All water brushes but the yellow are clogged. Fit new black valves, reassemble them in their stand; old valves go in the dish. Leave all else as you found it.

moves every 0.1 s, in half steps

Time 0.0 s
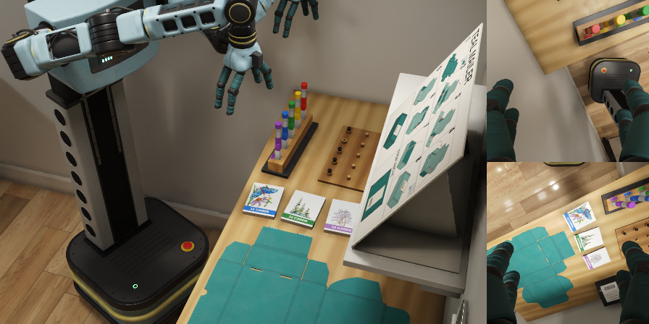C541 R491715554500600500569500572112t519434631i519566631m481566631r481434631e418681567 L528732664500600500431500428112t519566631i519434631m481434631r481566631e477709616

R494500500t500501500i500499500m500499500r500501500 L497498500t500499500i500501500m500501500r500499500
R481500497499492499500t500512500i500488500m500488500r500512500 Lt500488500i500512500m500512500r500488500
R460500490497480497500
R433498482497466494500t500511500i500489500m500489500r500511500 Lt500489500i500511500m500511500r500489500e494486495
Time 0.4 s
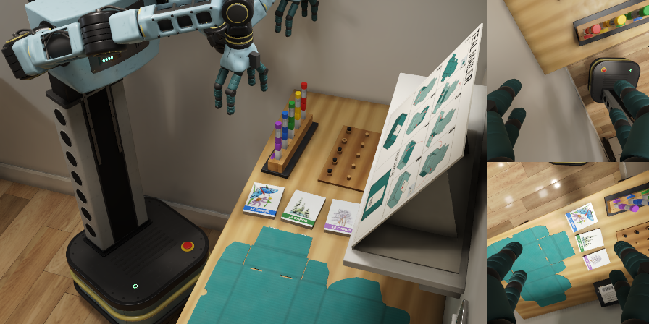C541 R488715553500600498564501577094t519445631i519556632m481556632r481444632e414678562 L528732664499600500431500428095t519555631i519444631m481444631r481556631e477709616

R403498473498452493500t500511499i500490499m500490499r500510499 Lt500489500i500511500m500511500r500489500
R381498470497440492500t500511500i500489500m500489500r500510500 Lt500489500i500511500m500511500r500489500e490478493
R368498469497432492500t500511500i500489500m500489500r500511500 Lt500489500i500511500m500511500r500489500
R364498468498428490500t500512500i500489500m500489500r500511500 Lt500489500i500511500m500511500r500489500
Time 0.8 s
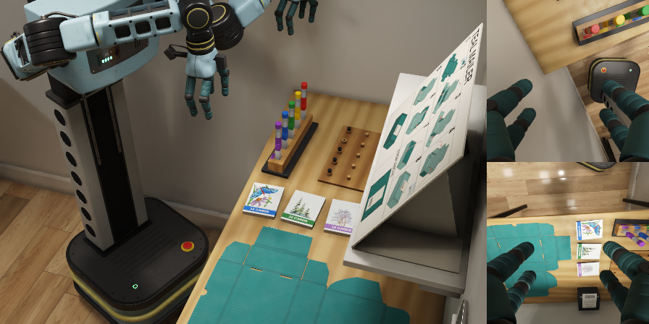C541 R471715548506600497538500593073t519456631i519545631m481545631r481454631e392670542 L528731663500600500431500428073t519544631i519454631m481454631r481546631e476706616

R363498466498428490500t500511500i500489500m500489500r500511500 Lt500489500i500511500m500511500r500489500
R364500465498428490500t500512500i500489500m500489500r500511500 Lt500489500i500511500m500511500r500489500
R363500463500428492500t500512500i500488500m500488500r500512500 Lt500488500i500511500m500511500r500489500
R361500462502426491500t500512500i500488500m500488500r500512500 Lt500488500i500512500m500512500r500488500
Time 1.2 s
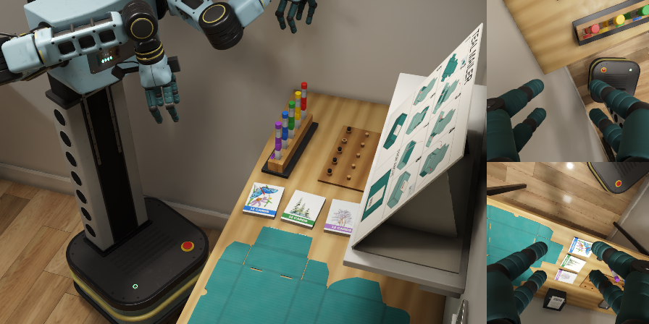C541 R445715542515599501490501599042t519473631i519531632m481531632r481469632e366674530 L528731663500600500431500428044t519528632i519468632m481468632r481532632e476705616

R360500463502426491500t500506500i500488500m500488500r500512500 Lt500494500i500512500m500512500r500488500
R360500463504428493500t500505500i500494500m500494500r500506500 Lt500495499i500506499m500506499r500494499
R363500463504430493500i500494500m500494500r500506500e376562502 Lt500498499i500504499m500504499r500496499
R371500466505434494500t500506499i500493498m500493498r500507498 Lt500491497i500512496m500512496r500488496
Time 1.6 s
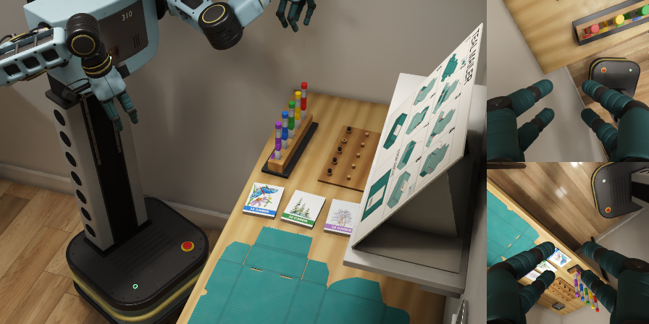C541 R421715535519598510449501586026t519479631i519522632m481522632r481478632e341685526 L527731663500600500431500428029t519522631i519477631m481477631r481523631e476705616

R391500471505444494500t500501500i500497500m500497500r500503500 Lt500499500i500502500m500502500r500497500
R418500477506458497500r500501500 Lt500492498i500514496m500514496r500486496
R453500486503474500500 Lt500503502i500497502m500497502r500503502
Ri500501500m500501500 Lt500503501
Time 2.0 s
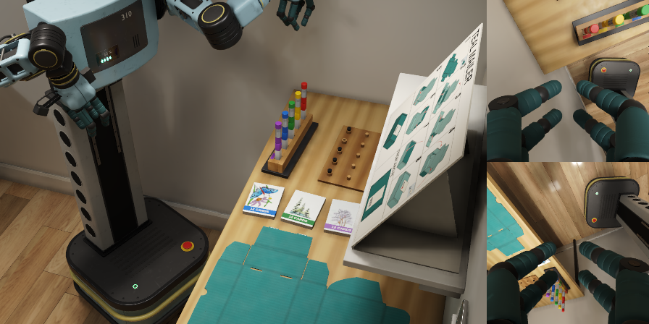C541 R407715531518597517430501571023t519480631i519520631m481520631r481480631e328693529 L527731663500600500431500428017t519518630i519484630m481484630r481515630e476705616

R496498502 Lr500507502
hold
hold
hold
hold
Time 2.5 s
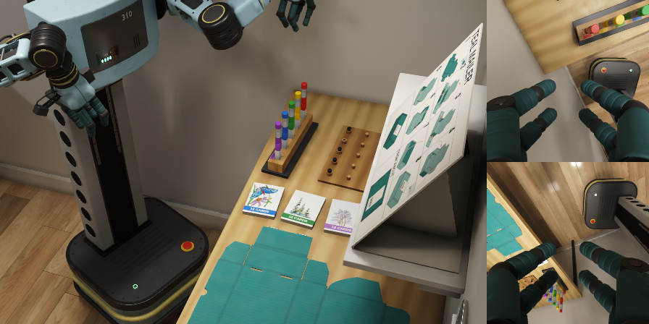C541 R407715531517597517429500571024t519480631i519520631m481520631r481480631e328693529 L527731663500600500431500428025t519521631i519479631m481479631r481521631e476705616

R497498503 L497500503
L497500506
hold
R499498504 L499498504
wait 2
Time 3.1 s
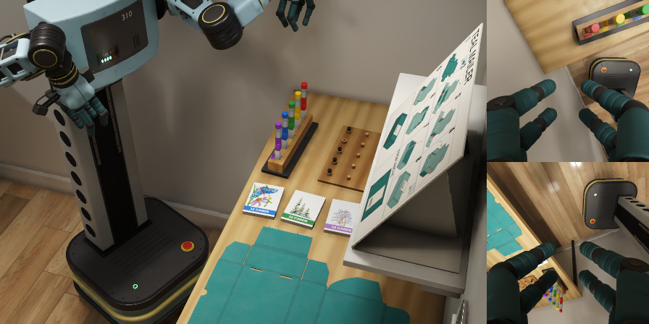C541 R407715532517597517429500571024t519480631i519520631m481520631r481480631e328693529 L527731664500600500431500428025t519521631i519479631m481479631r481521631e476705616

hold
L506494500500504497500
L528476487501518487500e500500500
L564442463506544470500e501498501
L599400431512574451500e501496501
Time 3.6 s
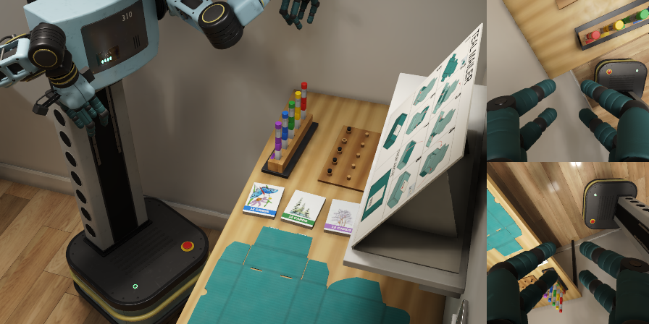C541 R407715532517597517429500571024t519480631i519520631m481520631r481480631e328694529 L532727661507600501424506435025t519521631i519479631m481479631r481521631e476705616

L620354387523604437500e507494504
L619318338535632426500e503490503
L596300284552656423500e503488503
L554312234570670426500e503488503
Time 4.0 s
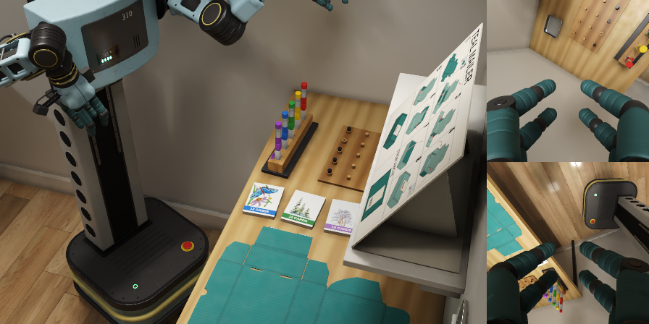C541 R407715532517597517429500571024t519480631i519520631m481520631r481480631e328693529 L553698636546589499411546505025t519521631i519479631m481479631r481521631e477703617

L504348203588676434500e503488503
L462416196600674445500e501496501
L431490214606664459500e499500499
L422560257607648476500e500502500
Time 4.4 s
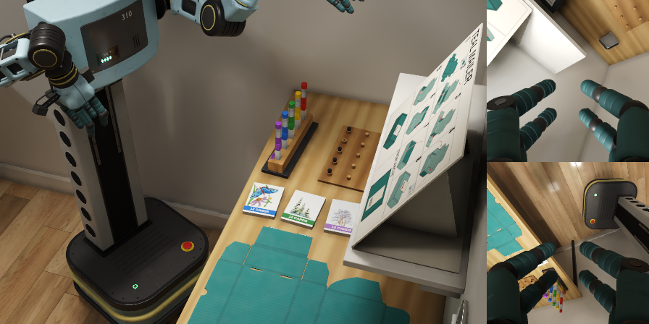C541 R407715531517597517429500571024t519480631i519520631m481520631r481480631e328693529 L551678583567573485485533593025t519521631i519479631m481479631r481521631e478700617

L427606313600626489500e500504500
L442628371588602499500e501506501
L458622421570578507500e503504503
L473598459550554508500e504506501
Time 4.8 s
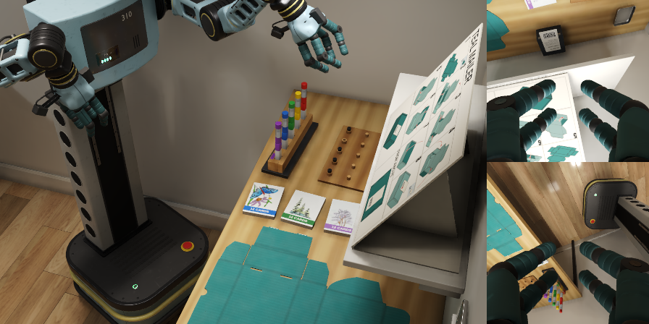C541 R407715531517597517429500571024t519480631i519520631m481520631r481480631e328693529 L540698556560579487547478585025t519521631i519479631m481479631r481521631e478701617

L485562484529534507500
L493530496
L499510501503506503500
hold
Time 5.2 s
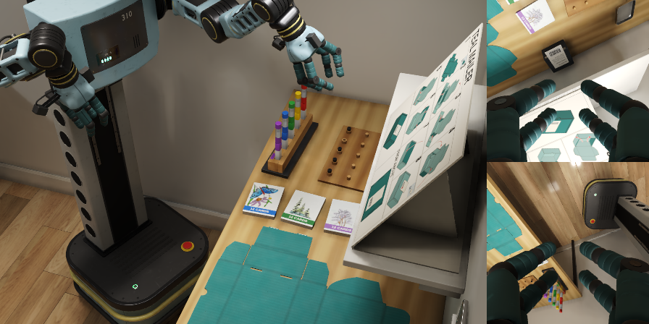C541 R407715532517597517429500571024t519480631i519520631m481520631r481480631e328693529 L538706553556582489560469574025t519521631i519479631m481479631r481521631e478702617

hold
L499498504
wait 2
L499498507
hold
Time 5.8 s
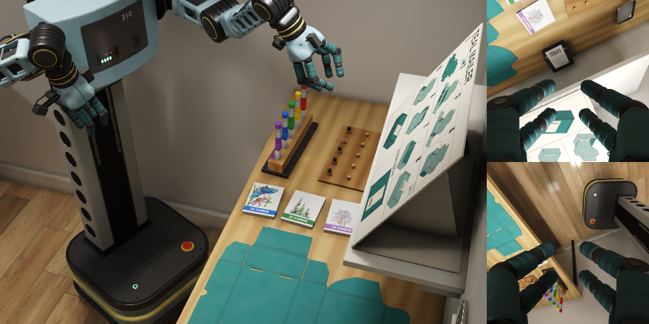C541 R407715532517597517429500571024t519480631i519520631m481520631r481480631e328693529 L538706553555583489560470574025t519521631i519479631m481479631r481521631e478702617

hold
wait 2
L496498502500502500500
L487490493500512500500
L471478479499526499500e500494500
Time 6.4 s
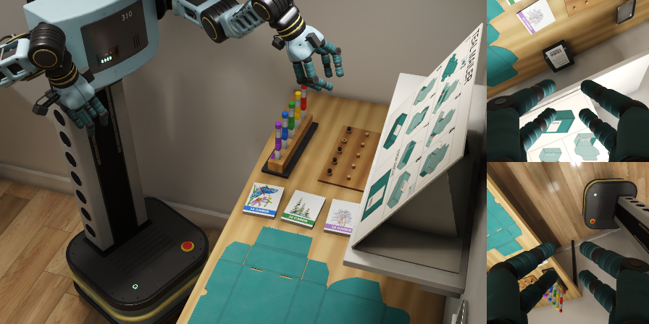C541 R407715532517597517429500571024t519480631i519520631m481520631r481480631e328693529 L537706553555583488561470573025t519521631i519479631m481479631r481521631e478702617

L447464463500546497500e501492501
L418452447503566494500e500488500
L385446436505588491500e499490499
L348446429509606487500e501486501
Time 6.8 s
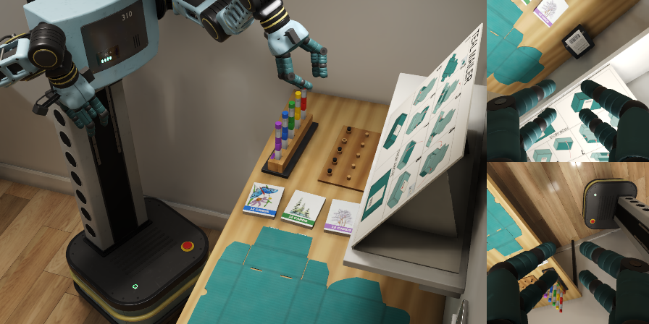C541 R407715532517597517429500571024t519480631i519520631m481520631r481480631e328693529 L528700545552582474578467553025t519521631i519479631m481479631r481521631e478701617

L313458432516624482500e500490503
L281480446524638476500e501488501
L258508471531650475500e503492503
L248540502540656474500e503490503
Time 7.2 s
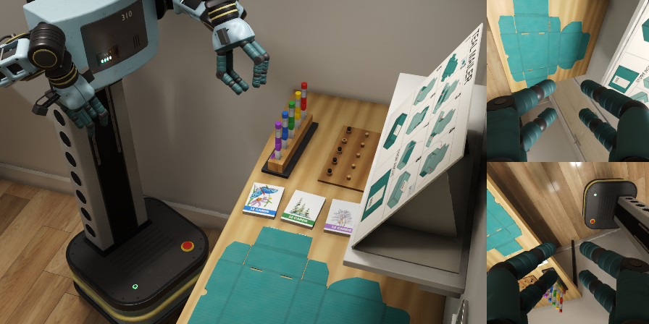C541 R407715532517597517429500571024t519480631i519520631m481520631r481480631e328693529 L489694532529581449584453472025t519521631i519479631m481479631r481521631e478699618

L250574539549656477500e501490501
L268598575553652481500e504494504
L296610603558642488500e501494501
L333610623559628495500e501498501
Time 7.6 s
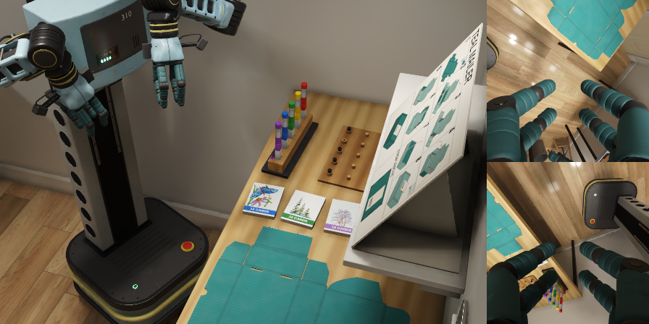C541 R407715532517597517429500571024t519480631i519520631m481520631r481480631e328693529 L447709542500593464518464408025t519521631i519479631m481479631r481521631e479698618

L371600629557610500500e503496503
L405584622553592505500e501498501
L434564605543570507500e501498501
L458542578531548507500
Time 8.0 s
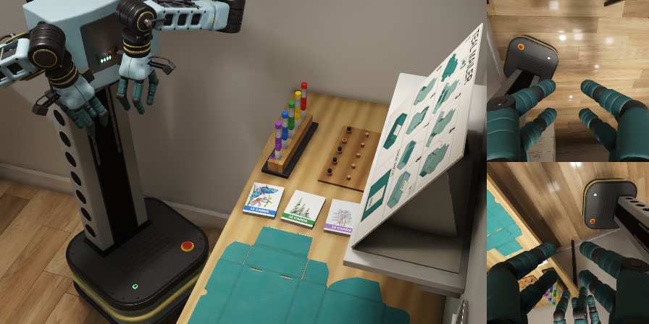C541 R407715532517597517429500571024t519480631i519520631m481520631r481480631e328693529 L428724561489599495467491406025t519521631i519479631m481479631r481521631e480697619

L479522546520526505500e499502499
L491508522e497500497
L498502509e497498497
Le499500499
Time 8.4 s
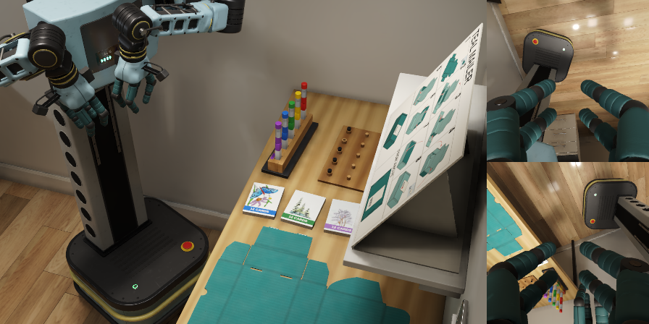C541 R407715532517597517429500571024t519480631i519520631m481520631r481480631e328693529 L424728568487599508452501412025t519521631i519479631m481479631r481521631e480698619

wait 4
L500500503
hold
hold
B501499502
B502497508
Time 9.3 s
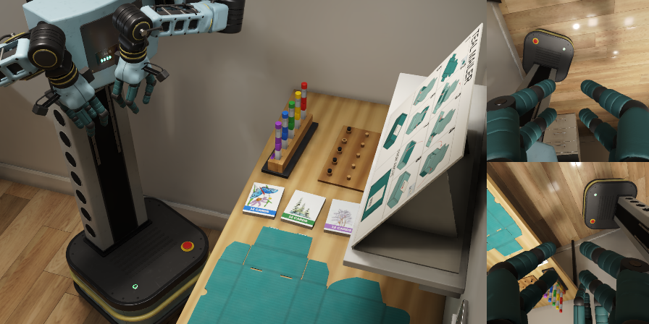C541 R407715532517597517429500571024t519480631i519520631m481520631r481480631e328693529 L424728568487599508452501412025t519521631i519479631m481479631r481521631e480698619

B505494516
B508491525
B511487533
L503500500 B513484541
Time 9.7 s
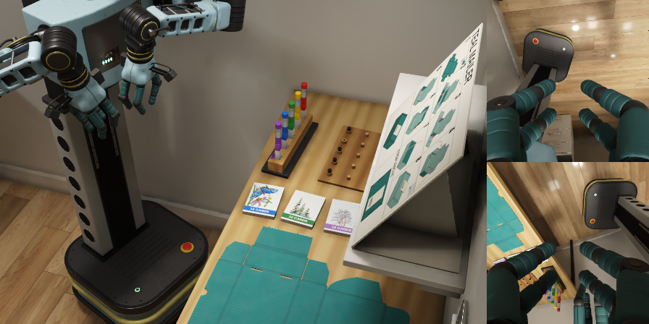C541 R415715528516597518425500566024t519480631i519520631m481520631r481480631e336693520 L429728567486599507458501409025t519521631i519479631m481479631r481521631e481698620

B515482548
B518480555
B520477562
B522475568
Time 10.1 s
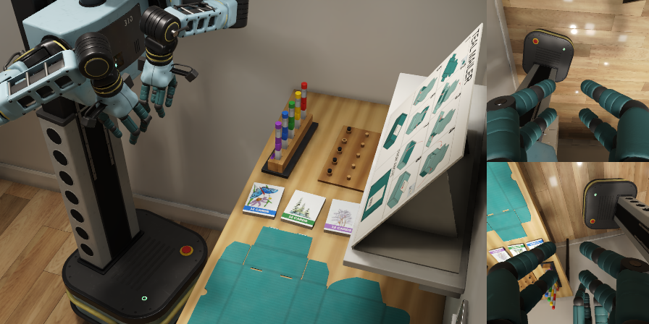C541 R432715523513597521415500553024t519480631i519520631m481520631r481480631e356693502 L441728563485599505474501404025t519521631i519479631m481479631r481521631e483698624

B524474572
B526473576
B526471580
B527470582
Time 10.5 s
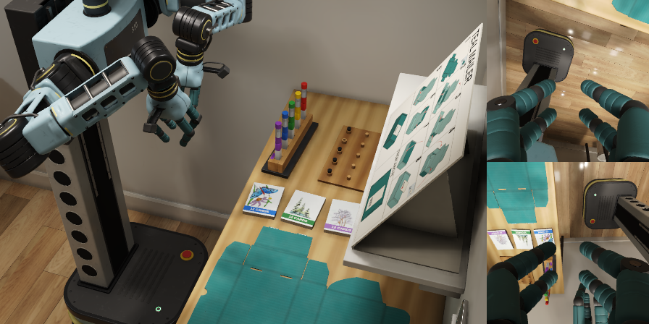C541 R459715520508597523405500532024t519480631i519520631m481520631r481480631e389693483 L458728561484599501496501400025t519521631i519479631m481479631r481521631e485698631

B528470583
B528470583
B527470583
B527471582
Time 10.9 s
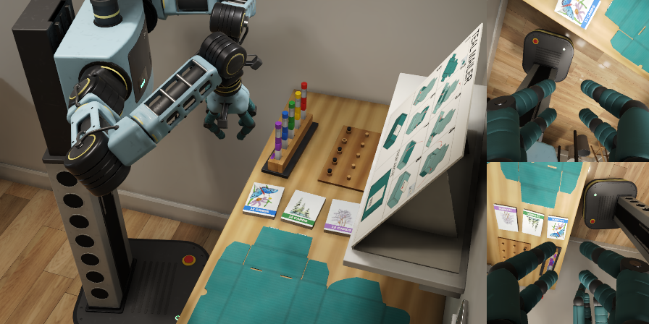C541 R487715524502597524400500508024t519480631i519520631m481520631r481480631e429693471 L477728564484599497521501402025t519521631i519479631m481479631r481521631e486698638

B527471580
B526472577
B524474573
B522476568
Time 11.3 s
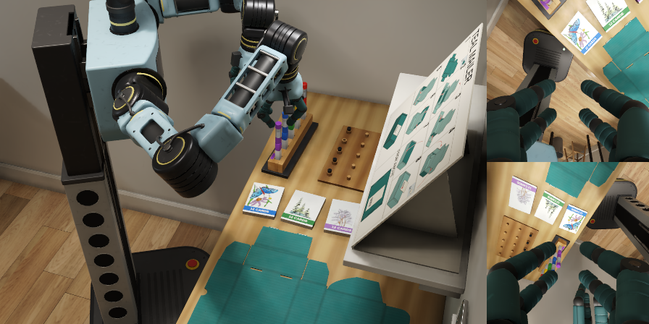C541 R513715534496597524401500485024t519480631i519520631m481520631r481480631e468693470 L493728570485599494543501410025t519521631i519479631m481479631r481521631e485698645

B520477563
B518479557
B516482549
B514484542
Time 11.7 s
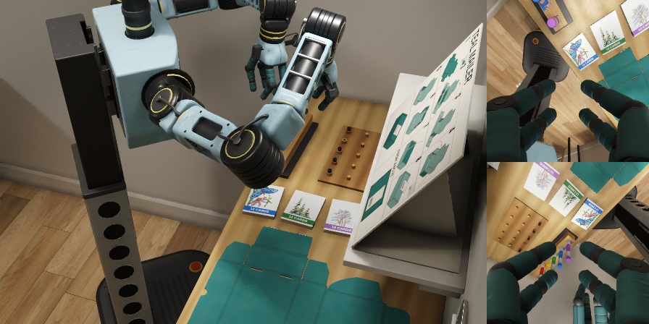C541 R529715546492597523405500468024t519480631i519520631m481520631r481480631e497693474 L504728578487599492558501418025t519521631i519479631m481479631r481521631e483698650

B511487534
B508490526
B505493518
B503496509
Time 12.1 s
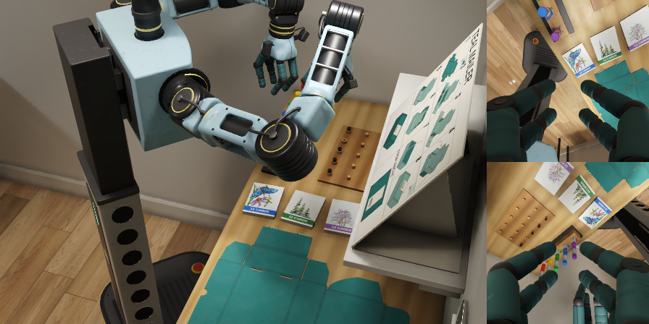C541 R537715552490597522408500460024t519480631i519520631m481520631r481480631e510693478 L509728582487599490564501423025t519521631i519479631m481479631r481521631e482698652

hold
hold
hold
hold
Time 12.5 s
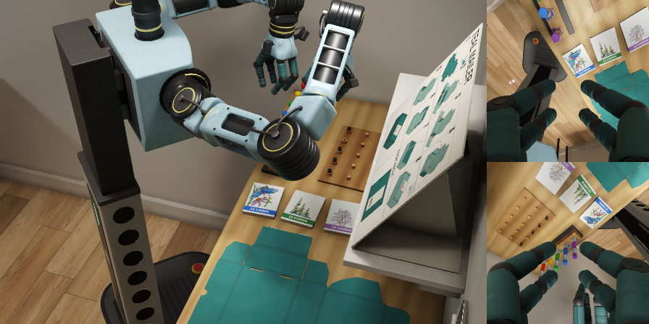C541 R537715552490597522408500460024t519480631i519520631m481520631r481480631e511693478 L509728582488599490564501424025t519521631i519479631m481479631r481521631e482698652

hold
R497504500 L497504500
R497516500e500518500 L497516500e501518499
R496534502e500534500 L496534502e500534500
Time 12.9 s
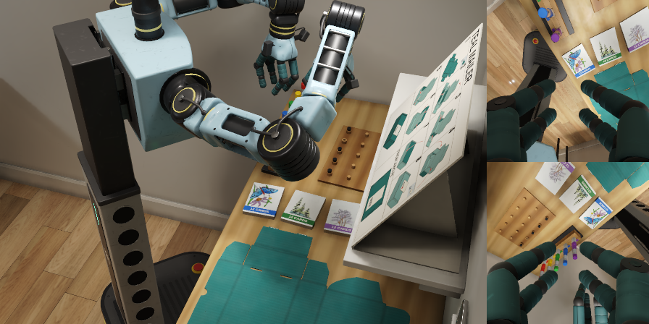C541 R537716552490597522408500460024t519480631i519520631m481520631r481480631e511694478 L509729582488599490564501424025t519521631i519479631m481479631r481521631e482698652

R496550502e500550500 L497552503e500550500
R497562503e500556500 L497562503e500560500
R499560501e500558500 L499560501e500560500
R497556500e500558500 L497556500e501558499
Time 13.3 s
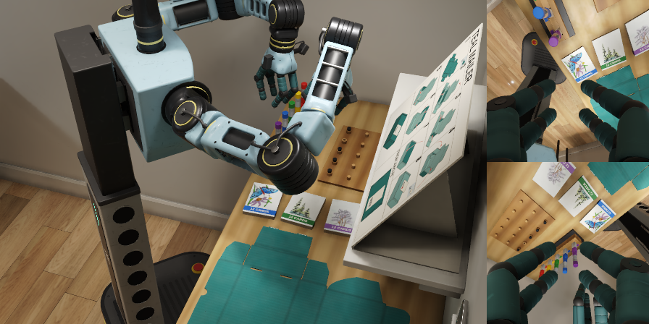C541 R537725552490597522408500460024t519480631i519520631m481520631r481480631e510703478 L509738582487599490564501423025t519521631i519479631m481479631r481521631e482708652

R497552500e501556501 L497552500e501554499
R496548502e501552501 L496550502e501552499
R496538502e503546503 L496540502e500544497
Re502530504 Le500528500
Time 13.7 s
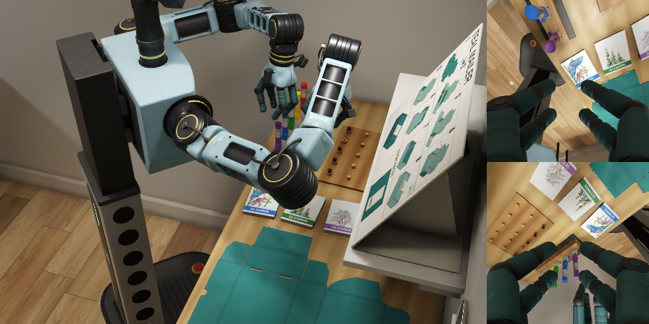C541 R537735552490597522408500460024t519480631i519520631m481520631r481480631e511712478 L509748582487599490564501423025t519521631i519479631m481479631r481521631e482717652

R497508500
R497500500
hold
hold
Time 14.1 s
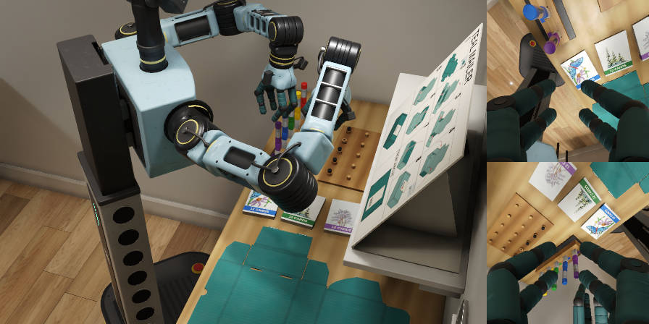C541 R537736552490597523408500460024t519480631i519520631m481520631r481480631e511714478 L509749582488599490564501424025t519521631i519479631m481479631r481521631e482719652

L502518510500464500500
L505536518500428500500
L507548528499398499500
L508550532499392499500
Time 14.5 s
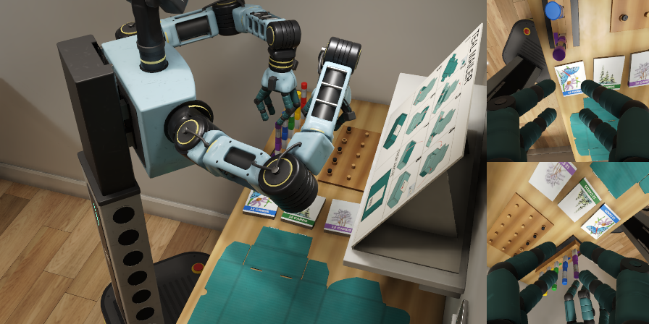C541 R537736552490597523408500460024t519480631i519520631m481520631r481480631e511714478 L511755585493599486590500457025t519521631i519479631m481479631r481521631e481721657

L510548534499392499500e482514549
L510546531500402500500
L505530521500432500500
hold
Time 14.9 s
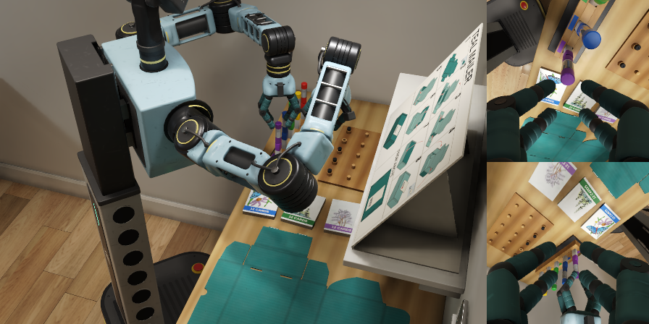C541 R537736552490597523408500460024t519480631i519520631m481520631r481480631e511714478 L512762590501599484600500506025t519521631i519479631m481479631r481521631e478724665

hold
hold
hold
L497520500
L497536497t500494500i500506500m500506500r500494500
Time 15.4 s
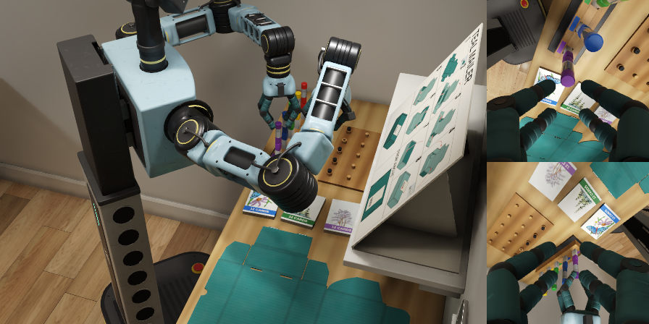C541 R537736552490597522408500460024t519480631i519520631m481520631r481480631e511714478 L513763590502599484599500510025t519521631i519479631m481479631r481521631e478724665

L497534497t500489500r500489500
Lt500493500i500506499m500506499r500493500
Lt500495500i500506500m500506500r500495500
Lt500499499i500505498m500504499r500498499
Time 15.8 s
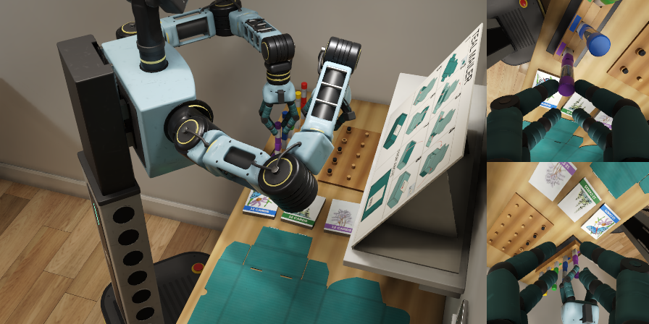C541 R537736552490597522408500460024t519480631i519520631m481520631r481480631e511714478 L513767589502599484599500510014t519514631i519484632m481486631r481513631e478726665

Lt500495498i500510497m500507497r500494497
Lt500492496i500513494m500510495r500490495
Li500512495
Lt500492497i500513495
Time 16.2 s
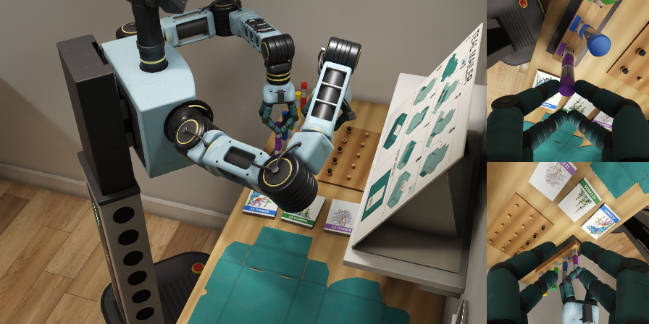C541 R537736552490597522408500460024t519480631i519520631m481520631r481480631e511714478 L513767589502599484599500510012t519513630i519485631m481493628r481506628e478727665

Lr500496499
Lm500504499
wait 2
L499500501500484500500t500486495i500521491m500512494r500488494
L501500501500468500500t500479490i500532482m500523486r500477486
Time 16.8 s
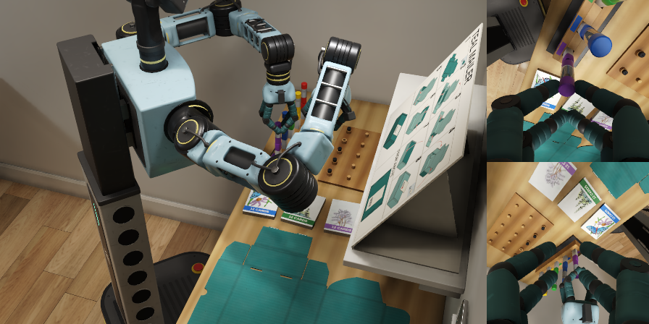C541 R537736552490597522408500460024t519480631i519520631m481520631r481480631e511714478 L513767589502599484599500512011t519513630i519485631m481494628r481506628e478726665

L503500503500456500500t500477488i500535479m500525483r500475483
L503498503500452500500i500536478m500525483r500475483
L504498504500452500500
L504498504500452500500
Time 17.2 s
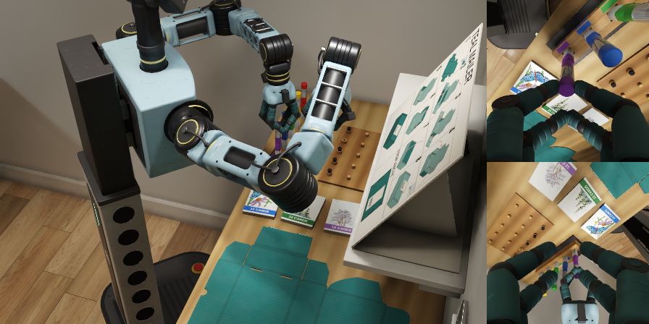C541 R537736552490597522408500460024t519480631i519520631m481520631r481480631e511714478 L514767590506599486591500543010t518512630i519485631m481495628r481505628e478726666

L502498504500452500500e499488501
L502498504500452500500
L502498504500454500500
L502498504500454500500
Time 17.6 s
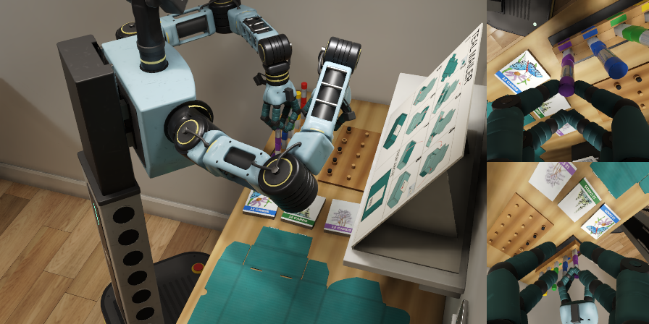C541 R537736552490597522408500460024t519480631i519520631m481520631r481480631e511714478 L515767590509599488577500564010t518512630i519485631m481495628r481505628e478724666

L500498506501452499500
L500498506501454499500
L499498504499468499500
hold
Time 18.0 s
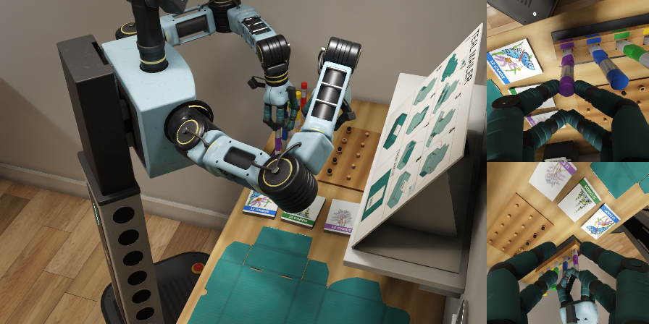C541 R537736552490597522408500460024t519480631i519520631m481520631r481480631e511714478 L515767591513599491557500582010t518512630i519485631m481495628r481505628e478723665

hold
L499500501
hold
hold
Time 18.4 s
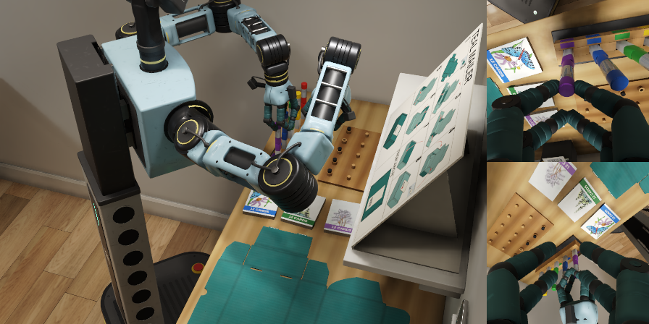C541 R537736552490597522408500460024t519480631i519520631m481520631r481480631e511714478 L516767591513599491556500583010t518512630i519485631m481495628r481505628e478723666

hold
L499498507500454500500t500480490i500532481m500522486r500479486
L502498513500406500500t500482491i500530484m500519488r500481488
L501498517500374500500t500483493i499528486m500517490r500483490e505480486
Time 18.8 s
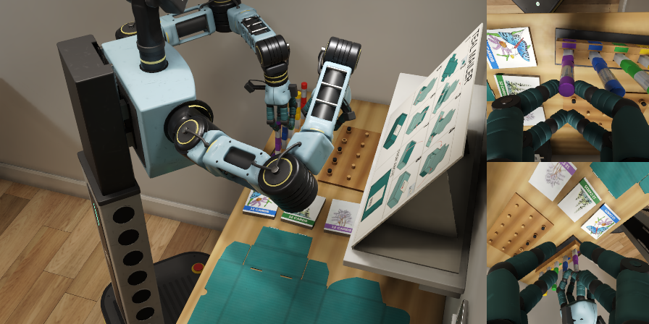C541 R537736552490597522408500460024t519480631i519520631m481520631r481480631e511714478 L516767593515599496526500597010t518512630i519485631m481494628r481505628e478723665

L499498518500364500500t501484493i499526487m500516491r500484491e506478481
L495492520500362500500t501485494i499525488m500515492r500485492e505476483
L491486519500362500500i499525488m500514492r500486492
L487486518500364500500t500486494i499524489
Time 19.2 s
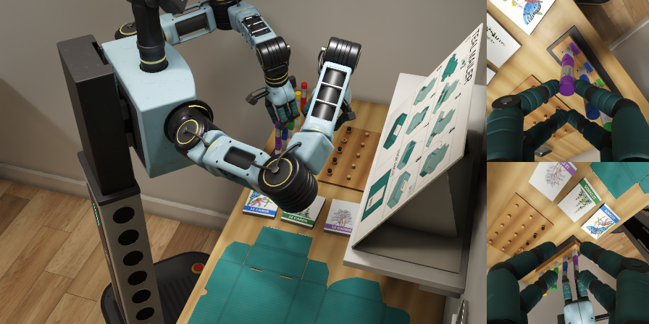C541 R537736552490597522408500460024t519480631i519520631m481520631r481480631e511714478 L516766596513599508446500584011t519513631i519485631m481494628r481505628e479719662

L485490513500362500500m500513493r500487493
L482496511500362500500i499523489e503478481
L480496506500362500500i499523489e501466482
L479496505500364500500i499523489e499468486
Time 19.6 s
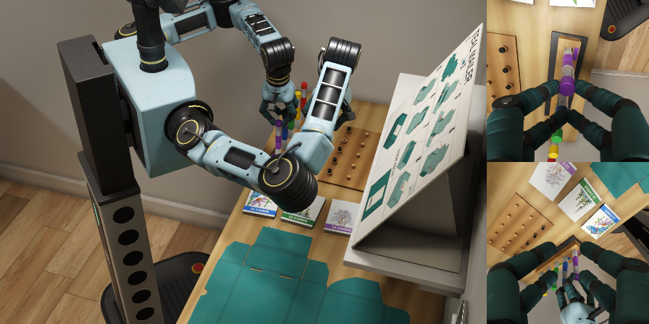C541 R537736552490597522408500460024t519480631i519520631m481520631r481480631e511714478 L513765598502599515401500516011t519513631i519485631m481494628r481505628e479715659

L477498501500364500500e500484492
L479504497500362500500e501498496
L481510494500362500500e501504499
L484510491500362500500e500504503
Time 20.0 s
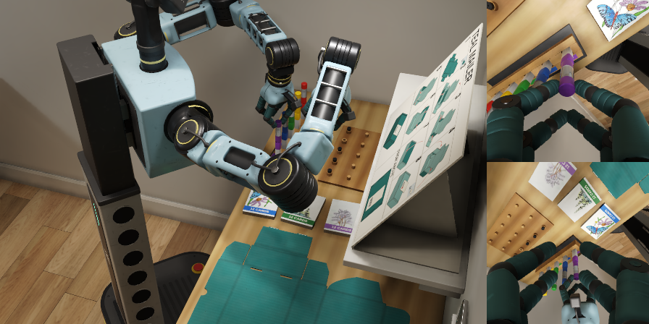C541 R537736552490597522408500460024t519480631i519520631m481520631r481480631e511714478 L509766597490599512422500437011t519513631i519485631m481494628r481505628e479714658

L487508488500370500500t500490496i500517493m500510495r500491495e497500506
L490504491500410500500t500496499i500506498m500503499r500497499
L494502495500454500500t500501500i500499500m500499500r500501500
Lt500503500i500497500m500497500r500503500
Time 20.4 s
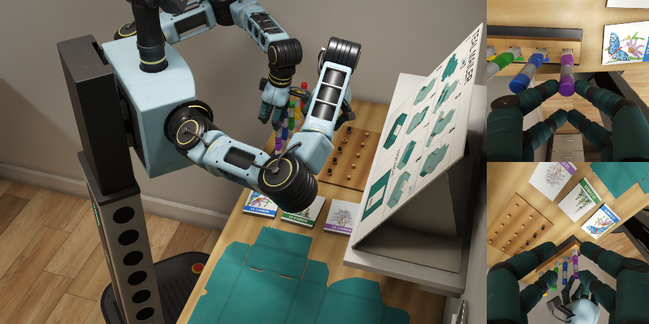C541 R537736552490597522408500460024t519480631i519520631m481520631r481480631e511714478 L508767595485599506462500407014t519514631i519483632m481493629r481507629e479713659

Lt500505500i500495500m500495500r500505500
Lt500508499i500493499m500490501r500510501
Lt500505500i500496500m500490502r500511502
Li500499500m500492502r500509502
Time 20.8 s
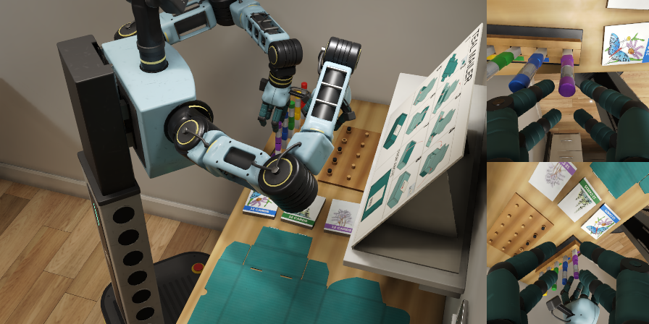C541 R537736552490597522408500460024t519480631i519520631m481520631r481480631e511714478 L508767595485599506462500407027t519521631i519478631m481484630r481516630e479713659

L496496502m500495501
L496492502m500497501r500503501
L497488503500508500500
L502484507500548500500
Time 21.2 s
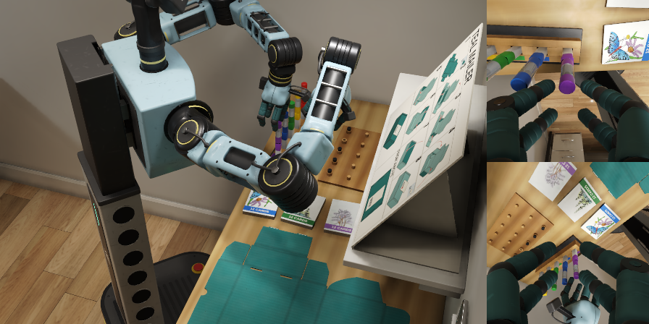C541 R537736552490597522408500460024t519480631i519520631m481520631r481480631e511714478 L508766596485599506459500409026t519521631i519479631m481480631r481520631e479713659

L506482511500596500500m500499500r500501500
L510486512500630500500
L513492512500642500500e503500494
L514496508500644500500
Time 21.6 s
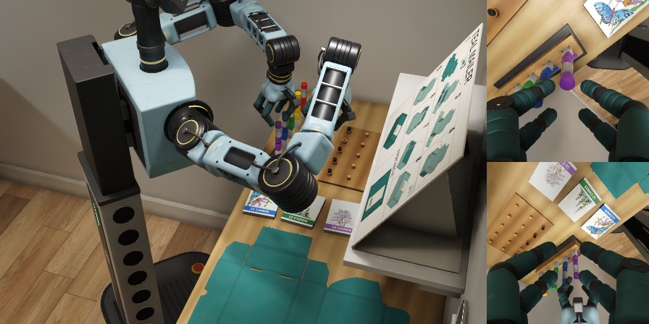C541 R537736552490597522408500460024t519480631i519520631m481520631r481480631e511714478 L510764598494599514408500462026t519521631i519479631m481479631r481520631e479714658

L516498506500644500500
L516500501500644500500
L517500496500644500500e496506513
L514500491499644499500e495504514
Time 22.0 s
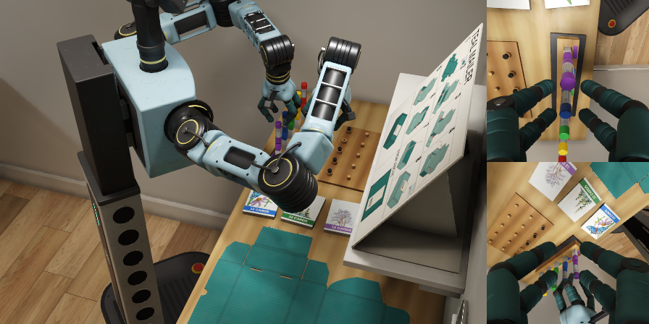C541 R537736552490597522408500460024t519480631i519520631m481520631r481480631e511714478 L514764597507599514412500547026t519521631i519479631m481479631r481521631e479715659

L512498490499644499500e494506519
L509498487500644500500e495512517
L506498484501646499500e496516516
L501500482501646499500e496518516
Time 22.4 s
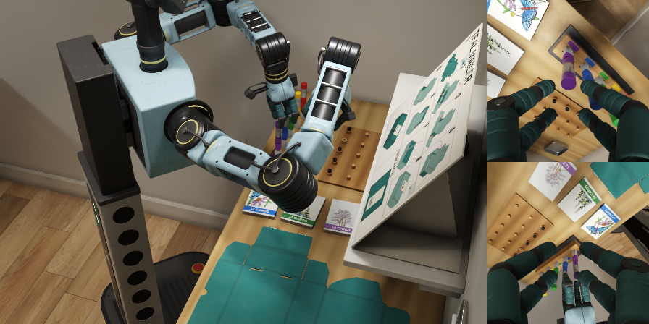C541 R537736552490597523408500460024t519480631i519520631m481520631r481480631e511714478 L516764595515599503480500598026t519521631i519479631m481479631r481521631e478716662

L496500483500644500500e496520516
L492498482500644500500e496522516
L489498485500644500500e498522511
L485500486500646500500
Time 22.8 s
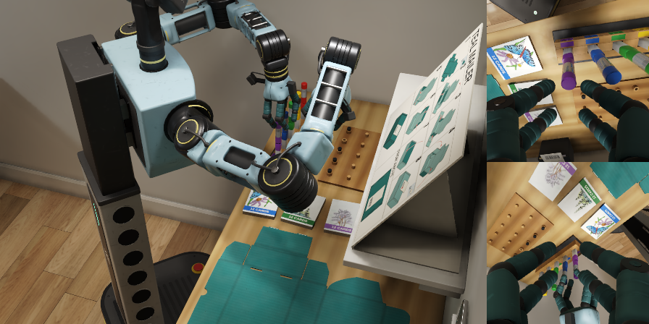C541 R537736552490597522408500460024t519480631i519520631m481520631r481480631e511714478 L515764591512599491563500578026t519521631i519479631m481479631r481521631e477720665

L484500488500646500500
L480500492499644499500
L479498497499644499500
L477498501500644500500e505516491
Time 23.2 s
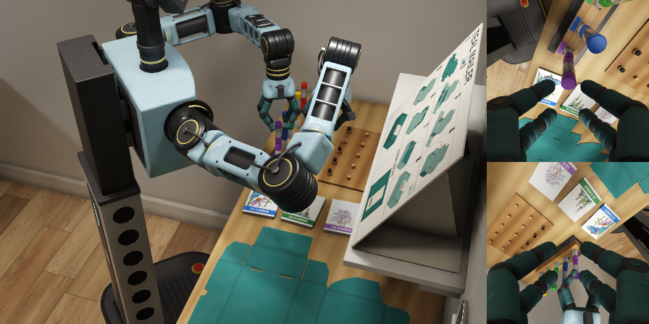C541 R537736552490597522408500460024t519480631i519520631m481520631r481480631e511714478 L512764590500599484600500501026t519521631i519479631m481479631r481521631e478724665

L479498502500638500500e507510487
L486500503500596500500e507506487
L492500503500550500500e503504494
Le500500500
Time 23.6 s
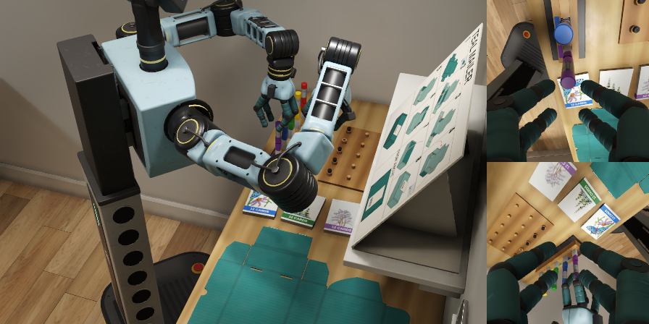C541 R537736552490597522408500460024t519480631i519520631m481520631r481480631e511714478 L510764590492599486586500450026t519521631i519479631m481479631r481521631e479726663

hold
hold
L496512499
L496522499
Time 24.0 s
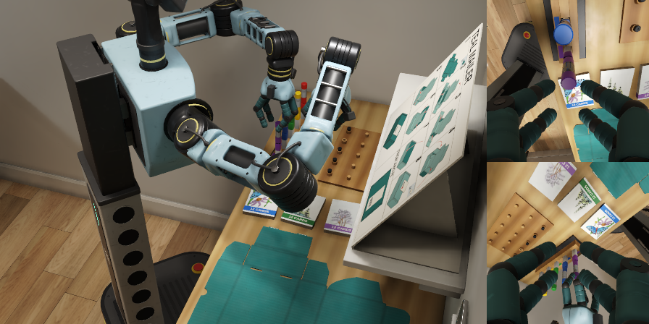C541 R537736552490597522408500460024t519480631i519520631m481520631r481480631e511714478 L510765590492599487586500449026t519521631i519479631m481479631r481521631e479726663

L496522499t500489500i500511500m500510500r500490500
Lt500497500i500506499m500505499r500495499
Lt500497500i500504500m500503500r500496500
Lm500505500r500495500
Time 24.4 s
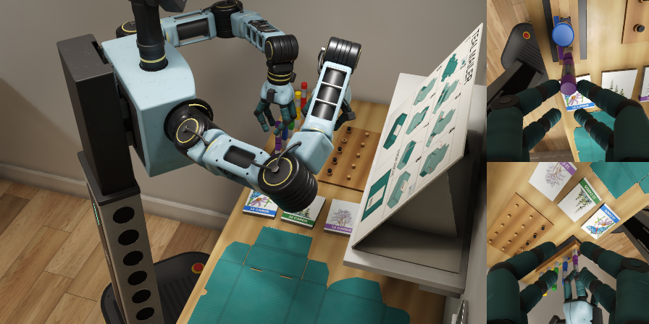C541 R537736552490597522408500460024t519480631i519520631m481520631r481480631e511714478 L509767590492599487586500450016t519516631i519484631m481485631r481515631e479727664

Lm500504501r500496501
Lm500504500r500496500
Lt500497499i500505498m500502499r500498499
Lt500494498i500510497m500506497r500494497
Lt500492497i500513495m500509495r500491495
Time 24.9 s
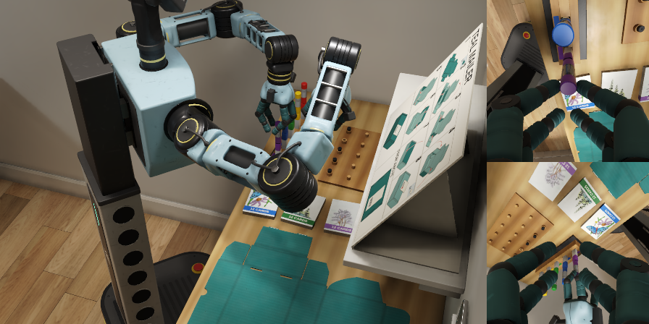C541 R537736552490597522408500460024t519480631i519520631m481520631r481480631e511714478 L509767590492599487586500450014t519515631i519485631m481489631r481511631e479727664

hold
Lt500492498
hold
Lm500504499
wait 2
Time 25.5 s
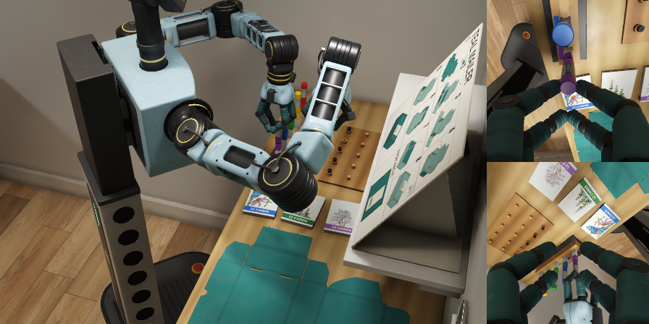C541 R537736552490597522408500460024t519480631i519520631m481520631r481480631e511714478 L509767590492599487586500450012t519514631i519486631m481493628r481506628e479727664

L504498498500450500500t500489495i500517493m500510495r500490496
L510498498500402500500t500487494i500520491m500513493r500487494
L514498499500366500500t500486494i500521490m500513493r500486493e492484514
L517498502499358499500
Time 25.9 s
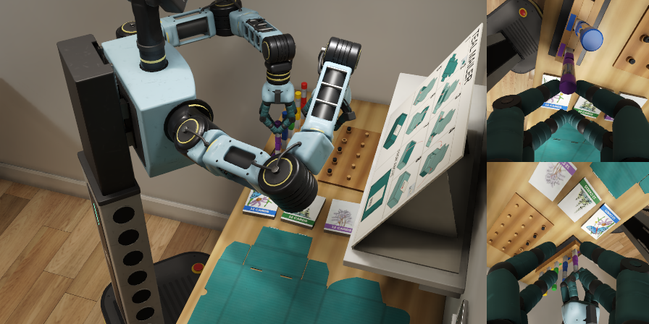C541 R537736552490597523408500460024t519480631i519520631m481520631r481480631e511714478 L512767589500599485600500504010t518513630i519486631m481494628r481505628e478726665

L516498506500356500500
L514498508500356500500
L512498514500356500500
L509498517500354500500
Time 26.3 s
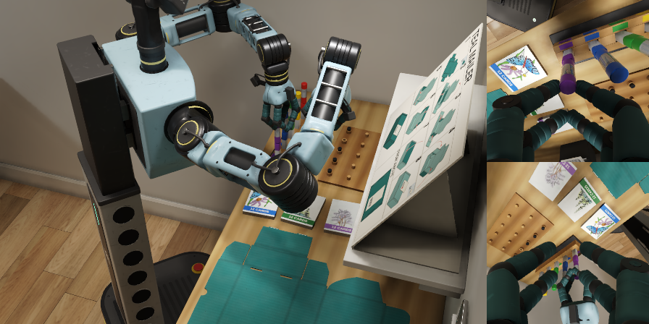C541 R537736552490597523408500460024t519480631i519520631m481520631r481480631e511714478 L515767591512599491561500579010t518513630i519486631m481494628r481505628e478723666

L505498518500354500500e502478491
L502498518500354500500e504476487
L498492520500356500500
L494488519500356500500
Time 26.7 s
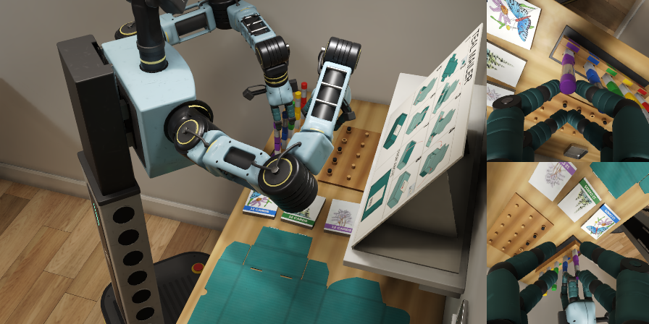C541 R537736552490597522408500460024t519480631i519520631m481520631r481480631e511714478 L516767594515599502488500599010t518513630i519486631m481494628r481505628e478719663

L488488519501356499500
L485492516501354499500e506482479
L482496513500354500500
L481496509500356500500
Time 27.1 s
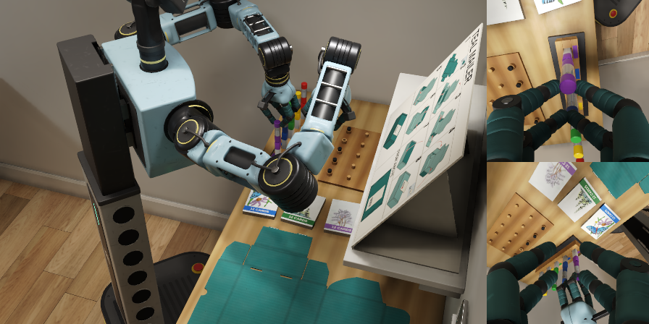C541 R537736552490597522408500460024t519480631i519520631m481520631r481480631e511714478 L514765597508599513416500554010t518513630i519486631m481494628r481505628e479716660

L479498505500356500500e500478489
L477498501500356500500e498470487
L479504497500356500500e498476490
L479508494500356500500e499492499
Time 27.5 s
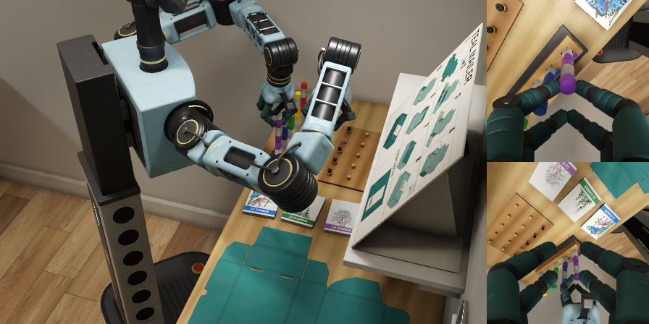C541 R537736552490597522408500460024t519480631i519520631m481520631r481480631e511714478 L510765597495599515405500469010t518513630i519486631m481494628r481505628e479712658

L481508491500354500500e499496501
L485506489500362500500t500490496i500516493m500510495r500490495
L490502491500404500500t500497499i500506498m500503499r500497499
L494500495500450500500t500501500i500499500m500499500r500501500
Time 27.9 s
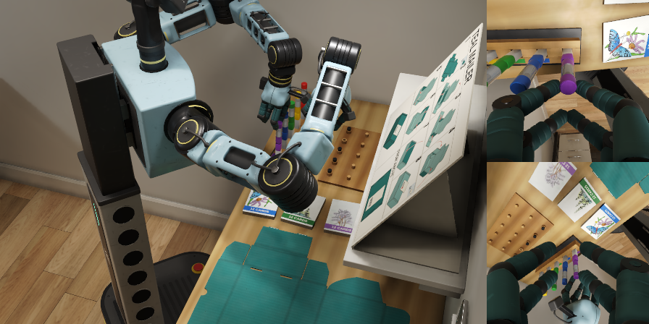C541 R537736552490597522408500460024t519480631i519520631m481520631r481480631e511714478 L508767595486599506459500409012t518514631i519486631m481493629r481506628e479712659

L496498499t500503500i500497500m500497500r500503500
Lt500505500i500495500m500495500r500505500
Lt500507500i500494500m500490501r500510501
Lt500504500i500496500m500490502r500511502
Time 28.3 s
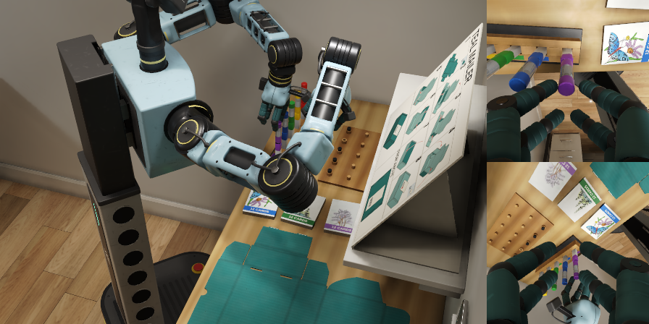C541 R537736552490597522408500460024t519480631i519520631m481520631r481480631e511714478 L508766595485599506463500407023t518520631i519480631m481487629r481513629e478712659

Lm500492502r500509502
Lm500495501
L497494500m500497501r500503501
L499488501500508500500
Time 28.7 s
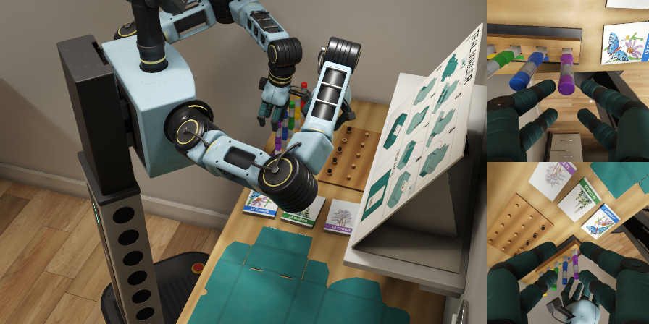C541 R537736552490597522408500460024t519480631i519520631m481520631r481480631e511714478 L508766595485599506462500407025t518521631i519479631m481480631r481519631e478712659

L502482507500548500500
L506482511500592500500m500499500r500501500
L509488514500624500500e503502494
L512494511500636500500e501500496
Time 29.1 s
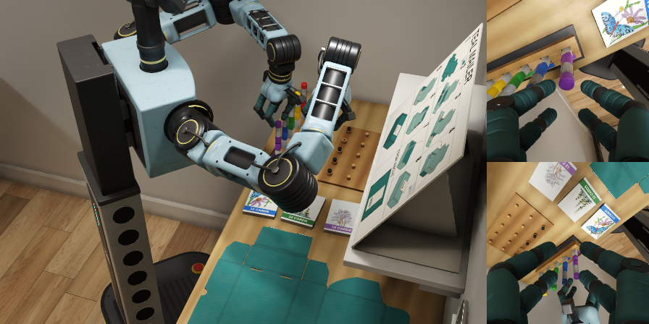C541 R537736552490597522408500460024t519480631i519520631m481520631r481480631e511714478 L509764597489599511426500432025t518521631i519479631m481480631r481520631e479712658

L513498509501638499500
L514498505501640499500
L516498504500640500500
L515498498500640500500e498508511
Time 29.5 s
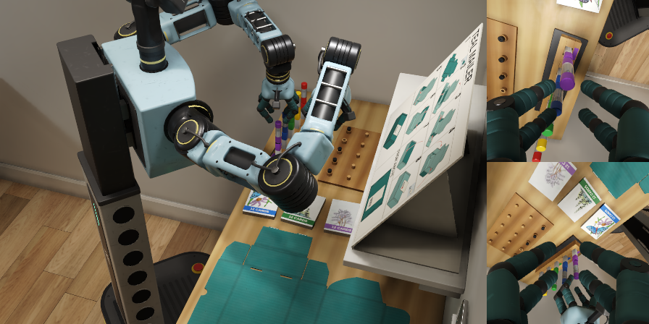C541 R537736552490597523408500460024t519480631i519520631m481520631r481480631e511714478 L513763598503599515402500521025t518521631i519479631m481479631r481520631e479713659

L514500494500638500500e496506513
L512500490500638500500e495508517
L511500488500638500500e496512516
L508498486500640500500
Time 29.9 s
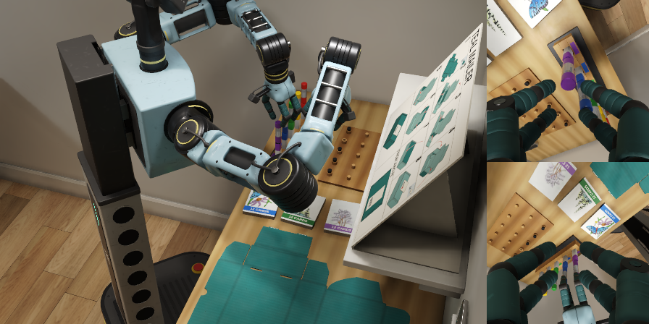C541 R537736552490597523408500460024t519480631i519520631m481520631r481480631e511714478 L515763596513599509442500582025t518521631i519479631m481479631r481520631e478714661

L502498483500640500500
L499498483500640500500
L495500482500640500500
L491500483499640499500e498520511
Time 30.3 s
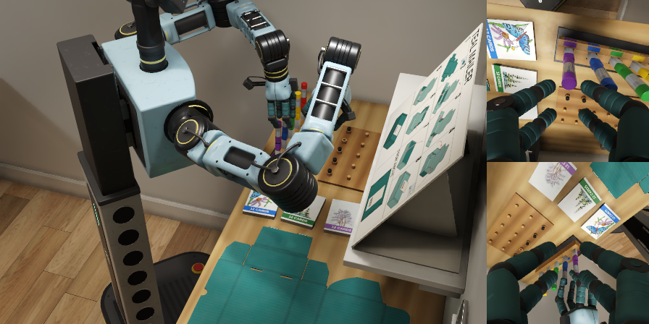C541 R537736552490597522408500460024t519480631i519520631m481520631r481480631e511714478 L516763593515599497523500597025t518521631i519479631m481479631r481520631e478718664

L487500485499638499500e496518513
L484498488499638499500
L483498489500638500500
L481500494501640499500
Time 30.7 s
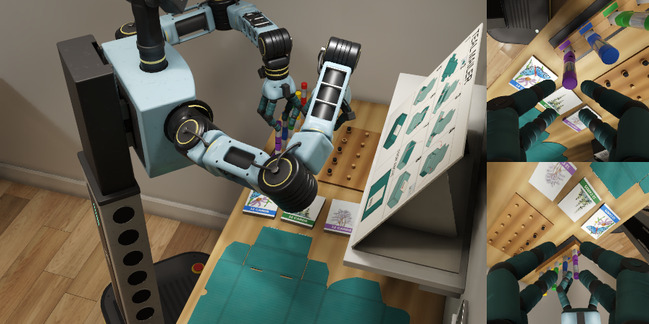C541 R537736552490597522408500460024t519480631i519520631m481520631r481480631e511714478 L513763590506599485593500538025t518521631i519479631m481479631r481520631e477722666

L481500497501640499500
L479500502500640500500e505516491
L479500505500640500500e507510487
L480500506500632500500e508506483
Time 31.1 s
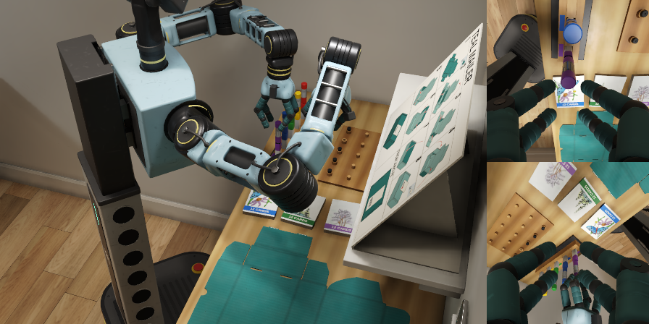C541 R537736552490597522408500460024t519480631i519520631m481520631r481480631e511714478 L510763590494599486593500465025t518521631i519479631m481479631r481520631e479725664

L486500506500592500500
L493498505500546500500
hold
hold
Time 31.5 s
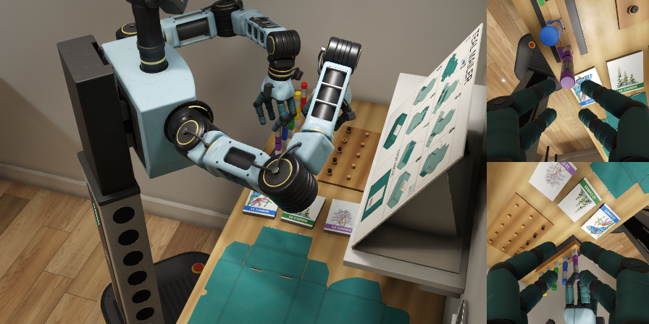C541 R537736552490597522408500460024t519480631i519520631m481520631r481480631e511714478 L509763590489599489572500430025t518521631i519479631m481479631r481520631e479725662

hold
L496512502499500499500
L496522502t500495500i500506500m500505500r500495500
L496522502t500497500i500502500m500502500r500499500
Lt500496499i500507498m500507498r500493498
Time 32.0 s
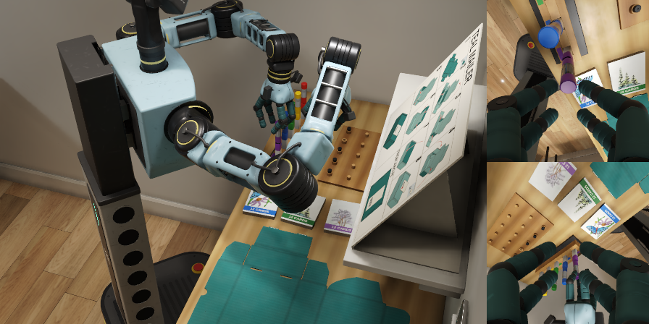C541 R537736552490597522408500460024t519480631i519520631m481520631r481480631e511714478 L509766591489599488572500430019t518518631i519482631m481482631r481518631e479727663

Lt500496500i500505500m500505500r500496500
hold
Lt500502501i500498501r500498501
Lm500504500r500497500
Lt500499500i500502500m500501500r500501500
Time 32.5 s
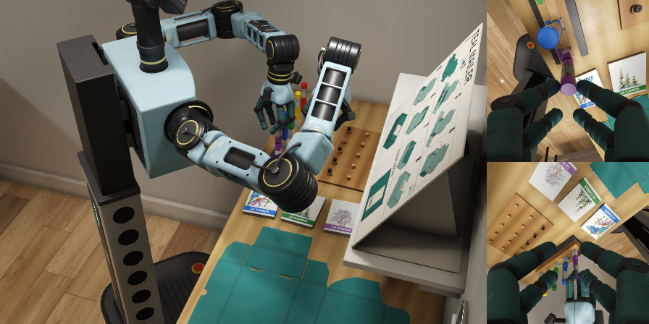C541 R537736552490597522408500460024t519480631i519520631m481520631r481480631e511714478 L509767590489599488572500430017t518517631i519484631m481487631r481514631e479727663

Lt500495498i500508497m500504498r500496498
Lt500491497i500512495m500508496r500491496
Lt500499500i500502499m500501500r500499500
Lt500497499i500506498m500503499r500497499
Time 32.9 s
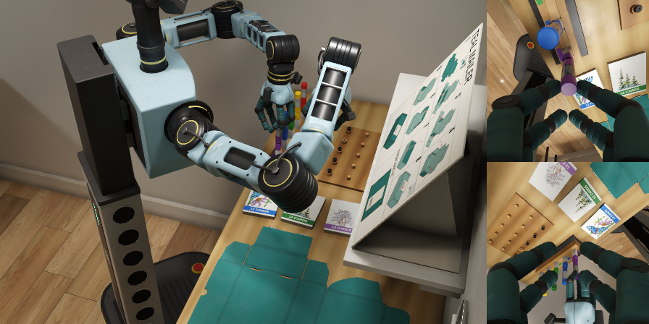C541 R537736552490597522408500460024t519480631i519520631m481520631r481480631e511714478 L509767590489599488572500430013t518515631i519486630m481492628r481508629e479727663

Lt500493498i500511496m500506498r500495498
Lm500507497r500493497
Lm500506498
hold
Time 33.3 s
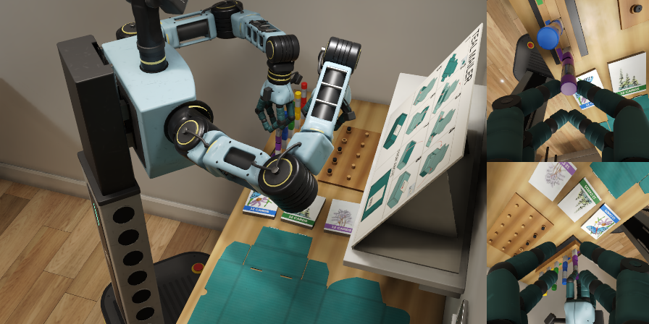C541 R537736552490597522408500460024t519480631i519520631m481520631r481480631e511714478 L509767590489599488572500430012t518515631i519487630m481494628r481507628e479727663

Lt500495499i500507498m500501500r500499500
Lt500498499i500504499m500498501r500502501
hold
hold
Lt500497499
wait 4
L503498497500454500500t500495499i500509497m500503499r500497499
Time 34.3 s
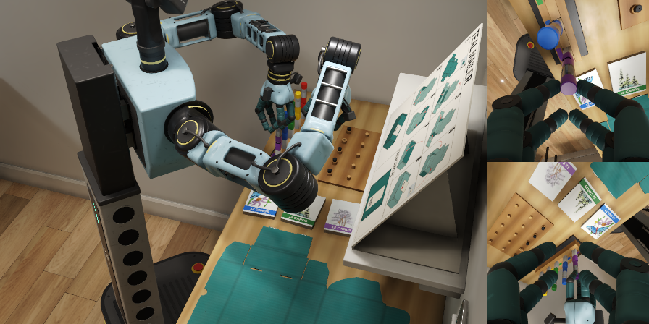C541 R537736552490597522408500460024t519480631i519520631m481520631r481480631e511714478 L509767590489599488572500430013t518515631i519486631m481493629r481509629e479727663

L508498494500408500500t500494498m500504498r500496498
L513498495500376500500m500504498e493486513
L515498498500366500500t500493498i500511496m500506498r500494498
L516498501500364500500t500491497i500514495m500507497r500493497
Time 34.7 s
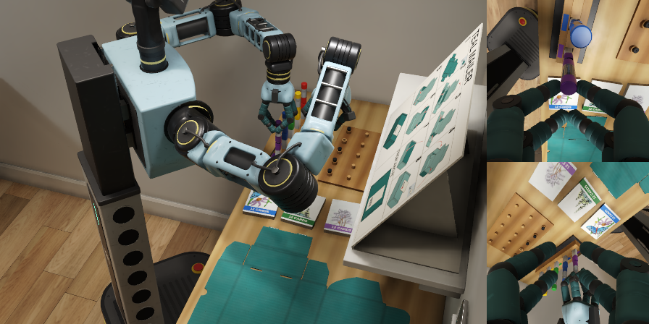C541 R537736552490597522408500460024t519480631i519520631m481520631r481480631e511714478 L511767589498599485599500486012t518515631i519486631m481494629r481507628e478726665

L516498504500364500500t500490496i500516493m500509495r500491496
L513498507500364500500t500489495i500517492m500511494r500489495
L512498511499364499500t500487495i500519491m500512493r500487494e497480503
L509498514499364499500i500520490m500513493r500487493e499476499
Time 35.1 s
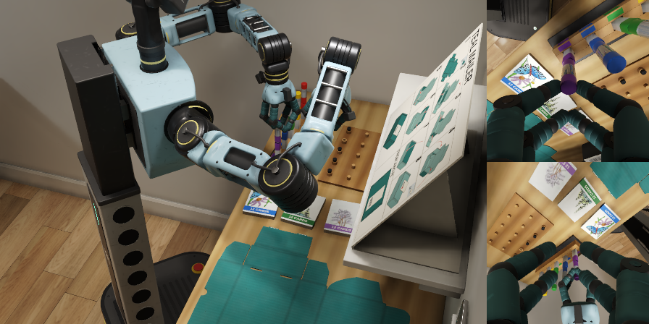C541 R537736552490597522408500460024t519480631i519520631m481520631r481480631e511714478 L515767590510599488577500564011t518514630i519487631m481495628r481506628e477723666

L506498517499364499500e501476493
L504498517500364500500e504480487
L501496520499364501500e506482481
L497494519499364501500e505482483
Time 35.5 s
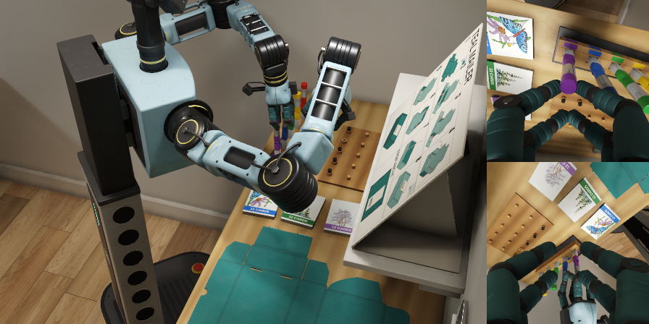C541 R537736552490597522408500460024t519480631i519520631m481520631r481480631e511714478 L516766593516599499505500600010t518514630i519487630m481495628r481506628e478719664

L494490519500364500500e505482483
L488492516500366500500e506482479
L486492515500366500500
L484496512500364500500
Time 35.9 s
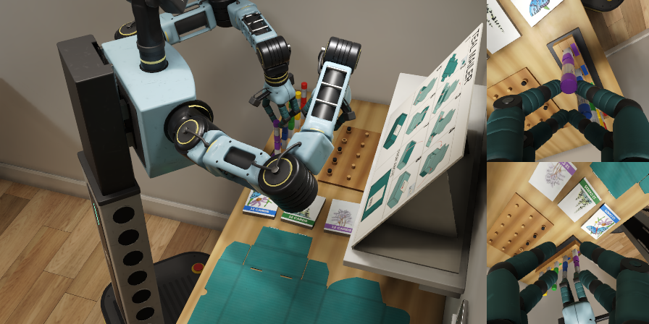C541 R537736552490597522408500460024t519480631i519520631m481520631r481480631e511714478 L515765597511599511430500572010t518514630i519487630m481495628r481506628e479716661

L482498511500364500500
L480498506500364500500
L479498502500364500500e502496491
L477502498500366500500e501492493
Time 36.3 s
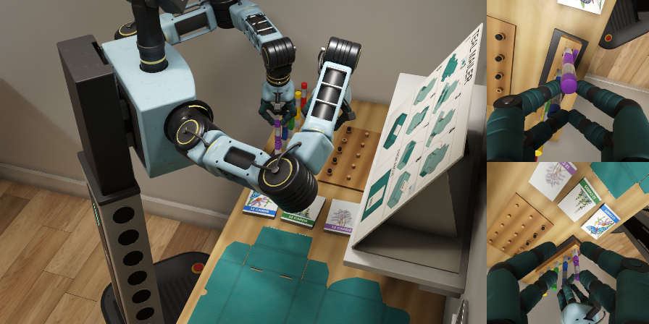C541 R537736552490597522408500460024t519480631i519520631m481520631r481480631e511714478 L512765598499599515400500497010t518514630i519488630m481495628r481506628e480716659

L480506495500366500500
L483506492500364500500
L485504489500364500500
L487500488500364500500
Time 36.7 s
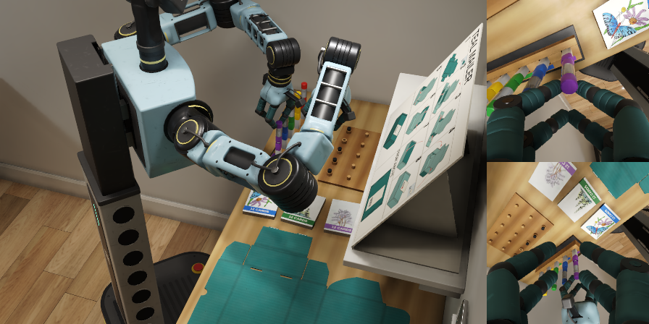C541 R537736552490597522408500460024t519480631i519520631m481520631r481480631e511714478 L509766596488599510434500425010t518514630i519488630m481495628r481506628e479715659

L488500486500372500500t500491496i500515494m500510495r500490495e496492507
L491500489500410500500t500497499i500505498m500503498r500497498e495492509
L496500496500454500500t500501500i500499500m500499500r500501500
Lt500503500i500497500m500497500r500503500
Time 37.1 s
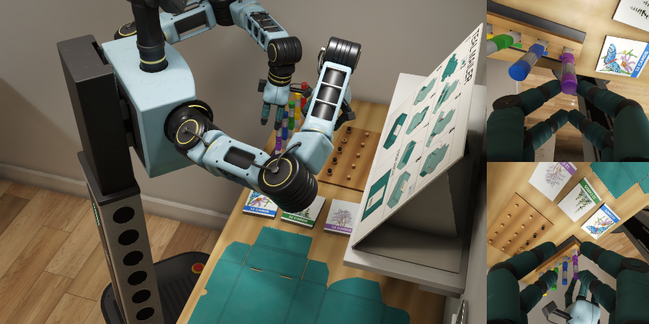C541 R537736552490597522408500460024t519480631i519520631m481520631r481480631e511714478 L507766594485599502488500401012t518515631i519486631m481494628r481507628e479714660

Lt500505500i500496500m500495500r500505500
L497498500t500506500i500494500m500489501r500509501
L497498500m500489502r500510502
Lt500501500m500491502r500508502
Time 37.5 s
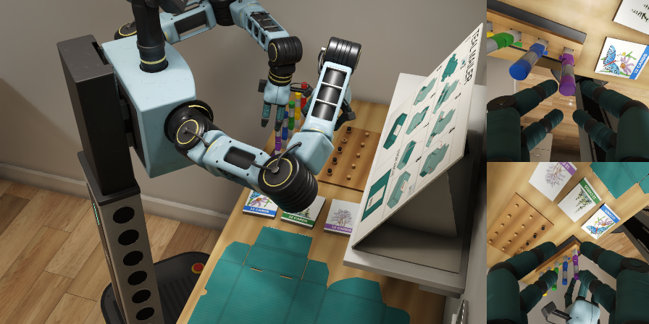C541 R537736552490597522408500460024t519480631i519520631m481520631r481480631e511714478 L507766594484599502489500401022t518520631i519482631m481487629r481513629e479714660

hold
L497494500m500497501r500503501
L499488501500508500500m500498501
L499482507500548500500
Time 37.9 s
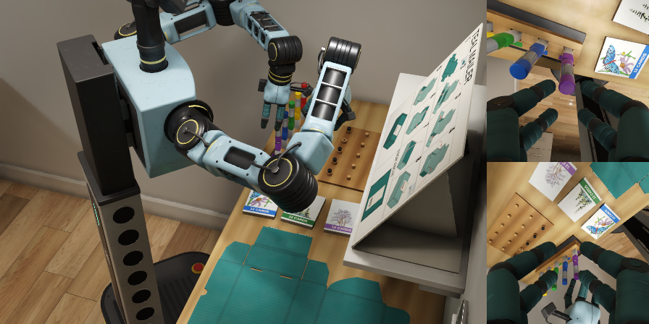C541 R537736552490597522408500460024t519480631i519520631m481520631r481480631e511714478 L507766594484599502489500401025t518521631i519479631m481481631r481519631e479714660

L502482513500596500500
L506486517500630500500r500501500
L509492517500642500500e504500490
L512498514501644499500e497480494
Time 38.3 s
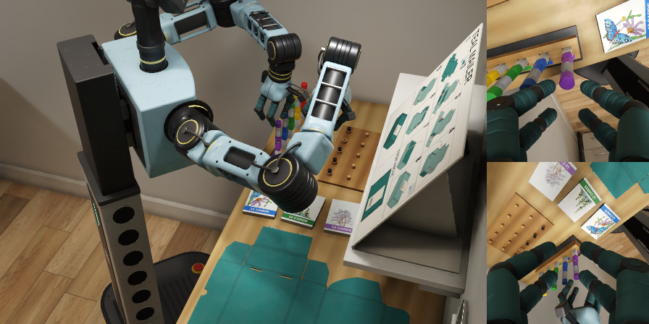C541 R537736552490597522408500460024t519480631i519520631m481520631r481480631e511714478 L509763597489599511429500430025t518521631i519479631m481480631r481520631e479714658

L513500509501644499500e494478500
L514498505500644500500e496486502
L517498502500644500500e496500510
L515498498500646500500e498508511
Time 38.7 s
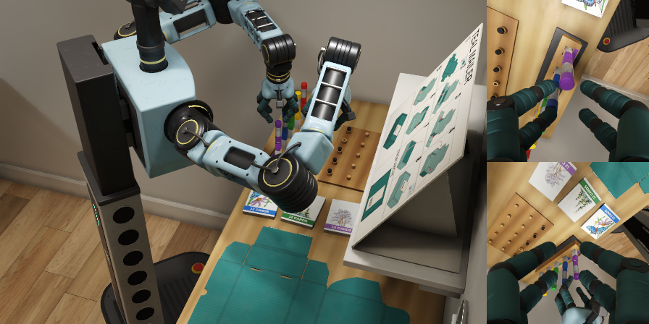C541 R537736552490597522408500460024t519480631i519520631m481520631r481480631e511714478 L512763598502599515400500510025t518521631i519479631m481480631r481521631e479712659

L514500494500646500500e498512514
L512500490500646500500e498514514
L511500488501644499500e495516520
L506498484501644499500e495518520
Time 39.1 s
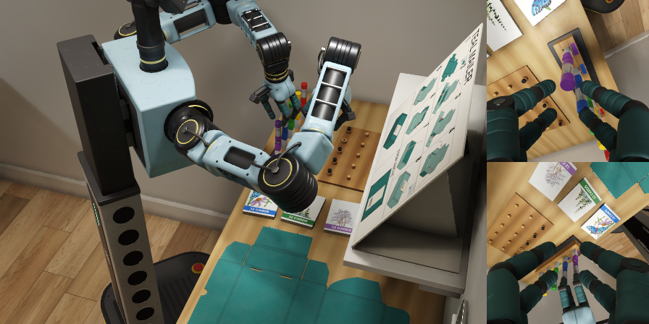C541 R537736552490597522408500460024t519480631i519520631m481520631r481480631e511714478 L515763596513599508445500583025t518521631i519479631m481480631r481521631e478714662

L503498481500644500500e495520520
L498498482500644500500e498522514
L495498482500646500500e498524514
L489500482500646500500e498526514
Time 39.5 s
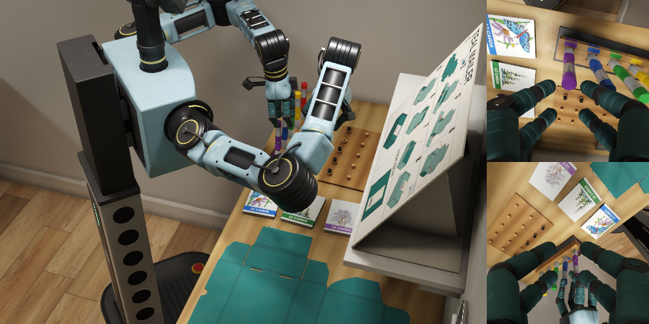C541 R537736552490597523408500460024t519480631i519520631m481520631r481480631e511714478 L516763592515599495529500596025t518521631i519479631m481480631r481521631e477717665

L487500485500646500500e499526510
L483500489499644499500e500524506
L481498491499644499500
L480498495499644499500
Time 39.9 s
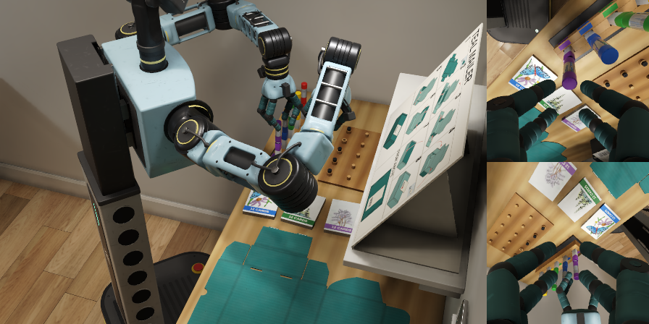C541 R537736552490597523408500460024t519480631i519520631m481520631r481480631e511714478 L513763590506599485592500538025t518521631i519479631m481480631r481521631e477722666

L479498499501646499500
L478500504501646499500
L480500506500638500500e507510487
L485500505500596500500
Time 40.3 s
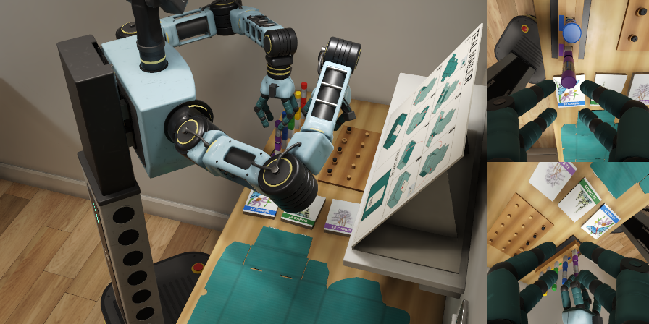C541 R537736552490597522408500460024t519480631i519520631m481520631r481480631e511714478 L510763590494599486593500463025t518521631i519479631m481480631r481521631e479725664

hold
L494500503
L497500503500502500500
hold
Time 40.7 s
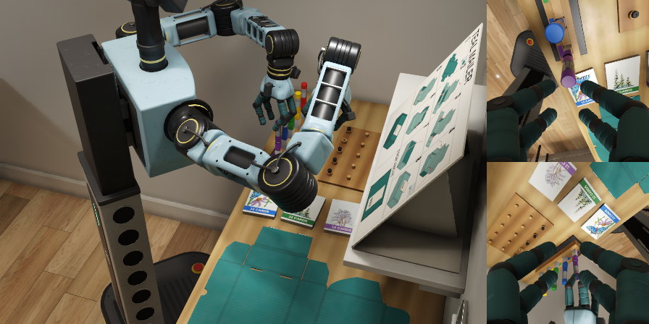C541 R537736552490597522408500460024t519480631i519520631m481520631r481480631e511714478 L509763590490599488577500436025t518521631i519479631m481480631r481521631e479725663

hold
L499510501
L499522501t500495500i500505500m500506499r500495500
L499520501t500490500i500510500m500506499r500490500
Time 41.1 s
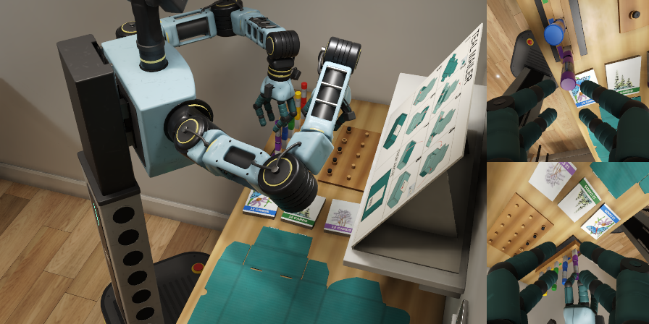C541 R537736552490597522408500460024t519480631i519520631m481520631r481480631e511714478 L509765590490599488577500436023t518520631i519480631m481480631r481520631e479726663

Lm500505500
Lt500496500i500504500m500504500r500495500
L496500502t501502500i500499499m500504500r500497500
Lt501500500i500502499m500502500r500499500
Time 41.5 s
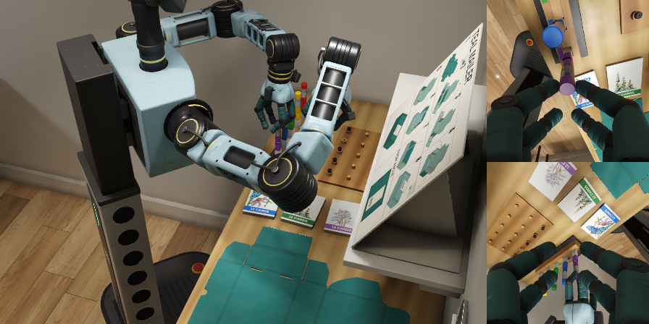C541 R537736552490597522408500460024t519480631i519520631m481520631r481480631e511714478 L509766590490599488577500436015t518515631i519484631m481487631r481512631e479726663

Lt500495498i500508497m500504498r500495498
Lt500491497i500512496m500508496r500491496
Lt500490497i500514496m500509496r500490496
Li500513495
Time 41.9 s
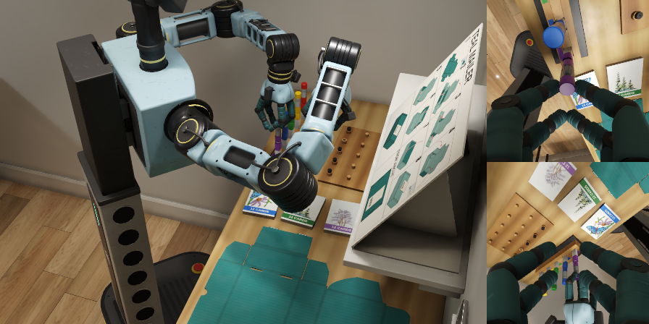C541 R537736552490597522408500460024t519480631i519520631m481520631r481480631e511714478 L509766591490599488577500436012t519513631i519485631m481492628r481506628e479727663

Lt500492497
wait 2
L503500497500454500500t500488495i500519492m500510496r500490495
L510500495500408500500t500486494i500522490m500513494r500487493
L514498497500374500500i501523490e493490513
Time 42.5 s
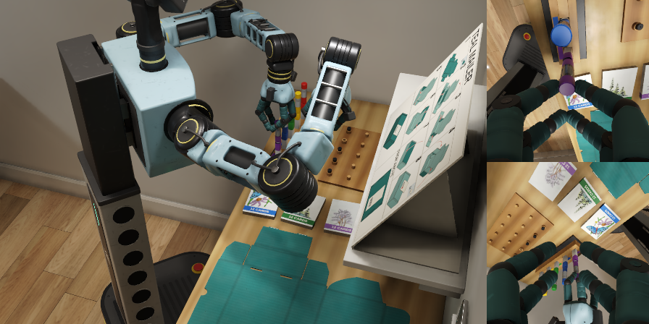C541 R537736552490597522408500460024t519480631i519520631m481520631r481480631e511714478 L510766590493599486589500455011t519513631i519485631m481493628r481505628e479727664

L515498498499364499500e492482514
L516498501499362499500t500486494i501522490
L514498505500360500500
L513498509500362500500
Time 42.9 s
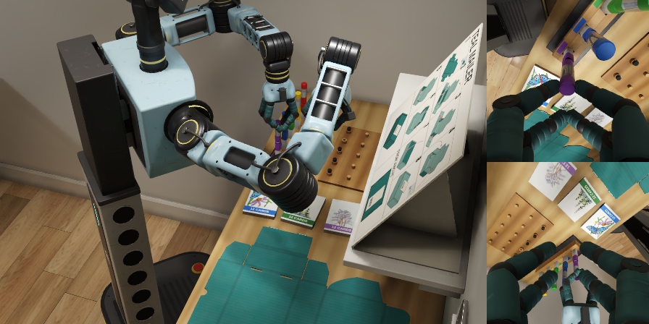C541 R537736552490597523408500460024t519480631i519520631m481520631r481480631e511714478 L513766590506599486593500536011t519513631i519486631m481493628r481505628e477724666

L513498512500362500500
L509498514499362499500e501478493
L506498517499362499500e502474489
L502498518499360499500e502476489
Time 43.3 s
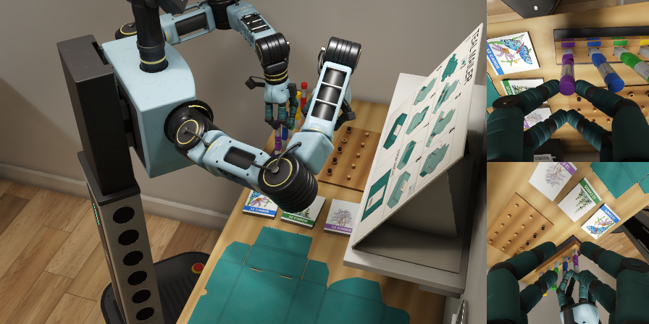C541 R537736552490597522408500460024t519480631i519520631m481520631r481480631e511714478 L516766592515599495536500593011t519513631i519486631m481493628r481505628e477720665

L498498520500360500500e505480483
L494496519500360500500e505482483
L491496519500362500500e505484483
L488494516500362500500e505486483
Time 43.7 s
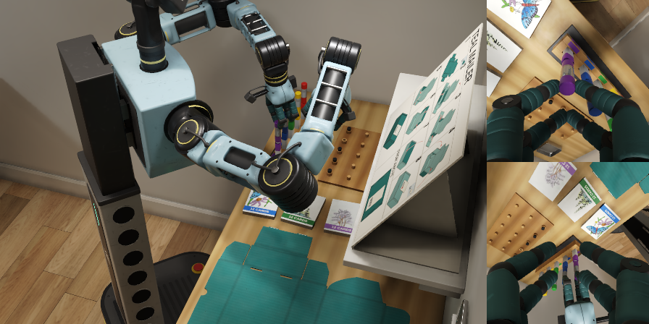C541 R537736552490597522408500460024t519480631i519520631m481520631r481480631e511714478 L516766596514599507453500588011t519513631i519486631m481493628r481505628e478716662

L484496515500362500500e505490483
L481496509500362500500i501522490e505492483
L480498506500362500500i501522490e504494487
L480498504500362500500i501522490e502498491
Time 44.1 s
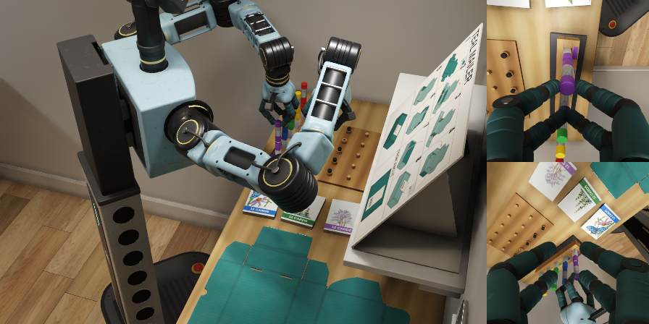C541 R537736552490597522408500460024t519480631i519520631m481520631r481480631e511714478 L513765598505599515406500534011t519513631i519486631m481493628r481505628e479715659

L479500499500362500500i501522490e502496491
L479500497500362500500i501522490
L480502492500362500500i502522490
L484502491500362500500i502522490
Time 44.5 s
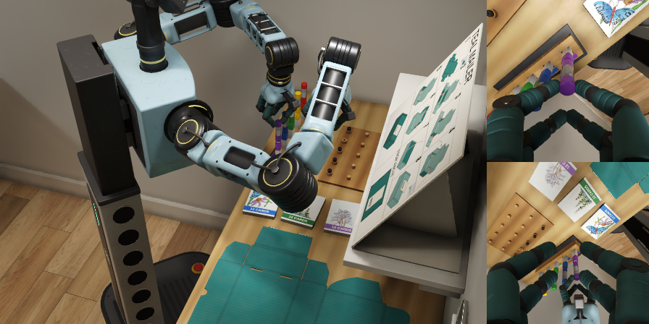C541 R537736552490597522408500460024t519480631i519520631m481520631r481480631e511714478 L510765597493599514412500453011t519513631i519486631m481493628r481505628e479714658

L487500488500362500500i502522490
L489500485500362500500i502522490e495492509
L491498483500368500500i502522490
L494488489500408500500i502522490
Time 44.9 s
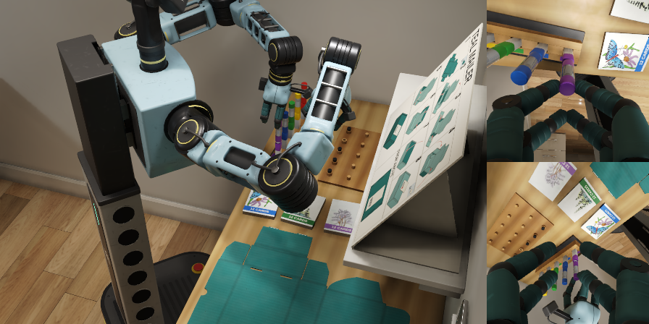C541 R537736552490597522408500460024t519480631i519520631m481520631r481480631e511714478 L508766594484599502486500401011t519513631i519486631m481493628r481505628e479713660

L497478494500452500500i502522490
L497470500i502522490
L497472500i502522490
L497480500i502522490
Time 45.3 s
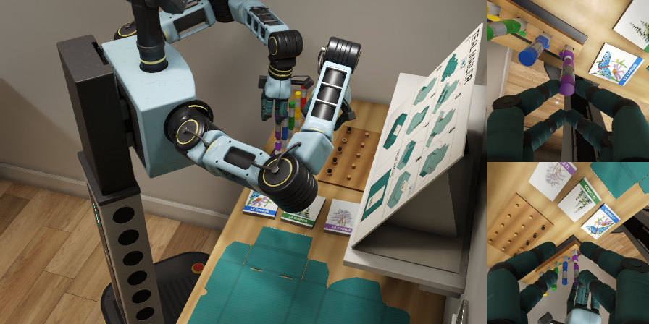C541 R537736552490597522408500460024t519480631i519520631m481520631r481480631e511714478 L507761593484599499507500400011t519513631i519486631m481493628r481505628e478711660

Li502522490
Li502522490
Li502522490
Li502522490
R495500506500502500500 L500496500i502522490
R485508525500512500500 L515486492i502522490
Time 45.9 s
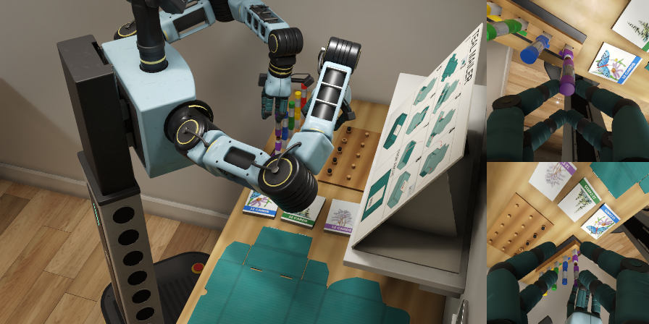C541 R537736552490597523408500460024t519480631i519520631m481520631r481480631e511714478 L508760593484599499507500400011t519513631i519486631m481493628r481505628e478711660

R472520548500524500500 L536474490i502522490
R458532575500538500500 L564476510500502500500i502522490
R449542594500548500500 L584486542499506499500i502522490
R442548607500554500500 L583496584499510499500i503522490
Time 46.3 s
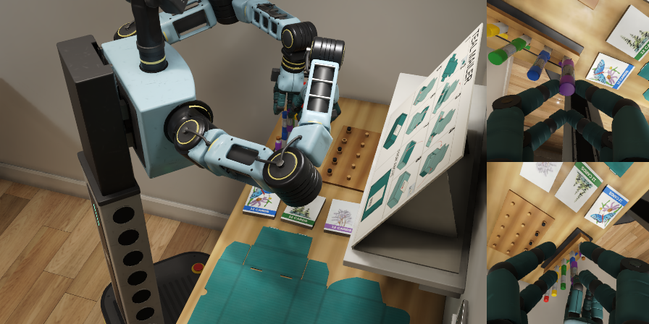C541 R531741563495597523402500479024t519480631i519520631m481520631r481480631e514712482 L518756594484599499506500400011t519513631i519486631m481493628r481505628e479711655

R438548612500558500500e536460558 L573500616500512497500i503522490
R437548610503558500500e536452574 L564500632501514499500i503522490
R437548607503558500500 L560500636501514499500i503522490
R439550604503556500500 L559500633501514499500i503522490
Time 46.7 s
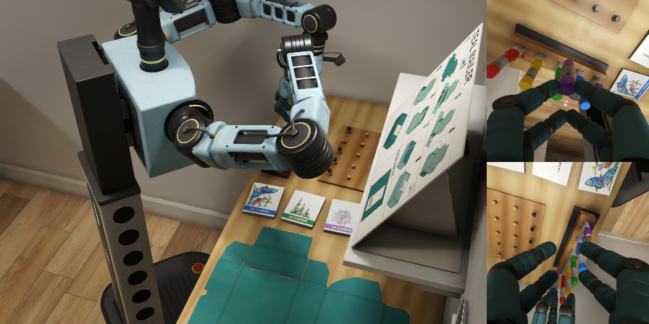C541 R521750583504597523401501514024t519480631i519520631m481520631r481480631e520704494 L530756615484599500498499400011t519513631i519486631m481493628r481505628e478712660

R443552597503552500500 L557500631501514499500i503522490
R456554574503540500500 L547500611501512499500i503522490e499502504
R471550547501526501500 L535500589501508499500i503522490e501500499
R484534521 L521500551i503522490e503498494
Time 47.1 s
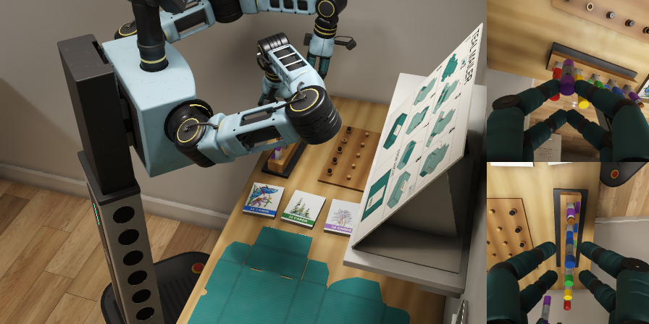C541 R514759597510597521408501539024t519480631i519520631m481520631r481480631e525698511 L540757635484599500491499400011t519513631i519486631m481493628r481505628e478713662

L508500524i503522490
R497504500 L500498506501502499500i503522490
Li503522490
Li503522490
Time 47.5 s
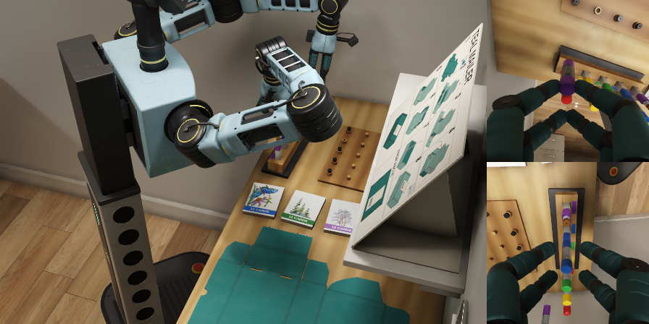C541 R513762598510597522409500540024t519480631i519520631m481520631r481480631e526698512 L541757638484599501490500401011t519513631i519486631m481493628r481505628e478713662

L497500500501500499500i503522490
L497500500i503522490
Li503522490
R499500501 Li503522490
Li503522490
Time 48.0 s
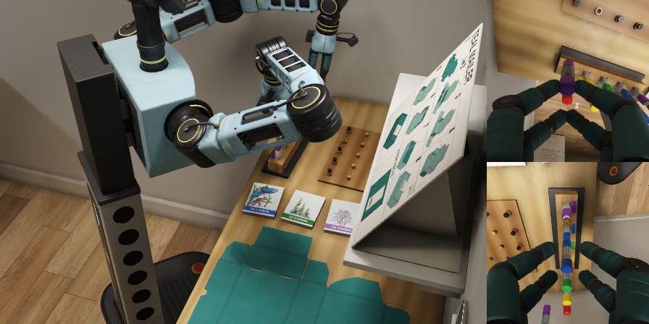C541 R513762598510597522409500540024t519480631i519520631m481520631r481480631e526698512 L541757638485599502490500401011t519513631i519486631m481493628r481505628e477713662

Li503522490
Li503522490
Li504522490
Lt499486494i504522490
R499512499 Li504522490
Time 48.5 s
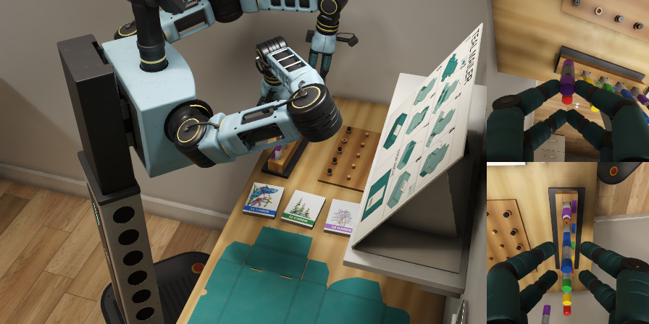C541 R513762598510597522409500540024t519480631i519520631m481520631r481480631e526698512 L541757638485599502490500401011t518513631i519486631m481493628r481505628e477713662

R500538500 Li504522490
R500558500t500503499i500496499m500496499r500504499e510516509 Lt500486494i504522490
R499564499501500499500t500506498i500491497m500491497r500509497e509516511 Li504522490
R499558499t500502499i500497499m500497499r500503499 Li504522490
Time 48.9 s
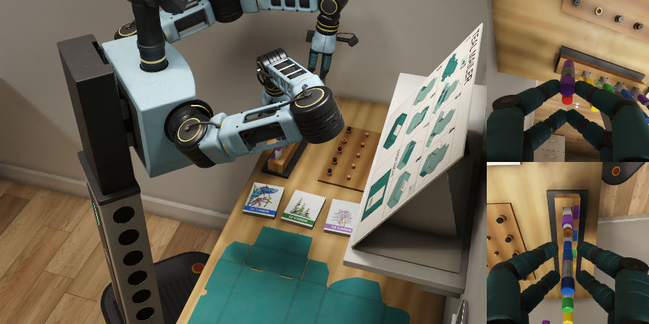C541 R514771598510597522409500540015t519484630i519516630m481516630r481485630e527701513 L541757638485599502490500401011t518513631i519486631m481493628r481505628e477713662

R497552497t500499501i500501501m500501501r500498501 Li504522490
R499540499 Li503522490
R497524500r500497501 Li503522490
Li503522490
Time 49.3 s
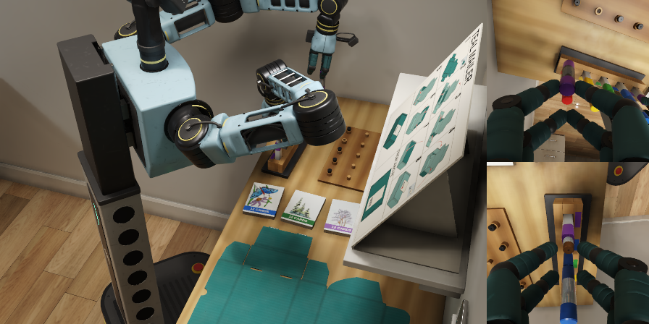C541 R514778598510597522409500540020t519482631i519518631m481518631r481482631e528703515 L541757638485599502490500401011t518513631i519486631m481493628r481505628e477713662

R497500500 Li503522490
Rt500506500i500495500m500495500r500505500 Li503522490
Li503522490
Rt500506500i500495500m500495500r500505500 Li503522490
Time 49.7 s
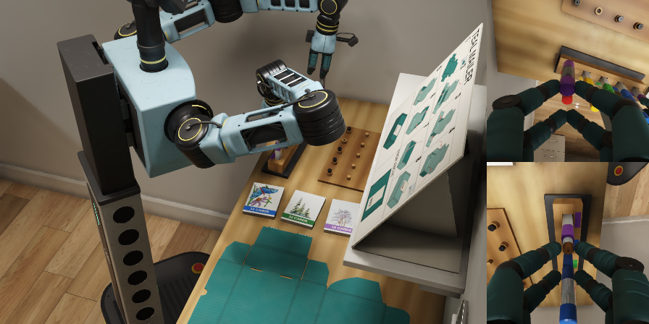C541 R514778598510597522409500540011t519487631i519514631m481514631r481485631e529703515 L541757638485599502490500401011t518513631i519486631m481493628r481505628e477713662

Rt500506500i500495500m500495500r500505500 Li503522490
Rt500506500i500495500m500495500r500505500 Li503522490
Rt500501500i500499500m500495500r500505500 Li503522490
R497500500m500495500r500505500 Li503522490
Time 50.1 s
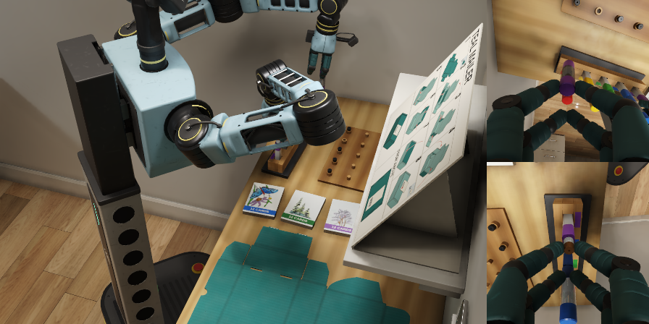C541 R514778598510597522409500540009t519489632i519514632m481509631r481491631e528703515 L541757638485599502490500401011t518513631i519486631m481493628r481505628e477713662

Ri500499499m500495500r500505500 Li503522490
Rt500504498i500496498m500498499r500501499 Li503522490
Rt500508497i500490497m500494497r500505497 Li503522490
Rt500511496i500485494m500489494r500511494 Li503522490
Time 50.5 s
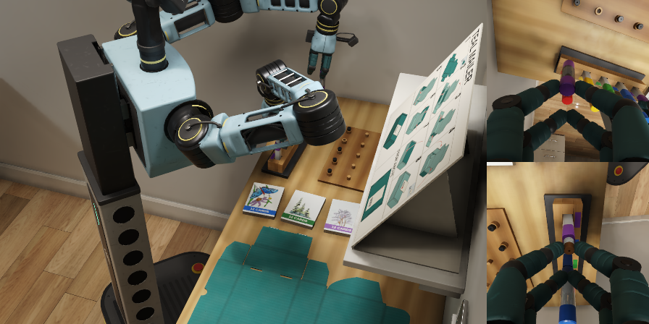C541 R514778598510597522409500540007t519490631i519513632m481506631r481493631e529703515 L541757638485599502490500401011t518513631i519486631m481493628r481505628e477713662

Rt500511495i500482492m500487493r500513493 Li503522490
Li503522490
Rr500512494 Li503522490
Rt500510496i500483493 Li503522490
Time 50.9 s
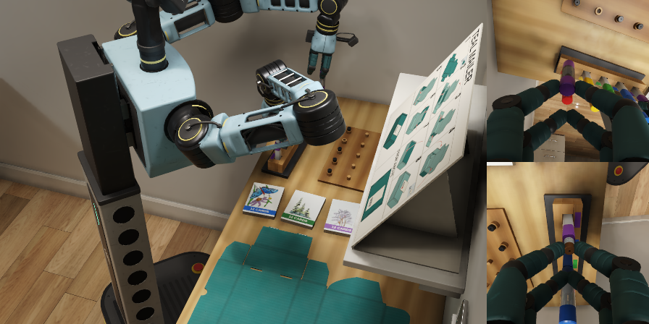C541 R514778598510597522409500540006t519491631i519513632m481505630r481494630e529703515 L541757638485599502490500401011t518513631i519486631m481493628r481505628e477713662

Li503522490
Li503522490
Li503522490
R497490500 Li503522490
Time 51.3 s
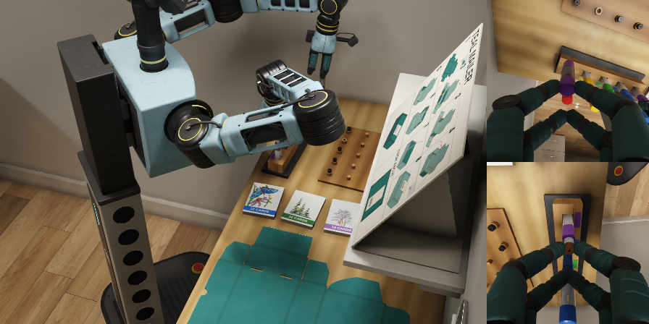C541 R514778598510597522409500540006t519491631i519513632m481505630r481494630e529703515 L541757638485599502490500401011t518513631i519486631m481493628r481505628e477713662

R497474500 Li502522490
R499448501 Li502522490
R499420501 Li502522490
R517404502503504497500 Li502522490
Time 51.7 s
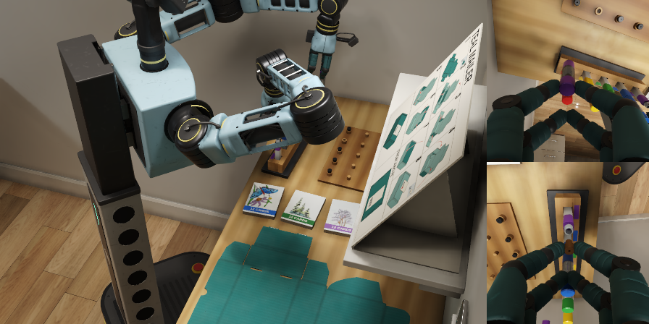C541 R514768598510597523409500541006t519491631i519513632m481505630r481494630e527701513 L541757638485599502490500401011t518513631i519486631m481493628r481505628e477713662

R548406506507512495500 Li502522490
R587428512514520494500e489492474 Li502522490
R620462518519528491500e496506478 Lt501486494i502522490
R635498518521532486500e504518487 Li502522490
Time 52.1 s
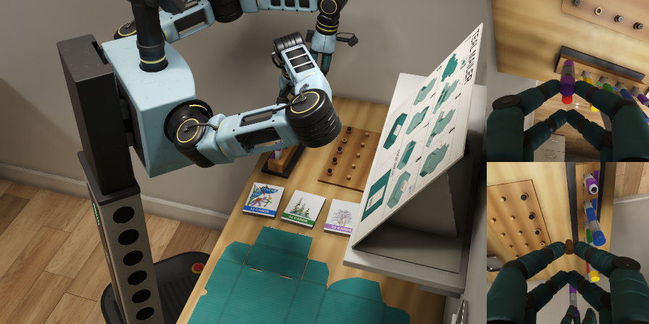C541 R530757600517594529414500552006t519491631i519513632m481505630r481494630e525699508 L541757638485599502490500401011t518513631i519486631m481493628r481505628e477713662

R640526520521534484500e511526497 Li502522490
R635546518521532484500e516532506 Li502522490
R632556518519532482500e519534515 Li502522490
R630562519518532481500e519534523 Li502522490
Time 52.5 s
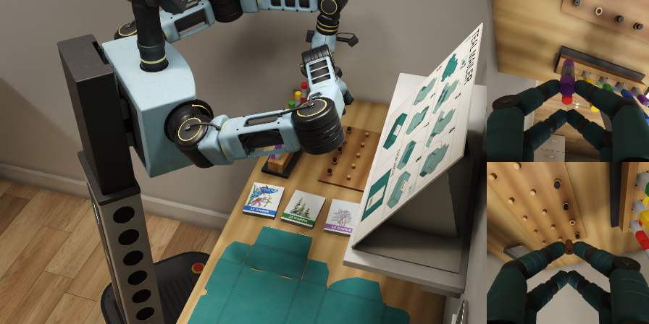C541 R555764604531588535426500567006t519491631i519513632m481505630r481494630e527704509 L541757638485599502490500401011t518513631i519486631m481493628r481505628e477713662

R630562519518532481500e521534533 Li502522490
R630564519516532479500e522536542 Li502522490
R627564519516532479500e522540547 Li502522490
R627564519515532478500e521544557 Li502522490
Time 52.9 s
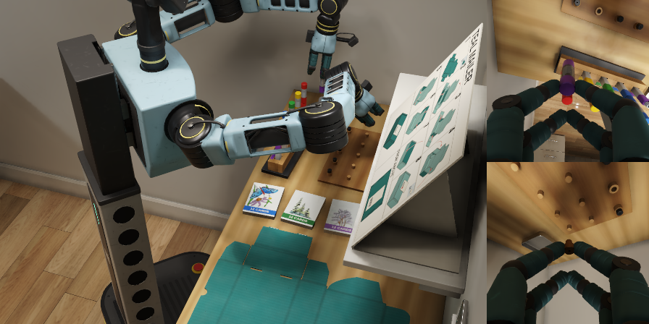C541 R578775607547581535441500580006t519491631i519513632m481505630r481494630e531710515 L541757638485599502490500401011t518513631i519486631m481493628r481505628e477713662

R625562520515530478500 Li502522490
R625562520513530477500e518572566 Li502522490
R623562520513530477500e514580573 Li503522490
R610558519510528477500e509588570 Li503522490
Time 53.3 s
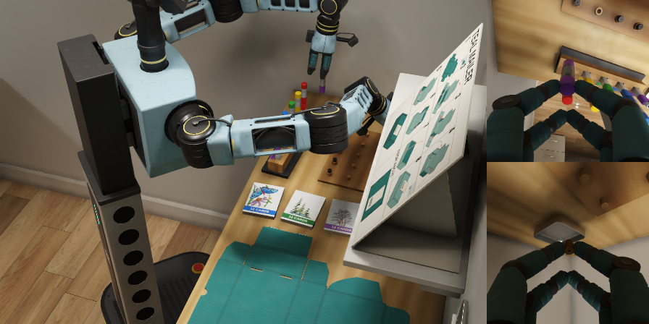C541 R601786610563572531456500590006t519491631i519513632m481505630r481494630e534721526 L541757638485599502490500401011t518513631i519486631m481493628r481505628e477713662

R588548516508522480500 Li503522490
R558534510505516486500 Li503522490
R530518506 Li503522490
Li503522490
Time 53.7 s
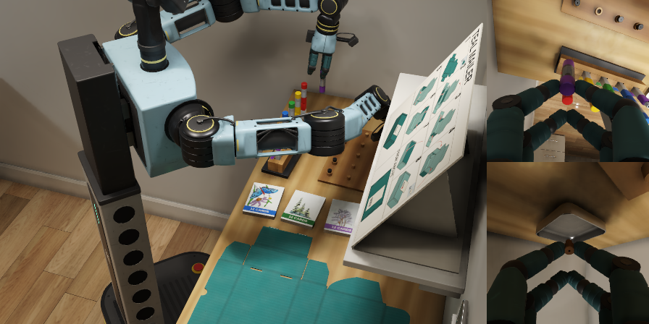C541 R612791612570566527464500593006t519491631i519513632m481505630r481494630e534730535 L541757638485599502490500401011t518513631i519486631m481493628r481505628e477713662

Li503522490
Li503522490
R497500500501500499500 Li503522490
Li503522490
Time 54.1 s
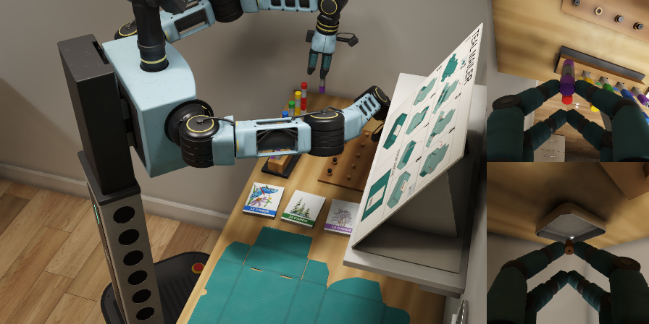C541 R612792612571566527465500594006t519491631i519513632m481505630r481494630e534731536 L541757638485599502490500401011t518513631i519486631m481493628r481505628e477713662

Li503522490
Li503522490
R509504502 Li503522490
R530516511 Li503522490
R549528518 Li503522490
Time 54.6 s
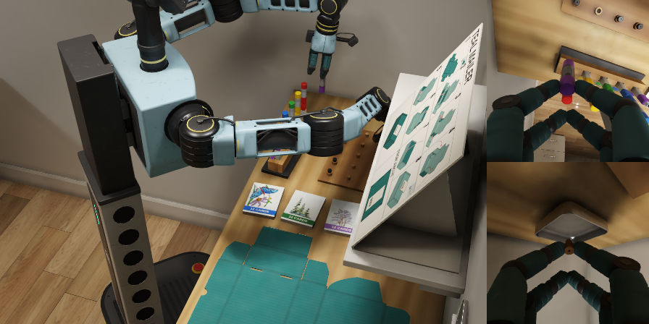C541 R614793613571565527465500594006t519491631i519513632m481505630r481494630e534732538 L541757638485599502490500401011t518513631i519486631m481493628r481505628e477713662

R558532523 Li503522490
R547526516t500505498i500491496m500494497r500506497 Li503522490
Rt500499500i500499500m500499500r500499500 Li503522490
Rt500498500i500502500m500502500r500498500 Li503522490
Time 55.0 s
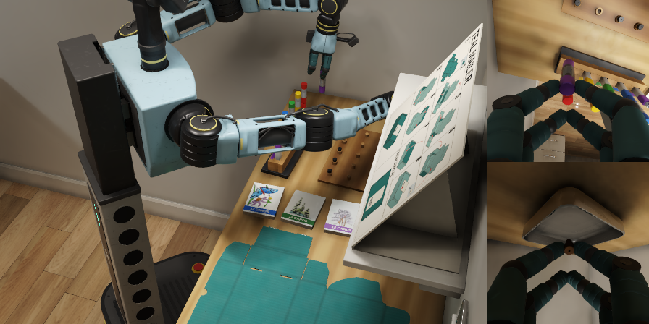C541 R623798616570566527464500593007t519490631i519513632m481506630r481493630e530740551 L541757639485599502490500401011t518513631i519486631m481493628r481505628e477713662

Rt500496500i500504500m500504500r500496500 Li503522490
R496498499t500491499i500510499m500512500r500490500 Li503522490
Rt500491499m500512500r500490500 Li503522490
Rt500494500i500504500m500510501r500491501 Li503522490
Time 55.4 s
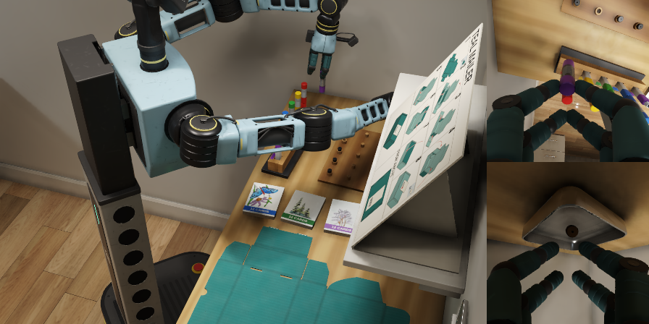C541 R623798616571565527465500593020t519483631i519519631m481512630r481487630e529740552 L541757638485599502490500401011t518513631i519486631m481493628r481505628e477713662

Li503522490
Ri500498500 Li504522490
Li504522490
Rm500501500 Li504522490
Li504522490
Li504522490
Li504522490
Li504522490
Li504522490
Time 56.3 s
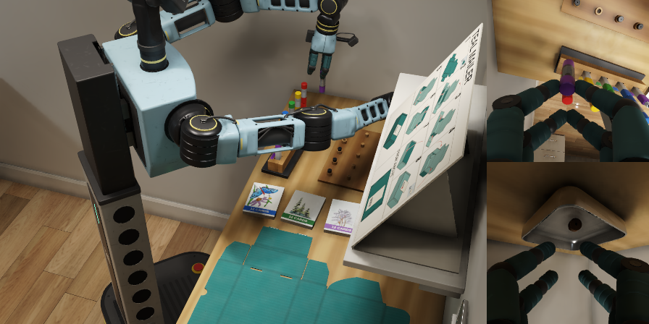C541 R623798616571565527465500594025t519479631i519521631m481520631r481480631e529740552 L541757638485599502490500401011t518513631i519486631m481493628r481505628e477713662

R493496496 Li504522490
R491496495 Li504522490
Li504522490
Li504522490
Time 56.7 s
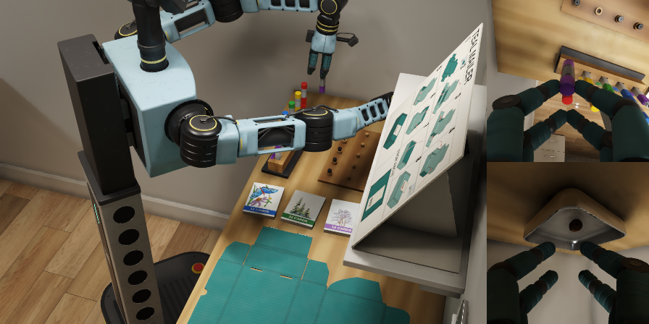C541 R623798616571565527465500594025t519479631i519521631m481520631r481480631e530740550 L541757638485599502490500401011t518513631i519486631m481493628r481505628e477713662

Li504522490
Lt499486494i504522490
R494496497 Li504522490
R474484490 Li504522490
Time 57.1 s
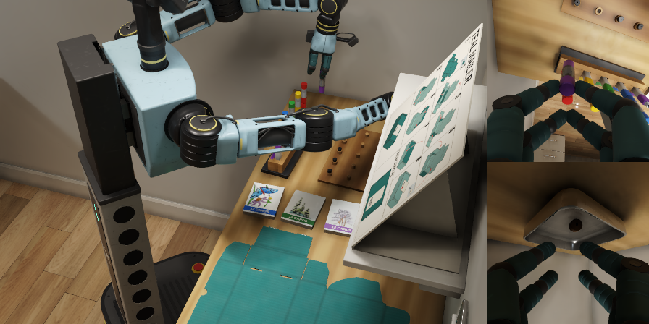C541 R623798616571565527465500594025t519479631i519521631m481520631r481480631e530739550 L541757638485599502490500401011t518513631i519486631m481493628r481505628e477713662

R445468482500498500500 Li504522490
R409460487497486503500 Li504522490
R380460501496470507500e519444403 Lt501486494i504522490
R362468526495454512500e510450425 Li504522490e504504496
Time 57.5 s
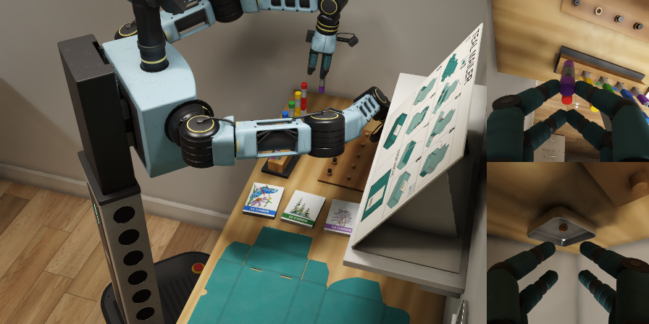C541 R607791615566567533455500589025t519479631i519520631m481520631r481480631e534731535 L541757638485599502490500401011t518513631i519486631m481493628r481505628e477713662

R356476542492440514500e503458446 Li504522490e504506496
R359482536487428518500e500462456 Li504522490
R363484519478416521500 Li504522490
R374484495473410521500 Li504522490
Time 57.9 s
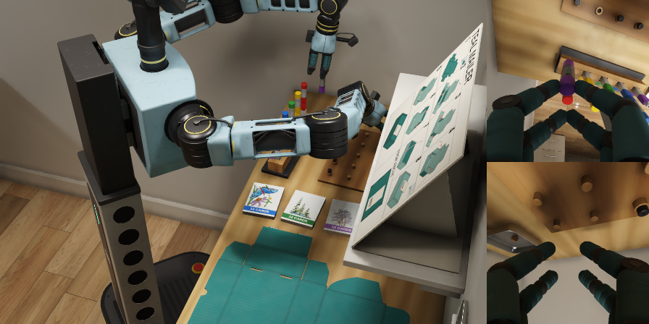C541 R583789620541577550422502562025t519479631i519520631m481520631r481480631e534723525 L541757638485599502490500401011t518513631i519486631m481493628r481505628e477713662

R382484481468406520500 Li504522490
R387484472465406517500 Li504522490
R387484469464404513500 Li504522490
R392488466464400507500 Li504522490
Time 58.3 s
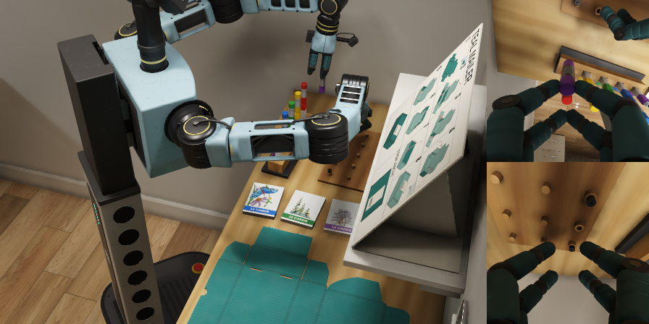C541 R563786615507589545401502511025t519479631i519520631m481520631r481480631e534721520 L541757638485599502490500401011t518513631i519486631m481493628r481505628e477713662

R399492462466396501500 Li504522490
R417498457473388497500 Li504522490
R437504450481382497500 Li504522490
R455508445487378496500 Li504522490
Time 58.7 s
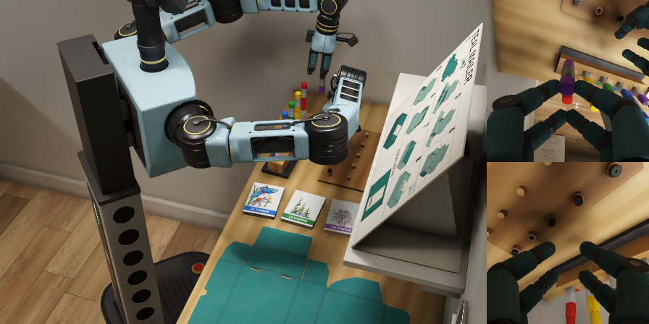C541 R549787607484595527416501446025t519479631i519520631m481520631r481480631e534722520 L541757638485599502490500401011t518513631i519486631m481493628r481505628e477713662

R468512441491376498500 Li504522490
R478514439494374497500e502510510 Li504522490
R482514437497374497500e502506510 Li504522490
R485514437498374496500e500502503 Li504522490
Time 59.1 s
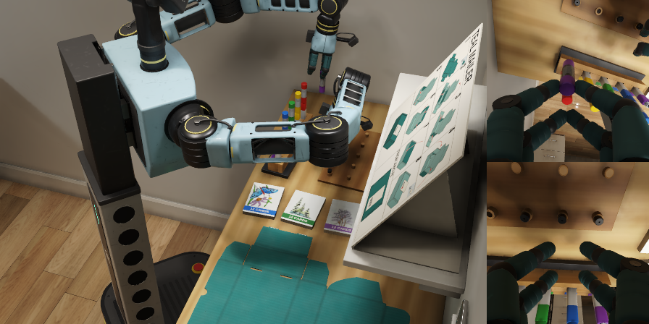C541 R545789595474596507476500403025t519479631i519520631m481520631r481480631e534724520 L541757638485599502490500401011t518513631i519486631m481493628r481505628e477713662

R486516435498374496500 Li504522490
R490514437500376494500 Li504522490
R492514438501380496500 Li504522490
R495510455500412497500 Li504522490
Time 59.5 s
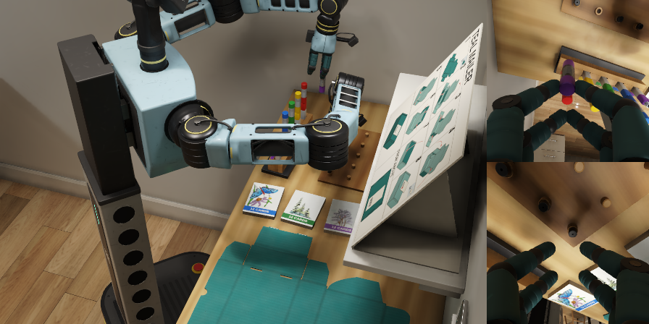C541 R544792584479597489548500412025t519479631i519520631m481520631r481480631e534724518 L541757638485599502490500401011t518513631i519486631m481493628r481505628e477713662

R498504476499452499500 Li504522490
Li504522490
Li504522490
R497500500500500500500 Li504522490
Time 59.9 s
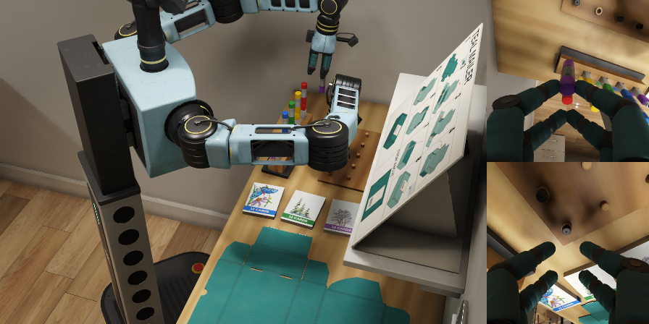C541 R544792582481597485559500419025t519479631i519520631m481520631r481480631e534724518 L541757638485599502490500401011t518513631i519486631m481493628r481505628e477713662

Rt500502500i500498500m500498500r500501500 Li504522490
R496514502t500504499i500494499m500495499r500505499 Li504522490
R496530504t500502500i500498500m500499500r500501500 Li504522490
R497544506 Li504522490
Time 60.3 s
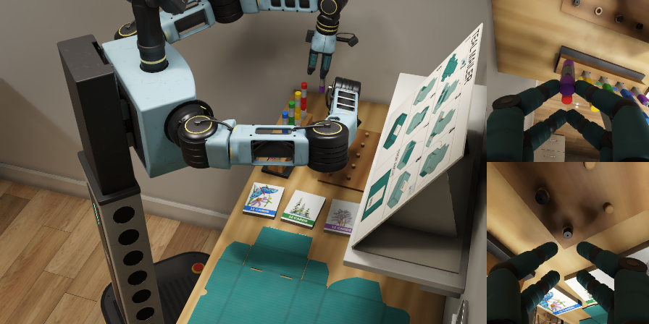C541 R544795582480597485559500419019t519482631i519517631m481518631r481483631e534726518 L541757638485599502490500401011t518513631i519486631m481493628r481505628e477713662

R499546501m500501500 Li504522490
R497534500i500501500 Li504522490
R497518500 Li504522490
Li504522490
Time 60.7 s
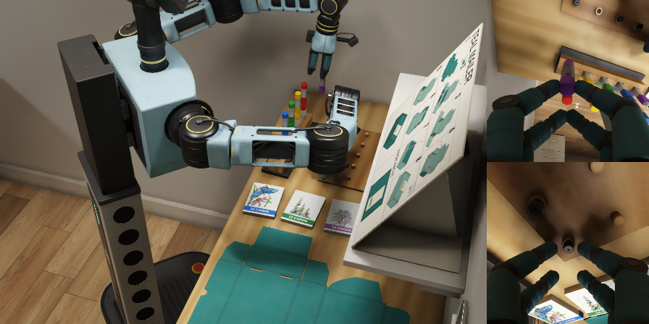C541 R544801583480597485559500419020t519482631i519518631m481518631r481482631e534728519 L541757638485599502490500401011t518513631i519486631m481493628r481505628e477713662

Rt500504500i500496500m500497500r500503500 Li504522490
Rt500505500i500495500m500496500r500505500 Li504522490
Rt500505500i500495500m500496500 Li504522490
Rt500505500i500495500m500496500r500505500 Li504522490
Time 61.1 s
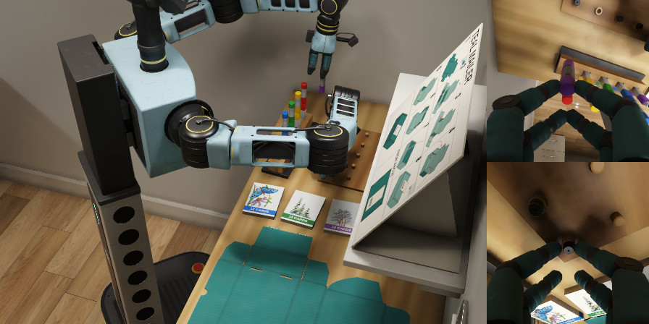C541 R544801583480597486559500419011t519487631i519514631m481515631r481486631e534728519 L541757638485599502490500401011t518513631i519486631m481493628r481505628e477713662

Rt500505500i500498500m500496500r500505500 Li504522490
Rt500505500i500500499m500496500 Li504522490
Rt500500499i500500499m500496500r500505500 Li504522490
Rt500499499m500496500r500505500 Li504522490
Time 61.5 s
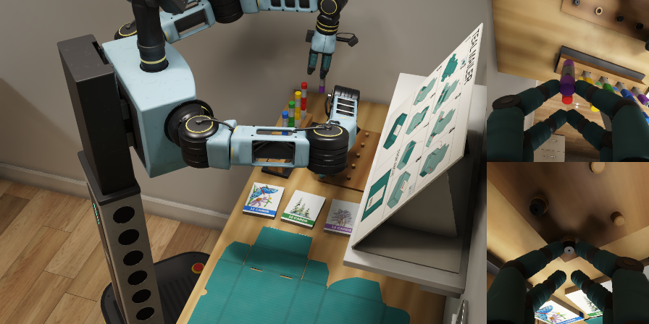C541 R544801583480597486559500419009t519489632i519515631m481511631r481490631e534728519 L541757638485599502490500401011t518513631i519486631m481493628r481505628e477713662

Rm500496500r500505500 Li505522490
Ri500500501m500496500r500504500 Li505522490
Rm500495500 Li505522490
Rt500503499i500496499m500496498r500504498 Li505522490
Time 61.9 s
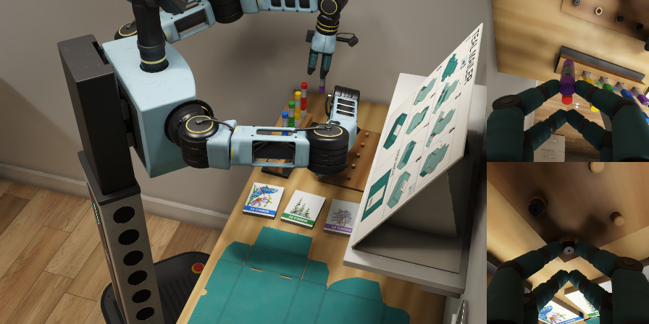C541 R544801583480597486559500419011t519488631i519515632m481507632r481494632e534728519 L541757638485599502490500401011t518513631i519486631m481493628r481505628e477713662

Rt500507498i500489496m500490495r500510495 Li505522490
Rt500508497i500488495r500511494 Li505522490
Ri500488495m500489494r500512494 Li505522490
Rt500508497i500487495m500488494r500513494 Li505522490
Ri500486494m500487493r500514493 Li505522490
Li505522490
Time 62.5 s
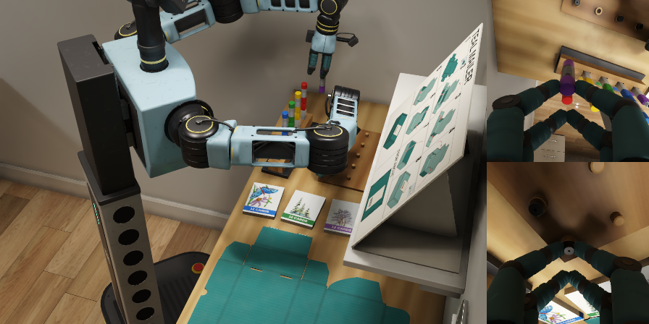C541 R544801583480597486559500419006t519490630i519513631m481506630r481495631e534728519 L541757638485599502490500401011t518513631i519486631m481493628r481505628e477713662

Li505522490
Li505522490
Li505522490
Li505522490
Li505522490
R500500503 Li505522490
Li505522490
Li505522490
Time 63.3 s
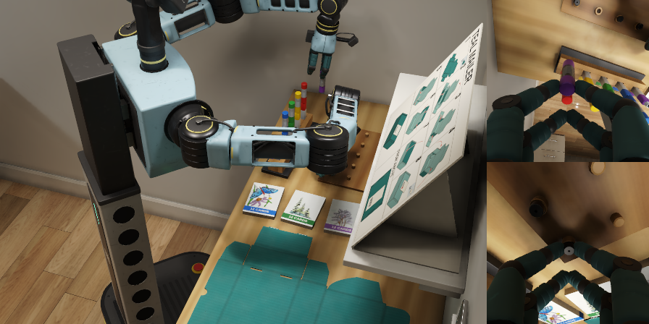C541 R544801583480597486559500419006t518490630i519513631m481506630r481495631e534728520 L541757638485599502490500401011t518513631i519486631m481493628r481505628e477713662

Li505522490
Li505522490
Li505522490
R499494501 Li505522490
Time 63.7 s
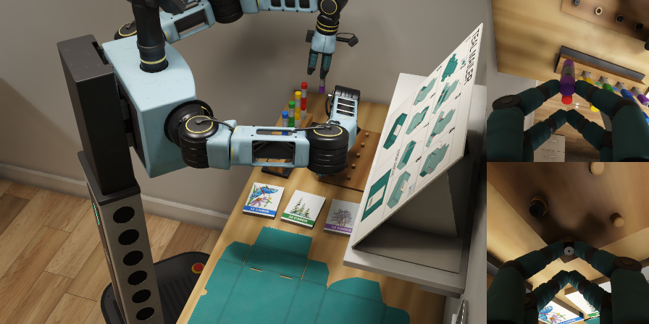C541 R544801583480597486559500419006t518490630i519513631m481506630r481495631e534729520 L541757638485599502490500401011t518513631i519486631m481493628r481505628e478713662

R499478501 Li505522490
R496454502500506500500 Li505522490
R487422505500520500500e497464486 Li505522490
R475398510500544500500e495456482 Li505522490
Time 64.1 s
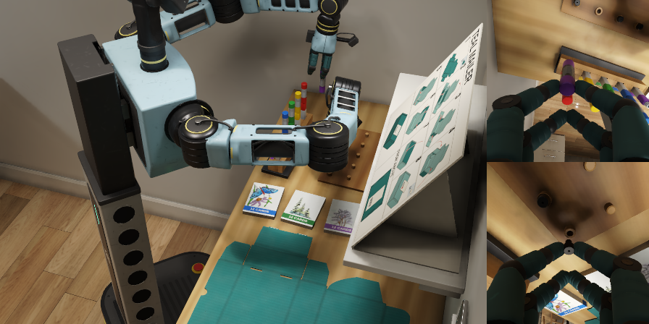C541 R543795583480597487555500417006t519490630i519512631m481506630r481495631e534726518 L541757638485599502490500401011t518513631i519486631m481493628r481505628e477713662

R458384516500576500500e492452473 Li505522490
R446380524500604500500e489452471 Li505522490
R440380527500620503500e486454465 Li505522490
R440386529500626503500e483452468 Li505522490
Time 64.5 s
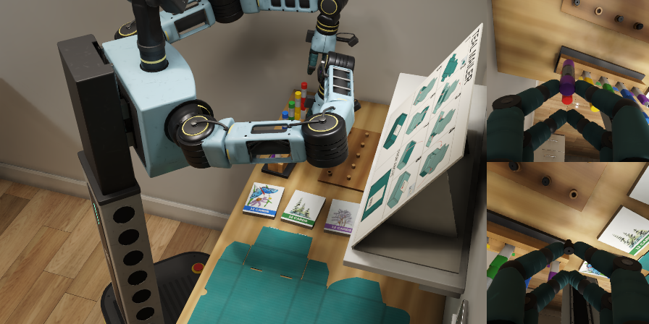C541 R536774587477597500504500400006t519490630i519512631m481506630r481495631e532717513 L541757638485599502490500401011t518513631i519486631m481493628r481505628e477713662

R442398528500626503500e482454470 Li505522490
R445416528500626503500e482458472 Li505522490
R446442526500626503500e482460478 Li505522490
R450464525500626503500e482462484 Li505522490
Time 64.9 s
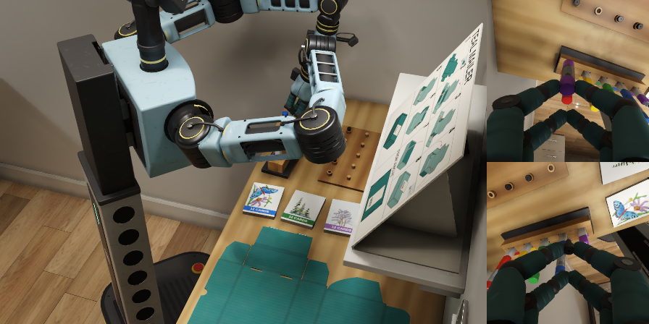C541 R525758593485597518427501432006t519490630i519512631m481506630r481495631e528709507 L541757638485599502490500401011t518513631i519486631m481493628r481505628e478713662

R451484523500626503500e484462491 Li505522490
R453494522500626503500 Li505522490
R454500518501626501500 Li505522490
R457506515501618501500 Li505522490
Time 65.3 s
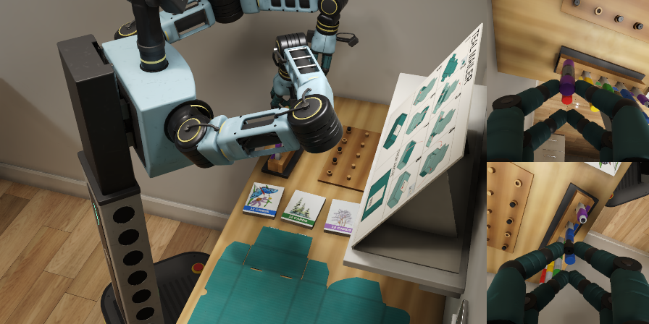C541 R518757597501597524400501502006t519490630i519512631m481506630r481495631e526701507 L541757638485599502490500401011t518513631i519486631m481493628r481505628e478713662

R465520509501598501500 Li505522490
R473528505501570501500 Li505522490
R486524503501538501500 Li505522490
Li505522490
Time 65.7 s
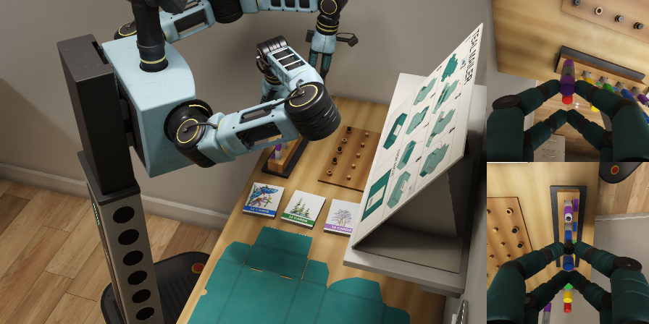C541 R514761598510597523409500540006t519490630i519512631m481506630r481495631e525697511 L541757638485599502490500401011t518513631i519486631m481493628r481505628e478713662

R497502500 Li505522490
Li505522490
Li505522490
R497506500 Li505522490
R497528500t500509496i500487495e503502508 Li505522490
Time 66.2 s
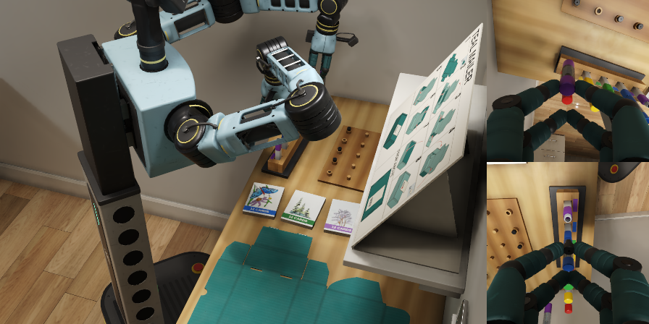C541 R514761598510597523409500541006t519490630i519512631m481506630r481495631e525697511 L541757638485599502490500401011t518513631i519486631m481493628r481505628e478713662

R499546499 Li505522490
R499554499 Li505522490
R499552499 Li505522490
R497548500 Li505522490
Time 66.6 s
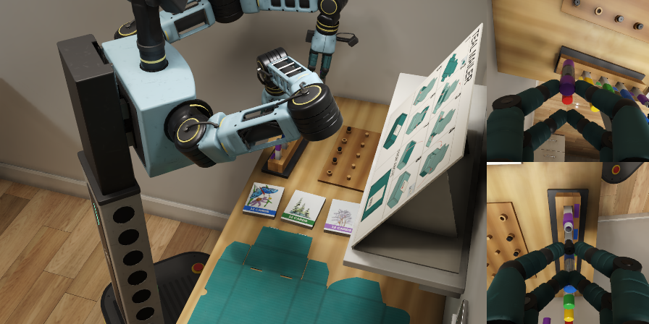C541 R514770598510597523409500541006t519490630i519513631m481506630r481495631e526699513 L541757638485599502490500401011t518513631i519486631m481493628r481505628e478713662

R497536500 Li505522490
R497522500500502500500 Li505522490
Li505522490
Li505522490
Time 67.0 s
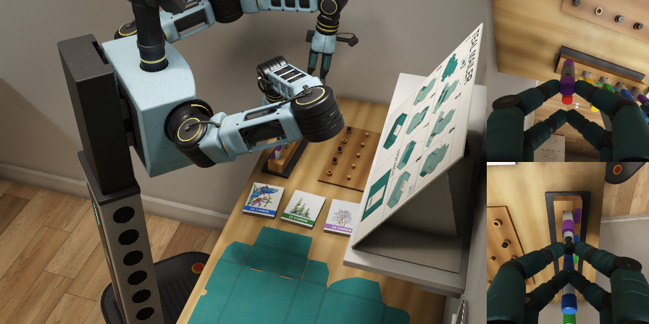C541 R514775598510597523409500541006t519490630i519513631m481506630r481495631e527701514 L541757638485599502490500401011t518513631i519486631m481493628r481505628e478713662

Li505522490
Li505522490
R497500500 Li505522490
R499504499 Li505522490
R499510499 Li505522490
R499512499 Li506522490
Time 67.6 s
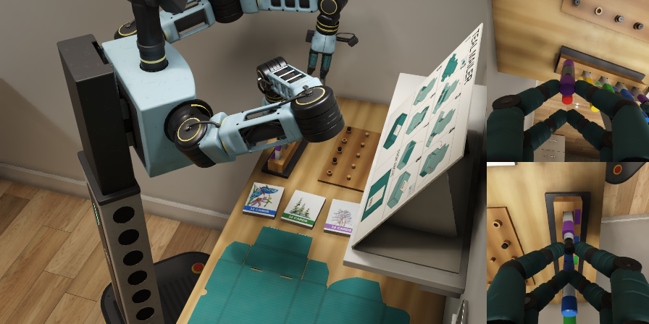C541 R514776598510597523409500541006t519490630i519513631m481506630r481495631e528701514 L541757638485599502490500401011t518513631i519486631m481493628r481505628e478713662

R497514500 Li506522490
R497512500 Li506522490
Li506522490
Li506522490
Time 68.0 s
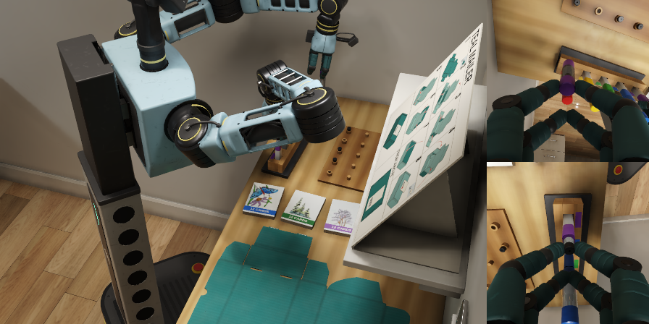C541 R514778597510597523409500541006t519490630i519513631m481506630r481495631e528702515 L541757638485599502490500401011t518513631i519486631m481493628r481505628e478713662

Li506522490
Li506522490
Li506522490
Rt500505498i500492497m500492497r500509496 Li506522490
Rt500501500i500499500m500499500r500501500 Li506522490
Rt500498500i500502500m500502500r500498500 Li506522490
Rt500496500i500504500m500504500r500496500 Li506522490
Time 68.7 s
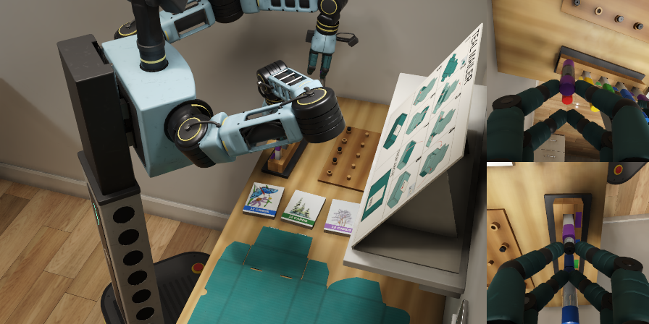C541 R514778597510597523409500541010t519489630i519515631m481508631r481494631e528702515 L541757638485599502490500401011t518513631i519486631m481493628r481505628e478713662

Rt500492500i500507500m500510500r500489500 Li506522490
Rt500490501i500508500m500511500r500487500 Li506522490
R497488500t500494501i500503500 Li506522490
R497462500 Li506522490
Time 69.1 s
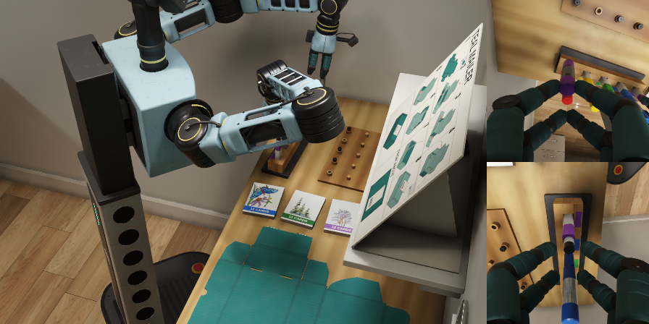C541 R514777597510597523409500541025t519480631i519521631m481518631r481482631e528702515 L541757638485599502490500401011t518513631i519486631m481493628r481505628e478713662

R500430500 Li506522490
R504398496m500501500 Li506522490
R519392482e474474460 Li506522490
R549416455 Li506522490
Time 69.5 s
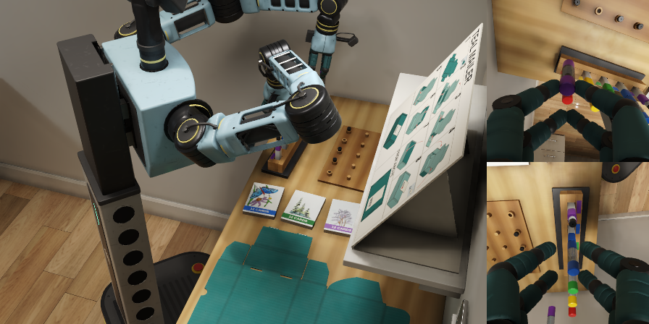C541 R516761596510597523409500541024t519480631i519520631m481520631r481480631e525698510 L541757638485599502490500401011t518513631i519486631m481493628r481505628e478713662

R578456433 L491498489500502500500i506522490
R597498418 L480498463500508500500i506522490
R601530414 L464498429500516500500i506522490e499492499
R597552415 L450500400500524500500i506522490e500488492
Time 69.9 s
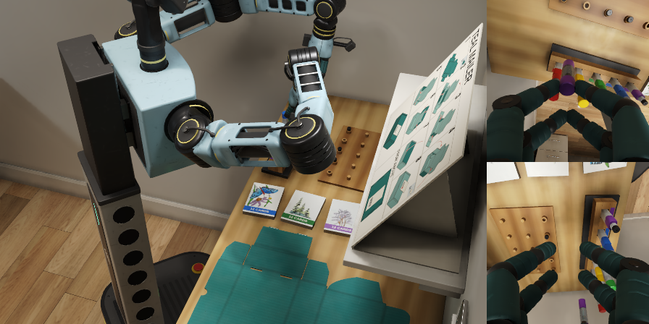C541 R533760582509597524409499541024t519480631i519520631m481520631r481480631e521704495 L537757631485599503484500401011t518513631i519486631m481493628r481505628e477713663

R593562417 L438498381500528500500i506522490e506490481
R590566420497500497500 L434498371499530501500t499486494i506522490e511496470
R583562427 L434498368499530501500i506522490e515494457
R570554439 L434500368499532501500i506522490
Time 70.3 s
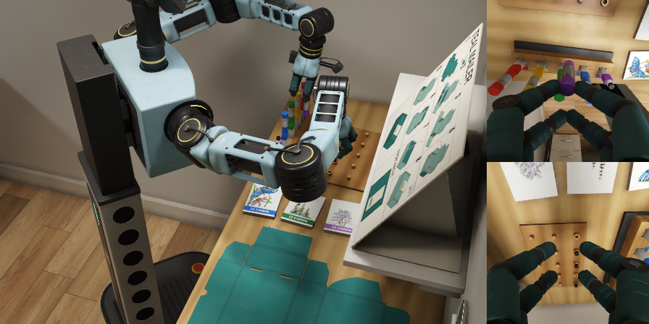C541 R549771569509597523409499541024t519480631i519520631m481520631r481480631e517714485 L527757608486599506466501406011t517513631i519486631m481493628r481505628e479711658

R549540455 L431498383499530501500i506522490
R526522475 L426498413499524501500t501486494i506522490
L423498451499516501500i506522490
L425500490i506522490
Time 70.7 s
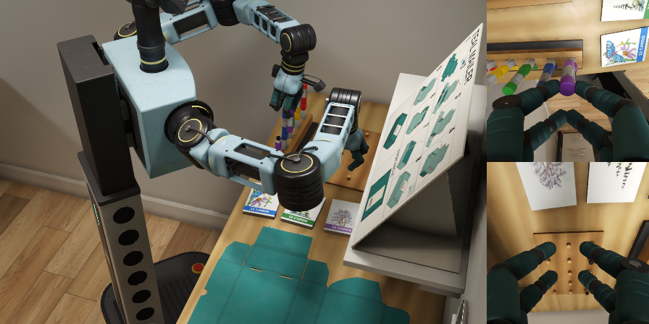C541 R554775564510597523409500541024t519480631i519520631m481520631r481480631e516717483 L514756594487599508454501411011t518513631i519486631m481493628r481505628e480710653

L437500513i506522490
L460500514i506522490
L482498508499500501500i506522490
Li506522490
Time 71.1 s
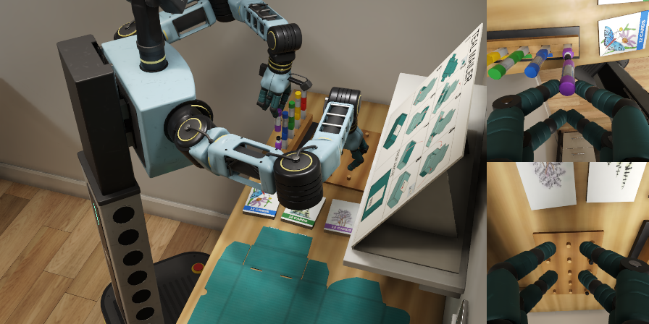C541 R554775564510597522409500541024t519480631i519520631m481520631r481480631e516717483 L508756596486599507453500412011t518513631i519486631m481493628r481505628e478710658

Li506522490
Li506522490
Li505522490
Li505522490
R497498503 Li505522490
L497500500i505522490
Li505522490
Li505522490
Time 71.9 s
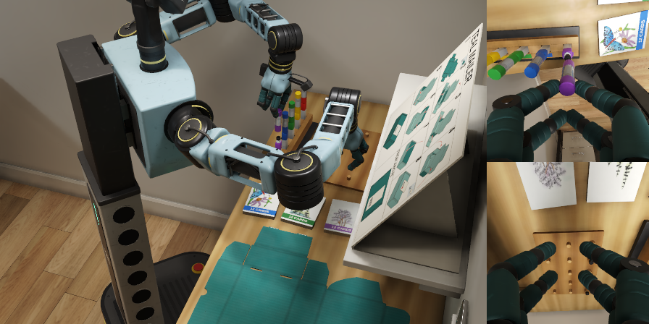C541 R554775564510597522409500541024t519480631i519520631m481520631r481480631e516717483 L508756596486599507453500412011t518513631i519486631m481493628r481505628e478710658

Li505522490
Li505522490
Li505522490
L499512501i505522490
L500530503i505522490
L500530503i505522490
L497518503i505522490
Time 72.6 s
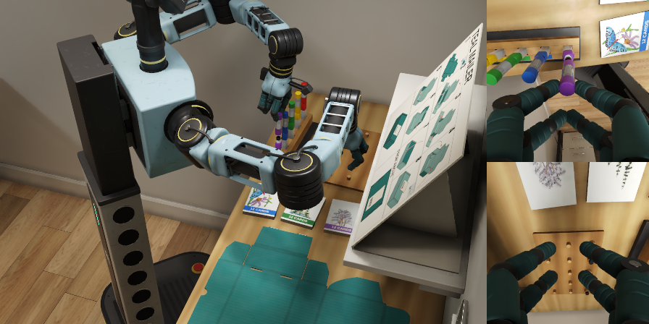C541 R554775565510597522409500541024t519480631i519520631m481520631r481480631e516717483 L508760596486599507453500412011t518513631i519486631m481493628r481505628e479712658

Li505522490
Li505522490
Li505522490
Li505522490
L497502500i505522490
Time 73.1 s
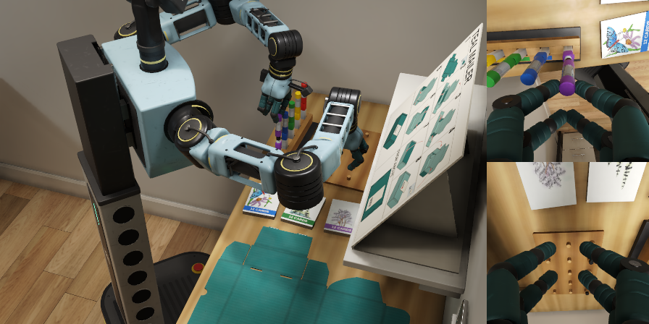C541 R554775565510597522409500541024t519480631i519520631m481520631r481480631e516717483 L508761596486599507453500412011t518513631i519486631m481493628r481505628e479712659

L497508500i505522490
L497512500i505522490
L499512501i505522490
L499512501i505522490
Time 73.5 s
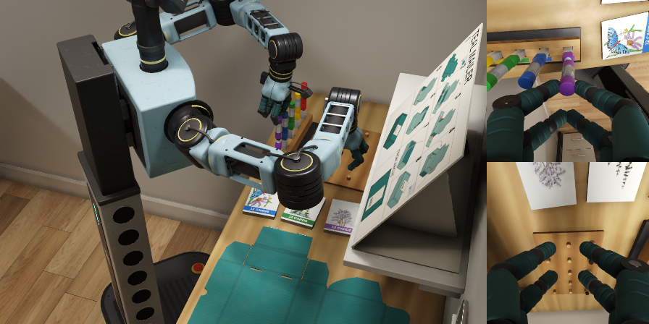C541 R554775565510597522409500541024t519480631i519520631m481520631r481480631e516717483 L508763596486599507453500412011t518513631i519486631m481493628r481505628e479713659

L497512500i505522490
L497512500i505522490
L497512500i505522490
Li505522490
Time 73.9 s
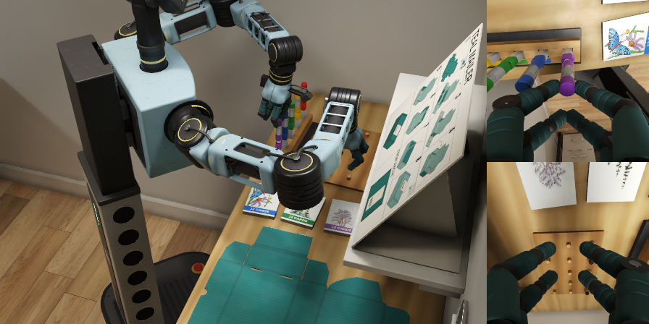C541 R554775565510597522409500541024t519480631i519520631m481520631r481480631e516717483 L508765596486599507453500412011t518513631i519486631m481493628r481505628e479714659

L497498500i505522490
L499498501i505522490
Li505522490
Li505522490
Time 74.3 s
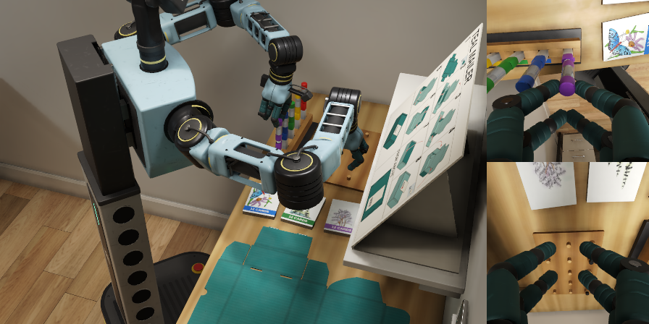C541 R554775565510597522409500541024t519480631i519520631m481520631r481480631e516717483 L509765596486599507453500412011t518513631i519486631m481493628r481505628e479714659

Li505522490
L496500502i505522490
Li505522490
L497500503500508500500i505522490
L499502504500520500500i505522490
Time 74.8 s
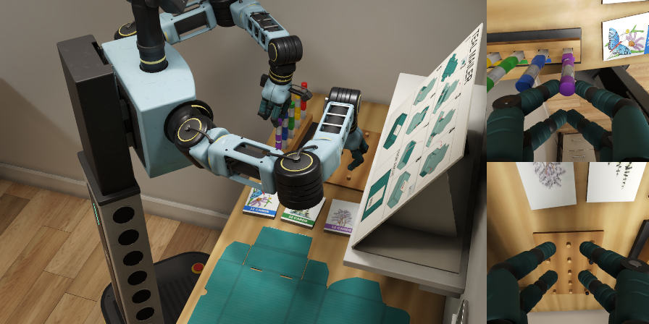C541 R554775565510597522409500541024t519480631i519520631m481520631r481480631e516717483 L508765596486599507452500412011t518513631i519486631m481493628r481505628e479714659

L500504503500530500500i505522490
L500504503500534500500i505522490
L499504504500534500500i505522490
L500504506500534500500i505522490
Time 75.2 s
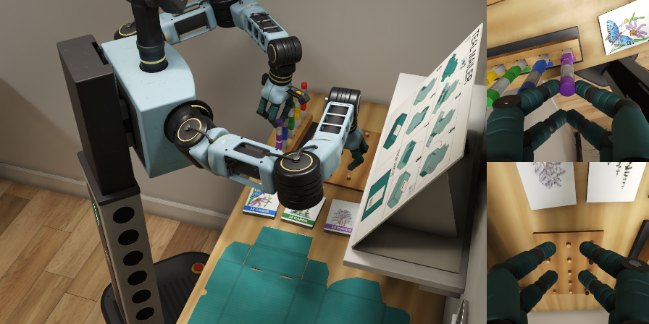C541 R554775564510597522409500541024t519480631i519520631m481520631r481480631e516717483 L509765596488599510437500423011t518513631i519485631m481493628r481505628e479715659

L500504506500534500500i505522490
L502500504500534500500i505522490
L500500503500526500500i505522490
Li505522490
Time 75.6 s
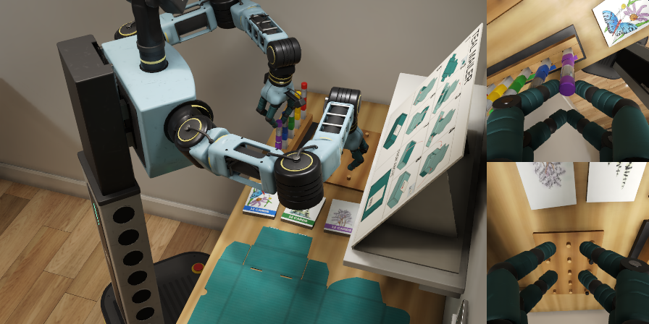C541 R554775565510597522409500541024t519480631i519520631m481520631r481480631e516717483 L509766597490599512424500435011t518513631i519486631m481493628r481505628e480715658

Li505522490
Li505522490
Li505522490
L496500502500502500500i505522490
L502498504500534500500i505522490
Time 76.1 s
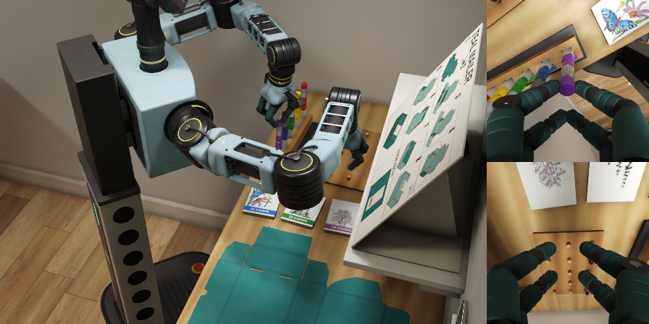C541 R554775565510597522409500541024t519480631i519520631m481520631r481480631e516717483 L510766597490599512421500439011t518513631i519486631m481493628r481505628e480716658

L507496507500582500500i505522489
L513496507500620500500i505522489e499496501
L516496504501636499500i505522490
L516496501501640499500i505522490
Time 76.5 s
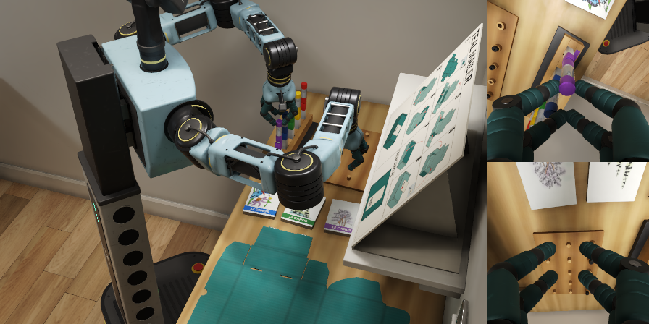C541 R554775565510597522409500541024t519480631i519520631m481520631r481480631e516717483 L513765598501599516400500504011t518513631i519486631m481493628r481505628e480715659

L515498495500642500500i505522490
L515498492500642500500i505522490e495504514
L512498490500642500500i505522490
L509500487500640500500i505522490
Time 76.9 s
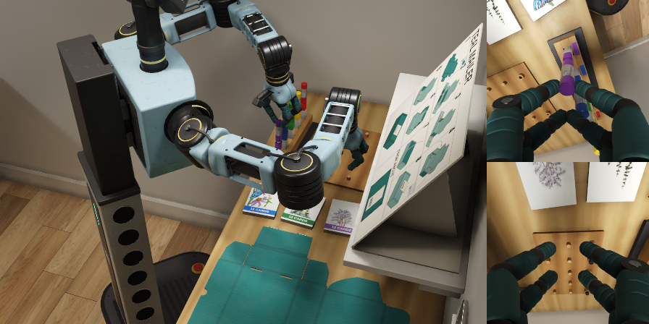C541 R554775565510597522409500541024t519480631i519520631m481520631r481480631e516717483 L515765597511599511430500572011t518513631i519486631m481493628r481505628e479716661

L506504484500642500500i505522489
L502504483500642500500i505522489
L498502482500642500500i505522490e495518517
L494500483500642500500i505522490e496518513
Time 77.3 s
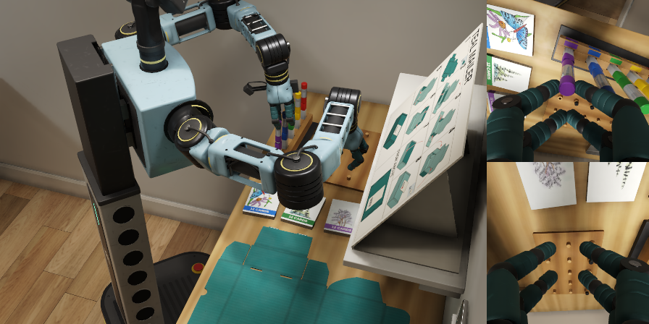C541 R554775565510597522409500541024t519480631i519520631m481520631r481480631e516717483 L517766593515599498509500600011t518513631i519486631m481493628r481505628e478720664

L491500483501642499500i505522490e495516514
L485500486500642500500i505522490e498518509
L484500488500640500500t500487495i503520491m500511495r500488494
L486500492500608500500t500494498i502509497m500505498r500495498
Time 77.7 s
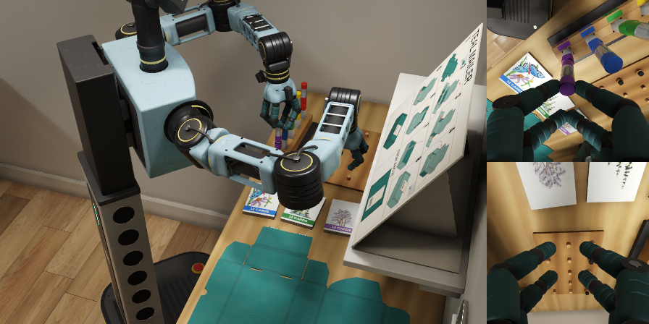C541 R554775565510597522409500541024t519480631i519520631m481520631r481480631e516717483 L514766590507599487587500550011t518513631i519486631m481493628r481504628e478723666

L491500498499562499500t500501500i500499500m500499500r500501500
Lt500503500i500497500m500498500r500503500
Lt500504500i500496500m500496500r500504500
Lt500507500i500494500m500492501r500511501
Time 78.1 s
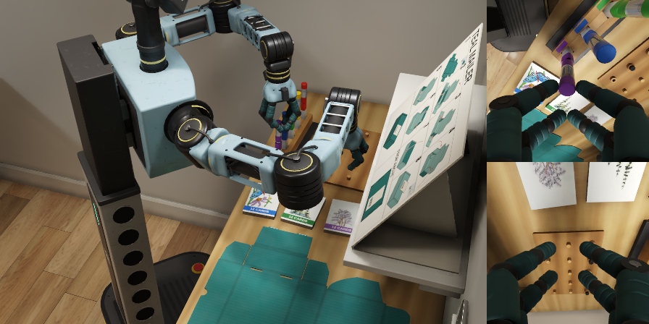C541 R554775565510597522409500541024t519480631i519520631m481520631r481480631e516717483 L514766590505599485594500534018t518517631i519482631m481490629r481508629e478724666

Lt500505500i500496500m500491502r500511502
L497498500m500492502r500510502
Lm500494501r500506501
L497494500m500496501r500504501
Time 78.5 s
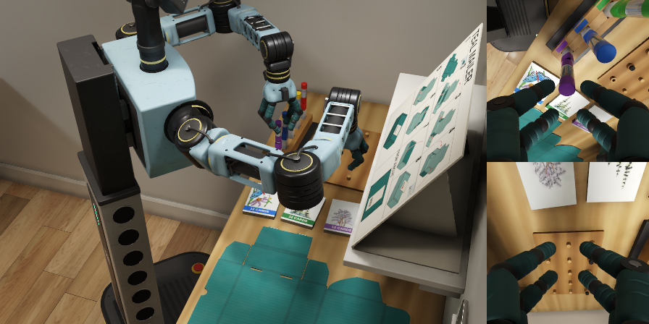C541 R554775565510597522409500541024t519480631i519520631m481520631r481480631e516717483 L514766590505599485594500534026t518521631i519479632m481481630r481519631e478724666

L497490500500498500500
L502484504500466500500
L507482507500420500500
L509484511500384500500i500501500e500472494
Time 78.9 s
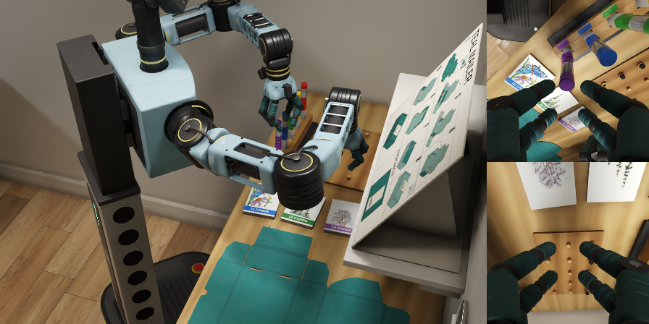C541 R554775565510597522409500541024t519480631i519520631m481520631r481480631e516717483 L515763590509599487581500559026t518521631i519479632m481480631r481520631e477723666

L509490514500366500500e498470496
L506496517500362500500e501472490
L505500518500362500500e504476484
L499500518500362500500
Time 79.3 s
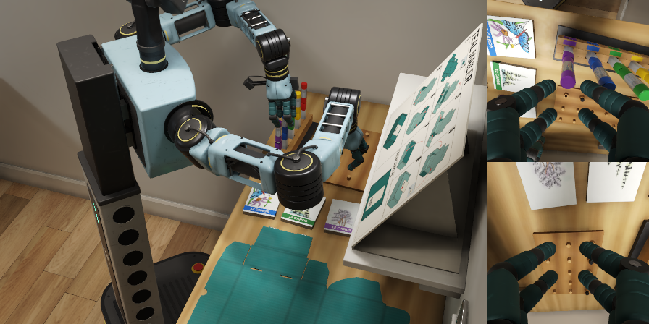C541 R554775565510597522409500541024t519480631i519520631m481520631r481480631e516717483 L517763593515599498511500599025t518521631i519479631m481480631r481520631e478718664

L495498520500362500500
L491498519500360500500
L488498516500360500500
L485500513501362499500e505484480
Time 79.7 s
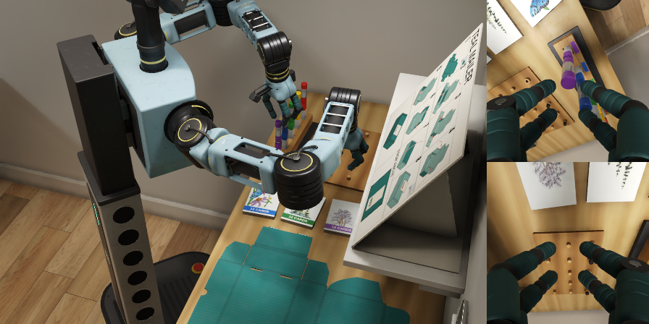C541 R554775565510597522409500541024t519480631i519520631m481520631r481480631e516717483 L515763597511599510432500574025t518521631i519479631m481480631r481520631e478715661

L484500512501362499500e503482481
L481500509500362500500
L479498505499360499500
L479498502500362500500
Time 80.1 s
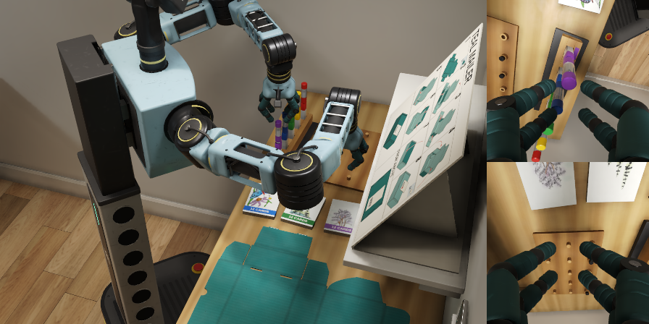C541 R554775564510597522409500541024t519480631i519520631m481520631r481480631e516717483 L513763598501599515400500509025t518521631i519479631m481480631r481520631e479713659

L480498498500362500500
L481500494500362500500e500494497
L483500489500362500500e497488500
L484500488501360499500
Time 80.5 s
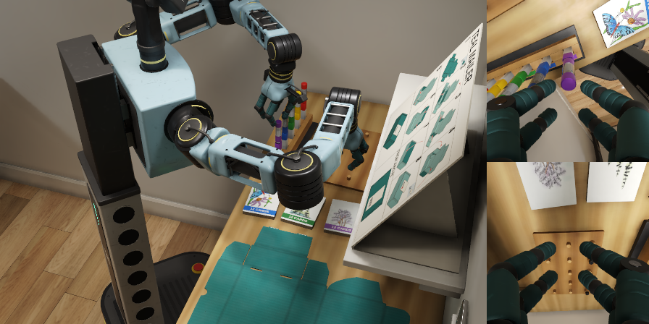C541 R554775565510597522409500541024t519480631i519520631m481520631r481480631e516717483 L509763596488599510434500425025t518521631i519479631m481480631r481520631e479712658

L488498486500362500500
L491498489500394500500
L495498493500440500500
hold
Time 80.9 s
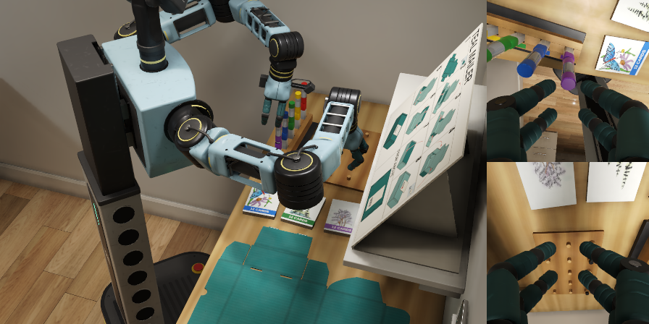C541 R554775565510597522409500541024t519480631i519520631m481520631r481480631e516717483 L508763595484599503485500401025t518521631i519479631m481480631r481520631e478711659

hold
hold
L494512500
L493522502t501494500i500506500m500505500r500495500
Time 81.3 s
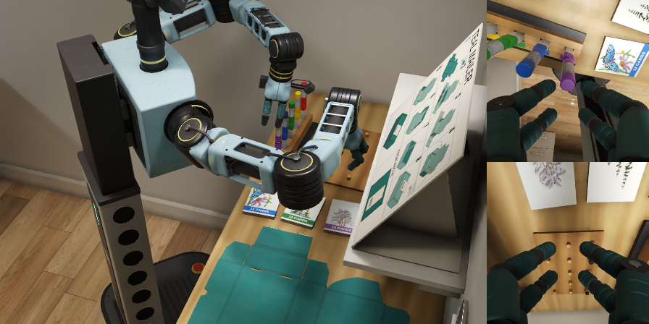C541 R554775564510597522409500541024t519480631i519520631m481520631r481480631e516717483 L508764594484599502487500401025t518521631i519480631m481480631r481520631e478711659

L493520502t501489500
L496510502t500495500i500506500m500505500r500495500
Lt500495500i500506500m500505500r500495500
Lt500501500i500501499m500505500r500495500
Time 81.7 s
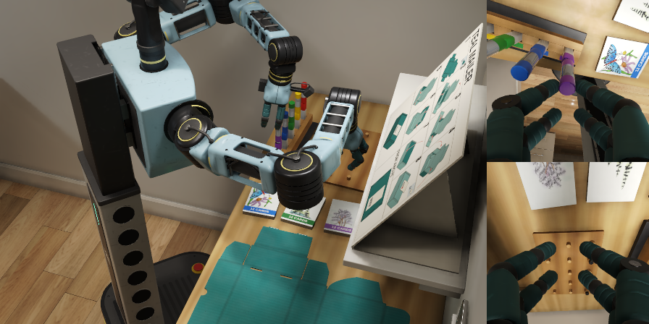C541 R554775565510597522409500541024t519480631i519520631m481520631r481480631e516717483 L508766594485599502487500401014t519514632i519484632m481486631r481514631e478712660

Lt500498499i500504498m500501499r500498499
Lt500495498i500509497m500505498r500495498
Lt500491497i500513495m500509496r500491496
Lt500491497i500514495m500509496r500491496
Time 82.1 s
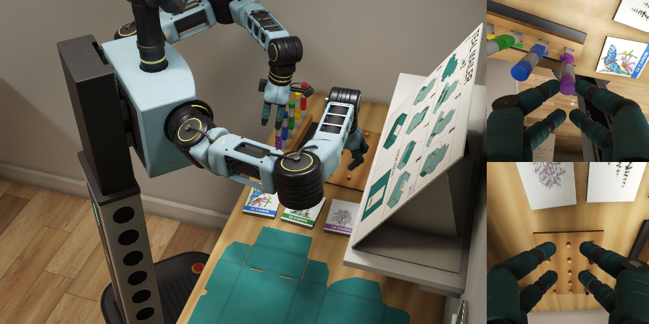C541 R554775565510597522409500541024t519480631i519520631m481520631r481480631e516717483 L508766594484599502487500401012t519514631i519485631m481491629r481509630e478712660

hold
hold
L499500507499548499500t500488495i500519492m500509496r500491496
L502500513499594499500t500486494i500522490m500512494r500488494
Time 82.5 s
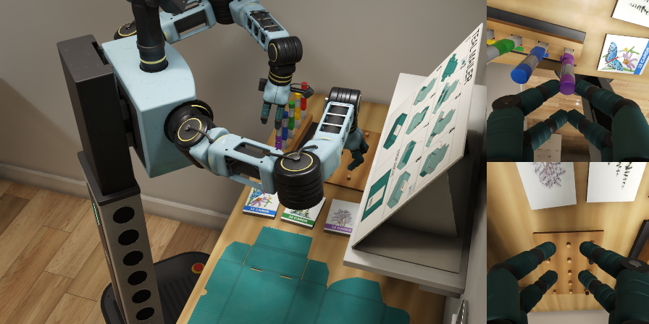C541 R554775565510597522409500541024t519480631i519520631m481520631r481480631e516717483 L508766595485599504473500404011t519513631i519485631m481494628r481506628e478713660

L505500515500628500500i500523490m500512494r500488494e507506487
L509500514500636500500t500486494r500488494e504502490
L512496511500638500500e501500496
L513494509500638500500e501502499
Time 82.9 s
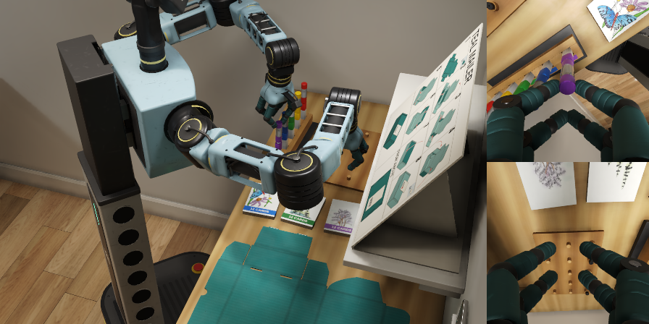C541 R554775564510597522409500541024t519480631i519520631m481520631r481480631e516717483 L510766597493599513411500455011t519513631i519486631m481494628r481505628e479713658

L516494506501638499500e499502504
L516496504501638499500e500504503
L515498498501638499500e498506509
L514498494500638500500e498508511
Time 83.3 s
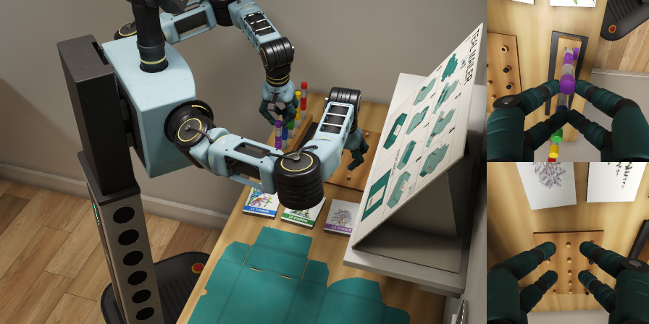C541 R554775565510597522409500541024t519480631i519520631m481520631r481480631e516717483 L513765598506599514407501536011t519513631i519486631m481494628r481505628e479714659

L511498491500638500500e496512516
L509498490500638500500e495510517
L507502487500638500500
L504506484501640499500
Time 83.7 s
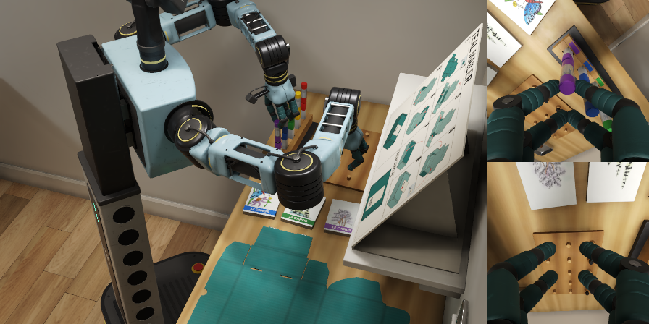C541 R554775565510597522409500541024t519480631i519520631m481520631r481480631e516717483 L516765595515599505465500594011t519513631i519486631m481494628r481505628e478716662

L501506482501640499500
L498504482501638499500
L494502483500638500500e496518513
L489500485500638500500
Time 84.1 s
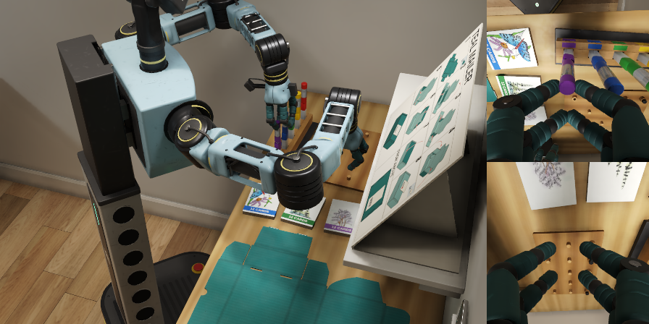C541 R554775564510597522409500541024t519480631i519520631m481520631r481480631e516717483 L516766592514599493547500588011t519513631i519486631m481494628r481505628e477720665

L487500488500638500500
L483500489500638500500
L481500494500638500500
L479500497500640500500e503516497
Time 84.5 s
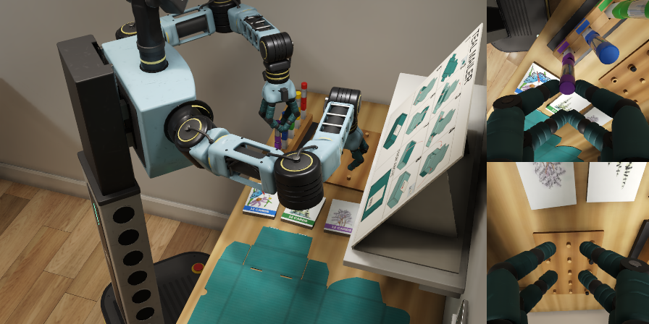C541 R554775565510597522409500541024t519480631i519520631m481520631r481480631e516717483 L513766590503599485597500524011t519513631i519486631m481494628r481505628e478724666

L479500499500640497500e505514491
L479500502499632499500t500489496i500517493m500509496r500491496e507508487
L486500503499592499500t500496499i500506498m500503499r500497499e504510493
L492500503500546500500t500501500i500499500m500499500r500501500
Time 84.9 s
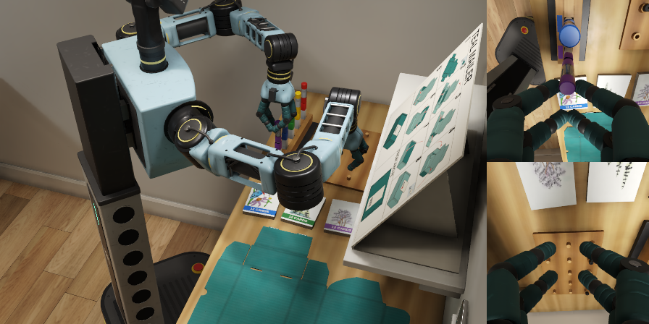C541 R554775564510597522409500541024t519480631i519520631m481520631r481480631e516717483 L510766590493599486590500456012t519513631i519485632m481494628r481506628e478726664

Lt500503500i500497500m500497500r500503500
Lt500505500i500495500m500495500r500505500
Lt500507499i500494499m500491501r500510501
Lt500505500i500496499m500490502r500510502
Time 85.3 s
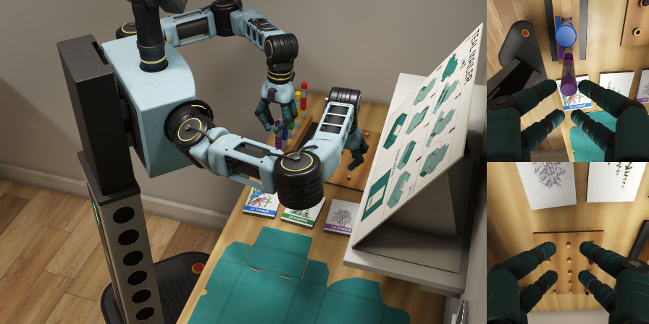C541 R554775565510597522409500541024t519480631i519520631m481520631r481480631e516717483 L510766590493599486589500454024t519520631i519480631m481487629r481513629e478726664

Lm500491502r500509502
Lm500494502
L499494501
L499488501500492500500i500501500r500502501
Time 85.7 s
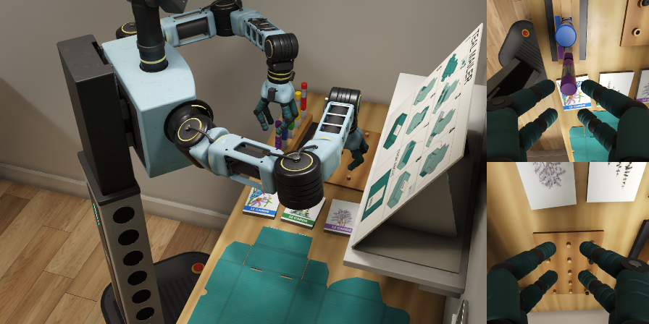C541 R554775565510597522409500541024t519480631i519520631m481520631r481480631e516717483 L510766590493599486589500454026t519521631i519479631m481480631r481519631e478726664

L504482498500452500500
L510480498500406500500m500499500
L514486499500372500500e493476510
L516492504499360499500
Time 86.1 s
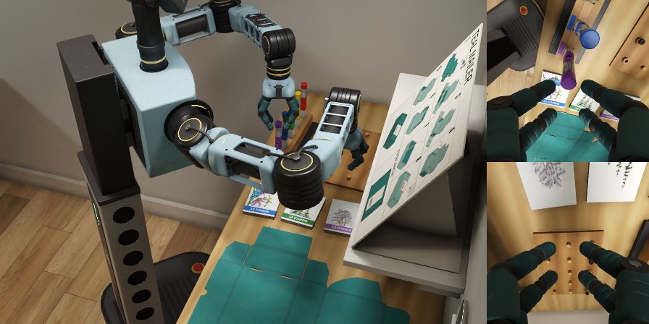C541 R554775565510597522409500541024t519480631i519520631m481520631r481480631e516717483 L512763590501599485600500508026t519521631i519479631m481479631r481521631e478723665

L516498506500356500500
L513498509500356500500
L512498514500356500500e498474496
L509498517500356500500e500472492
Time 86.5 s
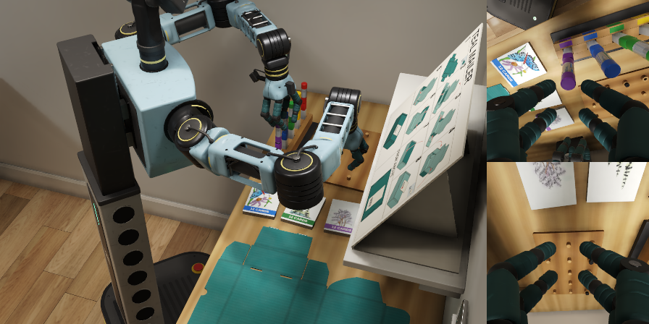C541 R554775565510597522409500541024t519480631i519520631m481520631r481480631e516717483 L515763591513599491558500582025t519521631i519479631m481479631r481521631e477719666

L505498518499356499500e501470487
L501500520499356499500
L497498519499356499500
L492500520500354500500
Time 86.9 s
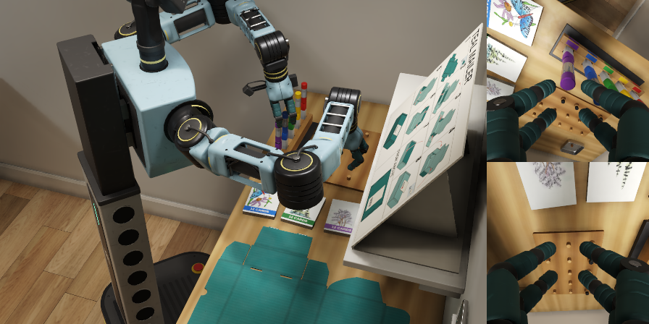C541 R554775565510597522409500541024t519480631i519520631m481520631r481480631e516717483 L516763595515599504474500597025t519521631i519479631m481479631r481521631e477715663

L488498519500354500500e506482476
L485498516500356500500e505480477
L481498512500356500500e503484481
L479500508500356500500e504490484
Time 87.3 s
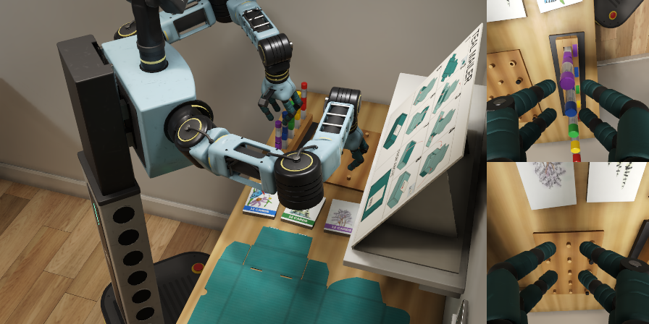C541 R554775565510597522409500541024t519480631i519520631m481520631r481480631e516717483 L513763598506599514409500541025t519521631i519479631m481479631r481521631e478711660

L479500505500356500500e502494489
L479498502500356500500e501492490
L479498497500356500500e501494493
L480498492500356500500e500494497
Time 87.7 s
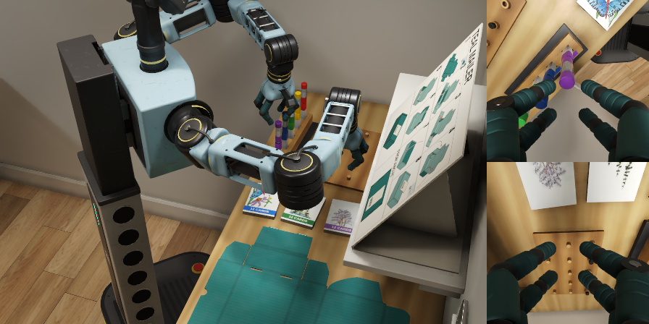C541 R554775565510597522409500541024t519480631i519520631m481520631r481480631e516717483 L510763598493599514410500456025t519521631i519479631m481479631r481521631e478710658

L483500489500356500500e499496501
L485500486500356500500e495492506
L489500485500356500500e493488507
L494498483500364500500
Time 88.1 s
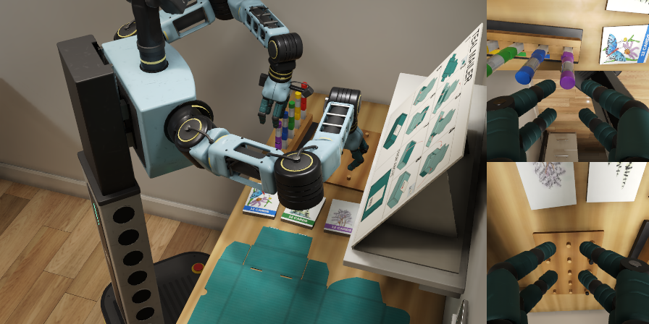C541 R554775565510597522409500541024t519480631i519520631m481520631r481480631e516717483 L508763595485599504476500403025t519521631i519479631m481479631r481521631e478709659

L495498487500404500500
hold
hold
hold
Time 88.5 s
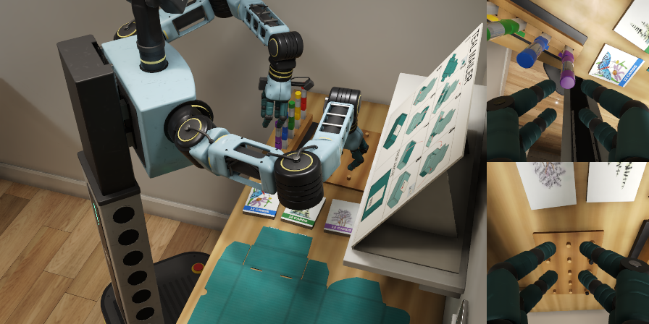C541 R554775565510597522409500541024t519480631i519520631m481520631r481480631e516717483 L508763593484599499508500400025t519521631i519479631m481479631r481521631e477707660

hold
L496512502
L496522502t500494500i500505500m500506500r500494500
L496520502t500489500i500510500m500510500
Lt500492500m500507500r500494500
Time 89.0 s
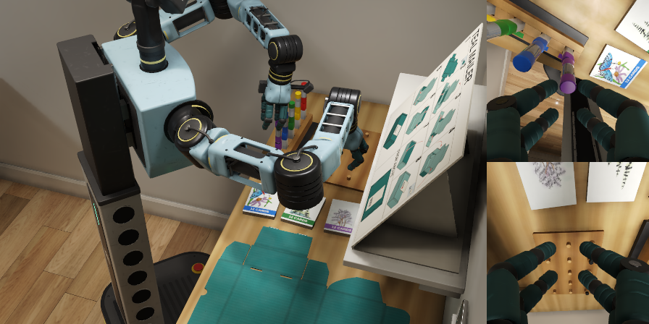C541 R554775565510597522409500541024t519480631i519520631m481520631r481480631e516717483 L507765593484599499507500400020t519518631i519482631m481482631r481518631e477709660

Lt500495500i500504500m500505500r500494500
Lt500498499i500502499m500501499r500498499
Lt500495498i500507497m500505498r500494498
Lt500492497i500513495m500510496r500491496
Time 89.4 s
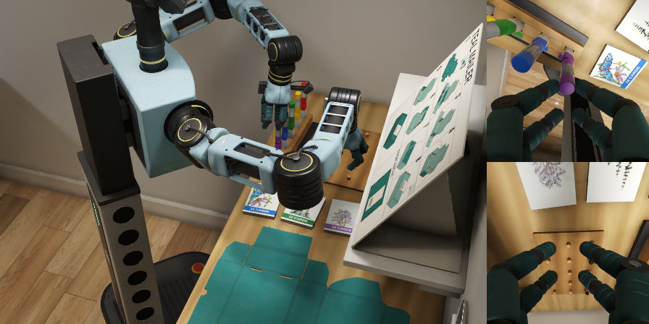C541 R554775565510597522409500541024t519480631i519520631m481520631r481480631e516717483 L507766593484599499507500400014t519514631i519484632m481488631r481513631e477709660

Lt500492497i500514495m500510496r500491496
Lt500491497r500493497
hold
hold
L499500507500546500500t500488495i500519492m500509495r500490495
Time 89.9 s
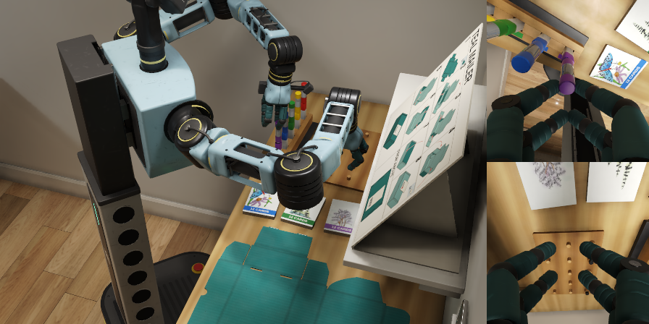C541 R554775565510597522409500541024t519480631i519520631m481520631r481480631e516717483 L507766593484599499507500400012t519513631i519485631m481494628r481507628e477709660

L501500514500594500500t500486494i500522490m500512494r500487494
L504502517500628500500t500486494i500523490m500513494e508512488
L505500518500638500500r500487494e507508490
L508496515500640500500t500486494e504504493
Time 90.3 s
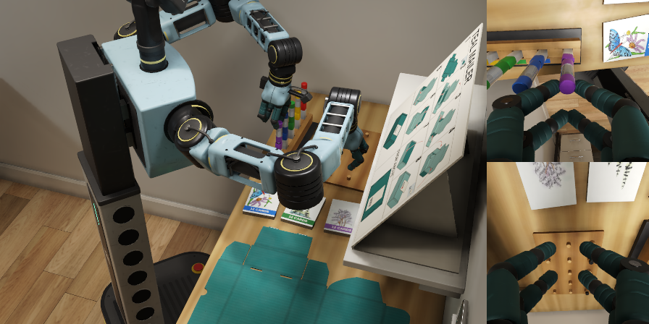C541 R554775565510597522409500541024t519480631i519520631m481520631r481480631e516717483 L508766596487599508446500416011t519513631i519486631m481495628r481506628e478710659

L510492512500640500500e501504499
L513492509500640500500e501504499
L516494506500640500500e500504503
L516496501500640500500
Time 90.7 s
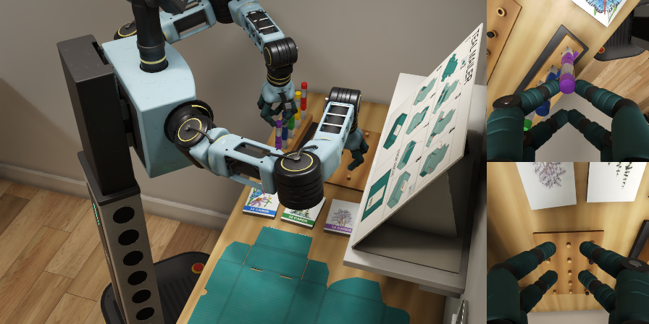C541 R554775565510597522409500541024t519480631i519520631m481520631r481480631e516717483 L511765598498599515401500486011t519513631i519486631m481495628r481506629e479711658

L515498498500640500500
L514498494500640500500
L514498491501640499500e495510517
L511504488501640499500e495512517
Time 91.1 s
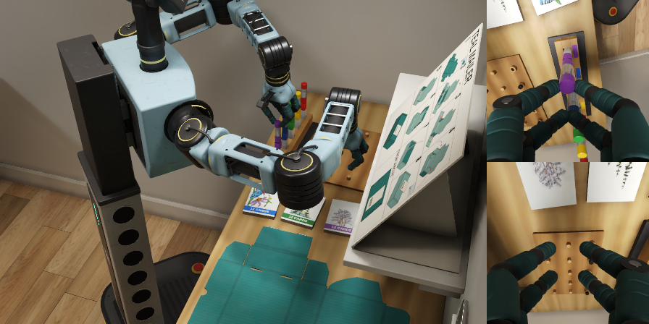C541 R554775565510597522409500541024t519480631i519520631m481520631r481480631e516717483 L515765597510599512424500566011t519513631i519486631m481495628r481506629e478713661

L506508484500640500500e495516520
L502508483500640500500e497522519
L499504483500640500500e495522520
L496502483500640500500e496522516
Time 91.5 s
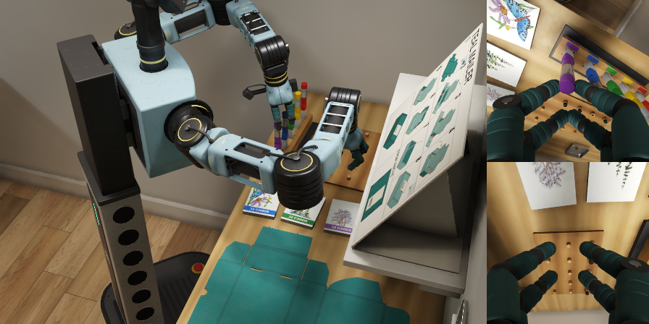C541 R554775565510597522409500541024t519480631i519520631m481520631r481480631e516717483 L516766594516599500500500600011t519513631i519486631m481495628r481506629e477716664

L491500483500640500500e496524516
L488500486500640500500e499524510
L485500486500640500500e500522506
L484500491500640500500
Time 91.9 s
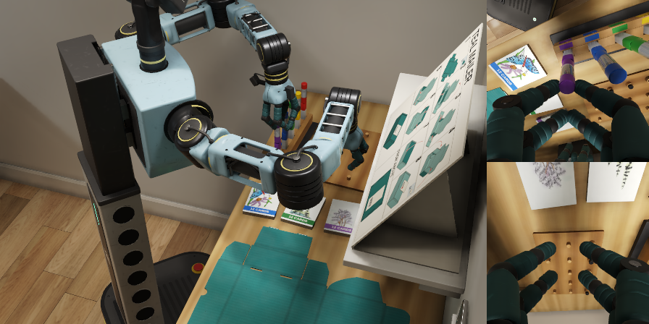C541 R554775565510597522409500541024t519480631i519520631m481520631r481480631e516717483 L515766591510599488575500566011t519513631i519486631m481495628r481506629e477720666

L480500492499640499500
L479500497499640499500
L479500499499640499500
L479502505501640499500e508510486
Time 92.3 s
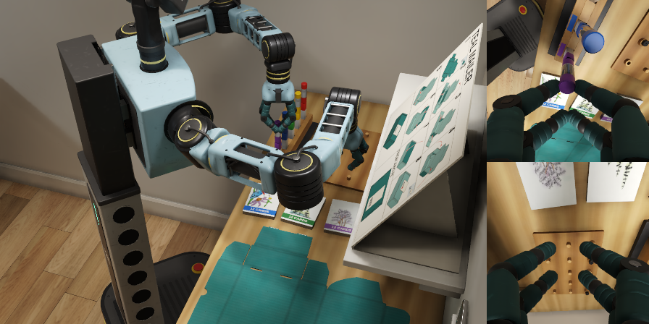C541 R554775565510597522409500541024t519480631i519520631m481520631r481480631e516717483 L511766590498599484599500487011t519513631i519486631m481495628r481506629e478724665

L482502508501632499500t500490496i500517492m500510495r500490495
L486500506500594500500t500496499i500506498m500503499r500497499
L493500505t500501500i500499500m500499500r500501500
Lt500503500i500497500m500497500r500503500
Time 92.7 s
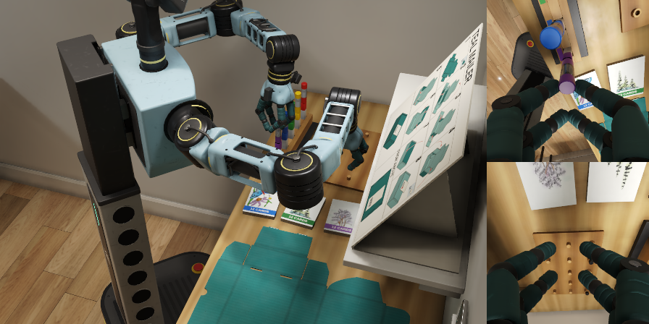C541 R554775564510597522409500541024t519480631i519520631m481520631r481480631e516717483 L509767590489599489573500432013t519514631i519484631m481494629r481507629e479725663

Lt500505500i500495500m500495500r500505500
L496500502t500508500i500493500m500490501r500510501
Lt500505500i500496500m500489502r500510502
Lm500491502r500508502
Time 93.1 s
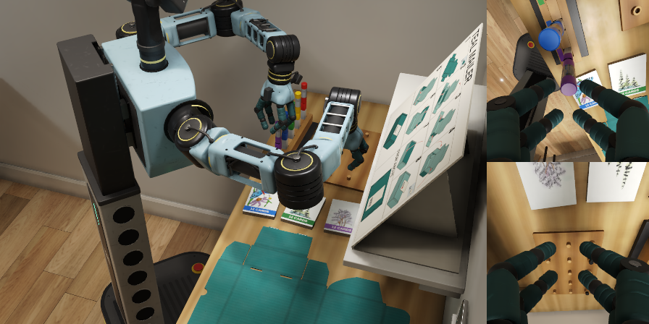C541 R554775565510597522409500541024t519480631i519520631m481520631r481480631e516717483 L509767591489599489573500431026t519521631i519478632m481486630r481515630e479725663

Li500501499m500494501r500505501
L499494501
L499488501500492500500r500502500
L503482497500452500500
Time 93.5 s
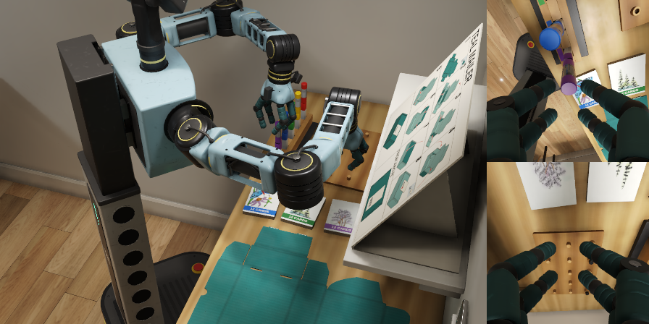C541 R554775565510597522409500541024t519480631i519520631m481520631r481480631e516717483 L509766591489599488573500432025t519521631i519479631m481480631r481520631e479725663

L508482494500406500500e495482509
L514486494500374500500e491480516
L515492498499360499500e492476512
L517496502499358499500
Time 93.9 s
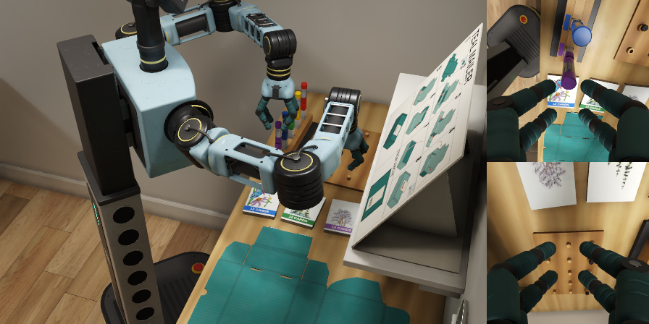C541 R554775565510597522409500541024t519480631i519520631m481520631r481480631e516717483 L511764590497599485598500480025t519521631i519480631m481480631r481520631e478722665

L516498504500356500500
L514498508500356500500
L512498511500356500500e497472497
L509498517499358499500e498470493
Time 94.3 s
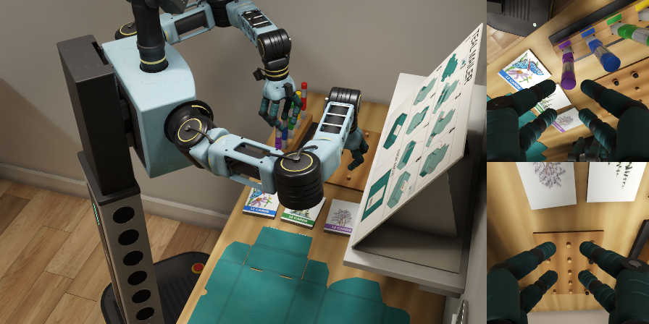C541 R554775565510597522409500541024t519480631i519520631m481520631r481480631e516717483 L515763591511599489571500571025t519521631i519480631m481480631r481521631e477718666

L505500518499358499500e501472487
L501500520499356499500e502478486
L498500520500356500500e503476481
L495498520499356501500e505478477
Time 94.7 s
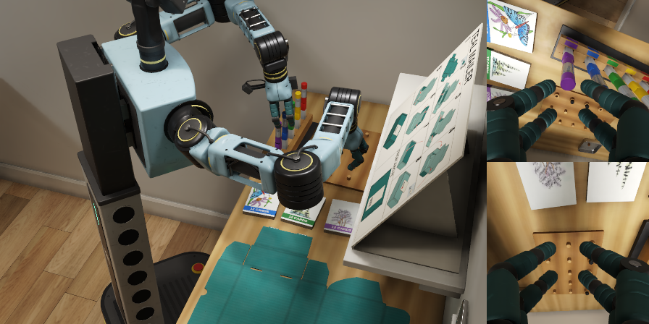C541 R554775565510597522409500541024t519480631i519520631m481520631r481480631e516717483 L516764594516599502491500600025t519521631i519480631m481480631r481521631e477713664

L491498519500358500500e505480477
L487498518499358499500e503484481
L482498513499356499500e503484481
L481500509500356500500e503488481
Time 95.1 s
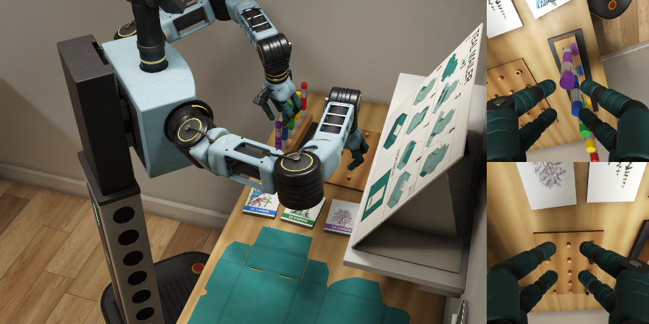C541 R554775565510597522409500541024t519480631i519520631m481520631r481480631e516717483 L514763597509599512418500557025t519521631i519480631m481480631r481521631e477710660

L479498505500356500500e503488481
L479498502500358500500e502490486
L479498499500358500500e501494493
L480500495500358500500e498492496
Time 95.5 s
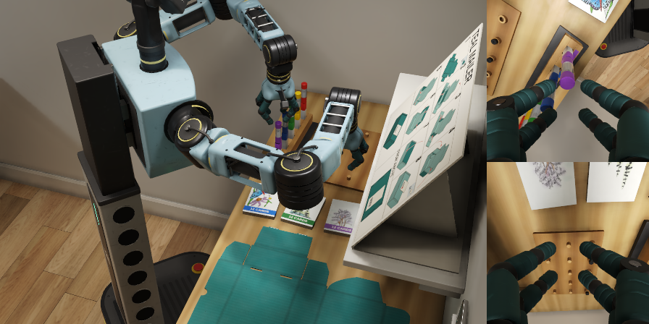C541 R554775564510597522409500541024t519480631i519520631m481520631r481480631e516717483 L511763598496599515403500474025t519521631i519480631m481480631r481521631e478708658

L481500491500356500500
L484500488500356500500
L487498485500356500500
L491498483500358500500e491484510
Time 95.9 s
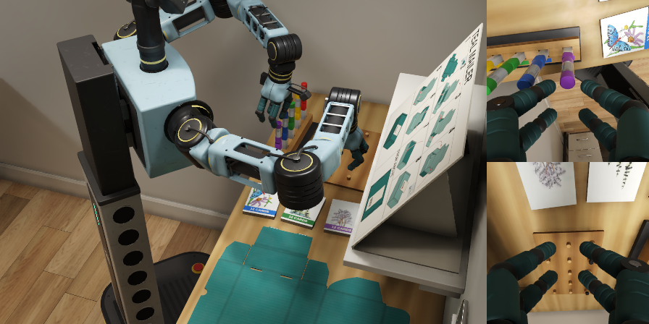C541 R554775565510597522409500541024t519480631i519520631m481520631r481480631e516717483 L508764596486599507458500409025t519521631i519480631m481480631r481521631e477707658

L494498483500366500500
L497498489500406500500
L497498494500450500500
hold
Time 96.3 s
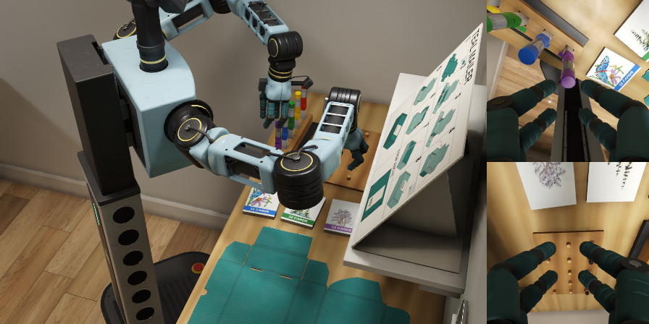C541 R554775565510597522409500541024t519480631i519520631m481520631r481480631e516717483 L507763593484599497517500401025t519521631i519480631m481480631r481521631e476704660

hold
hold
L499512501
L499522501t500494500i500505500m500505500r500494500
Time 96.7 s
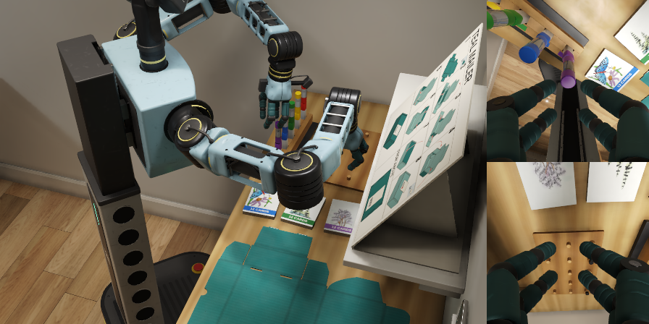C541 R554775564510597522409500541024t519480631i519520631m481520631r481480631e516717483 L508764593485599497521500402025t519521631i519480631m481480631r481521631e476704660

L499522501t500497500i500501500m500501500r500498500
Lt500495498i500506498m500506498r500493498
L496502502t500495500i500504500m500504500r500495500
Li500503501
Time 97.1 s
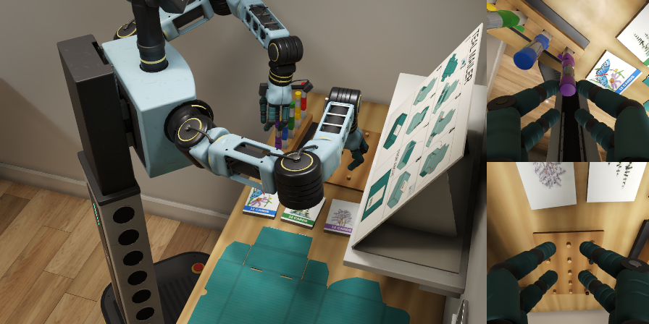C541 R554775565510597522409500541024t519480631i519520631m481520631r481480631e516717483 L508767593484599497521500402016t519516630i519483630m481483630r481516630e476705660

Lt500502501i500497501
Lm500503501r500497501
Lm500504501
Lt500498500i500503500m500501500r500499500
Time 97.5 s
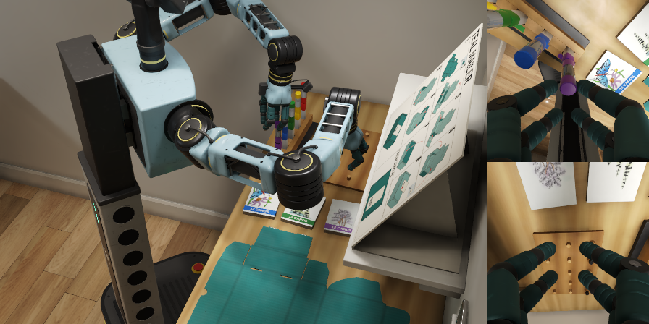C541 R554775565510597522409500541024t519480631i519520631m481520631r481480631e516717483 L508767593485599497521500402019t519517631i519481631m481487631r481512631e476705660

L497500500t500494498i500508498m500504498r500495497
Lt500495500i500505500m500502500r500499500
Lt500499500i500501500m500501500
Lt500497499i500505498m500504499r500496499
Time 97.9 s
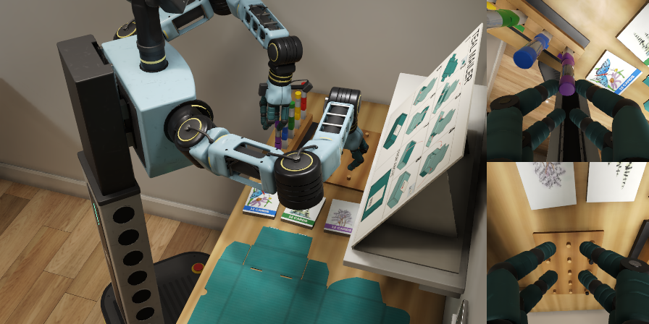C541 R554775565510597522409500541024t519480631i519520631m481520631r481480631e516717483 L507767593485599497521500402014t519514631i519484631m481490631r481510631e476705660

Lt500494497i500511496m500509496r500491496
Lt500493497i500512495m500510495r500489495
Lt500492497
Li500512496m500507497
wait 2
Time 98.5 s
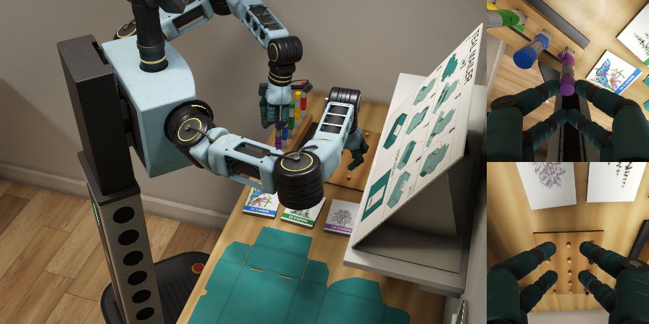C541 R554775565510597522409500541024t519480631i519520631m481520631r481480631e516717483 L507767593485599497521500402012t519513630i519485631m481493629r481506629e476705660

L498498509499544499500t500488495i500519492m500514493r500486493
L498500514499586499500t500482491i500528485m500523486r500477486
L499500516500616500500t500481491i500529484m500523486r500476485e508512488
L502500515501624499500m500523486
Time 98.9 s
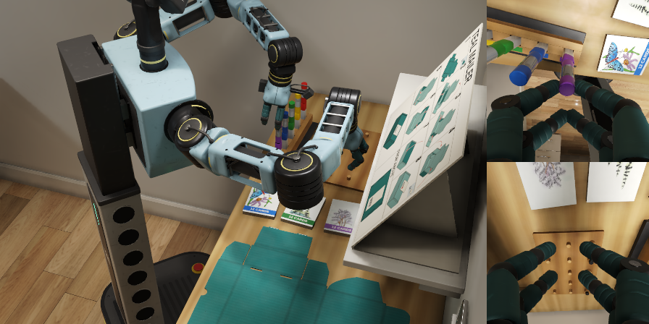C541 R554775565510597522409500541024t519480631i519520631m481520631r481480631e516717483 L508767595485599504472500404011t519512630i519486631m481494629r481504629e477707659

L505498515501626499500
L506498514500626500500
L510498512500626500500e504506496
L512498511500626500500
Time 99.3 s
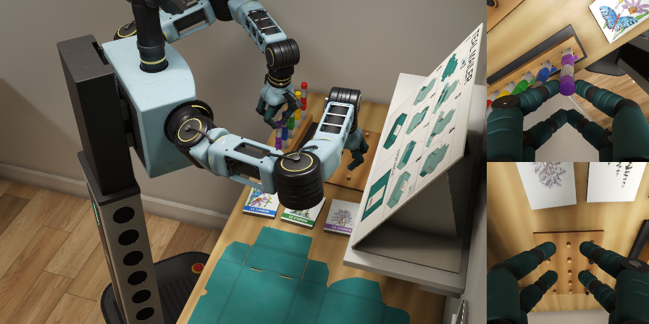C541 R554775565510597522409500541024t519480631i519520631m481520631r481480631e516717483 L509767597491599512418500443011t519512630i519486631m481494629r481504629e478709658

L513492507501626499500
L513488504501626499500
L514488499500626500500e499504507
L514492497500626500500e498504509
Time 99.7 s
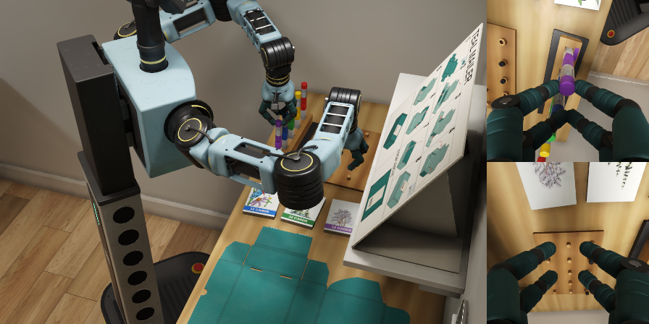C541 R554775565510597522409500541024t519480631i519520631m481520631r481480631e516717483 L513765598503599515401501516011t519512630i519486631m481494629r481504629e478710659

L512496492500624500500e498506511
L511498491501624499500e498512514
L508506488501626499500e498518517
L507512487500626500500e498522517
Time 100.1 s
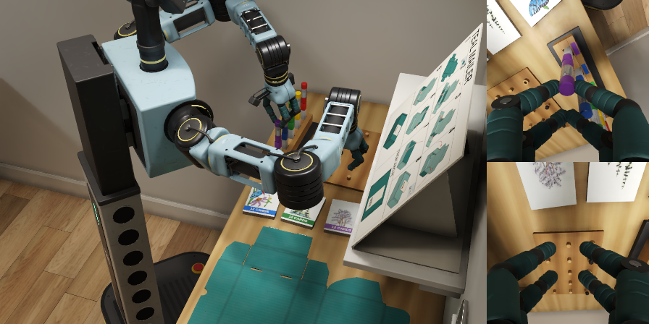C541 R554775565510597522409500541024t519480631i519520631m481520631r481480631e516717483 L515766596514599508448500585011t519512630i519486631m481494629r481504629e477711661

L502512486500626500500e498524517
L501506484500626500500e497522519
L495502485501626499500e498520514
L495500485501626499500
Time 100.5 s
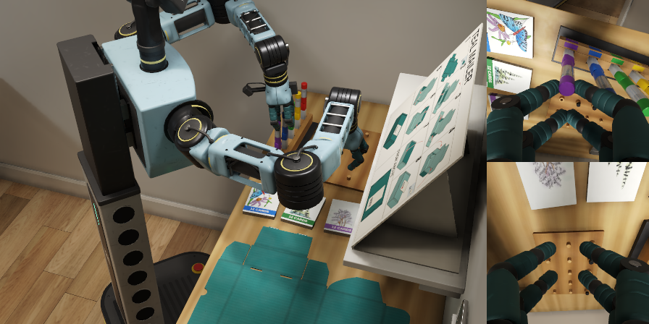C541 R554775565510597522409500541024t519480631i519520631m481520631r481480631e516717483 L516767593515599496522500598011t519512630i519486631m481494629r481504629e477715665

L491500486500626500500
L490500488500622500500
L488498492500598500500
L490498493500572500500
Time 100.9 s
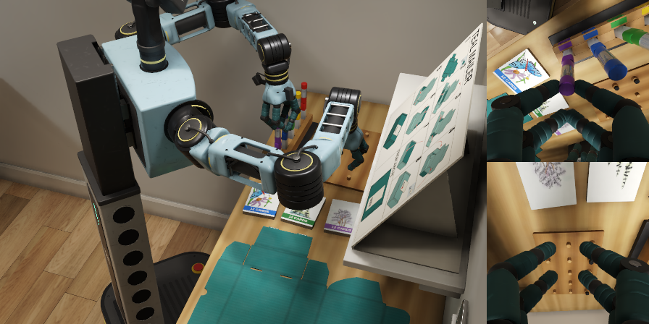C541 R554775565510597522409500541024t519480631i519520631m481520631r481480631e516717483 L514767590510599488578500562011t519512630i519486631m481494629r481504629e477719666

L491498498500554500500
L491500498500548500500e500502500
L491500498500546497500
L491498498500544497500
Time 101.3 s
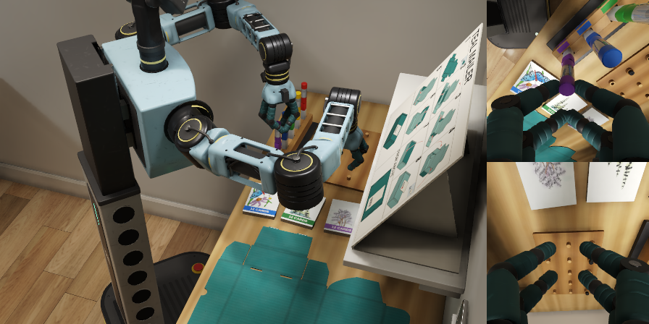C541 R554775565510597522409500541024t519480631i519520631m481520631r481480631e516717483 L513767590506599485593500536011t519512630i519486631m481494629r481504629e477720666

L490498499500544500500
L492498500500544500500
L492500500500546500500
L492500500500546500500
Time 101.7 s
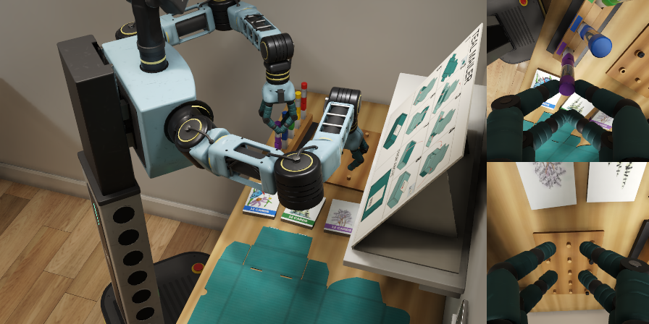C541 R554775565510597522409500541024t519480631i519520631m481520631r481480631e516717483 L512767589502599484600500510011t519512630i519486631m481494629r481504629e477722666

L490500502500546500500
L490500502500546500500
L490498502500546500500t499483492i500529483
L490498502500546500500
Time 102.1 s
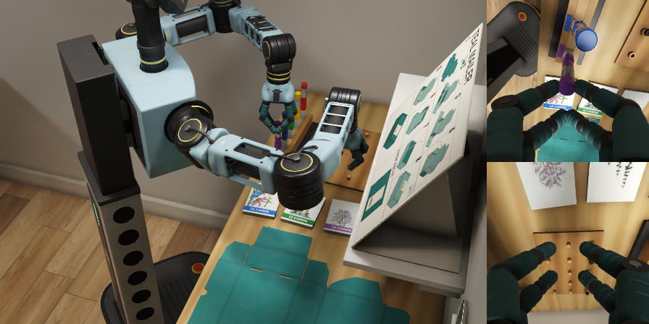C541 R554775565510597522409500541024t519480631i519520631m481520631r481480631e516717483 L511767590498599484599500485011t519513630i519486631m481494629r481504629e478723666

L490500502500544500500e504502493
L490500505501544499500e503496494
L490500505501546499500
L490498505500546500500
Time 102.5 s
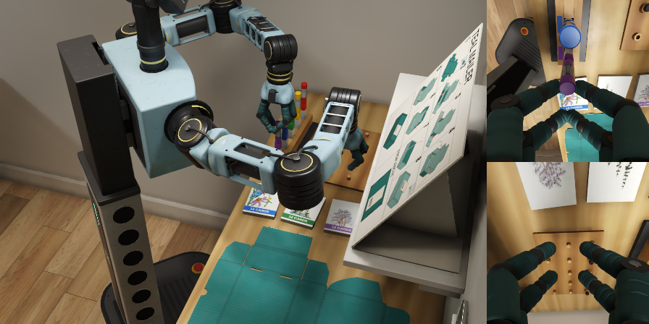C541 R554775564510597522409500541024t519480631i519520631m481520631r481480631e516717483 L510767590494599486591500459010t519513630i519486630m481494629r481504629e478723665

L492498503500546500500
L493498505500544500500
L499498501500486500500
hold
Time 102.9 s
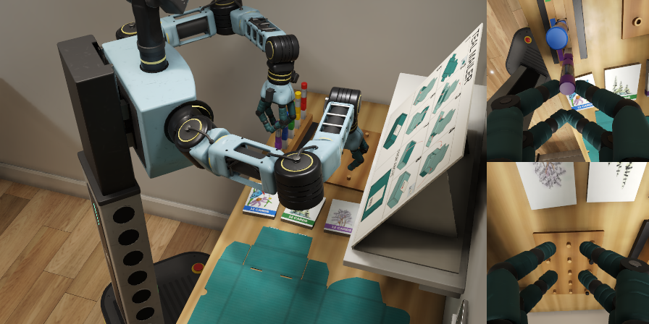C541 R554775565510597522409500541024t519480631i519520631m481520631r481480631e516717483 L509767590492599487584500446010t519513630i519486630m481494629r481504629e478724664

hold
hold
hold
L497500500t500491497i500515494m500512494r500488494
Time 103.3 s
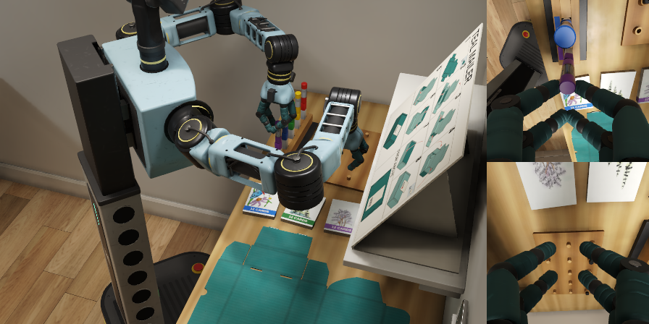C541 R554775565510597522409500541024t519480631i519520631m481520631r481480631e516717483 L510767590492599486588500452010t519513630i519486630m481494629r481504629e478724664

Lt501500500i500499500m500501500r500501500
Lt500502500i500498500m500498500r500502500
Lt500504500i500496500m500496500r500504500
Lt499507500i500494500m500490500r500510500
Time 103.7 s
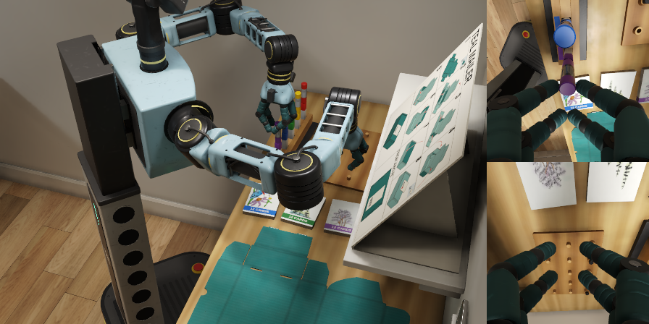C541 R554775565510597522409500541024t519480631i519520631m481520631r481480631e516717483 L510767590492599486587500452016t519516630i519483631m481492629r481507629e478724664

Lt499507500i500493500m500489501r500511501
Lt500503500i500498500m500491501r500510501
Lm500494501r500507501
hold
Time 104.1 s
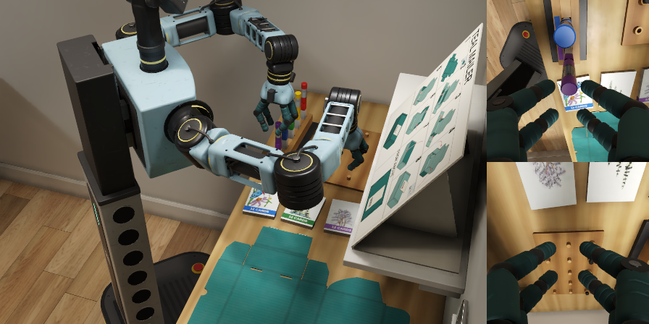C541 R554775565510597522409500541024t519480631i519520631m481520631r481480631e516717483 L510767590492599486587500451025t519521631i519479631m481481630r481519630e478724664

hold
L497498503
L499494501
hold
hold
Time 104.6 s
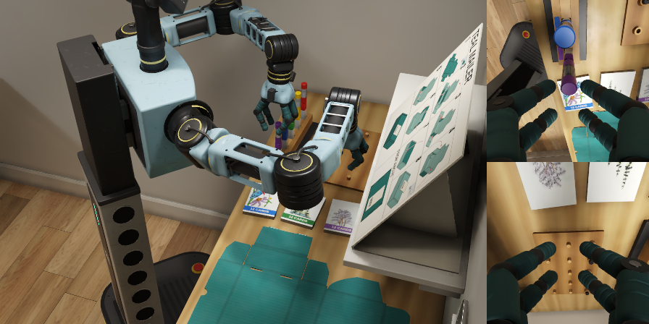C541 R554775565510597522409500541024t519480631i519520631m481520631r481480631e516717483 L510767590492599486587500451025t519521631i519480631m481480631r481520631e478724664

hold
L496502499
L497504497t500495501i500505501m500505501r500495501
Lt500498500i500501500m500501500r500499500
Lt500496499i500507498m500507498r500493498
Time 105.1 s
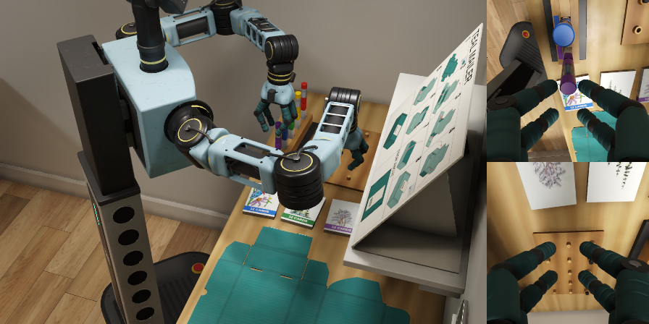C541 R554775565510597522409500541024t519480631i519520631m481520631r481480631e516717483 L510767590492599486587500451021t519518631i519481631m481482631r481519631e478724664

Lt500495500i500505500m500505500r500495500
Lt500496500
Lt500502501i500498501
Lt499500500i500501500
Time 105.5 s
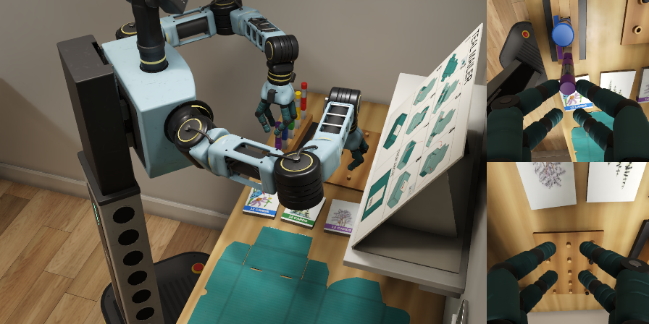C541 R554775565510597522409500541024t519480631i519520631m481520631r481480631e516717483 L510767590492599486587500451016t519516631i519484631m481487631r481514631e479724664

Lt500496499i500506498m500504499r500496499
Lt500492497i500511496m500509496r500491496
Lt500491497i500513495m500510495r500490495
Lr500492496
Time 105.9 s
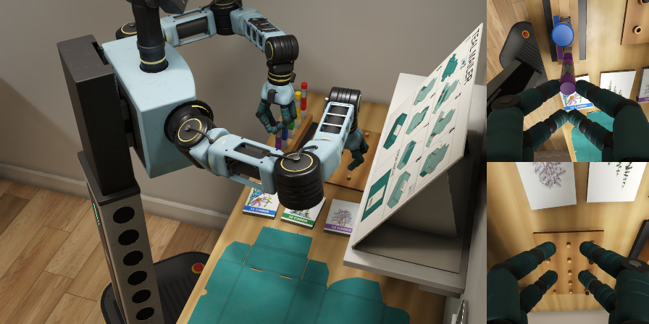C541 R554775565510597522409500541024t519480631i519520631m481520631r481480631e516717483 L510767590492599486587500451012t519514631i519486631m481493628r481507628e479724664

Lm500505498r500495498
Lt500495499i500509497m500501500r500499500
Lt500497499i500506498m500498501r500502501
Lm500498501
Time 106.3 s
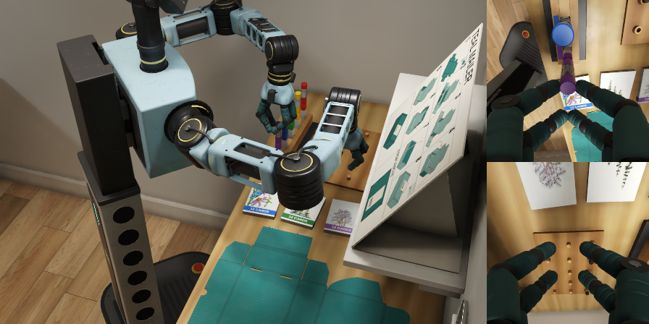C541 R554775565510597522409500541024t519480631i519520631m481520631r481480631e516717483 L510767590492599486587500451012t519514631i519485631m481493628r481507629e479724664

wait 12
Lt500498499i500503499
Lt500501500i500499500
Lt500502500i500498500m500498500r500502500
Lt500504500i500496500m500495500r500505500
Lt500506500i500494500m500491501r500508501
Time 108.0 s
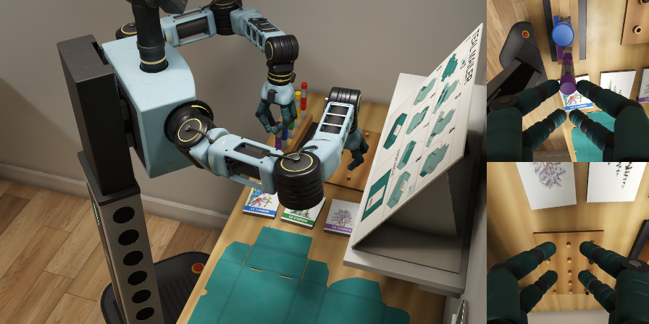C541 R554775565510597522409500541024t519480631i519520631m481520631r481480631e516717483 L510767590492599486587500451017t519517631i519483631m481490629r481510629e479724664

Lt500504500i500496500m500491501r500509501
Lm500492502r500507502
Lr500505501
Lm500497501r500503501
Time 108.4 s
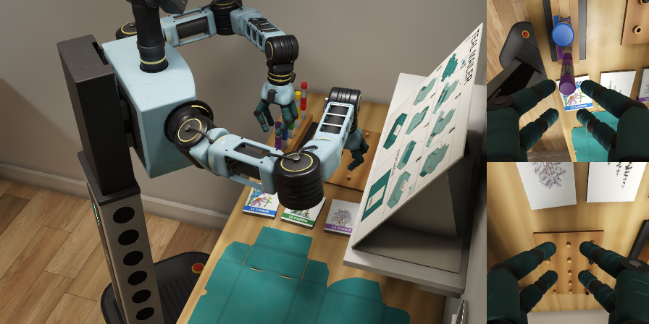C541 R554775565510597522409500541024t519480631i519520631m481520631r481480631e516717483 L510767590492599486587500451025t519521631i519479631m481481631r481519631e479724664

hold
hold
L497494500m500499500r500501500
hold
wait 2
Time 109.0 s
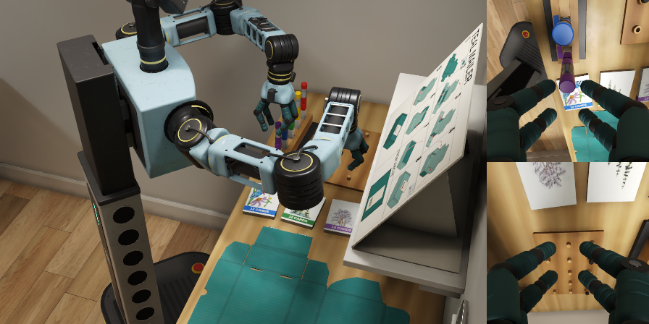C541 R554775565510597522409500541024t519480631i519520631m481520631r481480631e516717483 L510766589492599486587500451025t519521631i519479631m481479631r481520631e479724664

hold
L497502503
L496504504t500494500i500506500m500506500r500495500
Lt500499500i500503500m500502500r500498500
Lt500496499i500508498m500508498r500493498
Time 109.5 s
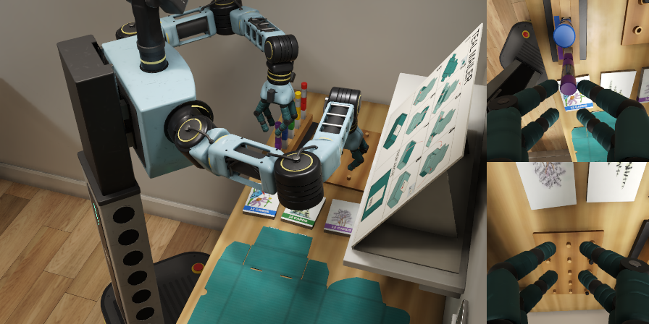C541 R554775565510597522409500541024t519480631i519520631m481520631r481480631e516717483 L510767590492599486587500451019t519518631i519483631m481482631r481518631e478725664

Lt500495500i500505500m500505500r500496500
Lt500496500
Lt500502501i500498501m500503501r500498501
Lm500503501r500497501
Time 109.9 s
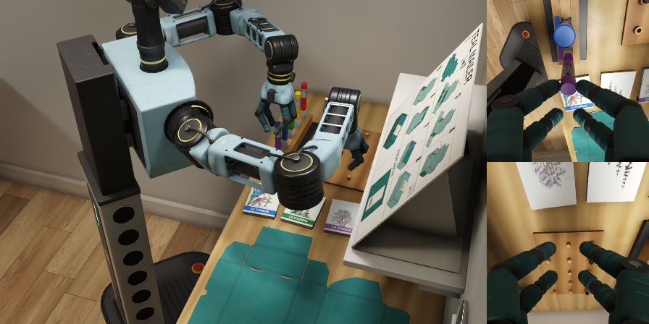C541 R554775565510597522409500541024t519480631i519520631m481520631r481480631e516717483 L510767590492599486587500451015t519516631i519485631m481487631r481514631e478725664

Lt500499500i500502499m500501500r500501500
Lt500494498i500508497m500505497r500496498
Lt500491497i500513496m500509496r500491496
Lt500498500i500502500m500502500r500498500
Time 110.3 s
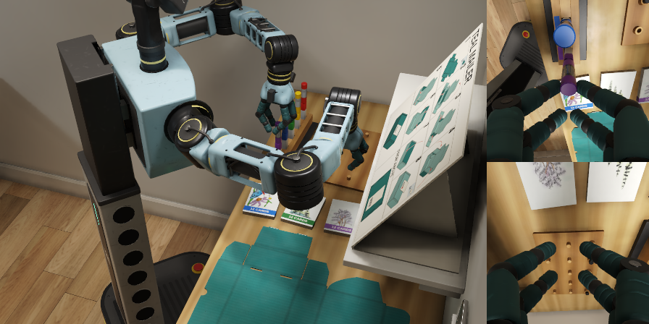C541 R554775565510597522409500541024t519480631i519520631m481520631r481480631e516717483 L510767590492599486587500451013t519515631i519486631m481493629r481509629e478725664

Lt500496499i500506498m500504499r500496499
Lt500493497i500511495m500507497r500493497
Lt500492497
Lt500492497i500512495m500507497r500493497
hold
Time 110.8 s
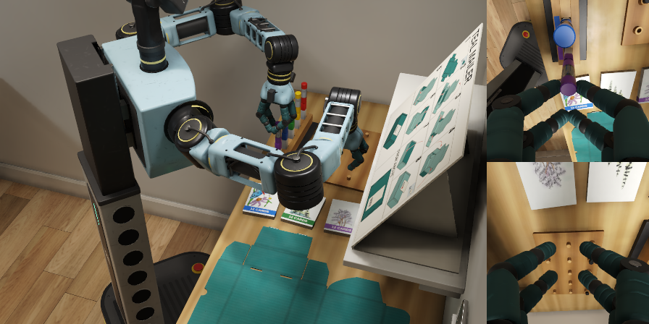C541 R554775565510597522409500541024t519480631i519520631m481520631r481480631e516717483 L510767590492599486587500451012t519515631i519486631m481495629r481507629e478725664

hold
L496500502500514500500t500487495i500519492m500514493r500487494
L494500503500526500500t500481491i500528485m500522486r500478487
L493498505500536500500t500481491i500529484m500523486r500477487e503498494
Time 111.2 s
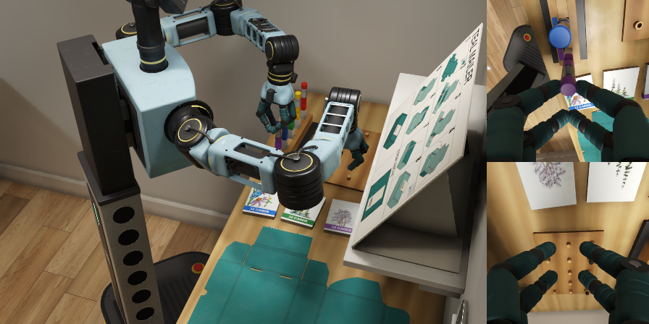C541 R554775565510597522409500541024t519480631i519520631m481520631r481480631e516717483 L509767590491599487583500443011t519514630i519487631m481496628r481506628e478725664

L493498505500540500500e503498494
L493498505500540500500e503498494
L493498505500540500500e503500494
L493498505499540499500t500487495i500522490m500515492r500485492
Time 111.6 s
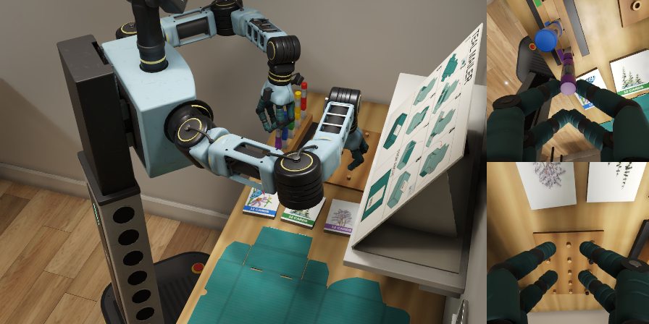C541 R554775565510597522409500541024t519480631i519520631m481520631r481480631e516717483 L508767591488599490566500425010t519514630i519487631m481496629r481506629e479725663

L493498505500538497500t500489496i500518492m500512494r500488494
L494500503501526499500t499487495i500521490m500515492r500485492
L497500503500514500500t499485494i500524488m500518490r500482490
Lt499483492i500527485m500520487r500480488
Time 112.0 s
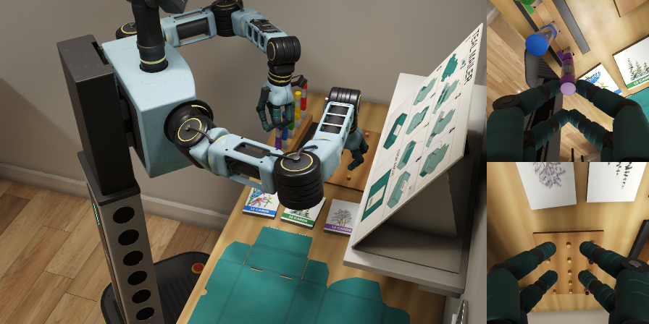C541 R554775565510597522409500541024t519480631i519520631m481520631r481480631e516717483 L508767591487599492555500416011t519514630i519486631m481496629r481506629e479725662

Lt499482491i500530483m500523485r500477486
hold
Lt500486494i500523488m500517489r500483490
Lt500495498i500508497m500506497r500494497
Lt500501500i500499500m500499500r500501500
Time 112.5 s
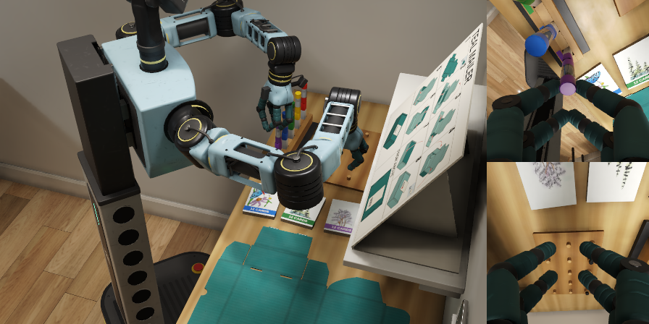C541 R554775565510597522409500541024t519480631i519520631m481520631r481480631e516717483 L508767591487599491555500416011t519514630i519486631m481496629r481507629e479725662

Lt500503500i500497500m500497500r500503500
L497496500500498500500t500505500i500495500m500495500r500505500
L499476501500492500500t500507501i500494500m500488501r500510501
L500454503500480500500i500496500m500488502r500510502
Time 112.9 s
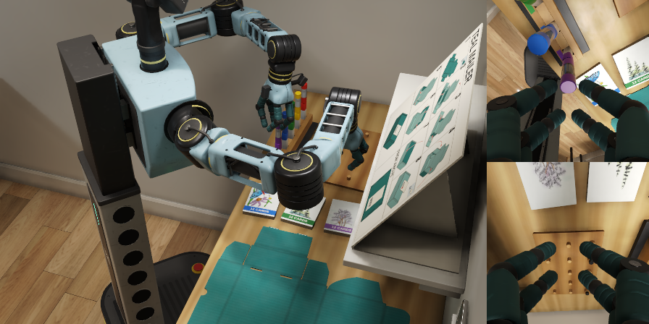C541 R554775565510597522409500541024t519480631i519520631m481520631r481480631e516717483 L508766591487599491556500417021t519519630i519481631m481490629r481512629e479725662

L506456505500450500500t500502501m500490502
L510472509500418500500r500505501e491478516
L518488513500398500500e487482523
L521498516500390500500m500498500e487486523
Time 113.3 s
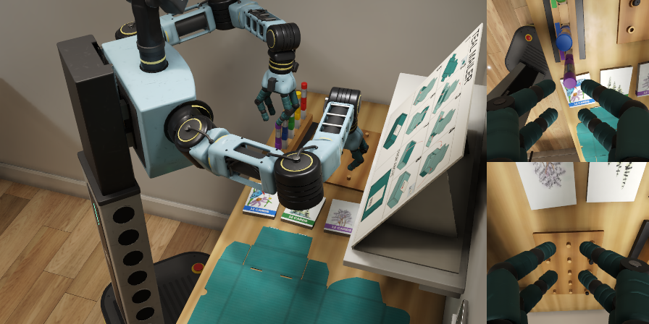C541 R554775565510597522409500541024t519480631i519520631m481520631r481480631e516717483 L511760593493599486589500454026t519521631i519479631m481481631r481520631e478721665

L522500517500390500500e485490525
L521502519500390500500e485490525
L521502522500390500500e487486520
L521502525501388499500
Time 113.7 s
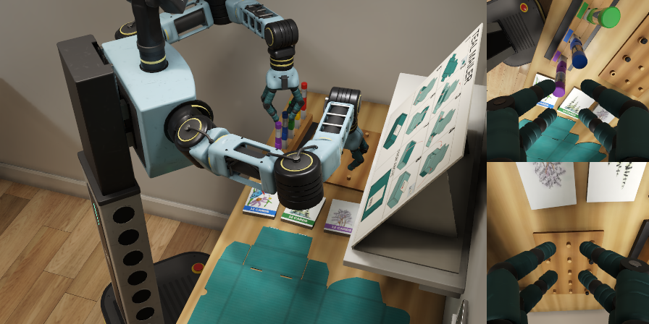C541 R554775565510597522409500541024t519480631i519520631m481520631r481480631e516717483 L516761596503599485598500519026t519521631i519479631m481479631r481520631e475719669

L521504527501388499500
L520502529500390500500
L518502530499390499500e489484512
L515502530499396499500e492480506
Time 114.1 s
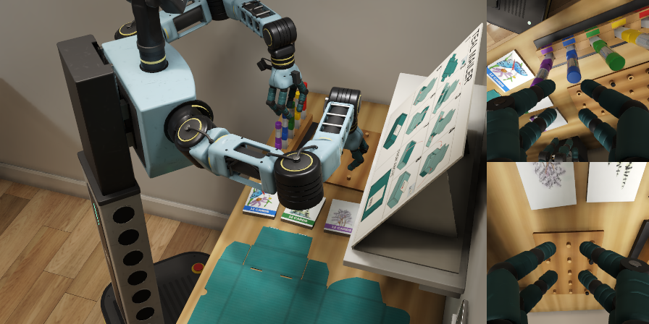C541 R554775565510597522409500541024t519480631i519520631m481520631r481480631e516717483 L519761601511599489571500571026t519521631i519479631m481479631r481520631e473716671

L509502522500426500500
L503500511500462500500
hold
hold
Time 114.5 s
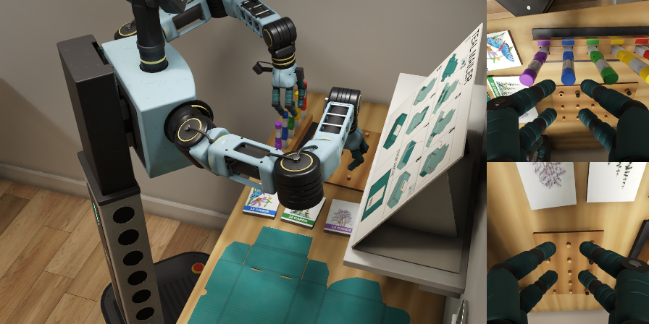C541 R554775565510597522409500541024t519480631i519520631m481520631r481480631e516717483 L521762603514599493544500590026t519521631i519479631m481479631r481520631e473714672

hold
L499520501
L499536501t500493500i500506500m500506500r500494500
L499534501t500498499i500503499m500502499r500498499
L499518501t500495498i500508498m500508498r500492498
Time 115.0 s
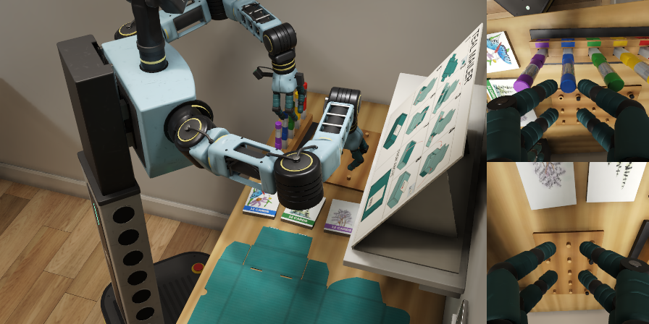C541 R554775565510597522409500541024t519480631i519520631m481520631r481480631e516717483 L521766603514599493544500590019t519517631i519482631m481482631r481518631e473716672

Lt500495500i500505500m500504500r500496500
Lt500497501i500503501
Lt500503501i500497501m500502501r500498501
Li500498500m500503501r500497501
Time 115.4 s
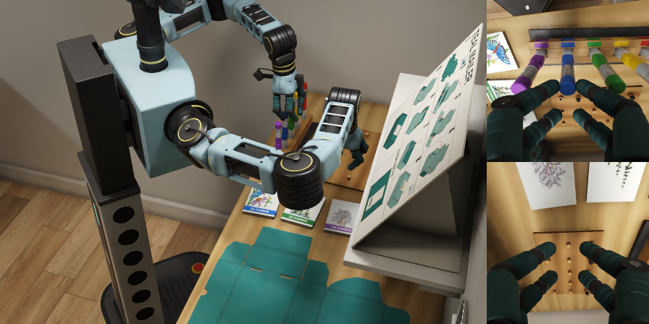C541 R554775565510597522409500541024t519480631i519520631m481520631r481480631e516717483 L521767603514599493544500590016t519516632i519484631m481486631r481514631e473717672

Lt500496498i500504498m500502499r500498499
Lt500491497i500510496m500506497r500494497
Lt500489497i500514496m500509496r500491496
Li500513496
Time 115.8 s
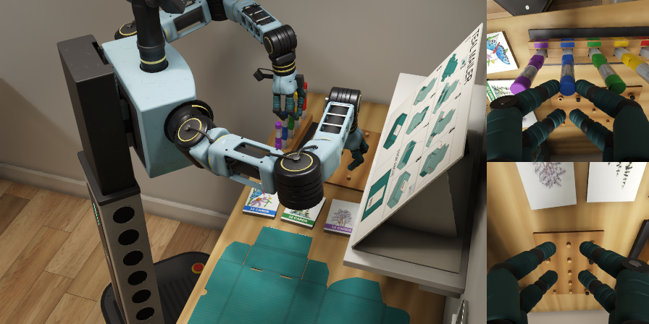C541 R554775565510597522409500541024t519480631i519520631m481520631r481480631e516717483 L521767603514599493544500590013t519514630i519485631m481492629r481508629e473717672

hold
Li500513495
hold
hold
L497498503500484500500t499487495i500521490m500512494r500489494
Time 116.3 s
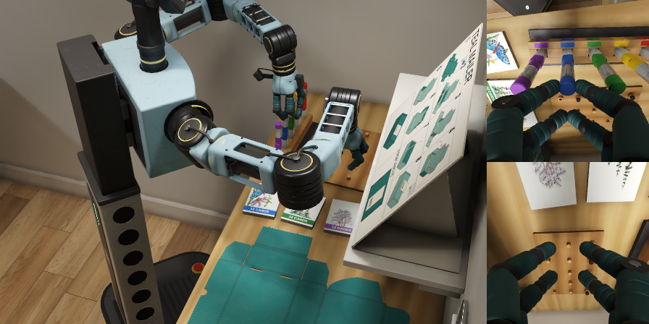C541 R554775565510597522409500541024t519480631i519520631m481520631r481480631e516717483 L521767603514599493544500590012t519514631i519485631m481493628r481506628e473717672

L499498504500468500500t499480490i500532482m500522486r500478486
L499498507500456500500t500478488i500535478m500524483r500476483
L499498507500452500500t500477488m500524484r500475484
L499498507500452500500i500535478
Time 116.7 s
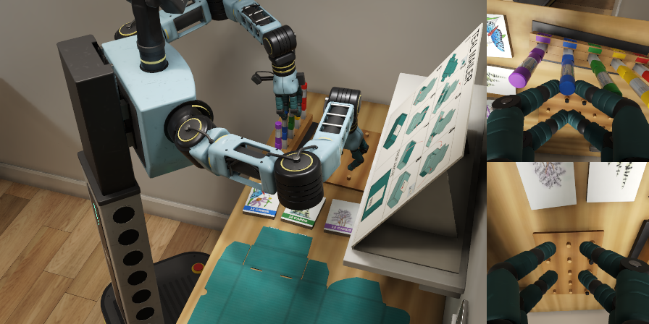C541 R554775565510597522409500541024t519480631i519520631m481520631r481480631e516717483 L522767604515599497519500598010t518512630i519486631m481495627r481505627e473716671

L499498507500452500500t500480490i500532481m500521487r500479487
L498498509500452500500t501486494i500524488m500513493r500487493e501488493
L498498509500452500500t501485494i500525488m500514493r500486493e501486493
L496498507500454500500t501488496i500520491m500509495r500490495
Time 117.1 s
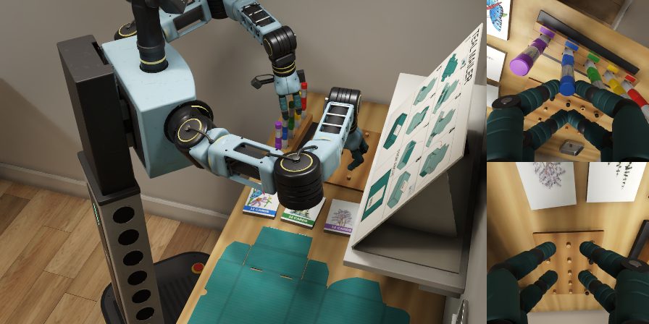C541 R554775565510597522409500541024t519480631i519520631m481520631r481480631e516717483 L522767606515599501494500600011t518513630i519486631m481495628r481505628e473714670

L496498507500454500500t501486494i499523489m500513493r500487493
L496498507500452500500t501483492i499526486m500516490r500484490
L496496507501454499500t501480490i499529483m500519488r500481488
L496496504501468499500t500479490i499531482m500521487r500479487
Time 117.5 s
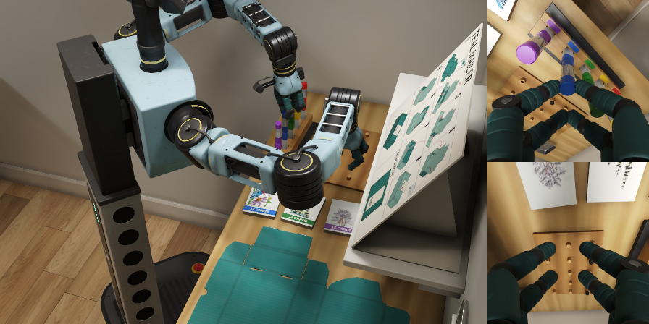C541 R554775565510597522409500541024t519480631i519520631m481520631r481480631e516717483 L521767607514599505466500594011t519513631i519486631m481495628r481505628e474713669

Li499532482
Lt500479489i499532481m500522486r500478486
Li499533480
Lt500478489i499534480m500523485r500477485
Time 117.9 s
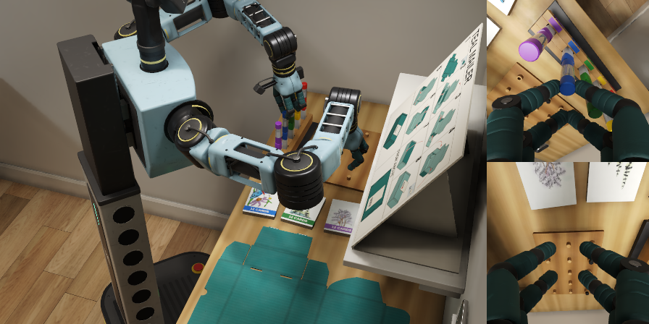C541 R554775565510597522409500541024t519480631i519520631m481520631r481480631e516717483 L521767607515599507459499591010t518513630i519486631m481495628r481505628e474713669

Li499534479
L494494503497476500500t500480490i499531482m500521487r500479487
L492488509497434500500t501482491i499529484m500518489r500482489
L488486510500396500500t501483493i499527486m500516491r500484491e502482486
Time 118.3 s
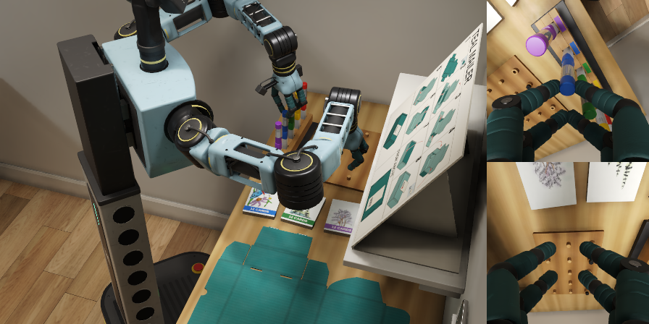C541 R554775565510597522409500541024t519480631i519520631m481520631r481480631e516717483 L521766608513599508447500585011t518513630i519486631m481495628r481505628e474712669

L485490511500378500500t501484493i499525487m500515492r500485492e505478480
L483494509500372500500t500485493i499524487m500514492r500486492e505482480
L482496508500370500500t500485494i499524489m500513493r500487493e504488484
L480498506500370500500i499523489e505492486
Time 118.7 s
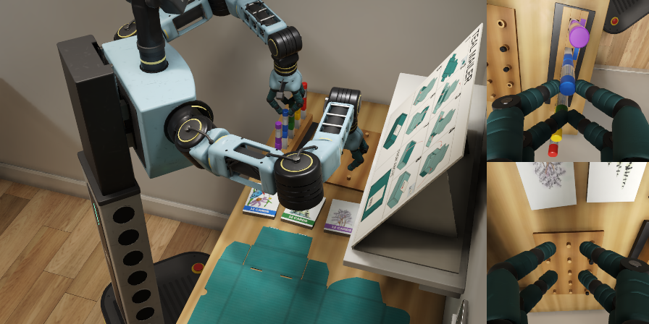C541 R554775564510597522409500541024t519480631i519520631m481520631r481480631e516717483 L518765609502599515401500515011t519513631i519486631m481495628r481505628e475709665

L480498501500370500500t500486494i499523489e504494490
L480502498500370500500i499523489m500512493r500488493e504494490
L481508494500370500500i499522489
L484510491500372500500i498522490m500512494r500488494
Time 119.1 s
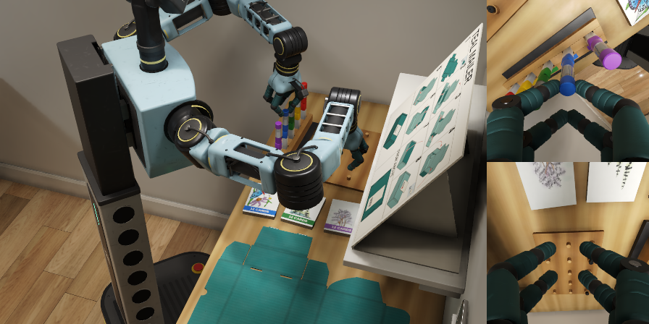C541 R553775564510597522409500541024t519480631i519520631m481520631r481480631e516717483 L515766609491599512420500440011t519513631i519486631m481494628r481505628e475708664

L487508488500372500500i498522489
L490506491500394500500t500493497i499512495m500506497r500494497e497496503
L493502493500434500500t500501500i500501500m500500499r500500499
Lt500502500i500498500m500498500r500502500
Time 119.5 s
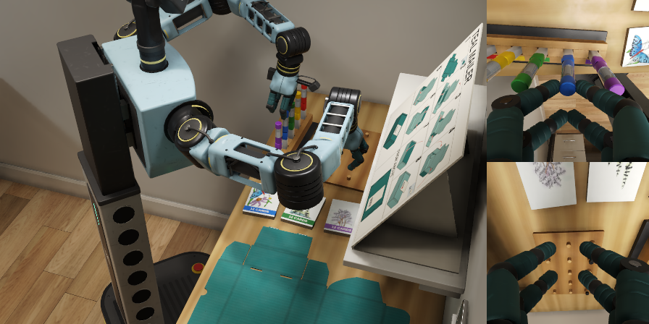C541 R554775565510597522409500541024t519480631i519520631m481520631r481480631e516717483 L513767607485599505465500406014t519515631i519485631m481493628r481507628e475707664

Lt500504500i500496500m500496500r500504500
Lt500506500i500493500m500492501r500509501
Lt500506500m500490502r500510502
Lt500503500i500497500m500491502r500509502
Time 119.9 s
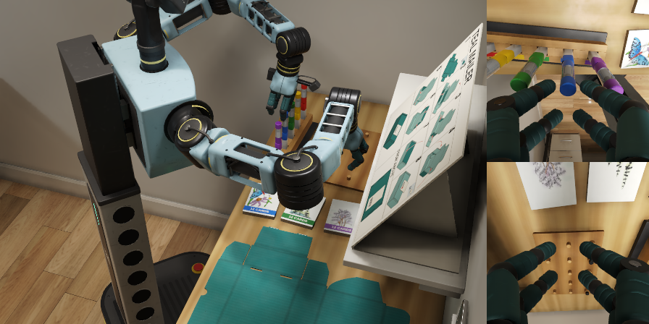C541 R554775565510597522409500541024t519480631i519520631m481520631r481480631e516717483 L513767607485599505466500406026t519521631i519479631m481485629r481515629e475707664

Lm500493502r500506502
L496496502i500501500r500504501
L496492502r500503501
L499486504501526499500
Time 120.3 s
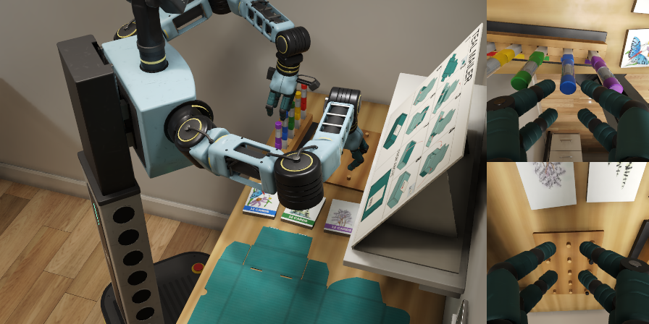C541 R554775565510597522409500541024t519480631i519520631m481520631r481480631e516717483 L513766607485599505465500406026t519521631i519479631m481480631r481520631e475707665

L505482510501574499500
L508482512500616500500m500499500
L510490512500638500500e503504497
L512496511500642500500e500506503
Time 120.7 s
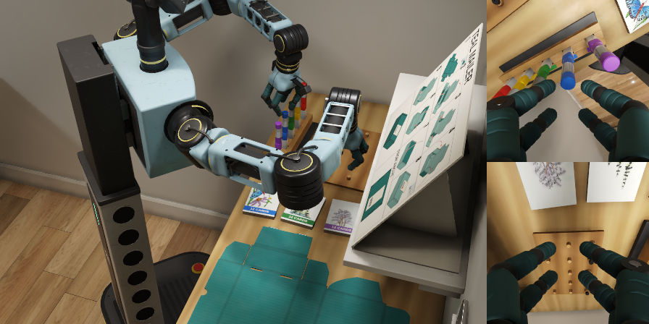C541 R554775564510597522409500541024t519480631i519520631m481520631r481480631e516717483 L515764609492599513414500449026t519521631i519479631m481480631r481520631e475708664

L516498509500644500500e499504504
L517498505500644500500e499512510
L517498499500644500500e498510511
L515498495501644499500e496512516
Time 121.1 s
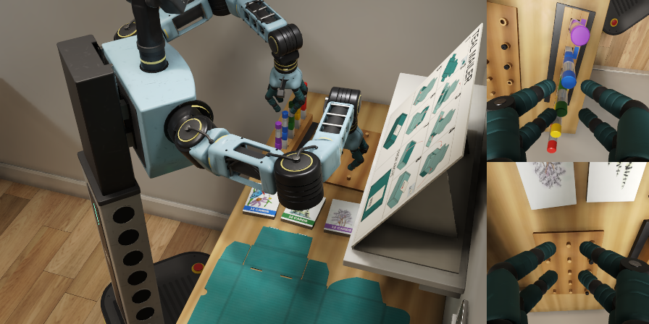C541 R554775565510597522409500541024t519480631i519520631m481520631r481480631e516717483 L518763609503599515403500523026t519521631i519479631m481479631r481520631e475709665

L514500491501644499500e495514517
L509500487500644500500e495516517
L508500486500644500500e495518517
L504498484500646500500
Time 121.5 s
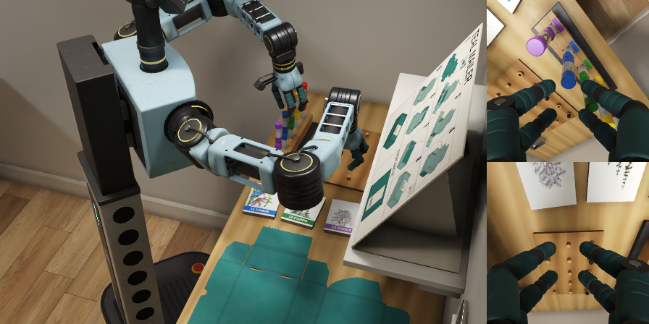C541 R554775565510597522409500541024t519480631i519520631m481520631r481480631e516717483 L521764607514599505465500594026t519521631i519479631m481479631r481520631e474711669

L501498482500646500500
L495498482500644500500
L492500482500644500500e499522510
L491500486500618500500
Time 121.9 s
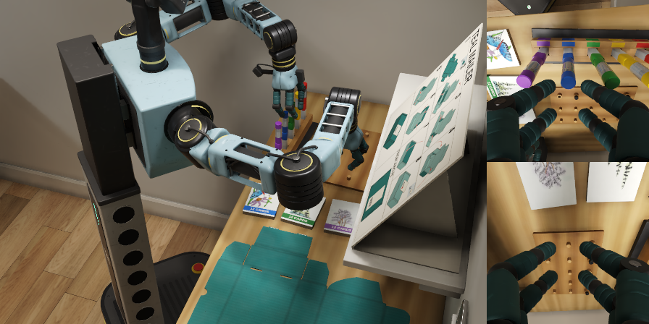C541 R554775565510597522409500541024t519480631i519520631m481520631r481480631e516717483 L521763603513599492550500587026t519521631i519479631m481479631r481520631e473716672

L493498493499572499500
hold
L497500500
hold
hold
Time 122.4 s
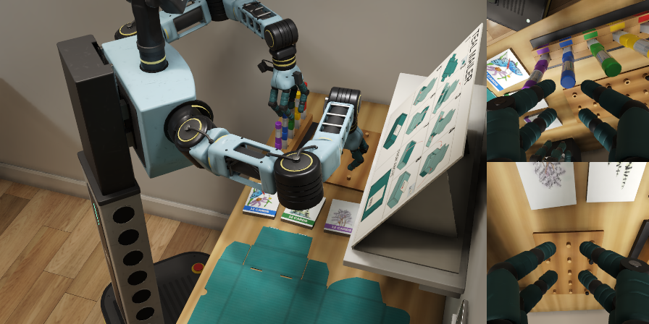C541 R554775565510597522409500541024t519480631i519520631m481520631r481480631e516717483 L521763602511599489567500574026t519521631i519479631m481479631r481520631e473717672

hold
L496512502
L496522502501500499500t500494500i500506500m500505500r500494500
L497520500t500497500i500502500m500501500r500498500
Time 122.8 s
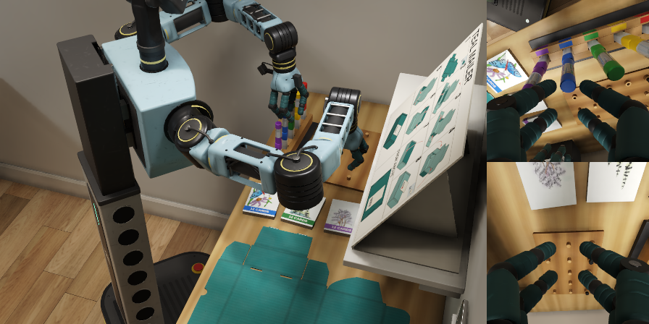C541 R554775565510597522409500541024t519480631i519520631m481520631r481480631e516717483 L520766602512599490567500574020t519518631i519482631m481481631r481518631e473718672

L499510501t500496499i500508498m500507498r500493498
Lt500495500i500505500m500504500r500495500
Lt500496500
Lt500501500i500499500m500502501r500497501
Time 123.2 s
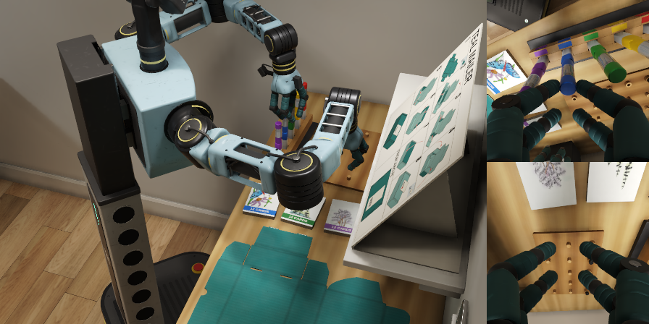C541 R554775565510597522409500541024t519480631i519520631m481520631r481480631e516717483 L521767602512599490567500574014t519515631i519485632m481485631r481513631e473719672

Li500499500m500503501r500497501
Lt500502500m500504500
Lt500497500i500505499m500502499r500497499
Lt500493498i500510497m500506497r500493496
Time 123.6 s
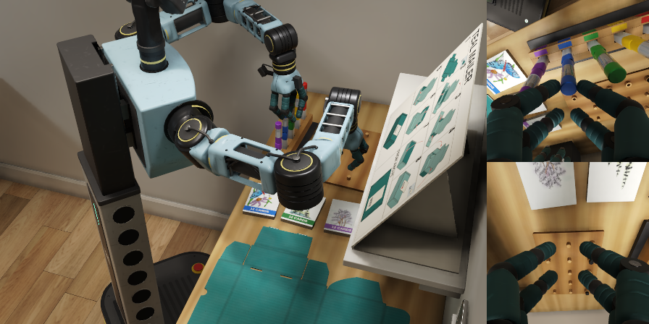C541 R554775565510597522409500541024t519480631i519520631m481520631r481480631e516717483 L521767602512599490567500574014t519516631i519485631m481489630r481510631e473719672

Lt500496500i500505500m500501500r500499500
Lt500498499i500504499m500503500r500496499
Lt500495498i500509496m500506498r500494498
Lt500493497i500512495m500509496r500490496
hold
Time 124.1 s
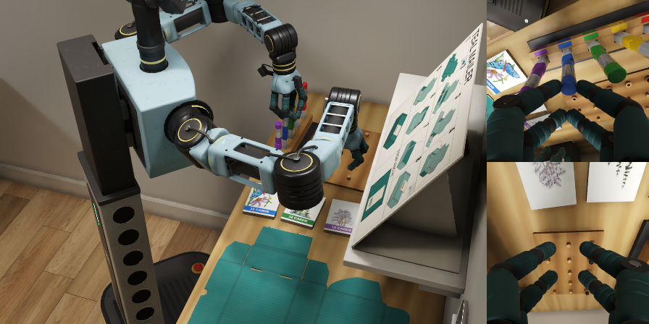C541 R554775565510597522409500541024t519480631i519520631m481520631r481480631e516717483 L521767602512599490567500574012t519515631i519487631m481493629r481505629e473719672

Lm500508497r500492497
L497498500500492500500t500491497i500514494m500510496r500490495
L500498506500456500500t500487495i500520491m500515493r500485492
L503498511500412500500i500520490m500516491r500484491
L504498517500382500500i500521490e501482493
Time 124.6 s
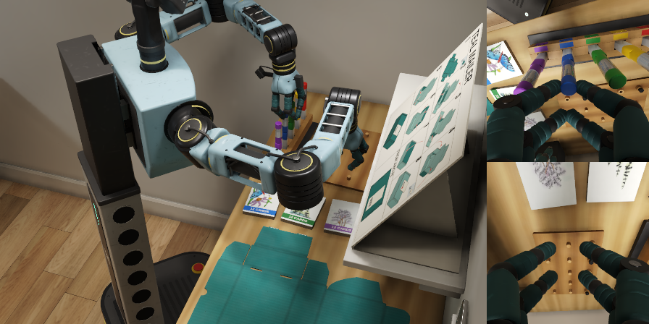C541 R554775565510597522409500541024t519480631i519520631m481520631r481480631e516717483 L521767603514599493548500588011t518514630i519487631m481493629r481504629e473718672

L501498517500370500500e504478487
L497492519500368500500e504474484
L494486519500368500500e504476484
L491488516500368497500e505474480
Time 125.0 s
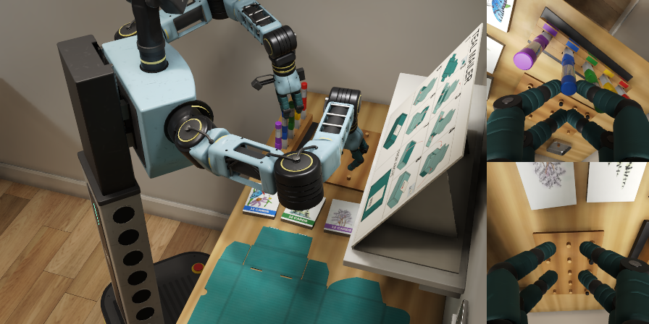C541 R554775565510597522409500541024t519480631i519520631m481520631r481480631e516717483 L521766606515599505472500596011t518515630i519487631m481494629r481504629e474714670

L488492516501368499500
L485496513500368500500
L482496511500368500500
L480496506500368500500e505492486
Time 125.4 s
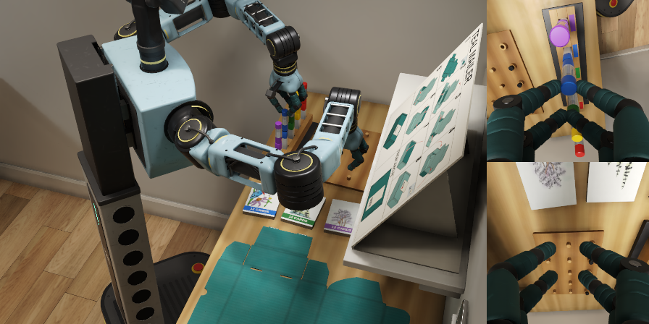C541 R554775565510597522409500541024t519480631i519520631m481520631r481480631e516717483 L519765609507599514411500546011t518515631i519487631m481494629r481504629e475711666

L480498504500368500500e505492486
L480504501501368499500e502490489
L480510498501368499500
L481510494501368499500
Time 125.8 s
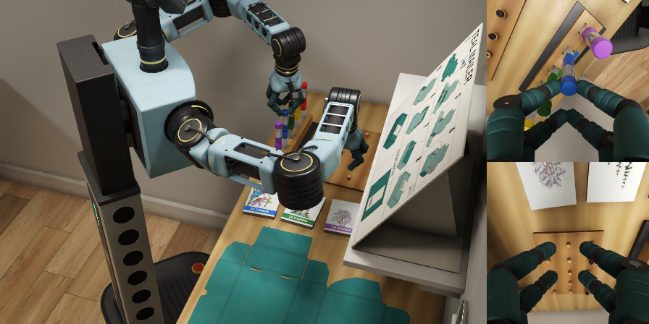C541 R554775565510597522409500541024t519480631i519520631m481520631r481480631e516717483 L516765609496599516403500477011t518515630i519487631m481494629r481504629e476709664

L484506491499368499500
L485502489499368499500e497496503
L488500489499374499500t500490496i500516493m500512494r500488494e495492506
L493500490500412500500t500497499i500505498m500504498r500496498
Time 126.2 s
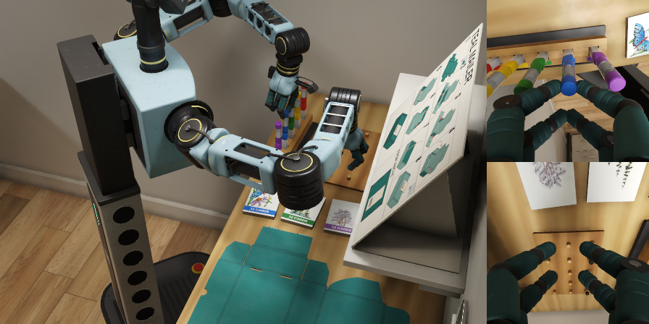C541 R554775565510597522409500541024t519480631i519520631m481520631r481480631e516717483 L514766607487599508449500414011t518515630i519487631m481494629r481504629e475709665

L494500495500454500500t500501500i500499500m500499500r500501500
Lt500503500i500497500m500497500r500503500
Lt500505500i500495500m500495500r500505500
Lt500507500i500493500m500490501r500512501
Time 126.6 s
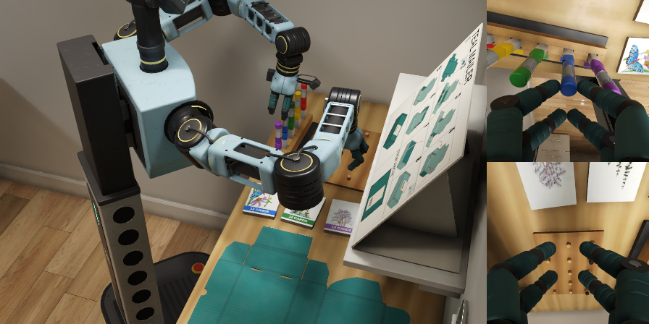C541 R554775565510597522409500541024t519480631i519520631m481520631r481480631e516717483 L513766606485599504476500403018t518518631i519484631m481490629r481507629e475709665

Lt500504500i500495500m500490501r500512501
Lt500501500m500492501r500510501
L499498501
L499494501
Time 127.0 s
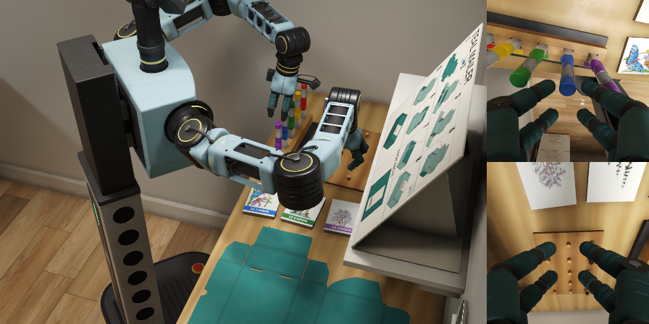C541 R554775565510597522409500541024t519480631i519520631m481520631r481480631e516717483 L513766606485599504476500403026t518521631i519479631m481481630r481519631e475709665

L499488501500508500500
L499482507500548500500
L502480513500594500500r500501500
L506486514500626500500e504502493
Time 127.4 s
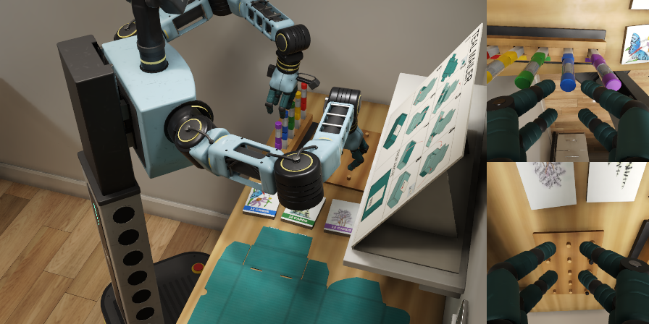C541 R554775565510597522409500541024t519480631i519520631m481520631r481480631e516717483 L514764607486599507453500412026t518521631i519479631m481480631r481520631e475709665

L510494512500638500500e503504497
L513498509500640500500e503502497
L514498508500642500500
L516498504500642500500
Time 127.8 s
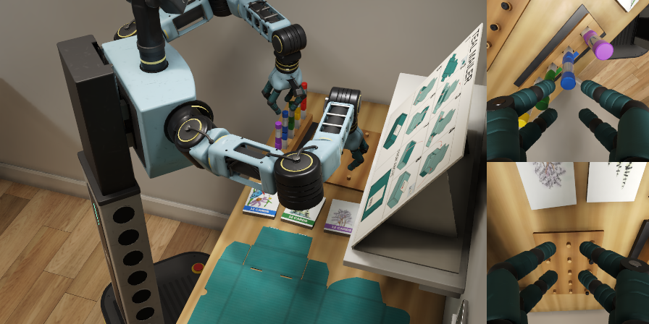C541 R554775564510597522409500541024t519480631i519520631m481520631r481480631e516717483 L516763609496599515403500477026t518521631i519479631m481480631r481521631e475709664

L516500501500642500500
L515500495500640500500e496510513
L512500492501640499500e495508514
L511498488501640499500e494510516
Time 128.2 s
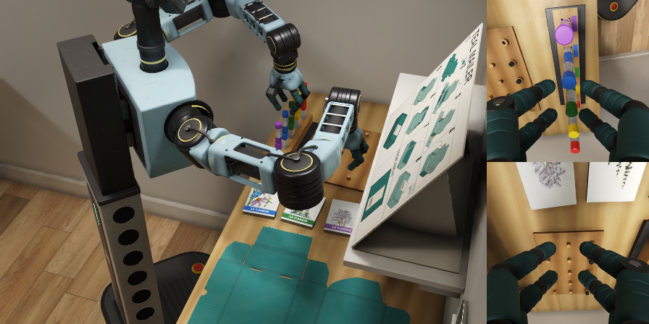C541 R554775565510597522409500541024t519480631i519520631m481520631r481480631e516717483 L520763608509599512419500559026t518521631i519479631m481480631r481521631e475711667

L508498486500642500500e494516519
L505498486500642500500e495518517
L502498483500642500500
L496500483500640500500
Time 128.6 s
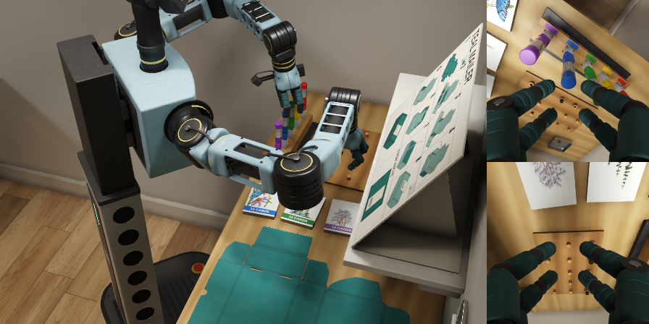C541 R554775565510597522409500541024t519480631i519520631m481520631r481480631e516717483 L521763605515599501492500600026t518521631i519479631m481480631r481521631e474714670

L494500483500640500500
L489500485500640500500e498526511
L488498486500634500500e499520507
L490498491499594499500
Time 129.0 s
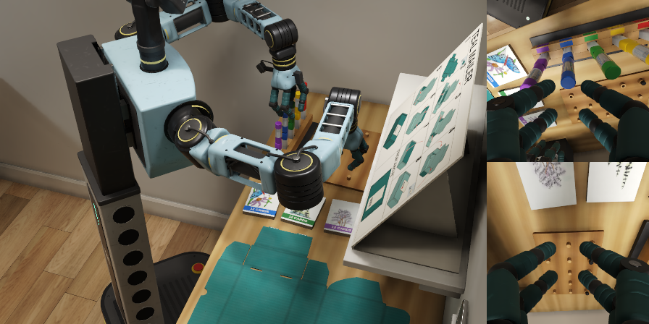C541 R554775565510597522409500541024t519480631i519520631m481520631r481480631e516717483 L521763603512599491562500579026t518521631i519479631m481480631r481521631e473718672

L493498496500548500500
hold
hold
hold
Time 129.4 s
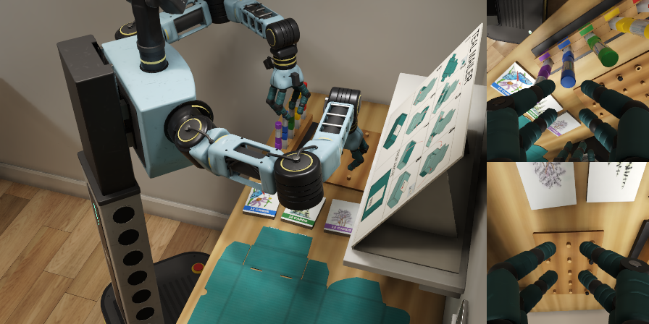C541 R554775565510597522409500541024t519480631i519520631m481520631r481480631e516717483 L520763602508599487583500556026t518521631i519479631m481480631r481521631e473719672

L497512500
L497524500499500499500t500495500i500506500m500505500r500495500
L497522500t500497500i500502500m500501500r500499500
L497512503t500496499i500507498m500506498r500493498
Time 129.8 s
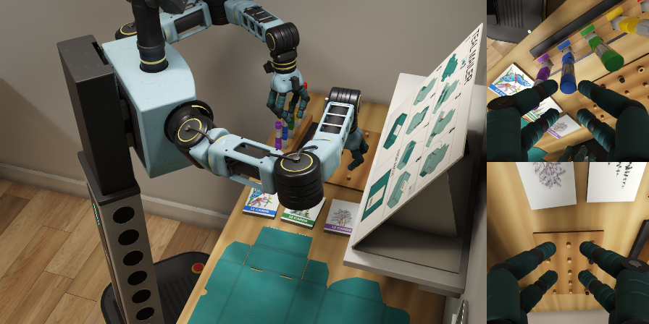C541 R554775565510597522409500541024t519480631i519520631m481520631r481480631e516717483 L520766601509599487583500556020t518518631i519482631m481482631r481519631e473721672

Lt500496500i500505500m500504500r500496500
Lm500503501
L497498500t500500501i500500501m500502501r500498501
Lt500502500i500498500m500503501r500497501
Lm500504500r500496500
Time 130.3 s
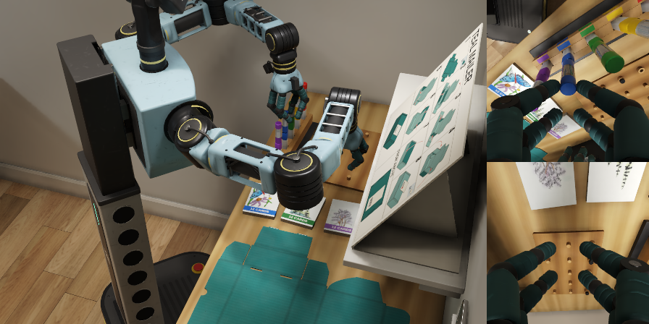C541 R554775565510597522409500541024t519480631i519520631m481520631r481480631e516717483 L520766602509599487583500556016t518517631i519484631m481486631r481514631e473721673

Lt500497499i500504499m500502499r500498499
Lt500494498i500510497m500506497r500495497
Lt500496500i500504500m500501500r500498500
Lt500499500i500502499m500502500r500498500
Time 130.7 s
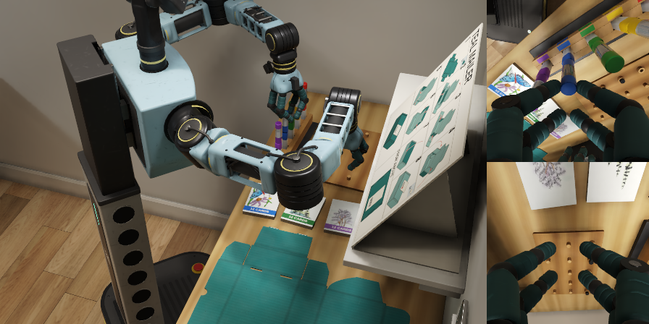C541 R554775565510597522409500541024t519480631i519520631m481520631r481480631e516717483 L520766602509599487583500556014t518515631i519485631m481491630r481510630e473721673

Lt500496499i500507498m500505499r500495499
Lt500494497i500511495m500509496r500491496
hold
Lt500493498i500512496m500507497r500493497
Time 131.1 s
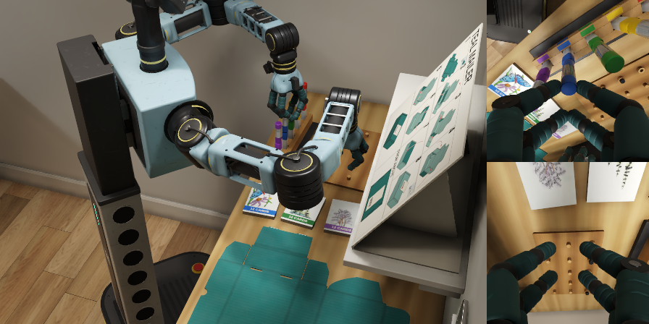C541 R554775565510597522409500541024t519480631i519520631m481520631r481480631e516717483 L520766602509599487583500556012t518515630i519486630m481494629r481506629e473721673

Li500511496
hold
hold
L500498506500454500500t500491497i500513495m500509496r500491496
L506498511500406500500t500487495i500519492m500515493r500485493
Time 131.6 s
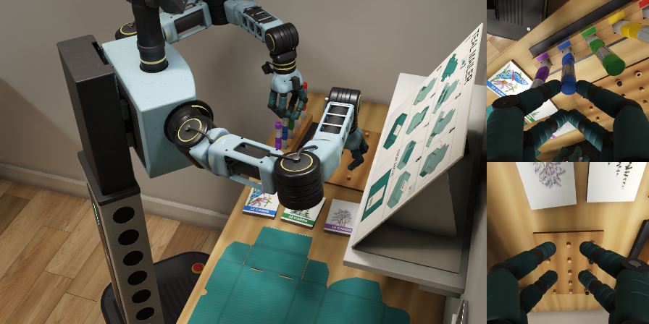C541 R554775565510597522409500541024t519480631i519520631m481520631r481480631e516717483 L520766602510599488574500567012t518515631i519486631m481494629r481506629e473721673

L508498515500372500500t500487494i500520491m500515492r500485492e501476493
L506498517501364499500t500487494i500521490m500515492r500484492e502472489
L502494518501362499500e505470483
L498488520500362500500e505474483
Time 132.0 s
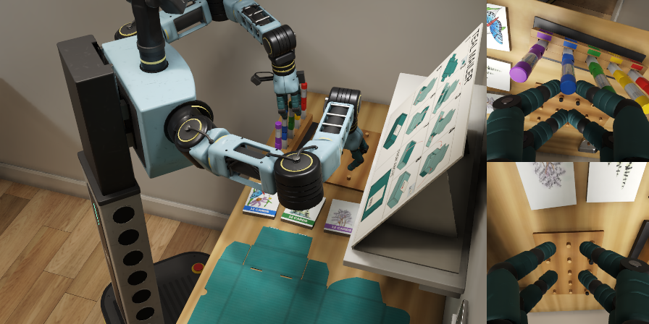C541 R554775565510597522409500541024t519480631i519520631m481520631r481480631e516717483 L522766605516599499512499599011t518514630i519487631m481495629r481506629e474717671

L494488519499360499500
L489492517499360499500
L485496516500362500500
L485496513500362500500e508486480
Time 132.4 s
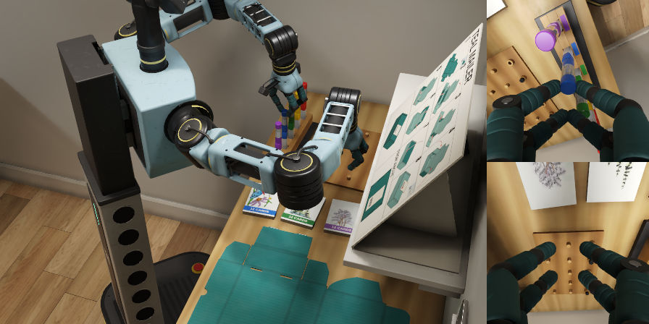C541 R554775565510597522409500541024t519480631i519520631m481520631r481480631e516717483 L520765608511599512426500568011t518514630i519487631m481495629r481506629e475714668

L482498511500362500500e506486481
L480498506500362500500e505486483
L479498502500362500500
L479500499500362500500
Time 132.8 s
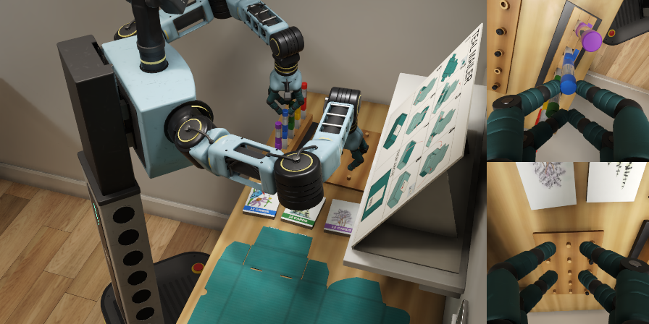C541 R554775565510597522409500541024t519480631i519520631m481520631r481480631e516717483 L517765609498599516401500490011t518514630i519487631m481495629r481506629e476711665

L480504495500362500500
L481508494500362500500e500500500
L483508489500360500500e499496501
L487504488501360499500e496492504
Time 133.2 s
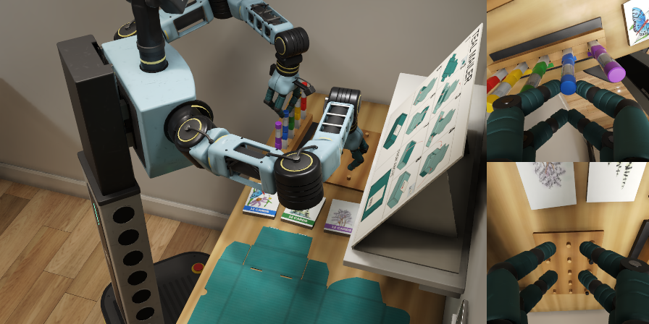C541 R554775565510597522409500541024t519480631i519520631m481520631r481480631e516717483 L514766608487599509442500419011t518514630i519487631m481495629r481506629e476711665

L491500483501362499500e495492506
L494500483500370500500t500491496i500516493m500512494r500488494e492492509
L497500489500408500500t500497499i500506498m500504498r500496498
L497500494500452500500t500501500i500499500m500499500r500501500
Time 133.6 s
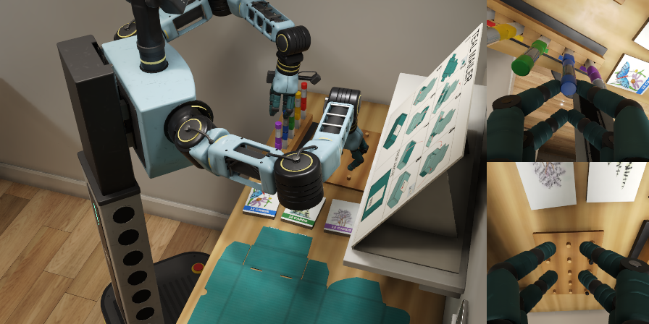C541 R554775565510597522409500541024t519480631i519520631m481520631r481480631e516717483 L513766605484599499507500400012t518515630i519486631m481494629r481506629e475709666

Lt500503500i500497500m500497500r500503500
Lt500505500i500495500m500495500r500505500
Lt500507500i500493500m500489501r500511501
Lt500504500i500495500m500489501r500511501
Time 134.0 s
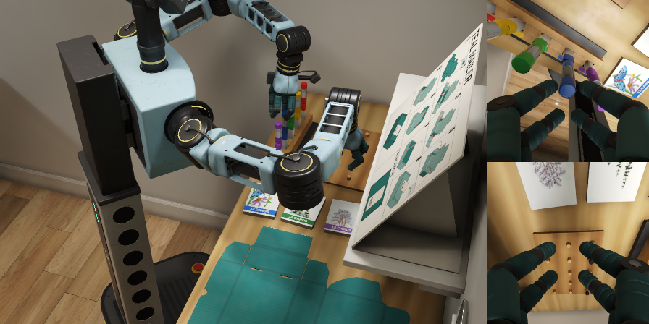C541 R554775565510597522409500541024t519480631i519520631m481520631r481480631e516717483 L513766605484599499510501401024t518521630i519480631m481487630r481514630e475709666

Lt500501500i500498500m500491501r500509501
L496498502t500499501m500495501r500505501
L496492502
L497488503499508499500
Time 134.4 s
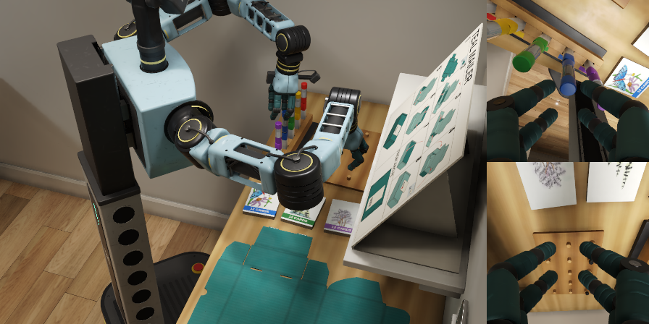C541 R554775565510597522409500541024t519480631i519520631m481520631r481480631e516717483 L513766605484599499510501400025t518521631i519479631m481480631r481520631e474709666

L499482507499548499500m500499500
L501482514500592500500
L502486515500626500500
L504494517500638500500e508504488
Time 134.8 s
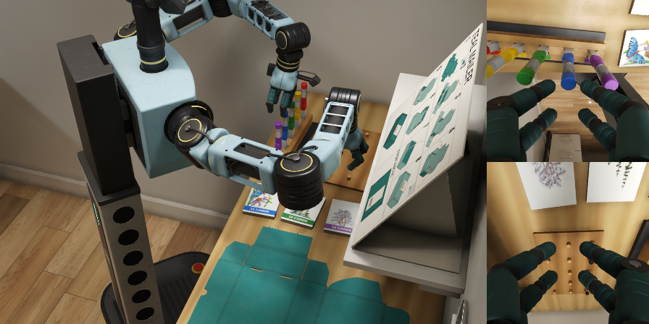C541 R554775565510597522409500541024t519480631i519520631m481520631r481480631e516717483 L514763607486599507456500410025t518521631i519479631m481480631r481520631e475710665

L508498515500640500500
L512498514500640500500
L513498509500640500500
L516498506501640499500e500504503
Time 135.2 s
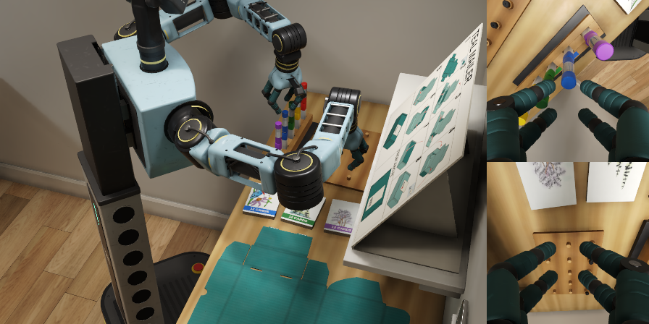C541 R554775565510597522409500541024t519480631i519520631m481520631r481480631e516717483 L516763609496599515403500474025t518521631i519479631m481480631r481520631e476711665

L514500502501642499500e499502504
L515498498501642499500e496504510
L514498494501642501500e496510513
L514498491500640500500e495514517
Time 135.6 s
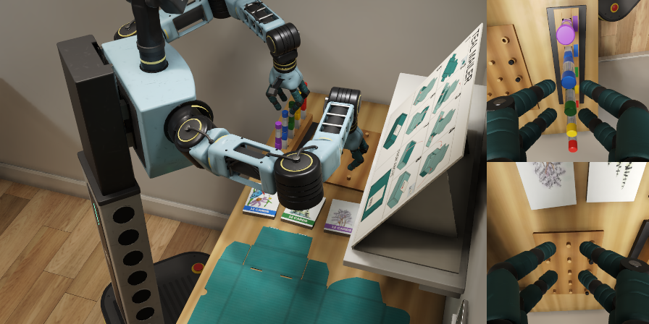C541 R554775565510597522409500541024t519480631i519520631m481520631r481480631e516717483 L520763609509599513418500557025t518521631i519479631m481480631r481520631e475712666

L511500488500640500500e495516517
L508500486500640500500e494518519
L504500484500640500500e494520519
L499498483500642500500e494522519
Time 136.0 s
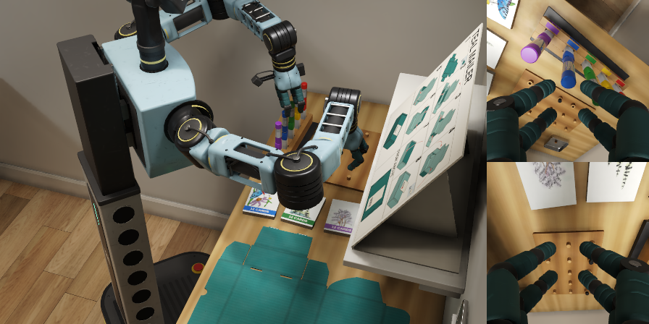C541 R554775565510597522409500541024t519480631i519520631m481520631r481480631e516717483 L522763606515599502488500599025t518521631i519479631m481480631r481520631e474715670

L495498482500642500500e496520513
L491498483501640499500
L488500484501640499500
L487500488500632500500
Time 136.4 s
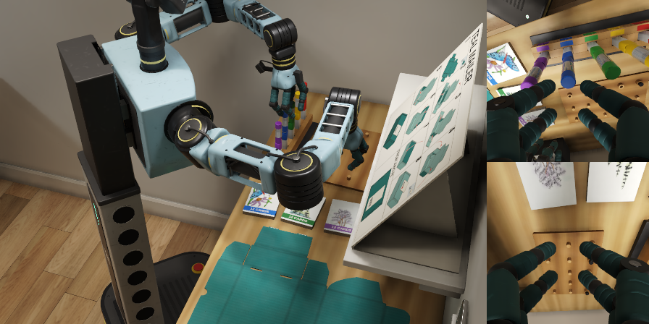C541 R554775565510597522409500541024t519480631i519520631m481520631r481480631e516717483 L520763602512599490568500574025t518521631i519479631m481480631r481520631e473718672

L490500493500594500500
hold
hold
hold
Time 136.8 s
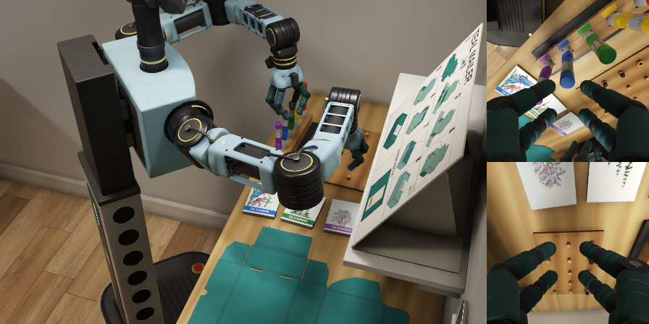C541 R554775565510597522409500541024t519480631i519520631m481520631r481480631e516717483 L519763601508599487587500550025t518521631i519479631m481480631r481520631e474721672

hold
L497512500500500500500
L496522499t500494500i500506500m500505500r500494500
L496520499i500510500m500510500r500490500
L496510502t501494500i500507500m500507500r500495500
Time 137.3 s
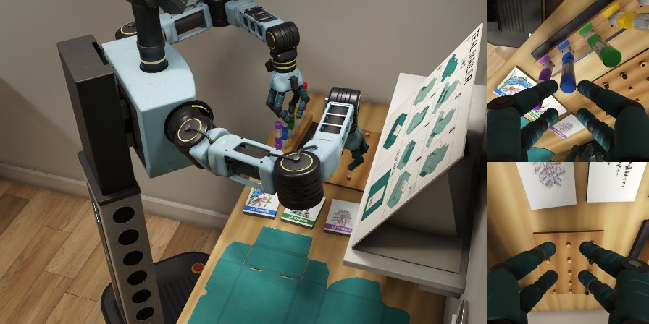C541 R554775565510597522409500541024t519480631i519520631m481520631r481480631e516717483 L519766601508599487587500550017t518516631i519483631m481483631r481516631e474722672

Lt501494500i500505500m500505500r500495500
Lt500497499i500502499m500501499r500498499
Lt500495498i500508497m500505498r500493498
Lt500493496i500514494m500510495r500489495
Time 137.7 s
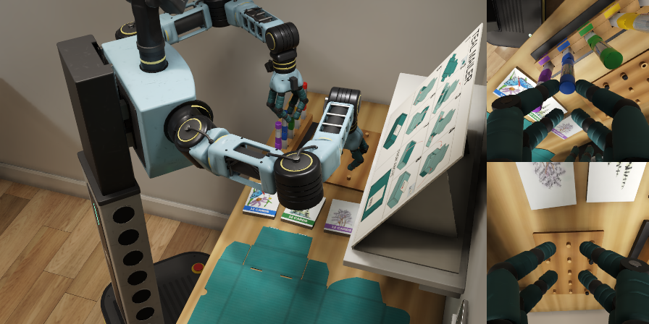C541 R554775565510597522409500541024t519480631i519520631m481520631r481480631e516717483 L519766601508599487587500550013t519514631i519485631m481488630r481511630e474722672

L497500500
Lt500492497i500514495m500507497r500493497
hold
hold
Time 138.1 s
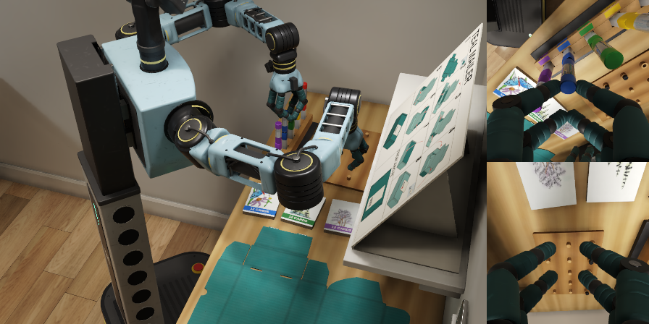C541 R554775565510597522409500541024t519480631i519520631m481520631r481480631e516717483 L519766601508599487587500550012t519514631i519486631m481493628r481506628e474723672

L503498506499452499500t500488495i500518492m500510495r500490495e497490503
L507498510499402499500t500486494i500521490m500513494r500487493
L508498515500368500500
L506498517500358500500i500522490m500513494e501478493
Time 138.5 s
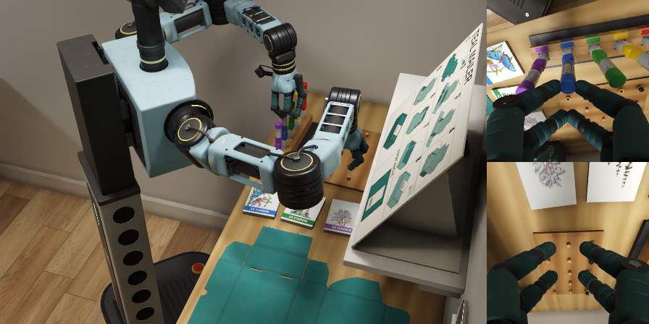C541 R554775565510597522409500541024t519480631i519520631m481520631r481480631e516717483 L521766603513599491556500583011t518514630i519486631m481494628r481505628e474720672

L504494520500356500500e502472489
L499492521500356500500e505472483
L494492519500356500500e506476481
L489494517500356500500e508482480
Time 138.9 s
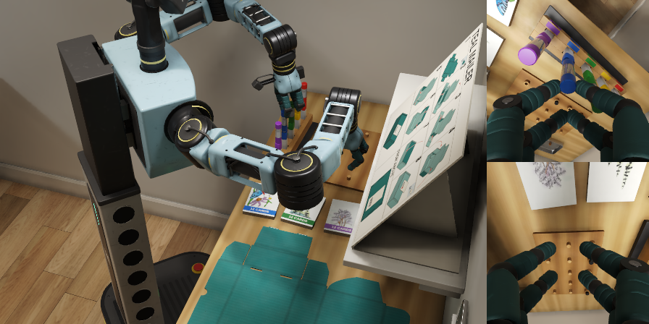C541 R554775565510597522409500541024t519480631i519520631m481520631r481480631e516717483 L521765607514599506462500593011t518514630i519487631m481494628r481505628e474716670

L485496516501354499500e508484480
L484496515501354499500e508486480
L482496511501356499500e506492484
L480498506499356499500e506492484
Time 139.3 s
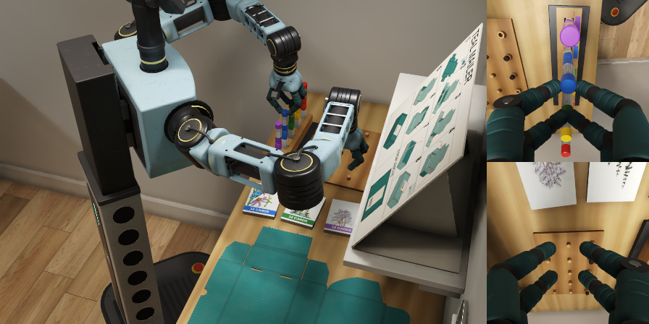C541 R554775565510597522409500541024t519480631i519520631m481520631r481480631e516717483 L518765609505599515404500529011t518514630i519487631m481494628r481505628e476713666

L477502501499356499500
L477504498500356500500
L479504494500356500500
L481504491500356500500e500500500
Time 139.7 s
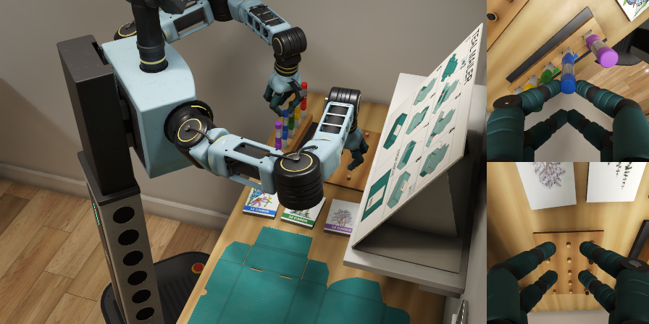C541 R554775565510597522409500541024t519480631i519520631m481520631r481480631e516717483 L515765608492599513416500445011t518514630i519487631m481494628r481505628e476713665

L484502488500356500500e497494503
L488500486500356500500e495492506
L491500483500356500500e492490509
L494500483500364500500t500490496i501517492m500510495r500490495
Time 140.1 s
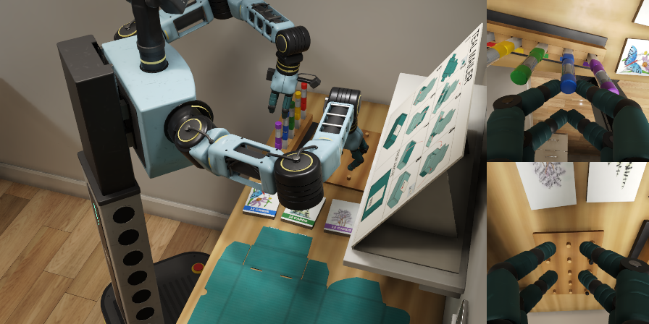C541 R554775565510597522409500541024t519480631i519520631m481520631r481480631e516717483 L513766605485599502489500401011t518514630i519487631m481494628r481505628e476712665

L497500489500404500500t500497499i500506498m500503499r500497499
L497500494500450500500t500501500i500499500m500499500r500501500
Lt500503500i500497500m500497500r500503500
Lt500505500i500495500m500495500r500505500
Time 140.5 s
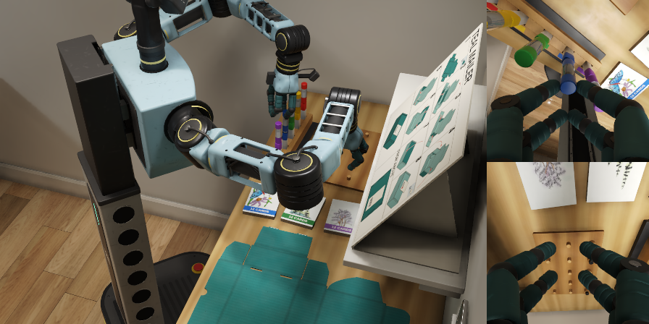C541 R554775565510597522409500541024t519480631i519520631m481520631r481480631e516717483 L513766604485599497521501402016t518516631i519484631m481492629r481508629e475711666

Lt500507500i500494500m500490501r500510501
Lt500504500m500490502r500511502
Lt500501500m500492502r500509502
L497498500i500499500m500495502
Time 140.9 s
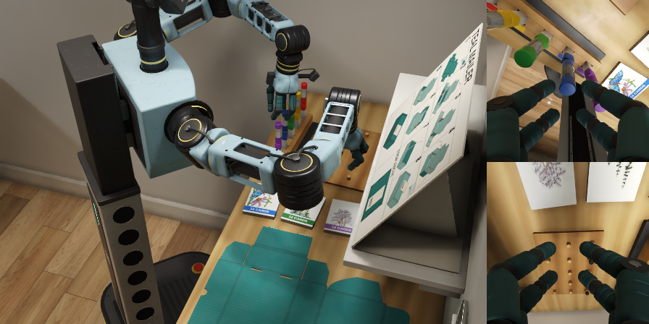C541 R554775565510597522409500541024t519480631i519520631m481520631r481480631e516717483 L513766604485599497520501402026t518521631i519479631m481482630r481518630e475711667

L497492500m500497501r500503501
L497486503499508499500
L498482509499550499500m500498500
L498482514500596500500r500501500
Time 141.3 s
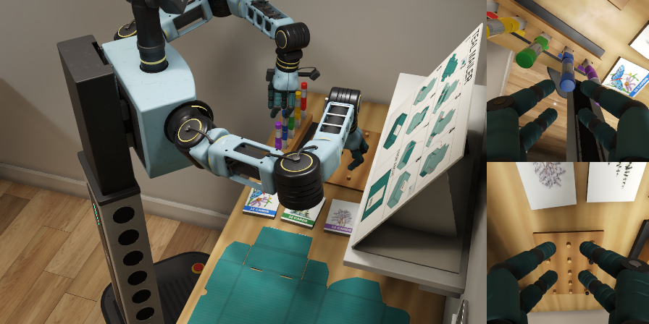C541 R554775565510597522409500541024t519480631i519520631m481520631r481480631e516717483 L513764605485599499504500400025t518521631i519479631m481480631r481520631e475710667

L501488517500630500500m500499500
L502494518501642501500e508506488
L508498518500644500500e505502491
L511498515500646500500e503498494
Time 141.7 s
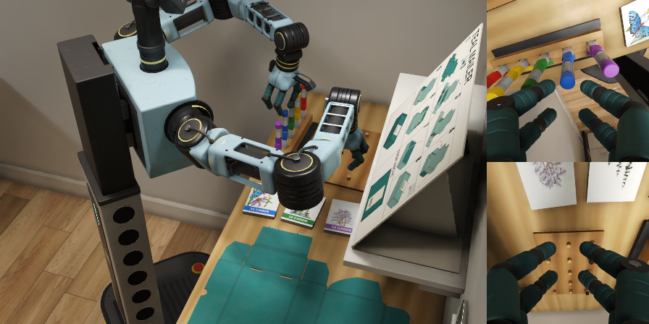C541 R554775564510597522409500541024t519480631i519520631m481520631r481480631e516717483 L514763608489599511428500431025t518521631i519479631m481479631r481521631e476712665

L513498512500646500500
L514498508501646499500
L517498502501646499500
L517500499500646500500
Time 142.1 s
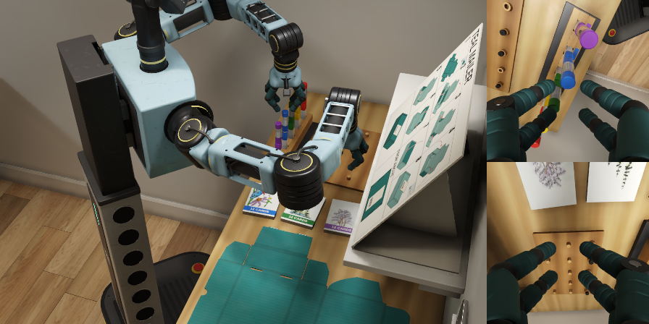C541 R554775565510597522409500541024t519480631i519520631m481520631r481480631e516717483 L518762609502599515401500513025t518521631i519479631m481479631r481521631e476713665

L515500495501646501500e495510514
L514498491500644500500e492506517
L511498485500644500500e492508517
L508498486500646500500e494512516
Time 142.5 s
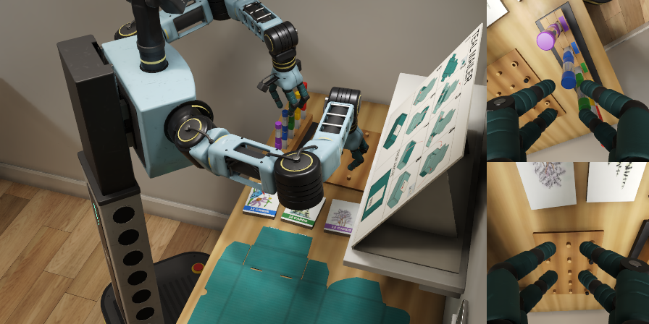C541 R554775565510597522409500541024t519480631i519520631m481520631r481480631e516717483 L521762607513599508447500585025t518521631i519479631m481479631r481521631e475714668

L504500484501646499500
L501500482501646499500
L495500482500646500500
L492500482500646500500
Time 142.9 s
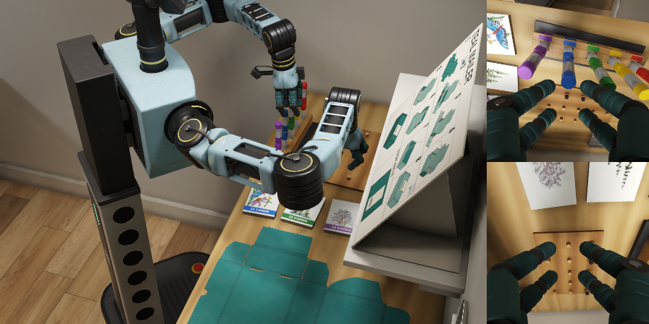C541 R554775565510597522409500541024t519480631i519520631m481520631r481480631e516717483 L521762604515599495533500594025t518521631i519479631m481479631r481521631e474718671

L487498485500646500500e499520507
L485498486500636500500e501516501
L488498492500596500500
L493500496
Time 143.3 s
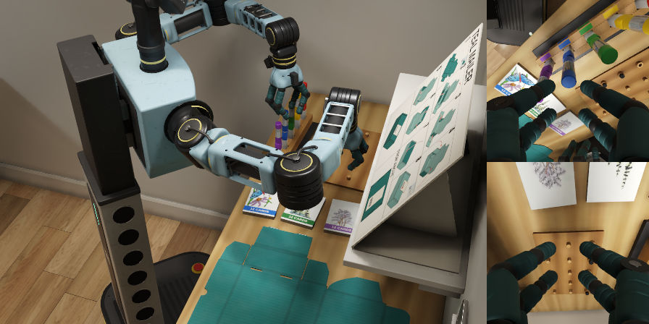C541 R554775565510597522409500541024t519480631i519520631m481520631r481480631e516717483 L519762601507599487587500549025t518521631i519479631m481479631r481521631e474721672

hold
hold
hold
L497512503
L497522503t500495500i500506500m500506500r500494500
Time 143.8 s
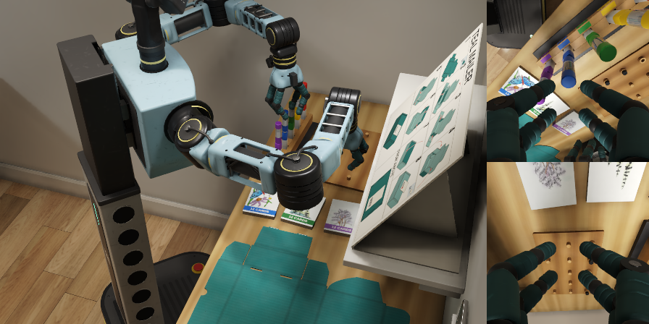C541 R554775565510597522409500541024t519480631i519520631m481520631r481480631e516717483 L519763601507599486589500546025t518521631i519479631m481479631r481521631e474722672

L497520503t500498500i500502499m500502499r500498499
Lt500496499i500508498m500507498r500493498
L497502500t500496500i500505500m500505500r500495500
L497500500m500503501r500497501
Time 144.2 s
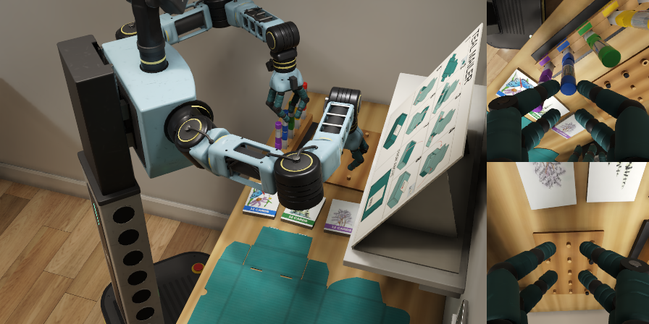C541 R554775565510597522409500541024t519480631i519520631m481520631r481480631e516717483 L519766601507599486589500547015t518516630i519485630m481485630r481515630e474723672

Lt500502501i500498501m500502501r500498501
Lm500504500r500496500
Lt500497499i500505498m500503499r500497499
Lt500492498i500511497m500508497r500492497
Lt500491497i500513495m500509496r500491496
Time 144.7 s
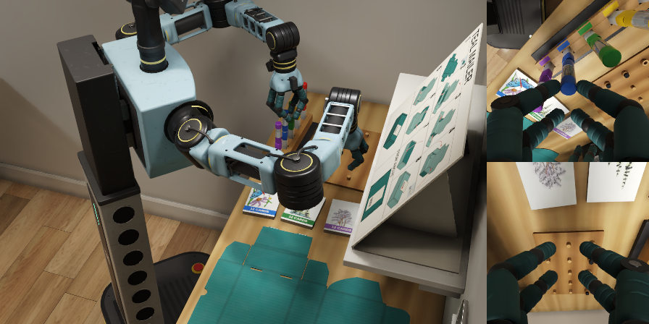C541 R554775565510597522409500541024t519480631i519520631m481520631r481480631e516717483 L519766601507599486589500547015t518516631i519485631m481489630r481511630e474723672

hold
Lt500492498i500513496m500505498r500495498
Lt500492497
Lt500493498i500511496m500503499r500497499
Lt500496498i500507497m500499500r500501500
Lt500497499i500506498m500498501r500502501
hold
Lt500496499
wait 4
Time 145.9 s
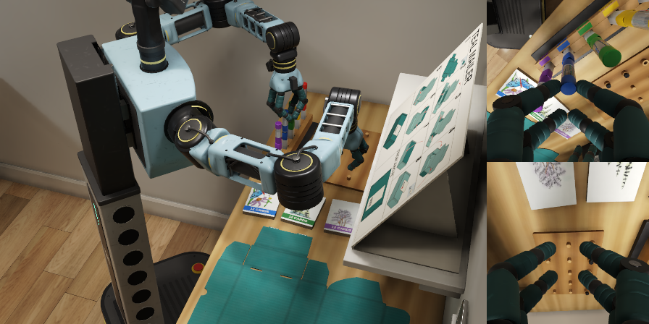C541 R554775565510597522409500541024t519480631i519520631m481520631r481480631e516717483 L519766601507599486589500547013t518515631i519486631m481492629r481508629e474723672

L502500504500456500500t500494498i500510496m500503498r500497498
L507498510500410500500t500493498m500504498r500496498
L509498514499378499500i500512496m500505498r500495498e499480499
L506498517499370499500t500491497i500513495m500506498r500494498e501474493
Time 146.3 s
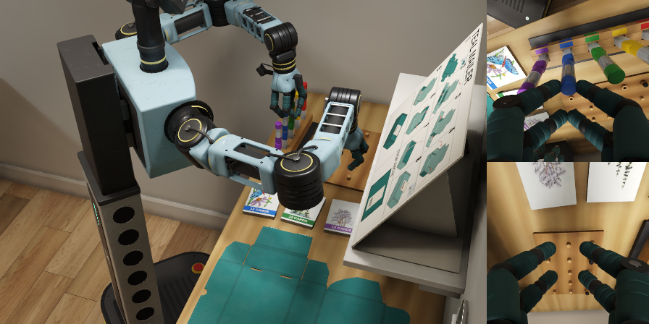C541 R554775565510597522409500541024t519480631i519520631m481520631r481480631e516717483 L521766603513599492554500584012t518515631i519486631m481493628r481506628e474722672

L504498517499366499500t500490496i500516493m500508496r500492496
L499498518500366500500t500489495i500517492m500509495r500491495
L497496519500366500500t500487495i500519491m500511495r500489495
L494494519500366500500t500486495i500521490m500512494r500488494
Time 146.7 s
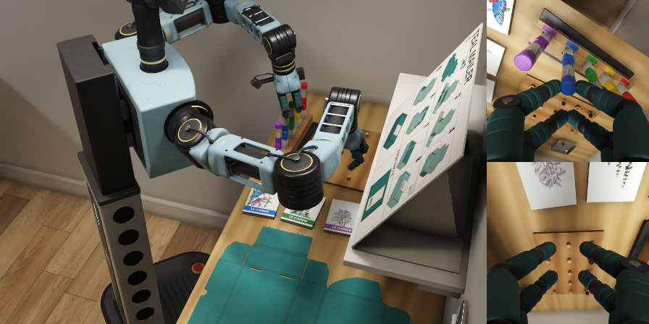C541 R554775565510597522409500541024t519480631i519520631m481520631r481480631e516717483 L521765606515599504476500597011t518514631i519486631m481494628r481506628e474718670

L489494517500366500500e508480480
L486494515500366500500
L484496512500366500500
L481498509500366500500
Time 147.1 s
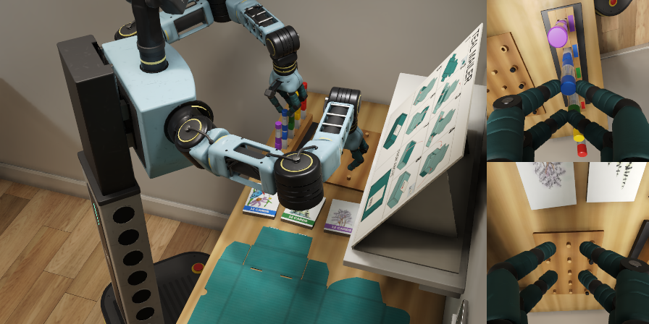C541 R554775565510597522409500541024t519480631i519520631m481520631r481480631e516717483 L519765609507599514413500549011t518514631i519486631m481494628r481506628e475715667

L480498506500366500500
L479498502501366499500e505496488
L479498499501366499500e502492491
L480500495501368499500e501496496
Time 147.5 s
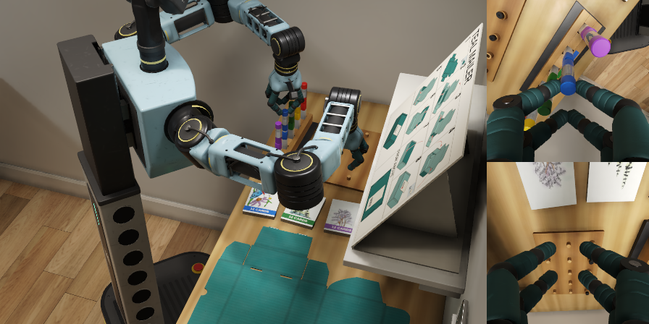C541 R554775565510597522409500541024t519480631i519520631m481520631r481480631e516717483 L516765609495599515405500470011t518514631i519486631m481494628r481506628e476715665

L483502492499368499500e500500500
L484502491499366499500e500498500
L487500488500366500500e497496503
L489500485500366500500e495498509
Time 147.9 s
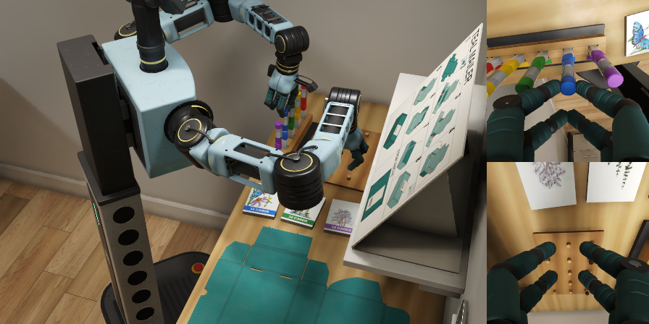C541 R554775565510597522409500541024t519480631i519520631m481520631r481480631e516717483 L513765607487599508448500415011t518514631i519486631m481494628r481506628e476714665

L494498483500366500500e493496510
L495498485500374500500e492494512
L498488490500412500500
L497478494500454500500
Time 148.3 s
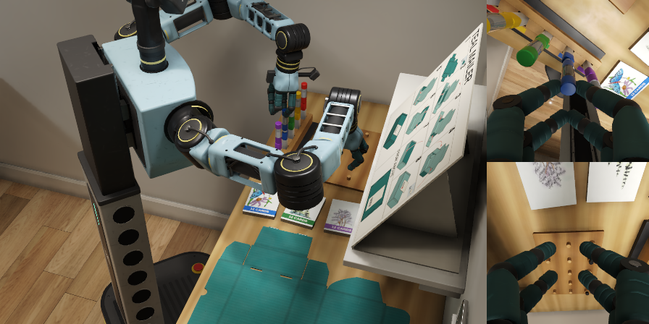C541 R554775565510597522409500541024t519480631i519520631m481520631r481480631e516717483 L513764604485599497522500402011t518514631i519486631m481494628r481506628e475713667

L499470499
L497472500
L496480502
hold
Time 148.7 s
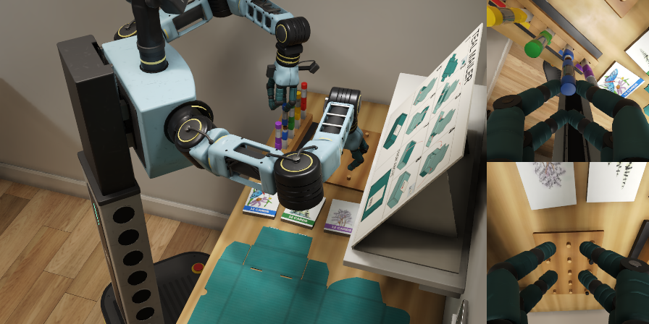C541 R554775564510597522409500541024t519480631i519520631m481520631r481480631e516717483 L513760604485599497525501403011t518514631i519486631m481494628r481506628e475711667

hold
hold
L514486494
R493496505 L531474490
R480484522 L560476503500502500500
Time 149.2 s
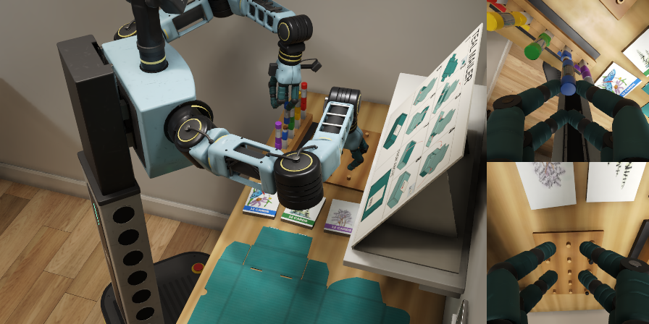C541 R553775565510597522409500541024t519480631i519520631m481520631r481480631e516717483 L515758603485599497525500403011t518514631i519486631m481494628r481506628e476710664

R464470543 L580486528500506500500
R445452569 L581496566500510497500
R430442588 L571500600500512497500
R421436598e530442571 L559500619500514497500
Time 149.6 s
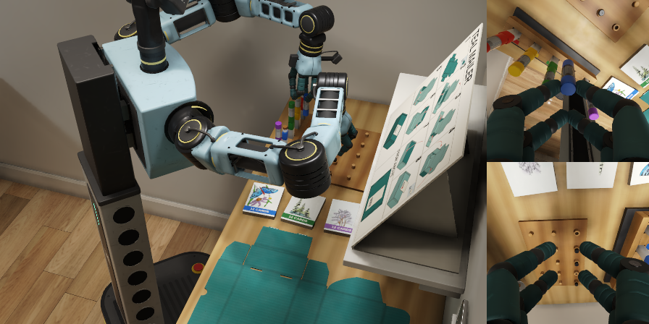C541 R546768575511597522409501541024t519480631i519520631m481520631r481480631e520712489 L529756612484599497520500402011t518514631i519486631m481494628r481506628e478711661

R418434601e526438581 L555500626501514499500
R417442603e524438590 L553498622501514499500
R415454604e520444600 L552500615501514499500t501487494i499522489
R412474604e516452610 L542500599501512499500
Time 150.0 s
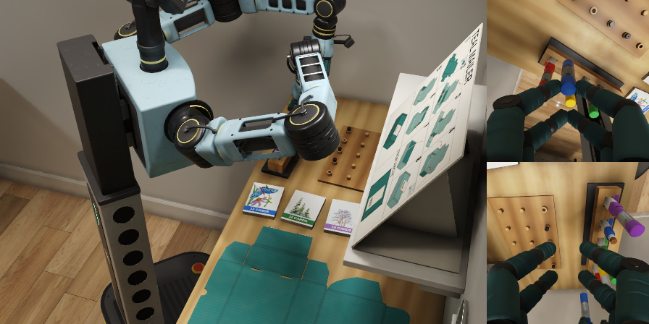C541 R532758593511597522409501541024t519480631i519520631m481520631r481480631e524701504 L539756633484599498512500401011t518514631i519486631m481494628r481506628e477713662

R414492603e510462610 L532500578501508499500
R433514582 L516498547501506499500i499521490
R454528553
R477526525
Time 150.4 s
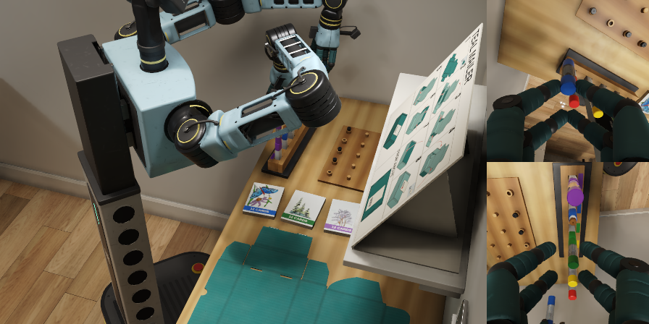C541 R519759608511597521409501541024t519480631i519520631m481520631r481480631e526696521 L543756643484599498508500400011t519514631i519486631m481494628r481506628e478713661

L499500499501500499500
hold
hold
hold
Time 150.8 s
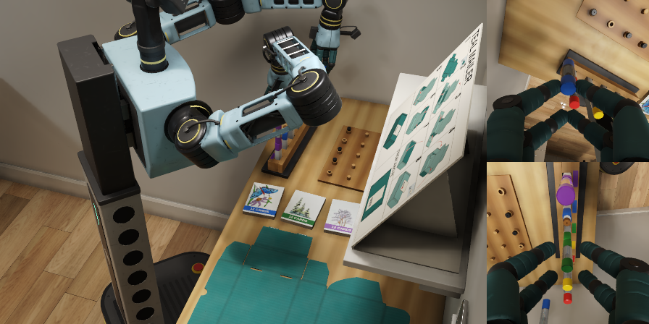C541 R519761609510597522409500541024t519480631i519520631m481520631r481480631e526696522 L544756643485599499508500400011t519514631i519486631m481494628r481506628e478713661

hold
hold
R499500499
L499500499
R499500499
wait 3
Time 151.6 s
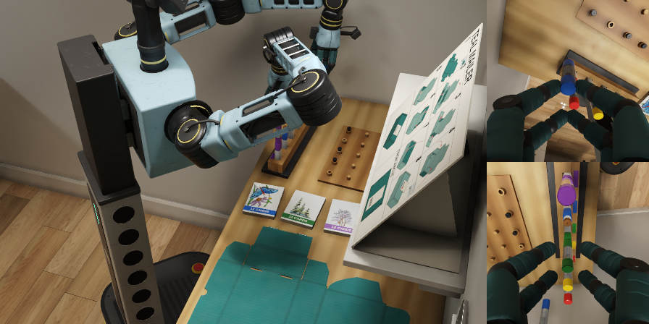C541 R519761609510597522409500541024t519480631i519520631m481520631r481480631e526696522 L544756643485599499508500400011t519514631i519486631m481494628r481506628e478713660

R500526500
R501552501t500501500i500498500m500499500r500501500
R501568501t500504499i500493498m500494498r500506498
R499564501t500501500i500499500m500499500r500501500
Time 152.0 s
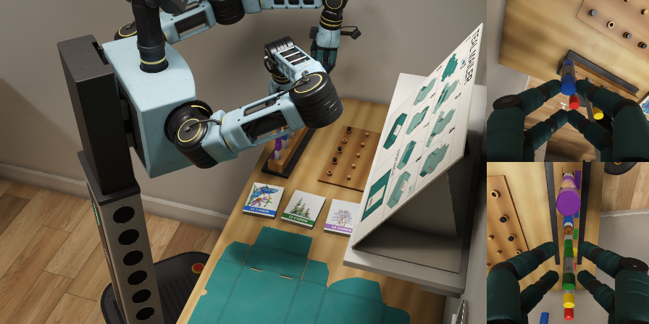C541 R519770609510597522409500541019t519482631i519517631m481517630r481483630e528699523 L544756643485599499508500400011t519514631i519486631m481494628r481506628e478713660

R497558500
R499548499
R497532500i500501500
Li500522489
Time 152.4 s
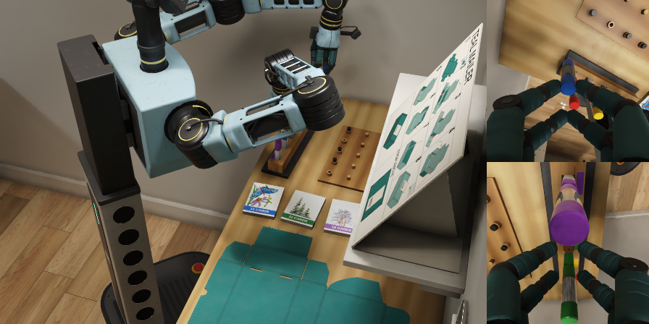C541 R519778609510597522409500541021t519481631i519518631m481518631r481482631e529702525 L544756643485599499508500400011t519514631i519486631m481494628r481506628e478713660

hold
Rt500505500i500495500m500496500r500505500
hold
Rt500505500m500496500r500505500
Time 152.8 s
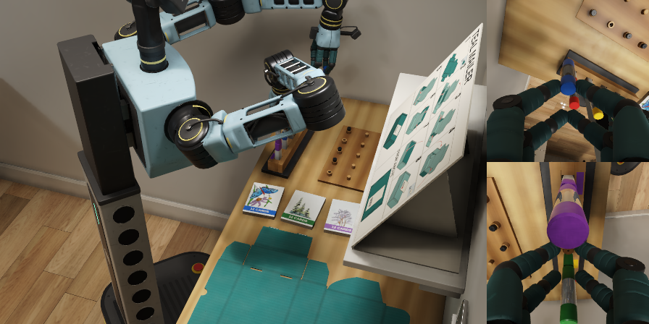C541 R519778609510597522409500541013t519485631i519515631m481515631r481485631e529702525 L544756643485599499508500400011t519514631i519486631m481494628r481506628e478713660

Rt500505500i500495500m500496500r500505500
Rt500505500i500495500m500496500r500505500
Rt500503500i500498500m500496500r500505500
Rt500500499i500500499m500496500r500505500
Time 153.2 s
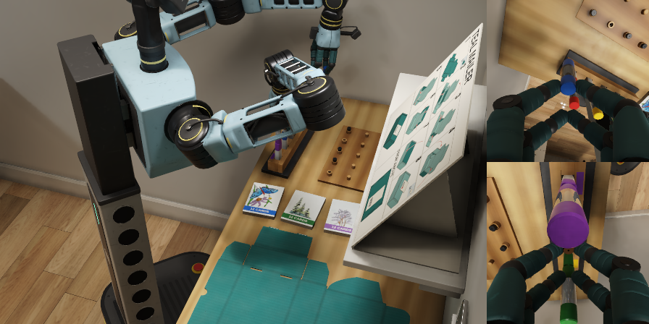C541 R519778609510597522409500541009t519488632i519513632m481511631r481491631e529702525 L544756643485599499508500400011t519514631i519486631m481494628r481506628e478713660

R499500499i500500499m500496500r500505500
Rm500496500r500505500
Rm500496500
Rr500501500
Rt500503499i500494498m500495498r500506497
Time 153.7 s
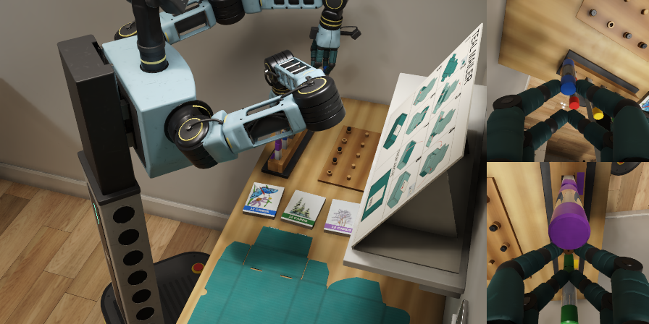C541 R519778609510597522409500541010t519488631i519514631m481508631r481494632e529702525 L544756643485599499508500400011t519514631i519486631m481494628r481506628e478713660

Rt500507497i500488495m500490494r500511494
Rt500509496i500485494m500486493r500515492
Rm500487493
Ri500487495
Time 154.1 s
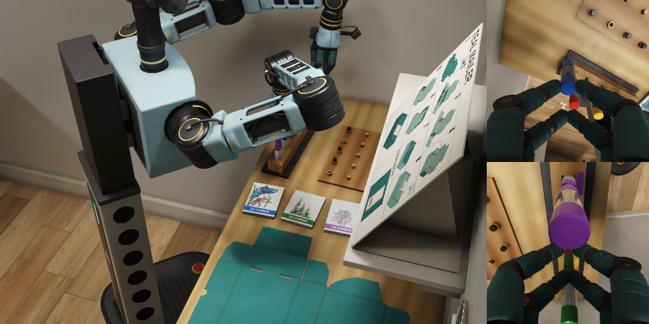C541 R519778609510597522409500541006t519489630i519512630m481507630r481496631e529702525 L544756643485599499508500400011t519514631i519486631m481494628r481506628e478713660

hold
Lt499488495i501522489
Li501522489
Li501522489
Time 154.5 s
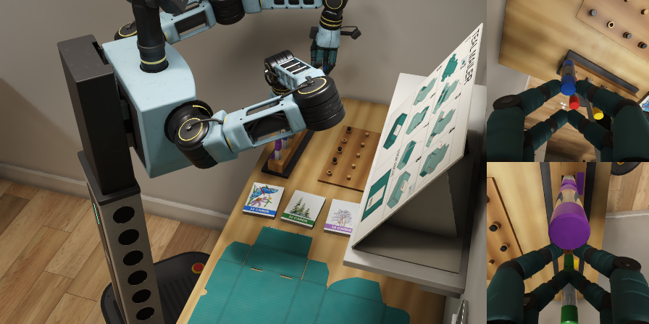C541 R519778609510597522409500541006t519489630i519512631m481507630r481496631e529702525 L544756643485599499508500400011t518514631i519487631m481494628r481506628e478713660

Li501522489
R497490500 Li501522489
R497476500 Li501522489
R497450500 Li501522489
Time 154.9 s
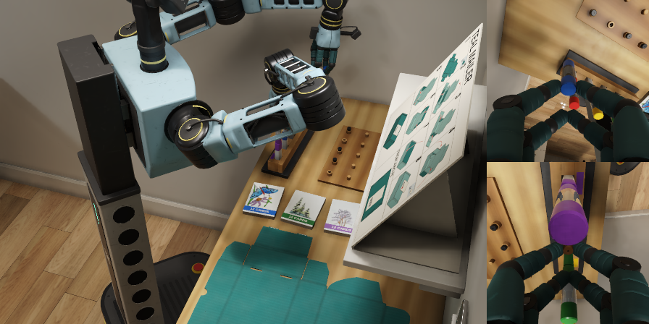C541 R519777609510597522409500541006t519489630i519512631m481507630r481496631e529702525 L544756643485599499508500400011t518514631i519487631m481494628r481506628e478713660

R500426500e487470488
R516408501503504497500
R540402501507510495500
R575422504514518494500
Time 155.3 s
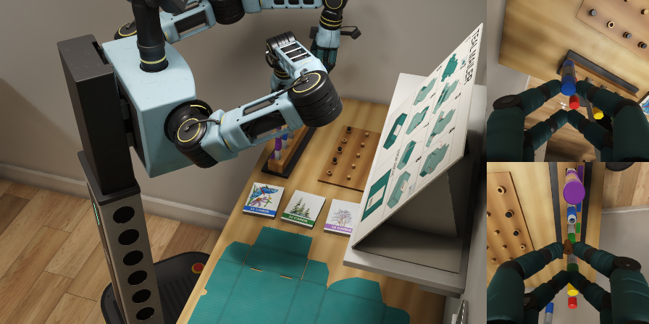C541 R521764609511597523409501542006t519489630i519512631m481507630r481496631e527697521 L544756643485599499508500400011t518514631i519487631m481494628r481506628e478713661

R606456505519526491500
R626496505521532486500
R632526504521534484500
R629546504521534484500
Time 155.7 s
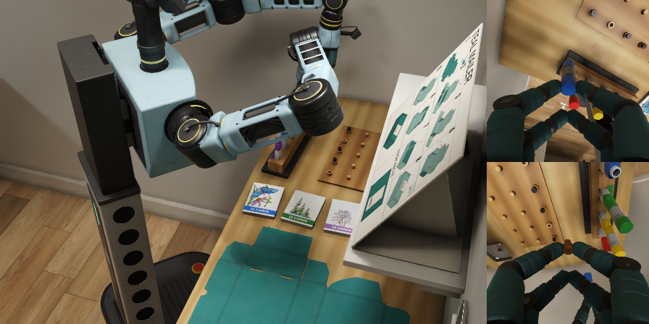C541 R543758610523592532419500558006t519489630i519512631m481507630r481496631e527699517 L544756643485599499508500400011t518514631i519487631m481494628r481506628e478713661

R625558506519532482500e514530505
R622564506519532482500e515530516
R619564506518532481500
R619564506516532479500
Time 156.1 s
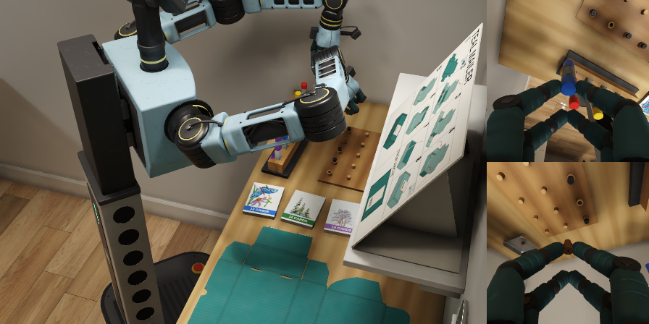C541 R565769612538586536431500573006t519489630i519512631m481507630r481496631e530705519 L544756643485599499508500400011t518514631i519487631m481494628r481506628e478713661

R619564506516532479500
R619566506515530478500
R619566506515530478500e519568547
R615564508513530477500e518584552
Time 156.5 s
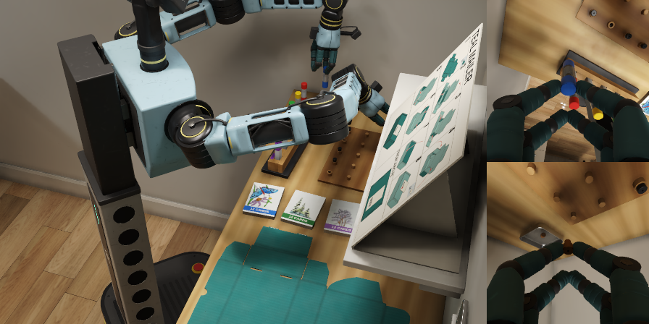C541 R588780613554577534446500584006t519489630i519512631m481507630r481496631e533713525 L544756643485599499508500400011t518514631i519487631m481494628r481506628e478713661

R612564508513530477500e512590555
R599556507510528477500e505584556
R581546506509522481500e499574554 Le501504496
R551532503504516487500e496556540
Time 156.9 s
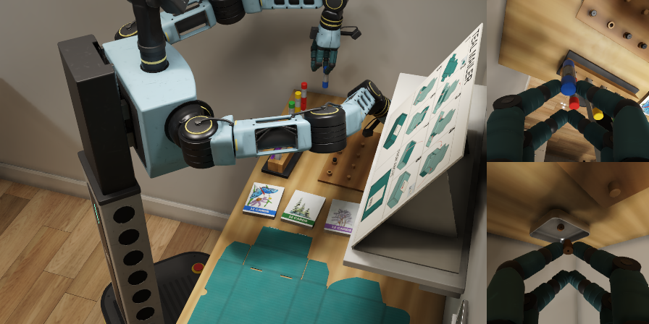C541 R607789614568568528461500592006t519489630i519512631m481507630r481496631e534727534 L544756643485599499508500400011t518514631i519487631m481494628r481506628e478713661

hold
R504506501
hold
R497500500501500499500
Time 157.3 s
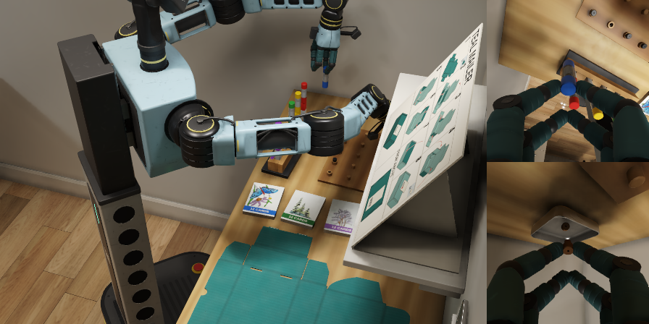C541 R610791614570566526465500594006t519489630i519512631m481507630r481496631e534731536 L544756643485599499508500400011t518514631i519487631m481494628r481506628e478713661

R497500500
hold
hold
R510506504
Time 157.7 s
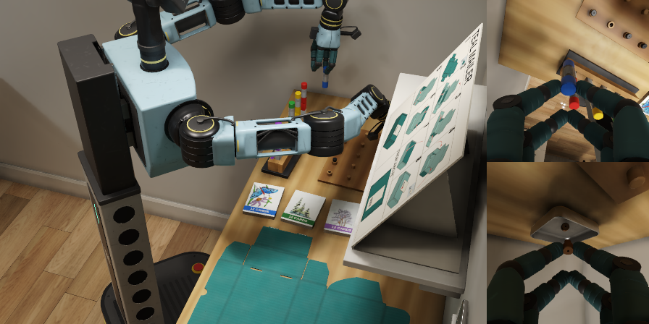C541 R610792614571566527465500594006t519489630i519512631m481507630r481496631e534731536 L544756643485599499508500400011t518514631i519487631m481494628r481506628e478713661

R530518511
R546528518
R552532520t500507497m500488494r500513493
R540524515t500503499i500494498m500494498r500506497
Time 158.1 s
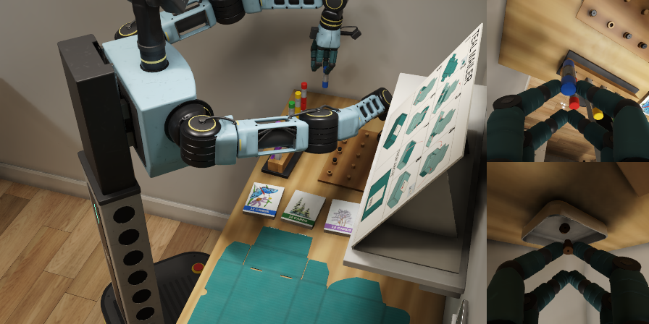C541 R618797617570566527465500594006t519489630i519512631m481507630r481496631e532736545 L544756643485599499508500400011t518514631i519487631m481494628r481506628e478713661

R522512509t500499500i500501500m500501500r500499500
Rt500498500i500502500m500502500r500498500
Rt500496500i500504500m500504500r500496500
Rt500491500i500508500m500511500r500487500 L496498499
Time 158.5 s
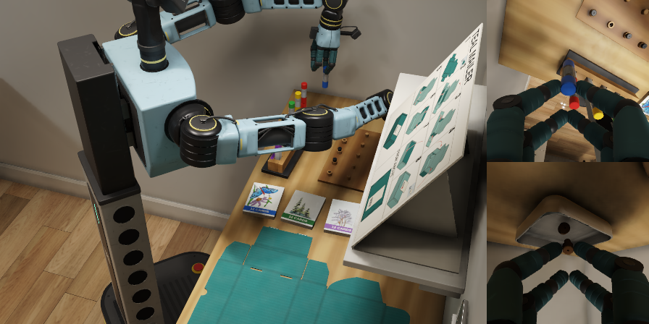C541 R620798618571566527465500594013t519485630i519515631m481510631r481492631e530739550 L544756643485599499508500400011t518514631i519487631m481494628r481506628e478713661

Rr500487500
Rt500496501i500504500m500508500
Rm500504500
hold
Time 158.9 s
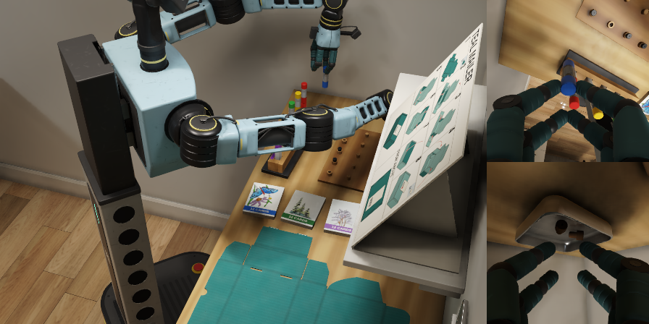C541 R621798618571566527465500594024t519480631i519520631m481519631r481481631e530739551 L544756643485599499508500400011t518514631i519487631m481494628r481506628e478713661

hold
Rm500501500
hold
R494498497
R493496496
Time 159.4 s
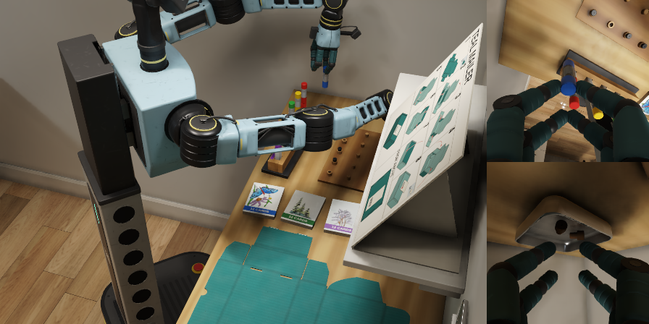C541 R620798618571566527465500594024t519480631i519520631m481520631r481480631e530739550 L544756643485599499508500400011t518514631i519487631m481494628r481506628e478713661

hold
hold
hold
R491496498
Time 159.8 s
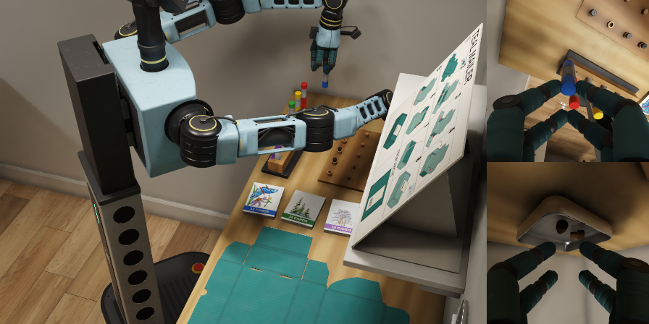C541 R620798618571566527465500594024t519480631i519520631m481520631r481480631e530739550 L544756643485599499508500400011t518514631i519487631m481494628r481506628e478713661

R474486490
R450472481
R421464471497500506500
R397464465495500514500e518446416
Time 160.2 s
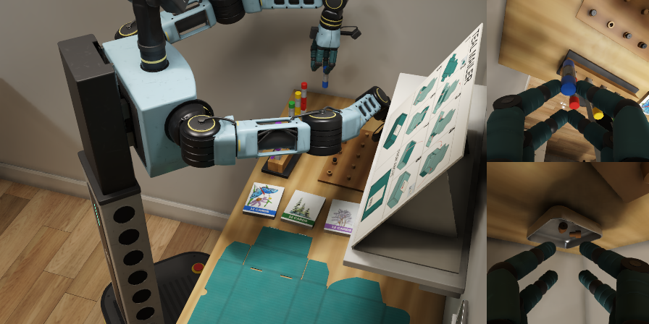C541 R611793614570567526465500594024t519480631i519520631m481520631r481480631e533734540 L544756643485599499508500400011t518514631i519487631m481494628r481506628e478713661

R382476463491500524500e510450427 Lt501488495i499522488e503502494
R377488463487500532500e503456443
R377496463485500537500 Li499522489
R375500464485498540500
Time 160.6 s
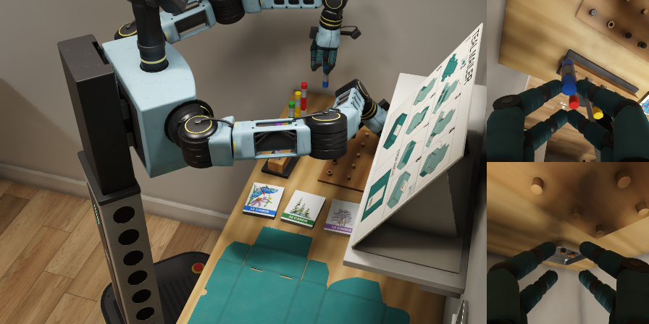C541 R590792608557580521465500594024t519480631i519520631m481520631r481480631e534726528 L544756643485599499508500400011t519515631i519487630m481494628r481506628e478713661

R375500464485498540500
R375500464485500540500
R380500465485500540500e498486482
R384500467485500537500e496484483
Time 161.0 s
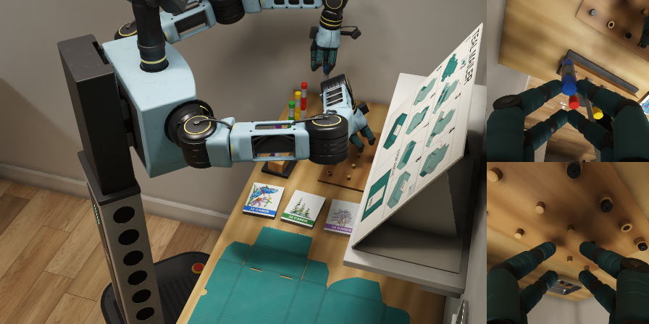C541 R568792601537592514465500594024t519480631i519520631m481520631r481480631e534723521 L544756643485599499508500400011t519515631i519487630m481494628r481506628e478713661

R400502473486500533500
R423502478490500526500
R451500488
R477498495498500509500
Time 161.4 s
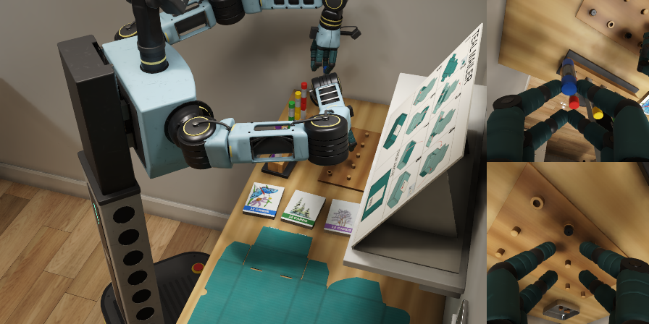C541 R556793598525596509465500594024t519480631i519520631m481520631r481480631e533721519 L544756643485599499508500400011t519515631i519487630m481494628r481506628e478713660

hold
R497500500
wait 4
R499500501
hold
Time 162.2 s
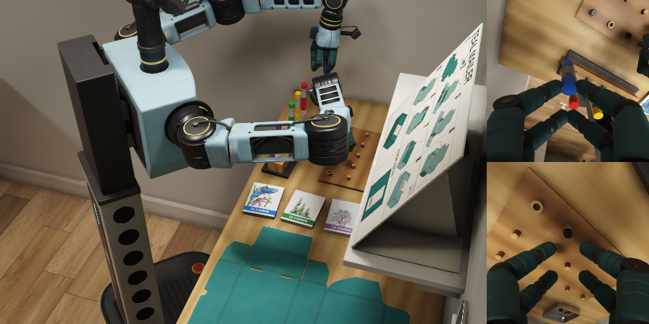C541 R555793598523597509465500594024t519480631i519520631m481520631r481480631e534721519 L544756643485599499508500400011t519515631i519487630m481494628r481506628e478713660

hold
hold
R500516500t500501500i500499500m500499500
R501534501t500504499i500494499m500494499r500506499
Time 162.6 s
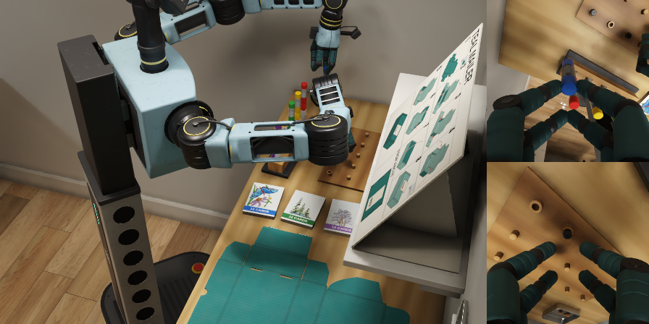C541 R556793598523597509465500594024t519480631i519520631m481520631r481480631e534722519 L544756643485599499508500400011t519515631i519487630m481494628r481506628e478713660

R501546501t500501500i500499500m500499500r500500501
R499544501t500504499i500495499m500495499r500506499
R497528500t500499500i500501500m500501500r500499500
Rr500499500
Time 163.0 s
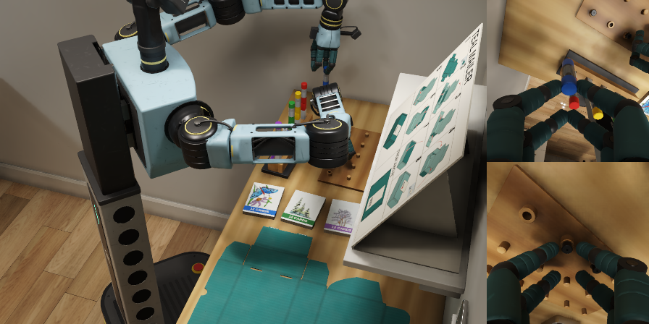C541 R556801598523597509465500594018t519483631i519517630m481517630r481483631e534725521 L544756643485599499508500400011t519515631i519487630m481494628r481506628e478713660

R499502499i500502501m500502501
Rt500504501i500496501m500496501r500504501
Ri500496500m500496500r500504500
Rt500505500i500495500m500495500r500505500
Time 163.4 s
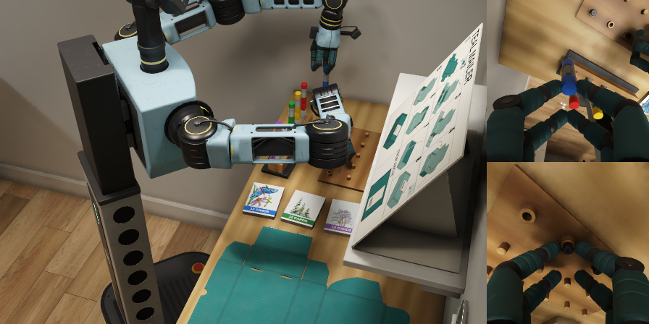C541 R556801598523597509465500594013t519485632i519515631m481515631r481485631e534725520 L544756643485599499508500400011t519515631i519487630m481494628r481506628e478713660

Rt500506500i500495500m500495500r500505500
Rt500506500i500495500m500495500r500505500
Rt500501500i500500499m500495500r500505500
Ri500500499m500495500r500505500
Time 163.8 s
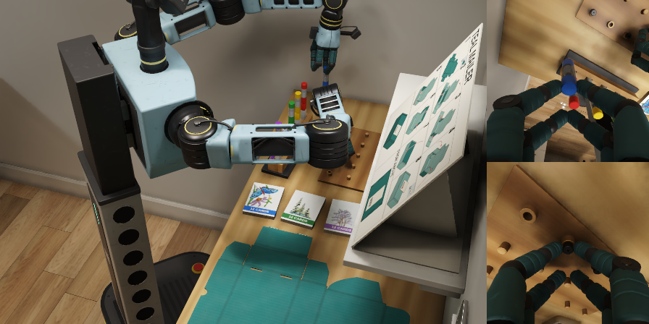C541 R556801598523597509465500594010t518487632i519514631m481509631r481491631e534725520 L544756643485599499508500400011t519515631i519487630m481494628r481506628e478713660

Rm500495500r500505500
Rt500503499i500498500m500499500r500501500
Rt500507498i500493498m500495498r500505498
Rt500508497i500491497m500493496r500507496
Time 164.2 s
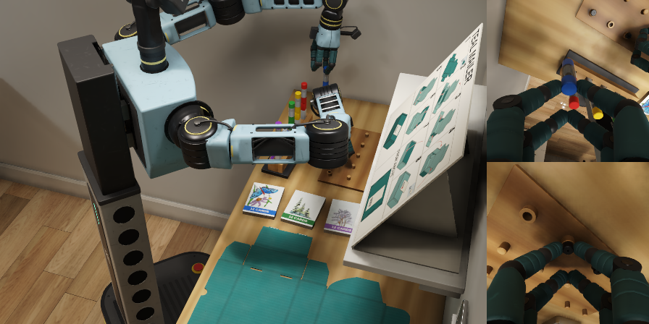C541 R556801598523597509465500594009t518488632i519513631m481507631r481493631e534725520 L544756643485599499508500400011t519515631i519487630m481494628r481506628e478713660

Ri500491496
Ri500491496m500493496r500507496
Rt500507497i500489496m500492496r500508496
Rt500508497r500509496
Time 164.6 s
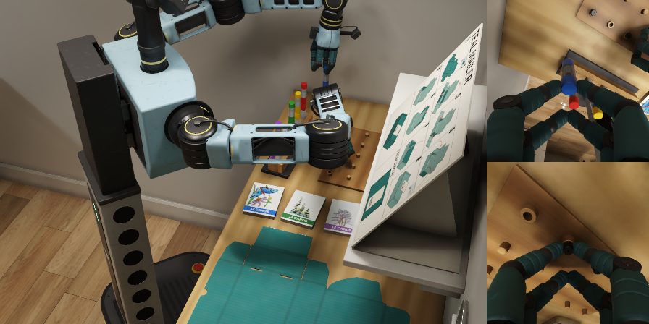C541 R556801598523597509465500594007t518489631i519512631m481506630r481494630e534725520 L544756643485599499508500400011t519515631i519487630m481494628r481506628e478713660

Ri500489496m500491496
R497498500t500510497i500486495m500489495r500511495
R497486500t500510496i500485494m500488494r500512494
R497468500
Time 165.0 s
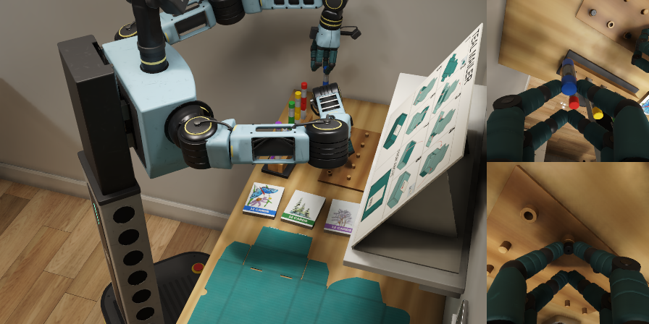C541 R556800598523597509465500594006t518490631i519512631m481506630r481494630e534725520 L544756643485599499508500400011t519515631i519487630m481494628r481506628e478713660

R493438502500496500500t500509496i500487494m500490495r500510495
R486414503500492500500t500505498i500492497m500494498r500506498
R469392510500482500500t500504498i500493497m500496498r500504498 Lt500487495i501521490
R454380515500472500500t500505498i500491496m500494497r500506497e493450493
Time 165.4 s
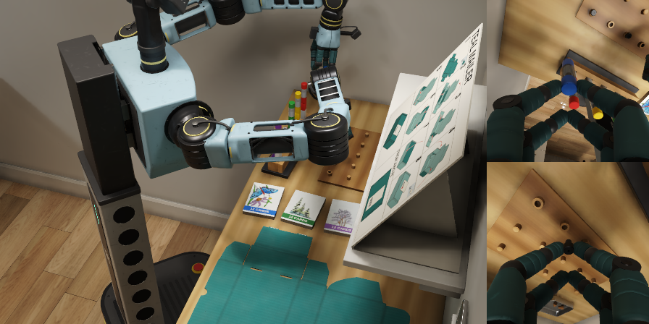C541 R553785599522597511458499591007t518489631i519513631m481506630r481494630e533720518 L544756643485599499508500400011t519515631i519487630m481494628r481506628e478713660

R440374518500464500500t500507498i500489496m500492497r500508497e490444496
R432374521499458499500t500508497i500488495m500491496r500509496
R420382525497452500500t500509496i500487494m500489495r500511495
R406396528499444501500t500510496i500485494m500488494r500512494
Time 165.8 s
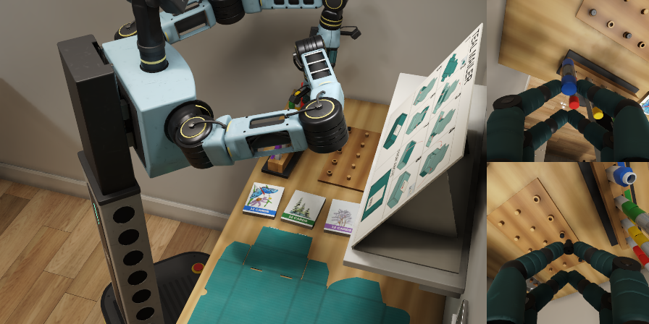C541 R541764603519597516436500577006t518490631i519512631m481506630r481494630e531711517 L544756643485599499508500400011t519515631i519487630m481494628r481506628e478713661

R387430532499432501500i500484493
R377466534500426500500m500488494r500512494
R396504527500438500500
R429526519499458501500
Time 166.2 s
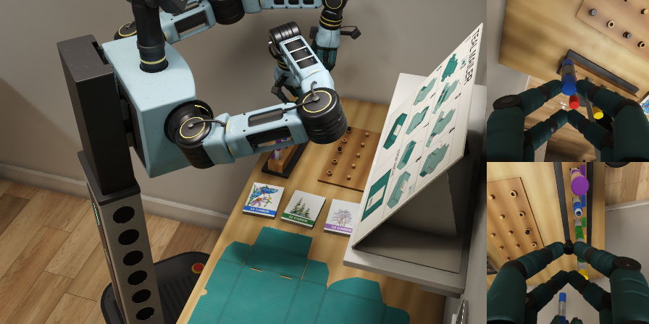C541 R522758608512597521412501547006t518490631i519512631m481506630r481494630e531707521 L544756643485599499508500400011t519515631i519487630m481494628r481506628e478713661

R461528510500478503500
Rt500508497i500487494m500490495r500510495 Lt500486495i501521490
Rt500505498i500491496m500494497r500506497 Li501521490
R497500500500498500500t500504498i500492497m500496498r500504498 Li501521490
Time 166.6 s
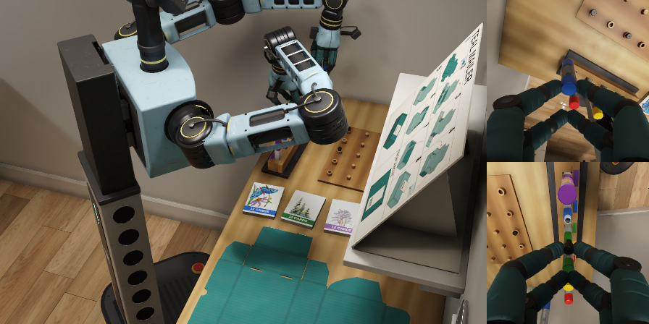C541 R519761609510597522409500541007t518490631i519512631m481506630r481494630e531709523 L544756643485599499508500400011t519515631i519487630m481494628r481506628e478713661

Li501521490
Ri500492497 Li501521490
R497502500 Li501521490
R499520499 Li501521490
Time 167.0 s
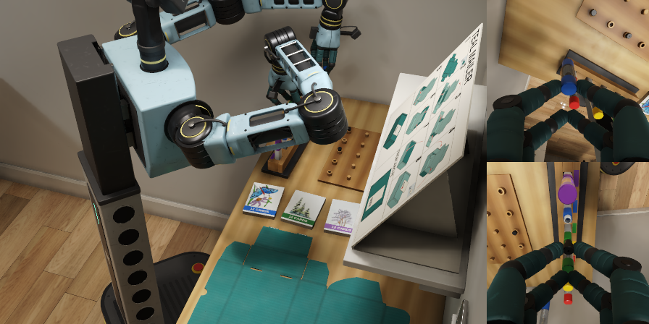C541 R519761609510597522409500541007t518489631i519512631m481506630r481494630e532709523 L544756643485599499508500400011t519515631i519487630m481494628r481506628e478713661

R500542500 Li502521490
R500554500 Li502521490
R500554500 Li502521490
R500546500 Li502521490
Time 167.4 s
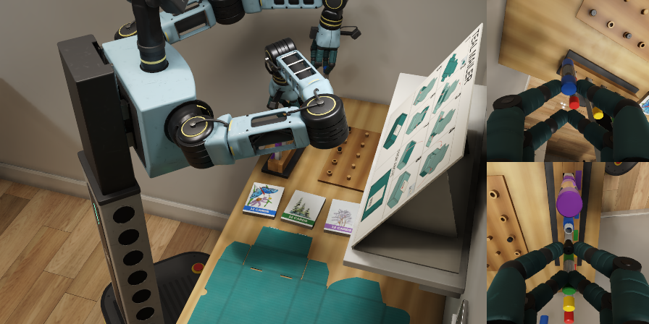C541 R519771609510597522409500541007t518489631i519512631m481506630r481494630e532713523 L544756643485599499508500400011t519515631i519487630m481494628r481506628e478713661

R499540499e503512503 Li502521490
R497526500 Li502521490
Li502521490
Li502521490
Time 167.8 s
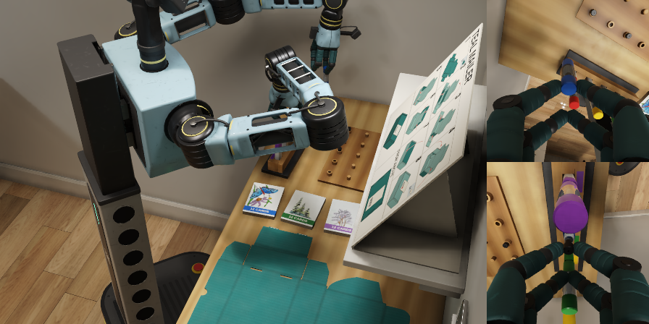C541 R519775609510597522409500541007t518489631i519512631m481506630r481494630e533714523 L544756643485599499508500400011t519515631i519487630m481494628r481506628e478713661

Li502521490
Li502521490
R499500499 Li502521490
R499504499 Li502521490
R499508499 Li502521490
R499512499 Li502521490
R499512499 Li502521490
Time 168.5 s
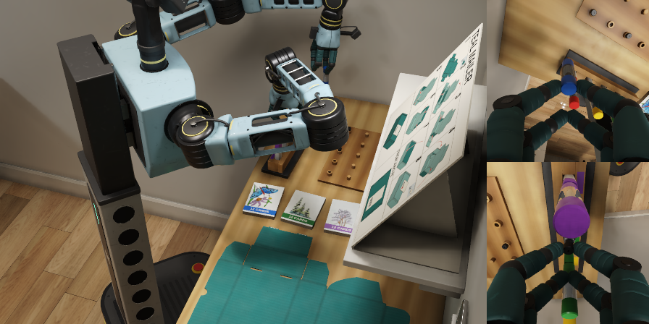C541 R519776609510597522409500541007t518489631i519512631m481506630r481494630e533715523 L544756643485599499508500400011t519515631i519487630m481494628r481506628e478713661

R497512500 Lt499486494i502521490
R497508500 Li502521490
Li502521490
Li502521490
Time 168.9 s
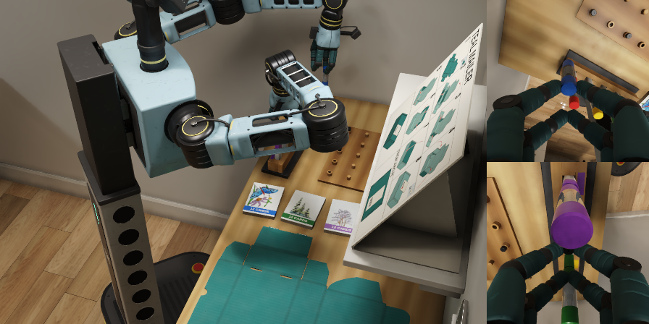C541 R519778609510597522409500541007t518489631i519512631m481506630r481494630e533715524 L544756643485599499508500400011t518514631i519487631m481494628r481506628e478713661

Li502521490
Li502521490
Rt500503499i500494497m500496498r500504498 Li502521490
Rt500501500i500498500m500499500r500501500 Li502521490
R497500500t500499500i500501500m500501500r500499500 L497498500i502521490
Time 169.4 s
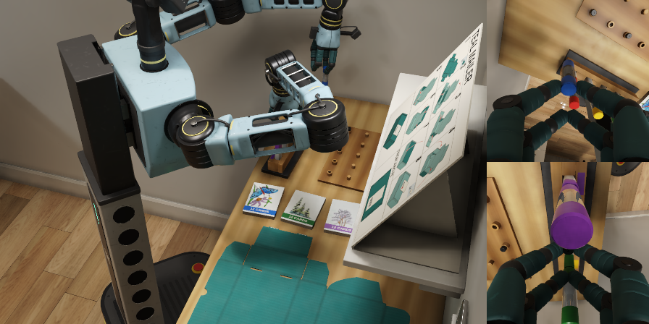C541 R519778609510597522409500541008t518489631i519513631m481507630r481493631e533715524 L544756643485599499508500400011t518514631i519487631m481494628r481506628e478713661

Rt500497500i500503500m500503500r500497500 Li502521490
Rt500495500i500505500m500505500r500495500 Li502521490
Rt500491500i500510500m500511500r500488500 Li502521490
R499496499t500494500i500506500m500511501 Li502521490
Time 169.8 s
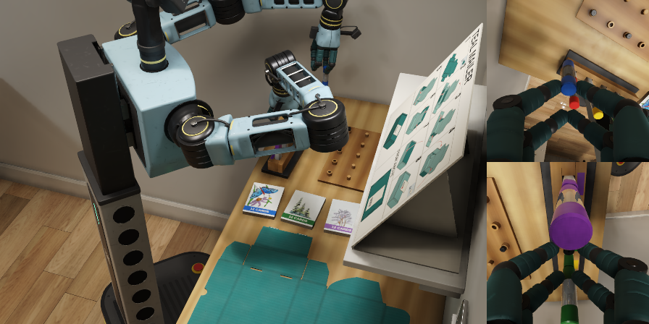C541 R519778609510597522409500541018t518483631i519518631m481512631r481488631e533716524 L544756643485599499508500400011t518514631i519487631m481494628r481506628e478713660

R499472499i500502500 Li502521490
R499444499 Li502521490
R500410497i500499500m500502500 Li501521490
R504392490 Li501521490
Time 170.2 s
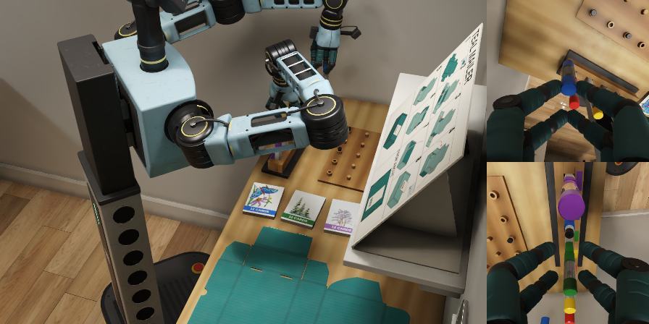C541 R520770609510597522409500541024t518480631i519520631m481520631r481481631e532712523 L544756643485599499508500400011t518514631i519487631m481494628r481506628e478713660

R524406462 Li501521490
R545436430 L494498495
R563474405 L483498474500506500500
R571504394e474526392 L471498446500514500500
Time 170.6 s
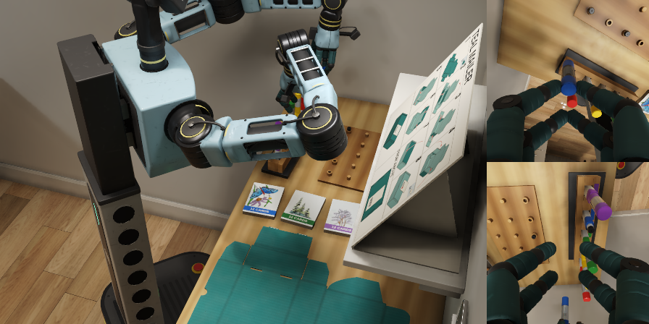C541 R526757599510597522409500541024t518480631i519520631m481520631r481480631e530710511 L543756642485599499507500400011t518514631i519487631m481494628r481506628e478713661

R569536395e470536397 L457500417500522500500e496494507
R564558401 L446500396500526500500e497490500
R560570408 L438500384500528500500e500488492
R554572414 L437498380499530501500
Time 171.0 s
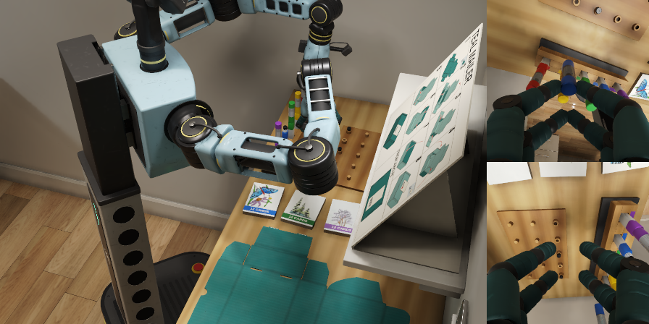C541 R539767580509597523409499541024t518480631i519520631m481520631r481480631e524717493 L534756623485599502490501400011t518514631i519487631m481494628r481506628e477711662

R547562429 L435498381499530501500
R534548445 L436500389499530501500
R518528468 L430500419499524501500
R507512487 L427500455499516501500
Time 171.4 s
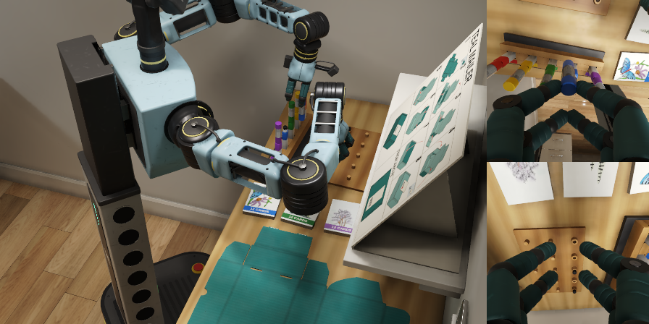C541 R545775571509597523409499541024t518480631i519520631m481520631r481480631e519722485 L524756606486599505475501403011t518514631i519487631m481494628r481506628e479711658

L429500492
L437500513
L457498515
L478498509499500501500
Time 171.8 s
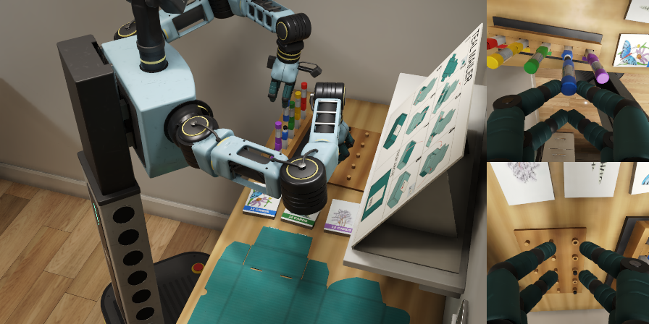C541 R545775571510597522409500541024t518480631i519520631m481520631r481480631e519723485 L513756606486599505472501404011t518514631i519487631m481494628r481506628e476710664

hold
hold
hold
hold
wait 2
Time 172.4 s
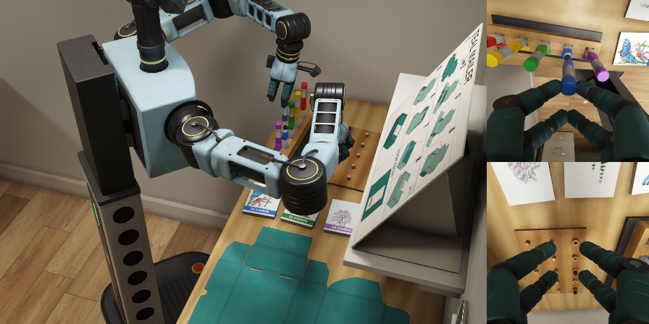C541 R546775570510597522409500541024t518480631i519520631m481520631r481480631e519723485 L513756606485599505472500404011t518514631i519487631m481494628r481506628e476711665

R497498503
hold
hold
hold
L497516503e499504504
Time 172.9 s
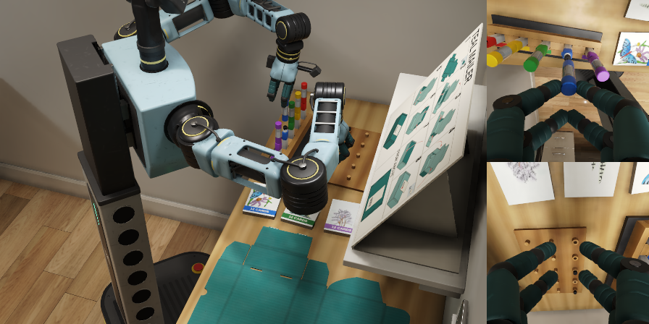C541 R546775571510597522409500541024t518480631i519520631m481520631r481480631e519723485 L513756606485599505472500404011t518514631i519487631m481494628r481506628e476711665

L499532504e499510507
L499530504e500512506
Le501508501
hold
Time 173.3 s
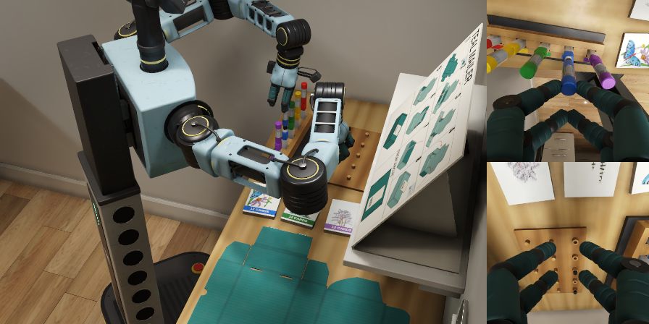C541 R546775571510597522409500541024t518480631i519520631m481520631r481480631e519723485 L513761607485599505472500404011t518514631i519487631m481494628r481506628e476712665

hold
L496500502
L497504500
L497508500
L497512500
L497512500
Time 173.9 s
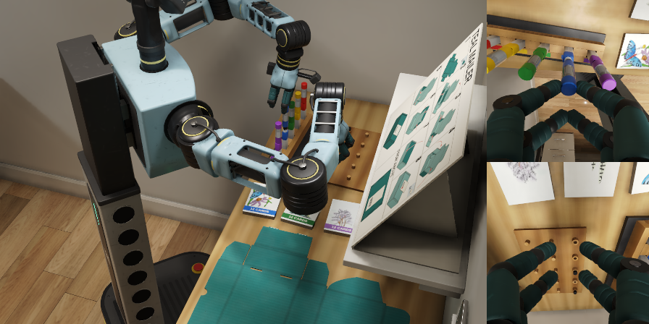C541 R546775571510597522409500541024t518480631i519520631m481520631r481480631e519723485 L513762607485599505472500404011t518514631i519487631m481494628r481506628e476713665

L497512500
L497512500
L496512502
L496512502
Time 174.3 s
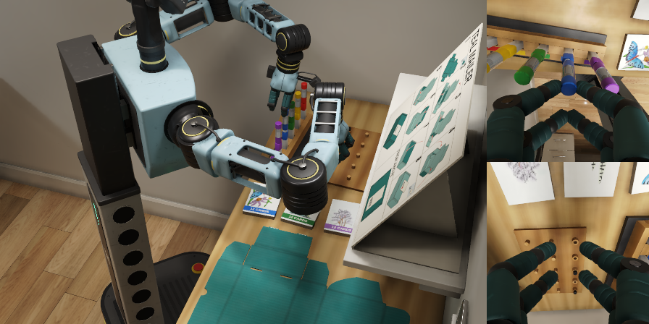C541 R546775571510597522409500541024t518480631i519520631m481520631r481480631e519723485 L513765606485599505472500404011t518514631i519487631m481494628r481506628e476714666

Lt501487495i499521490
Li499521490
Li499521490
Li498521490
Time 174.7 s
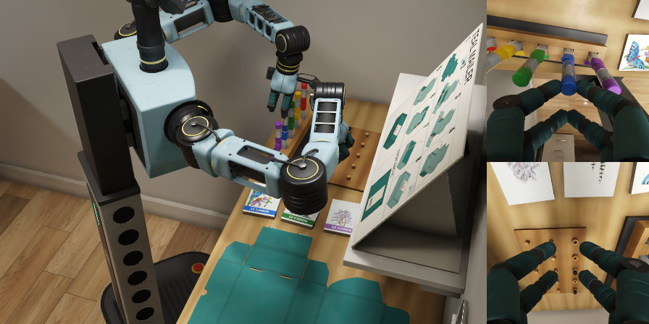C541 R545775571510597522409500541024t518480631i519520631m481520631r481480631e519723485 L513765606485599505472500404011t518514631i519487631m481494628r481506628e476714666

Li498521490
L499500501500508500500i498521490
L502500507500546500500i499521490
L503500511500592500500i499521490e503500494
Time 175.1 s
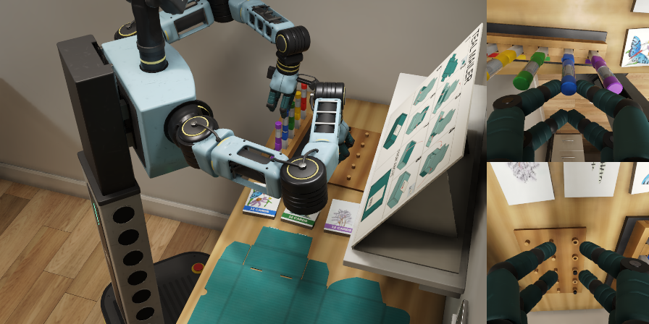C541 R546775571510597522409500541024t518480631i519520631m481520631r481480631e519723485 L513765607486599506464500407011t519514631i519487631m481494628r481506628e476714666

L506500514500624500500i499521490e503500494
L509500514500634500500i499521490e503498494
L512498511500636500500i499521490
L514494508500636500500i499521490
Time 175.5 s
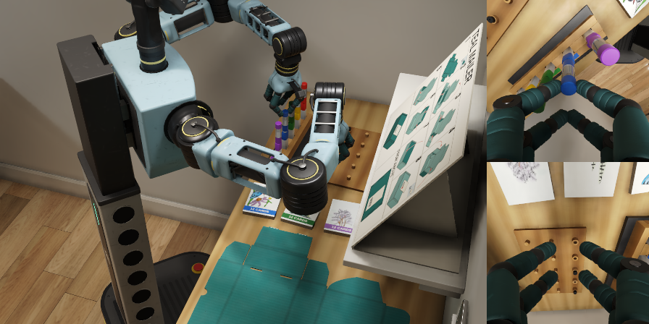C541 R546775571510597522409500541024t518480631i519520631m481520631r481480631e519723485 L516765609495599514405500468011t519514631i519487631m481494628r481506628e476714665

L514494502500638500500i499521490
L514496499500638500500i499521490e495502512
L513498495501638499500i499521490
L514498494501636499500i499521490
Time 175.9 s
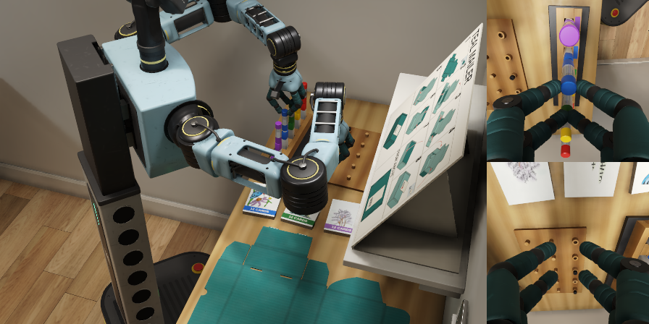C541 R546775571510597522409500541024t518480631i519520631m481520631r481480631e519723485 L519765609508599514413500549011t519514631i519487631m481494628r481506628e476715667

L511498488500636500500
L509498487500636500500
L505502486500638500500e492514517
L502504483500638500500e492514517
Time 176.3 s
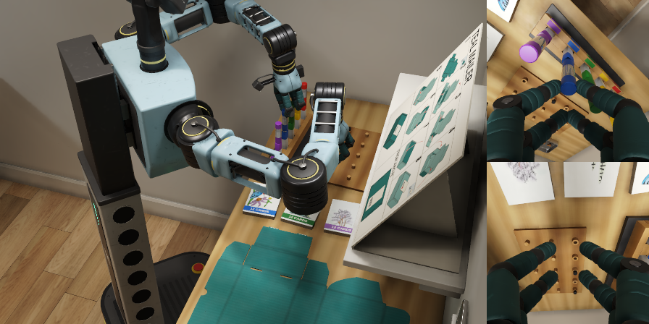C541 R546775571510597522409500541024t518480631i519520631m481520631r481480631e519723485 L521765606515599503478500597011t519514631i519487631m481494628r481506628e475718670

L498504482500638500500e492518517
L494502483500630500500t500490496i499516493m500509495r500491495e496516510
L494502489500592500500t500497499i500506498m500503499r500497499
Lt500501500i500499500m500499500r500501500
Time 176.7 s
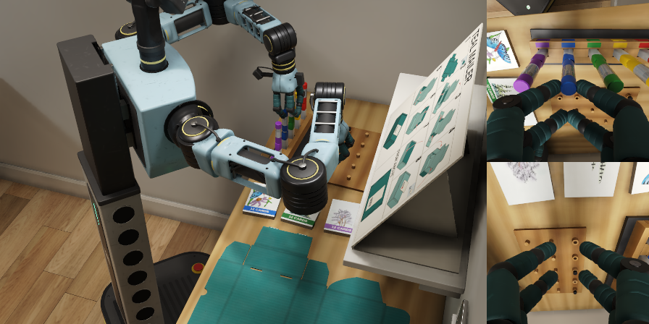C541 R546775571510597522409500541024t518480631i519520631m481520631r481480631e519723485 L521766603514599493545500589013t519515631i519486631m481494628r481506628e474720672

Lt500503500i500497500m500497500r500503500
Lt500505500i500495500m500495500r500505500
Lt500506500i500494500m500490501r500510501
Lt500503500m500490502r500510502
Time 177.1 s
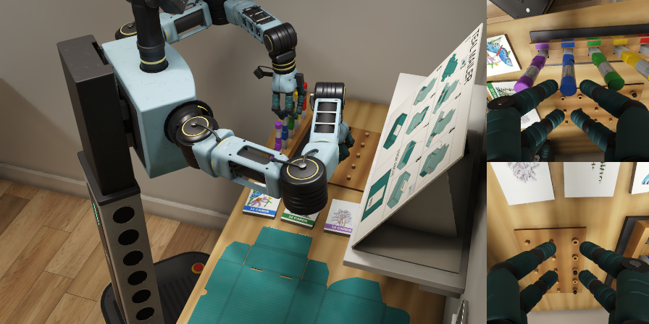C541 R546775571510597522409500541024t518480631i519520631m481520631r481480631e519723485 L521766603513599493547500588024t519521631i519481631m481487629r481513629e474720672

Lm500491502r500509502
L499498501i500499500
L499492501
L499486501499494499500r500502501
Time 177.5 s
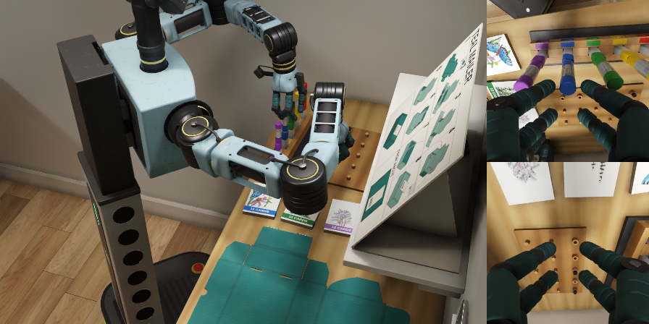C541 R546775571510597522409500541024t518480631i519520631m481520631r481480631e519723485 L521765603513599493547500588026t519521631i519479631m481480631r481519631e474720672

L499482507499458499500
L499482513500416500500
L499486516500384500500
L498494517500372500500
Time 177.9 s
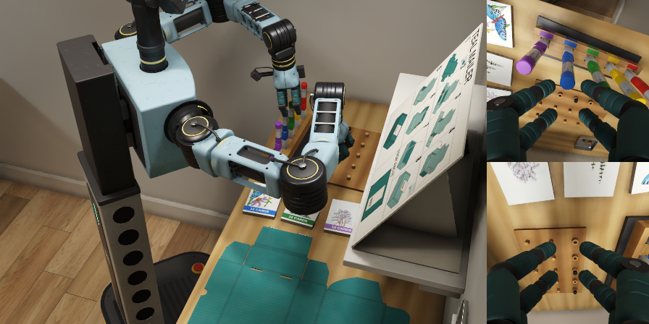C541 R545775571510597522409500541024t518480631i519520631m481520631r481480631e519723485 L521763605515599500499500600026t519521631i519479631m481480631r481521631e474718671

L494498516500370500500e506476481
L489498517500370500500
L488498516500370500500
L485498513500370500500
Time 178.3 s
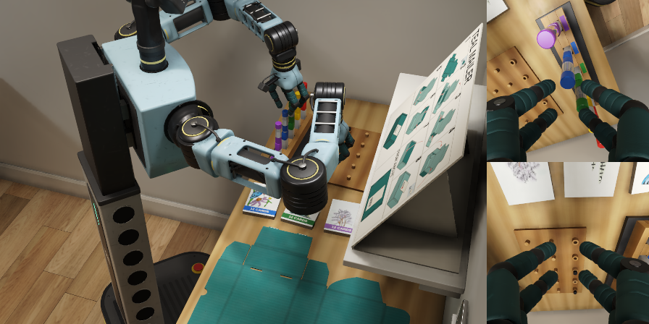C541 R546775571510597522409500541024t518480631i519520631m481520631r481480631e519723485 L520762608511599511428500569026t519521631i519479631m481480631r481521631e475714668

L482500511500370500500
L482500508500370500500e506490484
L480500504501370499500
L480498501500370500500
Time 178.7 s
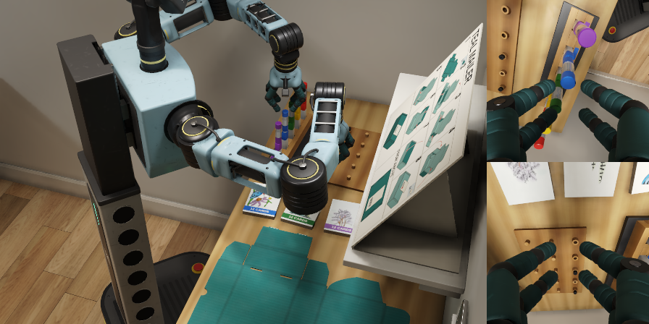C541 R546775571510597522409500541024t518480631i519520631m481520631r481480631e519723485 L517763609500599516400500497026t519521631i519479631m481480631r481521631e476713666

L480498498500372500500
L483500495500372500500e501498496
L483500492500370500500e500492497
L484498488500370500500e497490500
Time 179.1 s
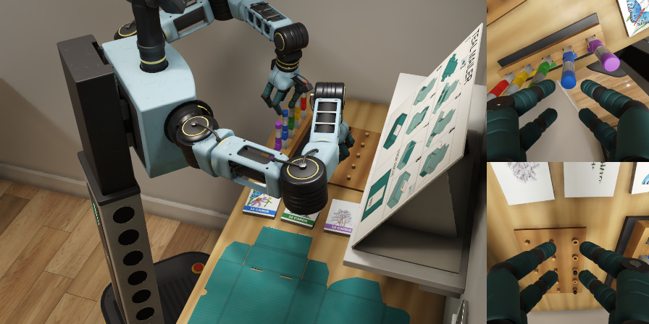C541 R546775571510597522409500541024t518480631i519520631m481520631r481480631e519723485 L514763608489599511432500427026t519521631i519479631m481480631r481521631e476712665

L487498485500370500500
L491498486500378500500
L494500492500414500500
L496500496500456500500
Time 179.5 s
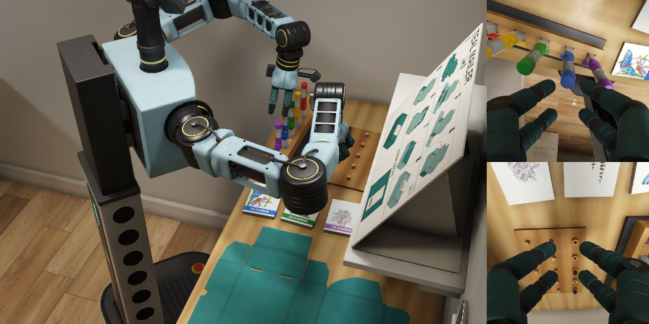C541 R546775571510597522409500541024t518480631i519520631m481520631r481480631e519723485 L513762606484599502487500401026t519521631i519479631m481480631r481521631e475711666

hold
L497498500
hold
L499500501
L497512500
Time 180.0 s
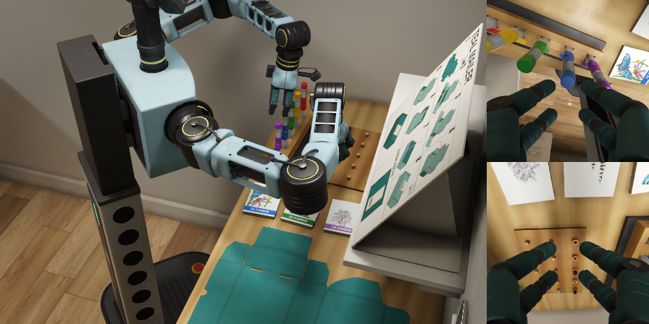C541 R546775571510597522409500541024t518480631i519520631m481520631r481480631e519723485 L513762606484599501493500400026t519521631i519479631m481480631r481521631e475711666

L497522500t500494500i500506500m500505501r500494500
L496520502t500489500i500511500m500510501
L496510502t500495500i500505500m500504500r500494500
Lt500498500i500505500m500506500r500494500
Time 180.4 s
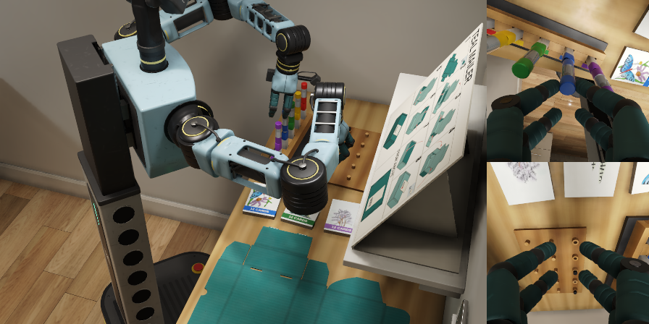C541 R546775571510597522409500541024t518480631i519520631m481520631r481480631e519723485 L513765606484599501493500400014t519515631i519484632m481486631r481516631e475713666

Lt500498499i500504499m500503499r500498499
Lt500494498i500509497m500508497r500494497
Lt500491496i500513494m500511495r500490495
Lt500491497
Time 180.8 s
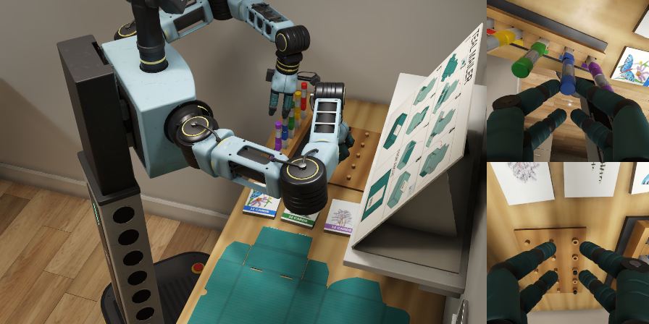C541 R546775571510597522409500541024t518480631i519520631m481520631r481480631e519723485 L513766606484599501493500400013t519514631i519485632m481491630r481511630e475713666

L497500500i500513495
hold
hold
L499500507500544500500t500488495i500518492m500510495r500491496
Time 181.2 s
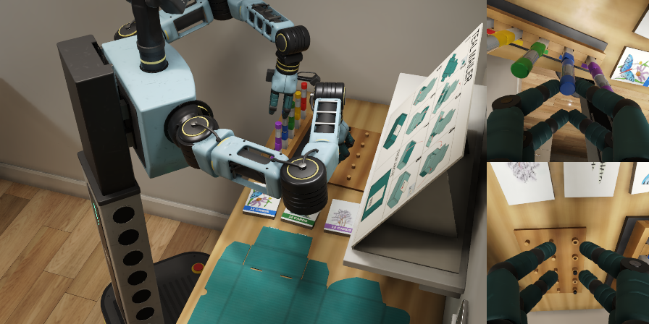C541 R546775571510597522409500541024t518480631i519520631m481520631r481480631e519723485 L513766605484599502491500400012t519514631i519485631m481495628r481507628e475713666

L502500513500590500500t500486494i500521490m500512494r500488494e504502493
L505500515500624500500i500522490m500513494r500487494e505504491
L508500515500632500500e504502493
L509496514500634500500e501504499
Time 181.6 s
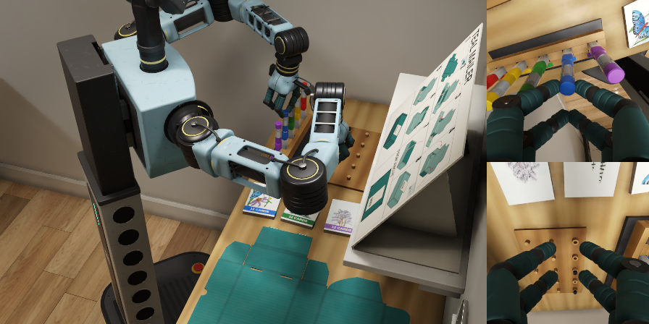C541 R546775571510597522409500541024t518480631i519520631m481520631r481480631e519723485 L514766608489599511428500430011t519513631i519486631m481496628r481507628e476713665

L512494511500634500500e500502500
L514494508500634500500e499504504
L514496505500634500500e497502506
L516496501500632500500e496504510
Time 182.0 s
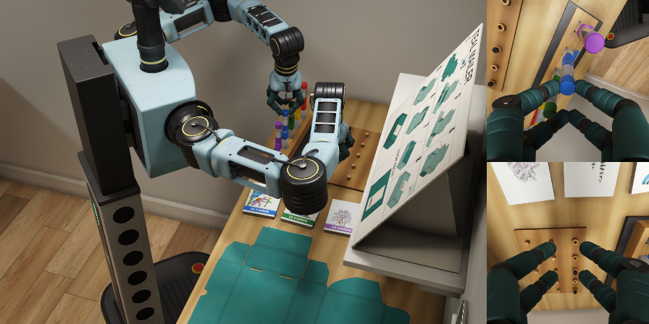C541 R546775571510597522409500541024t518480631i519520631m481520631r481480631e519723485 L517765609500599515400500505011t519513631i519486631m481496628r481507628e476714665

L514498497500632500500e495504512
L514498494500634500500
L511500491500634500500
L509502487500634500500
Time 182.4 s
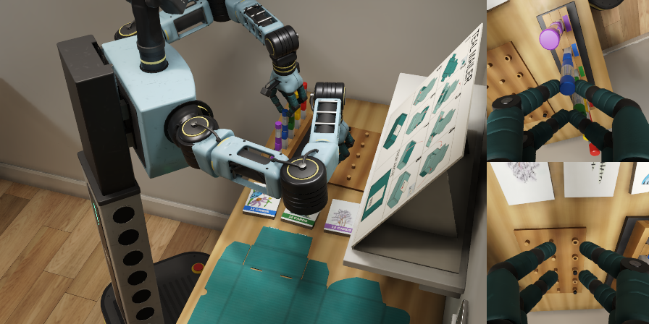C541 R546775571510597522409500541024t518480631i519520631m481520631r481480631e519723485 L520765608511599510435500576011t519513631i519486631m481496628r481507628e475715668

L505506486500634500500
L504506484499634499500e494514516
L499504483499634499500
L496500483500634497500
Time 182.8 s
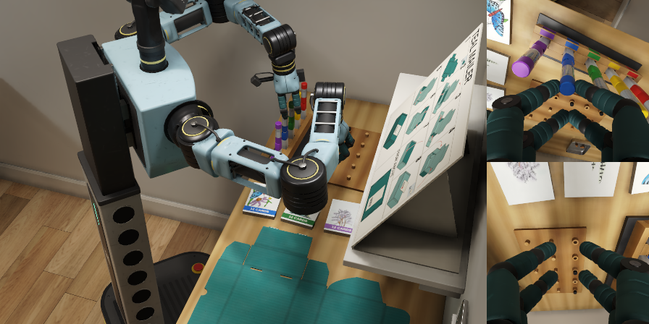C541 R546775571510597522409500541024t518480631i519520631m481520631r481480631e519723485 L521766605515599498511500599011t519513630i519486631m481496628r481507628e474718671

L492500485501626499500t500490496i500517493m500509495r500491495
L493500490501588499500t500496499i500506498m500503499r500497499
L496498496500544500500t500501500i500499500m500499500r500501500
Lt500503500i500497500m500497500r500503500
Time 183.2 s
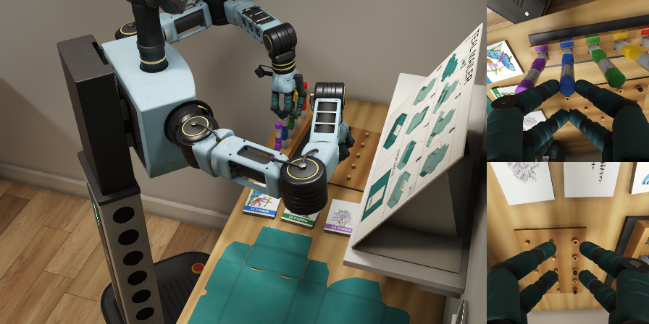C541 R546775571510597522409500541024t518480631i519520631m481520631r481480631e519723485 L521766603513599491556500583014t519515631i519484631m481494629r481508629e474721672

Lt500505500i500495500m500495500r500505500
Lt500507500i500494499m500489501r500509501
Lt500505500i500496500m500488502r500509502
Lt500502500i500499500m500490502r500508502
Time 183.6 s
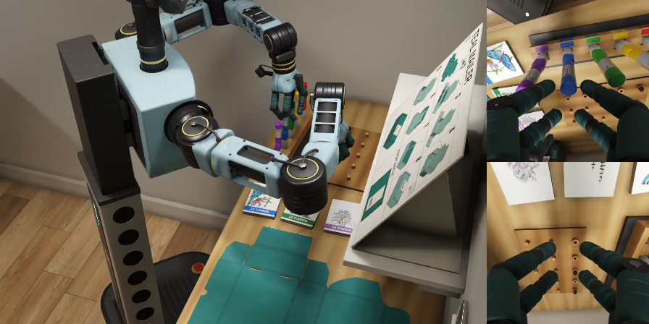C541 R546775571510597522409500541024t518480631i519520631m481520631r481480631e519723485 L521766603513599491556500583026t519521631i519479631m481484630r481517630e474721672

hold
L496494502m500497501
L497488503500492500500
L499482507500454500500m500499500r500501500
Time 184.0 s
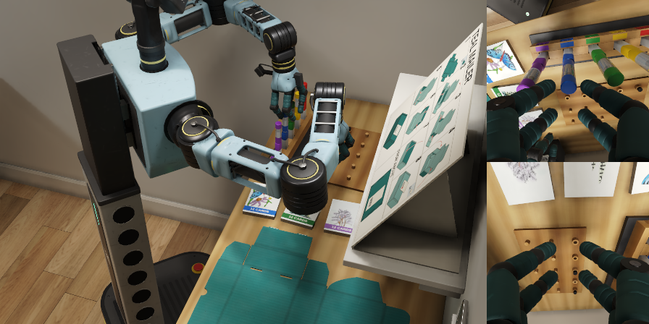C541 R546775571510597522409500541024t518480631i519520631m481520631r481480631e519723485 L521765603513599492553500585025t519521631i519479631m481480631r481520631e474721672

L502482513500408500500m500499500e500476494
L501486517500376500500e501470490
L499492518500364500500e505472483
L494496519500360500500e506478481
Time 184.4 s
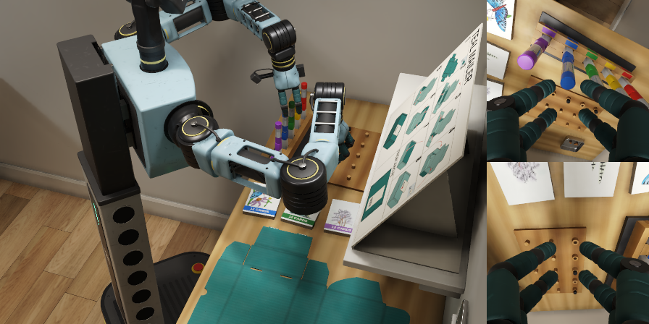C541 R545775571510597522409500541024t518480631i519520631m481520631r481480631e519723485 L521763606515599501494500600025t519521631i519479631m481480631r481520631e474716670

L491500519500360500500e508482480
L488500516501360499500
L485500513500360500500
L482498511500360500500
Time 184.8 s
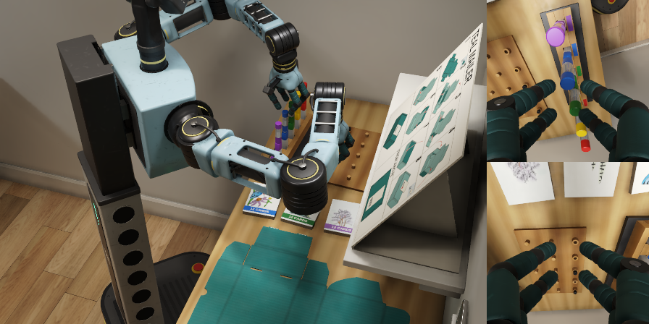C541 R546775571510597522409500541024t518480631i519520631m481520631r481480631e519723485 L519763609508599513415500553025t519521631i519479631m481479631r481520631e475713667

L479498508500360500500e505490486
L478500504501360499500e504490487
L479500499501360499500e502488489
L480500495500360500500
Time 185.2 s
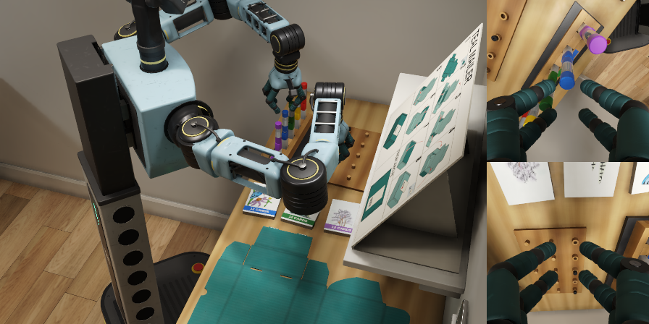C541 R546775571510597522409500541024t518480631i519520631m481520631r481480631e519723485 L516763609495599515405500470025t519521631i519479631m481479631r481520631e476712665

L481498491500360500500
L483498489500360500500
L485498486500360500500e496494504
L489500485500360500500e493490507
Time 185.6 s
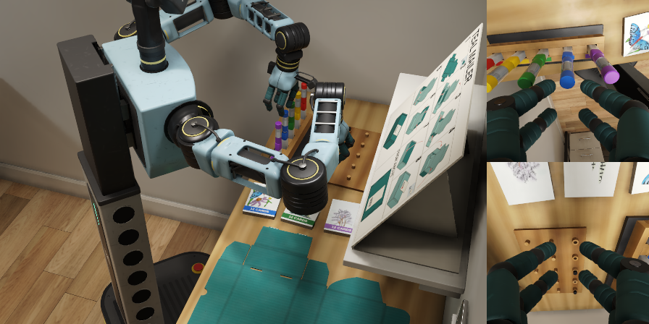C541 R546775571510597522409500541024t518480631i519520631m481520631r481480631e519723485 L513763607486599506460500408025t519521631i519479631m481479631r481520631e476711665

L494500483500368500500
L497498489500408500500
L497498494500452500500
hold
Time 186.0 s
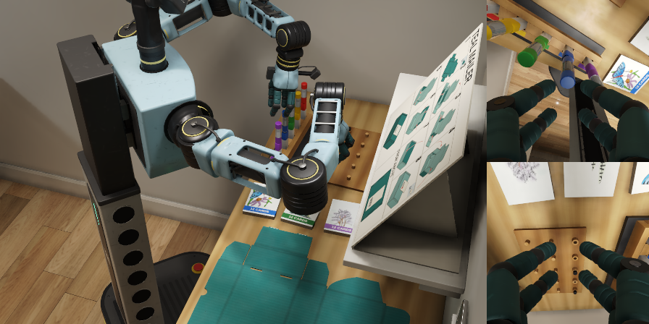C541 R546775571510597522409500541024t518480631i519520631m481520631r481480631e519723485 L513763605484599498510500401025t519521631i519479631m481479631r481520631e475710666

hold
hold
L497512503
L497522503t500495500i500506500m500506500r500495500
L496522502t500498500i500502500m500502500r500499500
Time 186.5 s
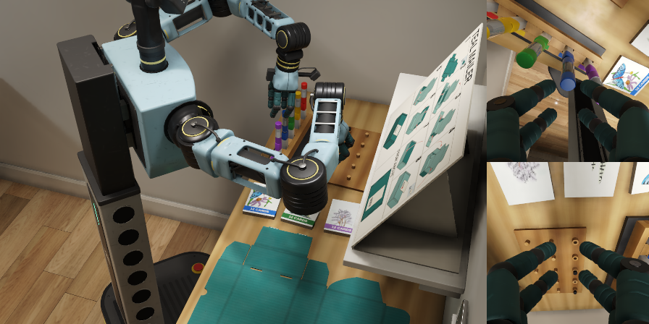C541 R546775571510597522409500541024t518480631i519520631m481520631r481480631e519723485 L513764605484599498511500401025t519521631i519479631m481480631r481520631e475711666

Lt500496499i500507498m500507498r500493498
Lt500496500i500505500m500505500r500496500
hold
Lt500502501i500498501m500503501r500498501
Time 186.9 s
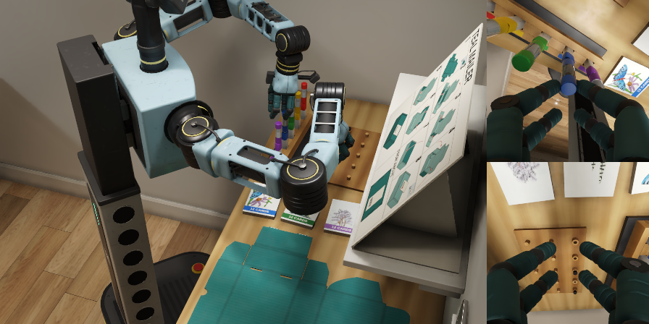C541 R546775571510597522409500541024t518480631i519520631m481520631r481480631e519723485 L513766605484599498510500401014t519516631i519485631m481486631r481515630e475711667

Lm500503500r500497501
Lt500502500r500496500
Lt500495499i500507498m500504499r500497499
Lt500491498i500512496m500508497r500493497
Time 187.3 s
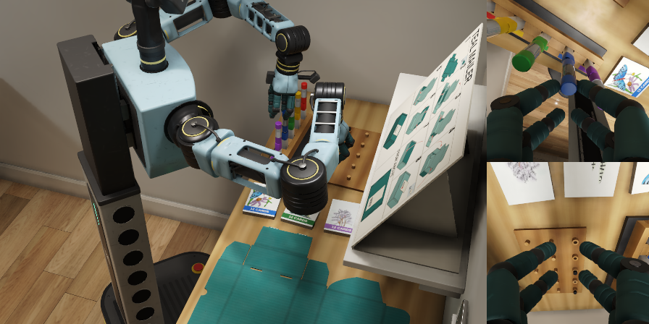C541 R546775571510597522409500541024t518480631i519520631m481520631r481480631e519723485 L513766605484599498510500401014t519516631i519485631m481490630r481511630e475711667

Lt500495500i500505500m500501500r500499500
Lt500499499i500503499m500501500r500498500
Lt500496498i500509497m500504499r500495499
Lt500493497i500513494m500508496r500491496
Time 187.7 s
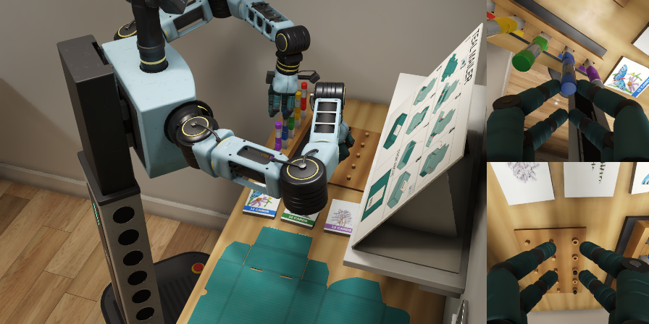C541 R546775571510597522409500541024t518480631i519520631m481520631r481480631e519723485 L513766605484599498510500401013t519515631i519486631m481493630r481508630e475711667

Li500512495
Lt500492497i500512495m500508496r500492496
Lm500507497r500493497
hold
L499498501
hold
L499498501499508499500t500491497i500514495m500510496r500491496
L499500507500546497500t500487495i500519491m500515492r500485492
L499500513500590497500i500520491m500516492r500484492
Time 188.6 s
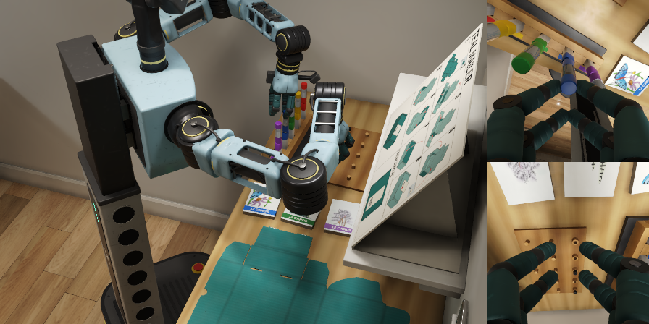C541 R546775571510597522409500541024t518480631i519520631m481520631r481480631e519723485 L513766605484599499502500400011t519514631i519487631m481495629r481506629e475712667

L501500517500622500500t500487495i500521490e508506488
L504498517500634500500e507502490
L508494515500636500500
L510490512500636500500
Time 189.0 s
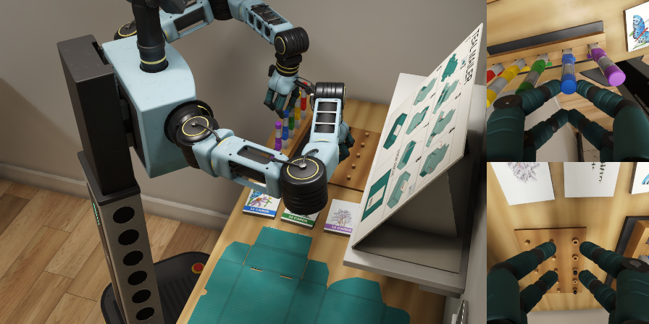C541 R546775571510597522409500541024t518480631i519520631m481520631r481480631e519723485 L514766608488599509440500420011t519514630i519487631m481495629r481506629e476712665

L513492509501636499500
L513496507501636499500e500500500
L514498502501636499500
L516498501500636500500
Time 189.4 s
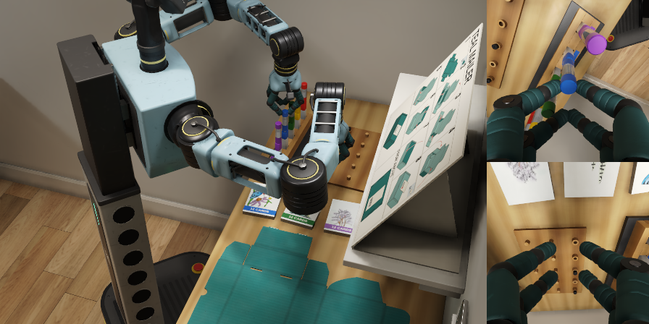C541 R546775571510597522409500541024t518480631i519520631m481520631r481480631e519723485 L517765609501599516400501500011t519514630i519487631m481495629r481506629e476713666

L514498497500636500500
L514498494500636500500e495510514
L511498488500636500500e492508517
L508500486500636500500e494512516
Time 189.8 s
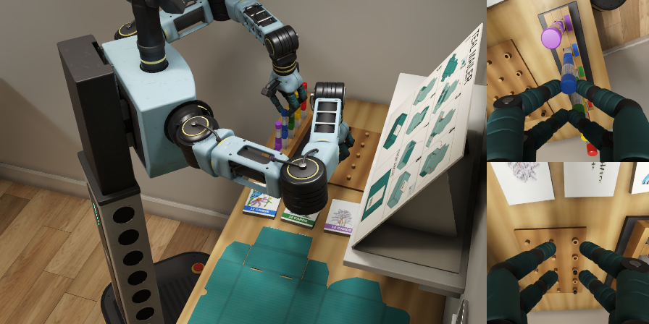C541 R546775571510597522409500541024t518480631i519520631m481520631r481480631e519723485 L520765608511599511425500567011t519514630i519487631m481495629r481506629e475715668

L504504484501636499500e494514516
L501508484501636499500
L498506485500636500500
L495504485500636500500
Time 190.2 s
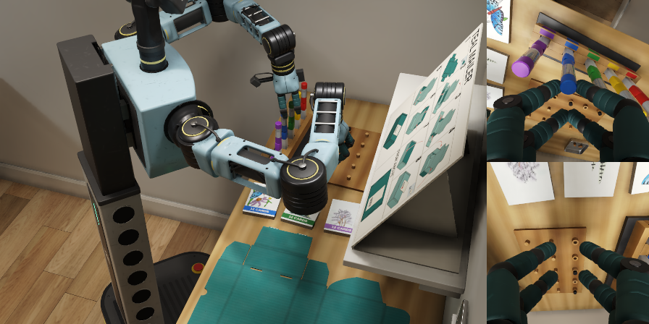C541 R545775571510597522409500541024t518480631i519520631m481520631r481480631e519723485 L521766605516599499509500600011t519514630i519487631m481495629r481506629e474718671

L491502483500636500500
L488502486500630500500t500490496i500516493m500512494r500488494e498520509
L490500491500592500500t500497499i500506498m500504498r500496498
Lt500501500i500499500m500499500r500501500
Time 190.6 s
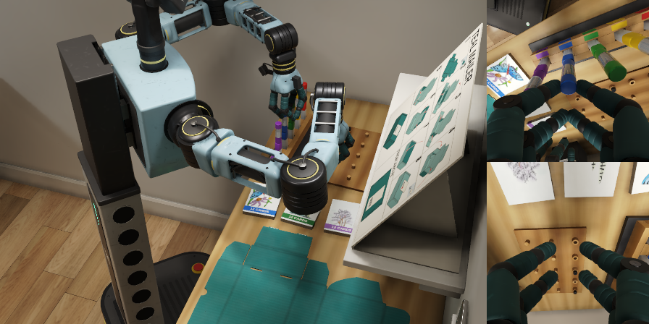C541 R546775571510597522409500541024t518480631i519520631m481520631r481480631e519722485 L520766602510599488575500566011t519514631i519487631m481495629r481506629e473721672

Lt500503500i500497500m500497500r500503500
Lt500505500i500495500m500495500r500505500
Lt500507500i500493500m500488501r500511501
Lt500505500i500495500m500488501r500511501
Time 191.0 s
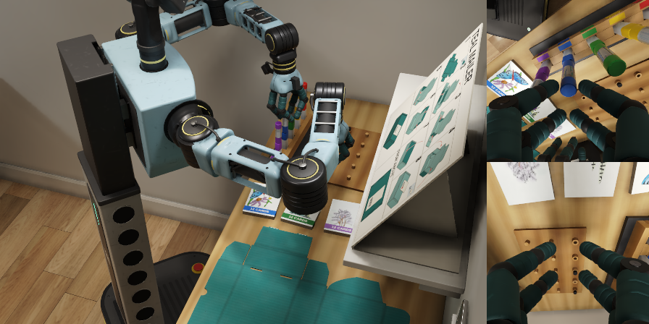C541 R546775571510597522409500541024t518480631i519520631m481520631r481480631e519722485 L520766602509599488579500562019t519519631i519483631m481491630r481510629e474722672

Lt500501500m500491501
Lm500495501r500505501
L497492500
L499486501499494499500
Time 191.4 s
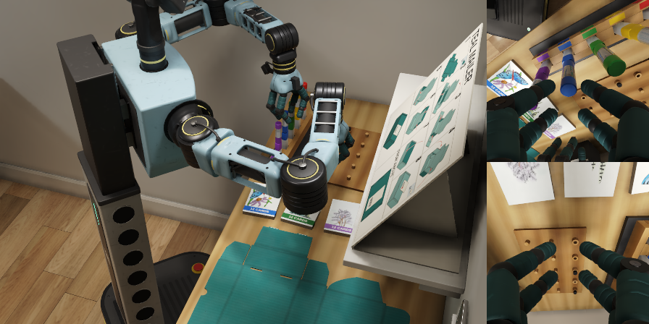C541 R546775571510597522409500541024t518480631i519520631m481520631r481480631e519722485 L520766602509599488579500562026t519521631i519479631m481480631r481520631e474721672

L502482507499454499500
L505482513500410500500
L505486515500376500500e501470490
L504492517500366500500
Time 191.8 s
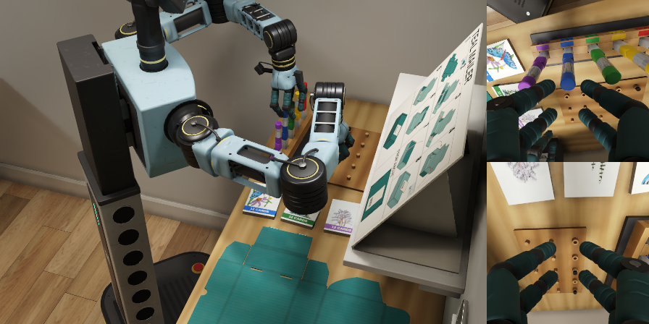C541 R545775571510597522409500541024t518480631i519520631m481520631r481480631e519722485 L521763603514599493546500589026t519521631i519479631m481480631r481520631e473718672

L501498517500362500500
L498498520500362500500
L494500519500362500500e506480481
L489498517500362500500e506480481
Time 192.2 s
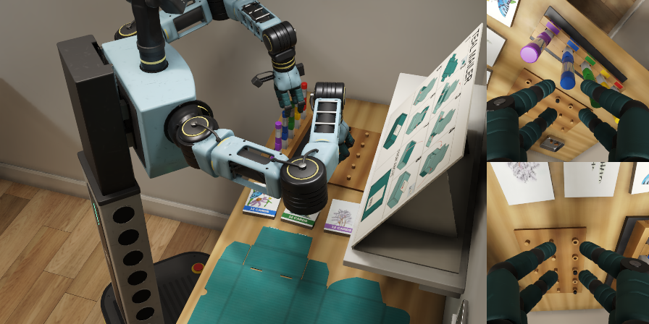C541 R546775571510597522409500541024t518480631i519520631m481520631r481480631e519723485 L521763607514599505464500593026t519521631i519479631m481480631r481520631e474715669

L485500516500362500500e506482481
L484498512500362500500e508486480
L481500509500362500500
L480500506500362500500
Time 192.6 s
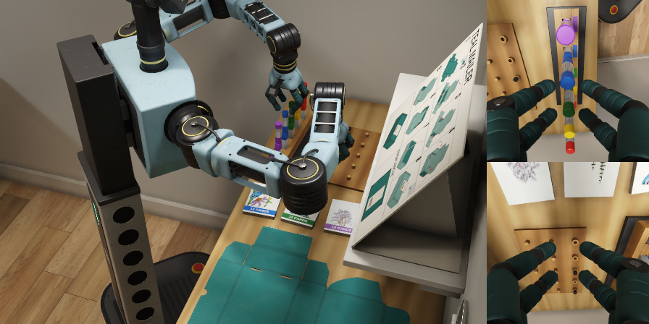C541 R546775571510597522409500541024t518480631i519520631m481520631r481480631e519723485 L519763609505599514406500535026t519521631i519479631m481480631r481521631e475712666

L479498502500364500500
L479498499501364499500e502492491
L480498495501362499500e500490494
L481500491500362500500e498488496
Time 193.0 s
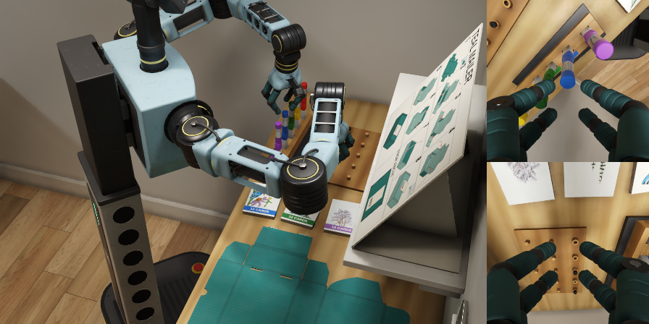C541 R546775571510597522409500541024t518480631i519520631m481520631r481480631e519722485 L515763609493599514411500454026t519521631i519479631m481480631r481521631e476711665

L484500488500362500500
L487498485500362500500
L491498483500362500500
L494500483500370500500
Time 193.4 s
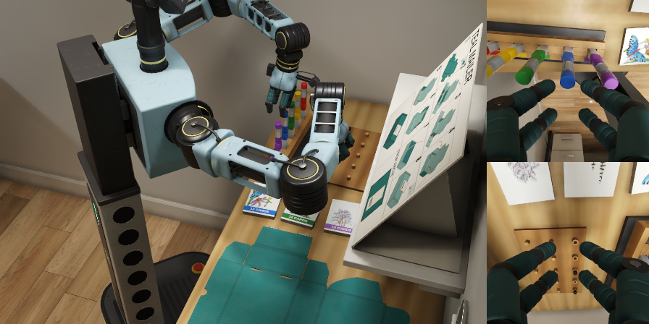C541 R546775571510597522409500541024t518480631i519520631m481520631r481480631e519723485 L513763606485599504475500403026t519521631i519479631m481480631r481521631e475709665

L495500490500410500500
L496500496500454500500
hold
L497498500
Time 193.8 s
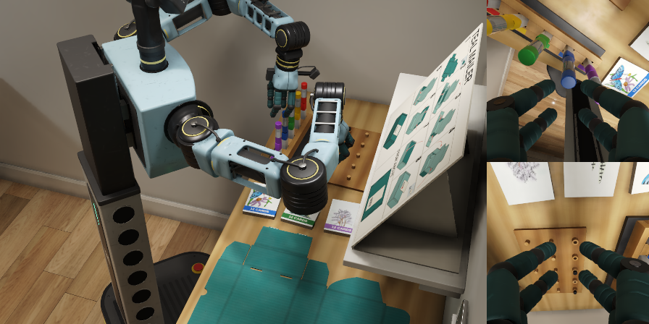C541 R546775571510597522409500541024t518480631i519520631m481520631r481480631e519723485 L513763605484599498515500401026t519521631i519479631m481480631r481521631e474709666

hold
L499500501
L497512500
L497522500t500495500i500506500m500505500r500495500
L497520500t500489500i500511500
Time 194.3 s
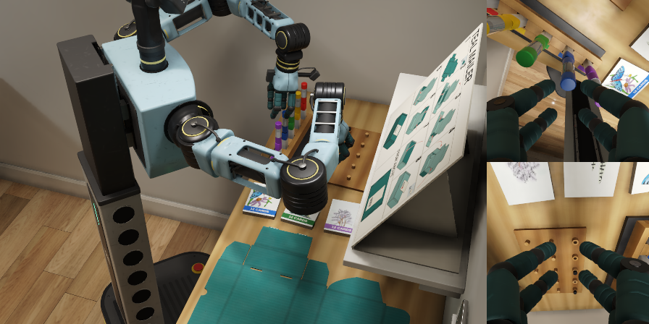C541 R546775571510597522409500541024t518480631i519520631m481520631r481480631e519723485 L513765604484599498515500401024t519520631i519480631m481480631r481520631e475710666

Li500505500m500505500r500495500
Lt500496500i500505500m500505500r500495500
Lt500502500i500500499m500505500r500495500
Lt500498499i500504498m500502499r500498499
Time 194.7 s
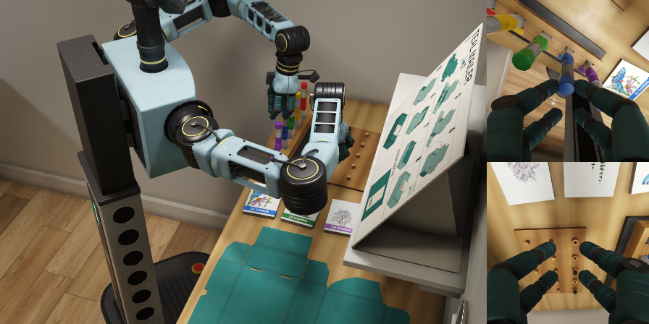C541 R545775571510597522409500541024t518480631i519520631m481520631r481480631e519723485 L513766604484599498515500401014t519514631i519484632m481487631r481514631e475711666

Lt500493498i500509497m500505498r500495498
Lt500489496i500513495m500509495r500491495
Li500513495m500509496r500491496
L497500500t500492497i500514495
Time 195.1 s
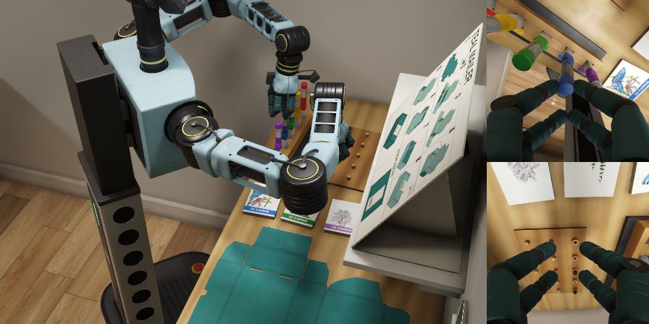C541 R546775571510597522409500541024t518480631i519520631m481520631r481480631e519723485 L513766604484599498515500401012t519512631i519484631m481493628r481508628e475711666

hold
hold
hold
L498500509499548499500t500491497i500516494m500506498r500495498e503498494
L499500516499596499500t500487495i500522491m500511495r500489495e505502491
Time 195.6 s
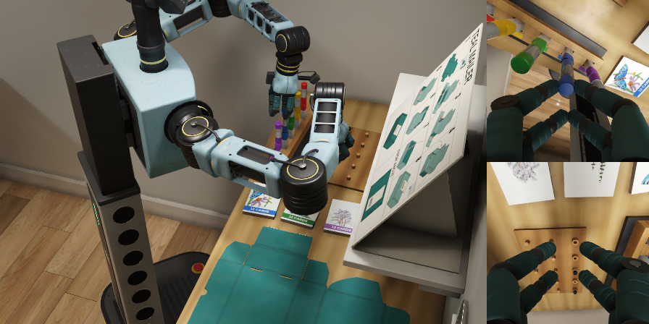C541 R546775571510597522409500541024t518480631i519520631m481520631r481480631e519723485 L513766605485599500500500400012t519512631i519484631m481494628r481507628e475711666

L502500518500630500500t500486494i500522490m500512494r500488494e508506488
L505500518500638500500i500523490e508510491
L508494515500640500500e505508494
L510490512500640500500e501504499
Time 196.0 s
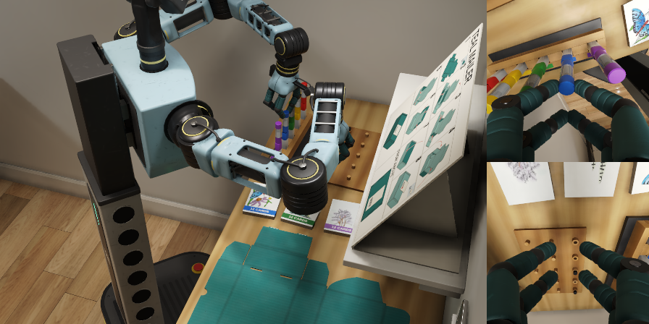C541 R546775571510597522409500541024t518480631i519520631m481520631r481480631e519723485 L514766608488599510434500425011t519512631i519485631m481495628r481506628e476712665

L513490509501640499500e501502499
L516494506501642499500e499504504
L516496504501642499500e498506509
L516498501500640500500e496506510
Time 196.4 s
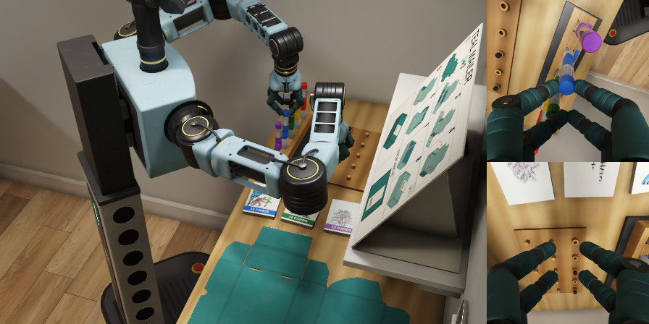C541 R546775571510597522409500541024t518480631i519520631m481520631r481480631e519723485 L517765609501599515400500502011t519512631i519485631m481495628r481506628e476712665

L515498495500640500500e495510514
L514498491500640500500e494510516
L509498487500640500500e494516519
L508500486501640499500e494516519
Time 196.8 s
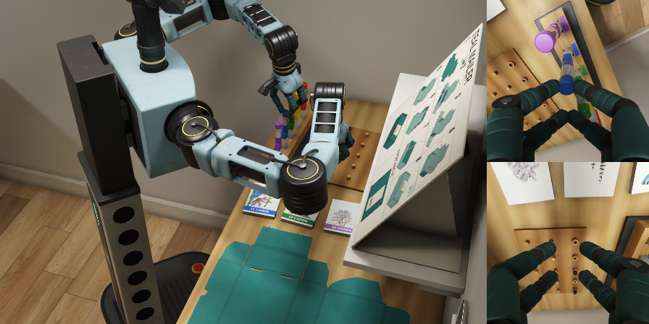C541 R546775571510597522409500541024t518480631i519520631m481520631r481480631e519723485 L521765607513599508444500583011t519512631i519485631m481495628r481506628e475714668

L504506484501640499500e494520519
L499510483501642499500e494524519
L496510483500642500500e494528519
L494504483500642500500e496524513
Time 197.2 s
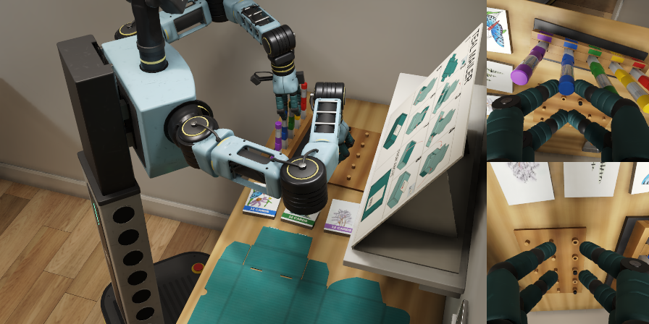C541 R545775571510597522409500541024t518480631i519520631m481520631r481480631e519723485 L521766604516599498516500599011t519512631i519485631m481495628r481506628e474718671

L489502485500640500500e499522507
L485500486500634500500t500489496i500517493m500509496r500491496e499524507
L488500492500594500500t500496499i500506498m500503499r500497499e500516503
L493500496500548500500t500501500i500499500m500499500r500501500
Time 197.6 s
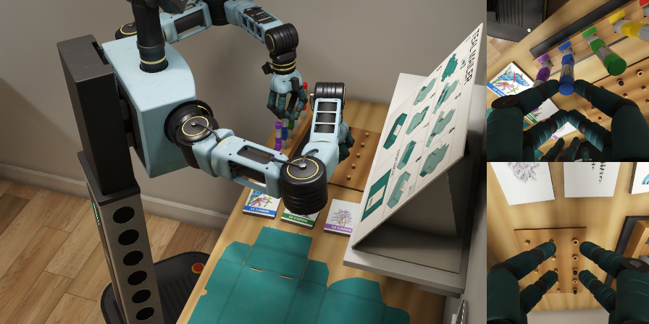C541 R546775571510597522409500541024t518480631i519520631m481520631r481480631e519723485 L519767602509599487583500556012t519513631i519484632m481494628r481507628e473721673

Lt500503500i500497500m500497500r500503500
L497500500t500505500i500495500m500495500r500505500
Lt500508499i500494499m500490501r500509501
Lt500506500i500497500m500490502r500510502
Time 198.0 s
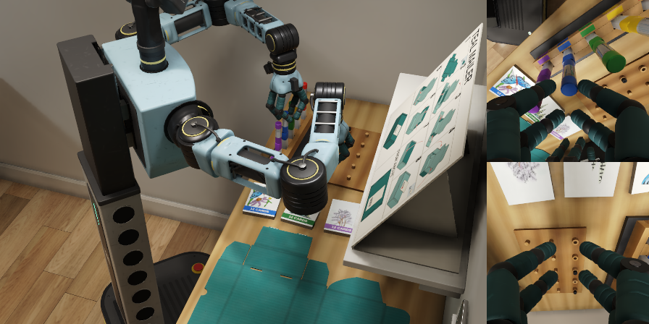C541 R546775571510597522409500541024t518480631i519520631m481520631r481480631e519723485 L519767601508599487584500554024t519519631i519479631m481487629r481513629e473721672

Lt500503500m500491502r500508502
Li500501500r500506502
L497494500m500496501
L499488501499492499500
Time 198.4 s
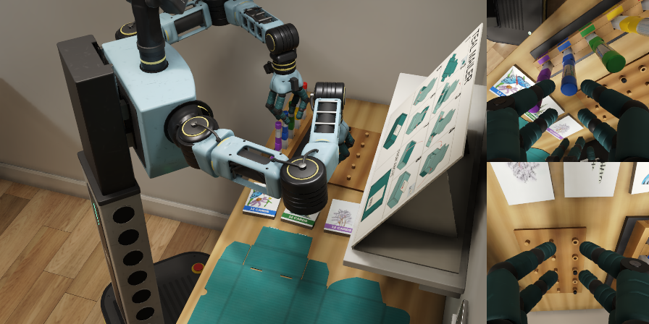C541 R546775571510597522409500541024t518480631i519520631m481520631r481480631e519723485 L519766601508599487584500554026t519521631i519479631m481480631r481520631e473721672

L503482506500452500500
L506480511500406500500
L506486514500372500500e498474496
L505492518500360500500e501470490
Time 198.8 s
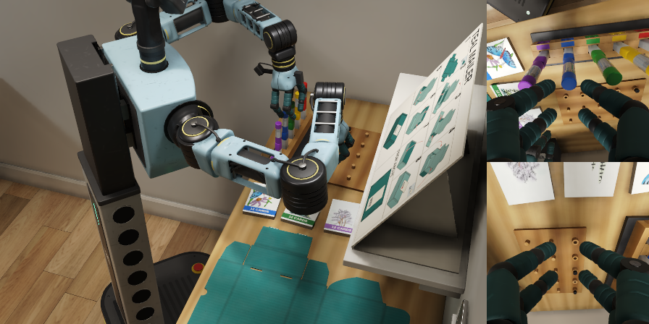C541 R546775571510597522409500541024t518480631i519520631m481520631r481480631e519723485 L521764603514599493543500590026t519521631i519479631m481479631r481520631e473718672

L502498518500358500500e502474489
L498498520500358500500e505476483
L494498519500356500500e506480481
L491498519500356500500e506482481
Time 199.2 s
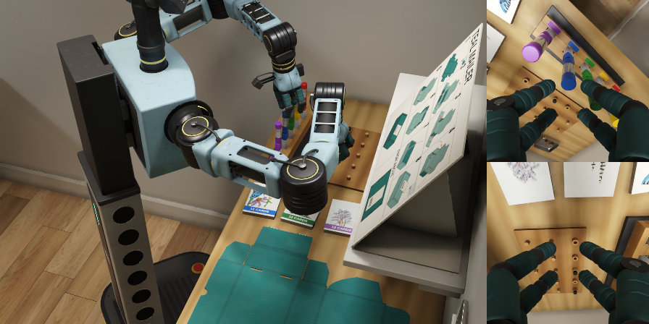C541 R546775571510597522409500541024t518480631i519520631m481520631r481480631e519723485 L521764607514599506458500591026t519521631i519479631m481479631r481520631e474714669

L487498518500356500500e508484480
L482500513501358499500e506486481
L481500509501358499500e506488481
L480498506500356500500e505492486
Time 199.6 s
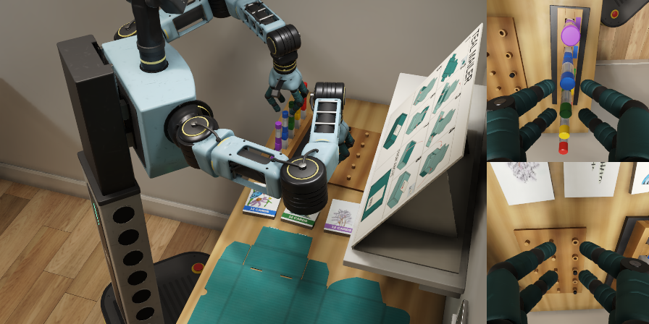C541 R546775571510597522409500541024t518480631i519520631m481520631r481480631e519723485 L518764609504599515404500527026t519521631i519479631m481479631r481520631e475711666

L479498502500356500500e505492486
L479498499500356500500e502494491
L479500494500358500500e501492493
L481500491500358500500
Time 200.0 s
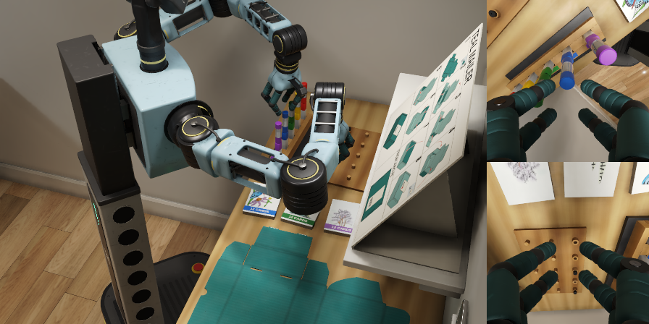C541 R546775571510597522409500541024t518480631i519520631m481520631r481480631e519723485 L515764609491599513418500443026t519521631i519479631m481479631r481520631e475710664

L485500486500358500500
L488498484500356500500
L491498483500356500500e492490509
L494498483500364500500
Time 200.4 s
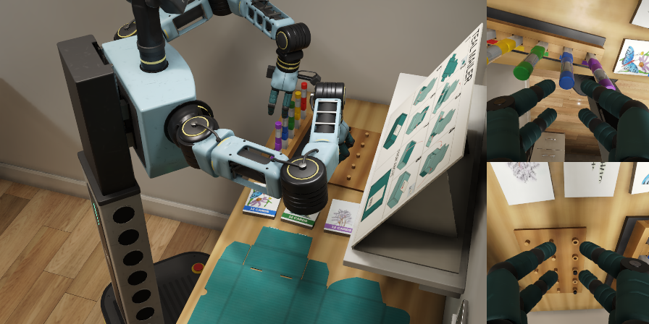C541 R546775571510597522409500541024t518480631i519520631m481520631r481480631e519723485 L513764605484599501491500400026t519521631i519479631m481479631r481520631e475709665

L497498489500406500500
L497498494500452500500
hold
hold
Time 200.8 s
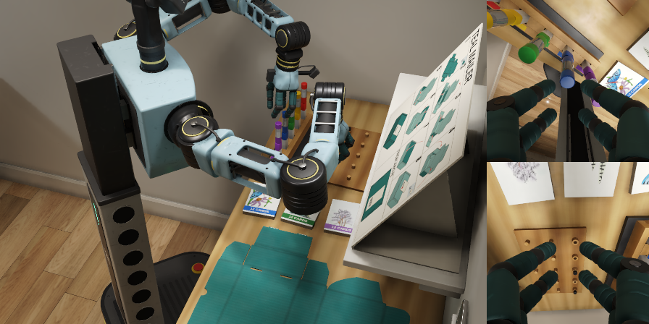C541 R546775571510597522409500541024t518480631i519520631m481520631r481480631e519723485 L513763604485599497522500402026t519521631i519479631m481479631r481520631e474707666

hold
L497512503
L497522503t500494500i500506500m500505500r500494500
L497522503t500497500i500503500m500501500r500498500
Lt500496499i500508498m500507498r500493498
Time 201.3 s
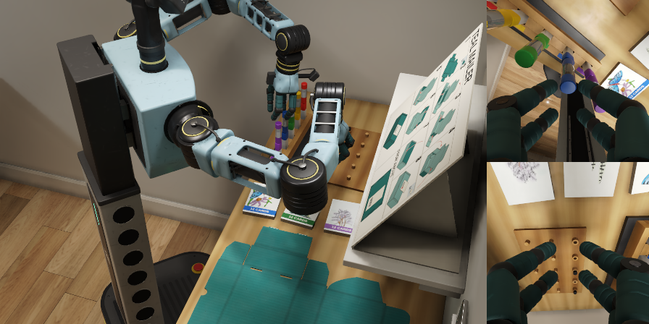C541 R546775571510597522409500541024t518480631i519520631m481520631r481480631e519723485 L513766604484599497522500402021t519518631i519481631m481481631r481518631e474709666

Lt500495500i500506500m500504500r500495500
Lt500496500
Lt500501500i500499500m500502501r500497501
Lm500503501r500497501
Lm500504500
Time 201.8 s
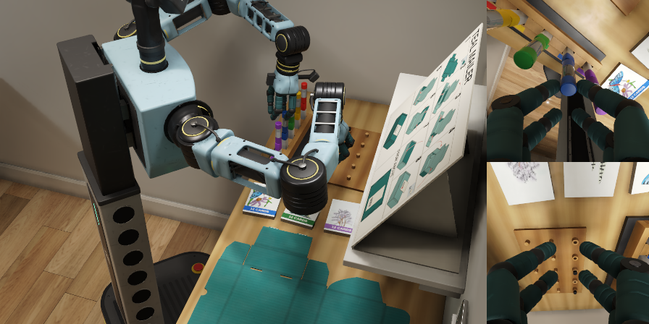C541 R545775571510597522409500541024t518480631i519520631m481520631r481480631e519723485 L513767604485599497522500402015t519516631i519484631m481486631r481512631e474709667

Lt500495499i500507498m500503498r500496498
Lt500492498i500512497m500507497r500492496
Lt500491498i500514496m500508496r500490495
Lr500493496
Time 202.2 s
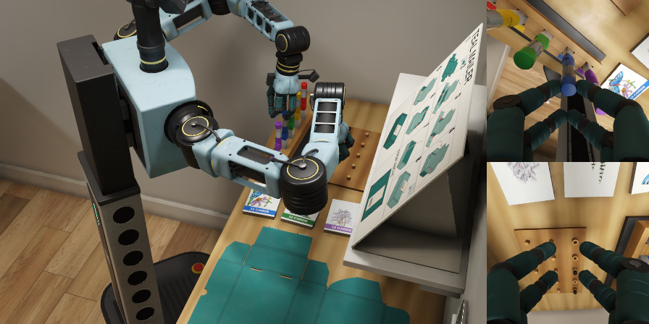C541 R546775571510597522409500541024t518480631i519520631m481520631r481480631e519723485 L513767604485599497522500402012t519515631i519486631m481492629r481506629e474709667

Lt500492497i500513495
Lr500496498
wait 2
L497500506500542500500t500487495i500520491m500511495r500489495
L498500511500584500500t500481491i500529484m500520488r500480488
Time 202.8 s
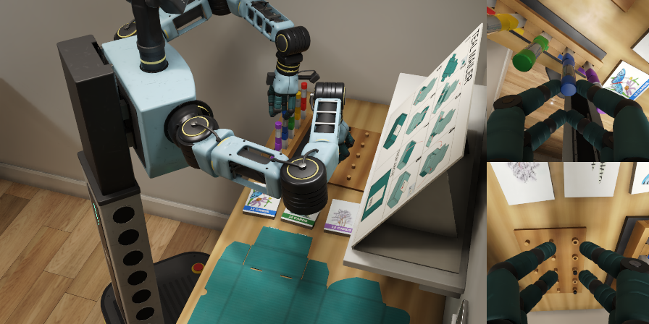C541 R546775571510597522409500541024t518480631i519520631m481520631r481480631e519723485 L513767605484599497516500401012t519515631i519487631m481493628r481505628e474709666

L499500516500616500500i500530483m500521488r500480488e507510493
L501500517500624500500t500480491r500480488e505504491
L504498517500626500500i500530482
L508498515500626500500r500480487
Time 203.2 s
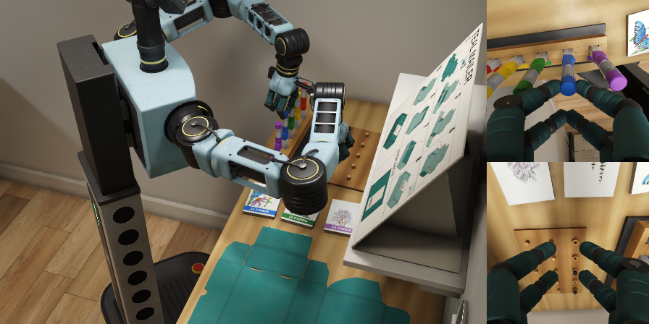C541 R546775571510597522409500541024t518480631i519520631m481520631r481480631e519723485 L514767608487599510439500421010t519514630i519487631m481494628r481504628e475710665

L510500512500628500500
L513498509500632500500e501506501
L513492507500632500500e499502504
L514486502500630500500e495498509
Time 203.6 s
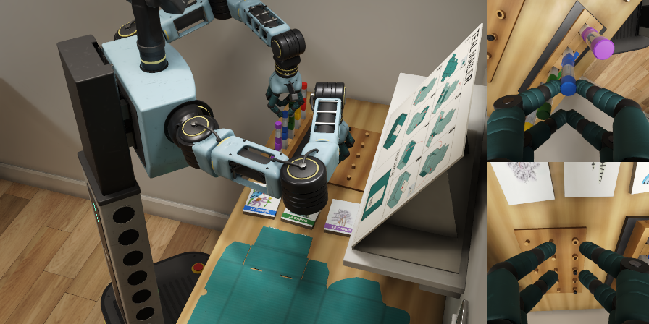C541 R546775571510597522409500541024t518480631i519520631m481520631r481480631e519723485 L516767609496599515402500479010t519514630i519487631m481494628r481504628e476711665

L514488499500626500500e495498509
L514492497500626500500
L511496494500624500500
L511498491500624500500
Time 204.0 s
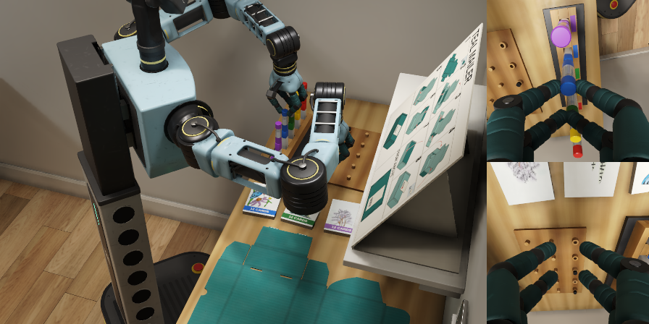C541 R546775571510597522409500541024t518480631i519520631m481520631r481480631e519723485 L520765609509599512420500560010t519514630i519487631m481494628r481504628e475712667

L508506488500624500500e494516519
L507512487500622500500e494518519
L502512489500600500500e495516514
L501506493499574499500e498512509
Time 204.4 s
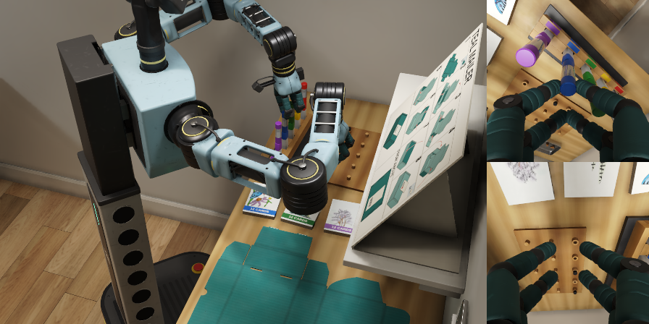C541 R545775571510597522409500541024t518480631i519520631m481520631r481480631e519723485 L521767606515599504476500597010t519514630i519487631m481494628r481504628e474715670

L498502496499554499500
L498500496500546500500
L497498494500544500500
L497498494500544500500
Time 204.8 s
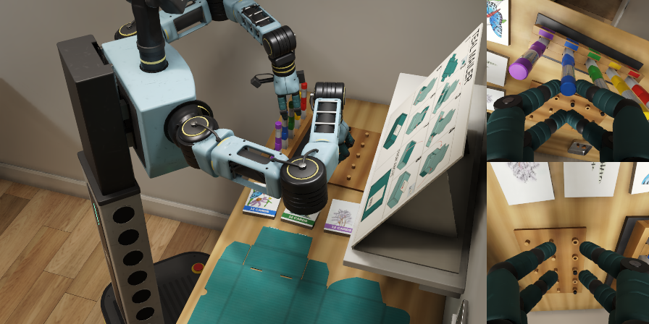C541 R546775571510597522409500541024t518480631i519520631m481520631r481480631e519723485 L521767605515599499505500600010t519514630i519487631m481494628r481504628e474716671

L497498494500544500500
L496500496501546499500
L496500496501546499500
L494498495500546500500
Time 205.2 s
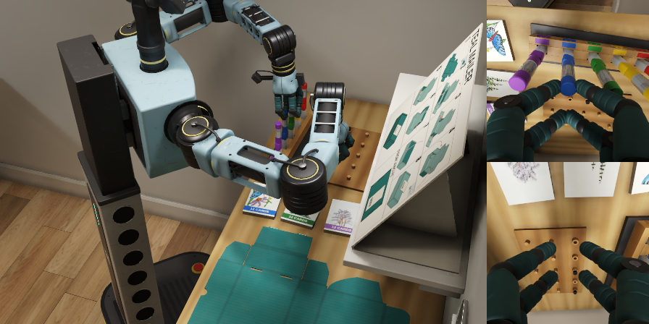C541 R546775571510597522409500541024t518480631i519520631m481520631r481480631e519723485 L521767604515599496529500596010t519514630i519487631m481494628r481504628e473718672

L494498495500544500500
L494500495500544500500
L494500497500546500500e497506506
L494498497500544500500
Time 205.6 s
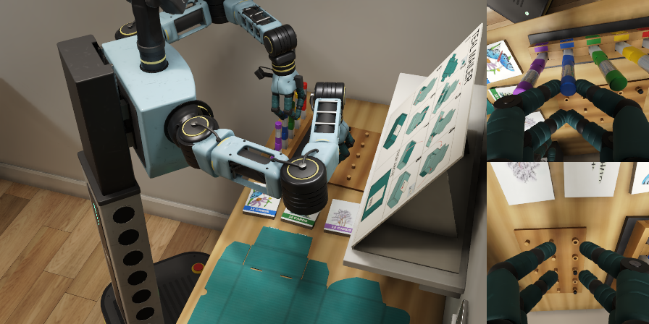C541 R546775571510597522409500541024t518480631i519520631m481520631r481480631e519723485 L521767603513599491557500582010t520514630i519487631m481494628r481504628e473719672

L494498497500536500500
L499498501500488500500
hold
hold
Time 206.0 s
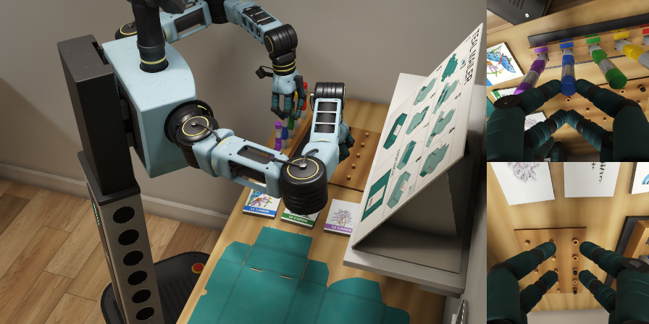C541 R546775571510597522409500541024t518480631i519520631m481520631r481480631e519723485 L521767603513599491556500583010t519514630i519487631m481494628r481504628e473719672

hold
hold
L494498500500512500500
L494498497500526500500
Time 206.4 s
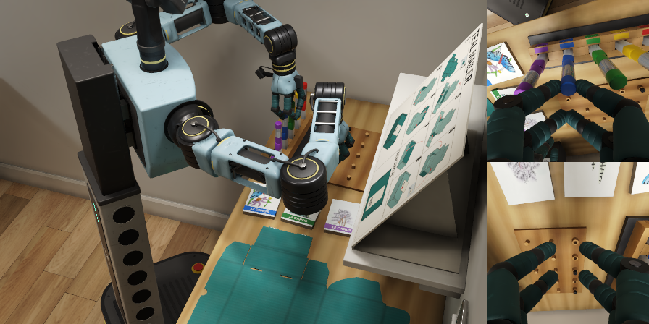C541 R546775571510597522409500541024t518480631i519520631m481520631r481480631e519723485 L521767603512599491558500581010t519514630i519487631m481494628r481504628e473719672

L494498497500536500500t499481492i501531482
L494498497500538500500
L493500499500538500500
L493500499499536499500
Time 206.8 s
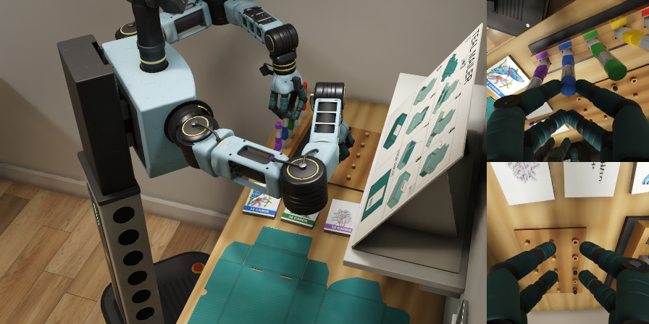C541 R546775571510597522409500541024t518480631i519520631m481520631r481480631e519723485 L520767602510599489573500568011t519514631i519487631m481494628r481504628e473721672

L493498499499526499500t499481491i501531482
Li501531482
Li501531481
Li501531481
Li501531482
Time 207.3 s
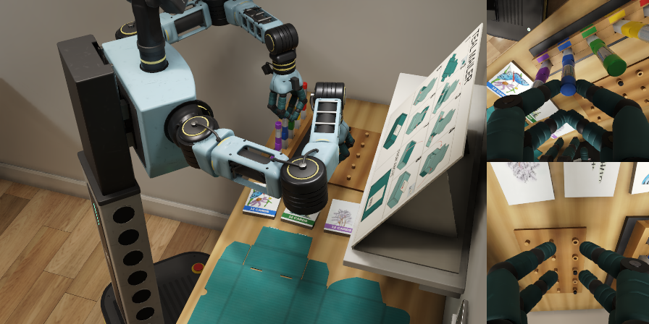C541 R546775571510597522409500541024t518480631i519520631m481520631r481480631e519723485 L520767602509599487580500560010t519514631i519487631m481494628r481504628e473722673

L497500500t499486494i501524487m500516491r500485491
Lt500495498i500509496m500506497r500495497
L496500502t500501500i500499500m500499500r500501500
Lt500503500i500497500m500497500r500503500
L497496503t500505500i500495500m500495500r500504500
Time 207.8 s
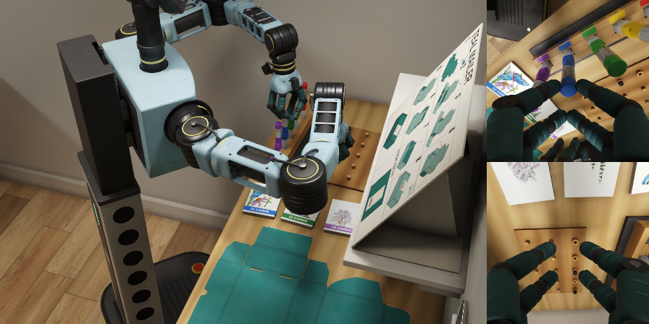C541 R546775571510597522409500541024t518480631i519520631m481520631r481480631e519723485 L519767602509599487580500560014t519515631i519485631m481492628r481506628e473722673

L499476501500498500500t499507500i500494500m500491502r500511502
L502456507500492500500t499504500m500491502r500512502
L513460531500464500500m500492502r500510502e490472507
L526478557500436500500t500499500m500495501r500506501
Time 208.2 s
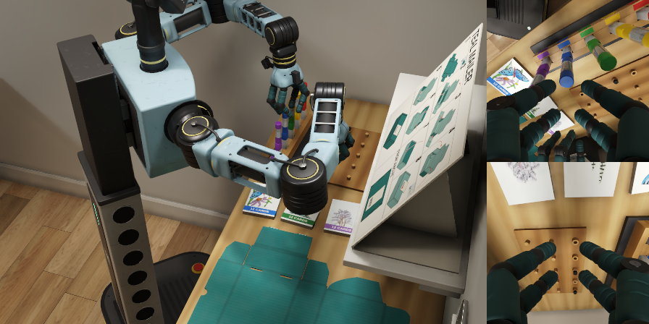C541 R546775571510597522409500541024t518480631i519520631m481520631r481480631e519723485 L520762603510599488576500565026t518521631i519479631m481483630r481517630e473719673

L531494569500424500500m500496501
L527502565500430500500r500502501
L516504542501454499500
L506502520
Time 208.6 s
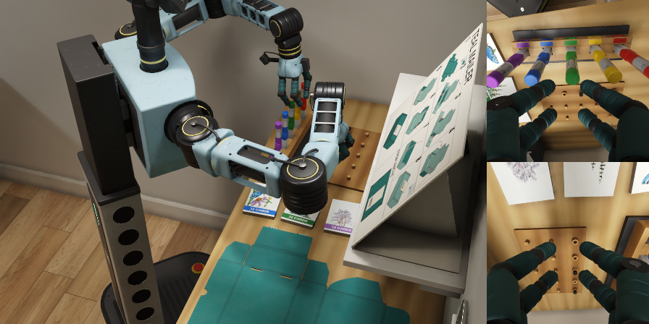C541 R546775571510597522409500541024t518480631i519520631m481520631r481480631e519723485 L526761614514599493544501590025t519521631i519479631m481480631r481520631e470717677

hold
hold
L497500500500500500500
L497502500
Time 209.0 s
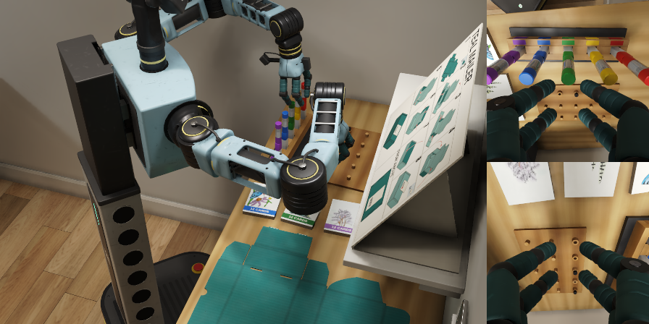C541 R546775571510597522409500541024t518480631i519520631m481520631r481480631e519723485 L526762615515599494541500591025t519520631i519479631m481479631r481521631e470717677

L499520501
L499536501t500495500i500507500m500506500r500495500
L499534501t500490500i500511500m500510500
Lt500495500i500506500m500505500r500495500
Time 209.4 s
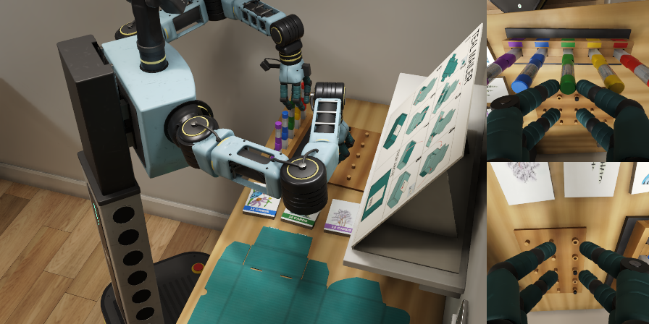C541 R546775571510597522409500541024t518480631i519520631m481520631r481480631e519723485 L526766615514599494541500591016t519516631i519484632m481484631r481518631e470720677

L497504500500500500500t500498500i500506500m500505500r500495500
Lt500501500i500501499m500503500r500495500
Lt500498499i500504498m500502499r500498499
L499500501t500494498i500508497m500506498r500495498
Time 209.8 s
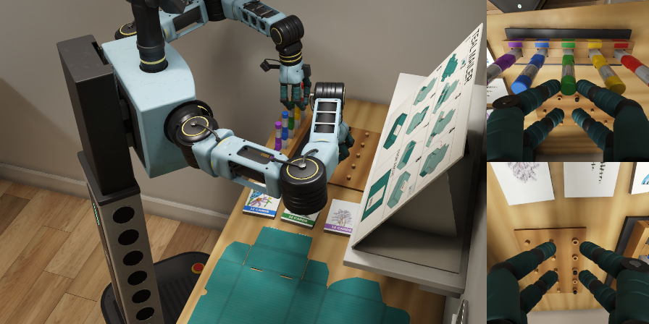C541 R546775571510597522409500541024t518480631i519520631m481520631r481480631e519723485 L526767615514599494541500591014t519515631i519485631m481489631r481512631e470720677

Lt500491497i500513495m500510496r500491496
Lt500491497i500513495m500509496r500491496
Li500513495
hold
hold
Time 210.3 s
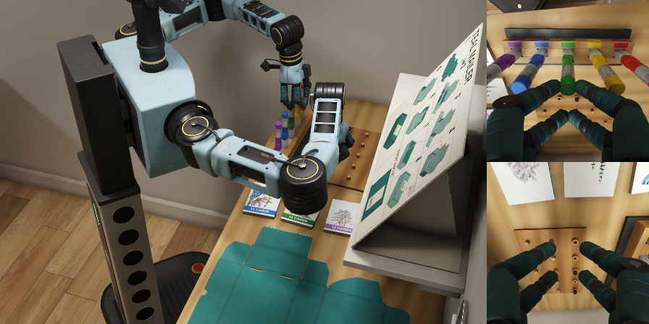C541 R546775571510597522409500541024t518480631i519520631m481520631r481480631e519723485 L526767615514599494541500591012t519514631i519486631m481494628r481507628e470720677

L499500504500484500500t500486494i500522490m500512494r500488494
L500500506500468500500t500479489i500533481m500522486r500478486
L499500507500456500500t500477488i500535478m500525483r500475484
L499498507500452500500t500477488i500536478r500475484
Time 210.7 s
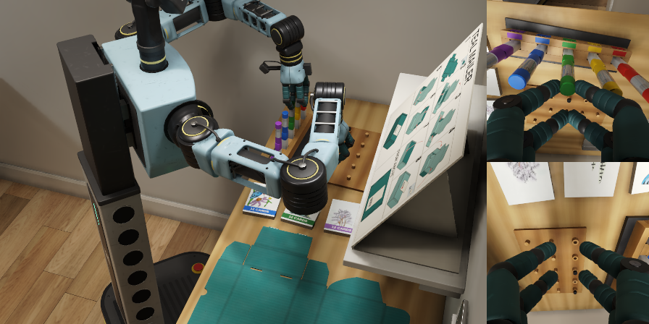C541 R546775571510597522409500541024t518480631i519520631m481520631r481480631e519723485 L527767616515599496523500597010t519513630i519486631m481496628r481506628e470720677

L497498506500452500500e501488496
L499498507500452500500
L496500507500454500500
L496498507500454500500
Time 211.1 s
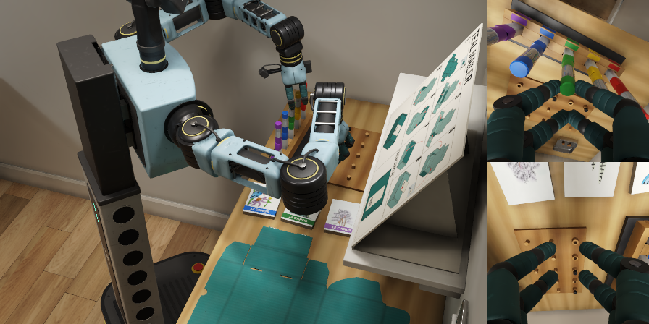C541 R546775571510597522409500541024t518480631i519520631m481520631r481480631e519723485 L527767617515599500498500600010t518513630i519486631m481496628r481506628e470718676

L496498507501452499500
L498498509501452499500
L496496507500452500500
L496492507500456500500
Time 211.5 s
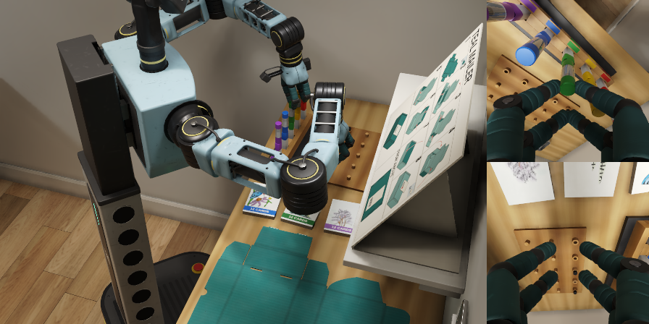C541 R546775571510597522409500541024t518480631i519520631m481520631r481480631e519723485 L527767618514599505466500594010t518513630i519486631m481496628r481506628e471717675

L495492506500468500500
hold
hold
hold
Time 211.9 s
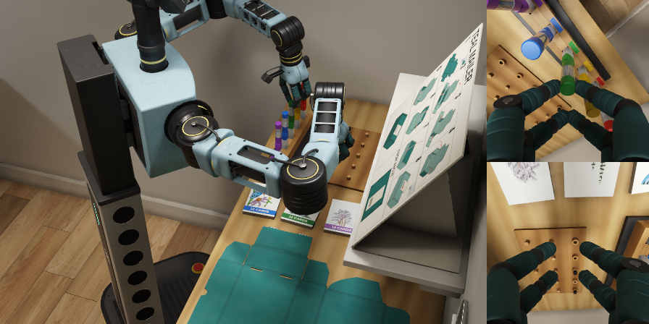C541 R546775571510597522409500541024t518480631i519520631m481520631r481480631e519723485 L526766619514599507456500590010t518513630i519486631m481496628r481506628e471717675

hold
L495496506500458500500e502486491
L491492510500414500500t500480490i500532481m500521486r500479487
L486492512500382500500t500482492i500529484m500518489r500482489
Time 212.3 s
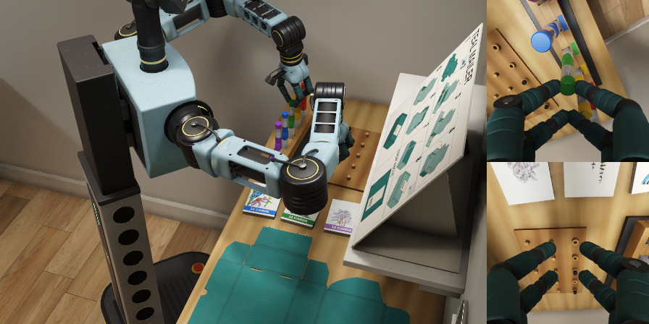C541 R546775571510597522409500541024t518480631i519520631m481520631r481480631e519723485 L526765620511599511431500573010t518513630i519486631m481496628r481506628e471715674

L483494509500374500500t500483493i500528485m500517490r500484491
L482496508500372500500t500484493i500526486m500515491r500485491
L480496506500372500500t500485493i500525487m500514492r500486492e508492486
L479496502500372500500t500485494i499524488r500486493e507490487
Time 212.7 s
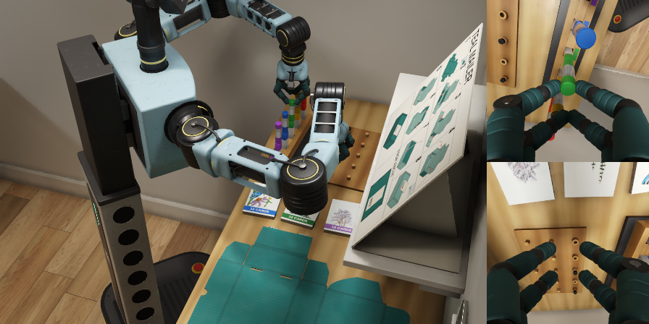C541 R546775571510597522409500541024t518480631i519520631m481520631r481480631e519723485 L523765621500599515400500503011t518514630i519486631m481495628r481506628e473714671

L479498499500374500500m500513493r500487493e504490490
L481504494500374500500t501486494
L483510492500372500500i499523489m500512493
L485510489500372500500i499523489
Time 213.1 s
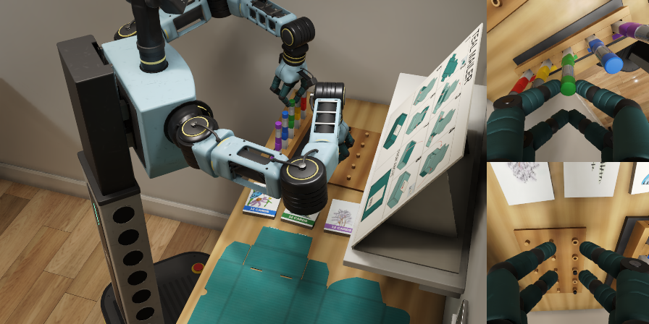C541 R545775571510597522409500541024t518480631i519520631m481520631r481480631e519723485 L519766620489599511426500432011t519514630i519486631m481495628r481506628e473713670

L487510488500378500500t500489496i499517492m500509495r500491495
L491504492500416500500t500496499i500506498m500503499r500497499e499498501
L494502497500456500500t500501500i500499500m500499500r500501500
Lt500503500i500497500m500497500r500503500
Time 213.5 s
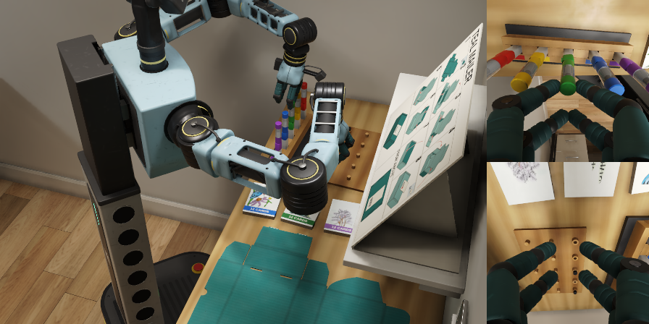C541 R546775571510597522409500541024t518480631i519520631m481520631r481480631e519723485 L518767618485599505464500407013t519515631i519485631m481494628r481507628e473713670

Lt500505500i500495500m500495500r500505500
Lt500507500i500494500m500490502r500509502
Lt500504500i500496500m500489502r500510502
L497498500m500491502r500508502
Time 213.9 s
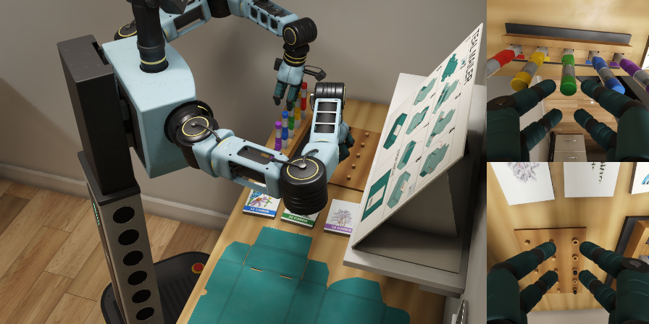C541 R546775571510597522409500541024t518480631i519520631m481520631r481480631e519723485 L518767618485599505466500406025t519521631i519479631m481484630r481516630e473713671

Lm500494501r500505501
L497492500m500496501r500503501
L499488501500508500500
L502482507500550500500
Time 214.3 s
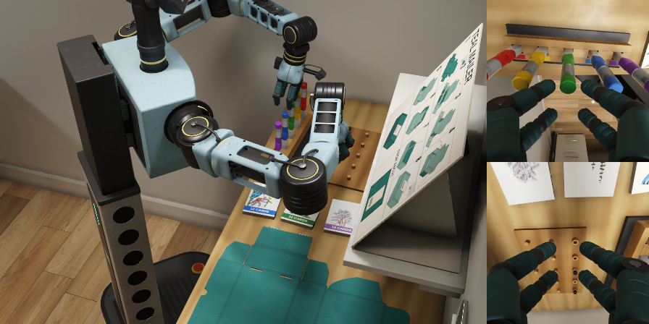C541 R546775571510597522409500541024t518480631i519520631m481520631r481480631e519723485 L518765618485599506462500407026t519521631i519479631m481480631r481520631e473713670

L505482513500596500500r500501500
L509486514500630500500e501496496
L510494512500640500500
L514496508500644500500
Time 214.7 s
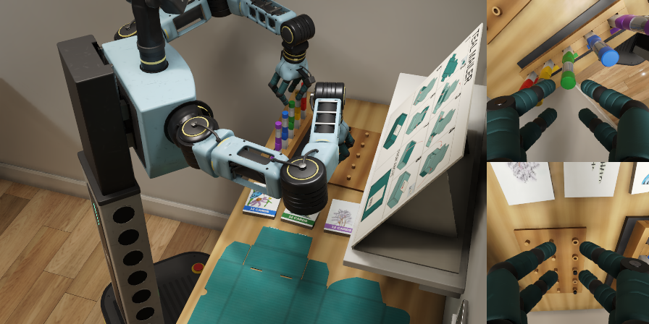C541 R546775571510597522409500541024t518480631i519520631m481520631r481480631e519723485 L521763621493599514409500458026t519521631i519479631m481480631r481521631e473712670

L514498505500644500500
L516498501500644500500e493506513
L515500498501644499500e492504514
L515500492500644500500e491506516
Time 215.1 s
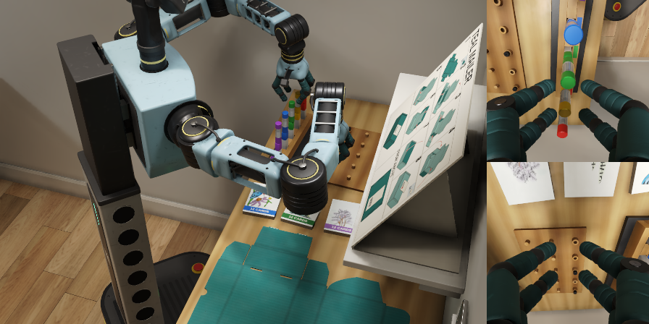C541 R546775571510597522409500541024t518480631i519520631m481520631r481480631e519723485 L524763620507599514410500544026t519521631i519479631m481480631r481521631e472713672

L512500490500644500500e490512520
L509498487500646500500e491516519
L506498484499644499500e491516519
L502500483500644500500e491516516
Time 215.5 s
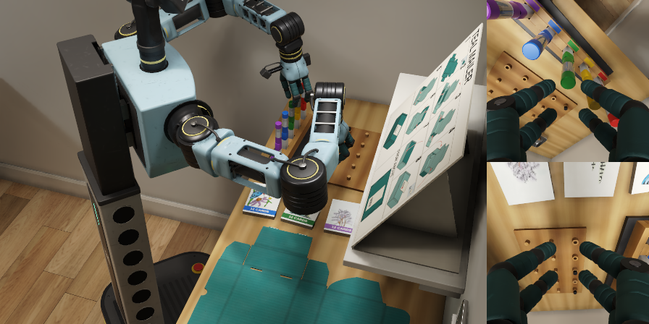C541 R546775571510597522409500541024t518480631i519520631m481520631r481480631e519723485 L526763618515599503476500597026t519521631i519479631m481480631r481521631e471716675

L498498482500644500500
L494500483500646500500
L491498483499638499500
L491500489499596499500
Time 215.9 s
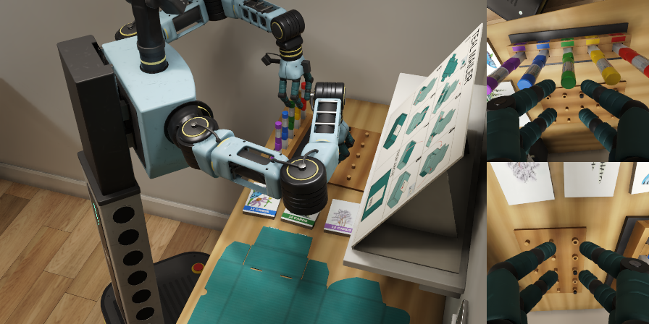C541 R546775571510597522409500541024t518480631i519520631m481520631r481480631e519723485 L526763614512599491558501582026t519521631i519479631m481480631r481521631e470720677

hold
L497500500501514499500
L497498500
hold
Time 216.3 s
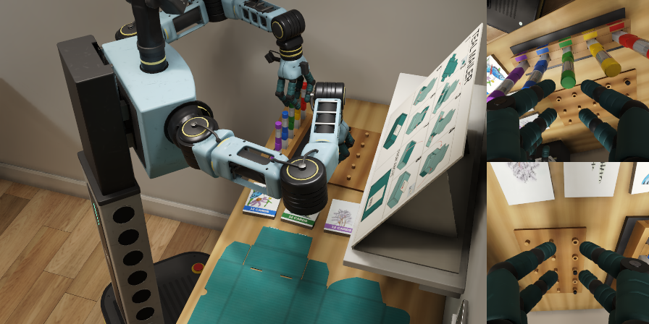C541 R546775571510597522409500541024t518480631i519520631m481520631r481480631e519723485 L526763614512599490567500574026t519521631i519479631m481480631r481521631e470721677

L497498500500500500500
hold
L499506501
L499518501
L497522500t500489500i500506499m500510500r500490500
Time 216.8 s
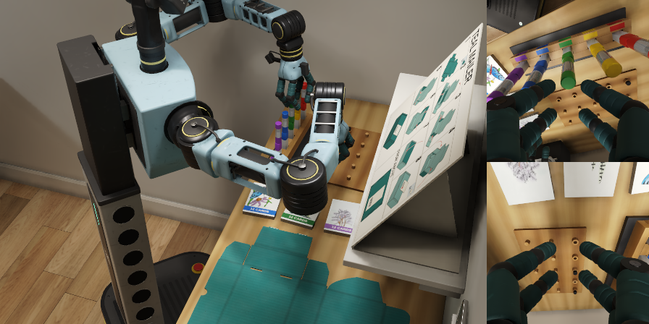C541 R546775571510597522409500541024t518480631i519520631m481520631r481480631e519723485 L526764614512599489567500574026t519521631i519479631m481480631r481521631e470721677

L496516502
Lt500495500i500506500m500505500r500495500
Li500501500m500502500r500498500
Lt500497498i500506498m500504498r500496498
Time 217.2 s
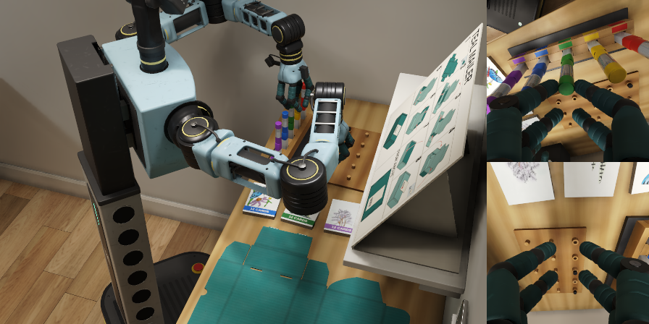C541 R545775571510597522409500541024t518480631i519520631m481520631r481480631e519723485 L525767614512599490567500574015t519514631i519483631m481487631r481513631e470722677

Lt500492497i500510496m500509496r500491496
Lt500491497i500511496m500510496r500490496
Li500511496
hold
hold
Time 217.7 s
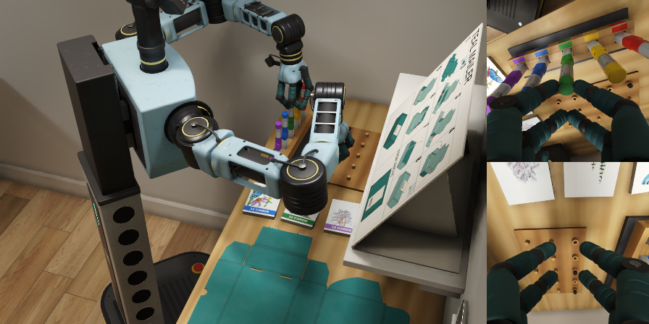C541 R546775571510597522409500541024t518480631i519520631m481520631r481480631e519723485 L526767614512599490567500574012t519512631i519484631m481494628r481507628e470722677

L500500506500456500500t500489495i500517493m500510495r500491495e499490501
L503500511500410500500t500487494i500520491m500513493r500488493
L505498515500378500500i500521490m500513493r500487493
L501498517500370500500e504480490
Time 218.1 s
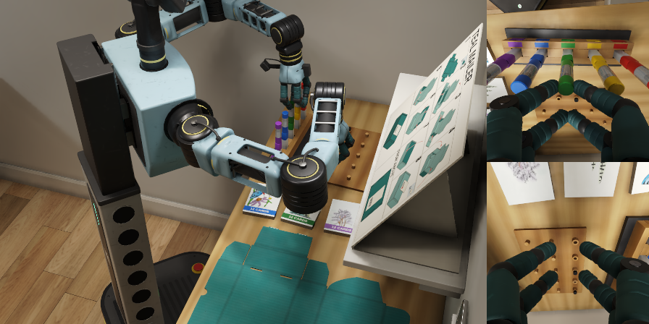C541 R546775571510597522409500541024t518480631i519520631m481520631r481480631e519722485 L526767615514599495531500595011t519512630i519484631m481495628r481506628e470720677

L499492518500368500500i500521491e506474484
L495486517500368500500
L491486516500368500500
L488490516500366500500
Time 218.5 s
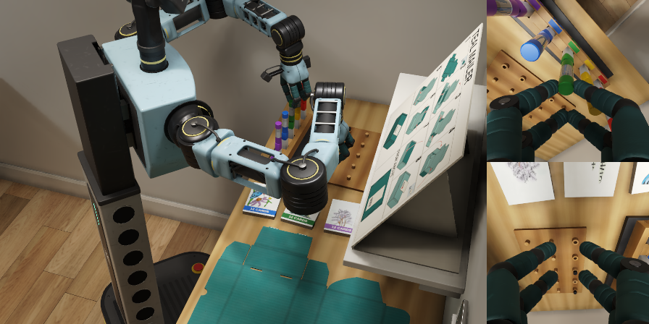C541 R546775571510597522409500541024t518480631i519520631m481520631r481480631e519723485 L526765619513599507454500589011t519512630i519484631m481495628r481506628e471716674

L485496513501366499500
L482498511501368499500e508490486
L482498508500368500500e507490487
L480498504500368500500e505492488
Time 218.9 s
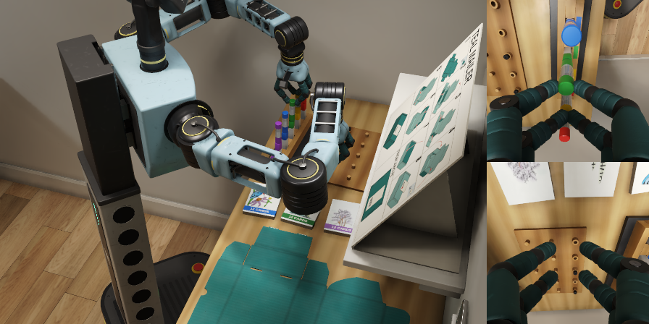C541 R546775571510597522409500541024t518480631i519520631m481520631r481480631e519722485 L524765621504599515404500528011t519512630i519484631m481495628r481506628e473715672

L480504501500368500500e507496487
L479510497500368500500e505502491
L481510494500368500500e503506497
L483506492500368500500e501502499
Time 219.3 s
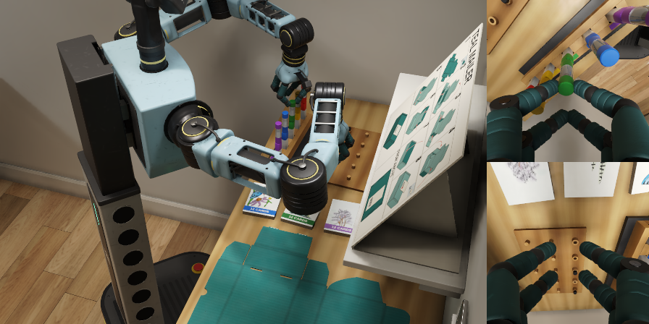C541 R545775571510597522409500541024t518480631i519520631m481520631r481480631e519723485 L520766620492599513414500450011t519512630i519484631m481495628r481506628e474714670

L485502489500368500500
L488500486500374500500t500491496i500516493m500510495r500491495
L493500490500412500500t500497499i500506498m500503499r500497499
L496500496500454500500t500501500i500499500m500499500r500501500
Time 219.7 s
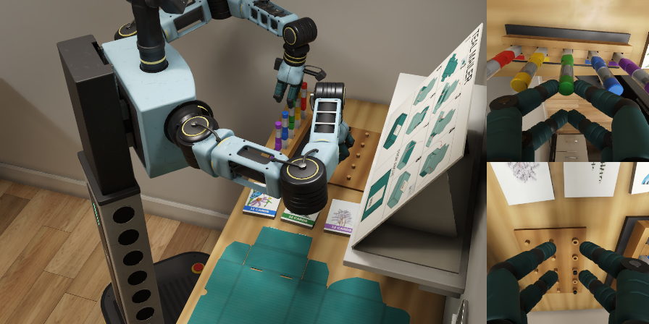C541 R546775571510597522409500541024t518480631i519520631m481520631r481480631e519723485 L518766618485599505470500405012t519512630i519484631m481494628r481506628e473715671

Lt500503500i500497500m500497500r500503500
Lt500505500i500495500m500495500r500505500
Lt500507500i500493500m500490501r500509501
Li500496500m500490502r500510502
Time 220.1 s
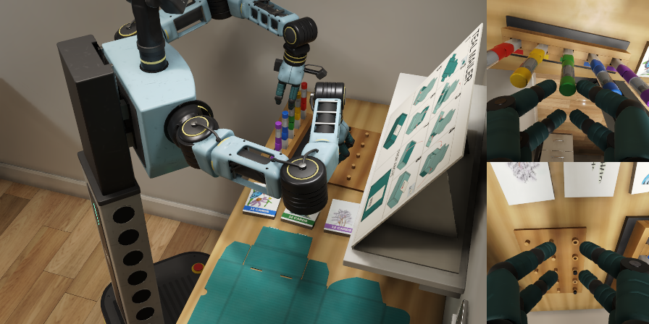C541 R546775571510597522409500541024t518480631i519520631m481520631r481480631e519723485 L518766618485599504476500403022t519517630i519479631m481489629r481511628e473715671

Li500500501m500491502r500508502
L497498500t500501501i500502500r500506502
L497492500m500496501
L499488501500508500500
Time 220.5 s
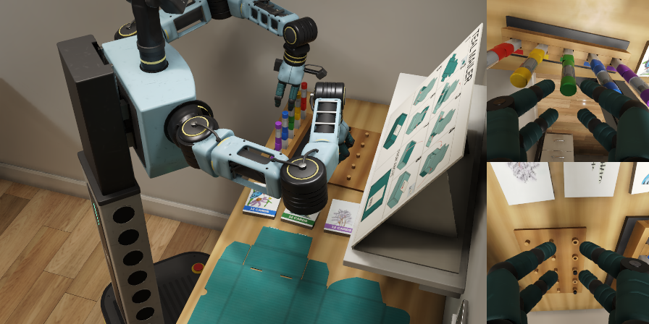C541 R546775571510597522409500541024t518480631i519520631m481520631r481480631e519723485 L518766618485599504476500403026t519521631i519478631m481481630r481519630e473715671

L499482507500548500500
L503482511500592500500e501490493
L506486514500624500500
L509492514500636500500
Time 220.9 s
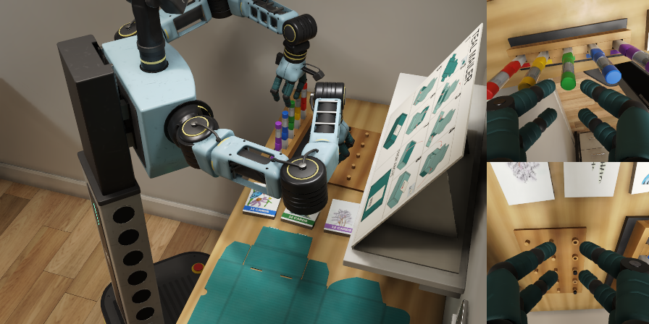C541 R546775571510597522409500541024t518480631i519520631m481520631r481480631e519723485 L519763619488599510436500423025t519521631i519479631m481479631r481520631e474713670

L512498511500638500500
L514500508500638500500e497502506
L516500504500638500500e495500509
L516498501500638500500e492500512
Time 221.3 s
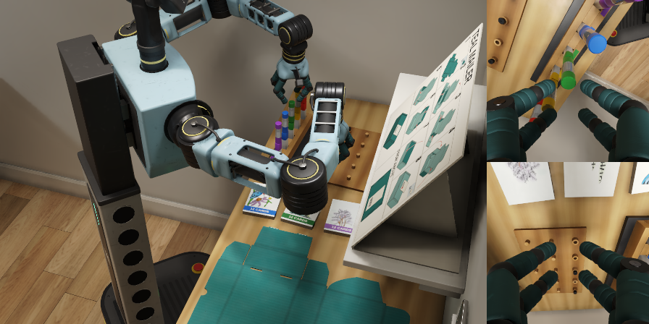C541 R546775571510597522409500541024t518480631i519520631m481520631r481480631e519722485 L522763621499599516400500496025t519521631i519479631m481479631r481520631e473714671

L514498497500640500500
L514498494499640499500
L512498490499638499500
L509500487500638500500e491514519
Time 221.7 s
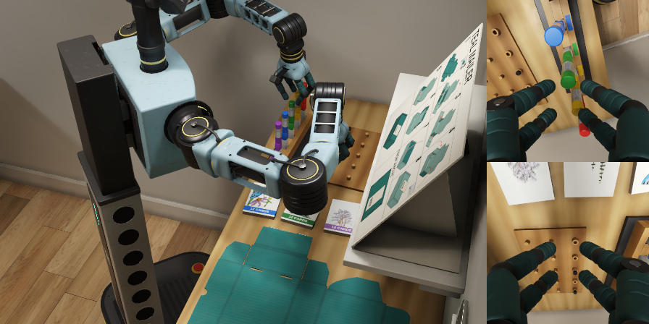C541 R546775571510597522409500541024t518480631i519520631m481520631r481480631e519723485 L526763619511599510431500572025t519521631i519479631m481479631r481520631e472716673

L505500486500638500500e492510514
L502500483501640499500
L498500482500638500500
L495498482499638499500
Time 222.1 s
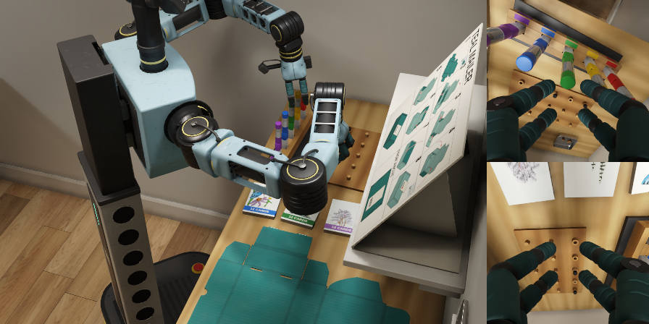C541 R545775571510597522409500541024t518480631i519520631m481520631r481480631e519723485 L527763616515599499509500600025t519521631i519479631m481479631r481520631e470718676

L489498485500638500500e496520510
L488500486499632499500e500514503
L490500491500592500500e500506500
L493500496500548500500e503504497
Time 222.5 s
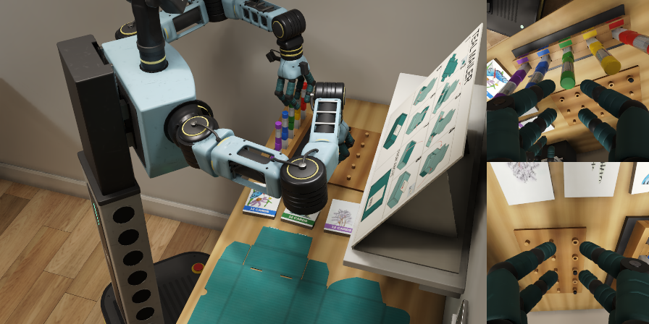C541 R545775571510597522409500541024t518480631i519520631m481520631r481480631e519723485 L525763613510599488575500566025t519521631i519479631m481479631r481520631e470721677

Le501502499
hold
hold
L497512500
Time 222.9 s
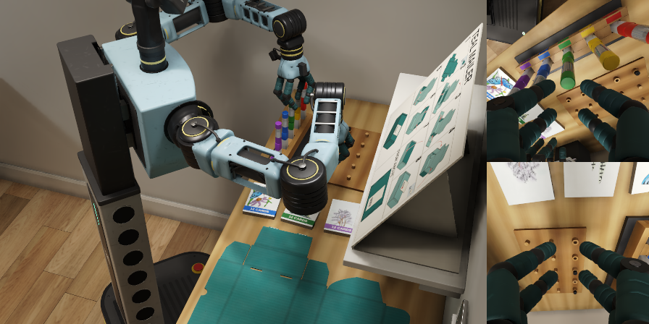C541 R546775571510597522409500541024t518480631i519520631m481520631r481480631e519723485 L525763613509599488580500561025t519521631i519479631m481479631r481520631e470721677

L497522500t500494500i500506500m500505500r500494500
L497520500i500511500m500510500r500490500
Lt500494500i500507500r500495500
Lt500494500i500505500m500505500r500495500
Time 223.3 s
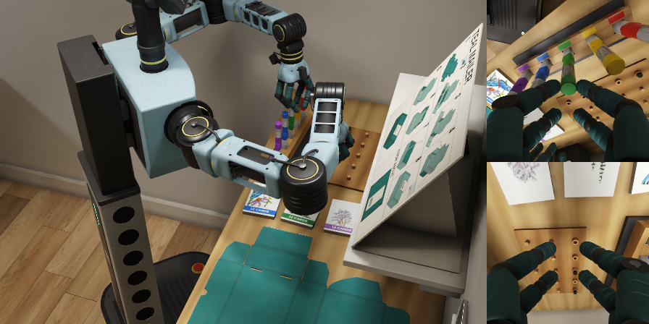C541 R546775571510597522409500541024t518480631i519520631m481520631r481480631e519723485 L525766613509599488579500561014t519516632i519485631m481487631r481513631e470723677

Lt500497499m500501499r500498499
Lt500495498i500508497m500504498r500494498
Lt500493496i500514494m500509496r500490496
Lt500492497i500514494m500509496r500490496
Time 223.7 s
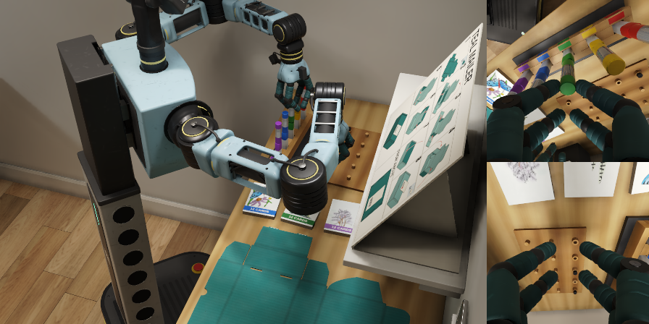C541 R546775571510597522409500541024t518480631i519520631m481520631r481480631e519723485 L525766613509599488579500561013t519514631i519485631m481491629r481508629e470723677

Lt500491497i500514494m500507497
Lt500493498i500512496m500503499r500496499
Lt500495498i500508497m500500501r500500501
Lt500496499i500507498m500499501r500501501
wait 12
L503500506499454499500t500493497i500511496m500503498r500497498
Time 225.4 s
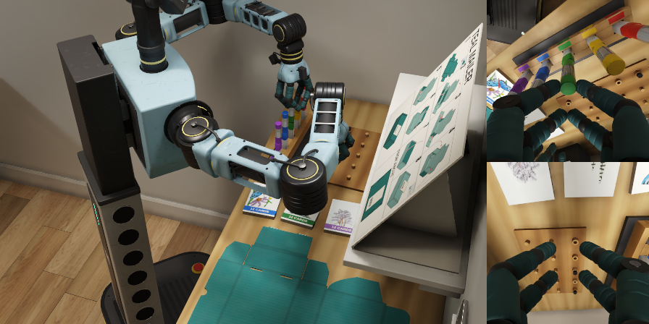C541 R546775571510597522409500541024t518480631i519520631m481520631r481480631e519723485 L525766613509599488579500562013t519515631i519486631m481492629r481507630e470723677

L506500511499408499500i500512496m500504498r500496498
L506500517500374500500t500492497i500513495m500505498r500495498
L504498517500366500500t500491497i500515494m500506497r500494497e504482493
L501494517500366500500t500490496i500517493m500508496r500492496e505476488
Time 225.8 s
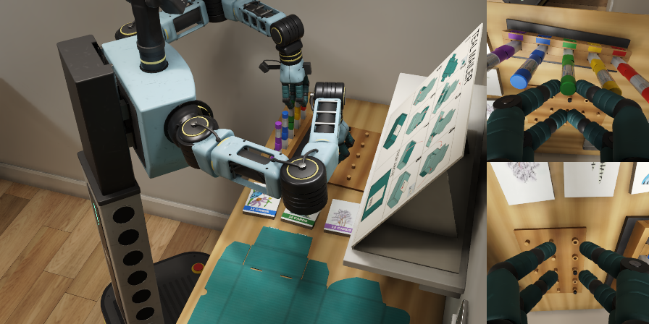C541 R546775571510597522409500541024t518480631i519520631m481520631r481480631e519723485 L526766615515599495528500596012t519514631i519486631m481493629r481506629e470721677

L498490517501366499500t500488495i500519491m500510495r500490494
L494488519500366500500t500487495i500521490m500512494r500488494
L489492517500364500500t500486494i500523489m500513493r500487493
L486496515500364500500e509488484
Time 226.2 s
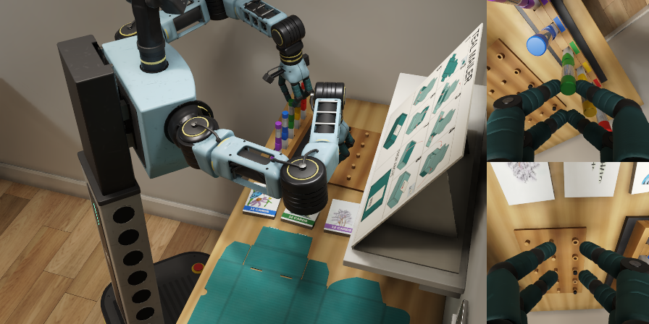C541 R546775571510597522409500541024t518480631i519520631m481520631r481480631e519723485 L526765619513599508449500586011t518514631i519486631m481494628r481505628e471718674

L484496512500364500500e509488484
L482496508500366500500e508490486
L480498506500366500500e507494487
L479498502500366500500e508496486
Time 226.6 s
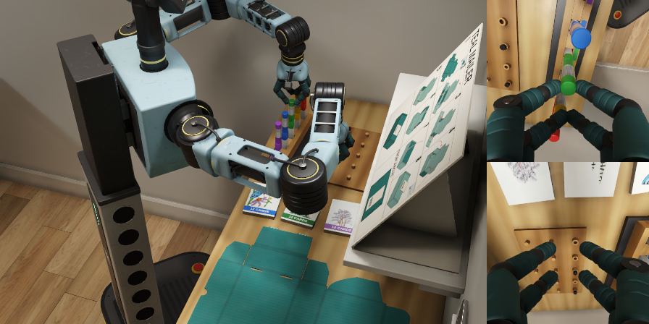C541 R546775571510597522409500541024t518480631i519520631m481520631r481480631e519722485 L523765621501599515401500511011t518514631i519487631m481494628r481505628e473716672

L480500501500364500500e507500490
L480504495500364500500e505500491
L483508492500364500500e504504496
L483506489500366500500e501504499
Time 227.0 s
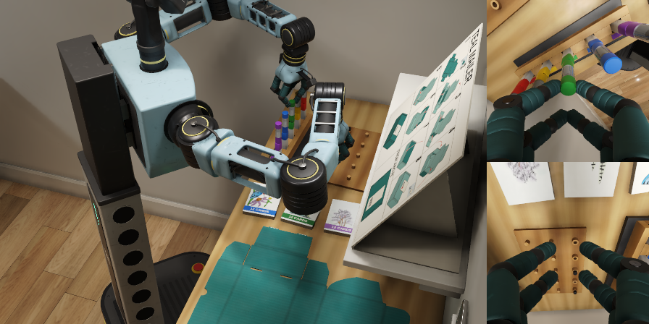C541 R545775571510597522409500541024t518480631i519520631m481520631r481480631e519723485 L520766620490599511425500434011t518514631i519487631m481494628r481505628e474715670

L487504488500366500500e499500501
L489502485500366500500
L492500485500372500500t500489496i500517492m500510495r500490495
L495500490500410500500t500496499i500506498m500503499r500497499
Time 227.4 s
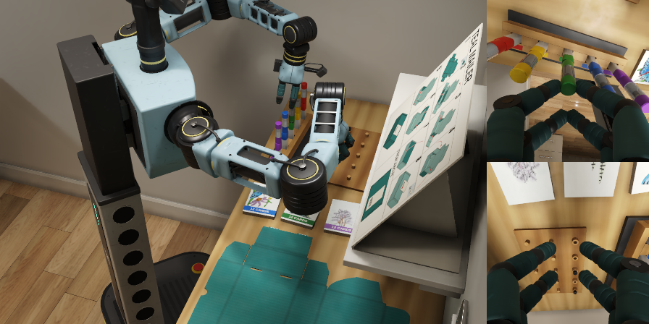C541 R546775571510597522409500541024t518480631i519520631m481520631r481480631e519723485 L518766617485599502486500401011t518514631i519486631m481494628r481505628e473715671

L496500496500452500500t500501500i500499500m500499500r500501500
Lt500503500i500497500m500497500r500503500
L497500500t500505500i500495500m500495500r500505500
Lt500507499i500494499m500491501r500510501
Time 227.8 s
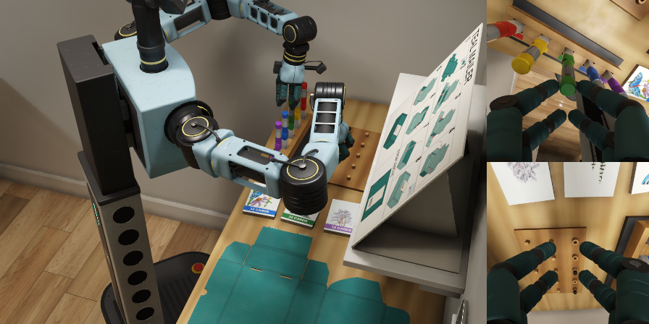C541 R546775571510597522409500541024t518480631i519520631m481520631r481480631e519723485 L518766616485599499507500400020t518518631i519482631m481490629r481509629e473716672

Lt500504500i500495500m500490502r500511502
Li500498500m500492502r500509502
Lm500494501r500506501
L497494500m500497501
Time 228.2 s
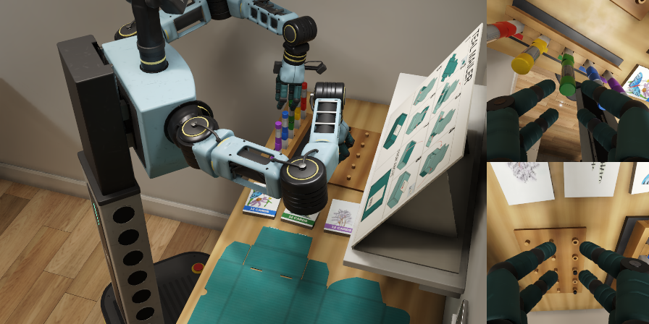C541 R546775571510597522409500541024t518480631i519520631m481520631r481480631e519723485 L518766616485599499507500400026t518521631i519479631m481481630r481519631e473716672

L499488501500508500500m500498501
L499482507500548500500
L501482514500592500500
L502486518500626500500e507496490
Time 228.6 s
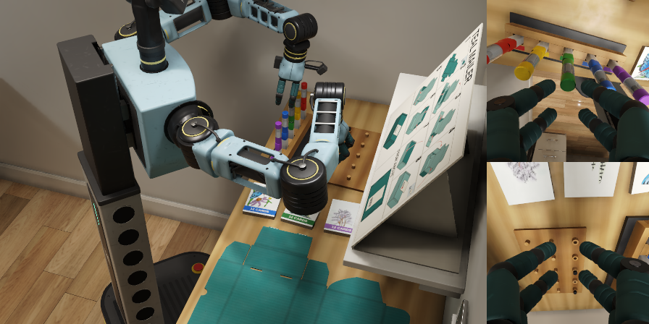C541 R546775571510597522409500541024t518480631i519520631m481520631r481480631e519723485 L518763618485599504473500404026t518521631i519479631m481479631r481520631e473715671

L505492518500636500500e504496493
L508496515500640500500e501494496
L510500512500640500500
L513500509501640499500
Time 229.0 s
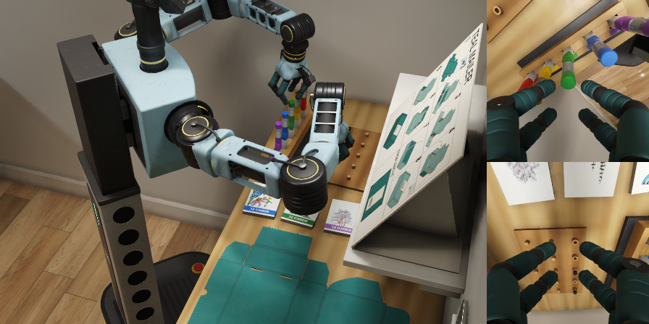C541 R546775571510597522409500541024t518480631i519520631m481520631r481480631e519723485 L520763620492599513415500448026t518521631i519479631m481479631r481520631e474714670

L514500505501640499500
L516498501500638500500e496502507
L515498498500640500500e495500509
L515498495500640500500
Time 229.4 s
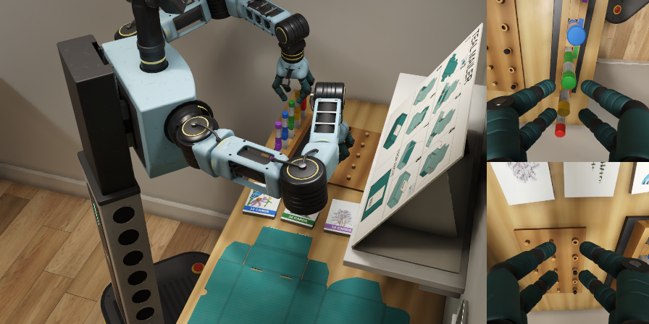C541 R546775571510597522409500541024t518480631i519520631m481520631r481480631e519723485 L524763620506599514408500540026t518521631i519479631m481479631r481520631e473715672

L512500492501640499500
L511500488500638500500
L506500484500638500500
L504498484500640500500e492512514
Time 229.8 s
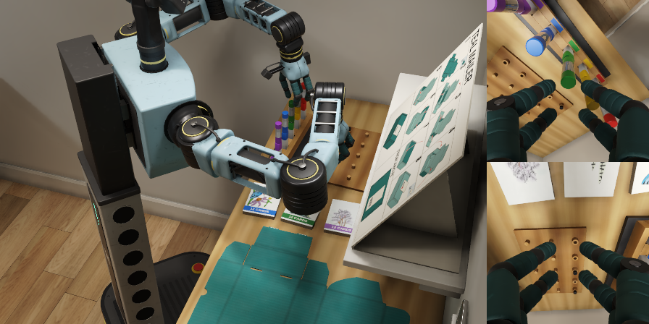C541 R546775571510597522409500541024t518480631i519520631m481520631r481480631e519723485 L527763618514599505469500595026t518521631i519479631m481479631r481520631e471718674

L499498483500640500500e491514516
L495498482499640499500e492516514
L492500482499640499500e496520510
L488500484500640497500e500516503
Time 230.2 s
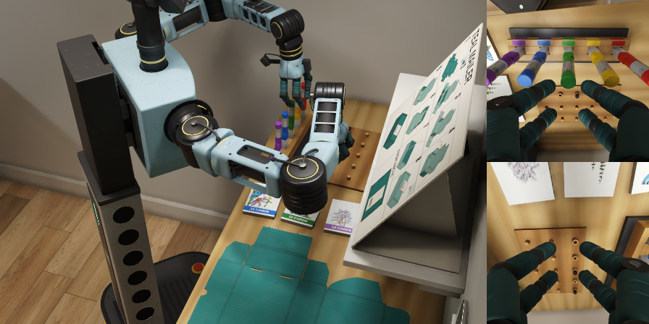C541 R546775571510597522409500541024t518480631i519520631m481520631r481480631e519722485 L526763614513599492551501586026t518521631i519479631m481479631r481520631e470720677

L487500488501632499500
L490498493500592500500
L493498496500548500500
hold
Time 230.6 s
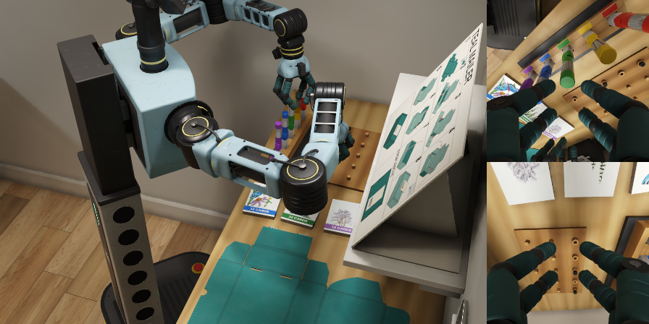C541 R546775571510597522409500541024t518480631i519520631m481520631r481480631e519723485 L525763613508599486587500549026t518521631i519479631m481479631r481520631e471722677

hold
hold
L496512502
L496522502t500494500i500506500m500506500r500495501
L496522502t500489500i500510500r500490501
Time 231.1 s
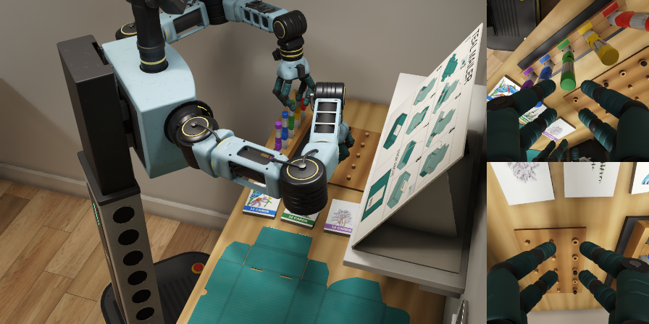C541 R546775571510597522409500541024t518480631i519520631m481520631r481480631e519723485 L524765613508599486587500549024t518520631i519480631m481480631r481520631e470723677

Lt500492500i500505500m500506500r500491500
Lt500495500i500506500m500506500
Lt500498499i500504498m500503499
Lt500495498i500510496m500506497r500494497
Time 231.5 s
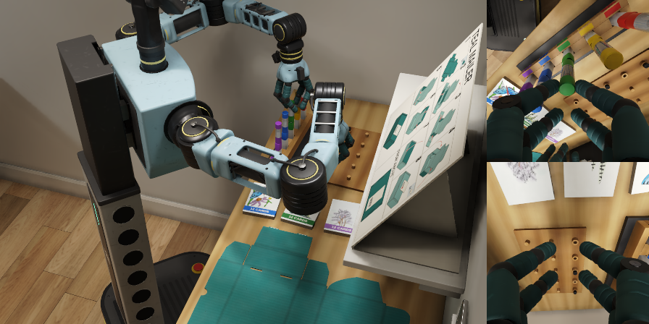C541 R545775571510597522409500541024t518480631i519520631m481520631r481480631e519723485 L524766613508599486587500549013t518514632i519484632m481488631r481511631e470724677

L499500501t500492496i500514494m500510495r500490495
hold
hold
hold
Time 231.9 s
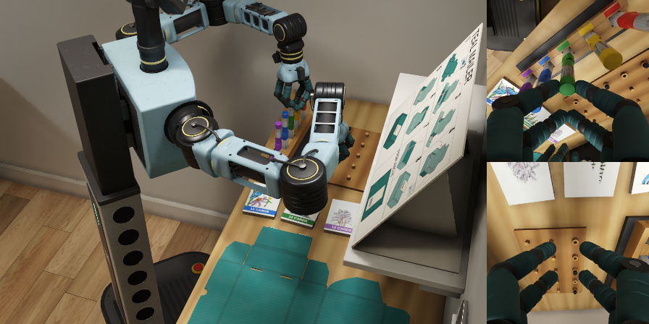C541 R546775571510597522409500541024t518480631i519520631m481520631r481480631e519723485 L524766613508599486587500549012t518513631i519485631m481493628r481506628e470724677

L503500506500450500500t500491497i500515494m500506498r500494498
L507500510500402500500t500487494i500521490m500512494r500488494
L508498515500366500500i500522490e499480499
L506498517500358500500t500486495m500512494r500488494
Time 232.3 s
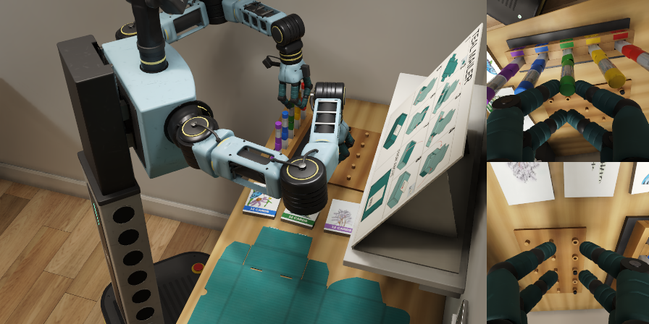C541 R546775571510597522409500541024t518480631i519520631m481520631r481480631e519723485 L526766615513599493547500588011t518513630i519486631m481494628r481505628e470723677

L502494518499356499500
L498490520500356500500
L494490519500356500500e508480486
L491494519500356500500e509482484
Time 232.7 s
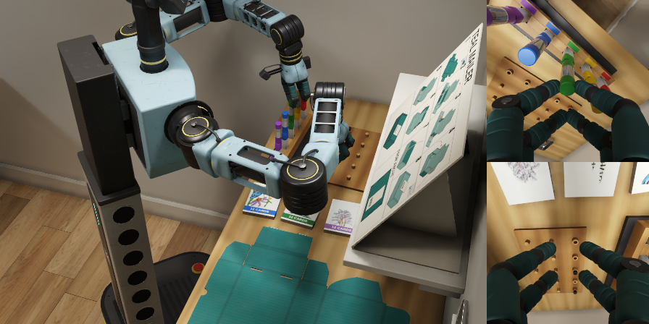C541 R546775571510597522409500541024t518480631i519520631m481520631r481480631e519723485 L526765618514599506462500593011t518513631i519485631m481494628r481505628e471719675

L487496518500356500500e509486484
L484498515500354500500e511492483
L481498509500354500500e509494484
L480498506500356500500e511494483
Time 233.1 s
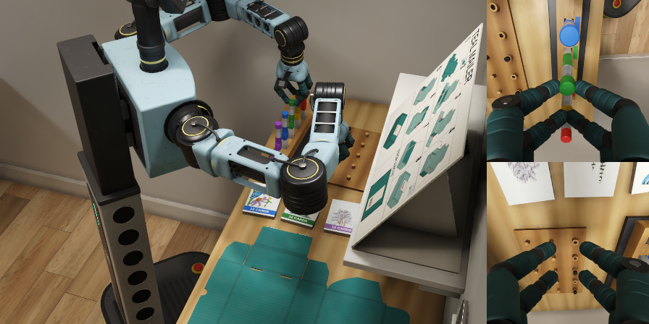C541 R546775571510597522409500541024t518480631i519520631m481520631r481480631e519723485 L524765621504599514404500529011t518513631i519485631m481494628r481505628e473717672

L477502501500356500500e509496484
L479504499500356500500
L479504494500356500500
L481504491500356500500
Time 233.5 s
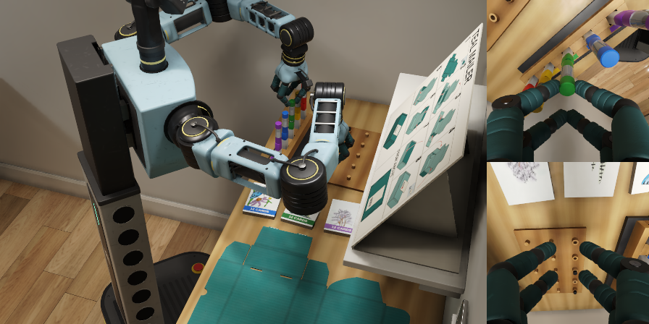C541 R545775571510597522409500541024t518480631i519520631m481520631r481480631e519723485 L520766620492599513416500445011t518513631i519485631m481494628r481505628e474717671

L484502488500356500500e501500499
L487500485500356500500e497496503
L491498483500356500500e496498507
L494500483500362500500t500490496i500517493m500509496r500491496e495498509
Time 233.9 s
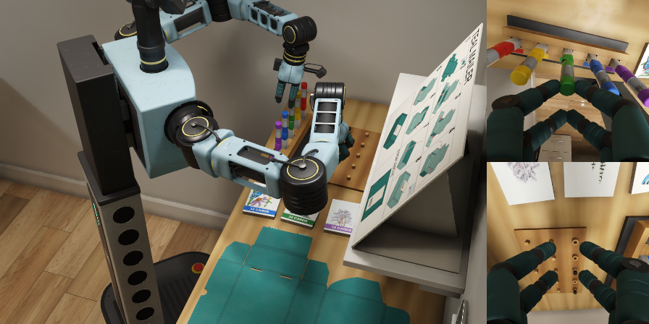C541 R546775571510597522409500541024t518480631i519520631m481520631r481480631e519723485 L518766617485599502488500401011t518513631i519485631m481494628r481505628e474717671

L497500489500404500500t500497499i500506498m500503499r500497499
L497500494500450500500t500501500i500499500m500499500r500501500
Lt500503500i500497500m500497500r500503500
Lt500505500i500495500m500495500r500505500
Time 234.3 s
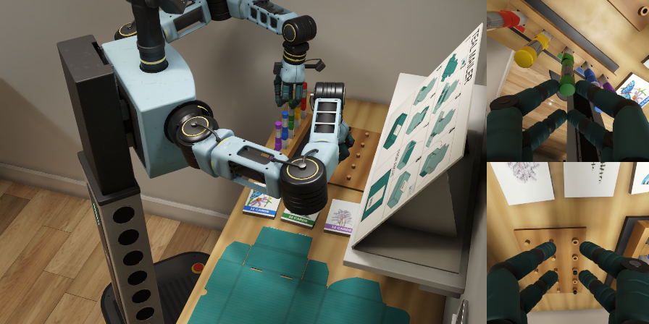C541 R546775571510597522409500541024t518480631i519520631m481520631r481480631e519723485 L518766616485599497521500402016t518516631i519483631m481491629r481507629e473717672

Lt500507499i500493499m500491501r500511501
Lt500505500i500496500m500491502r500511502
Li500499500m500492502r500509502
L499498501r500506501
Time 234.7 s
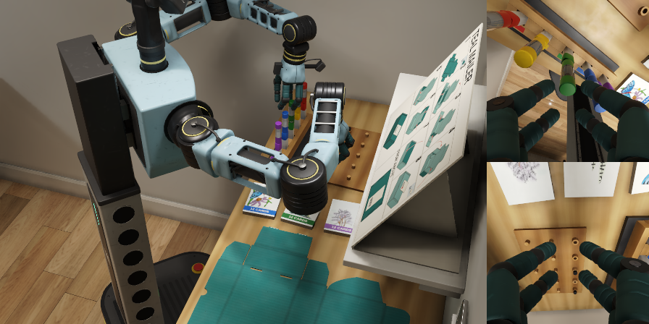C541 R546775571510597522409500541024t518480631i519520631m481520631r481480631e519723485 L518766616485599497520500402026t518521631i519479631m481482630r481518630e473717672

L499492501m500497501
L497488503500508500500r500502501
L496482507500550500500
L498482514500596500500m500499500
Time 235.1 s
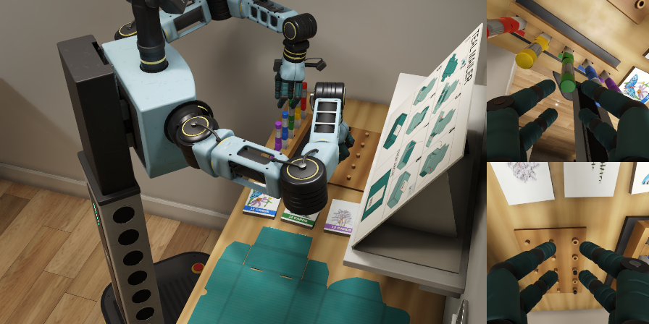C541 R546775571510597522409500541024t518480631i519520631m481520631r481480631e519723485 L518764616485599498512500401026t518521631i519479631m481480631r481520631e473716672

L499486518500630500500
L504492520500642500500e502478489
L506498517500646500500e500476492
L512498514500646500500e498482496
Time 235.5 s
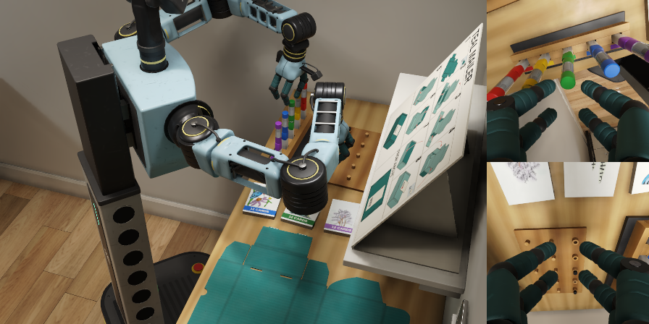C541 R546775571510597522409500541024t518480631i519520631m481520631r481480631e519723485 L519763620489599511427500431026t518521631i519479631m481480631r481521631e474714670

L513498509500646500500e497498503
L514498508500646500500e497502506
L516500504501646499500e495502509
L517500499501644499500
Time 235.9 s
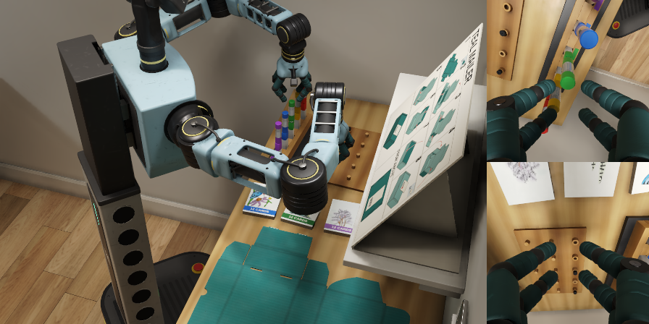C541 R546775571510597522409500541024t518480631i519520631m481520631r481480631e519723485 L523763621502599515401500513026t518521631i519479631m481479631r481521631e473713671

L515498495500644500500
L514498491500646500500
L511500488500646500500e491514519
L508500486500646500500e490514520
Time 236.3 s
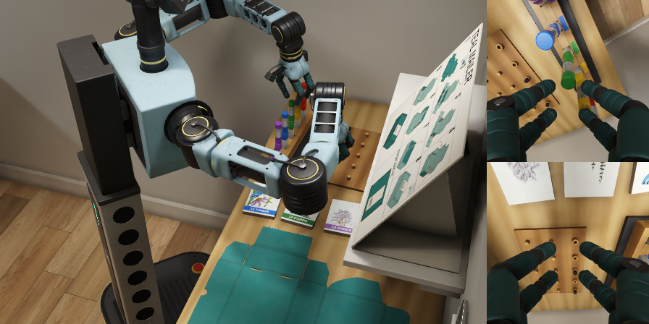C541 R546775571510597522409500541024t518480631i519520631m481520631r481480631e519723485 L526763619513599508447500585026t518521631i519479631m481479631r481521631e472716674

L502500483500644500500e491512516
L499498480501646499500e493516513
L495498482501646499500e495520512
L492498482500646500500e498522509
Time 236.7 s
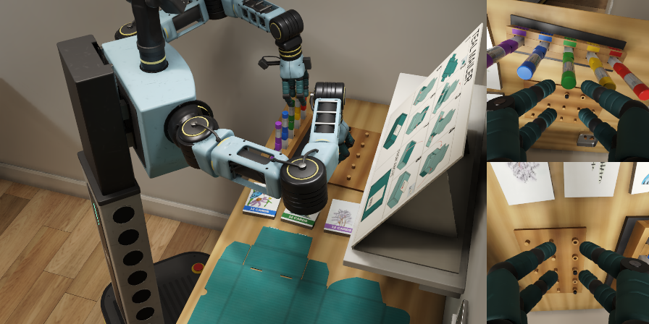C541 R546775571510597522409500541024t518480631i519520631m481520631r481480631e519723485 L526762615515599495533500594026t518521631i519479631m481479631r481521631e470718676

L487500485500646500500e500524506
L487500488499638499500e500518503
L488500492499596499500e501516501
Le501508499
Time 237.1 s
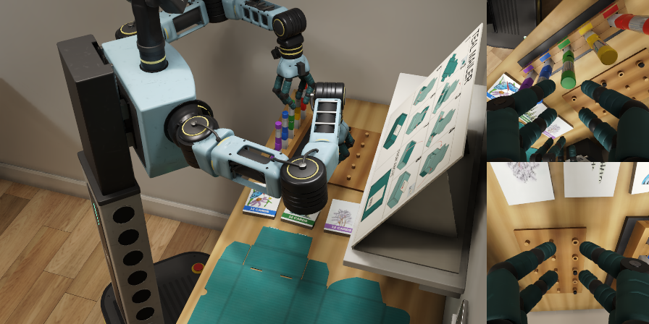C541 R546775571510597522409500541024t518480631i519520631m481520631r481480631e519723485 L524763613508599486587500549026t518521631i519479631m481479631r481521631e470722677

L496498499500514500500
hold
hold
L497512503
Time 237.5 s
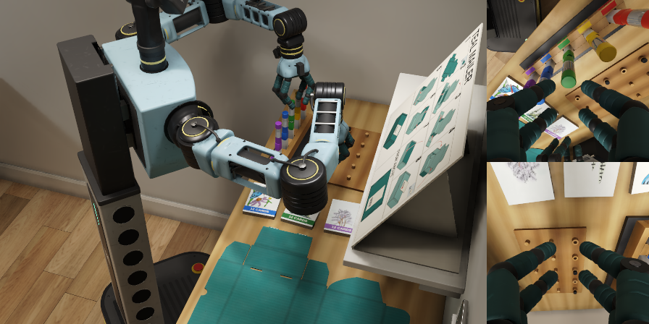C541 R546775571510597522409500541024t518480631i519520631m481520631r481480631e519723485 L524763613507599486589500546026t518521631i519479631m481479631r481521631e470722677

L497522503t500494500i500506500m500506500r500494500
L497522503t500489500i500510500m500510500
Lt500492500i500505500m500505500r500494500
Lt501495500i500505500m500505500r500494500
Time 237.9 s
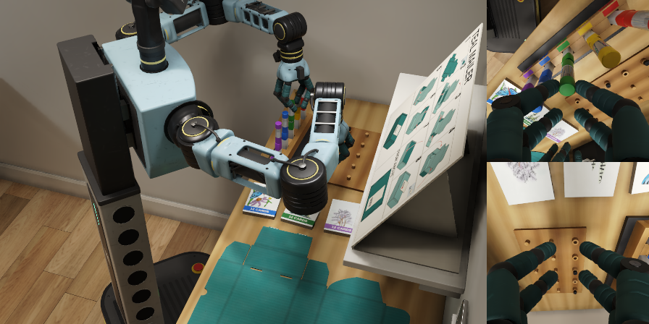C541 R546775571510597522409500541024t518480631i519520631m481520631r481480631e519723485 L524766613507599486589500546014t518514632i519484632m481486631r481515631e470723677

L497500500t501498499i500504498m500502499r500497499
Lt500495498i500510497m500507498r500493497
Lt500492496i500514494m500510495r500490495
Lm500509496
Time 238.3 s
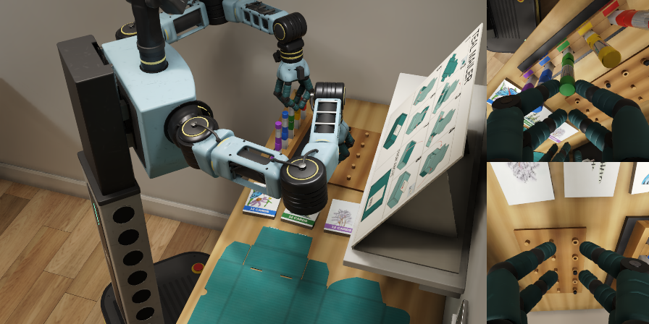C541 R546775571510597522409500541024t518480631i519520631m481520631r481480631e519723485 L524766613507599486589500546012t518513631i519485631m481493628r481507628e470723677

Lt500491497i500514495
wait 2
L503498506500454500500t500488495i500519492m500510496r500491496
L507500510500408500500t500486494i500522490m500513494r500488494
L509500514500374500500r500487494e500480497
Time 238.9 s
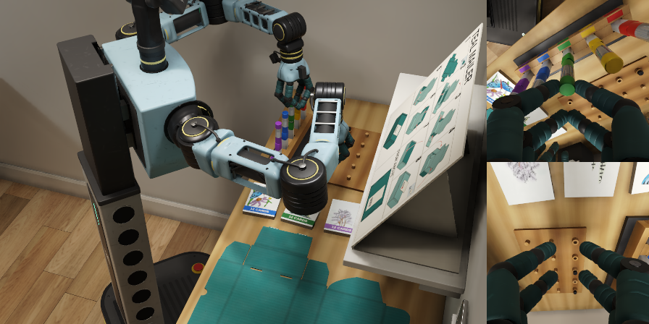C541 R546775571510597522409500541024t518480631i519520631m481520631r481480631e519723485 L525766613510599488576500565011t518513631i519485631m481495628r481506628e470723677

L508498515500364500500t500486494i500523490
L504498517500362500500i500523489
L499498518500362500500
L495496520500362500500
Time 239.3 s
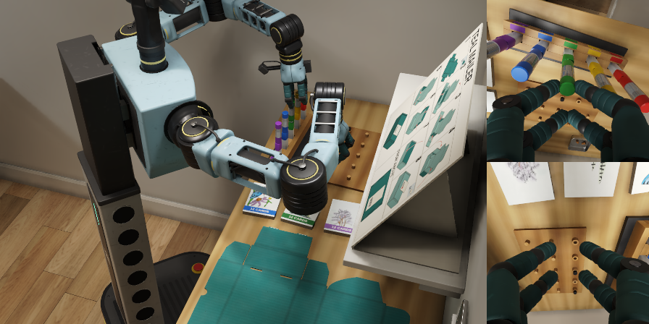C541 R545775571510597522409500541024t518480631i519520631m481520631r481480631e519723485 L527766616515599498513500599011t518513631i519486631m481495628r481506628e471720676

L494494519501362499500e508484486
L489494517501362499500e508478483
L486496515500362500500
L482498511500362500500
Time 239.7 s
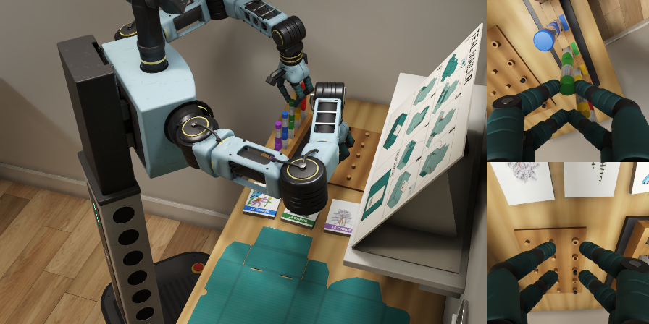C541 R546775571510597522409500541024t518480631i519520631m481520631r481480631e519723485 L526765620512599510435500576011t518513631i519486631m481495628r481506628e472716673

L481498509499362499500
L479498505500362500500e509492484
L479498502500362500500
L480500498500362500500
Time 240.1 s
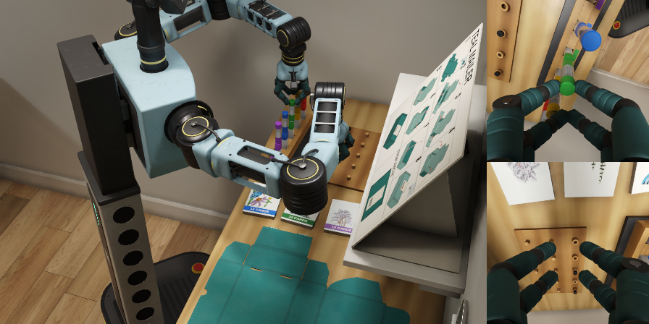C541 R546775571510597522409500541024t518480631i519520631m481520631r481480631e519723485 L522765621499599515400500492011t518513631i519486631m481495628r481506628e473715671

L481502494500362500500
L483502489500362500500
L484500488500362500500e500498500
L488500486500362500500e496494504
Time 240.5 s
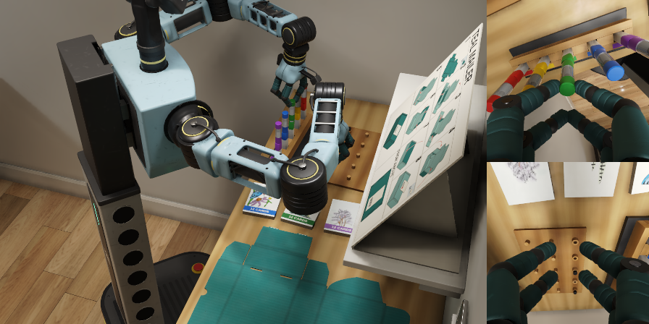C541 R546775571510597522409500541024t518480631i519520631m481520631r481480631e519723485 L519765619488599509440500420011t518513631i519486631m481495628r481506628e474716670

L491500486500362500500
L494500483500362500500
L496498483500370500500
L500488489500408500500
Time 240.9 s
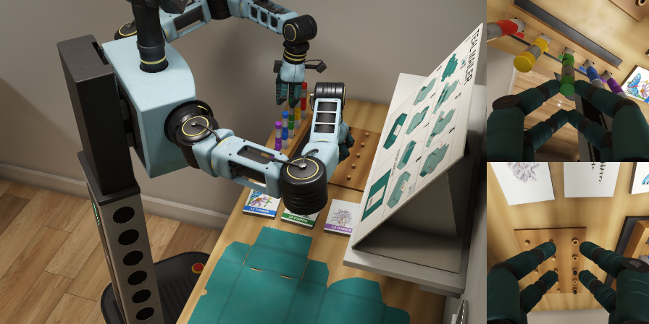C541 R546775571510597522409500541024t518480631i519520631m481520631r481480631e519723485 L518765616485599499509500400011t518513631i519486631m481495628r481506628e473715672

L500478494
L499472499
L497472500
L496480502
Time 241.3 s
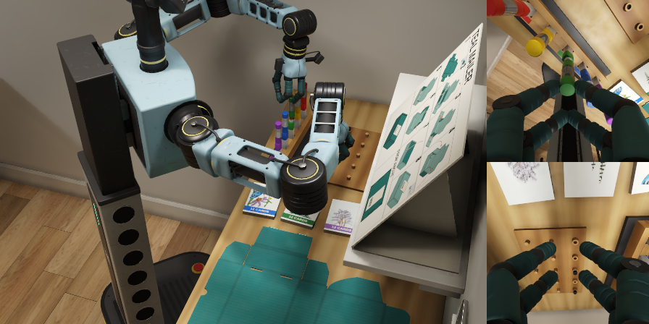C541 R546775571510597522409500541024t518480631i519520631m481520631r481480631e519723485 L518761615486599494538500407011t518513631i519486631m481495628r481506628e472714672

L496488502
hold
hold
hold
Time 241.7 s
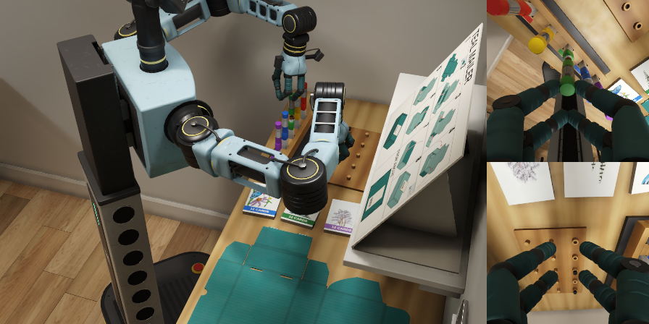C541 R546775571510597522409500541024t518480631i519520631m481520631r481480631e519723485 L518760615486599494538500407011t518513631i519486631m481495628r481506628e472713672

R487484523 L515486492
R477466549 L536476490500502500500
R465446577 L566476511500518500500i501523489e523486451
R457436594 L584488547500540500500i501523489
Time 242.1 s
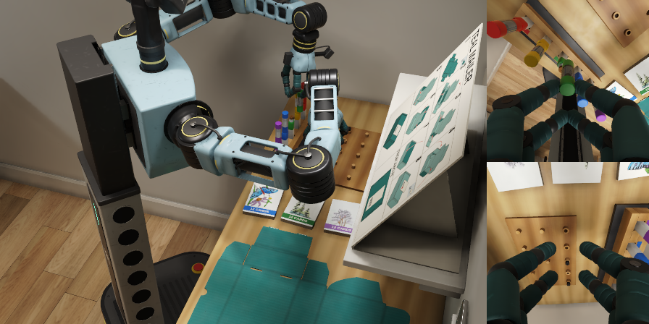C541 R543771577510597522409500541024t518480631i519520631m481520631r481480631e523720491 L524757614485599495535500406011t518513631i519486631m481495628r481506628e475712667

R452428605 L585496591500560497500i501523489
R448430613 L573498621500572497500i501523489
R444444617e529454613 L564498637500578497500i501523489
R443462621e521458619 L558500638501578499500i501523489
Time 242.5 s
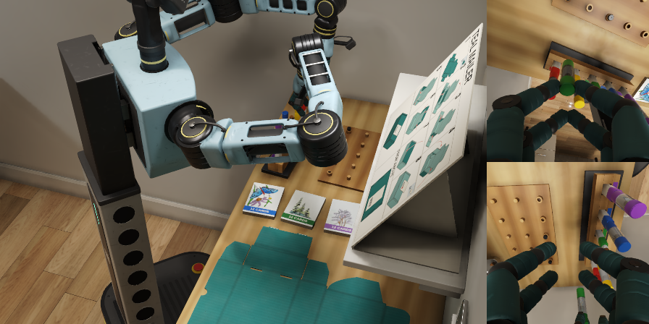C541 R534759597510597521409500541024t518480631i519520631m481520631r481480631e530712509 L539756632484599500496499400011t518513631i519486631m481495628r481506628e477713663

R443482621 L549500618501566499500i501523489
R445498616 L538500592501552499500i502523489
R459516590 L522498556501532499500i502523489
R471530558 Li502523489
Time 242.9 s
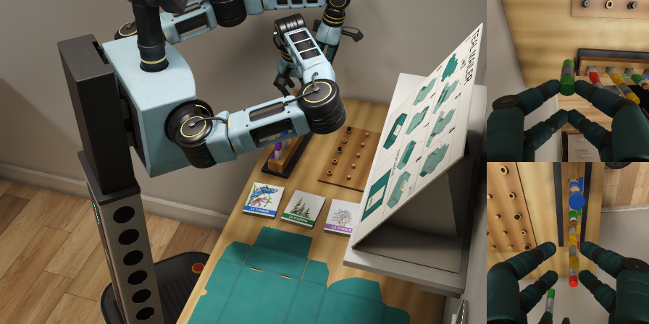C541 R525758618510597521409500541024t518480631i519520631m481520631r481480631e531708530 L547757650485599504462498407011t518513631i519486631m481495628r481506628e479714658

R486526528 Li502523489
R493516507 Li502523489
Li502523489
L497500500501500499500i502523489
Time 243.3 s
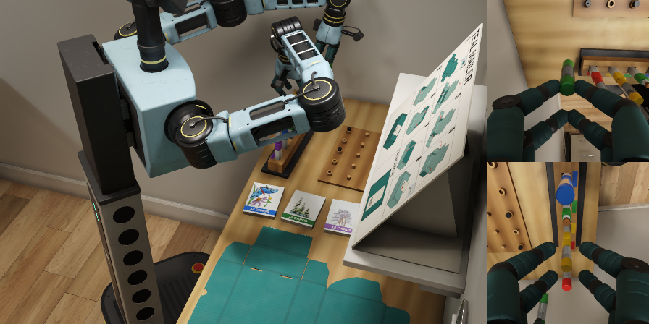C541 R524761620510597522409500541024t518480631i519520631m481520631r481480631e532709533 L547756651485599505461499408011t518513631i519486631m481495628r481506628e479714658

Li502523489
Li502523489
Li502523489
Li502523489
R500500497 L496500499i502523489
L496500496i502523489
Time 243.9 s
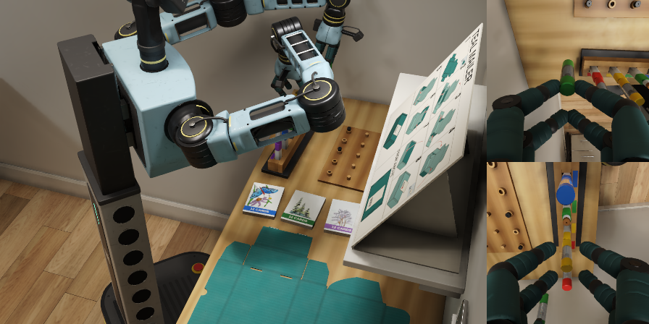C541 R524761620510597522409500541024t518480631i519520631m481520631r481480631e532709533 L547757651486599506461500408011t518513631i519486631m481495628r481506628e479714658

Li502523489
Li502523489
R499498499 Li502523489
Li502523489
Li502523489
R499514499 Li502523489
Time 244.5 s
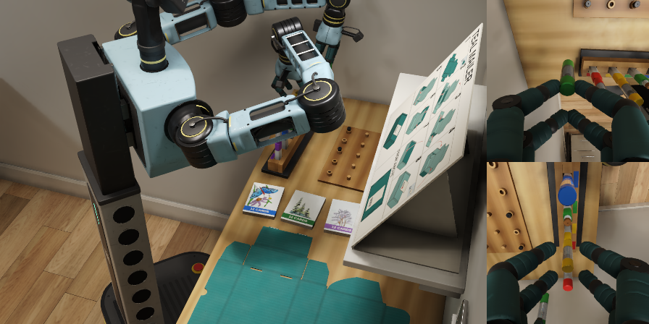C541 R524761620510597522409500541024t518480631i519520631m481520631r481480631e532709533 L547757650486599506461500408011t518513631i519486631m481495628r481506628e479714658

R500540500 Li502523489
R500560500t500503499i500496499m500496499r500503499 Li502523489
R500566500t500506498i500491497m500491497r500508498 Li502523489
R497560500t500502499i500497499m500497499r500502499 Li502523489
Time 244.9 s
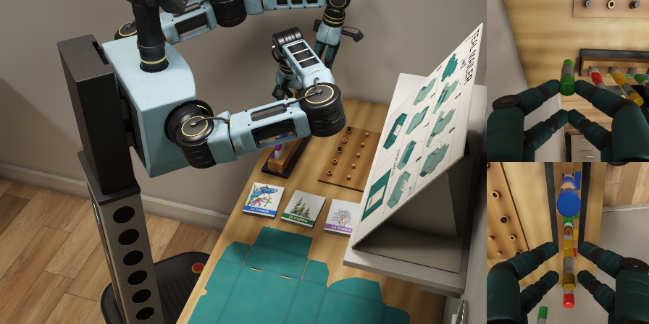C541 R524770620510597522409500541018t518483630i519517630m481517630r481483630e533713533 L547757650486599506461500408011t518513631i519486631m481495628r481506628e479714658

R497554500t500499501i500501501m500501501r500499501 Li502523489
R497540500 Li502523489
R499524499i500503501m500503501 Li502523489
Li502523489
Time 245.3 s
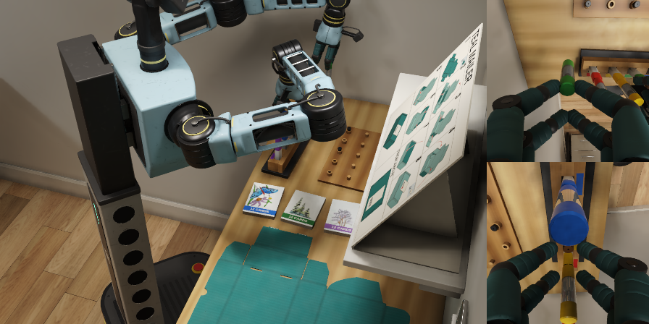C541 R524778620510597522409500541019t518482631i519517631m481518631r481482631e533716534 L547757650486599506461500408011t518513631i519486631m481495628r481506628e479714658

Lt500487495i502523489
Rt500506500i500495500m500495500r500504500 Li502523489
Ri500495500m500495500 Li502523489
Rt500506500r500505500 Li502523488
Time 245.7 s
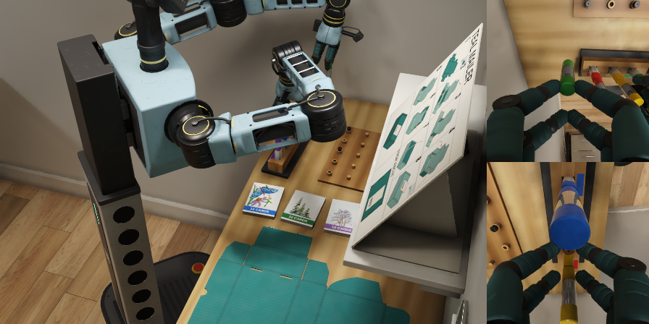C541 R524778620510597522409500541013t518486631i519515631m481515631r481484631e533717533 L547757650486599506461500408011t518513631i519486631m481495628r481506628e479714658

Rt500506500i500495500m500495500r500504500 Li502523488
Rt500506500i500495500m500495500r500504500 Li502523488
Rt500501499i500501500m500495500r500504500 Lt500486494i502523489
Ri500500499m500495500r500504500 Li502522489
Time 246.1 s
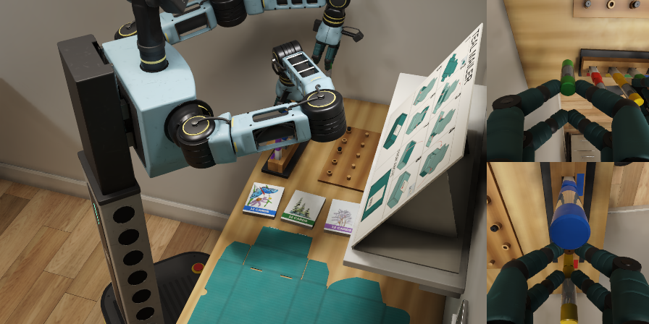C541 R524778620510597522409500541008t518489632i519514632m481510631r481489631e533717533 L547757650486599506461500408011t518513631i519486631m481495628r481506628e479714658

Ri500500499m500495500r500504500 Li503522489
Rm500495500r500504500 Li503522489
Rr500504500 Li503522489
Rt500502499i500495498m500497498r500503498 Li503522489
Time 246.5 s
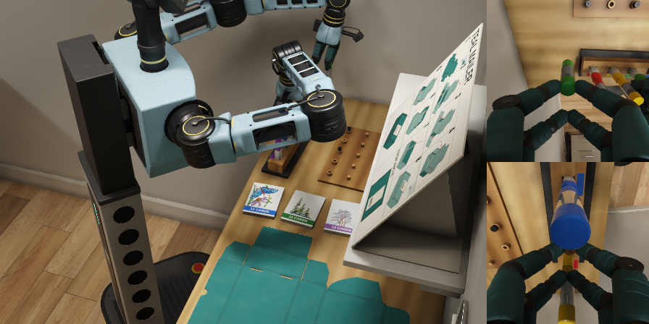C541 R524778620510597522409500541010t518489631i519515631m481506632r481492631e533717533 L547757650486599506461500408011t518513631i519486631m481495628r481506628e479714658

Rt500506497i500490496m500491495r500508495 Li503522489
Rt500509496i500485494m500486492r500513493 Li503522489
Li503522489
Li503522489
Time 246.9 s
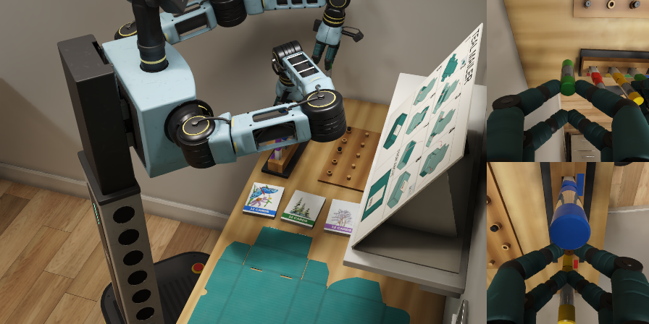C541 R524778620510597522409500541006t518490630i519513630m481505630r481493630e533717533 L547757650486599506461500408011t518513631i519486631m481495628r481506628e479714658

Li503522489
Li503522489
Li503522489
Li503522489
Li503522489
R497490500 Li503522489
R497476500 Li503522489
R499448499 Li503522489
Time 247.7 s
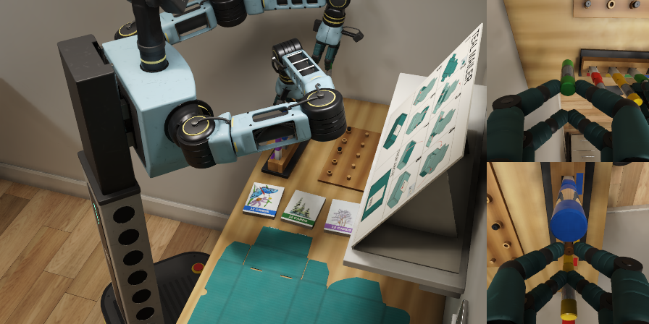C541 R524776620510597522409500541006t518490630i519513630m481505630r481493630e533716533 L547757650486599506461500408011t518513631i519486631m481495628r481506628e479714658

R499420499 Li503522489
R517404496504504498500e491460489 Li503522489
R549404494510514495500 Li503522489
R587430488515524492500 Li503522489
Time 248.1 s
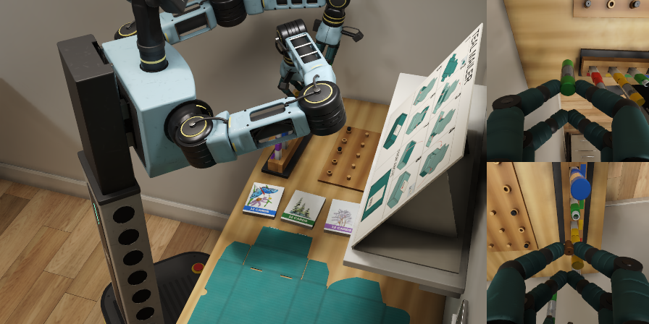C541 R529760620512596525411500545006t518490630i519513630m481505630r481493630e532710531 L547757651486599506461500408011t518513631i519486631m481495628r481506628e479714658

R618468484521532489500 Li503522489
R634508482523536483500 Li503522489
R637540481523536481500 Li503522489
R631558482522536479500 Li503522489
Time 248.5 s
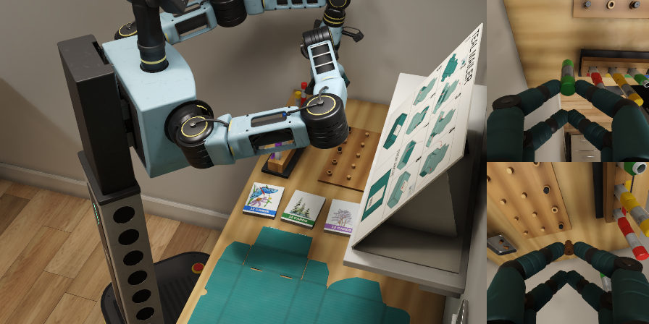C541 R550760617525591533420500561006t518490630i519513630m481505630r481493630e532712523 L547757650486599506461500408011t518513631i519486631m481495628r481506628e479714658

R627568483520536481500 L496498502i503522489
R625570482519536479500e505536488 Li503522489
R624572483519536479500 Li503522489
R624572483519534477500 Li503522489
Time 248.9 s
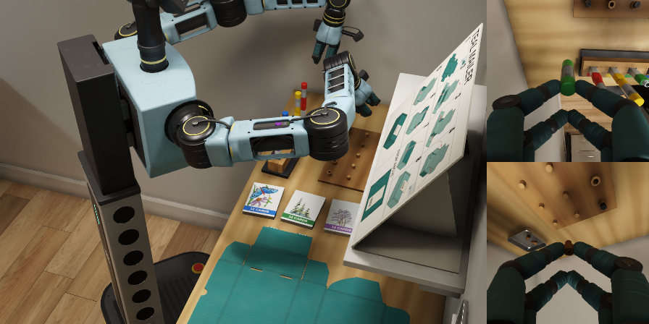C541 R573771614542584536435500576006t518490630i519513630m481505630r481493630e533719520 L547757651486599506461500408011t518513631i519486631m481495628r481506628e479714658

R623574485517534475500 Li503522489
R623572485515534475500 Li503522489
R618572486513534474500 Li503522489
R606564488512532475500 Li503522489
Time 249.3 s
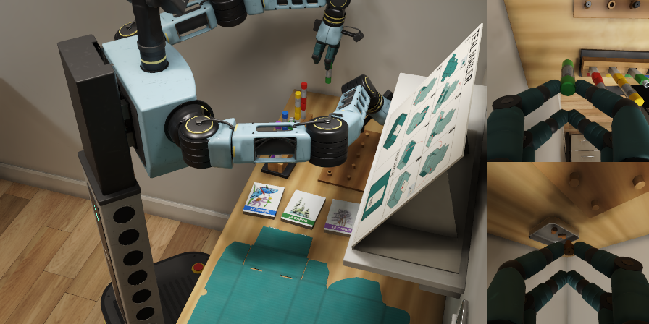C541 R599785611562572531455500589006t518490630i519513630m481505630r481493630e534727524 L547757651486599506461500408011t518513631i519486631m481495628r481506628e479714658

R587554491509526478500e501544552 Li503522489
R558536493505518486500e499530543 Li503522489
R530518497502510491500e498514528 Li503522489
Li503522489
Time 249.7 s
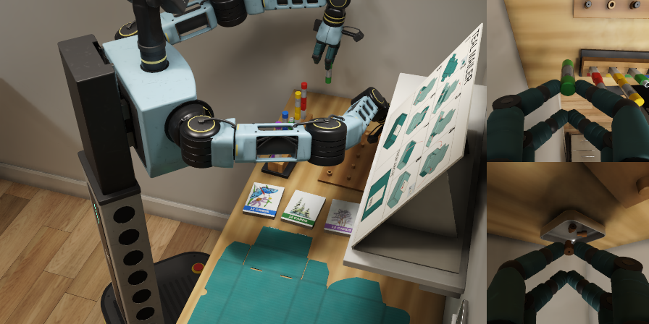C541 R609791610570566527464500593006t518490630i519513630m481505630r481493630e534733531 L547757651486599506461500408011t518513631i519486631m481495628r481506628e479714658

Li504522489
Li504522489
Li504522489
R497500500 Li504522490
Li504522490
R496500502 Li504522490
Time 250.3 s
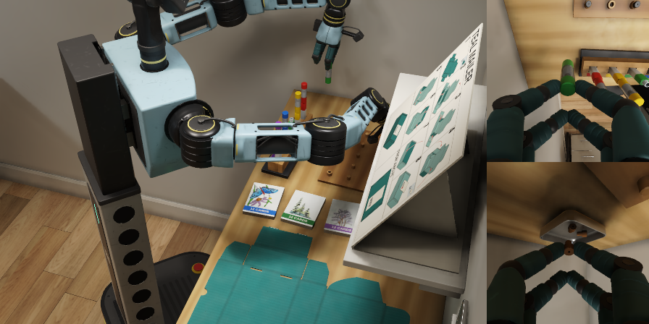C541 R609792610570566527465500594006t518490630i519513630m481505630r481493630e534733531 L547757651486599506461500408011t518513631i519486631m481495628r481506628e479714658

Li504522489
Li504522489
Li504523489
Li504523489
Li504522489
R500500500 Li504522489
R517510508 Li504522489
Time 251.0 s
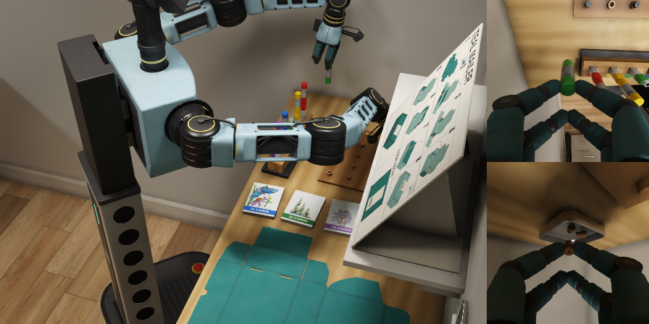C541 R609792610570566527465500594006t518490630i519513630m481505630r481493630e534733532 L547757651486599506461500408011t518513631i519486631m481495628r481506628e479714658

R537522515 Li504523489
R552530523 Li504523489
R552530520t500506498i500490497m500491496r500509496 Li504522489
R535520513t500502500i500497499m500497499r500503499 Li504522489
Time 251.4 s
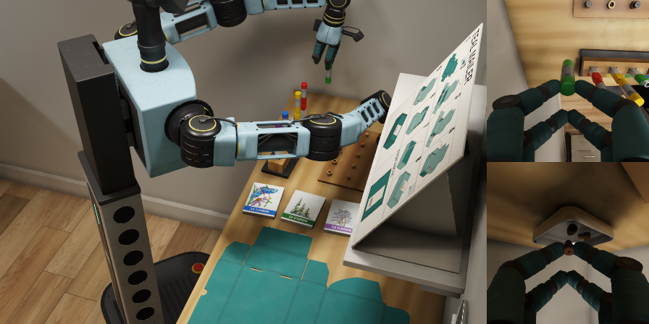C541 R617797614570566526465500594006t518490630i519513630m481505630r481493630e533738541 L547757651486599506461500408011t518513631i519486631m481495628r481506628e479714658

R514508505t500499500i500501500m500501500r500499500 Li504522489
Rt500497500i500503500m500503500r500497500 Li504523489
Rt500495500i500505500m500505500r500495500 Li504523489
Rt500490500i500509500m500513500r500490500 Li504522489
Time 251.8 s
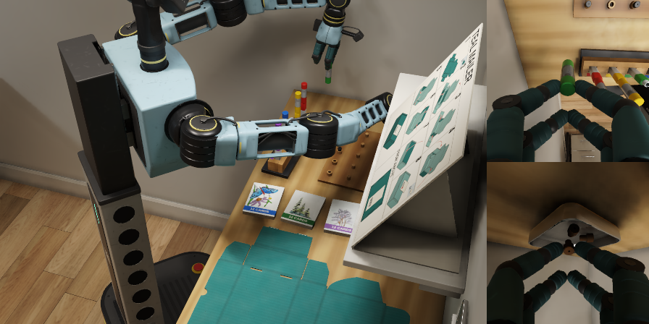C541 R620798614570566527465500594011t518488630i519515631m481507631r481491630e532739545 L547757651486599506461500408011t518513631i519486631m481495628r481506628e479714658

Rt500493500i500506500r500490500 Li504522489
Ri500502500 Li504522489
Li504523489
Rm500502500 Li504523489
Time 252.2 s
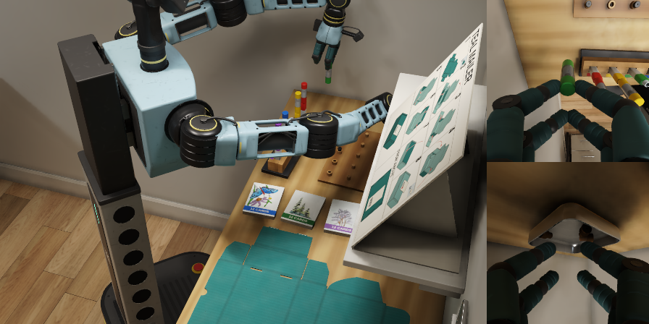C541 R620798614570566527465500594025t518480630i519521631m481519631r481481630e532739545 L547757651486599506461500408011t518513631i519486631m481495628r481506628e479714658

Li504522489
Li504522489
Li504523489
Li504523489
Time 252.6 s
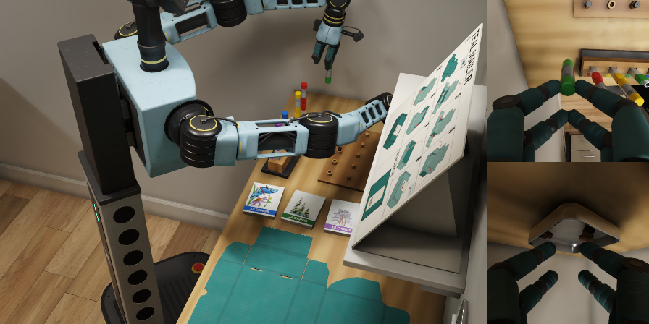C541 R620798614570566527465500594024t518480630i519520631m481520631r481480630e532739545 L547757651486599506461500408011t518513631i519486631m481495628r481506628e479714658

Li504523489
Li504522489
Li504522489
R496496499 Li504523489
Li504523489
Li504523489
Li504522489
Li505522489
Li505523489
R484490494 Li505523489
R460476485 Li505523489
R428466478499500504500 Li505522489
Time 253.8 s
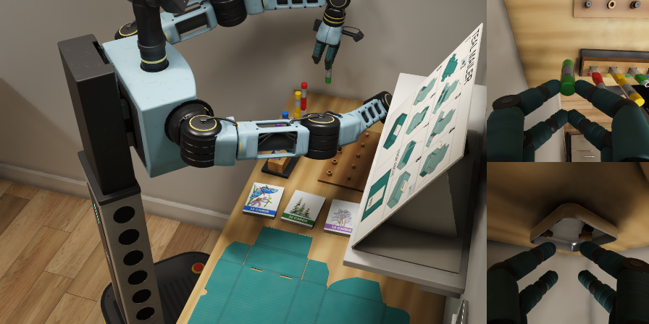C541 R617796614571566527465500594024t518480630i519520631m481520631r481480630e533738541 L547757651486599506461500408011t518513631i519486631m481495628r481506628e479714658

R399466477495500514500e512458424 Li505522489
R379472481490500526500e508454444 Li505523489
R369484489486500536500 Li505523489
R365492496483500545500 Li505523489
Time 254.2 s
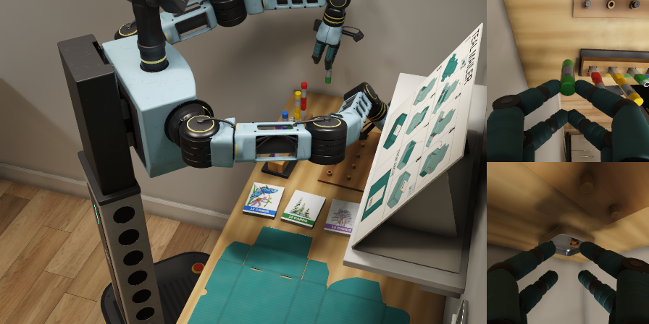C541 R598792610562575523465500594024t518480630i519520631m481520631r481480630e534730529 L547756650486599506462500408011t518513631i519486631m481495628r481506628e479713658

R364498500481500548500 Li505523489
R364500500481498548500 Li505523489
R365500499481498548500 Li505523489
R380502498485500543500e499490513 Li505523489e501502493
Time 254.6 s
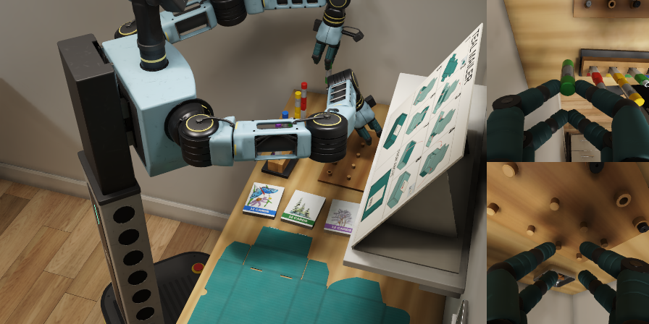C541 R575792610540591515464500593024t518480630i519520631m481520631r481480630e535727528 L547757651486599506462500408011t518513631i519486631m481495628r481506628e479713658

R400500500486500536500 Li505523489
R429500500490500526500 Li505523489
R460498499 Li505523489
R482500499 Li505523489
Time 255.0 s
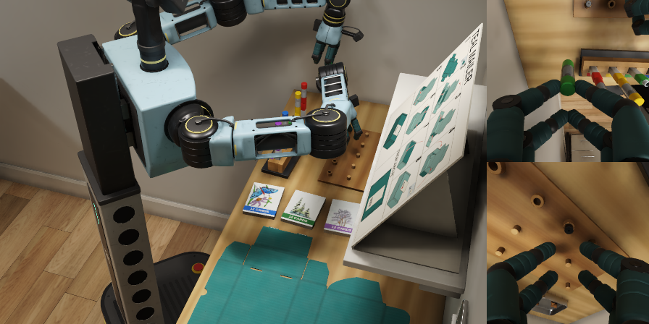C541 R561792609524597509465500594024t518480630i519520631m481520631r481480630e534726530 L547757651486599506461500408011t518513631i519486631m481495628r481506628e479713658

L496500499i505523489
Li505523489
Li505523489
Li505523489
Li505523489
R500500500 Li505523489
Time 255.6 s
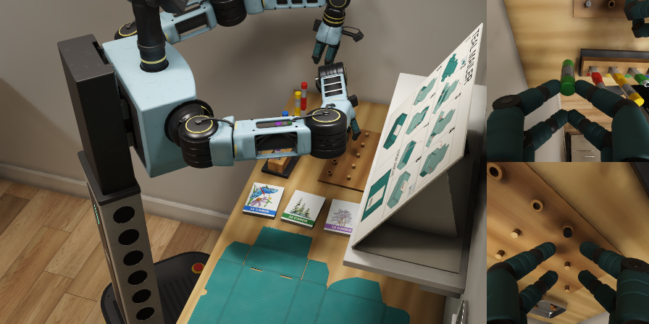C541 R560792609523597509464500593024t518480630i519520631m481520631r481480630e534726530 L547757651486599506461500408011t518513631i519486631m481495628r481506628e479713658

Li505523489
R499500501 Li505523489
Li505523489
Li505523489
Li505523489
R499502499r500499500 Lt499486494i505523489
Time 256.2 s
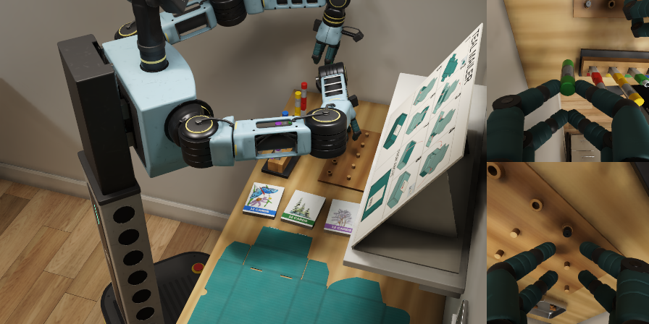C541 R560793610523597509464500593024t518480630i519520631m481520631r481480630e534726530 L547757651486599506461500408011t518513631i519486631m481495628r481506628e479713658

R499516499t500502500i500495499m500495499r500504499 Li505523489
R500532500i500498500m500499500r500501500 Li505523489
R500544500t500502500i500495499m500495499r500504499 Li505523489
R499544499t500499501i500501501m500501501r500498501 Li505523489
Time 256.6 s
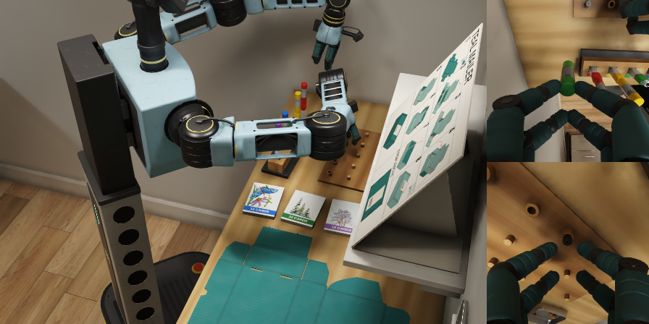C541 R561798610523597508464500593019t518482630i519517630m481517630r481483630e534729531 L547757651486599506461500408011t517513631i519486631m481495628r481506628e479713658

R499530499t500503499i500495499m500495499r500504499 Li505523489
Rt500500501i500502501m500502501r500499501 Lt501486494i505523489
Li505523489
Rt500504501i500497501m500497501r500502501 Li505523489
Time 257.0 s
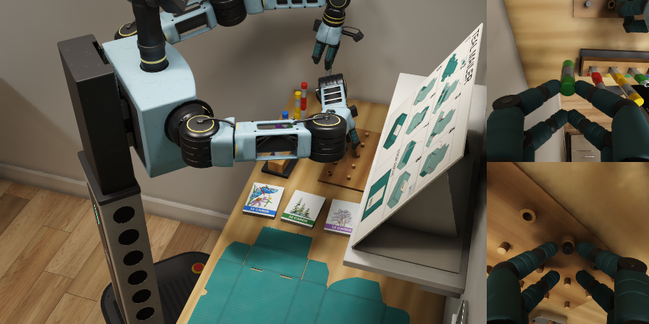C541 R561801610523597509465500593019t518482631i519517631m481517631r481483630e534730531 L547757651486599506461500408011t518513631i519486631m481495628r481506628e479713658

R497498500t500505500r500504501 Li505523489
Rt500506499i500495500m500495500 Li505523489
Rt500506500i500494500m500494500r500505500 Li505523489
Rt500503500i500494500m500494500r500506500 Li505523489
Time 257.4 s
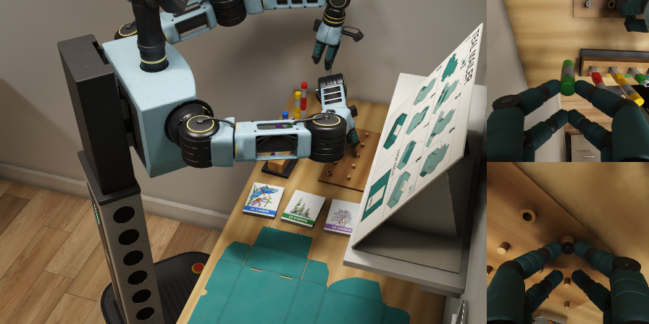C541 R561801610523597509465500593010t518487631i519513632m481512631r481487631e534730531 L547757651486599506461500408011t518513631i519486631m481495628r481506628e479713658

Rt500500499i500499500m500495500r500506500 Li505523489
Rt500500499i500500499m500494500r500505500 Li505523489
Rr500506500 Li505523489
Rt500505499i500491497m500496498r500504498 Li505523489
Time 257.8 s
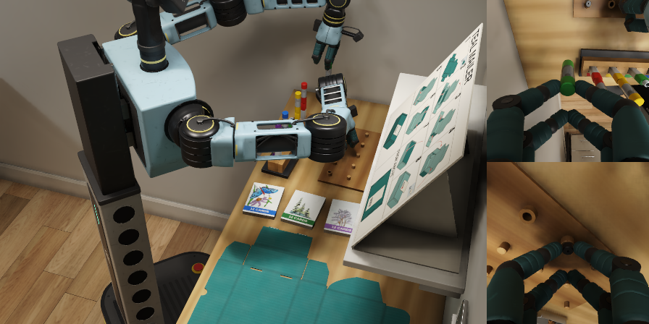C541 R561801610523597509464500593010t518487631i519513632m481506632r481493632e534730531 L547757651486599506461500408011t518513631i519486631m481495628r481506628e479713658

Rt500508497i500485495m500491495r500509495 Li505523489
Rt500511496i500481492m500487492r500513492 Li505523489
Ri500483493 Li505523489
Li505523489
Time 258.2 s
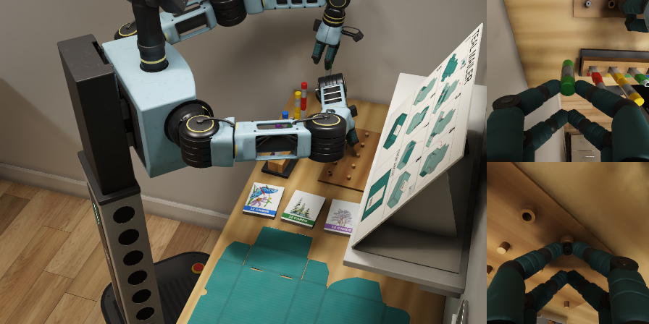C541 R561801610523597509464500593006t518489631i519511632m481505630r481494630e534730531 L547757651486599506461500408011t518513631i519486631m481495628r481506628e479713658

Rr500512494 Li505523489
Li505523489
Li505523489
R499498499 Li505523489
R499484499 Li505523489
R497466500 Li505523489
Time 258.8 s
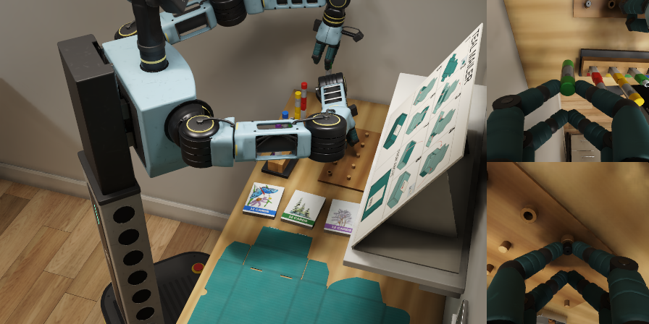C541 R561800610523597509464500593006t518489631i519511632m481505630r481494630e534730531 L547757651486599506461500408011t518513631i519486631m481495628r481506628e479713658

R493440502500496500500 Li505523489
R486416503500492500500 Li505523489
R469394510500482500500 Li505523489
R452380513500472500500 Li505523489
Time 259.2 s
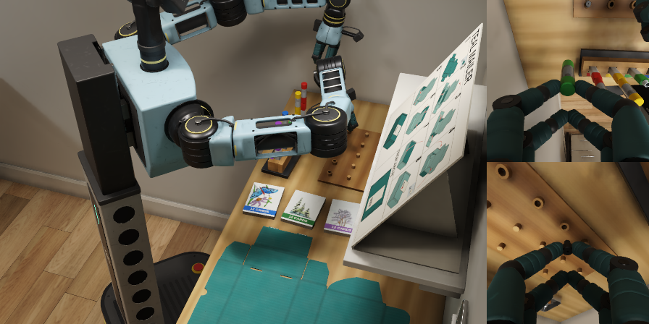C541 R558785611522597510458500591006t518489631i519511632m481505630r481494630e534725530 L547757651486599506461500408011t518513631i519486631m481495628r481506628e479713658

R440374518500464500500 Li505523489
R433374520500460500500e492442503 Li505523489
R422382523499452501500e490446507 Li505523489
R409396525499444501500 Li505523489
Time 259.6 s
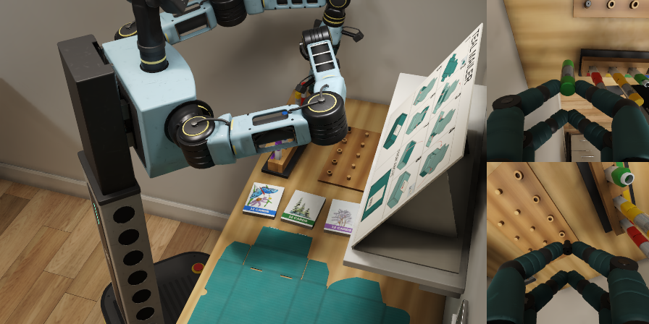C541 R548766614520597515440500580006t518489631i519511632m481505630r481494630e533715529 L547757651486599506461500408011t518513631i519486631m481495628r481506628e479713658

R389430529499432501500 Li505523489
R378466532500426500500 Li505523489
R396504527500438500500 Li505523489
R429526519499458501500 Li505523489
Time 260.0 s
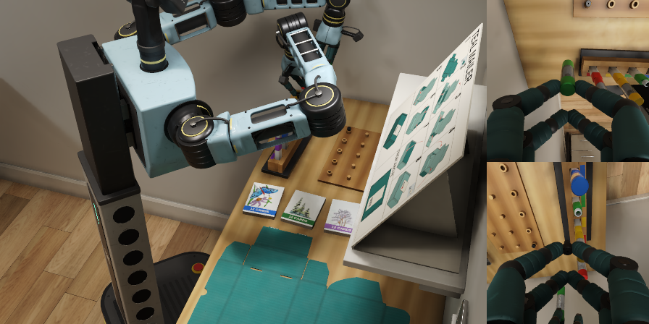C541 R529758619513597521413501550006t518489631i519511632m481505630r481494630e532712532 L547757651486599506461500408011t518513631i519486631m481495628r481506628e479713658

R462528509500478503500 Li505523489
Li505523489
R494504500 Li505523489
Li505523489
Li505523489
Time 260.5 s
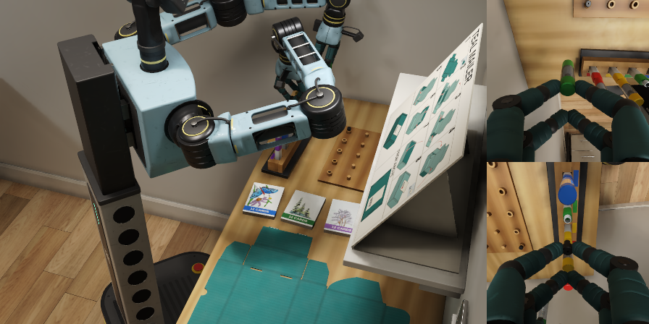C541 R524761620510597522409500541006t518489631i519511632m481505630r481494630e533714533 L547757651486599506461500408011t518513631i519486631m481495628r481506628e479713658

R497502500 Li505523489
R497522500 Li505523488
R497542500 Li505523488
R497554500 Li505523489
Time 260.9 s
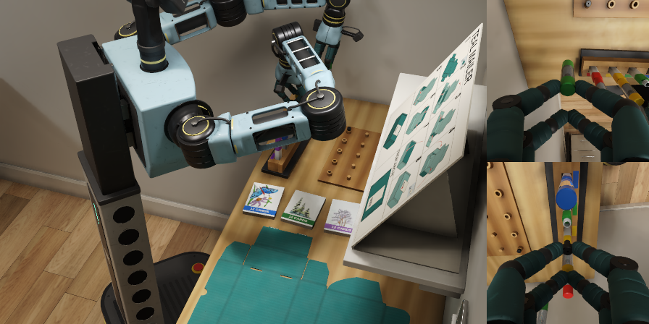C541 R524766620510597522409500541006t518489631i519511632m481505630r481494630e533715533 L547757651486599506461500408011t518513631i519486631m481495628r481506628e479713658

R497552500 Li505522489
R497548497 Li505522489
R499540499 Li505522489
R499526499 Li505522489
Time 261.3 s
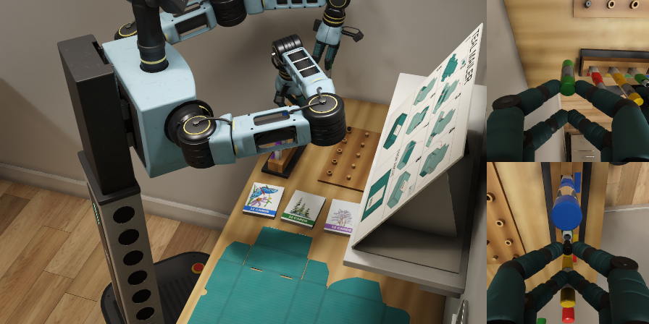C541 R524774620510597522409500541006t518489631i519511632m481505630r481494630e534719533 L547757651486599506461500408011t518513631i519486631m481495628r481506628e479713658

Li505522489
Li505522489
Li505522489
Li505522489
R497500500 Li505522489
R497504500 Li505522489
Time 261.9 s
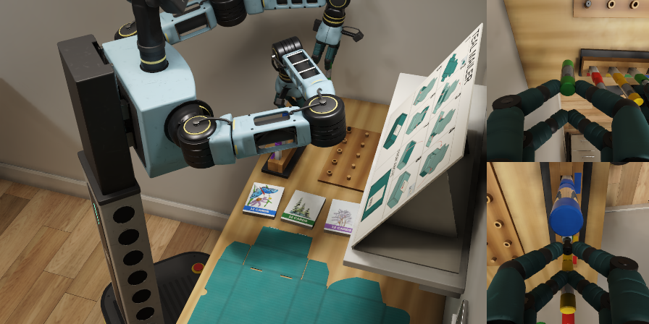C541 R524775620510597522409500541006t518489631i519511632m481505630r481494630e534720533 L547757651486599506461500408011t518513631i519486631m481495628r481506628e479713658

R497508500 Li505522489
R499512499 Li505522489
R499512499 Li505522489
R499512499 Li505522489
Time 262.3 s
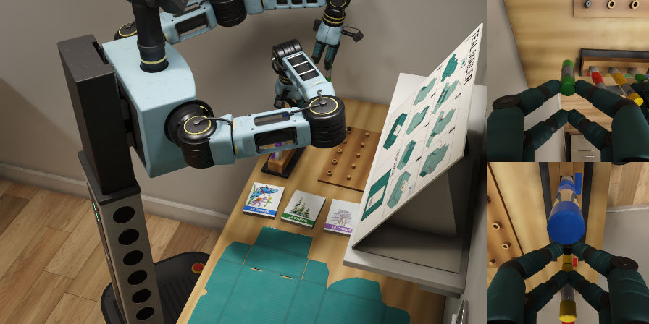C541 R524777620510597522409500541006t518489631i519511632m481505630r481494630e534721533 L547757651486599506461500408011t518513631i519486631m481495628r481506628e479713658

Li505522489
R497504500 Li505522489
Li505522489
Li505522489
R499500499 Li505522489
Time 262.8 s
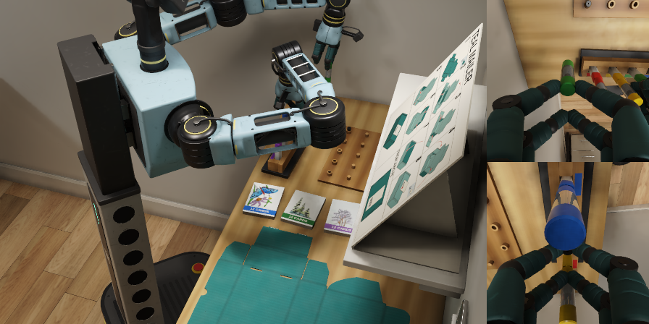C541 R524778620510597522409500541006t518489631i519511632m481505630r481494630e534721533 L547757651486599506461500408011t518513631i519486631m481495628r481506628e479713658

Li505522489
Li505522489
Li505522489
R499500499 Li505522489
Li505522489
Li505522489
R499500499 Li505522489
Li505522489
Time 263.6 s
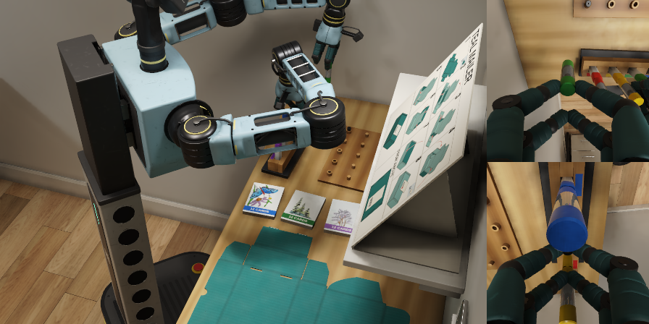C541 R524778620510597522409500541006t518489631i519511632m481505630r481494630e534721533 L547757651486599506461500408011t518513631i519486631m481495628r481506628e479713658

Li505522489
Rt500505498i500491496m500494497r500506497 Li505522489
R499500499t501500500i500500501m500500501r500501500 Li505522489
Rt500498500i500502500m500502500r500498500 Li505522489
Rt500496500i500504500m500504500r500496500 Li505522489
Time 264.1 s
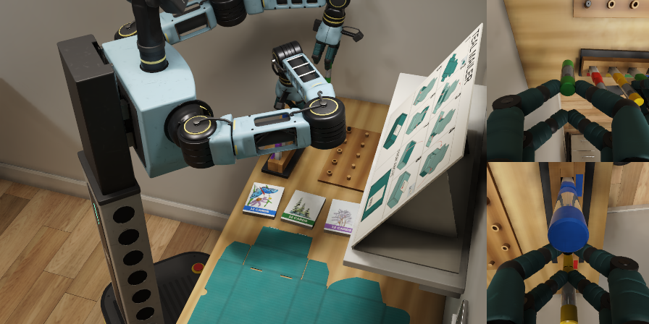C541 R524778620510597522409500541009t519487631i519513632m481507631r481493631e534721533 L547757651486599506461500408011t518513631i519486631m481495628r481506628e479713658

Rt500491500i500509499m500512500r500489500 Li505522489
Rt500491500m500512500r500489500 Li505522489
R497482500t500496500i500505499 Li505522489
R497452500m500505500 Li505522489
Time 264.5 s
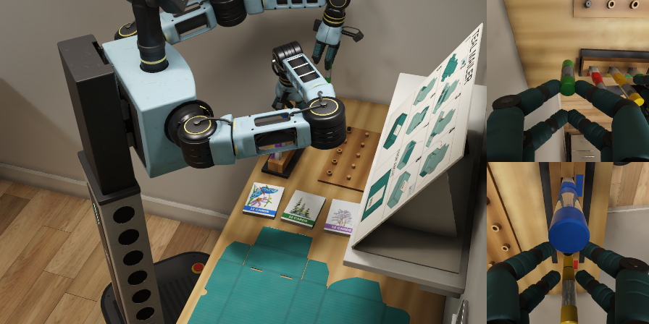C541 R524778620510597522409499541024t519479631i519520632m481517631r481483630e534721533 L547757651486599506461500408011t518513631i519486631m481495628r481506628e479713658

R500416494r500497501 L494500500i505522489
R505386483 Li505522489
R517392455 Li505522489
R533426416 Li505522489
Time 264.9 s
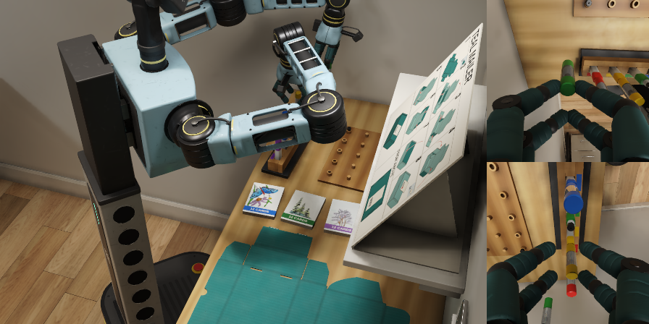C541 R525763618510597523409500541024t519480631i519520631m481520631r481480631e533715530 L547757651486599506462500408011t518513631i519486631m481495628r481506628e479713658

R548474386e491500386 L491498481500498500500i505522489
R554510370 L477498451500494500500i505522489
R551544376 L460498417500492500500i505522489
R543576391 L443498391500488500500i505522489
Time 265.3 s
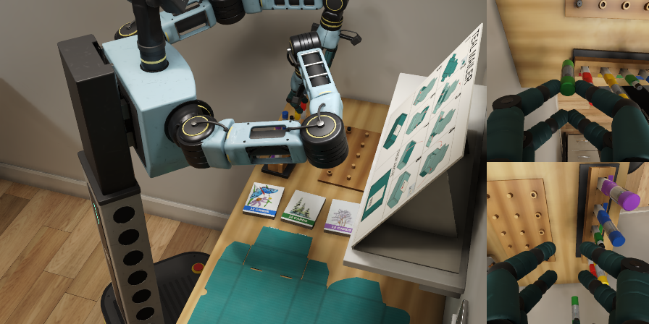C541 R533759599510597523409499541024t519480631i519520631m481520631r481480631e531716508 L545757646486599506463500407011t518513631i519486631m481495628r481506628e478713661

R534588412 L432498373500486500500i505522489
R527582432 L429498364499484501500i505522489
R517558455 L426498380499486501500i505522489e500492494
R508530477 L421498414499488501500i505522489
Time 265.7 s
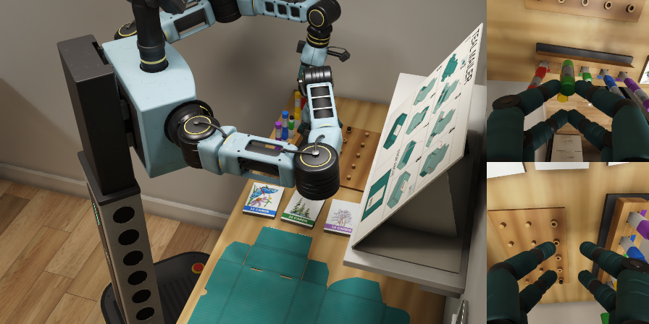C541 R540774584509597523409499541024t519480631i519520631m481520631r481479631e526724495 L532757621486599505472501404011t518513631i519486631m481495628r481506628e477712662

L420498457499492501500i505522489
R497500500499500499500 L423498495i505522489
L440498512i505522489
R497498500499500499500 L464500513i505522489
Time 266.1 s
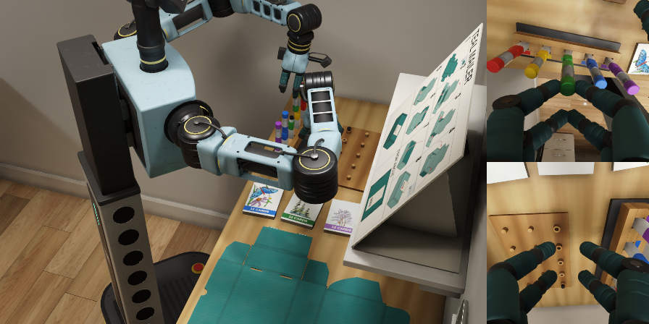C541 R540775583510597522409500541024t519480631i519520631m481520631r481479631e526724494 L520757617486599504475501403011t518513631i519486631m481495628r481506628e474711668

Li505522489
Li505522489
L497498500i505522489
Li505522489
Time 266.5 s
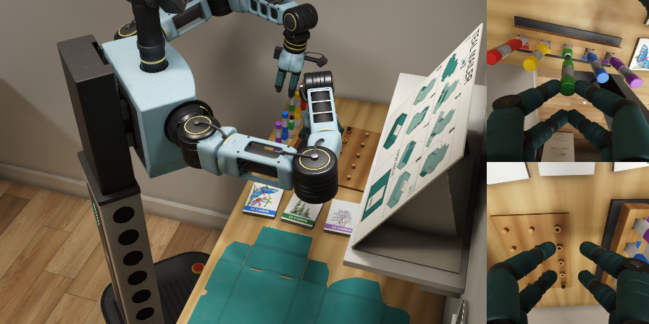C541 R540775582510597522409500541024t519480631i519520631m481520631r481479631e526724494 L518757617485599504475500403011t518513631i519486631m481495628r481506628e473712670

Li505522489
Li505522489
R497498503 L499498501i505522489
Li505522489
R497498503 L497498503i505522489
Li505522489
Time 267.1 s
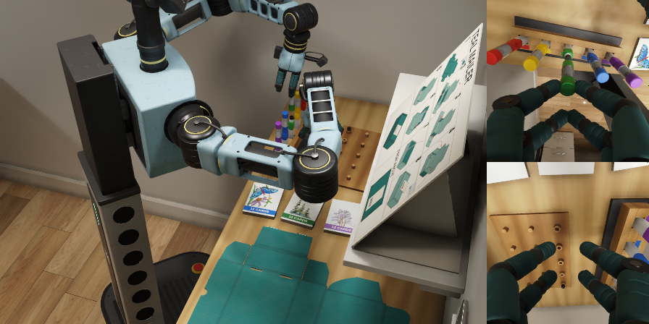C541 R540775583510597522409500541024t519480631i519520631m481520631r481479631e526724495 L518756618485599504475500403011t518513631i519486631m481495628r481506628e473712670

Li505522489
Li505522489
L497502500i505522489
L497516500i505522489
L497530500i505522489
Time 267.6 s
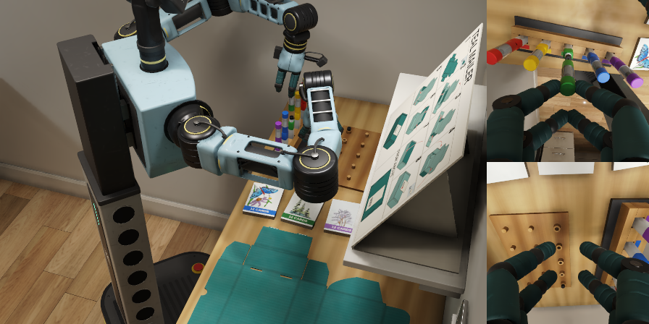C541 R540775583510597522409500541024t519480631i519520631m481520631r481479631e526724495 L518757618485599504475500403011t518513631i519486631m481495628r481506628e473712670

L497528500i505522489
L497516500i505522489
Li505522489
Li505522489
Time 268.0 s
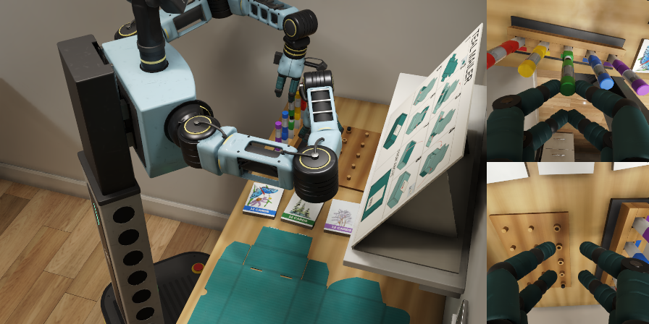C541 R540775583510597522409500541024t519480631i519520631m481520631r481479631e526724495 L518761618485599504475500403011t518513631i519486631m481495628r481506628e473714670

Li505522489
Li505522489
L497504500i505522489
L497508500i505522489
L497512500i505522489
L497512503i505522489
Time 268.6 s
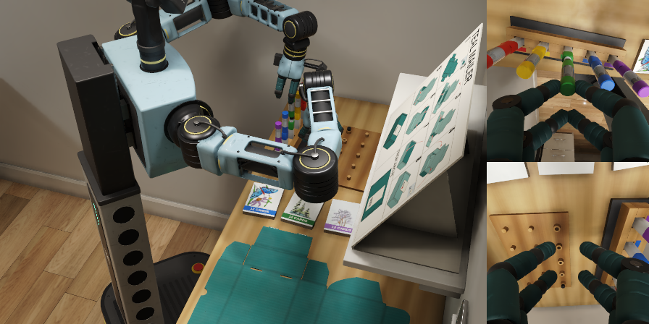C541 R540775583510597522409500541024t519480631i519520631m481520631r481479631e526724495 L518762617485599504475500403011t518513631i519486631m481495628r481506628e474714670

L497512503i505522489
L497512500i505522489
L497512500i505522489
L497512500i505522489
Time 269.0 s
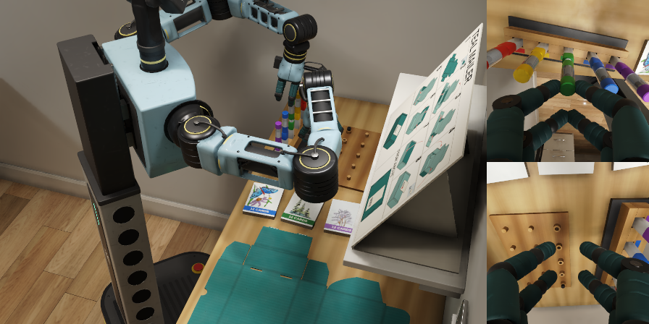C541 R540775583510597522409500541024t519480631i519520631m481520631r481479631e526724495 L518765618485599504475500403011t518513631i519486631m481495628r481506628e474715671

L497508500i505522489
Li505522489
Li505522489
Li505522489
Li505522489
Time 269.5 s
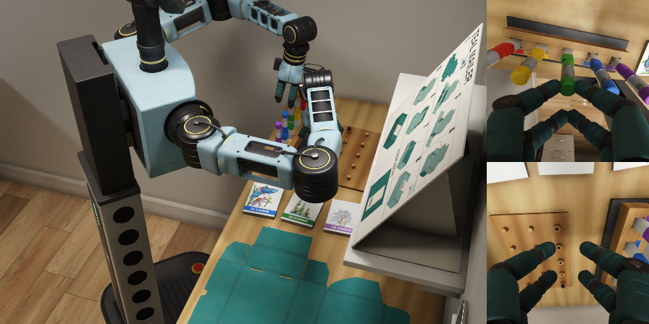C541 R540775583510597522409500541024t519480631i519520631m481520631r481479631e526724495 L518766617485599504475500403011t518513631i519486631m481495628r481506628e474716671

L497500503500506500500i505522489
L500500508500546500500i505522489
L503500511500592500500i505522489e503498494
L506500514500624500500i505522489e503496494
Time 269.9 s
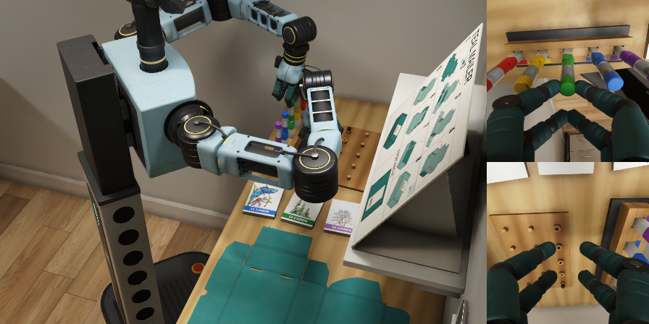C541 R540775583510597522409500541024t519480631i519520631m481520631r481479631e526724495 L519766619487599509445500417011t518513631i519486631m481495628r481506628e474716670

L510500512500636500500i505522489e500500500
L512498511500638500500i505522489e500498500
L514496508500638500500i505522489
L516494504500638500500i505522489
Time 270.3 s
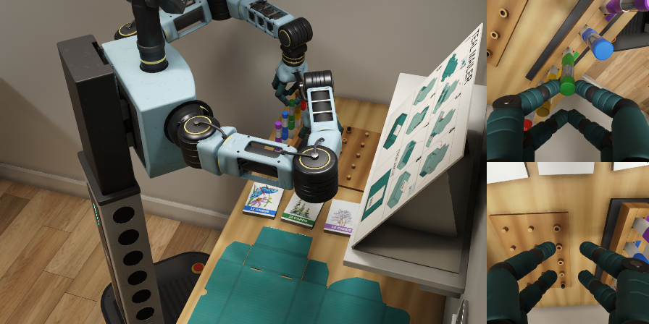C541 R540775583510597522409500541024t519480631i519520631m481520631r481479631e526724495 L522765621498599515401500485011t518513631i519486631m481495628r481506628e474715671

L514496499500640500500i505522489
L514496497500640500500i505522489e492506514
L514498494500640500500i505522489e491504516
L512498490500638500500i505522489e491506516
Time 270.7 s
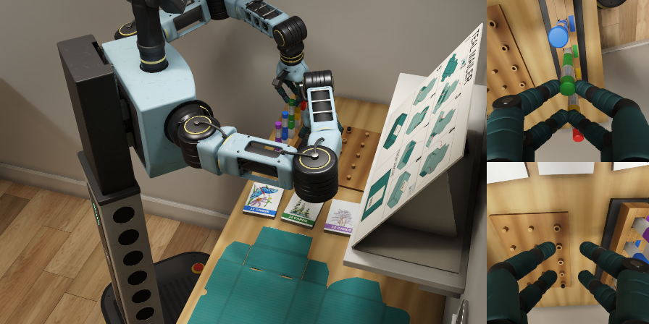C541 R540775583510597522409500541024t519480631i519520631m481520631r481479631e526724495 L525765620510599512424500565011t518513631i519486631m481495628r481506628e472716673

L508498486500638500500i505522489e491510516
L506502484499638499500i505522489e492514514
L502504483499638499500i505522489
L498504482500638500500i505522489
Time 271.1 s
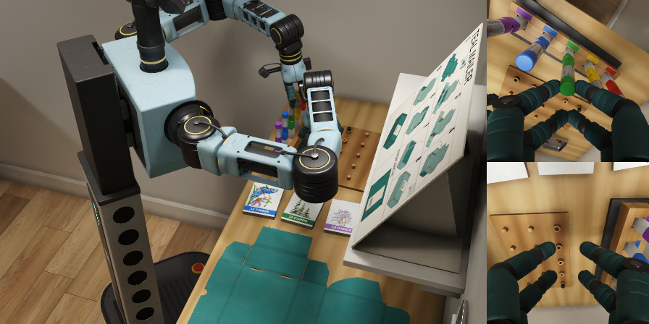C541 R540775583510597522409500541024t519480631i519520631m481520631r481479631e526724495 L527765617515599500497501600011t518513631i519486631m481495628r481506628e471719676

L495502485501632499500t500489495i503517492m500509495r500491495
L495500487501592499500t500496499i501506498m500503499r500497499
L497500494499548499500t500501500i500499500m500499500r500501500
Lt500503500i500497500m500497500r500503500
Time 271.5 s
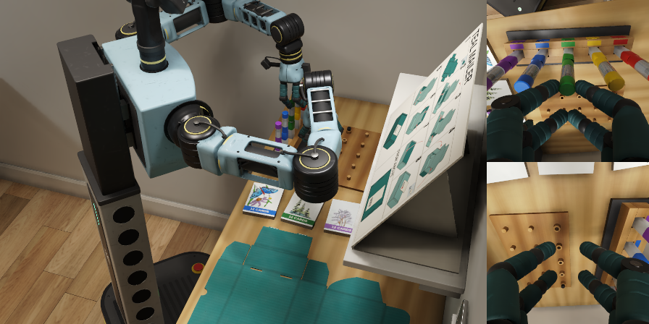C541 R540775583510597522409500541024t519480631i519520631m481520631r481479631e526724495 L526766614514599492547500588014t518515631i519484631m481493629r481507629e470722677

Lt500505500i500496500m500495500r500505500
Lt500507499i500493499m500490501r500510501
Lt500505500i500496500m500489502r500510502
Li500498500m500491502r500508502
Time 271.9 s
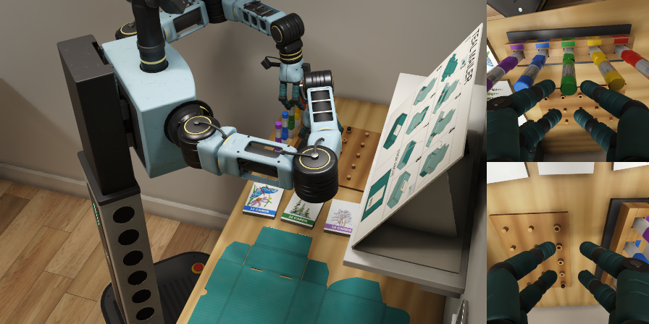C541 R540775583510597522409500541024t519480631i519520631m481520631r481479631e526724495 L526766614514599492547501588025t518521631i519479631m481485629r481515629e470722677

L496498502r500505501
L496492502m500497501r500503501
L496488502501492499500r500502501
L499482507500450500500e500482497
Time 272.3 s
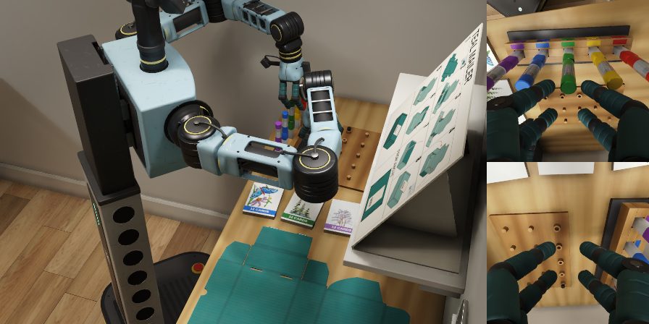C541 R540775583510597522409500541024t519480631i519520631m481520631r481479631e526724495 L526765615514599492546500589026t518521631i519479631m481480631r481520631e470721677

L500482511500404500500r500501500e504474490
L501486517500370500500m500499500e506470484
L497492519500358500500
L492496520500356500500
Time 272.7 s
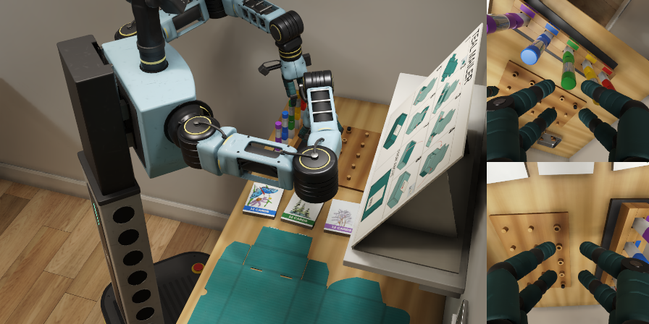C541 R540775583510597522409500541024t519480631i519520631m481520631r481479631e526724495 L526762617515599503481500598026t518521631i519479631m481479631r481521631e471717675

L489498517500354500500
L485500513500354500500e512484478
L482500511500354500500
L479498508500354500500
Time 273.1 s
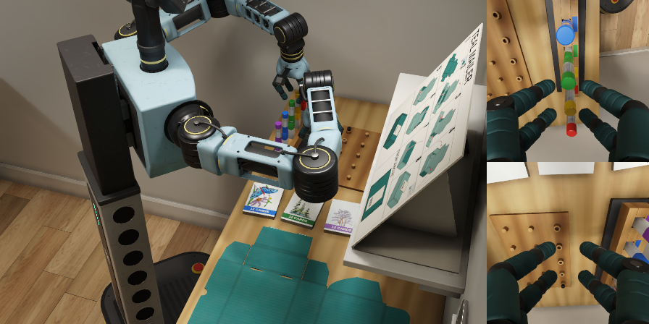C541 R540775583510597522409500541024t519480631i519520631m481520631r481479631e526724495 L524762620507599513412500547026t518521631i519479631m481479631r481521631e472714672

L478498504500354500500
L479498499500354500500e507496487
L479500497500356500500e504492490
L480500492500356500500
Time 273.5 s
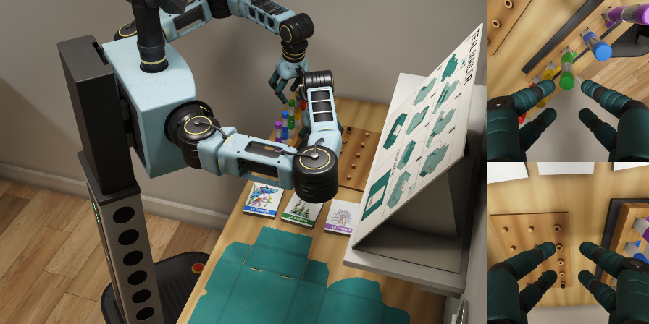C541 R540775583510597522409500541024t519480631i519520631m481520631r481479631e526724495 L520762620492599513412500452026t518521631i519479631m481479631r481521631e474713670

L483498489501354499500
L487498485500354500500
L489500485500362500500
L494500489500404500500
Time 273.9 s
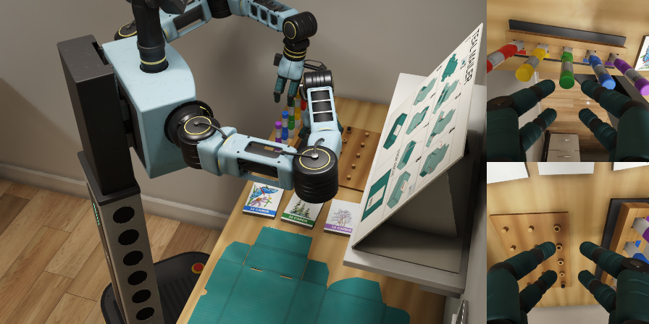C541 R540775583510597522409500541024t519480631i519520631m481520631r481479631e526724495 L518762617485599503479500402026t518521631i519479631m481479631r481521631e473714670

L496500496500450500500e497494503
L496498499
hold
hold
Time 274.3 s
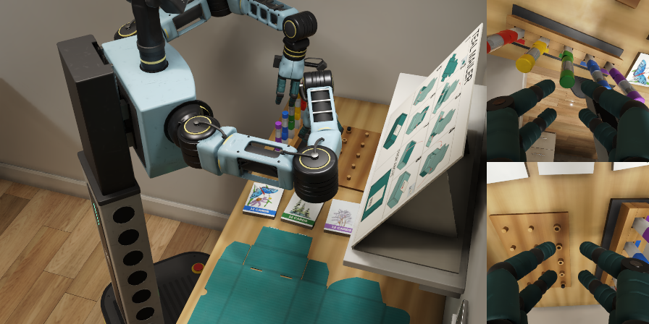C541 R540775583510597522409500541024t519480631i519520631m481520631r481479631e526724495 L518762617484599501492500400026t518521631i519479631m481479631r481521631e473713671

L497512503
L497522503t500494500i500506500m500506500r500495500
L496522502t500497500i500502500m500502500r500498500
Lt500496499i500507498m500507498r500493498
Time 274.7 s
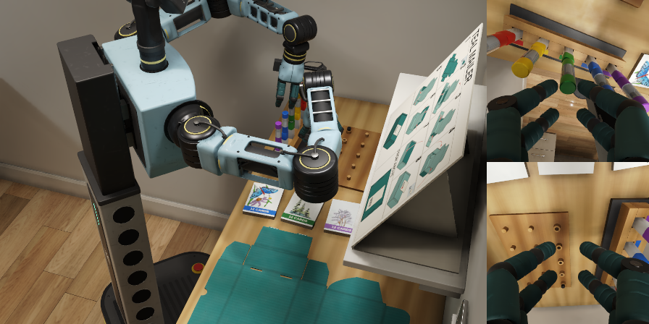C541 R540775583510597522409500541024t519480631i519520631m481520631r481479631e526724495 L518766617484599501492500400020t518518631i519482631m481482631r481518631e473714671

L497502500t500495500i500505500m500505500r500495500
hold
Lt500499501i500500501m500503501
Lt500502500i500498500m500504501r500496501
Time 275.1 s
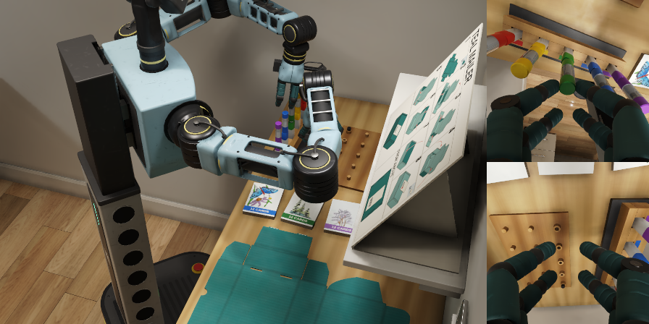C541 R540775583510597522409500541024t519480631i519520631m481520631r481479631e526724495 L518766617485599501492500400015t518515632i519484631m481487631r481513631e473714671

Lt500497499i500505498m500503499r500497499
Lt500493497i500511496m500507496r500493496
Lt500490496i500514495m500510495r500490495
Lt500491497r500492497
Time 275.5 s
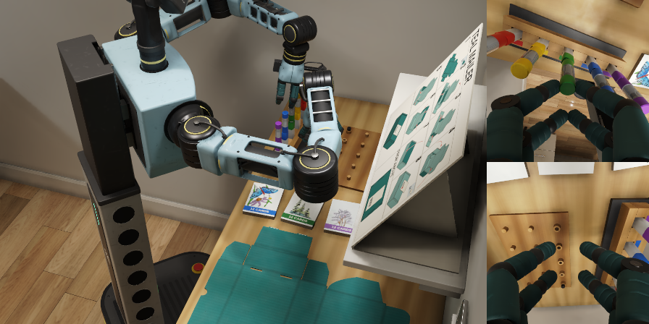C541 R540775583510597522409500541024t519480631i519520631m481520631r481479631e526724495 L518766617485599501492500400012t518514630i519485631m481494628r481507628e473714671

Lm500505498r500495498
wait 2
L499500507500546500500t500489496i500518493m500509496r500491496
L502500513500590500500t500487495i500521491m500512494r500488494
L505500515500622500500t500486494i500522490m500513493r500487493
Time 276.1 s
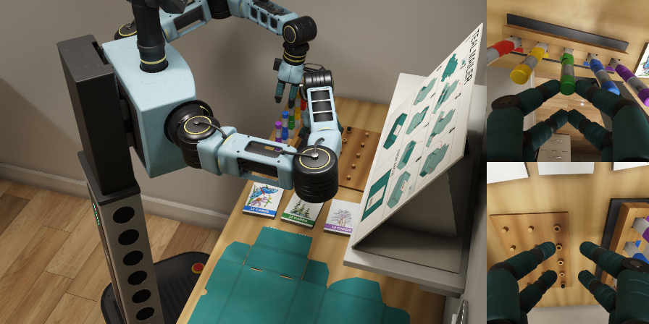C541 R540775583510597522409500541024t519480631i519520631m481520631r481479631e526724495 L518766618485599505470500405011t518513631i519486631m481494628r481506628e473715671

L506498514500630500500e503498494
L509496514500632500500r500488494
L512492511500632500500
L514492508500632500500
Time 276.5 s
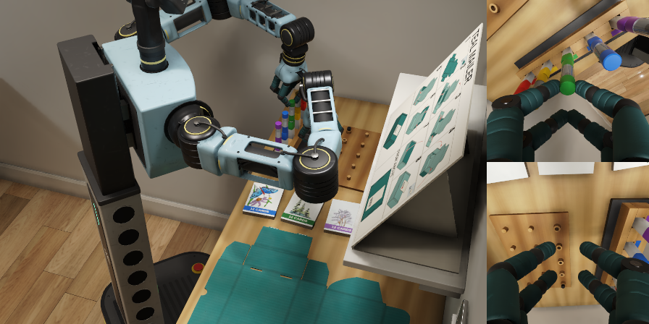C541 R540775583510597522409500541024t519480631i519520631m481520631r481479631e526724495 L520765620493599514411500455011t518513631i519486631m481495628r481506628e474715670

L514496505501632499500e496500507
L514498499501632499500e493498510
L514498497500632500500
L512498492500632500500
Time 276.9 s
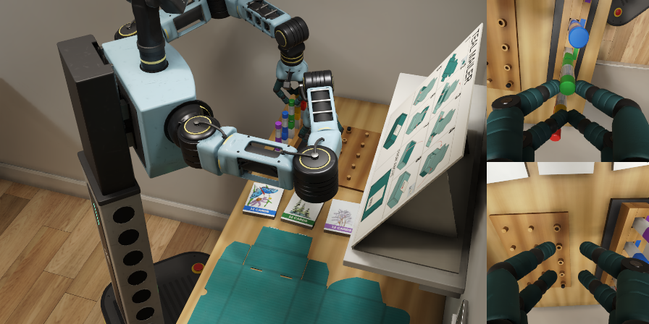C541 R540775583510597522409500541024t519480631i519520631m481520631r481479631e526724495 L524765621505599515406500533011t518513631i519486631m481495628r481506628e473715672

L511498491500632500500
L509502487500632500500e492510514
L507506487500632500500
L504506484500632500500
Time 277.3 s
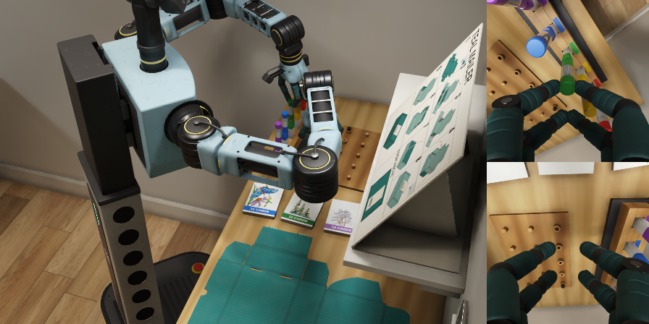C541 R540775583510597522409500541024t519480631i519520631m481520631r481479631e526724495 L526765618514599506459500591011t518513631i519486631m481495628r481506628e471717675

L499504483500632500500
L496500483500634500500
L492500485500626500500t500490496i500517493m500509495r500491495e496512507
L494500489499588499500t500497499i500506498m500503499r500497499
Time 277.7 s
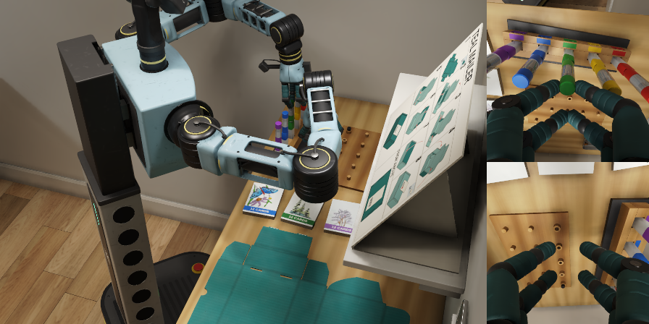C541 R540775583510597522409500541024t519480631i519520631m481520631r481479631e526724495 L526766615514599494537500593011t518513631i519486631m481494628r481506628e470721677

L496500496499546499500t500501500i500499500m500499500r500501500
Lt500503500i500497500m500497500r500503500
Lt500505500i500495500m500495500r500505500
Lt500507500i500494500m500490502r500510502
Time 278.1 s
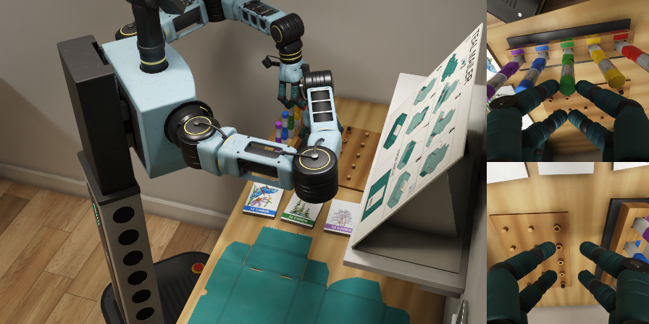C541 R540775583510597522409500541024t519480631i519520631m481520631r481479631e526725495 L526766614513599491555500584018t518517631i519482631m481491628r481509628e470721677

Lt500504500i500496500m500490502r500510502
Li500499500m500491502r500509502
L497498500
L497492500
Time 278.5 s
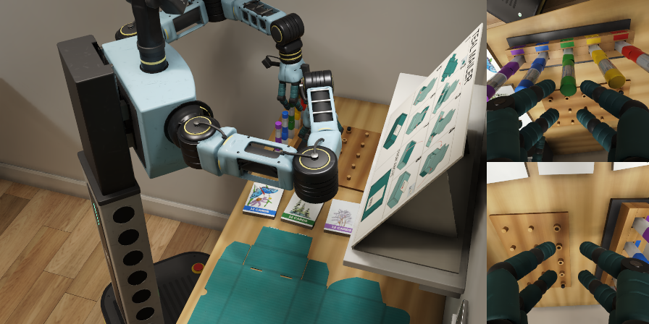C541 R540775583510597522409500541024t519480631i519520631m481520631r481479631e526725495 L526766614513599491554500584025t518521631i519479631m481481630r481519630e470721677

L497488500500492500500m500498501
L499482507500452500500
L502482513500408500500
L501486517500376500500
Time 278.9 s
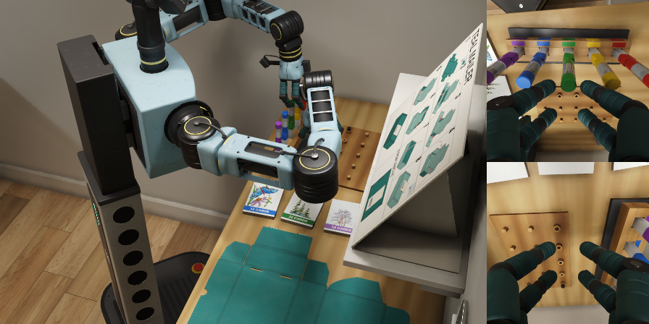C541 R540775583510597522409500541024t519480631i519520631m481520631r481479631e526725495 L526763615515599494532500595025t518521631i519479631m481479631r481520631e470719677

L499492518500364500500r500501500e507478487
L494496519500362500500e509474481
L491498519500360500500
L486500515500360500500
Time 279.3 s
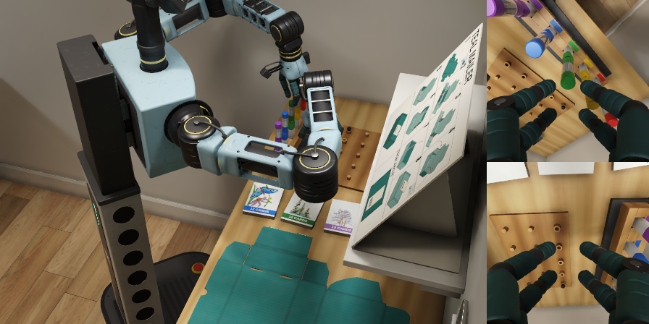C541 R540775583510597522409500541024t519480631i519520631m481520631r481479631e526724495 L526763619514599507452500588025t518521631i519479631m481479631r481521631e471715674

L485500513500360500500
L482500511500362500500e510488480
L480500506500362500500
L479498502500362500500
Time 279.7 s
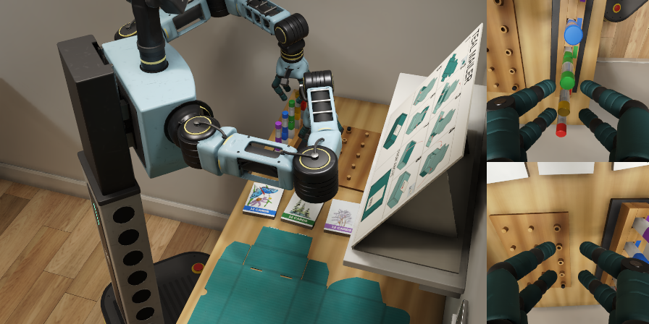C541 R540775583510597522409500541024t519480631i519520631m481520631r481479631e526724495 L524763621505599514405500532025t518521631i519479631m481479631r481521631e472713671

L479498499500360500500
L479498497500360500500e505496491
L480500492500362500500e503494494
L484500488500362500500e500492497
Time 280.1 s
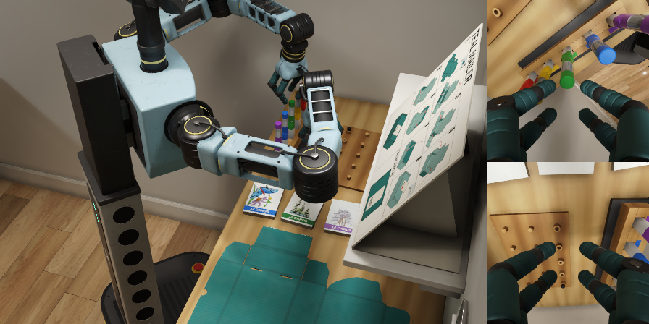C541 R540775583510597522409500541024t519480631i519520631m481520631r481479631e526724495 L520763620492599513413500450025t518521631i519479631m481479631r481521631e473713670

L487500485500362500500
L491498483500360500500
L494498486500368500500
L495498490500408500500
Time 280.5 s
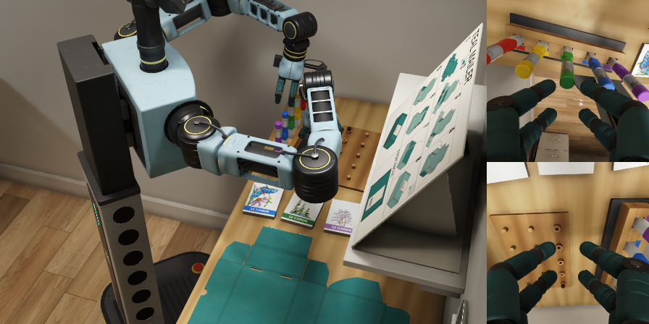C541 R540775583510597522409500541024t519480631i519520631m481520631r481479631e526724495 L518763617485599502490500401025t518521631i519479631m481479631r481521631e473712671

L496500496500454500500
hold
hold
hold
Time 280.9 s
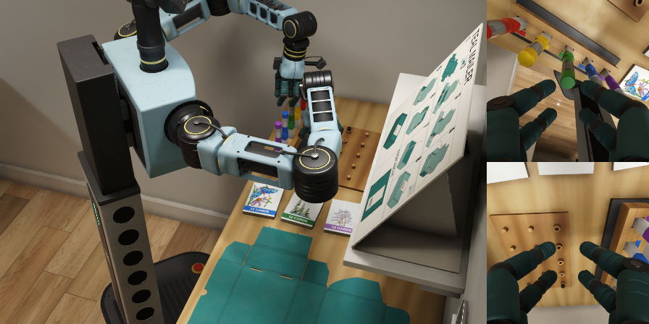C541 R540775583510597522409500541024t519480631i519520631m481520631r481479631e526724495 L518763616484599498510500400025t518521631i519479631m481479631r481521631e472712671

L497510500
L499522501t500495500i500506500m500506500r500495500
L499520501t500490500i500510500r500490500
Lt500493501i500505500m500506500
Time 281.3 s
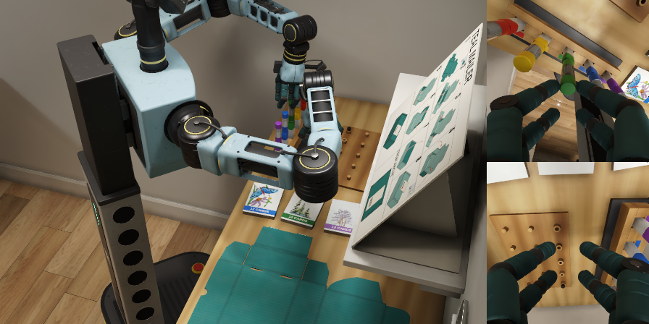C541 R540775583510597522409500541024t519480631i519520631m481520631r481479631e526724495 L518766616484599499510500400016t518516631i519484631m481483631r481517631e473714671

L497502500t500495500i500505500m500506500r500496500
Lt500498499i500504499m500502499
Lt500495498i500509497m500506498r500496499
Lt500492496i500514494m500510495r500491496
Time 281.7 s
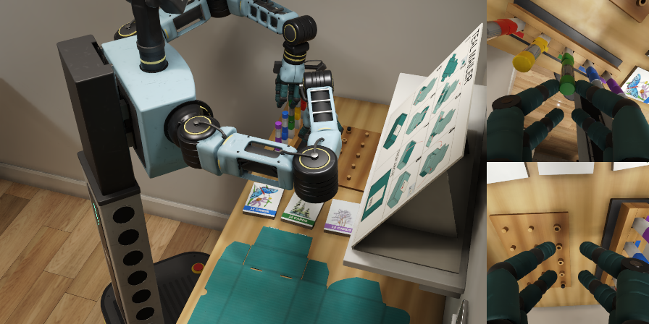C541 R540775583510597522409500541024t519480631i519520631m481520631r481479631e526724495 L518766616485599499510500400013t518514631i519485632m481489630r481511630e473714671

Li500515494r500490496
Lr500493497
Lt500494498i500511496m500502499r500498499
Lt500496499i500508497m500498501r500502500
Lt500497499i500507498m500497501r500503501
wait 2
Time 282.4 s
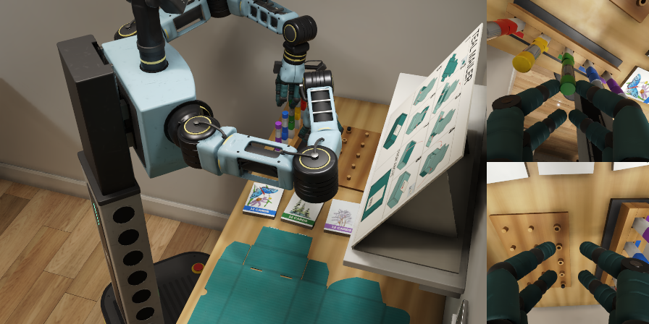C541 R540775583510597522409500541024t519480631i519520631m481520631r481479631e526724495 L518766616485599498510500400013t518514631i519485631m481491629r481509629e473714671

hold
hold
L497502500
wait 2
Lt500495499m500501500
Li500509497m500502500r500498500
Lt500494498i500510496m500503499r500497499
L497500503500506500500t500492497i500513495m500505498r500494498
L499500507500546500500t500488495i500519492m500511495r500489495
L499500513500590500500t501486494i500522490m500513493r500487493e505500491
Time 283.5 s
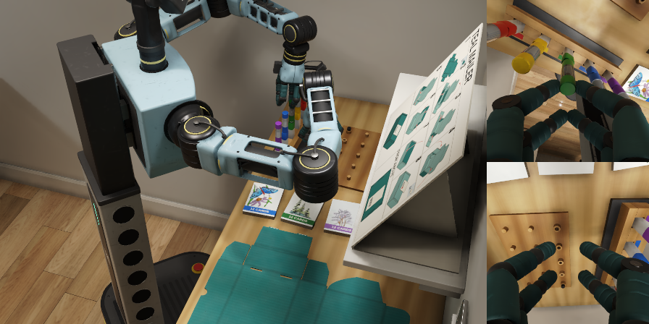C541 R540775583510597522409500541024t519480631i519520631m481520631r481479631e526724495 L518766616485599500502500400012t518514631i519486631m481494628r481506629e473714671

L502500515500622500500t500485494i500523489e507500490
L504500517500632500500t500486494r500488493e504498493
L508496515500636500500m500512494
L510492512500636500500
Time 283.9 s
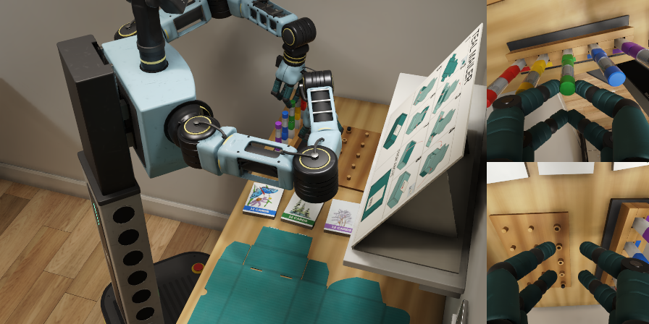C541 R540775583510597522409500541024t519480631i519520631m481520631r481479631e526724495 L519766619489599510432500426011t518513631i519486631m481494628r481506628e473714670

L513492509500636500500
L514494508500636500500e496502507
L516498504501636499500e495500509
L514498499501636499500e493498510
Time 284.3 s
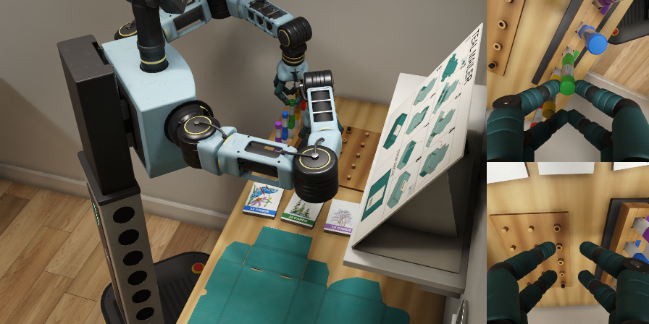C541 R540775583510597522409500541024t519480631i519520631m481520631r481479631e526724495 L522765621498599515400500490011t518513631i519486631m481494628r481506628e473714671

L514498494500636500500
L512498492500636500500
L511500488500636500500
L509500487500636500500e492512514
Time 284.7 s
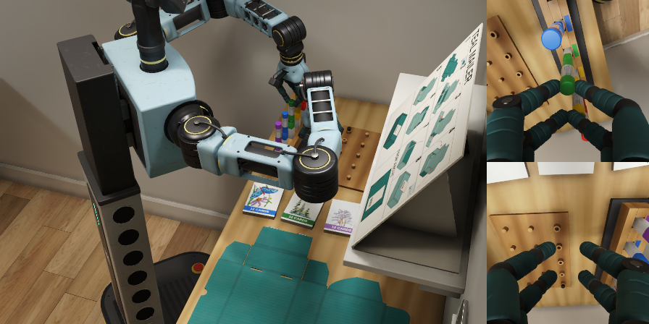C541 R540775583510597522409500541024t519480631i519520631m481520631r481479631e526724495 L525765619512599510433500574011t518513631i519486631m481494628r481506628e472716674

L505504486500636500500e492512514
L502508483500636500500
L498508482499636499500
L494504483499636499500
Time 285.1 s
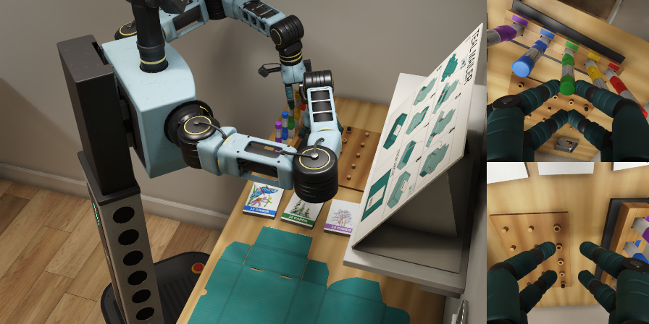C541 R540775583510597522409500541024t519480631i519520631m481520631r481479631e526724495 L527766616515599498509500600011t518513631i519486631m481494628r481506628e470719676

L489500485500638500500
L488500486501630499500t500490496i500518492m500509495r500491495e500514503
L491502492501592499500t500496499i500506498m500503499r500497499
L494500495t500501500i500499500m500499500r500501500
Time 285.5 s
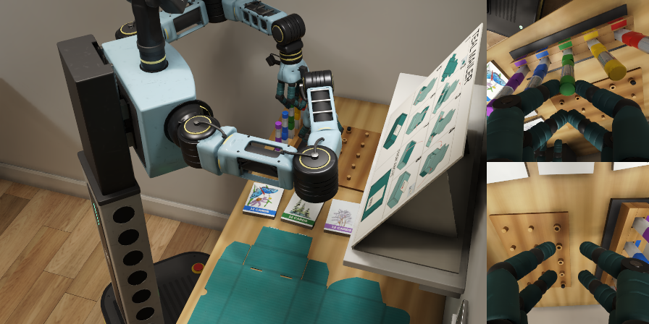C541 R540775583510597522409500541024t519480631i519520631m481520631r481479631e526724495 L525766613510599488575500566012t518513631i519485631m481494628r481506628e470722677

Lt500503500i500497500m500497500r500503500
L497500500t500505500i500495500m500495500r500505500
Lt500507500i500494499m500490501r500510501
Lt500505500i500496500m500490502r500510502
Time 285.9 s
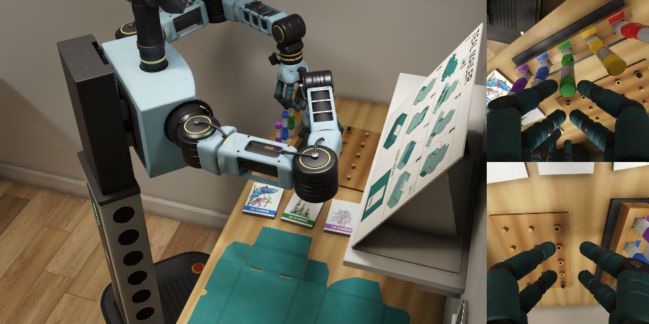C541 R540775583510597522409500541024t519480631i519520631m481520631r481479631e526724495 L525767613510599488579500561022t518519631i519481631m481489628r481511629e470722677

Lt500502500m500491502r500509502
hold
L499492501
L499488501500492500500i500501500m500498501
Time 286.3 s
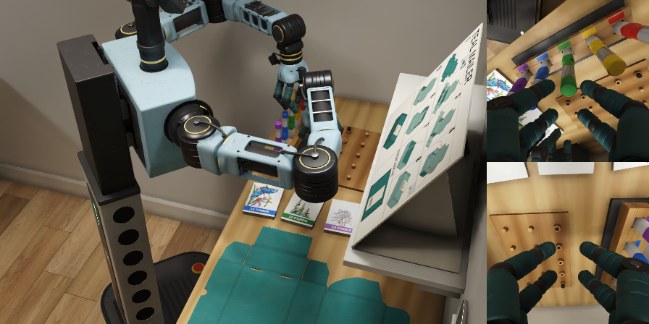C541 R540775583510597522409500541024t519480631i519520631m481520631r481479631e526724495 L525766613510599488579500561026t518521631i519478631m481481630r481519631e470722677

L502482504500454500500
L505482510500408500500
L505486515500376500500e500474494
L505492518499364499500e500476494
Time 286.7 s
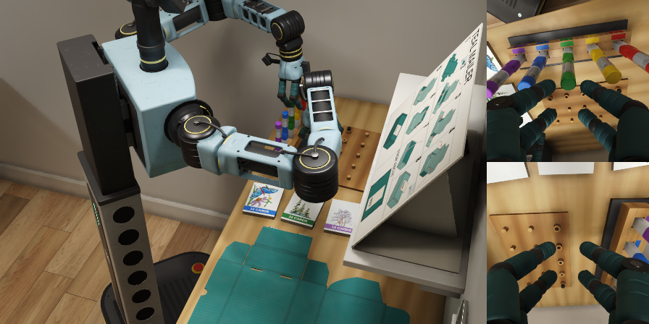C541 R540775583510597522409500541024t519480631i519520631m481520631r481479631e526724495 L526764615514599493545500589025t518521631i519479631m481479631r481520631e470719677

L501496520499360499500e502478491
L497500519500360500500e505484488
L492500517500360500500e508480483
L489500517500360500500
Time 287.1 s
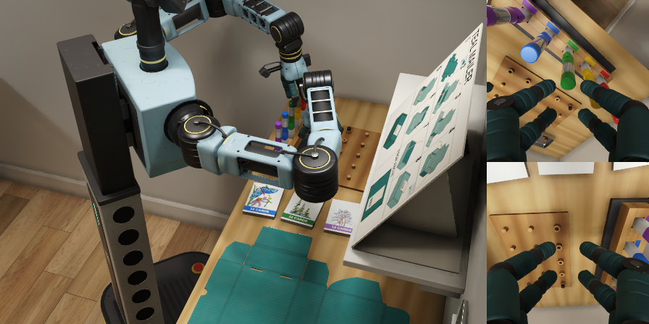C541 R540775583510597522409500541024t519480631i519520631m481520631r481479631e526724495 L526764618514599506463500593025t518521631i519479631m481479631r481520631e471715675

L486498515500360500500
L484498512500360500500
L481498509500360500500e509488481
L479500505500360500500
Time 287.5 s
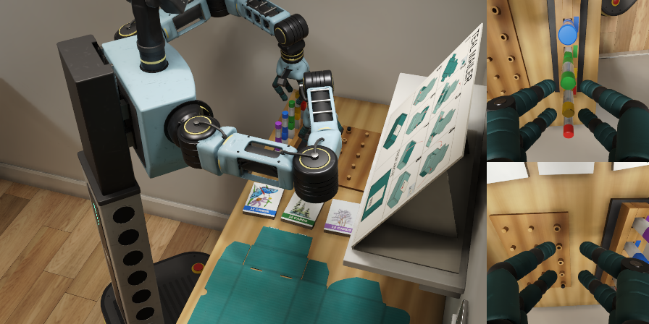C541 R540775583510597522409500541024t519480631i519520631m481520631r481479631e526724495 L524763621505599514406500533025t518521631i519479631m481479631r481520631e472713672

L477500501500360500500
L477500498500360500500
L480498492500362500500e504496493
L483498489500362500500e501494496
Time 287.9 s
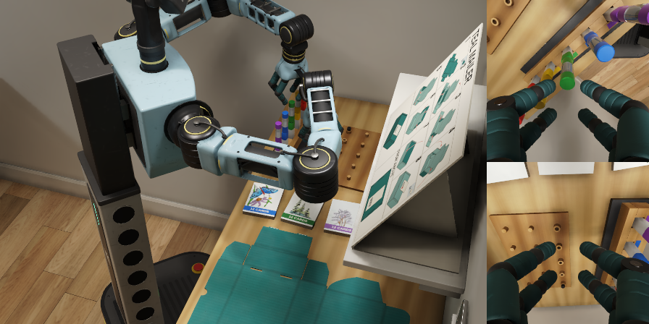C541 R540775583510597522409500541024t519480631i519520631m481520631r481479631e526724495 L520763620494599514408500460025t518521631i519479631m481479631r481520631e473713670

L485498486500360500500e499492499
L488500486500360500500
L492500485500360500500
L495500485500368500500
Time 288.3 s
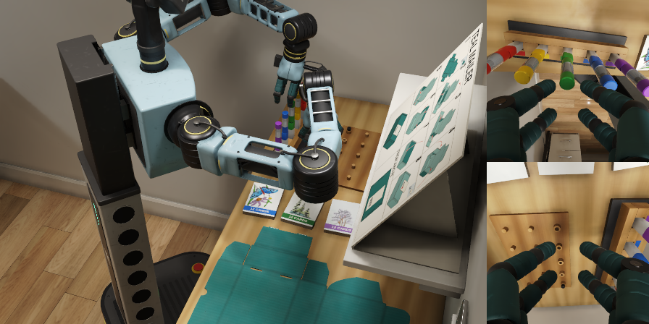C541 R540775583510597522409500541024t519480631i519520631m481520631r481479631e526724495 L518763618485599504470500405025t518521631i519479631m481479631r481520631e473711670

L495498487500408500500
L497498494500452500500
hold
hold
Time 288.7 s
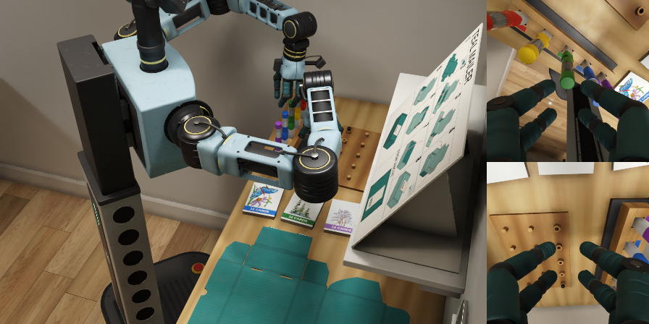C541 R540775583510597522409500541024t519480631i519520631m481520631r481479631e526724495 L518763616485599496521500402025t518521631i519479631m481479631r481520631e472711671

hold
L496512502
L496522502t500495500i500505500m500506500r500495500
L496522502t500490500m500510500r500490500
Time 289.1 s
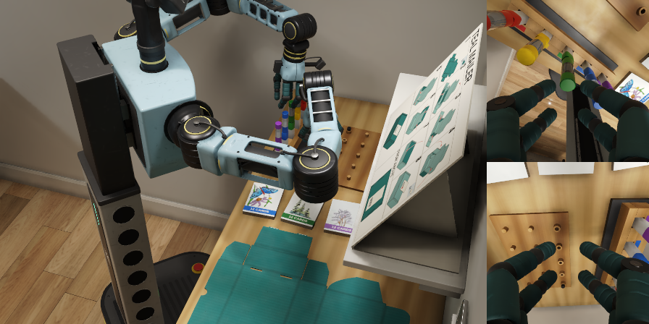C541 R540775583510597522409500541024t519480631i519520631m481520631r481479631e526724495 L518765616485599496521500402023t518520631i519480631m481480631r481519631e472712672

Lt500493500i500505500m500505500r500494500
Lt500496500i500506500m500505500r500496500
Lt500499500i500503499m500502499
Lt500496498i500508497m500507497r500495498
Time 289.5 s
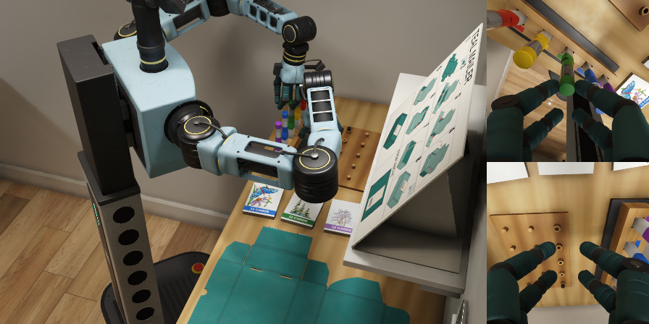C541 R540775583510597522409500541024t519480631i519520631m481520631r481479631e526724495 L518767616485599496521500402014t518514631i519484632m481488631r481512631e472713672

Lt500492497i500512495m500510496r500490496
Lm500510496
Lt500492497i500512495r500493497
hold
hold
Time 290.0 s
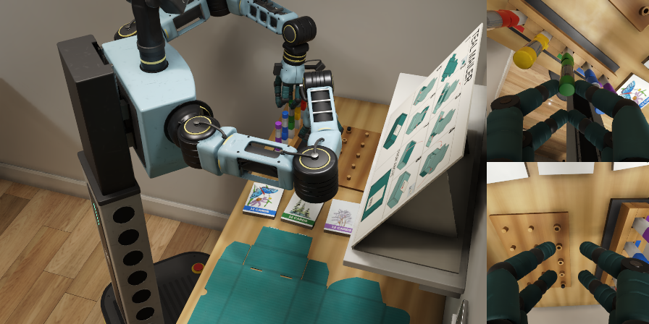C541 R540775583510597522409500541024t519480631i519520631m481520631r481479631e526724495 L518767616485599496521500402012t518513631i519485631m481494628r481507628e472713672

L499500507500548500500t500489495i500517492m500510495r500490495e505496491
L499500513500598500500t500487494i500520491m500513494r500487494
L501500517500632500500t500486494i500521490m500513493r500487493
L502498518500640500500
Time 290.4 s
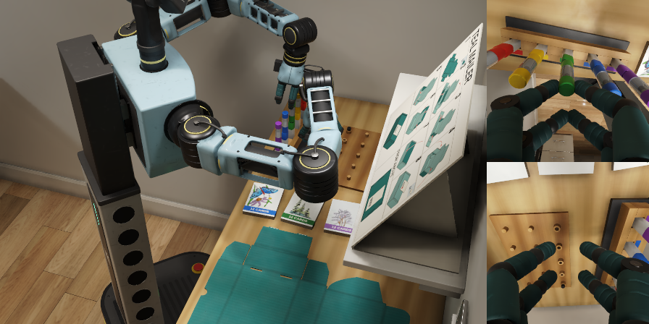C541 R540775583510597522409500541024t519480631i519520631m481520631r481479631e526724495 L518767618485599503476500403011t518512630i519485631m481495628r481506628e473713671

L506494517500642500500e504500493
L511488515500644500500e500494497
L512488511501644499500e500492497
L514492508501644499500
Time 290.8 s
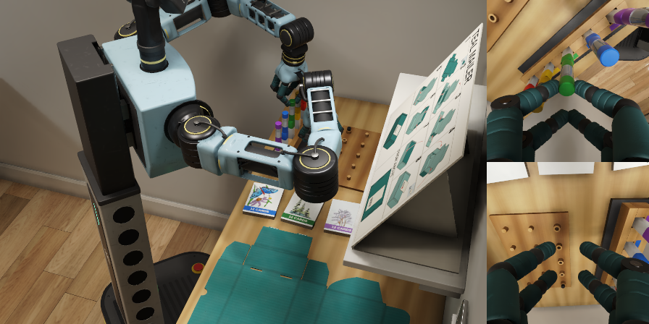C541 R540775583510597522409500541024t519480631i519520631m481520631r481479631e526724495 L521765621495599515406500466011t518512630i519485631m481495628r481506628e473713670

L516496504500644500500
L517498499500642500500
L515498495500642500500e492506514
L514498491500642500500e491506516
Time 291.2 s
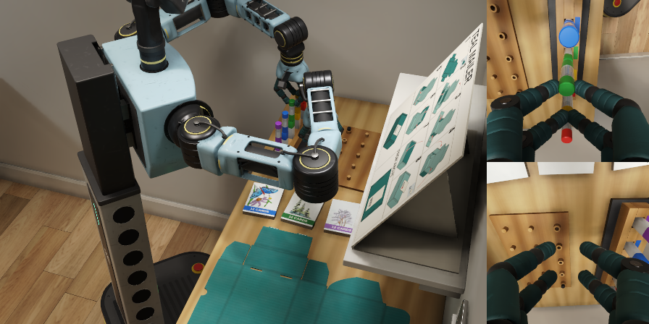C541 R540775583510597522409500541024t519480631i519520631m481520631r481479631e526724495 L524765620508599513413500550011t518512630i519485631m481495628r481506628e472714672

L511498488500644500500e491506516
L508500486500644500500
L506504484500642500500
L502510483500642500500
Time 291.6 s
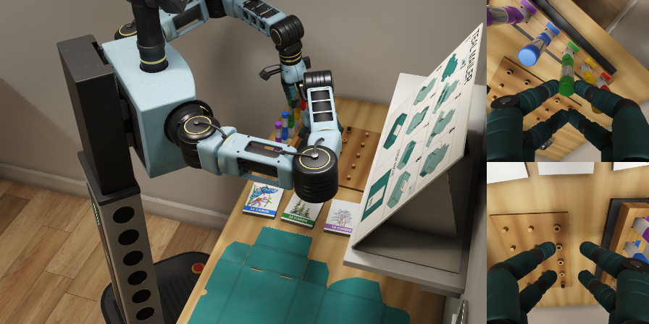C541 R540775583510597522409500541024t519480631i519520631m481520631r481479631e526724495 L526766617515599503483500598011t518512630i519485631m481495628r481506628e471716675

L496510483500642500500e492526517
L492506482499644499500e495522512
L488502484499644499500e497516506
L487502485500636500500t500490496i500516493m500509495r500490495
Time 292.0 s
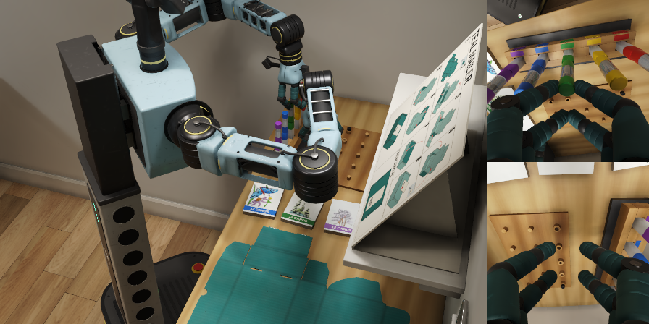C541 R540775583510597522409500541024t519480631i519520631m481520631r481479631e526724495 L526767614513599491556500583011t518512630i519485631m481495628r481506628e470720677

L490500491500596500500t500497499i500506498m500503499r500497499
Lt500501500i500499500m500499500r500501500
Lt500503500i500497500m500497500r500503500
L496498502t500505500i500495500m500495500r500505500
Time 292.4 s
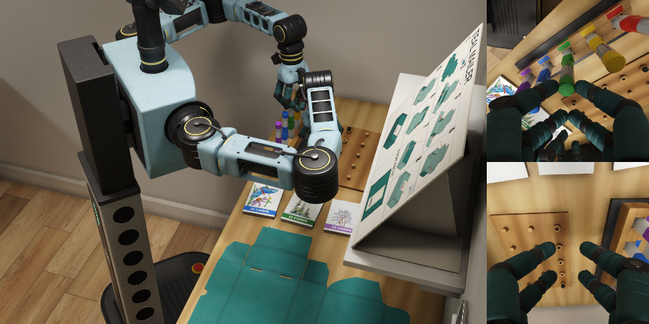C541 R540775583510597522409500541024t519480631i519520631m481520631r481479631e526725495 L525767613508599487585501553016t518515630i519482631m481492628r481508628e470722677

Lt500507500i500494500m500490501r500509501
Lt500505500i500497500m500489502r500510502
Lm500491502r500508502
Li500501500r500506502
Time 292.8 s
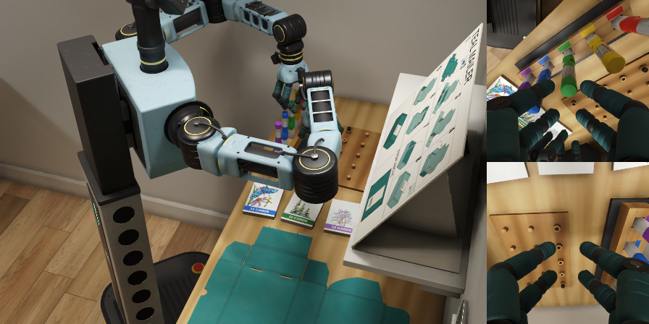C541 R540775583510597522409500541024t519480631i519520631m481520631r481479631e526725495 L524767613508599487585500553026t518521630i519478631m481482630r481518630e470722677

L497494500t500500501m500497501
L499488501499494499500m500498501
L503482506499452499500
L507482510500406500500
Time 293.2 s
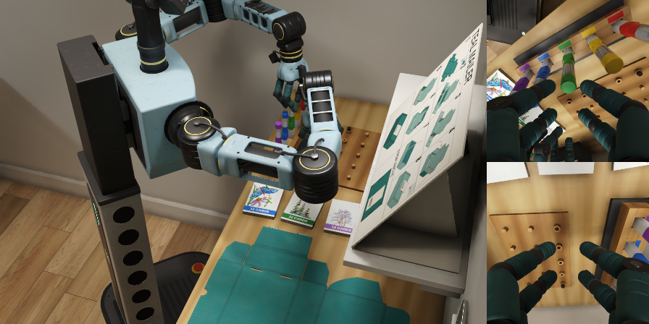C541 R540775583510597522409500541024t519480631i519520631m481520631r481479631e526725495 L525765613510599488575501566025t518521631i519479631m481480631r481520631e470721677

L506486514500372500500e501470493
L506492517500360500500
L502496518500358500500
L498498520500356500500
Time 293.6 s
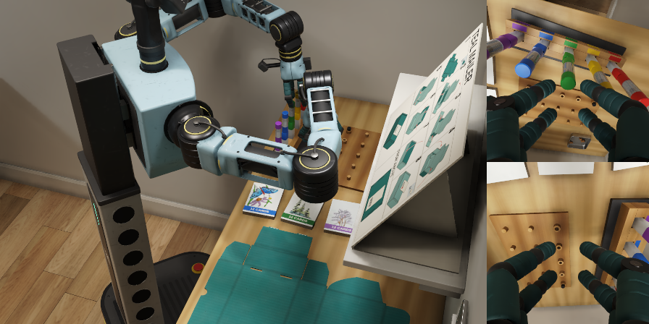C541 R540775583510597522409500541024t519480631i519520631m481520631r481479631e526724495 L526764616515599498513500599025t518521631i519479631m481480631r481520631e470717676

L494500519500356500500
L491500519500356500500e509480481
L486500515500358500500e509482481
L484498512500358500500e509484481
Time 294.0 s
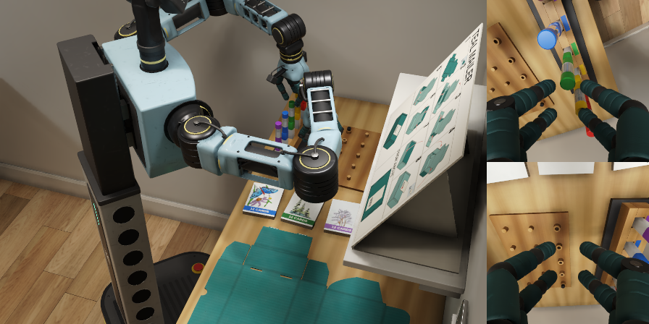C541 R540775583510597522409500541024t519480631i519520631m481520631r481479631e526724495 L525764620510599511425500566025t518521631i519479631m481480631r481520631e471713674

L481498509500356500500e510488480
L479498508500356500500e509494484
L479498502500356500500e508494486
L479498499500358500500e505494488
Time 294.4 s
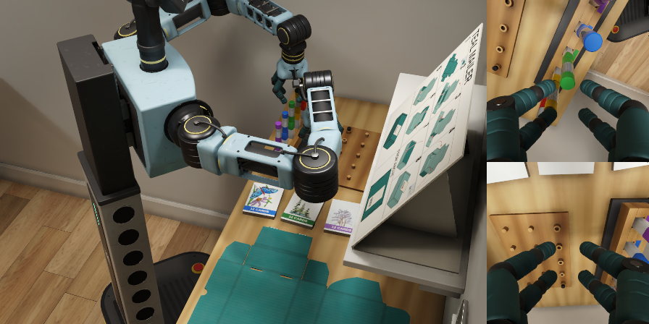C541 R540775583510597522409500541024t519480631i519520631m481520631r481479631e526724495 L522764621498599515401500484025t518521631i519479631m481480631r481520631e473712671

L480500495500358500500e504492490
L481500491500358500500
L484498485500356500500
L487498485500356500500
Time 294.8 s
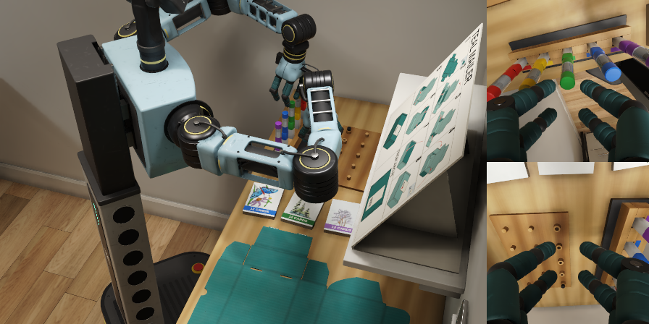C541 R540775583510597522409500541024t519480631i519520631m481520631r481479631e526724495 L519764619488599509440500420025t518521631i519479631m481480631r481520631e473711670

L491500483500356500500e495496506
L494500483500364500500e493492507
L497498489500406500500e495492506
L497498494500452500500
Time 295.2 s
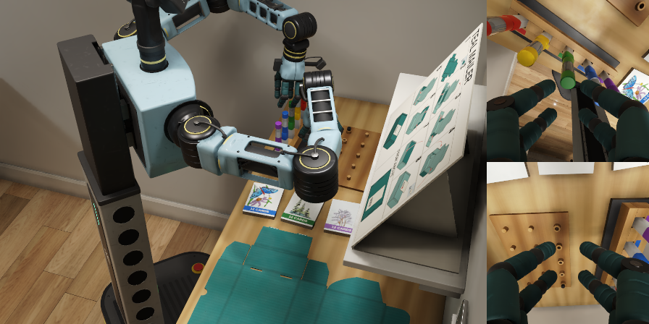C541 R540775583510597522409500541024t519480631i519520631m481520631r481479631e526724495 L518764616485599497518500402025t518521631i519479631m481480631r481520631e472710671

hold
L497500500
hold
L497500500
L497510500
L497522500t500494500i500506500m500505500r500494500
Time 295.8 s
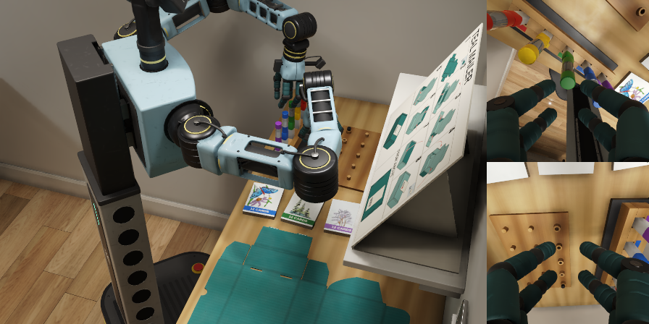C541 R540775583510597522409500541024t519480631i519520631m481520631r481479631e526724495 L518764616485599497521500402025t518521631i519479631m481480631r481520631e472710671

L497520500i500510500
Lt500494500i500505500m500506500
Lt500494500i500505500m500506500r500494500
Lt500499500i500500499m500506500r500495500
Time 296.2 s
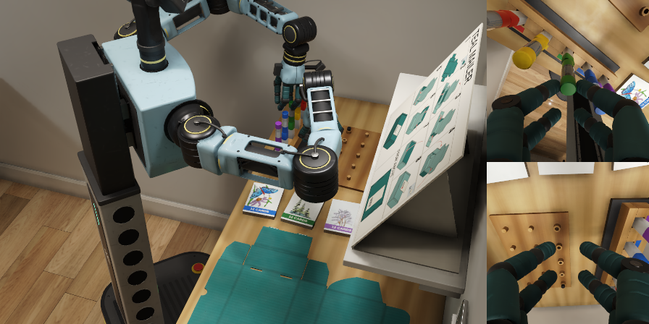C541 R540775583510597522409500541024t519480631i519520631m481520631r481479631e526724495 L518767615485599497521500402014t518515632i519485632m481486631r481514631e472711671

Lt500496498i500506498m500504498r500496498
Lt500494496i500512495m500507496r500493496
Lt500492496i500515494m500508495r500491495
Li500514495
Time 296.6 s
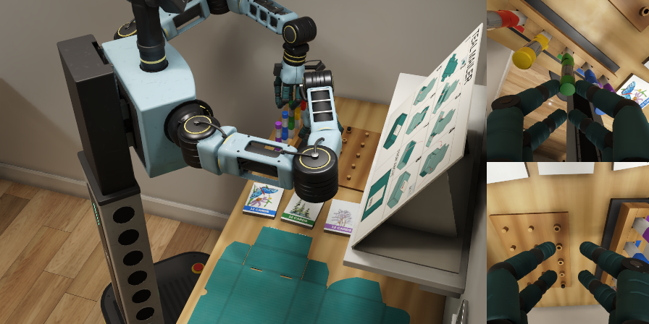C541 R540775583510597522409500541024t519480631i519520631m481520631r481479631e526724495 L518767616485599497521500402012t518514631i519485631m481493628r481507628e472711671

Lm500504498
Lr500496499
hold
L499500501
hold
L497500503500506500500t500490497i500516494m500507498r500493497
L496500507500542500500t500484493i500525487m500515492r500485491
L498500511500582500500t500480491i500530483m500520488r500480488
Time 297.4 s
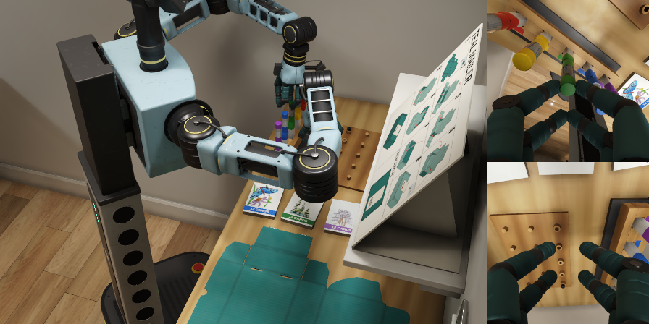C541 R540775583510597522409500541024t519480631i519520631m481520631r481479631e526724495 L518767616485599497518500402012t518514631i519486631m481493628r481506628e472711671

L499500516500612500500m500520488r500480488e507504490
L502500515500622500500i500530483
L505498515500626500500
L506498514500626500500
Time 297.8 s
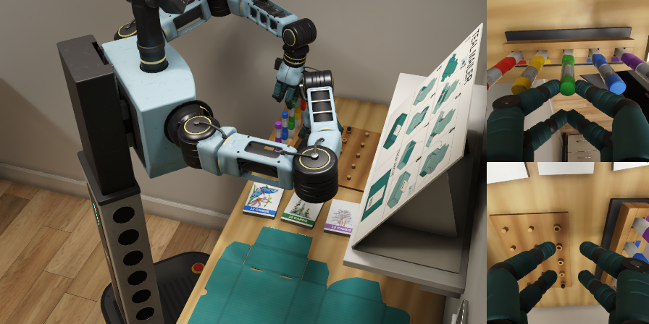C541 R540775583510597522409500541024t519480631i519520631m481520631r481479631e526724495 L519767618486599507455500411011t518513630i519486631m481494628r481505628e473712670

L510500512500622500500e501502499
L510498509500618500500
L513492507500618500500
L513486504500622500500
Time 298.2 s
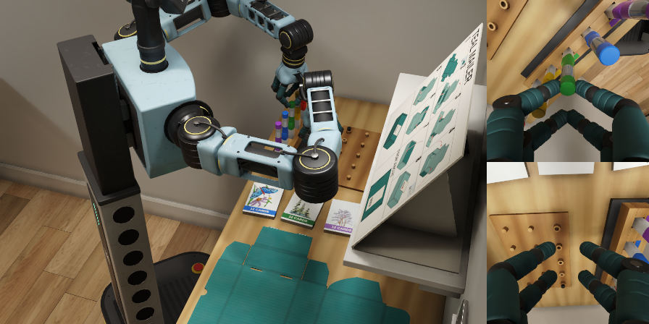C541 R540775583510597522409500541024t519480631i519520631m481520631r481479631e526724495 L521767621496599515404500473011t518513630i519486631m481494628r481505628e473713670

L514486499500624500500e495500509
L514492497500626500500e493500510
L513496495500626500500e493504513
L512500492501624499500e493508513
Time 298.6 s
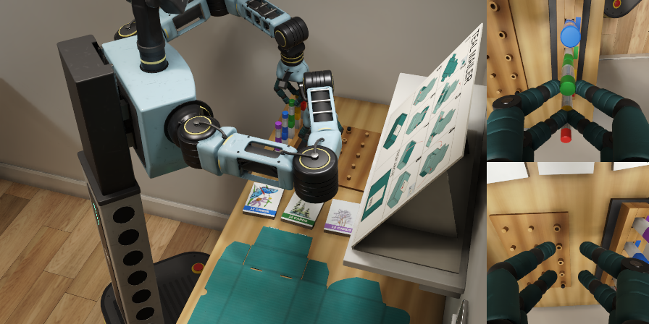C541 R540775583510597522409500541024t519480631i519520631m481520631r481479631e526724495 L524765620507599514412500547011t518513630i519486631m481494628r481505628e472713672

L509506490500624500500e492516517
L507512487500620500500e494520516
L504510490500598500500e494520516
L501506493500572500500e495514512
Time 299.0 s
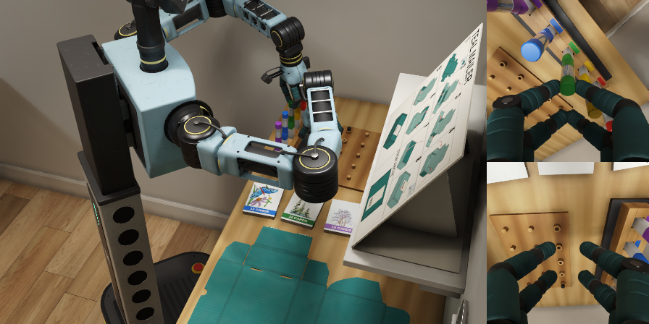C541 R540775583510597522409500541024t519480631i519520631m481520631r481479631e526724495 L526767618514599506465500593011t518513630i519486631m481494628r481505628e471716675

L498502493500554500500
L498500493500548500500
L497500494500546500500
L497500494499544499500
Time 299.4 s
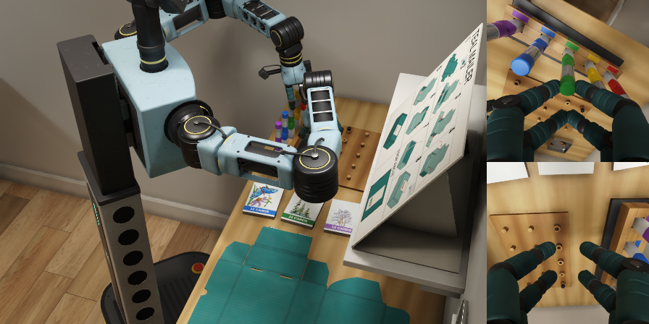C541 R540775583510597522409500541024t519480631i519520631m481520631r481479631e526724495 L527767617515599501496500600011t518513630i519486631m481494628r481505628e470717676

L497500494499544499500
L497500494500546500500
L497498494500546500500
L496498496500544500500e497500503
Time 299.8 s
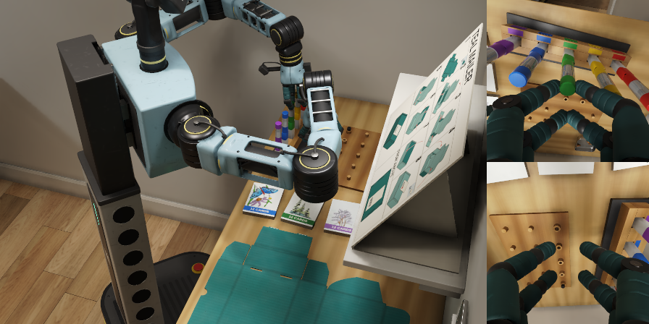C541 R540775583510597522409500541024t519480631i519520631m481520631r481479631e526724495 L527767616515599497520500598011t518513630i519486631m481494628r481505628e470719677

L496498496500544500500
L494498495501544499500i500531482
L494498495500546500500
L493500496500546500500
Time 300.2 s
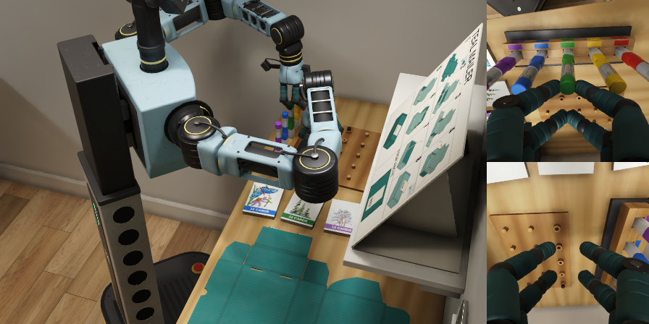C541 R540775583510597522409500541024t519480631i519520631m481520631r481479631e526724495 L526767614514599492549500587010t519513630i519486631m481494628r481505628e470719677

L493500496500546500500
L493500496500546500500
L493498496500546500500
L494498497499544499500
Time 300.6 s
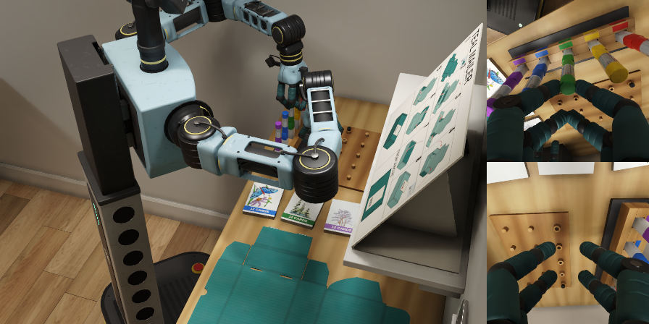C541 R540775583510597522409500541024t519480631i519520631m481520631r481479631e526724495 L525767613511599489571500570010t519513630i519486631m481494628r481505628e470721677

L493500499499534499500
L494500500500524500500
L497498500500498500500
L499498501
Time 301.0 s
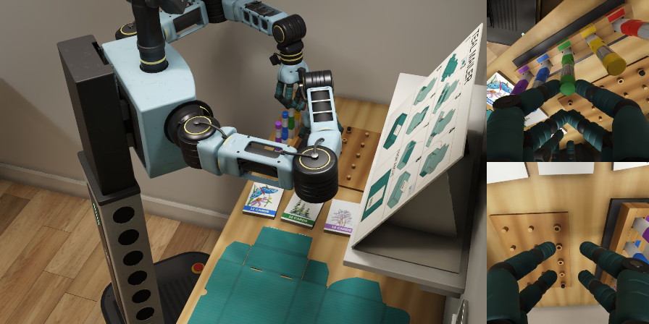C541 R540775583510597522409500541024t519480631i519520631m481520631r481479631e526724495 L525767613509599487581500559010t519513630i519486631m481494628r481505628e470722677

hold
hold
hold
Lt500484493i500527486m500517490r500483490
Lt500493497i500512495m500507496r500493496
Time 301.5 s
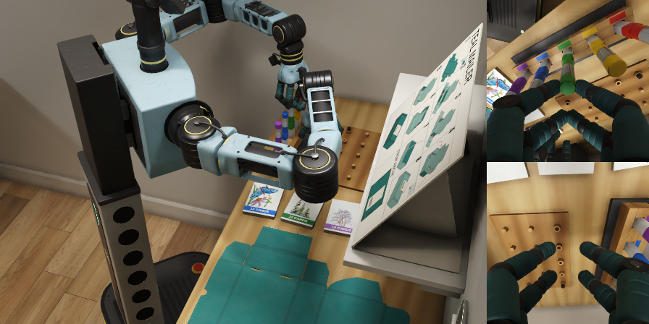C541 R540775583510597522409500541024t519480631i519520631m481520631r481479631e526724495 L525767613510599487579500562010t519513630i519486631m481494628r481505628e470722678

Lt500501500i500499500m500499500r500501500
Lt500503500i500497500m500497500r500503500
Lt500504500i500495500m500496500r500504500
Lt499506500i500494500m500491502r500509502
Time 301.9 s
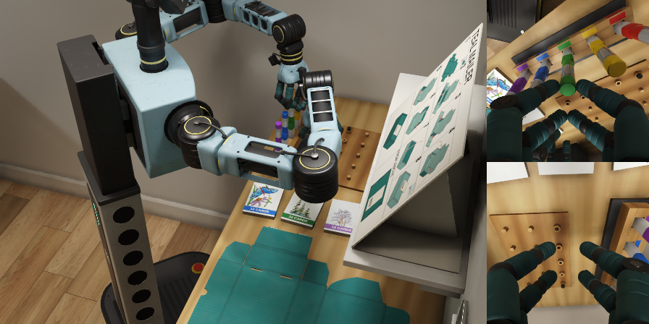C541 R540775583510597522409500541024t519480631i519520631m481520631r481479631e526724495 L525767613510599487579500562017t519516631i519483631m481491628r481508628e470722678

Li500496500m500490502r500511502
Lt499502500m500491502r500510502
Lm500494502
Lr500504501
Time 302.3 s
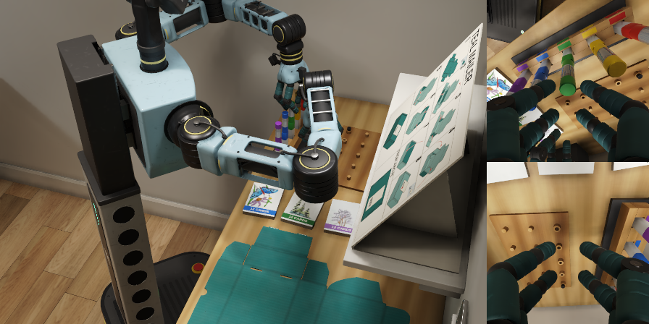C541 R540775583510597522409500541024t519480631i519520631m481520631r481479631e526724495 L525767613510599487579500562025t518521631i519479631m481482630r481518630e470722678

Lm500498501
L497496500
L497494500m500499500
L497494500
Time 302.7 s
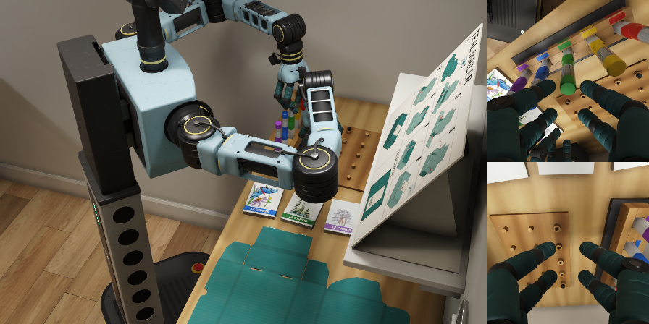C541 R540775583510597522409500541024t519480631i519520631m481520631r481479631e526724495 L525767613510599487579500562025t518520631i519479631m481480631r481520631e470722677

hold
hold
L496498502
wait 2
L497502500
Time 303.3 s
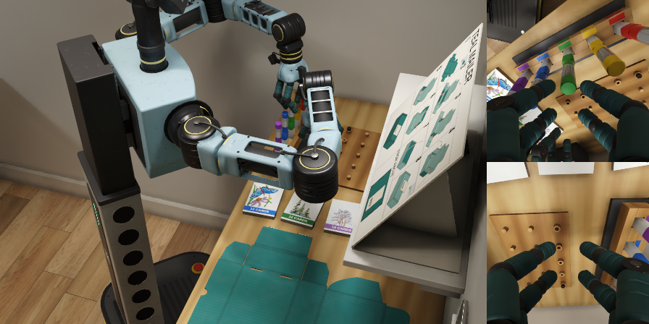C541 R540775583510597522409500541024t519480631i519520631m481520631r481479631e526724495 L525766613510599487579500562025t518520631i519479631m481479631r481520631e470721678

L497504500t500497500i500504500m500504500r500497500
Lt500496500
L499502501t500496499i500507498m500507498r500494498
Lt500496500i500505500m500505500r500496500
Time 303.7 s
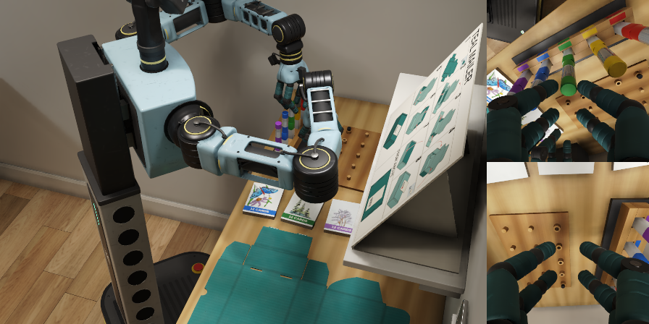C541 R540775583510597522409500541024t519480631i519520631m481520631r481479631e526724495 L525767613510599487579500562018t518517631i519483631m481483631r481517630e470722678

Lt500496500i500505500m500504500
Lt500502501i500498501m500503501r500498501
Li500498500m500504500r500497501
Lm500503500r500496500
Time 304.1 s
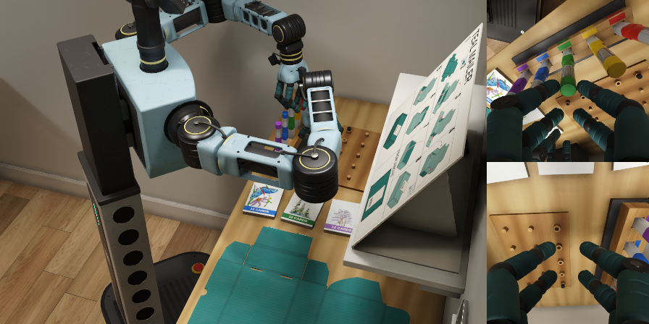C541 R540775583510597522409500541024t519480631i519520631m481520631r481479631e526724495 L525767613510599487579500562017t518517631i519484631m481488631r481514631e470722678

Lt500497499i500504499m500502499r500499499
Lt500493498i500510497m500506497r500495497
Lt500495500i500505500m500500501r500499500
Lt500499500i500501499m500500501
Lt500497498i500506497m500504499r500496499
Lt500493497i500512495m500510496r500491497
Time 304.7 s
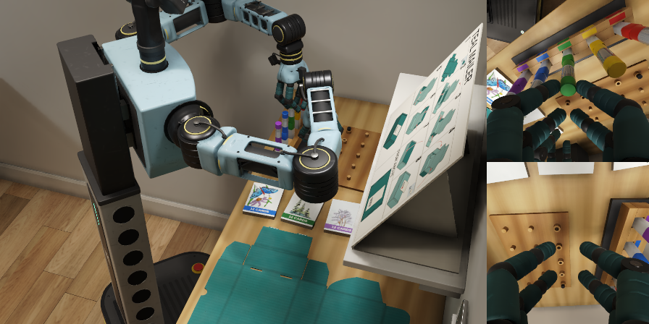C541 R540775583510597522409500541024t519480631i519520631m481520631r481479631e526724495 L525767613510599487579500562014t518515631i519485631m481491631r481510630e470722678

Lr500491496
hold
Lm500506497
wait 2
L496498499501514499500t500491497i500514495m500509496r500491496
L494498497501528499500t500485494i500523489m500518490r500482491
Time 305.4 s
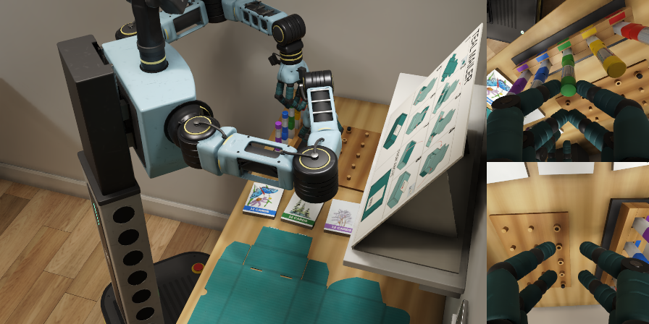C541 R540775583510597522409500541024t519480631i519520631m481520631r481479631e526724495 L525767613510599487579500562012t518515630i519486630m481495629r481507629e470722678

L493498496500538500500t500481491i500528484m500522485r500477486
L494500497500538500500i500528484m500522485
L493500499500540500500i500529484m500523485
L493500499500540500500
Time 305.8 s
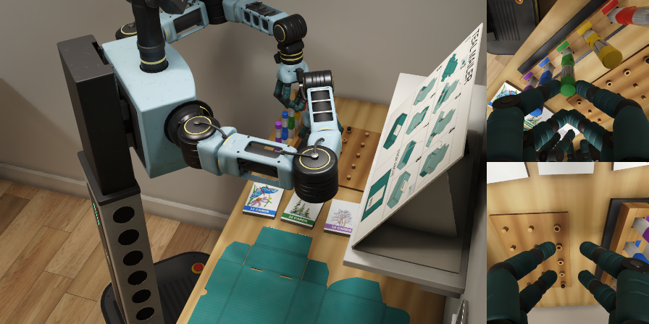C541 R540775583510597522409500541024t519480631i519520631m481520631r481479631e526724495 L524767613507599486591500541011t519514630i519487630m481496629r481506629e470723677

L491498498500540500500
L493498499500538500500
L493498499500526500500e500498500
hold
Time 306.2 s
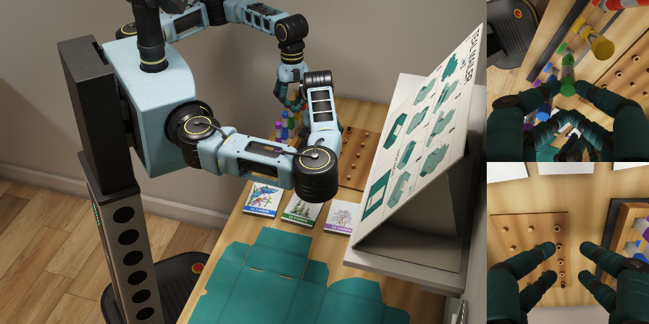C541 R540775583510597522409500541024t519480631i519520631m481520631r481479631e526724495 L523767612503599485598500519011t519513630i519487631m481496629r481506629e471724677

L497498500
hold
hold
Lt500486494i500523489m500517490r500483490
Lt500495498i500508497m500506497r500494497
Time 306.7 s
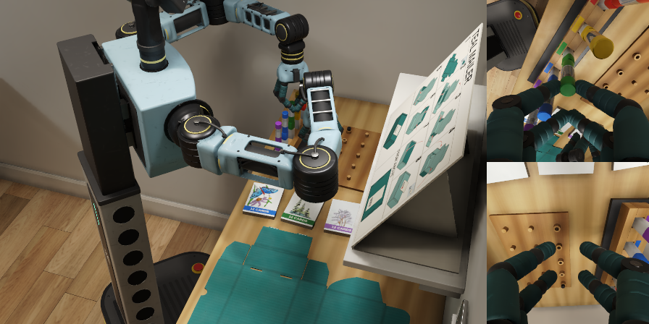C541 R540775583510597522409500541024t519480631i519520631m481520631r481479631e526724495 L523767612503599484598500518011t519513630i519486631m481496629r481506629e471723677

Lt500501500i500499500m500499500r500501500
L497496503t500503500i500497500m500497500r500503500
L500472506500494500500t500505500i500496500m500495500r500505500
L505452515500482500500t499507501i500494500m500489501r500510501
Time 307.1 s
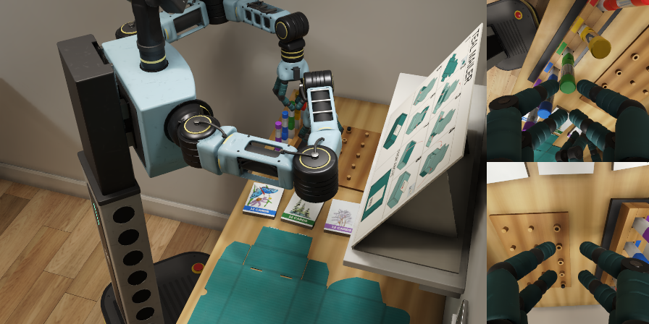C541 R540775583510597522409500541024t519480631i519520631m481520631r481479631e526724495 L523764613503599485598500520019t519518630i519482631m481491629r481510629e470723677

L522456542500450500500t499505501i500496500m500488502r500510502
L536478571500418500500t500502501r500508502
L548496593500394500500m500494501r500505501e477490525
L548506598501388499500e476486524
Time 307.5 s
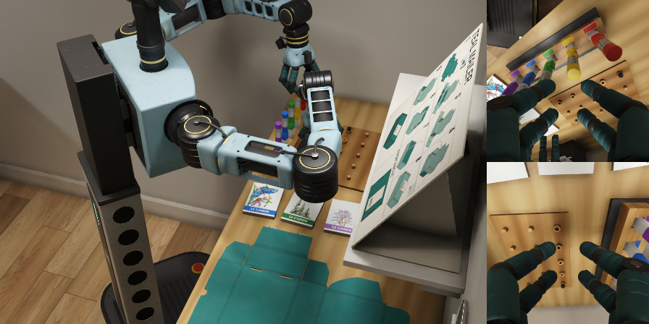C541 R540775583510597522409500541024t519480631i519520631m481520631r481479631e526724495 L530761625510599488577501564026t519521631i519479631m481481631r481519631e468720680

L544506592501396499500r500502500
L534504578501412499500
L522502550501442499500
hold
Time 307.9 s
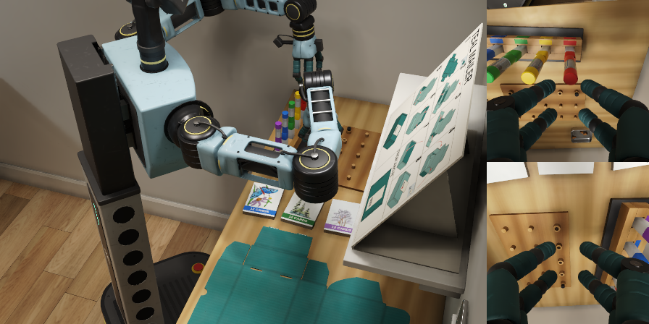C541 R540775583510597522409500541024t519480631i519520631m481520631r481479631e526724495 L536762637514599494540500592025t519521631i519479631m481480631r481520631e465719682

hold
hold
L497498500
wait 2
L497520500
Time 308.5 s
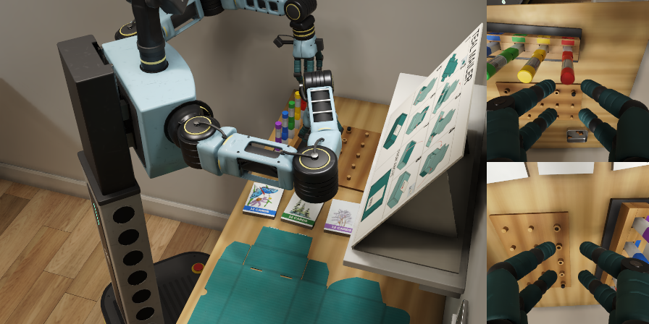C541 R540775583510597522409500541024t519480631i519520631m481520631r481479631e526724495 L537762638515599495536499593025t519521631i519479631m481480631r481521631e465719682

L499538499499500501500t500494500i500506500m500506500r500495500
L497536500t500498499i500503499m500502499r500498499
Lt500495498i500508498m500508498r500492498
L497504500t500495500i500505500m500504500r500496500
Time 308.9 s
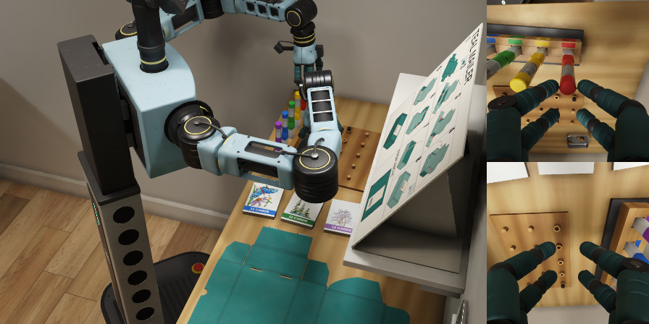C541 R540775583510597522409500541024t519480631i519520631m481520631r481479631e526724495 L537767638514599494536500593018t519517630i519483630m481483630r481517630e465721683

Lt500497501i500503501
Lt500503501i500497501m500502501r500498501
Li500498500m500503501r500497501
Lt500498499i500502499m500499500r500501500
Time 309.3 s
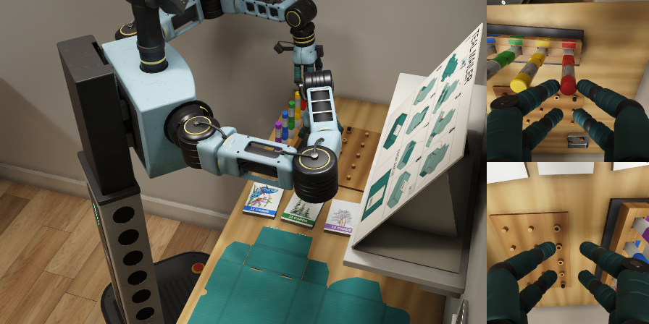C541 R540775583510597522409500541024t519480631i519520631m481520631r481479631e526724495 L537767638514599494536500593018t519518631i519483631m481487631r481513631e465721683

Lt500493498i500508498m500504498r500496498
Lt500490497i500513496m500508496r500492496
Lt499500500i500501500m500501500r500499500
Lt500498499i500506498m500504499r500497499
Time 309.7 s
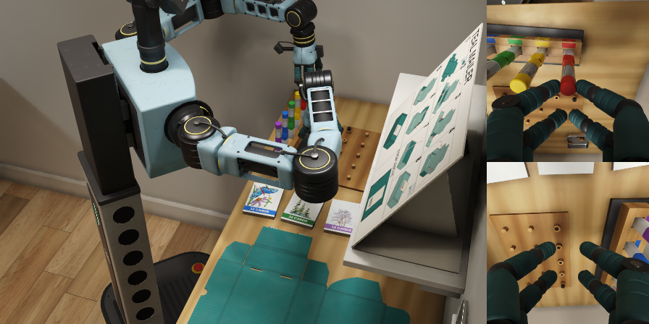C541 R540775583510597522409500541024t519480631i519520631m481520631r481479631e526724495 L537767638514599494536500593013t519515631i519486631m481492629r481509629e465721683

Lt500494498i500510496m500506498r500494498
Li500511495m500508497r500492497
Lt500493498i500511496
hold
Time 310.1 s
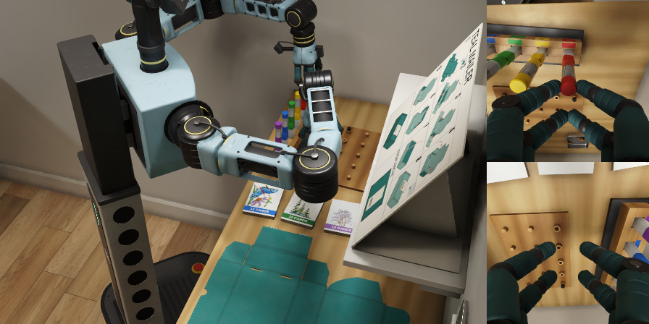C541 R540775583510597522409500541024t519480631i519520631m481520631r481479631e526724495 L537767638514599494536500593012t519515631i519486630m481494629r481507628e465721683

Lt500493497
hold
hold
L499498501500484500500t500491497i500515494m500509496r500491496
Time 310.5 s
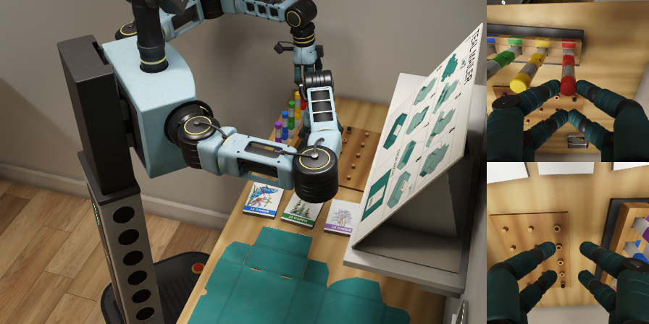C541 R540775583510597522409500541024t519480631i519520631m481520631r481479631e526724495 L537767638514599494536500593012t519514630i519486631m481494629r481507628e465721683

L499498504500468500500t500484493i500525487m500519489r500481489
L499498507501456499500t500478489i500533480m500527482r500473483
L499498507501454499500i500533479r500474482
L497498506499452499500m500526482r500474482
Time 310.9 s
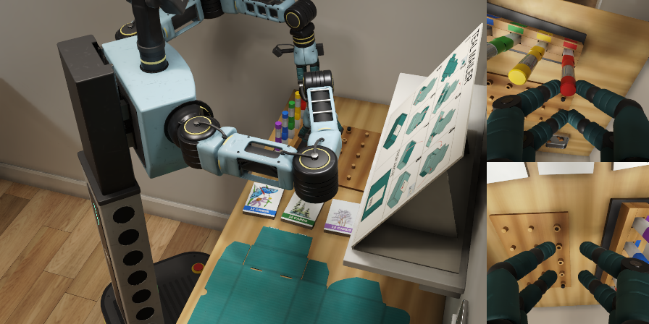C541 R540775583510597522409500541024t519480631i519520631m481520631r481479631e526724495 L537767639515599498511500599010t519514630i519487630m481495628r481505628e465721683

L497498506499452499500e504492496
L497498506500452500500
L496498507500452500500
L496500507500452500500
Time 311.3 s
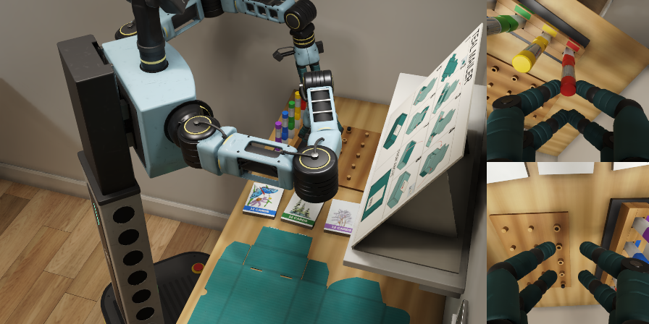C541 R540775583510597522409500541024t519480631i519520631m481520631r481479631e526724495 L537767640516599502486500599010t518514630i519487630m481495628r481505628e466720682

L496500507500452500500
L496498507500454500500
L495498506500456500500
L496498504500470500500
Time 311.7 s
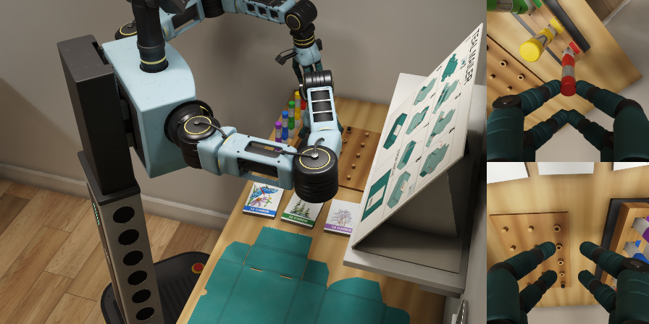C541 R540775583510597522409500541024t519480631i519520631m481520631r481479631e526724495 L537767641514599506456500590010t518514630i519487630m481495628r481505628e466719682

L496498502500484500500
hold
hold
hold
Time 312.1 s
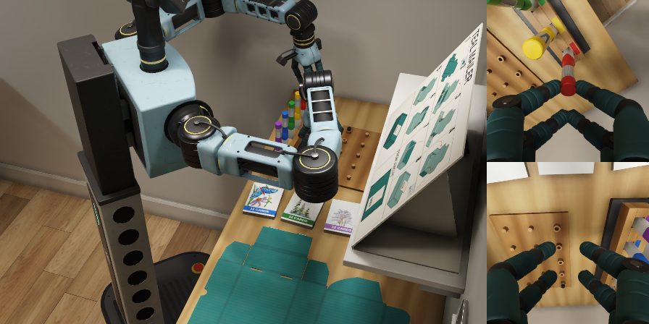C541 R540775583510597522409500541024t519480631i519520631m481520631r481479631e526724495 L536767641514599507452500588010t518514630i519487630m481495628r481505628e466719681

hold
hold
hold
hold
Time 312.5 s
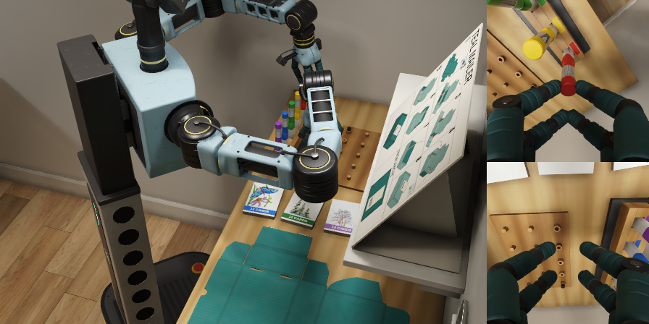C541 R540775583510597522409500541024t519480631i519520631m481520631r481479631e526724495 L536767641514599507452500588010t518514630i519487630m481495628r481505628e466719681

L494498503500460500500t500481491i499530482m500523485r500477485e504490493
L490498507500420500500t500483493i499527485m500520488r500480488
L486498509500390500500t500485494i499525487m500518489r500482490
L485498511500382500500i499524488m500517490r500483491
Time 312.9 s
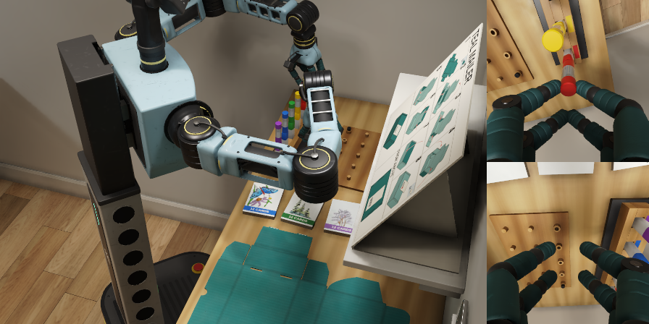C541 R540775583510597522409500541024t519480631i519520631m481520631r481479631e526725495 L535767643509599512418500557011t518514630i519487630m481495628r481506628e467718680

L482498508500380500500t501486494i499523489m500516491r500484491e511492485
L482498505500382500500i499522489e512492484
L482498502500382500500t500487495i499521490m500515492r500485492e511492485
L483498498500382500500i499521490
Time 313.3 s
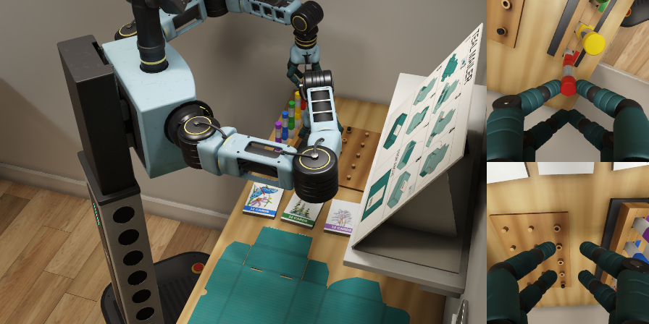C541 R540775583510597522409500541024t519480631i519520631m481520631r481479631e526724495 L532767643498599515401500488011t519514630i519487630m481495628r481506628e469717678

L483498495500380500500i499521490m500514492
L484498494500388500500t500490496i499516493m500511494r500489494
L487498496500420500500t500497499i500505498m500504498r500496498
Lt500501500i500499500m500499500r500501500
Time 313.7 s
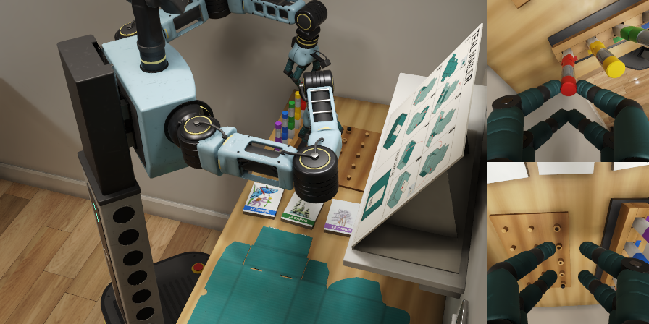C541 R540775583510597522409500541024t519480631i519520631m481520631r481479631e526724495 L530766642490599512425500434013t518515630i519486631m481494629r481506629e470717676

Lt500503500i500497500m500497500r500503500
Lt500505500i500495500m500495500r500505500
Lt500507500i500494500m500489501r500510501
Lt500504501m500489502r500510502
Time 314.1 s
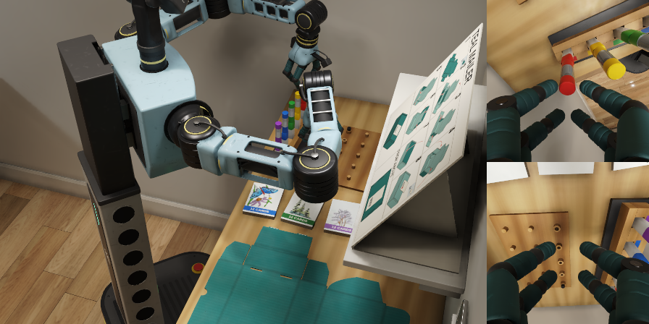C541 R540775583510597522409500541024t519480631i519520631m481520631r481479631e526724495 L530766642490599511426500432024t518521631i519481631m481487629r481513629e470717676

Lt500501501m500491502r500509502
Li500499500
L497494500t500499500m500497501
L500488500500508500500
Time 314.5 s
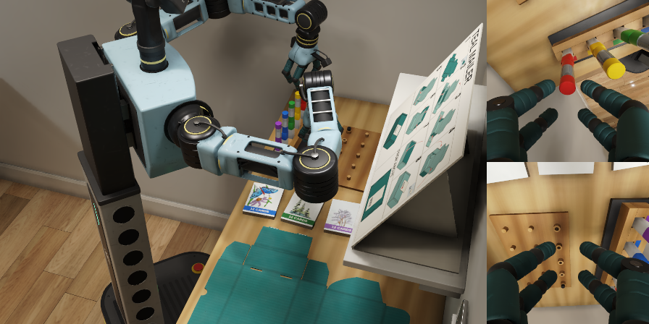C541 R540775583510597522409500541024t519480631i519520631m481520631r481479631e526724495 L530766642490599511426500433026t518521631i519479631m481480631r481520631e470717676

L503482503500548500500e501488496
L509480505500596500500m500499500r500501500e499486499
L513486507500630500500e492488506
L517492505500642500500
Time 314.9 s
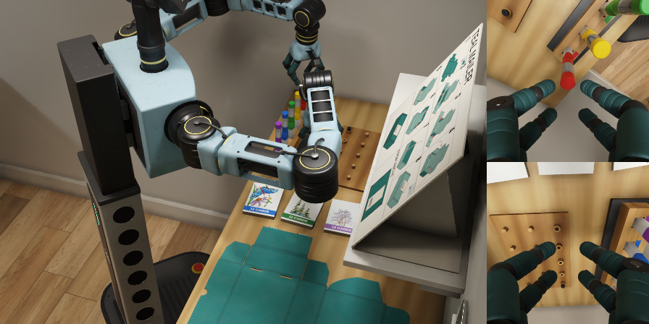C541 R540775583510597522409500541024t519480631i519520631m481520631r481479631e526724495 L531763643496599515404500472025t518521631i519479631m481480631r481520631e469715676

L517498499500644500500
L517498496501646499500
L515500492501646499500e487508518
L512500490500646500500e488508516
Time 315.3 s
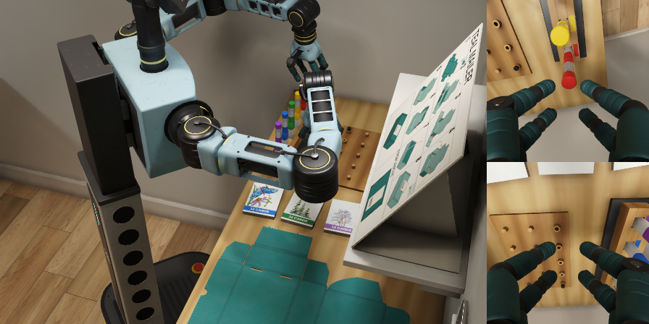C541 R540775583510597522409500541024t519480631i519520631m481520631r481479631e526724495 L536763642510599512424500566025t518521631i519479631m481479631r481521631e468716679

L508498486500646500500e488510516
L505498483500646500500e489514515
L501498482500646500500e492516512
L498500482500646500500e495518509
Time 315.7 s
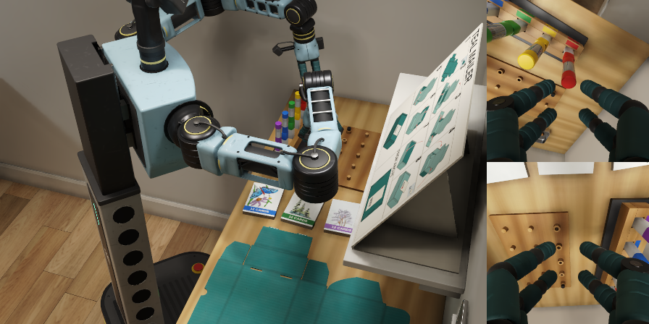C541 R540775583510597522409500541024t519480631i519520631m481520631r481479631e526724495 L537763639515599500504500600025t518521631i519479631m481479631r481521631e466718682

L494498480499646499500e496520507
L491500483499636499500e500518503
L491500489499596499500e504512498
hold
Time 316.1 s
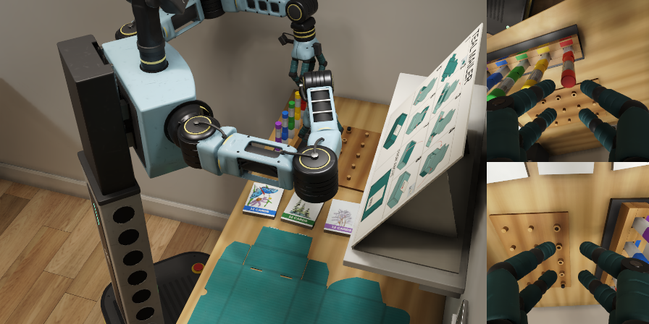C541 R540775583510597522409500541024t519480631i519520631m481520631r481479631e526724495 L536763636512599489566500575025t518521631i519479631m481479631r481521631e465721683

L496498499500516500500
hold
L497498500
L497502500
L497512500
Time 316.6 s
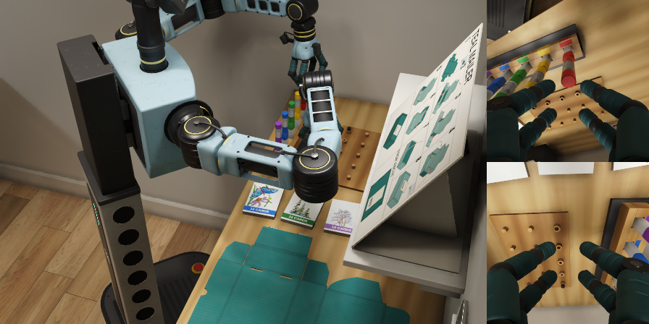C541 R540775583510597522409500541024t519480631i519520631m481520631r481479631e526724495 L536763636511599488571501570025t518521631i519479631m481479631r481521631e465721682

L497522500501500499500t500494500i500505500m500506500r500495500
L497520500t500497500i500502500m500502500r500498500
Lt500495498i500507498m500508498r500493498
Lt500495500i500504500m500505500r500495500
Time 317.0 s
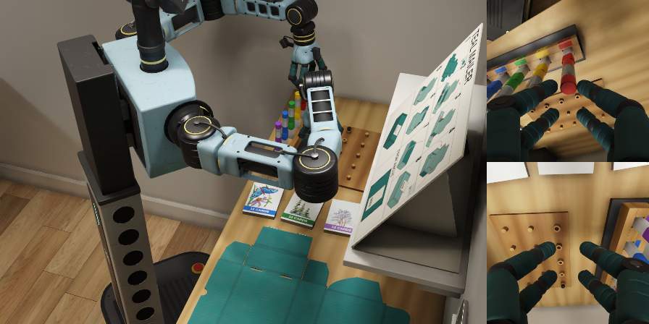C541 R540775583510597522409500541024t519480631i519520631m481520631r481479631e526724495 L536766636511599489572500570019t518517631i519482631m481482631r481518631e465723683

hold
Lt500502501i500498501m500503501
Lm500503500r500496501
Lt500496499i500504499m500503499r500497499
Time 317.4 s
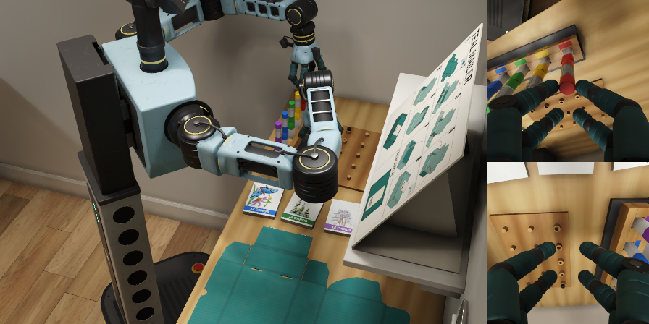C541 R540775583510597522409500541024t519480631i519520631m481520631r481479631e526724495 L536766636511599489571500570017t518516631i519482631m481488631r481513631e465723683

Lt500491498i500510497m500507497r500493497
Lt500490496i500513495m500510495r500491495
Lt500492497
Lt500492497i500513495
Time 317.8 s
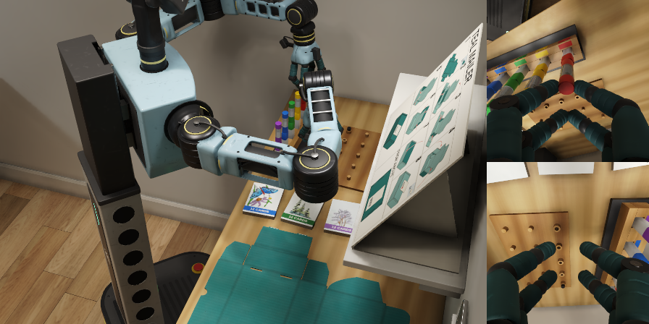C541 R540775583510597522409500541024t519480631i519520631m481520631r481479631e526724495 L536766636511599489571500570012t518513631i519484631m481494628r481507628e465723683

Lm500505498
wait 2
L502500507500452500500t500489496i500519493m500510496r500490496
L505498513500406500500t500487495i500522491m500513494r500487494
L505498515500372500500t500486494m500513493e500484497
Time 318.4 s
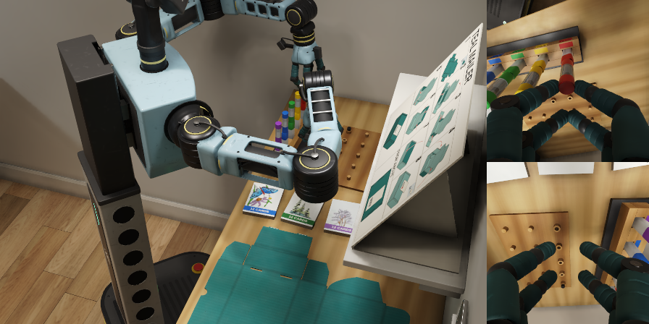C541 R540775583510597522409500541024t519480631i519520631m481520631r481479631e526724495 L536767637513599492553500585011t518512631i519485631m481495628r481506628e465722683

L502498515500366500500e504482493
L498498517500364500500i500521490e507482490
L497498519500362500500e508486488
L491498519499362499500e508486488
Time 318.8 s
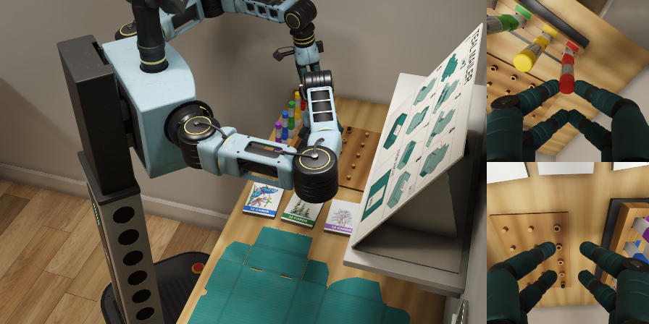C541 R540775583510597522409500541024t519480631i519520631m481520631r481479631e526724495 L537766640515599504474500596011t518512631i519485631m481495628r481506628e466719682

L488498516499362499500
L484498512500362500500
L483498509500362500500
L480498506500362500500
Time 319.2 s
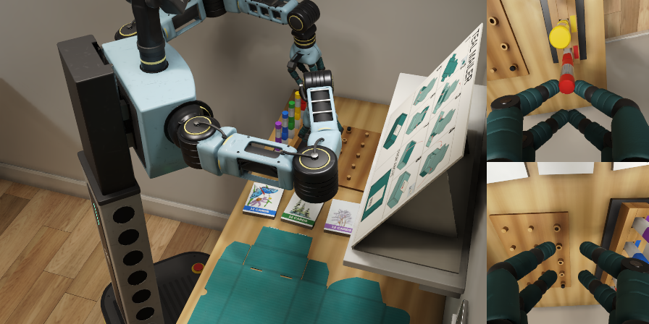C541 R540775583510597522409500541024t519480631i519520631m481520631r481479631e526724495 L535766643507599514410500545011t518512631i519485631m481495628r481506628e468718679

L479498502500364500500e512494484
L479498499500364500500e512494484
L480498495500362500500e509496487
L481498491500362500500e511504488
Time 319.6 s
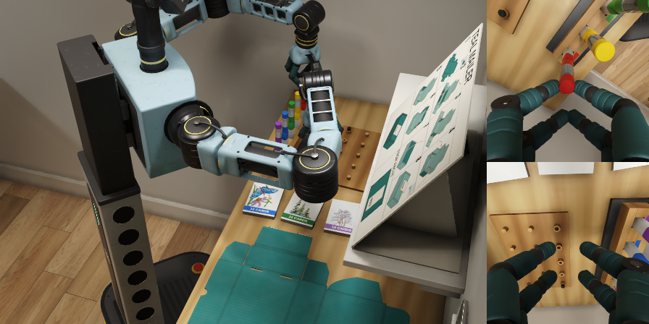C541 R540775583510597522409500541024t519480631i519520631m481520631r481479631e526724495 L531766643494599514407500464011t518512631i519485631m481495628r481506628e470717677

L483498489500362500500e507504493
L485498486500362500500e504504496
L489498485500370500500t500490496i500516493m500510495r500490495e501502499
L494498489500410500500t500496499i500506498m500503499r500497499
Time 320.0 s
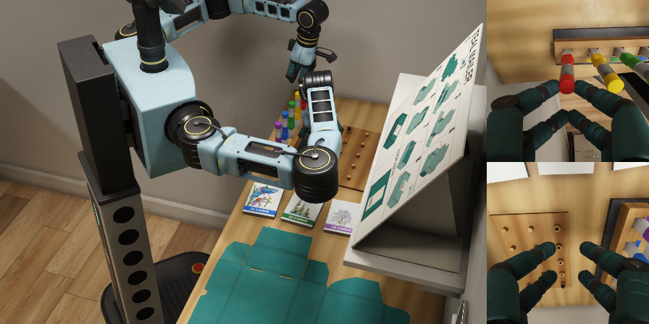C541 R540775583510597522409500541024t519480631i519520631m481520631r481479631e526724495 L529766641486599507455500411011t518512631i519485631m481495628r481506628e470718676

L496500496500454500500t500501500i500499500m500499500r500501500
L496500499t500503500i500497500m500497500r500503500
Lt500505500i500495500m500495500r500505500
Lt500507500i500493500m500489501r500509501
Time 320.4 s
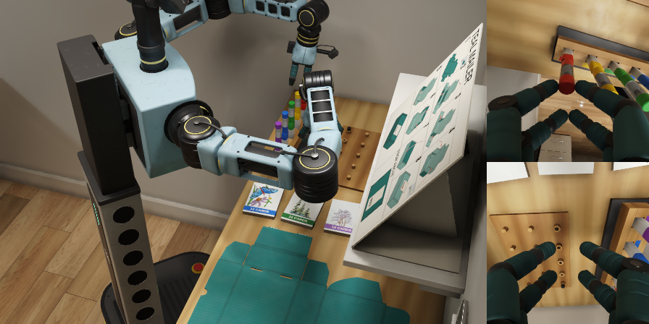C541 R540775583510597522409500541024t519480631i519520631m481520631r481479631e526724495 L528766640485599502484500401018t518516631i519482631m481492629r481509628e470718676

Li500496500m500489502r500510502
Li500499500m500491502r500508502
L497498500i500501500m500494501
L497492500r500503501
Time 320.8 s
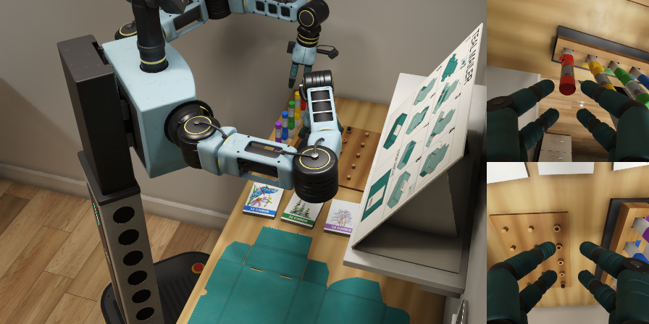C541 R540775583510597522409500541024t519480631i519520631m481520631r481479631e526724495 L528766640485599502484500401027t518521631i519478631m481481631r481519630e470718676

L499488501500508500500i500501500
L500482506500548500500
L502482513500594500500r500501500
L506486517501628499500e500492497
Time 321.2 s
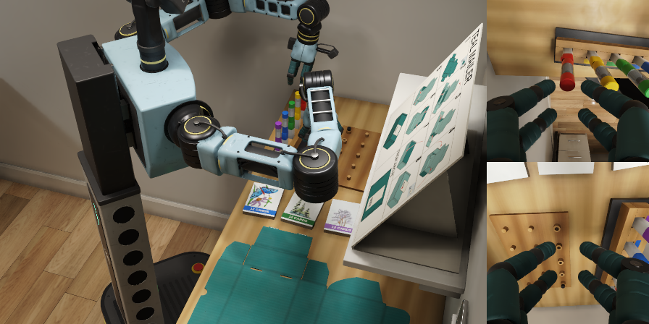C541 R540775583510597522409500541024t519480631i519520631m481520631r481479631e526724495 L529764641486599506460500408026t518521631i519479631m481479631r481520631e470717676

L511492515501640499500e496490502
L513496512500644500500
L514498508500644500500
L516500504500644500500
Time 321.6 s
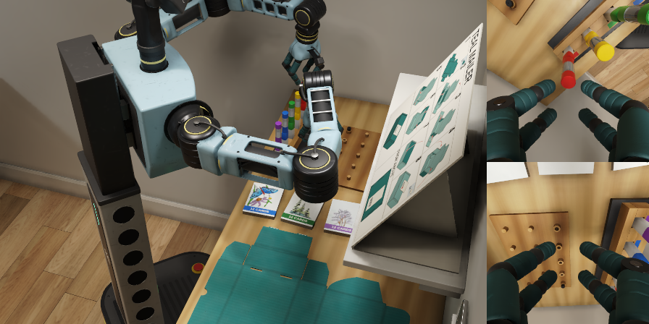C541 R540775583510597522409500541024t519480631i519520631m481520631r481479631e526724495 L531763643496599515404500471026t518521631i519479631m481479631r481521631e470716677

L516500501500644500500e491502513
L515498498500644500500e491502513
L514498494501644499500e489504515
L512498490501644499500e489508515
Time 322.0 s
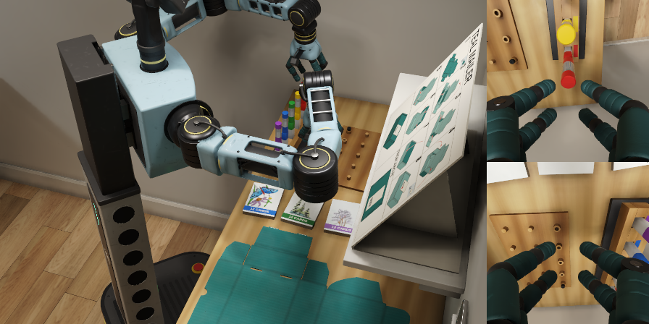C541 R540775583510597522409500541024t519480631i519520631m481520631r481479631e526724495 L535763643509599513417500555026t518521631i519479631m481479631r481521631e467717679

L511498485501644499500e489512515
L505500483500642500500e491512513
L501500482500642500500
L496500480500644500500
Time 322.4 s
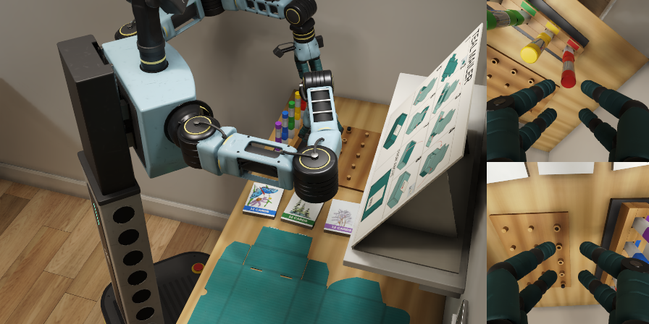C541 R540775583510597522409500541024t519480631i519520631m481520631r481479631e526724495 L537763640516599502488500599026t518521631i519479631m481479631r481521631e466719682

L495498482500644500500
L491498483500644500500
L489498485501636499500e507512495
L490500491501596499500e503504497
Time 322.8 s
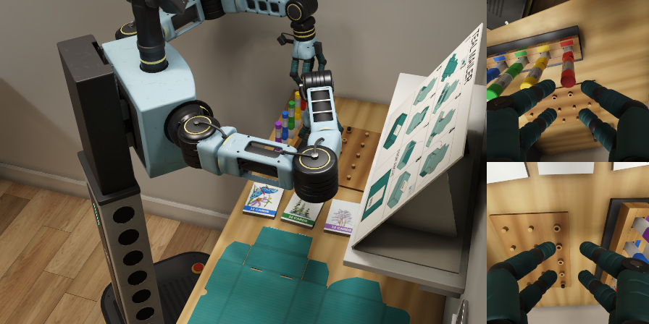C541 R540775583510597522409500541024t519480631i519520631m481520631r481479631e526724495 L536763636511599489568500573026t518521631i519479631m481479631r481521631e466722682

hold
hold
L497498500500502500500
hold
hold
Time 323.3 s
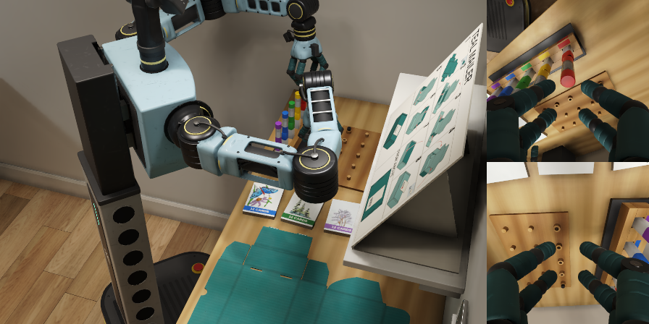C541 R540775583510597522409500541024t519480631i519520631m481520631r481479631e526725495 L535763636509599487582500557026t518521631i519479631m481479631r481521631e466722682

L497512500
L497522500t500494500i500506500m500505500r500495500
L496522502t500497500i500502500m500501500r500498500
Lt500495498i500507498m500507498r500493498
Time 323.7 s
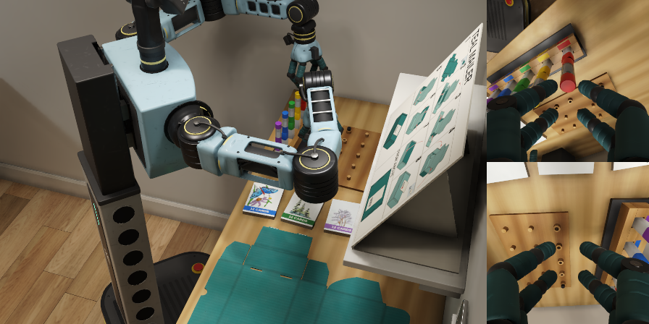C541 R540775583510597522409500541024t519480631i519520631m481520631r481479631e526725495 L535766636509599487582500557019t518518631i519482631m481482631r481518631e466723682

Lt500495500i500505500m500504500r500495500
hold
Lt500502501i500498501m500502501
Lm500503501r500496501
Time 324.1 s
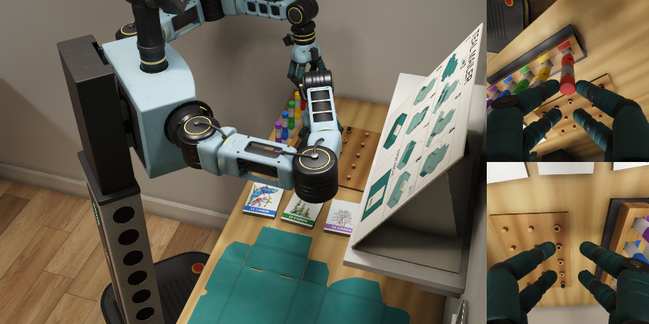C541 R540775583510597522409500541024t519480631i519520631m481520631r481479631e526725495 L535766636509599487582500557015t518515631i519484632m481486631r481514631e466723683

Lm500504501
Lt500496499i500505498m500502499r500498499
Lt500492498i500511497m500506497r500494497
Lt500495500i500505500m500501500r500499500
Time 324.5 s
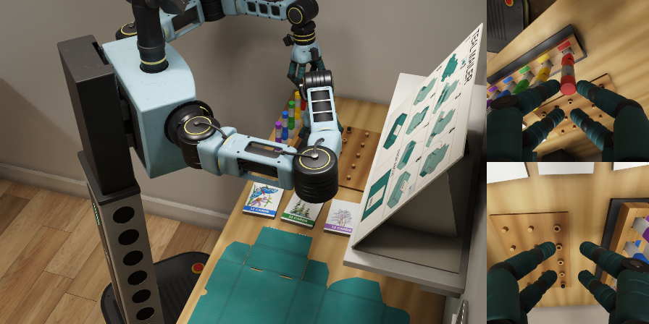C541 R540775583510597522409500541024t519480631i519520631m481520631r481479631e526725495 L535766636509599487582500557014t518515631i519485631m481489630r481510630e466723683

Lt500499500i500502500m500502500r500498500
Lt500496498i500508497m500506498r500494498
Lt500493497i500512495m500510496r500490496
hold
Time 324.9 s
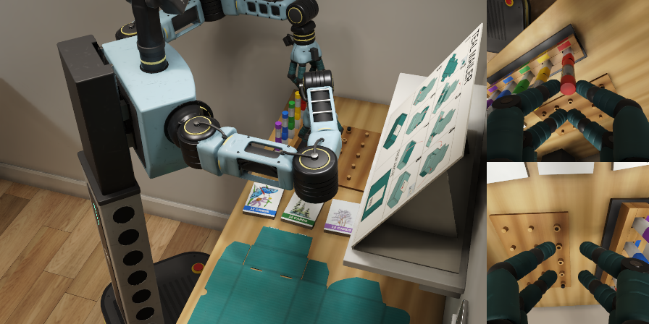C541 R540775583510597522409500541024t519480631i519520631m481520631r481479631e526725495 L535766636509599487582500557013t518515631i519485631m481493629r481506629e466723683

Lt500492497i500512495m500508496r500492496
Lm500508497
hold
Lr500492497
hold
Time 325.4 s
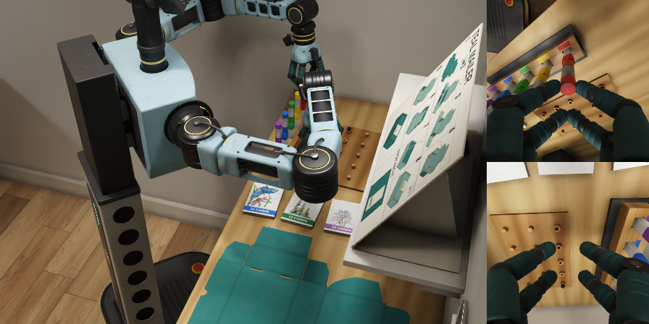C541 R540775583510597522409500541024t519480631i519520631m481520631r481479631e526725495 L535766636509599487582500557012t518514631i519486631m481494629r481506629e466723683

L499498501500492500500t501491496i500514494m500510495r500490495
L502498504500454500500t501487495i500520491m500515492r500484492
L506498508500408500500i500521490m500516491r500484491
L506498514500376500500t500487495e496484502
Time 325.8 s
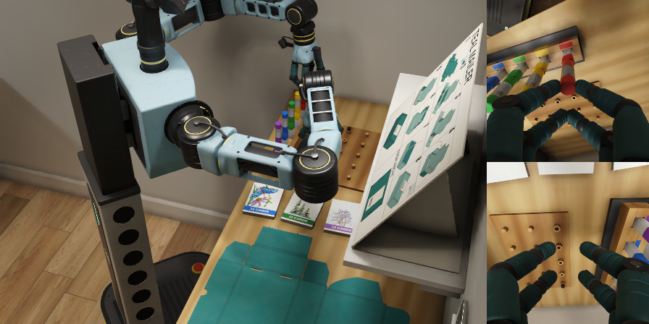C541 R540775583510597522409500541024t519480631i519520631m481520631r481479631e526725495 L536766637512599491559500581011t519514630i519486631m481494629r481505629e465723683

L506498517499364499500
L502498518499362499500
L498498517500362500500
L494498519500362500500
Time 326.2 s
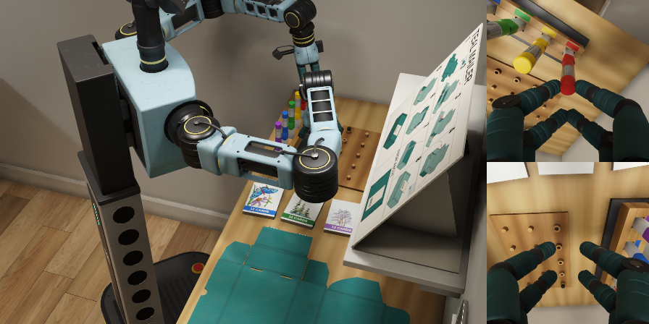C541 R540775583510597522409500541024t519480631i519520631m481520631r481479631e526724495 L537766640515599503479500598011t519514630i519486631m481494629r481505629e466721682

L491498519500362500500e511486485
L486498515500362500500e512486484
L484498512500360500500e515488481
L482498508500360500500e515494481
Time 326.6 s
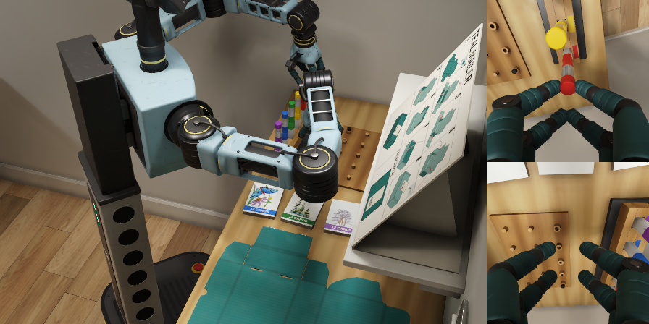C541 R540775583510597522409500541024t519480631i519520631m481520631r481479631e526724495 L535766643507599513413500549011t519514630i519486631m481494629r481505629e467718680

L480498506500360500500e513496482
L479498502500362500500e512498484
L479498499500362500500e509498487
L480498495501362499500
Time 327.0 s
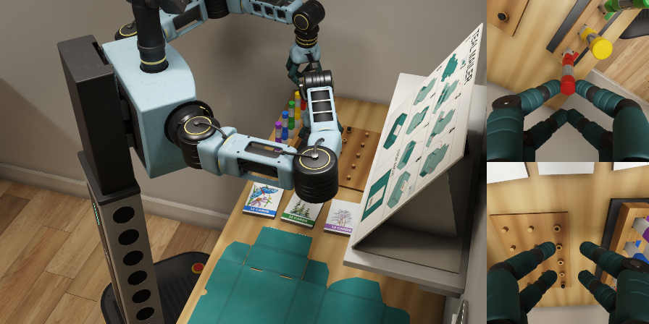C541 R540775583510597522409500541024t519480631i519520631m481520631r481479631e526725495 L532766643496599515402500478011t519514630i519486631m481494629r481505629e469718677

L481498491501362499500
L484498488500362500500
L487498485500362500500e504504496
L491498483500362500500e500502500
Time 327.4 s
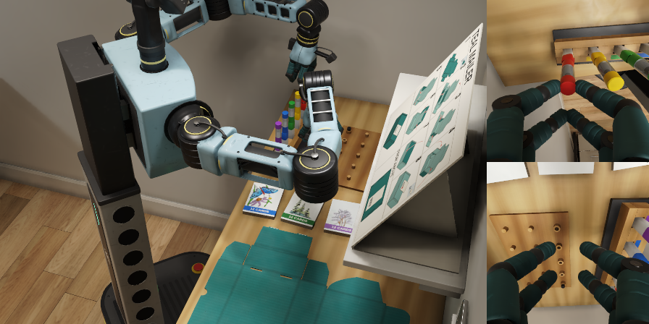C541 R540775583510597522409500541024t519480631i519520631m481520631r481479631e526724495 L529766641486599506461500408011t519514630i519486631m481494629r481505629e470719676

L494498483500368500500t500491496i501516493m500512494r500488494e497500503
L495498487500408500500t500497499i500506498m500504498r500496498
L497498494500452500500t500501500i500499500m500499500r500501500
Lt500503500i500497500m500497500r500503500
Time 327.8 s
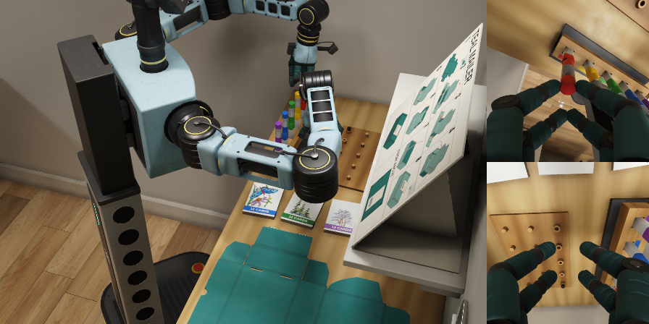C541 R540775583510597522409500541024t519480631i519520631m481520631r481479631e526724495 L528766639484599499511500401014t519515631i519485631m481492630r481506630e470718677

Lt500505500i500495500m500495500r500505500
Lt500507500i500493500m500489501r500512501
Lt500504500i500496500r500512501
Lt500501500m500492501
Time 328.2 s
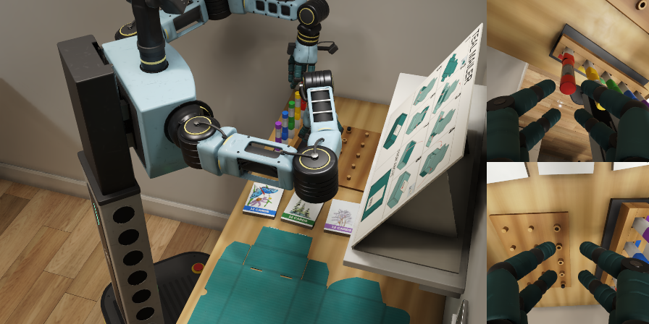C541 R540775583510597522409500541024t519480631i519520631m481520631r481479631e526724495 L528766639484599498512500401026t519521631i519479631m481484630r481515630e470718677

Lm500495501
L497494500r500503500
L497488500499508499500
L497482506499548499500
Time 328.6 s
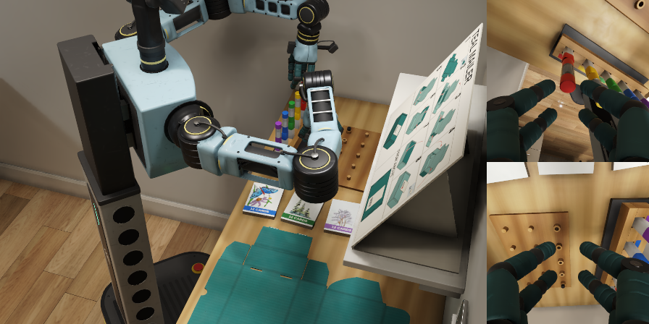C541 R540775583510597522409500541024t519480631i519520631m481520631r481479631e526724495 L528764639485599499509500400025t519521631i519479631m481480631r481521631e470718677

L499482513500594500500
L501486517500626500500
L505492518501638501500e504492493
L508498515500640500500e497490500
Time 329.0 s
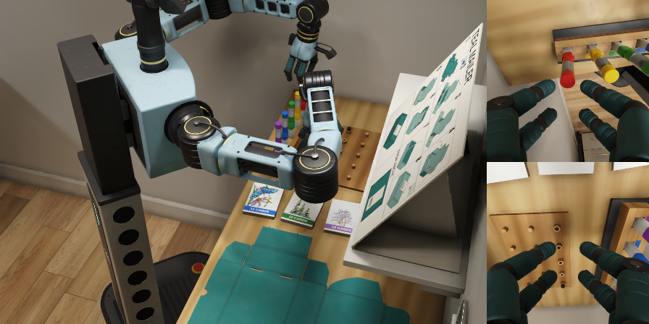C541 R540775583510597522409500541024t519480631i519520631m481520631r481479631e526724495 L529762641487599508448500414025t519521631i519479631m481480631r481521631e470718676

L510500512500640500500
L513500509500640500500
L516498506501642499500
L517498502501642499500e493500510
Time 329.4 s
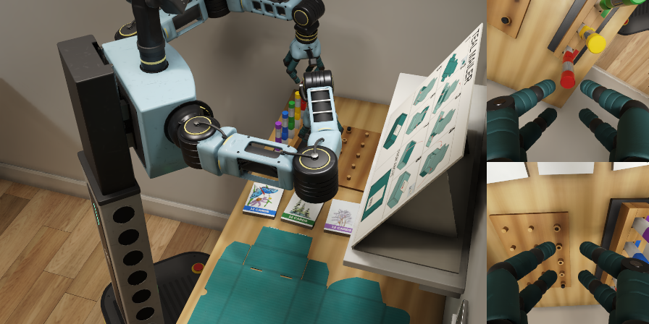C541 R540775583510597522409500541024t519480631i519520631m481520631r481479631e526724495 L532762643499599516400500494025t519521631i519479631m481480631r481521631e470717677

L515498498500640500500e491502513
L514498494500640500500e491502513
L512500490500640500500e489508515
L511500488500642500500e489510515
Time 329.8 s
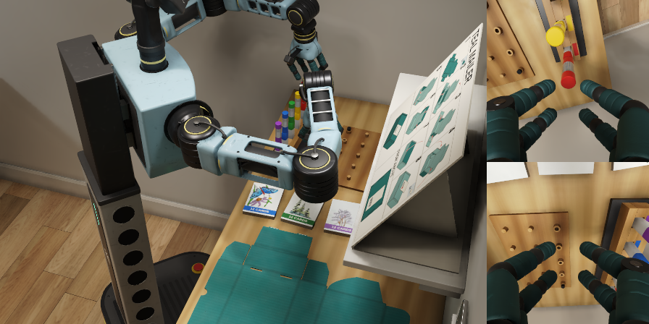C541 R540775583510597522409500541024t519480631i519520631m481520631r481479631e526724495 L536762642511599511430500572025t519521631i519479631m481480631r481521631e467717680

L508498486500642500500e491512513
L504498484500640500500e492512512
L501498482501640499500e495514509
L496498480501640499500e497514506
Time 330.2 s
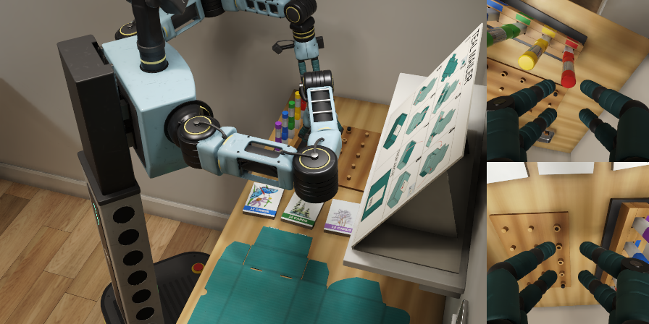C541 R540775583510597522409500541024t519480631i519520631m481520631r481479631e526724495 L537762639516599499509500600025t519521631i519479631m481480631r481521631e466719682

L492500482500642500500e500518503
L489500485500642500500e503518500
L487500488500634500500e506516497
L488498492499592499500e507508495
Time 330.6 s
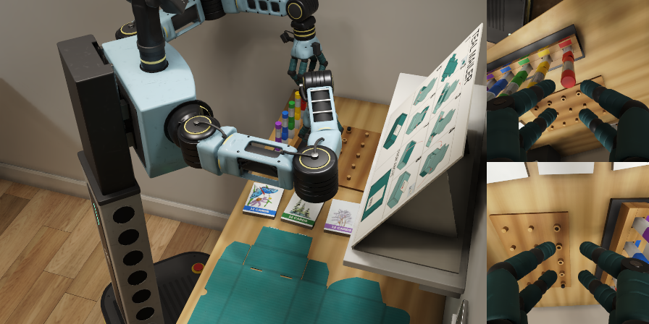C541 R540775583510597522409500541024t519480631i519520631m481520631r481479631e526724495 L535762636510599489574500567025t519521631i519479631m481480631r481521631e466722682

L493498496499548499500
hold
hold
hold
L497514500
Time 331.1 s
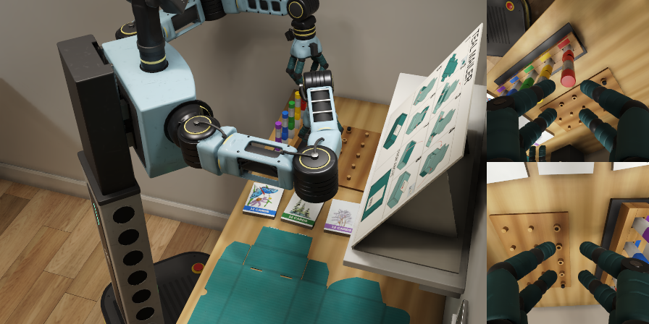C541 R540775583510597522409500541024t519480631i519520631m481520631r481479631e526724495 L535762636508599486586500550025t519521631i519479631m481480631r481521631e466723682

L497526500501498501500t500495500i500506500m500505500r500495500
L497524500t500490500i500511500r500489500
Li500507500m500505500
Lt500496500i500505500m500505500r500496500
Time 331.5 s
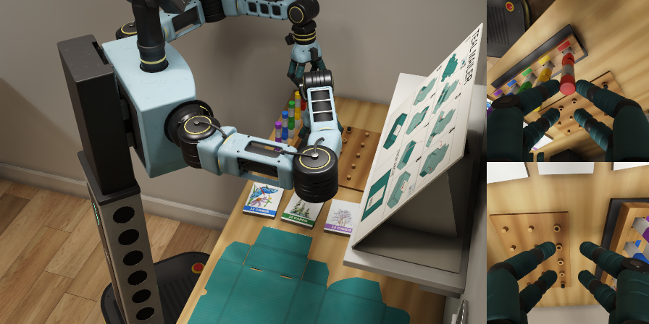C541 R540775583510597522409500541024t519480631i519520631m481520631r481479631e526724495 L535766636508599487586500551013t519514631i519484632m481484631r481513631e466724682

L497500500t500502500i500500499m500505500r500497500
Lt500497499i500505498m500503499r500498499
Lt500493497i500510496m500506497r500493497
Lt500490496i500514495m500510495r500490495
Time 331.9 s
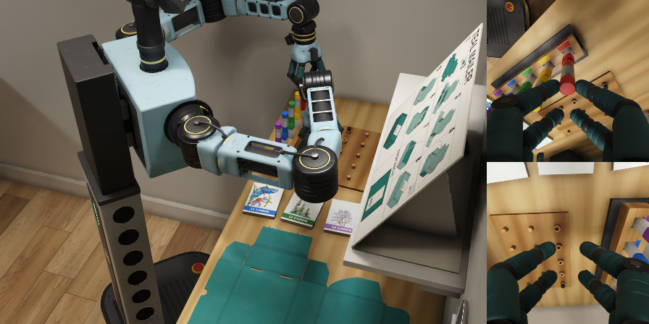C541 R540775583510597522409500541024t519480631i519520631m481520631r481479631e526724495 L535766636508599487586500551013t519514631i519485631m481489630r481510630e466724682

Lt500491497m500508496r500491496
hold
hold
L503500506501452499500t500488495i500519492m500509496r500491496
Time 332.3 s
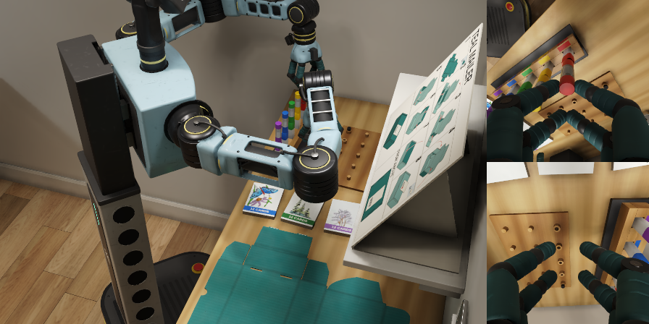C541 R540775583510597522409500541024t519480631i519520631m481520631r481479631e526724495 L535766636508599487585500552012t519513631i519485631m481493628r481505628e466724682

L507500510501404499500t500486494i500522490m500512494r500488494
L509500514501368499500m500513494r500488494e494488503
L506498517499358499500i500522490e499480499
L502498518499356499500
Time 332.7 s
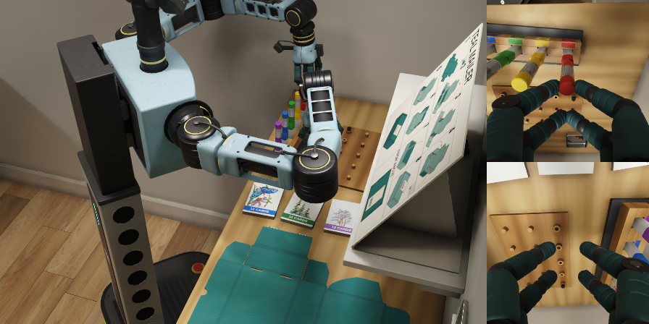C541 R540775583510597522409500541024t519480631i519520631m481520631r481479631e526724495 L537766638515599496525500597011t519513631i519485631m481493628r481504628e465722683

L499498518499356499500
L494500519500356500500
L491500519501354499500
L488500516501354499500e512488484
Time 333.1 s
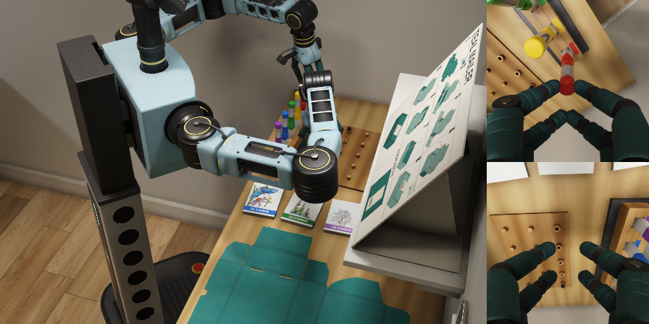C541 R540775583510597522409500541024t519480631i519520631m481520631r481479631e526725495 L536766642512599509441500581011t519513631i519485631m481493628r481504628e467720681

L485498513501356499500e515488481
L482498511500356500500e515490481
L479500505500356500500e513498482
L479500502500356500500e512500484
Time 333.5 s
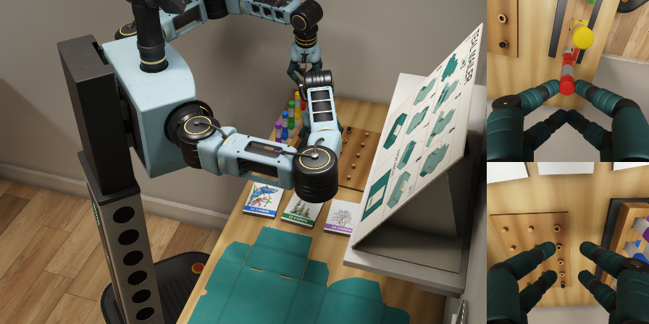C541 R540775583510597522409500541024t519480631i519520631m481520631r481479631e526724495 L533766644501599516400500507011t519513631i519485631m481493628r481504628e469719678

L479500497501356499500e509502487
L480498492501356499500e508502488
L481498491501354499500e508504491
L485500486500356500500e505506494
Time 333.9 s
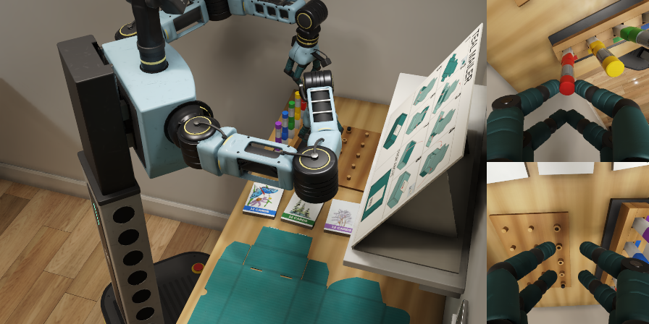C541 R540775583510597522409500541024t519480631i519520631m481520631r481479631e526725495 L530766642489599511432500427011t519513631i519485631m481493628r481504628e471719676

L487500485500356500500e500504500
L492500482500356500500
L494500483500364500500t500490496i500517493m500509496r500491496
L495500487500404500500t500496499i500506498m500503499r500497499
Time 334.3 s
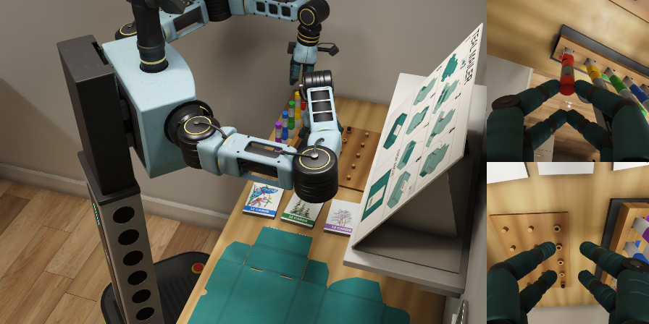C541 R540775583510597522409500541024t519480631i519520631m481520631r481479631e526724495 L529766639484599500500500400011t519513631i519485631m481493628r481505628e471720676

L497498494500450500500t500501500i500499500m500499500r500501500
Lt500503500i500497500m500497500r500503500
Lt500505500i500495500m500495500r500505500
L497500500t500507500i500494500m500491501r500511502
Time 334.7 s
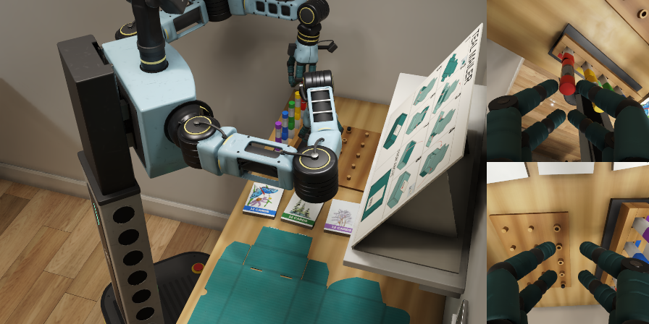C541 R540775583510597522409500541024t519480631i519520631m481520631r481479631e526724495 L528766638484599497522500402018t519516631i519482631m481490629r481507628e470720677

Lt500505500i500497500m500491502r500511502
Lm500492502r500510502
L497498500
L497494500
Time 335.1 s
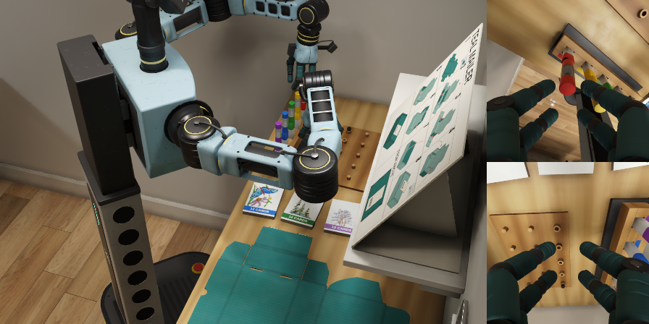C541 R540775583510597522409500541024t519480631i519520631m481520631r481479631e526724495 L528766638484599497522500402026t519521631i519479631m481481631r481519630e470720677

L499488501500508500500m500498500
L497482506500546500500
L498482511500588500500m500499500e504484490
L499486516500618500500e501472490
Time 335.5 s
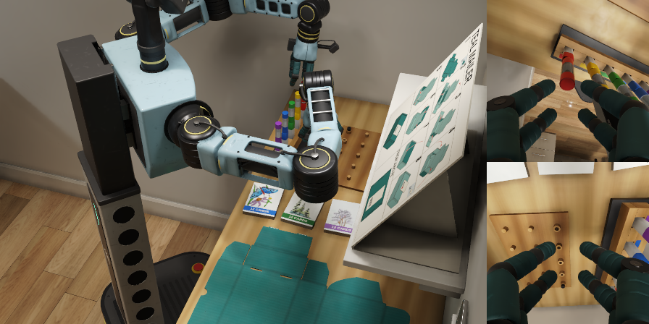C541 R540775583510597522409500541024t519480631i519520631m481520631r481479631e526724495 L528763640484599502489500401026t519521631i519479631m481479631r481520631e471719676

L501492517500630500500r500501500e501474493
L505496515500632500500e501486496
L509498514500634500500e500498500
L512500514500632500500e496500504
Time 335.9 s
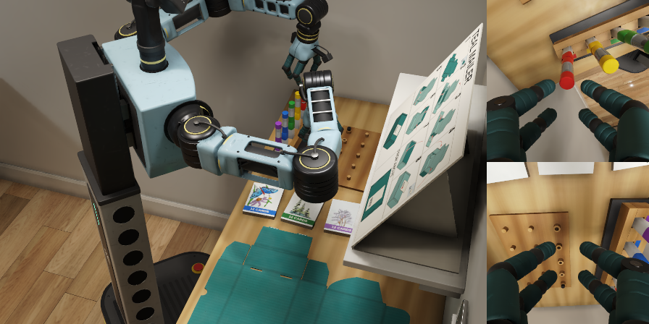C541 R540775583510597522409500541024t519480631i519520631m481520631r481479631e526724495 L530762643491599513421500439026t519521631i519479631m481479631r481521631e470716675

L513500509500632500500e492500509
L514500505500632500500e491498510
L516498501500634500500
L514498499500634500500
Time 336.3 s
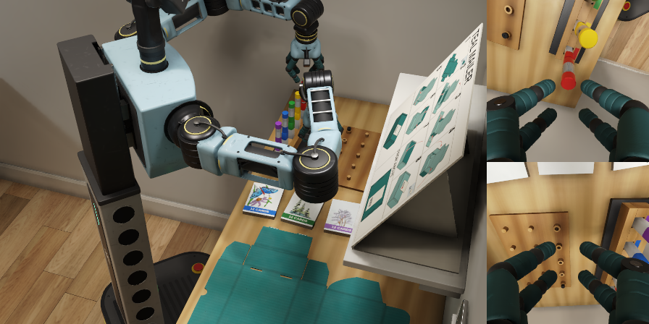C541 R540775583510597522409500541024t519480631i519520631m481520631r481479631e526724495 L533762643503599515401500515026t519521631i519479631m481479631r481521631e469715677

L513498495501634501500
L511500491500632500500
L511500488500632500500e491506513
L508500486500632500500
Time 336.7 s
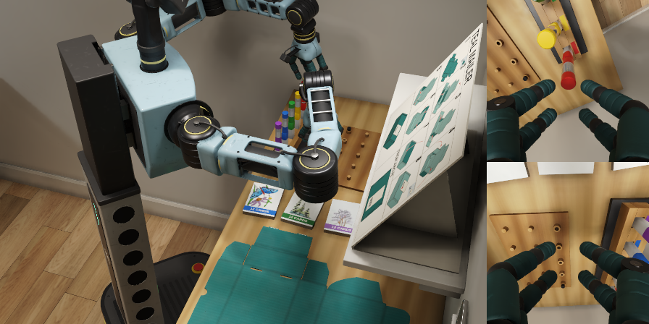C541 R540775583510597522409500541024t519480631i519520631m481520631r481479631e526724495 L536763642513599509443500582026t519521631i519479631m481479631r481521631e467717680

L505498486500634500500
L501498484500634500500
L498500482500634500500e496514507
L495500482500632500500e500514503
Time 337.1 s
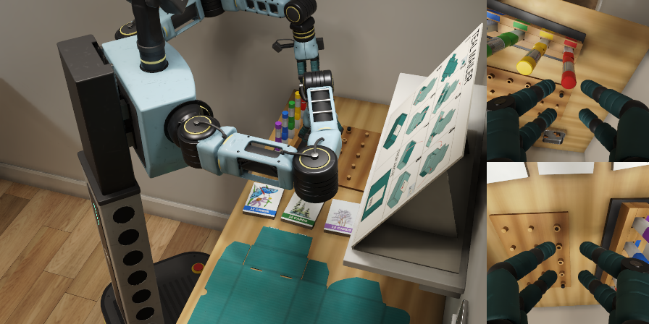C541 R540775583510597522409500541024t519480631i519520631m481520631r481479631e526724495 L537763638515599497521500598026t519521631i519479631m481479631r481521631e466719682

L491500483500632500500e503514500
L488498486500632500500e506514497
L485498489500626500500e503510497
L488500492500588500500
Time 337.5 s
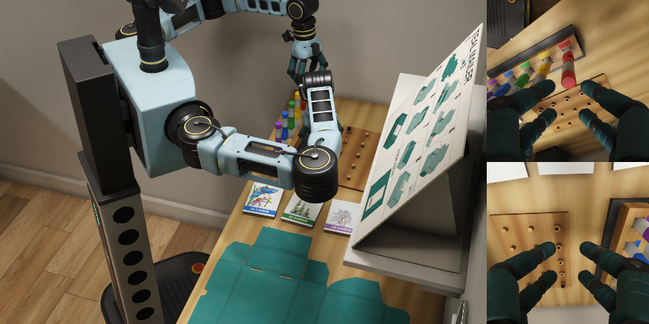C541 R540775583510597522409500541024t519480631i519520631m481520631r481479631e526724495 L535763636508599487583500555026t519521631i519479631m481479631r481521631e466721682

L493500496500546500500
hold
hold
hold
L499512501
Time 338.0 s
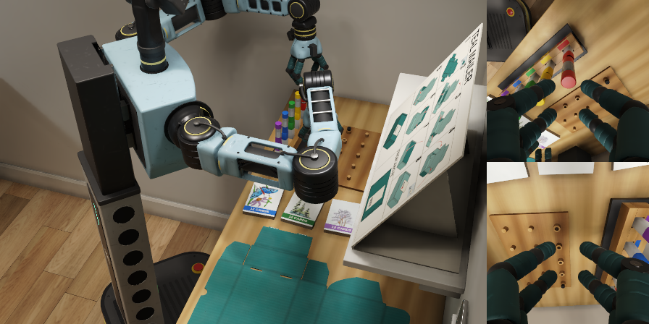C541 R540775583510597522409500541024t519480631i519520631m481520631r481479631e526725495 L535763635507599487589500545026t519521631i519479631m481479631r481521631e466722682

L499522501t500495500i500506499m500505500r500495500
L499520501t500489500m500510500r500490500
L497510500
Lt500495500i500505500m500504500r500496500
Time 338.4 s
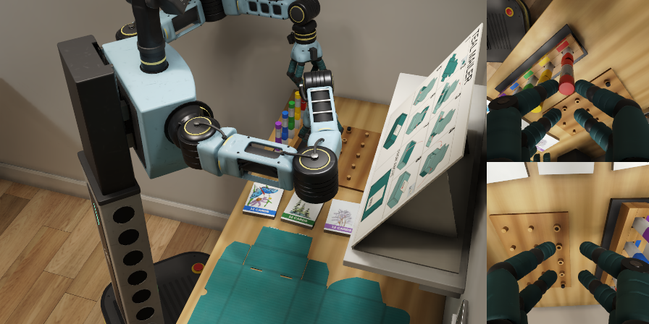C541 R540775583510597522409500541024t519480631i519520631m481520631r481479631e526725495 L535766636507599487589500545014t519513631i519483631m481487631r481514631e466723682

Lt500499500i500501500
Lt500497498i500507498m500504498r500496498
Lt500493497i500512495m500509496r500491496
Lt500492497i500513495m500510496r500491496
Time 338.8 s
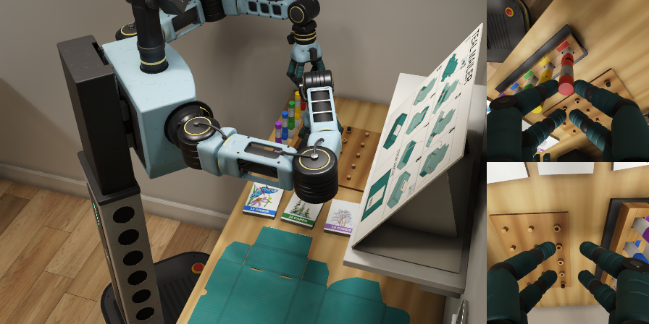C541 R540775583510597522409500541024t519480631i519520631m481520631r481479631e526725495 L535766636507599487589500545012t519513631i519484631m481493629r481508629e466723682

Lr500493497
hold
hold
L503500506499454499500t500489495i500517493m500510495r500490496
L507498510499408499500t500487494i500521491m500513494r500487494
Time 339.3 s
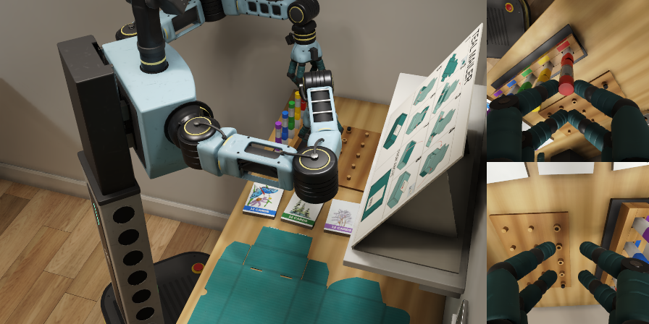C541 R540775583510597522409500541024t519480631i519520631m481520631r481479631e526725495 L535766636509599487582500557011t519512630i519484631m481494628r481506628e466723682

L509498514500376500500t500486494m500513493e493488505
L506498514500368500500e497480500
L505498515501366499500
L501498517501366499500
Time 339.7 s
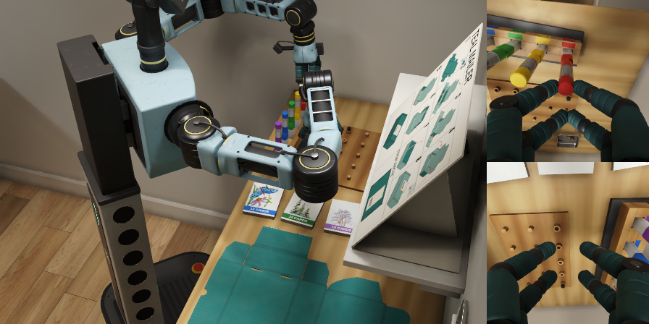C541 R540775583510597522409500541024t519480631i519520631m481520631r481479631e526724495 L537766639515599498517500599011t519512630i519484631m481495628r481506628e465721683

L498498517500366500500
L494498519499366499500
L491498516499366499500e509486487
L486498515501366499500
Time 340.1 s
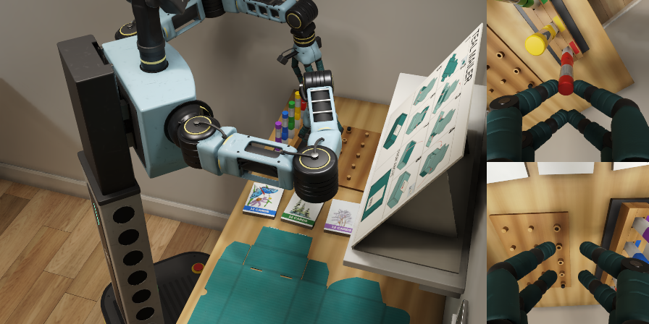C541 R540775583510597522409500541024t519480631i519520631m481520631r481479631e526724495 L536766642512599509440500580011t519512630i519484631m481495628r481506628e466719681

L484498512500366500500
L483498509501366499500
L482498505500366500500e513496482
L480498501500366500500e513496482
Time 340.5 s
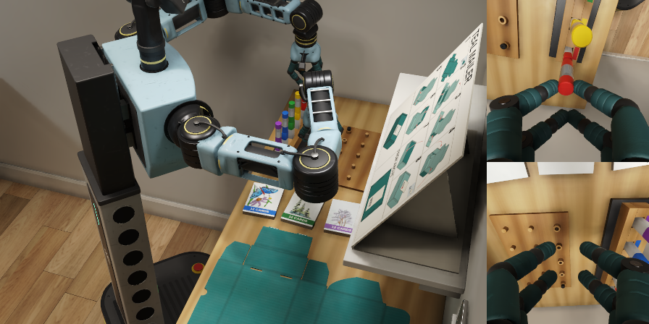C541 R540775583510597522409500541024t519480631i519520631m481520631r481479631e526724495 L533765644501599516401500511011t519512630i519484631m481495628r481506628e469718678

L480498498500366500500e511498485
L480498495501366499500e508498488
L483498492501366499500
L483498489501366499500
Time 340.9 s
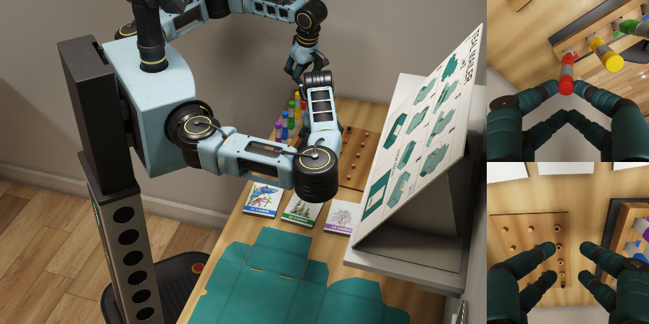C541 R540775583510597522409500541024t519480631i519520631m481520631r481479631e526724495 L530765643490599512424500435011t519512630i519484631m481495628r481506628e470717676

L485498486500366500500
L489498485500366500500i500522490e500506500
L494498483499366499500e496500504
L496498483501366499500
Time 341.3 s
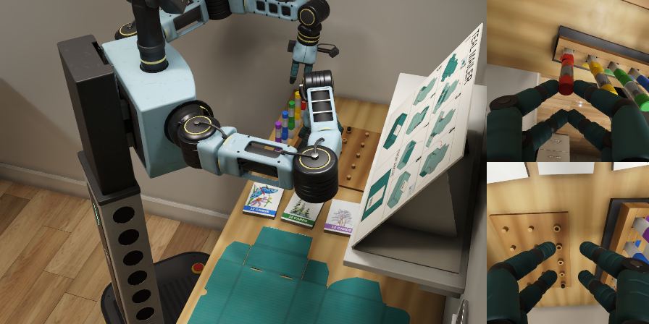C541 R540775583510597522409500541024t519480631i519520631m481520631r481479631e526724495 L529765640484599501496500400011t519512630i519484631m481495628r481506628e470718676

L499498483500366500500
L501496484500372500500
L502488489499410499500
L500478494
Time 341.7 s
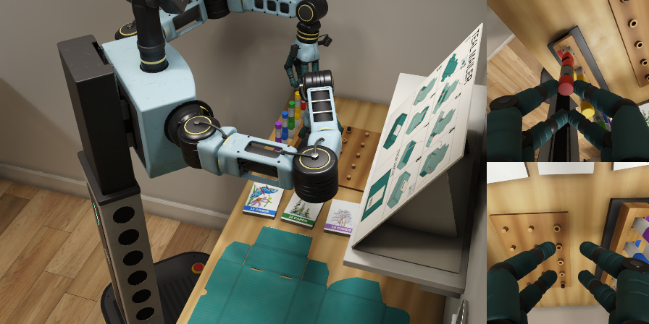C541 R540775583510597522409500541024t519480631i519520631m481520631r481479631e526724495 L529764637487599491559500419011t519512630i519484631m481495628r481506628e469718678

L499472499
L497472500500498500500
L497480500
hold
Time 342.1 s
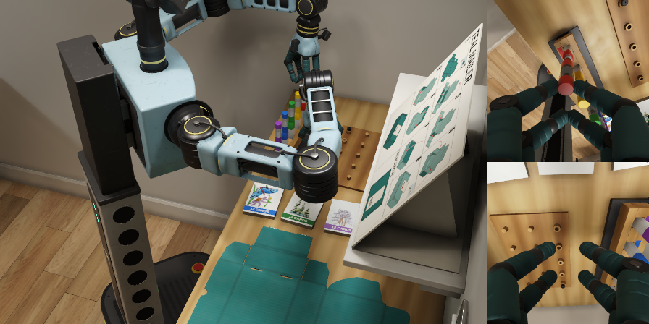C541 R540775583510597522409500541024t519480631i519520631m481520631r481479631e526724495 L529760637488599490561500421011t519512630i519484631m481495628r481506628e469717678

hold
hold
R495478526 L475486510e488488513
R492454553 L450474522e465472533
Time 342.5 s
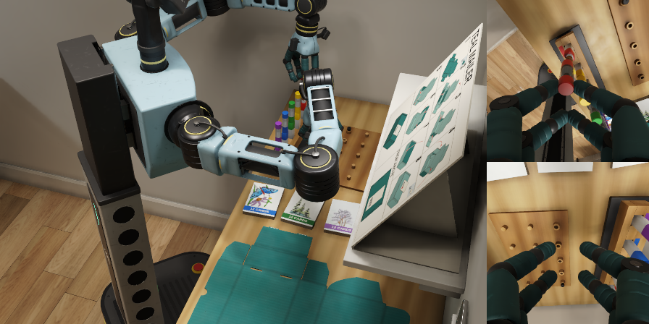C541 R540773585510597522409500541024t519480631i519520631m481520631r481479631e526724496 L528759637488599491561500421011t519512630i519484631m481495628r481506628e468716678

R488428587 L413474545500504500500e430470561
R485416608 L384486564500510500500e407484578
R484420627 L367496576500518500500e387500584
R483436637 L366500578500522503500t500488495
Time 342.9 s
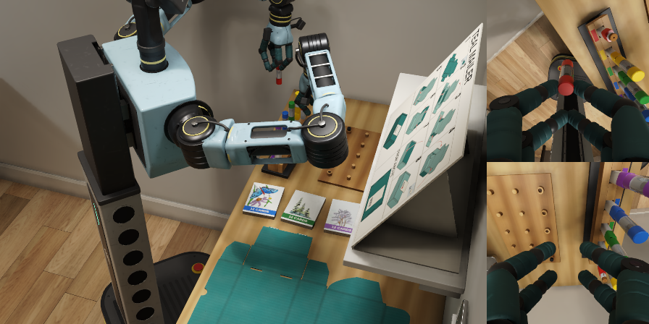C541 R538760604510597521409500541024t519480631i519520631m481520631r481479631e532717513 L508756648488599492556500417011t519512630i519484631m481495628r481506628e453713691

R482462644 L385500569500522503500
R484482648 L410500553500518503500
R485496649 L445500531
R486504642 L474498514500506503500
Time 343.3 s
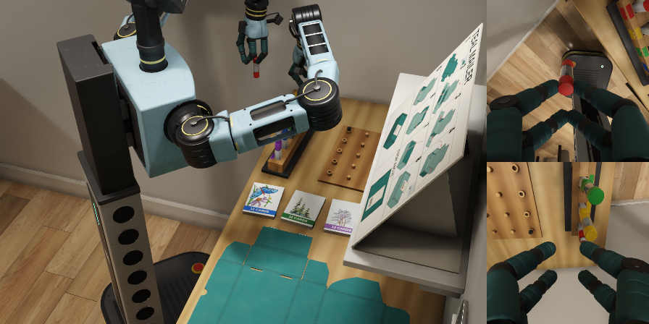C541 R536756630509597521409500541024t519480631i519520631m481520631r481479631e532714539 L494757657487599493548500412011t519512630i519484631m481495628r481506628e437715699

R488520611
R492532574
R497528536
hold
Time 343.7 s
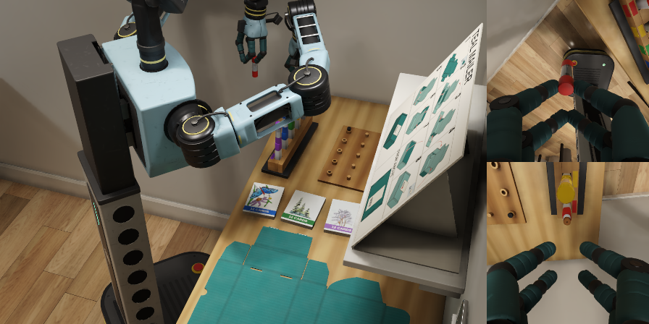C541 R534761643510597521409500541024t519480631i519520631m481520631r481479631e528715555 L494756658486599493547500412011t519512630i519484631m481495628r481506628e436715699

hold
L498500496
hold
hold
hold
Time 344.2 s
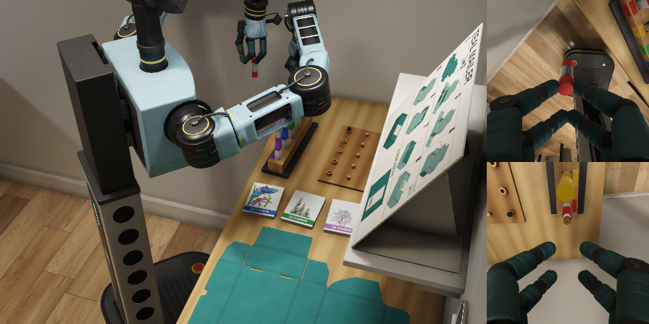C541 R534761643510597522409500541024t519480631i519520631m481520631r481479631e528716555 L494757657486599493547500412011t519512630i519484631m481495628r481506628e436715699

L500498497
R501500493 L501498496
hold
hold
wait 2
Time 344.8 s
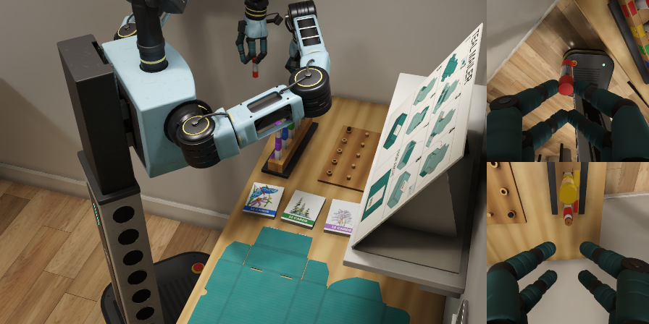C541 R535761643510597522409500541024t519480631i519520631m481520631r481479631e528716555 L494756657486599493547500412011t519512630i519484631m481495628r481506628e437715699

R500526497
R500552497i500499500r500502499
R498568496t500504499i500494499m500495499r500507498
R497564497t500501500i500499500m500500501r500501500
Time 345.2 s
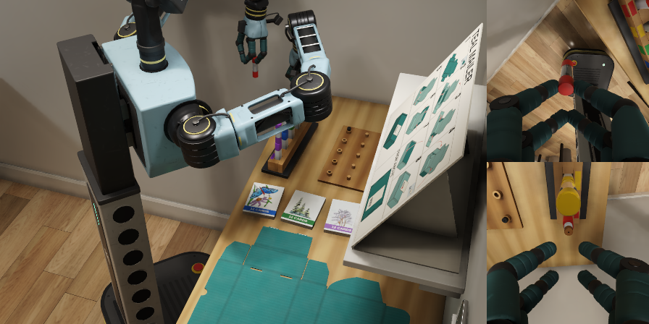C541 R535770643510597522409500541020t519482631i519518631m481518631r481483630e529719554 L494757657486599493547500412011t519512630i519484631m481495628r481506628e437715699

R497556497t500503499i500495499m500495499r500506499
R497548497t500500501i500501501m500501501r500498501
R499532499m500501500
hold
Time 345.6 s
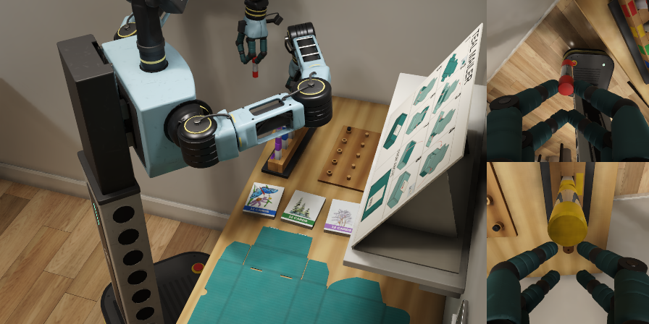C541 R535778643510597522409500541020t519482631i519518631m481518631r481482631e529723554 L494756657486599493547500412011t519512630i519484631m481495628r481506628e437715699

Ri500501500m500501500
R498498496t500506500i500494500m500495500r500505500
Rm500495500
Rt500506500m500495500r500505500
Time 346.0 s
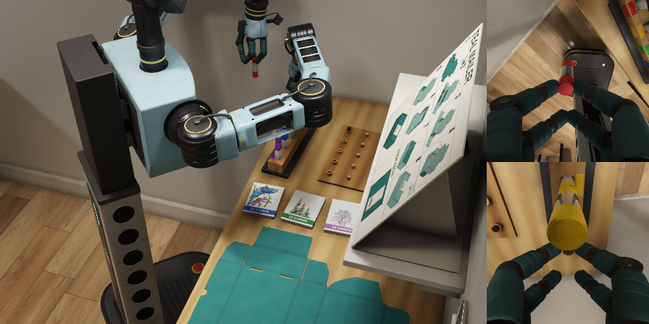C541 R534778643510597522409500541011t519487631i519514631m481515631r481486631e529723554 L494756657486599493547500412011t519512630i519484631m481495628r481506628e437715699

Rt500506500i500494500m500495500r500505500
Rt500501500i500499500m500495500r500505500
Rm500495500r500505500
Rt500500499m500495500r500505500
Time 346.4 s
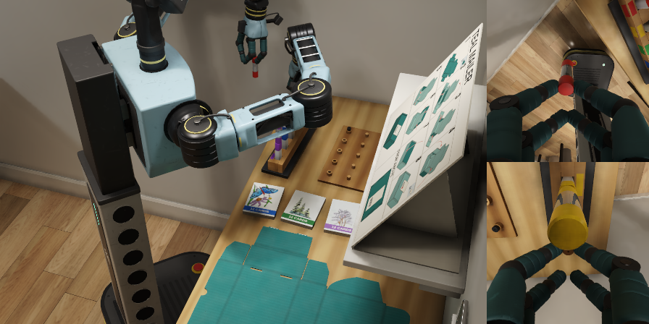C541 R534778643510597522409500541009t519488632i519513632m481509631r481491631e529723554 L494756657486599493547500412011t519512630i519484631m481495628r481506628e437715699

Rm500495500r500505500 Li500523489
Rt500502499i500497499m500497500r500503500
Rt500506498i500492497m500495497r500505497
Rt500509496i500486494m500490494r500510494
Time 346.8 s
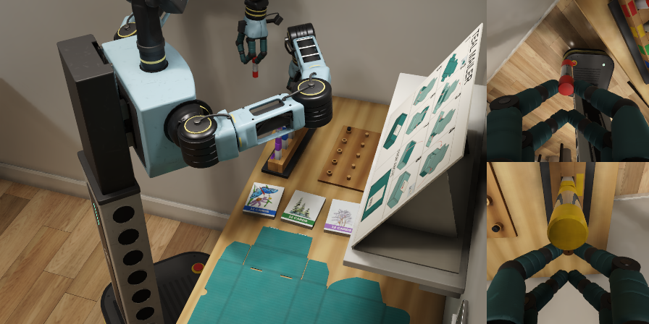C541 R534778643510597522409500541008t519488631i519513632m481507631r481493631e529723554 L494756657486599493547500412011t519512630i519484631m481495628r481506628e437715699

Rt500511496i500483493m500487493r500513493
hold
Ri500484493
hold
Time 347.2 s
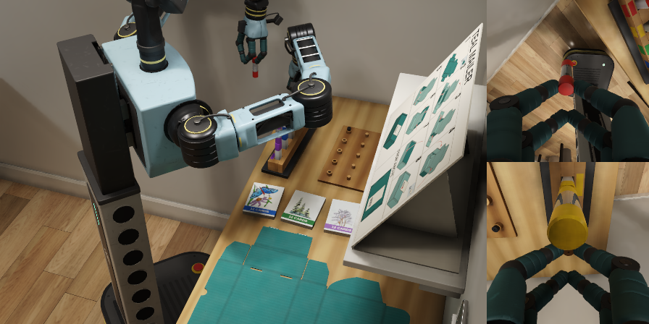C541 R534778643510597522409500541006t519490631i519512631m481506630r481494630e529723554 L494756657486599493547500412011t519512630i519484631m481495628r481506628e437715699

hold
R500484497t500508496i500486494m500491495r500510495
R500466497t500505498i500491496m500495498r500506497
R500436497t500504498i500492497m500496498r500504498
R503414494
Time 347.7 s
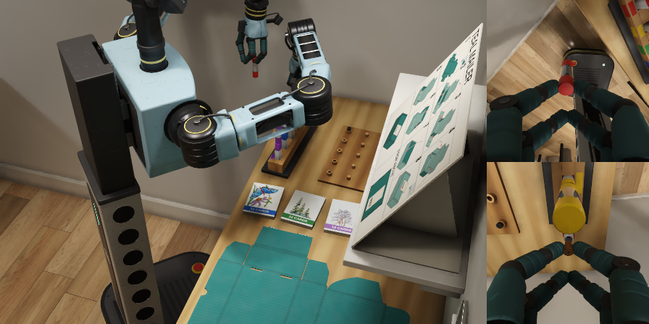C541 R535773643510597522409500541007t519489631i519512631m481506630r481494630e529721554 L494757657486599493547500412011t519512630i519484631m481495628r481506628e437715699

R526402486506508497500
R556410475511518494500i500491497m500495498r500506498
R592442462518528489500t500506498i500490496m500494497r500506497
R615480451523534486500r500507497
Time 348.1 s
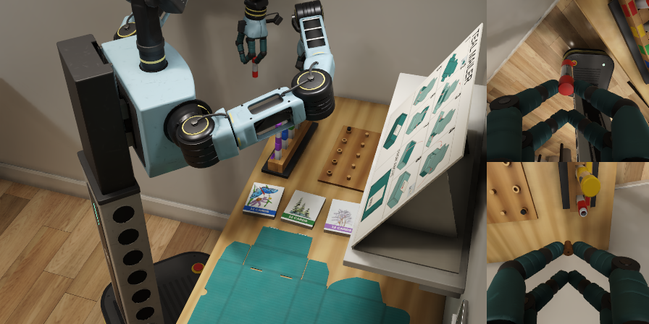C541 R543758640515595526413500549007t519489631i519512631m481506630r481494630e530715549 L494756657486599493547500412011t519512630i519484631m481495628r481506628e437715699

R625520449525536485500
R624546448525536482500
R620562450520536481500t500507497i500488495m500492496r500508496
R615568451519536479500t500508497i500487494m500491496r500510495e509530451
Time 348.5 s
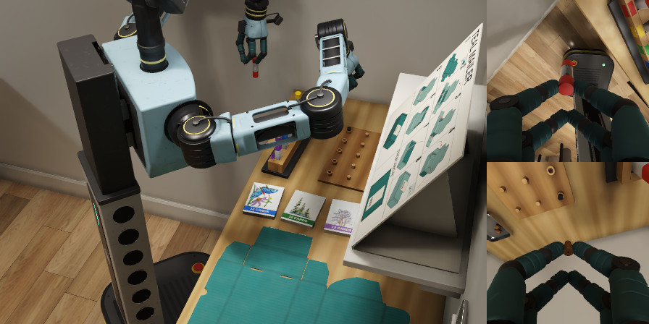C541 R566763631531589535426500567007t519489631i519512631m481506630r481494630e533719537 L494756657486599493547500412011t519512630i519484631m481495628r481506628e437715699

R613570451519536479500t500509496i500485493m500489495r500511494
R613570451517536478500t500510496i500484493m500488494r500512494
R613570451519536477500
R613572454517534475500
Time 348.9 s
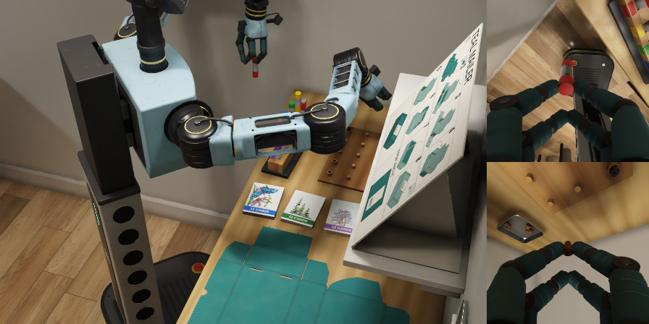C541 R586775623549580535442500581006t519489631i519512631m481506630r481495630e534725532 L494756657486599493547500412011t519512630i519484631m481495628r481506628e437715699

R610570454515534475500
R604566457512532475500
R588556464509528478500
R568544473508522483500
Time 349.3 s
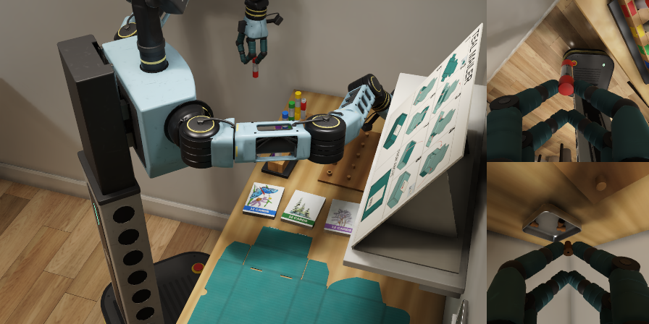C541 R606787616565570529459500591006t519489631i519512631m481506630r481495630e534733533 L494756657486599493547500412011t519512630i519484631m481495628r481506628e437715699

R539526484505514488500
hold
Rt500508497i500486494m500490495r500510495
Rt500505499i500491497m500495498r500505498
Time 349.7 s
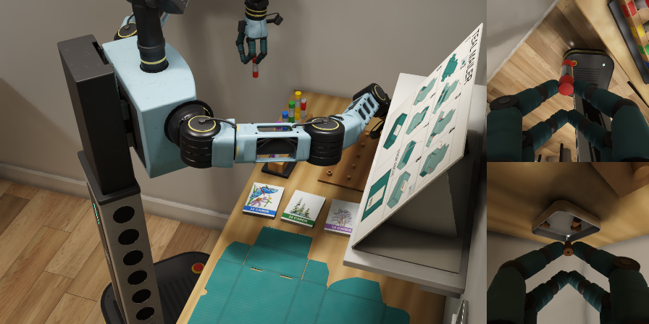C541 R611790614570566527464500593006t519489631i519512631m481506630r481495630e534736535 L494756657486599493547500412011t519512630i519484631m481495628r481506628e437715699

Rt500504499i500492498m500496499r500504499
Ri500492497
R499500499
R504508501r500505498
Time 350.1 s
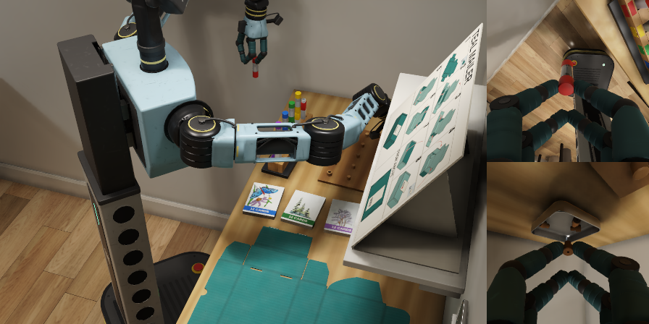C541 R611790614571566527464500593007t519489631i519512632m481507630r481494631e534736535 L494756657486599493547500412011t519512630i519484631m481495628r481506628e437715699

R519520506
R529532510
R533538514m500495497
R525532512t500503499i500496498m500497499r500503499
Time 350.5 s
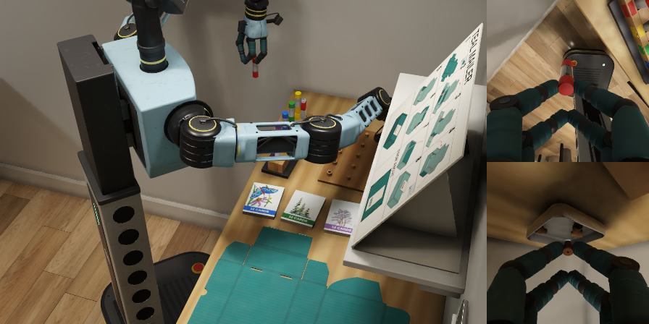C541 R615796616570566527464500593007t519489631i519512631m481506630r481494631e532739541 L494756657486599493547500412011t519512630i519484631m481495628r481506628e437715699

R513516507t500499500i500500501m500500501r500501500
Rt500498500i500502500m500502500r500498500
Rt500496500i500504500m500504500r500496500
Rt500490500i500510499m500512500r500487500
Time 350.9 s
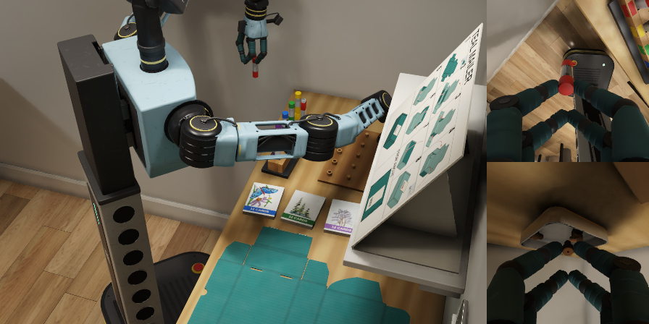C541 R617798617570566527464500593011t519486631i519514632m481508631r481492631e531741544 L494756657486599493547500412011t519512630i519484631m481495628r481506628e437715699

Rt500493500i500507499
Ri500504499
hold
Rm500502500
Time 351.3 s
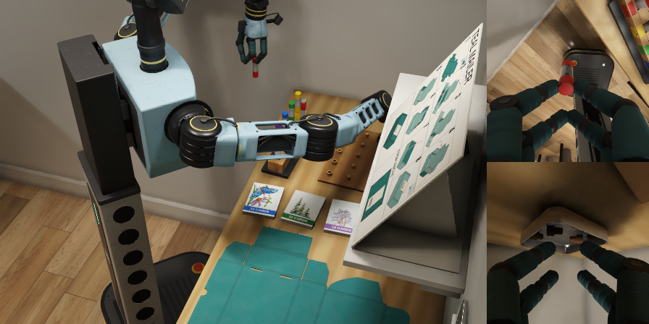C541 R617798617570566527464500593025t519480632i519521631m481519631r481481631e531741544 L494756657486599493547500412011t519512630i519484631m481495628r481506628e437715699

hold
hold
Lt500489496i499523489
hold
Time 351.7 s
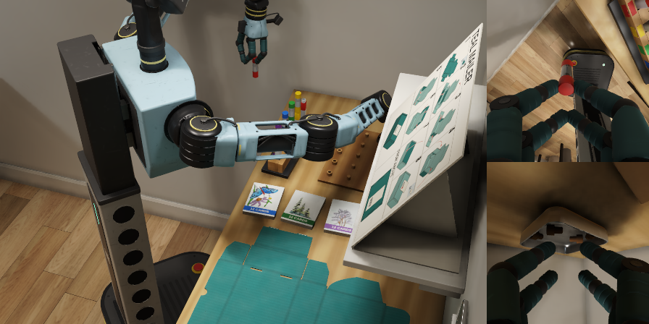C541 R617798617570566527464500593025t519480632i519521631m481520631r481480631e531741544 L494756657486599493547500412011t519512631i519485630m481495628r481506628e437715699

hold
hold
hold
R496498499 Lt500487494i499521489
hold
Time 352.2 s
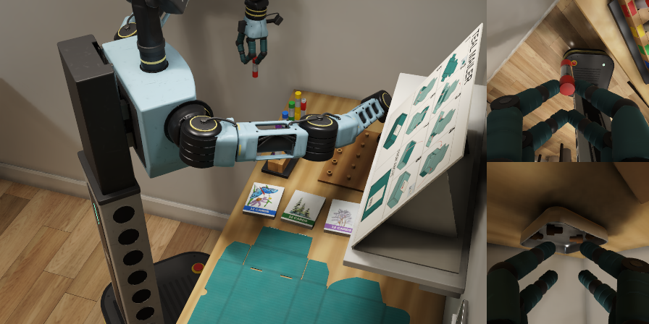C541 R617798617570566527464500593025t519480632i519521631m481520631r481480631e531741544 L494756657486599493547500412011t519513631i519485630m481495628r481506628e437715699

hold
R497498497
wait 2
R474476493499502501500
R449456491499502504500e515464457
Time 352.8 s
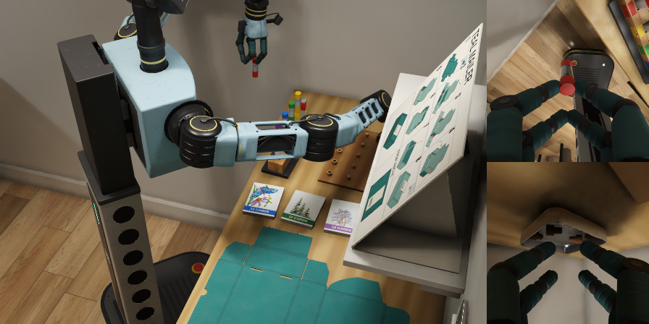C541 R616797617570566527465500594025t519480632i519521631m481520631r481480631e532740543 L494757657486599493547500412011t519513631i519486630m481495628r481506628e437715699

R412454504494508519500
R389468523489516536500
R375486545485520549500
R371496555484522553500
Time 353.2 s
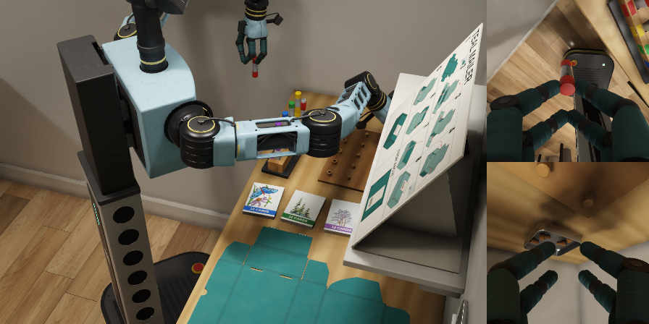C541 R599791619560578518472499596025t519480632i519521631m481520631r481480631e533734542 L494756657486599493547500412011t519513631i519486630m481495628r481506628e437715699

R369502557487524556500
R372504554488524554500
R387504546491520549500
R411504535493516540500
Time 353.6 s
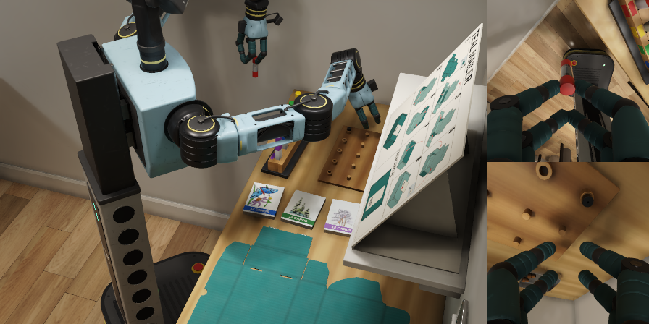C541 R578792629535594505486500599025t519480632i519521631m481520631r481480631e529733555 L494756657486599493547500412011t519513631i519486630m481495628r481506628e437715699

R444502519495510526500
R472500507 Lt500487495i499521491
hold
hold
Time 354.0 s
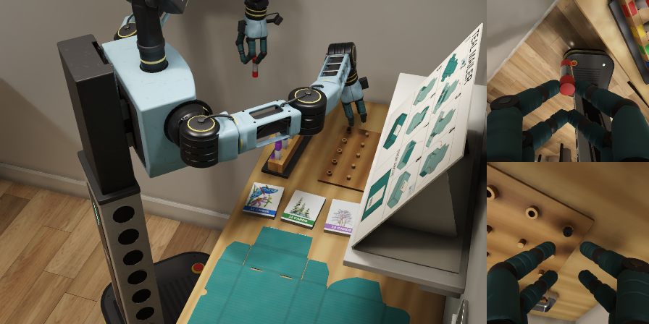C541 R570793632524597502490501600025t519480632i519521631m481520631r481480631e526734560 L494757657486599493547500412011t519513631i519485630m481495628r481506628e437715699

hold
R500516497t500502499i500498500m500498500r500501500
R500534497t500504499i500496499m500495499r500505499
R500546497t500502500i500498500m500499500r500501500
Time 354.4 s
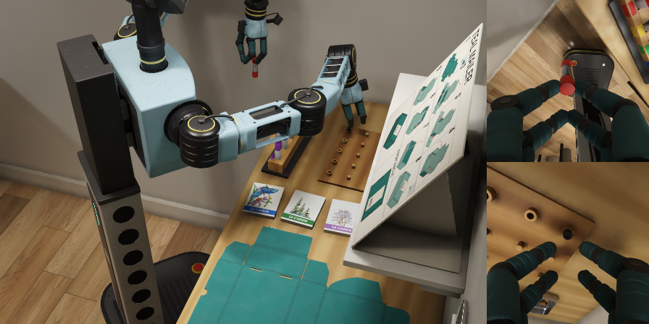C541 R570794632524597502490501600023t519480631i519520631m481519631r481480631e526735560 L494756657486599493547500412011t519513631i519486630m481495628r481506628e437715699

R500544497t500503499i500496499m500495498r500505498
R497530497t500499500i500500501m500501500r500499500
R497514497
hold
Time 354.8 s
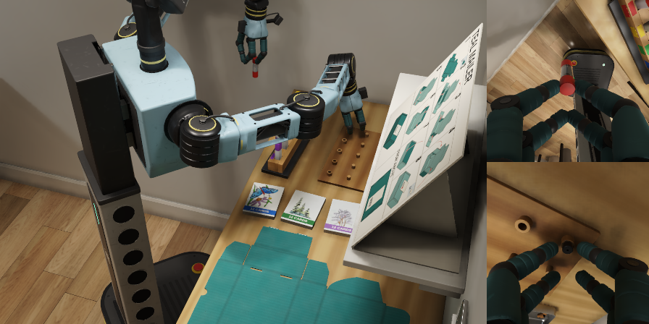C541 R570801632524597502490501600019t519482631i519518631m481517630r481483630e525738561 L494756657486599493547500412011t519513631i519486630m481495628r481506628e437715699

Rt500504501i500495501m500497501r500503501
Ri500495500
Rt500505500i500494499m500496500r500504500
Rt500506500i500494500m500495500r500505500
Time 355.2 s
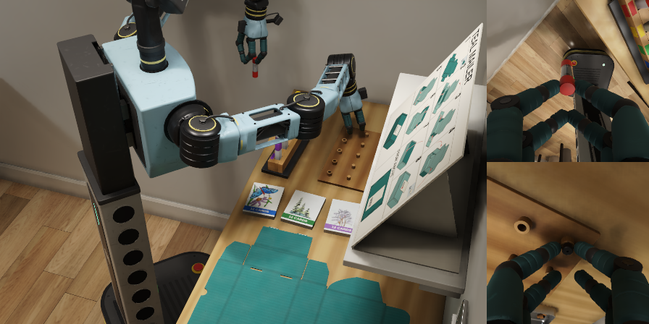C541 R570801632524597502490501600012t519486631i519514631m481515631r481485631e525738561 L494756657486599493547500412011t519513631i519486630m481495628r481506628e437715699

Rt500506500i500494500m500495500r500505500
Rt500501500i500500499m500495500r500505500
Ri500500499m500495500r500505500
Rm500495500r500505500
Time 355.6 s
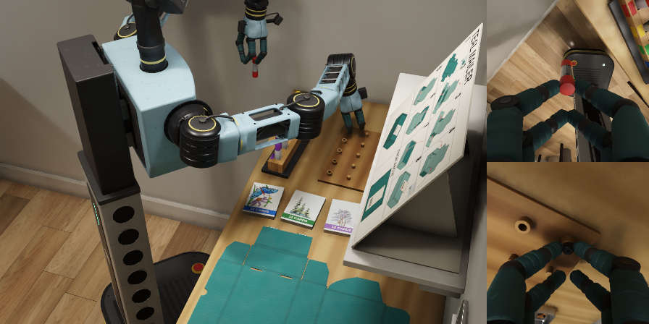C541 R570801632524597502490501600009t519488632i519513632m481510631r481490631e525738561 L494756657486599493547500412011t519513631i519486630m481495628r481506628e437715699

Rt500500499m500495500r500505500
Rt500505498i500495498m500497498r500503498
Rt500508497i500489496m500492496r500508496 Li499521490
Rt500511496i500484494m500487493r500513493
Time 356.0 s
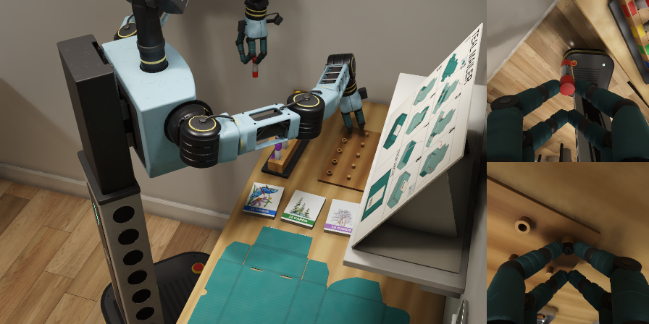C541 R570801632524597502490501600007t519489631i519513631m481506631r481494631e525738561 L494756657486599493547500412011t519513631i519486630m481495628r481506628e437715699

Ri500484493m500487493
hold
hold
R497484497
R497466497
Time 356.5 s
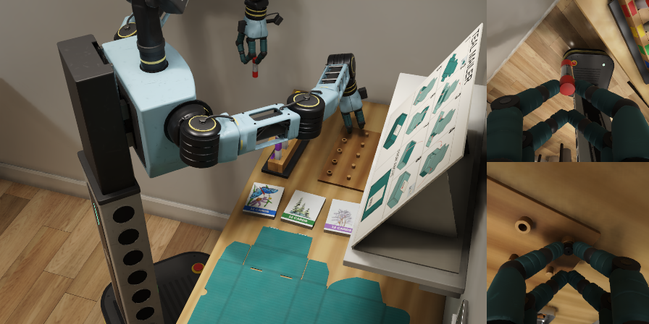C541 R570801632524597502490501600006t519490631i519512631m481505630r481494630e525737561 L494756657486599493547500412011t519513631i519486630m481495628r481506628e437715699

R493438499500496500500
R489416500500490500500
R473394505500476500500
R457380512500462500500
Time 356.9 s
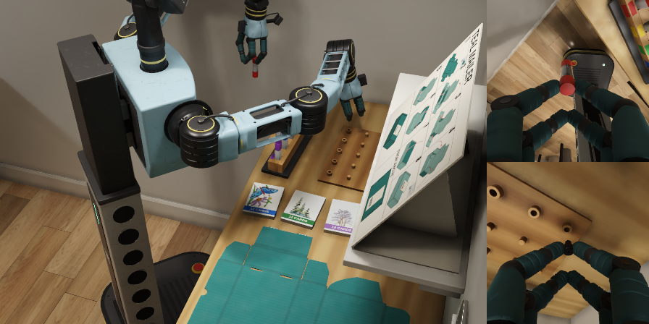C541 R569788632524597504484500599006t519490631i519512631m481505630r481494630e527731559 L494757657486599493547500412011t519513631i519486630m481495628r481506628e437715699

R443372515500452500500
R434372518500446500500
R423380522500436500500
R411396526499426501500
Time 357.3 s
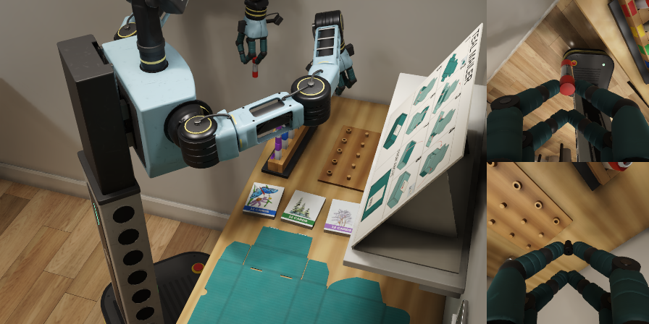C541 R558766636522597511454500589006t519490631i519512631m481505630r481494630e528722555 L494756657486599493547500412011t519513631i519486630m481495628r481506628e437715699

R391430530500410503500
R381466532500402503500
R399506524501418501500
R430528517500442500500 Lt500486494i499520490
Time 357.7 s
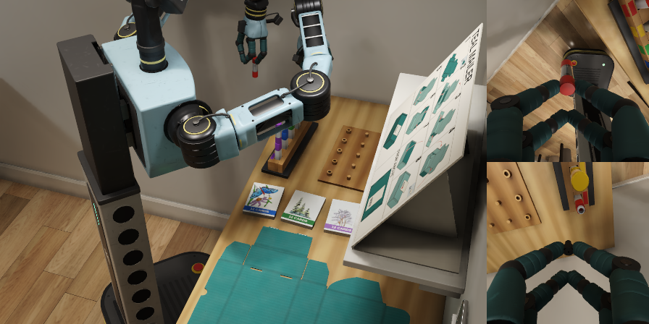C541 R539757642513597521415500553006t519490631i519512631m481505630r481494630e528719555 L494756657486599493547500412011t519513631i519486630m481495628r481506628e437715699

R464528507499470501500
hold
R494504497
R497500497501500501500
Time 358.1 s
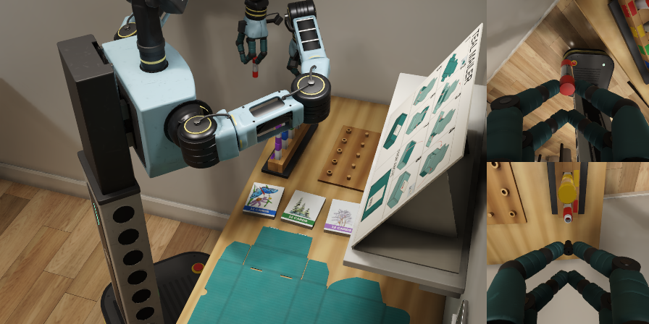C541 R534761643510597522409500541006t519490631i519512631m481505630r481494630e528721556 L494757657486599493547500412011t519513631i519485630m481495628r481506628e437715699

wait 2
Li499520490
Li499520490
R500500497 Li499520490
R501500496 Li499520490
Li499520490
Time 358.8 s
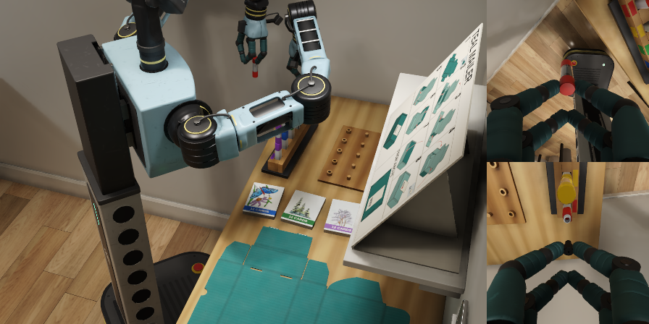C541 R534761643510597522409500542006t519490631i519512631m481505630r481494630e528721555 L494756657486599493547500412011t519513631i519485630m481495628r481506628e437715699

Li499520490
Li499520490
Li499520490
Li499520490
R500510497 Li499520490
R498532496 Li499520490
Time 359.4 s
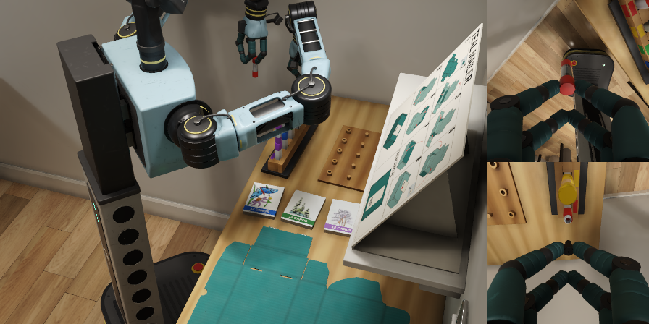C541 R535762643510597522409500542006t519490631i519512631m481505630r481494630e529722555 L494756657486599493547500412011t519513631i519485630m481495628r481506628e437715699

R498548496 Li499520490
R500554497 Li499520490
R500550497 Li499520490
R500546497 Li499520490
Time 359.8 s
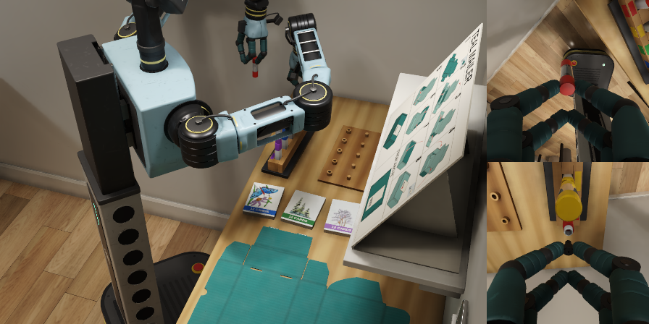C541 R535772643510597522409500542006t519490631i519512631m481505630r481494630e529726554 L494756657486599493547500412011t519513631i519485630m481495628r481506628e437715699

R498534496 Li499520490
Li499520490
R497506497 Li499520490
Li499520490
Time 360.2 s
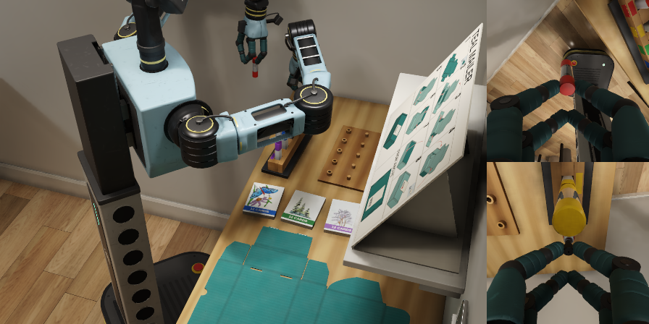C541 R535775643510597522409500542006t519490631i519512631m481505630r481494630e529728554 L494756657486599493547500412011t519513631i519485630m481495628r481506628e437715699

Li499520490
Li499520491
R500500497 Li499520491
R500506497 Li499520491
R500510497 Li499520491
R500512497 Li499520490
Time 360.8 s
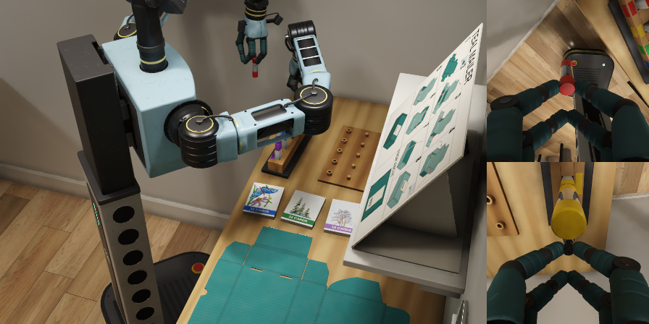C541 R535776643510597522409500542006t519490631i519512631m481505630r481494630e529728554 L494756657486599493547500412011t519513631i519485630m481495628r481506628e437715699

R500512497 Li499520490
R500510497 Li499520491
Li499520491
Li499520491
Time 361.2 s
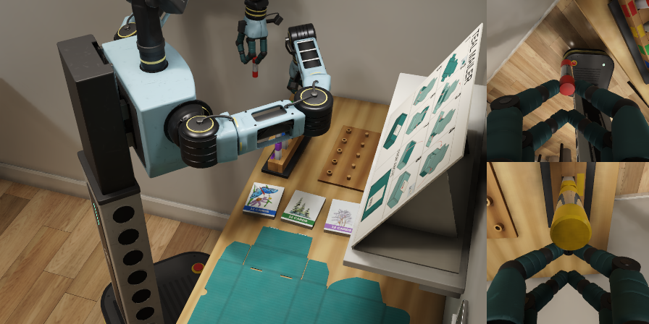C541 R535778643510597522409500542006t519490631i519512631m481505630r481494630e529729554 L494756657486599493547500412011t519513631i519485630m481495628r481506628e437715699

Li499520491
Li499520491
Li499520491
Rt500504498i500492496m500494497r500506497 Li499520491
Rt500499500i500499500m500501500r500501500 Li499520491
Rt500498500i500502500m500502500r500498500 Li499520491
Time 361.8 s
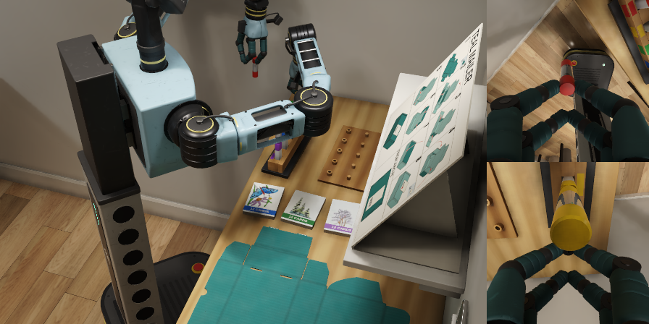C541 R535778643510597522409500542007t519488631i519512631m481506630r481494630e529729554 L494756657486599493547500412011t519513631i519485630m481495628r481506628e437715699

Rt500496500i500504500m500504500r500496500 Li499520491
Rt500491500i500510500m500511500r500488500 Li499520491
Rt500491500m500511500r500488500 Li499520491
R500482497t500495500i500504500m500509500 Li499520491
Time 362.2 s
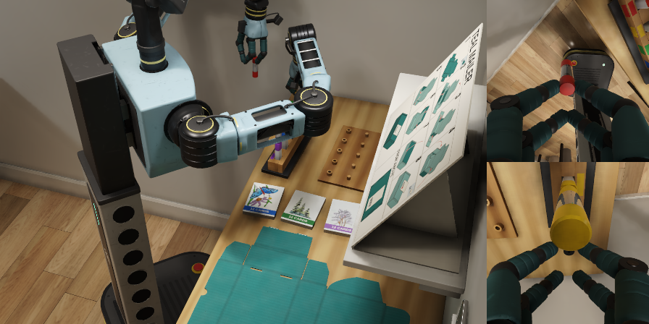C541 R535778643510597522409500542023t519480631i519520631m481515631r481485631e529729554 L494756657486599493547500412011t519513631i519485630m481495628r481506628e437715699

R500452497t500499500 Li499520491
R503418494t500501500 Li499520491
R508388488 Li498520491
R533394470 Li498520491
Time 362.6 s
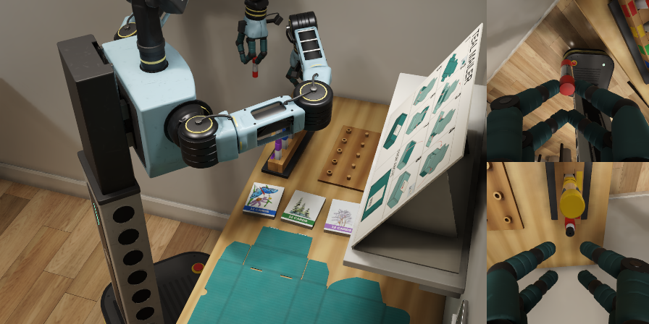C541 R535766642510597522409500542025t519480631i519521631m481519631r481480631e529724554 L494757657486599493547500412011t519513631i519485630m481495628r481506628e437715699

R566428443m500501500 Li498520491
R592480424 L509500490500506500500i498520491
R603524415 L532500477500518500500i498520491
R600558418 L561500463500534500500i498520491
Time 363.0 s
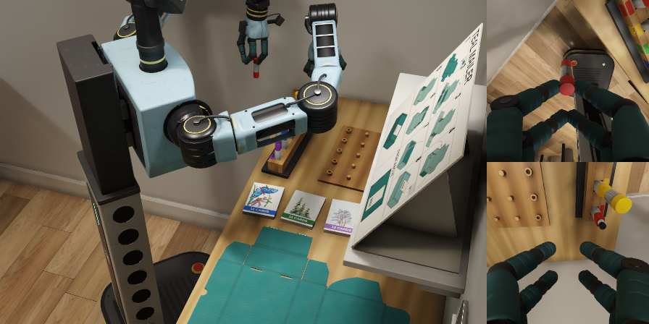C541 R549759631510597522409499541024t519480631i519521631m481520631r481480631e532722545 L496757656486599493543500410011t519513631i519485630m481495628r481506628e439715698

R593576422 L586498451500548500500i498520491
R578578433 L597498445501556499500i498520491
R561566445 L599498442501554499500i498520491e600488429
R542546463 L591500448501544499500i498520491
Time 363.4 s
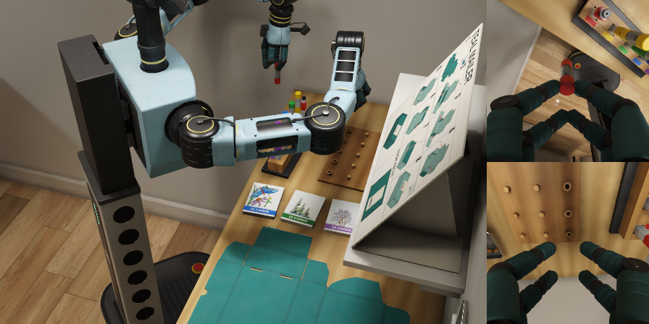C541 R564772620509597522409499541024t519480631i519520631m481520631r481480631e534728535 L512756647484599498514500401011t519513631i519485630m481495628r481506628e456714689

L580498457500530497500i498520491
L568500465500518497500i498520491
L558498472i498520491
L543500480i498520491
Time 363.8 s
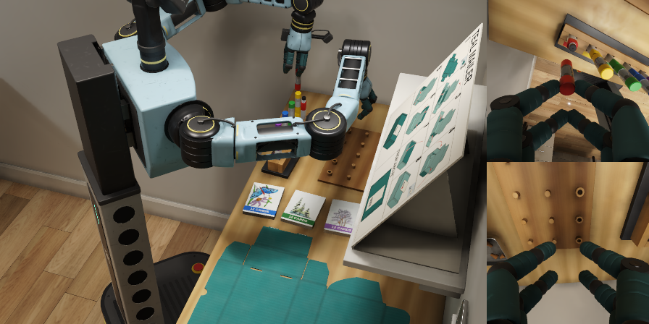C541 R567775617510597522409500541024t519480631i519520631m481520631r481480631e534730534 L525756641484599500500500400011t519513631i519485630m481495628r481506628e468713678

L525498488i498520491
Li498520491
Li498520491
Li498520491
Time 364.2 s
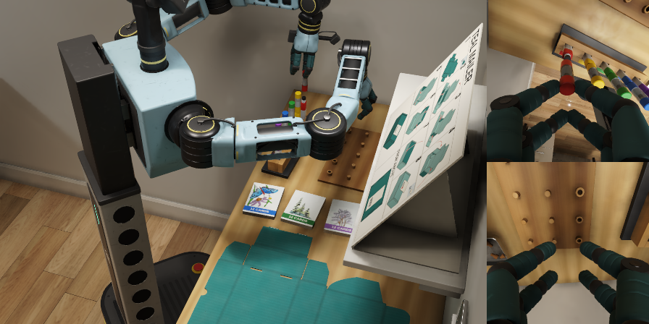C541 R567775617510597522409500542024t519480631i519520631m481520631r481480631e534730534 L529756639484599500500500400011t519513631i519485630m481495628r481506628e470713675

Li498520491
L497500500i498520491
Li498520491
Li498520491
Li498520491
R497498500 Li498520491
Li498520491
Li498520491
Li498520491
L497502500i498520491
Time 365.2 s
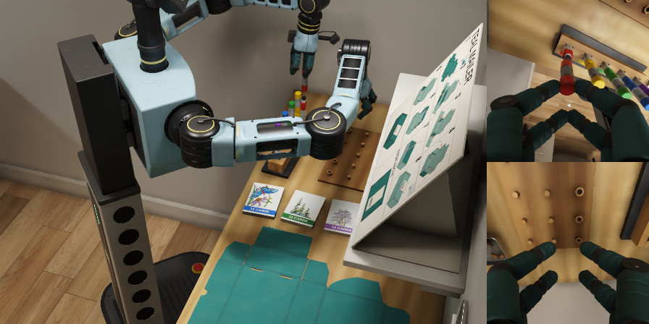C541 R567775617510597522409500542024t519480631i519520631m481520631r481480631e534729534 L529757639485599500500500400011t519513631i519485630m481495628r481506628e470713675

L497516497i498520491
L496530496i498520491
L496528496i498520491
Li498520491
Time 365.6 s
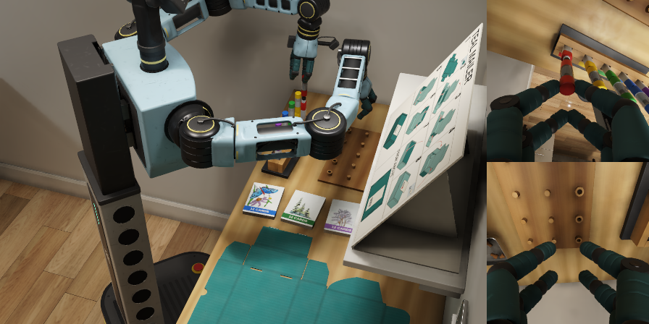C541 R567775617510597522409500542024t519480631i519520631m481520631r481480631e534730534 L528761639484599500500500400011t519513631i519485630m481495628r481506628e470715675

Li498520491
L497500500i498520491
Li498520491
Li498520491
Li498520491
L497498500i498520491
L496498502i498520491
Li498520491
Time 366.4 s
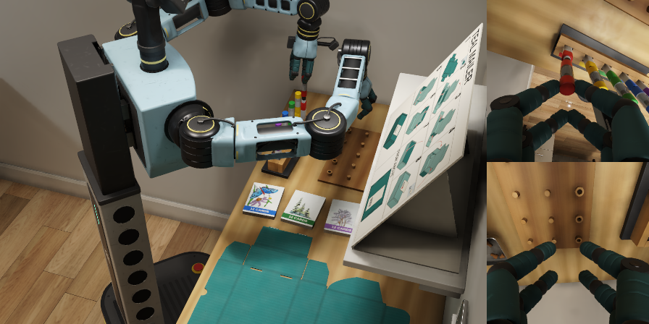C541 R567775617510597522409500542024t519480631i519520631m481520631r481480631e534730534 L528761639485599500500500400011t519513631i519485630m481495628r481506628e470715676

Li498520491
Li498520491
Li498520491
Li498520491
L499502499i498520491
L499506499i498520491
L499510499i498520491
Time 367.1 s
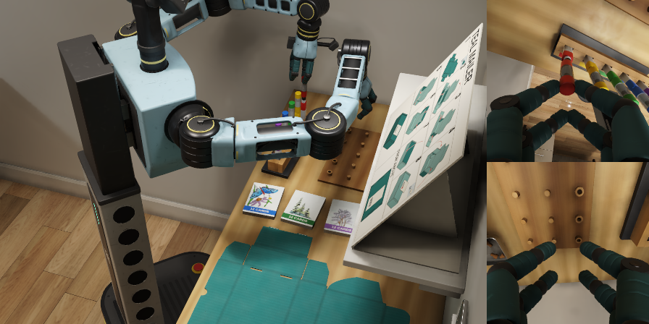C541 R567775617510597522409500542024t519480631i519520631m481520631r481480631e534729534 L528762639485599500500500400011t519513631i519485630m481495628r481506628e470715676

L497512497i498520491
L497512497i498520491
L499512499i498519491
L499512499i498520491
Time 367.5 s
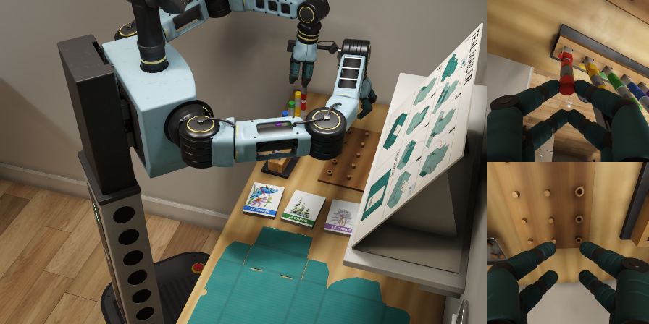C541 R567775617510597522409500542024t519480631i519520631m481520631r481480631e534730534 L528764639484599500500500400011t519513631i519485630m481495628r481506628e470716676

L497512500i498520491
L497510500i498520491
Li498520491
Li498520491
Li498520491
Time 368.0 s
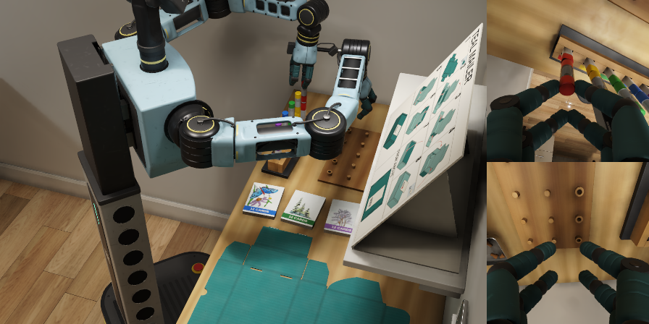C541 R567775617510597522409500542024t519480631i519520631m481520631r481480631e534729534 L528766639485599500500500400011t518513631i519485630m481495628r481506628e470717676

Li498520491
R497500500 Li498520491
L497500503500526500500i498520491
L499500510500572500500i498520491e503494494
L503500514499616501500i498520491e505494491
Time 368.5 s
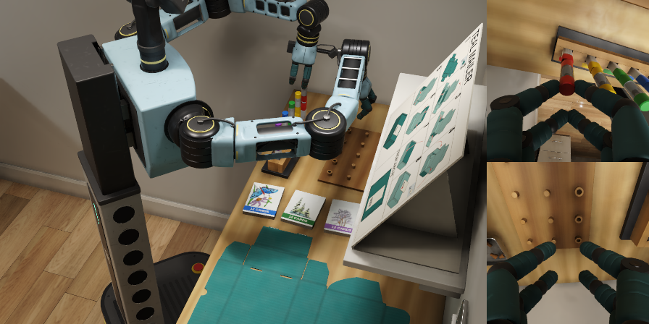C541 R567775617510597522409500542024t519480631i519520631m481520631r481480631e534730534 L528766640485599504475500403011t518513631i519485630m481495628r481506628e470717676

L506500517500638500500i498520491e505496494
L509500514500644500500i498520491e500500500
L512500511500646500500i498520491e497500503
L514500508501646501500i498520491e496500504
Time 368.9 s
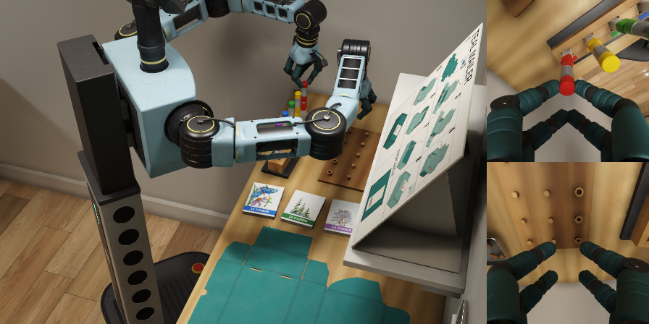C541 R567775617510597522409500542024t519480631i519520631m481520631r481480631e534730534 L531766643493599514410500457011t518513631i519485630m481495628r481506628e470716676

L517500505501646501500i498520491e496504507
L518500501500646500500i498520491e491504513
L517500496500646500500i498520491e488506516
L515500492500646500500i498520491e488508516
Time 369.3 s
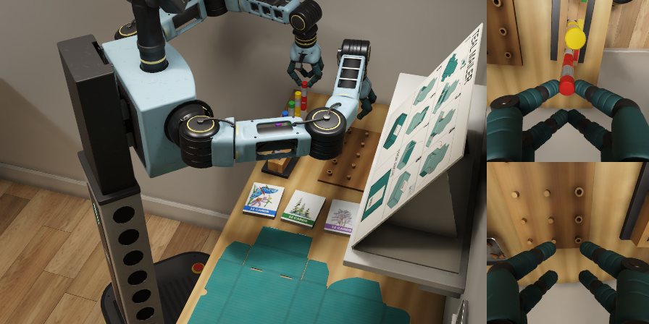C541 R567775617510597522409500542024t519480631i519520631m481520631r481480631e534730534 L534766643506599514410500543011t518513631i519485630m481495628r481506628e468716678

L514500488500646500500i498520491e488510516
L511500485500644500500i498520491e488512516
L506500481500644500500t500486494i498520491e489514515
L504500484499618499500t500493497i499510496m500506497r500494497e493514510
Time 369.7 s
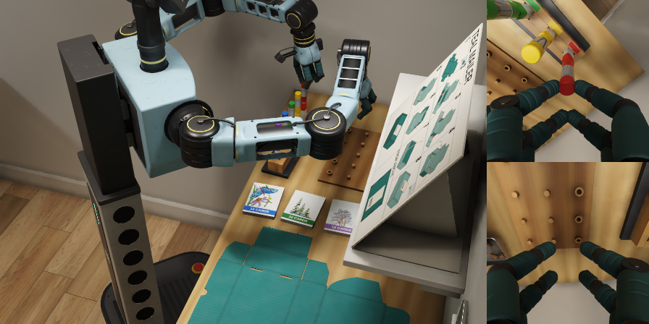C541 R567775617510597522409500542024t519480631i519520631m481520631r481480631e534730534 L537766640514599504475500597011t518513631i519485630m481495628r481506628e466718681

L501500490499572499500t500501500i500501500m500501500r500501500
Lt500502500i500498500m500498500r500502500
L499498499501508499500t500504500i500496500m500496500r500504500
Lt500506500i500493500m500490501r500508501
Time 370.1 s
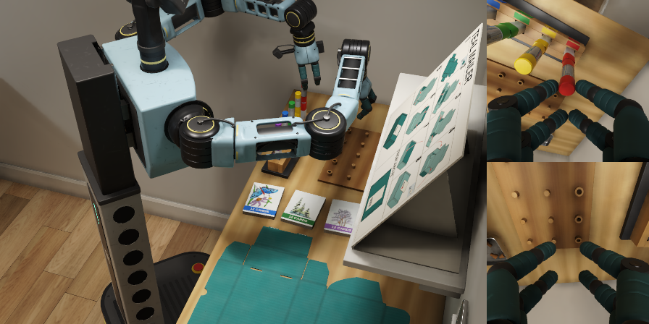C541 R567775617510597522409500542024t519480631i519520631m481520631r481480631e534730534 L537766639516599500496500600018t518516631i519482631m481492628r481509628e466719682

Lt500507500i500493500m500489502r500510502
Lt500504500i500498500m500490502r500509502
Li500501500r500507501
L497496500m500496501r500504501
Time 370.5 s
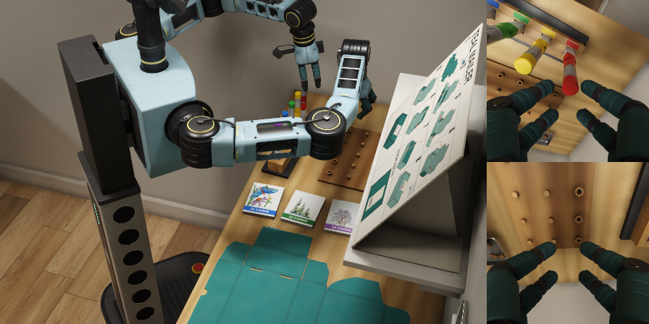C541 R567775617510597522409500542024t519480631i519520631m481520631r481480631e534730534 L537766639516599501496500600027t518521631i519478631m481482630r481518630e466719682

L497492500
L497486503500474500500
L495482509500426500500
L492482512500384500500r500501500
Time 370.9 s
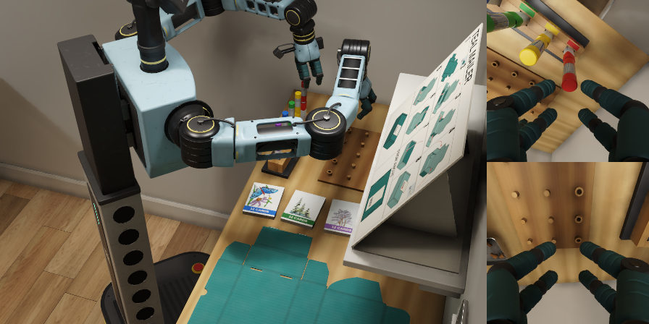C541 R567775617510597522409500542024t519480631i519520631m481520631r481480631e534730534 L537763640515599505471500596026t518521631i519479631m481480631r481520631e466718681

L489488515500362500500e511480483
L486496512500356500500e513482480
L484498512500354500500e512484481
L480500506500356500500
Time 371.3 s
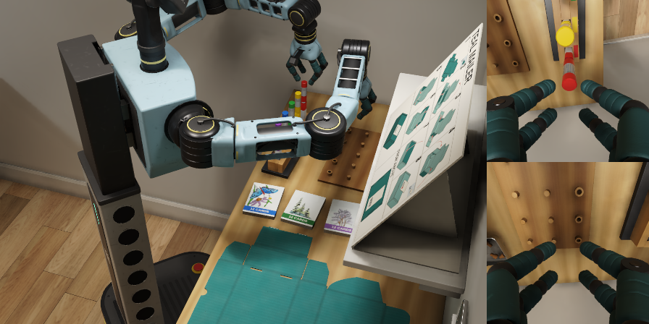C541 R567775617510597522409500542024t519480631i519520631m481520631r481480631e534730534 L534763643506599514408500540026t518521631i519479631m481480631r481521631e468715678

L478498504500356500500
L479498499500356500500
L480498495500354500500e511500485
L481500491501354499500e509498487
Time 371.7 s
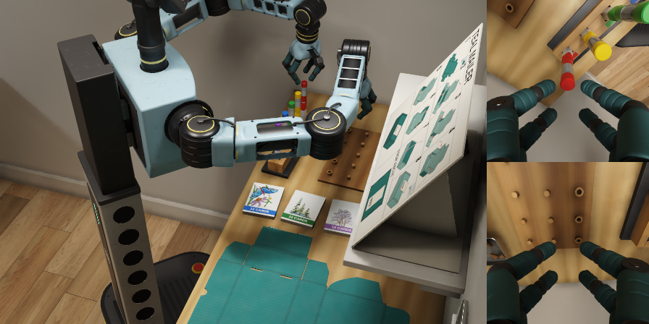C541 R567775617510597522409500542024t519480631i519520631m481520631r481480631e534730534 L531762643493599513411500454026t518521631i519479631m481480631r481521631e470715676

L482500487501354501500e507498490
L485498484500354500500e504502496
L489498482500354500500e500502500
L492498485500382500500
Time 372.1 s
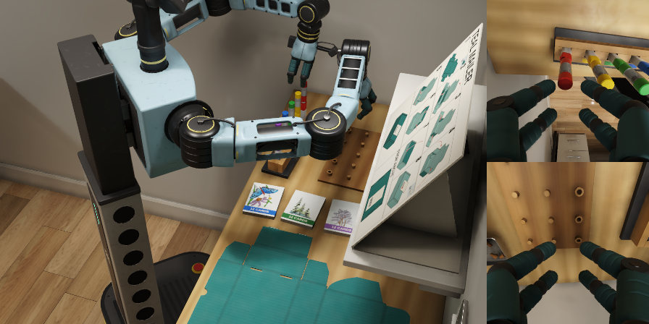C541 R567775617510597522409500542024t519480631i519520631m481520631r481480631e534730534 L529762640485599504469500405025t518521631i519479631m481480631r481521631e470715675

L495498490500428500500
hold
L497500500
L497500500
hold
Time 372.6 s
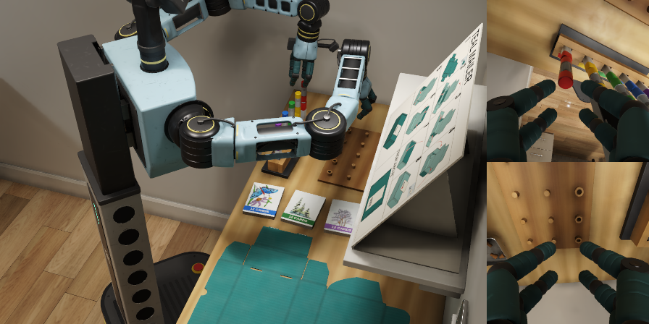C541 R567775617510597522409500542024t519480631i519520631m481520631r481480631e534730534 L528762639484599500500500400025t518521631i519479631m481480631r481521631e470715676

hold
L497498503
L496506504
L496518504
L497522503
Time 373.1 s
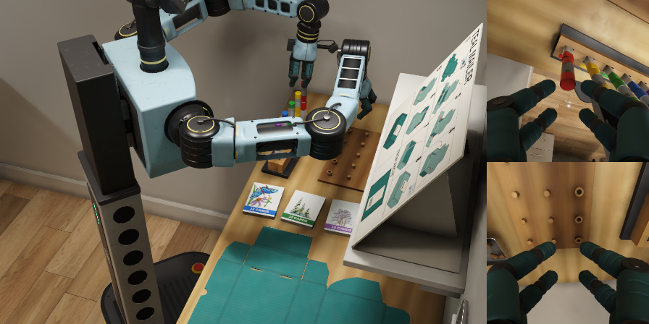C541 R567775617510597522409500542024t519480631i519520631m481520631r481480631e534730534 L528764639484599500500500400025t518521631i519479631m481480631r481521631e470715676

L497516500
L499506499
hold
Lt500489500i500510500m500510500r500489500
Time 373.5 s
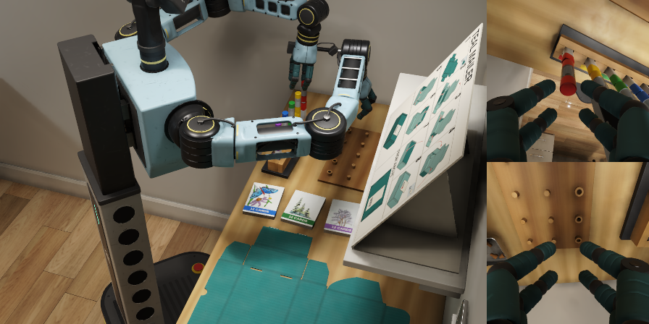C541 R567775617510597522409500542024t519480631i519520631m481520631r481480631e534730534 L528766639484599500500500400025t518521631i519479631m481480631r481521631e470716676

Lt500498499i500504499m500504499r500496499
Lt500497500i500503500m500504500r500497500
Lm500505500r500495500
Lt500501501i500499501m500504501r500496501
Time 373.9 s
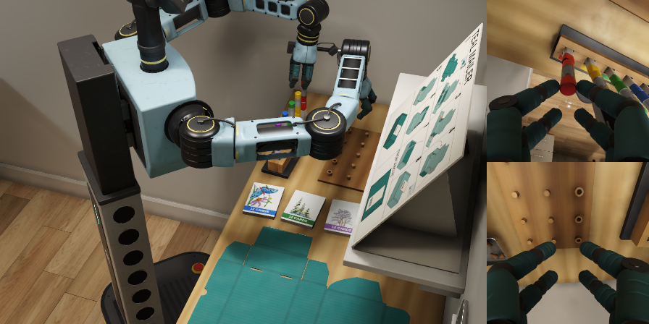C541 R567775617510597522409500542024t519480631i519520631m481520631r481480631e534730534 L528766639484599500500500400017t518516631i519484631m481487631r481514631e470716676

Lm500504500r500496500
Lt500497499i500504499m500503499r500498499
Lt500493498i500510497m500507497r500493497
Lt500495500i500505500m500501500r500499500
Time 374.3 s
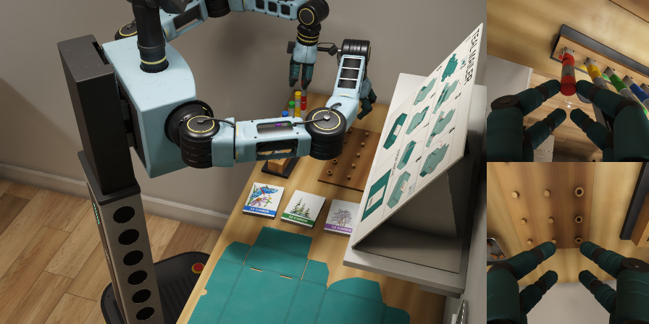C541 R567775617510597522409500542024t519480631i519520631m481520631r481480631e534730534 L528766639484599500500500400013t518515631i519485631m481492630r481509630e470716676

Lt500499500i500502499m500501500r500499500
Lt500496498i500507497m500504498r500496498
Lt500493497i500512495m500509496r500491496
hold
Lm500507497r500493497
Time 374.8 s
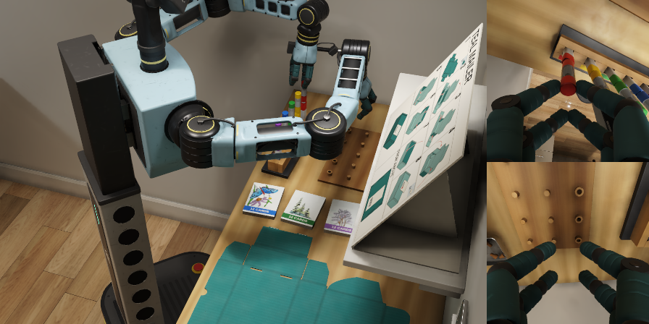C541 R567775617510597522409500542024t519480631i519520631m481520631r481480631e534730534 L528766639484599500500500400012t518515631i519486631m481494629r481507629e470716676

Lm500507497
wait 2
L499498507500548500500t500489496i500517493m500512494r500488494
L500500511500594500500t500487495i500520491m500515492r500485493
L505500515500630500500m500515492e503498494
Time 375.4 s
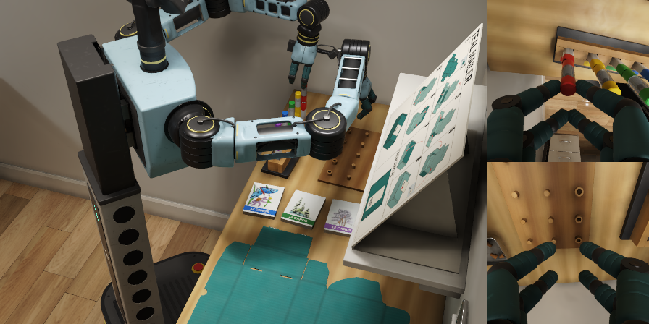C541 R567775617510597522409500542024t519480631i519520631m481520631r481480631e534730534 L528766641485599503476499403011t519514631i519486631m481495629r481506629e470717676

L506500514501638499500m500515492r500485492e504494496
L509498514501640499500i500520491e499494501
L512498511500640500500e496498504
L514498508500640500500e497502506
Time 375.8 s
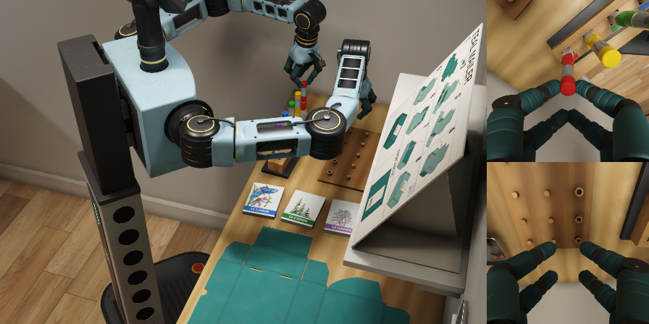C541 R567775617510597522409500542024t519480631i519520631m481520631r481480631e534729534 L531766643494599514407500463011t519514631i519486631m481495629r481506629e470716676

L516500504500640500500e495504509
L517500499500640500500e492504512
L515500495500640500500e491506513
L514498491500640500500e489508515
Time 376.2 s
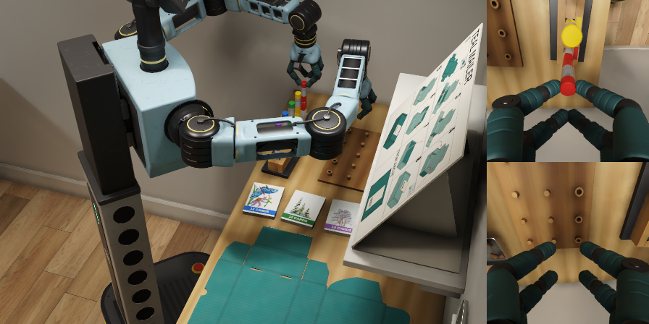C541 R567775617510597522409500542024t519480631i519520631m481520631r481480631e534729534 L534766643507599514411500546011t519514631i519486631m481495629r481506629e468716679

L512498490500640500500e489510515
L511498485500640500500e491512513
L506500484500640500500e491514513
L502500480500640500500e492516512
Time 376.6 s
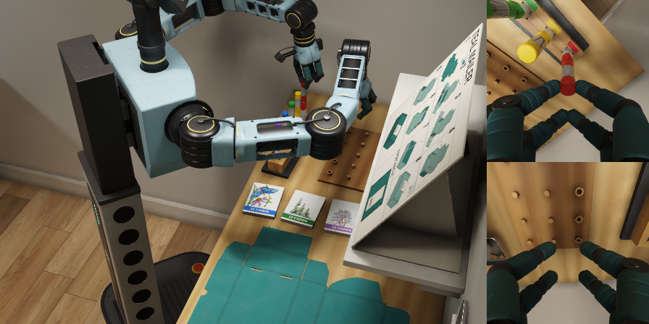C541 R567775617510597522409500542024t519480631i519520631m481520631r481480631e534730534 L537766641515599504476500597011t519514631i519486631m481495629r481506629e466718681

L498500479500640500500e495516509
L495500482500640500500e497518506
L492500485499632499500t500490496i500516493m500512494r500489494e500514503
L494498489499592499500t500497499i500505498m500504498r500496498e503514500
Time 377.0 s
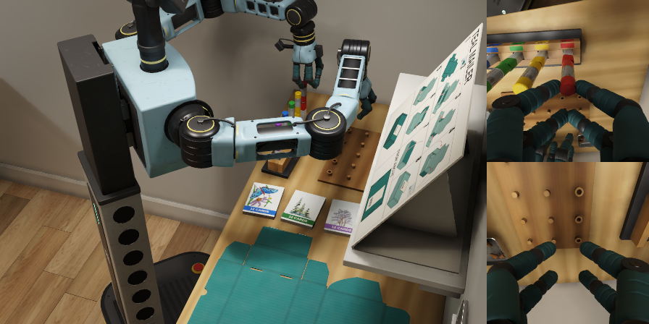C541 R567775617510597522409500542024t519480631i519520631m481520631r481480631e534730534 L536766638513599493547500588011t519514631i519486631m481495629r481506629e465721683

L495498493499548499500t500501500i500499500m500499500r500501500e500504500
Lt500503500i500497500m500497500r500503500e501502499
Lt500505500i500495500m500495500r500505500
Lt500507500i500493500m500489501r500510501
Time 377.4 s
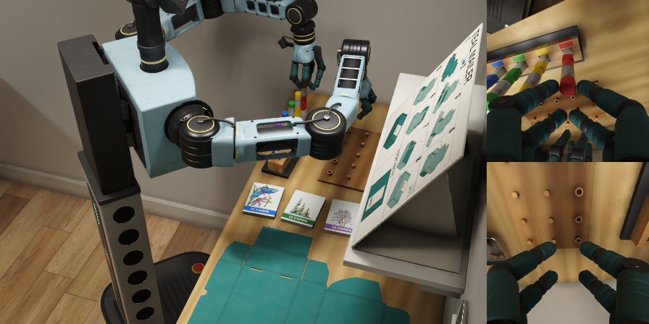C541 R567775617510597522409500542024t519480631i519520631m481520631r481480631e534730534 L536766637512599489565500576020t519518631i519482631m481491629r481510629e465721683

Lt500504500i500496500m500489501r500510501
Lm500491501r500509501
Lm500495501r500505501
L497494500m500497501r500503501
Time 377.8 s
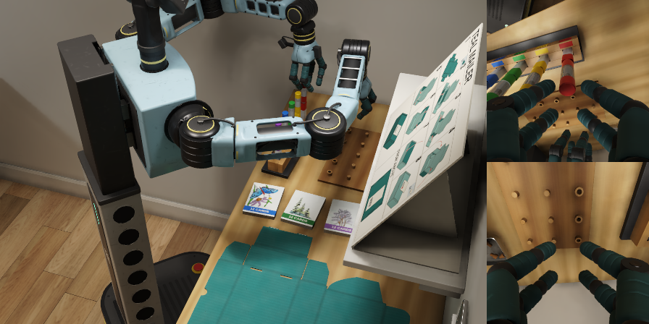C541 R567775617510597522409500542024t519480631i519520631m481520631r481480631e534730534 L536766637512599489565500576026t519521631i519479631m481481630r481519630e465721683

L497488500500492500500
L500482506500450500500
L503480511501404501500
L502486515503370500500
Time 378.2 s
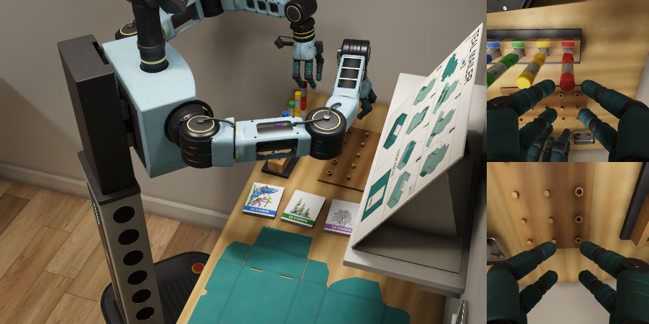C541 R567775617510597522409500542024t519480631i519520631m481520631r481480631e534730534 L537763638514599494534500594026t519521631i519479631m481480631r481520631e465720683

L501492517501358499500e508480488
L497498519501356499500e505478488
L492498517500354500500
L488498516500354500500
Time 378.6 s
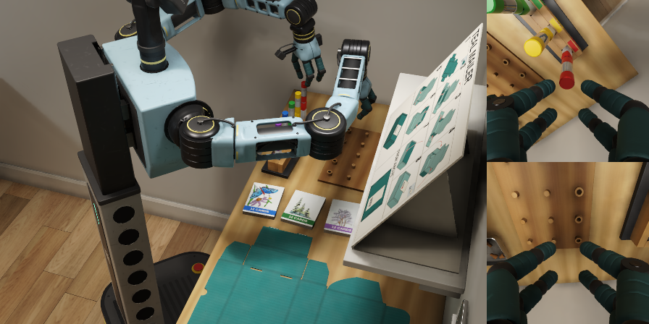C541 R567775617510597522409500542024t519480631i519520631m481520631r481480631e534730534 L536763642513599508449500586026t519521631i519479631m481480631r481520631e466716681

L485498513500354500500
L482500511500354500500e515490481
L480500506500356500500e516492479
L479498502501354499500e515494481
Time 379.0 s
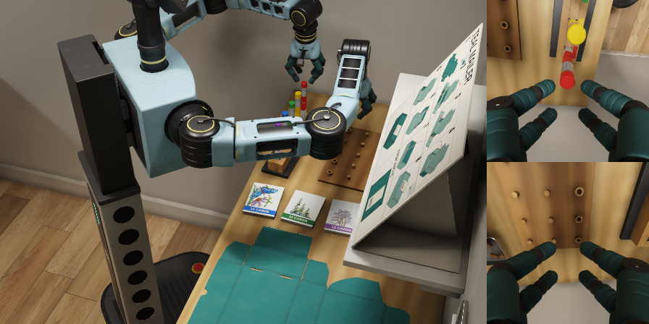C541 R567775617510597522409500542024t519480631i519520631m481520631r481480631e534729534 L534763644503599515403499526026t519521631i519479631m481480631r481520631e468714678

L480498498501354499500e513498482
L479498494501354499500e511498485
L481500491500356500500e508498488
L482500487500356500500
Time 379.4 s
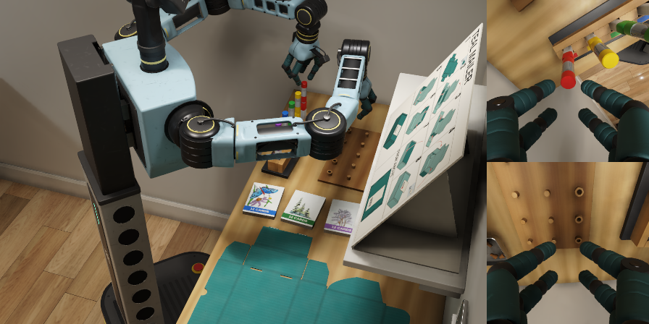C541 R567775617510597522409500542024t519480631i519520631m481520631r481480631e534730534 L530763643489599511426500433026t519521631i519479631m481480631r481520631e470714676

L485498484500356500500
L489498482500354500500
L494498483500362500500e496500504
L497500486500404500500
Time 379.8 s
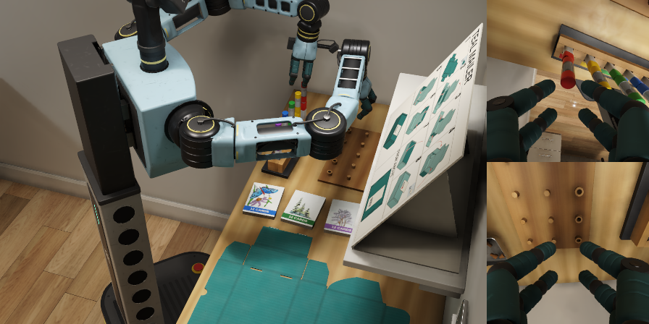C541 R567775617510597522409500542024t519480631i519520631m481520631r481480631e534730534 L528763640484599501493500400026t519521631i519479631m481480631r481520631e470714676

L498498493500450500500
hold
hold
L497500500
L497502500
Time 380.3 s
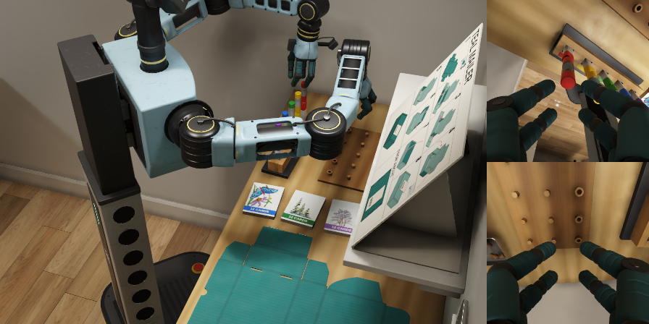C541 R567775617510597522409500542024t519480631i519520631m481520631r481480631e534730534 L528763639484599497515500401026t519521631i519479631m481480631r481520631e469714676

L496512499
L496522499
L496520499
hold
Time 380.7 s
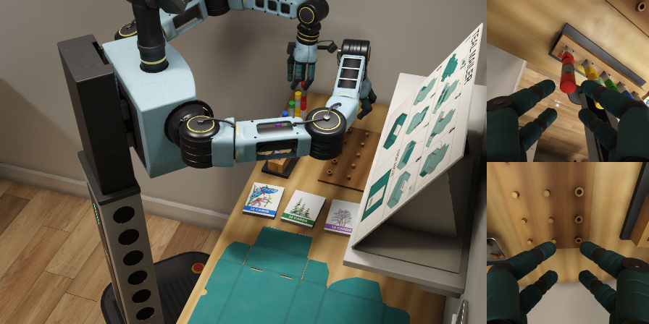C541 R567775617510597522409500542024t519480631i519520631m481520631r481480631e534730534 L528766639484599497515500401026t519521631i519479631m481480631r481520631e469715677

hold
Lt500495500i500505500m500505500r500494500
Lt500489500i500511500r500490500
Lm500505500r500495500
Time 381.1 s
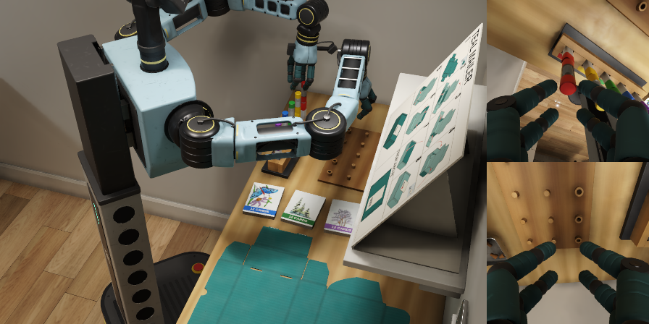C541 R567775617510597522409500542024t519480631i519520631m481520631r481480631e534730534 L528766639484599497515500401017t519517631i519483631m481483631r481516631e469715677

Lt500496500i500505500m500505500r500495500
Lt500502500i500499500m500505500r500497500
Lt500498499i500504498m500501499r500499499
Lt500493498i500509497m500504498r500495498
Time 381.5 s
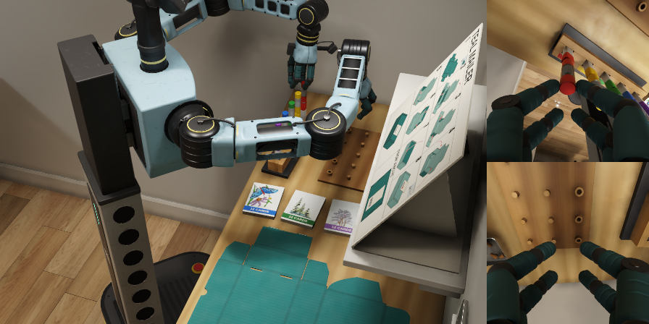C541 R567775617510597522409500542024t519480631i519520631m481520631r481480631e534730534 L528766639484599497515500401014t519515631i519484632m481487631r481512631e469715677

Lt500490497i500514495m500508496r500491496
Lt500490497i500514495m500509496r500490496
hold
Lr500496498
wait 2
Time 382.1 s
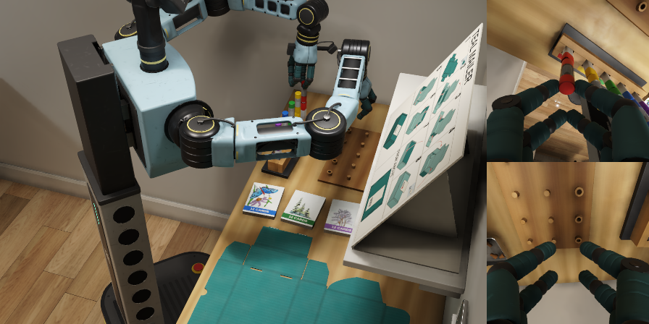C541 R567775617510597522409500542024t519480631i519520631m481520631r481480631e534730534 L528766639484599497515500401012t519513631i519485632m481493628r481505628e469715677

L499500507500548500500t500488495i500520492m500509496r500491496
L499500513500594500500t500486493i500523489m500512494r500488493
L502500515500626500500t500485493i500524489m500513494r500487493e504500493
L505500515500634500500e503496494
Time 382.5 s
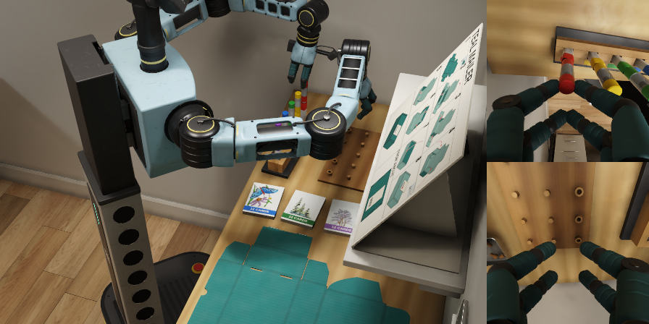C541 R567775617510597522409500542024t519480631i519520631m481520631r481480631e534730534 L529766641485599506462500408011t519512631i519485631m481493628r481505628e470716676

L509498514500638500500t500486494e499496499
L510498512500638500500e499500501
L513500509500638500500e495500506
L514500505500638500500
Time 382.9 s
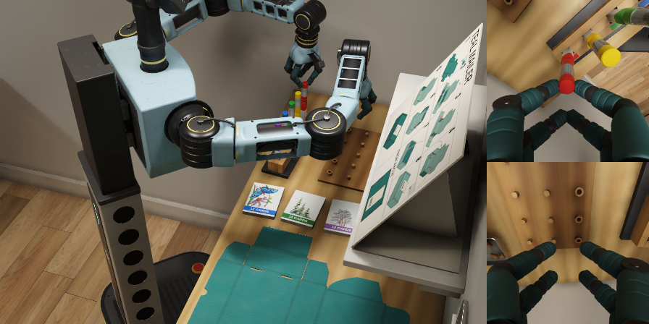C541 R567775617510597522409500542024t519480631i519520631m481520631r481480631e534730534 L531766643495599514406500467011t519512631i519485631m481494628r481505628e469715676

L514500502500638500500
L515498498500636500500
L515498495500636500500e489506515
L514500491500638500500e491504513
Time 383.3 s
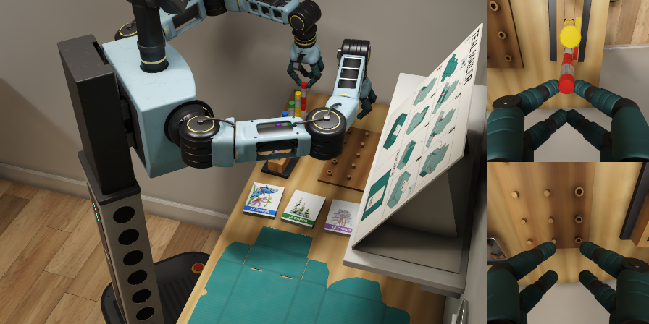C541 R567775617510597522409500542024t519480631i519520631m481520631r481480631e534730534 L535766643507599513412500547011t519512631i519485631m481494628r481505628e468716679

L511500488500638500500e489506515
L509500484500638500500e489512515
L506500484500636500500e491514513
L502500483500638500500e492516512
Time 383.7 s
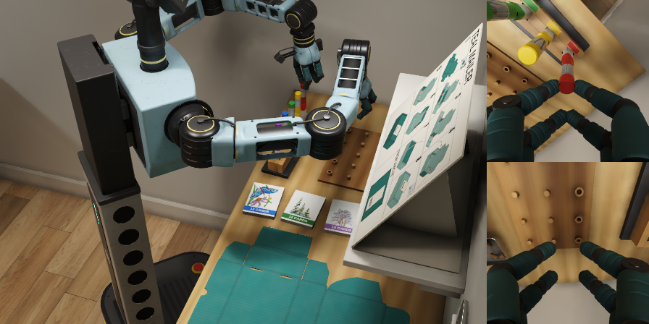C541 R567775617510597522409500542024t519480631i519520631m481520631r481480631e534729534 L537766640515599504476500597011t519512631i519485631m481494628r481505628e466717681

L498500482500638500500e495516509
L495498482500638500500e497518506
L492498482499636499500e500518503
L489500485499630499500t500490496i500518493m500509496r500491496e503516500
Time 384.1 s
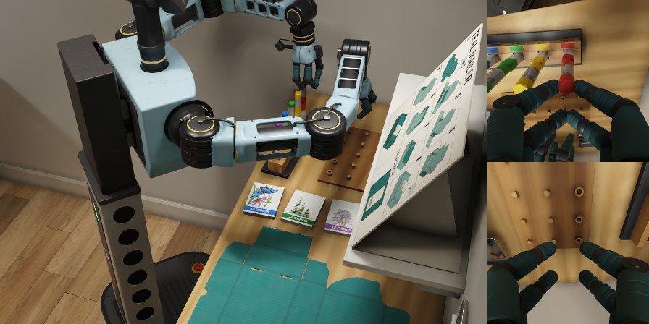C541 R567775617510597522409500542024t519480631i519520631m481520631r481480631e534730534 L536766637512599491556500583011t519512631i519485631m481493628r481505628e465720683

L491500489500592500500t500496499i500506498m500503499r500497499
Lt500501500i500499500m500499500r500501500
Lt500503500i500497500m500497500r500503500
Lt500505500i500495500m500495500r500505500
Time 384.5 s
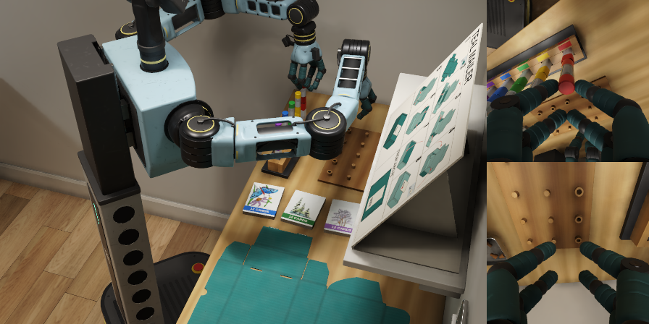C541 R567775617510597522409500542024t519480631i519520631m481520631r481480631e534729534 L535766636509599488578500562016t519515631i519482632m481491628r481507628e465721682

L497498500t500508500i500494499m500491501r500510501
Lt500506500i500497499m500491502r500511502
Lt500503500m500492502r500509502
Lr500506502
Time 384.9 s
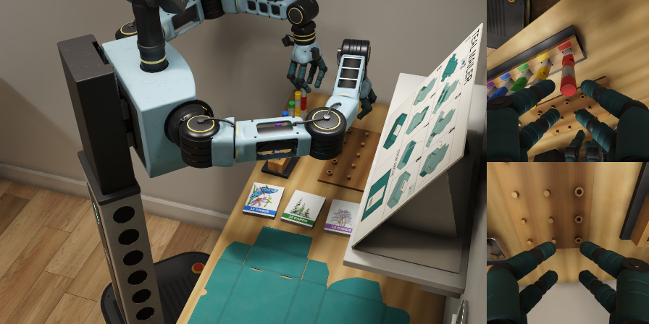C541 R567775617510597522409500542024t519480631i519520631m481520631r481480631e534729534 L535766636509599488578500562026t519521631i519479631m481482630r481518630e465721683

L499494499m500497501r500504501
L499488499499492499500m500498501
L502482504499454499500
L505482510500410500500
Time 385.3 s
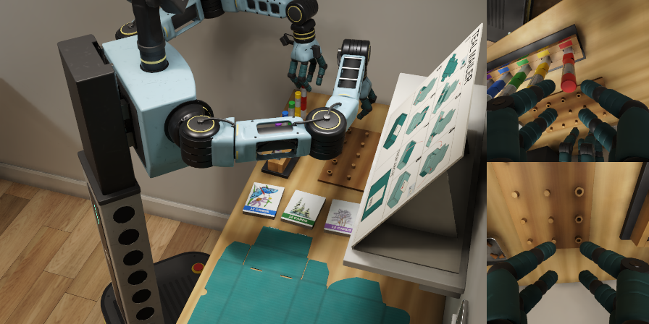C541 R567775617510597522409500542024t519480631i519520631m481520631r481480631e534729534 L536764636511599489568501573026t519521631i519479631m481480631r481520631e465721683

L506486514500376500500e501480496
L505492515501364499500e505478491
L501496517501362499500e502478491
L498498517500362500500
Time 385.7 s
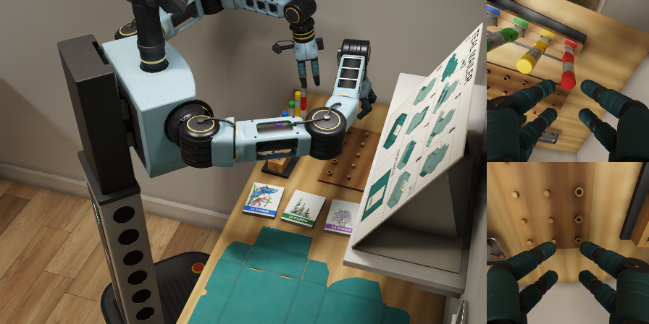C541 R567775617510597522409500542024t519480631i519520631m481520631r481480631e534729534 L537763640516599501494500600026t519521631i519479631m481480631r481521631e465717682

L492500517500362500500
L491498516500362500500
L485500513500362500500e513488482
L484498512500360500500e516488479
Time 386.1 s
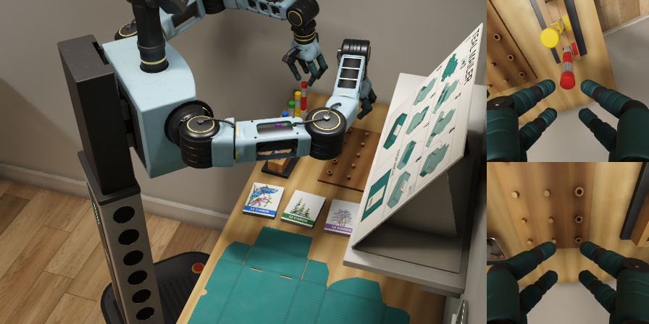C541 R567775617510597522409500542024t519480631i519520631m481520631r481480631e534730534 L535763643509599512421500561026t519521631i519479631m481480631r481521631e467715680

L482498508500360500500e512486481
L480498504500362500500
L479500499500362500500
L480500495501362499500
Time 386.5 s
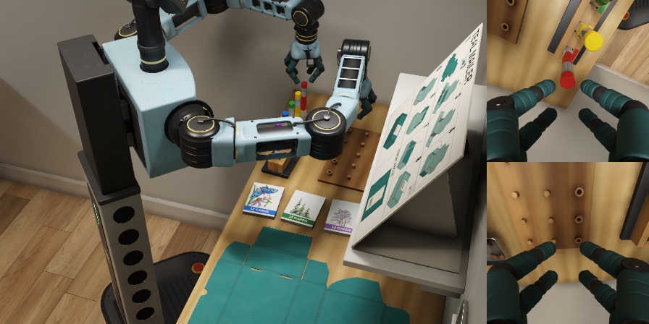C541 R567775617510597522409500542024t519480631i519520631m481520631r481480631e534730534 L532763643497599515402500482026t519521631i519479631m481480631r481521631e469713677

L480500492500362500500e508498488
L483498489500362500500
L485498486500360500500
L488498484501360501500
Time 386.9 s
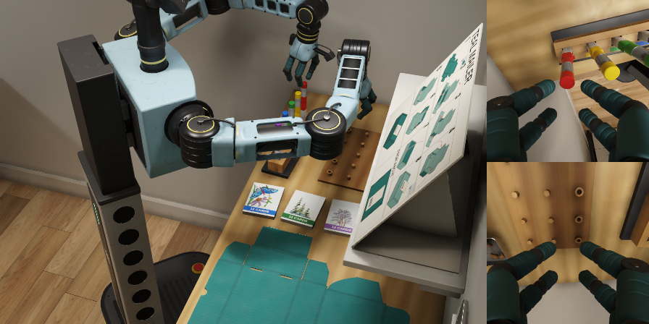C541 R567775617510597522409500542024t519480631i519520631m481520631r481480631e534730534 L529763641487599508449500414026t519521631i519479631m481480631r481521631e470713675

L491500483501362501500e500500500
L494500483500370500500
L497500489500408500500
hold
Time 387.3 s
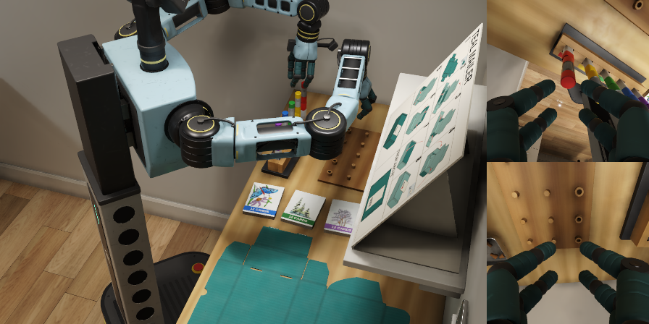C541 R567775617510597522409500542024t519480631i519520631m481520631r481480631e534729534 L528763639484599497516500401026t519521631i519479631m481480631r481521631e469713676

L497498497500486500500
L499498499
hold
L499502499
L497512500
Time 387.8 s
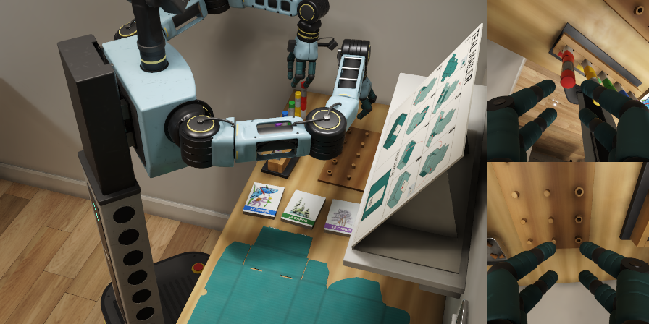C541 R567775617510597522409500542024t519480631i519520631m481520631r481480631e534729534 L528763639484599497518500402026t519521631i519479631m481480631r481521631e469713676

L499522499t500494500i500506500m500506500r500494500
L499520499t500489500i500511500r500490500
Lt500495500m500506500r500495500
Lt500495500i500505500m500506500r500495500
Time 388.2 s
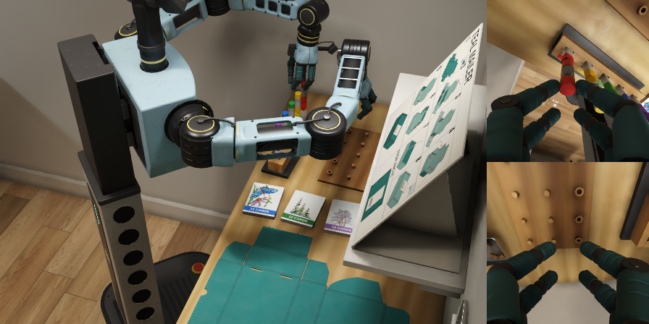C541 R567775617510597522409500542024t519480631i519520631m481520631r481480631e534729534 L528766638484599497518500402014t519515632i519485632m481485631r481514631e469715676

Lt500497499i500503499m500503499r500498499
L497500500t500493497i500507496m500507497r500493497
Lt500491496i500513494m500510495r500490495
Lr500491496
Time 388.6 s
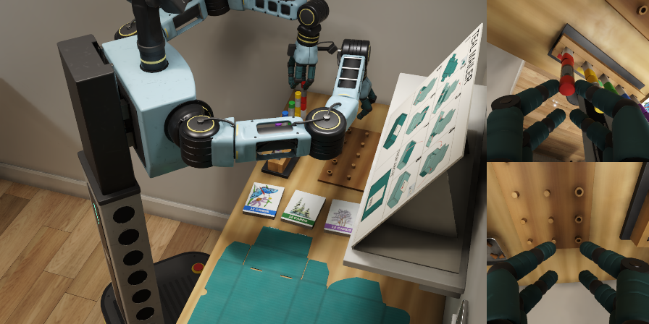C541 R567775617510597522409500542024t519480631i519520631m481520631r481480631e534729534 L528766638484599497518500402012t519513631i519485631m481492629r481508629e469715676

hold
hold
L497500506500548500500t500489496i500519492m500509496r500491496
L499500513500596500500t500487494i500522490m500512494r500488494e505500491
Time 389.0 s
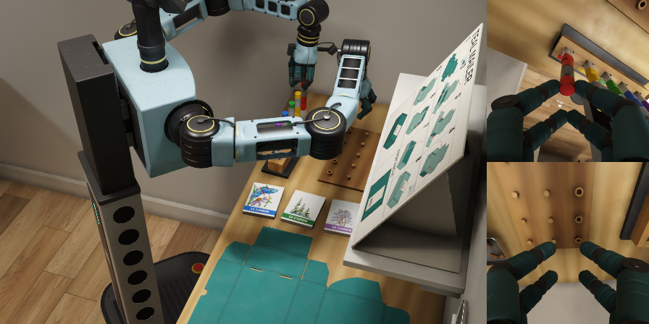C541 R567775617510597522409500542024t519480631i519520631m481520631r481480631e534729534 L528766639484599499504500400011t519513631i519485631m481494628r481506628e470715676

L501500517500630500500t500486494m500512494r500488494e505498491
L504500517500638500500e501498496
L508500515500642500500i500522490e501500499
L512500514500642500500e499500501
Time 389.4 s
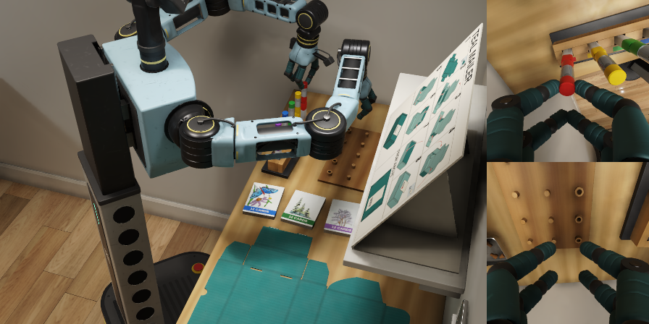C541 R567775617510597522409500542024t519480631i519520631m481520631r481480631e534730534 L530766642489599511428500431011t519513630i519485631m481494628r481505628e470715676

L513500509500642500500
L516498506500642500500
L517500502500642500500
L517500499500642500500e491504513
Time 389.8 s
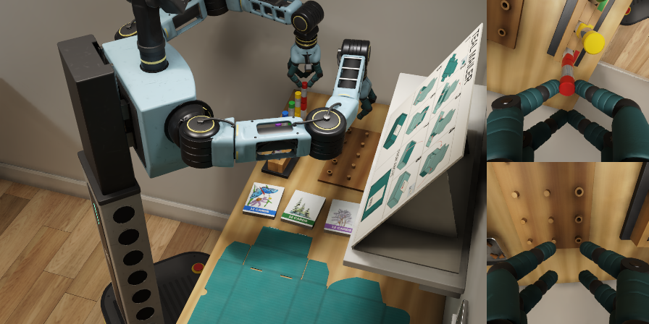C541 R567775617510597522409500542024t519480631i519520631m481520631r481480631e534730534 L533767644501599515400500510011t519513630i519485631m481494628r481505628e469715677

L515500495500642500500e489504515
L514500491500642500500e488506516
L512500487500642500500e488510516
L509500484500642500500e489514515
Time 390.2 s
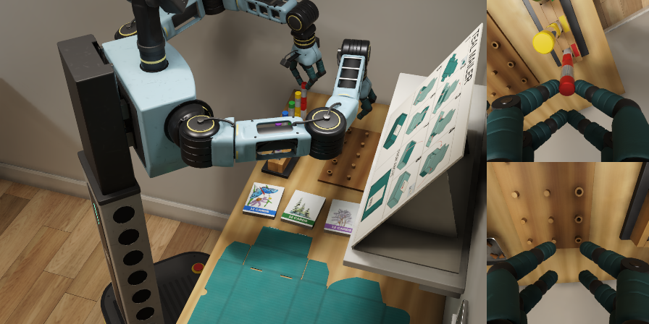C541 R567775617510597522409500542024t519480631i519520631m481520631r481480631e534729534 L536767642512599509443500582011t519513630i519485631m481494628r481505628e467716680

L505500483500642500500e491516513
L501500482500642500500e491518513
L496498480500642500500e493518510
L494500480500642500500e497518506
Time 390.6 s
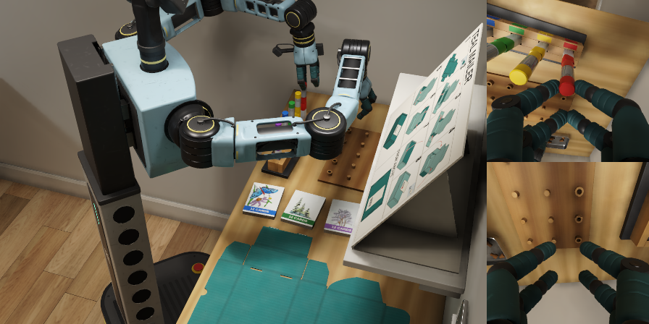C541 R567775617510597522409500542024t519480631i519520631m481520631r481480631e534730534 L537767638514599496526500597011t519513630i519485631m481494628r481505628e465719682

L489500482499642499500e500516503
L488500484499634499500t500490497i500517493m500509496r500491496
L490498491499594499500t500497499i500506498m500503499r500497499
L494498495500548500500t500501500i500499500m500499500r500501500
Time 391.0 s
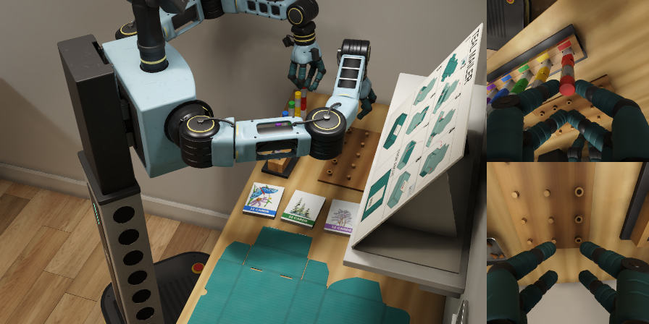C541 R567775617510597522409500542024t519480631i519520631m481520631r481480631e534730534 L535767636509599487582500557013t519514631i519485631m481494628r481506628e465721683

Lt500503500i500497500m500497500r500503500
Lt500505500i500495500m500495500r500505500
Lt500507500i500494500m500491502r500510502
Lt500505500i500497500m500490502r500510502
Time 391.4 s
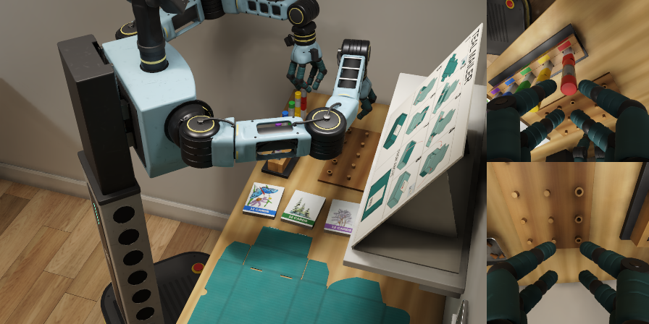C541 R567775617510597522409500542024t519480631i519520631m481520631r481480631e534730534 L535767636508599487584501554024t519520631i519479631m481487629r481513629e466721682

Lt500502500m500491502r500509502
hold
L497494500r500504501
L499488501501492499500
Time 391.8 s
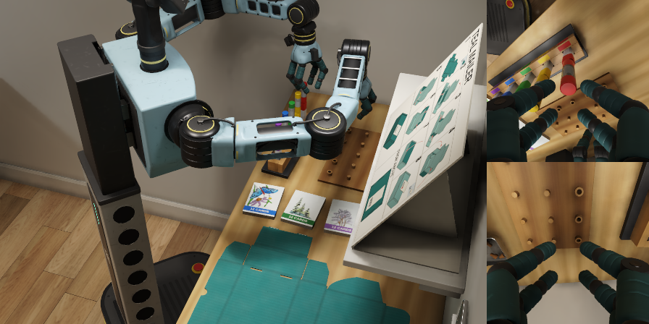C541 R567775617510597522409500542024t519480631i519520631m481520631r481480631e534730534 L535766636508599487584501554025t519521631i519479631m481480631r481520630e466721682

L502482504501452499500
L506482508500406500500
L508486512500372500500m500499500e496478499
L508492515500360500500e500476494
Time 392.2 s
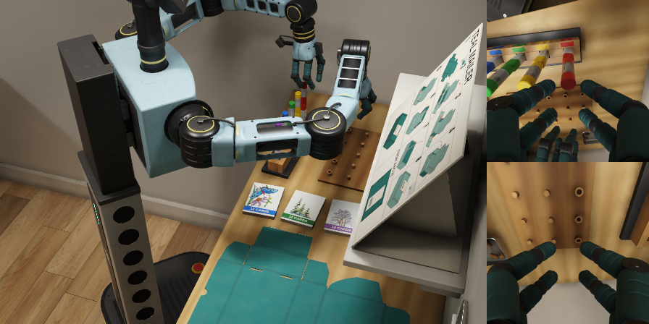C541 R567775617510597522409500542024t519480631i519520631m481520631r481480631e534730534 L536764637513599492552500586025t519521631i519479631m481480631r481520631e465719683

L504496517500358500500e502478491
L498498517500358500500e508484488
L494498519500356500500e509486487
L489500517500356500500e512486484
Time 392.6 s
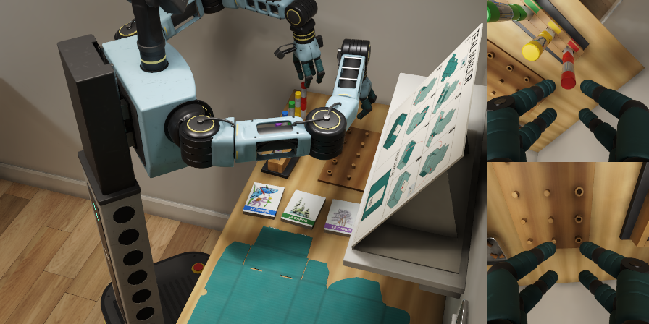C541 R567775617510597522409500542024t519480631i519520631m481520631r481480631e534729534 L537763641514599505468500595025t519521631i519479631m481479631r481521631e466715681

L486500515501356499500e511486483
L485498511501358499500
L482498508501358499500
L480498504500358500500
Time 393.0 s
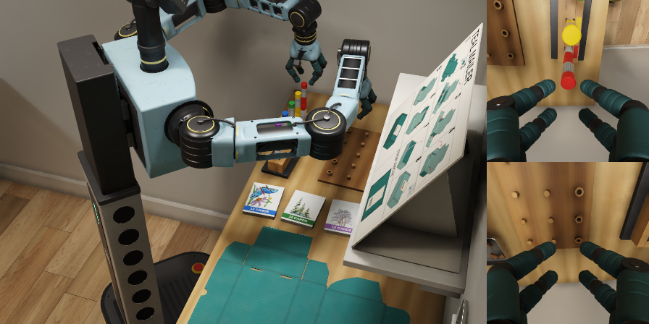C541 R567775617510597522409500542024t519480631i519520631m481520631r481480631e534730534 L534763643504599515404500526025t519521631i519479631m481479631r481521631e468713678

L479498502500356500500e513496482
L479500497500356500500e512496484
L480498492500356500500e511496485
L481498488500358500500e507498490
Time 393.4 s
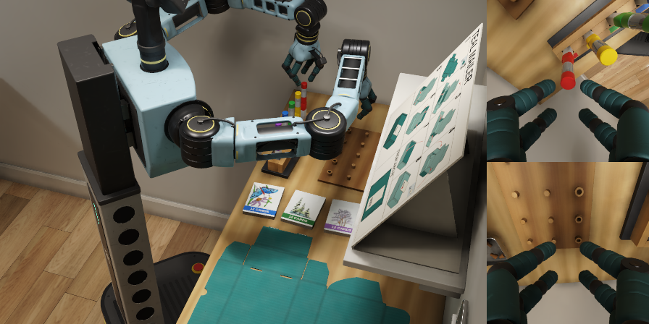C541 R567775617510597522409500542024t519480631i519520631m481520631r481480631e534730534 L530763643491599512418500443025t519521631i519479631m481479631r481521631e469713676

L485498486500358500500e503498494
L488500484500358500500
L492500482500356500500
L495500482500364500500
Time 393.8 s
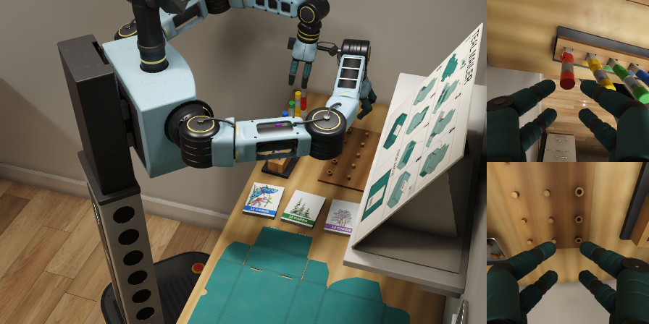C541 R567775617510597522409500542024t519480631i519520631m481520631r481480631e534730534 L529763640485599503480500402025t519521631i519479631m481479631r481521631e470713675

L495498487500404500500
hold
L497498497
hold
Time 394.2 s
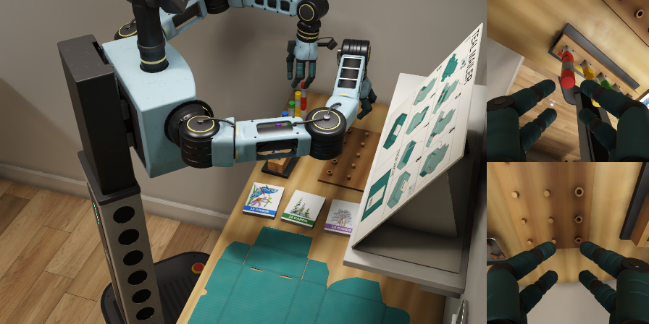C541 R567775617510597522409500542024t519480631i519520631m481520631r481480631e534730534 L528763638485599496522500402025t519521631i519479631m481479631r481521631e469713676

L499500499500500500500
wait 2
L497510500
L497522500t500494500i500506500m500505500r500495500e500502500
L497520500t500498500i500503499m500501500r500499500e500502500
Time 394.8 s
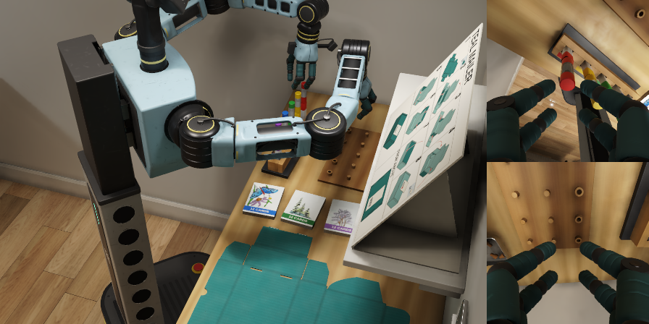C541 R567775617510597522409500542024t519480631i519520631m481520631r481480631e534730534 L528765638485599496522500402023t519520631i519480631m481480631r481520631e469714676

Lt500496499i500508498m500507499r500493499
L497502500t500495500i500505500m500504500r500496500
Lt500496500
Lt500502501i500498501m500503501r500497501
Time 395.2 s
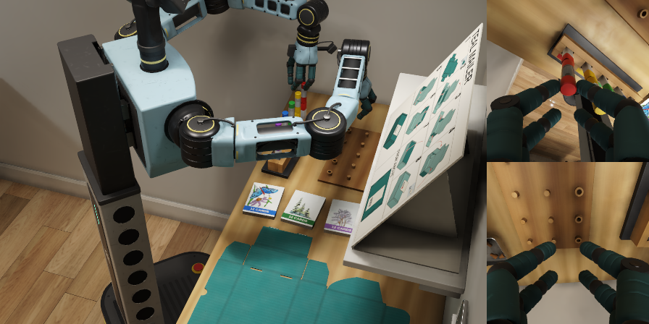C541 R567775617510597522409500542024t519480631i519520631m481520631r481480631e534729534 L528767638485599496522500402014t519515631i519485631m481485631r481515631e469713677

Lm500504501r500496501
Lt500499499i500501499m500502500r500498500
Lt500494498i500507498m500504498r500496498
Lt500491497i500512496m500508496r500492496
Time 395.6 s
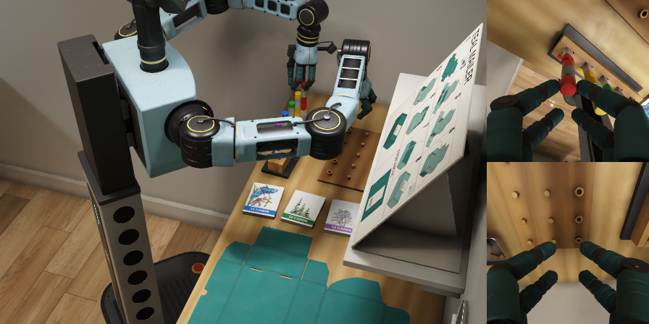C541 R567775617510597522409500542024t519480631i519520631m481520631r481480631e534730534 L528767638485599496522500402014t519515631i519485631m481488631r481512631e469714677

Lt500499500i500502500m500501500r500498500
Lt500497499i500506498m500504499r500496499
Lt500494498i500511496m500507498r500493498
Li500512495r500492496
Lt500493497m500508497r500492497
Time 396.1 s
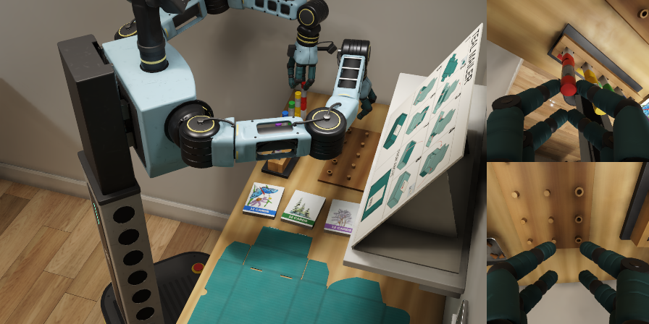C541 R567775617510597522409500542024t519480631i519520631m481520631r481480631e534730534 L528767638485599496522500402012t519515631i519486631m481494629r481506629e469714677

Lt500492497
hold
hold
L497498506500542500500t500488496i500519492m500514493r500486493
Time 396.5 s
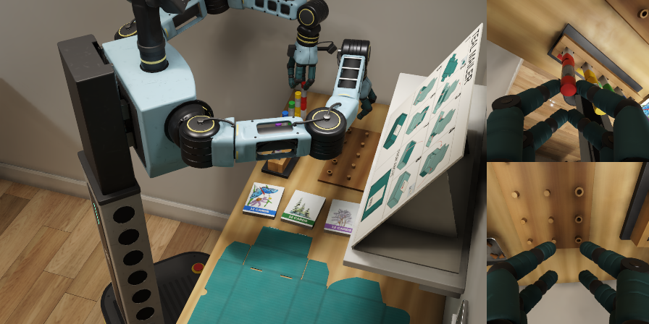C541 R567775617510597522409500542024t519480631i519520631m481520631r481480631e534730534 L528767638485599496522500402012t519514630i519486631m481494629r481506629e469714677

L498498511500584500500t500482492i500528485m500523486r500477486
L501500514500616500500t500481491i500529484m500523485r500477485
L503500514500624500500m500523485r500477485e504500493
L505500513500626500500i500529484
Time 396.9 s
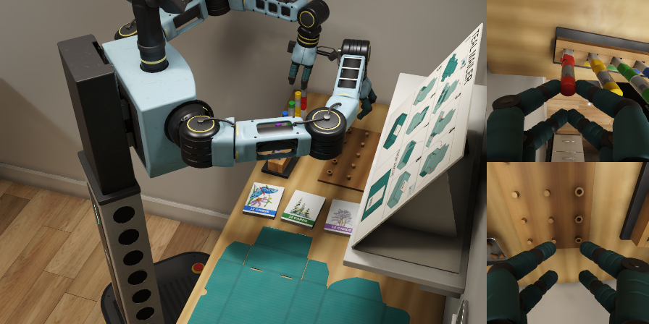C541 R567775617510597522409500542024t519480631i519520631m481520631r481480631e534730534 L529767641485599505464500407011t519513630i519486631m481495629r481505629e470714676

L508498512501626499500
L510498512500630500500
L513500509500632500500e496498504
L514500505500632500500
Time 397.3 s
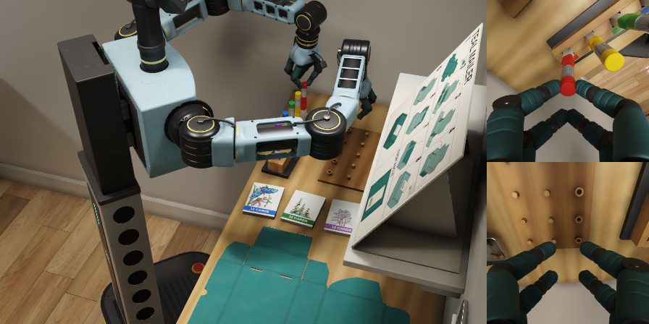C541 R567775617510597522409500542024t519480631i519520631m481520631r481480631e534730534 L531767643493599514409500459011t519513630i519486631m481495629r481505629e469714676

L514498502500628500500
L514498499500626500500
L514500497500626500500
L514500491500626500500e491508513
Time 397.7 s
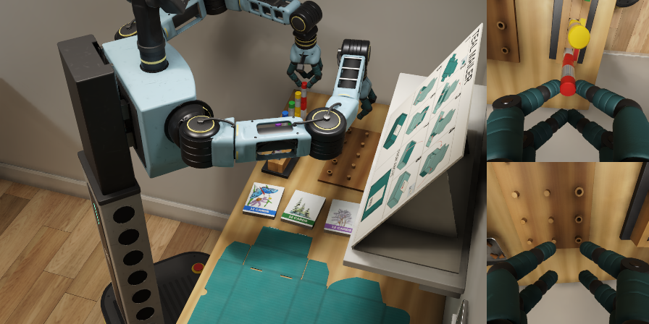C541 R567775617510597522409500542024t519480631i519520631m481520631r481480631e534730534 L534767643505599514406500535011t519513630i519486631m481495629r481505629e468715678

L511498488500626500500e492506512
L508498486500626500500e492508512
L507498487500620500500e492510512
L504500490500598500500e495510509
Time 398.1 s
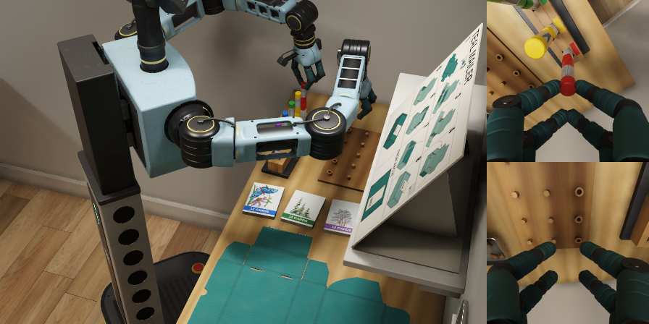C541 R567775617510597522409500542024t519480631i519520631m481520631r481480631e534730534 L536767641513599508449500586011t519513630i519486631m481495629r481505629e466716681

L501500490500572500500e493508507
L500498492499554499500
L498498493500546500500
L498498493500546500500
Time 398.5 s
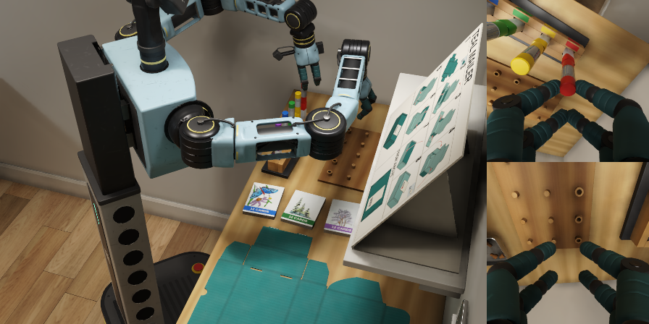C541 R567775617510597522409500542024t519480631i519520631m481520631r481480631e534730534 L537767640515599501495500600011t519513630i519486631m481495629r481505629e465718682

L498498493500546500500
L495498493500544500500
L495500493500544500500
L495500493500544500500
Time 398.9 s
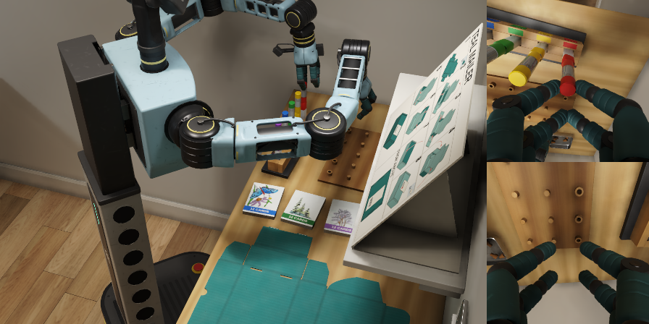C541 R567775617510597522409500542024t519480631i519520631m481520631r481480631e534730534 L537767638515599497522500597011t519513630i519486631m481495629r481505629e465719683

L495498493500546500500
L495498493500546500500e500502500
L494500495500546500500
L494500495500544500500
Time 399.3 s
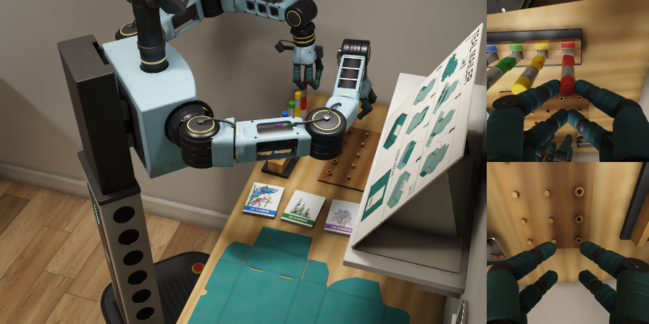C541 R567775617510597522409500542024t519480631i519520631m481520631r481480631e534730534 L536767637513599492549500587011t519513630i519486631m481495629r481505629e465720683

L494500495500544500500
L494498495500544500500
L494498495499546499500
L494498495499546499500
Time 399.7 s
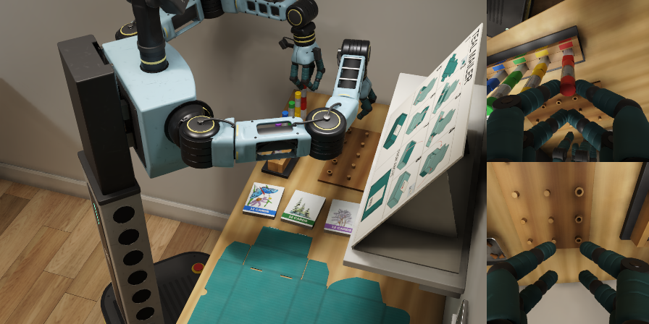C541 R567775617510597522409500542024t519480631i519520631m481520631r481480631e534730534 L536767636511599489568500574011t519513630i519486631m481495629r481505629e465721683

L493500496500544500500
L494500497500536500500e503498497
L500498500500488500500
hold
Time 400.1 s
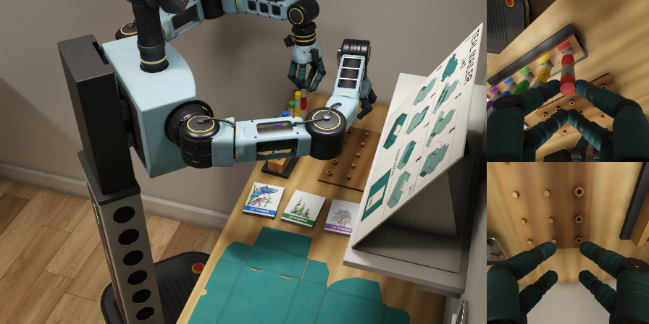C541 R567775617510597522409500542024t519480631i519520631m481520631r481480631e534729534 L535767636509599487582501557011t519513630i519486631m481495629r481505629e465721683

hold
L497498500
hold
L496498499500506500500
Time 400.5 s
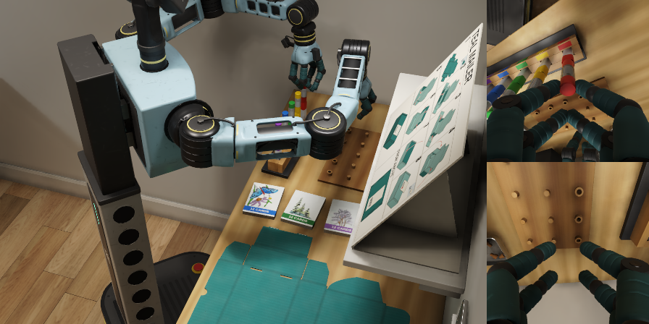C541 R567775617510597522409500542024t519480631i519520631m481520631r481480631e534729534 L536767636510599488576501565011t519513630i519486631m481495629r481505629e465721683

L494498497501518499500
L493498496501530499500
L493498496501536499500
L493500496500538500500
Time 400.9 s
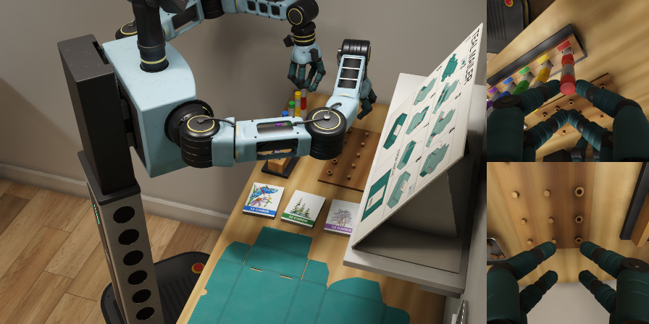C541 R567775617510597522409500542024t519480631i519520631m481520631r481480631e534729534 L535767636509599487585500553010t519513630i519486631m481495629r481505629e465721683

L493500496500538500500t499484493i501527485m500521487r500479487
L494498497500532500500t499482492i501530483m500523485r500477485
L496498499500520500500i501530483
Li501530483
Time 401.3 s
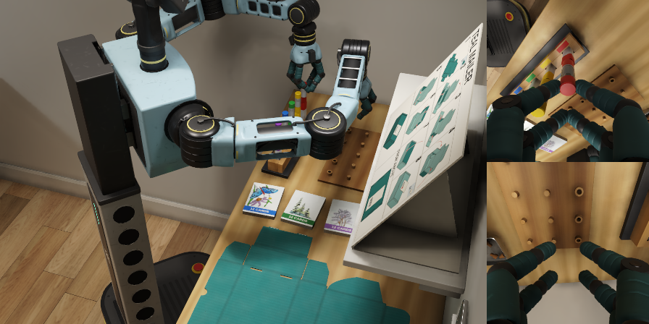C541 R567775617510597522409500542024t519480631i519520631m481520631r481480631e534729534 L534767635506599485593500536010t519513630i519486631m481495629r481505629e466722682

Li501530483
hold
hold
Lt500490496i501517492m500514493r500487493
Lt500499500i500502500m500501500r500499500
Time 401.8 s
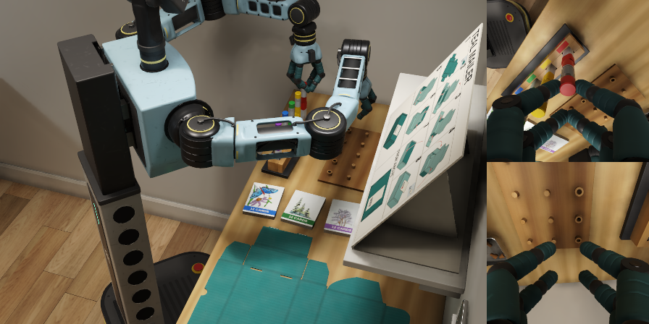C541 R567775617510597522409500542024t519480631i519520631m481520631r481480631e534729534 L534767635506599485593500536011t519514630i519486631m481494629r481505629e466722682

Lt500502500i500498500m500498500r500502500
L496494499t500504500i500496500m500496500r500504500
L496466499500498500500t499507500i500494499m500490500r500510500
L489434503500490500500t499502500i500499499m500494500r500506500
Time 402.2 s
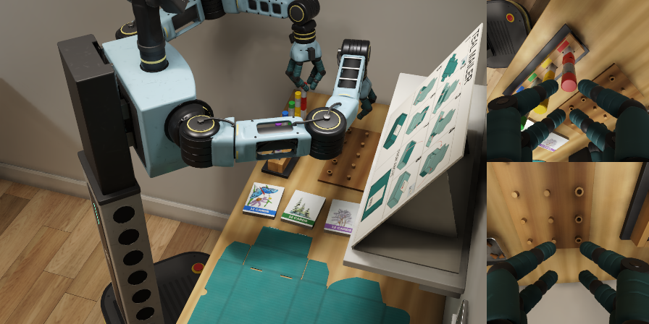C541 R567775617510597522409500542024t519480631i519520631m481520631r481480631e534729534 L534764635506599485593500536022t519519631i519481631m481488630r481512630e466722682

L463416520500462500500t499511500i500489500m500484501r500516501
L432416535500432500500t500511500i500488500m500483501r500517501
L420432543500422500500m500485501r500515501e433470550
L428452540500428500500i500494500e438474541
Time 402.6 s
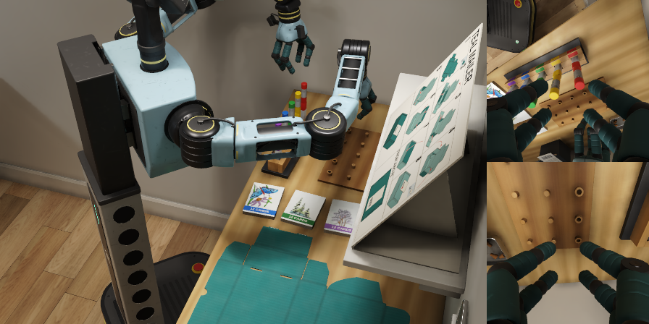C541 R567775617510597522409500542024t519480631i519520631m481520631r481480631e534730534 L524750641512599488574499567043t519530631i519471631m481472631r481528631e458716688

L454474526499454501500r500505500
L476490511m500498500
L493498502
L499500499501498501500
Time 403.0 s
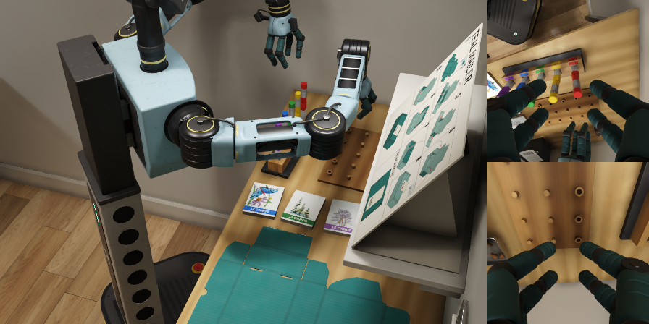C541 R567775617510597522409500542024t519480631i519520631m481520631r481480631e534730534 L520748644513599489563500577045t519531631i519469631m481469631r481531631e452714692

hold
hold
hold
hold
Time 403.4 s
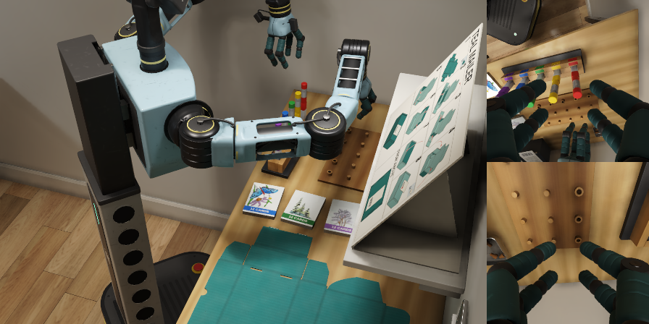C541 R567775617510597522409500542024t519480631i519520631m481520631r481480631e534730534 L520748644512599490563500578045t519531631i519469631m481469631r481531631e453714691

hold
hold
hold
hold
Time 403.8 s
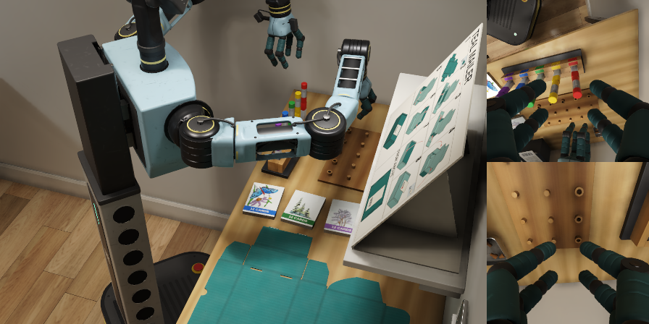C541 R567775617510597522409500542024t519480631i519520631m481520631r481480631e534730534 L520748644512599490563500578045t519531631i519469631m481469631r481531631e453714691

hold
hold
hold
hold
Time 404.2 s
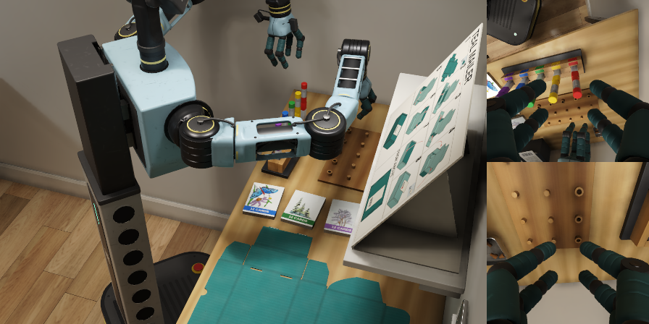C541 R567775617510597522409500542024t519480631i519520631m481520631r481480631e534730534 L520748644512599490563500578045t519531631i519469631m481469631r481531631e453714691

done
